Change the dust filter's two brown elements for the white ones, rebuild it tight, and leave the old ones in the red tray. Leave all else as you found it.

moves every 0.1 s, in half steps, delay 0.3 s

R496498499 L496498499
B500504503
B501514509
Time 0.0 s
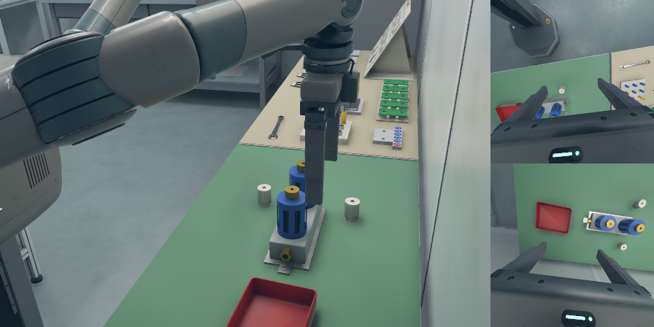C527 R525595413500600500531500595128e453540369 L482582523500600500531500595128e431526590

R498498502 L498498502 B503528517
B504541525
B504551532
B503557536
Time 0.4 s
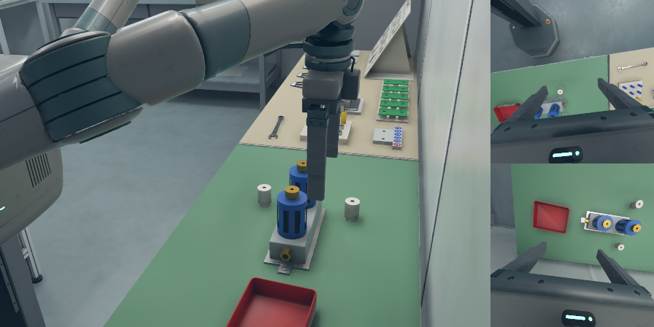C527 R528595421500600501529499596128e457540376 L481582529500600501529500596128e430526597

B504559537
B504555535
B503548530
B502538524
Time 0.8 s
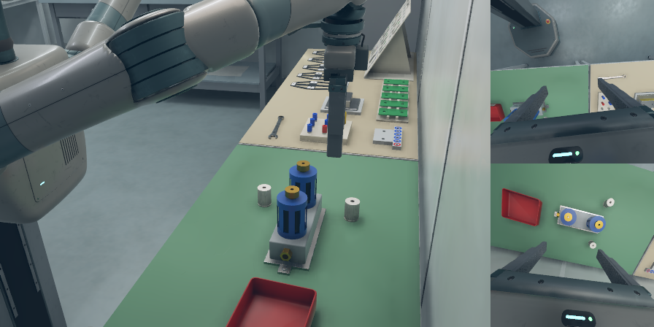C527 R539595461500600500519500598128e473540408 L483582565500600500519501598128e424527625

B502525516
hold
hold
hold
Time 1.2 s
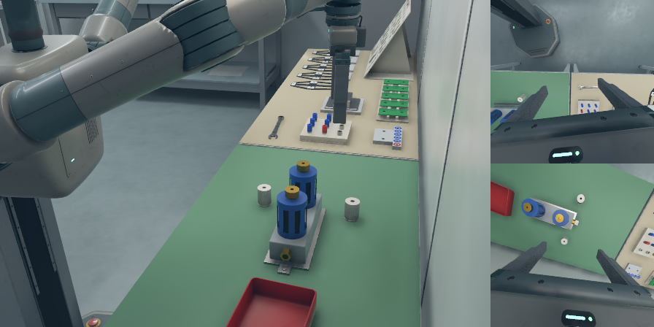C527 R544595490500600499512501599128e482540431 L480582589500600499512501599128e417526644

R496498499 B500501500 E491500
E467500
E434500
E405500
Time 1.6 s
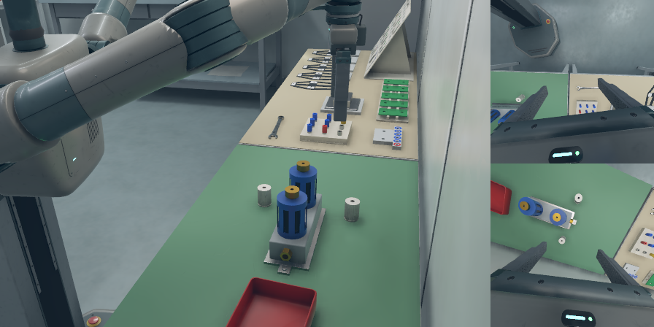C527 R544595488500600500512500599128e482540432 L480582587500600500512500599128e417526644

E391500
E398500
E426500
hold
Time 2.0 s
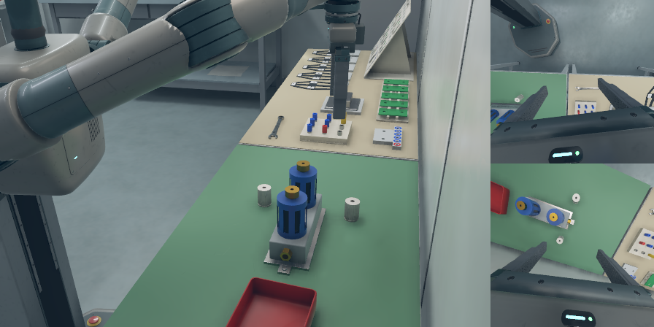C527 R544595490500600500512500599128e482540433 L480582589500600500511500599128e417526645

hold
hold
hold
hold
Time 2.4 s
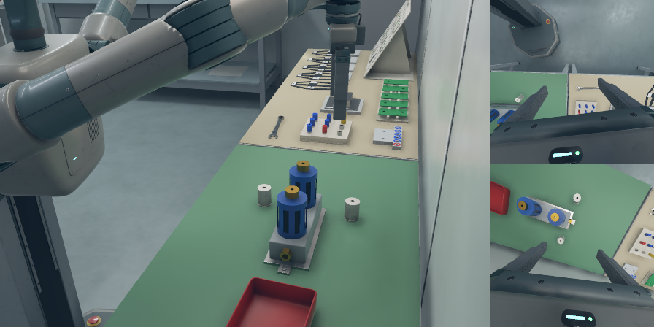C527 R544595490500600500512500599128e482540433 L480582589500600500512500599128e417526645

hold
R498498499500504500500
R493502496500530500500
R490504494500564500500
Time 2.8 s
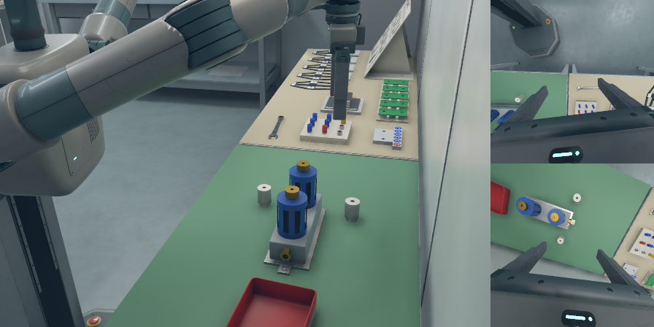C527 R544595490500600500512500599128e482540432 L480582589500600500512500599128e417526645

R487506491500600500500
R487508489500626500488
R484510488500638500500e491482490
R481514484500642500469e488478485
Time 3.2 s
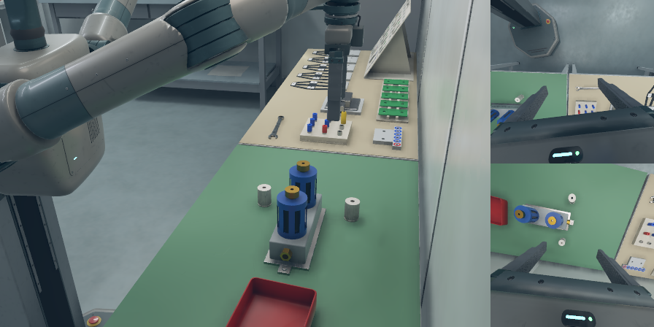C527 R543596490500600500548500588128e482540431 L480582589500600500512500599128e417526645

R477518483500642500500e486476479
R472522481500642500473e485476475
R469524477500642500500e485474473
R469526477500642500489e481472474
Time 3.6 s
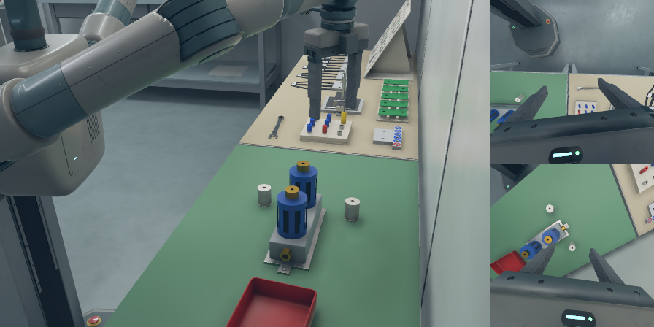C527 R541599488500600500594500535088e480536428 L480582589500600500512500599128e417526645

R467526476500642500500e479468477
R467528476500644500500e476466481
R464528474500646500500e475464484
R466528474500648500500e472462489
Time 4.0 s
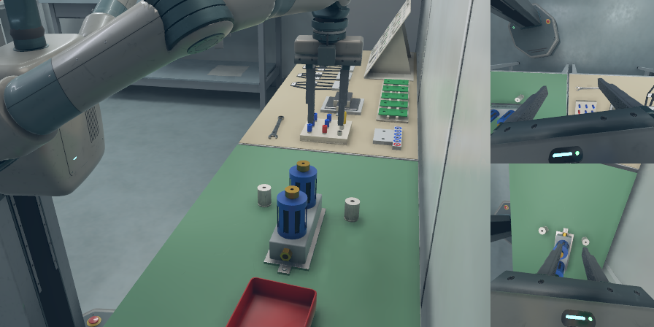C527 R536603484500600500590500456050e476530423 L480582589500600500512500599128e417526645

R469526475500650500500e472460497
R471524477500650500500e471458508
R474520480500650500500e472456518
R476518481500648500500e470456527
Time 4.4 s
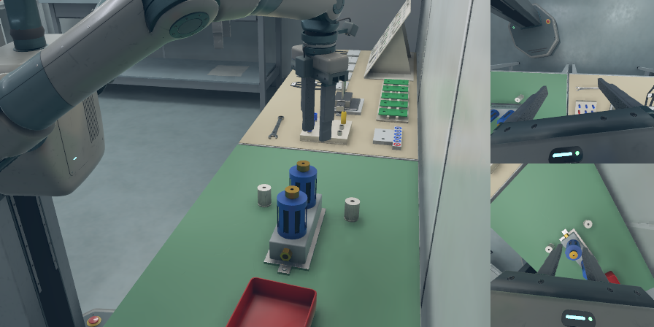C527 R531608480500600500527500404050e472523421 L480582589500600500512500599128e417526645

R479516485500648500500
R480514487500648500500
R484510488500636500500e482472532
R489506490500620500500e494492510
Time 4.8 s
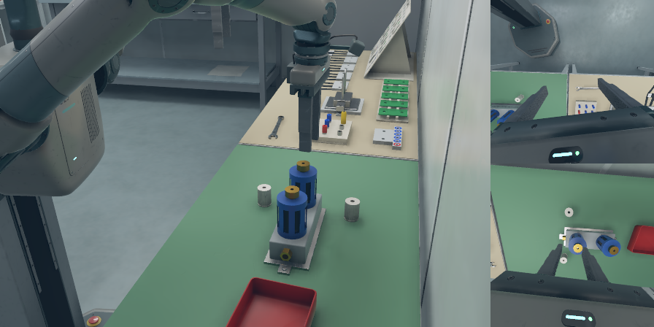C527 R527612478500600500444500417050e466516424 L480582589500600500512500599128e417526645

R492506492498592501500e508508490
R492506492500564500500e513516478
R494504493500538500500e512514482
Re508512490
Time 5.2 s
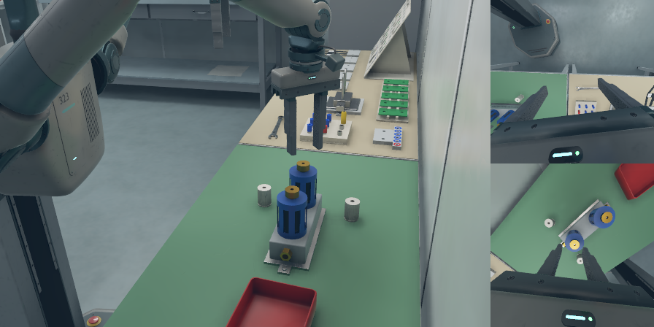C527 R525614476500600500403500474050e464512427 L480582589500600500512500599128e417526645

hold
hold
hold
hold
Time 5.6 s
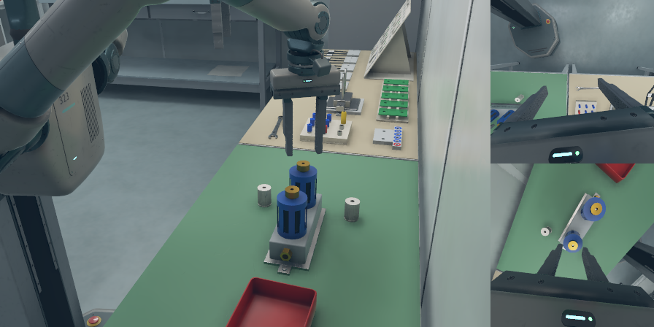C527 R525614476500600500400500491050e465513424 L480582589500600500512500599128e417526645

hold
hold
R495498497
hold
R495496497
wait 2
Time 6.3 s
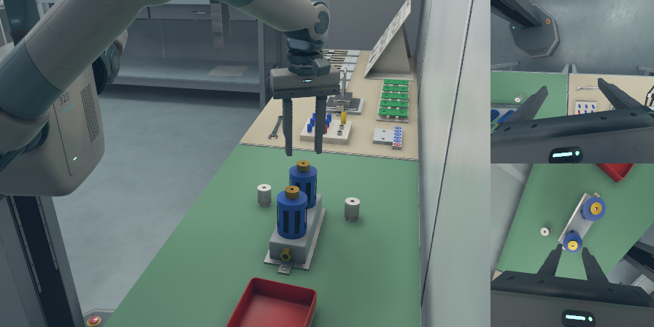C527 R525614476500600500400500491050e464513424 L480582589500600500512500599128e417526645

hold
R497510497500500500492e510512497
R497524495e516522492
R496540493e526534481
R498546492e529542476
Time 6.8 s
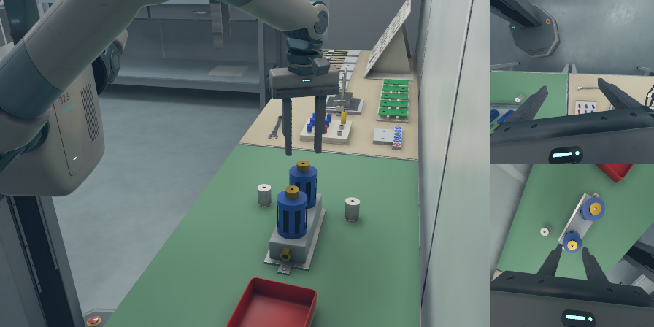C527 R524614476500600500400500491050e464513424 L480582589500600500512500599128e417526645

R498540494e527540476
R498530494e522534482
R497516497e514522490
Re509514495
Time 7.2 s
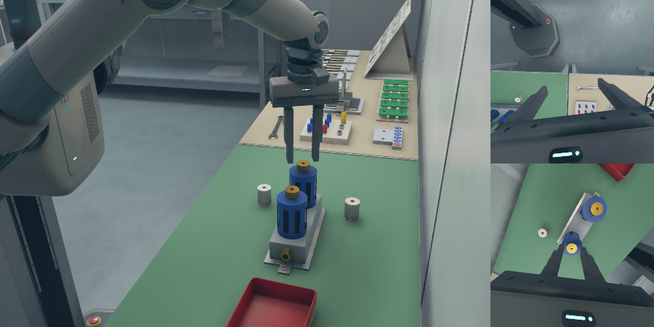C527 R524621475500600500400500491042e468519420 L480582589500600500512500599128e417526645

hold
hold
hold
R498498499500488500460e510518489
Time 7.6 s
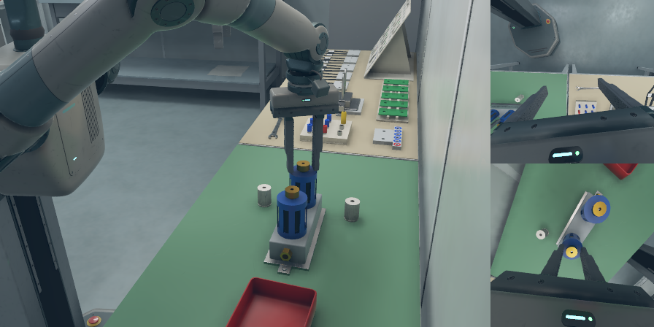C527 R524624475500600500400500491042e470521419 L480582589500600500512500599128e417526645

R498498499500472500460e517530477
R498498499500434500470
R495498497500396500500
R495498497500370500500
R495498497500358500500
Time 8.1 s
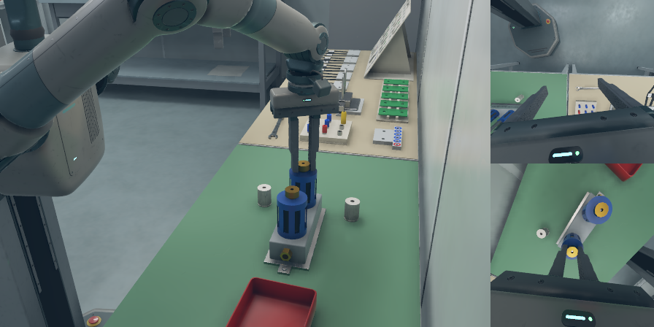C527 R525624475500600500402500482025e471524415 L480582589500600500512500599128e417526645

R496498499500354500500
R496498499500354500500
R495498497500354500500
R495498497500354500500e516544483
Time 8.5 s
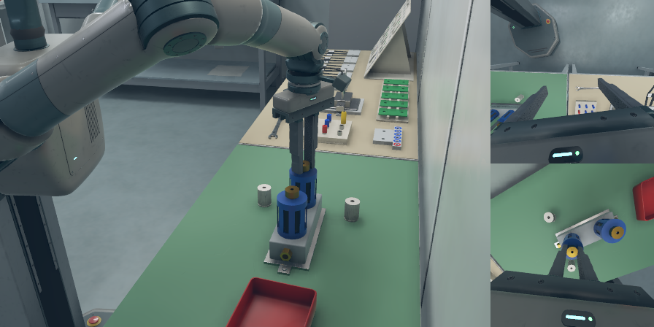C527 R525624475500600500438500422025e474532409 L480582589500600500512500599128e417526645

R495498497500354500500
R495498497500354500500
R495498497500354500500
R495498497500354500500e514540492
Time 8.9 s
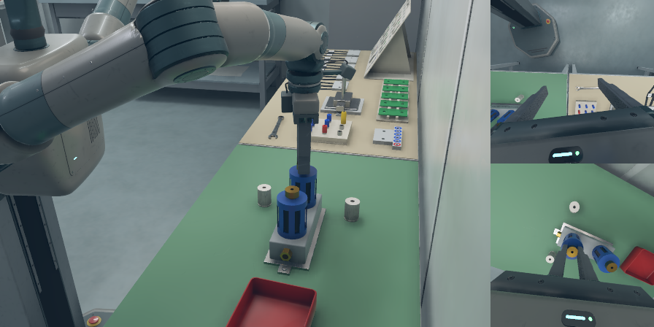C527 R525624475500600500516500401025e476539406 L480582589500600500512500599128e417526645

R495498497500354500500
R495498497500354500500
R495498497500354500500e511534495
R495498497500354500500
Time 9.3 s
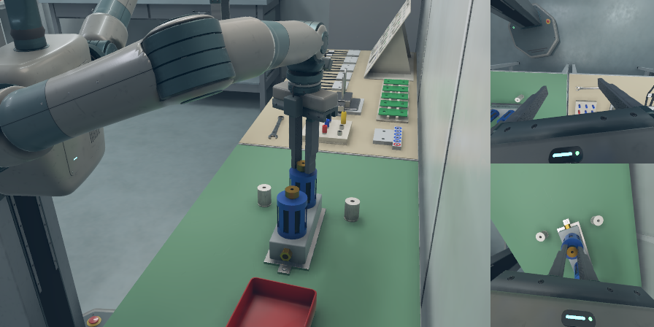C527 R525623475500600500584500446025e478545403 L480582589500600500512500599128e417526645

R495498497500354500500
R495498497500354500500
R495498497500354500500e508528500
R495498497500354500500
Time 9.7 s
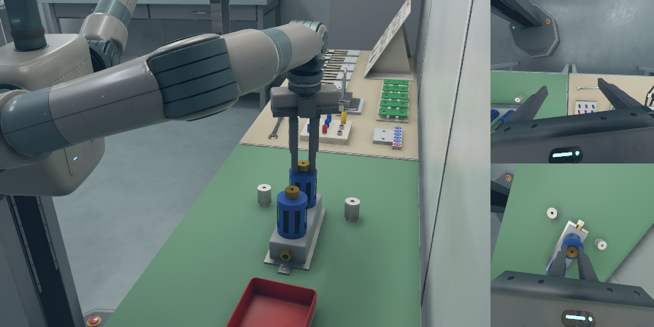C527 R525623475500600500593500536025e480551402 L480582589500600500512500599128e417526645

R497498497500354500500
R497498497500354500500
R497498497500354500500e506522500
R497498497500362500500
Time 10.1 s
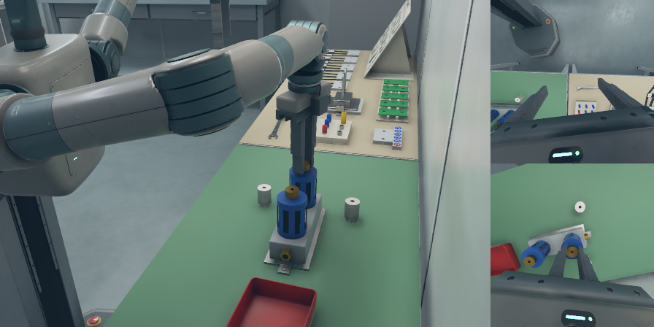C527 R525623475500600500537500593025e481555401 L480582589500600500512500599128e417526645

R497498497500400500500
hold
hold
hold
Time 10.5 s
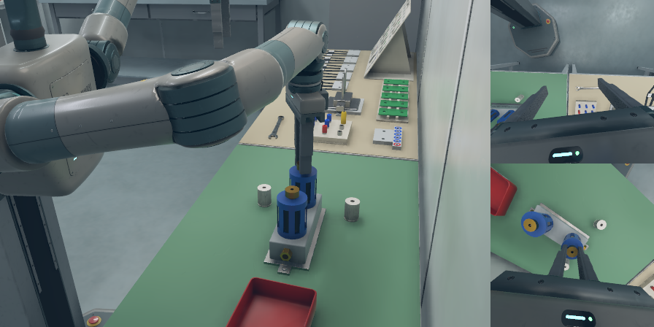C527 R525623475500600500467500594025e482559401 L480582589500600500512500599128e417526645

hold
R495498497500500500500
R495498497500506500511
R495498497500518500500
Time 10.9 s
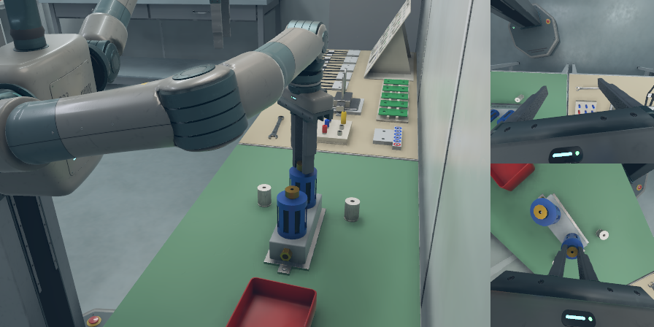C527 R525623475500600500453500588025e482559401 L480582589500600500512500599128e417526645

R498498499500548500500
R498498501500590500500
R498498501500622500500
R498498499500642500500e495476505
R498498499500646500500
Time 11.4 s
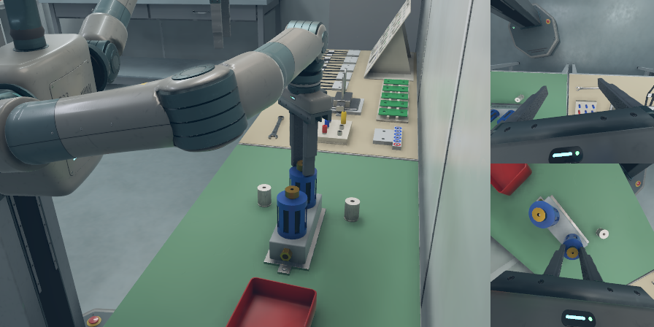C527 R524623474500600500474500597036e482558401 L480582589500600500512500599128e417526645

R498498499500648500500
R498498499500648500500
R497498497500648500500e493472506
R498498499500650500500
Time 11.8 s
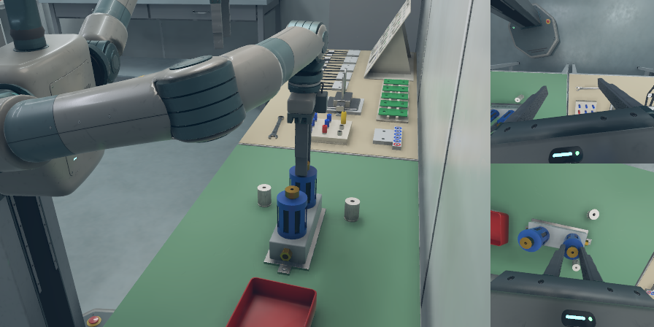C527 R524624475499600500544500590036e481554402 L480582589500600500512500599128e417526645

R499496498499650498500
R498498499499648498500
R498498499499648498500e492470510
R498500499500648500500
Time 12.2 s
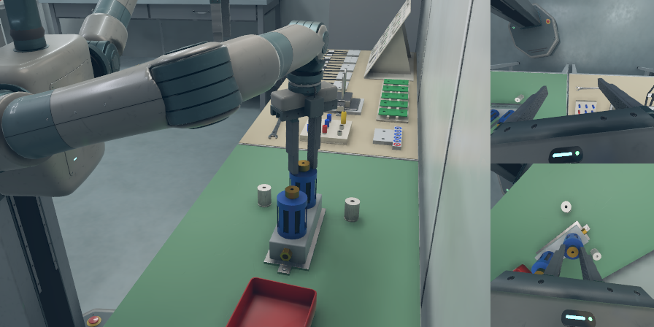C527 R524623475499600500597501526036e480549403 L480582589500600500512500599128e417526645

R498498499500650500500
R498498499502654499500e492464517
R498496499499656498500
R497496497499656498500
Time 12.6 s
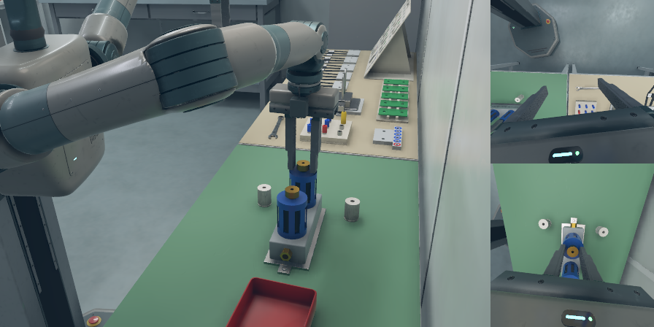C527 R524624475500600500583500444036e478544404 L480582589500600500512500599128e417526645

R497498497500656500500
R498498499500656500500e486458524
R498498499500656500500
R499496498499656498500
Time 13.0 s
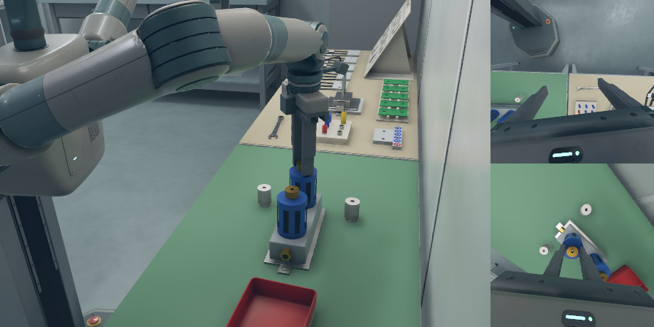C527 R524623475500600500508500400036e476537407 L480582589500600500512500599128e417526645

R497498497499656498500
R498498499500656500500
R498498499500656500500e483454546
R499498498500650500500
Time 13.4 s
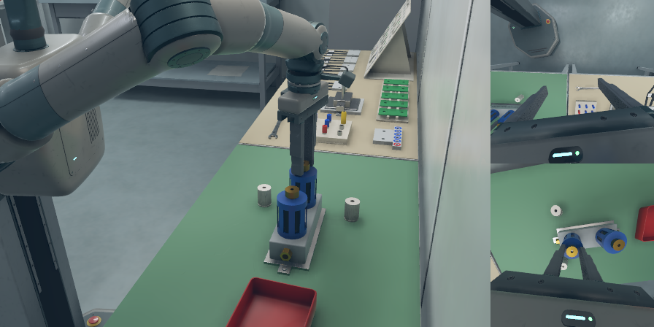C527 R524623475500600500427500432036e473529411 L480582589500600500512500599128e417526645

R499498498500610500500
R497498497500562500500
hold
R497498497
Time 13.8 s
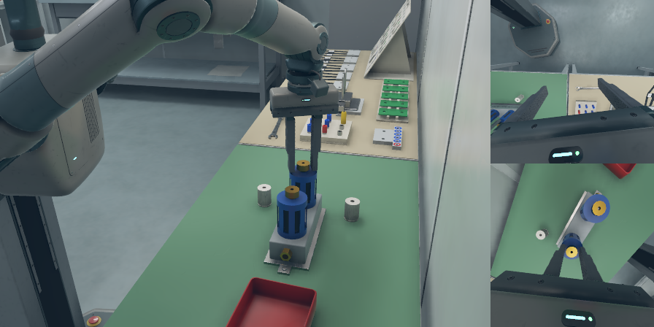C527 R524624475500600500402500520036e470522418 L480582589500600500512500599128e417526645

hold
hold
hold
R498498499500488500464
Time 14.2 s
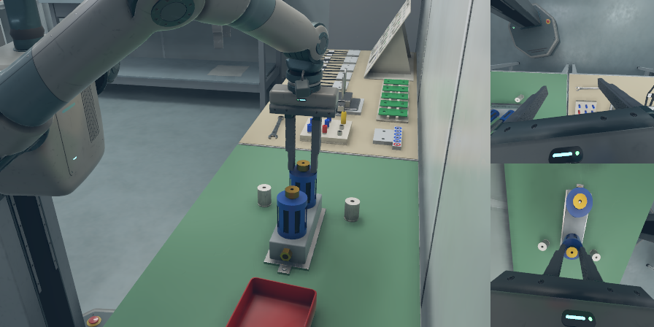C527 R524623474500600500404500530036e470521419 L480582589500600500512500599128e417526645

R498498499500470500500
R496498499500428500500
R496498499500388500500
R496498499500360500500
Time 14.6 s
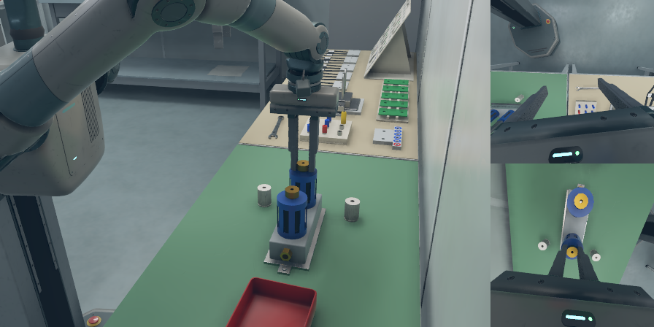C527 R525623475500600500402500520025e470522418 L480582589500600500512500599128e417526645

R496498499500348500500
R496498499500344500500
R496498499500342500500e521552470
R496498499501342502500
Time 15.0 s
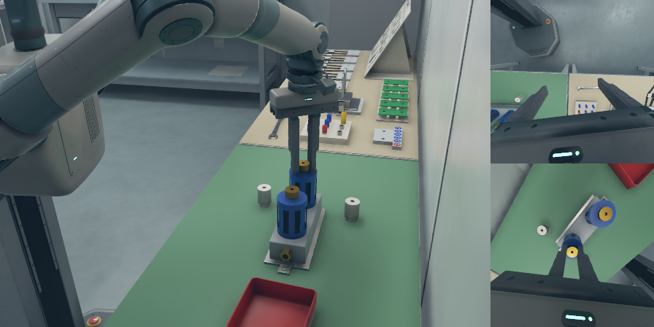C527 R525623475500600500410500456025e473528412 L480582589500600500512500599128e417526645

R496498499501342502500
R496498499501344502500e518548481
R496498499501344502500
R495498497501346502500
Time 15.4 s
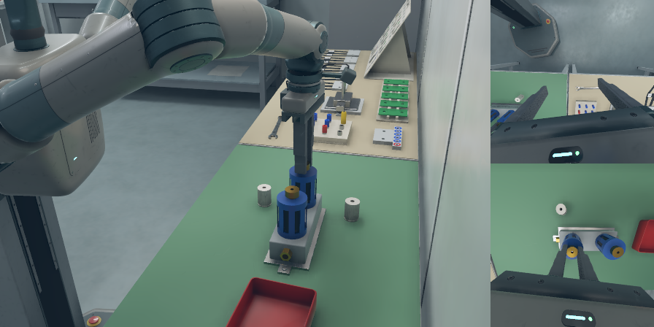C527 R525623475501600500479500402025e476536407 L480582589500600500512500599128e417526645

R495498497501348502500
R495498497501350502500e512538491
R495498497501352502500
R495498497500352500500
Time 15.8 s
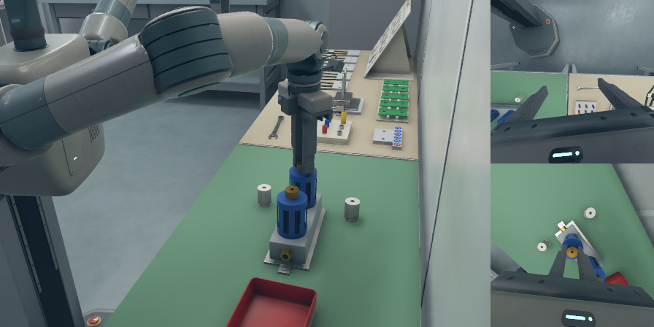C527 R525623475501600500563500422025e478543404 L480582589500600500512500599128e417526645

R495498497498352501500
R495498497498350501500
R495498497498350501500e510530499
R497498497498352501500
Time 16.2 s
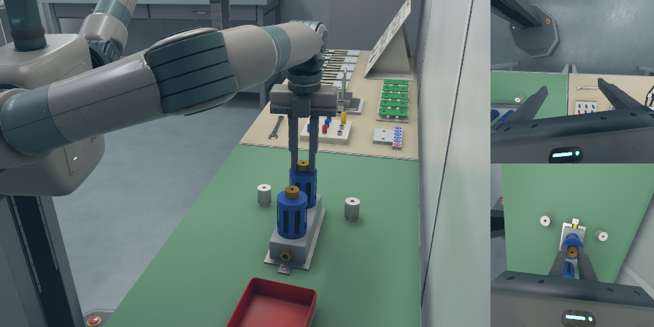C527 R525623475500600500600500496025e479549402 L480582589500600500512500599128e417526645

R497498497498352501500
R497498497500352500500
R497498497500352500500e506524500
R497498497500352500500
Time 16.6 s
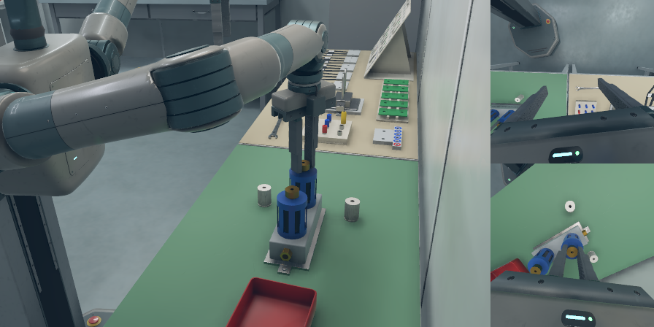C527 R525623475500600500560500580025e481554401 L480582589500600500512500599128e417526645

R497498497500352500500
R498498499500368500500
R498498499500412500500
hold
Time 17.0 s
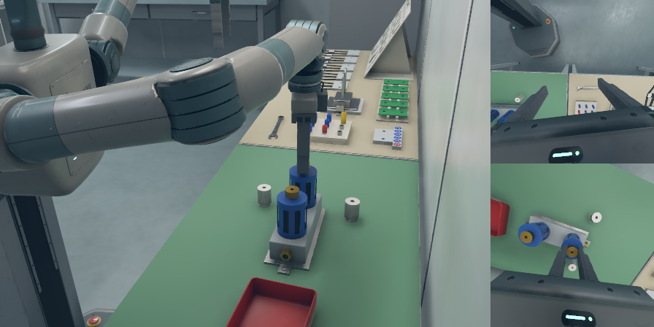C527 R524623475500600500490500600025e481558401 L480582589500600500512500599128e417526645

R498498499500486500500
hold
hold
R498498499500512500511
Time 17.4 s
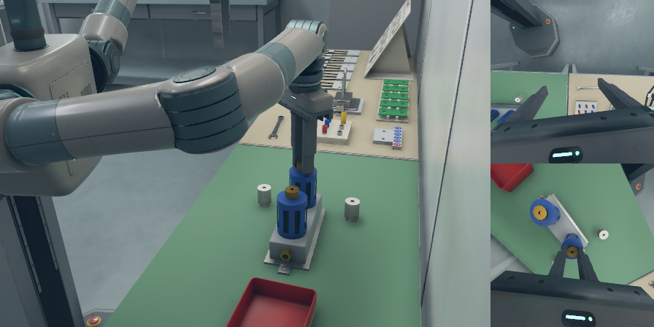C527 R524623475500600500454500589025e482560401 L480582589500600500512500599128e417526645

R498498499500530500500
R498498499500570500500e500488506
R498500499500606500500
R497498497500634500500
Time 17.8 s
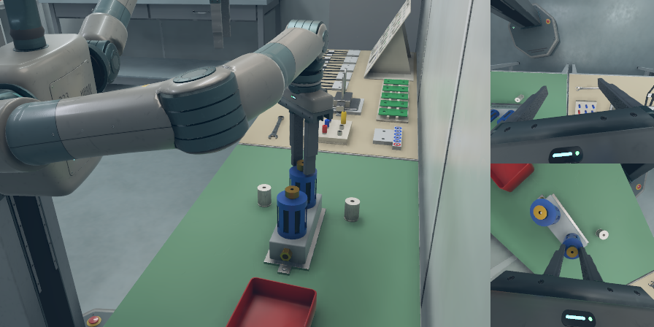C527 R525623475500600500462500592036e482560401 L480582589500600500512500599128e417526645

R498498499499644498500e495476505
R498498499500648500500
R498498499500648500500
R498498499500648500500e496474507
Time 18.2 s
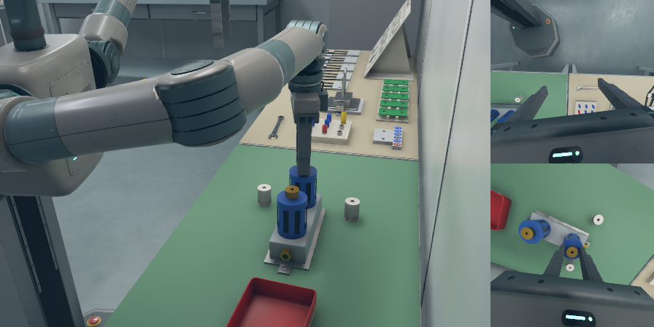C527 R525623475500600500524500597036e481556401 L480582589500600500512500599128e417526645

R497498497500648500500
R498498499500648500500
R498498499500650500500e492470508
R498498499500650500500
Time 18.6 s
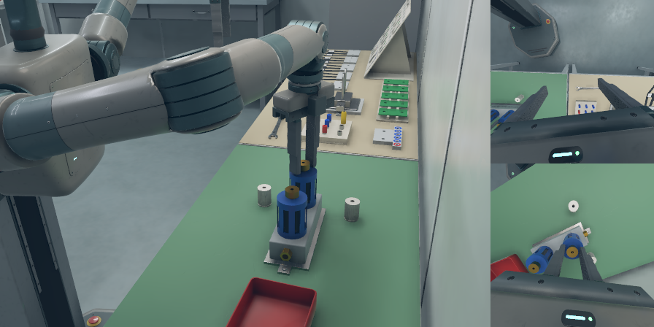C527 R524623475500600500589501546036e480552402 L480582589500600500512500599128e417526645

R498496499499650498500
R498498499499648498500
R498498499499648498500e491466513
R498498499500648500500
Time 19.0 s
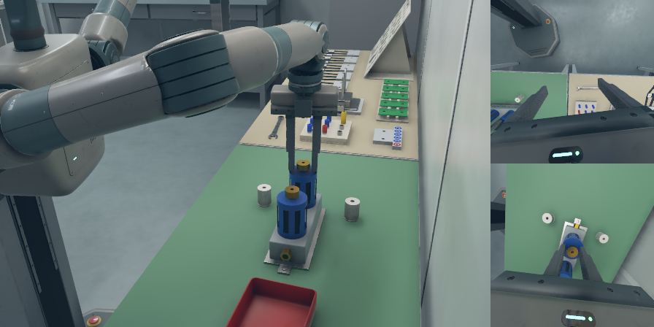C527 R524623475500600500588500453036e479547403 L480582589500600500512500599128e417526645

R498496499500652500500
R497498497500654500500e489460520
R499498496499656498500
R497498497499656498500
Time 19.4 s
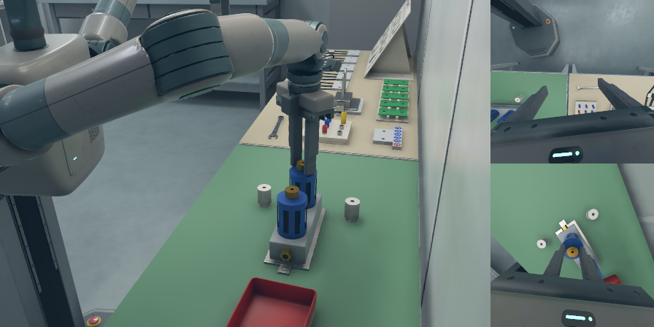C527 R524623475499600500532500405036e477541405 L480582589500600500512500599128e417526645

R498498499499656498500
R498496499500656500500
R498498499500656500500e483456538
R498498499500656500500
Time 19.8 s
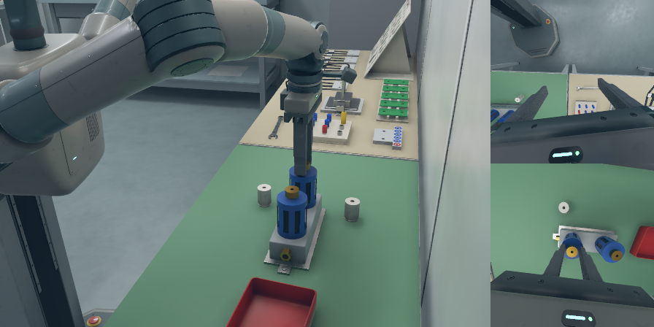C527 R524623475500600500446500416036e475533409 L480582589500600500512500599128e417526645

R498498499500656500500
R498496499500636500500
R499496496500590500500
R499498496500544500500
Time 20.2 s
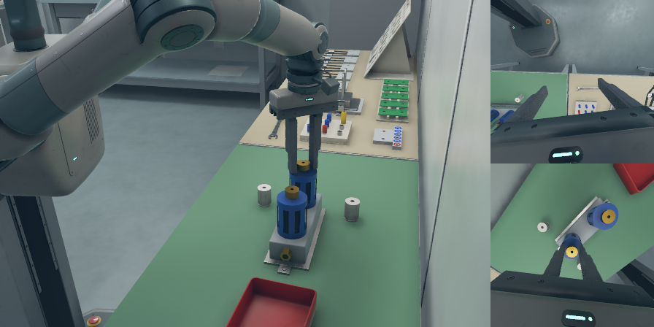C527 R524623475500600500401500490036e471525415 L480582589500600500511500599128e417526645

hold
hold
hold
R498498499500488500464
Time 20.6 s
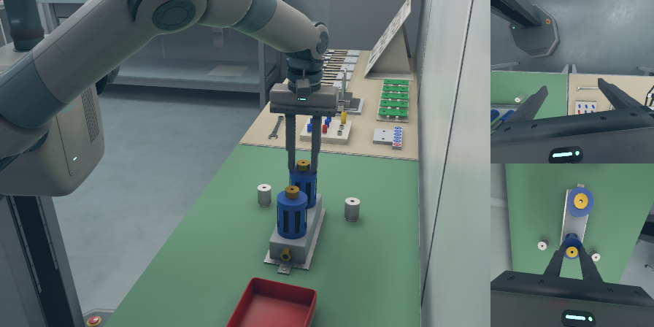C527 R525623475500600500404500529036e470522418 L480582589500600500512500599128e417526645

R496498499500470500500
R498498499500428500500
R498498499500388500500
R496498499500360500500
R496498499500348500500e520548466
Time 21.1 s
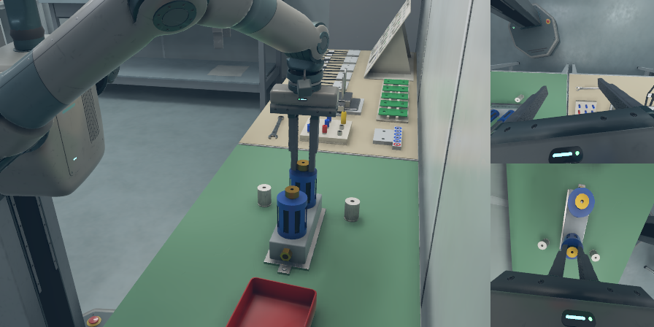C527 R525623475500600500402500520025e471523417 L480582589500600500512500599128e417526645

R496498499500346500500
R496498499502344499500
R496498499502344499500
R496498499500344500500e519548478
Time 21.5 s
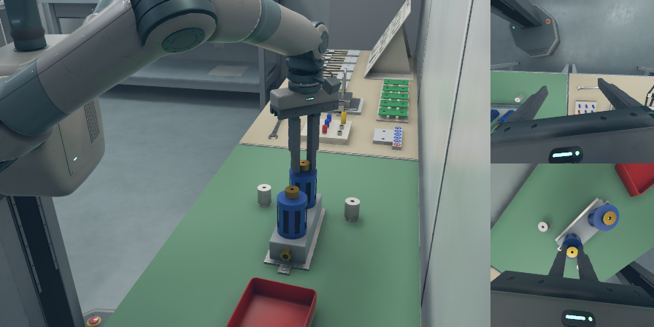C527 R525623475500600500416500445025e474531411 L480582589500600500512500599128e417526645

R496498499501344502500
R496498499501344502500
R496498499501346502500e513540486
R495498497501348502500
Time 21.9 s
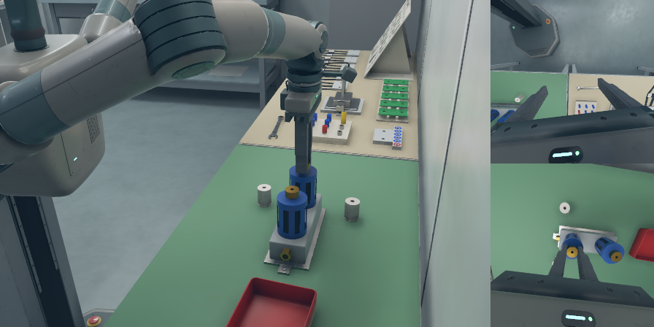C527 R525623475501600500490500400025e476538406 L480582589500600500512500599128e417526645

R495498497501350502500
R495498497501352502500
R495498497501352502500
R495498497500352500500e512534497
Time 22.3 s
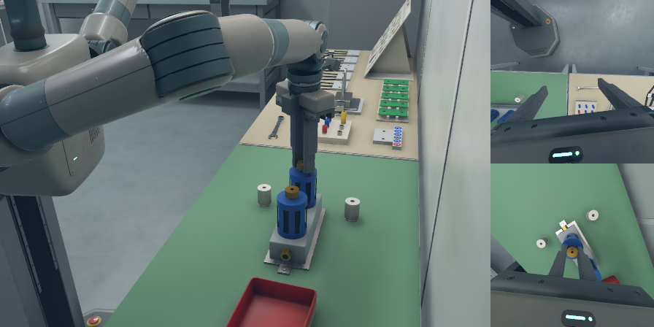C527 R525623475500600500578500437025e478545403 L480582589500600500512500599128e417526645

R495498497500352500500
R495498497498352501500
R497498497498350501500
R497498497498350501500e509528502
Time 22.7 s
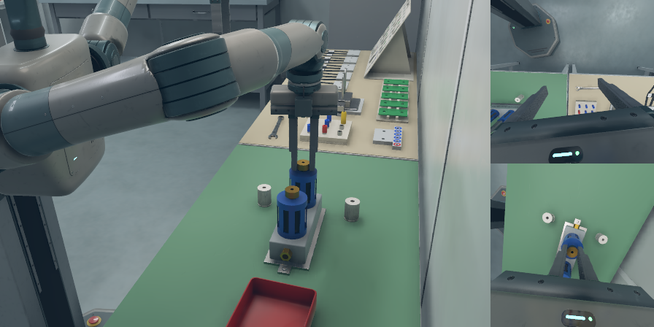C527 R525623475500600500600500507025e480550402 L480582589500600500512500599128e417526645

R497498497500350500500
R497498497500352500500
R497498497498352501500
R498498499498352501500e508522506
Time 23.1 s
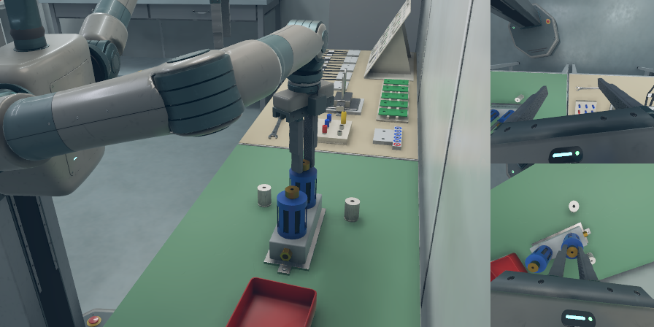C527 R525623475500600500551500586025e481555401 L480582589500600500512500599128e417526645

R498498499500368500500
R498498499500412500500
hold
hold
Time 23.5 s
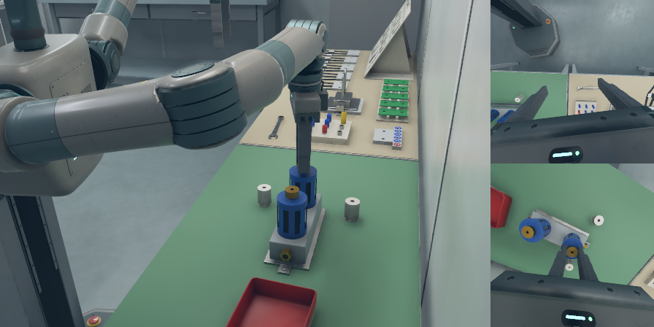C527 R524623475500600500480500598025e482559401 L480582589500600500512500599128e417526645

hold
hold
R498498499500512500511
R498498499500530500500
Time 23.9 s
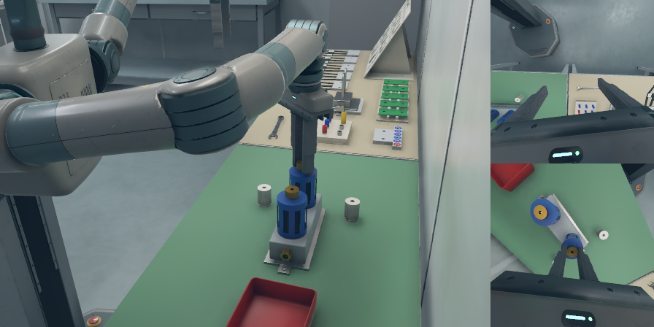C527 R525623475500600500453500588025e482560401 L480582589500600500512500599128e417526645

R498498499500570500500
R498498499500606500500e497482505
R498498499500634500500
R497498497500644500500
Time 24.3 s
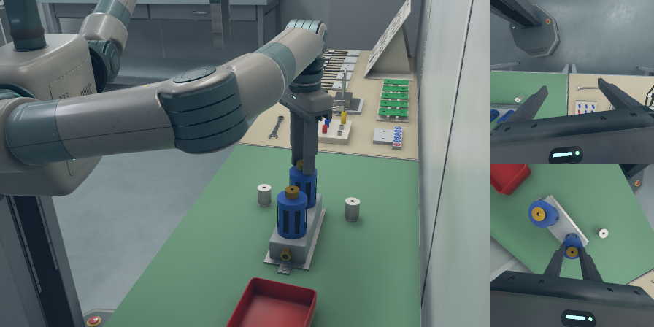C527 R525623475500600500467500595036e482559401 L480582589500600500512500599128e417526645

R498498499500648500500
R497498497500648500500e495474505
R498498499500648500500
R498496499500648500500
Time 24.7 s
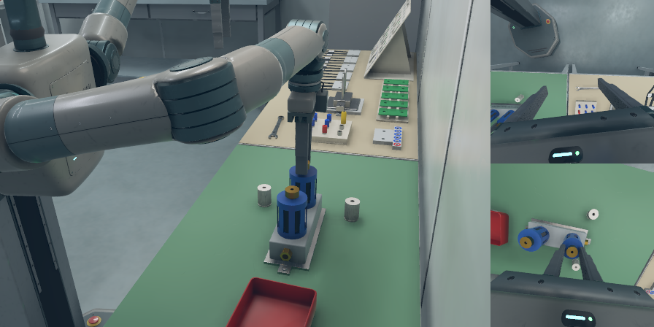C527 R524623475500600500544500590036e481556401 L480582589500600500512500599128e417526645

R496498499500648500500
R498498499499650498500e492470508
R498498499500650500500
R498498499500648500500
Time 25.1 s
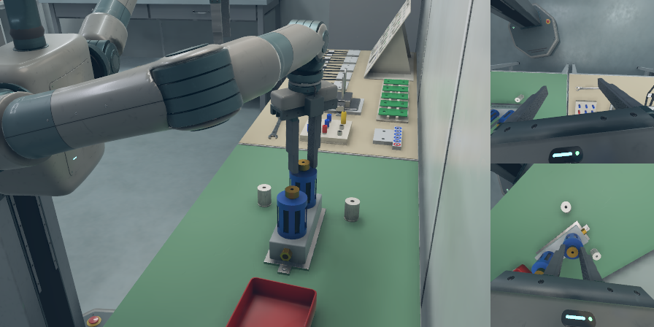C527 R524623475499600500597501526036e480551402 L480582589500600500512500599128e417526645

R498496499500648500500
R498498499499648498500e491464515
R499498498499650498500
R498498499499652498500
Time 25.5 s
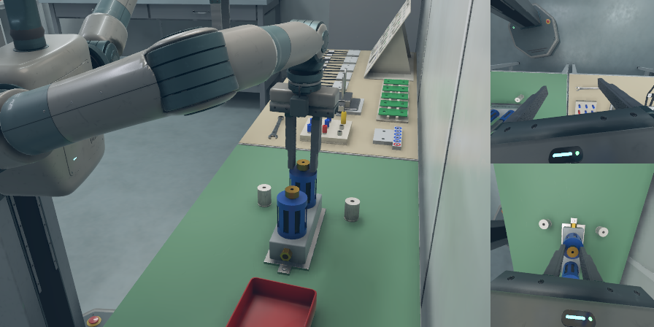C527 R524623475499600500576500435036e479546403 L480582589500600500512500599128e417526645

R498498499500654500500e489462520
R497498497500654500500
R497498497500656500500
R498496499500656500500
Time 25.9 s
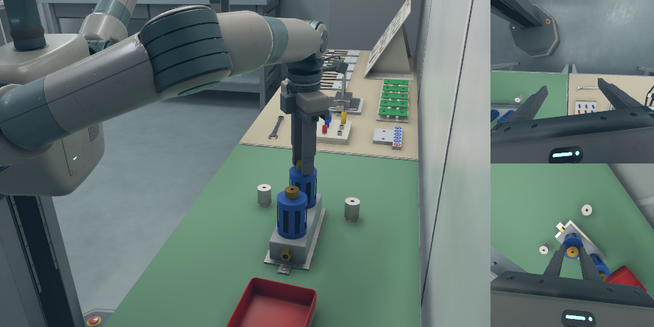C527 R524623475500600500510500401036e477539406 L480582589500600500512500599128e417526645

R498496499499656498500e484454533
R499498498499656498500
R498498499499656498500
R498498499500656500500
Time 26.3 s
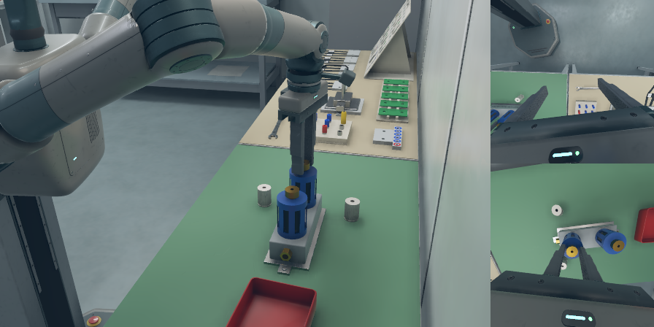C527 R524623475500600500429500430036e474532410 L480582589500600500512500599128e417526645

R497498497500638500500
R499498496500592500500
hold
hold
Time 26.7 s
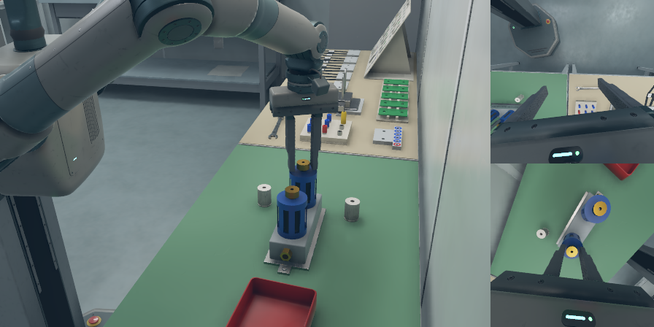C527 R524623475500600500402500518036e471524416 L480582589500600500512500599128e417526645

hold
hold
R498498499500488500464
R496498499500468500500
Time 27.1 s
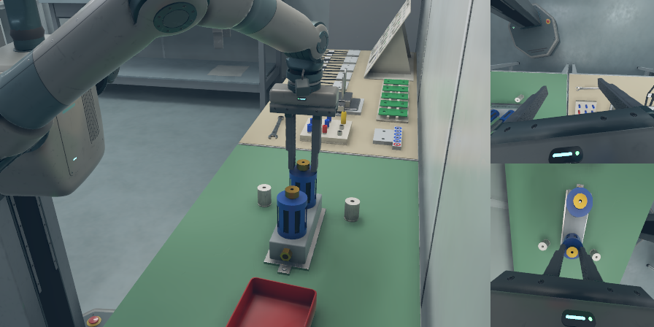C527 R525623474500600500404500530036e470523417 L480582589500600500512500599128e417526645

R498498499500428500500
R496498499500388500500
R496498499500360500500e520544468
R496498499502348499500
R496498499500344500500
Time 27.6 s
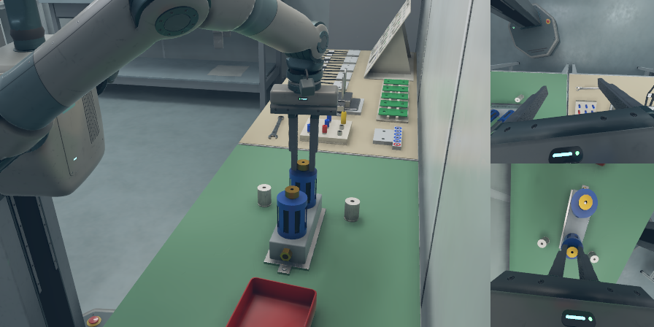C527 R525623475500600499400500497025e472526415 L480582589500600500512500599128e417526645

R496498499501344502500
R496498499501344502500e519548476
R496498499501344502500
R496498499501344502500
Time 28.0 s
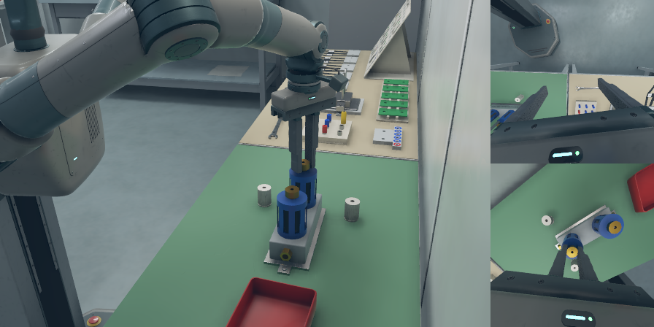C527 R525623475501600500439500421025e475533409 L480582589500600500512500599128e417526645

R496498499501344502500
R496498499501346502500
R495498497500348500500e514540492
R495498497500350500500
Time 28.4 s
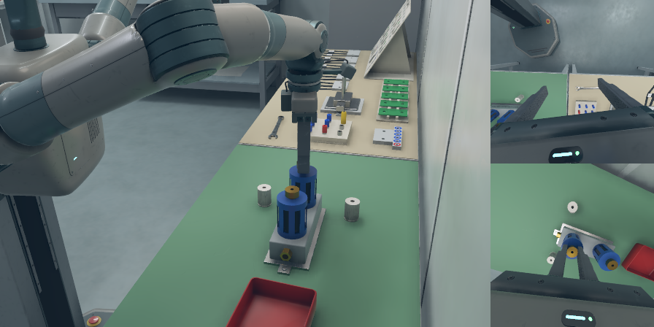C527 R525623475500600500513500401025e477541405 L480582589500600500512500599128e417526645

R495498497500352500500
R495498497501352502500
R495498497500352500500e513532501
R495498497500352500500
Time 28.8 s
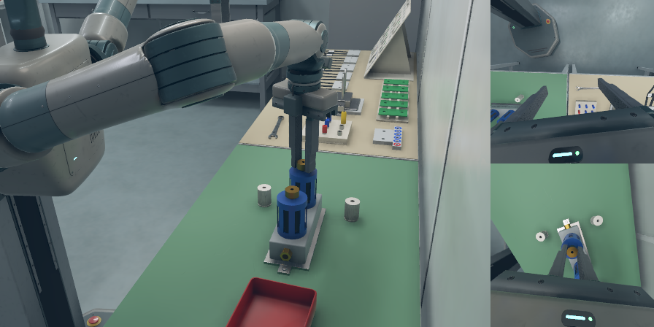C527 R525623475500600500584500446025e479547403 L480582589500600500512500599128e417526645

R495498497500352500500
R497498497500352500500
R497498497498352501500e509528502
R497498497500350500500
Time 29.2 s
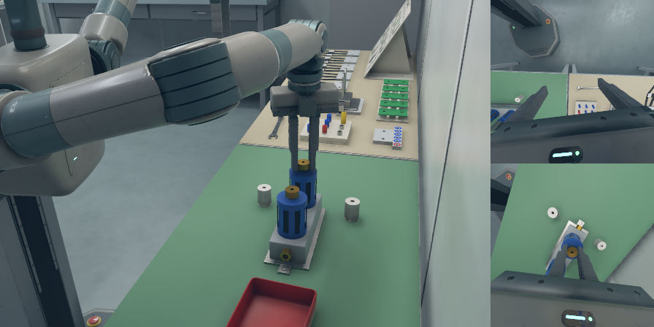C527 R525623475500600500596500528025e480552401 L480582589500600500512500599128e417526645

R497498497500350500500
R498498499500350500500
R498498499500352500500e508520506
R498498499500370500500
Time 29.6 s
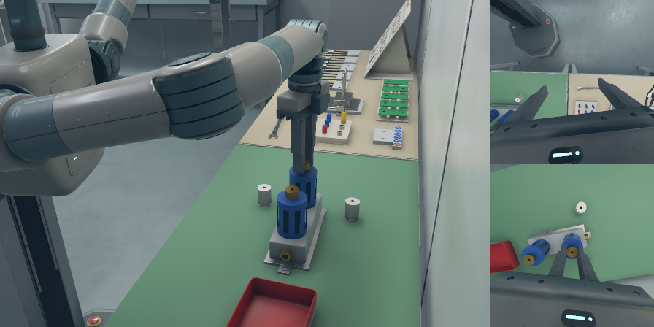C527 R525623475500600500542500591025e481557401 L480582589500600500512500599128e417526645

R498498499500414500500
R498498499500456500500
hold
hold
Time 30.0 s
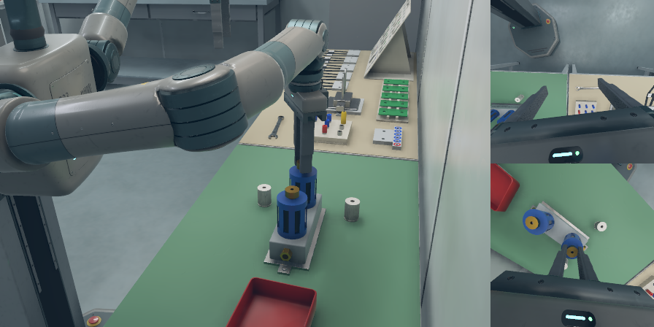C527 R525623475500600500463500593025e482560401 L480582589500600500512500599128e417526645

hold
R498498499500512500511
R498498499500530500500
R498498499500568500500
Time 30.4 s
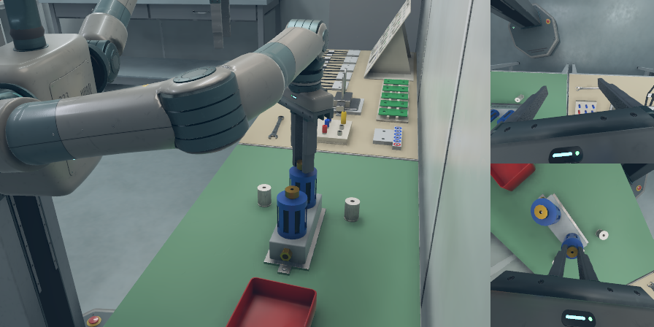C527 R525623475500600500453500588025e482560401 L480582589500600500512500599128e417526645

R498498499500606500500
R497498497500632500500
R497498497500644500500e495474505
R498496499499646498500
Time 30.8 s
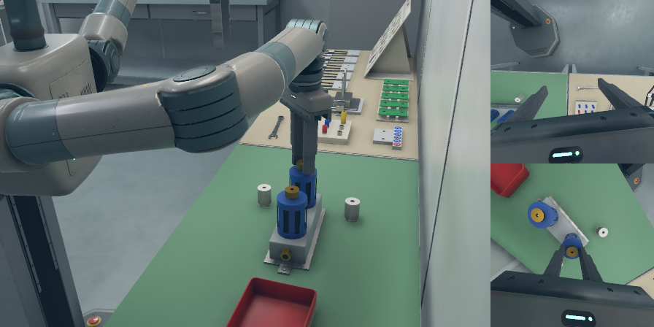C527 R525623475500600500474500597036e482559401 L480582589500600500512500599128e417526645

R498498499500648500500
R498498499500648500500
R498498499500648500500
R498498499500648500500e494472508
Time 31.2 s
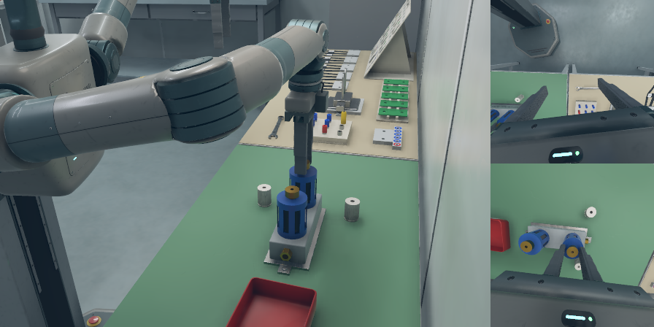C527 R524623475500600500561500579036e481554402 L480582589500600500512500599128e417526645

R498496499499648498500
R497498497499648498500
R498498499500648500500
R498498499502646499500e492470510
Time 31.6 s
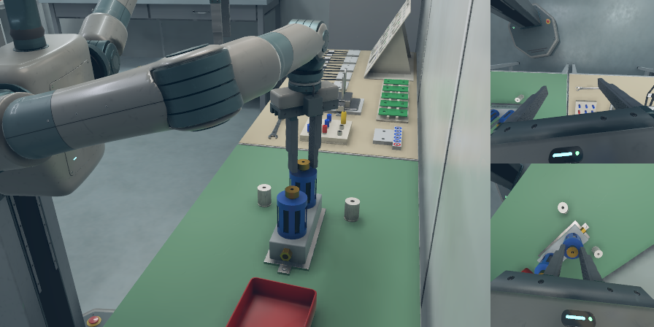C527 R525623475499600500599501517036e480550402 L480582589500600500512500599128e417526645

R498498499502646499500
R498496499499646498500
R498498499500648500500
R498498499500648500500e491464519
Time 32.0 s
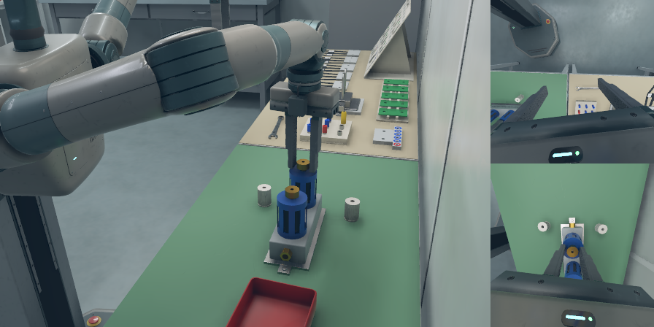C527 R525623475500600500578500437036e478545404 L480582589500600500512500599128e417526645

R497498497500640500500
R497498497500600500500
R498498499500556500500
R498498499500520500500
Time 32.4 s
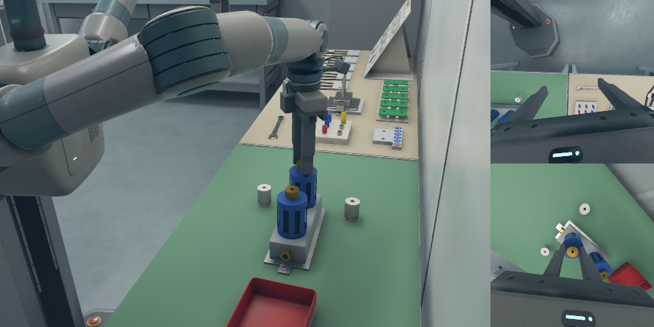C527 R524623475500600500494500400036e476538406 L480582589500600500512500599128e417526645

hold
hold
hold
R498498499500488500464
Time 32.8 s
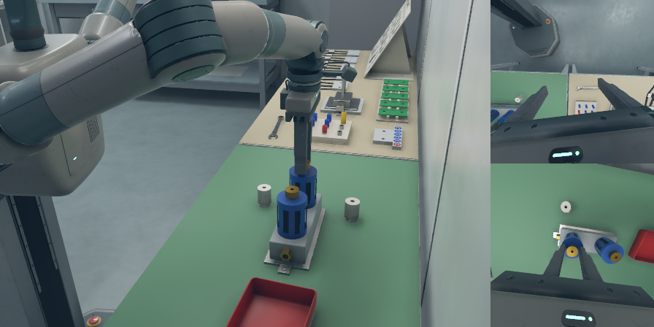C527 R524623475500600500470500405036e476537407 L480582589500600500512500599128e417526645

R498498499500470500500
R498498499500428500500
R498498499500390500500
R498498499500360500500e513538486
R498498499500350500500
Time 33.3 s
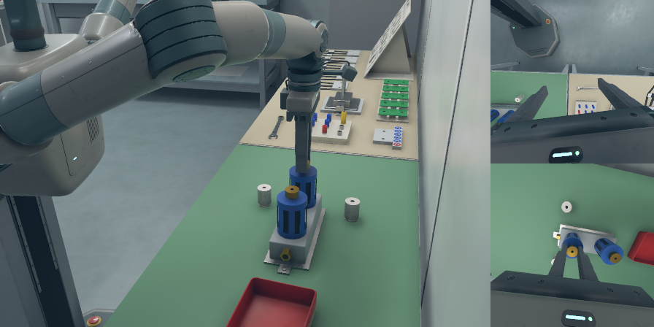C527 R524623475500600500480500402025e476538406 L480582589500600500512500599128e417526645

R498498499502346499500
R498498499502346499500e512538491
R498498499502348499500
R498498499500350500500
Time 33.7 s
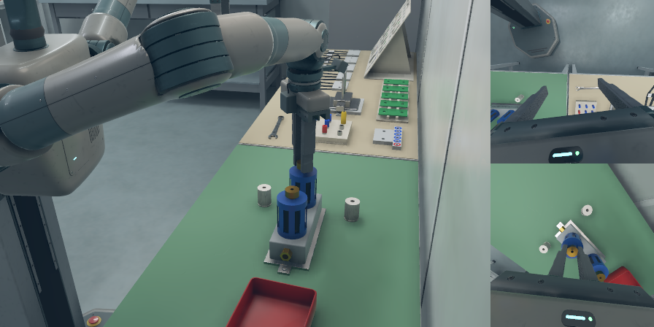C527 R524623475500600500554500416025e478544404 L480582589500600500512500599128e417526645

R498498499500352500500
R496498499501352502500
R496498499501352502500e510532499
R496498499501352502500
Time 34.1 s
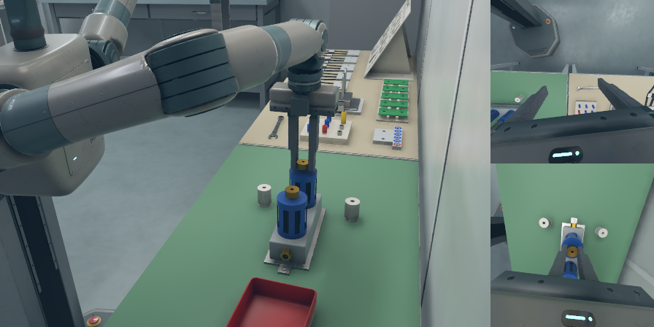C527 R525623474500600500600500498025e480550402 L480582589500600500512500599128e417526645

R496498499501354502500
R496496499501354502500e506524500
R496496499501354502500
R496494499501352502500
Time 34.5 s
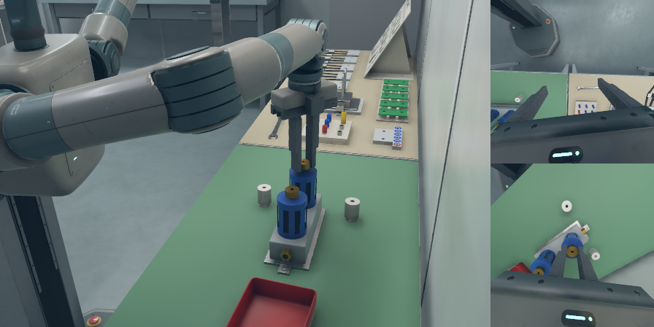C527 R525623474500600500575500566025e481555401 L480582589500600500512500599128e417526645

R496494499500362500500
R496494499500382500500
R496494499500414500500
hold
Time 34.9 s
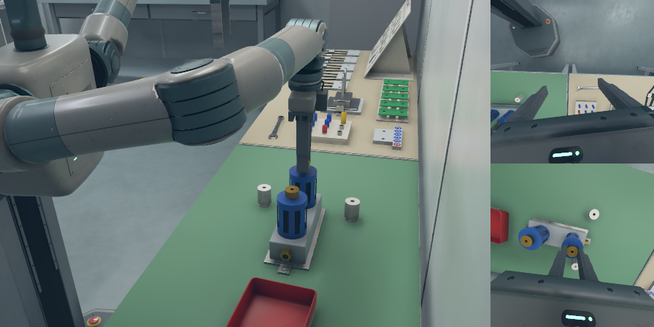C527 R525623475500600500491500600025e482559401 L480582589500600500512500599128e417526645

R498498499500480500500
R498498499500494500500
hold
hold
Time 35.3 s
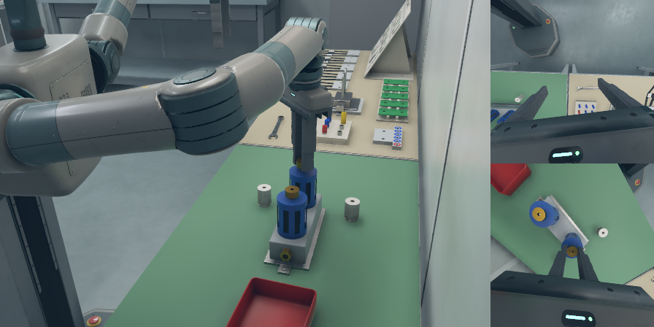C527 R525622475500600500456500590025e482560401 L480582589500600500512500599128e417526645

R497486497e499488504
R495470497500504500500
R489448499500510500500
R477436498500520500500
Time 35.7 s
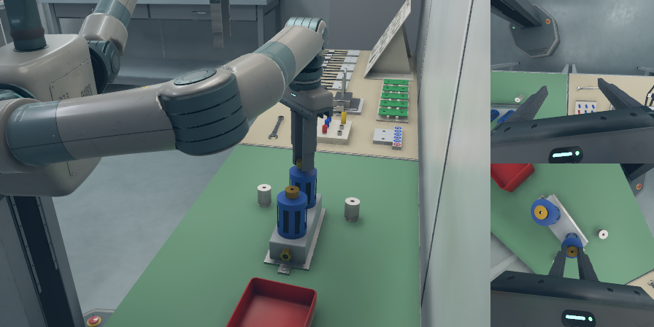C527 R525622475500600500454500589025e482560401 L480582589500600500512500599128e417526645

R450458499500532500500
R423496500500542500500
R401546500500550500500
R394584499501556502500e493524467
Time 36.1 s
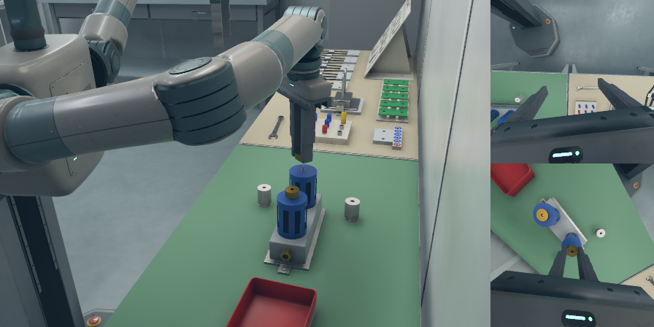C527 R523614475500600500461500592025e480554400 L480582589500600500512500599128e417526645

R404616499501560502500e498540469
R421632500501560502500e505554480
R444636500502558501500e509564485
R463628500502552501500
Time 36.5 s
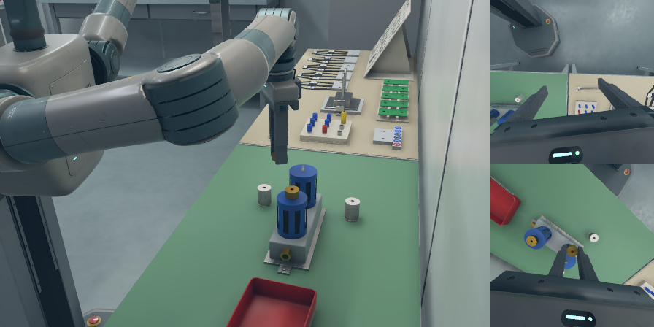C527 R508622475501600499489501599025e479556395 L480582589500600500512500599128e417526645

R479610499502544501500
R489590499500534500500
R496564499500522500500
R498542499500512500500
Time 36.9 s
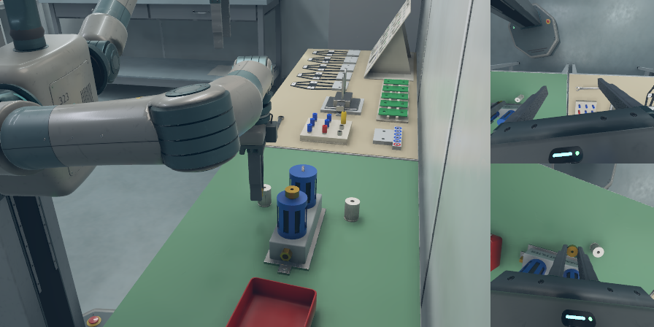C527 R499644475500600500521500598025e480567393 L480582589500600500512500599128e417526645

R498520499
hold
hold
R498500499500500500517
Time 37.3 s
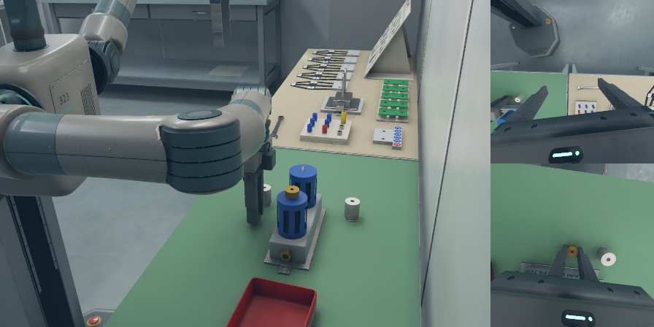C527 R498655475499600500533500594025e481573393 L480582589500600500512500599128e417526645

hold
hold
hold
R498496499
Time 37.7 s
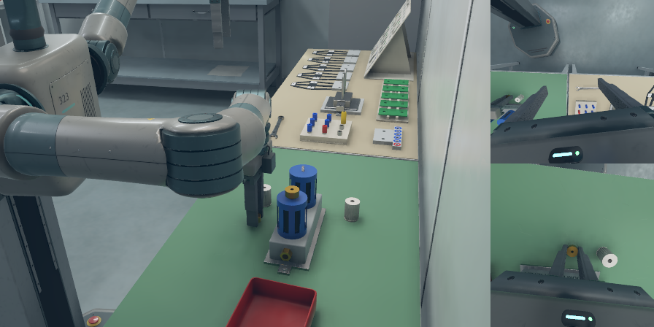C527 R498656475499600500534500594040e481573393 L480582589500600500512500599128e417526645

R498486499
R499470498499502498500
R499440498499508498500
R499408498500514500500
R499376498500524500500e485422498
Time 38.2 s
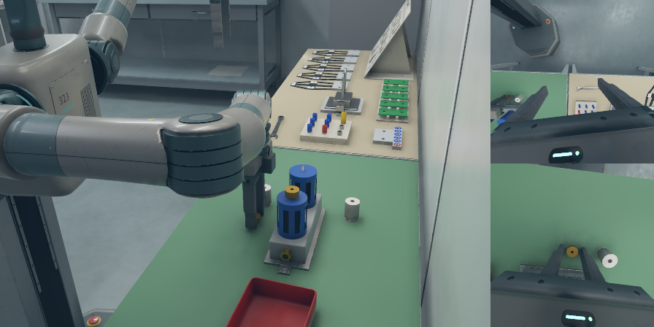C527 R498654475499600500534500594042e481572393 L480582589500600500512500599128e417526645

R506356498500534500509e482410501
R520348499500542500500e479404508
R543352499500548500530
R574374497500552500500
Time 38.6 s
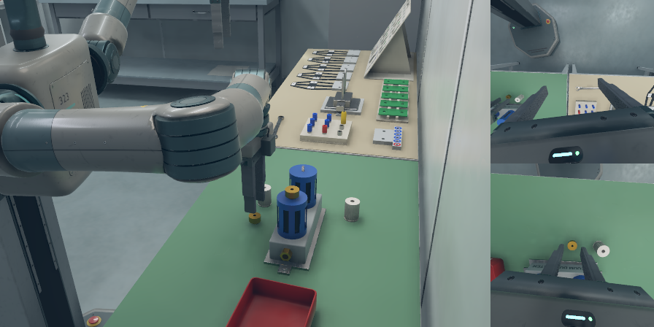C527 R499640475500600500542500591042e479561393 L480582589500600500512500599128e417526645

R600402496500556500500
R615450496500556500500
R611496495500554500500
R578548496499550498500
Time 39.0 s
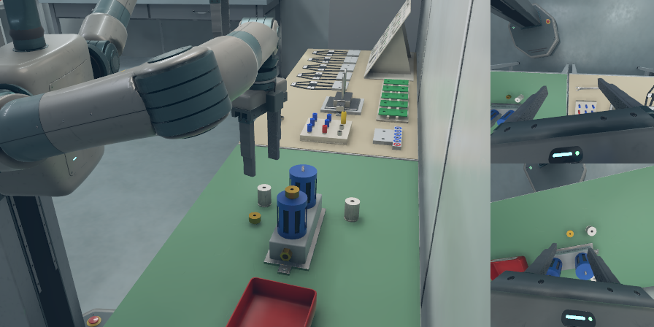C527 R507616475500600500566500575078e477548396 L480582589500600500512500599128e417526645

R541584497499544498500e518540514
R512596497499536498500e515544502
R499588498499526498500e512542497
R497564497501516498500e510534497
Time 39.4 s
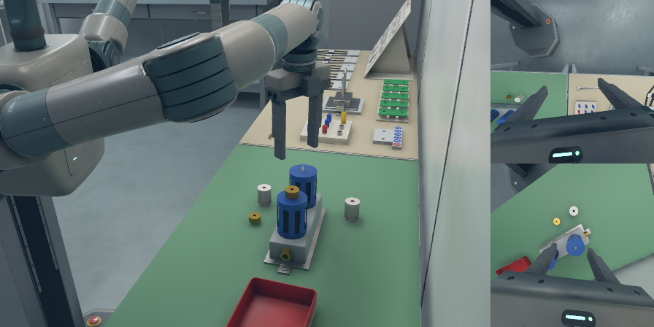C527 R524616475499600500585501552078e480551402 L480582589500600500512500599128e417526645

R498544499e506522498
R498524499e504514501
hold
hold
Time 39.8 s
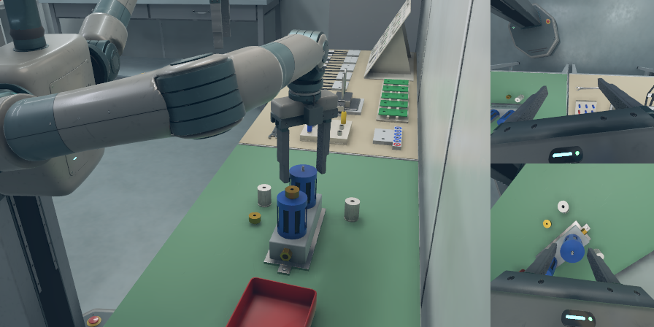C527 R524630475499600500592501539078e481557401 L480582589500600500512500599128e417526645

hold
hold
R498498499500500500477
hold
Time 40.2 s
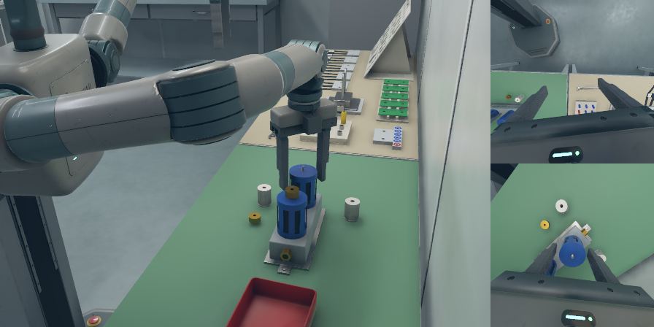C527 R524632475500600500592500538078e482557401 L480582589500600500512500599128e417526645

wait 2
R499490498
R499478498500500500495
R499450498500504500500
R498418499499508498500
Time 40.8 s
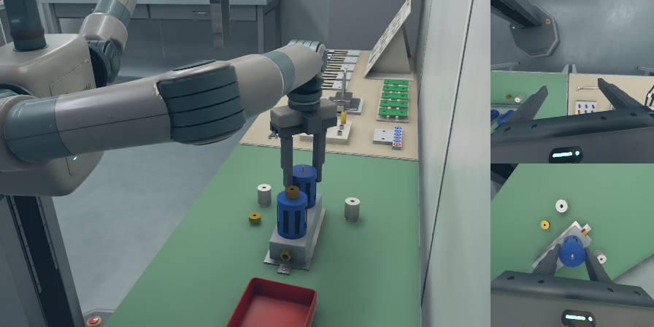C527 R524632475500600500592500538059e482557401 L480582589500600500512500599128e417526645

R497386497499516498500
R495368497500522500500
R496372507500530500500
R496396524500536500500
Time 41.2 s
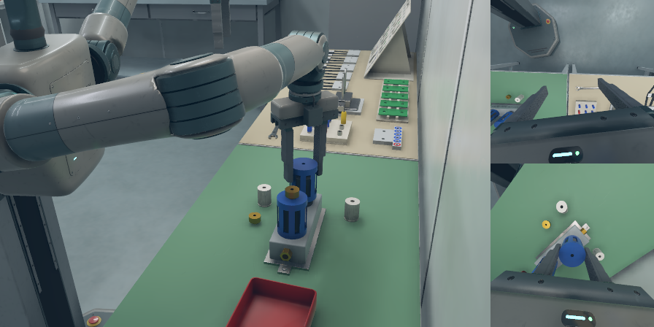C527 R525624475500600500593500536059e480551402 L480582589500600500512500599128e417526645

R495444553500542500500e501458558
R493498585500546500500e515480579
R493546607500550500500
R493580620500550500500
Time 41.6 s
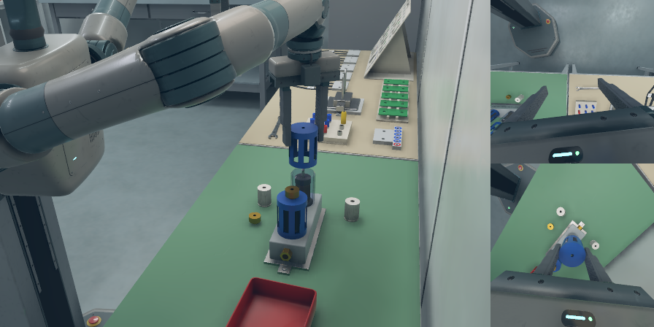C527 R524604477500600500598500519059e478541407 L480582589500600500512500599128e417526645

R491598622500550500500
R491608620501546498500
R490612612501544498500
R492614595501538498500
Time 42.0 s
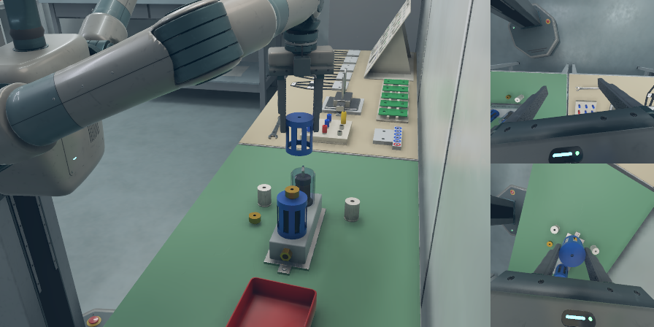C527 R524612494499600499600501491059e483544423 L480582589500600500511500599128e417526645

R494608572501532498500
R495598545501524498500
R497578521501516498500
R498556507e506528515
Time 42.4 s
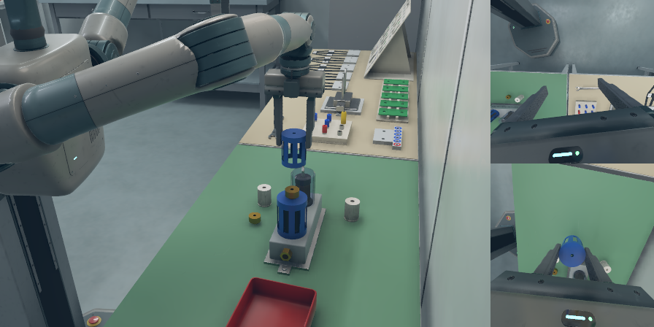C527 R523633514499600499593500464059e487553438 L480582589500600500512500599128e417526645

R498532501502504499500
hold
R498504499
hold
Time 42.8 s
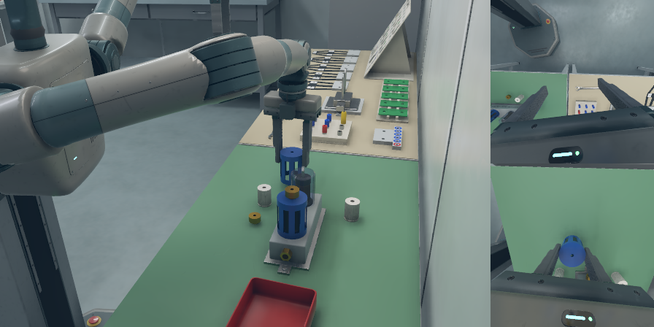C527 R523644517500600500591500458059e488558441 L480582589500600500512500599128e417526645

R498498499
hold
R498498499500500500520
hold
hold
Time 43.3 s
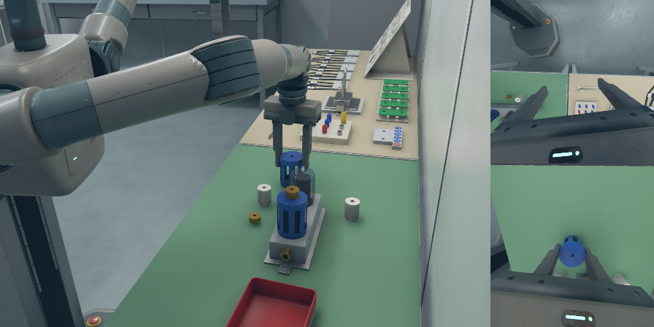C527 R522645517500600500590500457059e488558441 L480582589500600500512500599128e417526645

hold
R498496499
R498484499
R498464499500502500500
R498432499500510500500
R499404488500520500495
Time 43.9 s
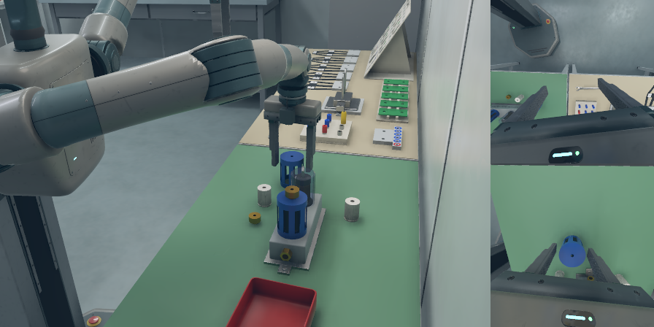C527 R522645517500600500590500457079e488558441 L480582589500600500512500599128e417526645

R501392442500534500500
R503396387500544500500
R505410348500552500500
R505422333500558500500
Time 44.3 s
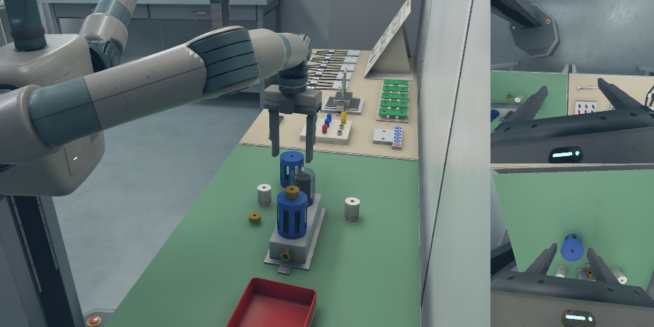C527 R523634516500600500587500451074e486551439 L480582589500600500512500599128e417526645

R504442329500562500500e456452367
R504464337498564501497
R502506382499560502500
R500548436499556502500
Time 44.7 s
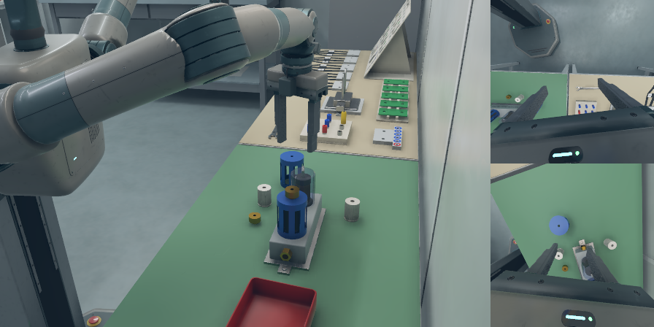C527 R524618489501600501566500425074e480541416 L480582588500600500512500599128e417526645

R498578478498546501500
R498586494498536501500
R498572499500522500500
R497550497500512500500
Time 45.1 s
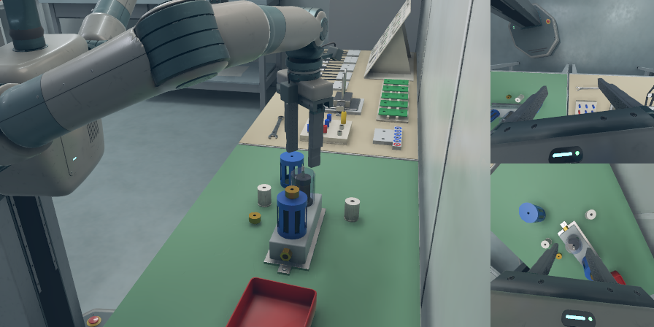C527 R524621475500600500540500409071e477541405 L480582589500600500511500599128e417526645

R495526497
hold
hold
hold
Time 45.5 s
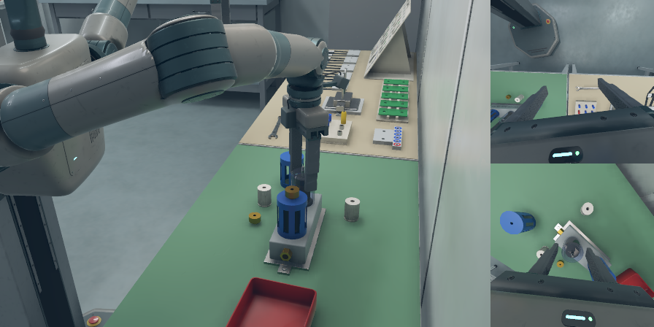C527 R525633475499600500528500404071e479545405 L480582589500600500512500599128e417526645

hold
hold
R499498498502500499478
hold
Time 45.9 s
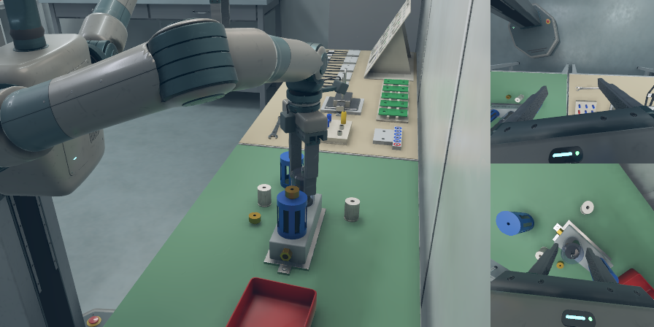C527 R524633475500600500528500404071e479545406 L480582589500600500512500599128e417526645

hold
R498498499500500500497
R498492499
R498478499499500498496
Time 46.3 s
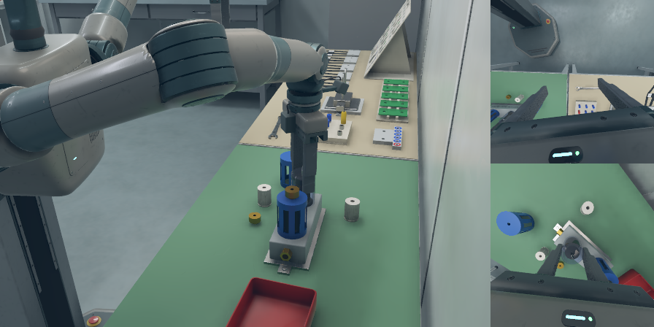C527 R525633475500600500528500404051e479545405 L480582589500600500512500599128e417526645

R498452499499502498500
R498418499499508498500
R498392499500516500500e478444510
R497376497500524500500e473434514
R488384495501530502500
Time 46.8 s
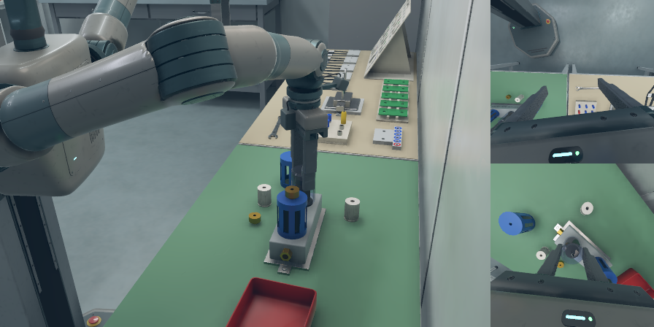C527 R525627475500600500526500404051e478542405 L480582589500600500512500599128e417526645

R476408486500536500500
R451452472500542500500
R424502454500548500500
R400546442501550502500
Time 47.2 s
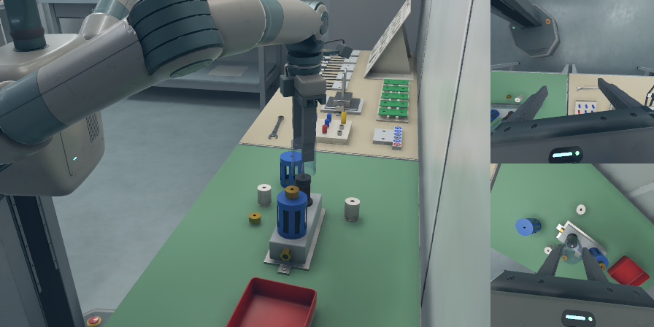C527 R524610474500600500514500401051e472531406 L480582589500600500512500599128e417526645

R386574435501550502500
R381590434501550502500
R383598434501548502500e464504433
R393604439501544502500
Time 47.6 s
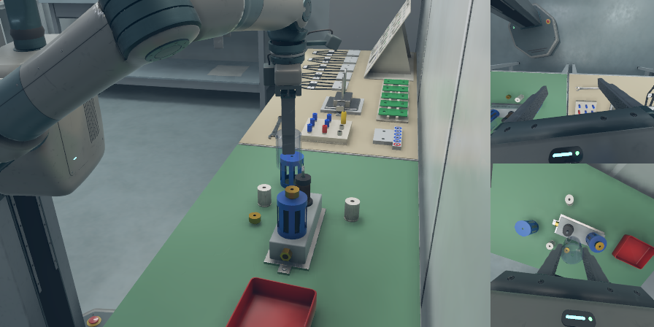C527 R512611467501600500486500401051e465527395 L480582589500600500512500599128e417526645

R408606448501540502500
R428604461501532502500
R452594475500524500500
R474576486500516500500
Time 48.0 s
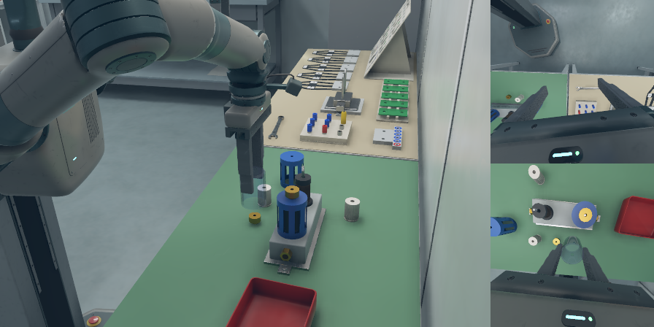C527 R494627457501600500460500408051e460528384 L480582589500600500512500599128e417526645

R488554493
R495532497
hold
R498504499
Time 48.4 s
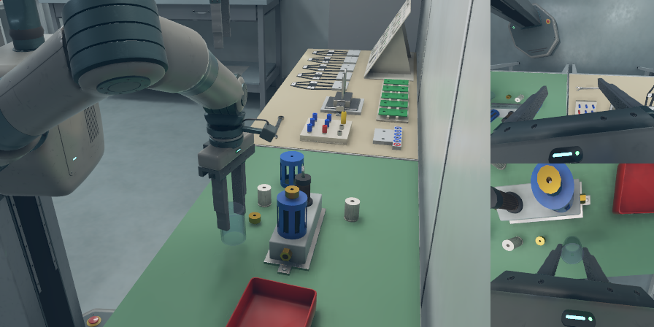C527 R486643453500600500448500415051e462534383 L480582589500600500512500599128e417526645

hold
hold
R498500499500500500520
hold
hold
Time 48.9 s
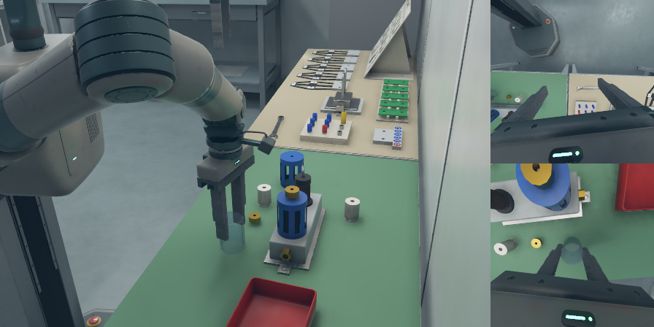C527 R486646453500600500447500415051e463535383 L480582589500600500512500599128e417526645

R498498499
R498492499
R498480499500502500500e492486502
R498456499500506500500e481472499
R499426498500512500500e468456496
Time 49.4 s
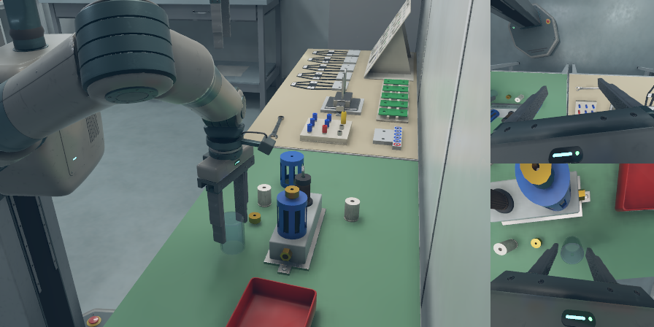C527 R486646453500600500447500415071e463535383 L480582589500600500512500599128e417526645

R512398505500522500497
R534380518500532500500
R564380537500542500485
R591394553500550500500
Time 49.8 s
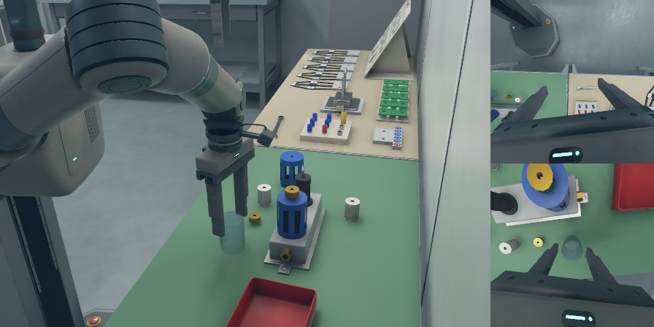C527 R486638453500600500444500417071e459528383 L480582589500600500512500599128e417526645

R612416563500556500496
R624436570500560500500
R629458573500560500500
R629482573500560500500
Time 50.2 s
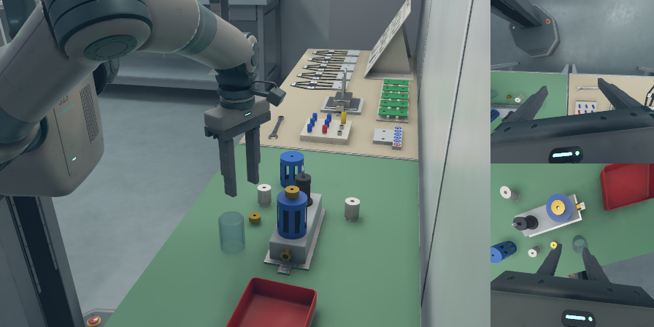C527 R497619459500600500425500433049e459521392 L480582589500600500511500599128e417526645

R607516559499556498500
R566556536499552498500
R528580513499544496500e530526542
R506586500501536496500e523524523
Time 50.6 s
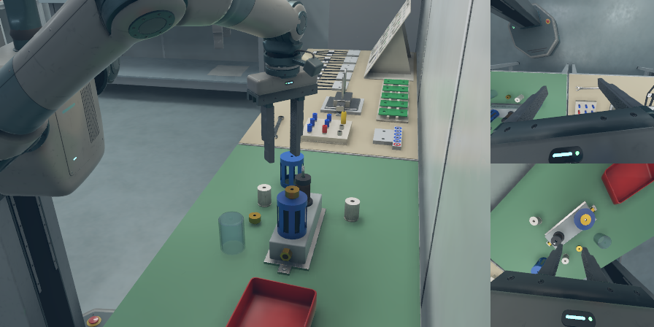C527 R521613473499600500406499466049e468523410 L480582589500600500512500599128e417526645

R499572496501524498500
R498552499501514498500
R498532499
R498516499
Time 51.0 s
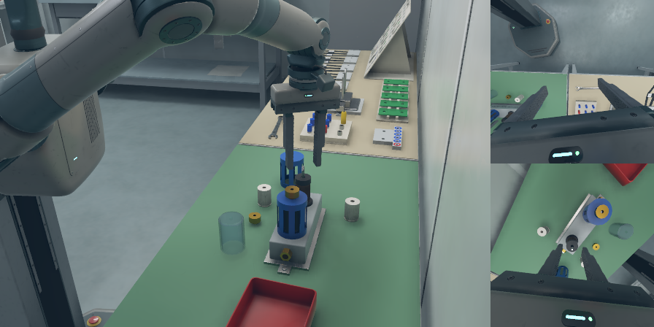C527 R525626475500600500401500488049e472527415 L480582589500600500512500599128e417526645

hold
hold
hold
hold
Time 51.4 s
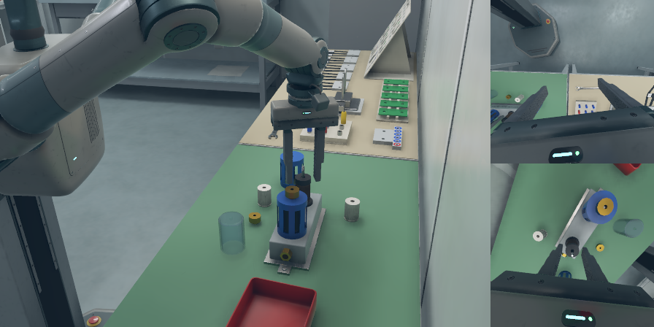C527 R525631475500600500400500491049e474528415 L480582589500600500512500599128e417526645

R498498499500488500460
R498498499500472500460
R498498499500432500463
R498498499500396500500
R498498499500368500500
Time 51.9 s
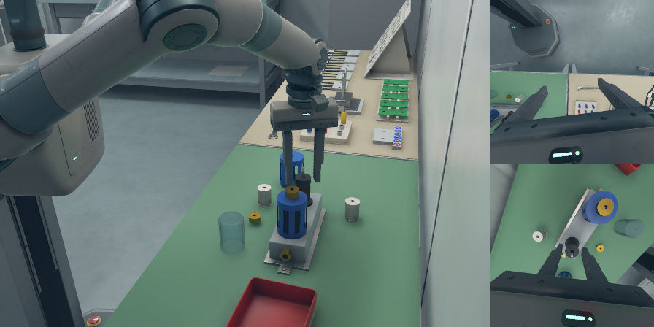C527 R525631475500600500401500488032e474529415 L480582589500600500512500599128e417526645

R498498499500356500500
R498498499500354500500
R498498499500354500500e515544479
R498498499500354500500
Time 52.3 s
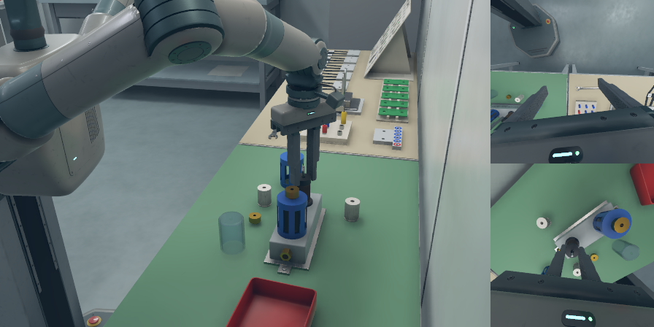C527 R525631475501600500424500435032e476535410 L480582589500600500512500599128e417526645

R498498499500352500500
R498498499500352500500
R498498499500352500500e511538489
R498498499500354500500
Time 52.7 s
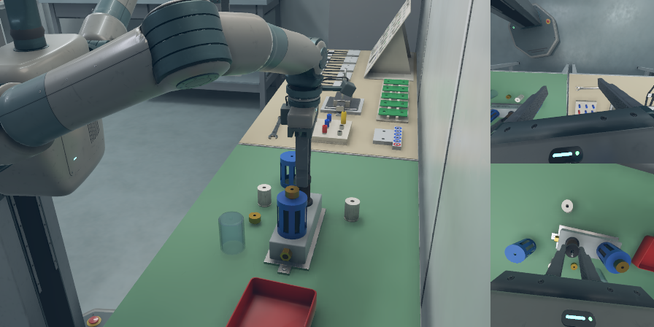C527 R525631475500600500498500400032e478542406 L480582589500600500512500599128e417526645

R498498499500354500500
R498498499500354500500
R497498497500352500500
R497498497500352500500e509530495
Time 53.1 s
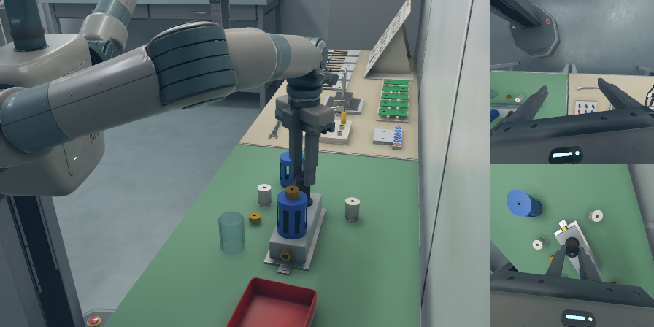C527 R525631475500600500573500432032e479548404 L480582589500600500512500599128e417526645

R497498497500352500500
R497498497500354500500
R498498499500354500500
R498498499500354500500e506526500
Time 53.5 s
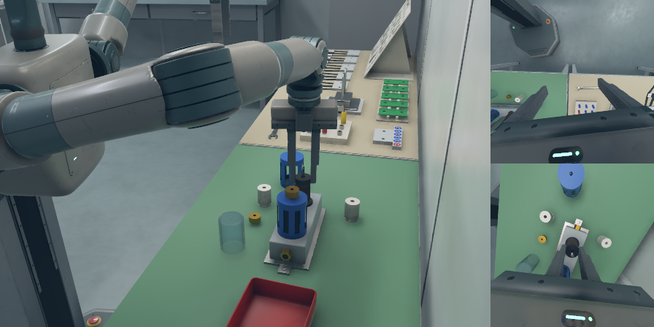C527 R525631475500600500598500521032e481553402 L480582589500600500512500599128e417526645

R498498499500352500500
R498498499500352500500
R498498499500352500500
R498496499500352500500e507524502
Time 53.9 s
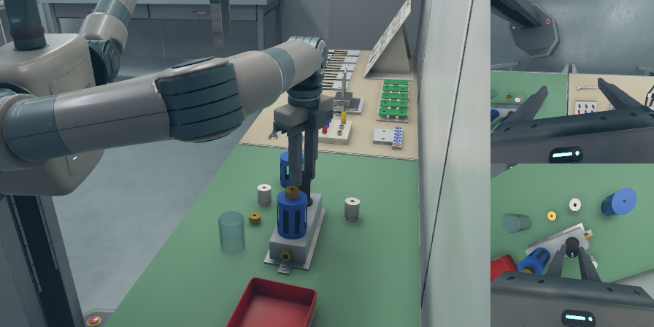C527 R525631475500600500550500587032e482557401 L480582589500600500512500599128e417526645

R498496499500360500500
R498498499500400500500
R498498499500446500500
hold
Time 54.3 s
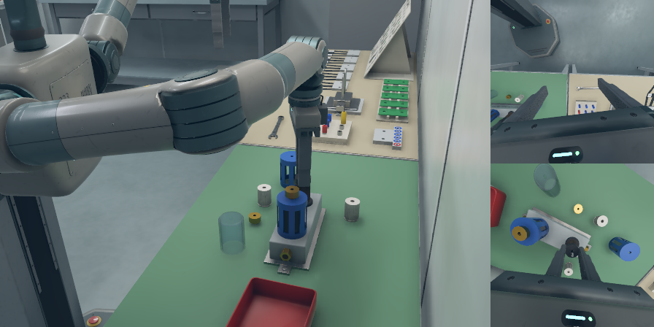C527 R525631475500600500478500597032e482561401 L480582589500600500512500599128e417526645

hold
hold
hold
R498498499500512500511
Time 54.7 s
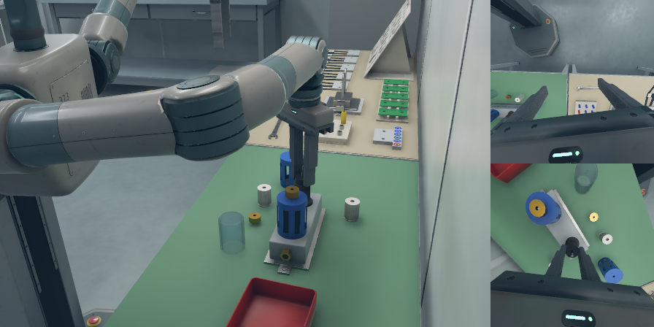C527 R525630475500600500447500585032e482562400 L480582589500600500512500599128e417526645

R498498499500530500500
R498498499500568500500e499488504
R498498499500606500500
R498496499500634500500
R497498497500646500500e497480505
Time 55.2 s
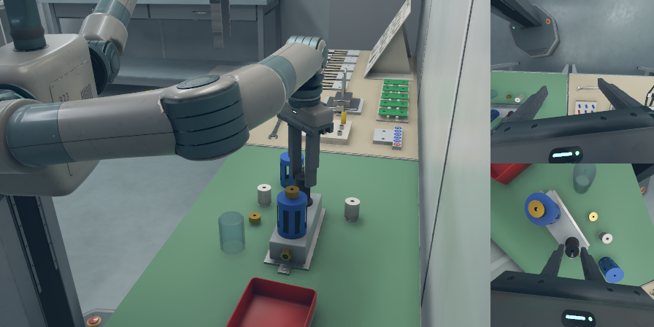C527 R525631475500600500455500589043e482562401 L480582589500600500512500599128e417526645

R498498499500648500500
R498498499500648500500
R498498499500648500500e496474507
R498498499500648500500
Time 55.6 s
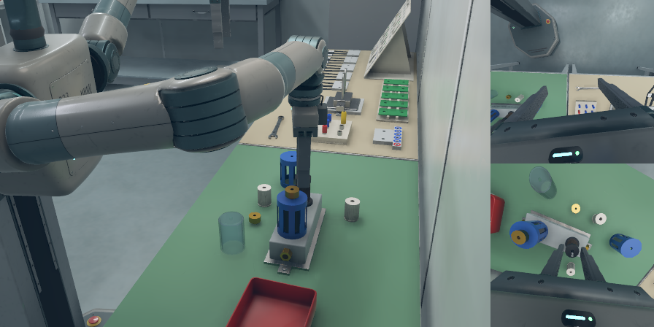C527 R525630475500600500527500596043e482558401 L480582589500600500512500599128e417526645

R497498497500648500500
R498498499499648498500
R497498497499648498500e494472508
R499496498499648498500
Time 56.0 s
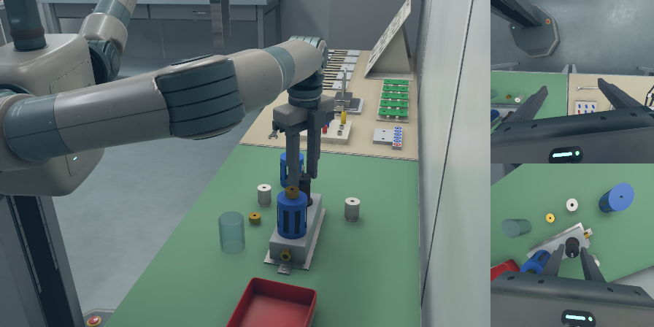C527 R525630475499600500590501543043e481554402 L480582589500600500512500599128e417526645

R498498499500650500500
R498498499502650499500e493468514
R498498499500650500500
R498498499499652498500
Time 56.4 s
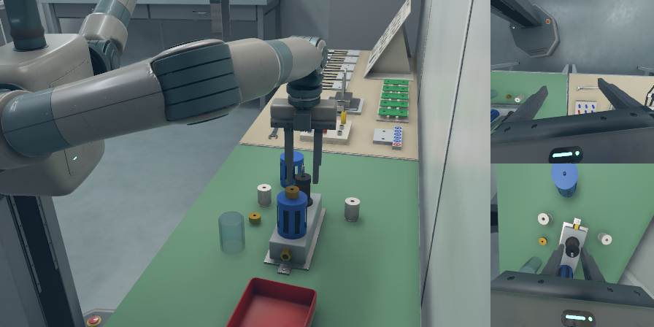C527 R525630475500600500592500460043e480549403 L480582589500600500512500599128e417526645

R498498499500654500500
R498498499499654498500e489462522
R498498499500656500500
R498496499499656498500
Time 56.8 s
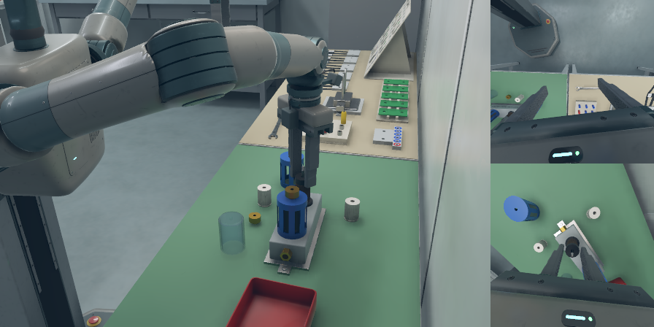C527 R525630475500600500518500402043e478543406 L480582589500600500512500599128e417526645

R499496496500656500500e487456530
R499496496500656500500
R498498499500656500500
R498498499500656500500
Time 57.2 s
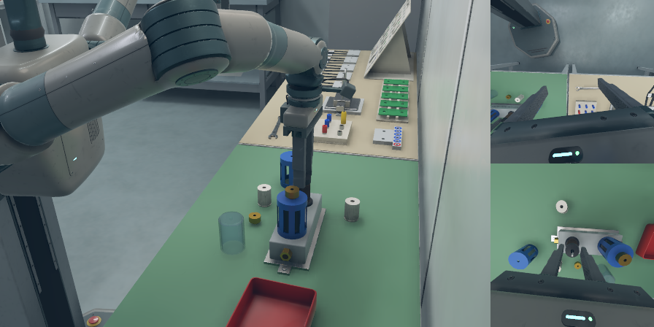C527 R525630475500600500443500418043e476536410 L480582589500600500512500599128e417526645

R498498499499636498500
R499498498499590498500
R497498497500544500500
hold
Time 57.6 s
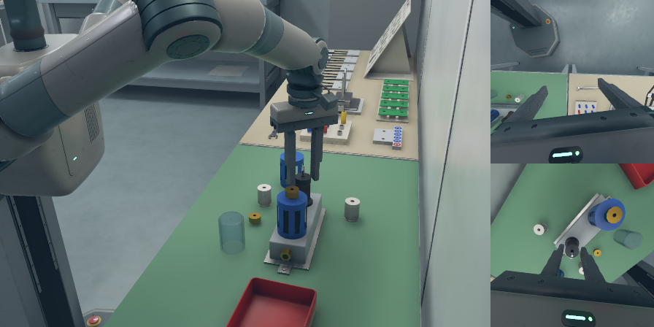C527 R525630475500600500400500493043e473528416 L480582589500600500512500599128e417526645

hold
hold
R498498499500488500460
R498498501500470500460
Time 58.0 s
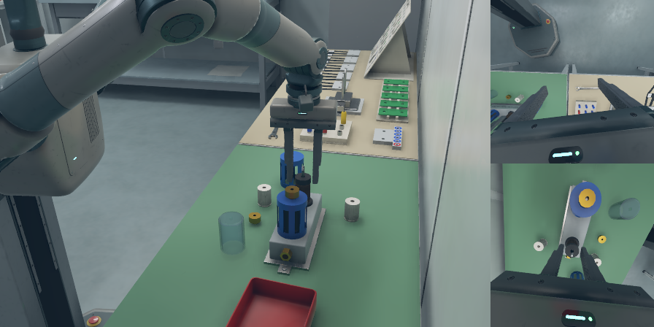C527 R525630474500600500402500522043e473526417 L480582589500600500512500599128e417526645

R498498499500428500467
R498498499500388500500
R498498499500360500500
R498498499500348500500
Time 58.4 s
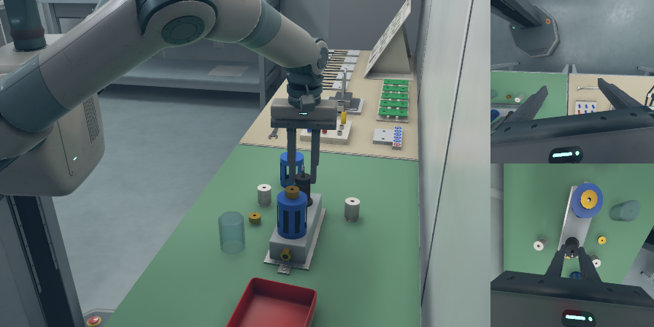C527 R525630474500600500401500513032e473528416 L480582589500600500512500599128e417526645

R498498499500344500500e518548473
R496498499500344500500
R496498499500344500500
R496498499500346500500
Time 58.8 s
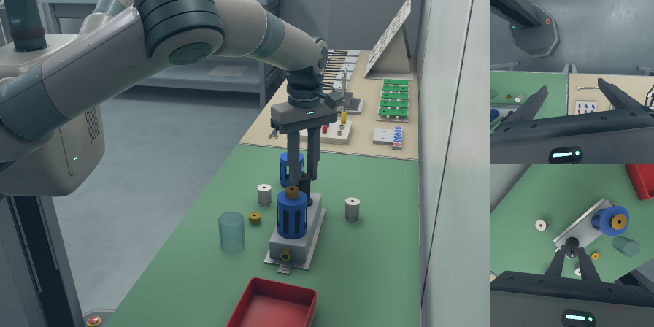C527 R525630475500600500421500439032e476535410 L480582589500600500512500599128e417526645

R496498499500346500500
R496498499500348500500e513540486
R496498499500350500500
R496498499500352500500
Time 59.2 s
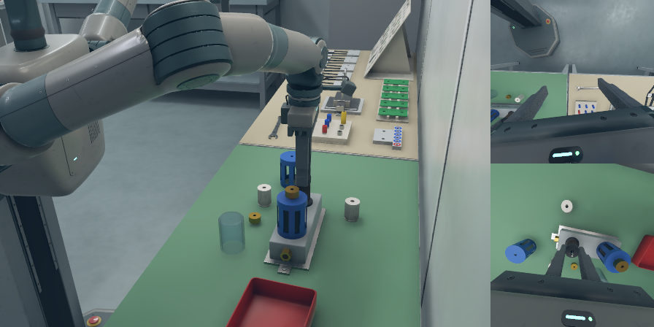C527 R525630475500600500498500400032e478542406 L480582589500600500512500599128e417526645

R495498497500352500500
R495498497500352500500e508532492
R497498497500352500500
R497498497500352500500
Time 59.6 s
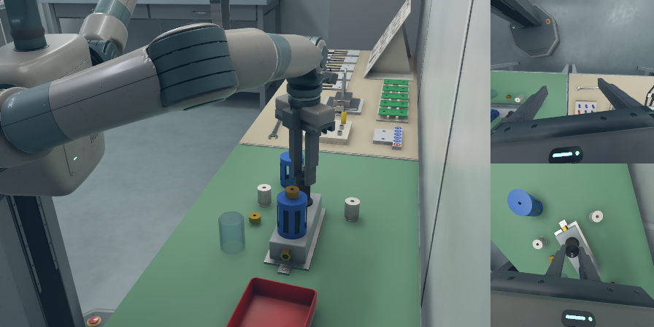C527 R525630475500600500574500433032e480548403 L480582589500600500512500599128e417526645

R497498497500352500500
R497498497500350500500
R497498497500350500500e508528500
R497498497500352500500
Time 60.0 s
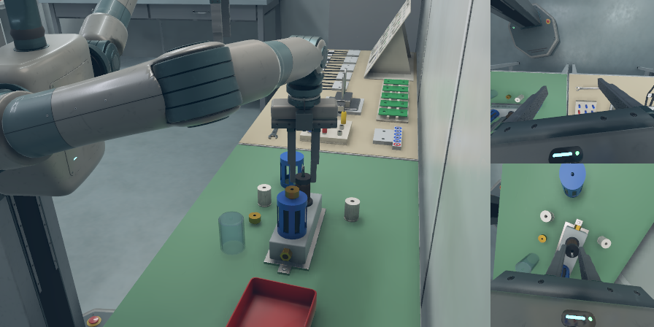C527 R525630475500600500599500512032e481554402 L480582589500600500512500599128e417526645

R497498497500352500500
R498498499500352500500
R498498499500352500500e507524504
R498498499500352500500
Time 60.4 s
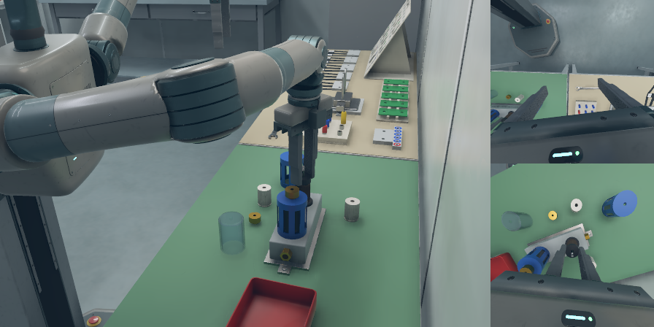C527 R524630475500600500547500588032e482558401 L480582589500600500512500599128e417526645

R498498499500364500500
R498498499500408500500
R498498499500452500500
hold
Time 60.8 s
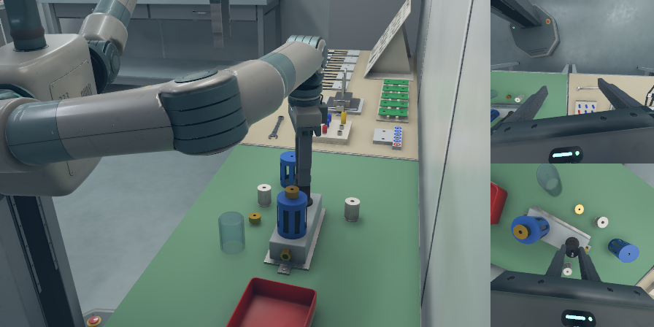C527 R524630475500600500475500597032e482562401 L480582589500600500512500599128e417526645

hold
hold
R498498499500512500511
R498498499500530500500e499490502
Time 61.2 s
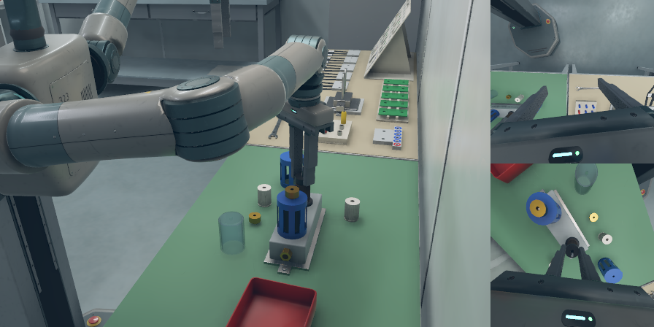C527 R524630475500600500447500585032e483563400 L480582589500600500512500599128e417526645

R498498499500570500500
R498498499500608500500
R498498499500634500500
R498498499500644500500
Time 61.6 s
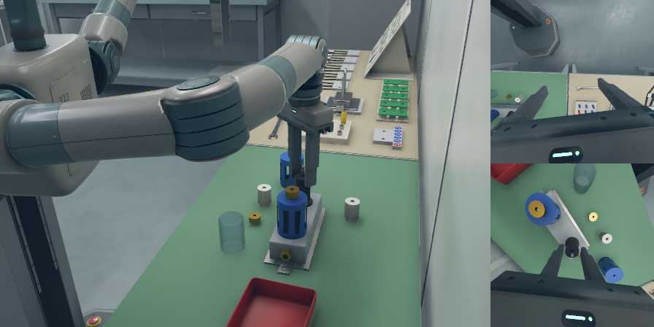C527 R524630475500600500455500589043e482561401 L480582589500600500512500599128e417526645

R498498499500648500500e498478507
R498496499500648500500
R499498498500648500500
R498498499500648500500
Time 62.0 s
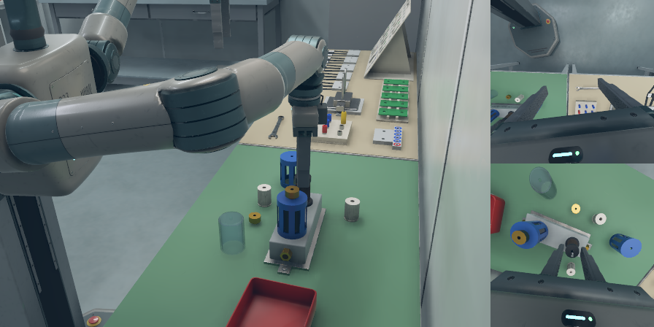C527 R524630475500600500527500596043e482559401 L480582589500600500512500599128e417526645

R498498499499648498500e494472508
R497496497499648498500
R498498499499648498500
R498498499500650500500e494472510
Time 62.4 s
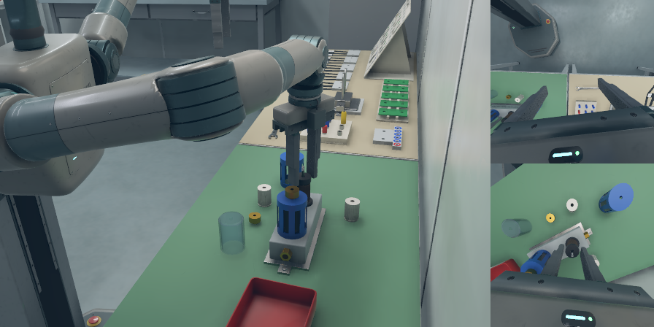C527 R525630475499600500590501543043e481554402 L480582589500600500512500599128e417526645

R499498498502650499500
R499498498502648499500
R498498499500648500500e491466515
R498498499500648500500
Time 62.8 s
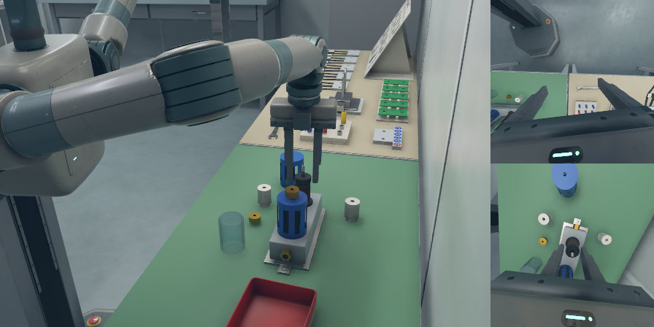C527 R524630475500600500592500460043e480549403 L480582589500600500512500599128e417526645

R498496499500650500500
R498498499499652498500
R497498497500654500500
R497498497500654500500e489458530
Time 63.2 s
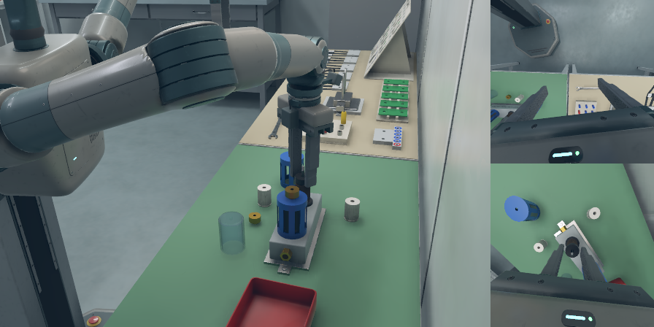C527 R525630475500600500519500402043e478543406 L480582589500600500512500599128e417526645

R498498499500656500500
R498496499500656500500
R498498499500656500500
R498498499500656500500
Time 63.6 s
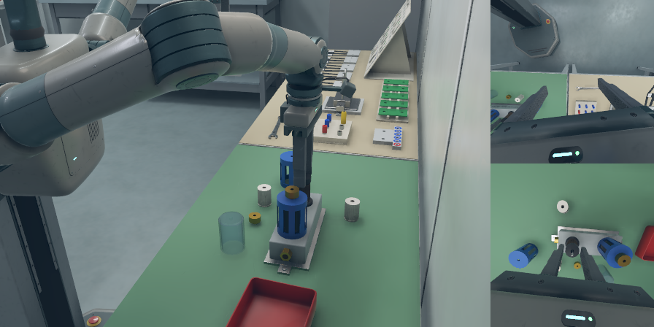C527 R525630475500600500445500416043e476536409 L480582589500600500512500599128e417526645

R497498497500640500500
R498496499500596500500
hold
R499498498500516500500
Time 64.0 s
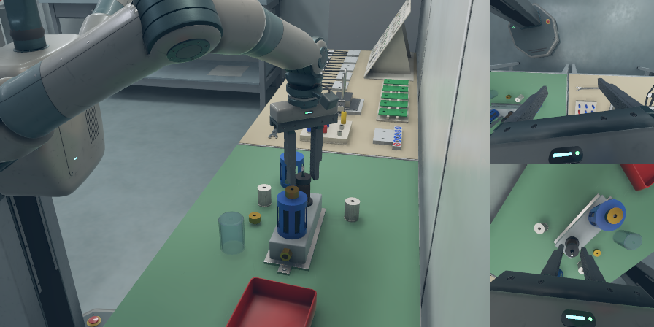C527 R524630475500600500400500491043e473529415 L480582589500600500512500599128e417526645

hold
hold
R498498499500488500460
R496498499500470500460
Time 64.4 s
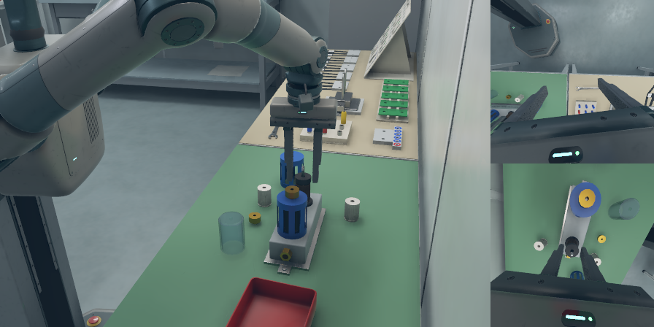C527 R525630475500600500402500522043e473527416 L480582589500600500512500599128e417526645

R496498499500428500463
R498498499500388500500
R498498499500360500500
R498498499500348500500e519546470
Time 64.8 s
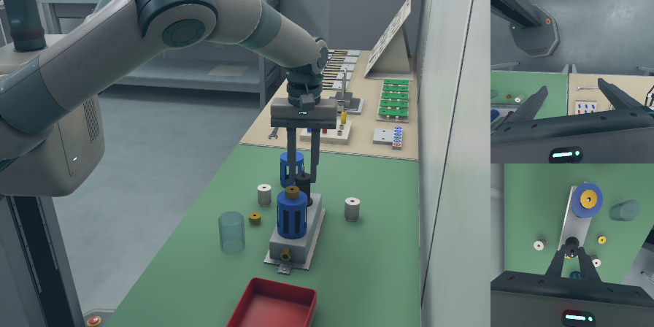C527 R525630475500600500400500507032e473528415 L480582589500600500512500599128e417526645

R498498499500344500500
R498498499500344500500
R498498499500344500500
R498498499500344500500
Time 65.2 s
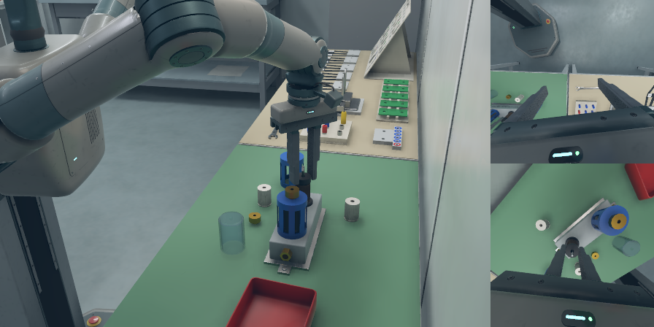C527 R525630475500600500420500439032e476535410 L480582589500600500512500599128e417526645

R498498499500346500500e512542484
R498498499500348500500
R498498499500350500500
R498498499500352500500
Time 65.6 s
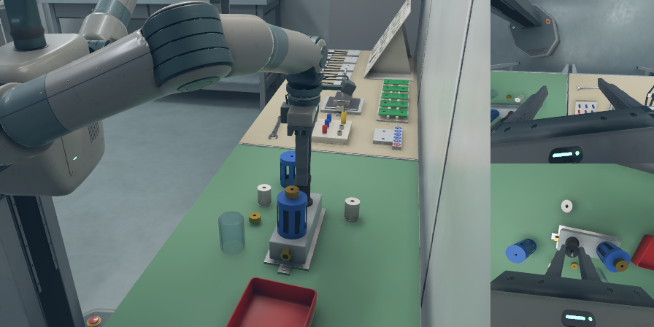C527 R525630475500600500498500400032e478543405 L480582589500600500512500599128e417526645

R498498499500352500500e511534493
R498498499500352500500
R498498499500352500500
R498498499500352500500
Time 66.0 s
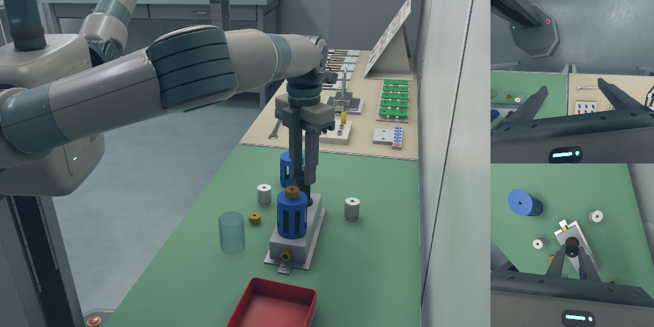C527 R525630475500600500575500433032e480549403 L480582589500600500512500599128e417526645

R498498499500352500500e508530498
R498498499500352500500
R497498497500352500500
R498498499500350500500
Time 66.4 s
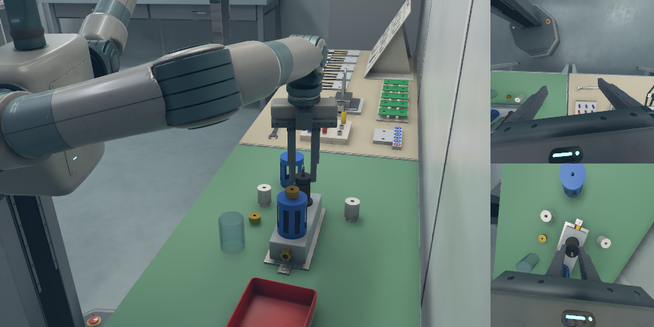C527 R525630475500600500597500523032e481554402 L480582589500600500512500599128e417526645

R498498499500350500500e506522500
R498498499500350500500
R498498499500352500500
R498498499500352500500
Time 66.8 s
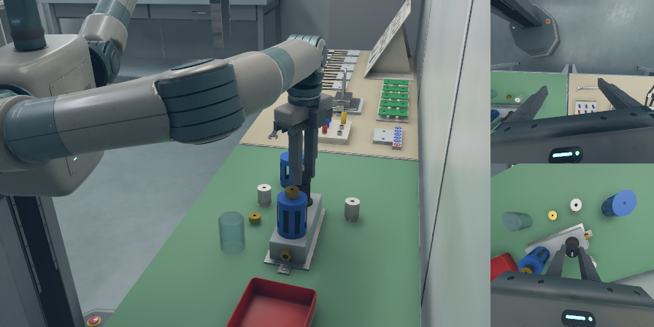C527 R525630475500600500556500583032e482558401 L480582589500600500512500599128e417526645

R498498499500366500500
R498498499500408500500
hold
R498498499500484500500
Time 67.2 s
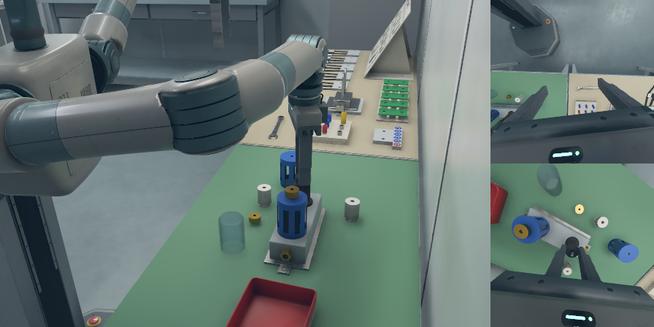C527 R525630475500600500474500597032e482562400 L480582589500600500512500599128e417526645

hold
hold
R498498499500512500511
R498498499500530500500
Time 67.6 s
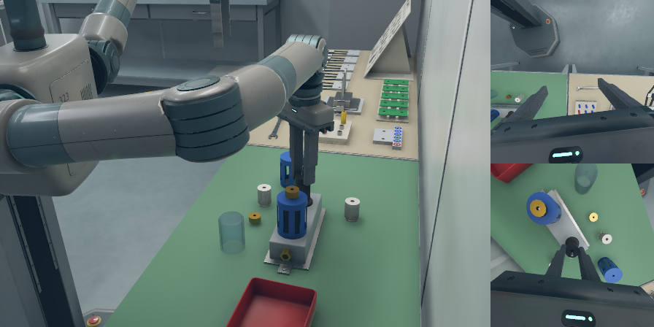C527 R525630475500600500447500585032e483563400 L480582589500600500512500599128e417526645

R498498499500570500500e499488504
R498498499500608500500
R498498499500634500500
R498498499500646500500e497480505
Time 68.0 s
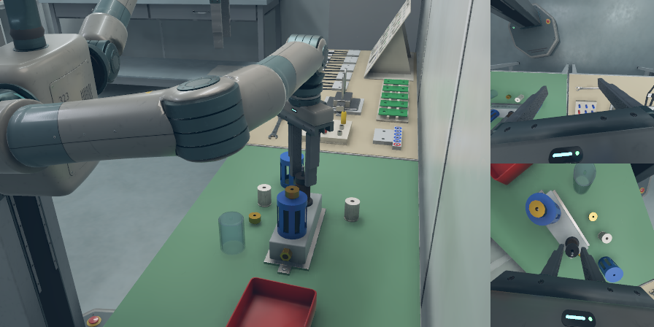C527 R525630475500600500455500589043e483562401 L480582589500600500512500599128e417526645

R497498497500650500500
R498498499500650500500
R498498499500650500500e496474507
R498498499500650500500
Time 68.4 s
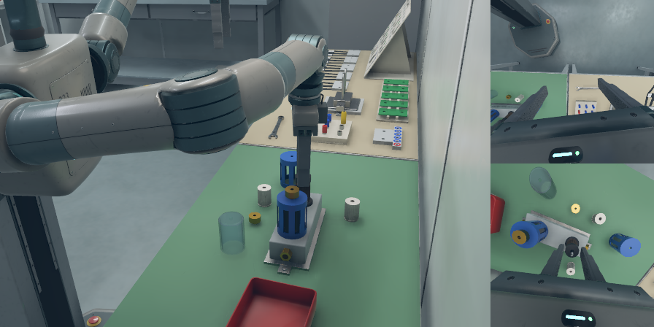C527 R524630475499600500528500596043e482559401 L480582589500600500512500599128e417526645

R498498499500652500500
R499496498499652498500
R498498499500652500500e494472510
R497498497500650500500
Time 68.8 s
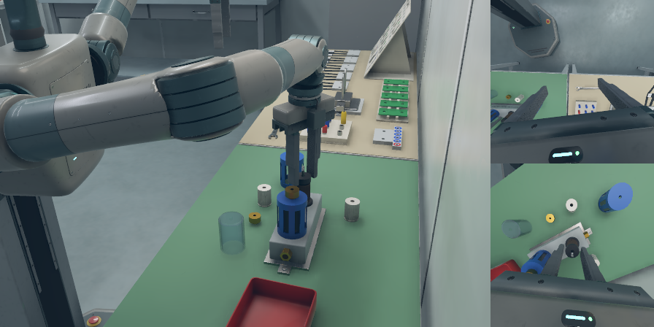C527 R525630475500600500595500531043e481554402 L480582589500600500512500599128e417526645

R498498499500650500500
R498498499499642498500
R498498499499602498500
R498498499500556500500
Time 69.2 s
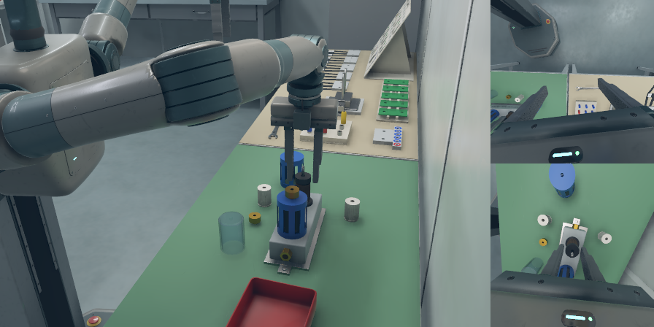C527 R524630475499600500590501457043e480549403 L480582589500600500512500599128e417526645

hold
hold
hold
hold
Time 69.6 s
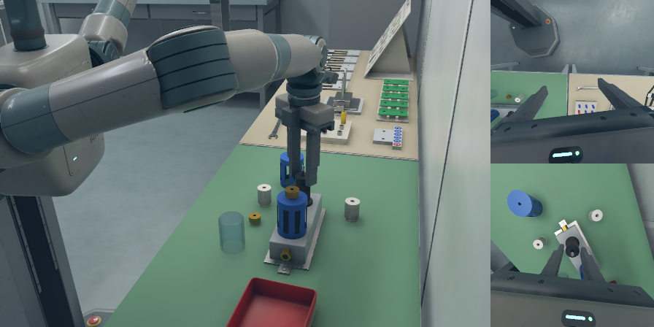C527 R524630475500600500554500416043e479547404 L480582589500600500512500599128e417526645

R498498499499488498460
R498498499499470498460
R498498499500430500468e503514497
R498498499500394500500
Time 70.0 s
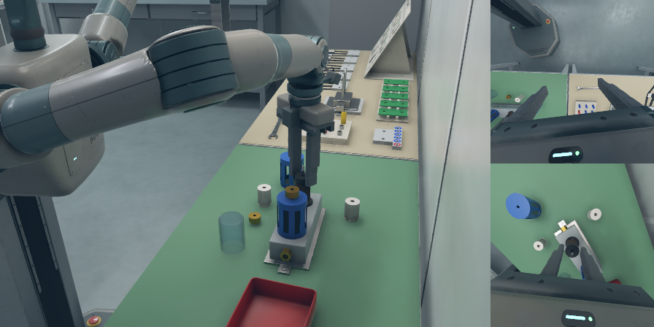C527 R525630475500600500553500415040e479547404 L480582589500600500512500599128e417526645

R498498499502366499500
R498498499502356499500
R498498499502352499500e509530494
R498498499502352499500
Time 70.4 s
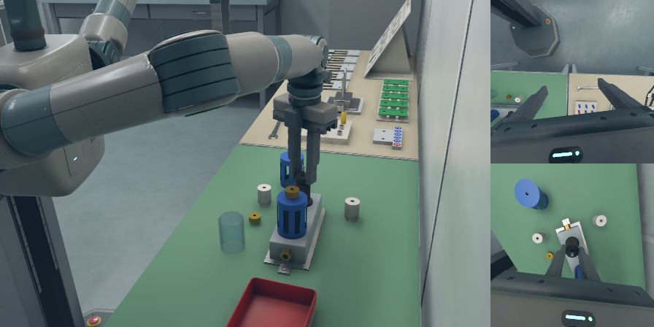C527 R525630475500600500588500453032e480550403 L480582589500600500512500599128e417526645

R498498499500352500500
R498498499500352500500
R498498499500352500500
R498496499501352502500e506526500
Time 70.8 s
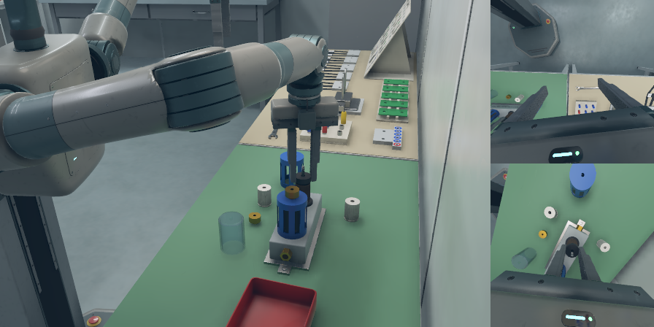C527 R525630475500600500597500525032e481554402 L480582589500600500512500599128e417526645

R498496499501352502500
R498494499501352502500
R498492499501362502500e504518501
R498492499500380500500e502510499
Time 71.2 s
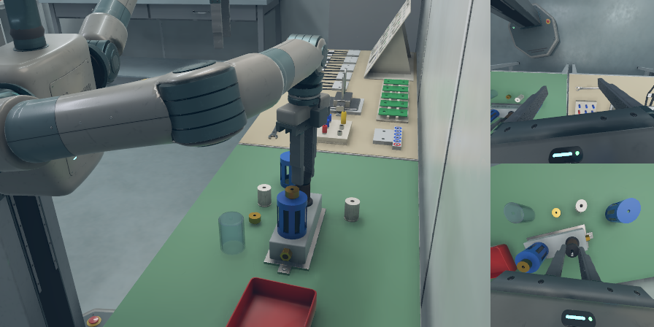C527 R525630475500600500535500594032e482559401 L480582589500600500512500599128e417526645

R498492499500410500500
R498496499500446500500
hold
hold
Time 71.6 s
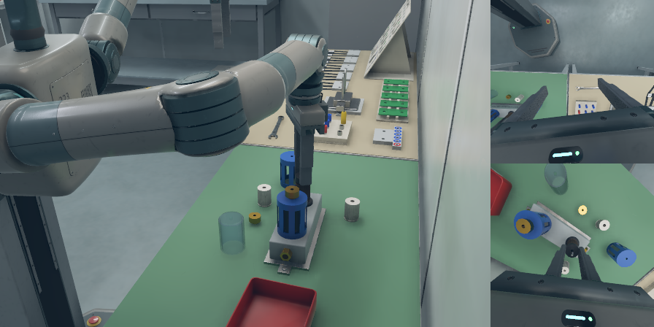C527 R525629475500600500465500594032e482561401 L480582589500600500512500599128e417526645

hold
hold
R496486499
R496468499
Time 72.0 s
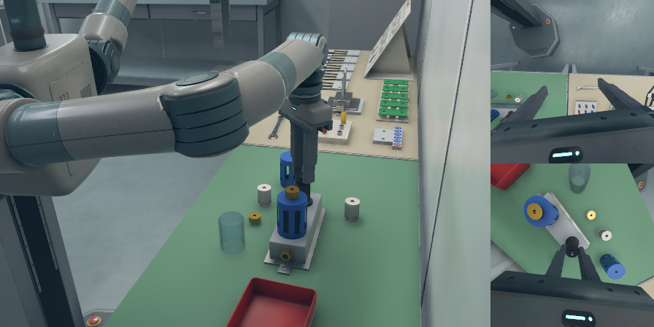C527 R525629475500600500455500589032e482561401 L480582589500600500512500599128e417526645

R498440499
R494422500
R475430507
R448452516
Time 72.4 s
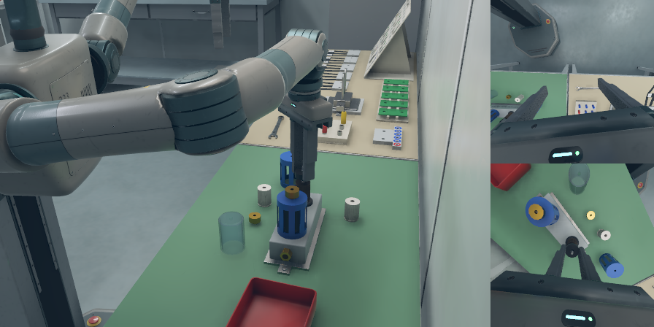C527 R525625475500600500455500589032e482559401 L480582589500600500512500599128e417526645

R415498529
R392532539e499502496
R376564545e505514503
R370578547
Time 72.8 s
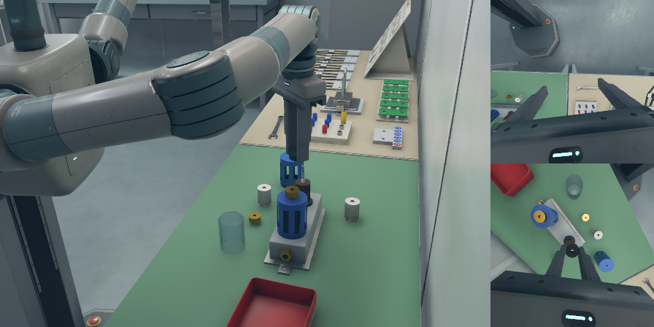C527 R518616477500600500455501589032e481554401 L480582589500600500512500599128e417526645

R371592545
R381600542
R400610535
R422612527501502502500
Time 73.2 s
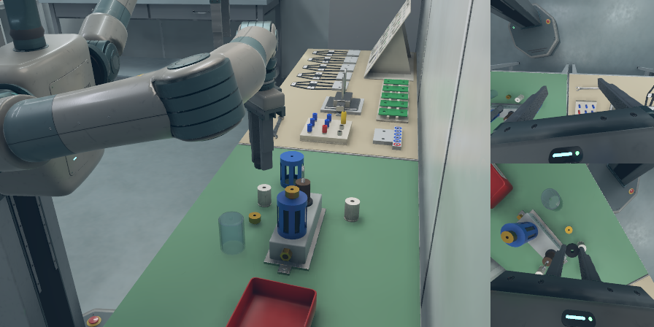C527 R498628485501600499455501589032e482557402 L480582589500600500512500599128e417526645

R449602518e518562522
R469588508e512552515
R485564504
R494542500
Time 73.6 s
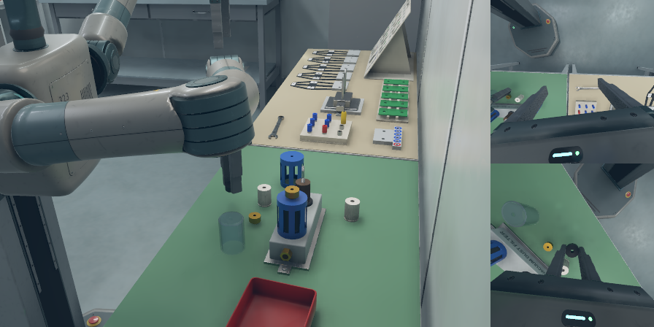C527 R484647490500600499456501590032e485567407 L480582589500600500512500599128e417526645

R498522499
hold
hold
hold
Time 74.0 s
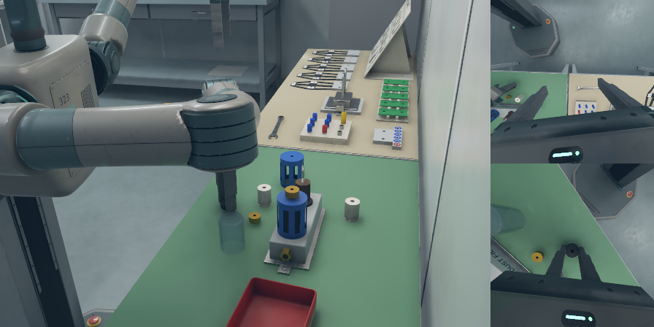C527 R482656491500600499456500590032e486572408 L480582589500600500512500599128e417526645

hold
R498500499500500500518
hold
hold
hold
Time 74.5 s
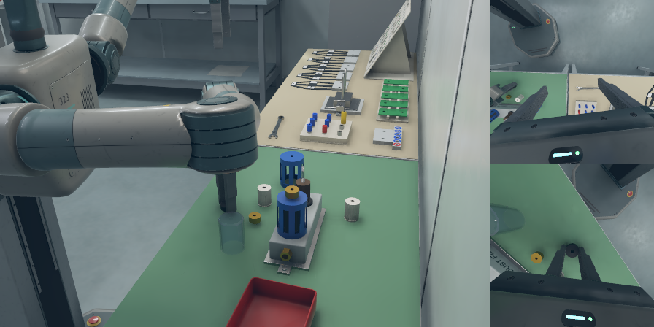C527 R482656491500600499456500590033e486572408 L480582589500600500512500599128e417527645

R498494499
R498482499
R499462498
R507428496
R518396491
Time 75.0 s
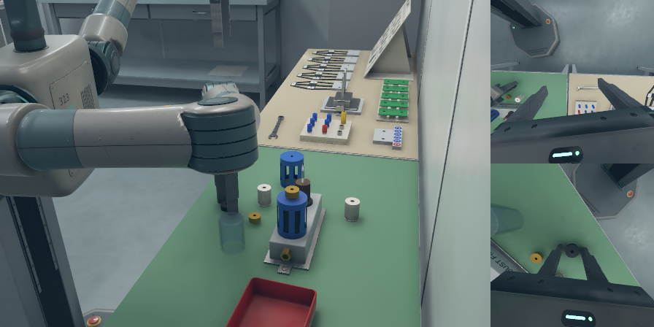C527 R482655491500600499456501590050e486572408 L480582589500600500512500599128e417527645

R544372480
R568364469500500500497e475426469
R601374459e477442469
R622390451e481456474
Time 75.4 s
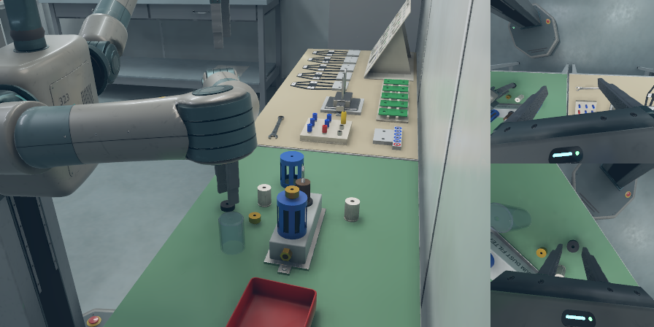C527 R484644490500600499456501590050e484563406 L480582589500600500512500599128e417526645

R635412446e488474485
R638430445500500500500e492482494
R627458448
R607492457
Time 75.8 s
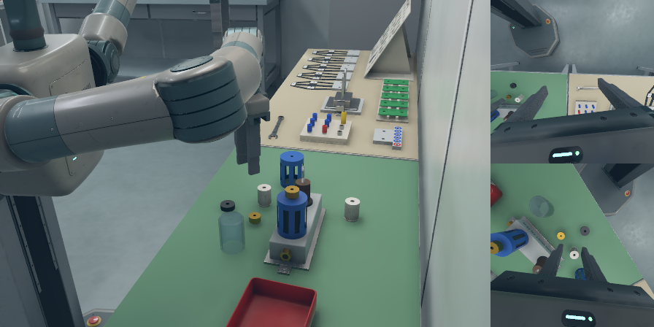C527 R501624484500600500456500590047e481555401 L480582589500600500512500599128e417526645

R568544469
R535586484
R511606493
R501602498
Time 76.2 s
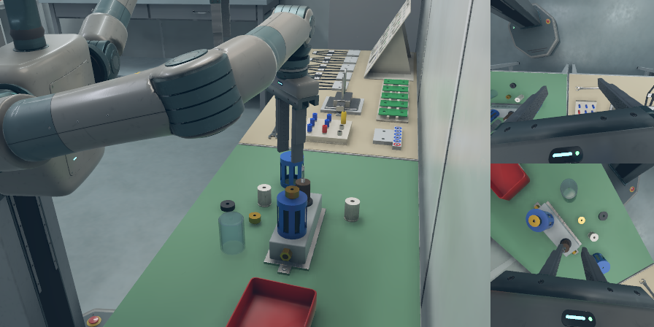C527 R522617476499600500456499590047e481556401 L480582589500600500512500599128e417526645

R498578499
R496552499
R498526499
hold
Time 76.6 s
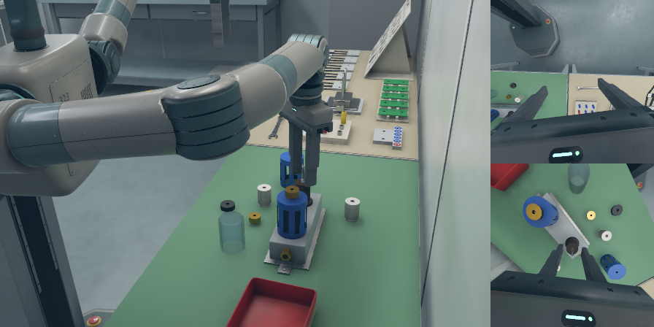C527 R525634475499600500456500590047e483566401 L480582589500600500512500599128e417526645

R498504499
R498500499
hold
hold
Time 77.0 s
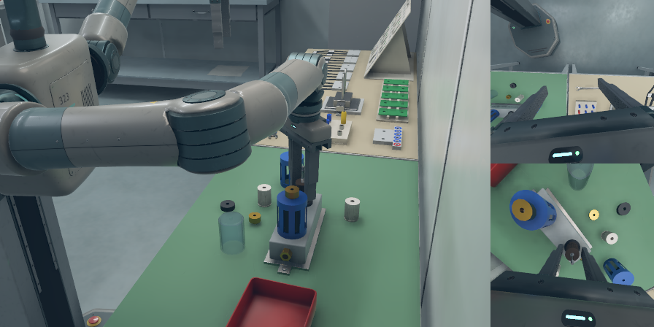C527 R525639475500600500456500590047e483568400 L480582589500600500512500599128e417526645

R498498499500500500481
hold
hold
hold
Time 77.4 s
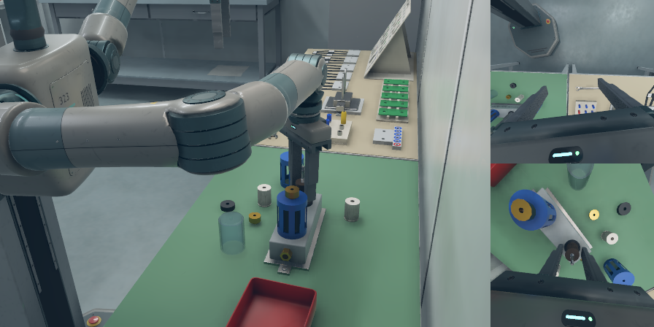C527 R524639475500600500456500590044e483568400 L480582589500600500512500599128e417526645

R498490499
R498476499502500499496
R498448499e497470505
R498414499500502500500e494452508
R498386499500504500500e490434511
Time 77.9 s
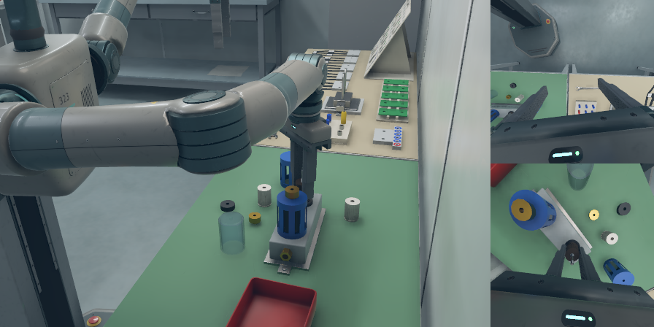C527 R525637475500600500456500590031e483567400 L480582589500600500512500599128e417526645

R498368499500506500500
R492380479500508500500
R485406444500510500500
R475444399500514500500
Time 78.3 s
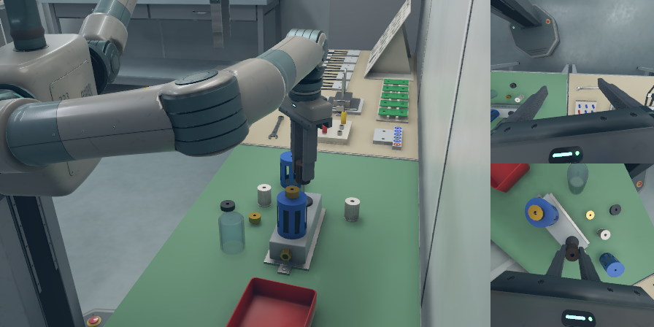C527 R525622475500600500458500591031e482558401 L480582589500600500512500599128e417526645

R465476362500514500500e444494389
R458500343500516500500e433508373
R456514336501516502500e424518371
R456520334499516502500e419526375
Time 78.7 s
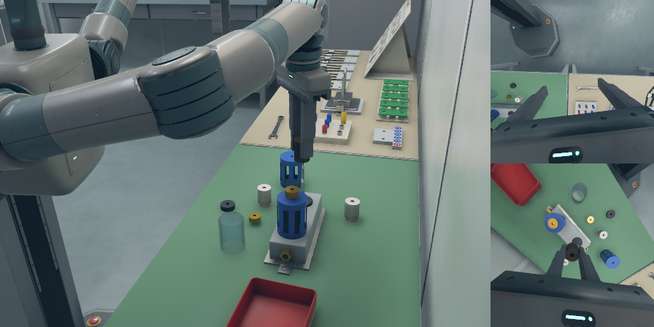C527 R522610462500600500464500593031e475552390 L480582589500600500512500599128e417526645

R456524334499516502500e412530381
R456530336498516501500e408534388
R457540338498514501500e406538397
R460556351500512500500
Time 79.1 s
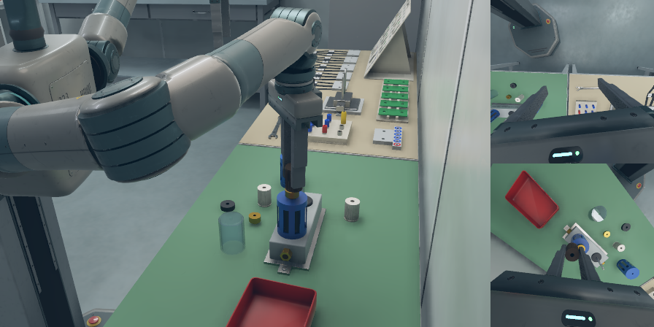C527 R515613435500600500472500596031e462555369 L480582589500600500512500599128e417527645

R467580374500512500500
R476594409498510501500
R485596444498508501500
R492578471
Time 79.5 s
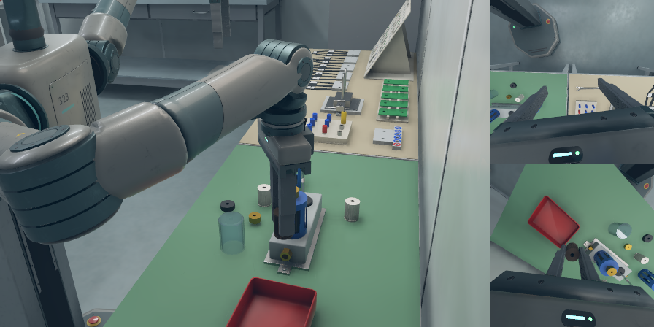C527 R509621409500600501480499598031e446563352 L480582589500600500512500599128e417527645

R494556487
R497534495
hold
hold
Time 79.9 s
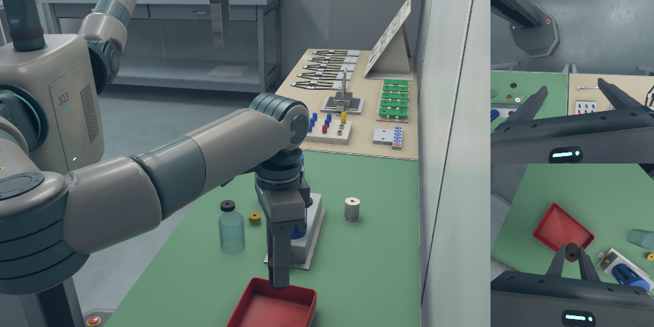C527 R507636402500600500483500599031e442570348 L480582589500600500511500599128e417526645

R498500501
R498498501
hold
hold
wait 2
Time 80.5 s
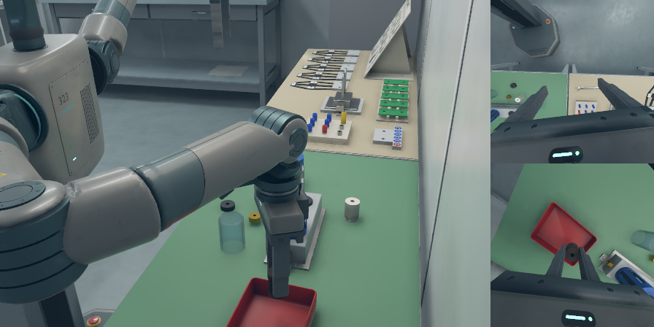C527 R507638402500600500483500599031e441571347 L480582589500600500512500599128e417526645

R501498502
hold
hold
R498498501
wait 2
R496508499
R496520499
R493540498e499512498
R493554496
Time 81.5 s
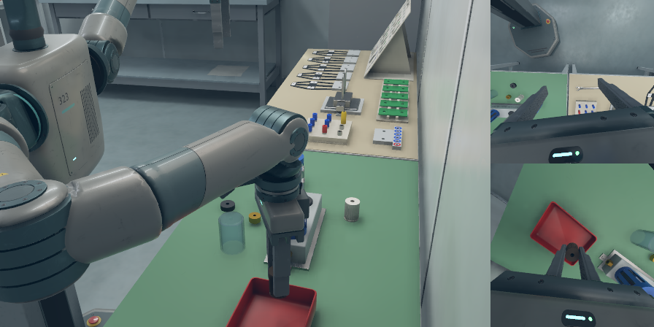C527 R507638402500600500483500599031e442571347 L480582589500600500512500599128e417526645

R493558496
R493554496
R493538498
R494526500
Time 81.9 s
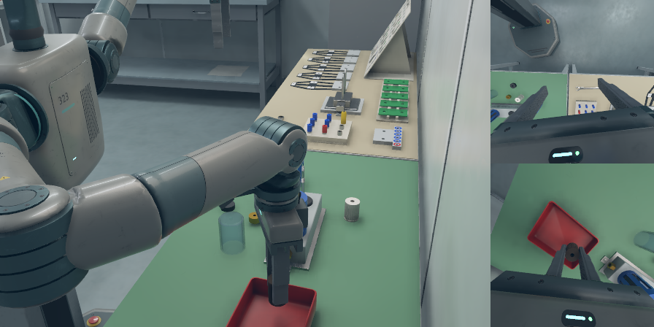C527 R506645402500600500483500599031e441574347 L480582589500600500512500599128e417526645

hold
R498504501
hold
hold
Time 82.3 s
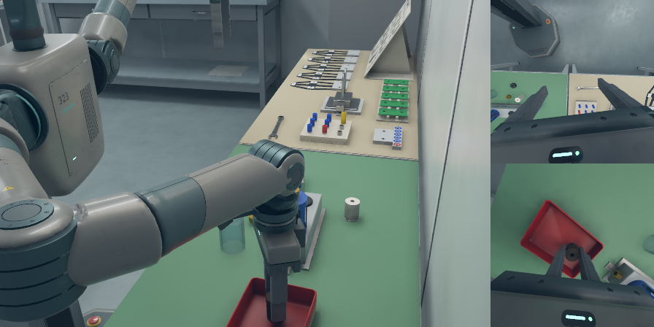C527 R506651401500600500483500599031e441577346 L480582589500600500512500599128e417526645

R498498501500500500517
hold
hold
hold
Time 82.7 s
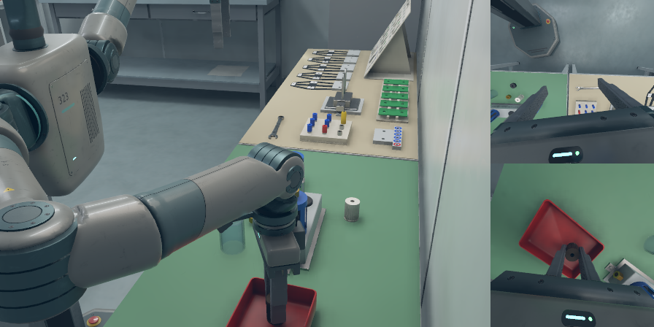C527 R506652401500600500483500599043e441577346 L480582589500600500512500599128e417526645

R498496499
R498484499
R498466499
R498432501
R501398502
R505366509e505438511
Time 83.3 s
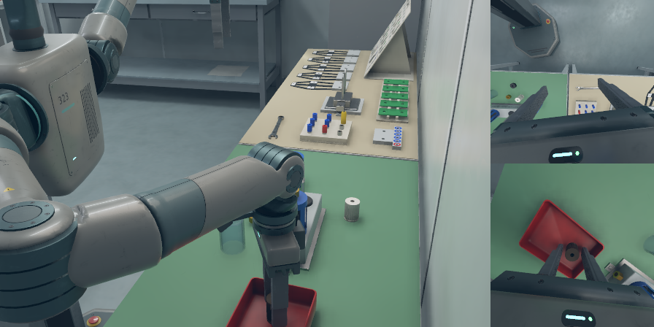C527 R505651401500600500483500599048e441576346 L480582589500600500512500599128e417526645

R511350520e519428524
R528358551e545428544
R548380580e571438566
R567420613e596450590
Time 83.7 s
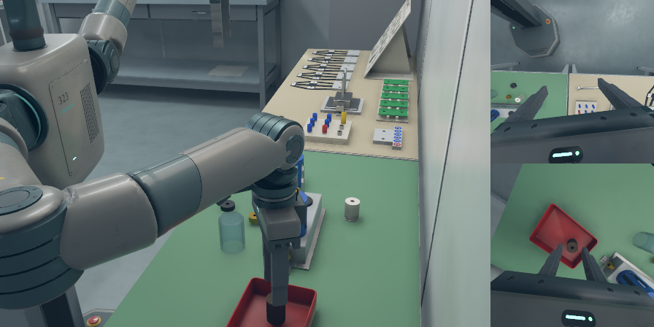C527 R506634402500600500483500599048e441568348 L480582589500600500512500599128e417526645

R579456632500500500503e609464608
R586486643e610478618
R586500645e606486625
R586506645
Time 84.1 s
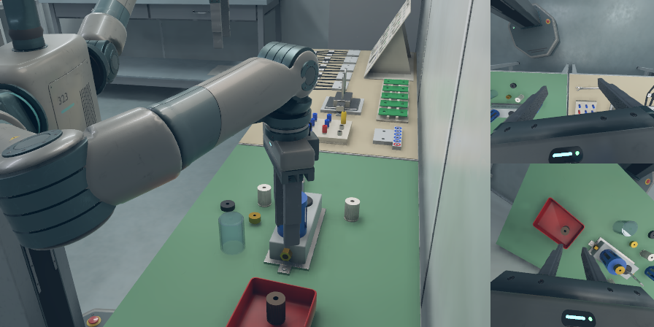C527 R516615418500600500483500599051e455558361 L480582589500600500511500599128e417526645

R586508645
R586510645
R588514644
R585528639
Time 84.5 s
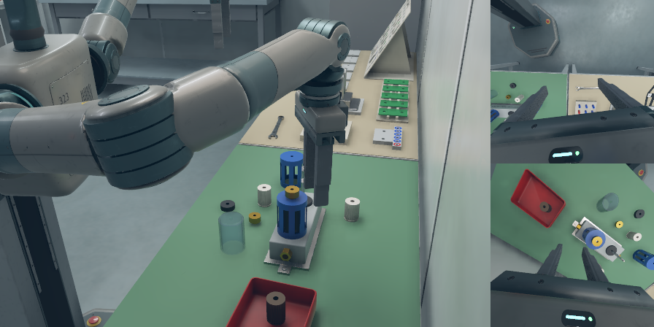C527 R529615439499600500483500599051e472556382 L480582589500600500512500599128e417526645

R580550630
R565582605
R548604578
R528608544
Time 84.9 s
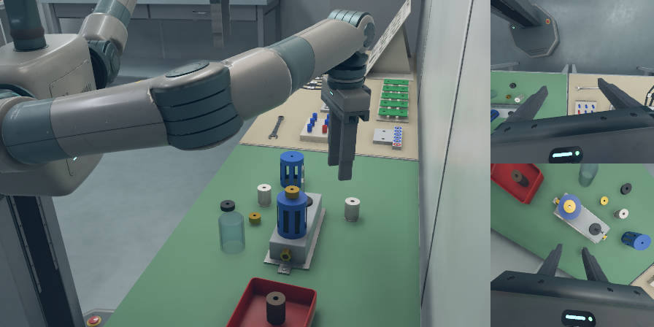C527 R545619466499600500483500599051e484559408 L480582589500600500512500599128e417526645

R514598521e514552529
R505572505
R500548500
R498526499
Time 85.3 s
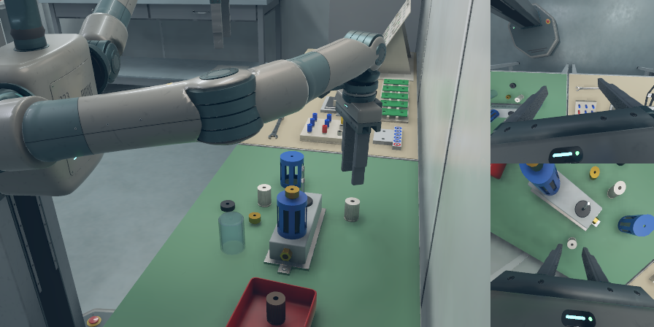C527 R552636477499600500484500599051e489569420 L480582589500600500512500599128e417526645

hold
hold
hold
hold
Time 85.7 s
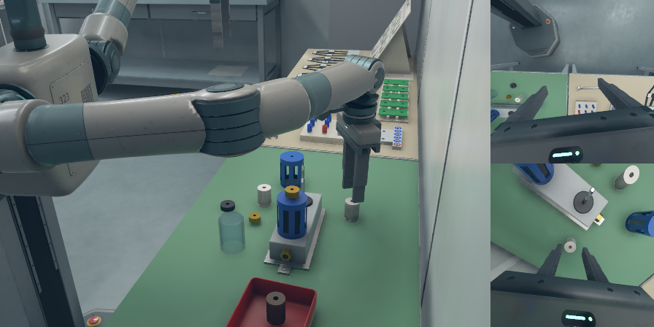C527 R552643477500600500483500599051e489572420 L480582589500600500512500599128e417526645

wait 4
R497510497
R497524495
R495542491
R497550490
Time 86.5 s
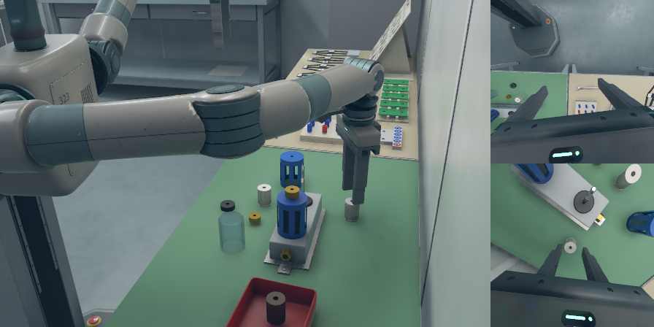C527 R552644477500600500483500599051e489572419 L480582589500600500512500599128e417526645

R497544490
R497530495
R497514497
hold
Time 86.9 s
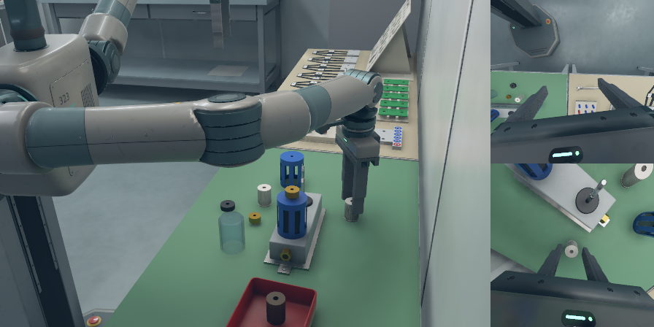C527 R552651476500600500483500599051e489576418 L480582589500600500512500599128e417526645

hold
R498500499
hold
hold
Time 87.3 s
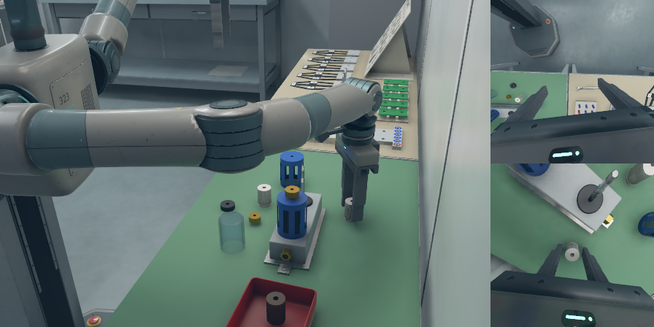C527 R552653476500600500483500599051e489577418 L480582589500600500512500599128e417526645

hold
R498498499500500500477
hold
hold
hold
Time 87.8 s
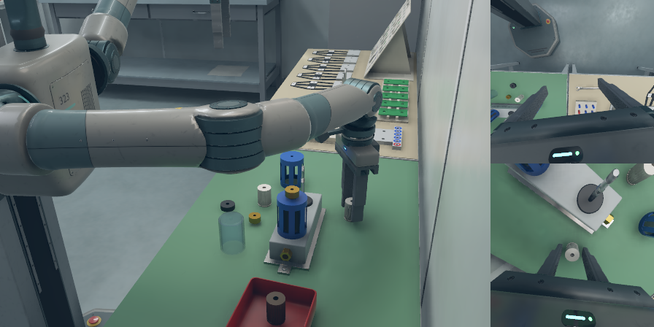C527 R552653476500600500483500599045e489578418 L480582589500600500512500599128e417526645

R498496499
R498484499500500500496
R498468499
R493436498
R487408497
R470378498
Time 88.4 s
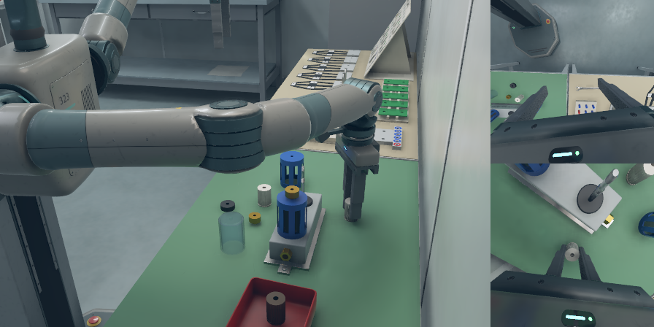C527 R552652476500600500483500599031e489577418 L480582589500600500512500599128e417526645

R453362496
R429360496
R412368495
R399390494
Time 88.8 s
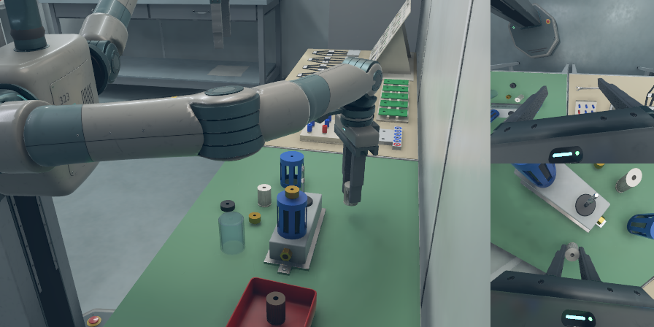C527 R549634476500600500483500599031e487567415 L480582589500600500512500599128e417526645

R397414492e471442452
R410458495
R429496496
R456522497
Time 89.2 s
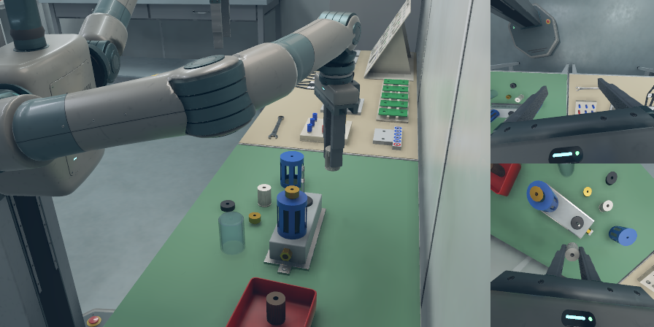C527 R536616475501600500483500599031e483555407 L480582589500600500512500599128e417526645

R477526498
R491518496
hold
R496502499
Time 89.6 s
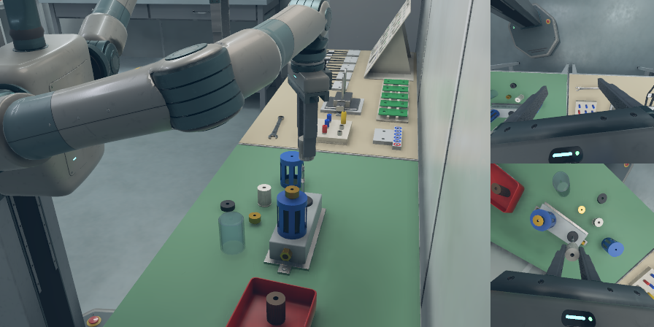C527 R525615475500600500483500599031e481554402 L480582589500600500512500599128e417526645

hold
hold
hold
hold
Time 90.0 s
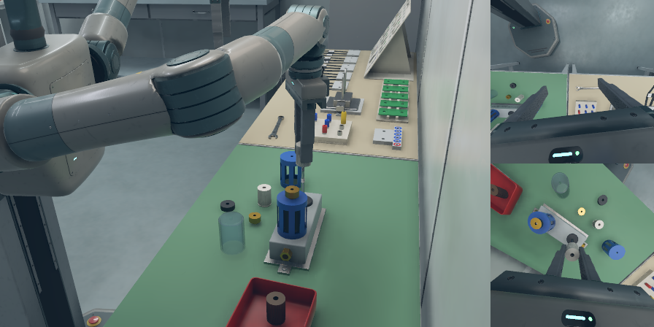C527 R525617475500600500483500599031e481554402 L480582589500600500512500599128e417526645

R497500497
R497504497
R497508497
R499512498
R499512498
R498514499
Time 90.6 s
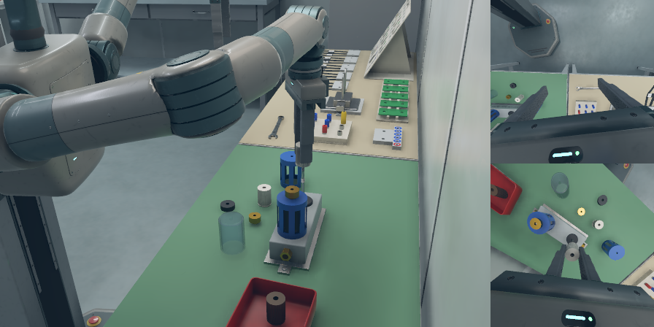C527 R524617475500600500483500599031e481555401 L480582589500600500512500599128e417526645

R498512499
R498514499
R498512499
R498514499
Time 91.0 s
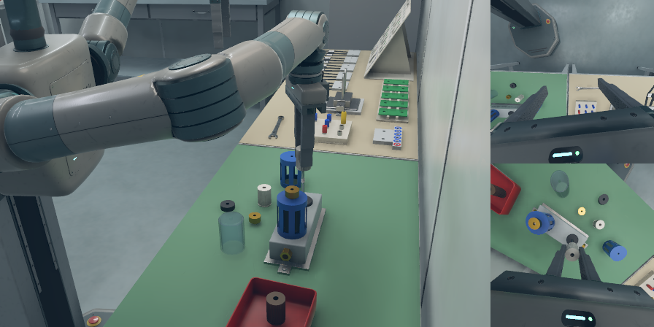C527 R525620475500600500483500599031e481556401 L480582589500600500512500599128e417526645

R498514499
R498514499
R498512499
R498512499
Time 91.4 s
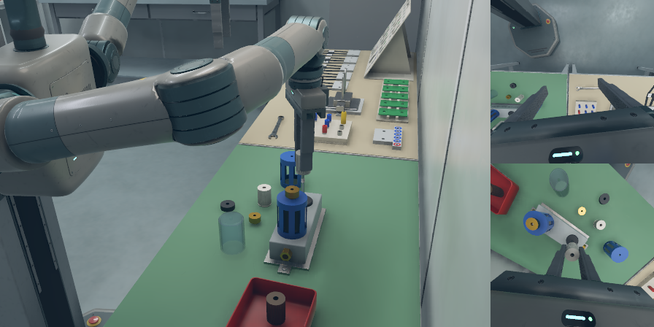C527 R525622475500600500483500599031e482558401 L480582589500600500512500599128e417526645

R497512497
R497514497
R498514499
R498514499
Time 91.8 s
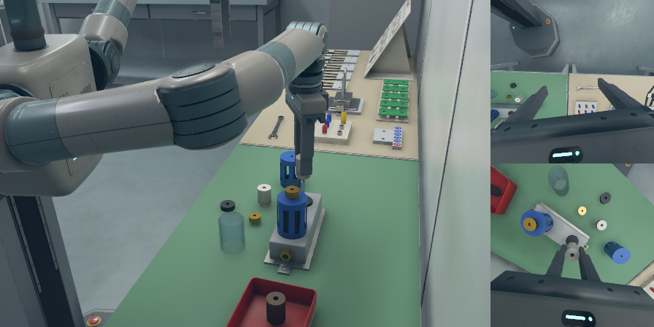C527 R525625475500600500483500599031e482559401 L480582589500600500512500599128e417526645

R498512499
R498512499
R498512499
hold
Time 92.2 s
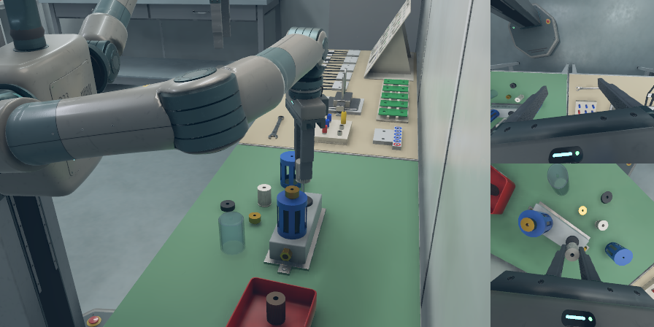C527 R525627475500600500483500599031e482560401 L480582589500600500512500599128e417526645

hold
hold
hold
R498510499
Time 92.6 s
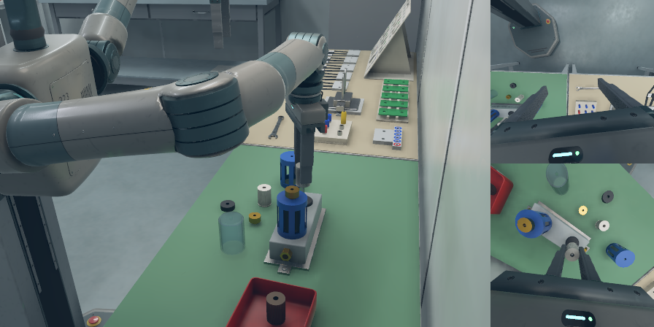C527 R525629475500600500483500599031e482562401 L480582589500600500512500599128e417526645

R498526499
R497542497
R498548499e504524499
R498542499
R498530499
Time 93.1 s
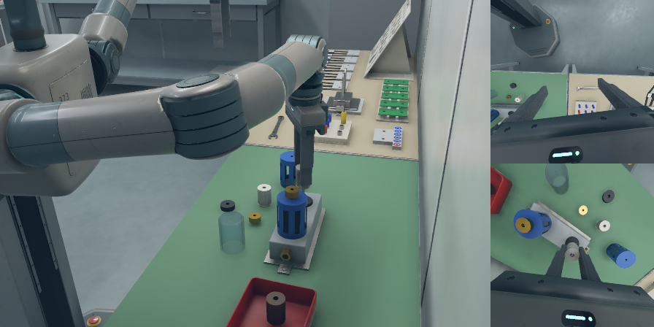C527 R525632475500600500483500599031e483564401 L480582589500600500512500599128e417526645

hold
hold
hold
hold
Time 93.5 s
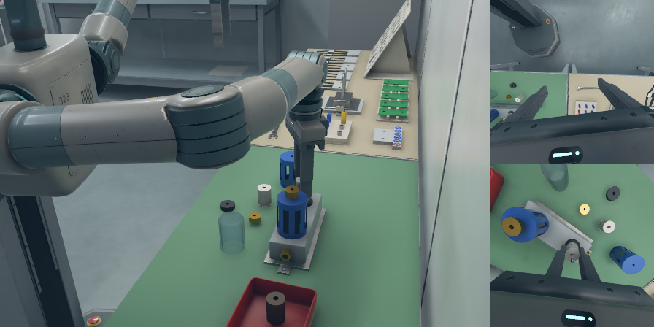C527 R525639475500600500483500599031e483566400 L480582589500600500512500599128e417526645

R498500499500500500519
hold
hold
hold
R498490499
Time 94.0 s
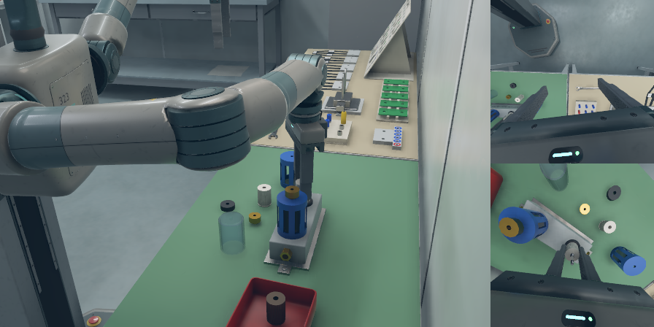C527 R525639475500600500483500599050e483566400 L480582589500600500512500599128e417526645

R498476499
R498448499
R498414499500496500500
R498388499500494500500
R498376499500490500500
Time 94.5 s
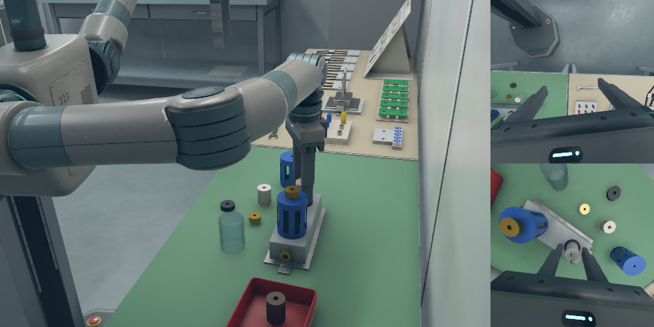C527 R525637475500600500483500599050e483565400 L480582589500600500512500599128e417526645

R477398506500488500500
R439442520500486500500e490462501
R402498534500484500500e495486495
R381548542500482500500e501508496
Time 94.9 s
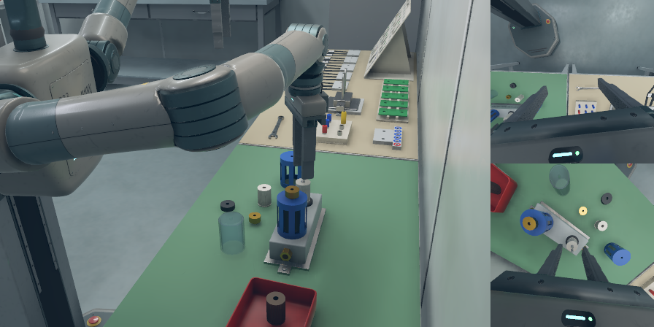C527 R525620475500600500480500598050e481555401 L480582589500600500512500599128e417526645

R373584544500482500500
R371602545501482502500
R377608543501484502500
R387608540501486502500
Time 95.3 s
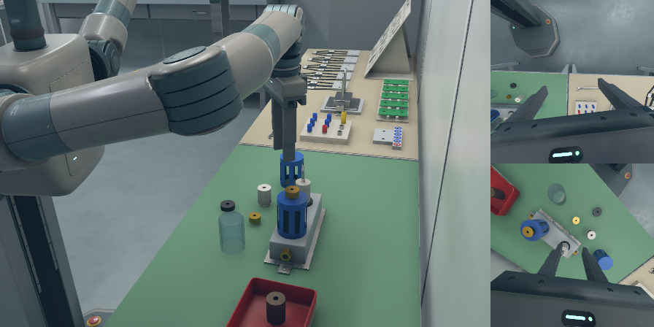C527 R507622481501600500470501595050e481555401 L480582589500600500512500599128e417526645

R405600533502488501500
R428590525502490501500e517552526
R453572517502492501500e513544517
R473554507e508532516
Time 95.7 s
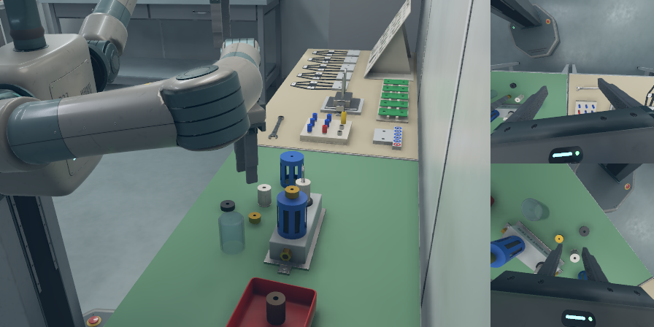C527 R488640488501600499461501592050e484563405 L480582589500600500512500599128e417526645

R485534504
hold
hold
hold
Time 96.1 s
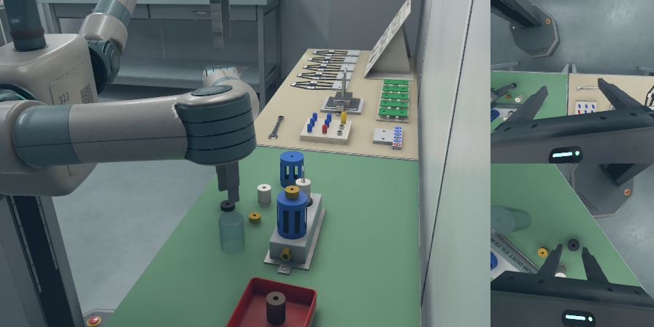C527 R483650491500600500458500591050e486569407 L480582589500600500512500599128e417526645

hold
R497510497
R497522497
R497528497
R499524498
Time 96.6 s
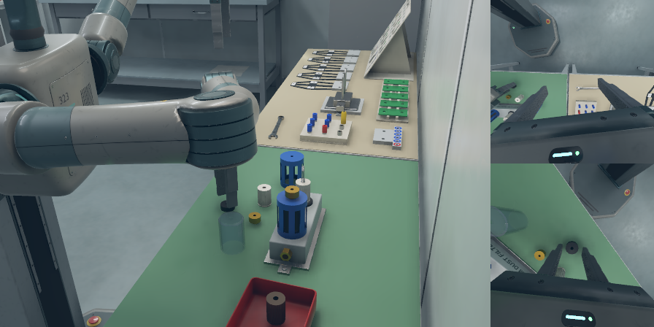C527 R482651491500600500458500591050e486570407 L480582589500600500512500599128e417526645

R498514499
hold
hold
hold
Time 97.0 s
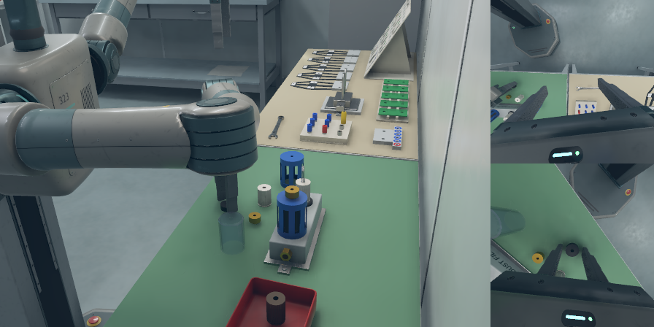C527 R482656491500600500458500591050e486573407 L480582589500600500512500599128e417526645

R499500498500498500460
R499500498500498500460
R499498498500500500468
hold
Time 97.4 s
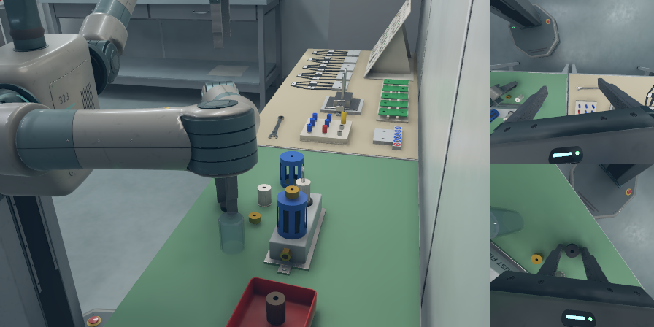C527 R482656491500600500458500591047e486573407 L480582589500600500512500599128e417526645

R498496499
R498484499
R501464498500498500500
R516430492500496500500
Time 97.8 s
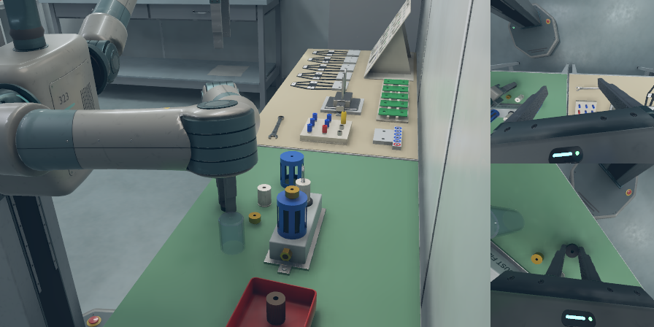C527 R482656491500600500458500591032e486573407 L480582589500600500512500599128e417526645

R535400484500492500500
R565380472500488500500
R592374463500484500500e478434473
R614378453500482500500
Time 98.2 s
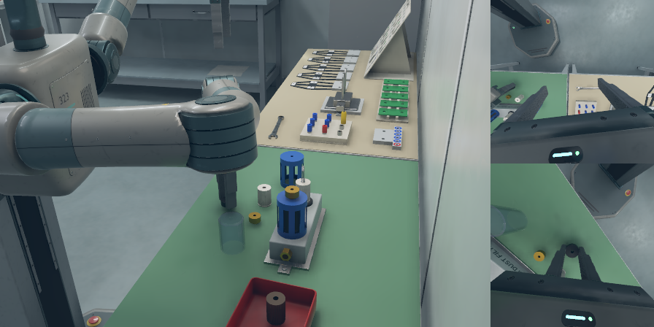C527 R484649490500600500457500590032e485568405 L480582589500600500512500599128e417526645

R623384451499482498500
R627396450499482498500
R623412451499482498500
R607448457499484498500
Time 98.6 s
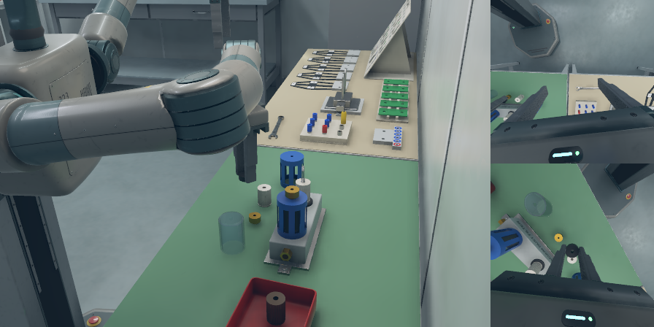C527 R502627483499600501448499585032e482558400 L480582589500600500512500599128e417526645

R585486463498486499500
R555516475
R527526486e505516505
R509520495499498498500e502508501
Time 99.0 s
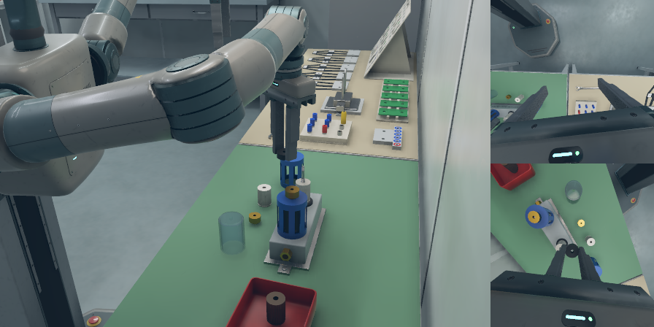C527 R519616477499600501441499580032e481556401 L480582589500600500512500599128e417526645

R499510498
hold
hold
hold
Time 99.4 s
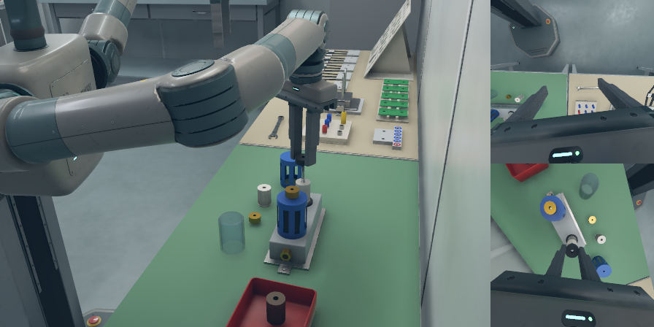C527 R525619475499600500438500579032e482558401 L480582589500600500512500599128e417526645

hold
R498500499
R497502497
R497506497499500498500
R497510497
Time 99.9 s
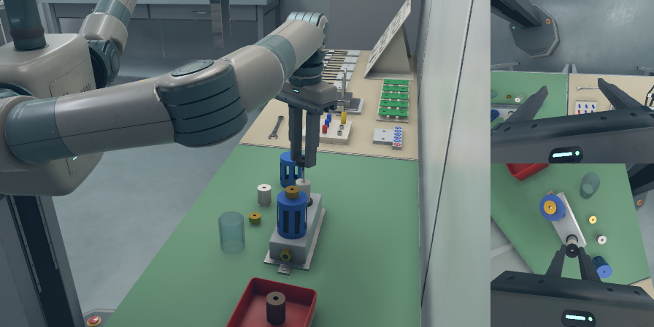C527 R525620475499600500438500579032e482558401 L480582589500600500512500599128e417526645

R498512499
R498514499
R498514499
R498514499
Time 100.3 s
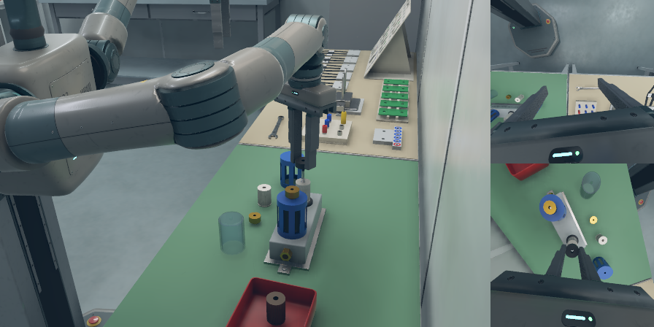C527 R525621474500600499438501579032e482558401 L480582589500600500512500599128e417526645

R498512499
R498512499
R498512499
R497514497
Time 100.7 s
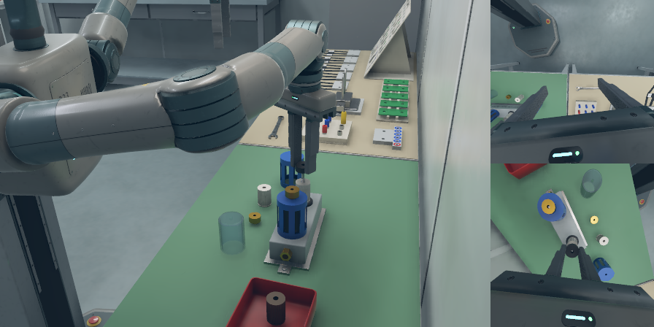C527 R525624475500600500438500579032e482560401 L480582589500600500512500599128e417526645

R497514497
R498514499
R498512499502500499500
R498512499
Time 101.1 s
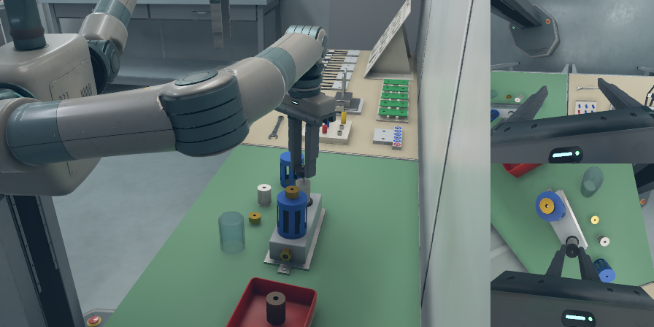C527 R524626474500600499438501579032e482561401 L480582589500600500512500599128e417526645

R498512499
R498512499
hold
hold
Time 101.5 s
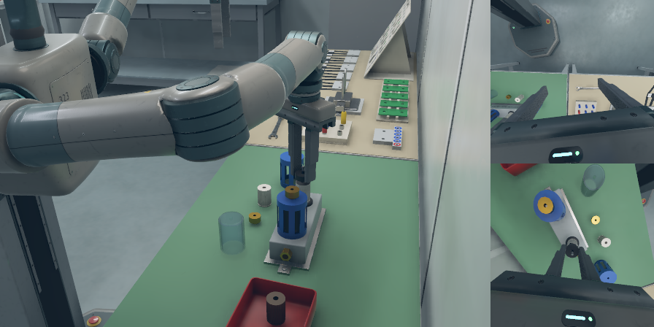C527 R524629474500600500438500579032e482563400 L480582589500600500512500599128e417526645

hold
R498500499500512500500
R498500499500530500500
R499500498500568500500
R499500498500604500500e500486506
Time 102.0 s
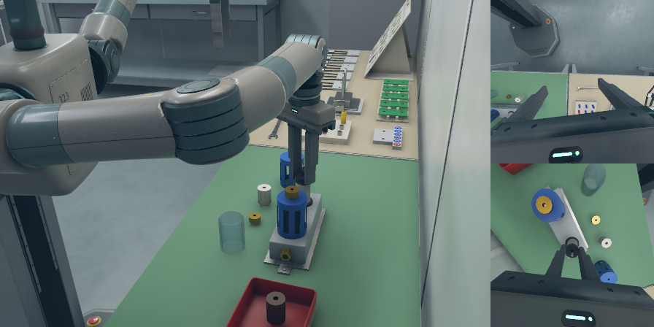C527 R524630474500600500438500579032e483563400 L480582589500600500512500599128e417526645

R499500498500632500500
R499500498500642500500
R499500498500646500500
R499500498500646500500e498478509
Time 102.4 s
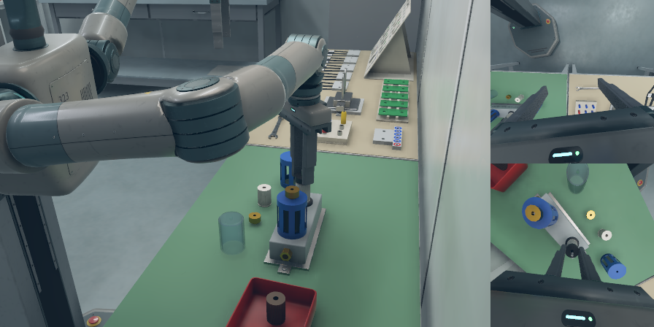C527 R524630475500600500484500599032e482562400 L480582589500600500512500599128e417526645

R499500498498646501500
R499500498498646501500
R499500496498646501500
R499500496500646500500e496474509
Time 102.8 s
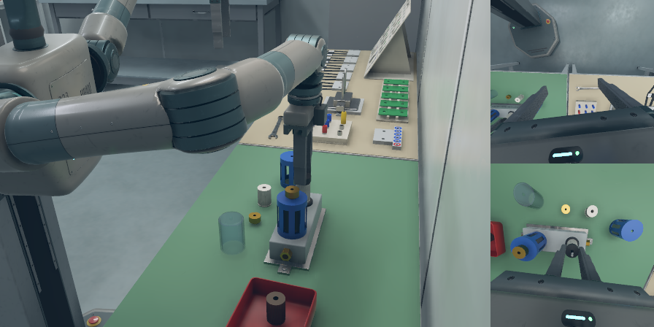C527 R524630475500600500554500584032e482558401 L480582589500600500512500599128e417526645

R499500496500648500500
R499500496500650500500
R497500497500652500500
R497500497500654500500e495470514
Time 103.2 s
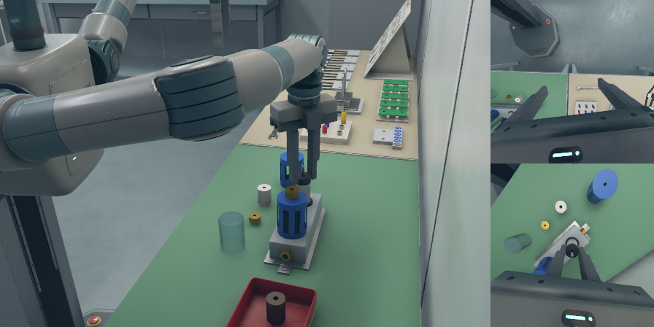C527 R525630475500600500600500505032e481554402 L480582589500600500512500599128e417526645

R497500497500654500500
R497500497500654500500
R497500497500652500500e493466519
R497500497501652502500
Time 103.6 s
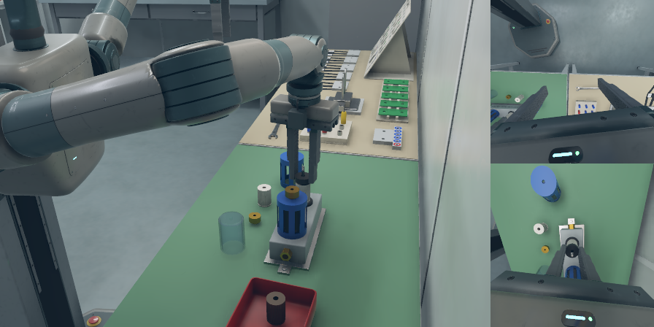C527 R525630475500600500568500427032e480549403 L480582589500600500512500599128e417526645

R495500497500654500500
R496500499500654500500
R496500499500654500500e490460525
R496500499500652500500
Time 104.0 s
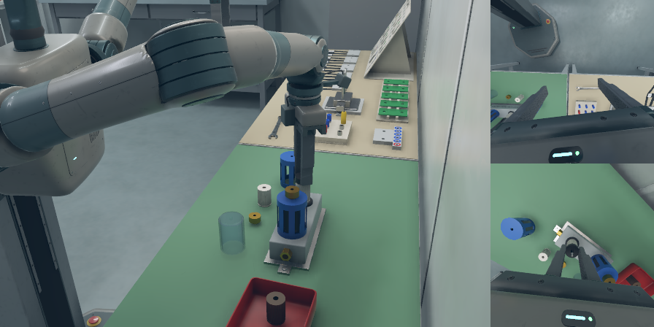C527 R525630475500600500498500400032e478543406 L480582589500600500512500599128e417526645

R496500499500652500500
R496500499500652500500
R498500499500628500500
R498500499500580500500
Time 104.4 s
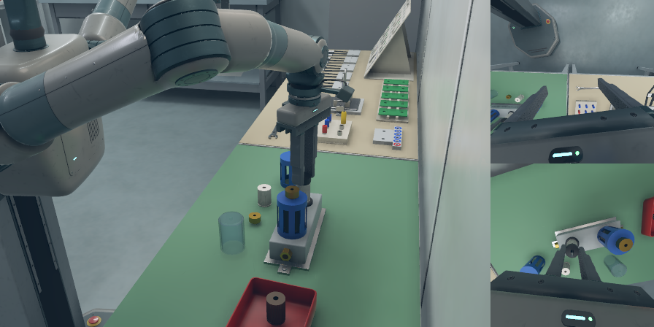C527 R525630474500600500415500447032e476536409 L480582589500600500512500599128e417526645

R498500499500536500500
hold
hold
hold
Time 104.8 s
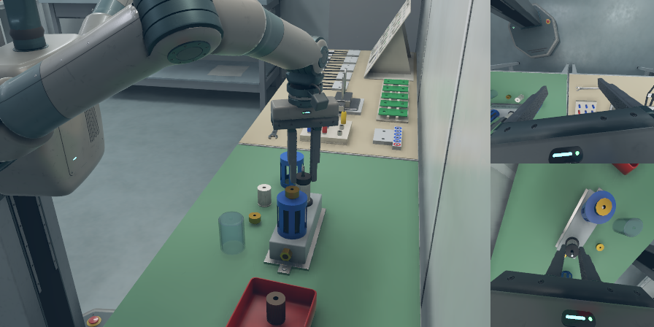C527 R525630474500600500400500500032e474531413 L480582589500600500512500599128e417526645

R498500501500488500511
R498500501500468500500
R498500501500428500500
R499498498500388500500
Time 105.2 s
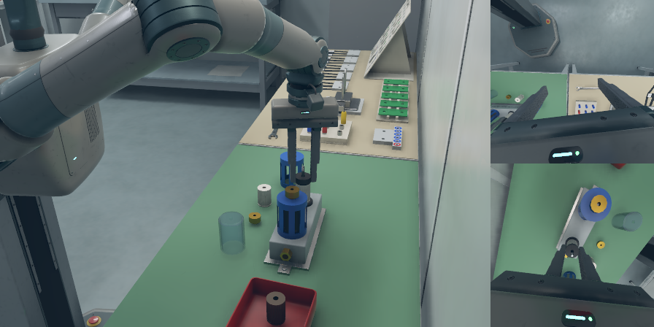C527 R525630474500600500400500502032e475531413 L480582589500600500512500599128e417526645

R497498497502360499500e514542476
R499496496502348499500
R498498499502344499500
R498498499500344500500
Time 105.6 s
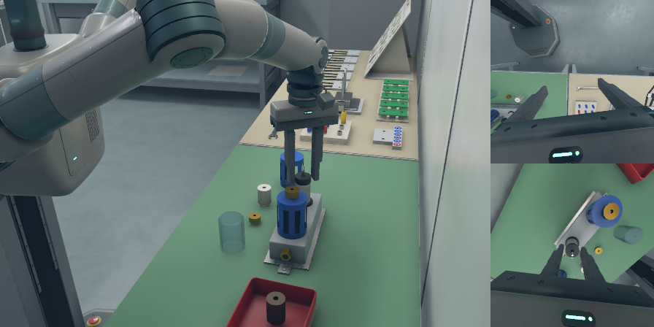C527 R525630475500600500408500460043e476536410 L480582589500600500511500599128e417526645

R498498499500346500500
R498498499500350500500e513540488
R498498499502350499500
R498500499502352499500
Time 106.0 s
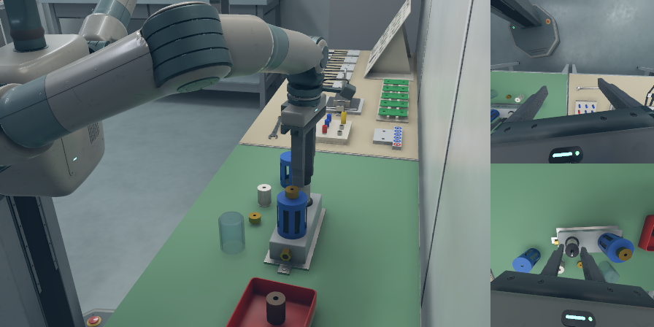C527 R525630475500600500474500404043e478543406 L480582589500600500512500599128e417526645

R497500497500352500500e510536491
R498498499500352500500
R498498499500352500500
R498498499500352500500e507528496
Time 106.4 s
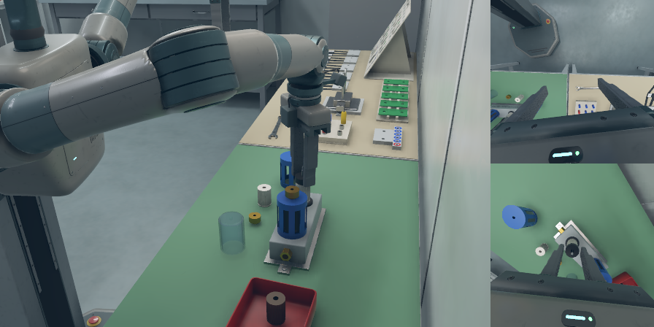C527 R525630475500600500565500424043e480549403 L480582589500600500512500599128e417526645

R498500499500352500500
R498498499500352500500
R498498499500350500500
R499498498500350500500e505526497
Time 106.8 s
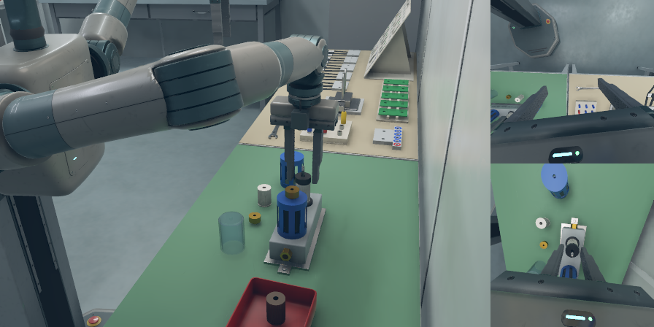C527 R525630475500600500599500488043e481554402 L480582589500600500512500599128e417526645

R499498498500352500500
R498498499500352500500
R498498499500352500500
R497498497500352500500e503520497
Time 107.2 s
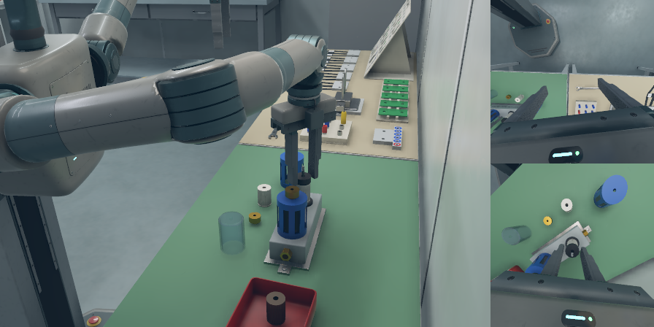C527 R525630475500600500574500567043e482558401 L480582589500600500512500599128e417526645

R498498499500352500500
R498500499500352500500
R498500499500362500500
R498498499500404500500
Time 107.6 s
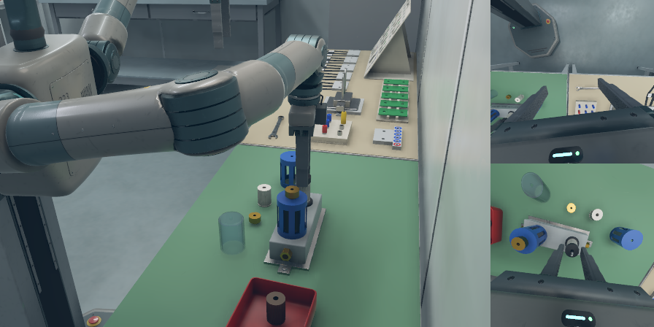C527 R525630475500600500498500600043e482562400 L480582589500600500512500599128e417526645

R498498499500448500500
R498498499
hold
hold
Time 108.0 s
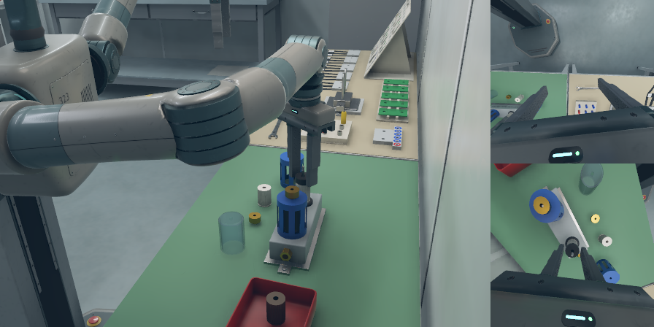C527 R525630475500600500434500575043e483565400 L480582589500600500512500599128e417526645

R498498499500502500460
R498498499500512500460
R498498499500530500467
R498498499500570500500e499488502
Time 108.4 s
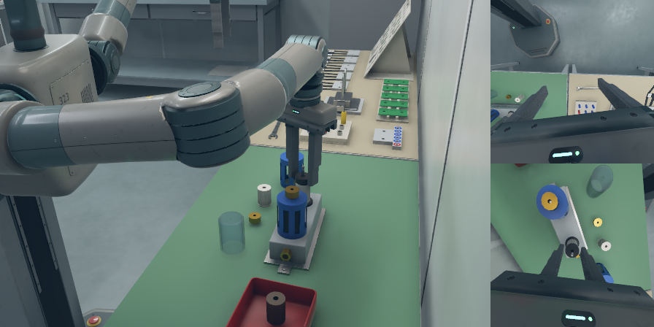C527 R525630475500600500430500572043e483565400 L480582589500600500512500599128e417526645

R498498499500608500500
R498498499500634500500
R498498499500644500500
R498498499500648500500e498478507
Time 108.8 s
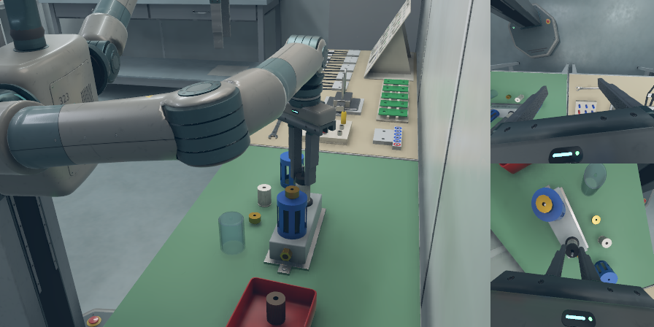C527 R525630475500600500449500586032e483563400 L480582589500600500512500599128e417526645

R498498499500648500500
R498498499500648500500
R498498499500648500500
R498498499500648500500e496474507
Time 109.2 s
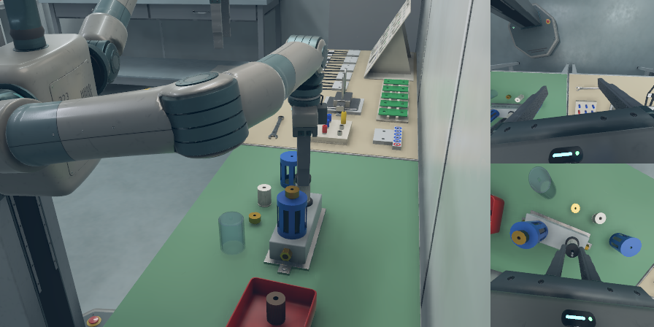C527 R525630475500600500528500596032e482560401 L480582589500600500512500599128e417526645

R498498499500648500500
R498498499500650500500
R498498499500650500500
R498498499500650500500
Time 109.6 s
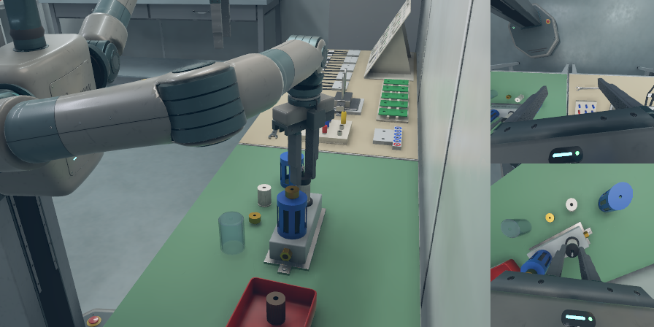C527 R525630475500600500595500532032e481555402 L480582589500600500512500599128e417526645

R498498499500648500500e495472512
R498498499500648500500
R498498499500648500500
R498498499500648500500
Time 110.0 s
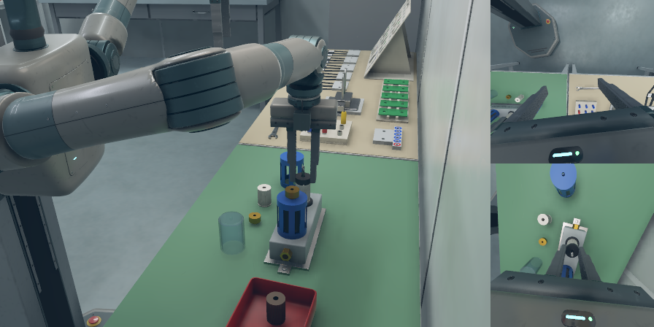C527 R525630475500600500586500449032e480551403 L480582589500600500512500599128e417526645

R498498499500648500500e494468518
R498498499500650500500
R498498499500652500500
R498498499500654500500e489460522
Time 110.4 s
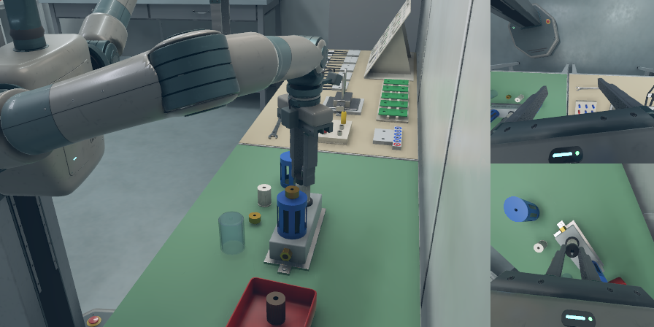C527 R525630475500600500519500402032e479546405 L480582589500600500512500599128e417526645

R498498499500654500500
R498498499500656500500
R498498499500656500500
R498498499500646500500
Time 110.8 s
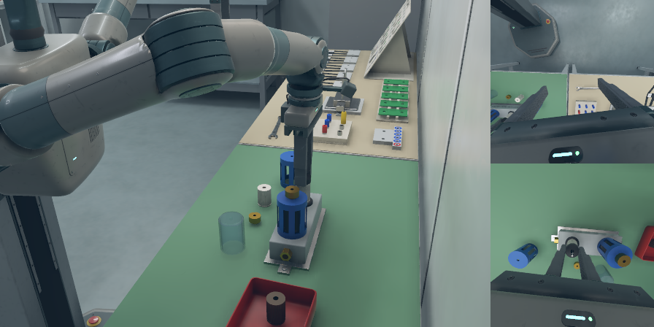C527 R525630475500600500445500416032e477539408 L480582589500600500512500599128e417526645

R498498499500602500500
hold
hold
hold
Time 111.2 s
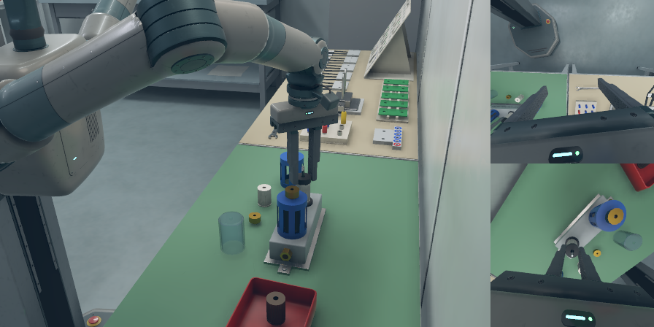C527 R525630475500600500401500488032e475533412 L480582589500600500512500599128e417526645

hold
R498498499500498500511
R498498499500488500500
R498498499500470500500
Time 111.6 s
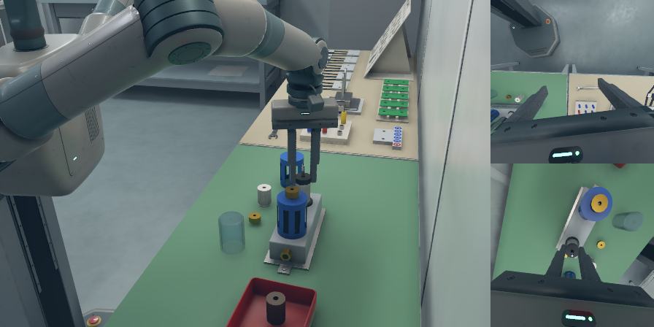C527 R525630475500600500400500502032e475532412 L480582589500600500512500599128e417526645

R497498497500430500500
R497498497500390500500
R499498496500360500500e515542479
R499498498500348500500
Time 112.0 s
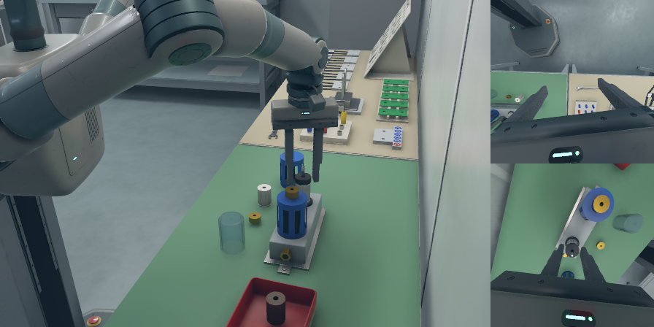C527 R524630475500600500401500486043e475534411 L480582589500600500512500599128e417526645

R499498498500344500500
R498500499502344499500
R498500499502346499500e512540484
R498500499502350499500
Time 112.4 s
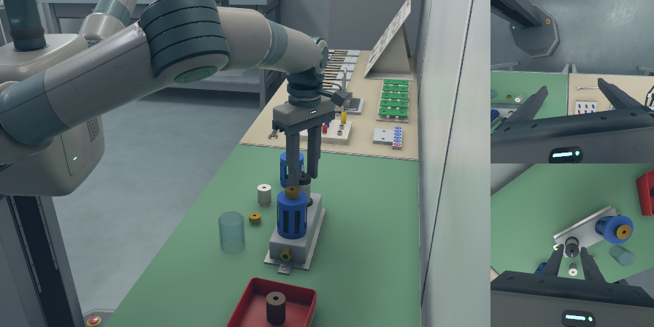C527 R525630475500600500435500424043e478540407 L480582589500600500512500599128e417526645

R498498499500352500500
R498498499500352500500
R498498499500352500500
R498498499502352499500e508534492
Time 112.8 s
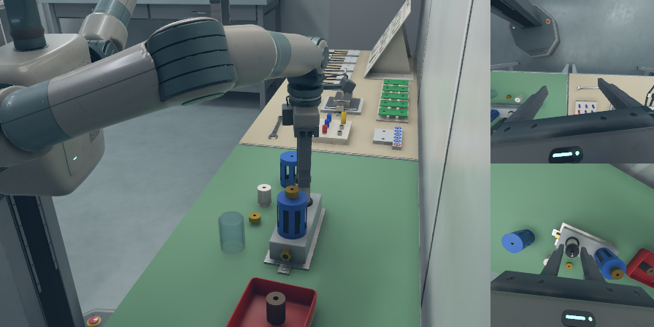C527 R525630475499600500517500401043e479547404 L480582589500600500512500599128e417526645

R498498499502352499500
R498498499500350500500
R498500499500350500500
R498498499500352500500e506524498
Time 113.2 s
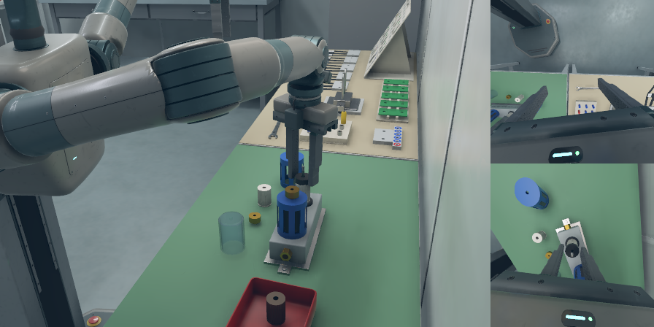C527 R525630475500600500585500448043e481552402 L480582589500600500512500599128e417526645

R498498499500352500500
R497498497500352500500
R497498497500352500500
R498500499500352500500
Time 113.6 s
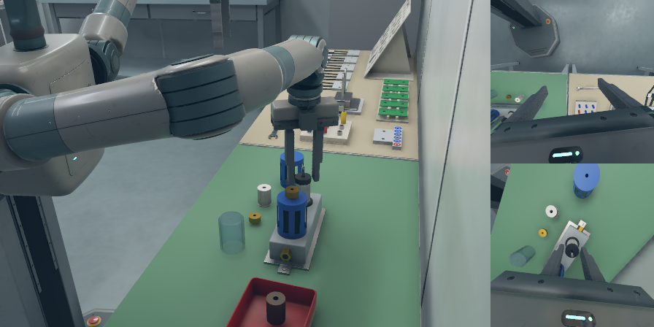C527 R525630475500600500592500540043e481556402 L480582589500600500512500599128e417526645

R499498498500352500500e504520499
R498498499500352500500
R498498499500352500500
R498500499500350500500
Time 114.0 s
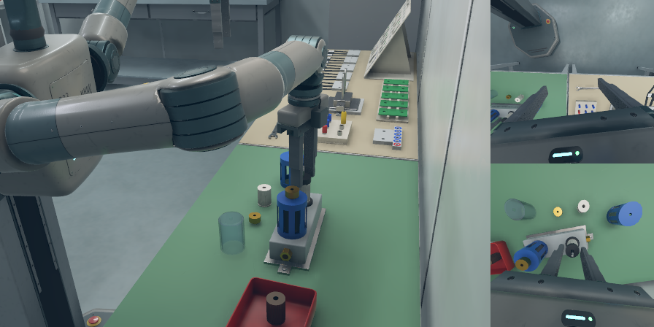C527 R525630475500600500540500592043e482561401 L480582589500600500512500599128e417526645

R498498499500362500500
R498498499500404500500
R498498499500448500500
hold
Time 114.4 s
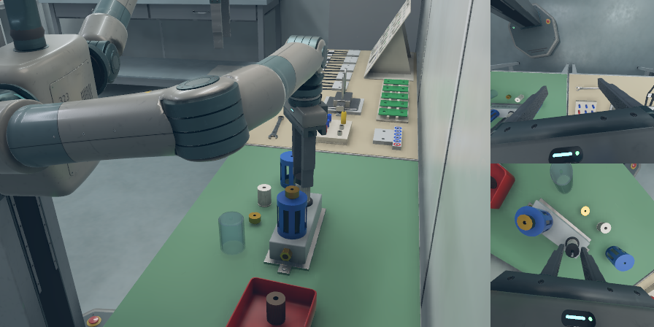C527 R525630475500600500457500590043e483564400 L480582589500600500512500599128e417526645

hold
hold
R498498499500504500460
R498498499500514500460
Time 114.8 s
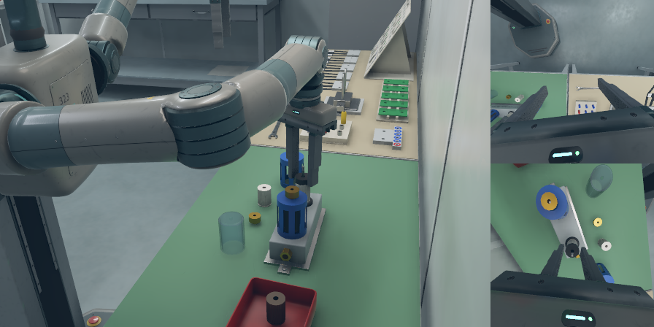C527 R525630475500600500430500572043e483565400 L480582589500600500512500599128e417526645

R498498499500530500468e498490501
R498498499500568500500
R498498499500606500500
R498498499500634500500
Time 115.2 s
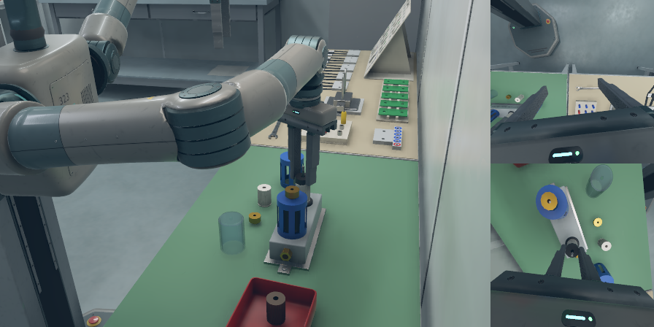C527 R525630475500600500433500574032e483565400 L480582589500600500512500599128e417526645

R498498499500644500500
R498498499500648500500e498478507
R498498499500648500500
R498498499500648500500
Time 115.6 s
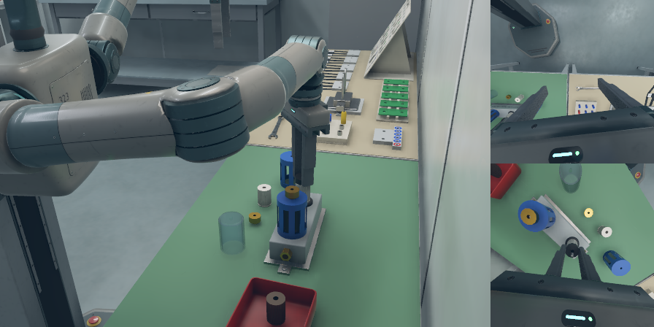C527 R525630475500600500486500599032e482562400 L480582589500600500512500599128e417526645

R498498499500648500500
R498498499500648500500
R498498499500650500500e496474507
R498498499500650500500
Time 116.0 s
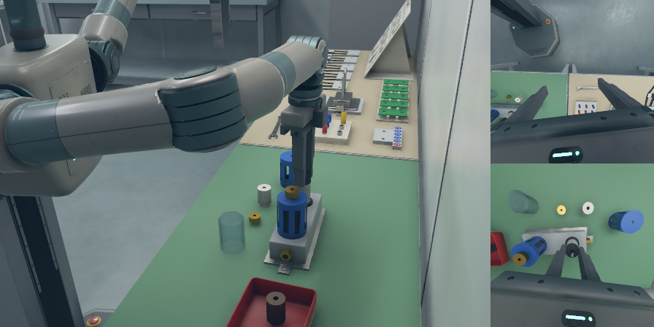C527 R525630475500600500565500576032e482558401 L480582589500600500512500599128e417526645

R498498499500650500500
R498498499500648500500
R498498499500648500500e497474513
R498498499500648500500
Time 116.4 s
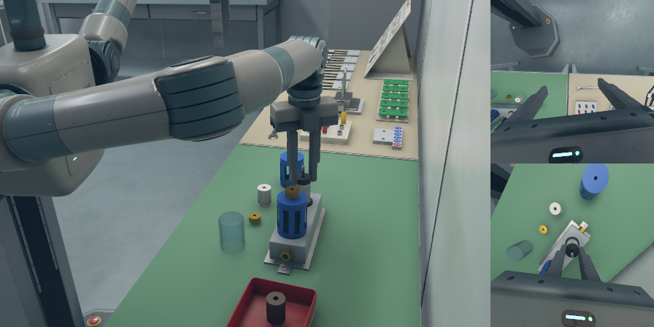C527 R525630475500600500600500500032e481554402 L480582589500600500512500599128e417526645

R498498499500648500500
R498498499500648500500e494468516
R498498499500648500500
R498498499500650500500
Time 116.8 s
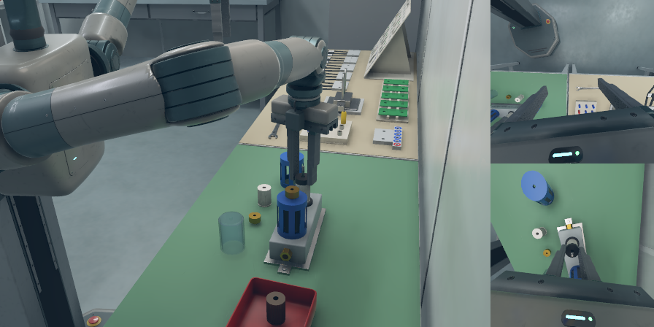C527 R525630475500600500558500418032e480549403 L480582589500600500512500599128e417526645

R498498499500652500500
R498498499500654500500e491462521
R498498499500656500500
R498498499500656500500
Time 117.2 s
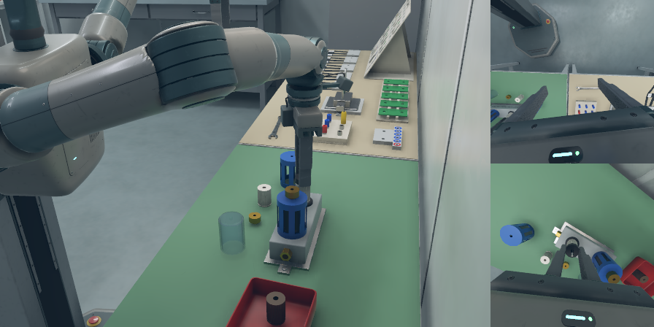C527 R525631475500600500476500403032e478544405 L480582589500600500512500599128e417526645

R498498499500656500500
R498498499500644500500e487460530
R498498499500602500500
hold
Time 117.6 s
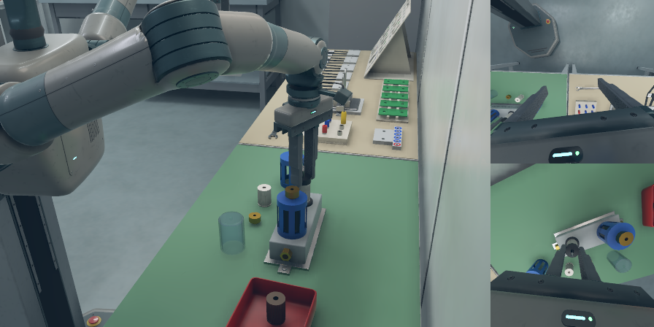C527 R525631475500600500409500458032e476537409 L480582589500600500512500599128e417526645

hold
hold
hold
R498498499500498500511
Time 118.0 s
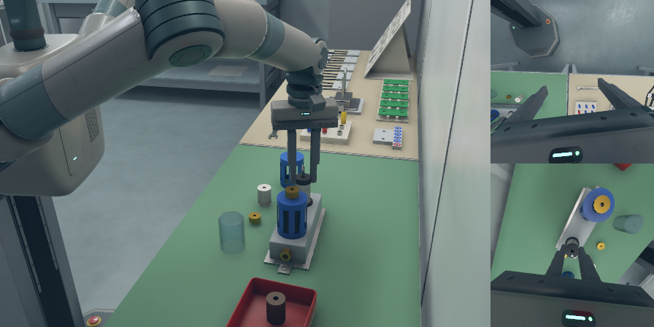C527 R525631475500600500400500501032e475532412 L480582589500600500512500599128e417526645

R498498499500488500500
R498498499500472500500
R499498496500432500500
R499498496500394500500
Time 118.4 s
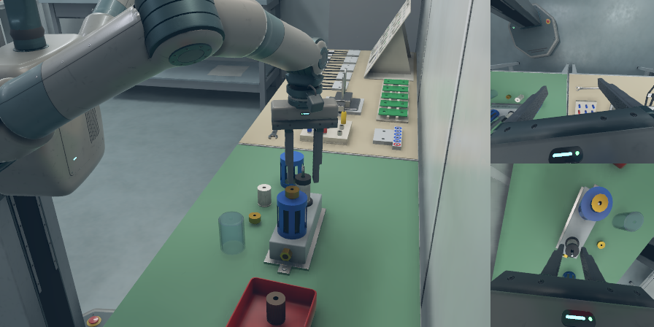C527 R525631475500600500400500498043e475533412 L480582589500600500512500599128e417526645

R499498496500364500500
R498500499500354500500
R498498499500350500500
R498500499502350499500e512540484
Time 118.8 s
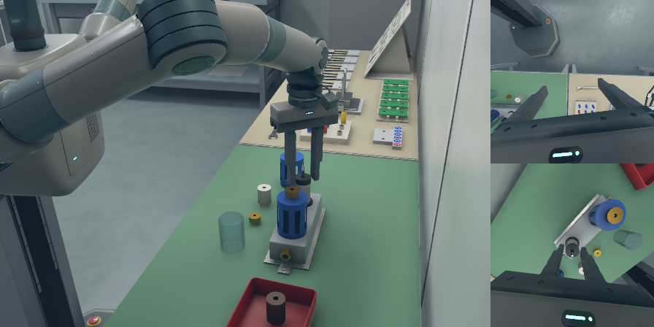C527 R525630475500600500418500443043e477537409 L480582589500600500512500599128e417526645

R498498499502350499500
R498498499500350500500
R498498499500350500500
R498498499500350500500
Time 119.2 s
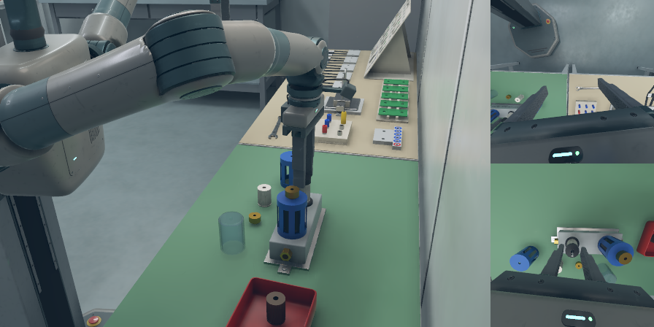C527 R525631475500600500480500402043e478544405 L480582589500600500512500599128e417526645

R497500497500350500500e510536491
R498498499500348500500
R498500499500348500500
R498498499500356500500
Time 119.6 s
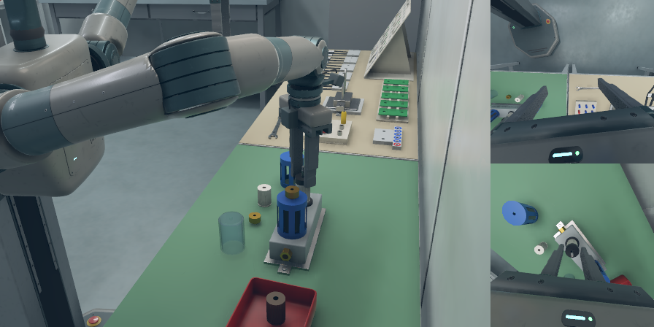C527 R525630475500600500561500421043e480550403 L480582589500600500512500599128e417526645

R498500499500398500500
hold
R498498499500480500500
hold
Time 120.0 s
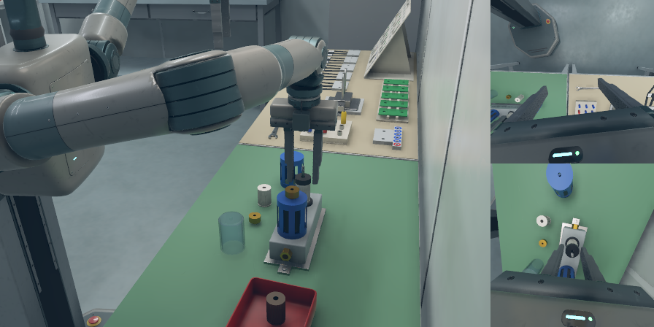C527 R525631475500600499599500490043e481555402 L480582589500600500512500599128e417526645

hold
hold
R498498499500512500460e499492504
R498498499500530500460
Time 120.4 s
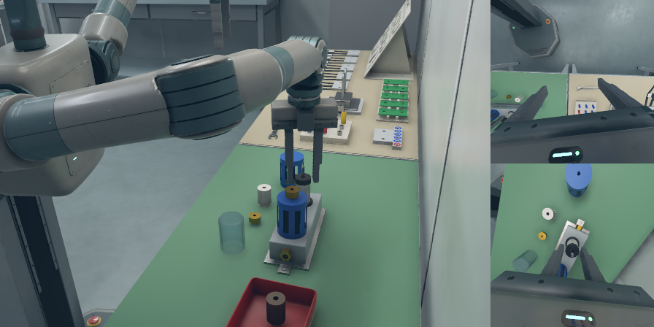C527 R525631475500600499600500499043e481555402 L480582589500600500512500599128e417526645

R498498499502566499463
R498498499502602499500
R498498499502628499500
R498498499500640500500e494474510
R498498499500642500500
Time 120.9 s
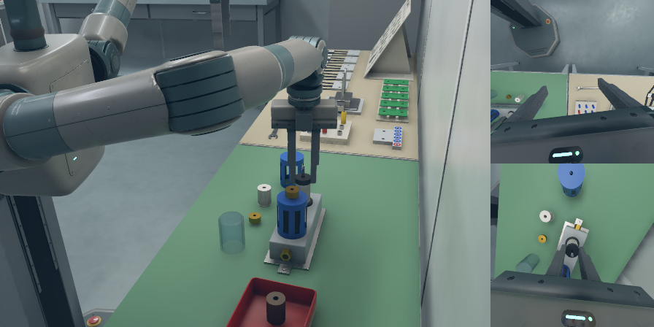C527 R525631475500600500595500469032e481553402 L480582589500600500512500599128e417526645

R498498499500644500500
R498498499500642500500
R498498499500644500500e494468516
R498498499500642500500
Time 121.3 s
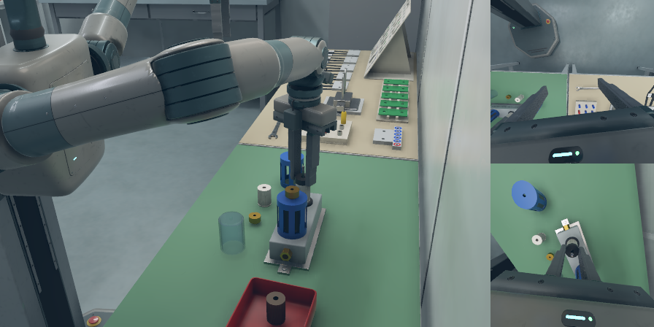C527 R525631475500600500543500410032e480549404 L480582589500600500512500599128e417526645

R498498499499640498500
R498498499499628498500
R498498499499612498500
R498498499500590500500
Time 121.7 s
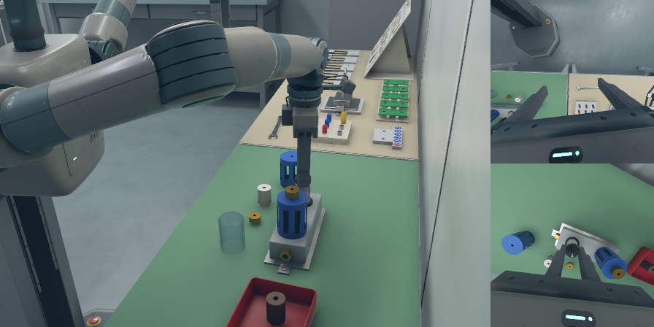C527 R525631475500600500473500404032e478543406 L480582589500600500512500599128e417526645

R498498499500572500500e494478518
R498498499500554500500
R498498499500540500500
hold
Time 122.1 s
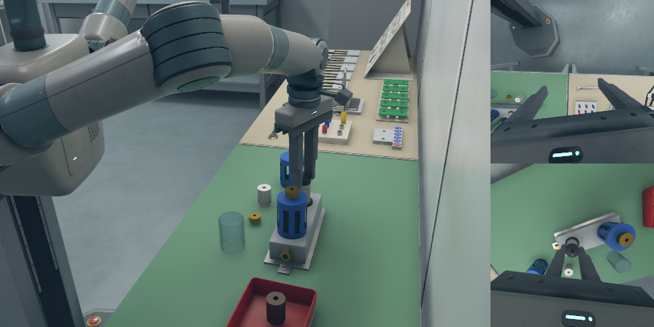C527 R525631475500600500421500438032e477539408 L480582589500600500512500599128e417526645

R498498499500512500500
hold
hold
hold
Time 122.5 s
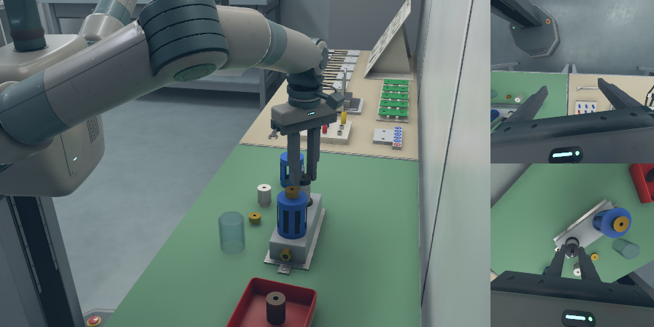C527 R525631475500600500410500456032e476537409 L480582589500600500512500599128e417526645

R498498499500502500518
hold
hold
hold
R499492498
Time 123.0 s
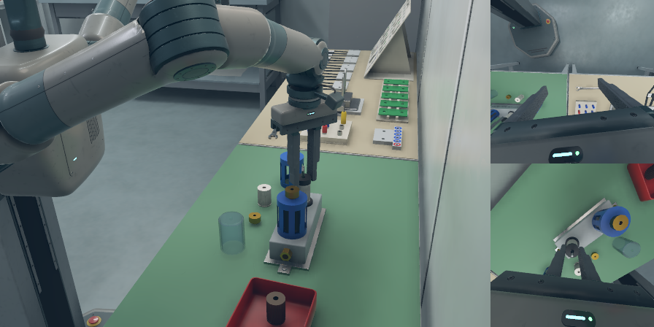C527 R525631475500600500410500457050e476537409 L480582589500600500512500599128e417526645

R498480499
R498454499499496498500
R497426497499490498500
R482412488500482500504
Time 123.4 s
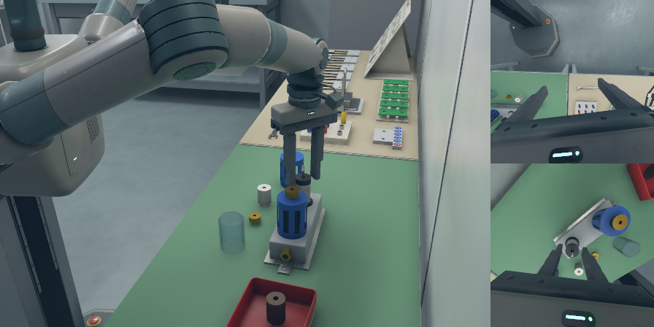C527 R525629475500600500410500457050e476536409 L480582589500600500512500599128e417526645

R454416473500474500500
R417442454500468500517
R387474435500462500500
R370506425500460500500
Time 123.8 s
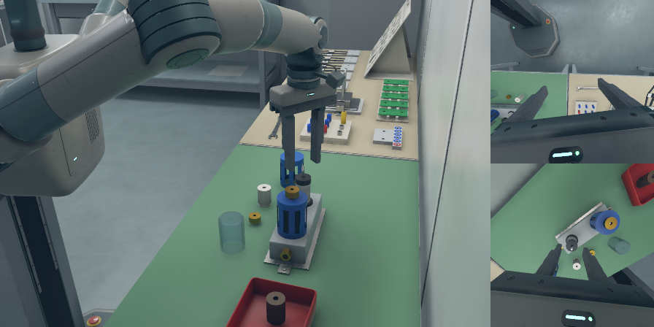C527 R522618473500600500414500450054e472531406 L480582589500600500512500599128e417526645

R365532422501458502500
R373554428501458502500
R390570438499460502500
R415580452499466502500e488536445
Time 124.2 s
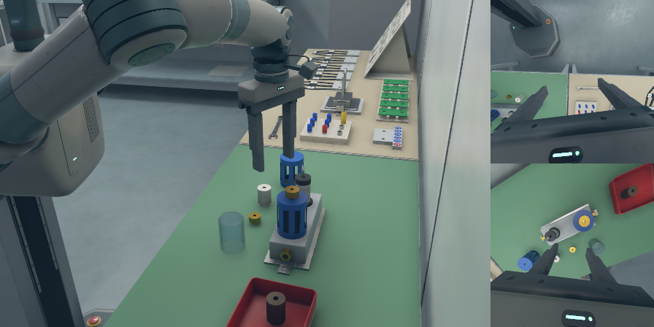C527 R503616462501600500427501432071e462527390 L480582589500600500512500599128e417526645

R442580468499472502500e501538467
R466568482501480502500e510534483
R481550491
R491530496
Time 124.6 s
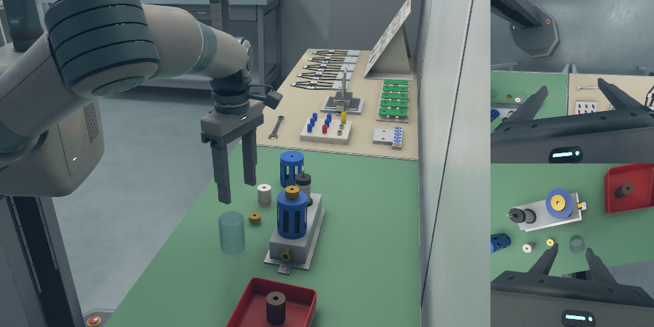C527 R488628454501600500442500418071e459533379 L480582589500600500511500599128e417526645

R495514497
hold
R498500499
hold
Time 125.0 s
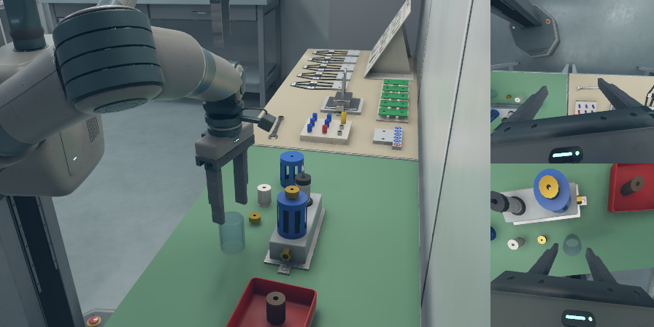C527 R486635453500600500447500415071e460536378 L480582589500600500512500599128e417526645

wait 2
R499512498
R499526498
R499544498
R498552499
R498546499500498500500
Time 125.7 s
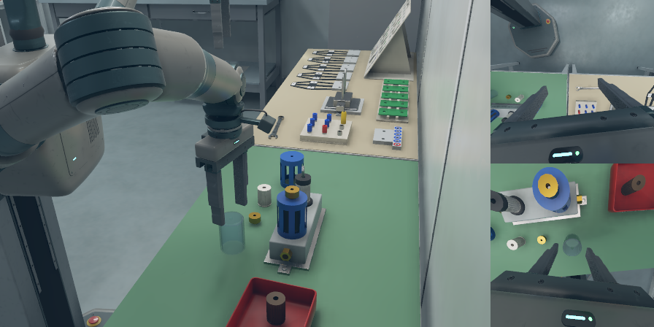C527 R486636453500600500447500415071e461537378 L480582589500600500512500599128e417526645

R498534499
hold
hold
hold
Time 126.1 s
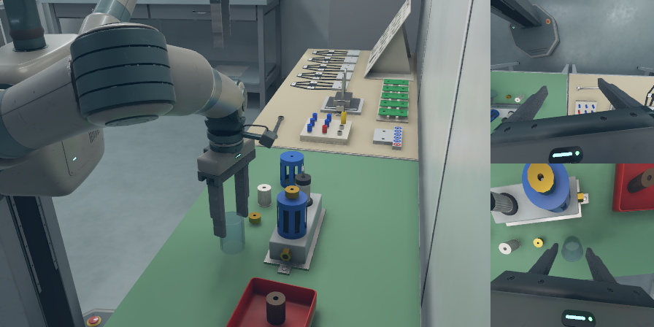C527 R486644453500600500447500415071e464542379 L480582589500600500512500599128e417526645

hold
R498500499500500500478
hold
hold
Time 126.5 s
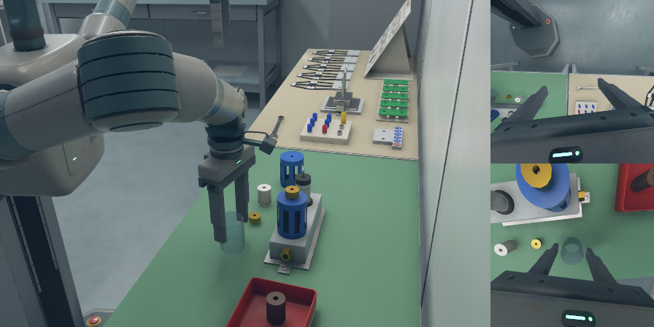C527 R486646453500600500447500415071e464542379 L480582589500600500512500599128e417526645

R498498499500500500497
R498490499
R498476499500498500496
R507448502500492500500
R522414511500480500500e484460508
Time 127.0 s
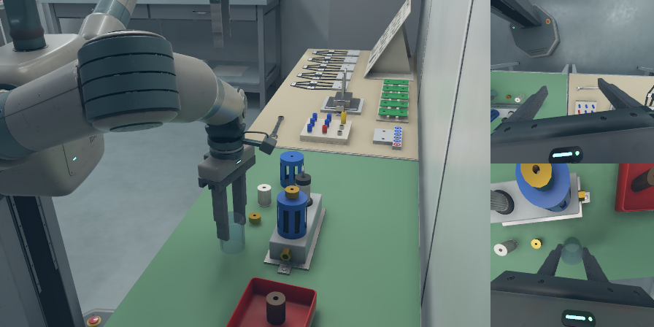C527 R486646453500600500447500415051e464542379 L480582589500600500512500599128e417526645

R546388525500466500500e492456523
R571376541500450500500e505458542
R593376556500440500500
R608380564500432500500
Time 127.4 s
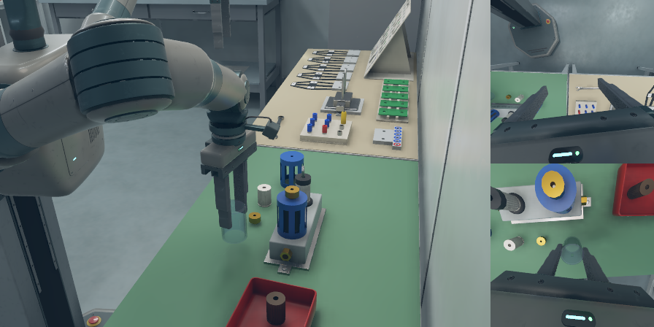C527 R489634454500600500455500411051e462537380 L480582589500600500512500599128e417526645

R615390567501430498500
R615402567501432498500
R605430559501438498500
R588468551499448498500
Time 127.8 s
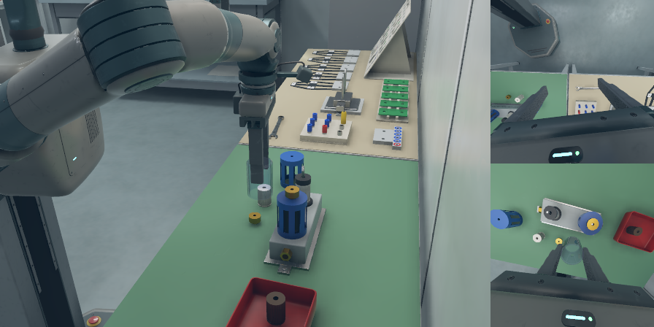C527 R506614464499600500490500400051e467533391 L480582589500600500512500599128e417526645

R565502534499460498500
R538522519501476498500
R516524506501488498500
hold
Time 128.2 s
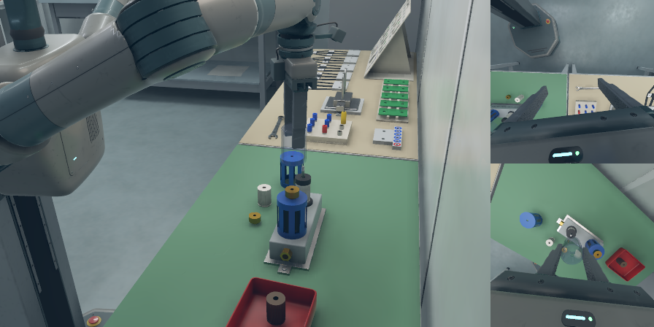C527 R522606474499600500522500403051e474535404 L480582589500600500512500599128e417526645

hold
hold
hold
hold
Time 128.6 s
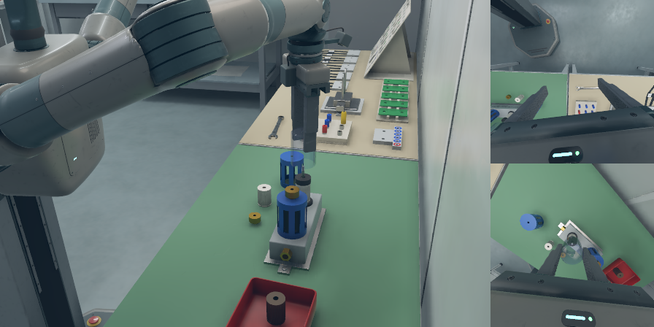C527 R525609475500600500528500404051e476538405 L480582589500600500512500599128e417526645

R498512499
R497528497
R497550497
R497562497e513526501
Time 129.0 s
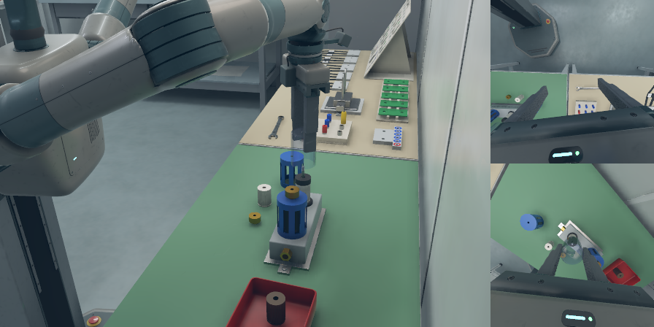C527 R525610475500600500528500404051e476538405 L480582589500600500512500599128e417526645

R498566499
R498562499
R498554499
R498550499
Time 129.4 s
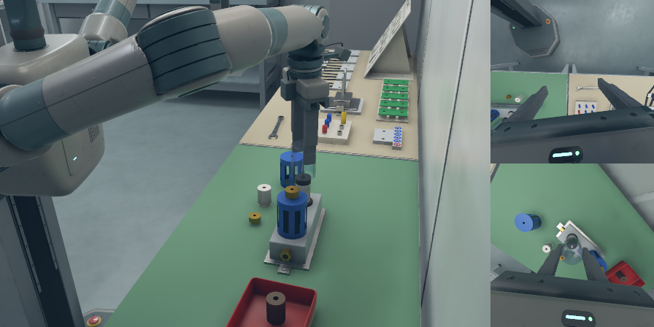C527 R525619475500600500527500404051e477542404 L480582589500600500512500599128e417526645

R498542499
R498536499
R498528499
R498522499
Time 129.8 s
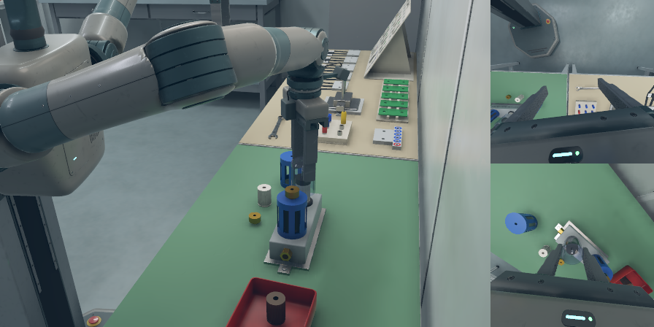C527 R525628475500600500527500404051e479546404 L480582589500600500512500599128e417526645

R498514499
R498510499
hold
hold
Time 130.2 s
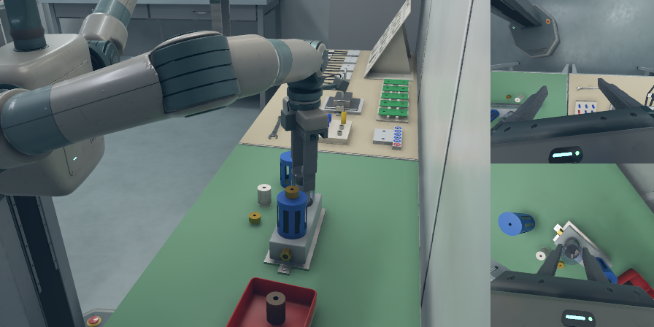C527 R525633475500600500527500404051e480549404 L480582589500600500512500599128e417526645

hold
R498500499500500500520
hold
hold
hold
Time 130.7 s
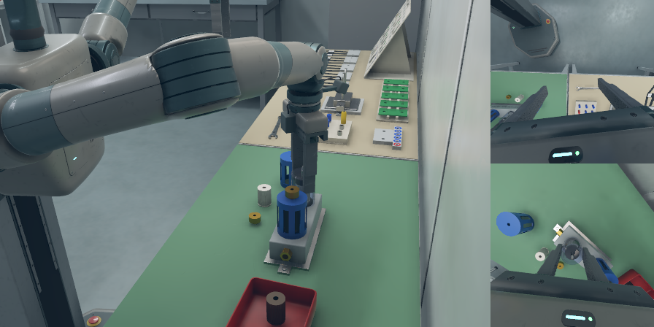C527 R525633475500600500528500404063e480549404 L480582589500600500512500599128e417526645

R498490499
R498478499
R498454499500494500500
R497424497500484500500
R498404507500472500500
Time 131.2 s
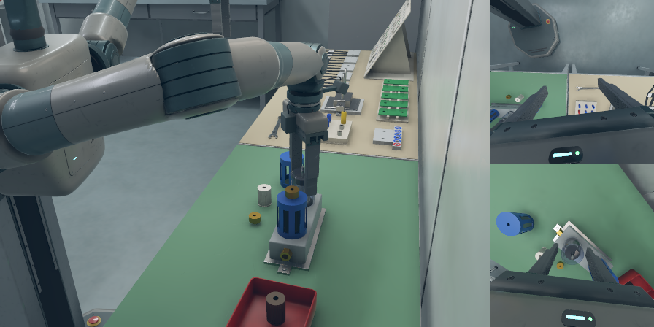C527 R525633475500600500528500404071e480549404 L480582589500600500512500599128e417526645

R497396521500462500500
R495424551500452500505
R493468585500444500500
R490518612500438500505e531518595
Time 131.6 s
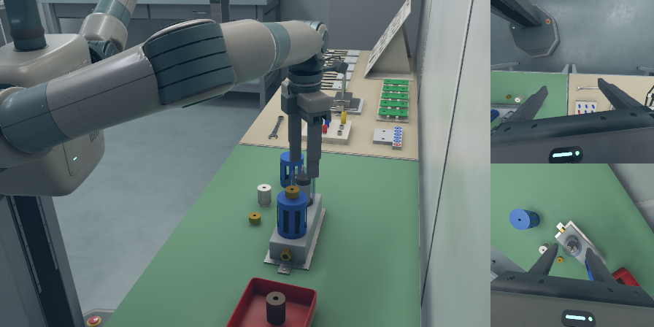C527 R525619476500600500540500408071e478543405 L480582589500600500512500599128e417526645

R490556627500436500500
R491572629500438500500
R491578620502442499500
R491570606502450499500
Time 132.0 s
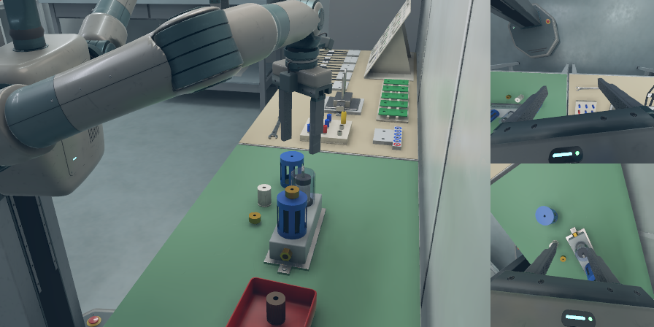C527 R524618492500600500568500427078e482544418 L480582589500600500512500599128e417526645

R492558587501460498500
R493544566501472498500
R495530543501482498500
R496518524
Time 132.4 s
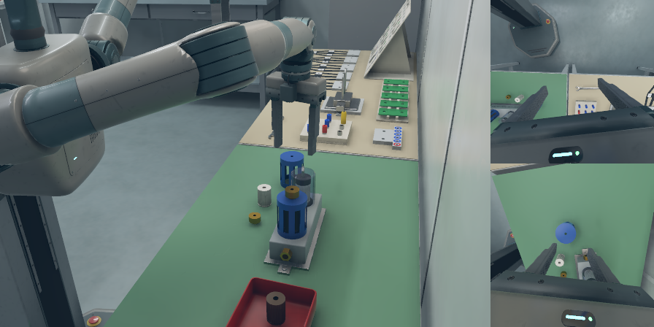C527 R523630511499600500587501451078e487553434 L480582589500600500512500599128e417526645

hold
hold
hold
R498510499
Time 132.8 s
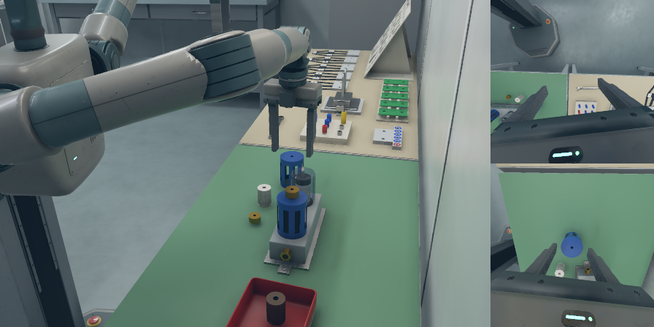C527 R522635517500600500591500458078e488556439 L480582589500600500512500599128e417526645

R498524499
R498542499
R498550499
R498546499
R498532499
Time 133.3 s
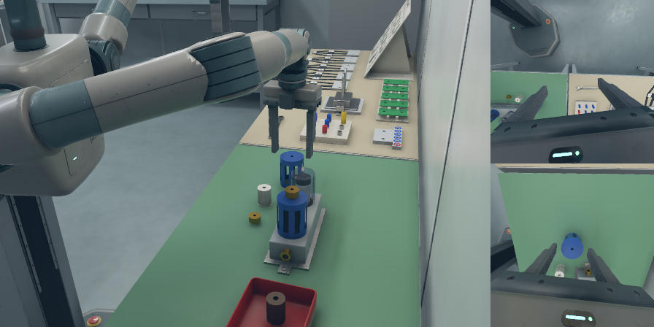C527 R522637517500600500591500458078e488558440 L480582589500600500512500599128e417526645

R498518499
hold
hold
hold
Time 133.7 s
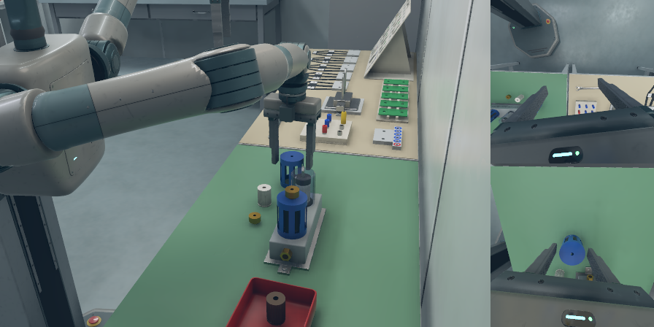C527 R522644517500600500591500458078e489562440 L480582589500600500512500599128e417526645

R498496499500500500477
hold
hold
hold
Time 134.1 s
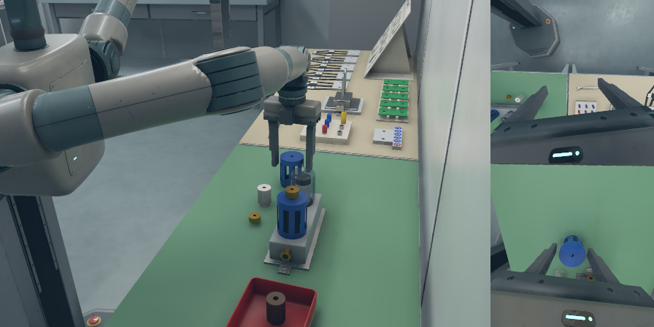C527 R522645517500600500591500458059e489562440 L480582589500600500512500599128e417526645

hold
R499482496500500500495
R498464494500496500500
R500428484500486500500
R498398469500472500500
R501374440500458500500
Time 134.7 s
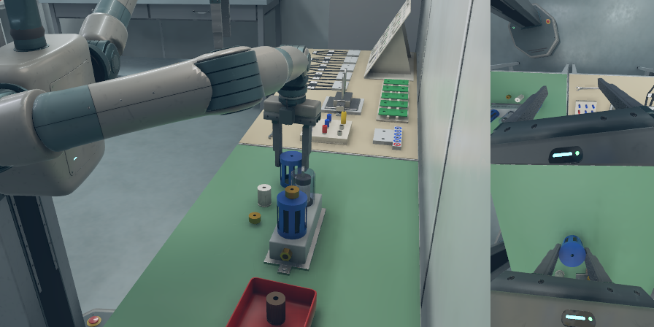C527 R522644517500600500591500458059e489561440 L480582589500600500512500599128e417526645

R501366411500446500500
R502372384500438500500
R504384368501432502500e472452396
R504400360499432502500
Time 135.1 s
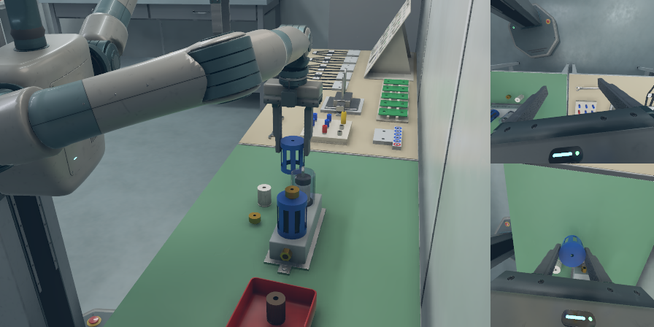C527 R523628511500600500596500473059e486552432 L480582589500600500512500599128e417526645

R505416364499434502500
R502454382498442501500
R501490404498454501500
R500518438498470501500
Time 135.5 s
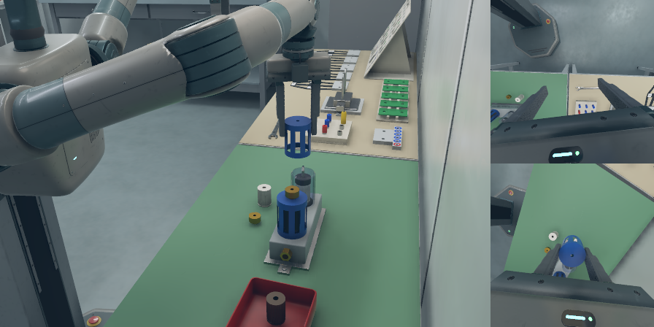C527 R524607487500600501599500516059e481545413 L480582589500600500512500599128e417526645

R500526467498484501500
R499518488500492500500
hold
hold
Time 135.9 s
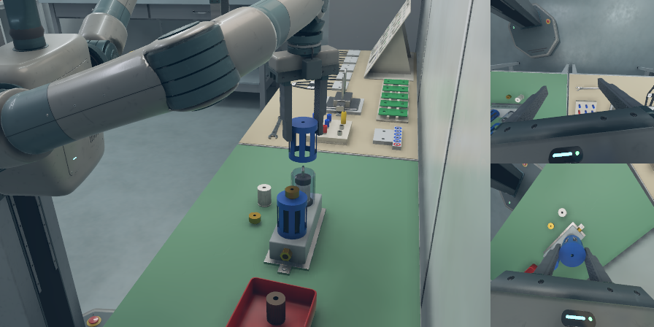C527 R525607475500600500593500536059e479547403 L480582589500600500512500599128e417526645

hold
hold
R498512499
R498530499
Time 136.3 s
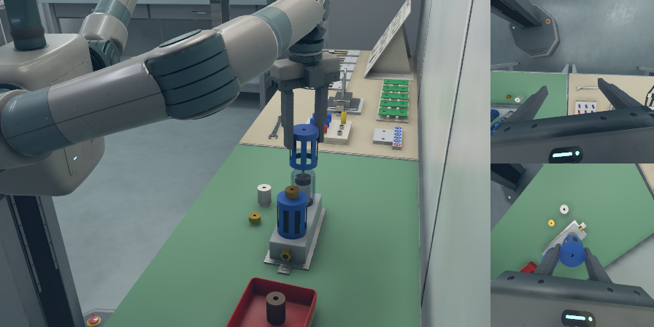C527 R525609475500600500592500538059e479548403 L480582589500600500512500599128e417526645

R498550499
R498560499
R498564499
R498562499
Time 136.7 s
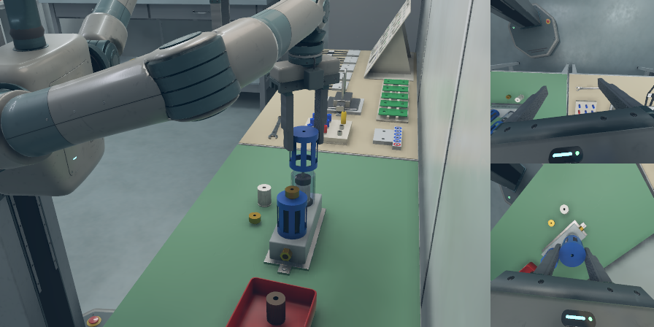C527 R525613475500600500593500538059e480550402 L480582589500600500512500599128e417526645

R498556499
R498550499
R498542499e504518501
R498536499e504518501
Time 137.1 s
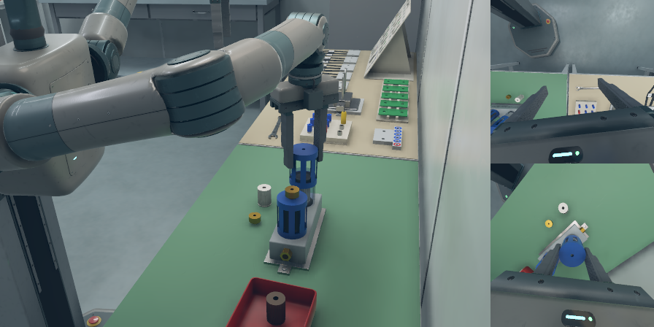C527 R525622475500600500592500538059e481556401 L480582589500600500512500599128e417526645

R497528497e502510499
R498520499e504516501
R498514499e502510501
R498510499
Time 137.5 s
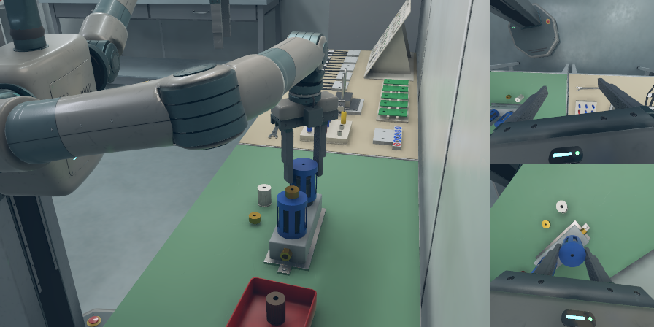C527 R525630475500600500593500538059e482559401 L480582589500600500512500599128e417526645

hold
hold
R498500499500500500520
hold
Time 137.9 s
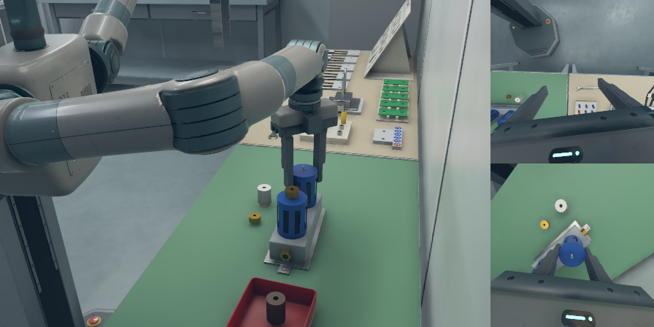C527 R525633475500600500593500538059e482560401 L480582589500600500512500599128e417526645

R498500499
hold
R498496499
R498484499
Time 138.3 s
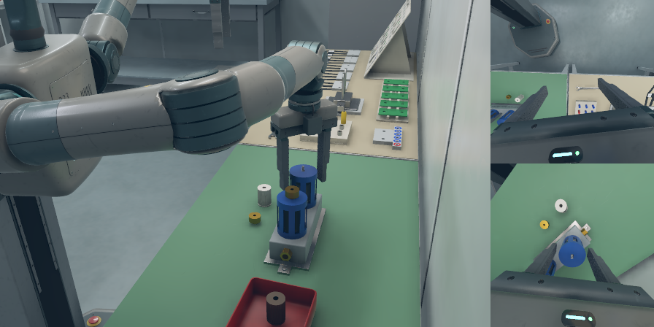C527 R525633475500600500593500538079e482560401 L480582589500600500512500599128e417526645

R498468499500498500500
R498436499500490500500
R491412498500482500481
R467406499500470500500
R434420499500460500469
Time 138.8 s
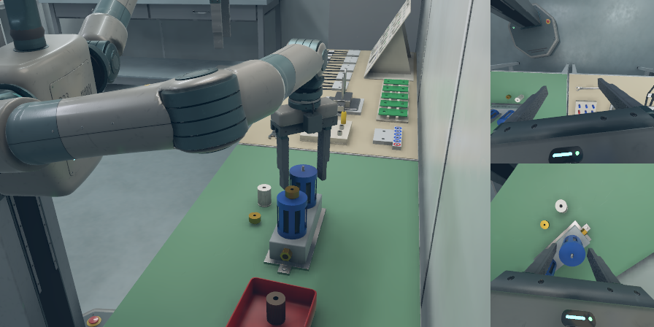C527 R525630475500600500592500538079e482558401 L480582589500600500512500599128e417526645

R396458499500450500500
R374498500500444500500
R382556498500440500500e492526463
R405602500501440502500
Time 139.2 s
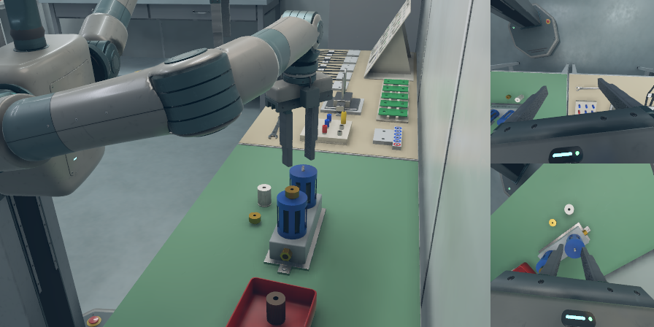C527 R519616475500600500584500554042e479552398 L480582589500600500512500599128e417526645

R440630499501444502500
R467636500501448502500
R485620498501456502500
R491600498501466502500
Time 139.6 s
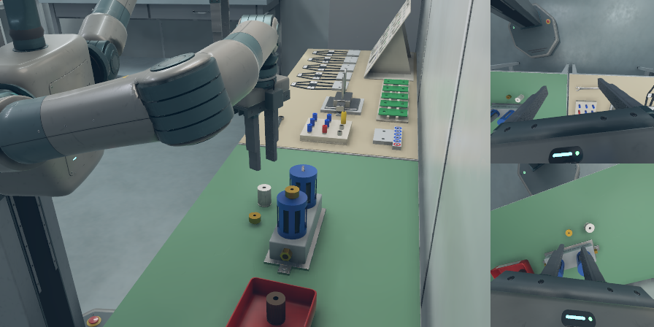C527 R501625475501600500561500579042e478558393 L480582589500600500512500599128e417526645

R496570499500478500500
R496546499
hold
R498508499
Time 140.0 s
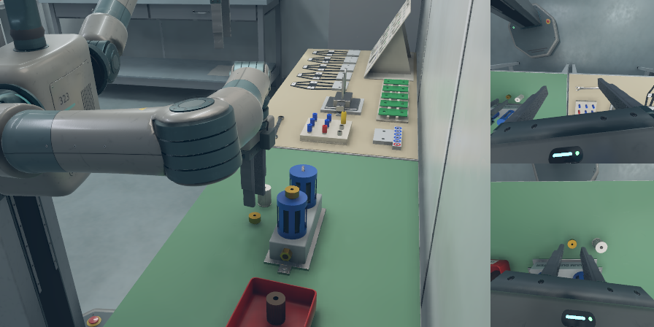C527 R498647475500600500539500592042e481571393 L480582589500600500512500599128e417526645

hold
hold
hold
R498514499e501502502
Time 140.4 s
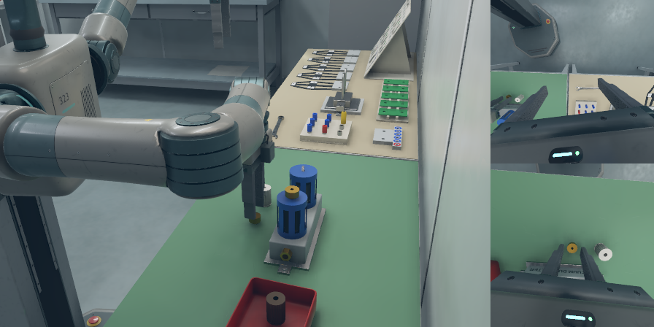C527 R498650475500600500537500593042e481573393 L480582589500600500512500599128e417526645

R498528499
R498534499
R498530499
R498518499
hold
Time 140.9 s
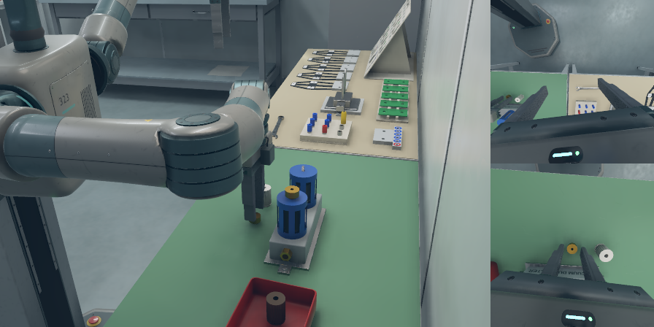C527 R498652475500600500538500593042e481574393 L480582589500600500511500599128e417527645

R498502499
hold
hold
hold
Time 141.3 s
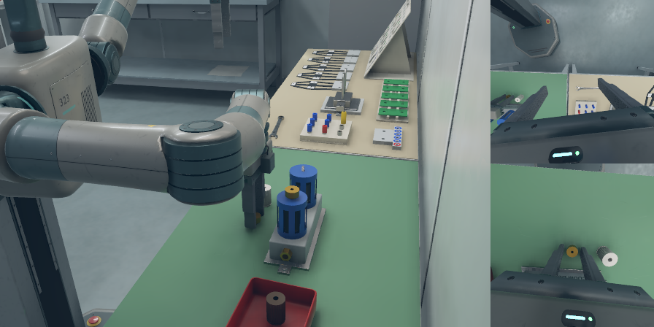C527 R498656475500600500538500593042e481575393 L480582589500600500512500599128e417527645

R498498499500500500460
R498498499500500500460
R498498499500500500467
hold
R498496499
R498486499502498499500
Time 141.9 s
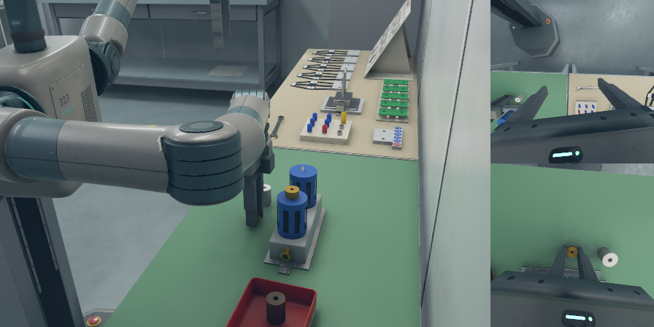C527 R498656475500600500538500593025e481575393 L480582589500600500512500599128e417527645

R498468499502494499500
R499438498500480500500
R501406498500466500500
R510376497500446500500
R520358499500432500500
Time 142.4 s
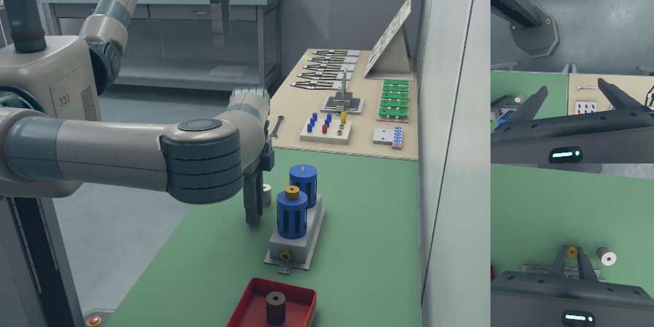C527 R498652475500600500534500594025e481573392 L480582589500600500512500599128e417527645

R545356498500418500500e494428516
R570366498498412501500e501442527
R594394496498412501500e507462533
R605428497500416500500
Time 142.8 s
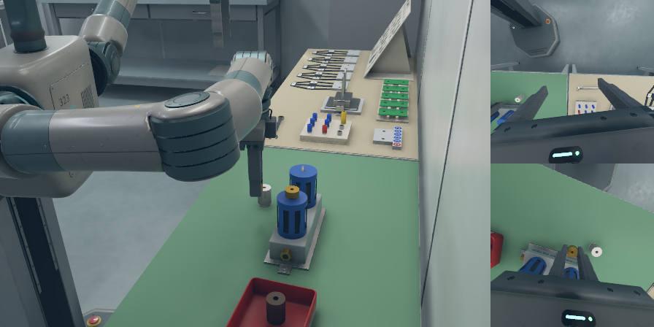C527 R503627475500600500493500600025e479562393 L480582589500600500512500599128e417527645

R600466494500428500500
R581498495499440498500
R550516495499460496500
R524522498
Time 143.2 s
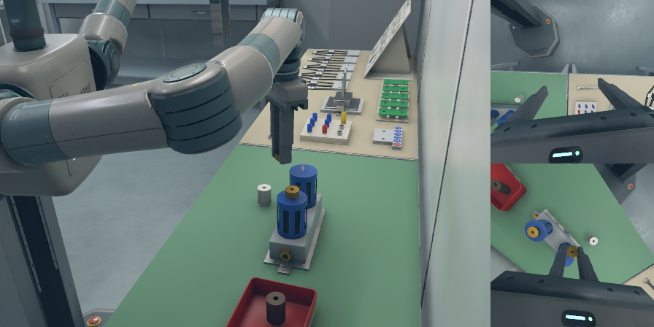C527 R518616475498600500453499588025e481558399 L480582589500600500512500599128e417526645

R508516498501490498500
hold
R499502498
R498500499500500500500
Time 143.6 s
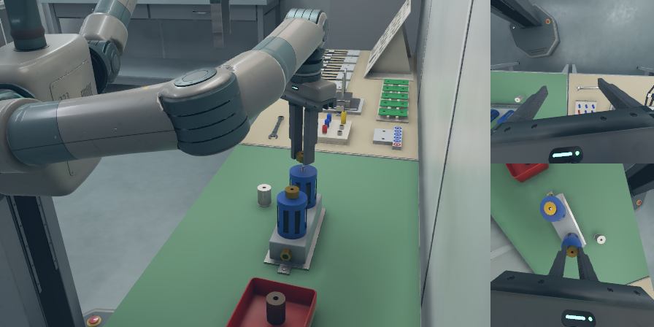C527 R524619475500600500438500578025e482561401 L480582589500600500512500599128e417526645

hold
hold
R498498499
hold
R498504499
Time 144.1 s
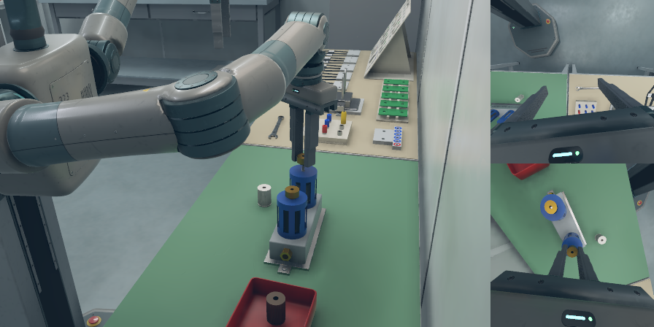C527 R525620475499600500437500578025e483561401 L480582589500600500512500599128e417526645

R498510499
R498516499
R497516497
R497512497
R497508497
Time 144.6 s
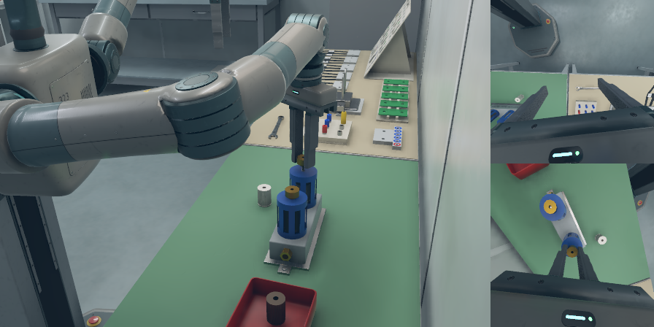C527 R525621475500600500437500578025e483562401 L480582589500600500512500599128e417526645

hold
hold
hold
R498500499500512500500
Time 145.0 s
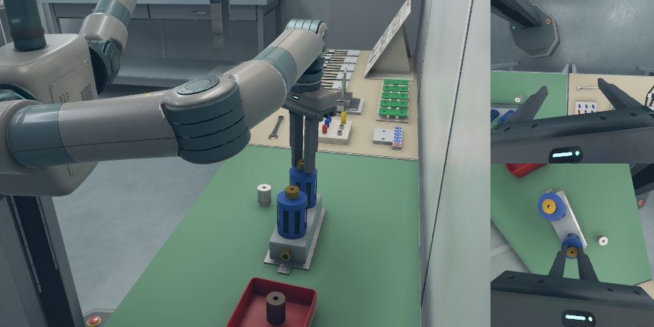C527 R525623475500600500437500578025e483563401 L480582589500600500512500599128e417526645

R498500499500530500500
R498500499500568500500
R498500499500606500500e499486504
R498500499500632500500
R498500499500642500500
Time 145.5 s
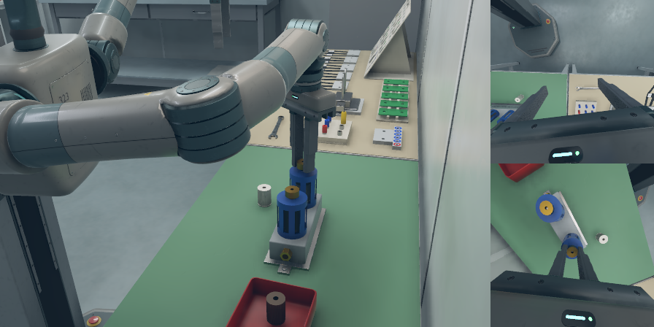C527 R525623475500600500456500590025e483563401 L480582589500600500512500599128e417526645

R498500499500644500500
R499500498500646500500e497480505
R499500498500646500500
R499500498500648500500
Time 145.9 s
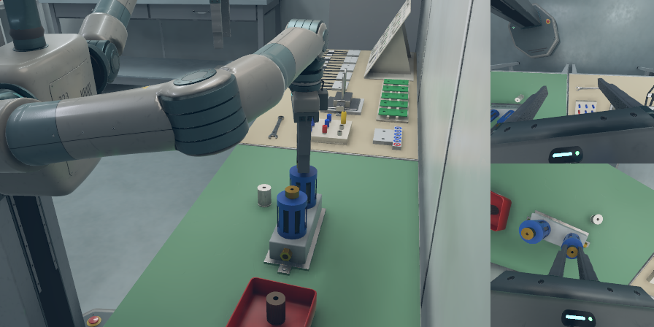C527 R525623475500600500525500597025e482560401 L480582589500600500512500599128e417526645

R498500499498646501500
R498500499498646501500e496476507
R498500499500646500500
R497500497500646500500
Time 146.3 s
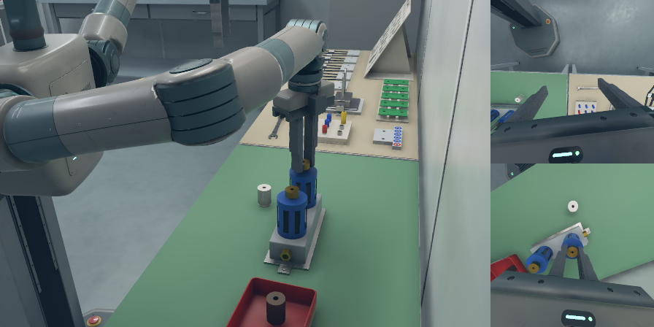C527 R525623475500600500593500536025e481556401 L480582589500600500512500599128e417526645

R497500497500648500500e494472510
R497500497500650500500
R497500497500652500500
R498500499500654500500
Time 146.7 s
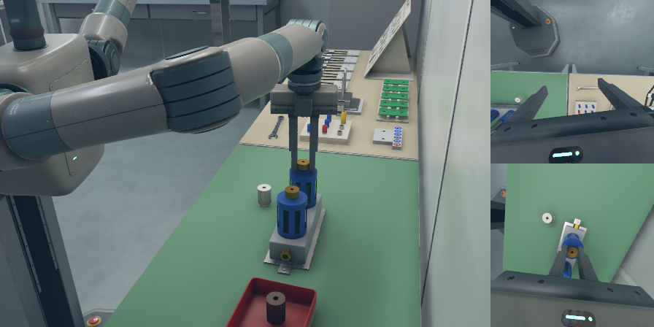C527 R525623475500600500593500464025e480552402 L480582589500600500512500599128e417526645

R498500499501654502500e494468516
R498500499500654500500
R498500499500654500500
R498500499500654500500
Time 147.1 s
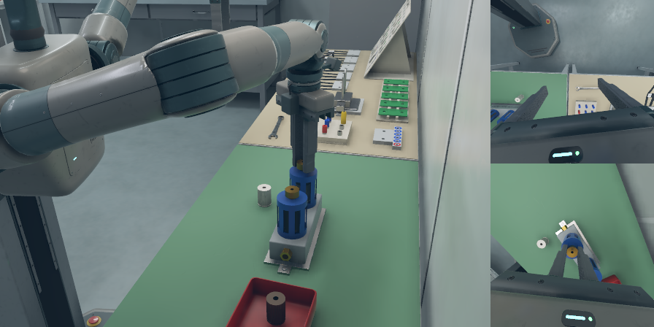C527 R525623475500600500521500402025e479546403 L480582589500600500512500599128e417526645

R498500499500654500500
R498500499500654500500e489462522
R498500499500654500500
R498500499500652500500
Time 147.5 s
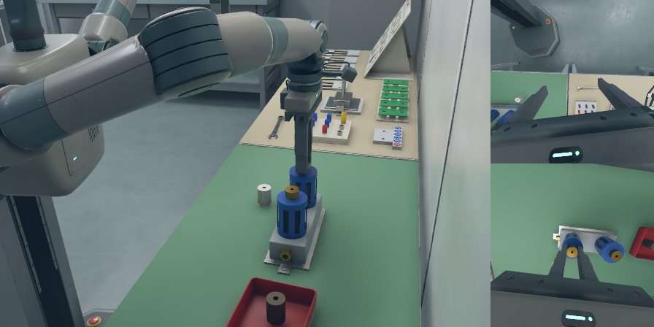C527 R525623475500600500447500415025e477540406 L480582589500600500512500599128e417526645

R498500499500630500500
R498500499500584500500
R498500499500540500500
hold
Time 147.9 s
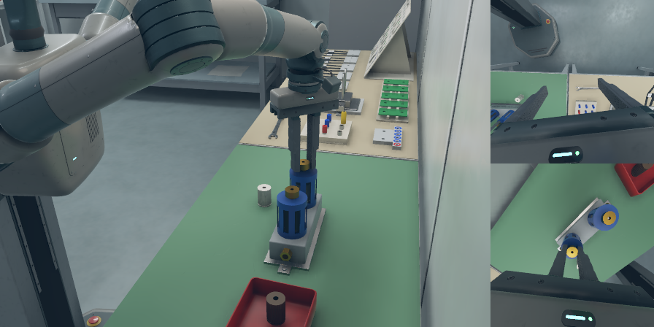C527 R525623475500600500401500485025e475533409 L480582589500600500512500599128e417526645

hold
hold
R498500499500488500511
R498500499500470500500
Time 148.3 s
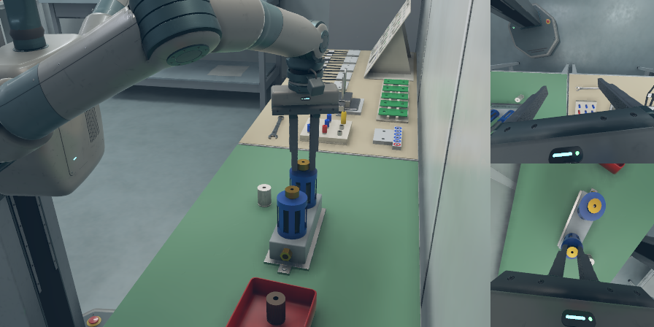C527 R525623475500600500400500502025e474532410 L480582589500600500512500599128e417526645

R498500499500428500500
R498498499500388500500
R498496499502360499500e513538480
R499498496502348499500
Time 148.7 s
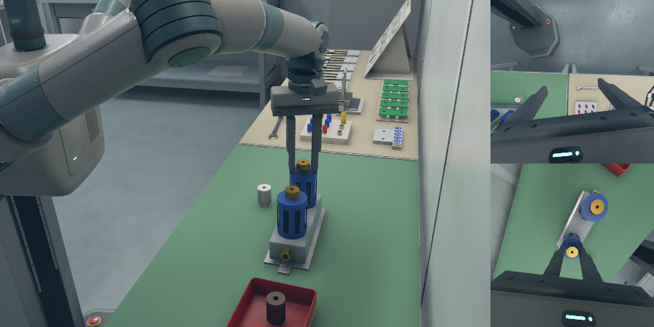C527 R525623475500600499402500479036e475533409 L480582589500600500512500599128e417526645

R499498498502344499500
R498500499500344500500
R498498499500346500500
R498498499500350500500
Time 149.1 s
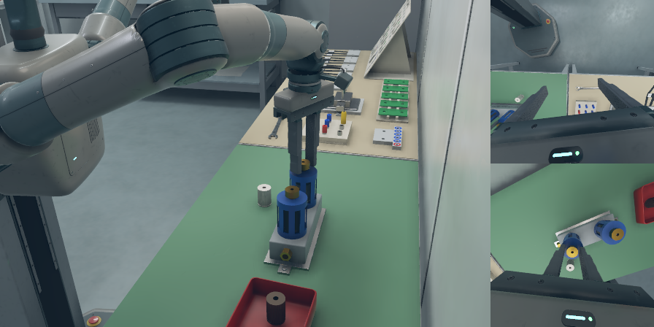C527 R525623475500600500443500418036e477540406 L480582589500600500512500599128e417526645

R498498499500350500500e510534491
R498498499500352500500
R498498499500352500500
R498498499502352499500
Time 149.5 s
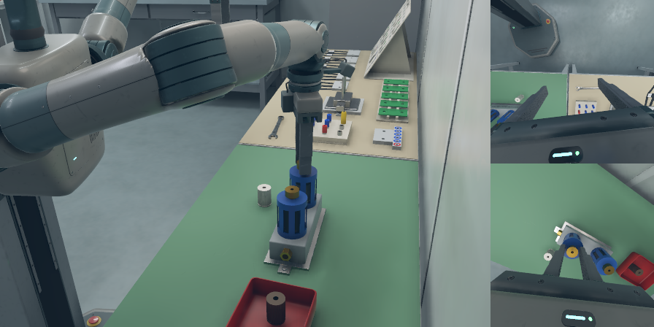C527 R525623475500600500537500407036e479546403 L480582589500600500512500599128e417526645

R497498497502352499500
R497498497500352500500e507528496
R497498497500352500500
R498498499500350500500
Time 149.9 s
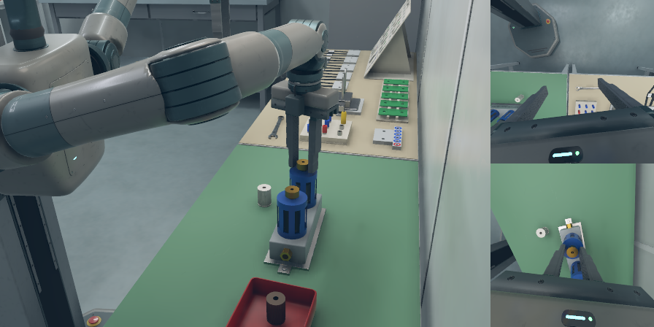C527 R525623475500600500590500457036e480552402 L480582589500600500512500599128e417526645

R498500499500350500500
R498500499500352500500e507522502
R498498499500352500500
R498498499500352500500
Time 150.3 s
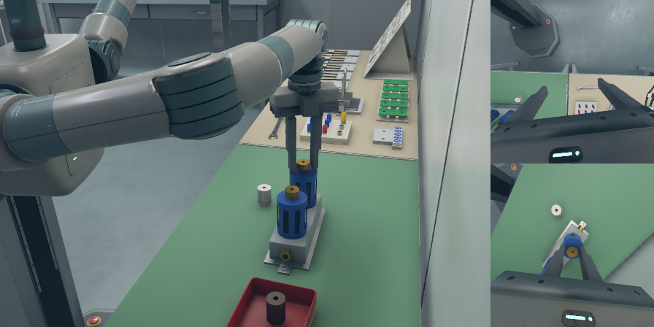C527 R525623475500600500587500550036e481556401 L480582589500600500512500599128e417526645

R498498499500352500500
R498498499500352500500
R498498499500352500500
R498498499500350500500e505518505
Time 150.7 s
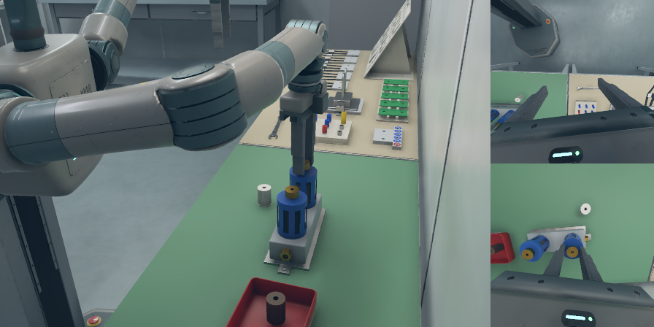C527 R525623475500600500530500595036e482560401 L480582589500600500512500599128e417526645

R498498499500362500500
R498498499500404500500
R498498499500450500500
hold
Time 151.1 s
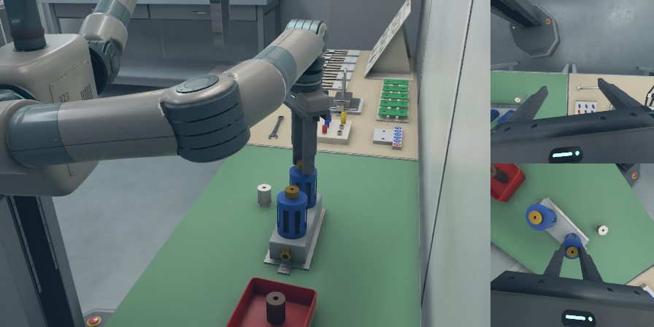C527 R525623475500600500449500586036e483563401 L480582589500600500512500599128e417526645

hold
hold
R498498499499502498464
R498498499499512498500
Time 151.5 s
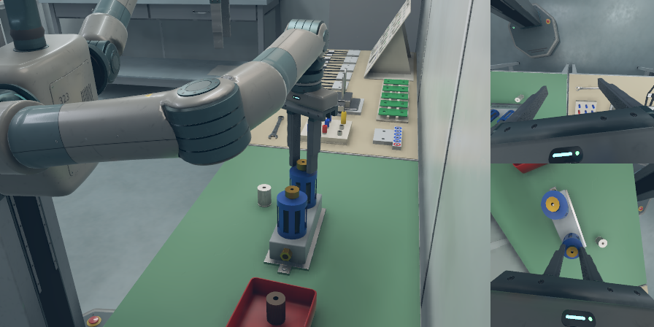C527 R525623475499600500431500573036e483564401 L480582589500600500512500599128e417526645

R498498499500530500500
R498498499500568500500e497480503
R498500499500606500500
R498500499500632500500e495470503
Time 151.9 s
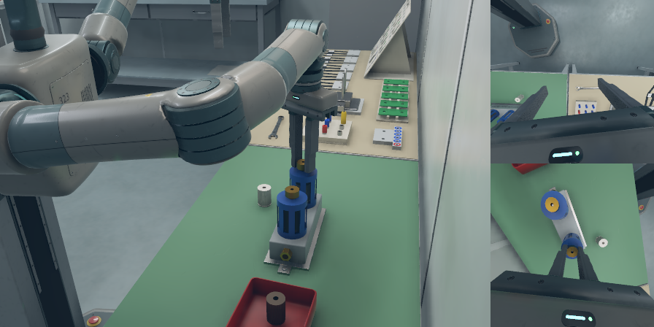C527 R525623475500600500439500579025e483564401 L480582589500600500512500599128e417526645

R498500499500644500500
R498500499500648500500
R498500499500648500500
R498500499500648500500e495476505
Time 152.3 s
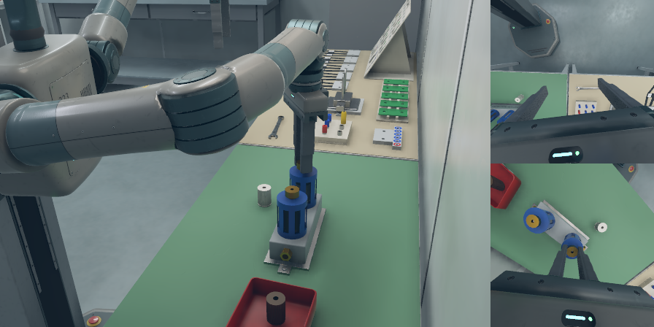C527 R525623475500600500497500600025e482559401 L480582589500600500512500599128e417526645

R498500499500648500500
R498500499500650500500
R498500499500650500500
R498500499500650500500
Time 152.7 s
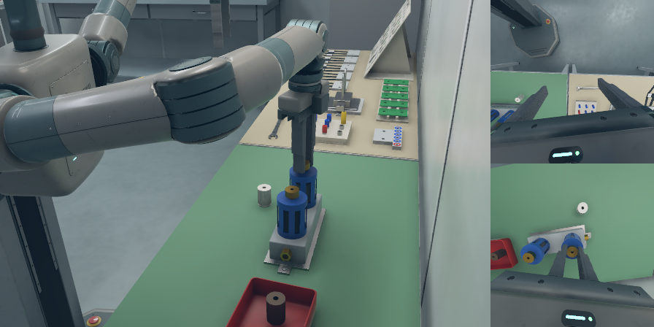C527 R525623475500600500573500568025e481555401 L480582589500600500512500599128e417526645

R498500499500648500500e494470510
R498500499500648500500
R498500499500648500500
R498500499500648500500
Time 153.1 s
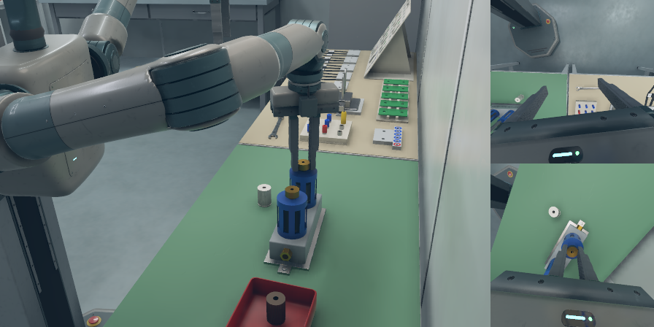C527 R525623475500600500599500489025e480551402 L480582589500600500512500599128e417526645

R498500499500648500500e494468516
R498500499500650500500
R498500499500652500500
R498500499500654500500
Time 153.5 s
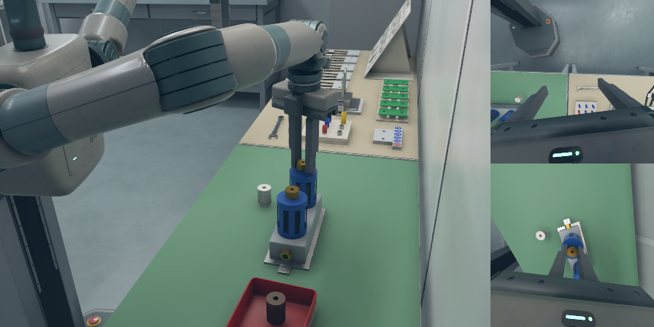C527 R525623475500600500557500418025e478545403 L480582589500600500512500599128e417526645

R498500499500656500500e490462523
R498500499500656500500
R498500499500656500500
R498500499500656500500
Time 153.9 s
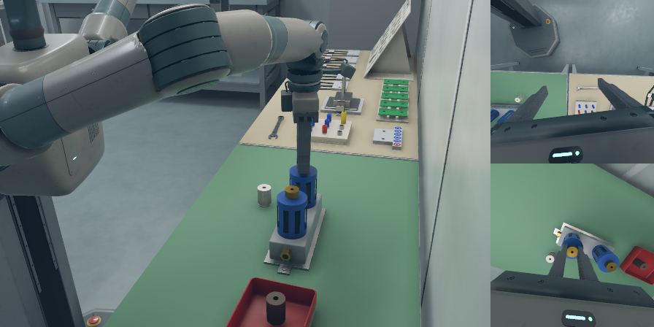C527 R525623475500600500463500407025e477539406 L480582589500600500512500599128e417526645

R498500499500656500500e486456533
R498500499500642500500
R498500499500596500500
R498498499500550500500
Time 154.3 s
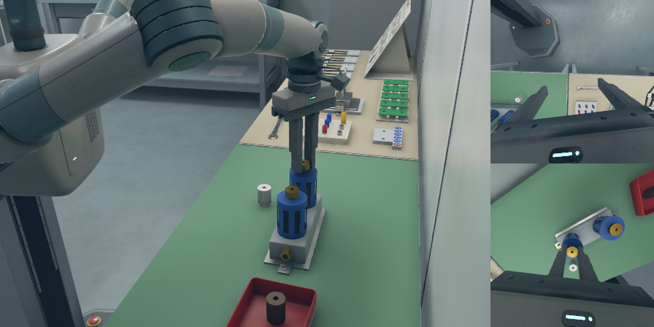C527 R525623475500600500404500471025e474532410 L480582589500600500512500599128e417526645

hold
hold
hold
R498498499500486500511
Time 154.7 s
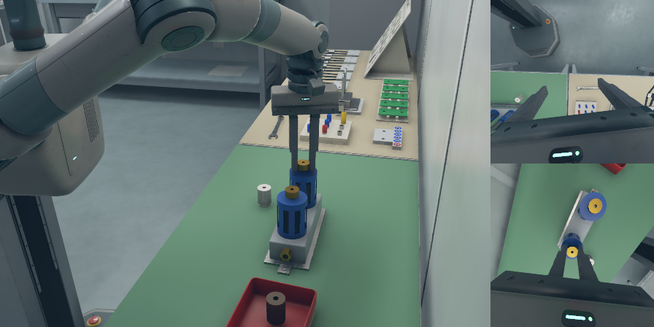C527 R525623475500600500400500502025e473528413 L480582589500600500512500599128e417526645

R498498499500468500500
R498498499500428500500
R499498496500390500500
R499500496502360499500
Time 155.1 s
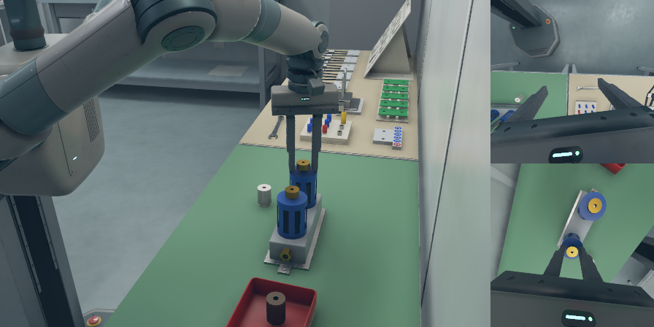C527 R525623475500600500400500496036e473528413 L480582589500600500512500599128e417526645

R499500496502348499500
R498500499500344500500e517546479
R498498499500344500500
R498498501500344500500
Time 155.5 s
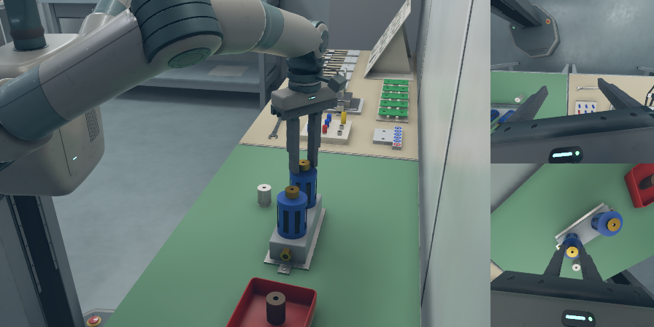C527 R525623475500600500426500433036e475535408 L480582589500600500512500599128e417526645

R498498499500344500500
R497500497500348500500e511538489
R497498497502350499500
R498500499502350499500
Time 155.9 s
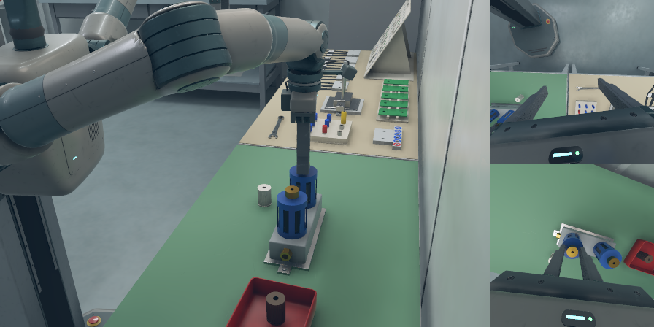C527 R525623475500600500507500400036e478542405 L480582589500600500512500599128e417526645

R498498499500350500500
R498500499500352500500
R498498499500352500500e510530497
R498498499500352500500
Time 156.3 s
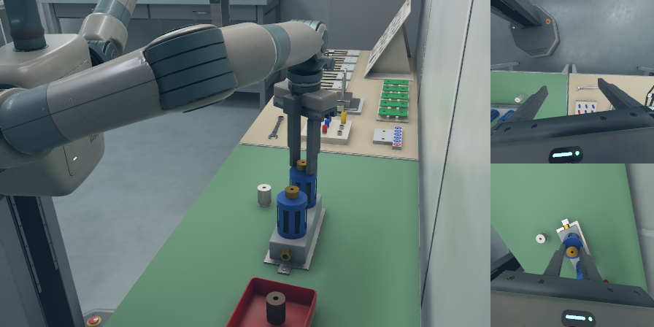C527 R525623475500600500586500450036e479548403 L480582589500600500512500599128e417526645

R498498499500352500500
R498498499500352500500
R498498499500352500500e508528500
R498498499500352500500
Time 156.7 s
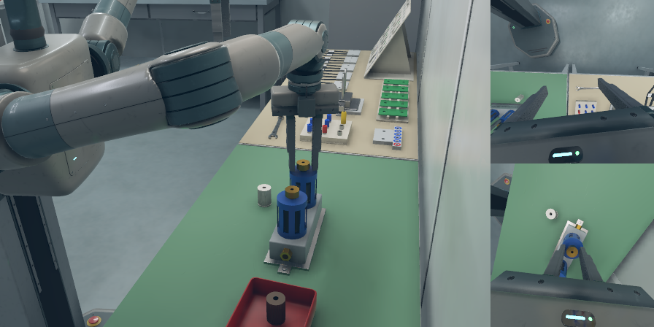C527 R525623475500600500598500522036e480553402 L480582589500600500512500599128e417526645

R498498499500352500500
R498500499500350500500
R497500497500350500500e507522504
R498500499500352500500
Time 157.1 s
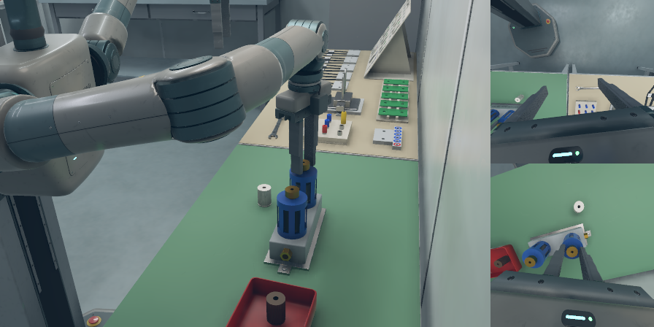C527 R525623475500600500538500592036e481557401 L480582589500600500512500599128e417526645

R497498497500352500500
R498498499500366500500
R498498499500408500500
R498498499
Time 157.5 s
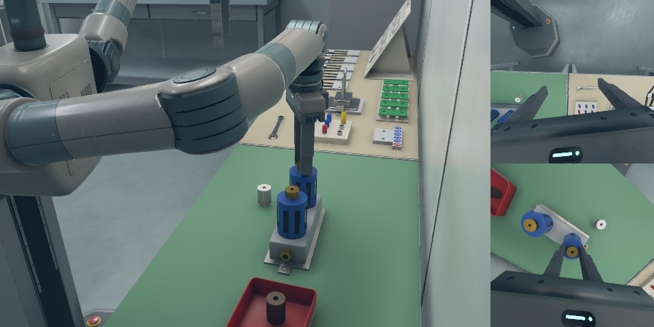C527 R525623475500600500465500594036e482561401 L480582589500600500512500599128e417526645

R498498499500484500500
hold
hold
R498498499500512500464
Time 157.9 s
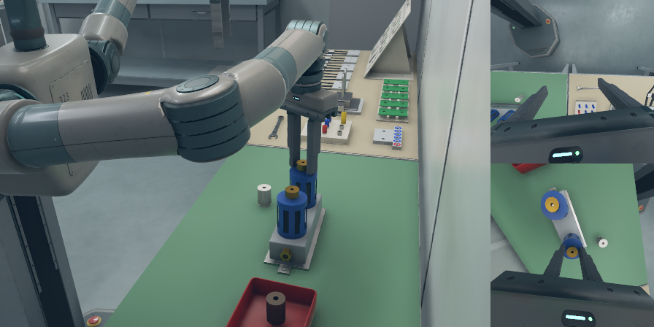C527 R525623475500600500431500572036e483563401 L480582589500600500512500599128e417526645

R498498499500532500500
R498498499499570498500e499488502
R498498499499608498500
R498498499500634500500
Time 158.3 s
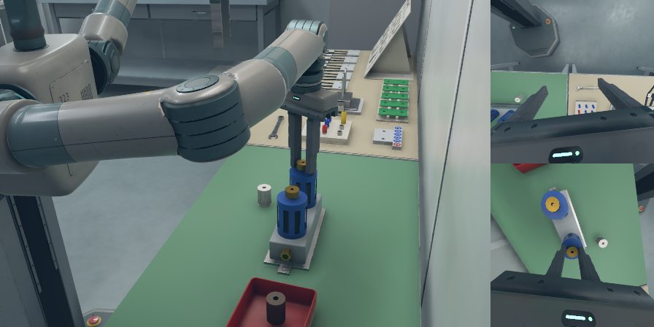C527 R525623475499600500435500576025e483563401 L480582589500600500512500599128e417526645

R498498499500644500500e497480505
R498498499500648500500
R498498499500648500500
R498498499500648500500e495474505
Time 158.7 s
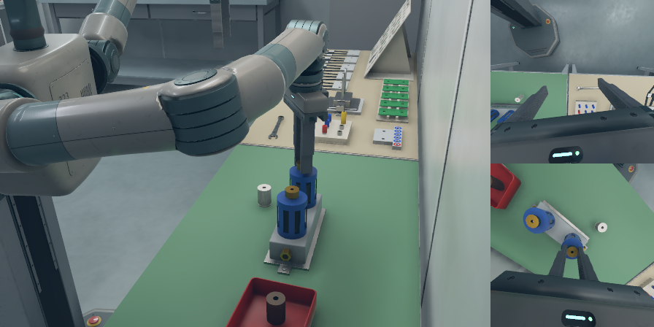C527 R525623475500600500497500600025e482560401 L480582589500600500512500599128e417526645

R498498499500648500500
R498498499500648500500
R498498499500650500500
R498498499500650500500
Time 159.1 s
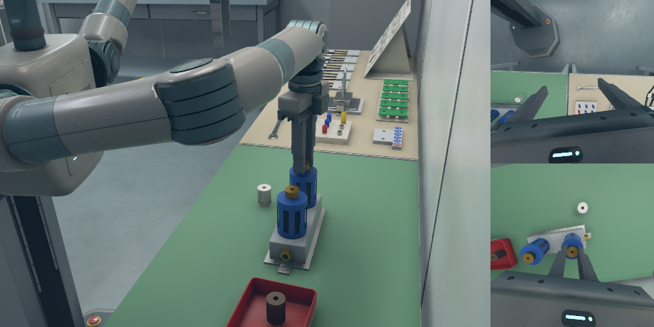C527 R525623475500600500573500568025e481555401 L480582589500600500512500599128e417526645

R498498499500650500500e495472512
R498498499500648500500
R498498499500648500500
R498498499500648500500e493468514
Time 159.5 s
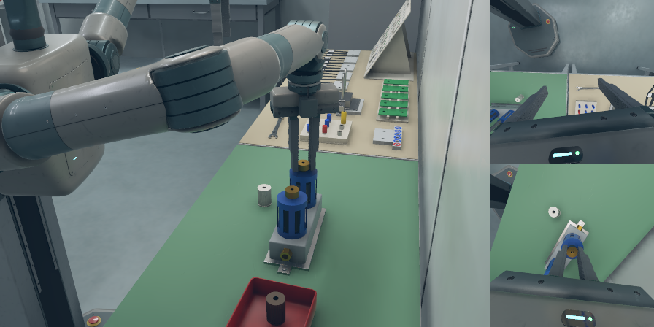C527 R525623475500600500598500478025e480551402 L480582589500600500512500599128e417526645

R498498499500648500500
R498498499500650500500
R498498499500652500500
R498498499500654500500e491462519
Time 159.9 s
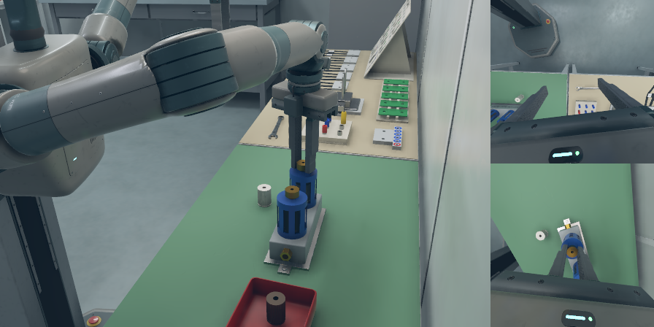C527 R525623475500600500548500412025e478546403 L480582589500600500512500599128e417526645

R498498499500654500500
R498498499500656500500
R498498499500656500500
R498498499500656500500e487458528
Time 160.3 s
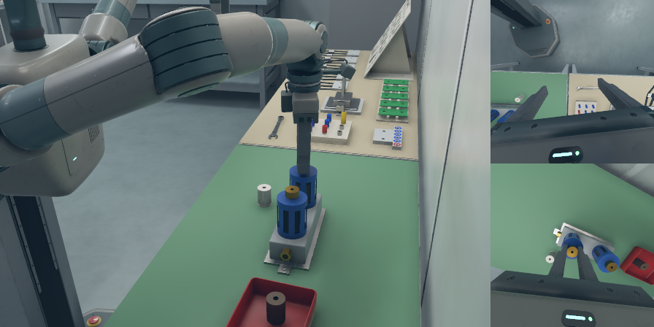C527 R525623475500600500474500404025e477539406 L480582589500600500512500599128e417526645

R498498499500656500500
R498498499500642500500
R498498499500598500500
hold
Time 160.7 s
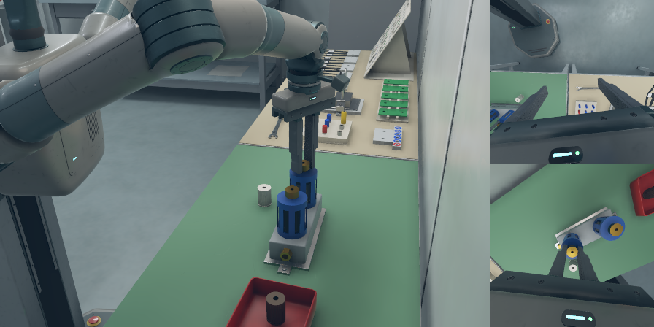C527 R525623475500600500404500471025e474532410 L480582589500600500512500599128e417526645

hold
hold
hold
R498498499500488500511
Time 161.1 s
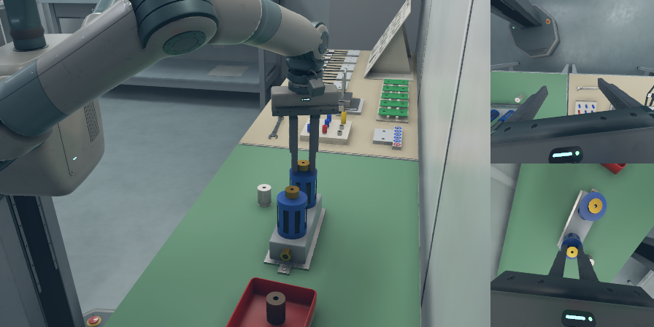C527 R525623475500600500400500502025e473529412 L480582589500600500512500599128e417526645

R498498499500470500500
R498498499500428500500
R497500497500388500500
R499500496502360499500
R497500497502348499500e517544477
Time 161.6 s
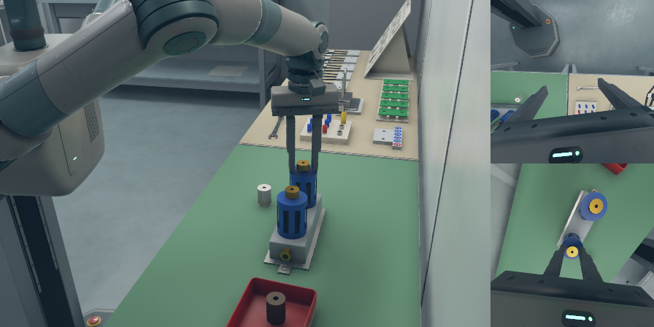C527 R525623475500600500400500493036e474530411 L480582589500600500512500599128e417526645

R498498499500346500500
R498498499500344500500
R498498501500344500500
R498498499500344500500
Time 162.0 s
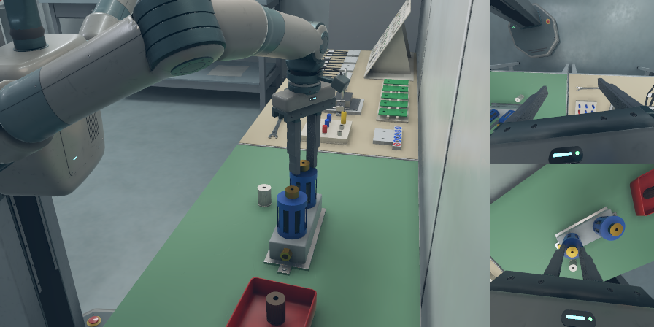C527 R525624474500600500434500425036e476537407 L480582589500600500512500599128e417526645

R498498499500346500500
R497498497500350500500e510534491
R498498499500350500500
R498498499502352499500
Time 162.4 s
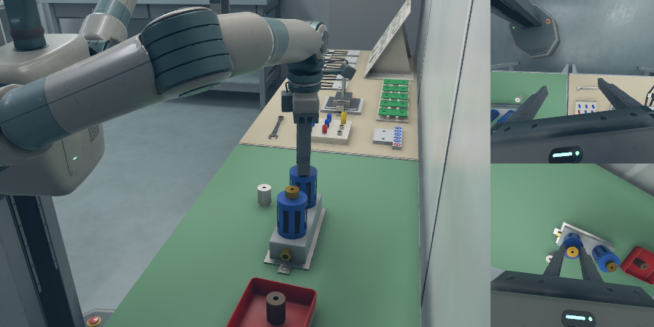C527 R525623475500600500518500402036e478544404 L480582589500600500512500599128e417526645

R498500499500352500500
R498498499500352500500
R498500499500352500500e510532497
R498498499500352500500
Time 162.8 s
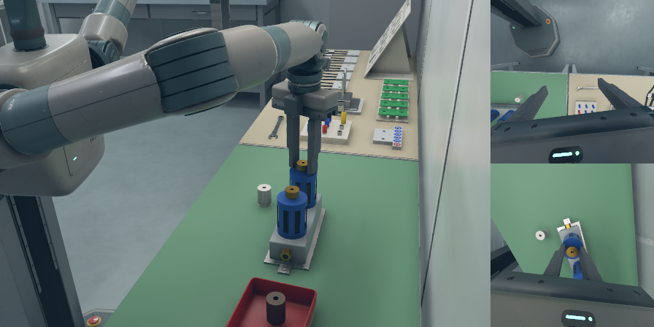C527 R525623475500600500591500459036e480550402 L480582589500600500512500599128e417526645

R497500497500352500500
R498498499500350500500e506524498
R498500499500350500500
R498498499500352500500
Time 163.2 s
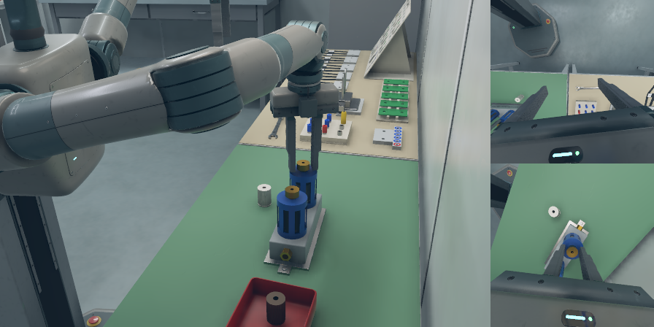C527 R525623475500600500595500532036e481554401 L480582589500600500512500599128e417526645

R498498499500352500500
R498498499500352500500
R498498499500352500500e508522506
R498498499498352501500
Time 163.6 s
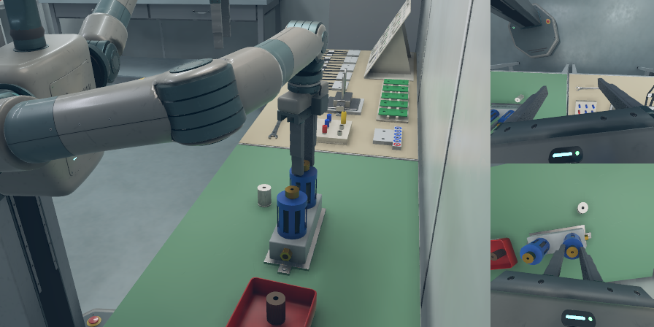C527 R525623475500600500538499592036e482559401 L480582589500600500512500599128e417526645

R498498499500366500500
R498498499500408500500
R497498497500452500500
hold
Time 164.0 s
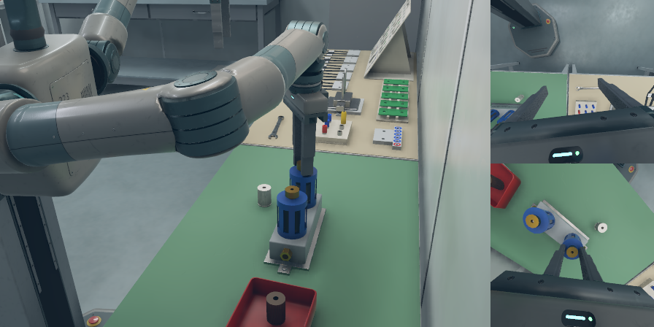C527 R525623475500600500447500585036e483562401 L480582589500600500512500599128e417526645

R498498499
hold
R498500499500502500464
R498498499500510500500
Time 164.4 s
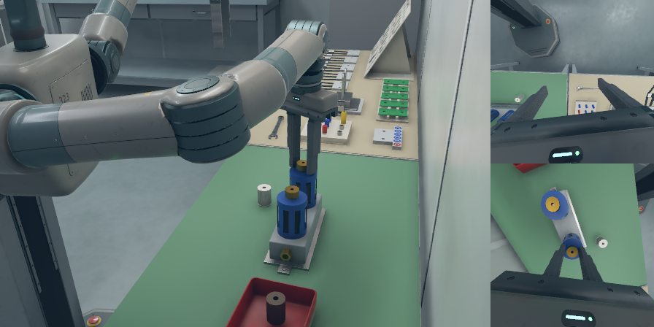C527 R525623475500600500431500572036e483563401 L480582589500600500512500599128e417526645

R498498499500522500500
R498498499500556500500
R498498499500596500500e499486504
R498498499500628500500
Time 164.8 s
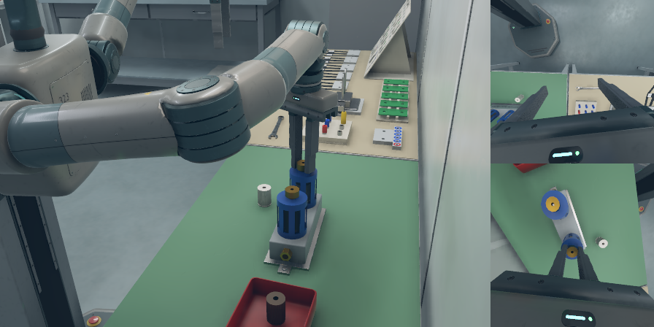C527 R525623475500600500434500575025e483563401 L480582589500600500512500599128e417526645

R498498499500642500500
R498498499499646498500e497480505
R498498499500648500500
R498498499500648500500e495474505
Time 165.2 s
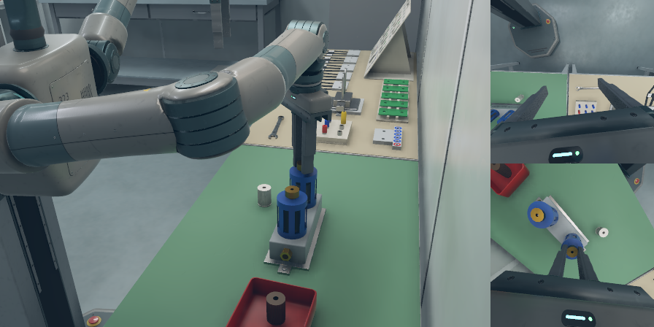C527 R525623475500600500491500600025e482560401 L480582589500600500512500599128e417526645

R498498499500648500500
R498498499500648500500
R498498499498650501500
R498500499498650501500
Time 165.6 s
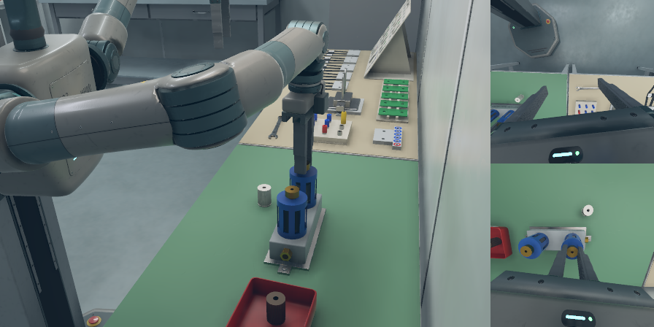C527 R525623475500600500560500580025e481556401 L480582589500600500512500599128e417526645

R498500499498650501500e494472510
R498500499500648500500
R498500499500648500500
R498498499500648500500
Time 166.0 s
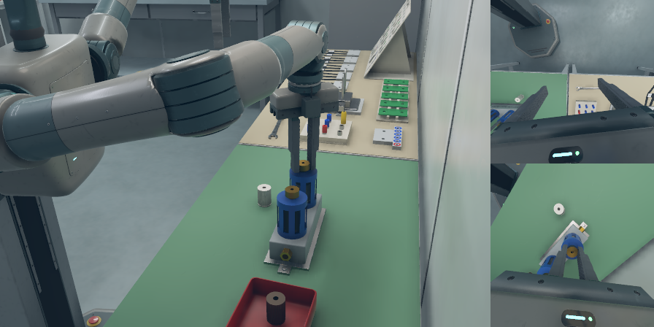C527 R525623475500600500600500506025e480552402 L480582589500600500512500599128e417526645

R498498499500648500500e493468514
R498498499500650500500
R498500499500652500500
R498500499500654500500e491462519
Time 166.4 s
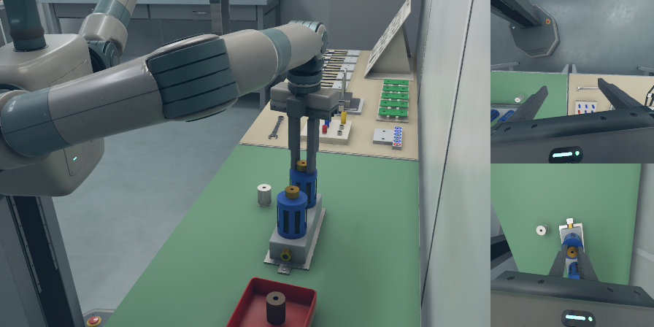C527 R525623475500600500563500422025e479547403 L480582589500600500512500599128e417526645

R498500499500654500500
R498500499500656500500
R498500499500656500500
R498500499500656500500
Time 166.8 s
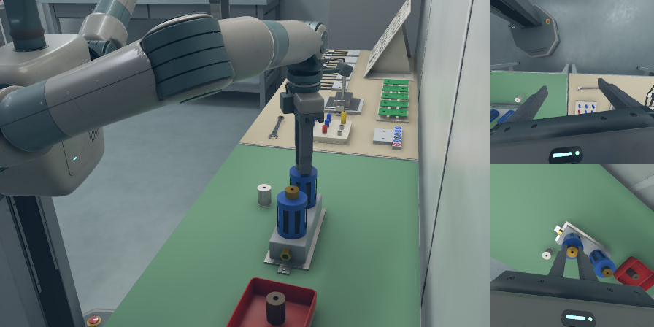C527 R525624475500600500480500402025e477540405 L480582589500600500512500599128e417526645

R498500499500656500500e487458530
R498500499500650500500
R498498499500612500500
hold
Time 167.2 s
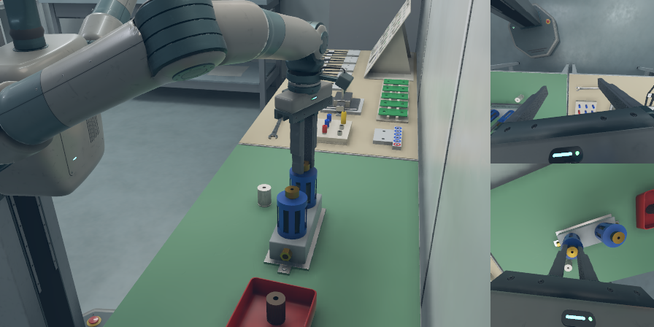C527 R525624475500600500411500455025e475534409 L480582589500600500512500599128e417526645

hold
R498498499500506500500
hold
hold
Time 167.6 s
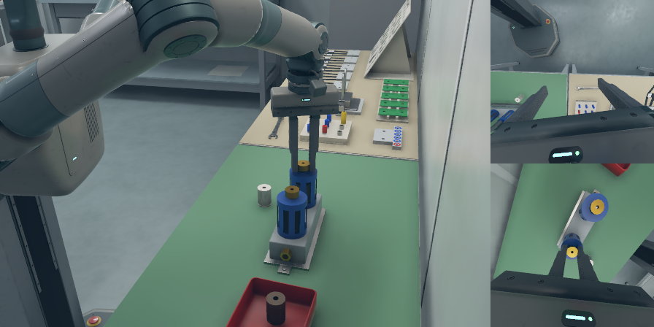C527 R525624475500600500400500501025e473529412 L480582589500600500512500599128e417526645

hold
R498498499500488500511
R498498499500470500500
R498498499500432500500
R498498499500396500500
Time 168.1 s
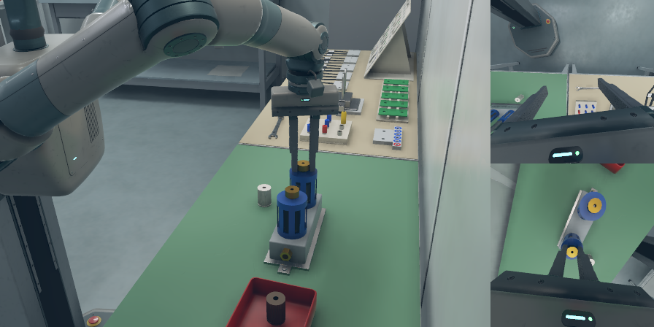C527 R525624475500600500400500501028e473529412 L480582589500600500512500599128e417526645

R499500496500368500500
R498500499500356500500
R499498498500354500500e516544481
R498498499500352500500
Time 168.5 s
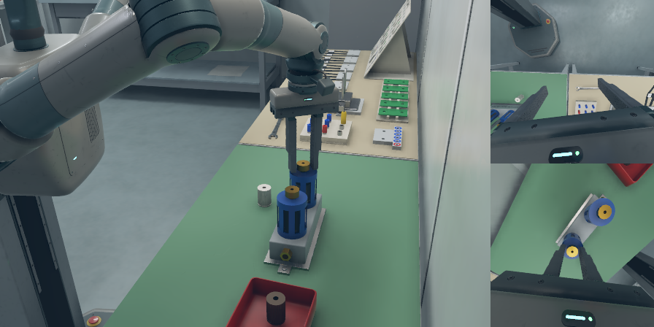C527 R525623475500600500407500462036e475534409 L480582589500600500512500599128e417526645

R498498499500352500500
R498498499502352499500e513538486
R498500499500354500500
R497498497500354500500
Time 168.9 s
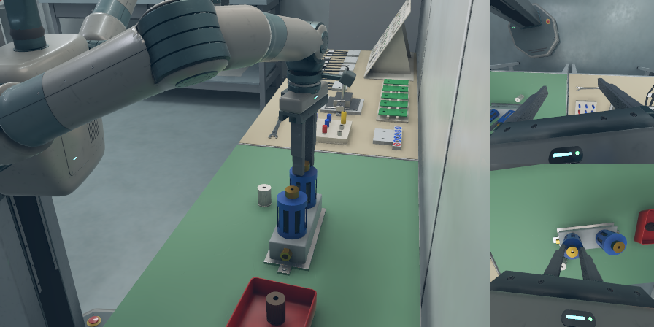C527 R525624475500600499477499403036e477541405 L480582589500600500512500599128e417526645

R498500499500352500500
R498498499501352502500
R498500499501352502500e509534495
R498498499500352500500
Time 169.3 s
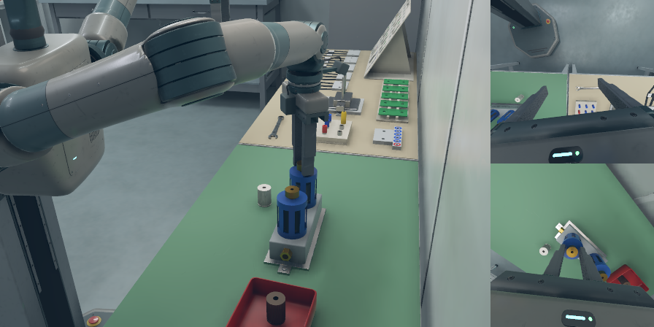C527 R525624475500600500557499418036e479547403 L480582589500600500512500599128e417526645

R498498499500352500500
R498498499500352500500
R498498499500354500500e508528498
R498498499500362500500
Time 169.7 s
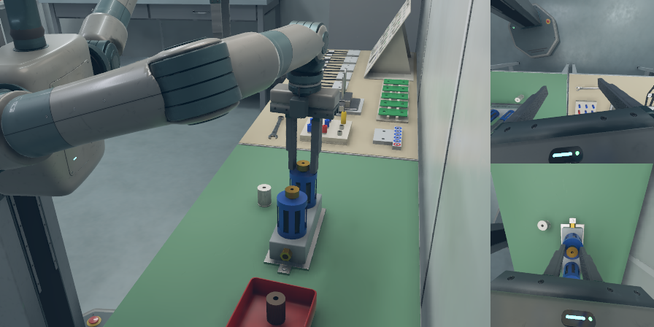C527 R525624475500600500598500479036e480552402 L480582589500600500512500599128e417526645

R497498497500400500500
hold
R498498499500480500500
hold
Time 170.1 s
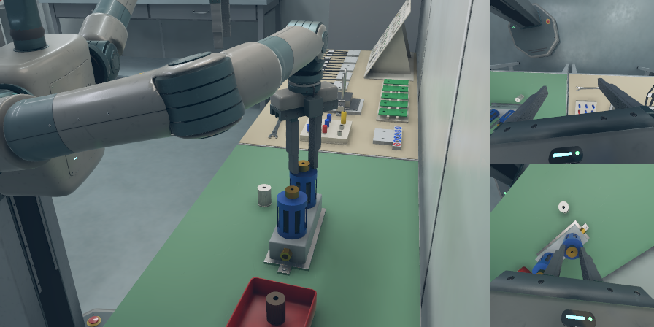C527 R525624475500600500582500557036e481556401 L480582589500600500512500599128e417526645

hold
hold
R497500497500512500464
R497498497500530500500
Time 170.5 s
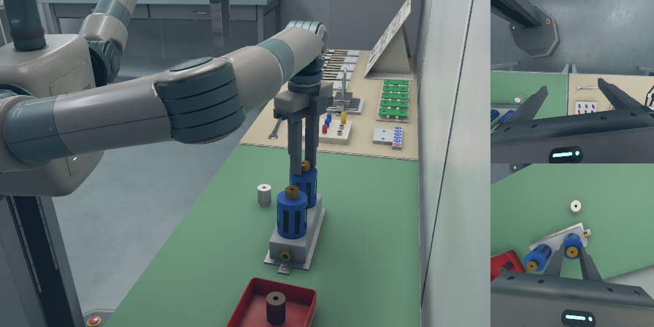C527 R525624475500600500572500569036e481556401 L480582589500600500512500599128e417526645

R498498499500568500500
R498498499500606500500e497482505
R498498499500634500500
R498498499500644500500
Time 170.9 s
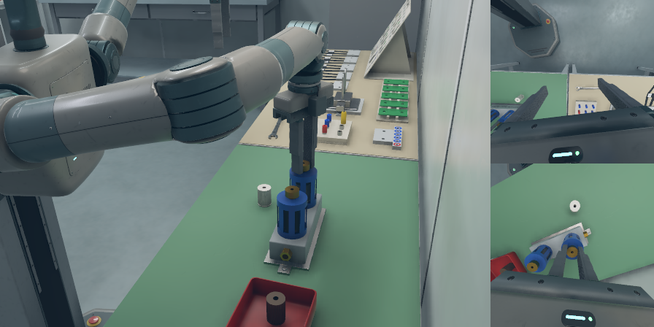C527 R525624475500600500578500562025e481556401 L480582589500600500512500599128e417526645

R498498499500648500500e494472508
R498498499500648500500
R498498499500648500500
R497498497500648500500
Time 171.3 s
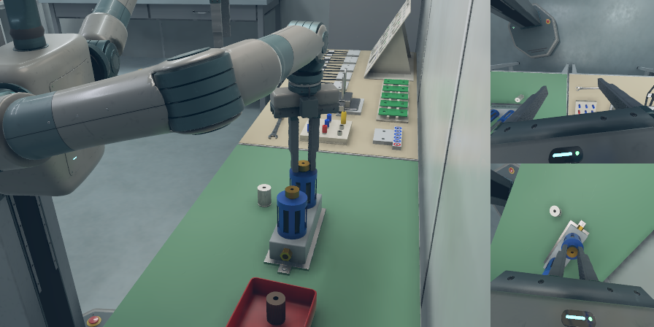C527 R525624475500600500600500493025e480552402 L480582589500600500512500599128e417526645

R497498497499648498500e490466511
R498498499500650500500
R498498499500650500500
R498498499500650500500
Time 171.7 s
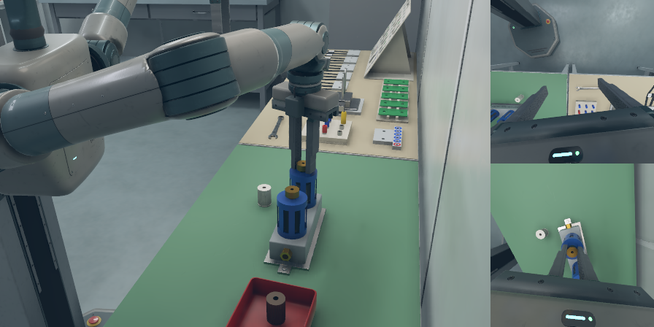C527 R525624475500600500561500420025e479547403 L480582589500600500512500599128e417526645

R498498499500648500500e491462521
R498498499498646501500
R498498499498632501500
R498498499498616501500
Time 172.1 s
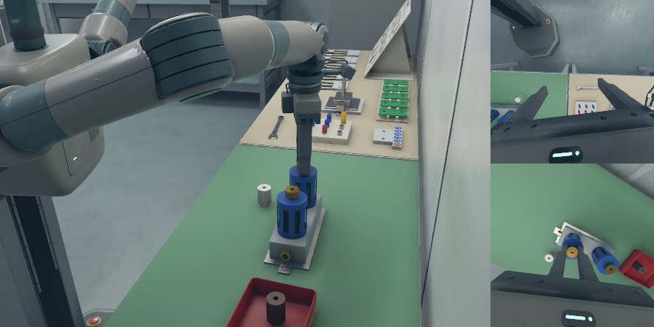C527 R525624475500600500469500405025e477541405 L480582589500600500512500599128e417526645

R498498499498592501500
R498498499498574501500
R498498499500556500500
R498498499500542500500
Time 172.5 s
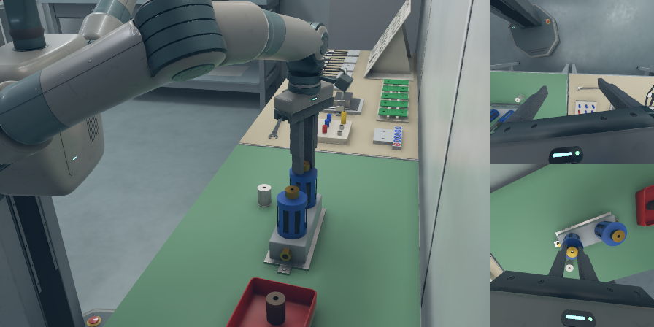C527 R525624475500600500418500442025e475535408 L480582589500600500512500599128e417526645

R498498499500526500500
hold
hold
hold
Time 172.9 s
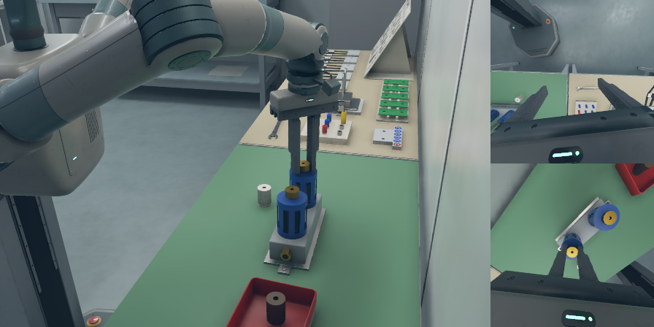C527 R525624475500600500404500472025e474533409 L480582589500600500512500599128e417526645

hold
R498498499500502500517
hold
hold
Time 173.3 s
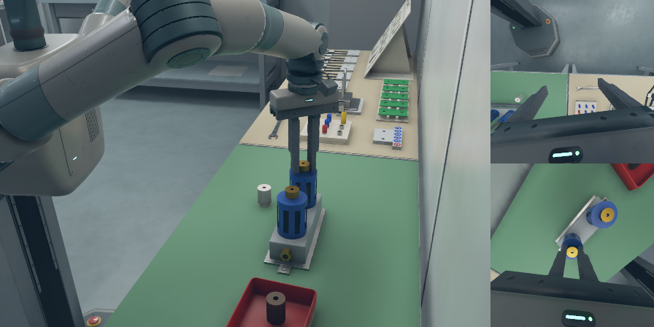C527 R525624475500600500404500473025e474533409 L480582589500600500512500599128e417526645

hold
R498492499
R498478499
R495458489500502500500
R490434472500506500500
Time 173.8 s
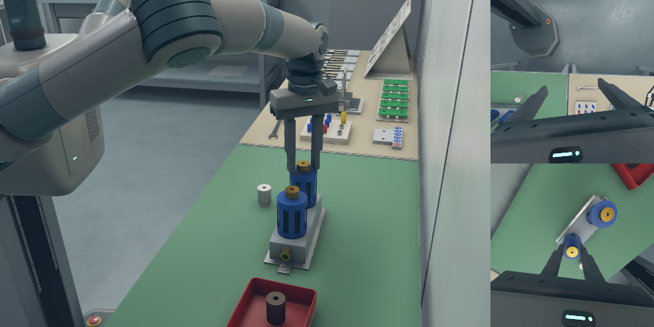C527 R525624475500600500403500474042e474532409 L480582589500600500512500599128e417526645

R480430439500510500500
R467440401500514500500
R456472375500516500500
R457504371500518500500e444494399
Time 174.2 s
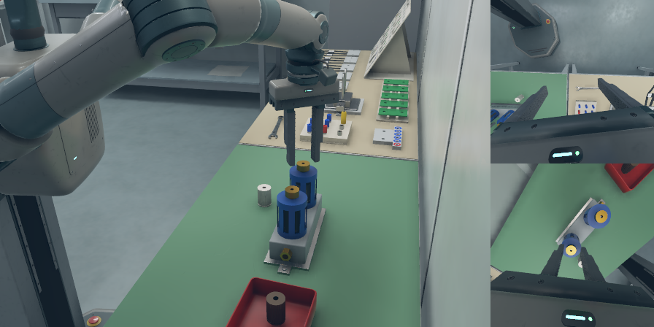C527 R524615471500600500403500477042e471528406 L480582589500600500512500599128e417526645

R466536397501516502500
R480560439501514502500
R489564476499510502500
R495554495498508501500
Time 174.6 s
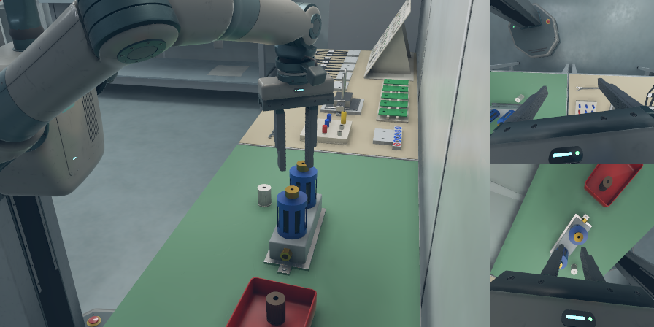C527 R517614451501600501401501486042e461526389 L480582588500600500512500599128e417526645

R498534499
R498514499
hold
hold
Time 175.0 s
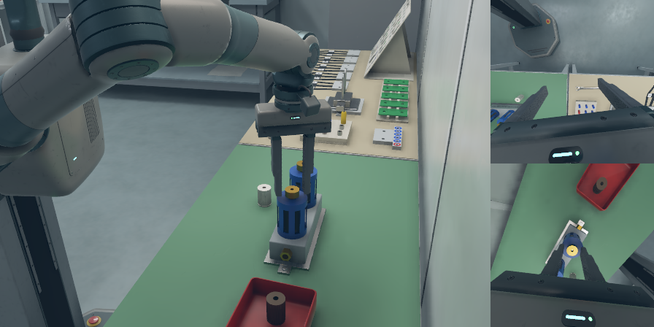C527 R517623448500600500400500491042e463530387 L480582589500600500511500599128e417526645

hold
hold
R498498499500488500460
R498498499500470500460
R498498499500432500475
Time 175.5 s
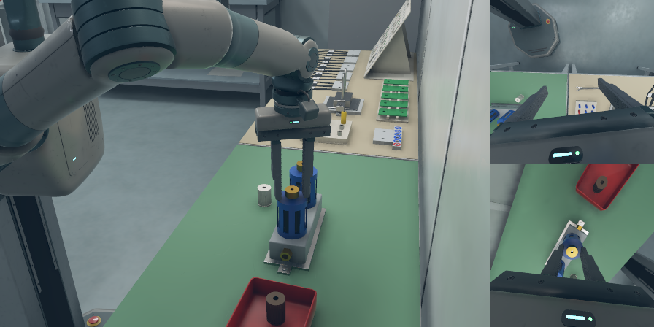C527 R516624448500600500400500491042e463530388 L480582589500600500512500599128e417526645

R498498499500394500500
R498498499500368500500e511538480
R498498499500358500500
R498498499500354500500
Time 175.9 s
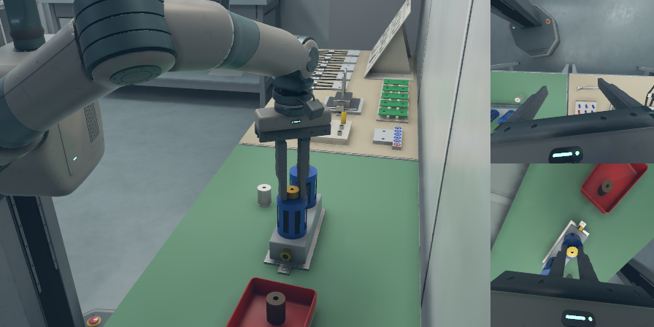C527 R516624448500600500405500469025e464533386 L480582589500600500512500599128e417526645

R498498499500354500500
R498498499500352500500e511538487
R498498499501352502500
R498498499501352502500
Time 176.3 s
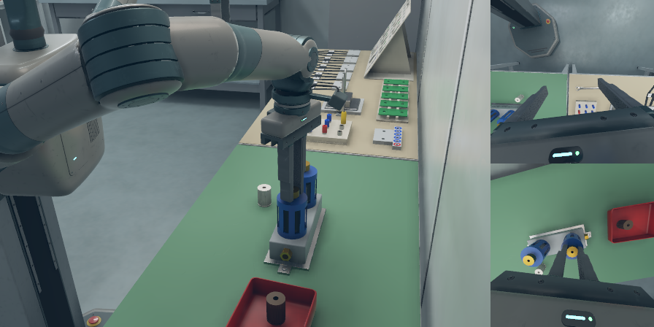C527 R516624448500600500457500410025e465539382 L480582589500600500512500599128e417526645

R498498499501354502500e511534493
R498498499501354502500
R498498499500354500500
R498498499500352500500e509530495
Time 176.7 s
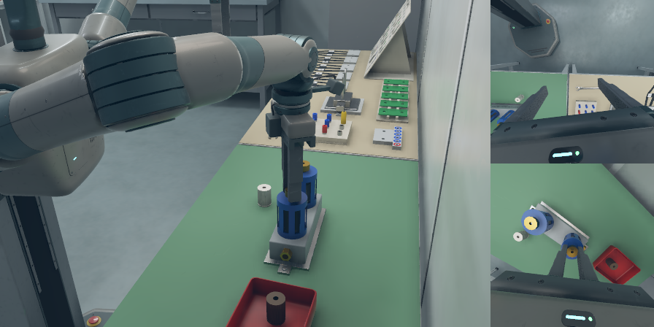C527 R516624448500600500539500408025e466545380 L480582589500600500512500599128e417526645

R498498499500352500500
R498498499500352500500
R498498499500354500500
R498498499500354500500e511526501
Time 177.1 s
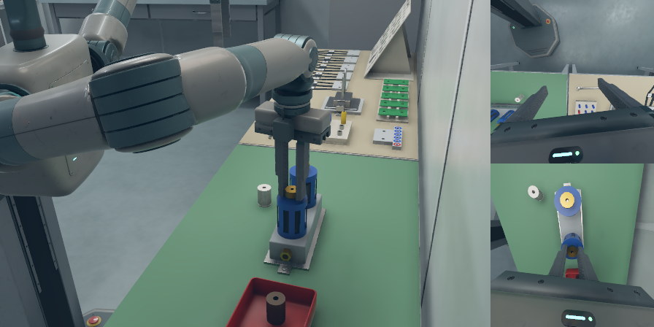C527 R516624448500600500598500478025e467550379 L480582589500600500512500599128e417527645

R498498499500354500500
R498498499500352500500
R498498499500352500500e509522504
R498498499500352500500
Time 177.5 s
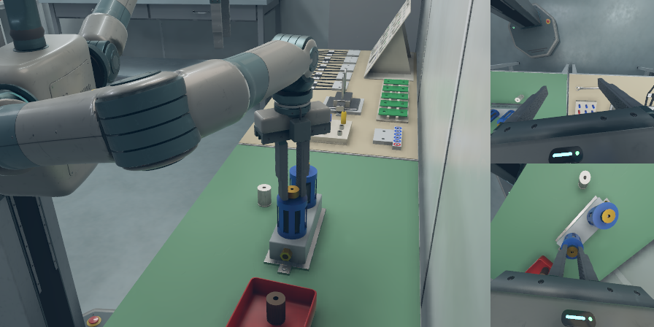C527 R517624448500600500587500550025e469554378 L480582589500600500512500599128e417526645

R498498499500352500500
R498498499500354500500
R498498499500360500500e507518502
R498498499500400500500
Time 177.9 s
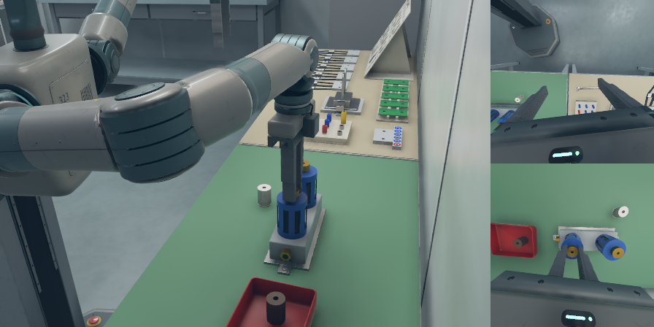C527 R517624448500600500520500598025e469558377 L480582589500600500512500599128e417526645

hold
R498498499500480500500
hold
hold
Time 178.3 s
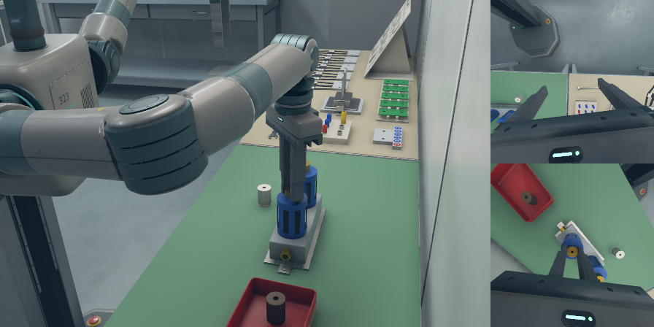C527 R517624448500600500451500587025e470561377 L480582589500600500512500599128e417526645

hold
R498498499500512500511
R498498499500530500500
R498498499500570500500
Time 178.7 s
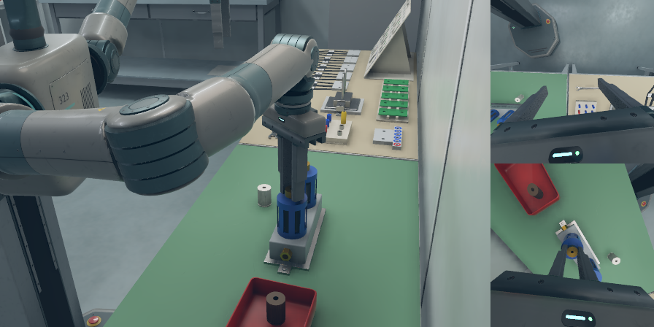C527 R517624448500600500447500585025e470561377 L480582589500600500512500599128e417526645

R498500499500608500500
R498498499500634500500e497480505
R498498499500644500500
R498498499500648500500
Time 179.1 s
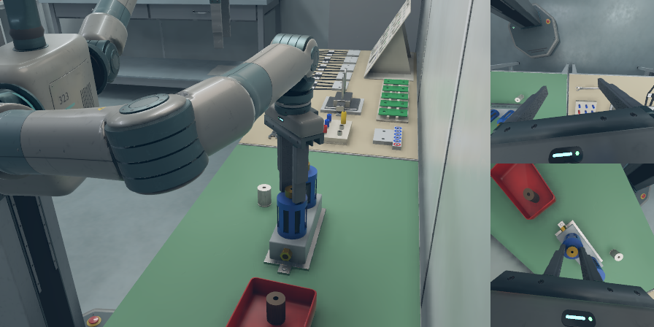C527 R517624448500600500468500595036e470560377 L480582589500600500512500599128e417526645

R498498499500648500500
R497498497500648500500e498476507
R498498499500648500500
R498498499500648500500
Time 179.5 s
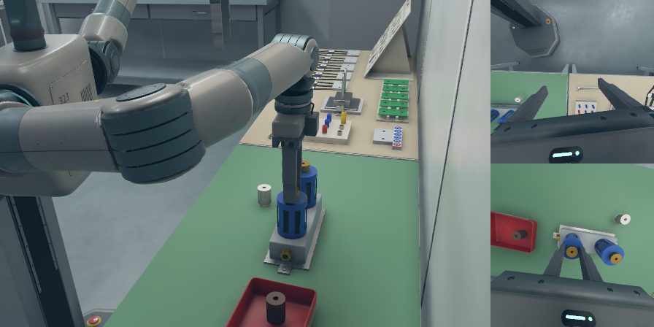C527 R517623448500600500547500588036e469556378 L480582589500600500512500599128e417527645

R498500499500650500500e496474507
R498498499499650498500
R497498497499648498500
R498498499499648498500
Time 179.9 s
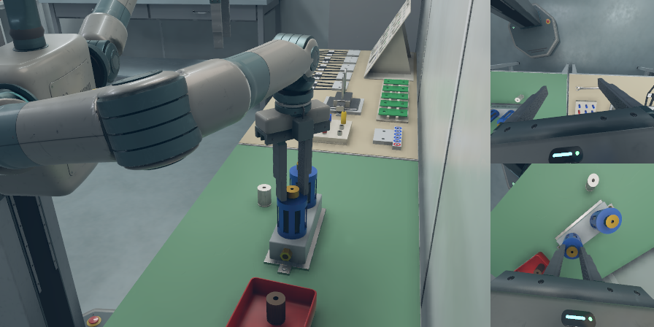C527 R516624448499600500597501522036e468552379 L480582589500600500512500599128e417526645

R498498499500648500500e494472510
R498498499500648500500
R498498499500648500500
R498498499500648500500e493466512
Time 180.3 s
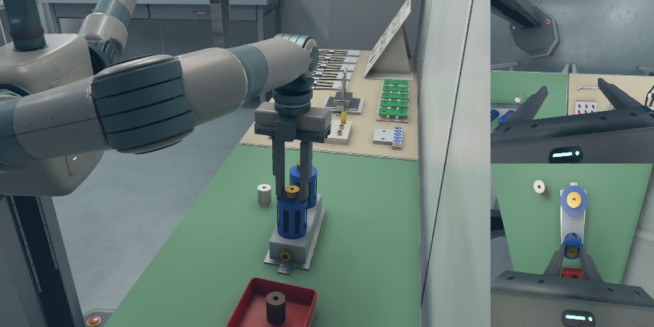C527 R516624448500600500581500441036e467547380 L480582589500600500512500599128e417526645

R498498499500650500500
R498498499499650498500
R498498499499652498500
R498498499499652498500e491462521
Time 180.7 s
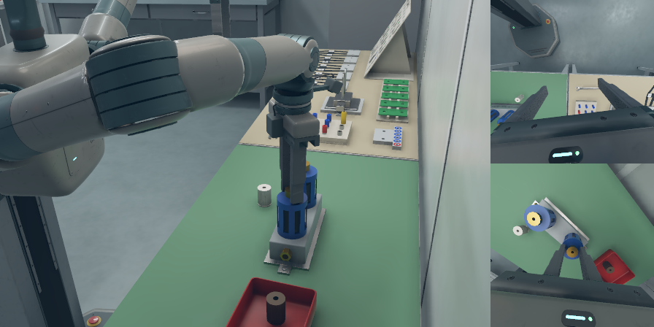C527 R516624448499600500498500400036e466541382 L480582589500600500512500599128e417526645

R498498499500654500500
R497498497500656500500
R497498497500656500500e491456529
R499498498500644500500
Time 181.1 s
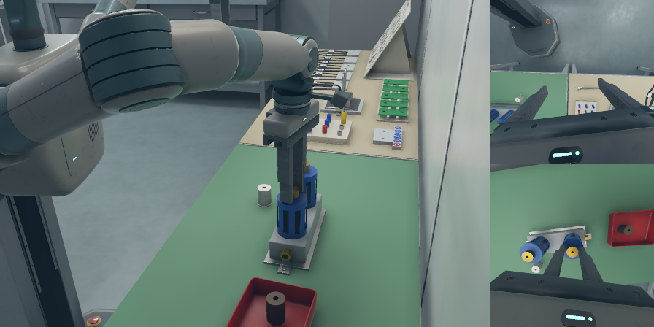C527 R516624449500600500422500438036e464535384 L480582589500600500512500599128e417527645

R499498498500602500500
R498498499
hold
hold
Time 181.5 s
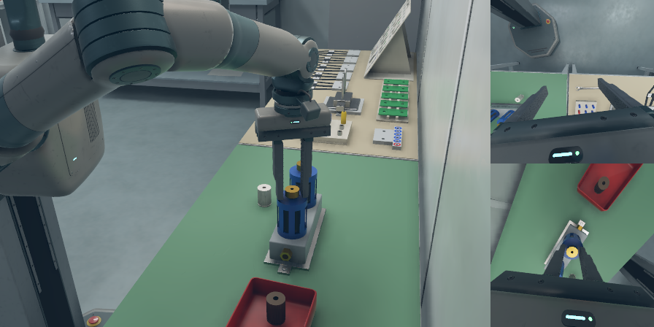C527 R516624448500600500400500508036e462528389 L480582589500600500512500599128e417526645

hold
R498498499500498500464
R498498499500488500500
R498498499500470500500
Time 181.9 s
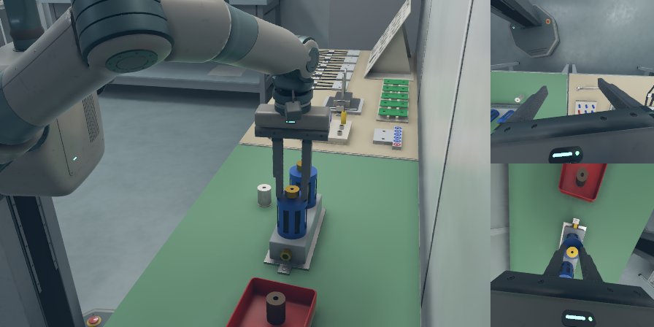C527 R516624448500600500403500522036e462527389 L480582589500600500512500599128e417526645

R498498499500428500500
R498498499500388500500
R498498499500360500500
R498498499500348500500e513544478
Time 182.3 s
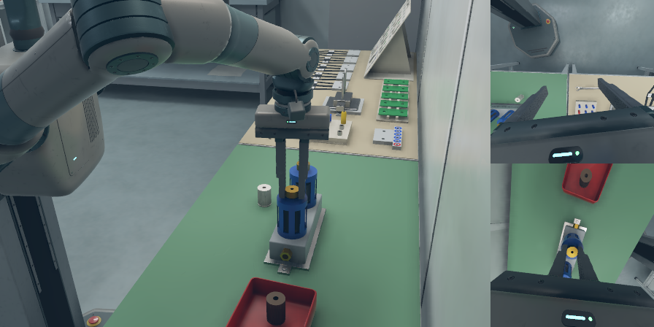C527 R516624448500600500400500507025e463529388 L480582589500600500512500599128e417526645

R498498499500346500500
R498498499500344500500
R498498499502346499500e512540484
R498498499500348500500
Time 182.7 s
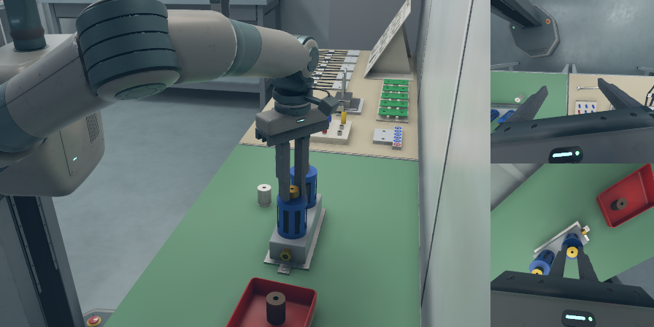C527 R517624448500600500428500431025e464536384 L480582589500600500512500599128e417527645

R498498499500350500500
R498498499500352500500
R498498499501352502500e510536491
R498498499501352502500
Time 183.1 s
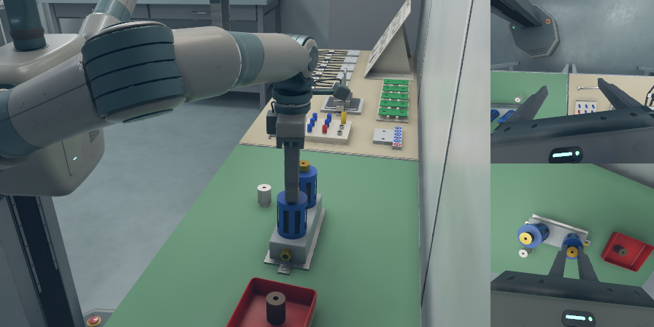C527 R517624448500600500518500402025e466542381 L480582589500600500512500599128e417526645

R498498499501352502500
R498498499501352502500e509530495
R498498499501352502500
R498498499500352500500
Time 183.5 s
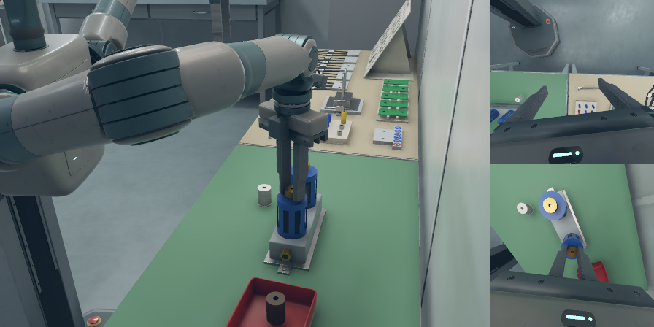C527 R517623448500600500580500440025e467548379 L480582589500600500512500599128e417526645

R498498499500352500500
R498498499500350500500e508526498
R498498499500350500500
R498498499500350500500
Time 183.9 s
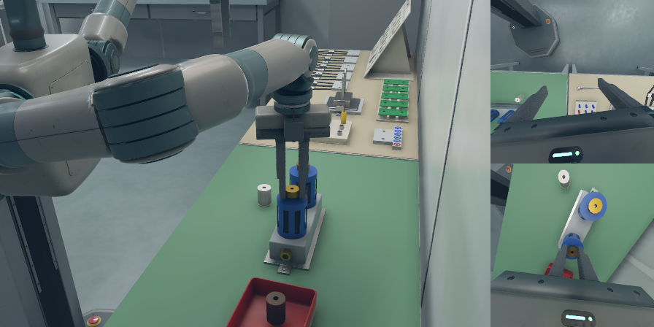C527 R516623448500600500598500520025e468553378 L480582589500600500512500599128e417526645

R498498499500352500500e509524502
R498498499500352500500
R498498499500352500500
R498498499500352500500e506522500
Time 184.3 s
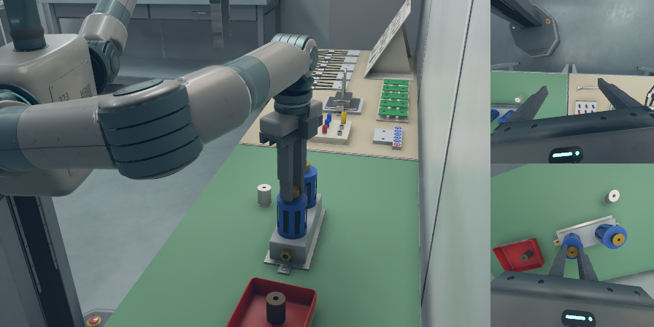C527 R516623448500600500539500592025e469557377 L480582589500600500512500599128e417526645

R498498499500362500500
R498498499500402500500
hold
hold
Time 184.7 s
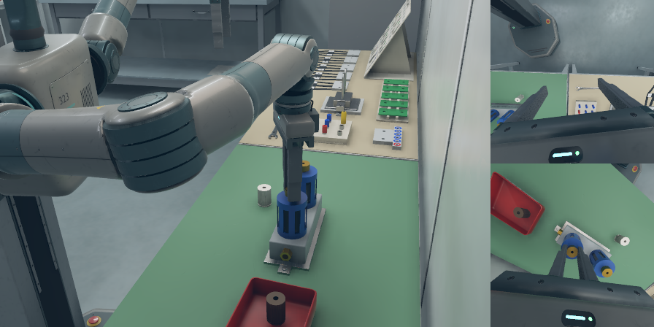C527 R516623448500600500467500595025e470560377 L480582589500600500512500599128e417526645

hold
hold
R498498499500502500511
R498498499500512500500
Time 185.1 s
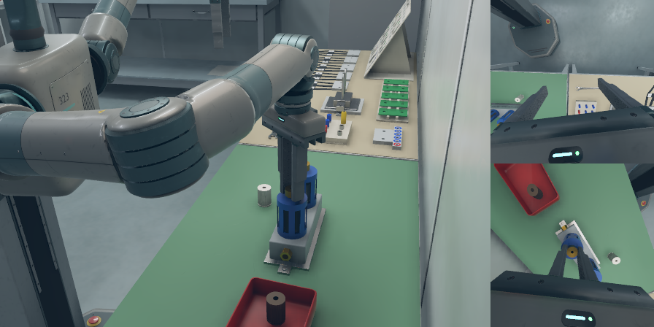C527 R516623448500600500447500585025e470561377 L480582589500600500512500599128e417526645

R498498499500530500500
R498498499500568500500
R498498499500606500500e500482506
R498498499500634500500
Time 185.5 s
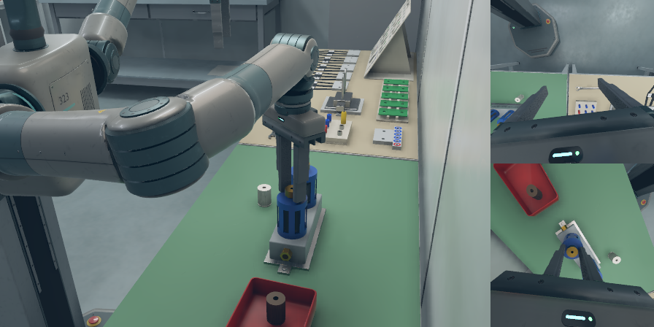C527 R516623448500600500452500588036e470561377 L480582589500600500512500599128e417526645

R498498499500644500500
R498500499500648500500e497478505
R498498499500648500500
R498498499500648500500
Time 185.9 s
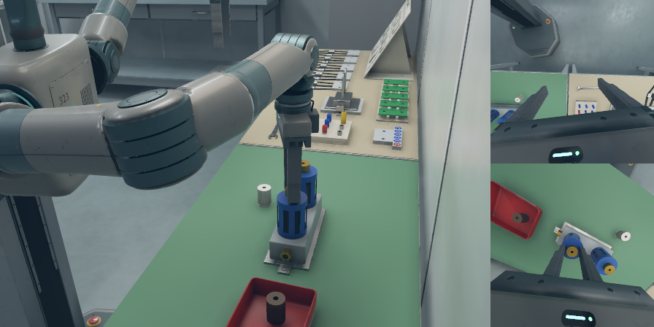C527 R516623448500600500517500598036e469558377 L480582589500600500512500599128e417526645

R498498499500648500500
R498498499500648500500e495474505
R498498499500648500500
R497498497500650500500
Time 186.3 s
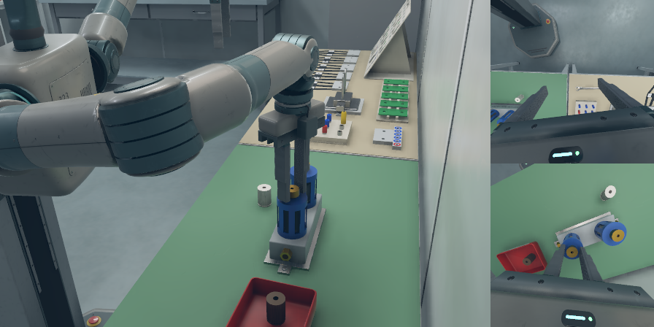C527 R516623448500600500585500552036e469555378 L480582589500600500512500599128e417526645

R498498499500650500500e494472508
R498498499499648498500
R498498499499648498500
R498498499500648500500
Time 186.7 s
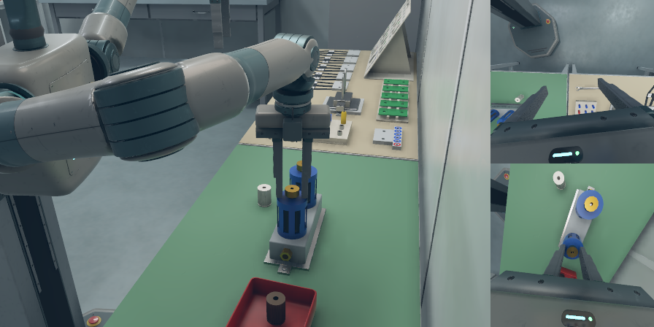C527 R516623448499600500591501459036e468550379 L480582589500600500512500599128e417526645

R498498499500648500500e495470512
R499498498500648500500
R498498499500648500500
R498498499499650498500e492464517
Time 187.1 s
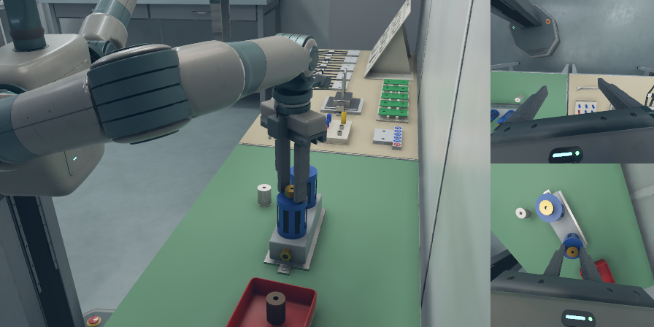C527 R516623448500600500539500408036e467545380 L480582589500600500512500599128e417526645

R497498497500652500500
R498498499500654500500
R498498499500654500500e492458523
R498498499500656500500
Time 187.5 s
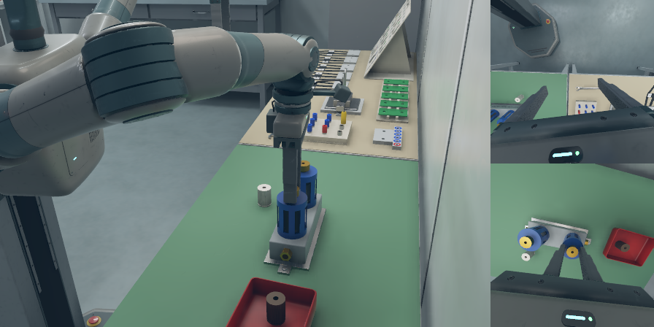C527 R516623448500600500456500410036e465539382 L480582589500600500512500599128e417527645

R498498499500656500500
R498498499500644500500
R498498499500602500500
hold
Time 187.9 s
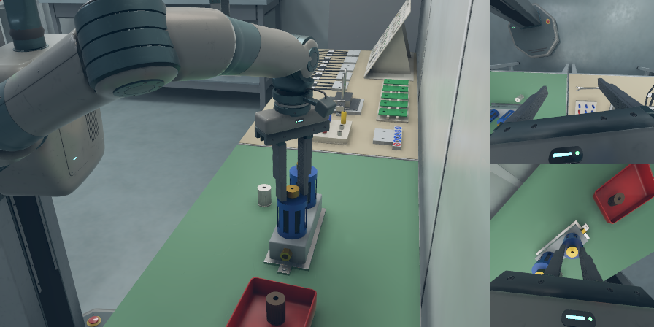C527 R516623449500600500401500489036e463532386 L480582589500600500512500599128e417526645

R499498496
hold
hold
R498498499500498500464
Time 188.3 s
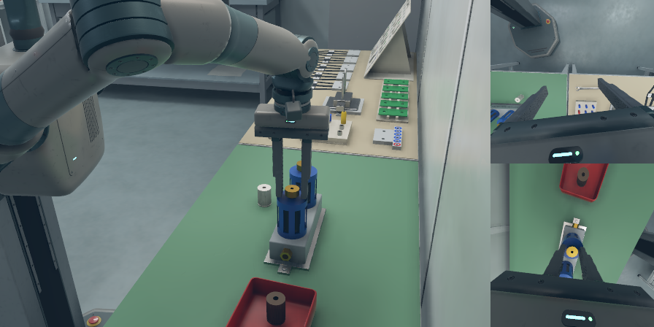C527 R517623448500600500403500523036e462528388 L480582589500600500512500599128e417526645

R498498499500488500500
R498498499500470500500
R498498499500428500500
R498498499500388500500e510532485
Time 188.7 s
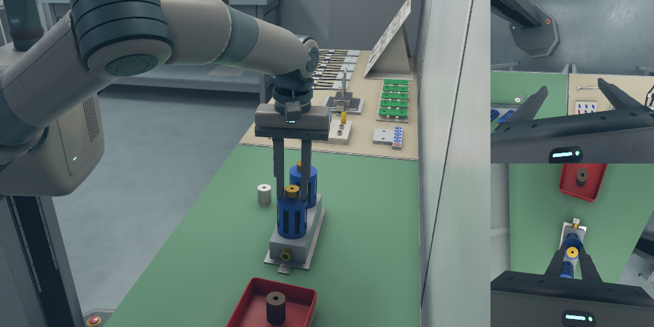C527 R516623448500600500402500519025e462528388 L480582589500600500512500599128e417526645

R498498499500360500500
R498498499500350500500
R498498499500346500500
R498498499500344500500e512542482
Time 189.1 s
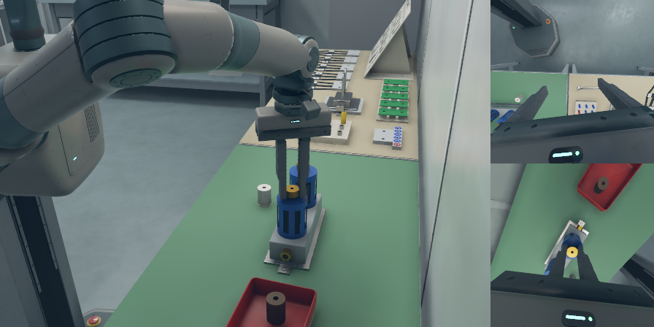C527 R517623448500600500409500459025e463533386 L480582589500600500512500599128e417527645

R498498499500346500500
R498498499500348500500
R498498499500350500500e511536489
R498498499500352500500
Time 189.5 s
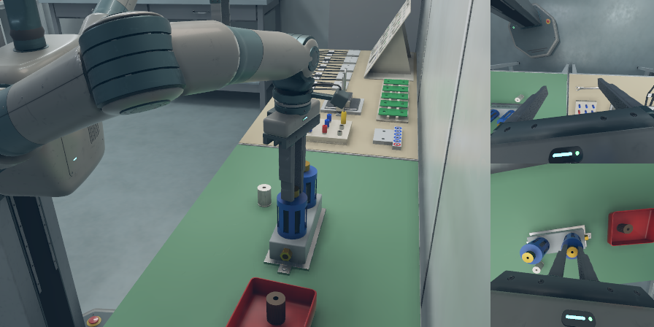C527 R517623448500600500475500403025e465540382 L480582589500600500512500599128e417527645

R498498499500352500500
R498498499500352500500e508532492
R498498499500352500500
R498498499500350500500
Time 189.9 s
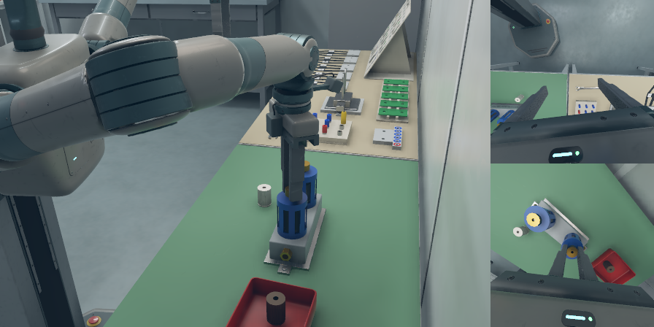C527 R517623448500600500556500417025e467546380 L480582589500600500512500599128e417526645

R498498499500350500500e509530495
R498498499501350502500
R498498499501352502500
R498498499501352502500e508526498
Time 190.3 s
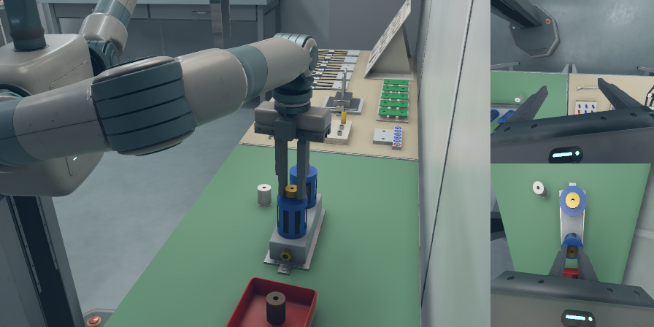C527 R517623448500600500599500489025e468551379 L480582589500600500512500599128e417526645

R498498499500352500500
R498498499500352500500
R498498499500352500500
R498498499500352500500e506522500
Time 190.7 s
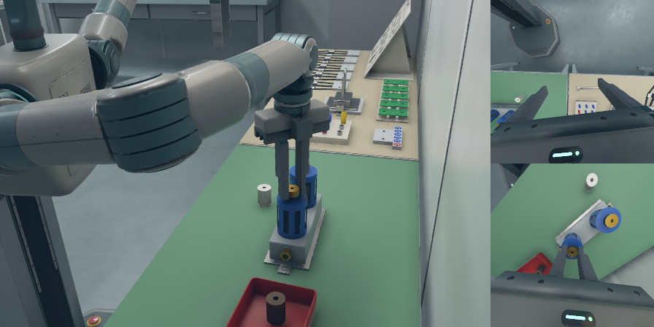C527 R516623448500600500581500559025e469555378 L480582589500600500512500599128e417526645

R498498499500350500500
R498498499500350500500
R498498499500362500500
R498498499500404500500e505512503
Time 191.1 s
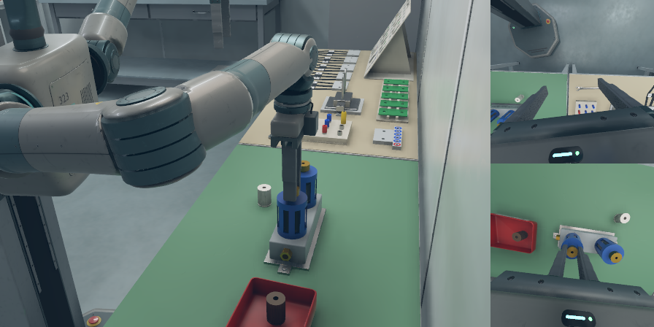C527 R516623448500600500508500600025e469559377 L480582589500600500512500599128e417526645

hold
R498498499500482500500
hold
hold
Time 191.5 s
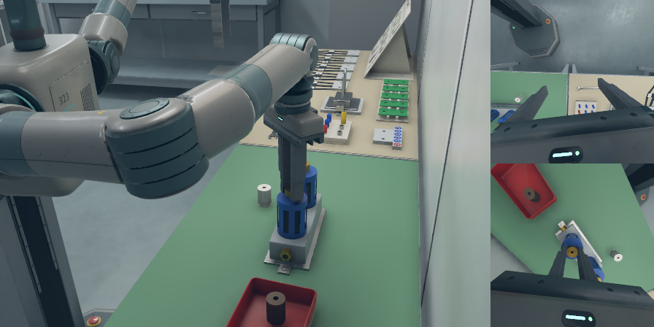C527 R516623448500600500449500586025e470561377 L480582589500600500512500599128e417526645

R498498499500502500511
R498498499500512500500
R498498499500530500500
R498498499500568500500
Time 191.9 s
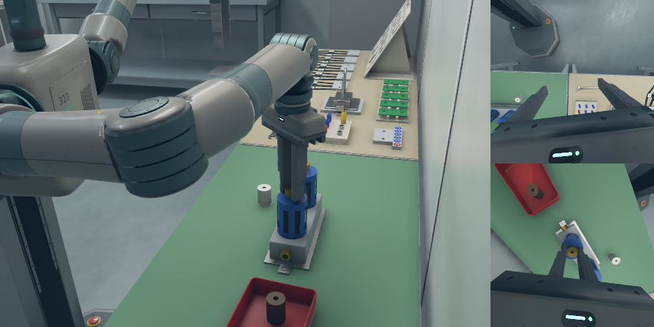C527 R516623448500600500447500585025e470561377 L480582589500600500512500599128e417526645

R498498499500606500500
R498498499500634500500e500482506
R498498499500644500500
R498498499500648500500e498474507
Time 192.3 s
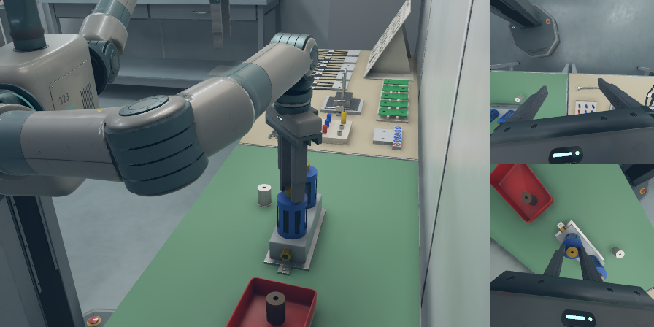C527 R516623448500600500476500597036e470560377 L480582589500600500512500599128e417526645

R498500499500648500500
R499498498500648500500
R498498499500648500500e495476505
R498498499500650500500
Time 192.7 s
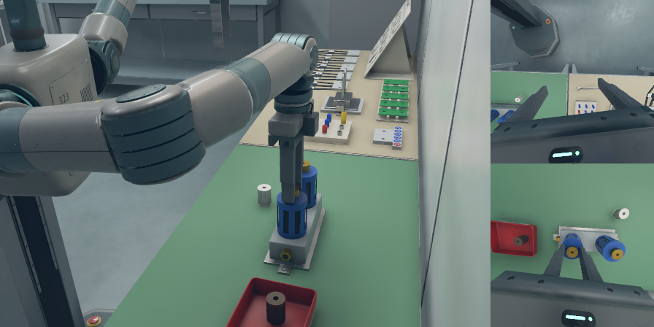C527 R517623448500600500556500583036e469556378 L480582589500600500512500599128e417526645

R498498499500650500500
R498498499500648500500e496474507
R498498499499648498500
R498498499499648498500
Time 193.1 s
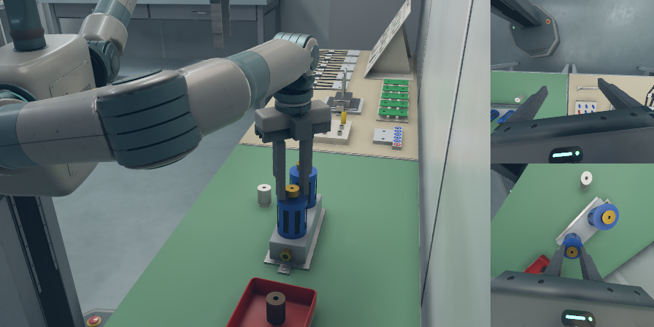C527 R516623448499600500600501501036e468552379 L480582589500600500512500599128e417527645

R498498499499648498500e494472508
R498498499500648500500
R498498499500648500500
R497498497500650500500e493468512
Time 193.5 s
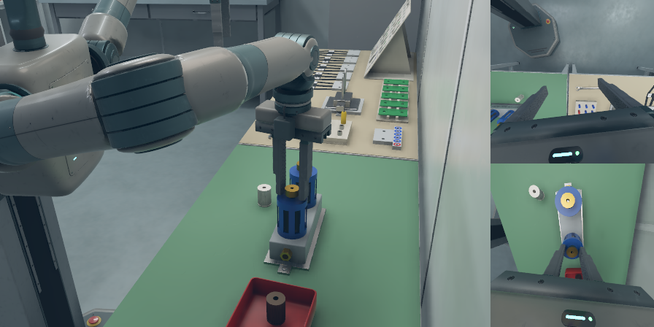C527 R516623448500600500574500433036e467548380 L480582589500600500512500599128e417526645

R498498499499650498500
R497498497499650498500
R498498499499650498500e492464517
R498498499500652500500
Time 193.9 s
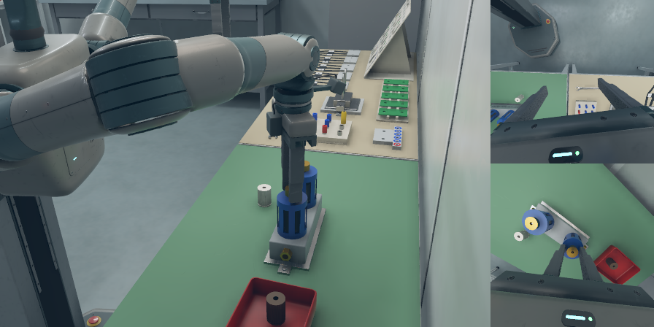C527 R517623448500600500497500400036e466542381 L480582589500600500512500599128e417526645

R498498499500654500500
R498498499500656500500e492458525
R498498499500656500500
R498498499500644500500
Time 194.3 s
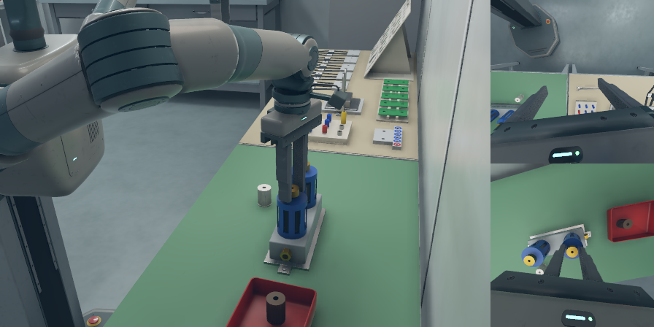C527 R516623448500600500422500438036e464536384 L480582589500600500512500599128e417526645

R497498497500602500500
hold
hold
R499498498500504500500
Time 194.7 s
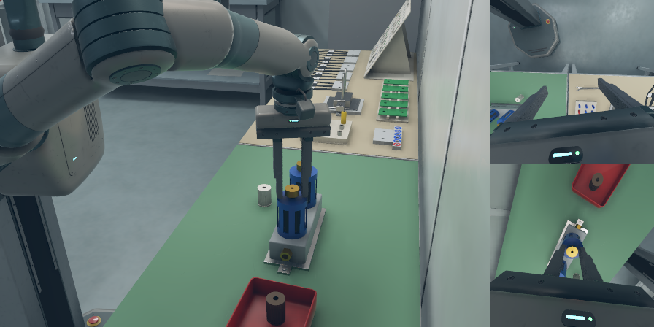C527 R516623449500600500401500514036e463529388 L480582589500600500512500599128e417526645

hold
R498498501500500500464
R498498499500492500500
R498498499500480500500
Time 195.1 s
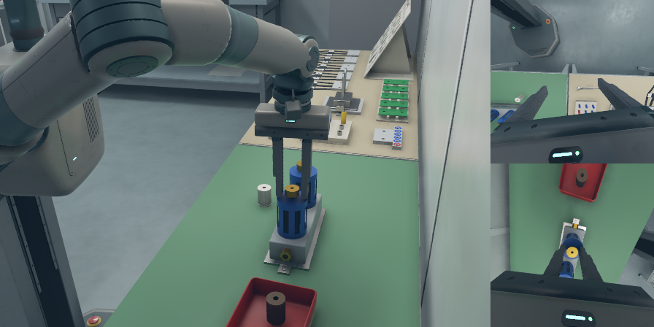C527 R517623448500600500403500523036e462529388 L480582589500600500512500599128e417526645

R498498499500446500500
R498498499499404498500
R498498499500370500500e511538480
R498498499502352499500
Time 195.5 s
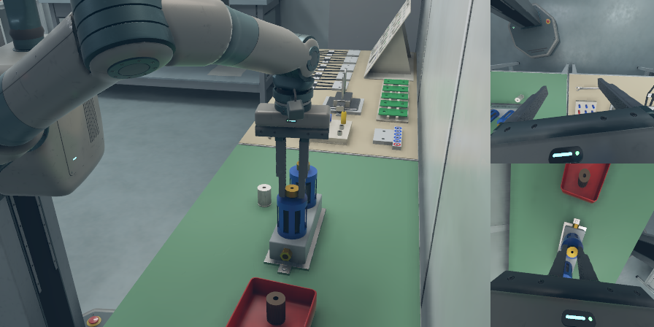C527 R516623448500600500401500512025e463530388 L480582589500600500512500599128e417526645

R498498499502346499500
R498498499502344499500e512542482
R498498499502346499500
R498498499500348500500
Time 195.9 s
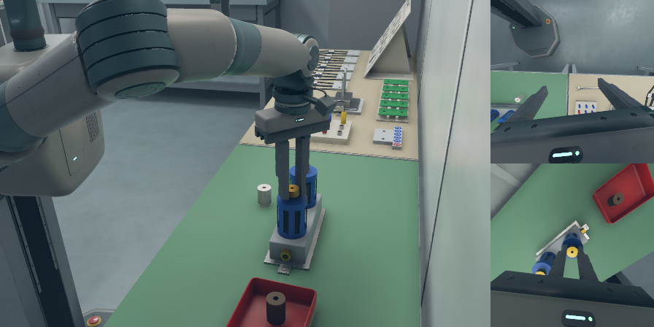C527 R516623448500600500421500438025e464536384 L480582589500600500512500599128e417526645

R498498499500350500500
R498498499500350500500e511538489
R498498499501350502500
R498498499501352502500e511532495
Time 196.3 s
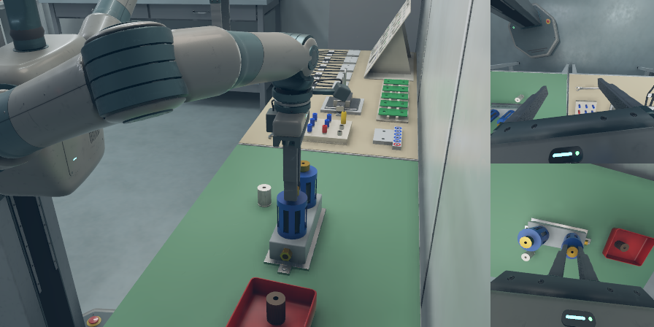C527 R517623448500600500508500400025e466542381 L480582589500600500512500599128e417527645

R498498499501352502500
R498498499501352502500
R498498499501350502500e509530495
R498498499501350502500
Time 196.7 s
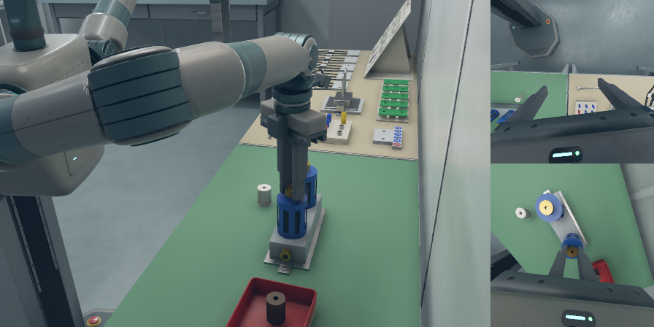C527 R517623448500600500581500441025e467548379 L480582589500600500512500599128e417526645

R498498499501352502500
R498498499500352500500e508526500
R498498499500352500500
R498498499500352500500
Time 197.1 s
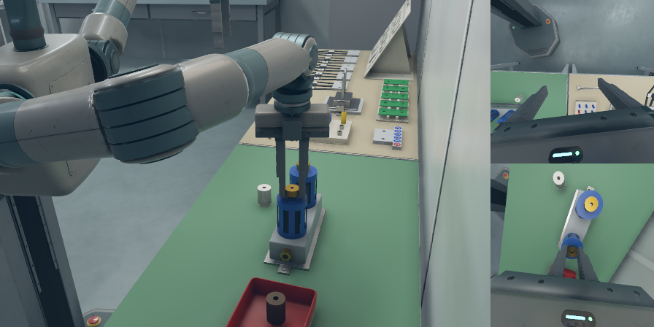C527 R517623448500600500599500512025e468553378 L480582589500600500512500599128e417526645

R498498499500352500500e509524502
R498498499500350500500
R498498499500350500500
R498498499500350500500e506522500
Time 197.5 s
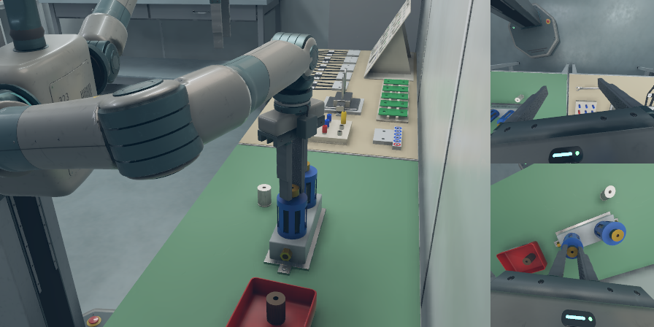C527 R516623448500600500547500588025e469557377 L480582589500600500512500599128e417527645

R498498499500354500500
R498498499500386500500
R498498499500432500500
hold
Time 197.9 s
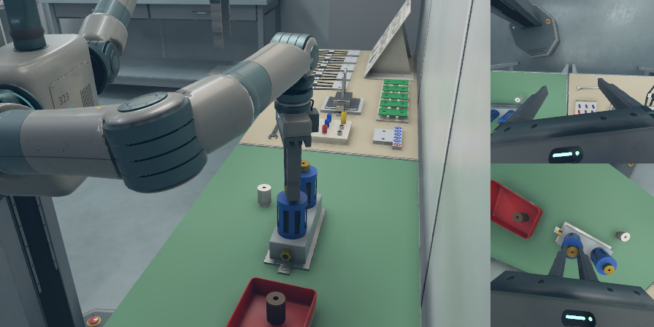C527 R516623448500600500474500597025e470560377 L480582589500600500512500599128e417526645

hold
hold
hold
R498498499500510500511
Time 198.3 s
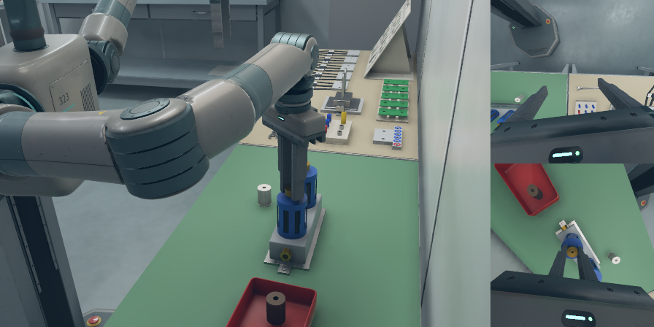C527 R516623448500600500447500585025e470562377 L480582589500600500512500599128e417527645

R498498499500528500500
R498498499500568500500
R498498499500606500500e499482504
R498498499500632500500
R498498499500644500500
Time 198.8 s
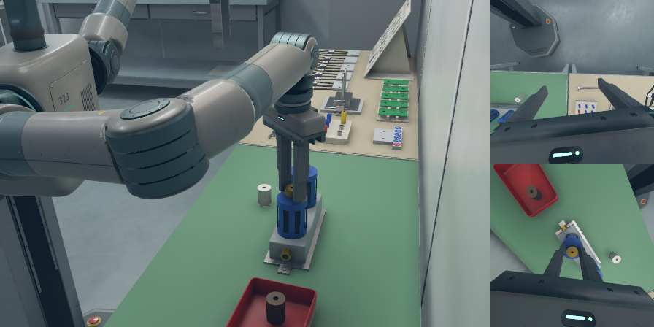C527 R516623448500600500455500589036e470561377 L480582589500600500512500599128e417526645

R498498499500646500500e497478505
R498500499500648500500
R498498499500648500500
R498498499500648500500e495476505
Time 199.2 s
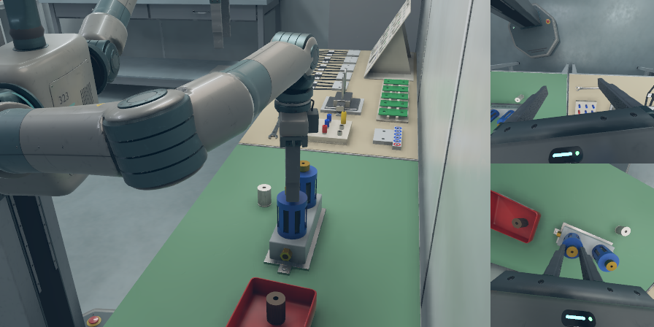C527 R516623448500600500527500596036e470558377 L480582589500600500512500599128e417526645

R498498499500648500500
R498498499500648500500
R498498499500648500500
R498498499499646498500e494470508
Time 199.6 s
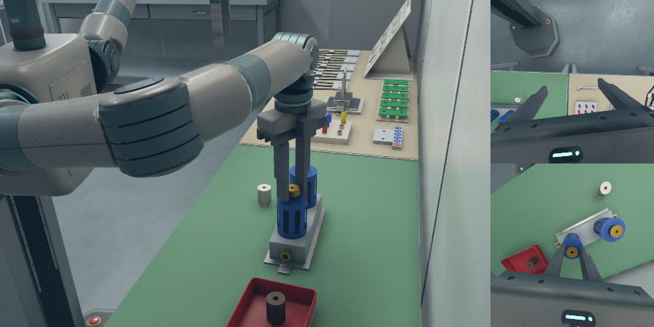C527 R516623448500600500590500544036e469554378 L480582589500600500512500599128e417526645

R498498499499646498500
R498498499499648498500
R498498499500648500500
R498498499500648500500e494470510
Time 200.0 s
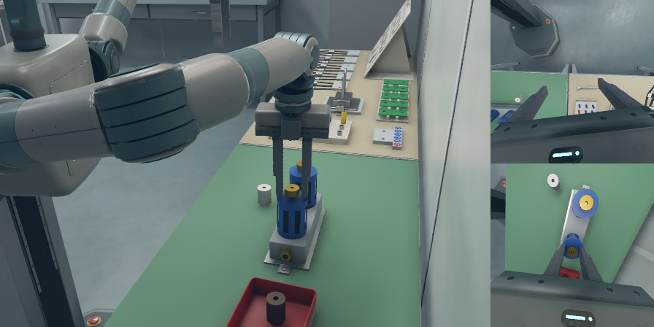C527 R517623448500600500588500452036e468549379 L480582589500600500512500599128e417526645

R499498498500648500500
R498498499500640500500
R497498497500600500500
R497498497499554498500
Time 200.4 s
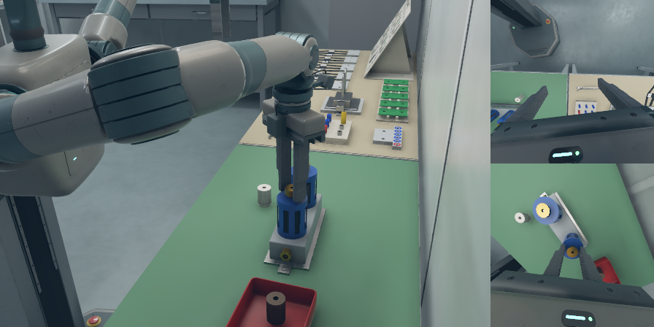C527 R517623449500600500522500402036e466544381 L480582589500600500512500599128e417526645

hold
hold
hold
hold
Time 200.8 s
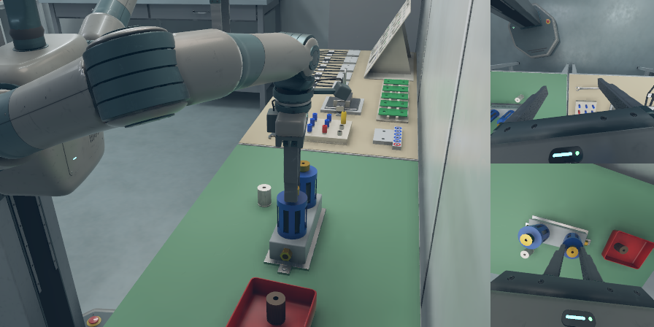C527 R516623448500600500478500402036e466541381 L480582589500600500512500599128e417526645

R498498499500488500464
R498498499500470500500
R498498499500430500500e503512497
R498498499502392501500
R498498499501364502500
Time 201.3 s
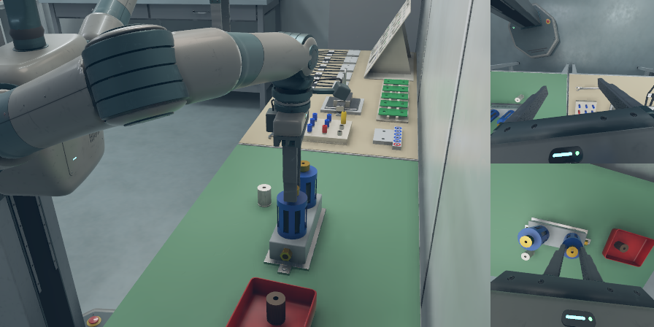C527 R516623448500600500483500401025e466542381 L480582589500600500512500599128e417526645

R498498499501354502500
R498498499500350500500e511534493
R498498499502350499500
R498498499501348502500
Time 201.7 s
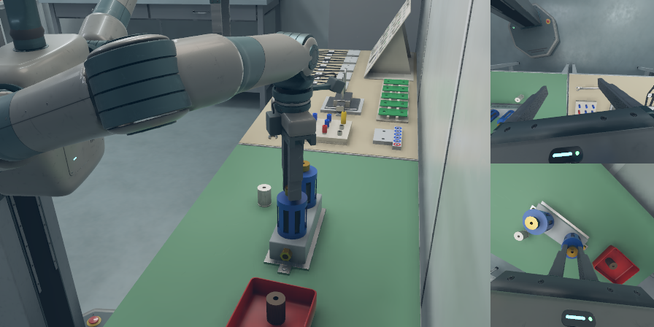C527 R516623448500600500540500408025e467546380 L480582589500600500512500599128e417526645

R498498499501348502500e510528499
R498498499501348502500
R498498499501350502500
R498498499501350502500e508528498
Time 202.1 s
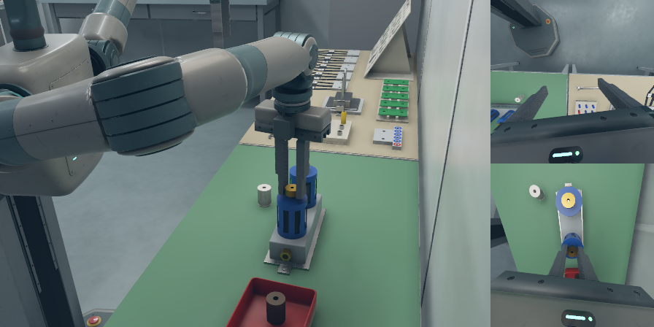C527 R516623448500600500598500481025e468551378 L480582589500600500512500599128e417526645

R498498499501350502500
R498498499501348502500
R498496499500348500500e506522498
R498494499500348500500
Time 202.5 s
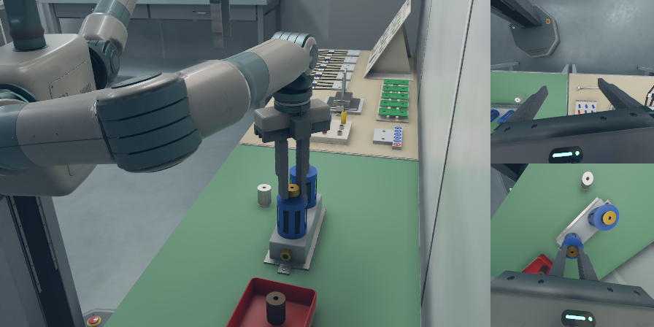C527 R517623448500600500584500554025e469555378 L480582589500600500512500599128e417526645

R498494499500352500500
R498494499500370500500
R498492499500396500500e505510503
R498494499500434500500
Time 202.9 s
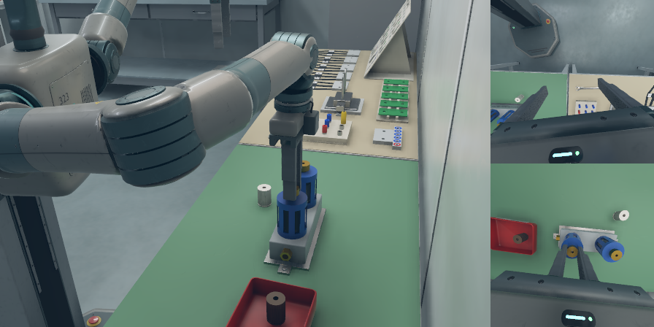C527 R517623448500600500513500599025e470559377 L480582589500600500512500599128e417526645

hold
hold
hold
hold
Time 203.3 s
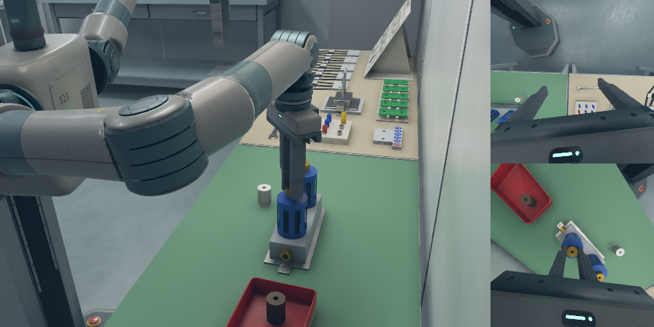C527 R517622448500600500457500590025e470561377 L480582589500600500512500599128e417526645

R498482499
R494468500500504500500
R479454506500514500500
R456458512500528500500
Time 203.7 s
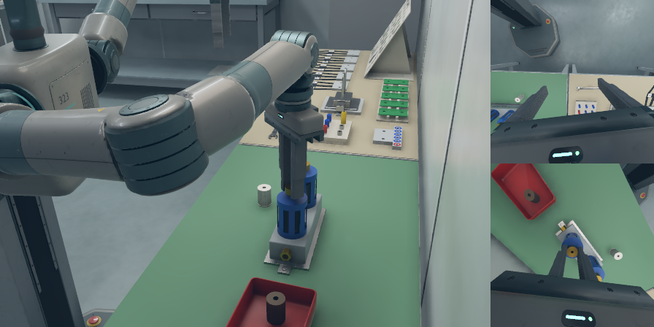C527 R517622448500600500456500590025e470560377 L480582589500600500512500599128e417526645

R421492523500544500500
R394536530500556500500
R385584533500566500500e494516487
R392618531501572502500
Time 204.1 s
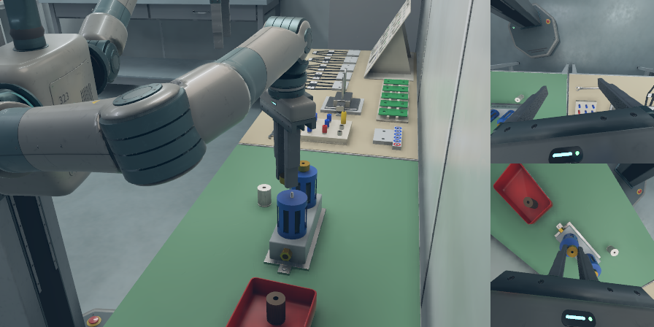C527 R509616451501600500472500596025e469556377 L480582589500600500512500599128e417526645

R417638524501572502500
R442644515502568501500
R467630509502560501500
R482610503502548501500e510562499
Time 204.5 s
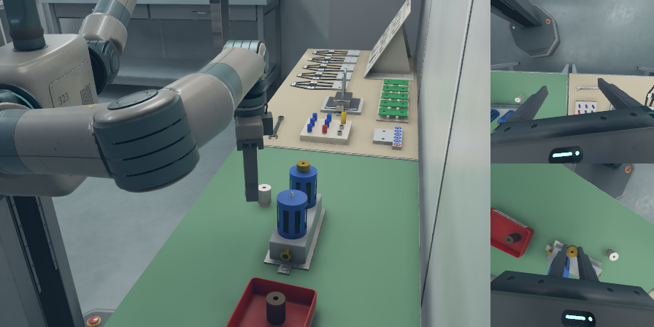C527 R493636456501600499512501599025e469561375 L480582589500600500511500599128e417526645

R492578500500532500500
R494552500500518500500
R498524501
R498510499
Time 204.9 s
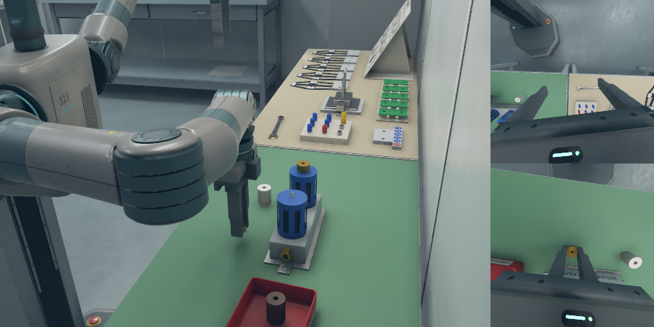C527 R490654457500600499537501593025e471572375 L480582589500600500512500599128e417527645

hold
hold
hold
R498500499500500500517
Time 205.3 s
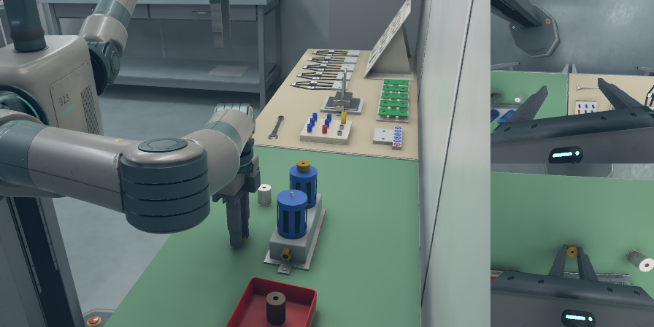C527 R490656457500600500539500592025e471574376 L480582589500600500512500599128e417527645

hold
hold
hold
R498496499
R498484499
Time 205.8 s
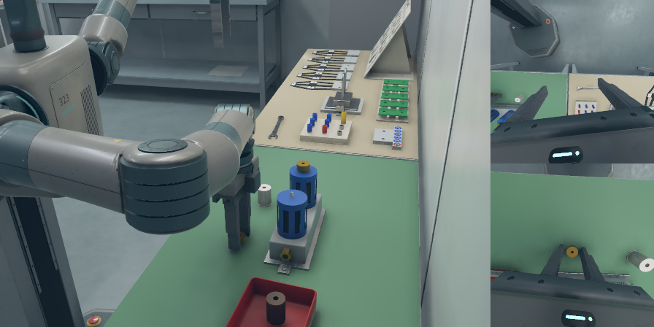C527 R490656457499600500539501592042e471574376 L480582589500600500512500599128e417527645

R499464498499502498500
R499426498499510498500
R499390498500520500500
R505356497500532500500e483414498
R514340492500542500527e477402500
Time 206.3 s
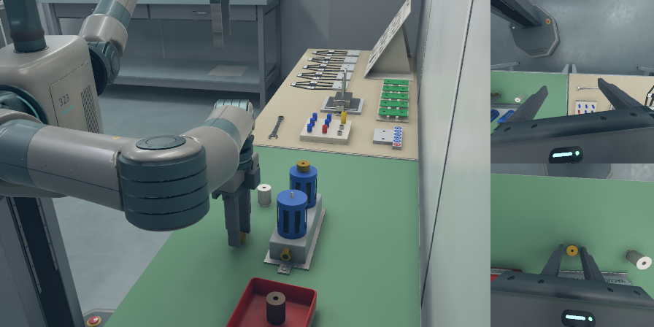C527 R490651457500600499541501591042e471571375 L480582589500600500512500599128e417527645

R541342485500552500500e476404502
R572358475500558500536
R606400463501560502500
R624448459500560500500
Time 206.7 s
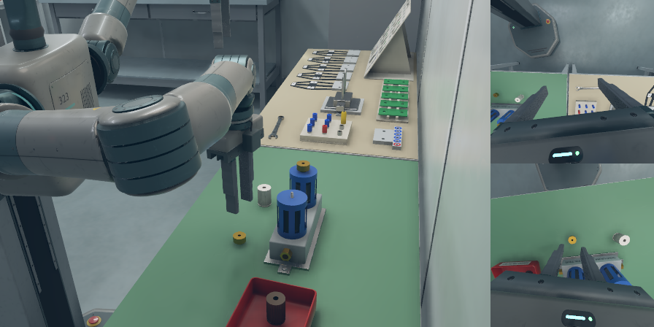C527 R493627456500600500559500581069e467556375 L480582589500600500512500599128e417526645

R608510463500558500500
R580558473499554498500
R541586483499544498500e516538504
R516592492499534498500
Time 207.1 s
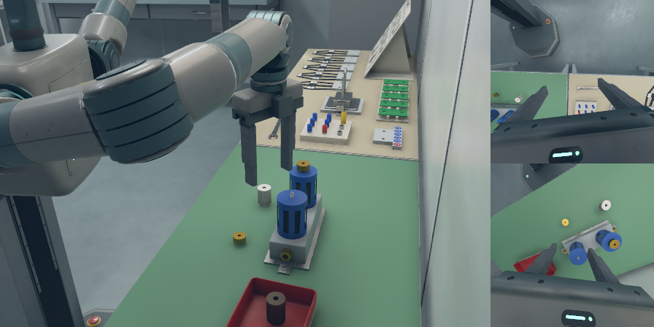C527 R513616450499600500585501552078e467551378 L480582589500600500512500599128e417526645

R501576496499522498500
R498552499499512498500
R498528499
R499512498
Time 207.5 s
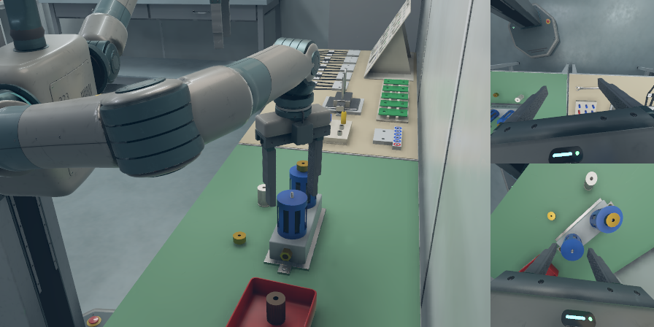C527 R516630448499600500594501535078e469557378 L480582589500600500512500599128e417527645

hold
hold
hold
R498498499500500500477
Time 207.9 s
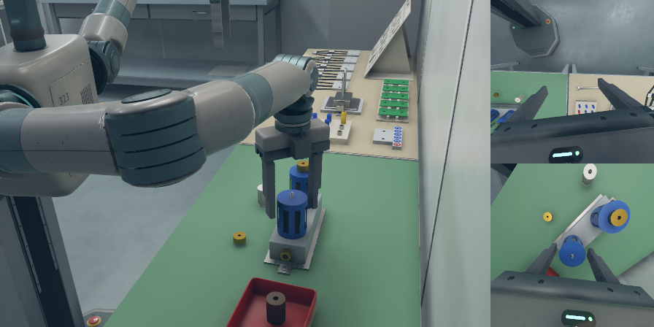C527 R516632448500600500594501534078e470559378 L480582589500600500512500599128e417527645

hold
hold
hold
R498496499
R498486499500500500496
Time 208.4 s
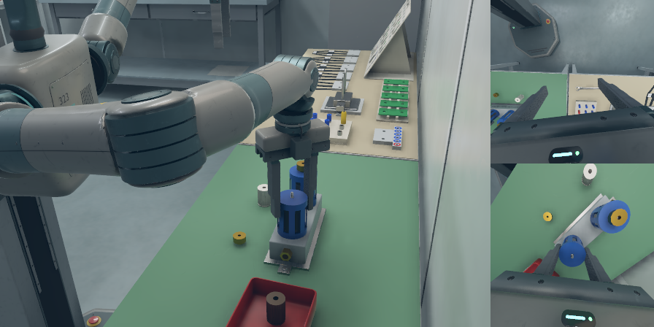C527 R516632448500600500594501534058e470559378 L480582589500600500512500599128e417527645

R498468499
R498436499502506499500
R498406499502510499500
R498380499500520500500
R495370497500526500500e483428515
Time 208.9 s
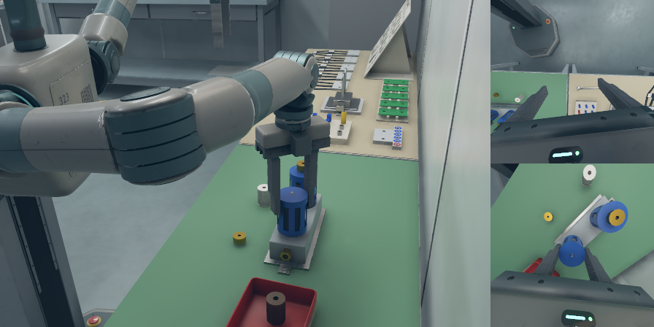C527 R517626448500600500595500532058e469557378 L480582589500600500512500599128e417527645

R484382494500534500500
R467410486500540500500
R439464473500546500500
R415514461500548500500
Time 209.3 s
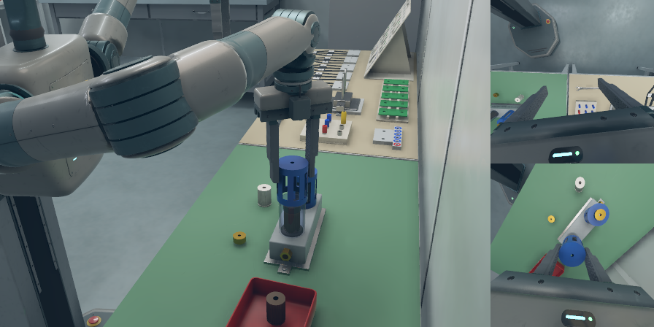C527 R516608448500600500598500520058e466546379 L480582589500600500512500599128e417526645

R396560451500550500500
R389586447500550500500e445528424
R390606451501548502500e447538427
R397616455501546502500
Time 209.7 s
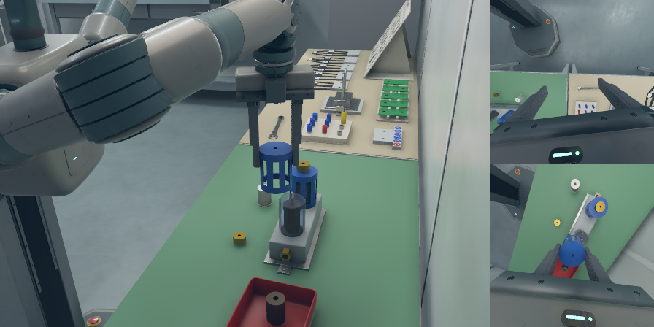C527 R504607443501600500600499493058e459544371 L480582589500600500512500599128e417526645

R414620463501542502500
R433618472501536502500
R456606483501528502500
R475590490501520502500e505548488
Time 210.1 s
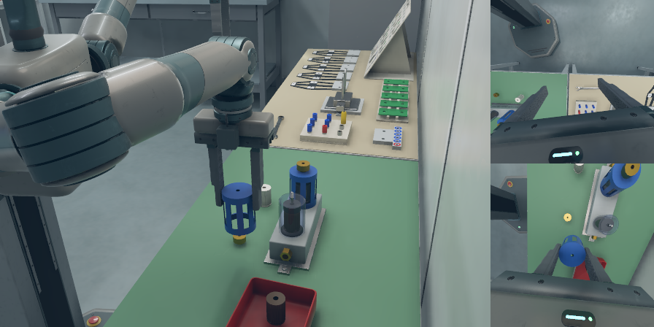C527 R486628435500600500593499464058e450551359 L480582589500600500511500599128e417526645

R488564495500512500500e507532496
R495542497e506520498
R496522499e504510501
hold
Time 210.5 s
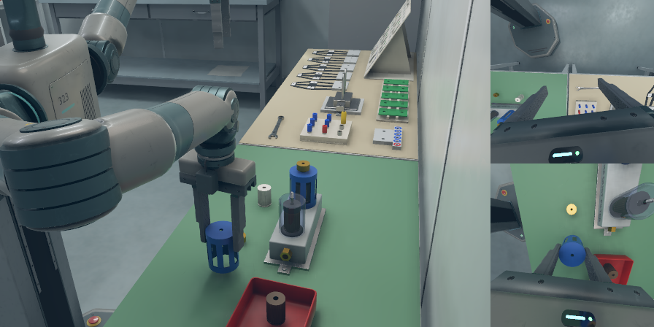C527 R482643433499600500588500453058e450559356 L480582589500600500512500599128e417526645

hold
hold
R498500501500500500520
hold
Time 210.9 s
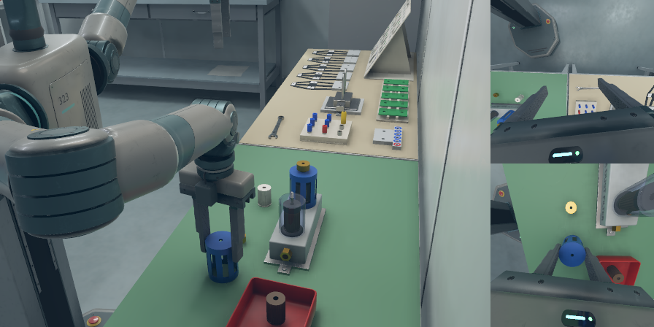C527 R482645433500600500588500453058e451560356 L480582589500600500512500599128e417526645

hold
hold
R499490498
R499478498
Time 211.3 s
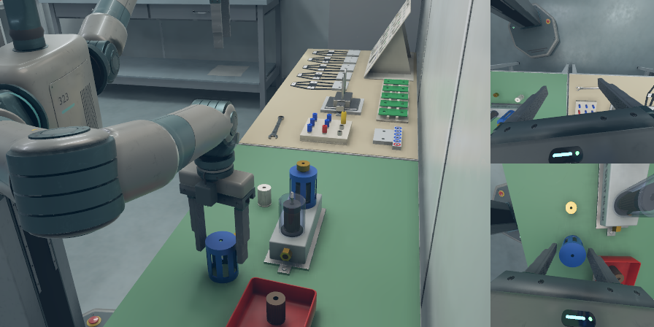C527 R482645433500600500588500453078e451560356 L480582589500600500512500599128e417526645

R499450498500506500500
R498416501500514500500
R519392509500526500496
R559382528500538500500e517430539
R599392544500548500497e545432569
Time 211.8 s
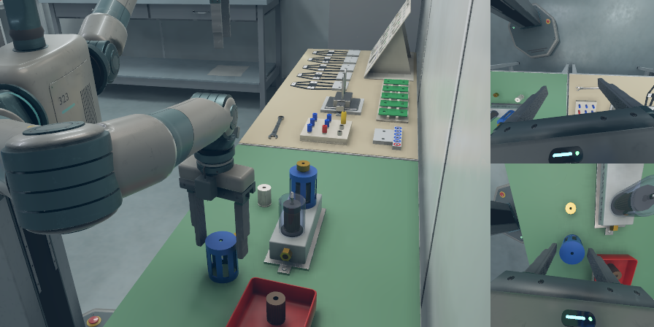C527 R482639433500600500587500451078e449557356 L480582589500600500512500599128e417526645

R627410557500556500500e563440589
R637436563500560500500e574458598
R641460564499562498500e578474606
R615496550499562498500e567492588
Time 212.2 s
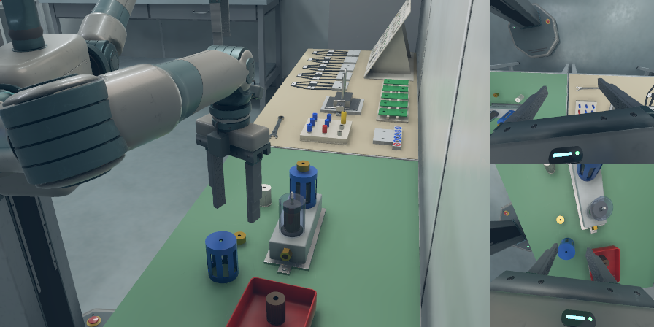C527 R495621439499600500572500431071e454546365 L480582589500600500511500599128e417526645

R570540531499558498500
R530572511499550498500
R506588500499540498500
R499580496501528498500
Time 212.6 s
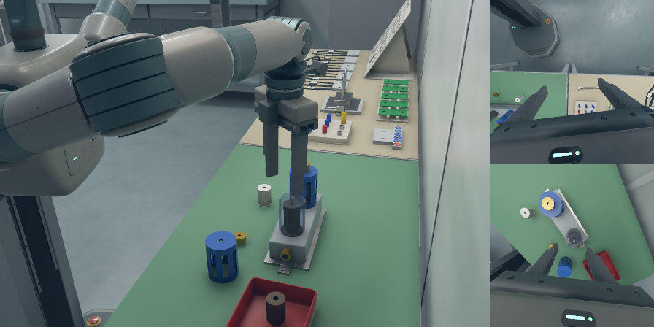C527 R516618448499600500543500410071e465543380 L480582589500600500512500599128e417526645

R498560499501516498500
R498536499
R496516499
hold
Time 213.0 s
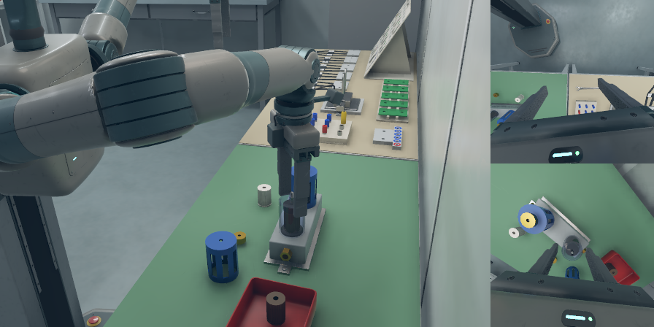C527 R517632448499600500525500403071e468549380 L480582589500600500512500599128e417526645

hold
hold
R498500499500502500477
hold
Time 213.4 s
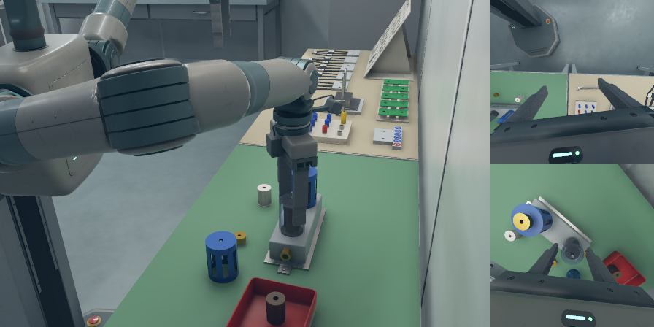C527 R516633448500600500525500403071e468550380 L480582589500600500512500599128e417526645

hold
hold
R499496498
R499484498500500500496
R499468498
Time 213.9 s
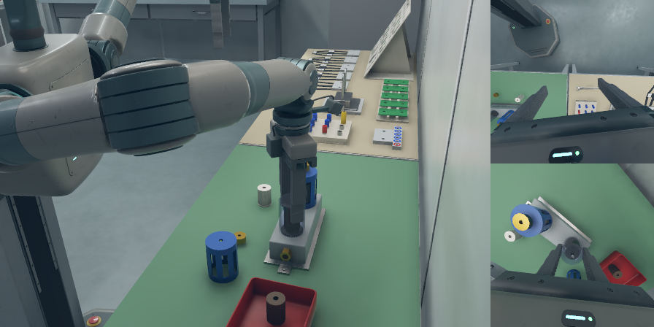C527 R516633448500600500524500403051e468550380 L480582589500600500512500599128e417526645

R498434499500504500500
R498404499499510498500e484448508
R498380499499518498500e478436512
R494374502500526500500e477432516
R484396510500534500500
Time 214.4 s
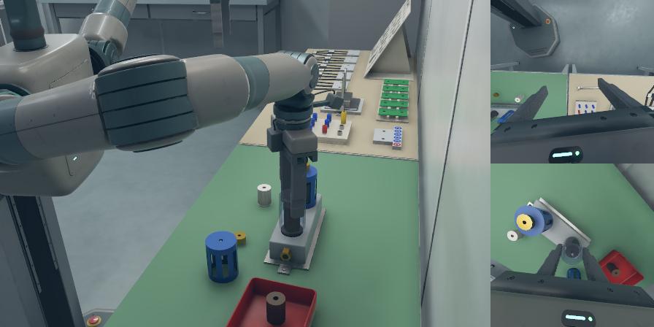C527 R517625448500600500522500402051e467546380 L480582589500600500512500599128e417526645

R471428524500540500500
R446480547500546500500
R425526570500548500500
R409562584501550502500
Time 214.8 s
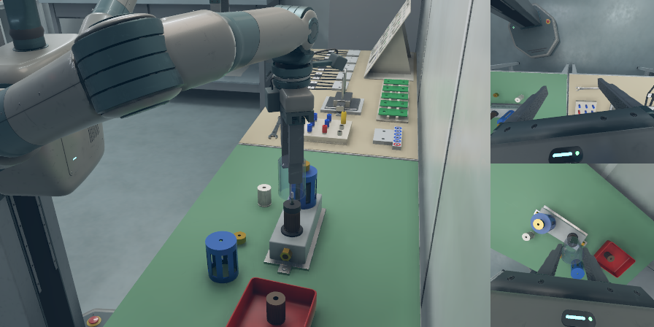C527 R516608449500600500507500400051e463535382 L480582589500600500512500599128e417526645

R402582590501550502500e524488552
R402594590501548502500
R405602587502546499500
R415606576502542499500
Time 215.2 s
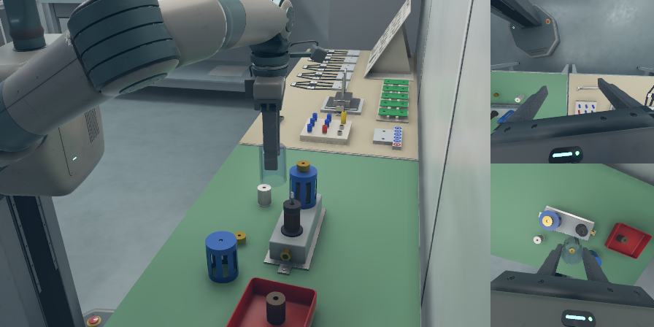C527 R504613461501600500480500402051e464532388 L480582589500600500512500599128e417526645

R430606562502538499500
R451598542502530501500
R469588523502522501500
R484566510
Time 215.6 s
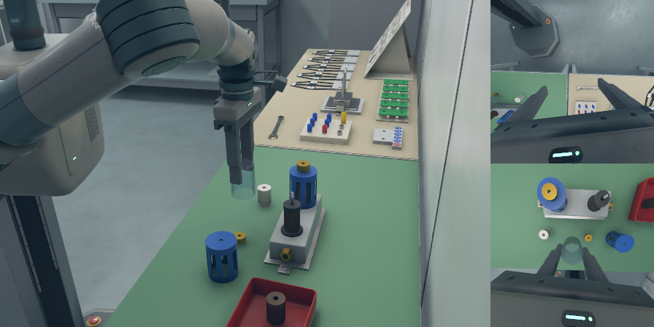C527 R489630475501600499455500411051e471532400 L480582589500600500512500599128e417526645

R492544502e515520517
R496522499e507508513
Re504504507
hold
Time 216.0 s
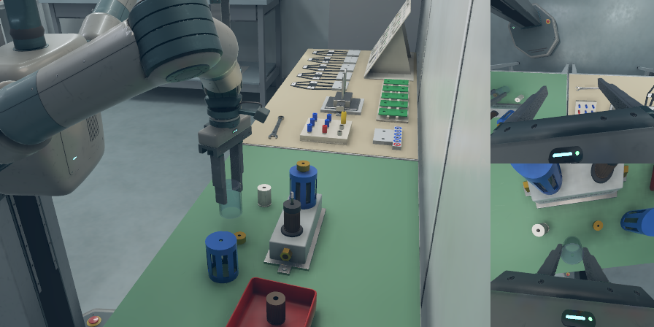C527 R484644480500600500445500417051e476537405 L480582589500600500512500599128e417526645

hold
R499498498500500500500
hold
R498498499500500500520
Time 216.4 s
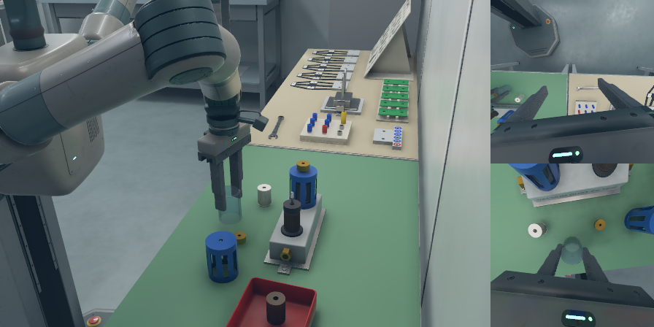C527 R484646480500600500444500417051e476537406 L480582589500600500512500599128e417526645

hold
hold
hold
R499490498
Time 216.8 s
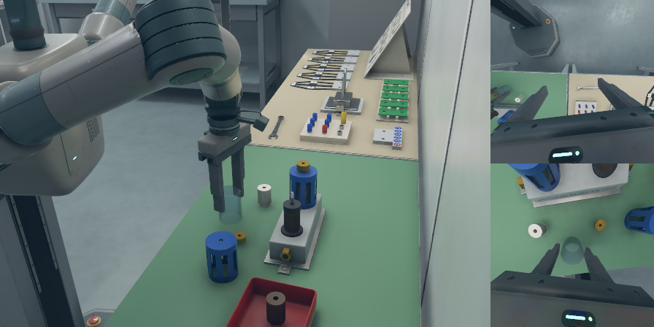C527 R484646480500600500444500417071e476537406 L480582589500600500512500599128e417526645

R499476498500502500500
R499450498500508500500
R498420499500516500500
R519400478499528498488
R557394441500540500500
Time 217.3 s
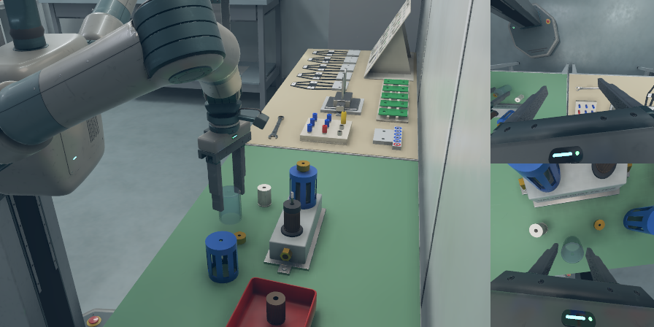C527 R484641480500600500443500418071e475536405 L480582589500600500512500599128e417526645

R591402407500550500487
R609414388501558502500
R612430385500564500500
R608446391498566501500
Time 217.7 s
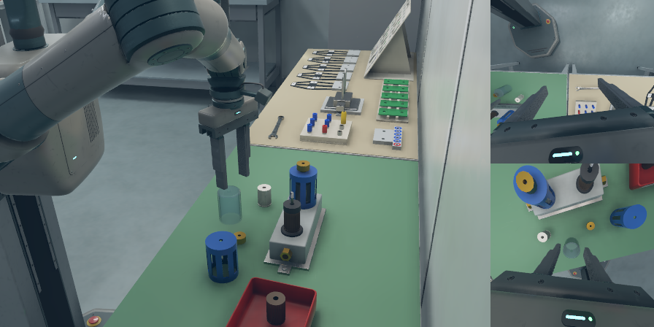C527 R492626473500600500428500430049e467528397 L480582589500600500512500599128e417526645

R595472404498566499500e486500477
R575508424498562499500
R550544447498554499500
R525572471499544498500
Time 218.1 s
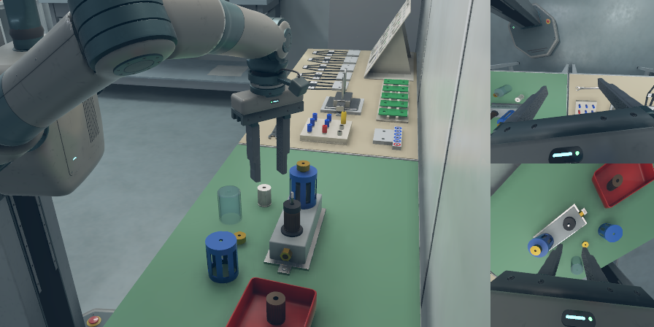C527 R512617453499600501406499465049e462528388 L480582589500600500512500599128e417526645

R509574487499530498500
R499560496499518498500
R498536499
R496518499
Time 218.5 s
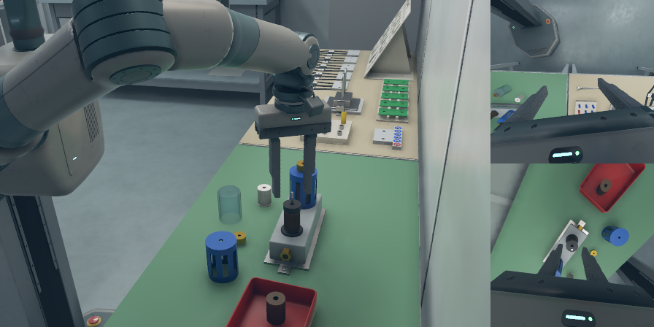C527 R517626448499600500401499488049e464532387 L480582589500600500512500599128e417526645

hold
hold
hold
hold
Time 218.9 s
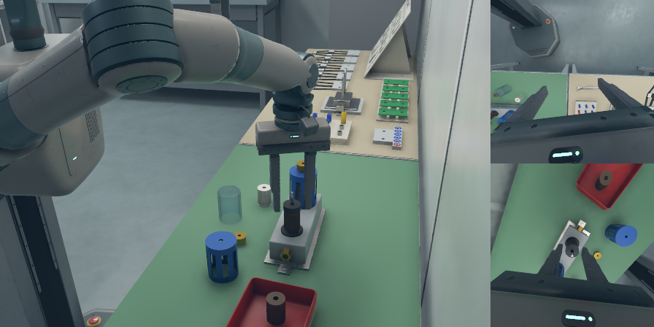C527 R516631448500600500400500491049e465533387 L480582589500600500512500599128e417526645

R498498499500488500460
R498498499500470500460
R499498498500432500460
R498498499500394500490
R498498499500368500490e508536483
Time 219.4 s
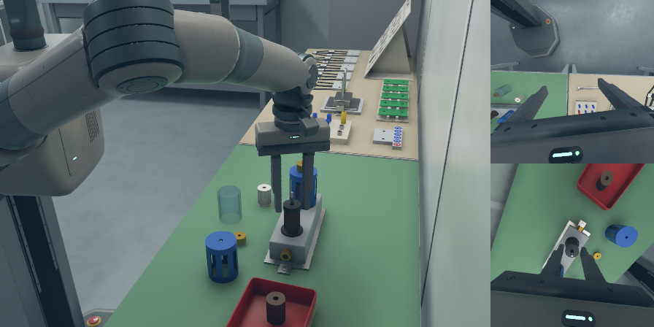C527 R516631448500600500401500486032e465534387 L480582589500600500512500599128e417526645

R498498499500356500490
R498498499500354500500
R498498499500352500500e509536485
R498498499500352500500
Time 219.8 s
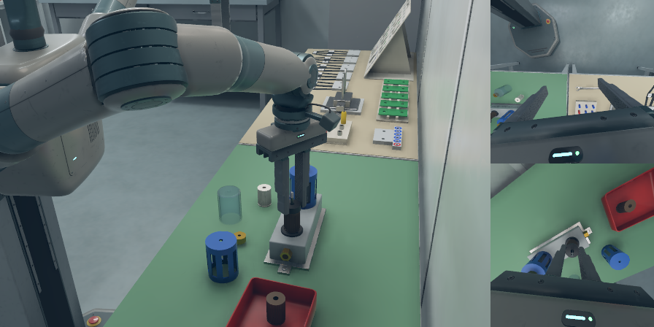C527 R516631448500600500431500428032e466539384 L480582589500600500512500599128e417527645

R498498499500352500500
R498498499500352500500
R498498499500352500500e508532492
R498498499500352500500
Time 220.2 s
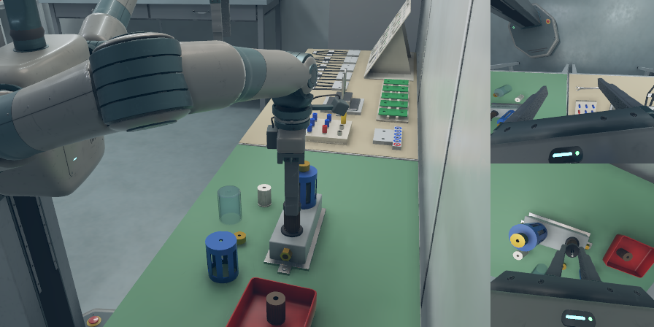C527 R516631448500600500520500402032e467545381 L480582589500600500512500599128e417527645

R498498499500352500500
R498498499500352500500e507528494
R498498499501352502500
R498498499501352502500
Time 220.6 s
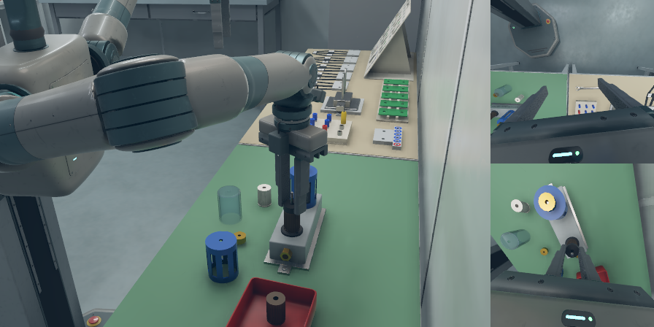C527 R516631448500600500581500441032e468550379 L480582589500600500512500599128e417527645

R498498499500352500500e508526498
R498498499500352500500
R498498499500352500500
R498498499500352500500e506522500
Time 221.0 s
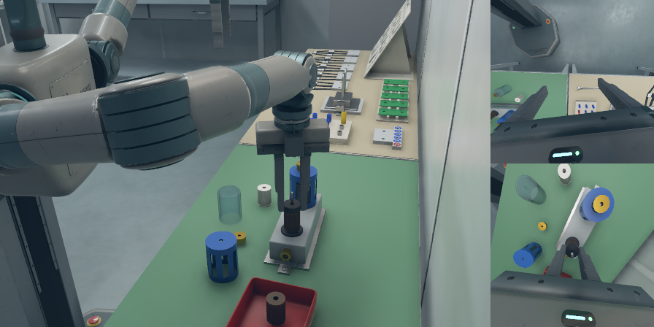C527 R517631448500600500598500522032e469555378 L480582589500600500512500599128e417526645

R498498499500352500500
R498498499500352500500
R498498499500352500500
R498498499500352500500e507518502
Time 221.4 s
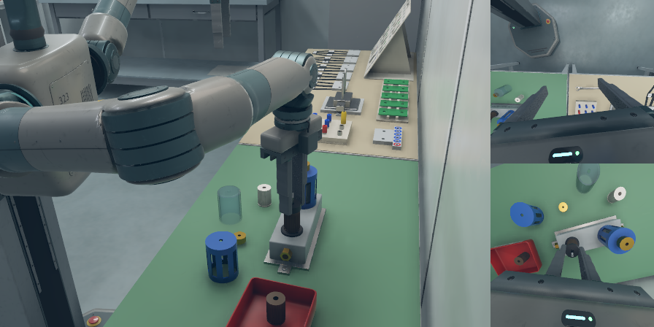C527 R517631448500600500548500588032e469558377 L480582589500600500512500599128e417527645

R498498499500360500500
R498498499500400500500
R498498499500446500500
hold
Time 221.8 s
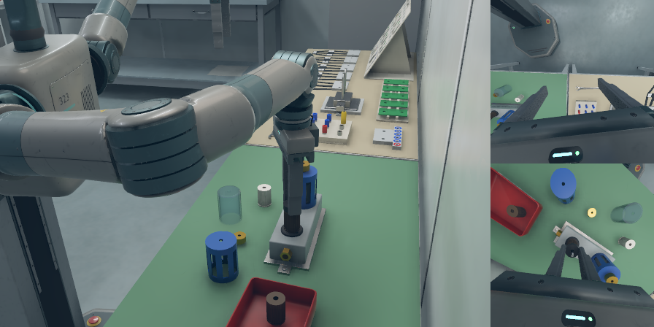C527 R517631448500600500466500594032e470562377 L480582589500600500512500599128e417526645

hold
hold
hold
R498498499500512500511
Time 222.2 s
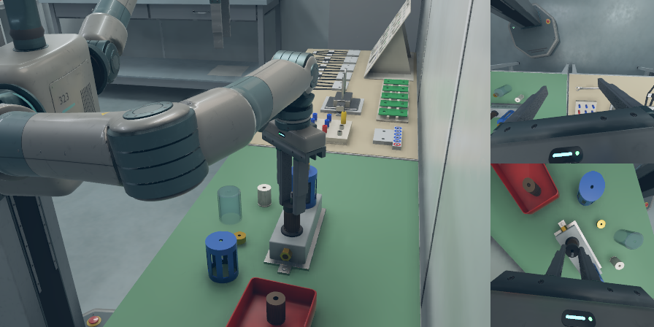C527 R517631448500600500445500583032e470563377 L480582589500600500512500599128e417526645

R498498499500530500500
R498498499500570500500
R498498499500606500500e499486504
R498498499500634500500
R498498499500644500500
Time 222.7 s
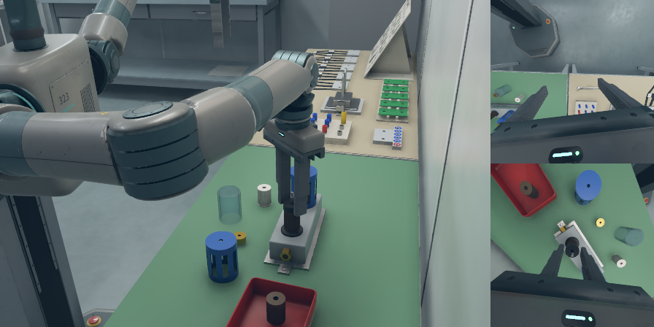C527 R517630448500600500458500591043e470562377 L480582589500600500512500599128e417526645

R498498499500648500500e500478508
R498498499500648500500
R498498499500648500500
R498498499500648500500
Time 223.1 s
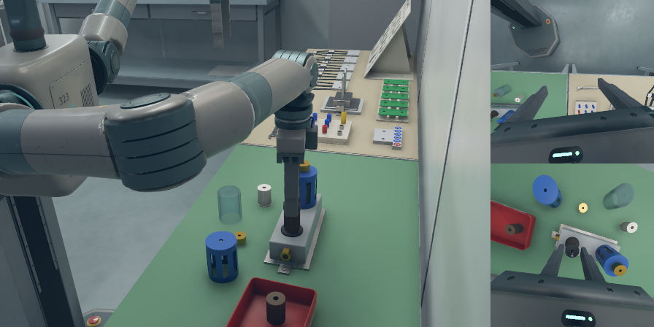C527 R517631448500600500545500589043e470559377 L480582589500600500512500599128e417526645

R498498499500648500500e498478507
R499498498500648500500
R498498499499648498500
R498498499500650500500e496474509
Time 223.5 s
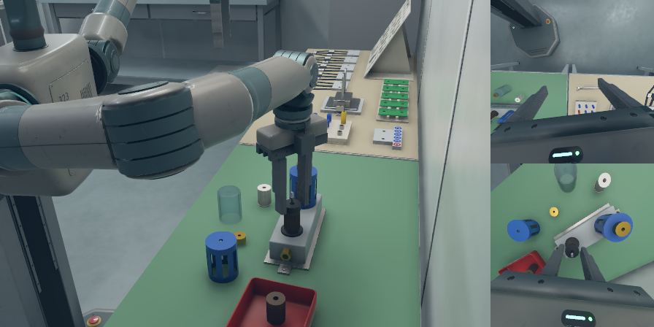C527 R517631448500600500597500525043e469556378 L480582589500600500512500599128e417526645

R497498497500650500500
R499498498500648500500
R498498499500648500500e497472511
R498498499499648498500
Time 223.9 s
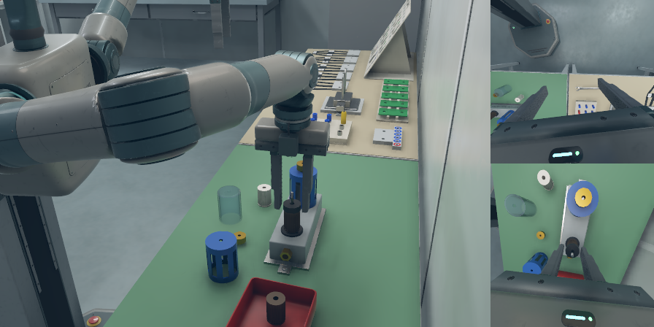C527 R517630448500600500588500452043e468551379 L480582589500600500512500599128e417527645

R498498499499648498500
R498498499499648498500e495468514
R498498499500648500500
R498498499500648500500
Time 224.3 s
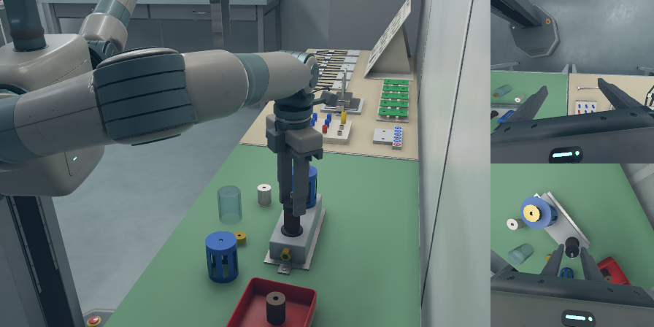C527 R517630448500600500522500402043e467546381 L480582589500600500512500599128e417526645

R498498499500650500500e495464520
R497498497500652500500
R498498499500654500500
R498498499500654500500e493458529
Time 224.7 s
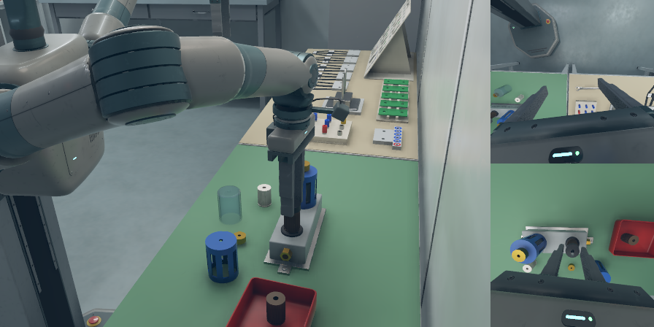C527 R517631448500600500432500427043e466540383 L480582589500600500512500599128e417526645

R498498499500648500500
R499498498500606500500
R498498499500558500500
R497498497
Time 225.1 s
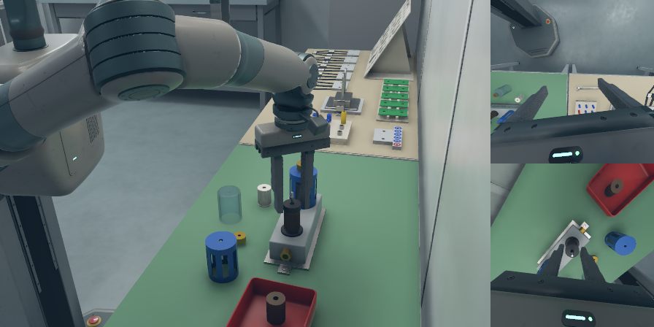C527 R516631448500600500400500495043e465533387 L480582589500600500512500599128e417526645

hold
hold
R498498499
R498498501500494500460
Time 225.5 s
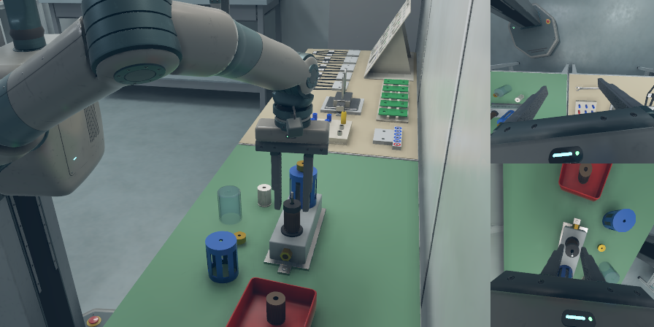C527 R516631448500600500402500520043e464531389 L480582589500600500512500599128e417526645

R498498499500482500460
R498498499500450500468
R498498499500408500500
R498498499500372500500
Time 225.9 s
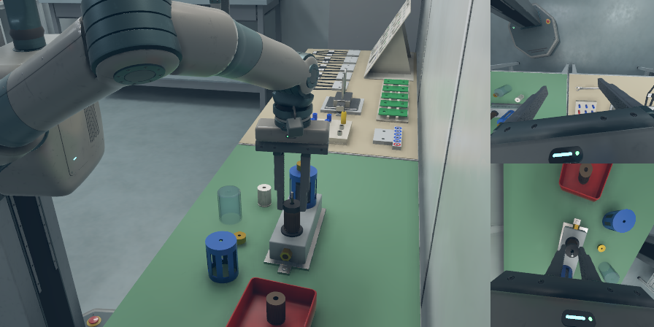C527 R516630448500600500401500517032e464531389 L480582589500600500512500599128e417526645

R498498499500352500500
R498498499500348500500e511542480
R498498499500348500500
R498498499500350500500
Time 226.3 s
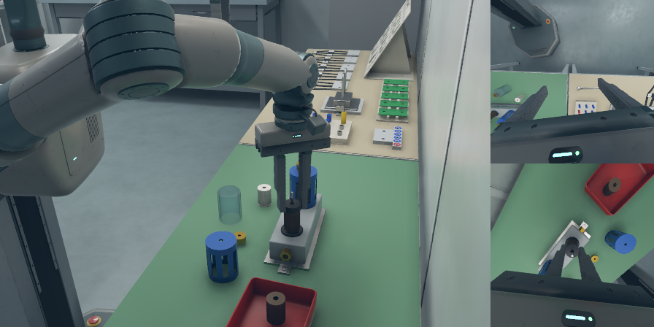C527 R517630448500600500410500456032e466537385 L480582589500600500512500599128e417526645

R498498499500350500500e509538485
R498498499500352500500
R498498499500352500500
R498498499500352500500e508532492
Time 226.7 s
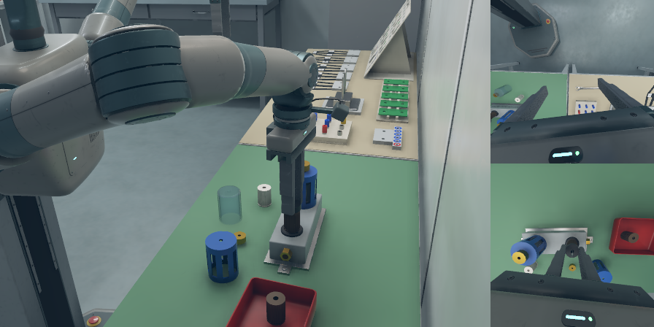C527 R517630448500600500486500401032e467543382 L480582589500600500512500599128e417526645

R498498499500352500500
R498498499501352502500
R498498499501352502500e506530492
R498498499501350502500
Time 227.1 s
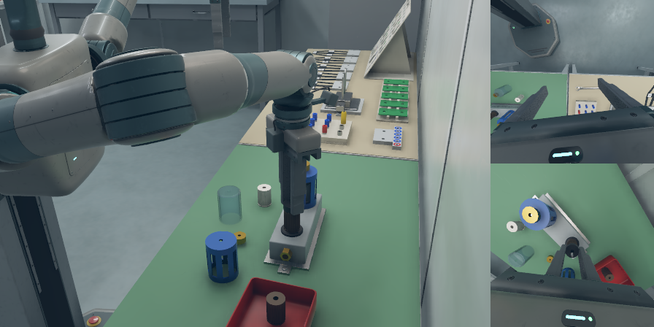C527 R517630448500600500557499418032e468548380 L480582589500600500512500599128e417526645

R498498499501350502500
R498498499501350502500e508526498
R498498499501352502500
R498498499501352502500
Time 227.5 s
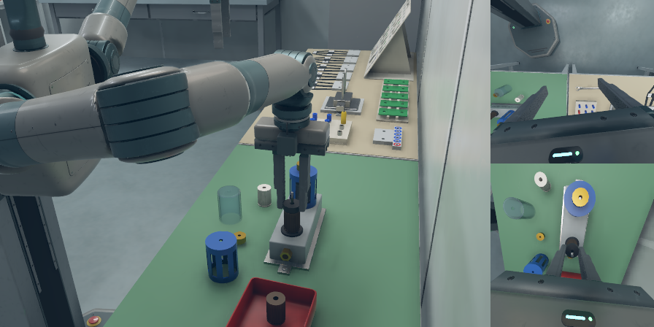C527 R517630448501600500599499489032e469553378 L480582589500600500512500599128e417526645

R498498499500352500500e506522498
R498498499500352500500
R498498499498352501500
R498498499498352501500
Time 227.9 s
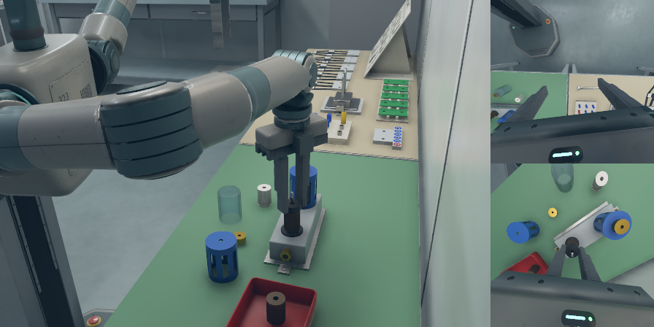C527 R516630448500600500566500575032e469557377 L480582589500600500512500599128e417526645

R498498499500350500500e507520502
R498498499500350500500
R498498499500376500500
R498498499500422500500
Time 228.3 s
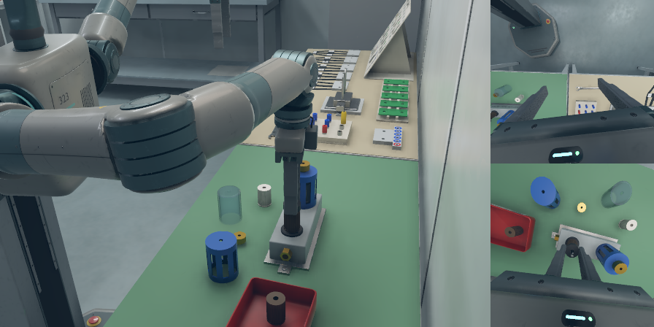C527 R516630448500600500486500599032e470561377 L480582589500600500512500599128e417526645

hold
hold
hold
hold
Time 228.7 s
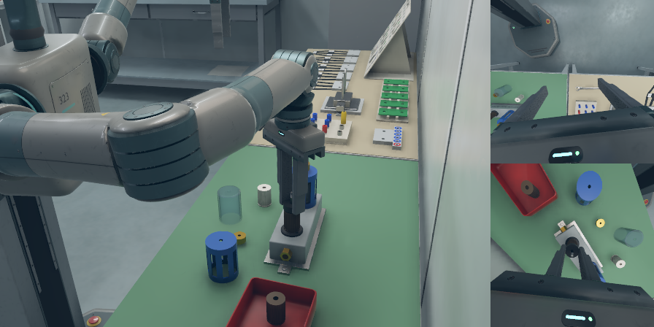C527 R516630448500600500445500584032e470563377 L480582589500600500512500599128e417526645

R498498499500512500511
R498498499500530500500
R498498499500570500500e499488502
R498500499500606500500
R498498499500634500500
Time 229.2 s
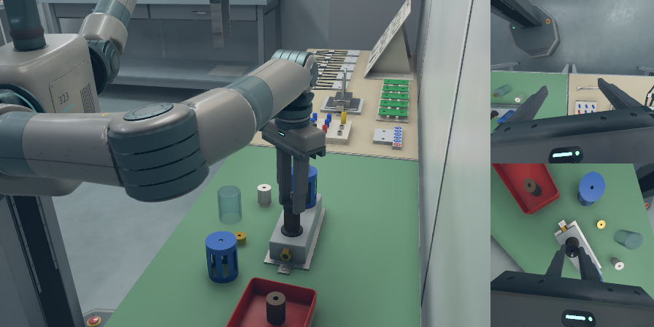C527 R516630448500600500447500585043e470563377 L480582589500600500512500599128e417526645

R498498499500644500500
R499498498500648500500e497478505
R498500499500648500500
R498498499500648500500
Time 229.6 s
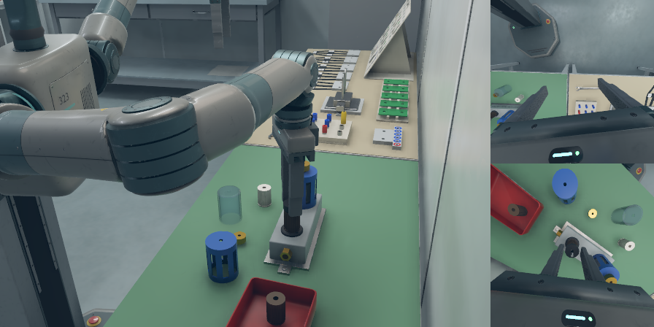C527 R516630448500600500504500600043e470560377 L480582589500600500512500599128e417526645

R498498499499648498500
R498498499499650498500e497478505
R498498499500650500500
R498496499500650500500e496472507
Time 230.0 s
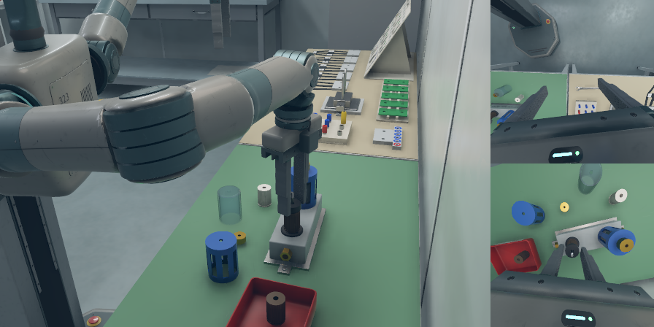C527 R516630448499600500578501563043e469556378 L480582589500600500512500599128e417526645

R498498499500648500500
R499498498499648498500
R498498499499648498500e496474509
R498498499500648500500
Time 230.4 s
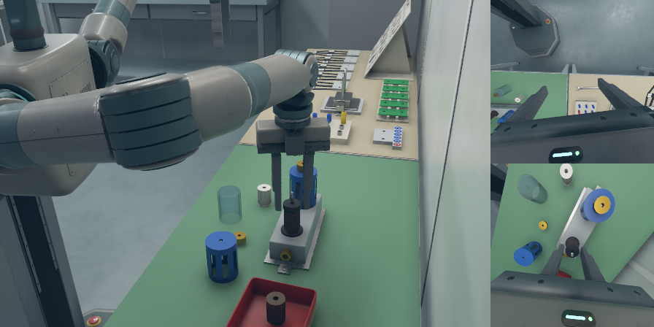C527 R516630448499600500598501482043e469552379 L480582589500600500512500599128e417526645

R498498499500648500500e495468512
R498498499500648500500
R498498499499648498500
R498498499499648498500
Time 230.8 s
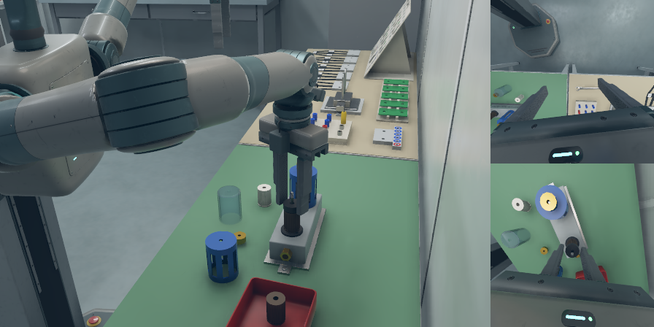C527 R516630448500600500551500414043e468548380 L480582589500600500512500599128e417526645

R498498499499648498500e494466516
R497498497500650500500
R499498498500652500500
R498498499500654500500e494460524
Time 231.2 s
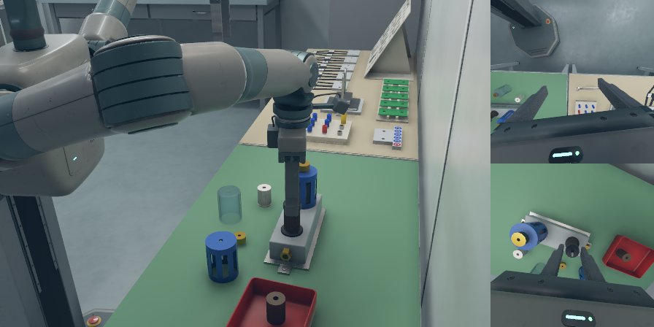C527 R516630448500600500459500409043e467542382 L480582589500600500512500599128e417526645

R498498499500654500500
R498498499500648500500
R498498499500606500500
R499498498500558500500
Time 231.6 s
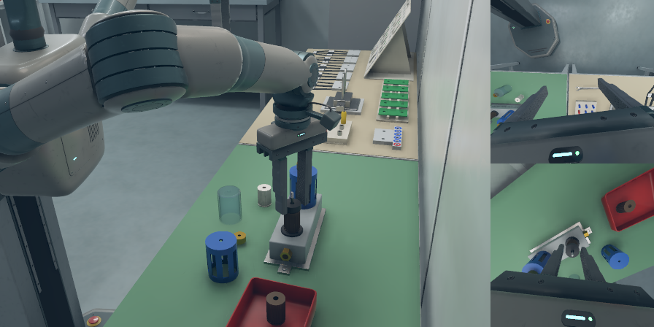C527 R517630448500600500407500463043e465535386 L480582589500600500512500599128e417526645

R498498499
hold
hold
hold
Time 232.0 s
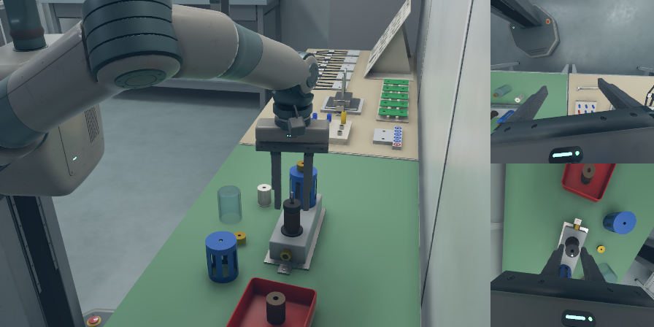C527 R517630449500600500402500520043e465532388 L480582589500600500512500599128e417526645

R498498499499488498460
R498498499499470498460
R498500499500428500460
R498500499500388500500
R498500499500360500500e511540480
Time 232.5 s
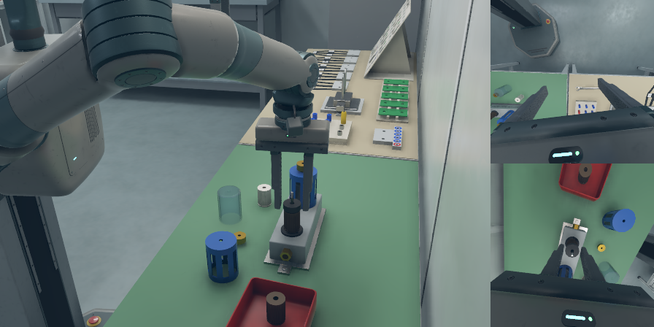C527 R517630448500600500401500517032e465532388 L480582589500600500512500599128e417526645

R498498499500348500500
R498498499500348500500
R498498499500348500500
R498498499500350500500e509538487
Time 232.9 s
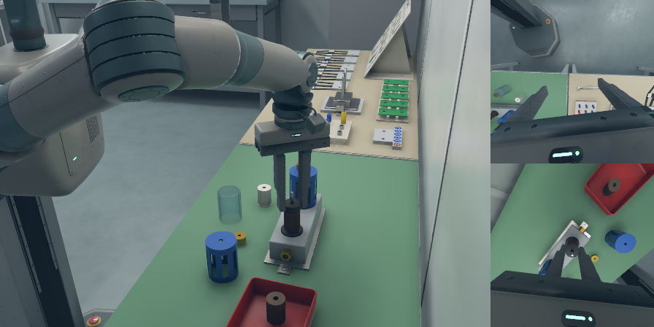C527 R516630448500600500415500447032e466538384 L480582589500600500512500599128e417526645

R498498499500350500500
R498498499500352500500
R498498499500352500500e508530492
R498498499500352500500
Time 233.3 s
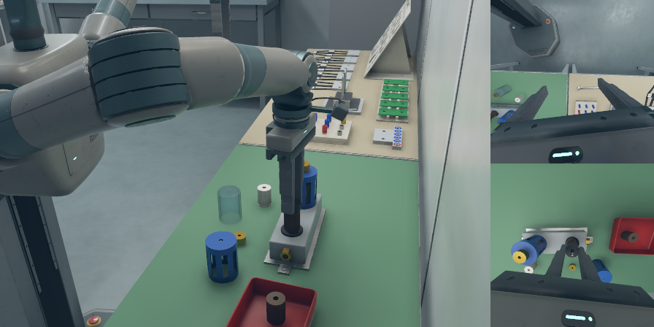C527 R516630448500600500475500403032e467544381 L480582589500600500512500599128e417527645

R498498499500352500500
R498498499500352500500
R498498499500352500500e507528494
R498498499500350500500
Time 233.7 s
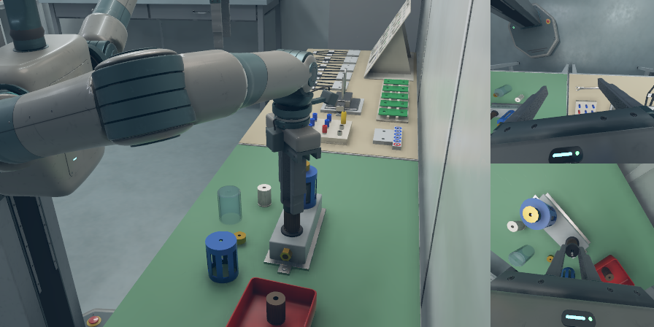C527 R516630448500600500557500418032e468549379 L480582589500600500512500599128e417526645

R498500499500350500500
R498500499500350500500e508526498
R498500499500352500500
R498500499500352500500
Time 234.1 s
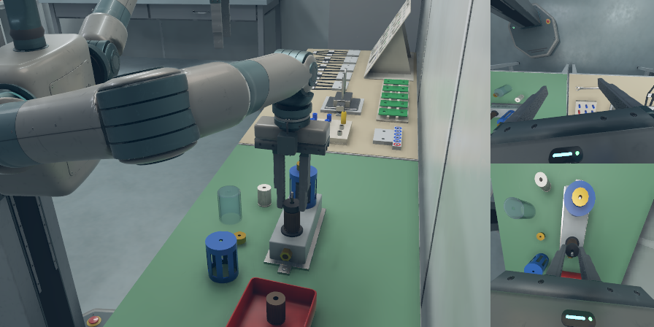C527 R516630448500600500599500489032e469554378 L480582589500600500512500599128e417526645

R498500499500352500500
R498500499500352500500e506522500
R498500499500352500500
R498500499500352500500
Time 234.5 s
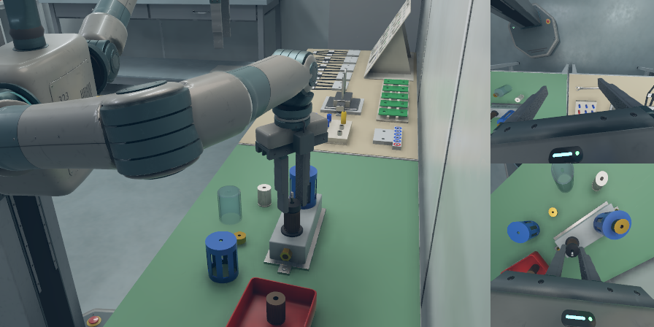C527 R517630448500600500573500568032e469558377 L480582589500600500512500599128e417526645

R498498499500350500500
R498498499500358500500e504516501
R498500499500398500500
hold
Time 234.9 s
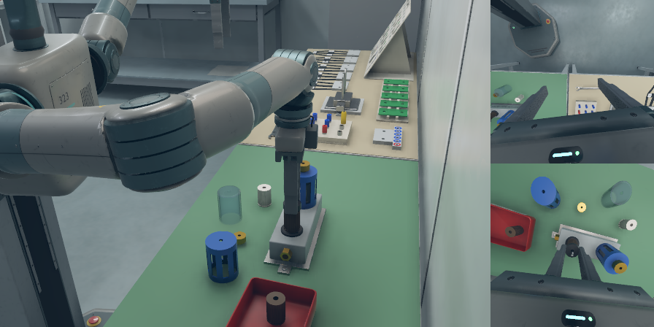C527 R517630448500600500487500599032e470562377 L480582589500600500512500599128e417526645

R498500499500480500500
hold
hold
hold
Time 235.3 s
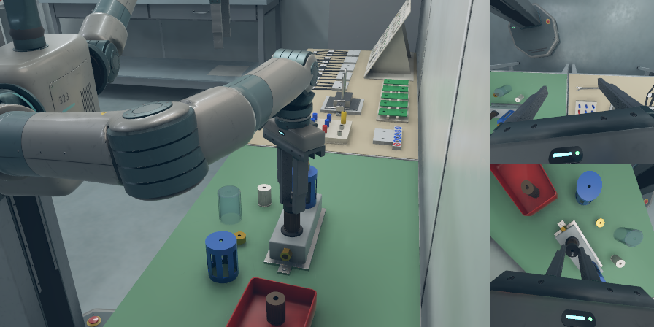C527 R517630448500600500446500584032e470562377 L480582589500600500512500599128e417526645

R498500499500512500511
R498500499500530500500
R498500499500570500500
R498498499500608500500
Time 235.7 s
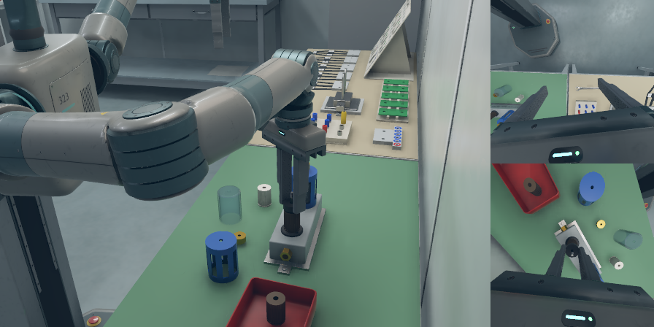C527 R517630448500600500446500584034e470562377 L480582589500600500512500599128e417526645

R498496499500636500500e500482506
R498496499500646500500
R498496499500650500500
R498498499500650500500e497478505
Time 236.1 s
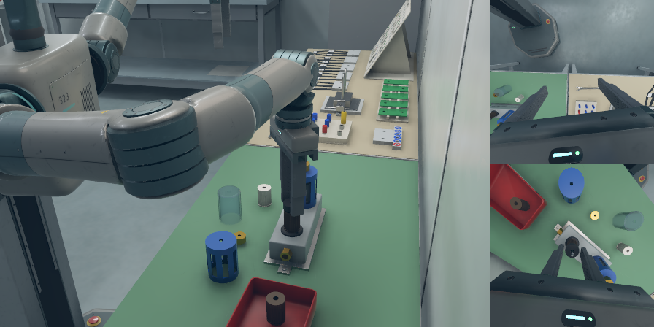C527 R516630448500600500504500600043e470561377 L480582589500600500512500599128e417526645

R498500499500650500500
R498498499500650500500
R498498499500650500500e497478505
R498498499500652500500
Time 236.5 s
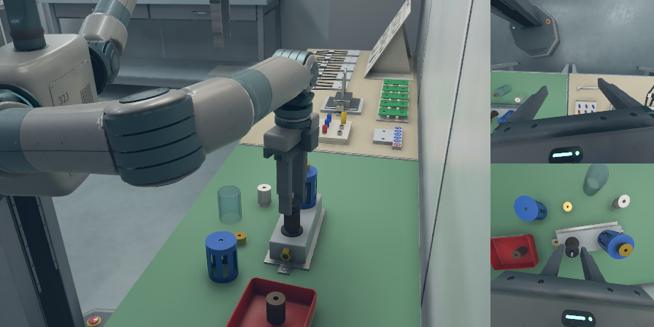C527 R516630448500600500572500570043e469557378 L480582589500600500512500599128e417526645

R497498497500652500500
R498498499500652500500e496474507
R499498498499650498500
R499498498499642498500
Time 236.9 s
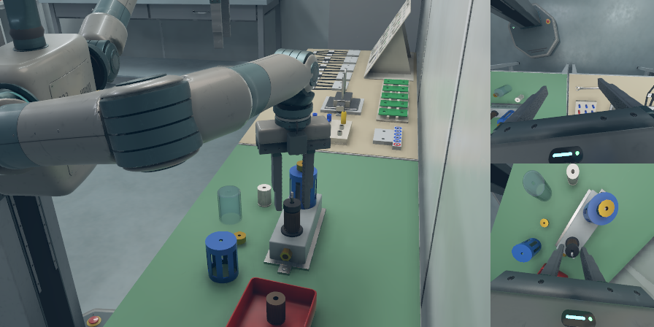C527 R516630448499600500600501490043e469553378 L480582589500600500512500599128e417526645

R498498499500602500500
R498498499500556500500
hold
hold
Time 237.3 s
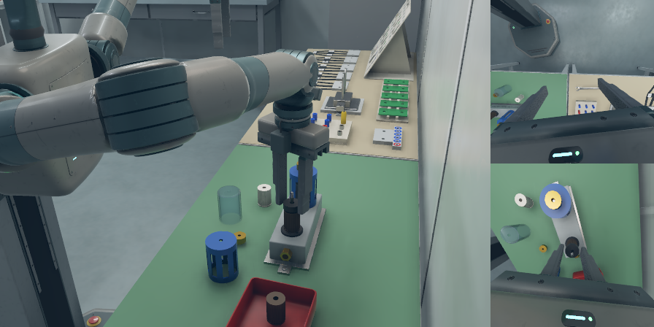C527 R517630448500600500559500419043e468549380 L480582589500600500512500599128e417526645

hold
hold
R498498499500488500460
R498498499500470500460
R498498499500432500468e501510498
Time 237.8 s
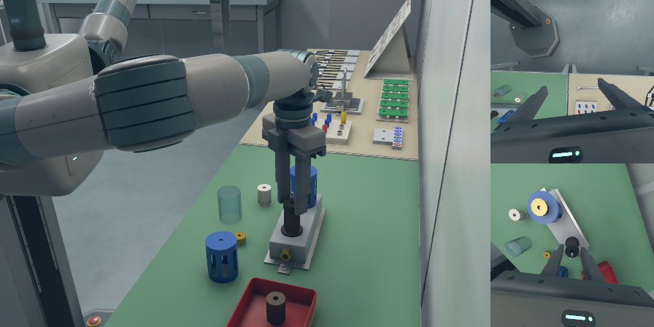C527 R517630448500600500555500417043e468549380 L480582589500600500512500599128e417526645

R498498499502394499500
R498498499502368499500
R498498499500356500500e507526496
R498498499500354500500
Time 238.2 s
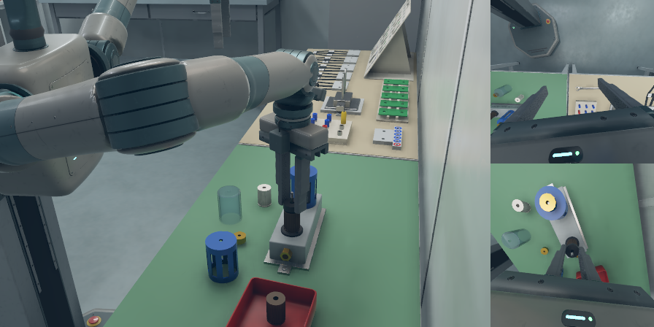C527 R517630448500600500584500446032e468550379 L480582589500600500512500599128e417527645

R498498499500352500500
R498498499500354500500e505526495
R498498499500352500500
R498498499500352500500
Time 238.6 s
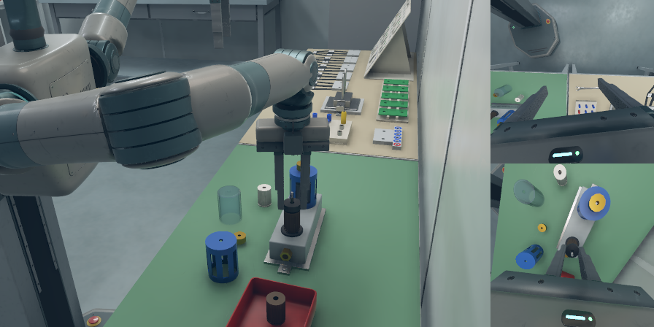C527 R516630448500600500599500516032e469555378 L480582589500600500512500599128e417526645

R498496499501352502500e506522500
R498496499501354502500
R498494499500354500500
R498492499500362500500e504514501
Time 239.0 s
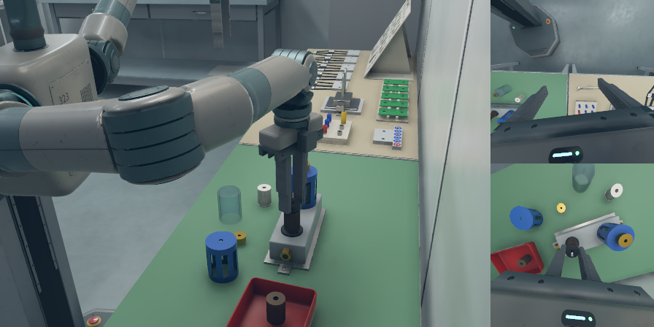C527 R516630448500600500553500585032e470559377 L480582589500600500512500599128e417526645

R498492499500380500500e505510503
R498492499500410500500
R498496499500448500500
R498500499500476500500
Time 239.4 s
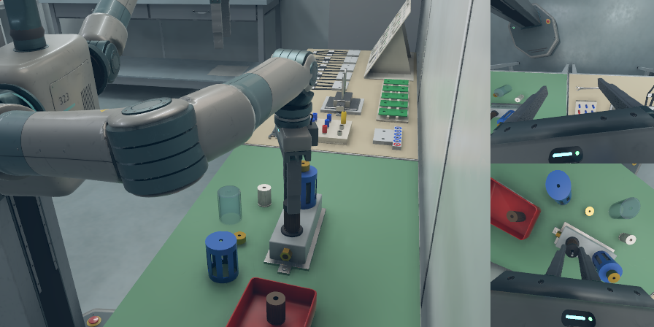C527 R517629448500600500477500597032e470561377 L480582589500600500512500599128e417526645

hold
hold
hold
R498484499
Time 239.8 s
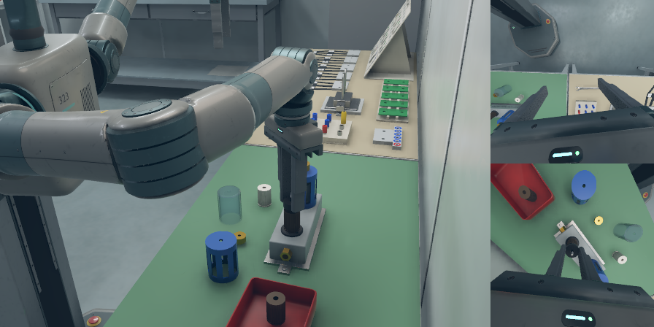C527 R517629448500600500455500589032e470562377 L480582589500600500512500599128e417526645

R498464499500502500500
R499432498500506500500
R500412494500510500500
R515424477500516500500
R531458454500520500500
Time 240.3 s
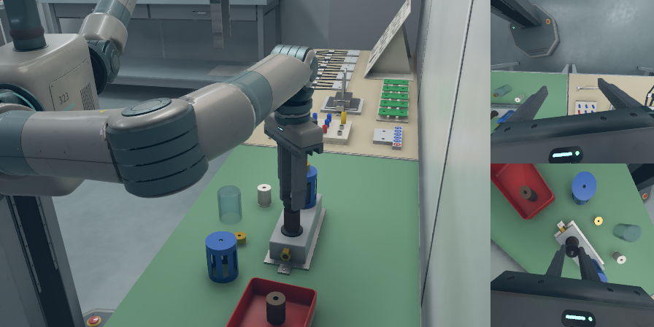C527 R516626448500600500455500589032e470560377 L480582589500600500512500599128e417526645

R551516428500526500500e492512484
R565566410500528500500
R571602402500530500500
R571620402499530498500
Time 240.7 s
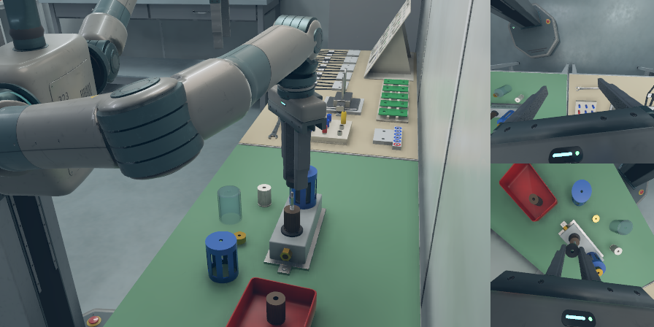C527 R521616443500600500465500594032e468556376 L480582589500600500512500599128e417526645

R564628413499528498500
R553630426497526497500
R538620447497522497500e508562498
R522604465499518496500e509550502
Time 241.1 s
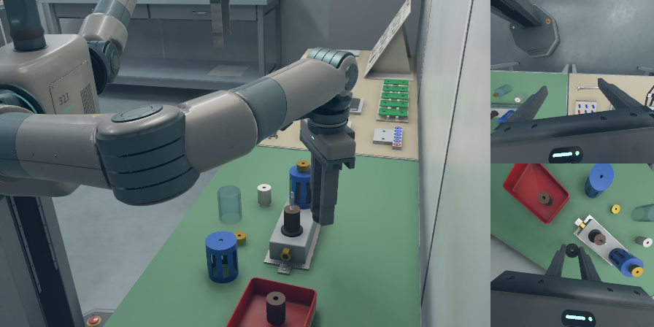C527 R533634427499600501482499598032e468567373 L480582589500600500512500599128e417527645

R510576483
R502550493499506498500
R499526498
hold
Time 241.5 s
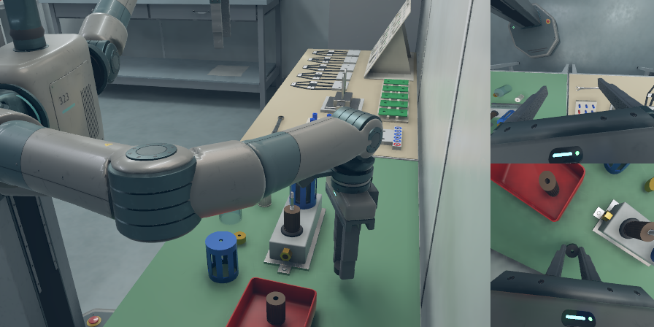C527 R538651420499600500492500600032e469576372 L480582589500600500512500599128e417527645

hold
hold
hold
R498500499500500500518
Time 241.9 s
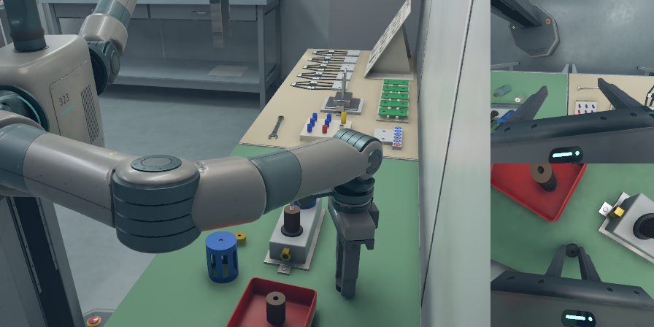C527 R538656420500600499494501600032e469577372 L480582589500600500512500599128e417527645

hold
hold
hold
R498494499
R498484499
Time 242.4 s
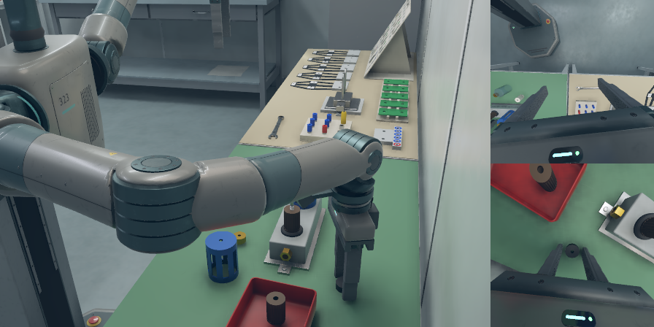C527 R538656420500600499494501600050e469578372 L480582589500600500512500599128e417527645

R498466501
R497432503
R493400506
R482370519
R469356537500500500497
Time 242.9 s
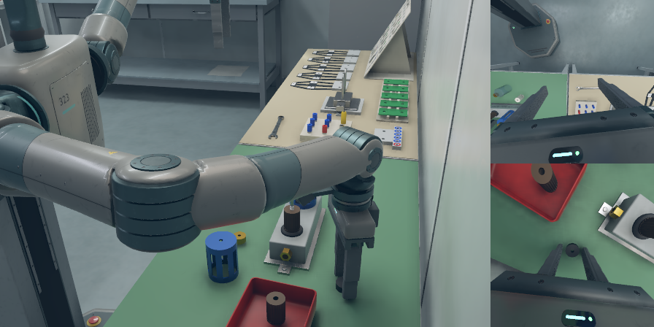C527 R538652420500600499494501600050e469575372 L480582589500600500512500599128e417527645

R449360563
R431376584e499428521
R419404600e502438524
R414430606e508448531
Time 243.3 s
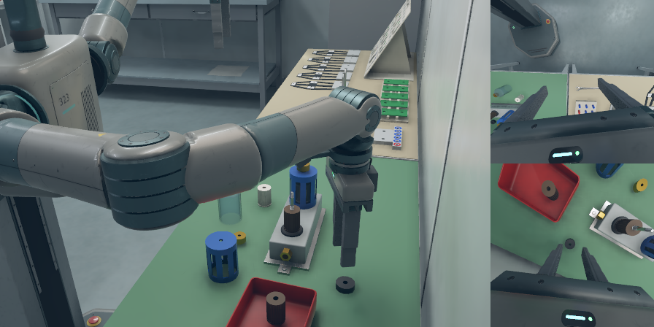C527 R534630425501600499494501600047e467564372 L480582589500600500512500599128e417527645

R422470595e512472528
R436508577e514494523
R459556548e516524512
R478592525e515546502
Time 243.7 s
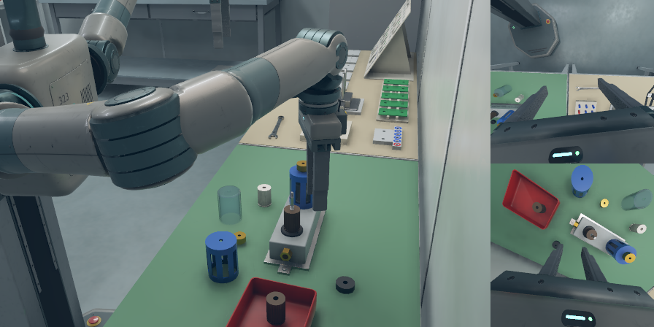C527 R521616442501600499494501600047e468555376 L480582589500600500512500599128e417526645

R491604506e514558496
R496596499502500501500e511554495
R498572499
R498548499
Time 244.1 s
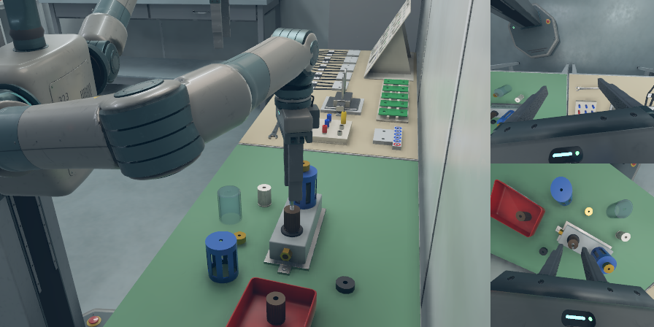C527 R517626448500600499494501600047e470560378 L480582589500600500512500599128e417526645

R498526499
hold
hold
hold
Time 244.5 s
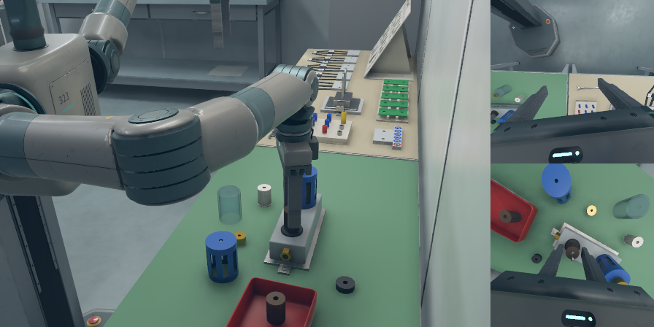C527 R517638448499600500494500600047e471565377 L480582589500600500512500599128e417526645

hold
R498498501500500500481
hold
hold
hold
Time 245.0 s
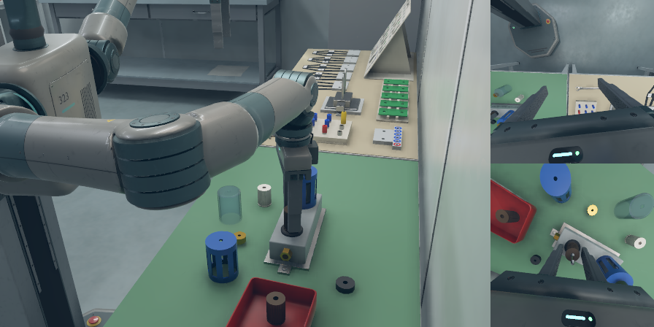C527 R516639448500600500494500600047e471566377 L480582589500600500512500599128e417526645

R497490497
R497478497500500500495
R498450499
R498418499
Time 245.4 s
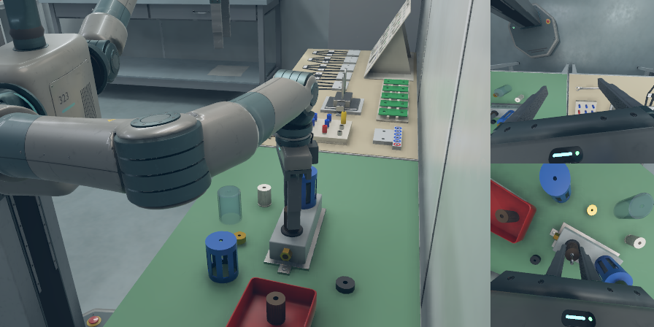C527 R516639448499600500494500600031e471566377 L480582589500600500512500599128e417526645

R498390501
R498374499e488436509
R494388485e482442501
R487418460e472460479
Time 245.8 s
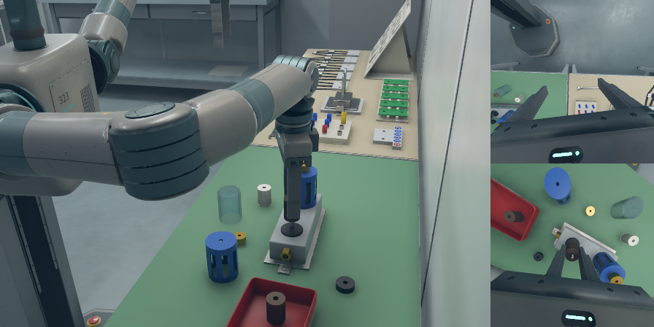C527 R517625448500600500494500600031e470560377 L480582589500600500512500599128e417526645

R478462423e458488449
R468506388e439516417
R464538365e426540400
R459560354500502500500e416550396
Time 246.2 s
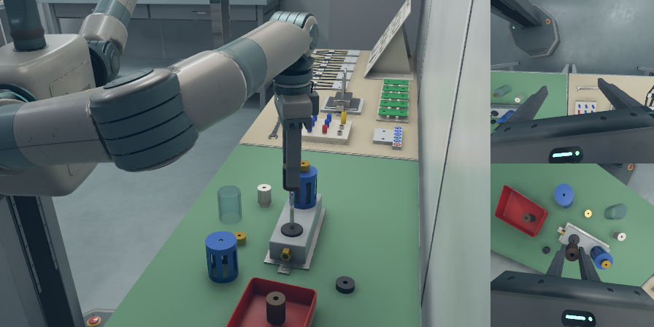C527 R515613444500600500494500600031e466553375 L480582589500600500512500599128e417526645

R458568352e412554401
R457572352e405554407
R458570358e406552417
R460566366e409548429
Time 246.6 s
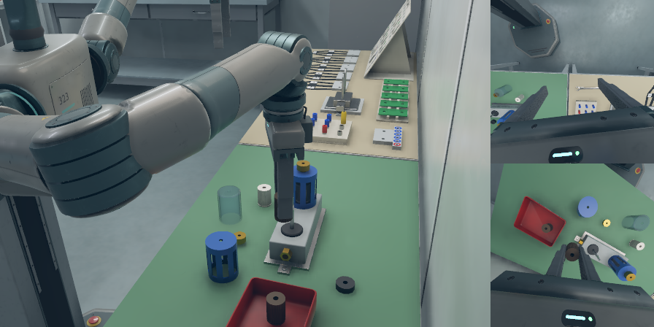C527 R508622417500600500495500600031e452559358 L480582589500600500512500599128e417526645

R466558381
R471548400
R478536425
R484526448
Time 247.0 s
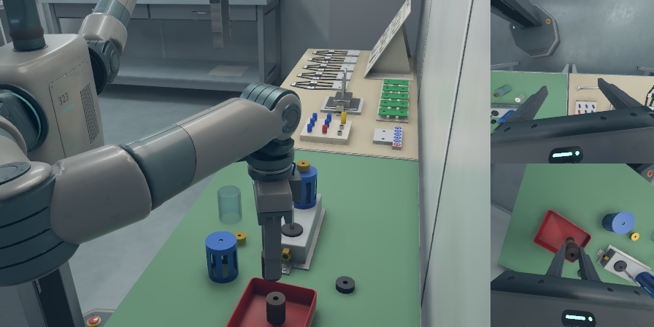C527 R503632398500600500495500600031e437568345 L480582589500600500511500599128e417527645

R490516470
hold
hold
hold
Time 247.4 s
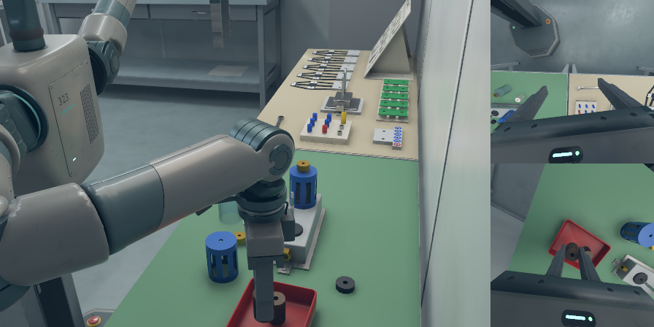C527 R500638387500600500495500600031e429572340 L480582588500600500512500599128e417527645

hold
hold
hold
R499498502
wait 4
R498508501
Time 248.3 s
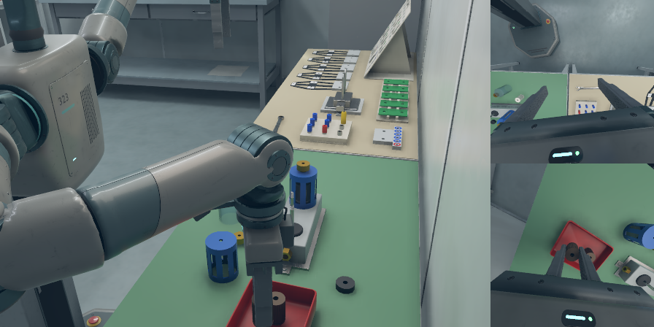C527 R500638387500600500495500600031e429572340 L480582589500600500512500599128e417526645

R498520501
R498540501
R498554501
R496558501
R496552499501500498500
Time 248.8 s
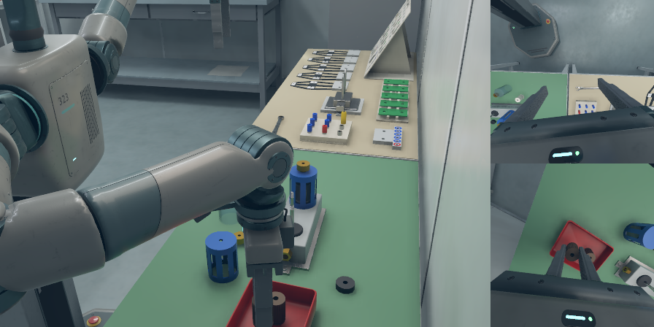C527 R500640387500600500495500600031e429573340 L480582589500600500512500599128e417526645

R496538499
R498524501e500502500
R498512501e505496503
Re505494503
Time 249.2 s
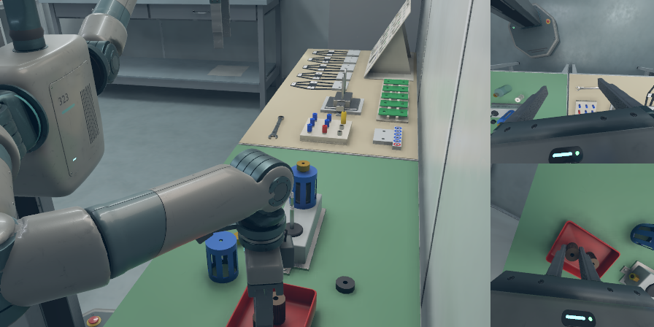C527 R500650387500600500495500600031e429577340 L480582589500600500512500599128e417527645

hold
hold
hold
R498500501500500500516
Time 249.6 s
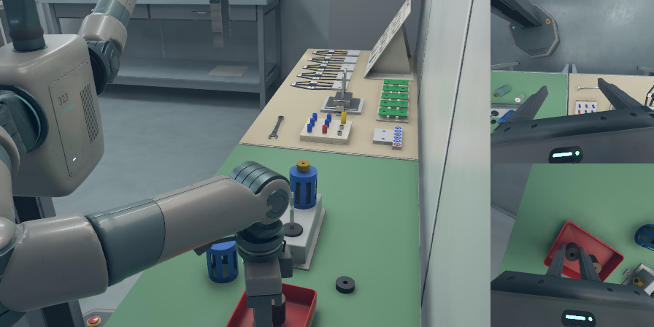C527 R500652387500600500495500600031e429576340 L480582589500600500512500599128e417526645

hold
hold
hold
R498490501
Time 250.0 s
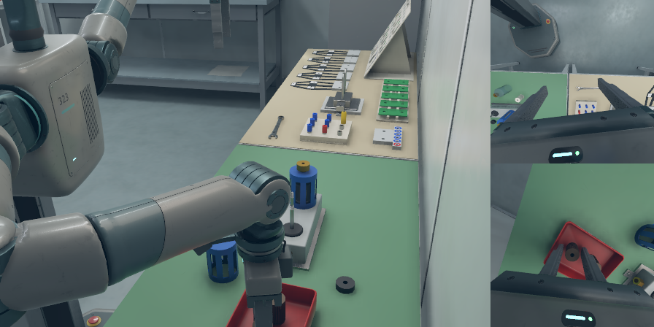C527 R500652387500600500495500600047e429576340 L480582589500600500512500599128e417526645

R498476501
R500448500
R499414498
R500384516
R500366548
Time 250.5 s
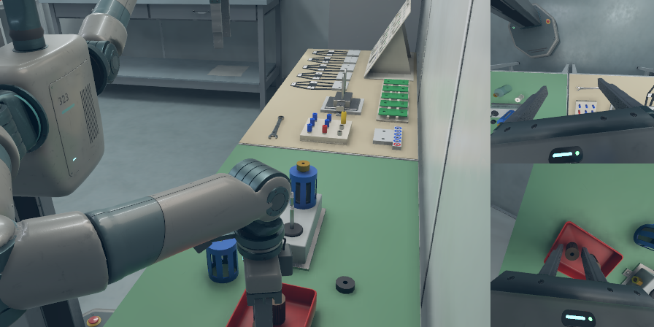C527 R500649387500600500495500600047e429575340 L480582589500600500512500599128e417526645

R501376589
R502402626e574440551
R503434650501500502503e590444565
R504458664
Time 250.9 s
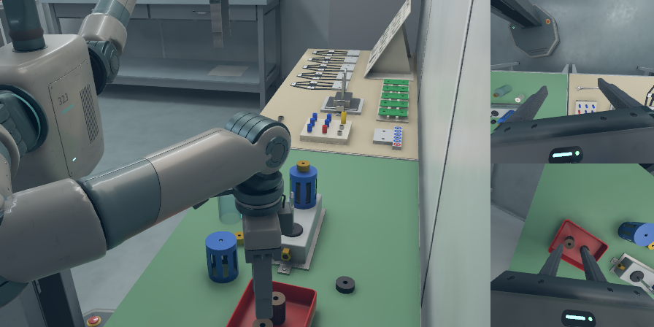C527 R500629393501600500495500600047e432568342 L480582588500600500512500599128e417526645

R505472668
R504480671500500500500
R504482671e602464605
R502482671e599464614
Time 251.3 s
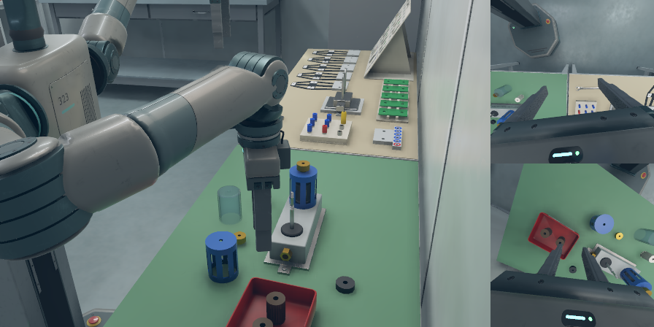C527 R502620419500600500495500600050e447559354 L480582589500600500512500599128e417526645

R504480671e593464624
R504482671e586468630
R504482671e580472636
R504486671e570474641
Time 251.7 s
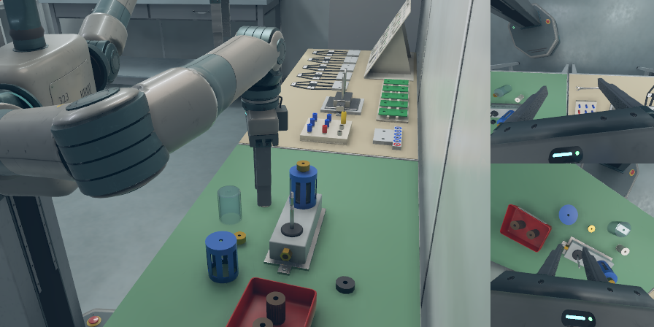C527 R503617451500600499495501600050e464553372 L480582589500600500512500599128e417526645

R503504667e565488644
R502532657e560508639
R504570631e554538616
R502602593e543556584
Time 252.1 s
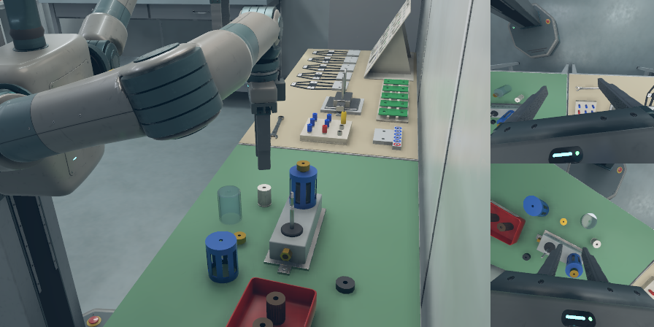C527 R504615476500600499495501600050e477548396 L480582589500600500512500599128e417526645

R502616553
R500610523
R497588505
R496562499
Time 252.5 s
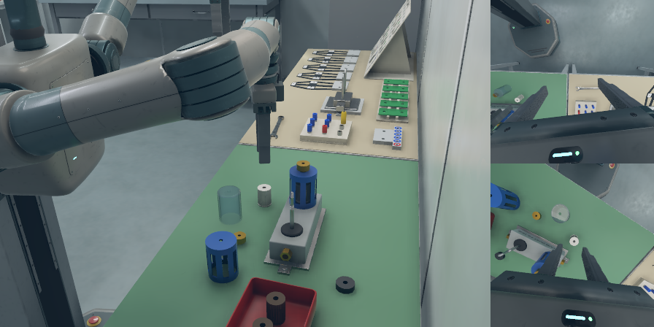C527 R504629495500600499495501600050e484555413 L480582589500600500512500599128e417526645

R498538499
hold
hold
hold
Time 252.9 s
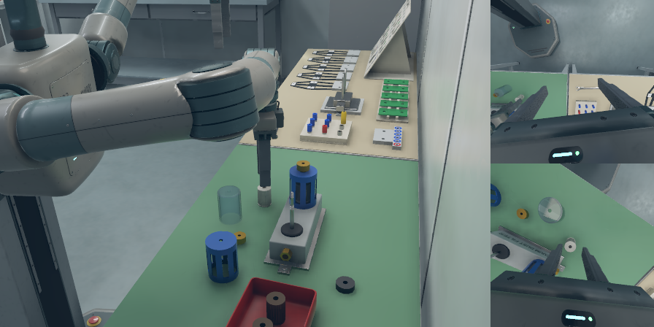C527 R504642496500600500495500600050e486563413 L480582589500600500512500599128e417526645

R497498497
hold
hold
hold
hold
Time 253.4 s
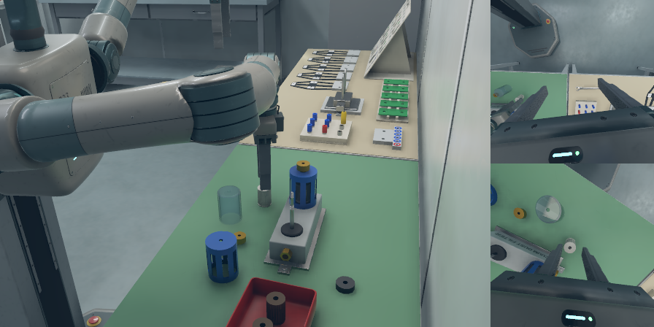C527 R504643496500600500495500600050e486563413 L480582589500600500512500599128e417526645

R497498497
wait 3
R499510496
R498524494
R498542492
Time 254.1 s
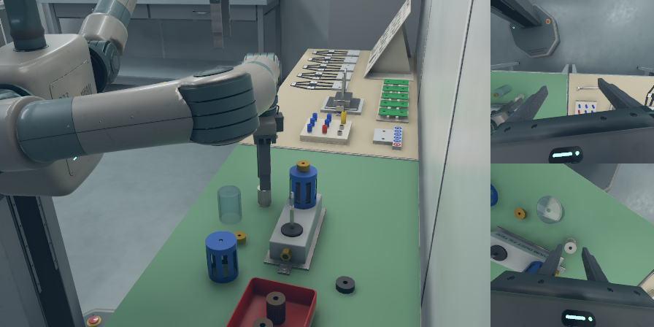C527 R504643495500600500495500600050e486563413 L480582589500600500512500599128e417526645

R496550493
R496544493
R497532495
hold
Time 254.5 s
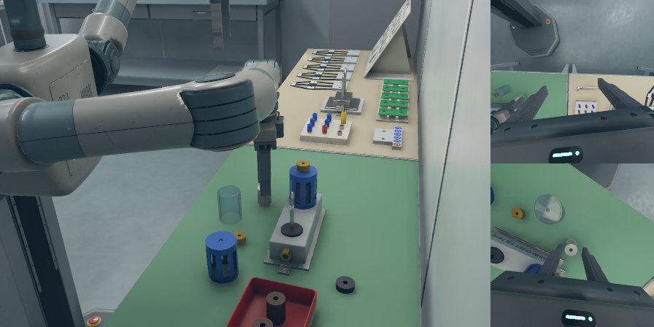C527 R504649494500600500495500600050e487567413 L480582589500600500512500599128e417526645

hold
hold
hold
R498498499500500500478
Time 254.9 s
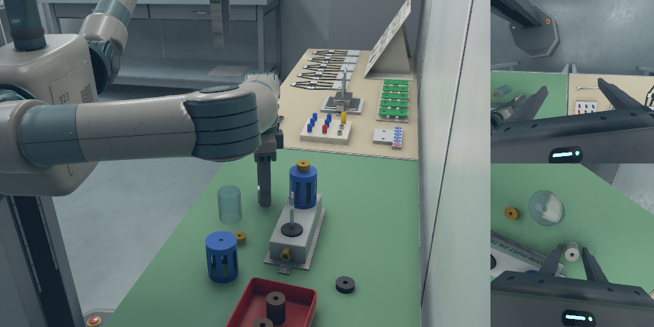C527 R504653494500600500495500600050e487569412 L480582589500600500512500599128e417526645

hold
hold
hold
R498492499500500500495
R498480499
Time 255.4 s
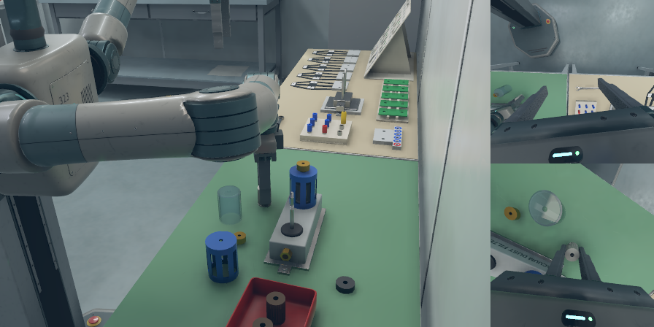C527 R504653494500600500495500600031e487570412 L480582589500600500512500599128e417526645

R499454496
R500422494e491450496
R504392482
R507370463
R514368434
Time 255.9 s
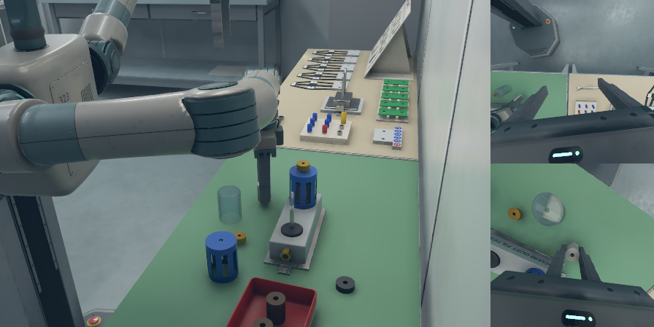C527 R504647494500600500495500600031e487566412 L480582589500600500512500599128e417526645

R522378405
R528398381
R534420365e452472403
R535438360e450482406
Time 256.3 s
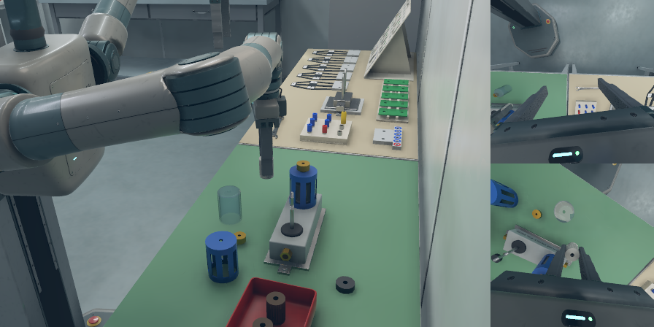C527 R507626485500600500495500600031e482554404 L480582589500600500512500599128e417526645

R534454365e452490413
R528474379e460502428
R523494399e468512440
R516510427e478518456
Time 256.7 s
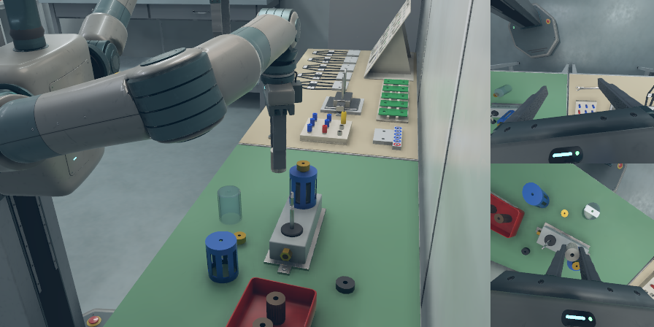C527 R513614460500600501495499600031e473551387 L480582589500600500512500599128e417526645

R509520456e489518474
R503518481
R500512494
hold
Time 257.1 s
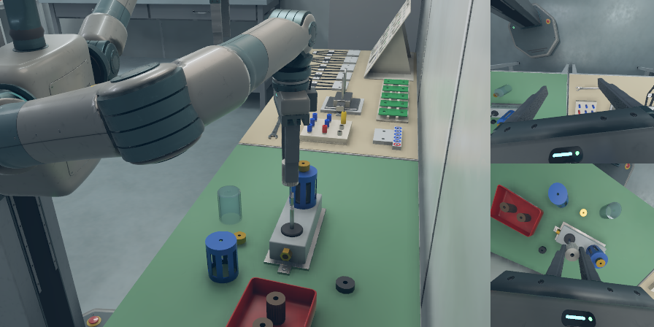C527 R516615449500600500495500600031e469553379 L480582589500600500512500599128e417527645

hold
hold
hold
R498500499
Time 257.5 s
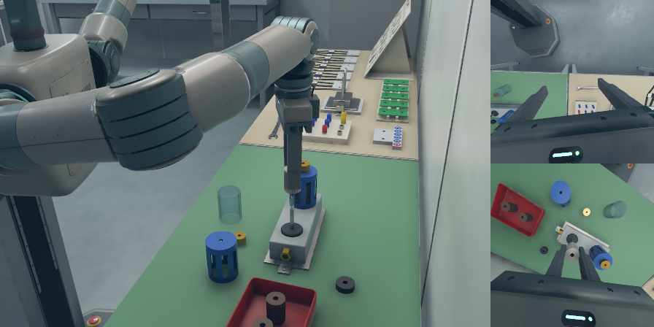C527 R517617448500600500495500600031e469553378 L480582589500600500512500599128e417526645

R496502499
R496506499
R497510497
R497512497
R497514497
R498514499
R498514499
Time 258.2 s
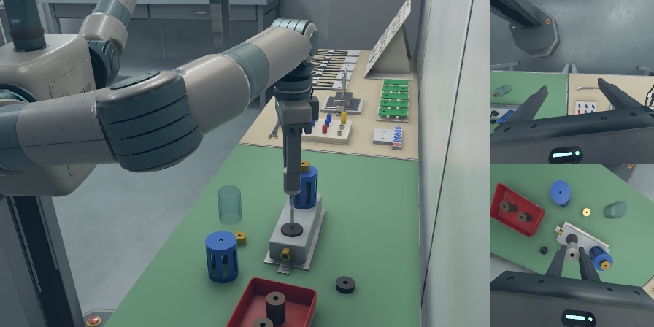C527 R516618448500600500495500600031e469554378 L480582589500600500512500599128e417526645

R498512499
R498512499
R498514499
R498514499
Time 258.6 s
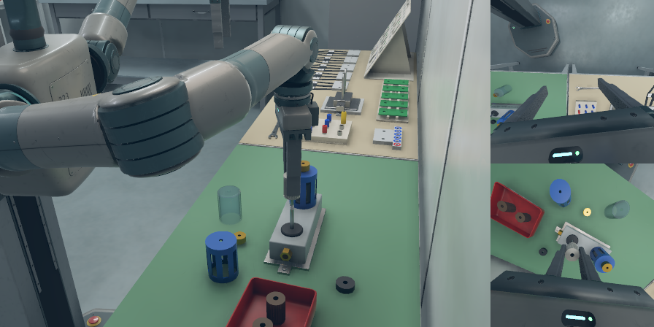C527 R516621448500600500495500600031e469556378 L480582589500600500512500599128e417526645

R498514499
R498514499
R498514499
R498512499
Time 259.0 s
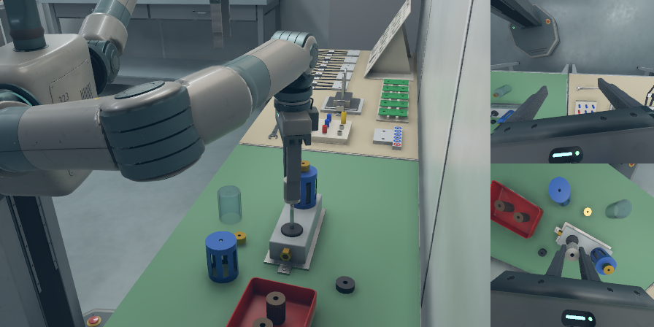C527 R516623448500600500495500600031e469557378 L480582589500600500512500599128e417526645

R498512499
R498512499
R498514499
R498514499
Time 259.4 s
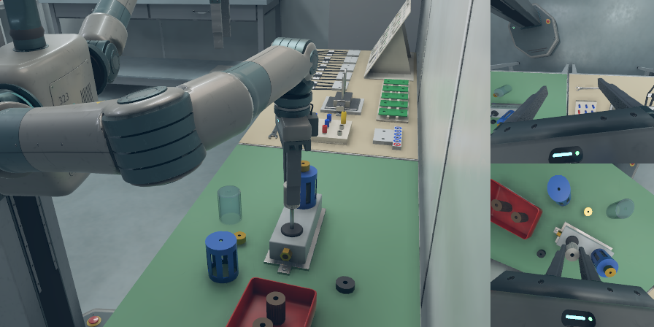C527 R516626448500600500495500600031e470559377 L480582589500600500512500599128e417526645

R498512499
R498508499
hold
hold
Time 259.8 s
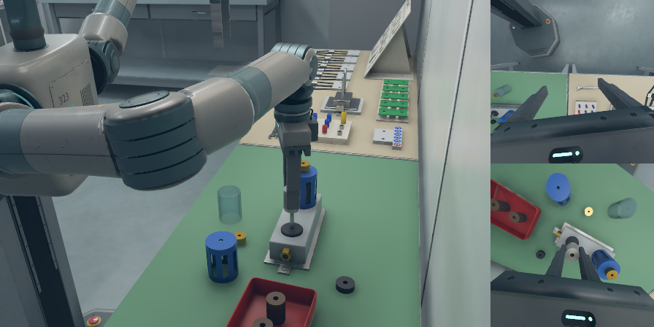C527 R516628448500600500495500600031e470560377 L480582589500600500512500599128e417526645

hold
R499512498
R499526498
R498542499
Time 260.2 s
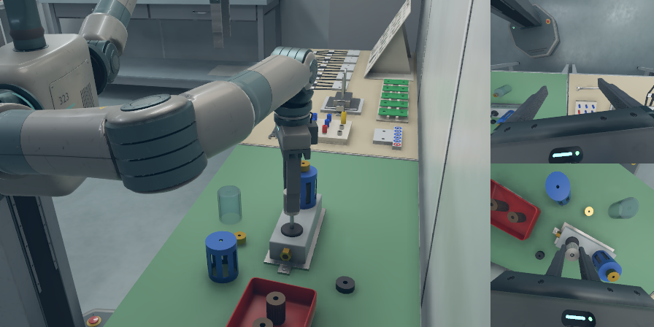C527 R516629448500600500495500600031e470560377 L480582589500600500512500599128e417526645

R498548499e503522497
R498542499502500499500
R498532499
hold
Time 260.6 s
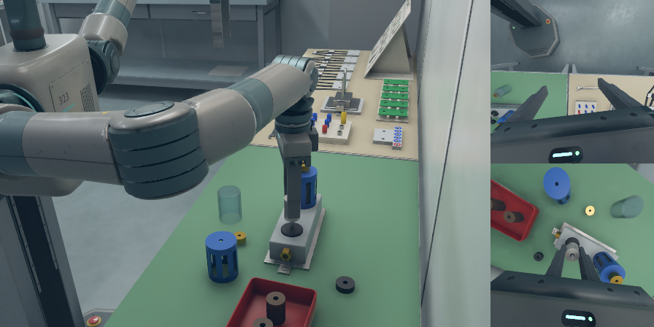C527 R516635448500600500495500600031e471563377 L480582589500600500512500599128e417526645

hold
R498500499
hold
hold
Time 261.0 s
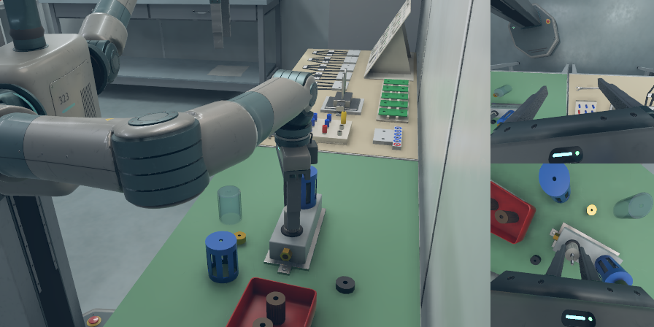C527 R516639448500600500495500600031e471565377 L480582589500600500512500599128e417526645

R498500499500500500519
hold
hold
R498498499
R498490499
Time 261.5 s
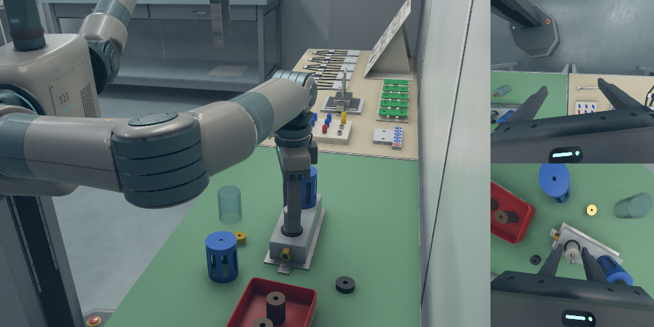C527 R516639448500600500495500600050e471565377 L480582589500600500512500599128e417526645

R498478499
R498454499
R498424499
R499400498
R498388499500502500500
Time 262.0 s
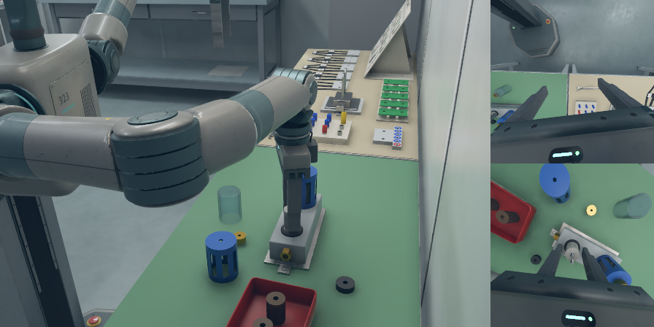C527 R516636448500600500495500600050e470564377 L480582589500600500512500599128e417526645

R511404480e489452505
R533438452
R558486421
R575528399500502500500
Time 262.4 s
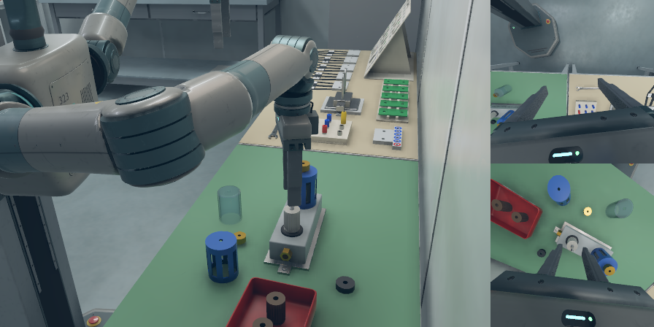C527 R517620448500600500495500600050e469556377 L480582589500600500512500599128e417526645

R579566394
R575592399
R562608413498502499500
R547616434e509564494
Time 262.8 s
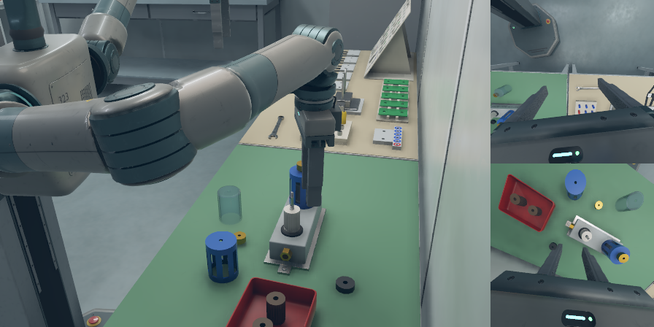C527 R528621434499600501496499600050e467559374 L480582589500600500512500599128e417526645

R531612454499502498500e507556496
R518600473499502498500
R509578485
R502554493
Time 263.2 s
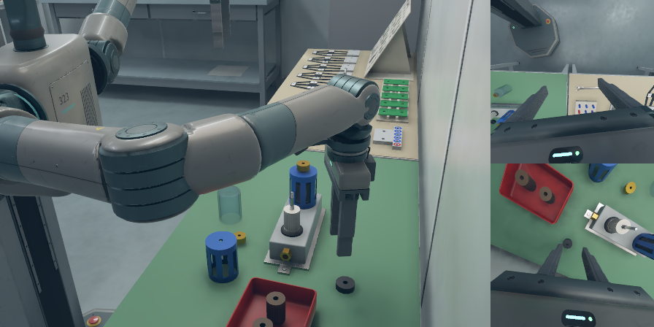C527 R537639422499600500497500600050e468569372 L480582589500600500512500599128e417526645

R499532496
hold
R498504499
hold
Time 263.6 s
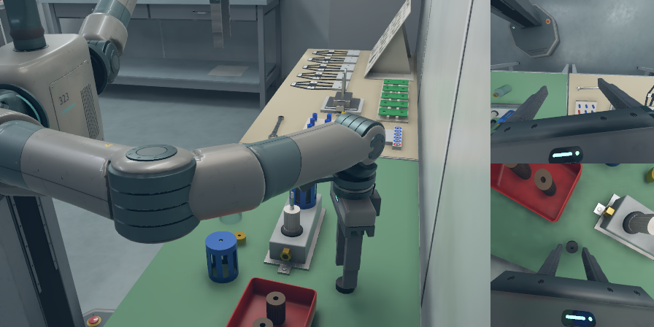C527 R538650420499600500498500600050e469574372 L480582589500600500512500599128e417526645

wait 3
R498498501
hold
hold
R498510501
R498522501500498500500
R498528501
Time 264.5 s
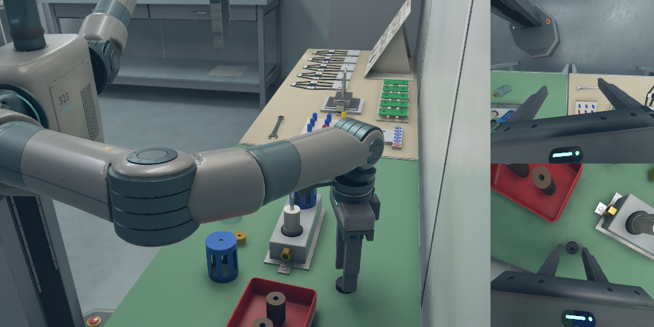C527 R538651420500600500498500600050e468575372 L480582589500600500512500599128e417526645

R498524499
R498514499
hold
hold
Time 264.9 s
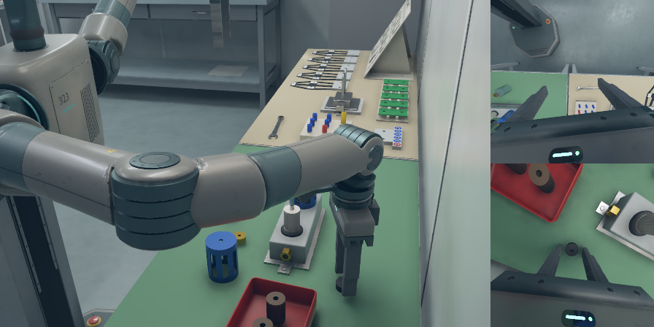C527 R538655420500600500497500600050e469577372 L480582589500600500512500599128e417526645

hold
R498500499500500500460
R498498499500500500460
R498498499500500500465
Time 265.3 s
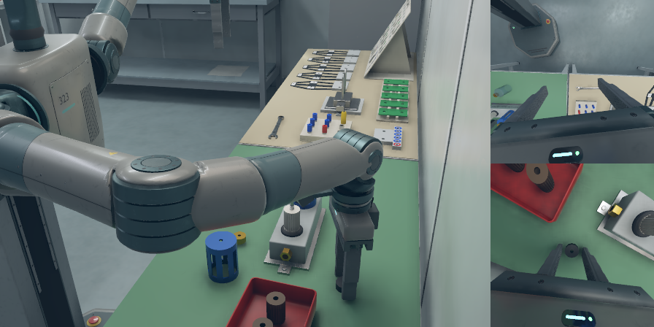C527 R538656420500600500497500600050e469577372 L480582589500600500512500599128e417526645

hold
R499496498
R499484498
R498468501499496498500
R492434508499488498500
R484404517500480500500
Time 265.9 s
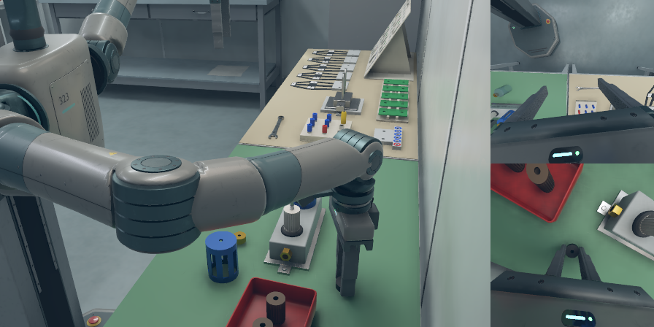C527 R538656420500600500497500600032e469577372 L480582589500600500512500599128e417526645

R470378537500470500500
R455368555501462502500e497430511
R440370576500456500500
R428378587501452502500
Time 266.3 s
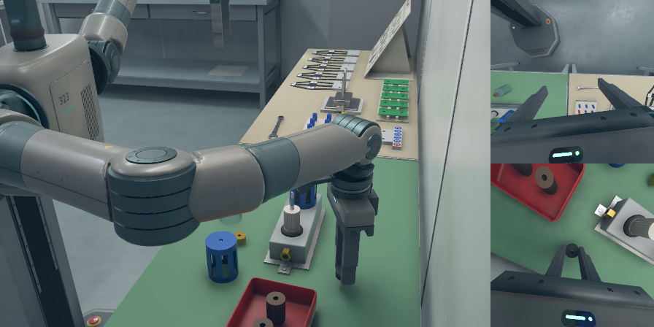C527 R537642423500600500487500599032e468571372 L480582589500600500512500599128e417526645

R423396593501452502500
R425416590501454502500
R436454577501460502500
R448490561501468502500
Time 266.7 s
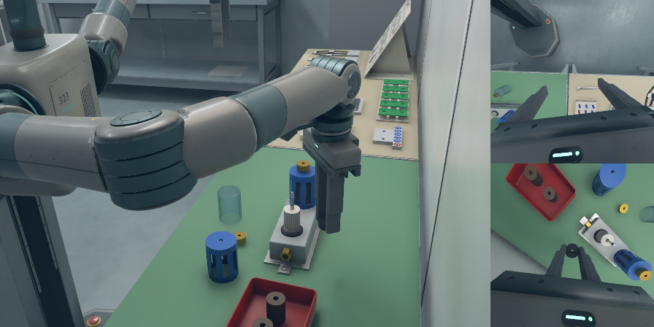C527 R528624434501600500465500594032e467559374 L480582589500600500512500599128e417526645

R467516540501478502500
R481524522
R491518506
hold
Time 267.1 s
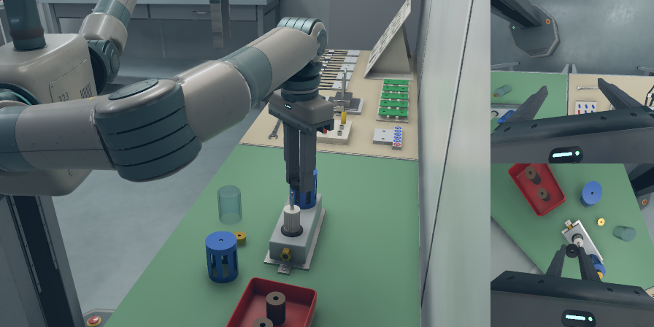C527 R518617447500600500445500584032e469556378 L480582589500600500512500599128e417526645

hold
hold
hold
R497500497e498496499
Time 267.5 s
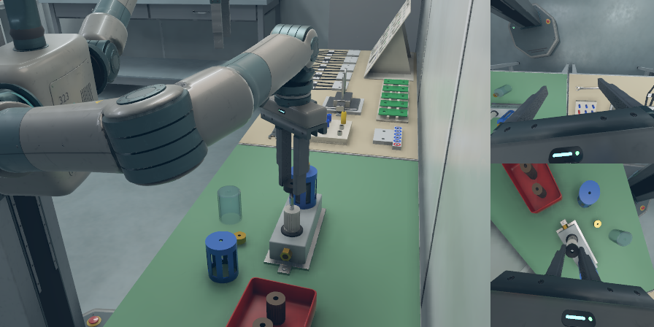C527 R516620449500600500443500582032e470558378 L480582589500600500512500599128e417526645

R497502497
R497506497
R498510499
R498512499
R498514499
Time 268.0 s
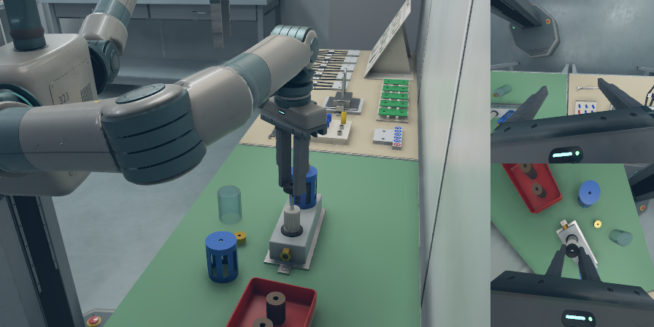C527 R516620448500600500443500582032e469557378 L480582589500600500512500599128e417526645

R498514499
R497514497
R498514499
R498514499
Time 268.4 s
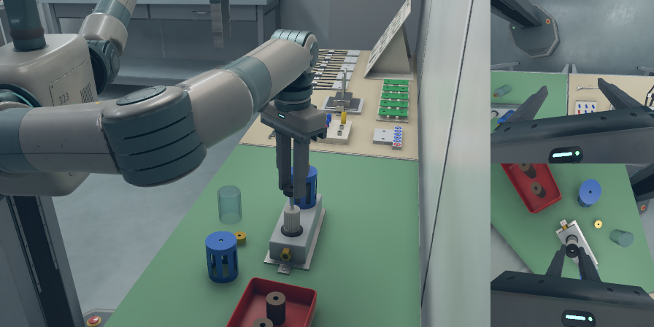C527 R516622449500600500443500582032e470559377 L480582589500600500512500599128e417526645

R498514499
R498512499
R498512499
R498512499
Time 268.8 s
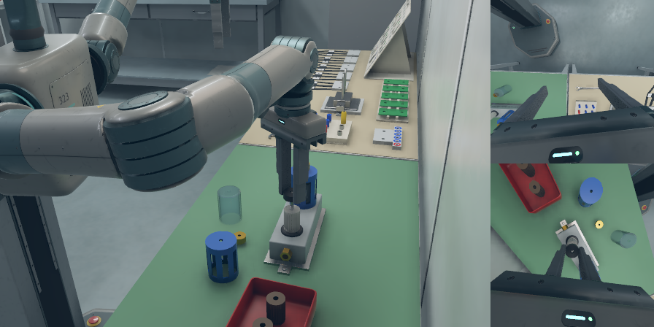C527 R516625448500600500443500582032e470560377 L480582589500600500512500599128e417526645

R498514499
R498514499
R498514499
R498512499
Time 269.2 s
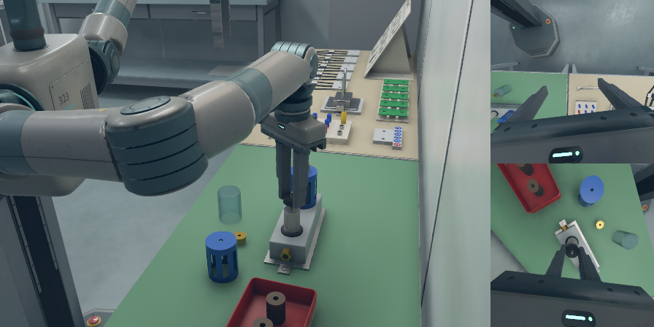C527 R516628448500600500443500582032e470561377 L480582589500600500512500599128e417526645

hold
hold
hold
R498500501502512499500
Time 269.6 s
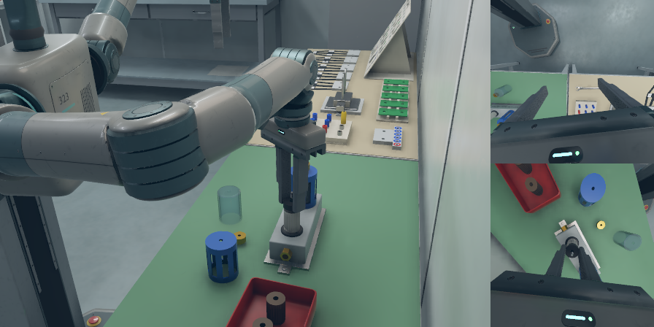C527 R516630448500600500443500582032e470563377 L480582589500600500512500599128e417526645

R498500501502528499500
R498500501502568499500e499488502
R498500501502604499500
R498500501502630499500
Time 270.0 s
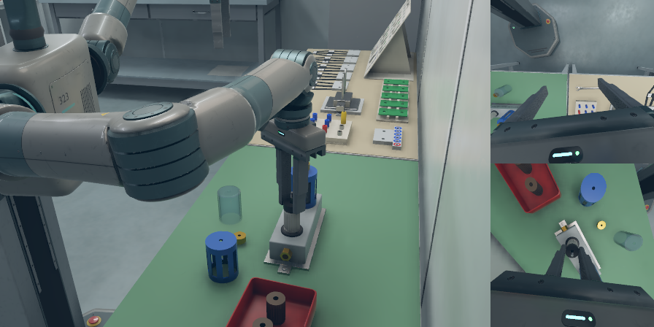C527 R516630448500600500445500584032e470563377 L480582589500600500512500599128e417526645

R500500500502642499500
R500500500500644500500e500482506
R500500500500646500500
R500500500499646498500
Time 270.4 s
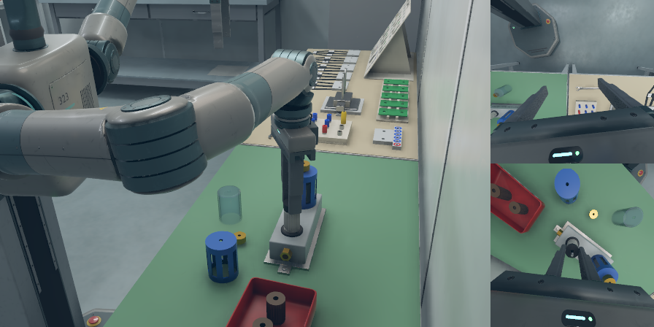C527 R516630448500600500500500600032e470560377 L480582589500600500512500599128e417526645

R500500500499646498500
R499500498499646498500e498478507
R498500499499646498500
R498500499499648498500
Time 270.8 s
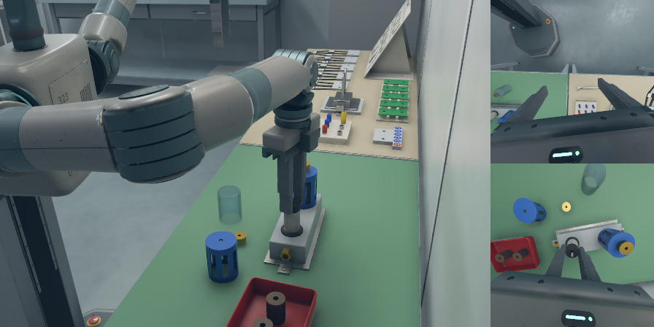C527 R516630448500600500574500567032e469557378 L480582589500600500512500599128e417526645

R498500499500650500500e496474507
R498500499500652500500
R498500499500652500500
R498500499500652500500e497470513
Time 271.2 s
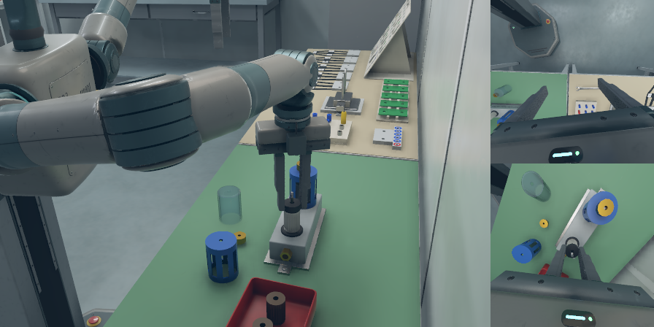C527 R517630448500600500599500489032e469553379 L480582589500600500512500599128e417526645

R498500499500652500500
R498500499498654501500
R498500499500654500500
R498500499500654500500e496468518
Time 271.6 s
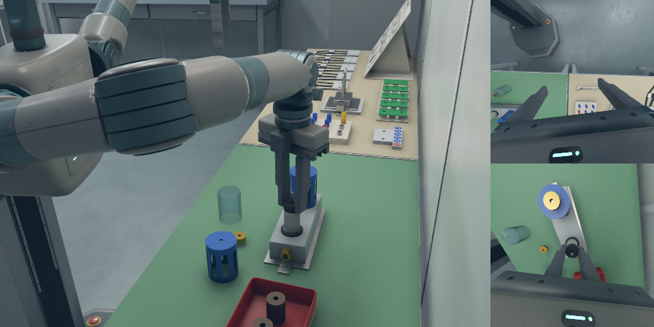C527 R517630448500600500555500417032e468547380 L480582589500600500512500599128e417526645

R498500501500652500500
R498500501500652500500
R498500501500652500500e496462524
R498500501501654502500
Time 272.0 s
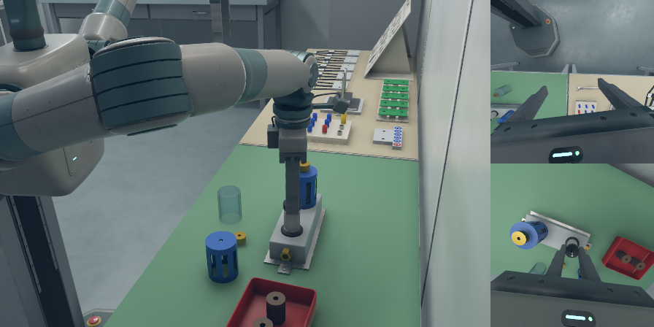C527 R517630448500600500471500404032e467542382 L480582589500600500512500599128e417526645

R498500501500654500500
R498500501500628500500
R498498501500580500500
hold
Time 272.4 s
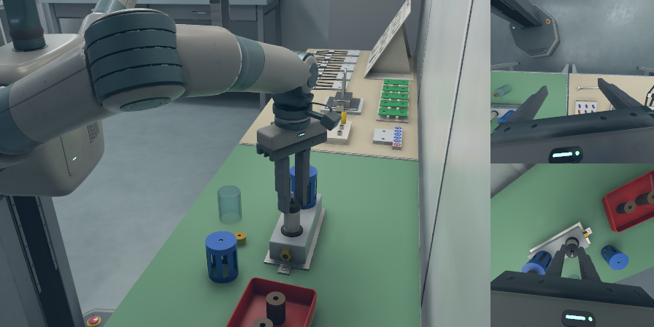C527 R517630448500600500404500472032e465535386 L480582589500600500512500599128e417526645

hold
hold
hold
R498498501500488500511
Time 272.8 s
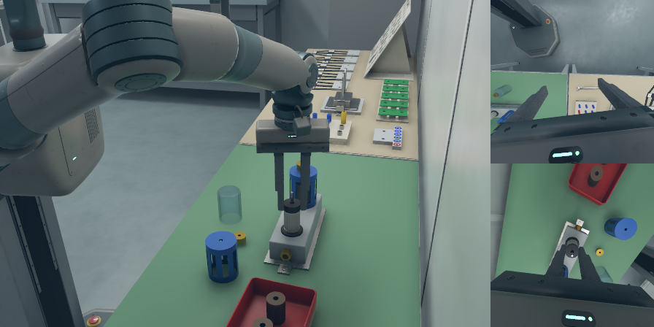C527 R516630448500600500400500507032e465533387 L480582589500600500512500599128e417526645

R498498501500468500500
R498500501500428500500
R498500499500388500500e508532483
R497498497500360500500
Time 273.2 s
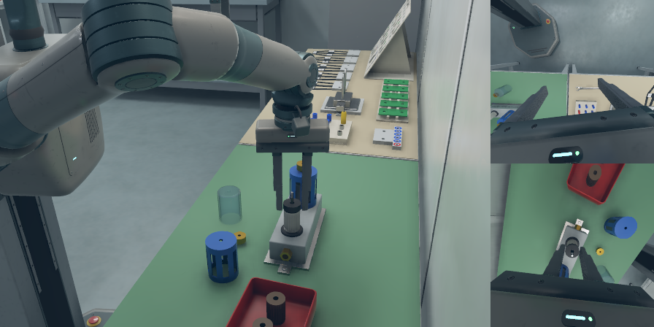C527 R517630449500600500400500501043e465533387 L480582589500600500511500599128e417526645

R497498497500348500500
R498498499500348500500
R498498499500348500500e509536485
R499498498500350500500
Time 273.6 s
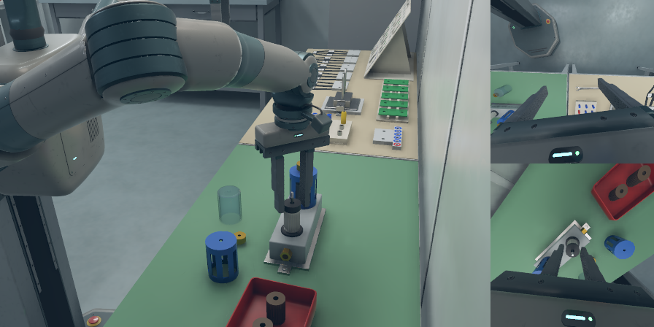C527 R516630449500600500416500445043e466539384 L480582589500600500512500599128e417526645

R499498498500352500500
R498498499501352502500
R498500499501352502500e508534490
R497500497500352500500
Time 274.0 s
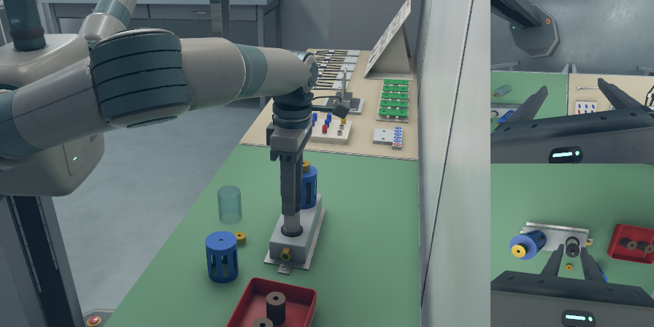C527 R517630449500600499499499400043e467545382 L480582589500600500512500599128e417526645

R498498499502352499500
R498498499502352499500e506530492
R498498499500352500500
R498498499500352500500
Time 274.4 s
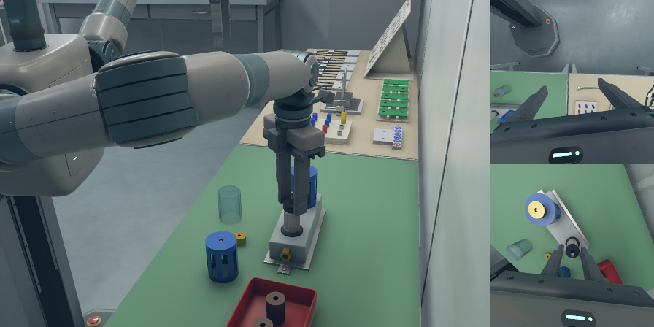C527 R516630449500600499575500433043e468550380 L480582589500600500512500599128e417526645

R498498499500350500500e508526498
R498500499500350500500
R498500499500352500500
R498500499500352500500e506522498
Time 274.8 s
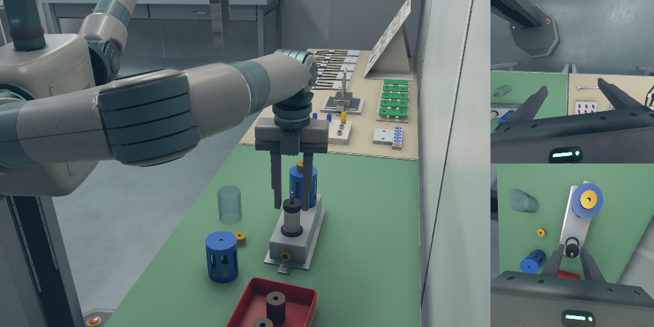C527 R516630449500600500599500513043e469555378 L480582589500600500512500599128e417526645

R499498498500352500500
R498498499500352500500
R498498499500352500500
R498498499500352500500e504520499
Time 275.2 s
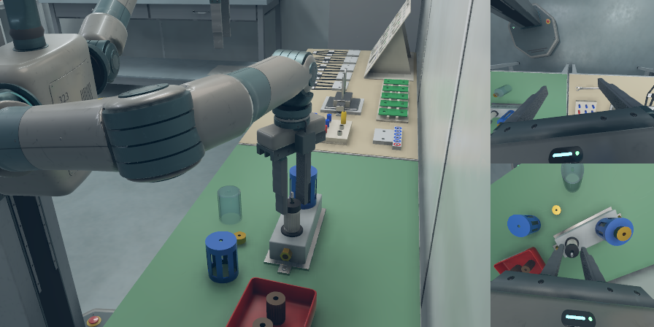C527 R516630449500600500564500577043e470558377 L480582589500600500512500599128e417526645

R498498499500350500500
R498498499500358500500
R498498499500398500500
hold
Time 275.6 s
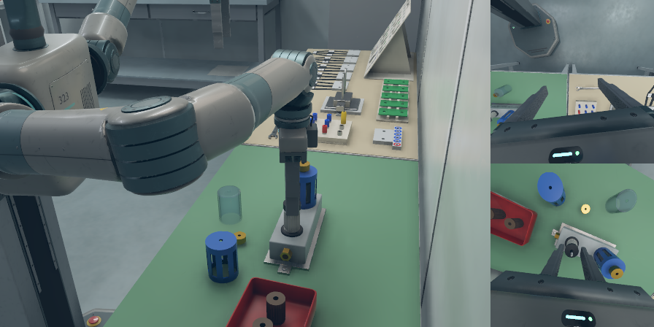C527 R517630449500600500484500599043e470562377 L480582589500600500512500599128e417526645

hold
hold
hold
hold
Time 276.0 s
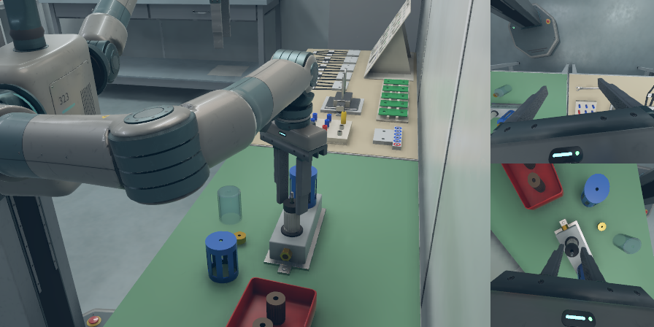C527 R517630449500600500435500576043e470564377 L480582589500600500512500599128e417526645

R498498499500512500460
R498498499500530500460
R498498499500568500460e499486502
R498498499500606500490
R498498499500634500490
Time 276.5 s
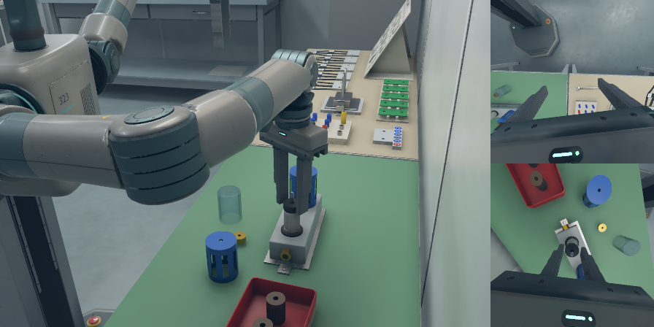C527 R517630448500600500439500579032e470564377 L480582589500600500512500599128e417526645

R496498499500644500490
R496498499500648500500e500482506
R496498499500648500500
R496498501500648500500e498476507
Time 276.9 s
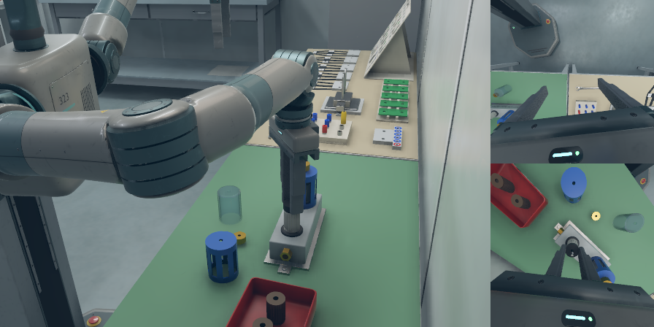C527 R517630448500600500502500600032e470561377 L480582589500600500512500599128e417526645

R496498501500648500500
R496498501500650500500
R496498501500650500500e498476509
R498498501500648500500
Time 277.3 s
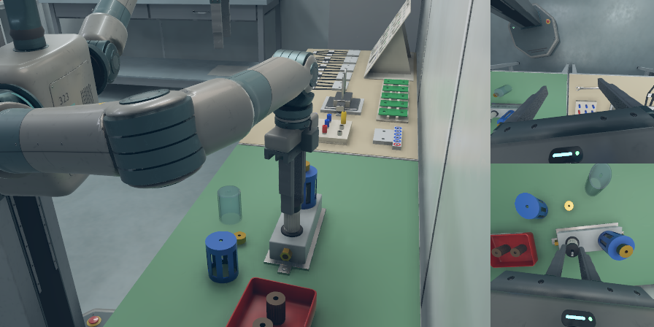C527 R517630448500600500569500572032e469557378 L480582589500600500512500599128e417527645

R498498501500648500500
R498498501500648500500e499474511
R498498501500648500500
R498498501500648500500
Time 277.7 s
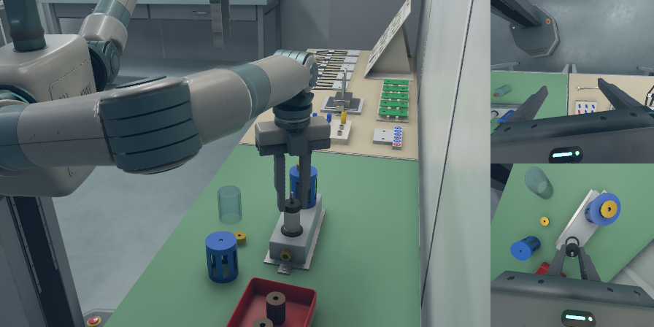C527 R516630448500600500599500485032e469553378 L480582589500600500512500599128e417527645

R498498501500650500500e498470515
R498498501500650500500
R500498500500648500500
R500498500500648500500
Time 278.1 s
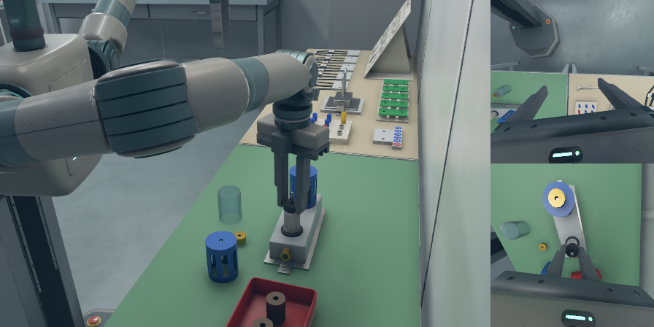C527 R516630448500600500562500422032e468549380 L480582589500600500512500599128e417526645

R500498500500648500500e497466519
R500498500498650501500
R500498500498652501500
R499498498500654500500
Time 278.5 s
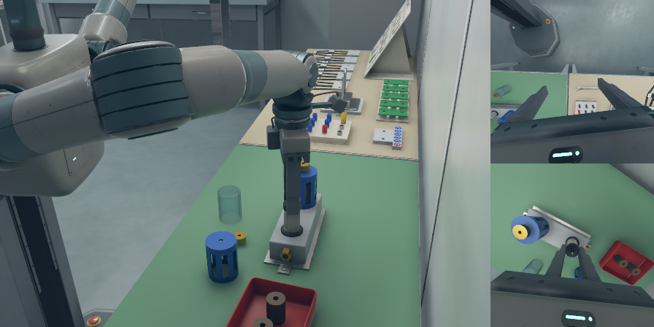C527 R516630448500600500471500404032e467544382 L480582589500600500512500599128e417526645

R499498498500654500500
R499498498500648500500e495460528
R499498498500606500500
R498498499500558500500
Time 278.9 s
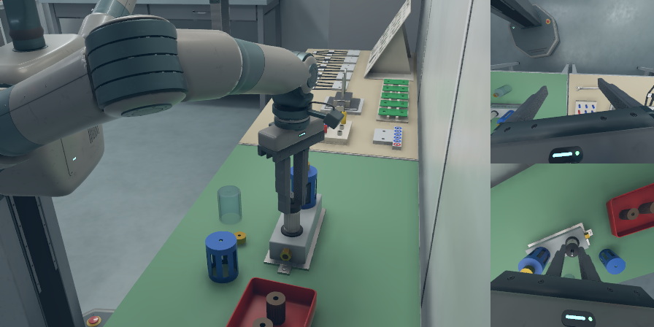C527 R516630449500600500408500461032e466537385 L480582589500600500512500599128e417526645

hold
hold
hold
hold
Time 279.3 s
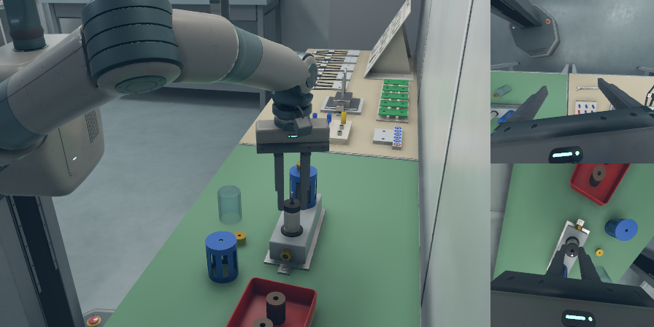C527 R517630449500600500400500506032e465533387 L480582589500600500512500599128e417526645

hold
hold
R497498497
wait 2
R497498497500488500511
R497498497500470500500
R497498497500428500500
R498498499500390500500
R498498499500360500500
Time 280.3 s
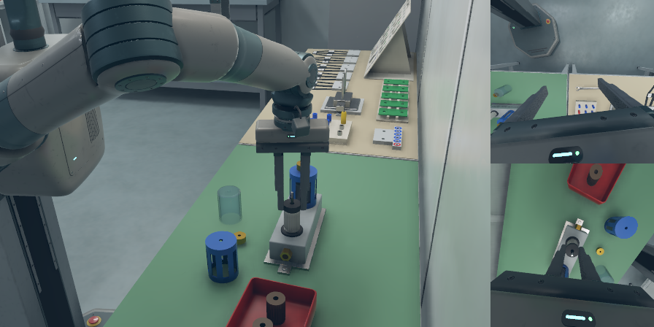C527 R516630448500600500400500501043e465533387 L480582589500600500512500599128e417526645

R498500499500350500500e512540484
R499500498500348500500
R499500498500350500500
R498498499500350500500
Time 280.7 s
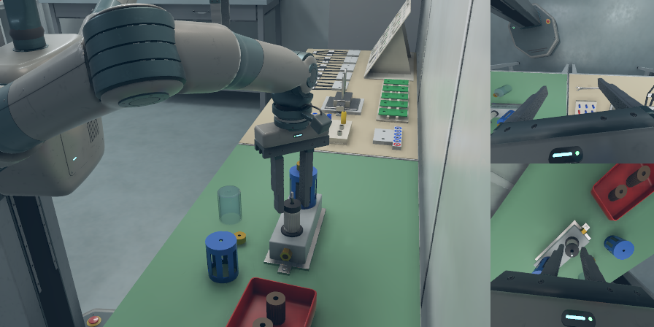C527 R516630448500600500423500436043e466539383 L480582589500600500512500599128e417526645

R498498499500350500500e508534490
R498498499500350500500
R498498499500352500500
R498498499500352500500e506528492
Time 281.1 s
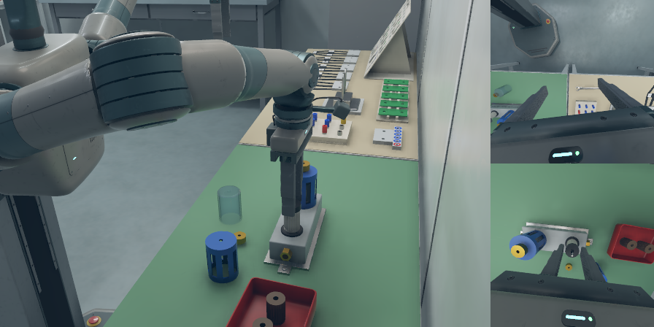C527 R516630448500600500488500401043e467545381 L480582589500600500512500599128e417526645

R498500499500352500500
R499498498502352499500
R498500499500352500500
R498498499500352500500e504526493
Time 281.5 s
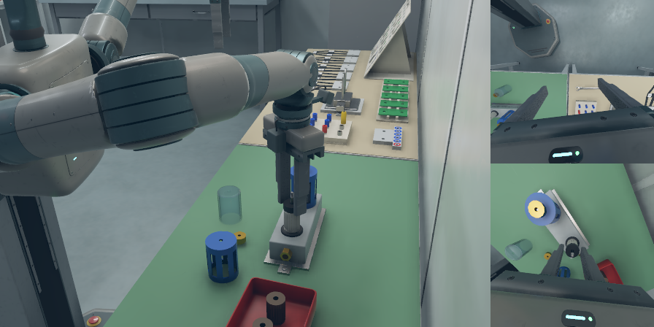C527 R516630448500600499567500426043e468550380 L480582589500600500512500599128e417526645

R498500499500352500500
R498498499500352500500
R498498499501352502500e505524497
R498498499500350500500
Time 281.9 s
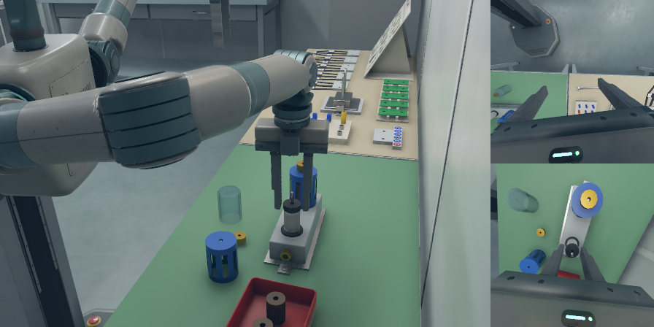C527 R517630448500600500600500502043e469555378 L480582589500600500512500599128e417526645

R498498499500350500500
R498500499500352500500e506522500
R497500497500352500500
R498498499500352500500
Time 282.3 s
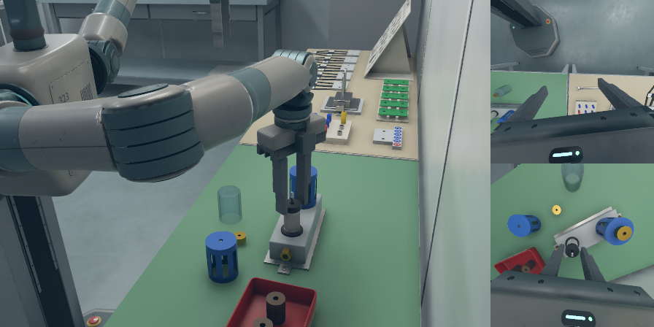C527 R516630448500600500555500583043e470559377 L480582589500600500512500599128e417526645

R498498499500352500500e504520499
R498498499500360500500
R498500499500398500500
hold
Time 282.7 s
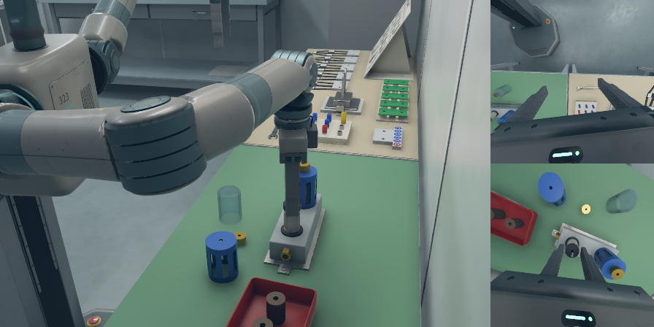C527 R516630448500600500484500599043e470562377 L480582589500600500512500599128e417526645

hold
hold
hold
hold
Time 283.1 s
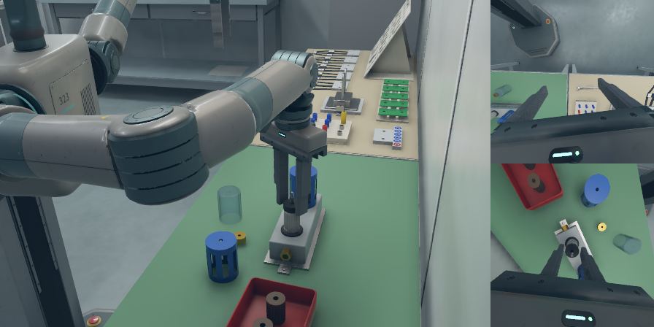C527 R516630448500600500435500576043e470564377 L480582589500600500512500599128e417527645

R498498499500512500460
R499498498500530500460
R498498499500568500468e498488501
R498498499500606500500
R498498499500634500500
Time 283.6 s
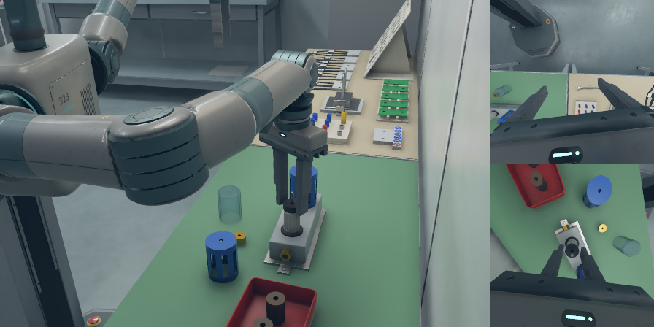C527 R516630448500600500439500579032e470564377 L480582589500600500512500599128e417526645

R498498499500644500500
R498498499500648500500e500482506
R498498499500648500500
R498498499500650500500
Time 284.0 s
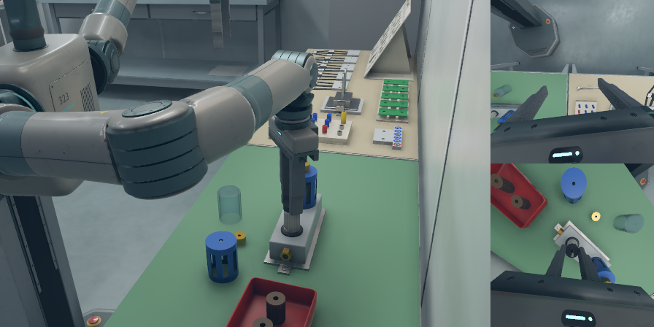C527 R516630448500600500491500600032e470561377 L480582589500600500512500599128e417526645

R498498499500648500500e498476507
R498498499500648500500
R498498499500648500500
R498498499498650501500e498476509
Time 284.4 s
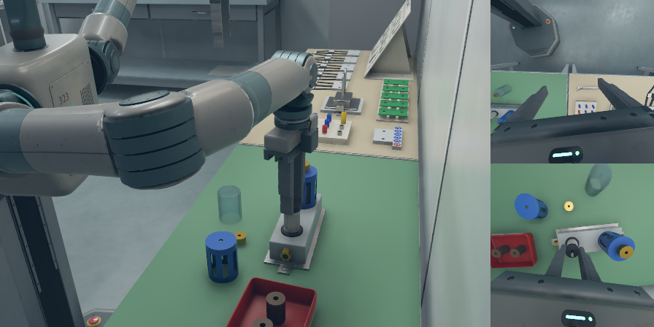C527 R516631448500600500569500572032e469558377 L480582589500600500512500599128e417526645

R497498497500650500500
R497498497500648500500
R497498497500648500500e497470511
R497498497500648500500
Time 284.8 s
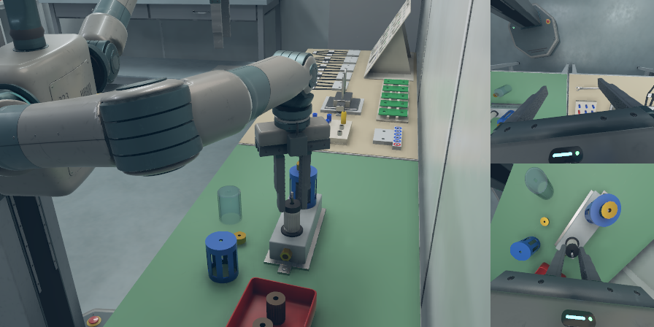C527 R517631448500600500600500495032e469554378 L480582589500600500512500599128e417526645

R498498499500650500500
R498498499501650502500
R498498499501648502500e498472515
R498498499500648500500
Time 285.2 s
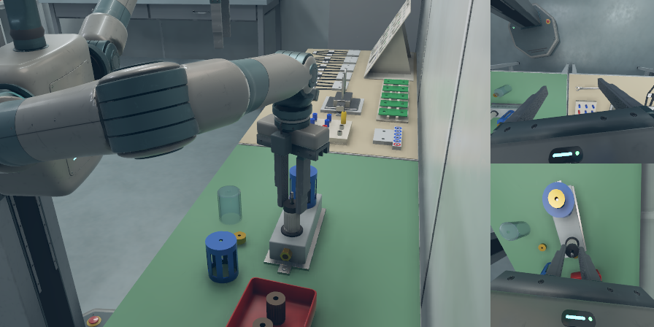C527 R517631448500600500562500422032e468549380 L480582589500600500511500599128e417526645

R496498499500648500500
R496498499500650500500
R496498499500652500500e494466518
R496498499500652500500
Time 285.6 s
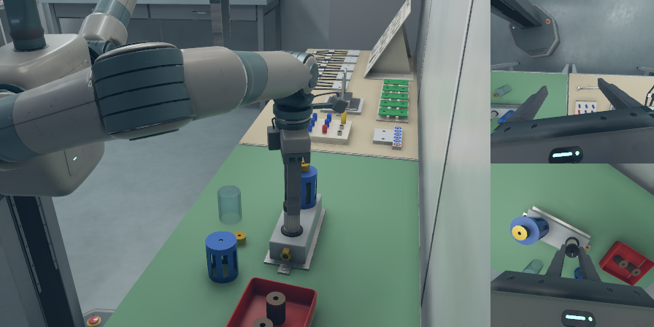C527 R517631448500600500482500402032e467544382 L480582589500600500512500599128e417526645

R498498499500654500500
R498498499500648500500e495460526
R498498499500606500500
R498498499500558500500
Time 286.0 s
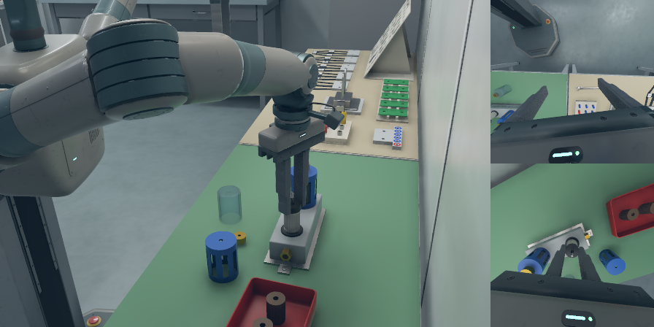C527 R517631448500600500413500451032e466538384 L480582589500600500512500599128e417527645

hold
hold
hold
hold
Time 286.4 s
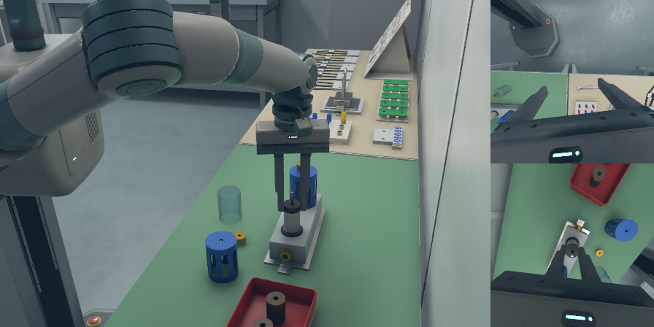C527 R516631448500600500400500506032e465534387 L480582589500600500512500599128e417526645

R498498499500488500511
R498498499500470500500
R498498499500430500500
R498498499500394500500
R498498499500366500500
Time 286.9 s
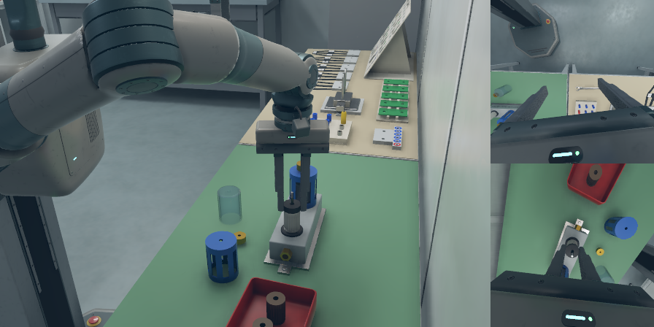C527 R516631448500600500400500501043e465534387 L480582589500600500512500599128e417526645

R498500499500354500500
R498498499500350500500e510538485
R498498499500350500500
R498498499500350500500
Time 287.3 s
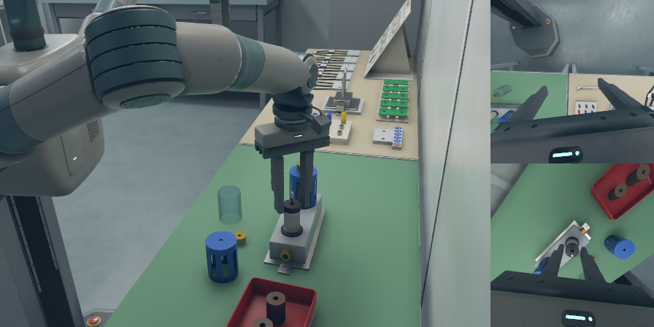C527 R516631448500600500421500438043e466540383 L480582589500600500512500599128e417526645

R498500499500350500500e508534490
R497500497500348500500
R499498496500348500500
R498498499501350502500e509532494
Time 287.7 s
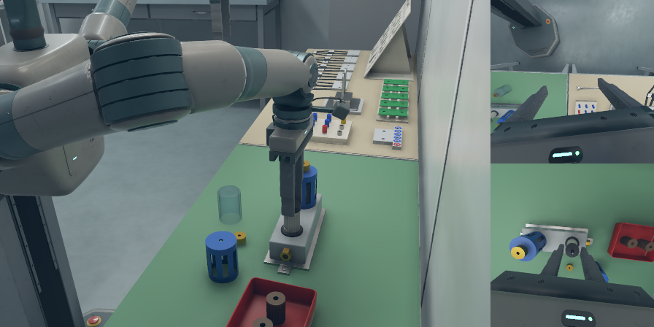C527 R516631448500600500496500400043e468546381 L480582589500600500512500599128e417526645

R498498499501350502500
R498500499500350500500
R498498499502358499500e504526493
R498500499502398499500
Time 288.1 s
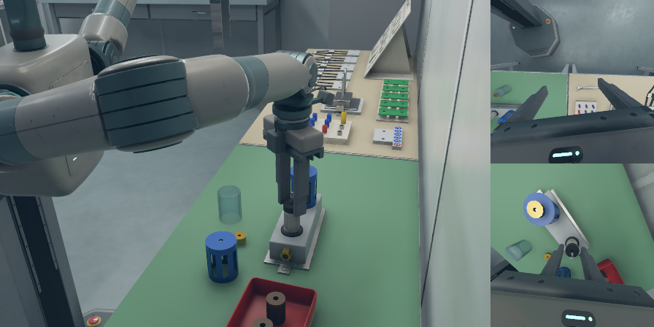C527 R516631448500600499574500432043e468551379 L480582589500600500512500599128e417526645

R498498499500444500500
hold
hold
hold
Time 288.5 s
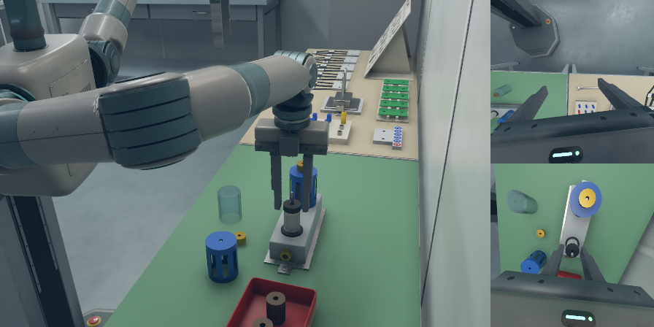C527 R516631448500600500599500488043e469554378 L480582589500600500512500599128e417526645

hold
R498498499500512500460
R498498499500528500460
R498498499500566500460
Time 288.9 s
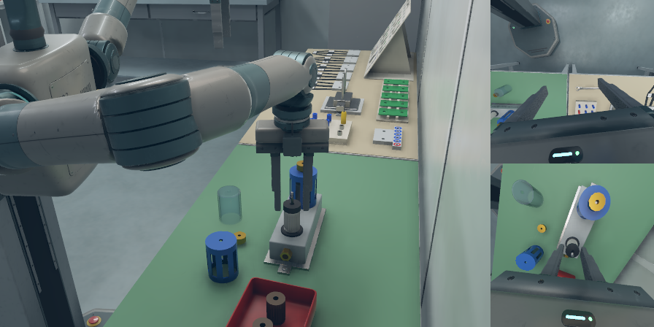C527 R516631448500600499600500493043e469554378 L480582589500600500512500599128e417526645

R498498499502604499500e497484505
R498498499502632499500
R498498499502642499500
R498498499500646500500e496474509
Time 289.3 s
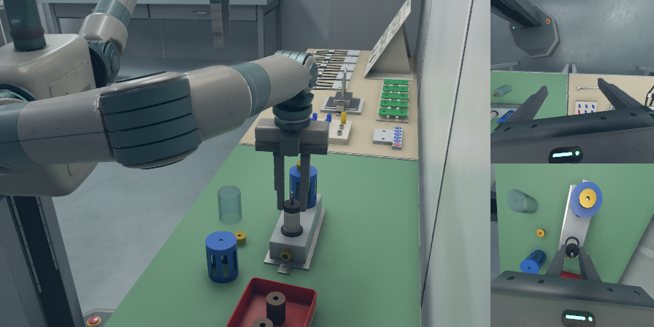C527 R516631448500600499593500463032e469553379 L480582589500600500512500599128e417526645

R498498499500646500500
R498498499500646500500
R498498499500646500500e495470512
R498498499500646500500
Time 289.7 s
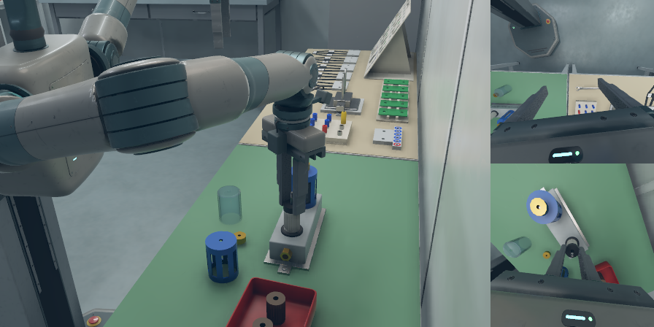C527 R516631448500600500536500407032e468548380 L480582589500600500512500599128e417526645

R498498499500644500500
R498498499500632500500
R498498499500614500500e496472516
R498498499500592500500
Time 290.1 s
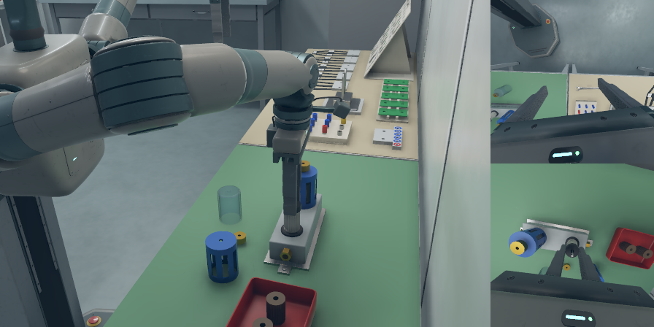C527 R516631448500600500455500411032e467543382 L480582589500600500512500599128e417526645

R498498499500574500500
R498498499500554500500
R498498499500540500500
R498498499500524500500
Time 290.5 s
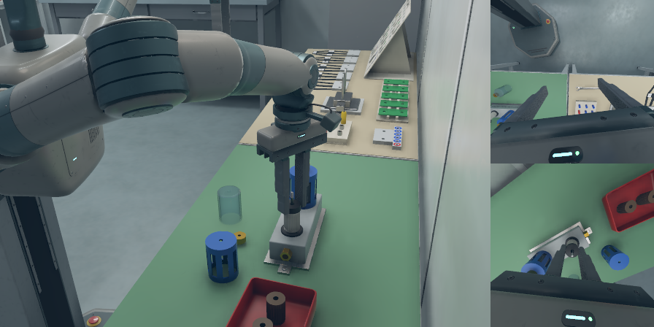C527 R516631448500600500411500454032e466539384 L480582589500600500512500599128e417527645

hold
hold
hold
R498498499500502500517
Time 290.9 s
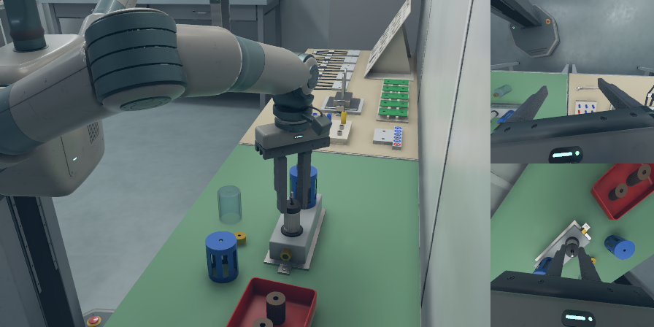C527 R516631448500600500406500466032e466538384 L480582589500600500512500599128e417527645

hold
hold
hold
hold
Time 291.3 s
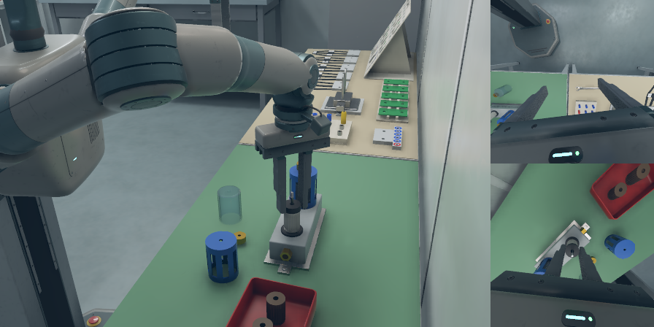C527 R516631448500600500406500467049e466538385 L480582589500600500512500599128e417527645

R498486499
R498470499499498498500
R498438499499492498500
R496414501500486500503
R481410513500476500500
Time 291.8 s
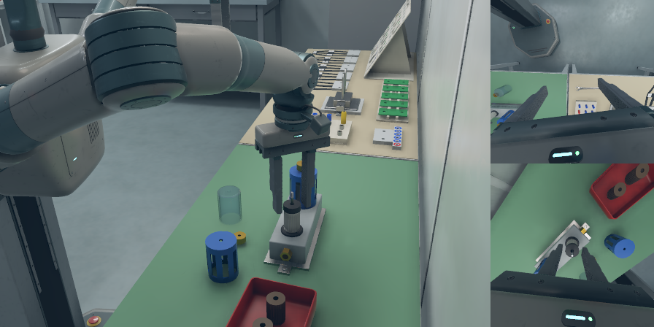C527 R516629448500600500406500467049e465537385 L480582589500600500512500599128e417527645

R461424533500468500514
R435468559500458500500
R417512576500454500505e512488530
R405552587500452500500
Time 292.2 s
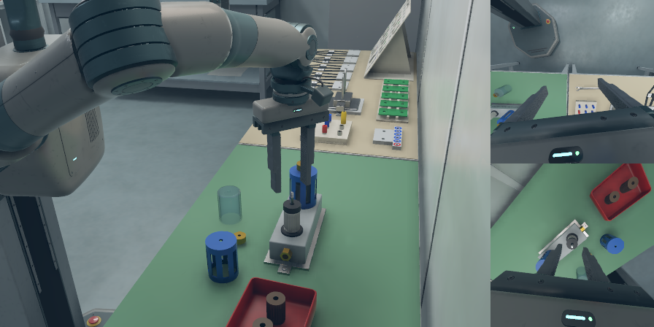C527 R514616451500600500410500456066e462531385 L480582589500600500512500599128e417527645

R402572590501452502500
R405578587501454502500
R411572579501458502500
R425562568502464501500
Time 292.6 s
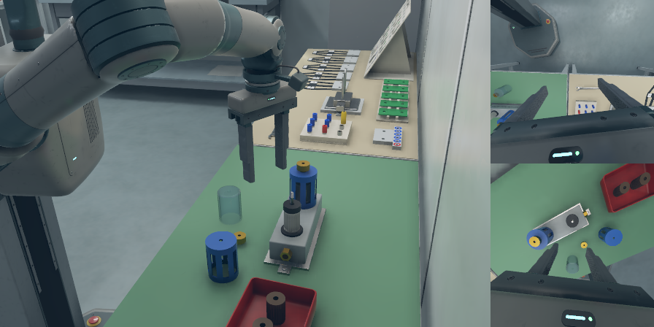C527 R498623466500600499427500431071e465530390 L480582589500600500512500599128e417526645

R440550553502472501500
R456536537502482499500
R471524522
hold
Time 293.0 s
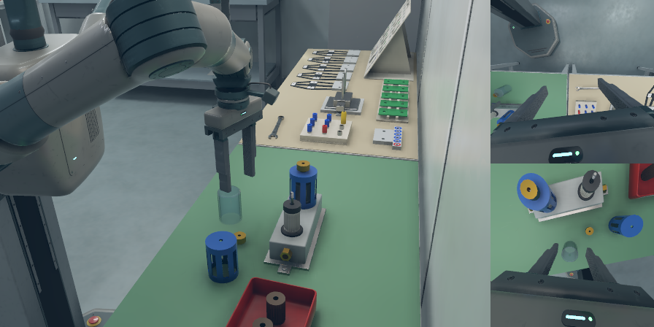C527 R487632476500600500441500419071e471533399 L480582589500600500512500599128e417526645

R493504504
hold
hold
hold
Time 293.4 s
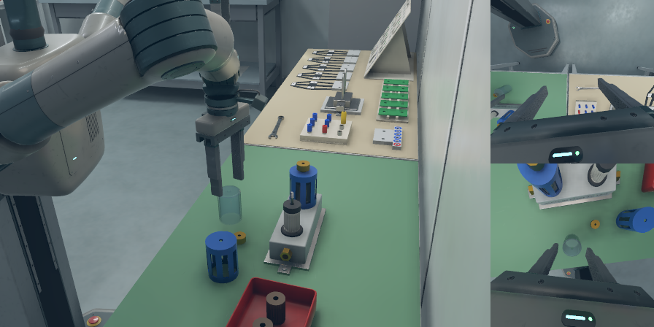C527 R484635480500600500445500417071e473534402 L480582589500600500512500599128e417526645

R498512499
R498526499
R498544499
R499550498e518528512
R499546496e515524510
R499534498e511516510
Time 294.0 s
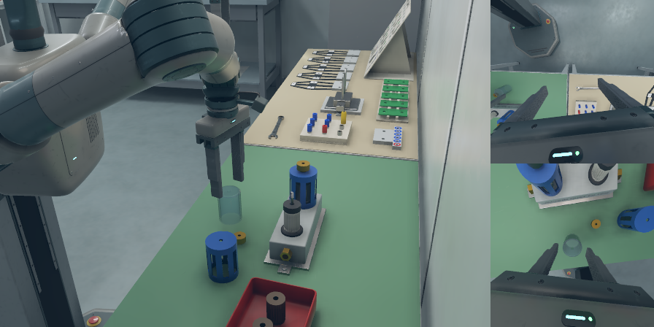C527 R484638480500600500444500417071e474537403 L480582589500600500512500599128e417526645

R497518497500500500500
hold
hold
hold
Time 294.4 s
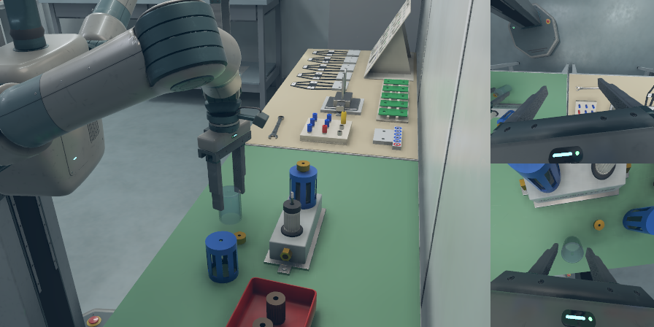C527 R484645480500600500444500417071e476539404 L480582589500600500512500599128e417526645

R499498498500500500477
hold
hold
hold
R498490499
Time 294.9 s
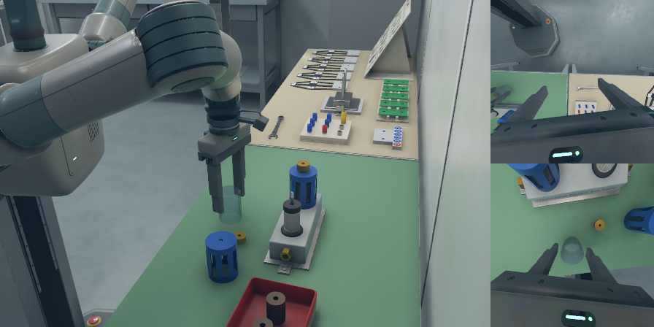C527 R484646479500600500444500417052e476540404 L480582589500600500512500599128e417526645

R498476499500498500496
R504448493500490500500
R518414481500480500500
R537388459500466500500
R560376438500452500500
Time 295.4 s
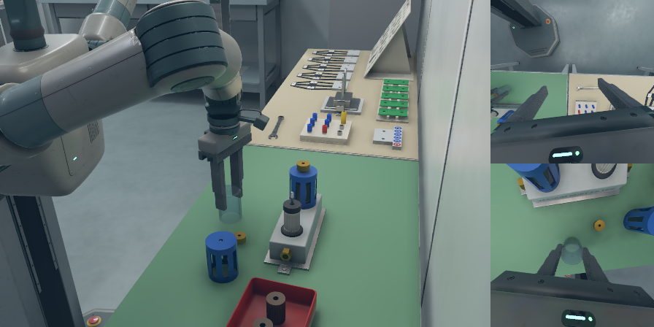C527 R484644479500600500445500416051e475538404 L480582589500600500512500599128e417526645

R578376419500440500500
R591382407500432500500
R596392402500430500500
R594404403500432500500
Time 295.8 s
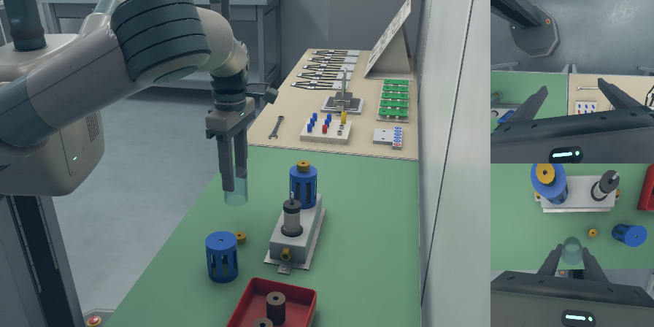C527 R491626473500600500463500407051e468534393 L480582589500600500512500599128e417526645

R586430411500438500500e487514468
R573468425499446498500
R554502444498460499500
R531522467498476499500
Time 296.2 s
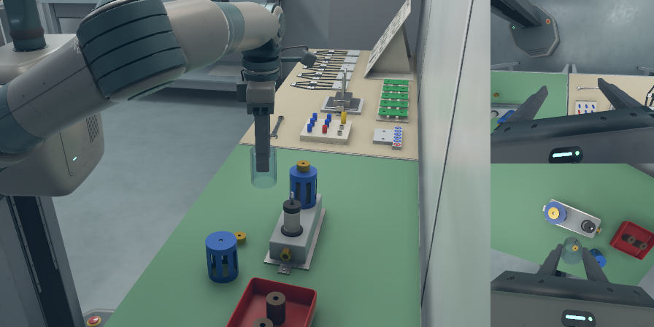C527 R507609457499600501502501400051e464536383 L480582589500600500512500599128e417526645

R512524484
R502514493499496498500
hold
hold
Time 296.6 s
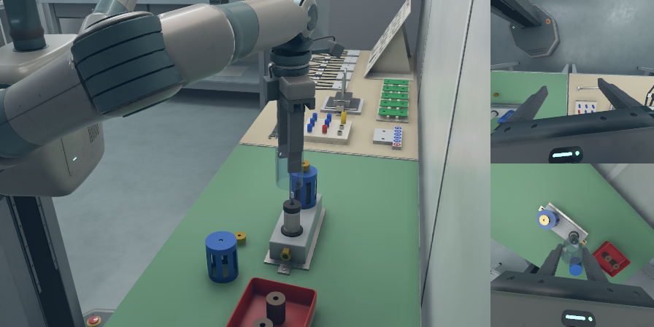C527 R516608449499600500523500403051e464539381 L480582589500600500512500599128e417526645

hold
hold
R498514499
R498530499
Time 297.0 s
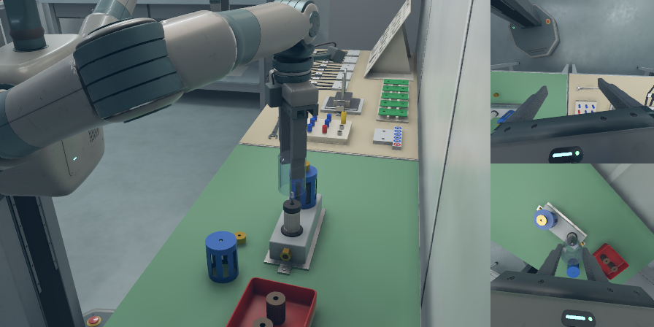C527 R516610448500600500524500403051e464540381 L480582589500600500512500599128e417526645

R498550499
R498560499
R498564499
R498562499
R498556499
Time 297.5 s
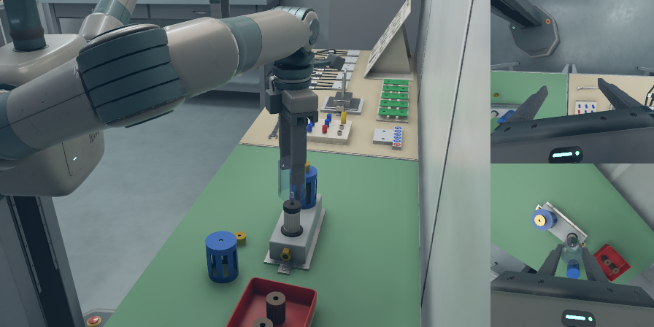C527 R516615448500600500524500403051e466543380 L480582589500600500512500599128e417526645

R498550499
R498544499
R498536499e506514500
R498528499
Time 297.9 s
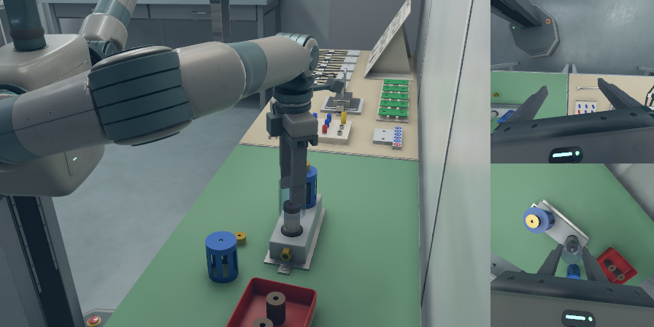C527 R516626448500600500524500403051e468548380 L480582589500600500512500599128e417526645

R498522499
R498516499
R498510499
R498504499
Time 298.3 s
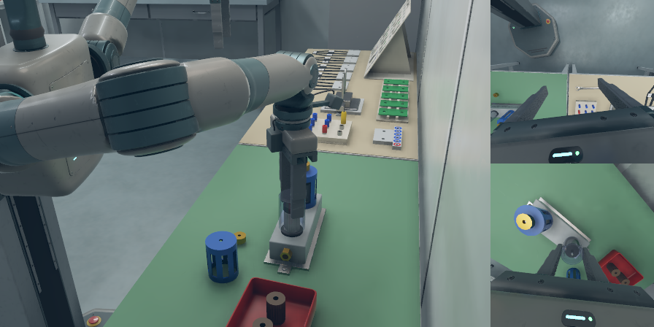C527 R517632448500600500524500403051e468550380 L480582589500600500512500599128e417526645

hold
hold
R498502499500500500520
hold
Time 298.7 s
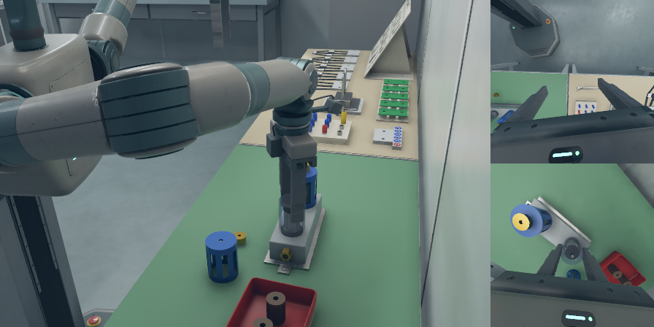C527 R516633448500600500524500403051e469551379 L480582589500600500512500599128e417526645

hold
hold
R498488499500498500500
R498474499
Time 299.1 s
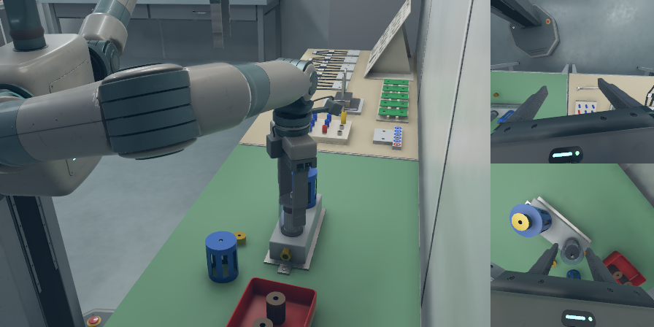C527 R516634448500600500524500403071e469551380 L480582589500600500512500599128e417526645

R498448499500490500500
R498420499500480500500
R481410491502466499503
R453420477500452500500
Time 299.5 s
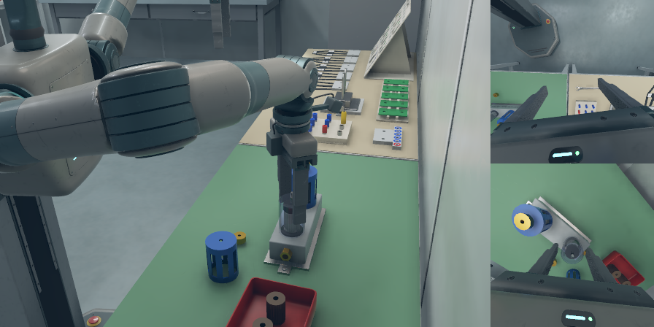C527 R516631448500600500526500403071e468550380 L480582589500600500512500599128e417526645

R413452459500440500506
R379490443500432500500e433504419
R361524436501430502500e426520408
R361550438501432502500
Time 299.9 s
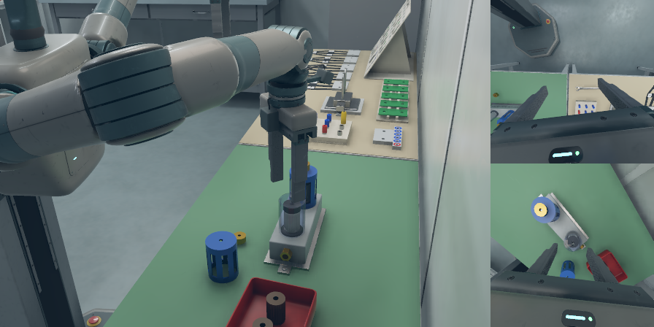C527 R511618446500600500548500412078e463545375 L480582589500600500512500599128e417526645

R382564446501438502500
R413574461501446502500
R444570478501460502500
R470556489499476502500
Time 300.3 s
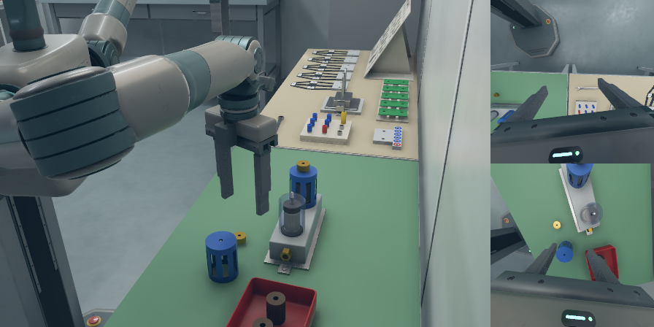C527 R487625435501600500581499441078e451549360 L480582589500600500512500599128e417526645

R486536495
hold
R496506499
hold
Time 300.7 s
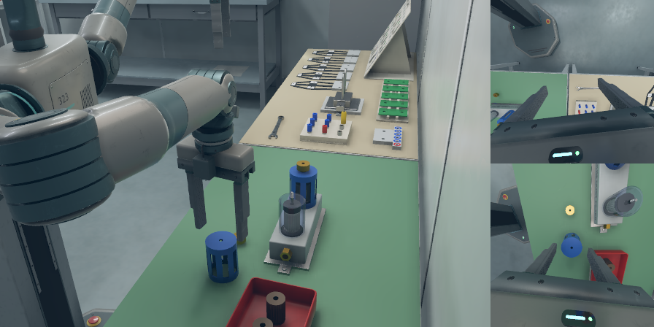C527 R482634433500600500588500453078e449556356 L480582589500600500511500599128e417526645

hold
hold
R499512498
R499524498
R498542499
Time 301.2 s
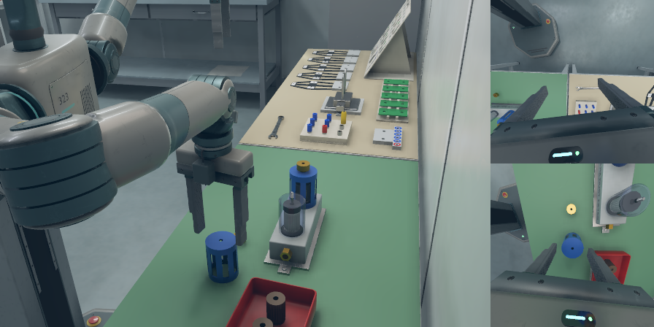C527 R482635433500600500588500453078e449557356 L480582589500600500512500599128e417526645

R498550499e508522498
R498546501502500499500
R498532501
R498518501
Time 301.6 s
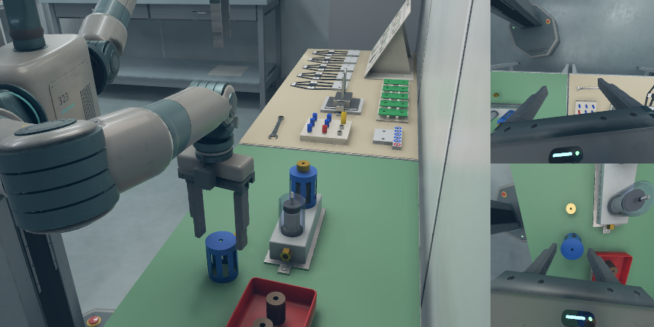C527 R482639433500600499588500453078e450560356 L480582589500600500512500599128e417526645

hold
hold
R498498499
hold
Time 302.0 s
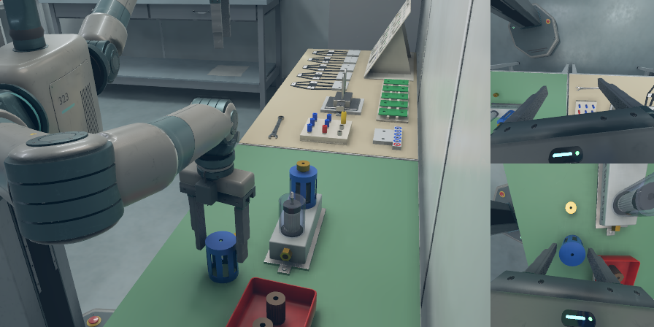C527 R482645433500600500588500453078e450562356 L480582589500600500512500599128e417526645

hold
R498498499500500500477
hold
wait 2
R498492501500498500500
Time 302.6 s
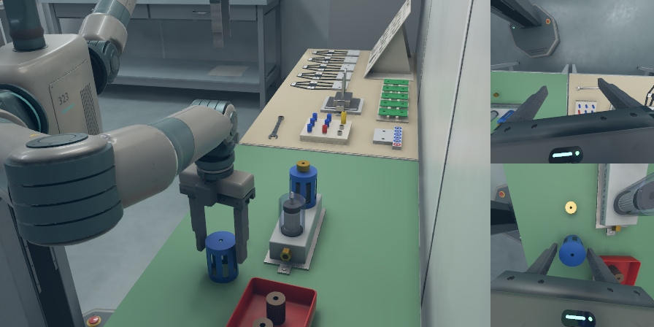C527 R482645433500600500588500453058e450562355 L480582589500600500512500599128e417526645

R498478501500498500496
R502448501500490500500
R509414504500480500500
R526384512500464500500
R547364521500452500500e514434536
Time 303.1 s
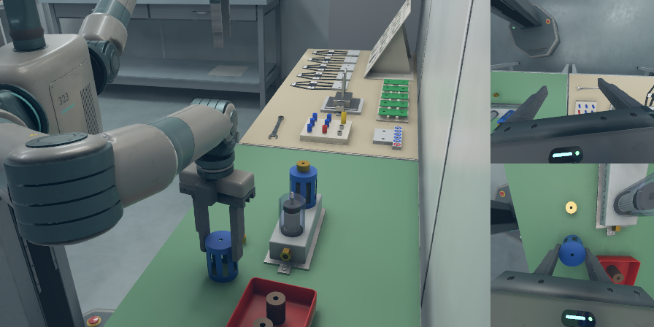C527 R482643433500600500589500454058e450560355 L480582589500600500512500599128e417526645

R571362533500440500500e531434554
R595370545500434500500
R609388552499430498500
R618408556499432498500
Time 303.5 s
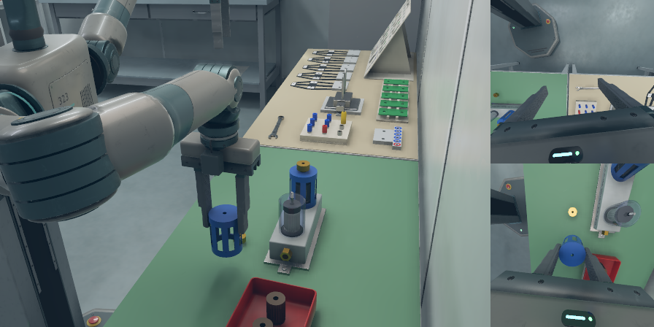C527 R487625435500600500596500473058e451551360 L480582589500600500512500599128e417526645

R608440550499438498500
R592480542499448498500
R563510527499462498500
R535528514499476498500e525516524
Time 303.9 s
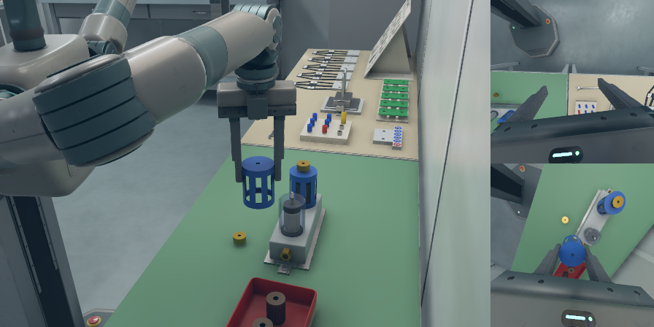C527 R508605445499600500599501516058e462545374 L480582589500600500512500599128e417526645

R516526504
hold
hold
hold
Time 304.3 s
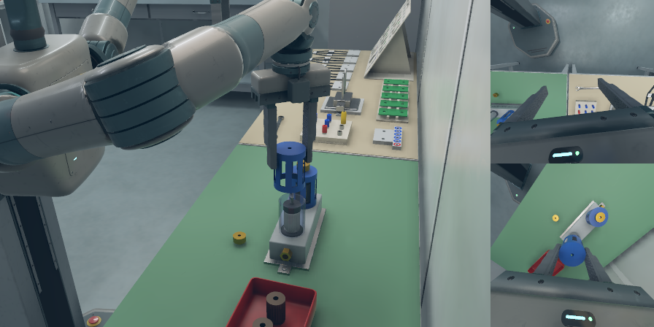C527 R516607448499600500595501533058e467547380 L480582589500600500512500599128e417526645

hold
hold
R497514497
R497530497
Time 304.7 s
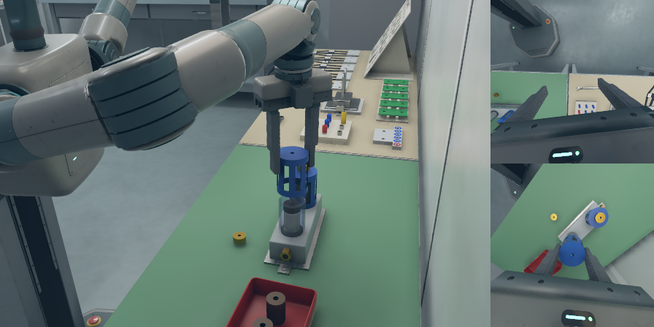C527 R517609449500600500594501533058e467548380 L480582589500600500512500599128e417526645

R497550497
R497560497502500499500
R498562499
R498562499
R498554499
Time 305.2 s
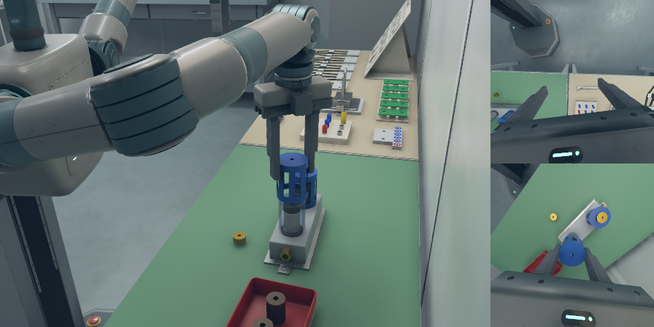C527 R517614448500600499594501533058e468551379 L480582589500600500512500599128e417526645

R497550497
R498542499
R498536499
R498528499
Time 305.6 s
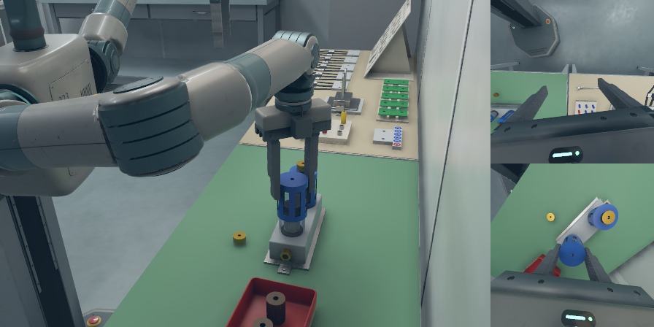C527 R517625448500600500594500533058e469557377 L480582589500600500512500599128e417526645

R498522499e502508499
R498516499
R498510499
hold
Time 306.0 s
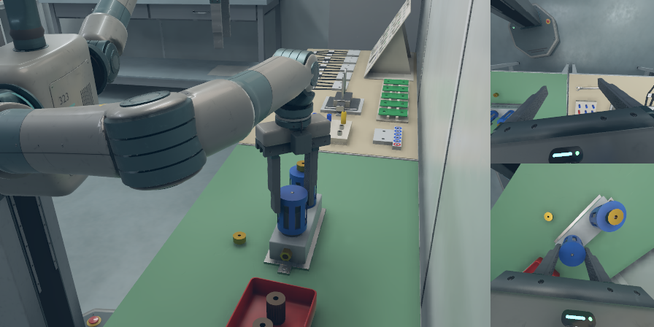C527 R517631448500600500594500533058e470560377 L480582589500600500512500599128e417526645

hold
R498502499500500500520
hold
hold
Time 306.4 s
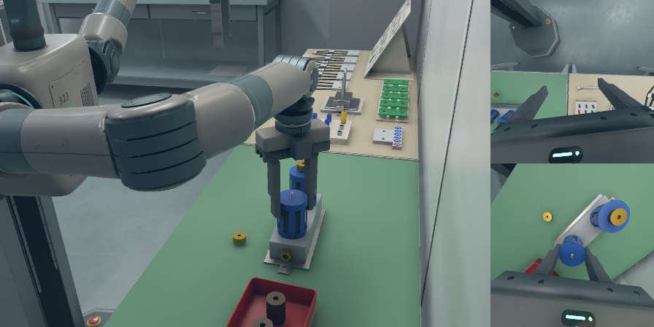C527 R517632448500600500594500533058e470560377 L480582589500600500512500599128e417526645

hold
R498496499
R497484497
R497468497500496500500
R499436498500490500500
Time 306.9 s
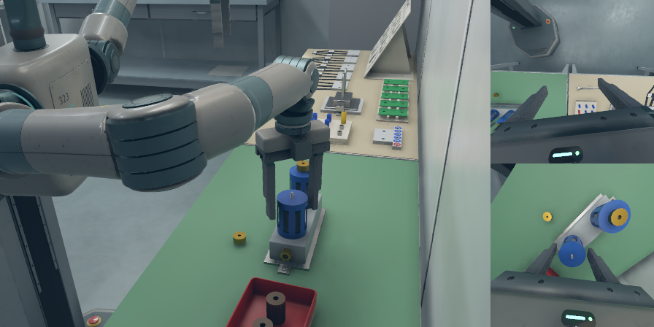C527 R517633448500600500594500533078e470560377 L480582589500600500512500599128e417526645

R494408500500480500489
R475400507499470498500
R446414516500460500475
R408460529500450500500e483472490
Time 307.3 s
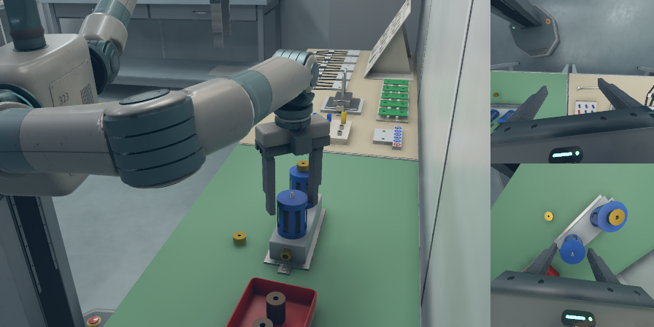C527 R517624448500600500593500538068e469556378 L480582589500600500512500599128e417526645

R383508535500444500500
R381564536500442500500
R396604530501442502500
R427628521501444502500
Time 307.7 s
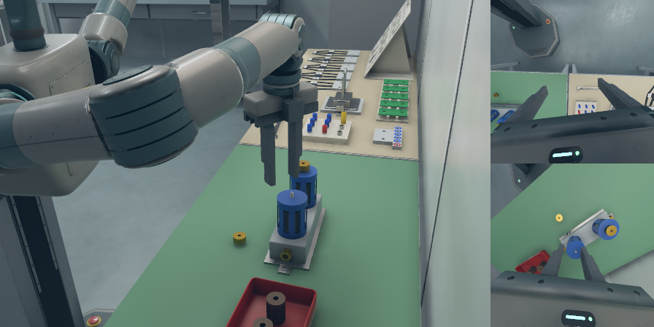C527 R507615451500600500582500557043e466551376 L480582589500600500512500599128e417526645

R454634512501448502500e519580495
R475620507502456501500
R486600502501466502500
R494570500501478502500
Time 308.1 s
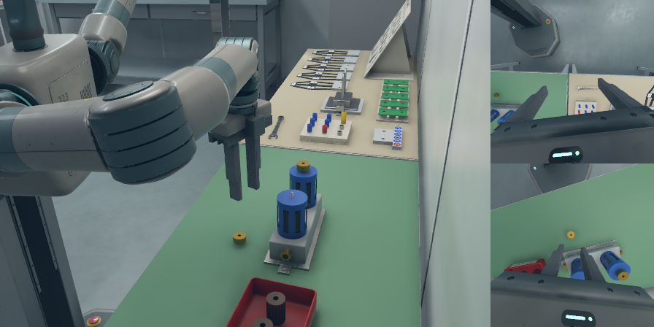C527 R491634457501600500556500583043e469561375 L480582589500600500511500599128e417526645

R496546499500488500500
R498524499
hold
hold
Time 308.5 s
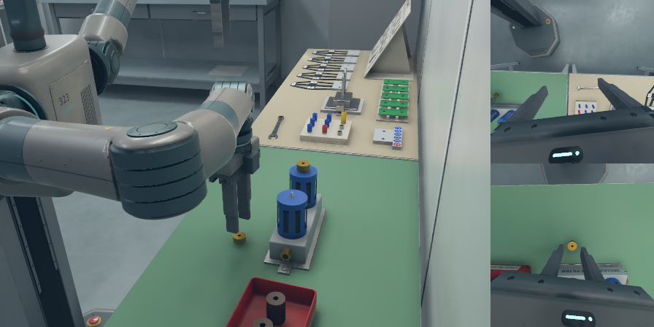C527 R490647457500600500543500590043e470570375 L480582589500600500512500599128e417527645

hold
R499512498
R499526498
R498534499
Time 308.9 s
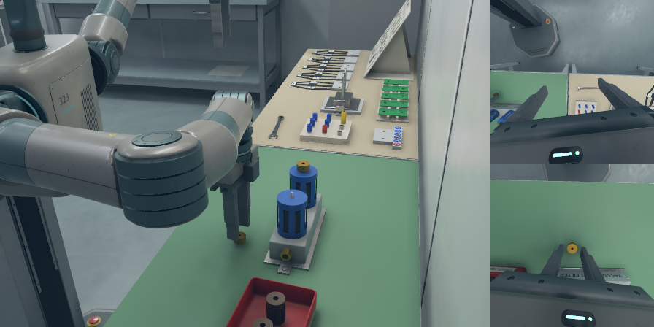C527 R490650457500600500542500591043e471571375 L480582589500600500512500599128e417527645

R498532499
R498520499
hold
hold
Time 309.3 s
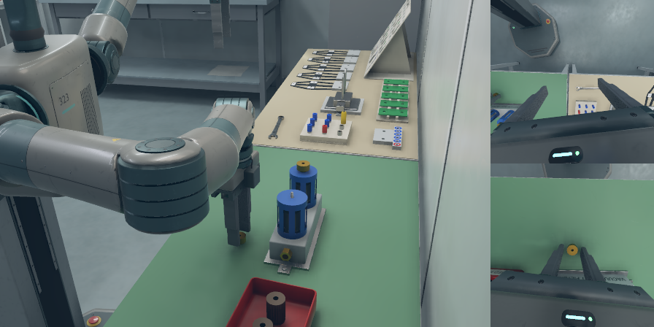C527 R490655457500600500542500591043e471574375 L480582589500600500512500599128e417527645

hold
R498500499502500499460
R498500499502500499460
R498498499500500500460
R498498499
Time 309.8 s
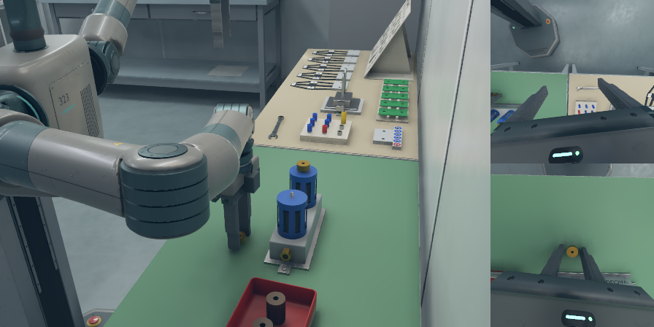C527 R490656457500600500542500591040e471575375 L480582589500600500512500599128e417527645

R498496499
R498486499500498500500
R498468499502494499500
R499436498502482499500
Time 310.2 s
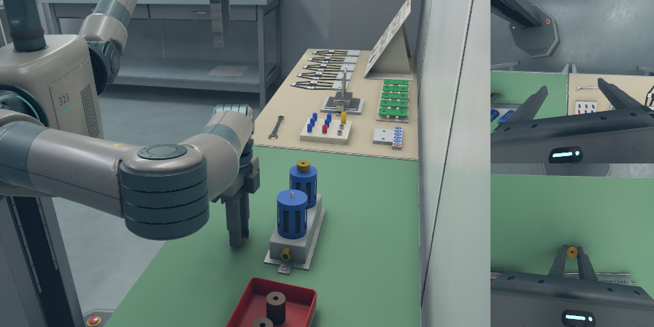C527 R490656457500600500542500591025e471575375 L480582589500600500512500599128e417527645

R501404498500466500500e491440498
R509374495500446500500e488424501
R521356492500432500500
R547356483500420500500
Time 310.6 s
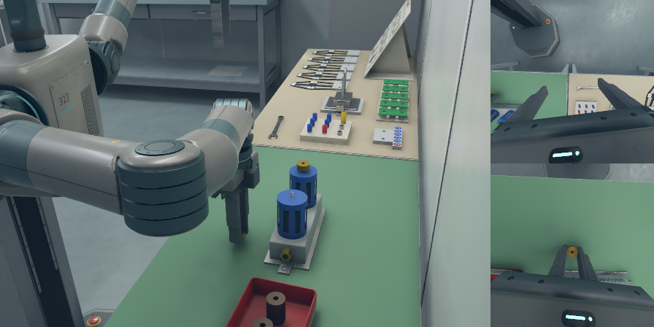C527 R490650457500600501536499593025e470570374 L480582589500600500512500599128e417527645

R572368475500414500500
R595398467500414500500
R606430464500418500500e508488516
R598468466499428498500
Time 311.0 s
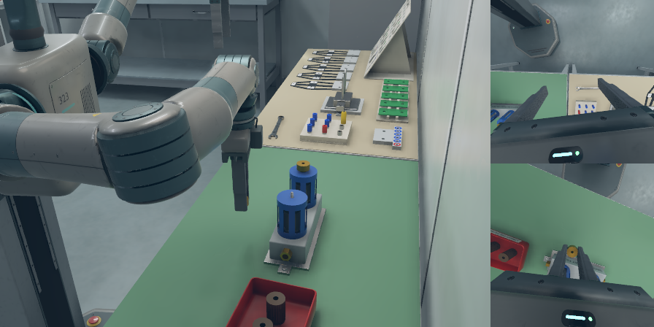C527 R497624455500600501492499600025e468559374 L480582589500600500512500599128e417526645

R582498472499442498500
R551516482497460497500
R526524489
R507518496499490498500
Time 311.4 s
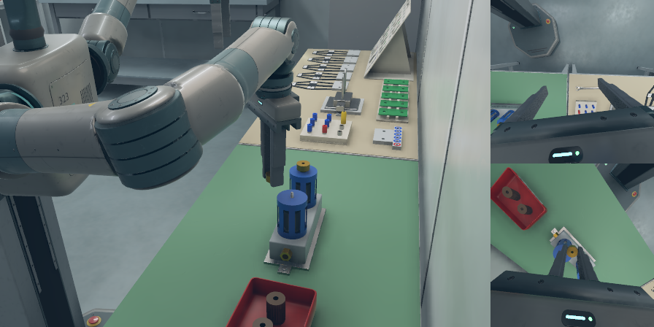C527 R511616450498600501454498589025e469558377 L480582589500600500512500599128e417526645

hold
hold
hold
R497506497
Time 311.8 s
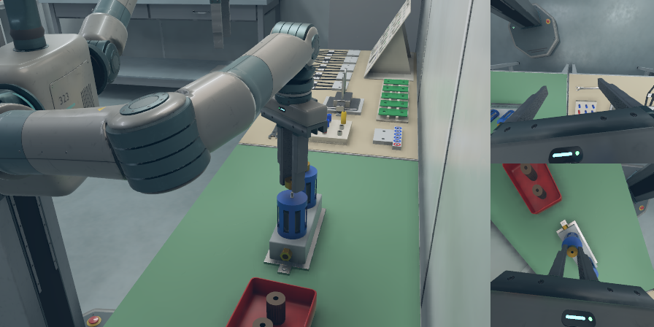C527 R517619448499600500443499582025e470561378 L480582589500600500512500599128e417526645

R497512497499500498500
R497516497
R498514499
R498512499
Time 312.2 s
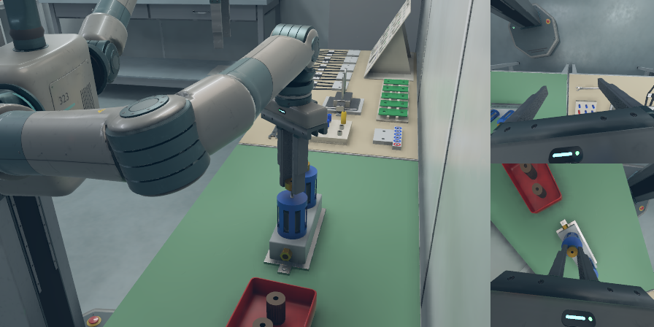C527 R516620448499600500442499582025e470561377 L480582589500600500512500599128e417526645

hold
hold
R498500499
hold
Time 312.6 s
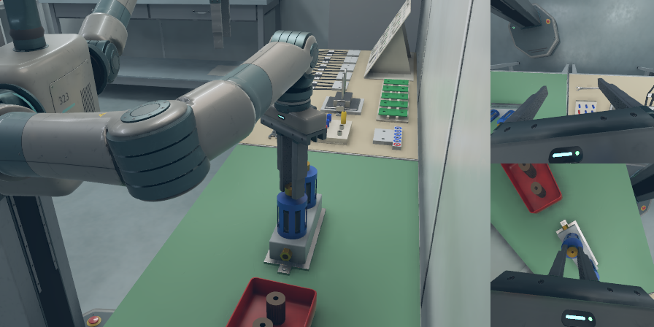C527 R516623448500600500442500582025e470563377 L480582589500600500512500599128e417526645

hold
R498500499500512500500
R498500499500530500500
R498500499500568500500
R498500499500604500500e499486502
R498500499500632500500
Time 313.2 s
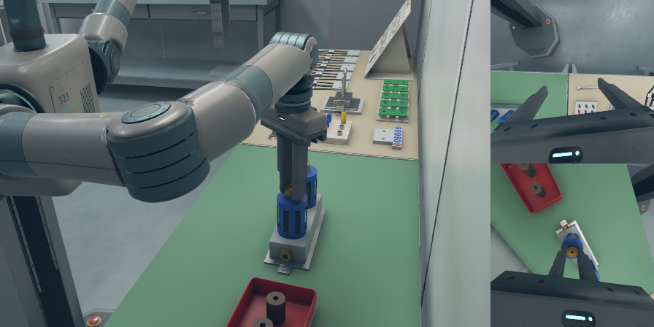C527 R516623448500600500447500585025e470563377 L480582589500600500512500599128e417526645

R498500499500642500500
R498500499500646500500e497480503
R498500499500646500500
R498500499500646500500
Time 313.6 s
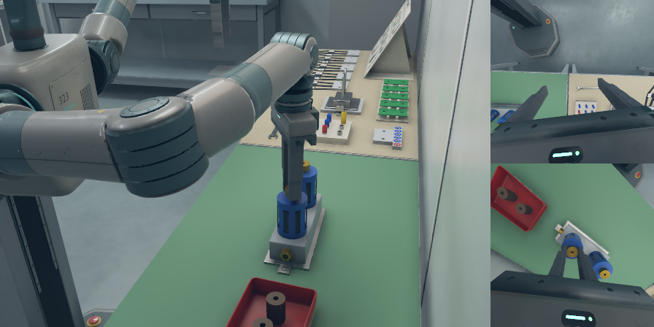C527 R516623448500600500511500599025e470560377 L480582589500600500512500599128e417526645

R498500499500646500500e498478507
R498500499500646500500
R498500499500646500500
R498500499500646500500e495476505
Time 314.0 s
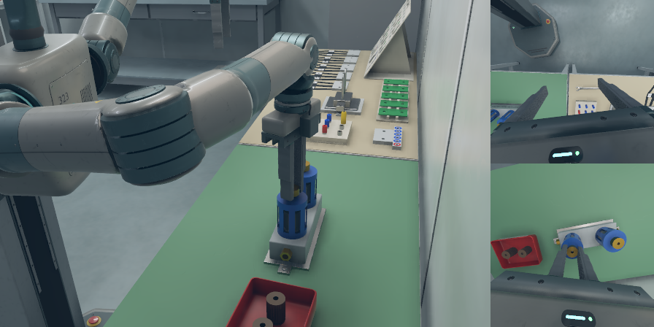C527 R516623448500600500574500567025e469557378 L480582589500600500512500599128e417526645

R498500499500646500500
R498500499500648500500
R498500499500650500500e496474509
R498500499500652500500
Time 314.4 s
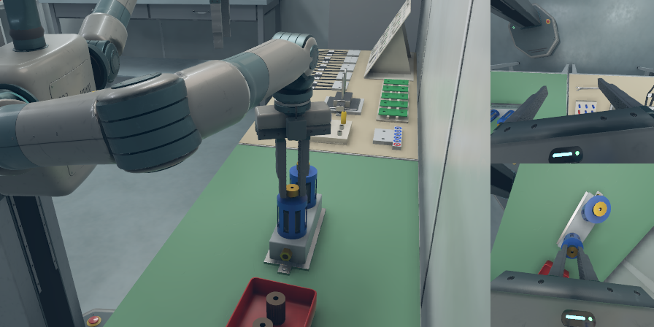C527 R516623448500600500599500489025e468552378 L480582589500600500512500599128e417526645

R498500499500652500500
R498500499500654500500e495470512
R498500499500654500500
R498500499500654500500
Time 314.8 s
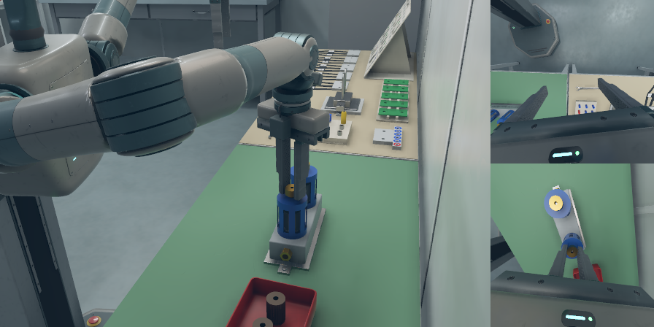C527 R517623448500600500556500417025e467548379 L480582589500600500512500599128e417526645

R498500499500654500500e494464516
R498500499500652500500
R498500499500652500500
R498500499500654500500
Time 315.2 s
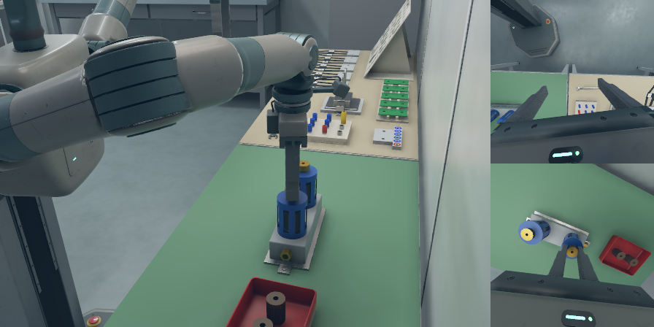C527 R517623448500600500472500404025e466542381 L480582589500600500512500599128e417526645

R498500499500654500500e494462522
R498500499500632500500
R498500499500586500500
hold
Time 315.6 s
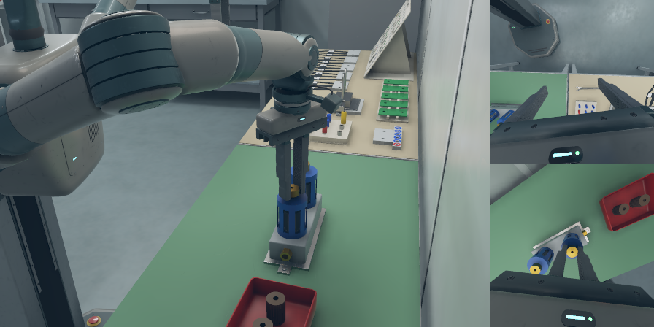C527 R516623448500600500408500461025e464536384 L480582589500600500512500599128e417526645

hold
hold
hold
R498500499500486500511
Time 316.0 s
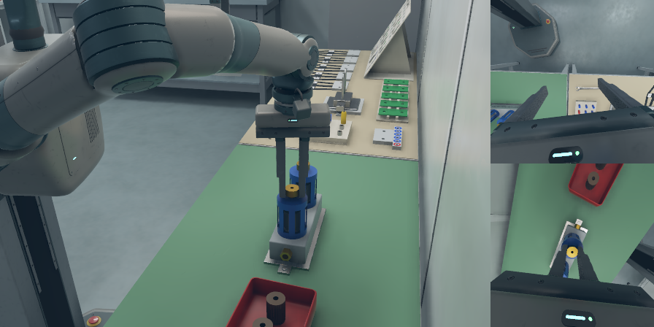C527 R516623448500600500400500508025e463533386 L480582589500600500512500599128e417526645

R498500499500468500500
R498500499500428500500
R498498499500388500500
R498498499500360500500e510538485
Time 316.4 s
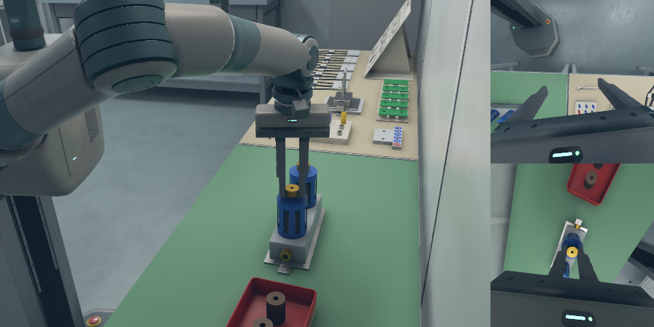C527 R516623448500600500400500502036e464533385 L480582589500600500512500599128e417526645

R497498497500348500500
R499498496500348500500
R498498499500348500500
R499498498500350500500e510534489
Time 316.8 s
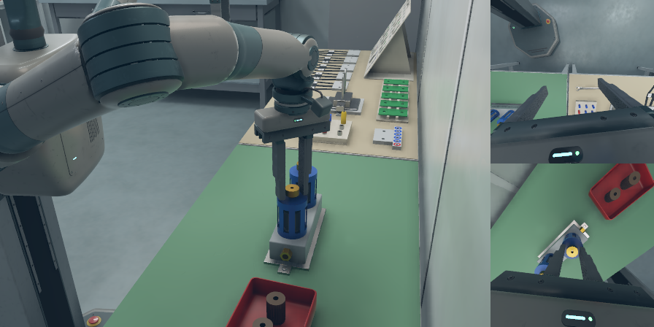C527 R516623448500600500416500446036e465539383 L480582589500600500512500599128e417526645

R498498499500352500500
R498498499502352499500
R498498499501352502500
R498500499500352500500e509530494
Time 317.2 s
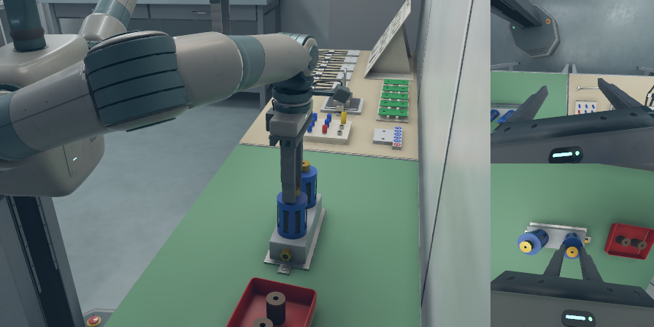C527 R517623448500600499487499401036e466544381 L480582589500600500512500599128e417526645

R498500499500352500500
R498500499500352500500
R498498499500352500500
R498498499500350500500e507528496
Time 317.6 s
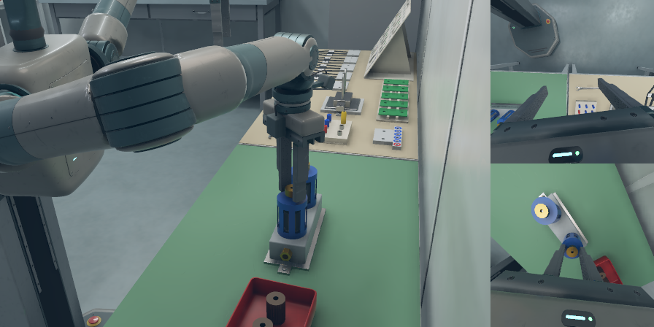C527 R516623448500600500574500433036e468550379 L480582589500600500512500599128e417526645

R498498499501350502500
R498498499500352500500
R498498499500352500500e506522498
R498498499500352500500
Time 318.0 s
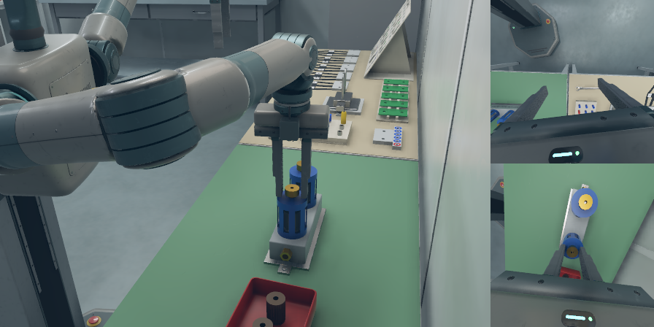C527 R516623448500600500600500501036e469554378 L480582589500600500512500599128e417526645

R498498499500352500500
R497500497500352500500
R499500498500352500500e506522500
R497500497500352500500
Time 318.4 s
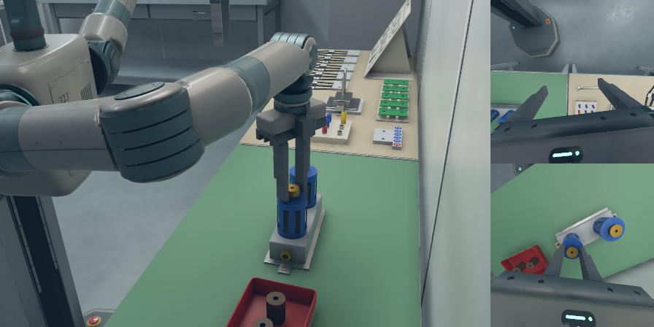C527 R516623448500600500556500583036e469558377 L480582589500600500512500599128e417526645

R498498499500350500500
R498498499500358500500
R498498499500398500500e505510505
hold
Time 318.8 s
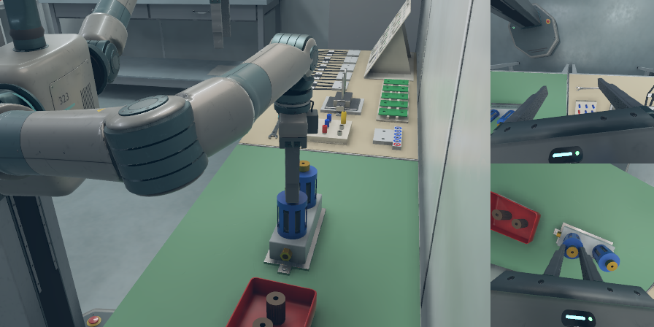C527 R516623448500600500475500597036e470562377 L480582589500600500512500599128e417526645

hold
hold
hold
R498498499500500500500
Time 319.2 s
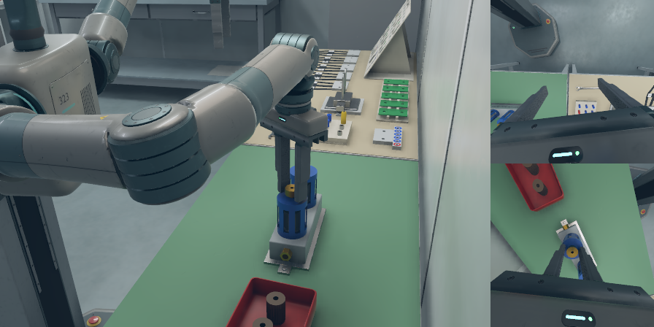C527 R516623448500600500436500576036e470563377 L480582589500600500512500599128e417526645

hold
R498498499500506500464
R498498499500518500500
R498498499500548500500
R498498499500588500500
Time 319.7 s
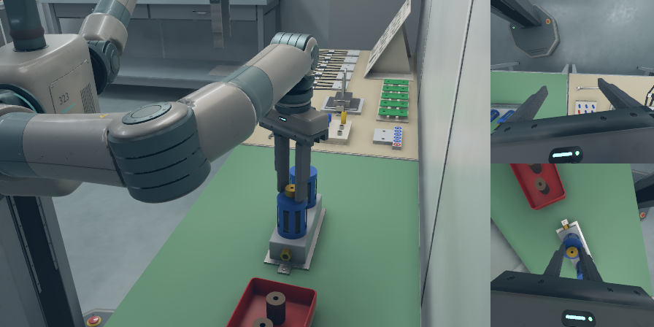C527 R516623448500600500436500577025e470563377 L480582589500600500512500599128e417526645

R498500499500622500500
R498500499500640500500e496482501
R498500499500646500500
R498500499500648500500
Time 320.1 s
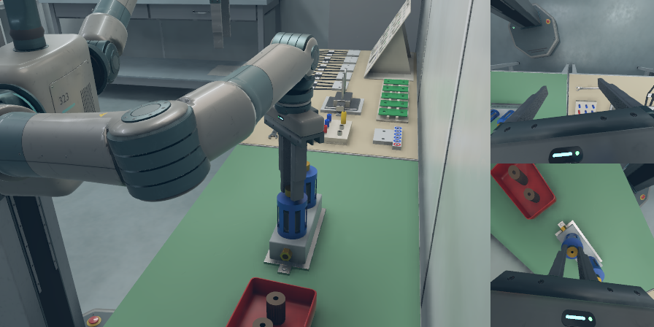C527 R516623448500600500472500596025e470562377 L480582589500600500512500599128e417526645

R498500499500648500500 L498498499
R498500499500648500500e497476505
R498500499498648501500
R498500499498650501500
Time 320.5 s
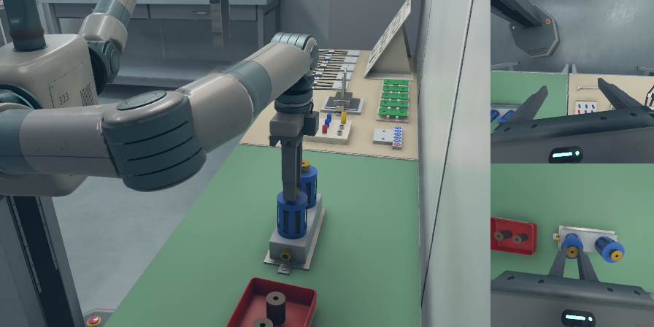C527 R516623448500600501562500579025e469559377 L480582589500600500512500599128e417526645

R498500499500650500500
R498500499500650500500e496476507
R498500499500648500500
R498500499500648500500
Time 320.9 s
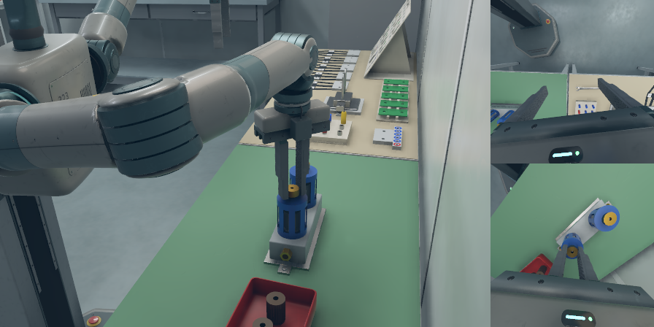C527 R516623448500600500599500516025e469555378 L480582589500600500512500599128e417526645

R498500499500648500500e496472509
R498500499500648500500
R498500499500648500500
R498500499500650500500
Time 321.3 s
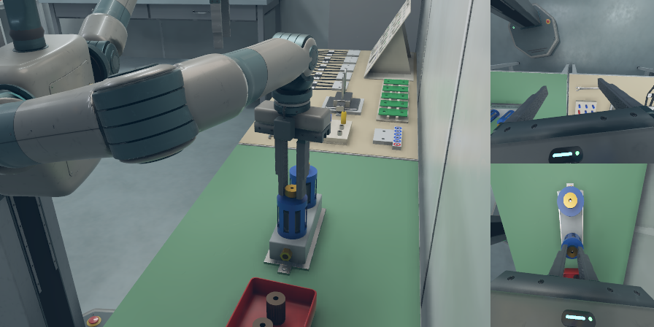C527 R517623448500600500569500428025e468550379 L480582589500600500512500599128e417527645

R498500499500650500500e495468514
R498500499500650500500
R498500499500648500500
R498500499500650500500
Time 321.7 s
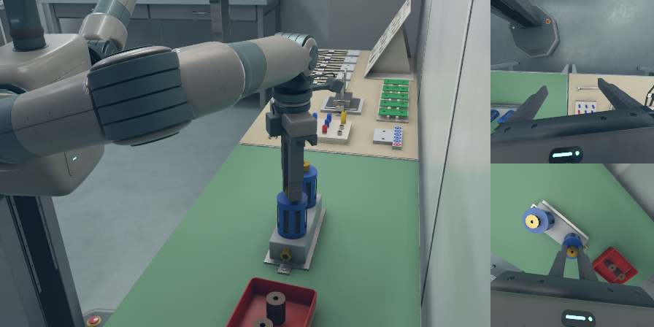C527 R517623448500600500491500400025e467545380 L480582589500600500512500599128e417526645

R498500499500652500500e493464519
R498500499500654500500
R498500499500656500500
R498500499500630500500
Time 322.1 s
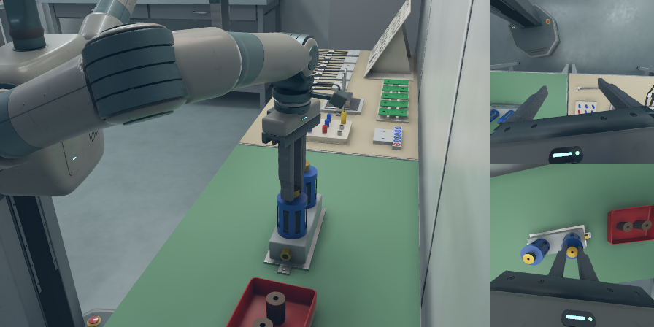C527 R517623448500600500425500434025e465540382 L480582589500600500512500599128e417526645

R498500499500582500500
hold
hold
hold
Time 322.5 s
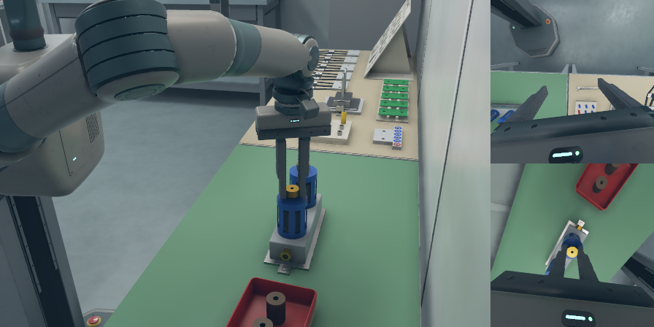C527 R516623448500600500400500506025e464534385 L480582589500600500512500599128e417526645

hold
R498498499500486500511
R498498499500468500500
R498498499500428500500
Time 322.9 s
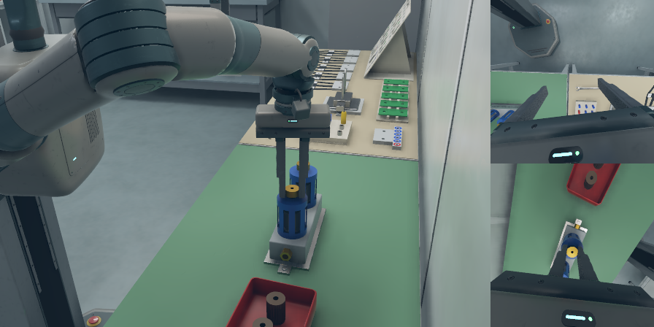C527 R516623448500600500400500508025e464534385 L480582589500600500512500599128e417526645

R498498499502388499500e509528487
R498498499502360499500
R498500499502348499500
R499498496500348500500
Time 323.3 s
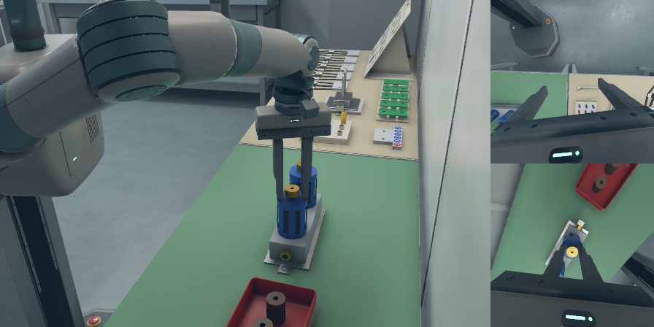C527 R516623448500600500406500465036e464536384 L480582589500600500512500599128e417526645

R498500499500348500500
R499498498500350500500e510534491
R498498499502352499500
R498498499502352499500
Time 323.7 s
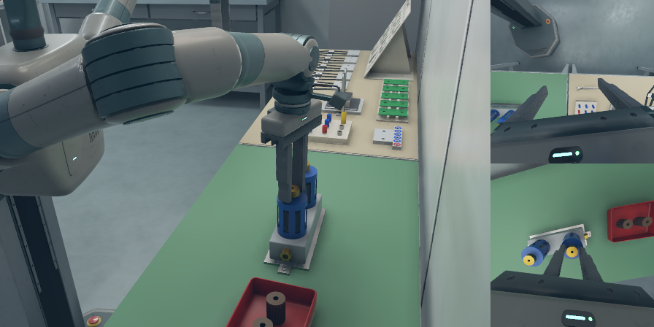C527 R516623448499600500457499410036e466543381 L480582589500600500512500599128e417526645

R498498499502352499500e506528492
R498500499500352500500
R498498499499352498500
R498500499500352500500
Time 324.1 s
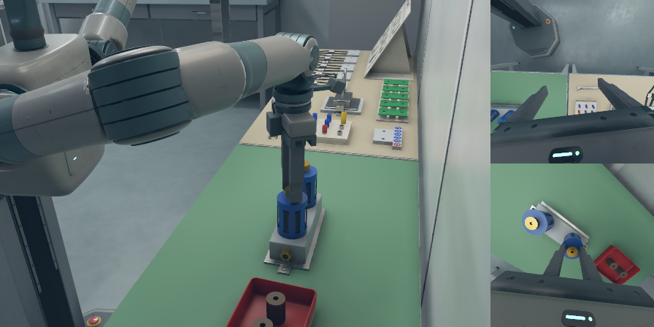C527 R516623448500600500539500408036e467548379 L480582589500600500512500599128e417526645

R498498499500352500500
R498500499500352500500e507528496
R498500499500352500500
R498498499500350500500
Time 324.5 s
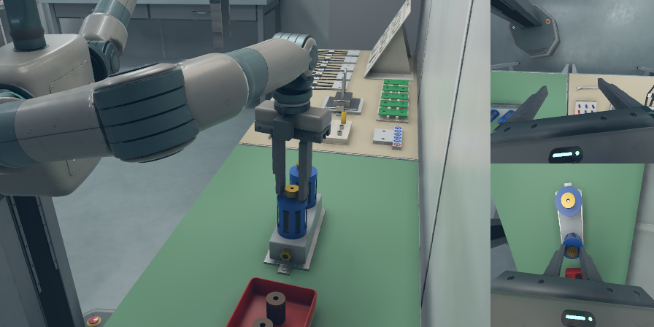C527 R516623448500600500595500469036e468553378 L480582589500600500512500599128e417527645

R498498499500350500500e505524497
R498498499500352500500
R497500497500352500500
R497500497500352500500
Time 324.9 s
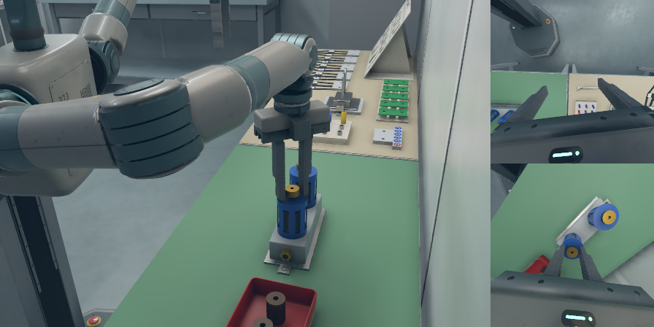C527 R516623449500600500579500561036e469557377 L480582589500600500512500599128e417526645

R499498498500352500500e507520502
R498498499500352500500
R498498499500352500500
R498498499500358500500
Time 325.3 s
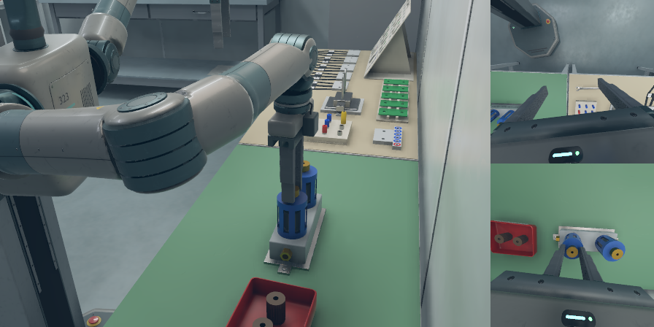C527 R516623448500600500517500599036e470561377 L480582589500600500512500599128e417526645

R498500499500398500500
R498498499500444500500
Re501496502
R498498499
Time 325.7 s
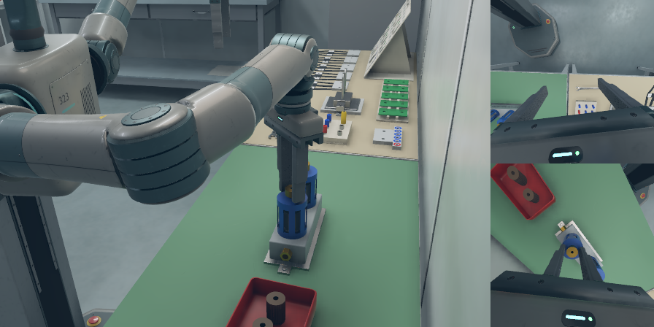C527 R517623448500600500442500581036e471564377 L480582589500600500512500599128e417526645

hold
hold
hold
R498498499500512500464
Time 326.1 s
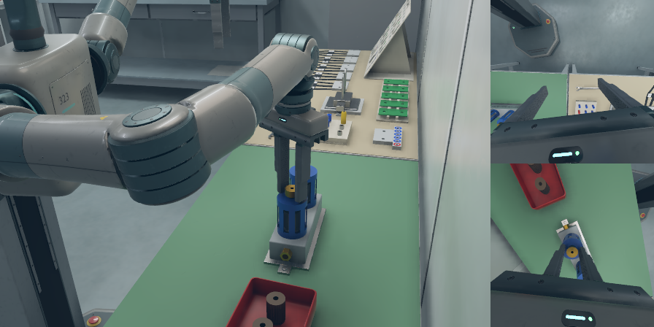C527 R516623448500600500435500576036e471563377 L480582589500600500512500599128e417526645

R498498499500530500500
R498498499500570500500
R498498499500606500500
R498498499500634500500e496482501
R498498499500644500500
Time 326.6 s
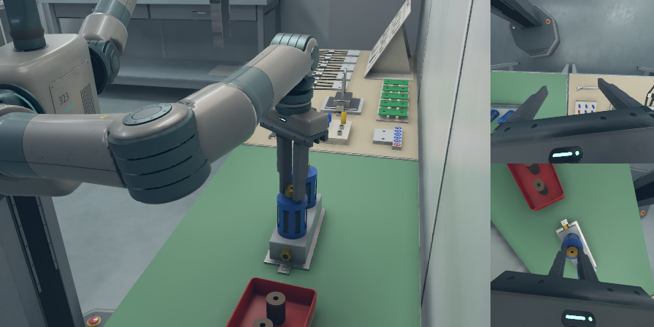C527 R517623448500600500443500582025e471563377 L480582589500600500512500599128e417526645

R498498499500648500500
R498498499500648500500
R498498499498650501500e497478505
R498498499498650501500
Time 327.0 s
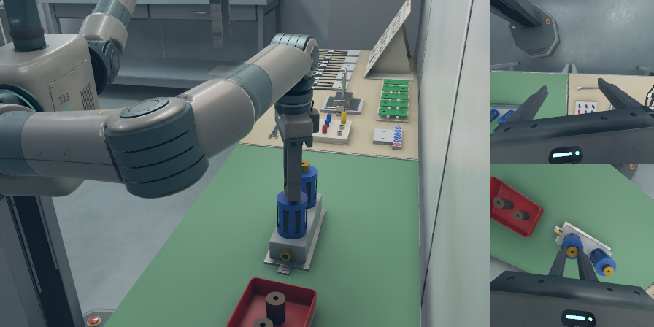C527 R517623448500600500513500599025e470560377 L480582589500600500512500599128e417527645

R498498499498650501500
R498498499500648500500e498476507
R498498499500648500500
R498498499500648500500
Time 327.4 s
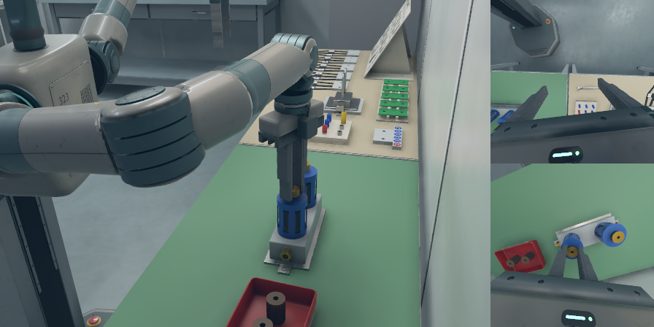C527 R517623448500600500584500555025e469557377 L480582589500600500512500599128e417527645

R498498499500648500500e496474507
R498498499500648500500
R498498499500648500500
R498498499500650500500e497472511
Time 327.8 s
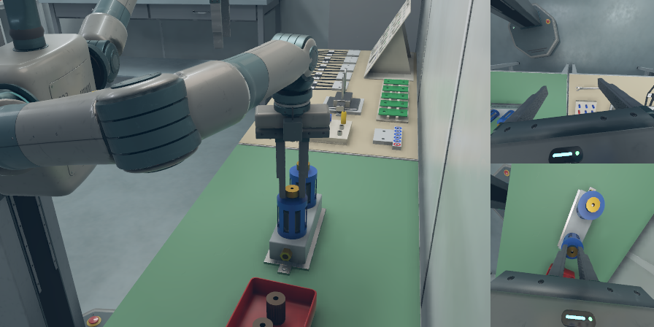C527 R516623448500600500596500473025e468553378 L480582589500600500512500599128e417526645

R498498499500650500500
R498498499500650500500
R498498499500648500500e495468514
R498498499500648500500
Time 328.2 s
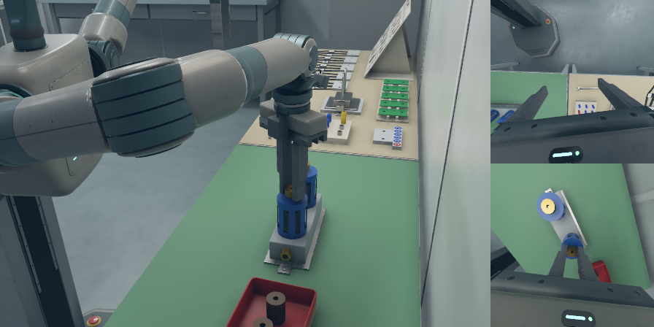C527 R516623448500600500533500406025e467548379 L480582589500600500512500599128e417526645

R498498499500648500500
R498498499500652500500e494466516
R498498499500654500500
R498498499500656500500
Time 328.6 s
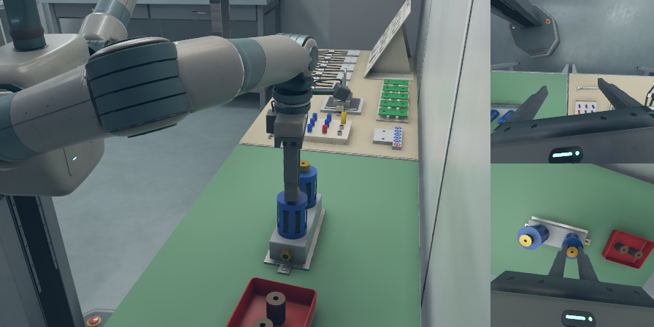C527 R516623448500600500451500413025e466542381 L480582589500600500512500599128e417526645

R498498499500648500500e491462521
R498498499500606500500
R498498499500558500500
hold
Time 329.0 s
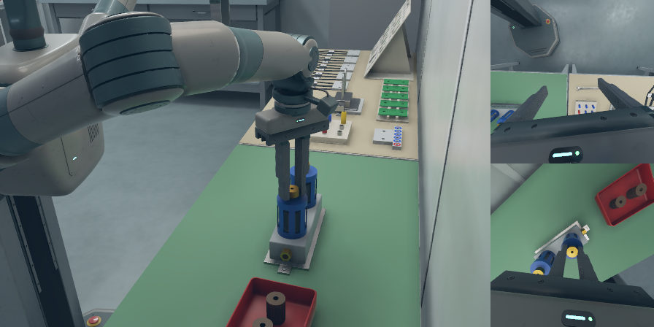C527 R516623448500600500404500472025e464536384 L480582589500600500512500599128e417526645

hold
hold
hold
R498498499500488500511
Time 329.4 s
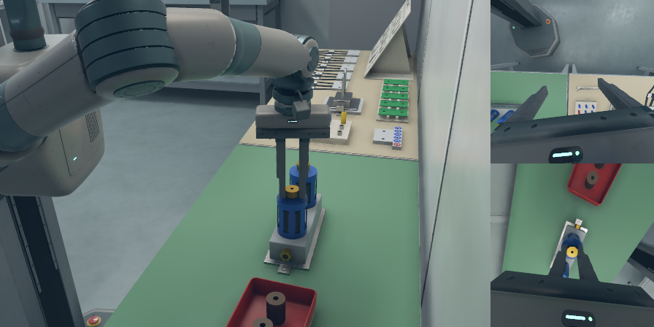C527 R516623448500600500400500508025e464534385 L480582589500600500512500599128e417526645

R498498499500470500500
R498498499500428500500
R497500497500388500500
R497500497500360500500
R497500497500348500500e510538485
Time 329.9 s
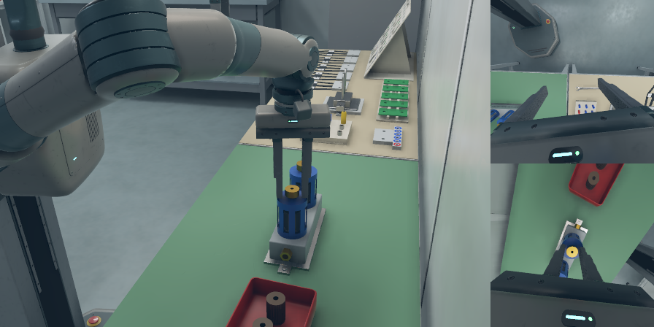C527 R516623449500600500400500492036e464535384 L480582589500600500512500599128e417526645

R498498499500348500500
R498498499500348500500
R498500499500350500500
R499500498502352499500e510536489
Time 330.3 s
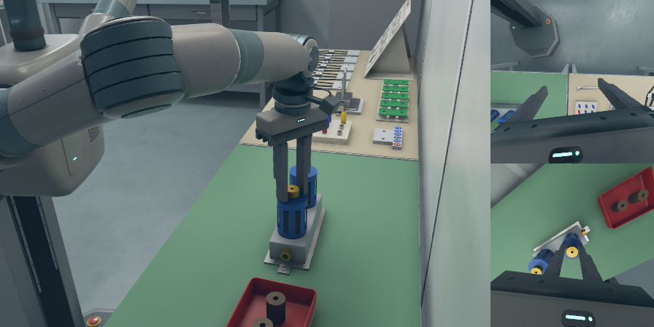C527 R516623448500600500438500421036e466541382 L480582589500600500512500599128e417526645

R499500498502352499500
R498498499502352499500
R498498499500352500500e510528497
R498498499500352500500
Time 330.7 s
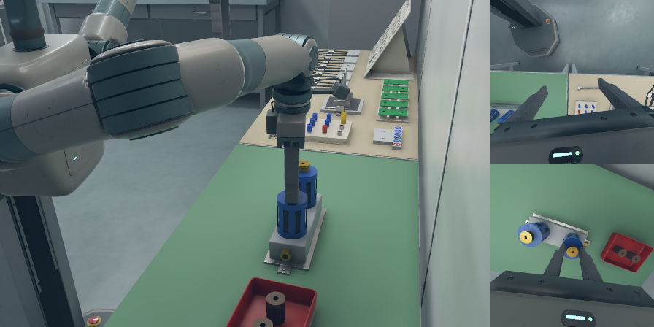C527 R516624448500600500509500400036e467547380 L480582589500600500512500599128e417526645

R498498499500352500500
R498498499500352500500
R498500499500350500500e508526498
R498498499500350500500
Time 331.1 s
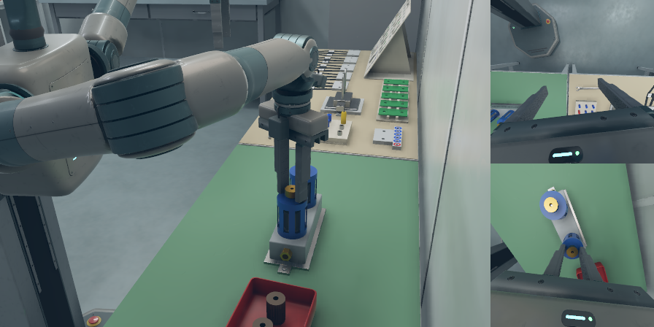C527 R517623448500600500581500441036e468552378 L480582589500600500512500599128e417526645

R497500497500352500500
R498498499500352500500
R498500499500352500500e506522500
R498498499500352500500
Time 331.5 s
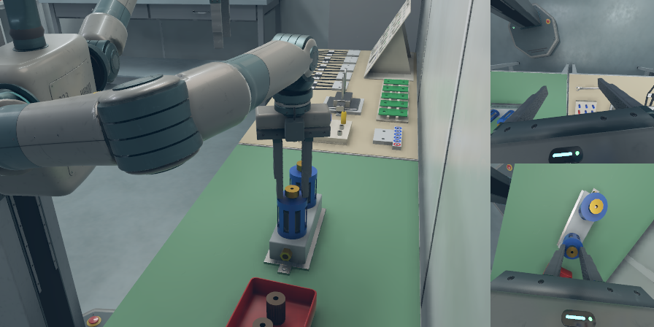C527 R517623448500600500597500523036e469556378 L480582589500600500512500599128e417526645

R498498499500352500500
R498498499500352500500
R498500499500352500500e507520502
R499498498500350500500
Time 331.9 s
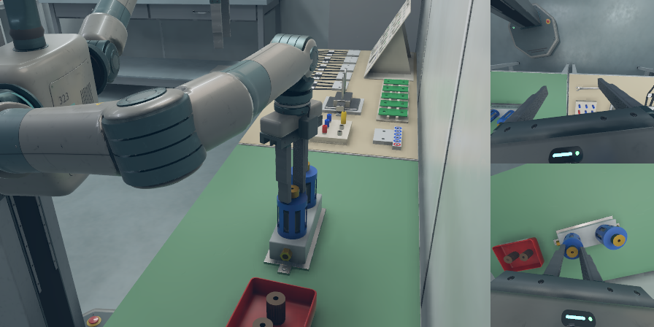C527 R517623448500600500547500588036e470560377 L480582589500600500512500599128e417526645

R498498499500358500500
R498498499500398500500
hold
hold
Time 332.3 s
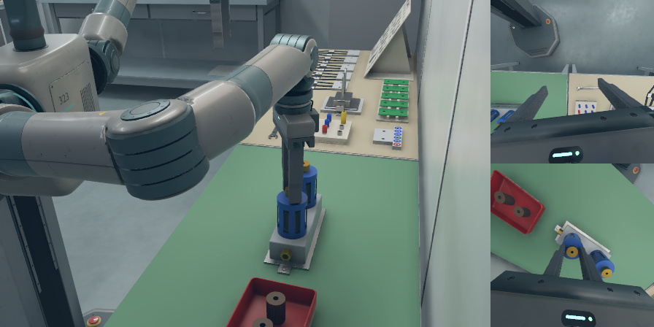C527 R517623448500600500455500589036e471563377 L480582589500600500512500599128e417526645

R498500499500496500500
hold
hold
hold
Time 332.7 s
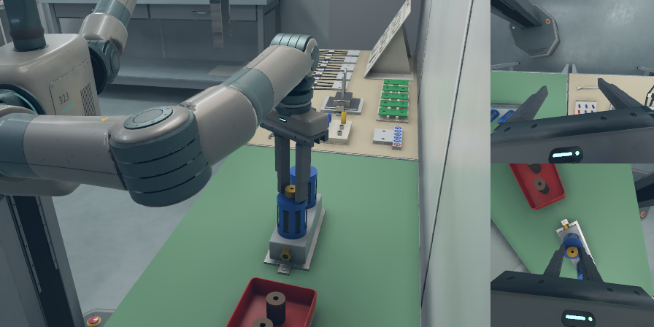C527 R517623448500600500435500576036e471564377 L480582589500600500512500599128e417526645

R497498497500512500464
R497498497500530500500
R498498499500570500500e498490501
R498498499500606500500
R498498499500634500500
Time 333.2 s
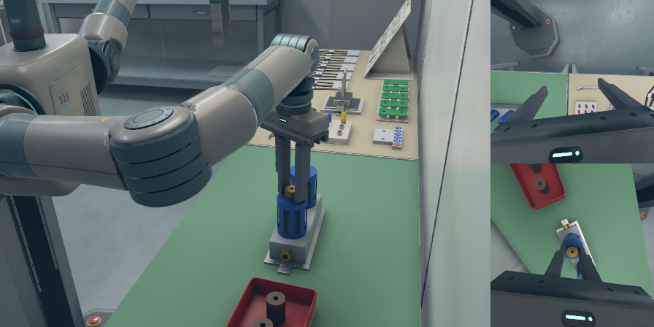C527 R517624448500600500438500578025e471564377 L480582589500600500512500599128e417526645

R498498499500644500500e497478503
R498498499500648500500
R498498499500648500500
R498498499500648500500
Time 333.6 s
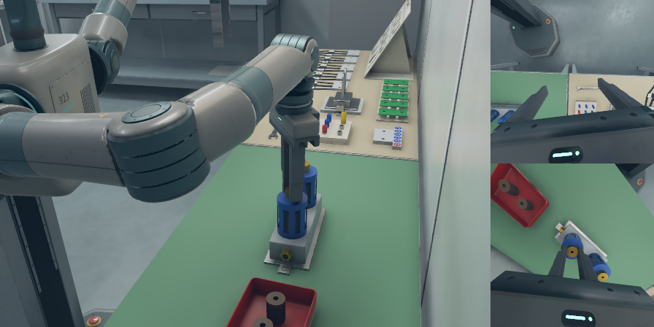C527 R517624448500600500492500600025e470562377 L480582589500600500512500599128e417526645

R498498499500648500500e498476507
R498498499500648500500
R498498499500650500500
R498498499500650500500
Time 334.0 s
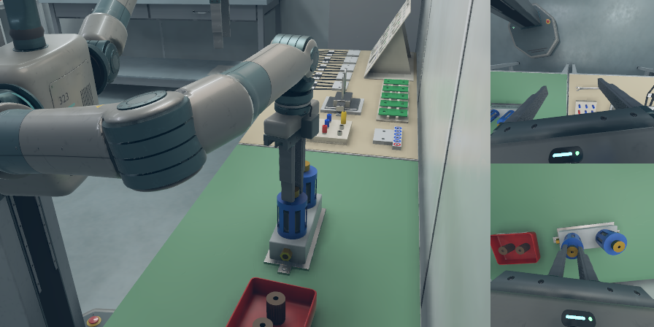C527 R517624448500600500577500564025e469558377 L480582589500600500512500599128e417526645

R498498499500650500500e499474511
R498498499500648500500
R498498499500648500500
R498498499500648500500e497472511
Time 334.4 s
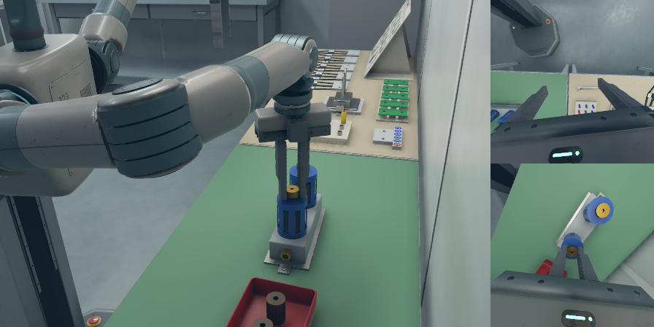C527 R516624448500600500600500494025e468554378 L480582589500600500512500599128e417526645

R498498499500648500500
R498498499500648500500
R498498499500650500500
R498498499500650500500e495468514
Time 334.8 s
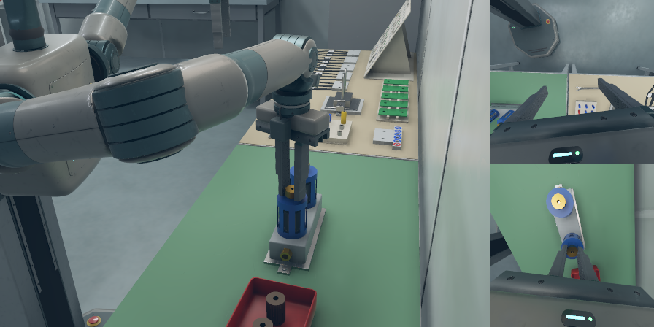C527 R516624448500600500553500415025e467549379 L480582589500600500512500599128e417526645

R499498498500650500500
R499498498500648500500
R499498498500650500500
R499498498500652500500e495464520
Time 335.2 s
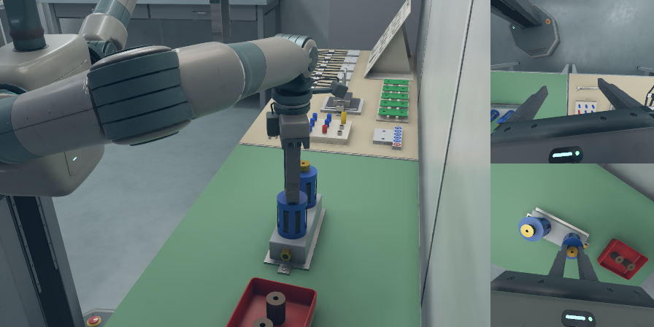C527 R516624448500600500480500402025e466544381 L480582589500600500512500599128e417526645

R498498499500656500500
R498498499500648500500
R497498497500608500500
hold
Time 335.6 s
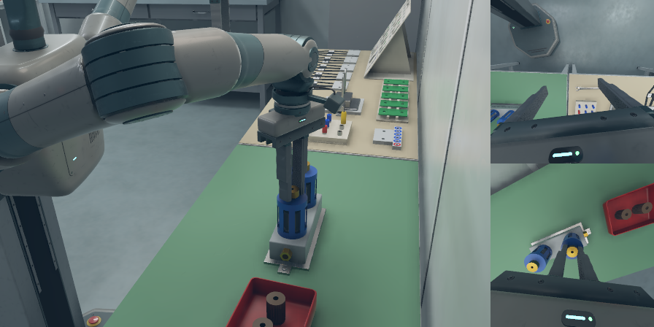C527 R516624448500600500413500451025e465538383 L480582589500600500512500599128e417526645

hold
hold
hold
hold
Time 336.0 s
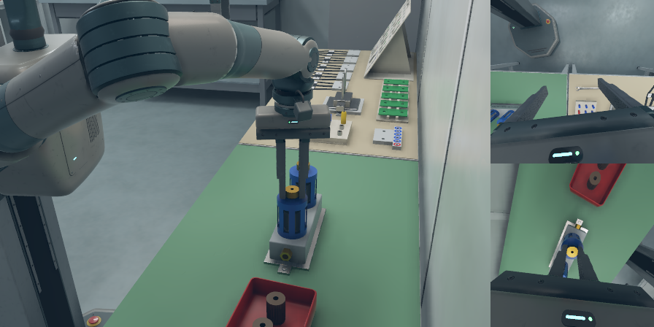C527 R516624449500600500400500507025e464535384 L480582589500600500512500599128e417526645

R497498497500488500511
R497498497500472500500
R498498499500432500500
R498498499500394500500e510528491
R498498501500368500500
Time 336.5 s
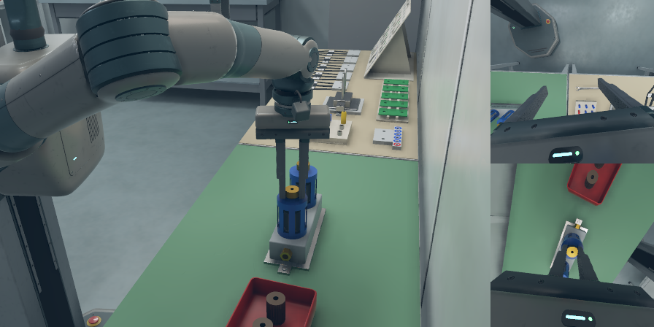C527 R516624448500600500400500502036e464535384 L480582589500600500512500599128e417526645

R499498498500356500500
R498500499500354500500
R497500497500352500500e510534489
R498500499500352500500
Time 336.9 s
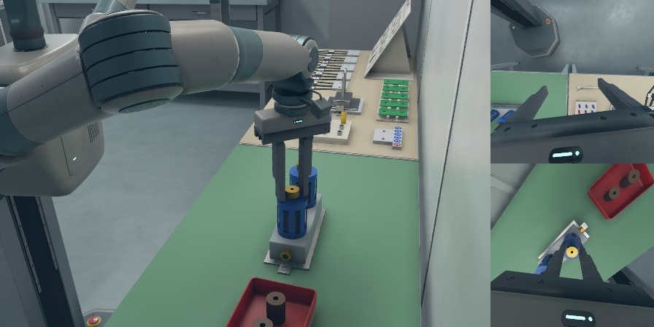C527 R516624448500600500414500449036e465540382 L480582589500600500512500599128e417526645

R498498499500352500500
R498498499500354500500
R498498499502354499500e509532494
R498500499500352500500
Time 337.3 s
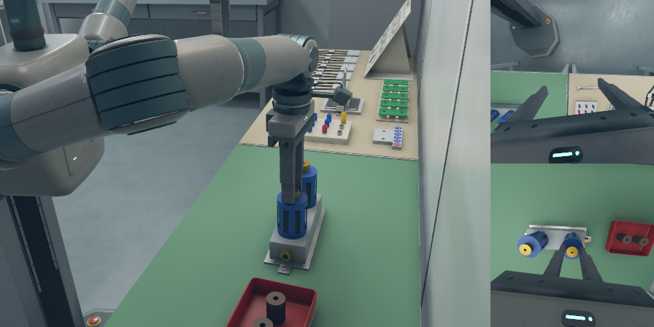C527 R516624448500600499482499402036e467546380 L480582589500600500512500599128e417526645

R498498499500352500500
R498498499500352500500e507528496
R499498498501354502500
R498500499501352502500
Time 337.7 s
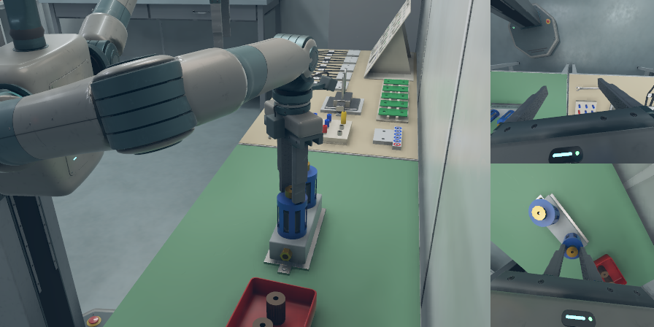C527 R516624448500600500562500421036e468551379 L480582589500600500512500599128e417526645

R498500499500352500500e508526498
R498500499500352500500
R498498499500360500500
R498498499500400500500
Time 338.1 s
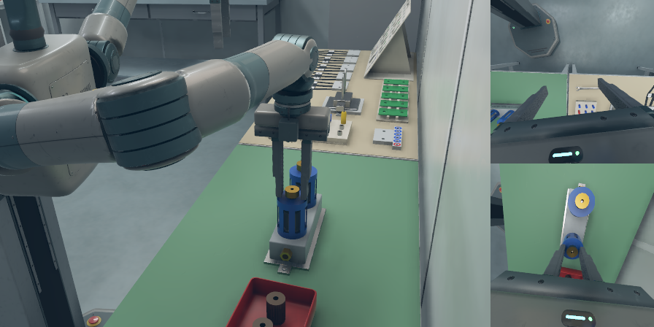C527 R517624448500600500600500494036e469555378 L480582589500600500512500599128e417527645

R497498497500446500500
hold
R498498499
hold
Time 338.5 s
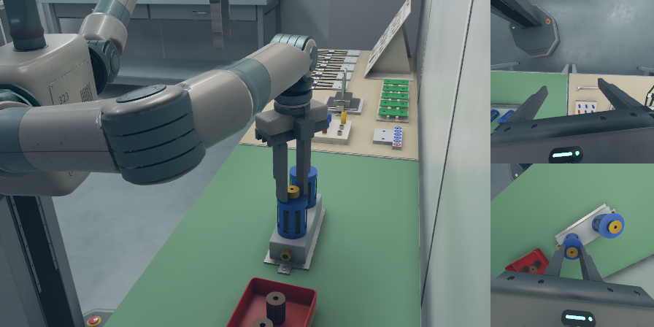C527 R516624448500600500579500562036e470558377 L480582589500600500512500599128e417526645

hold
R498498499500512500464
R498498499500530500500
R498498499502568499500e496486501
R498498499500606500500
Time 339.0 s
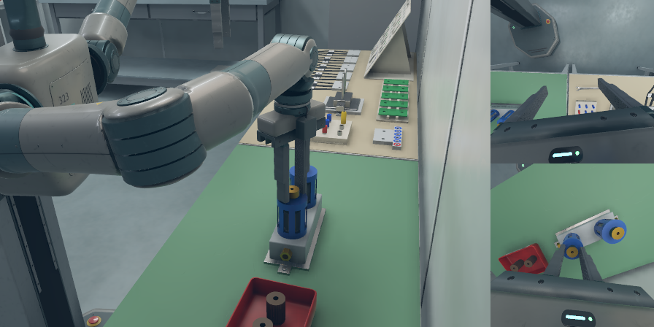C527 R516624448500600500577500564026e470558377 L480582589500600500512500599128e417526645

R498498499500634500500
R498498499500646500500
R498498499500648500500e495474505
R498498499500648500500
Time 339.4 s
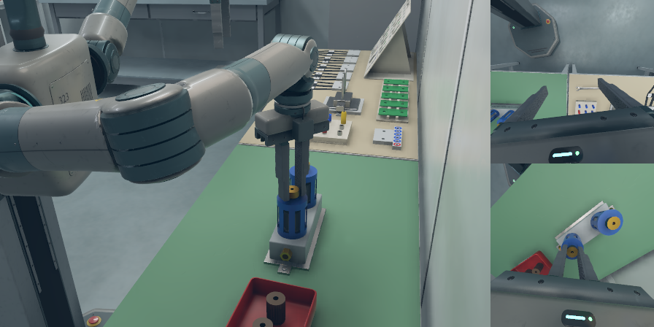C527 R516624448500600500596500529025e469556378 L480582589500600500512500599128e417527645

R498498499500648500500
R498498499500650500500
R498498499500650500500e497472511
R498498499500650500500
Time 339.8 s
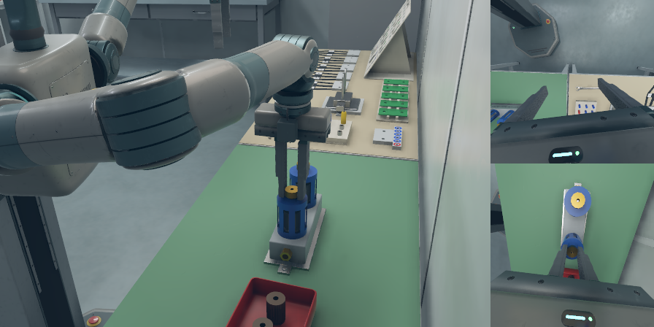C527 R517624448500600500585500447025e468552378 L480582589500600500512500599128e417526645

R498498499500648500500
R498498499500648500500e495468514
R498498499500648500500
R498498499500648500500
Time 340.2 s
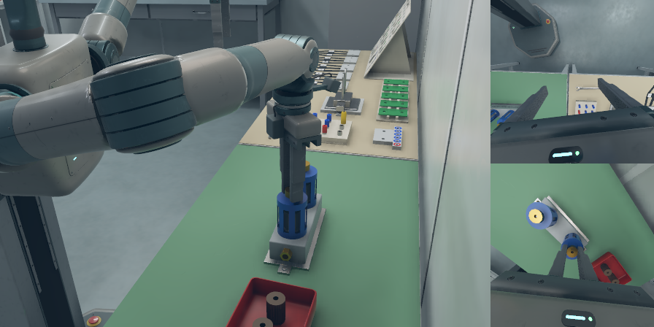C527 R517624448500600500505500400025e467547380 L480582589500600500512500599128e417526645

R498498499500634500500
R498498499500616500500
R498498499500594500500e498476515
R498498499500576500500
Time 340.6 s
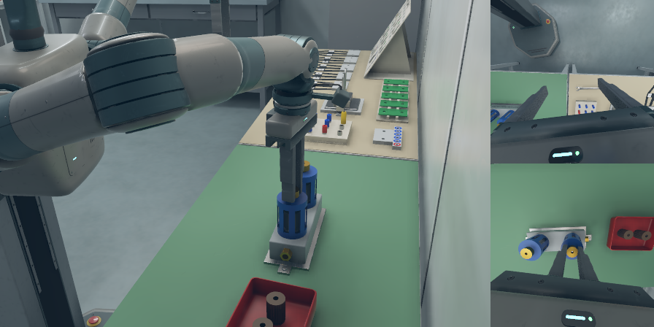C527 R517624448500600500436500423025e466542381 L480582589500600500512500599128e417526645

R498498499500556500500
R498498499500542500500
hold
R498498499500514500500
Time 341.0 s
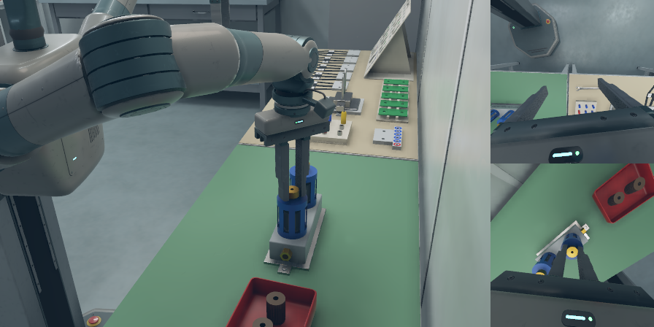C527 R517624448500600500405500470025e465538383 L480582589500600500512500599128e417526645

hold
hold
hold
R498498499500502500517
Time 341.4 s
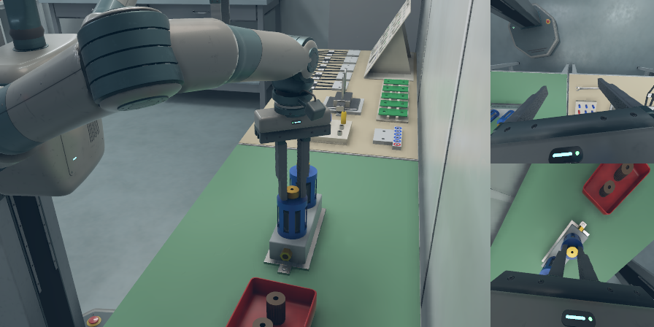C527 R517624448500600500402500480025e465537383 L480582589500600500512500599128e417526645

hold
hold
hold
R498496499
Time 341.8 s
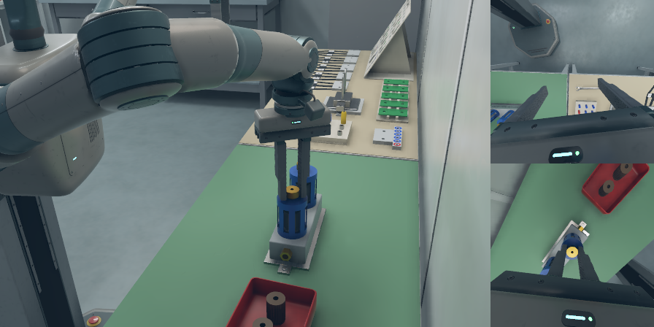C527 R516624448500600500402500481042e465537383 L480582589500600500512500599128e417526645

R498486499
R496468499
R489436497
R474408497500500500540
R443388496500500500540
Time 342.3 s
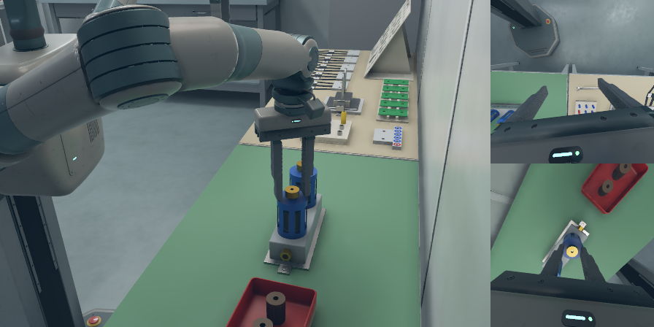C527 R516622448500600500402500481042e464536383 L480582589500600500512500599128e417526645

R412384495500500500540
R389396494500500500540e428438470
R382412492501500502540
R393432493501500502514
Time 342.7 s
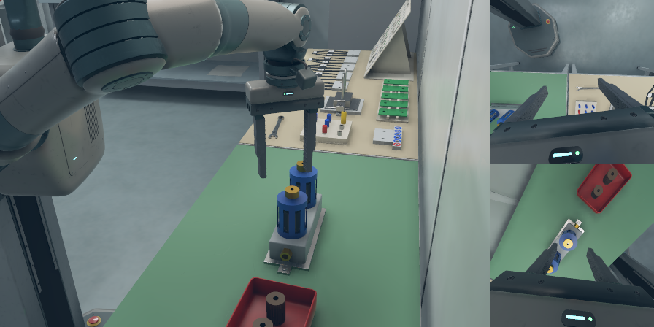C527 R509606448501600500402501481085e457528381 L480582589500600500512500599128e417526645

R412446495
R436464494
R458478497
R477490498
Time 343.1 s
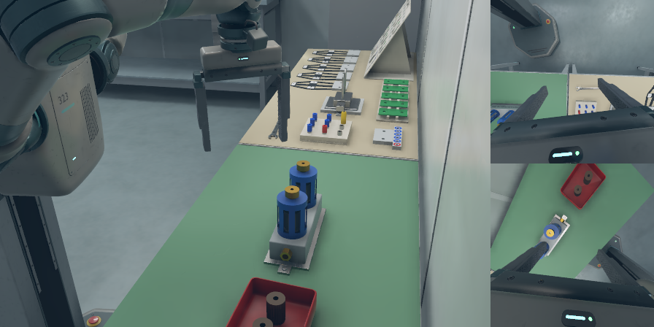C527 R490592447501600500402501481128e445520375 L480582589500600500512500599128e417526645

R487496497
hold
hold
R498498499
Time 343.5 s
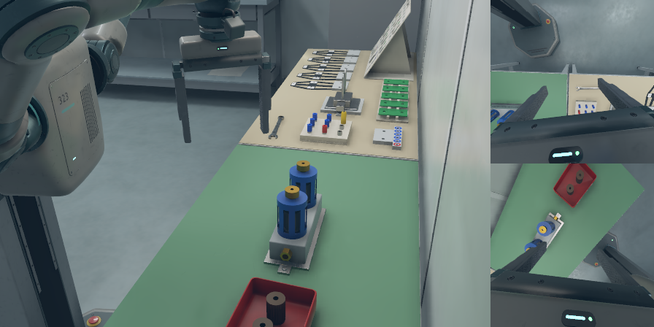C527 R487590447500600500402500481128e443519374 L480582589500600500512500599128e417526645

hold
hold
hold
hold
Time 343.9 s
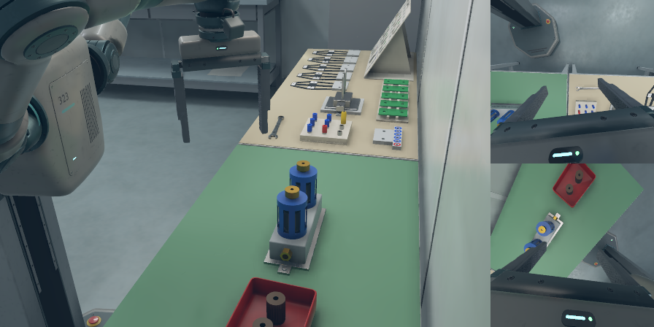C527 R487590447500600500402500481128e442519374 L480582589500600500512500599128e417526645

hold
hold
hold
hold
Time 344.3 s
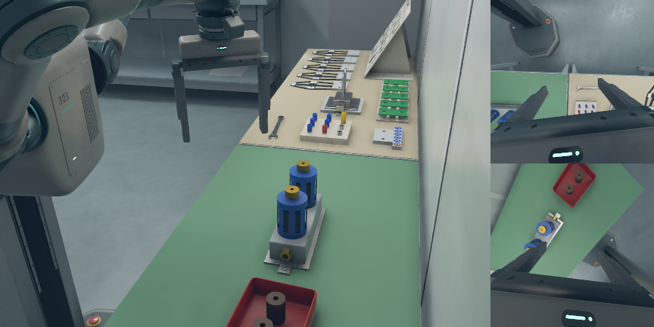C527 R487590447500600500402500481128e443519374 L480582589500600500512500599128e417526645

done
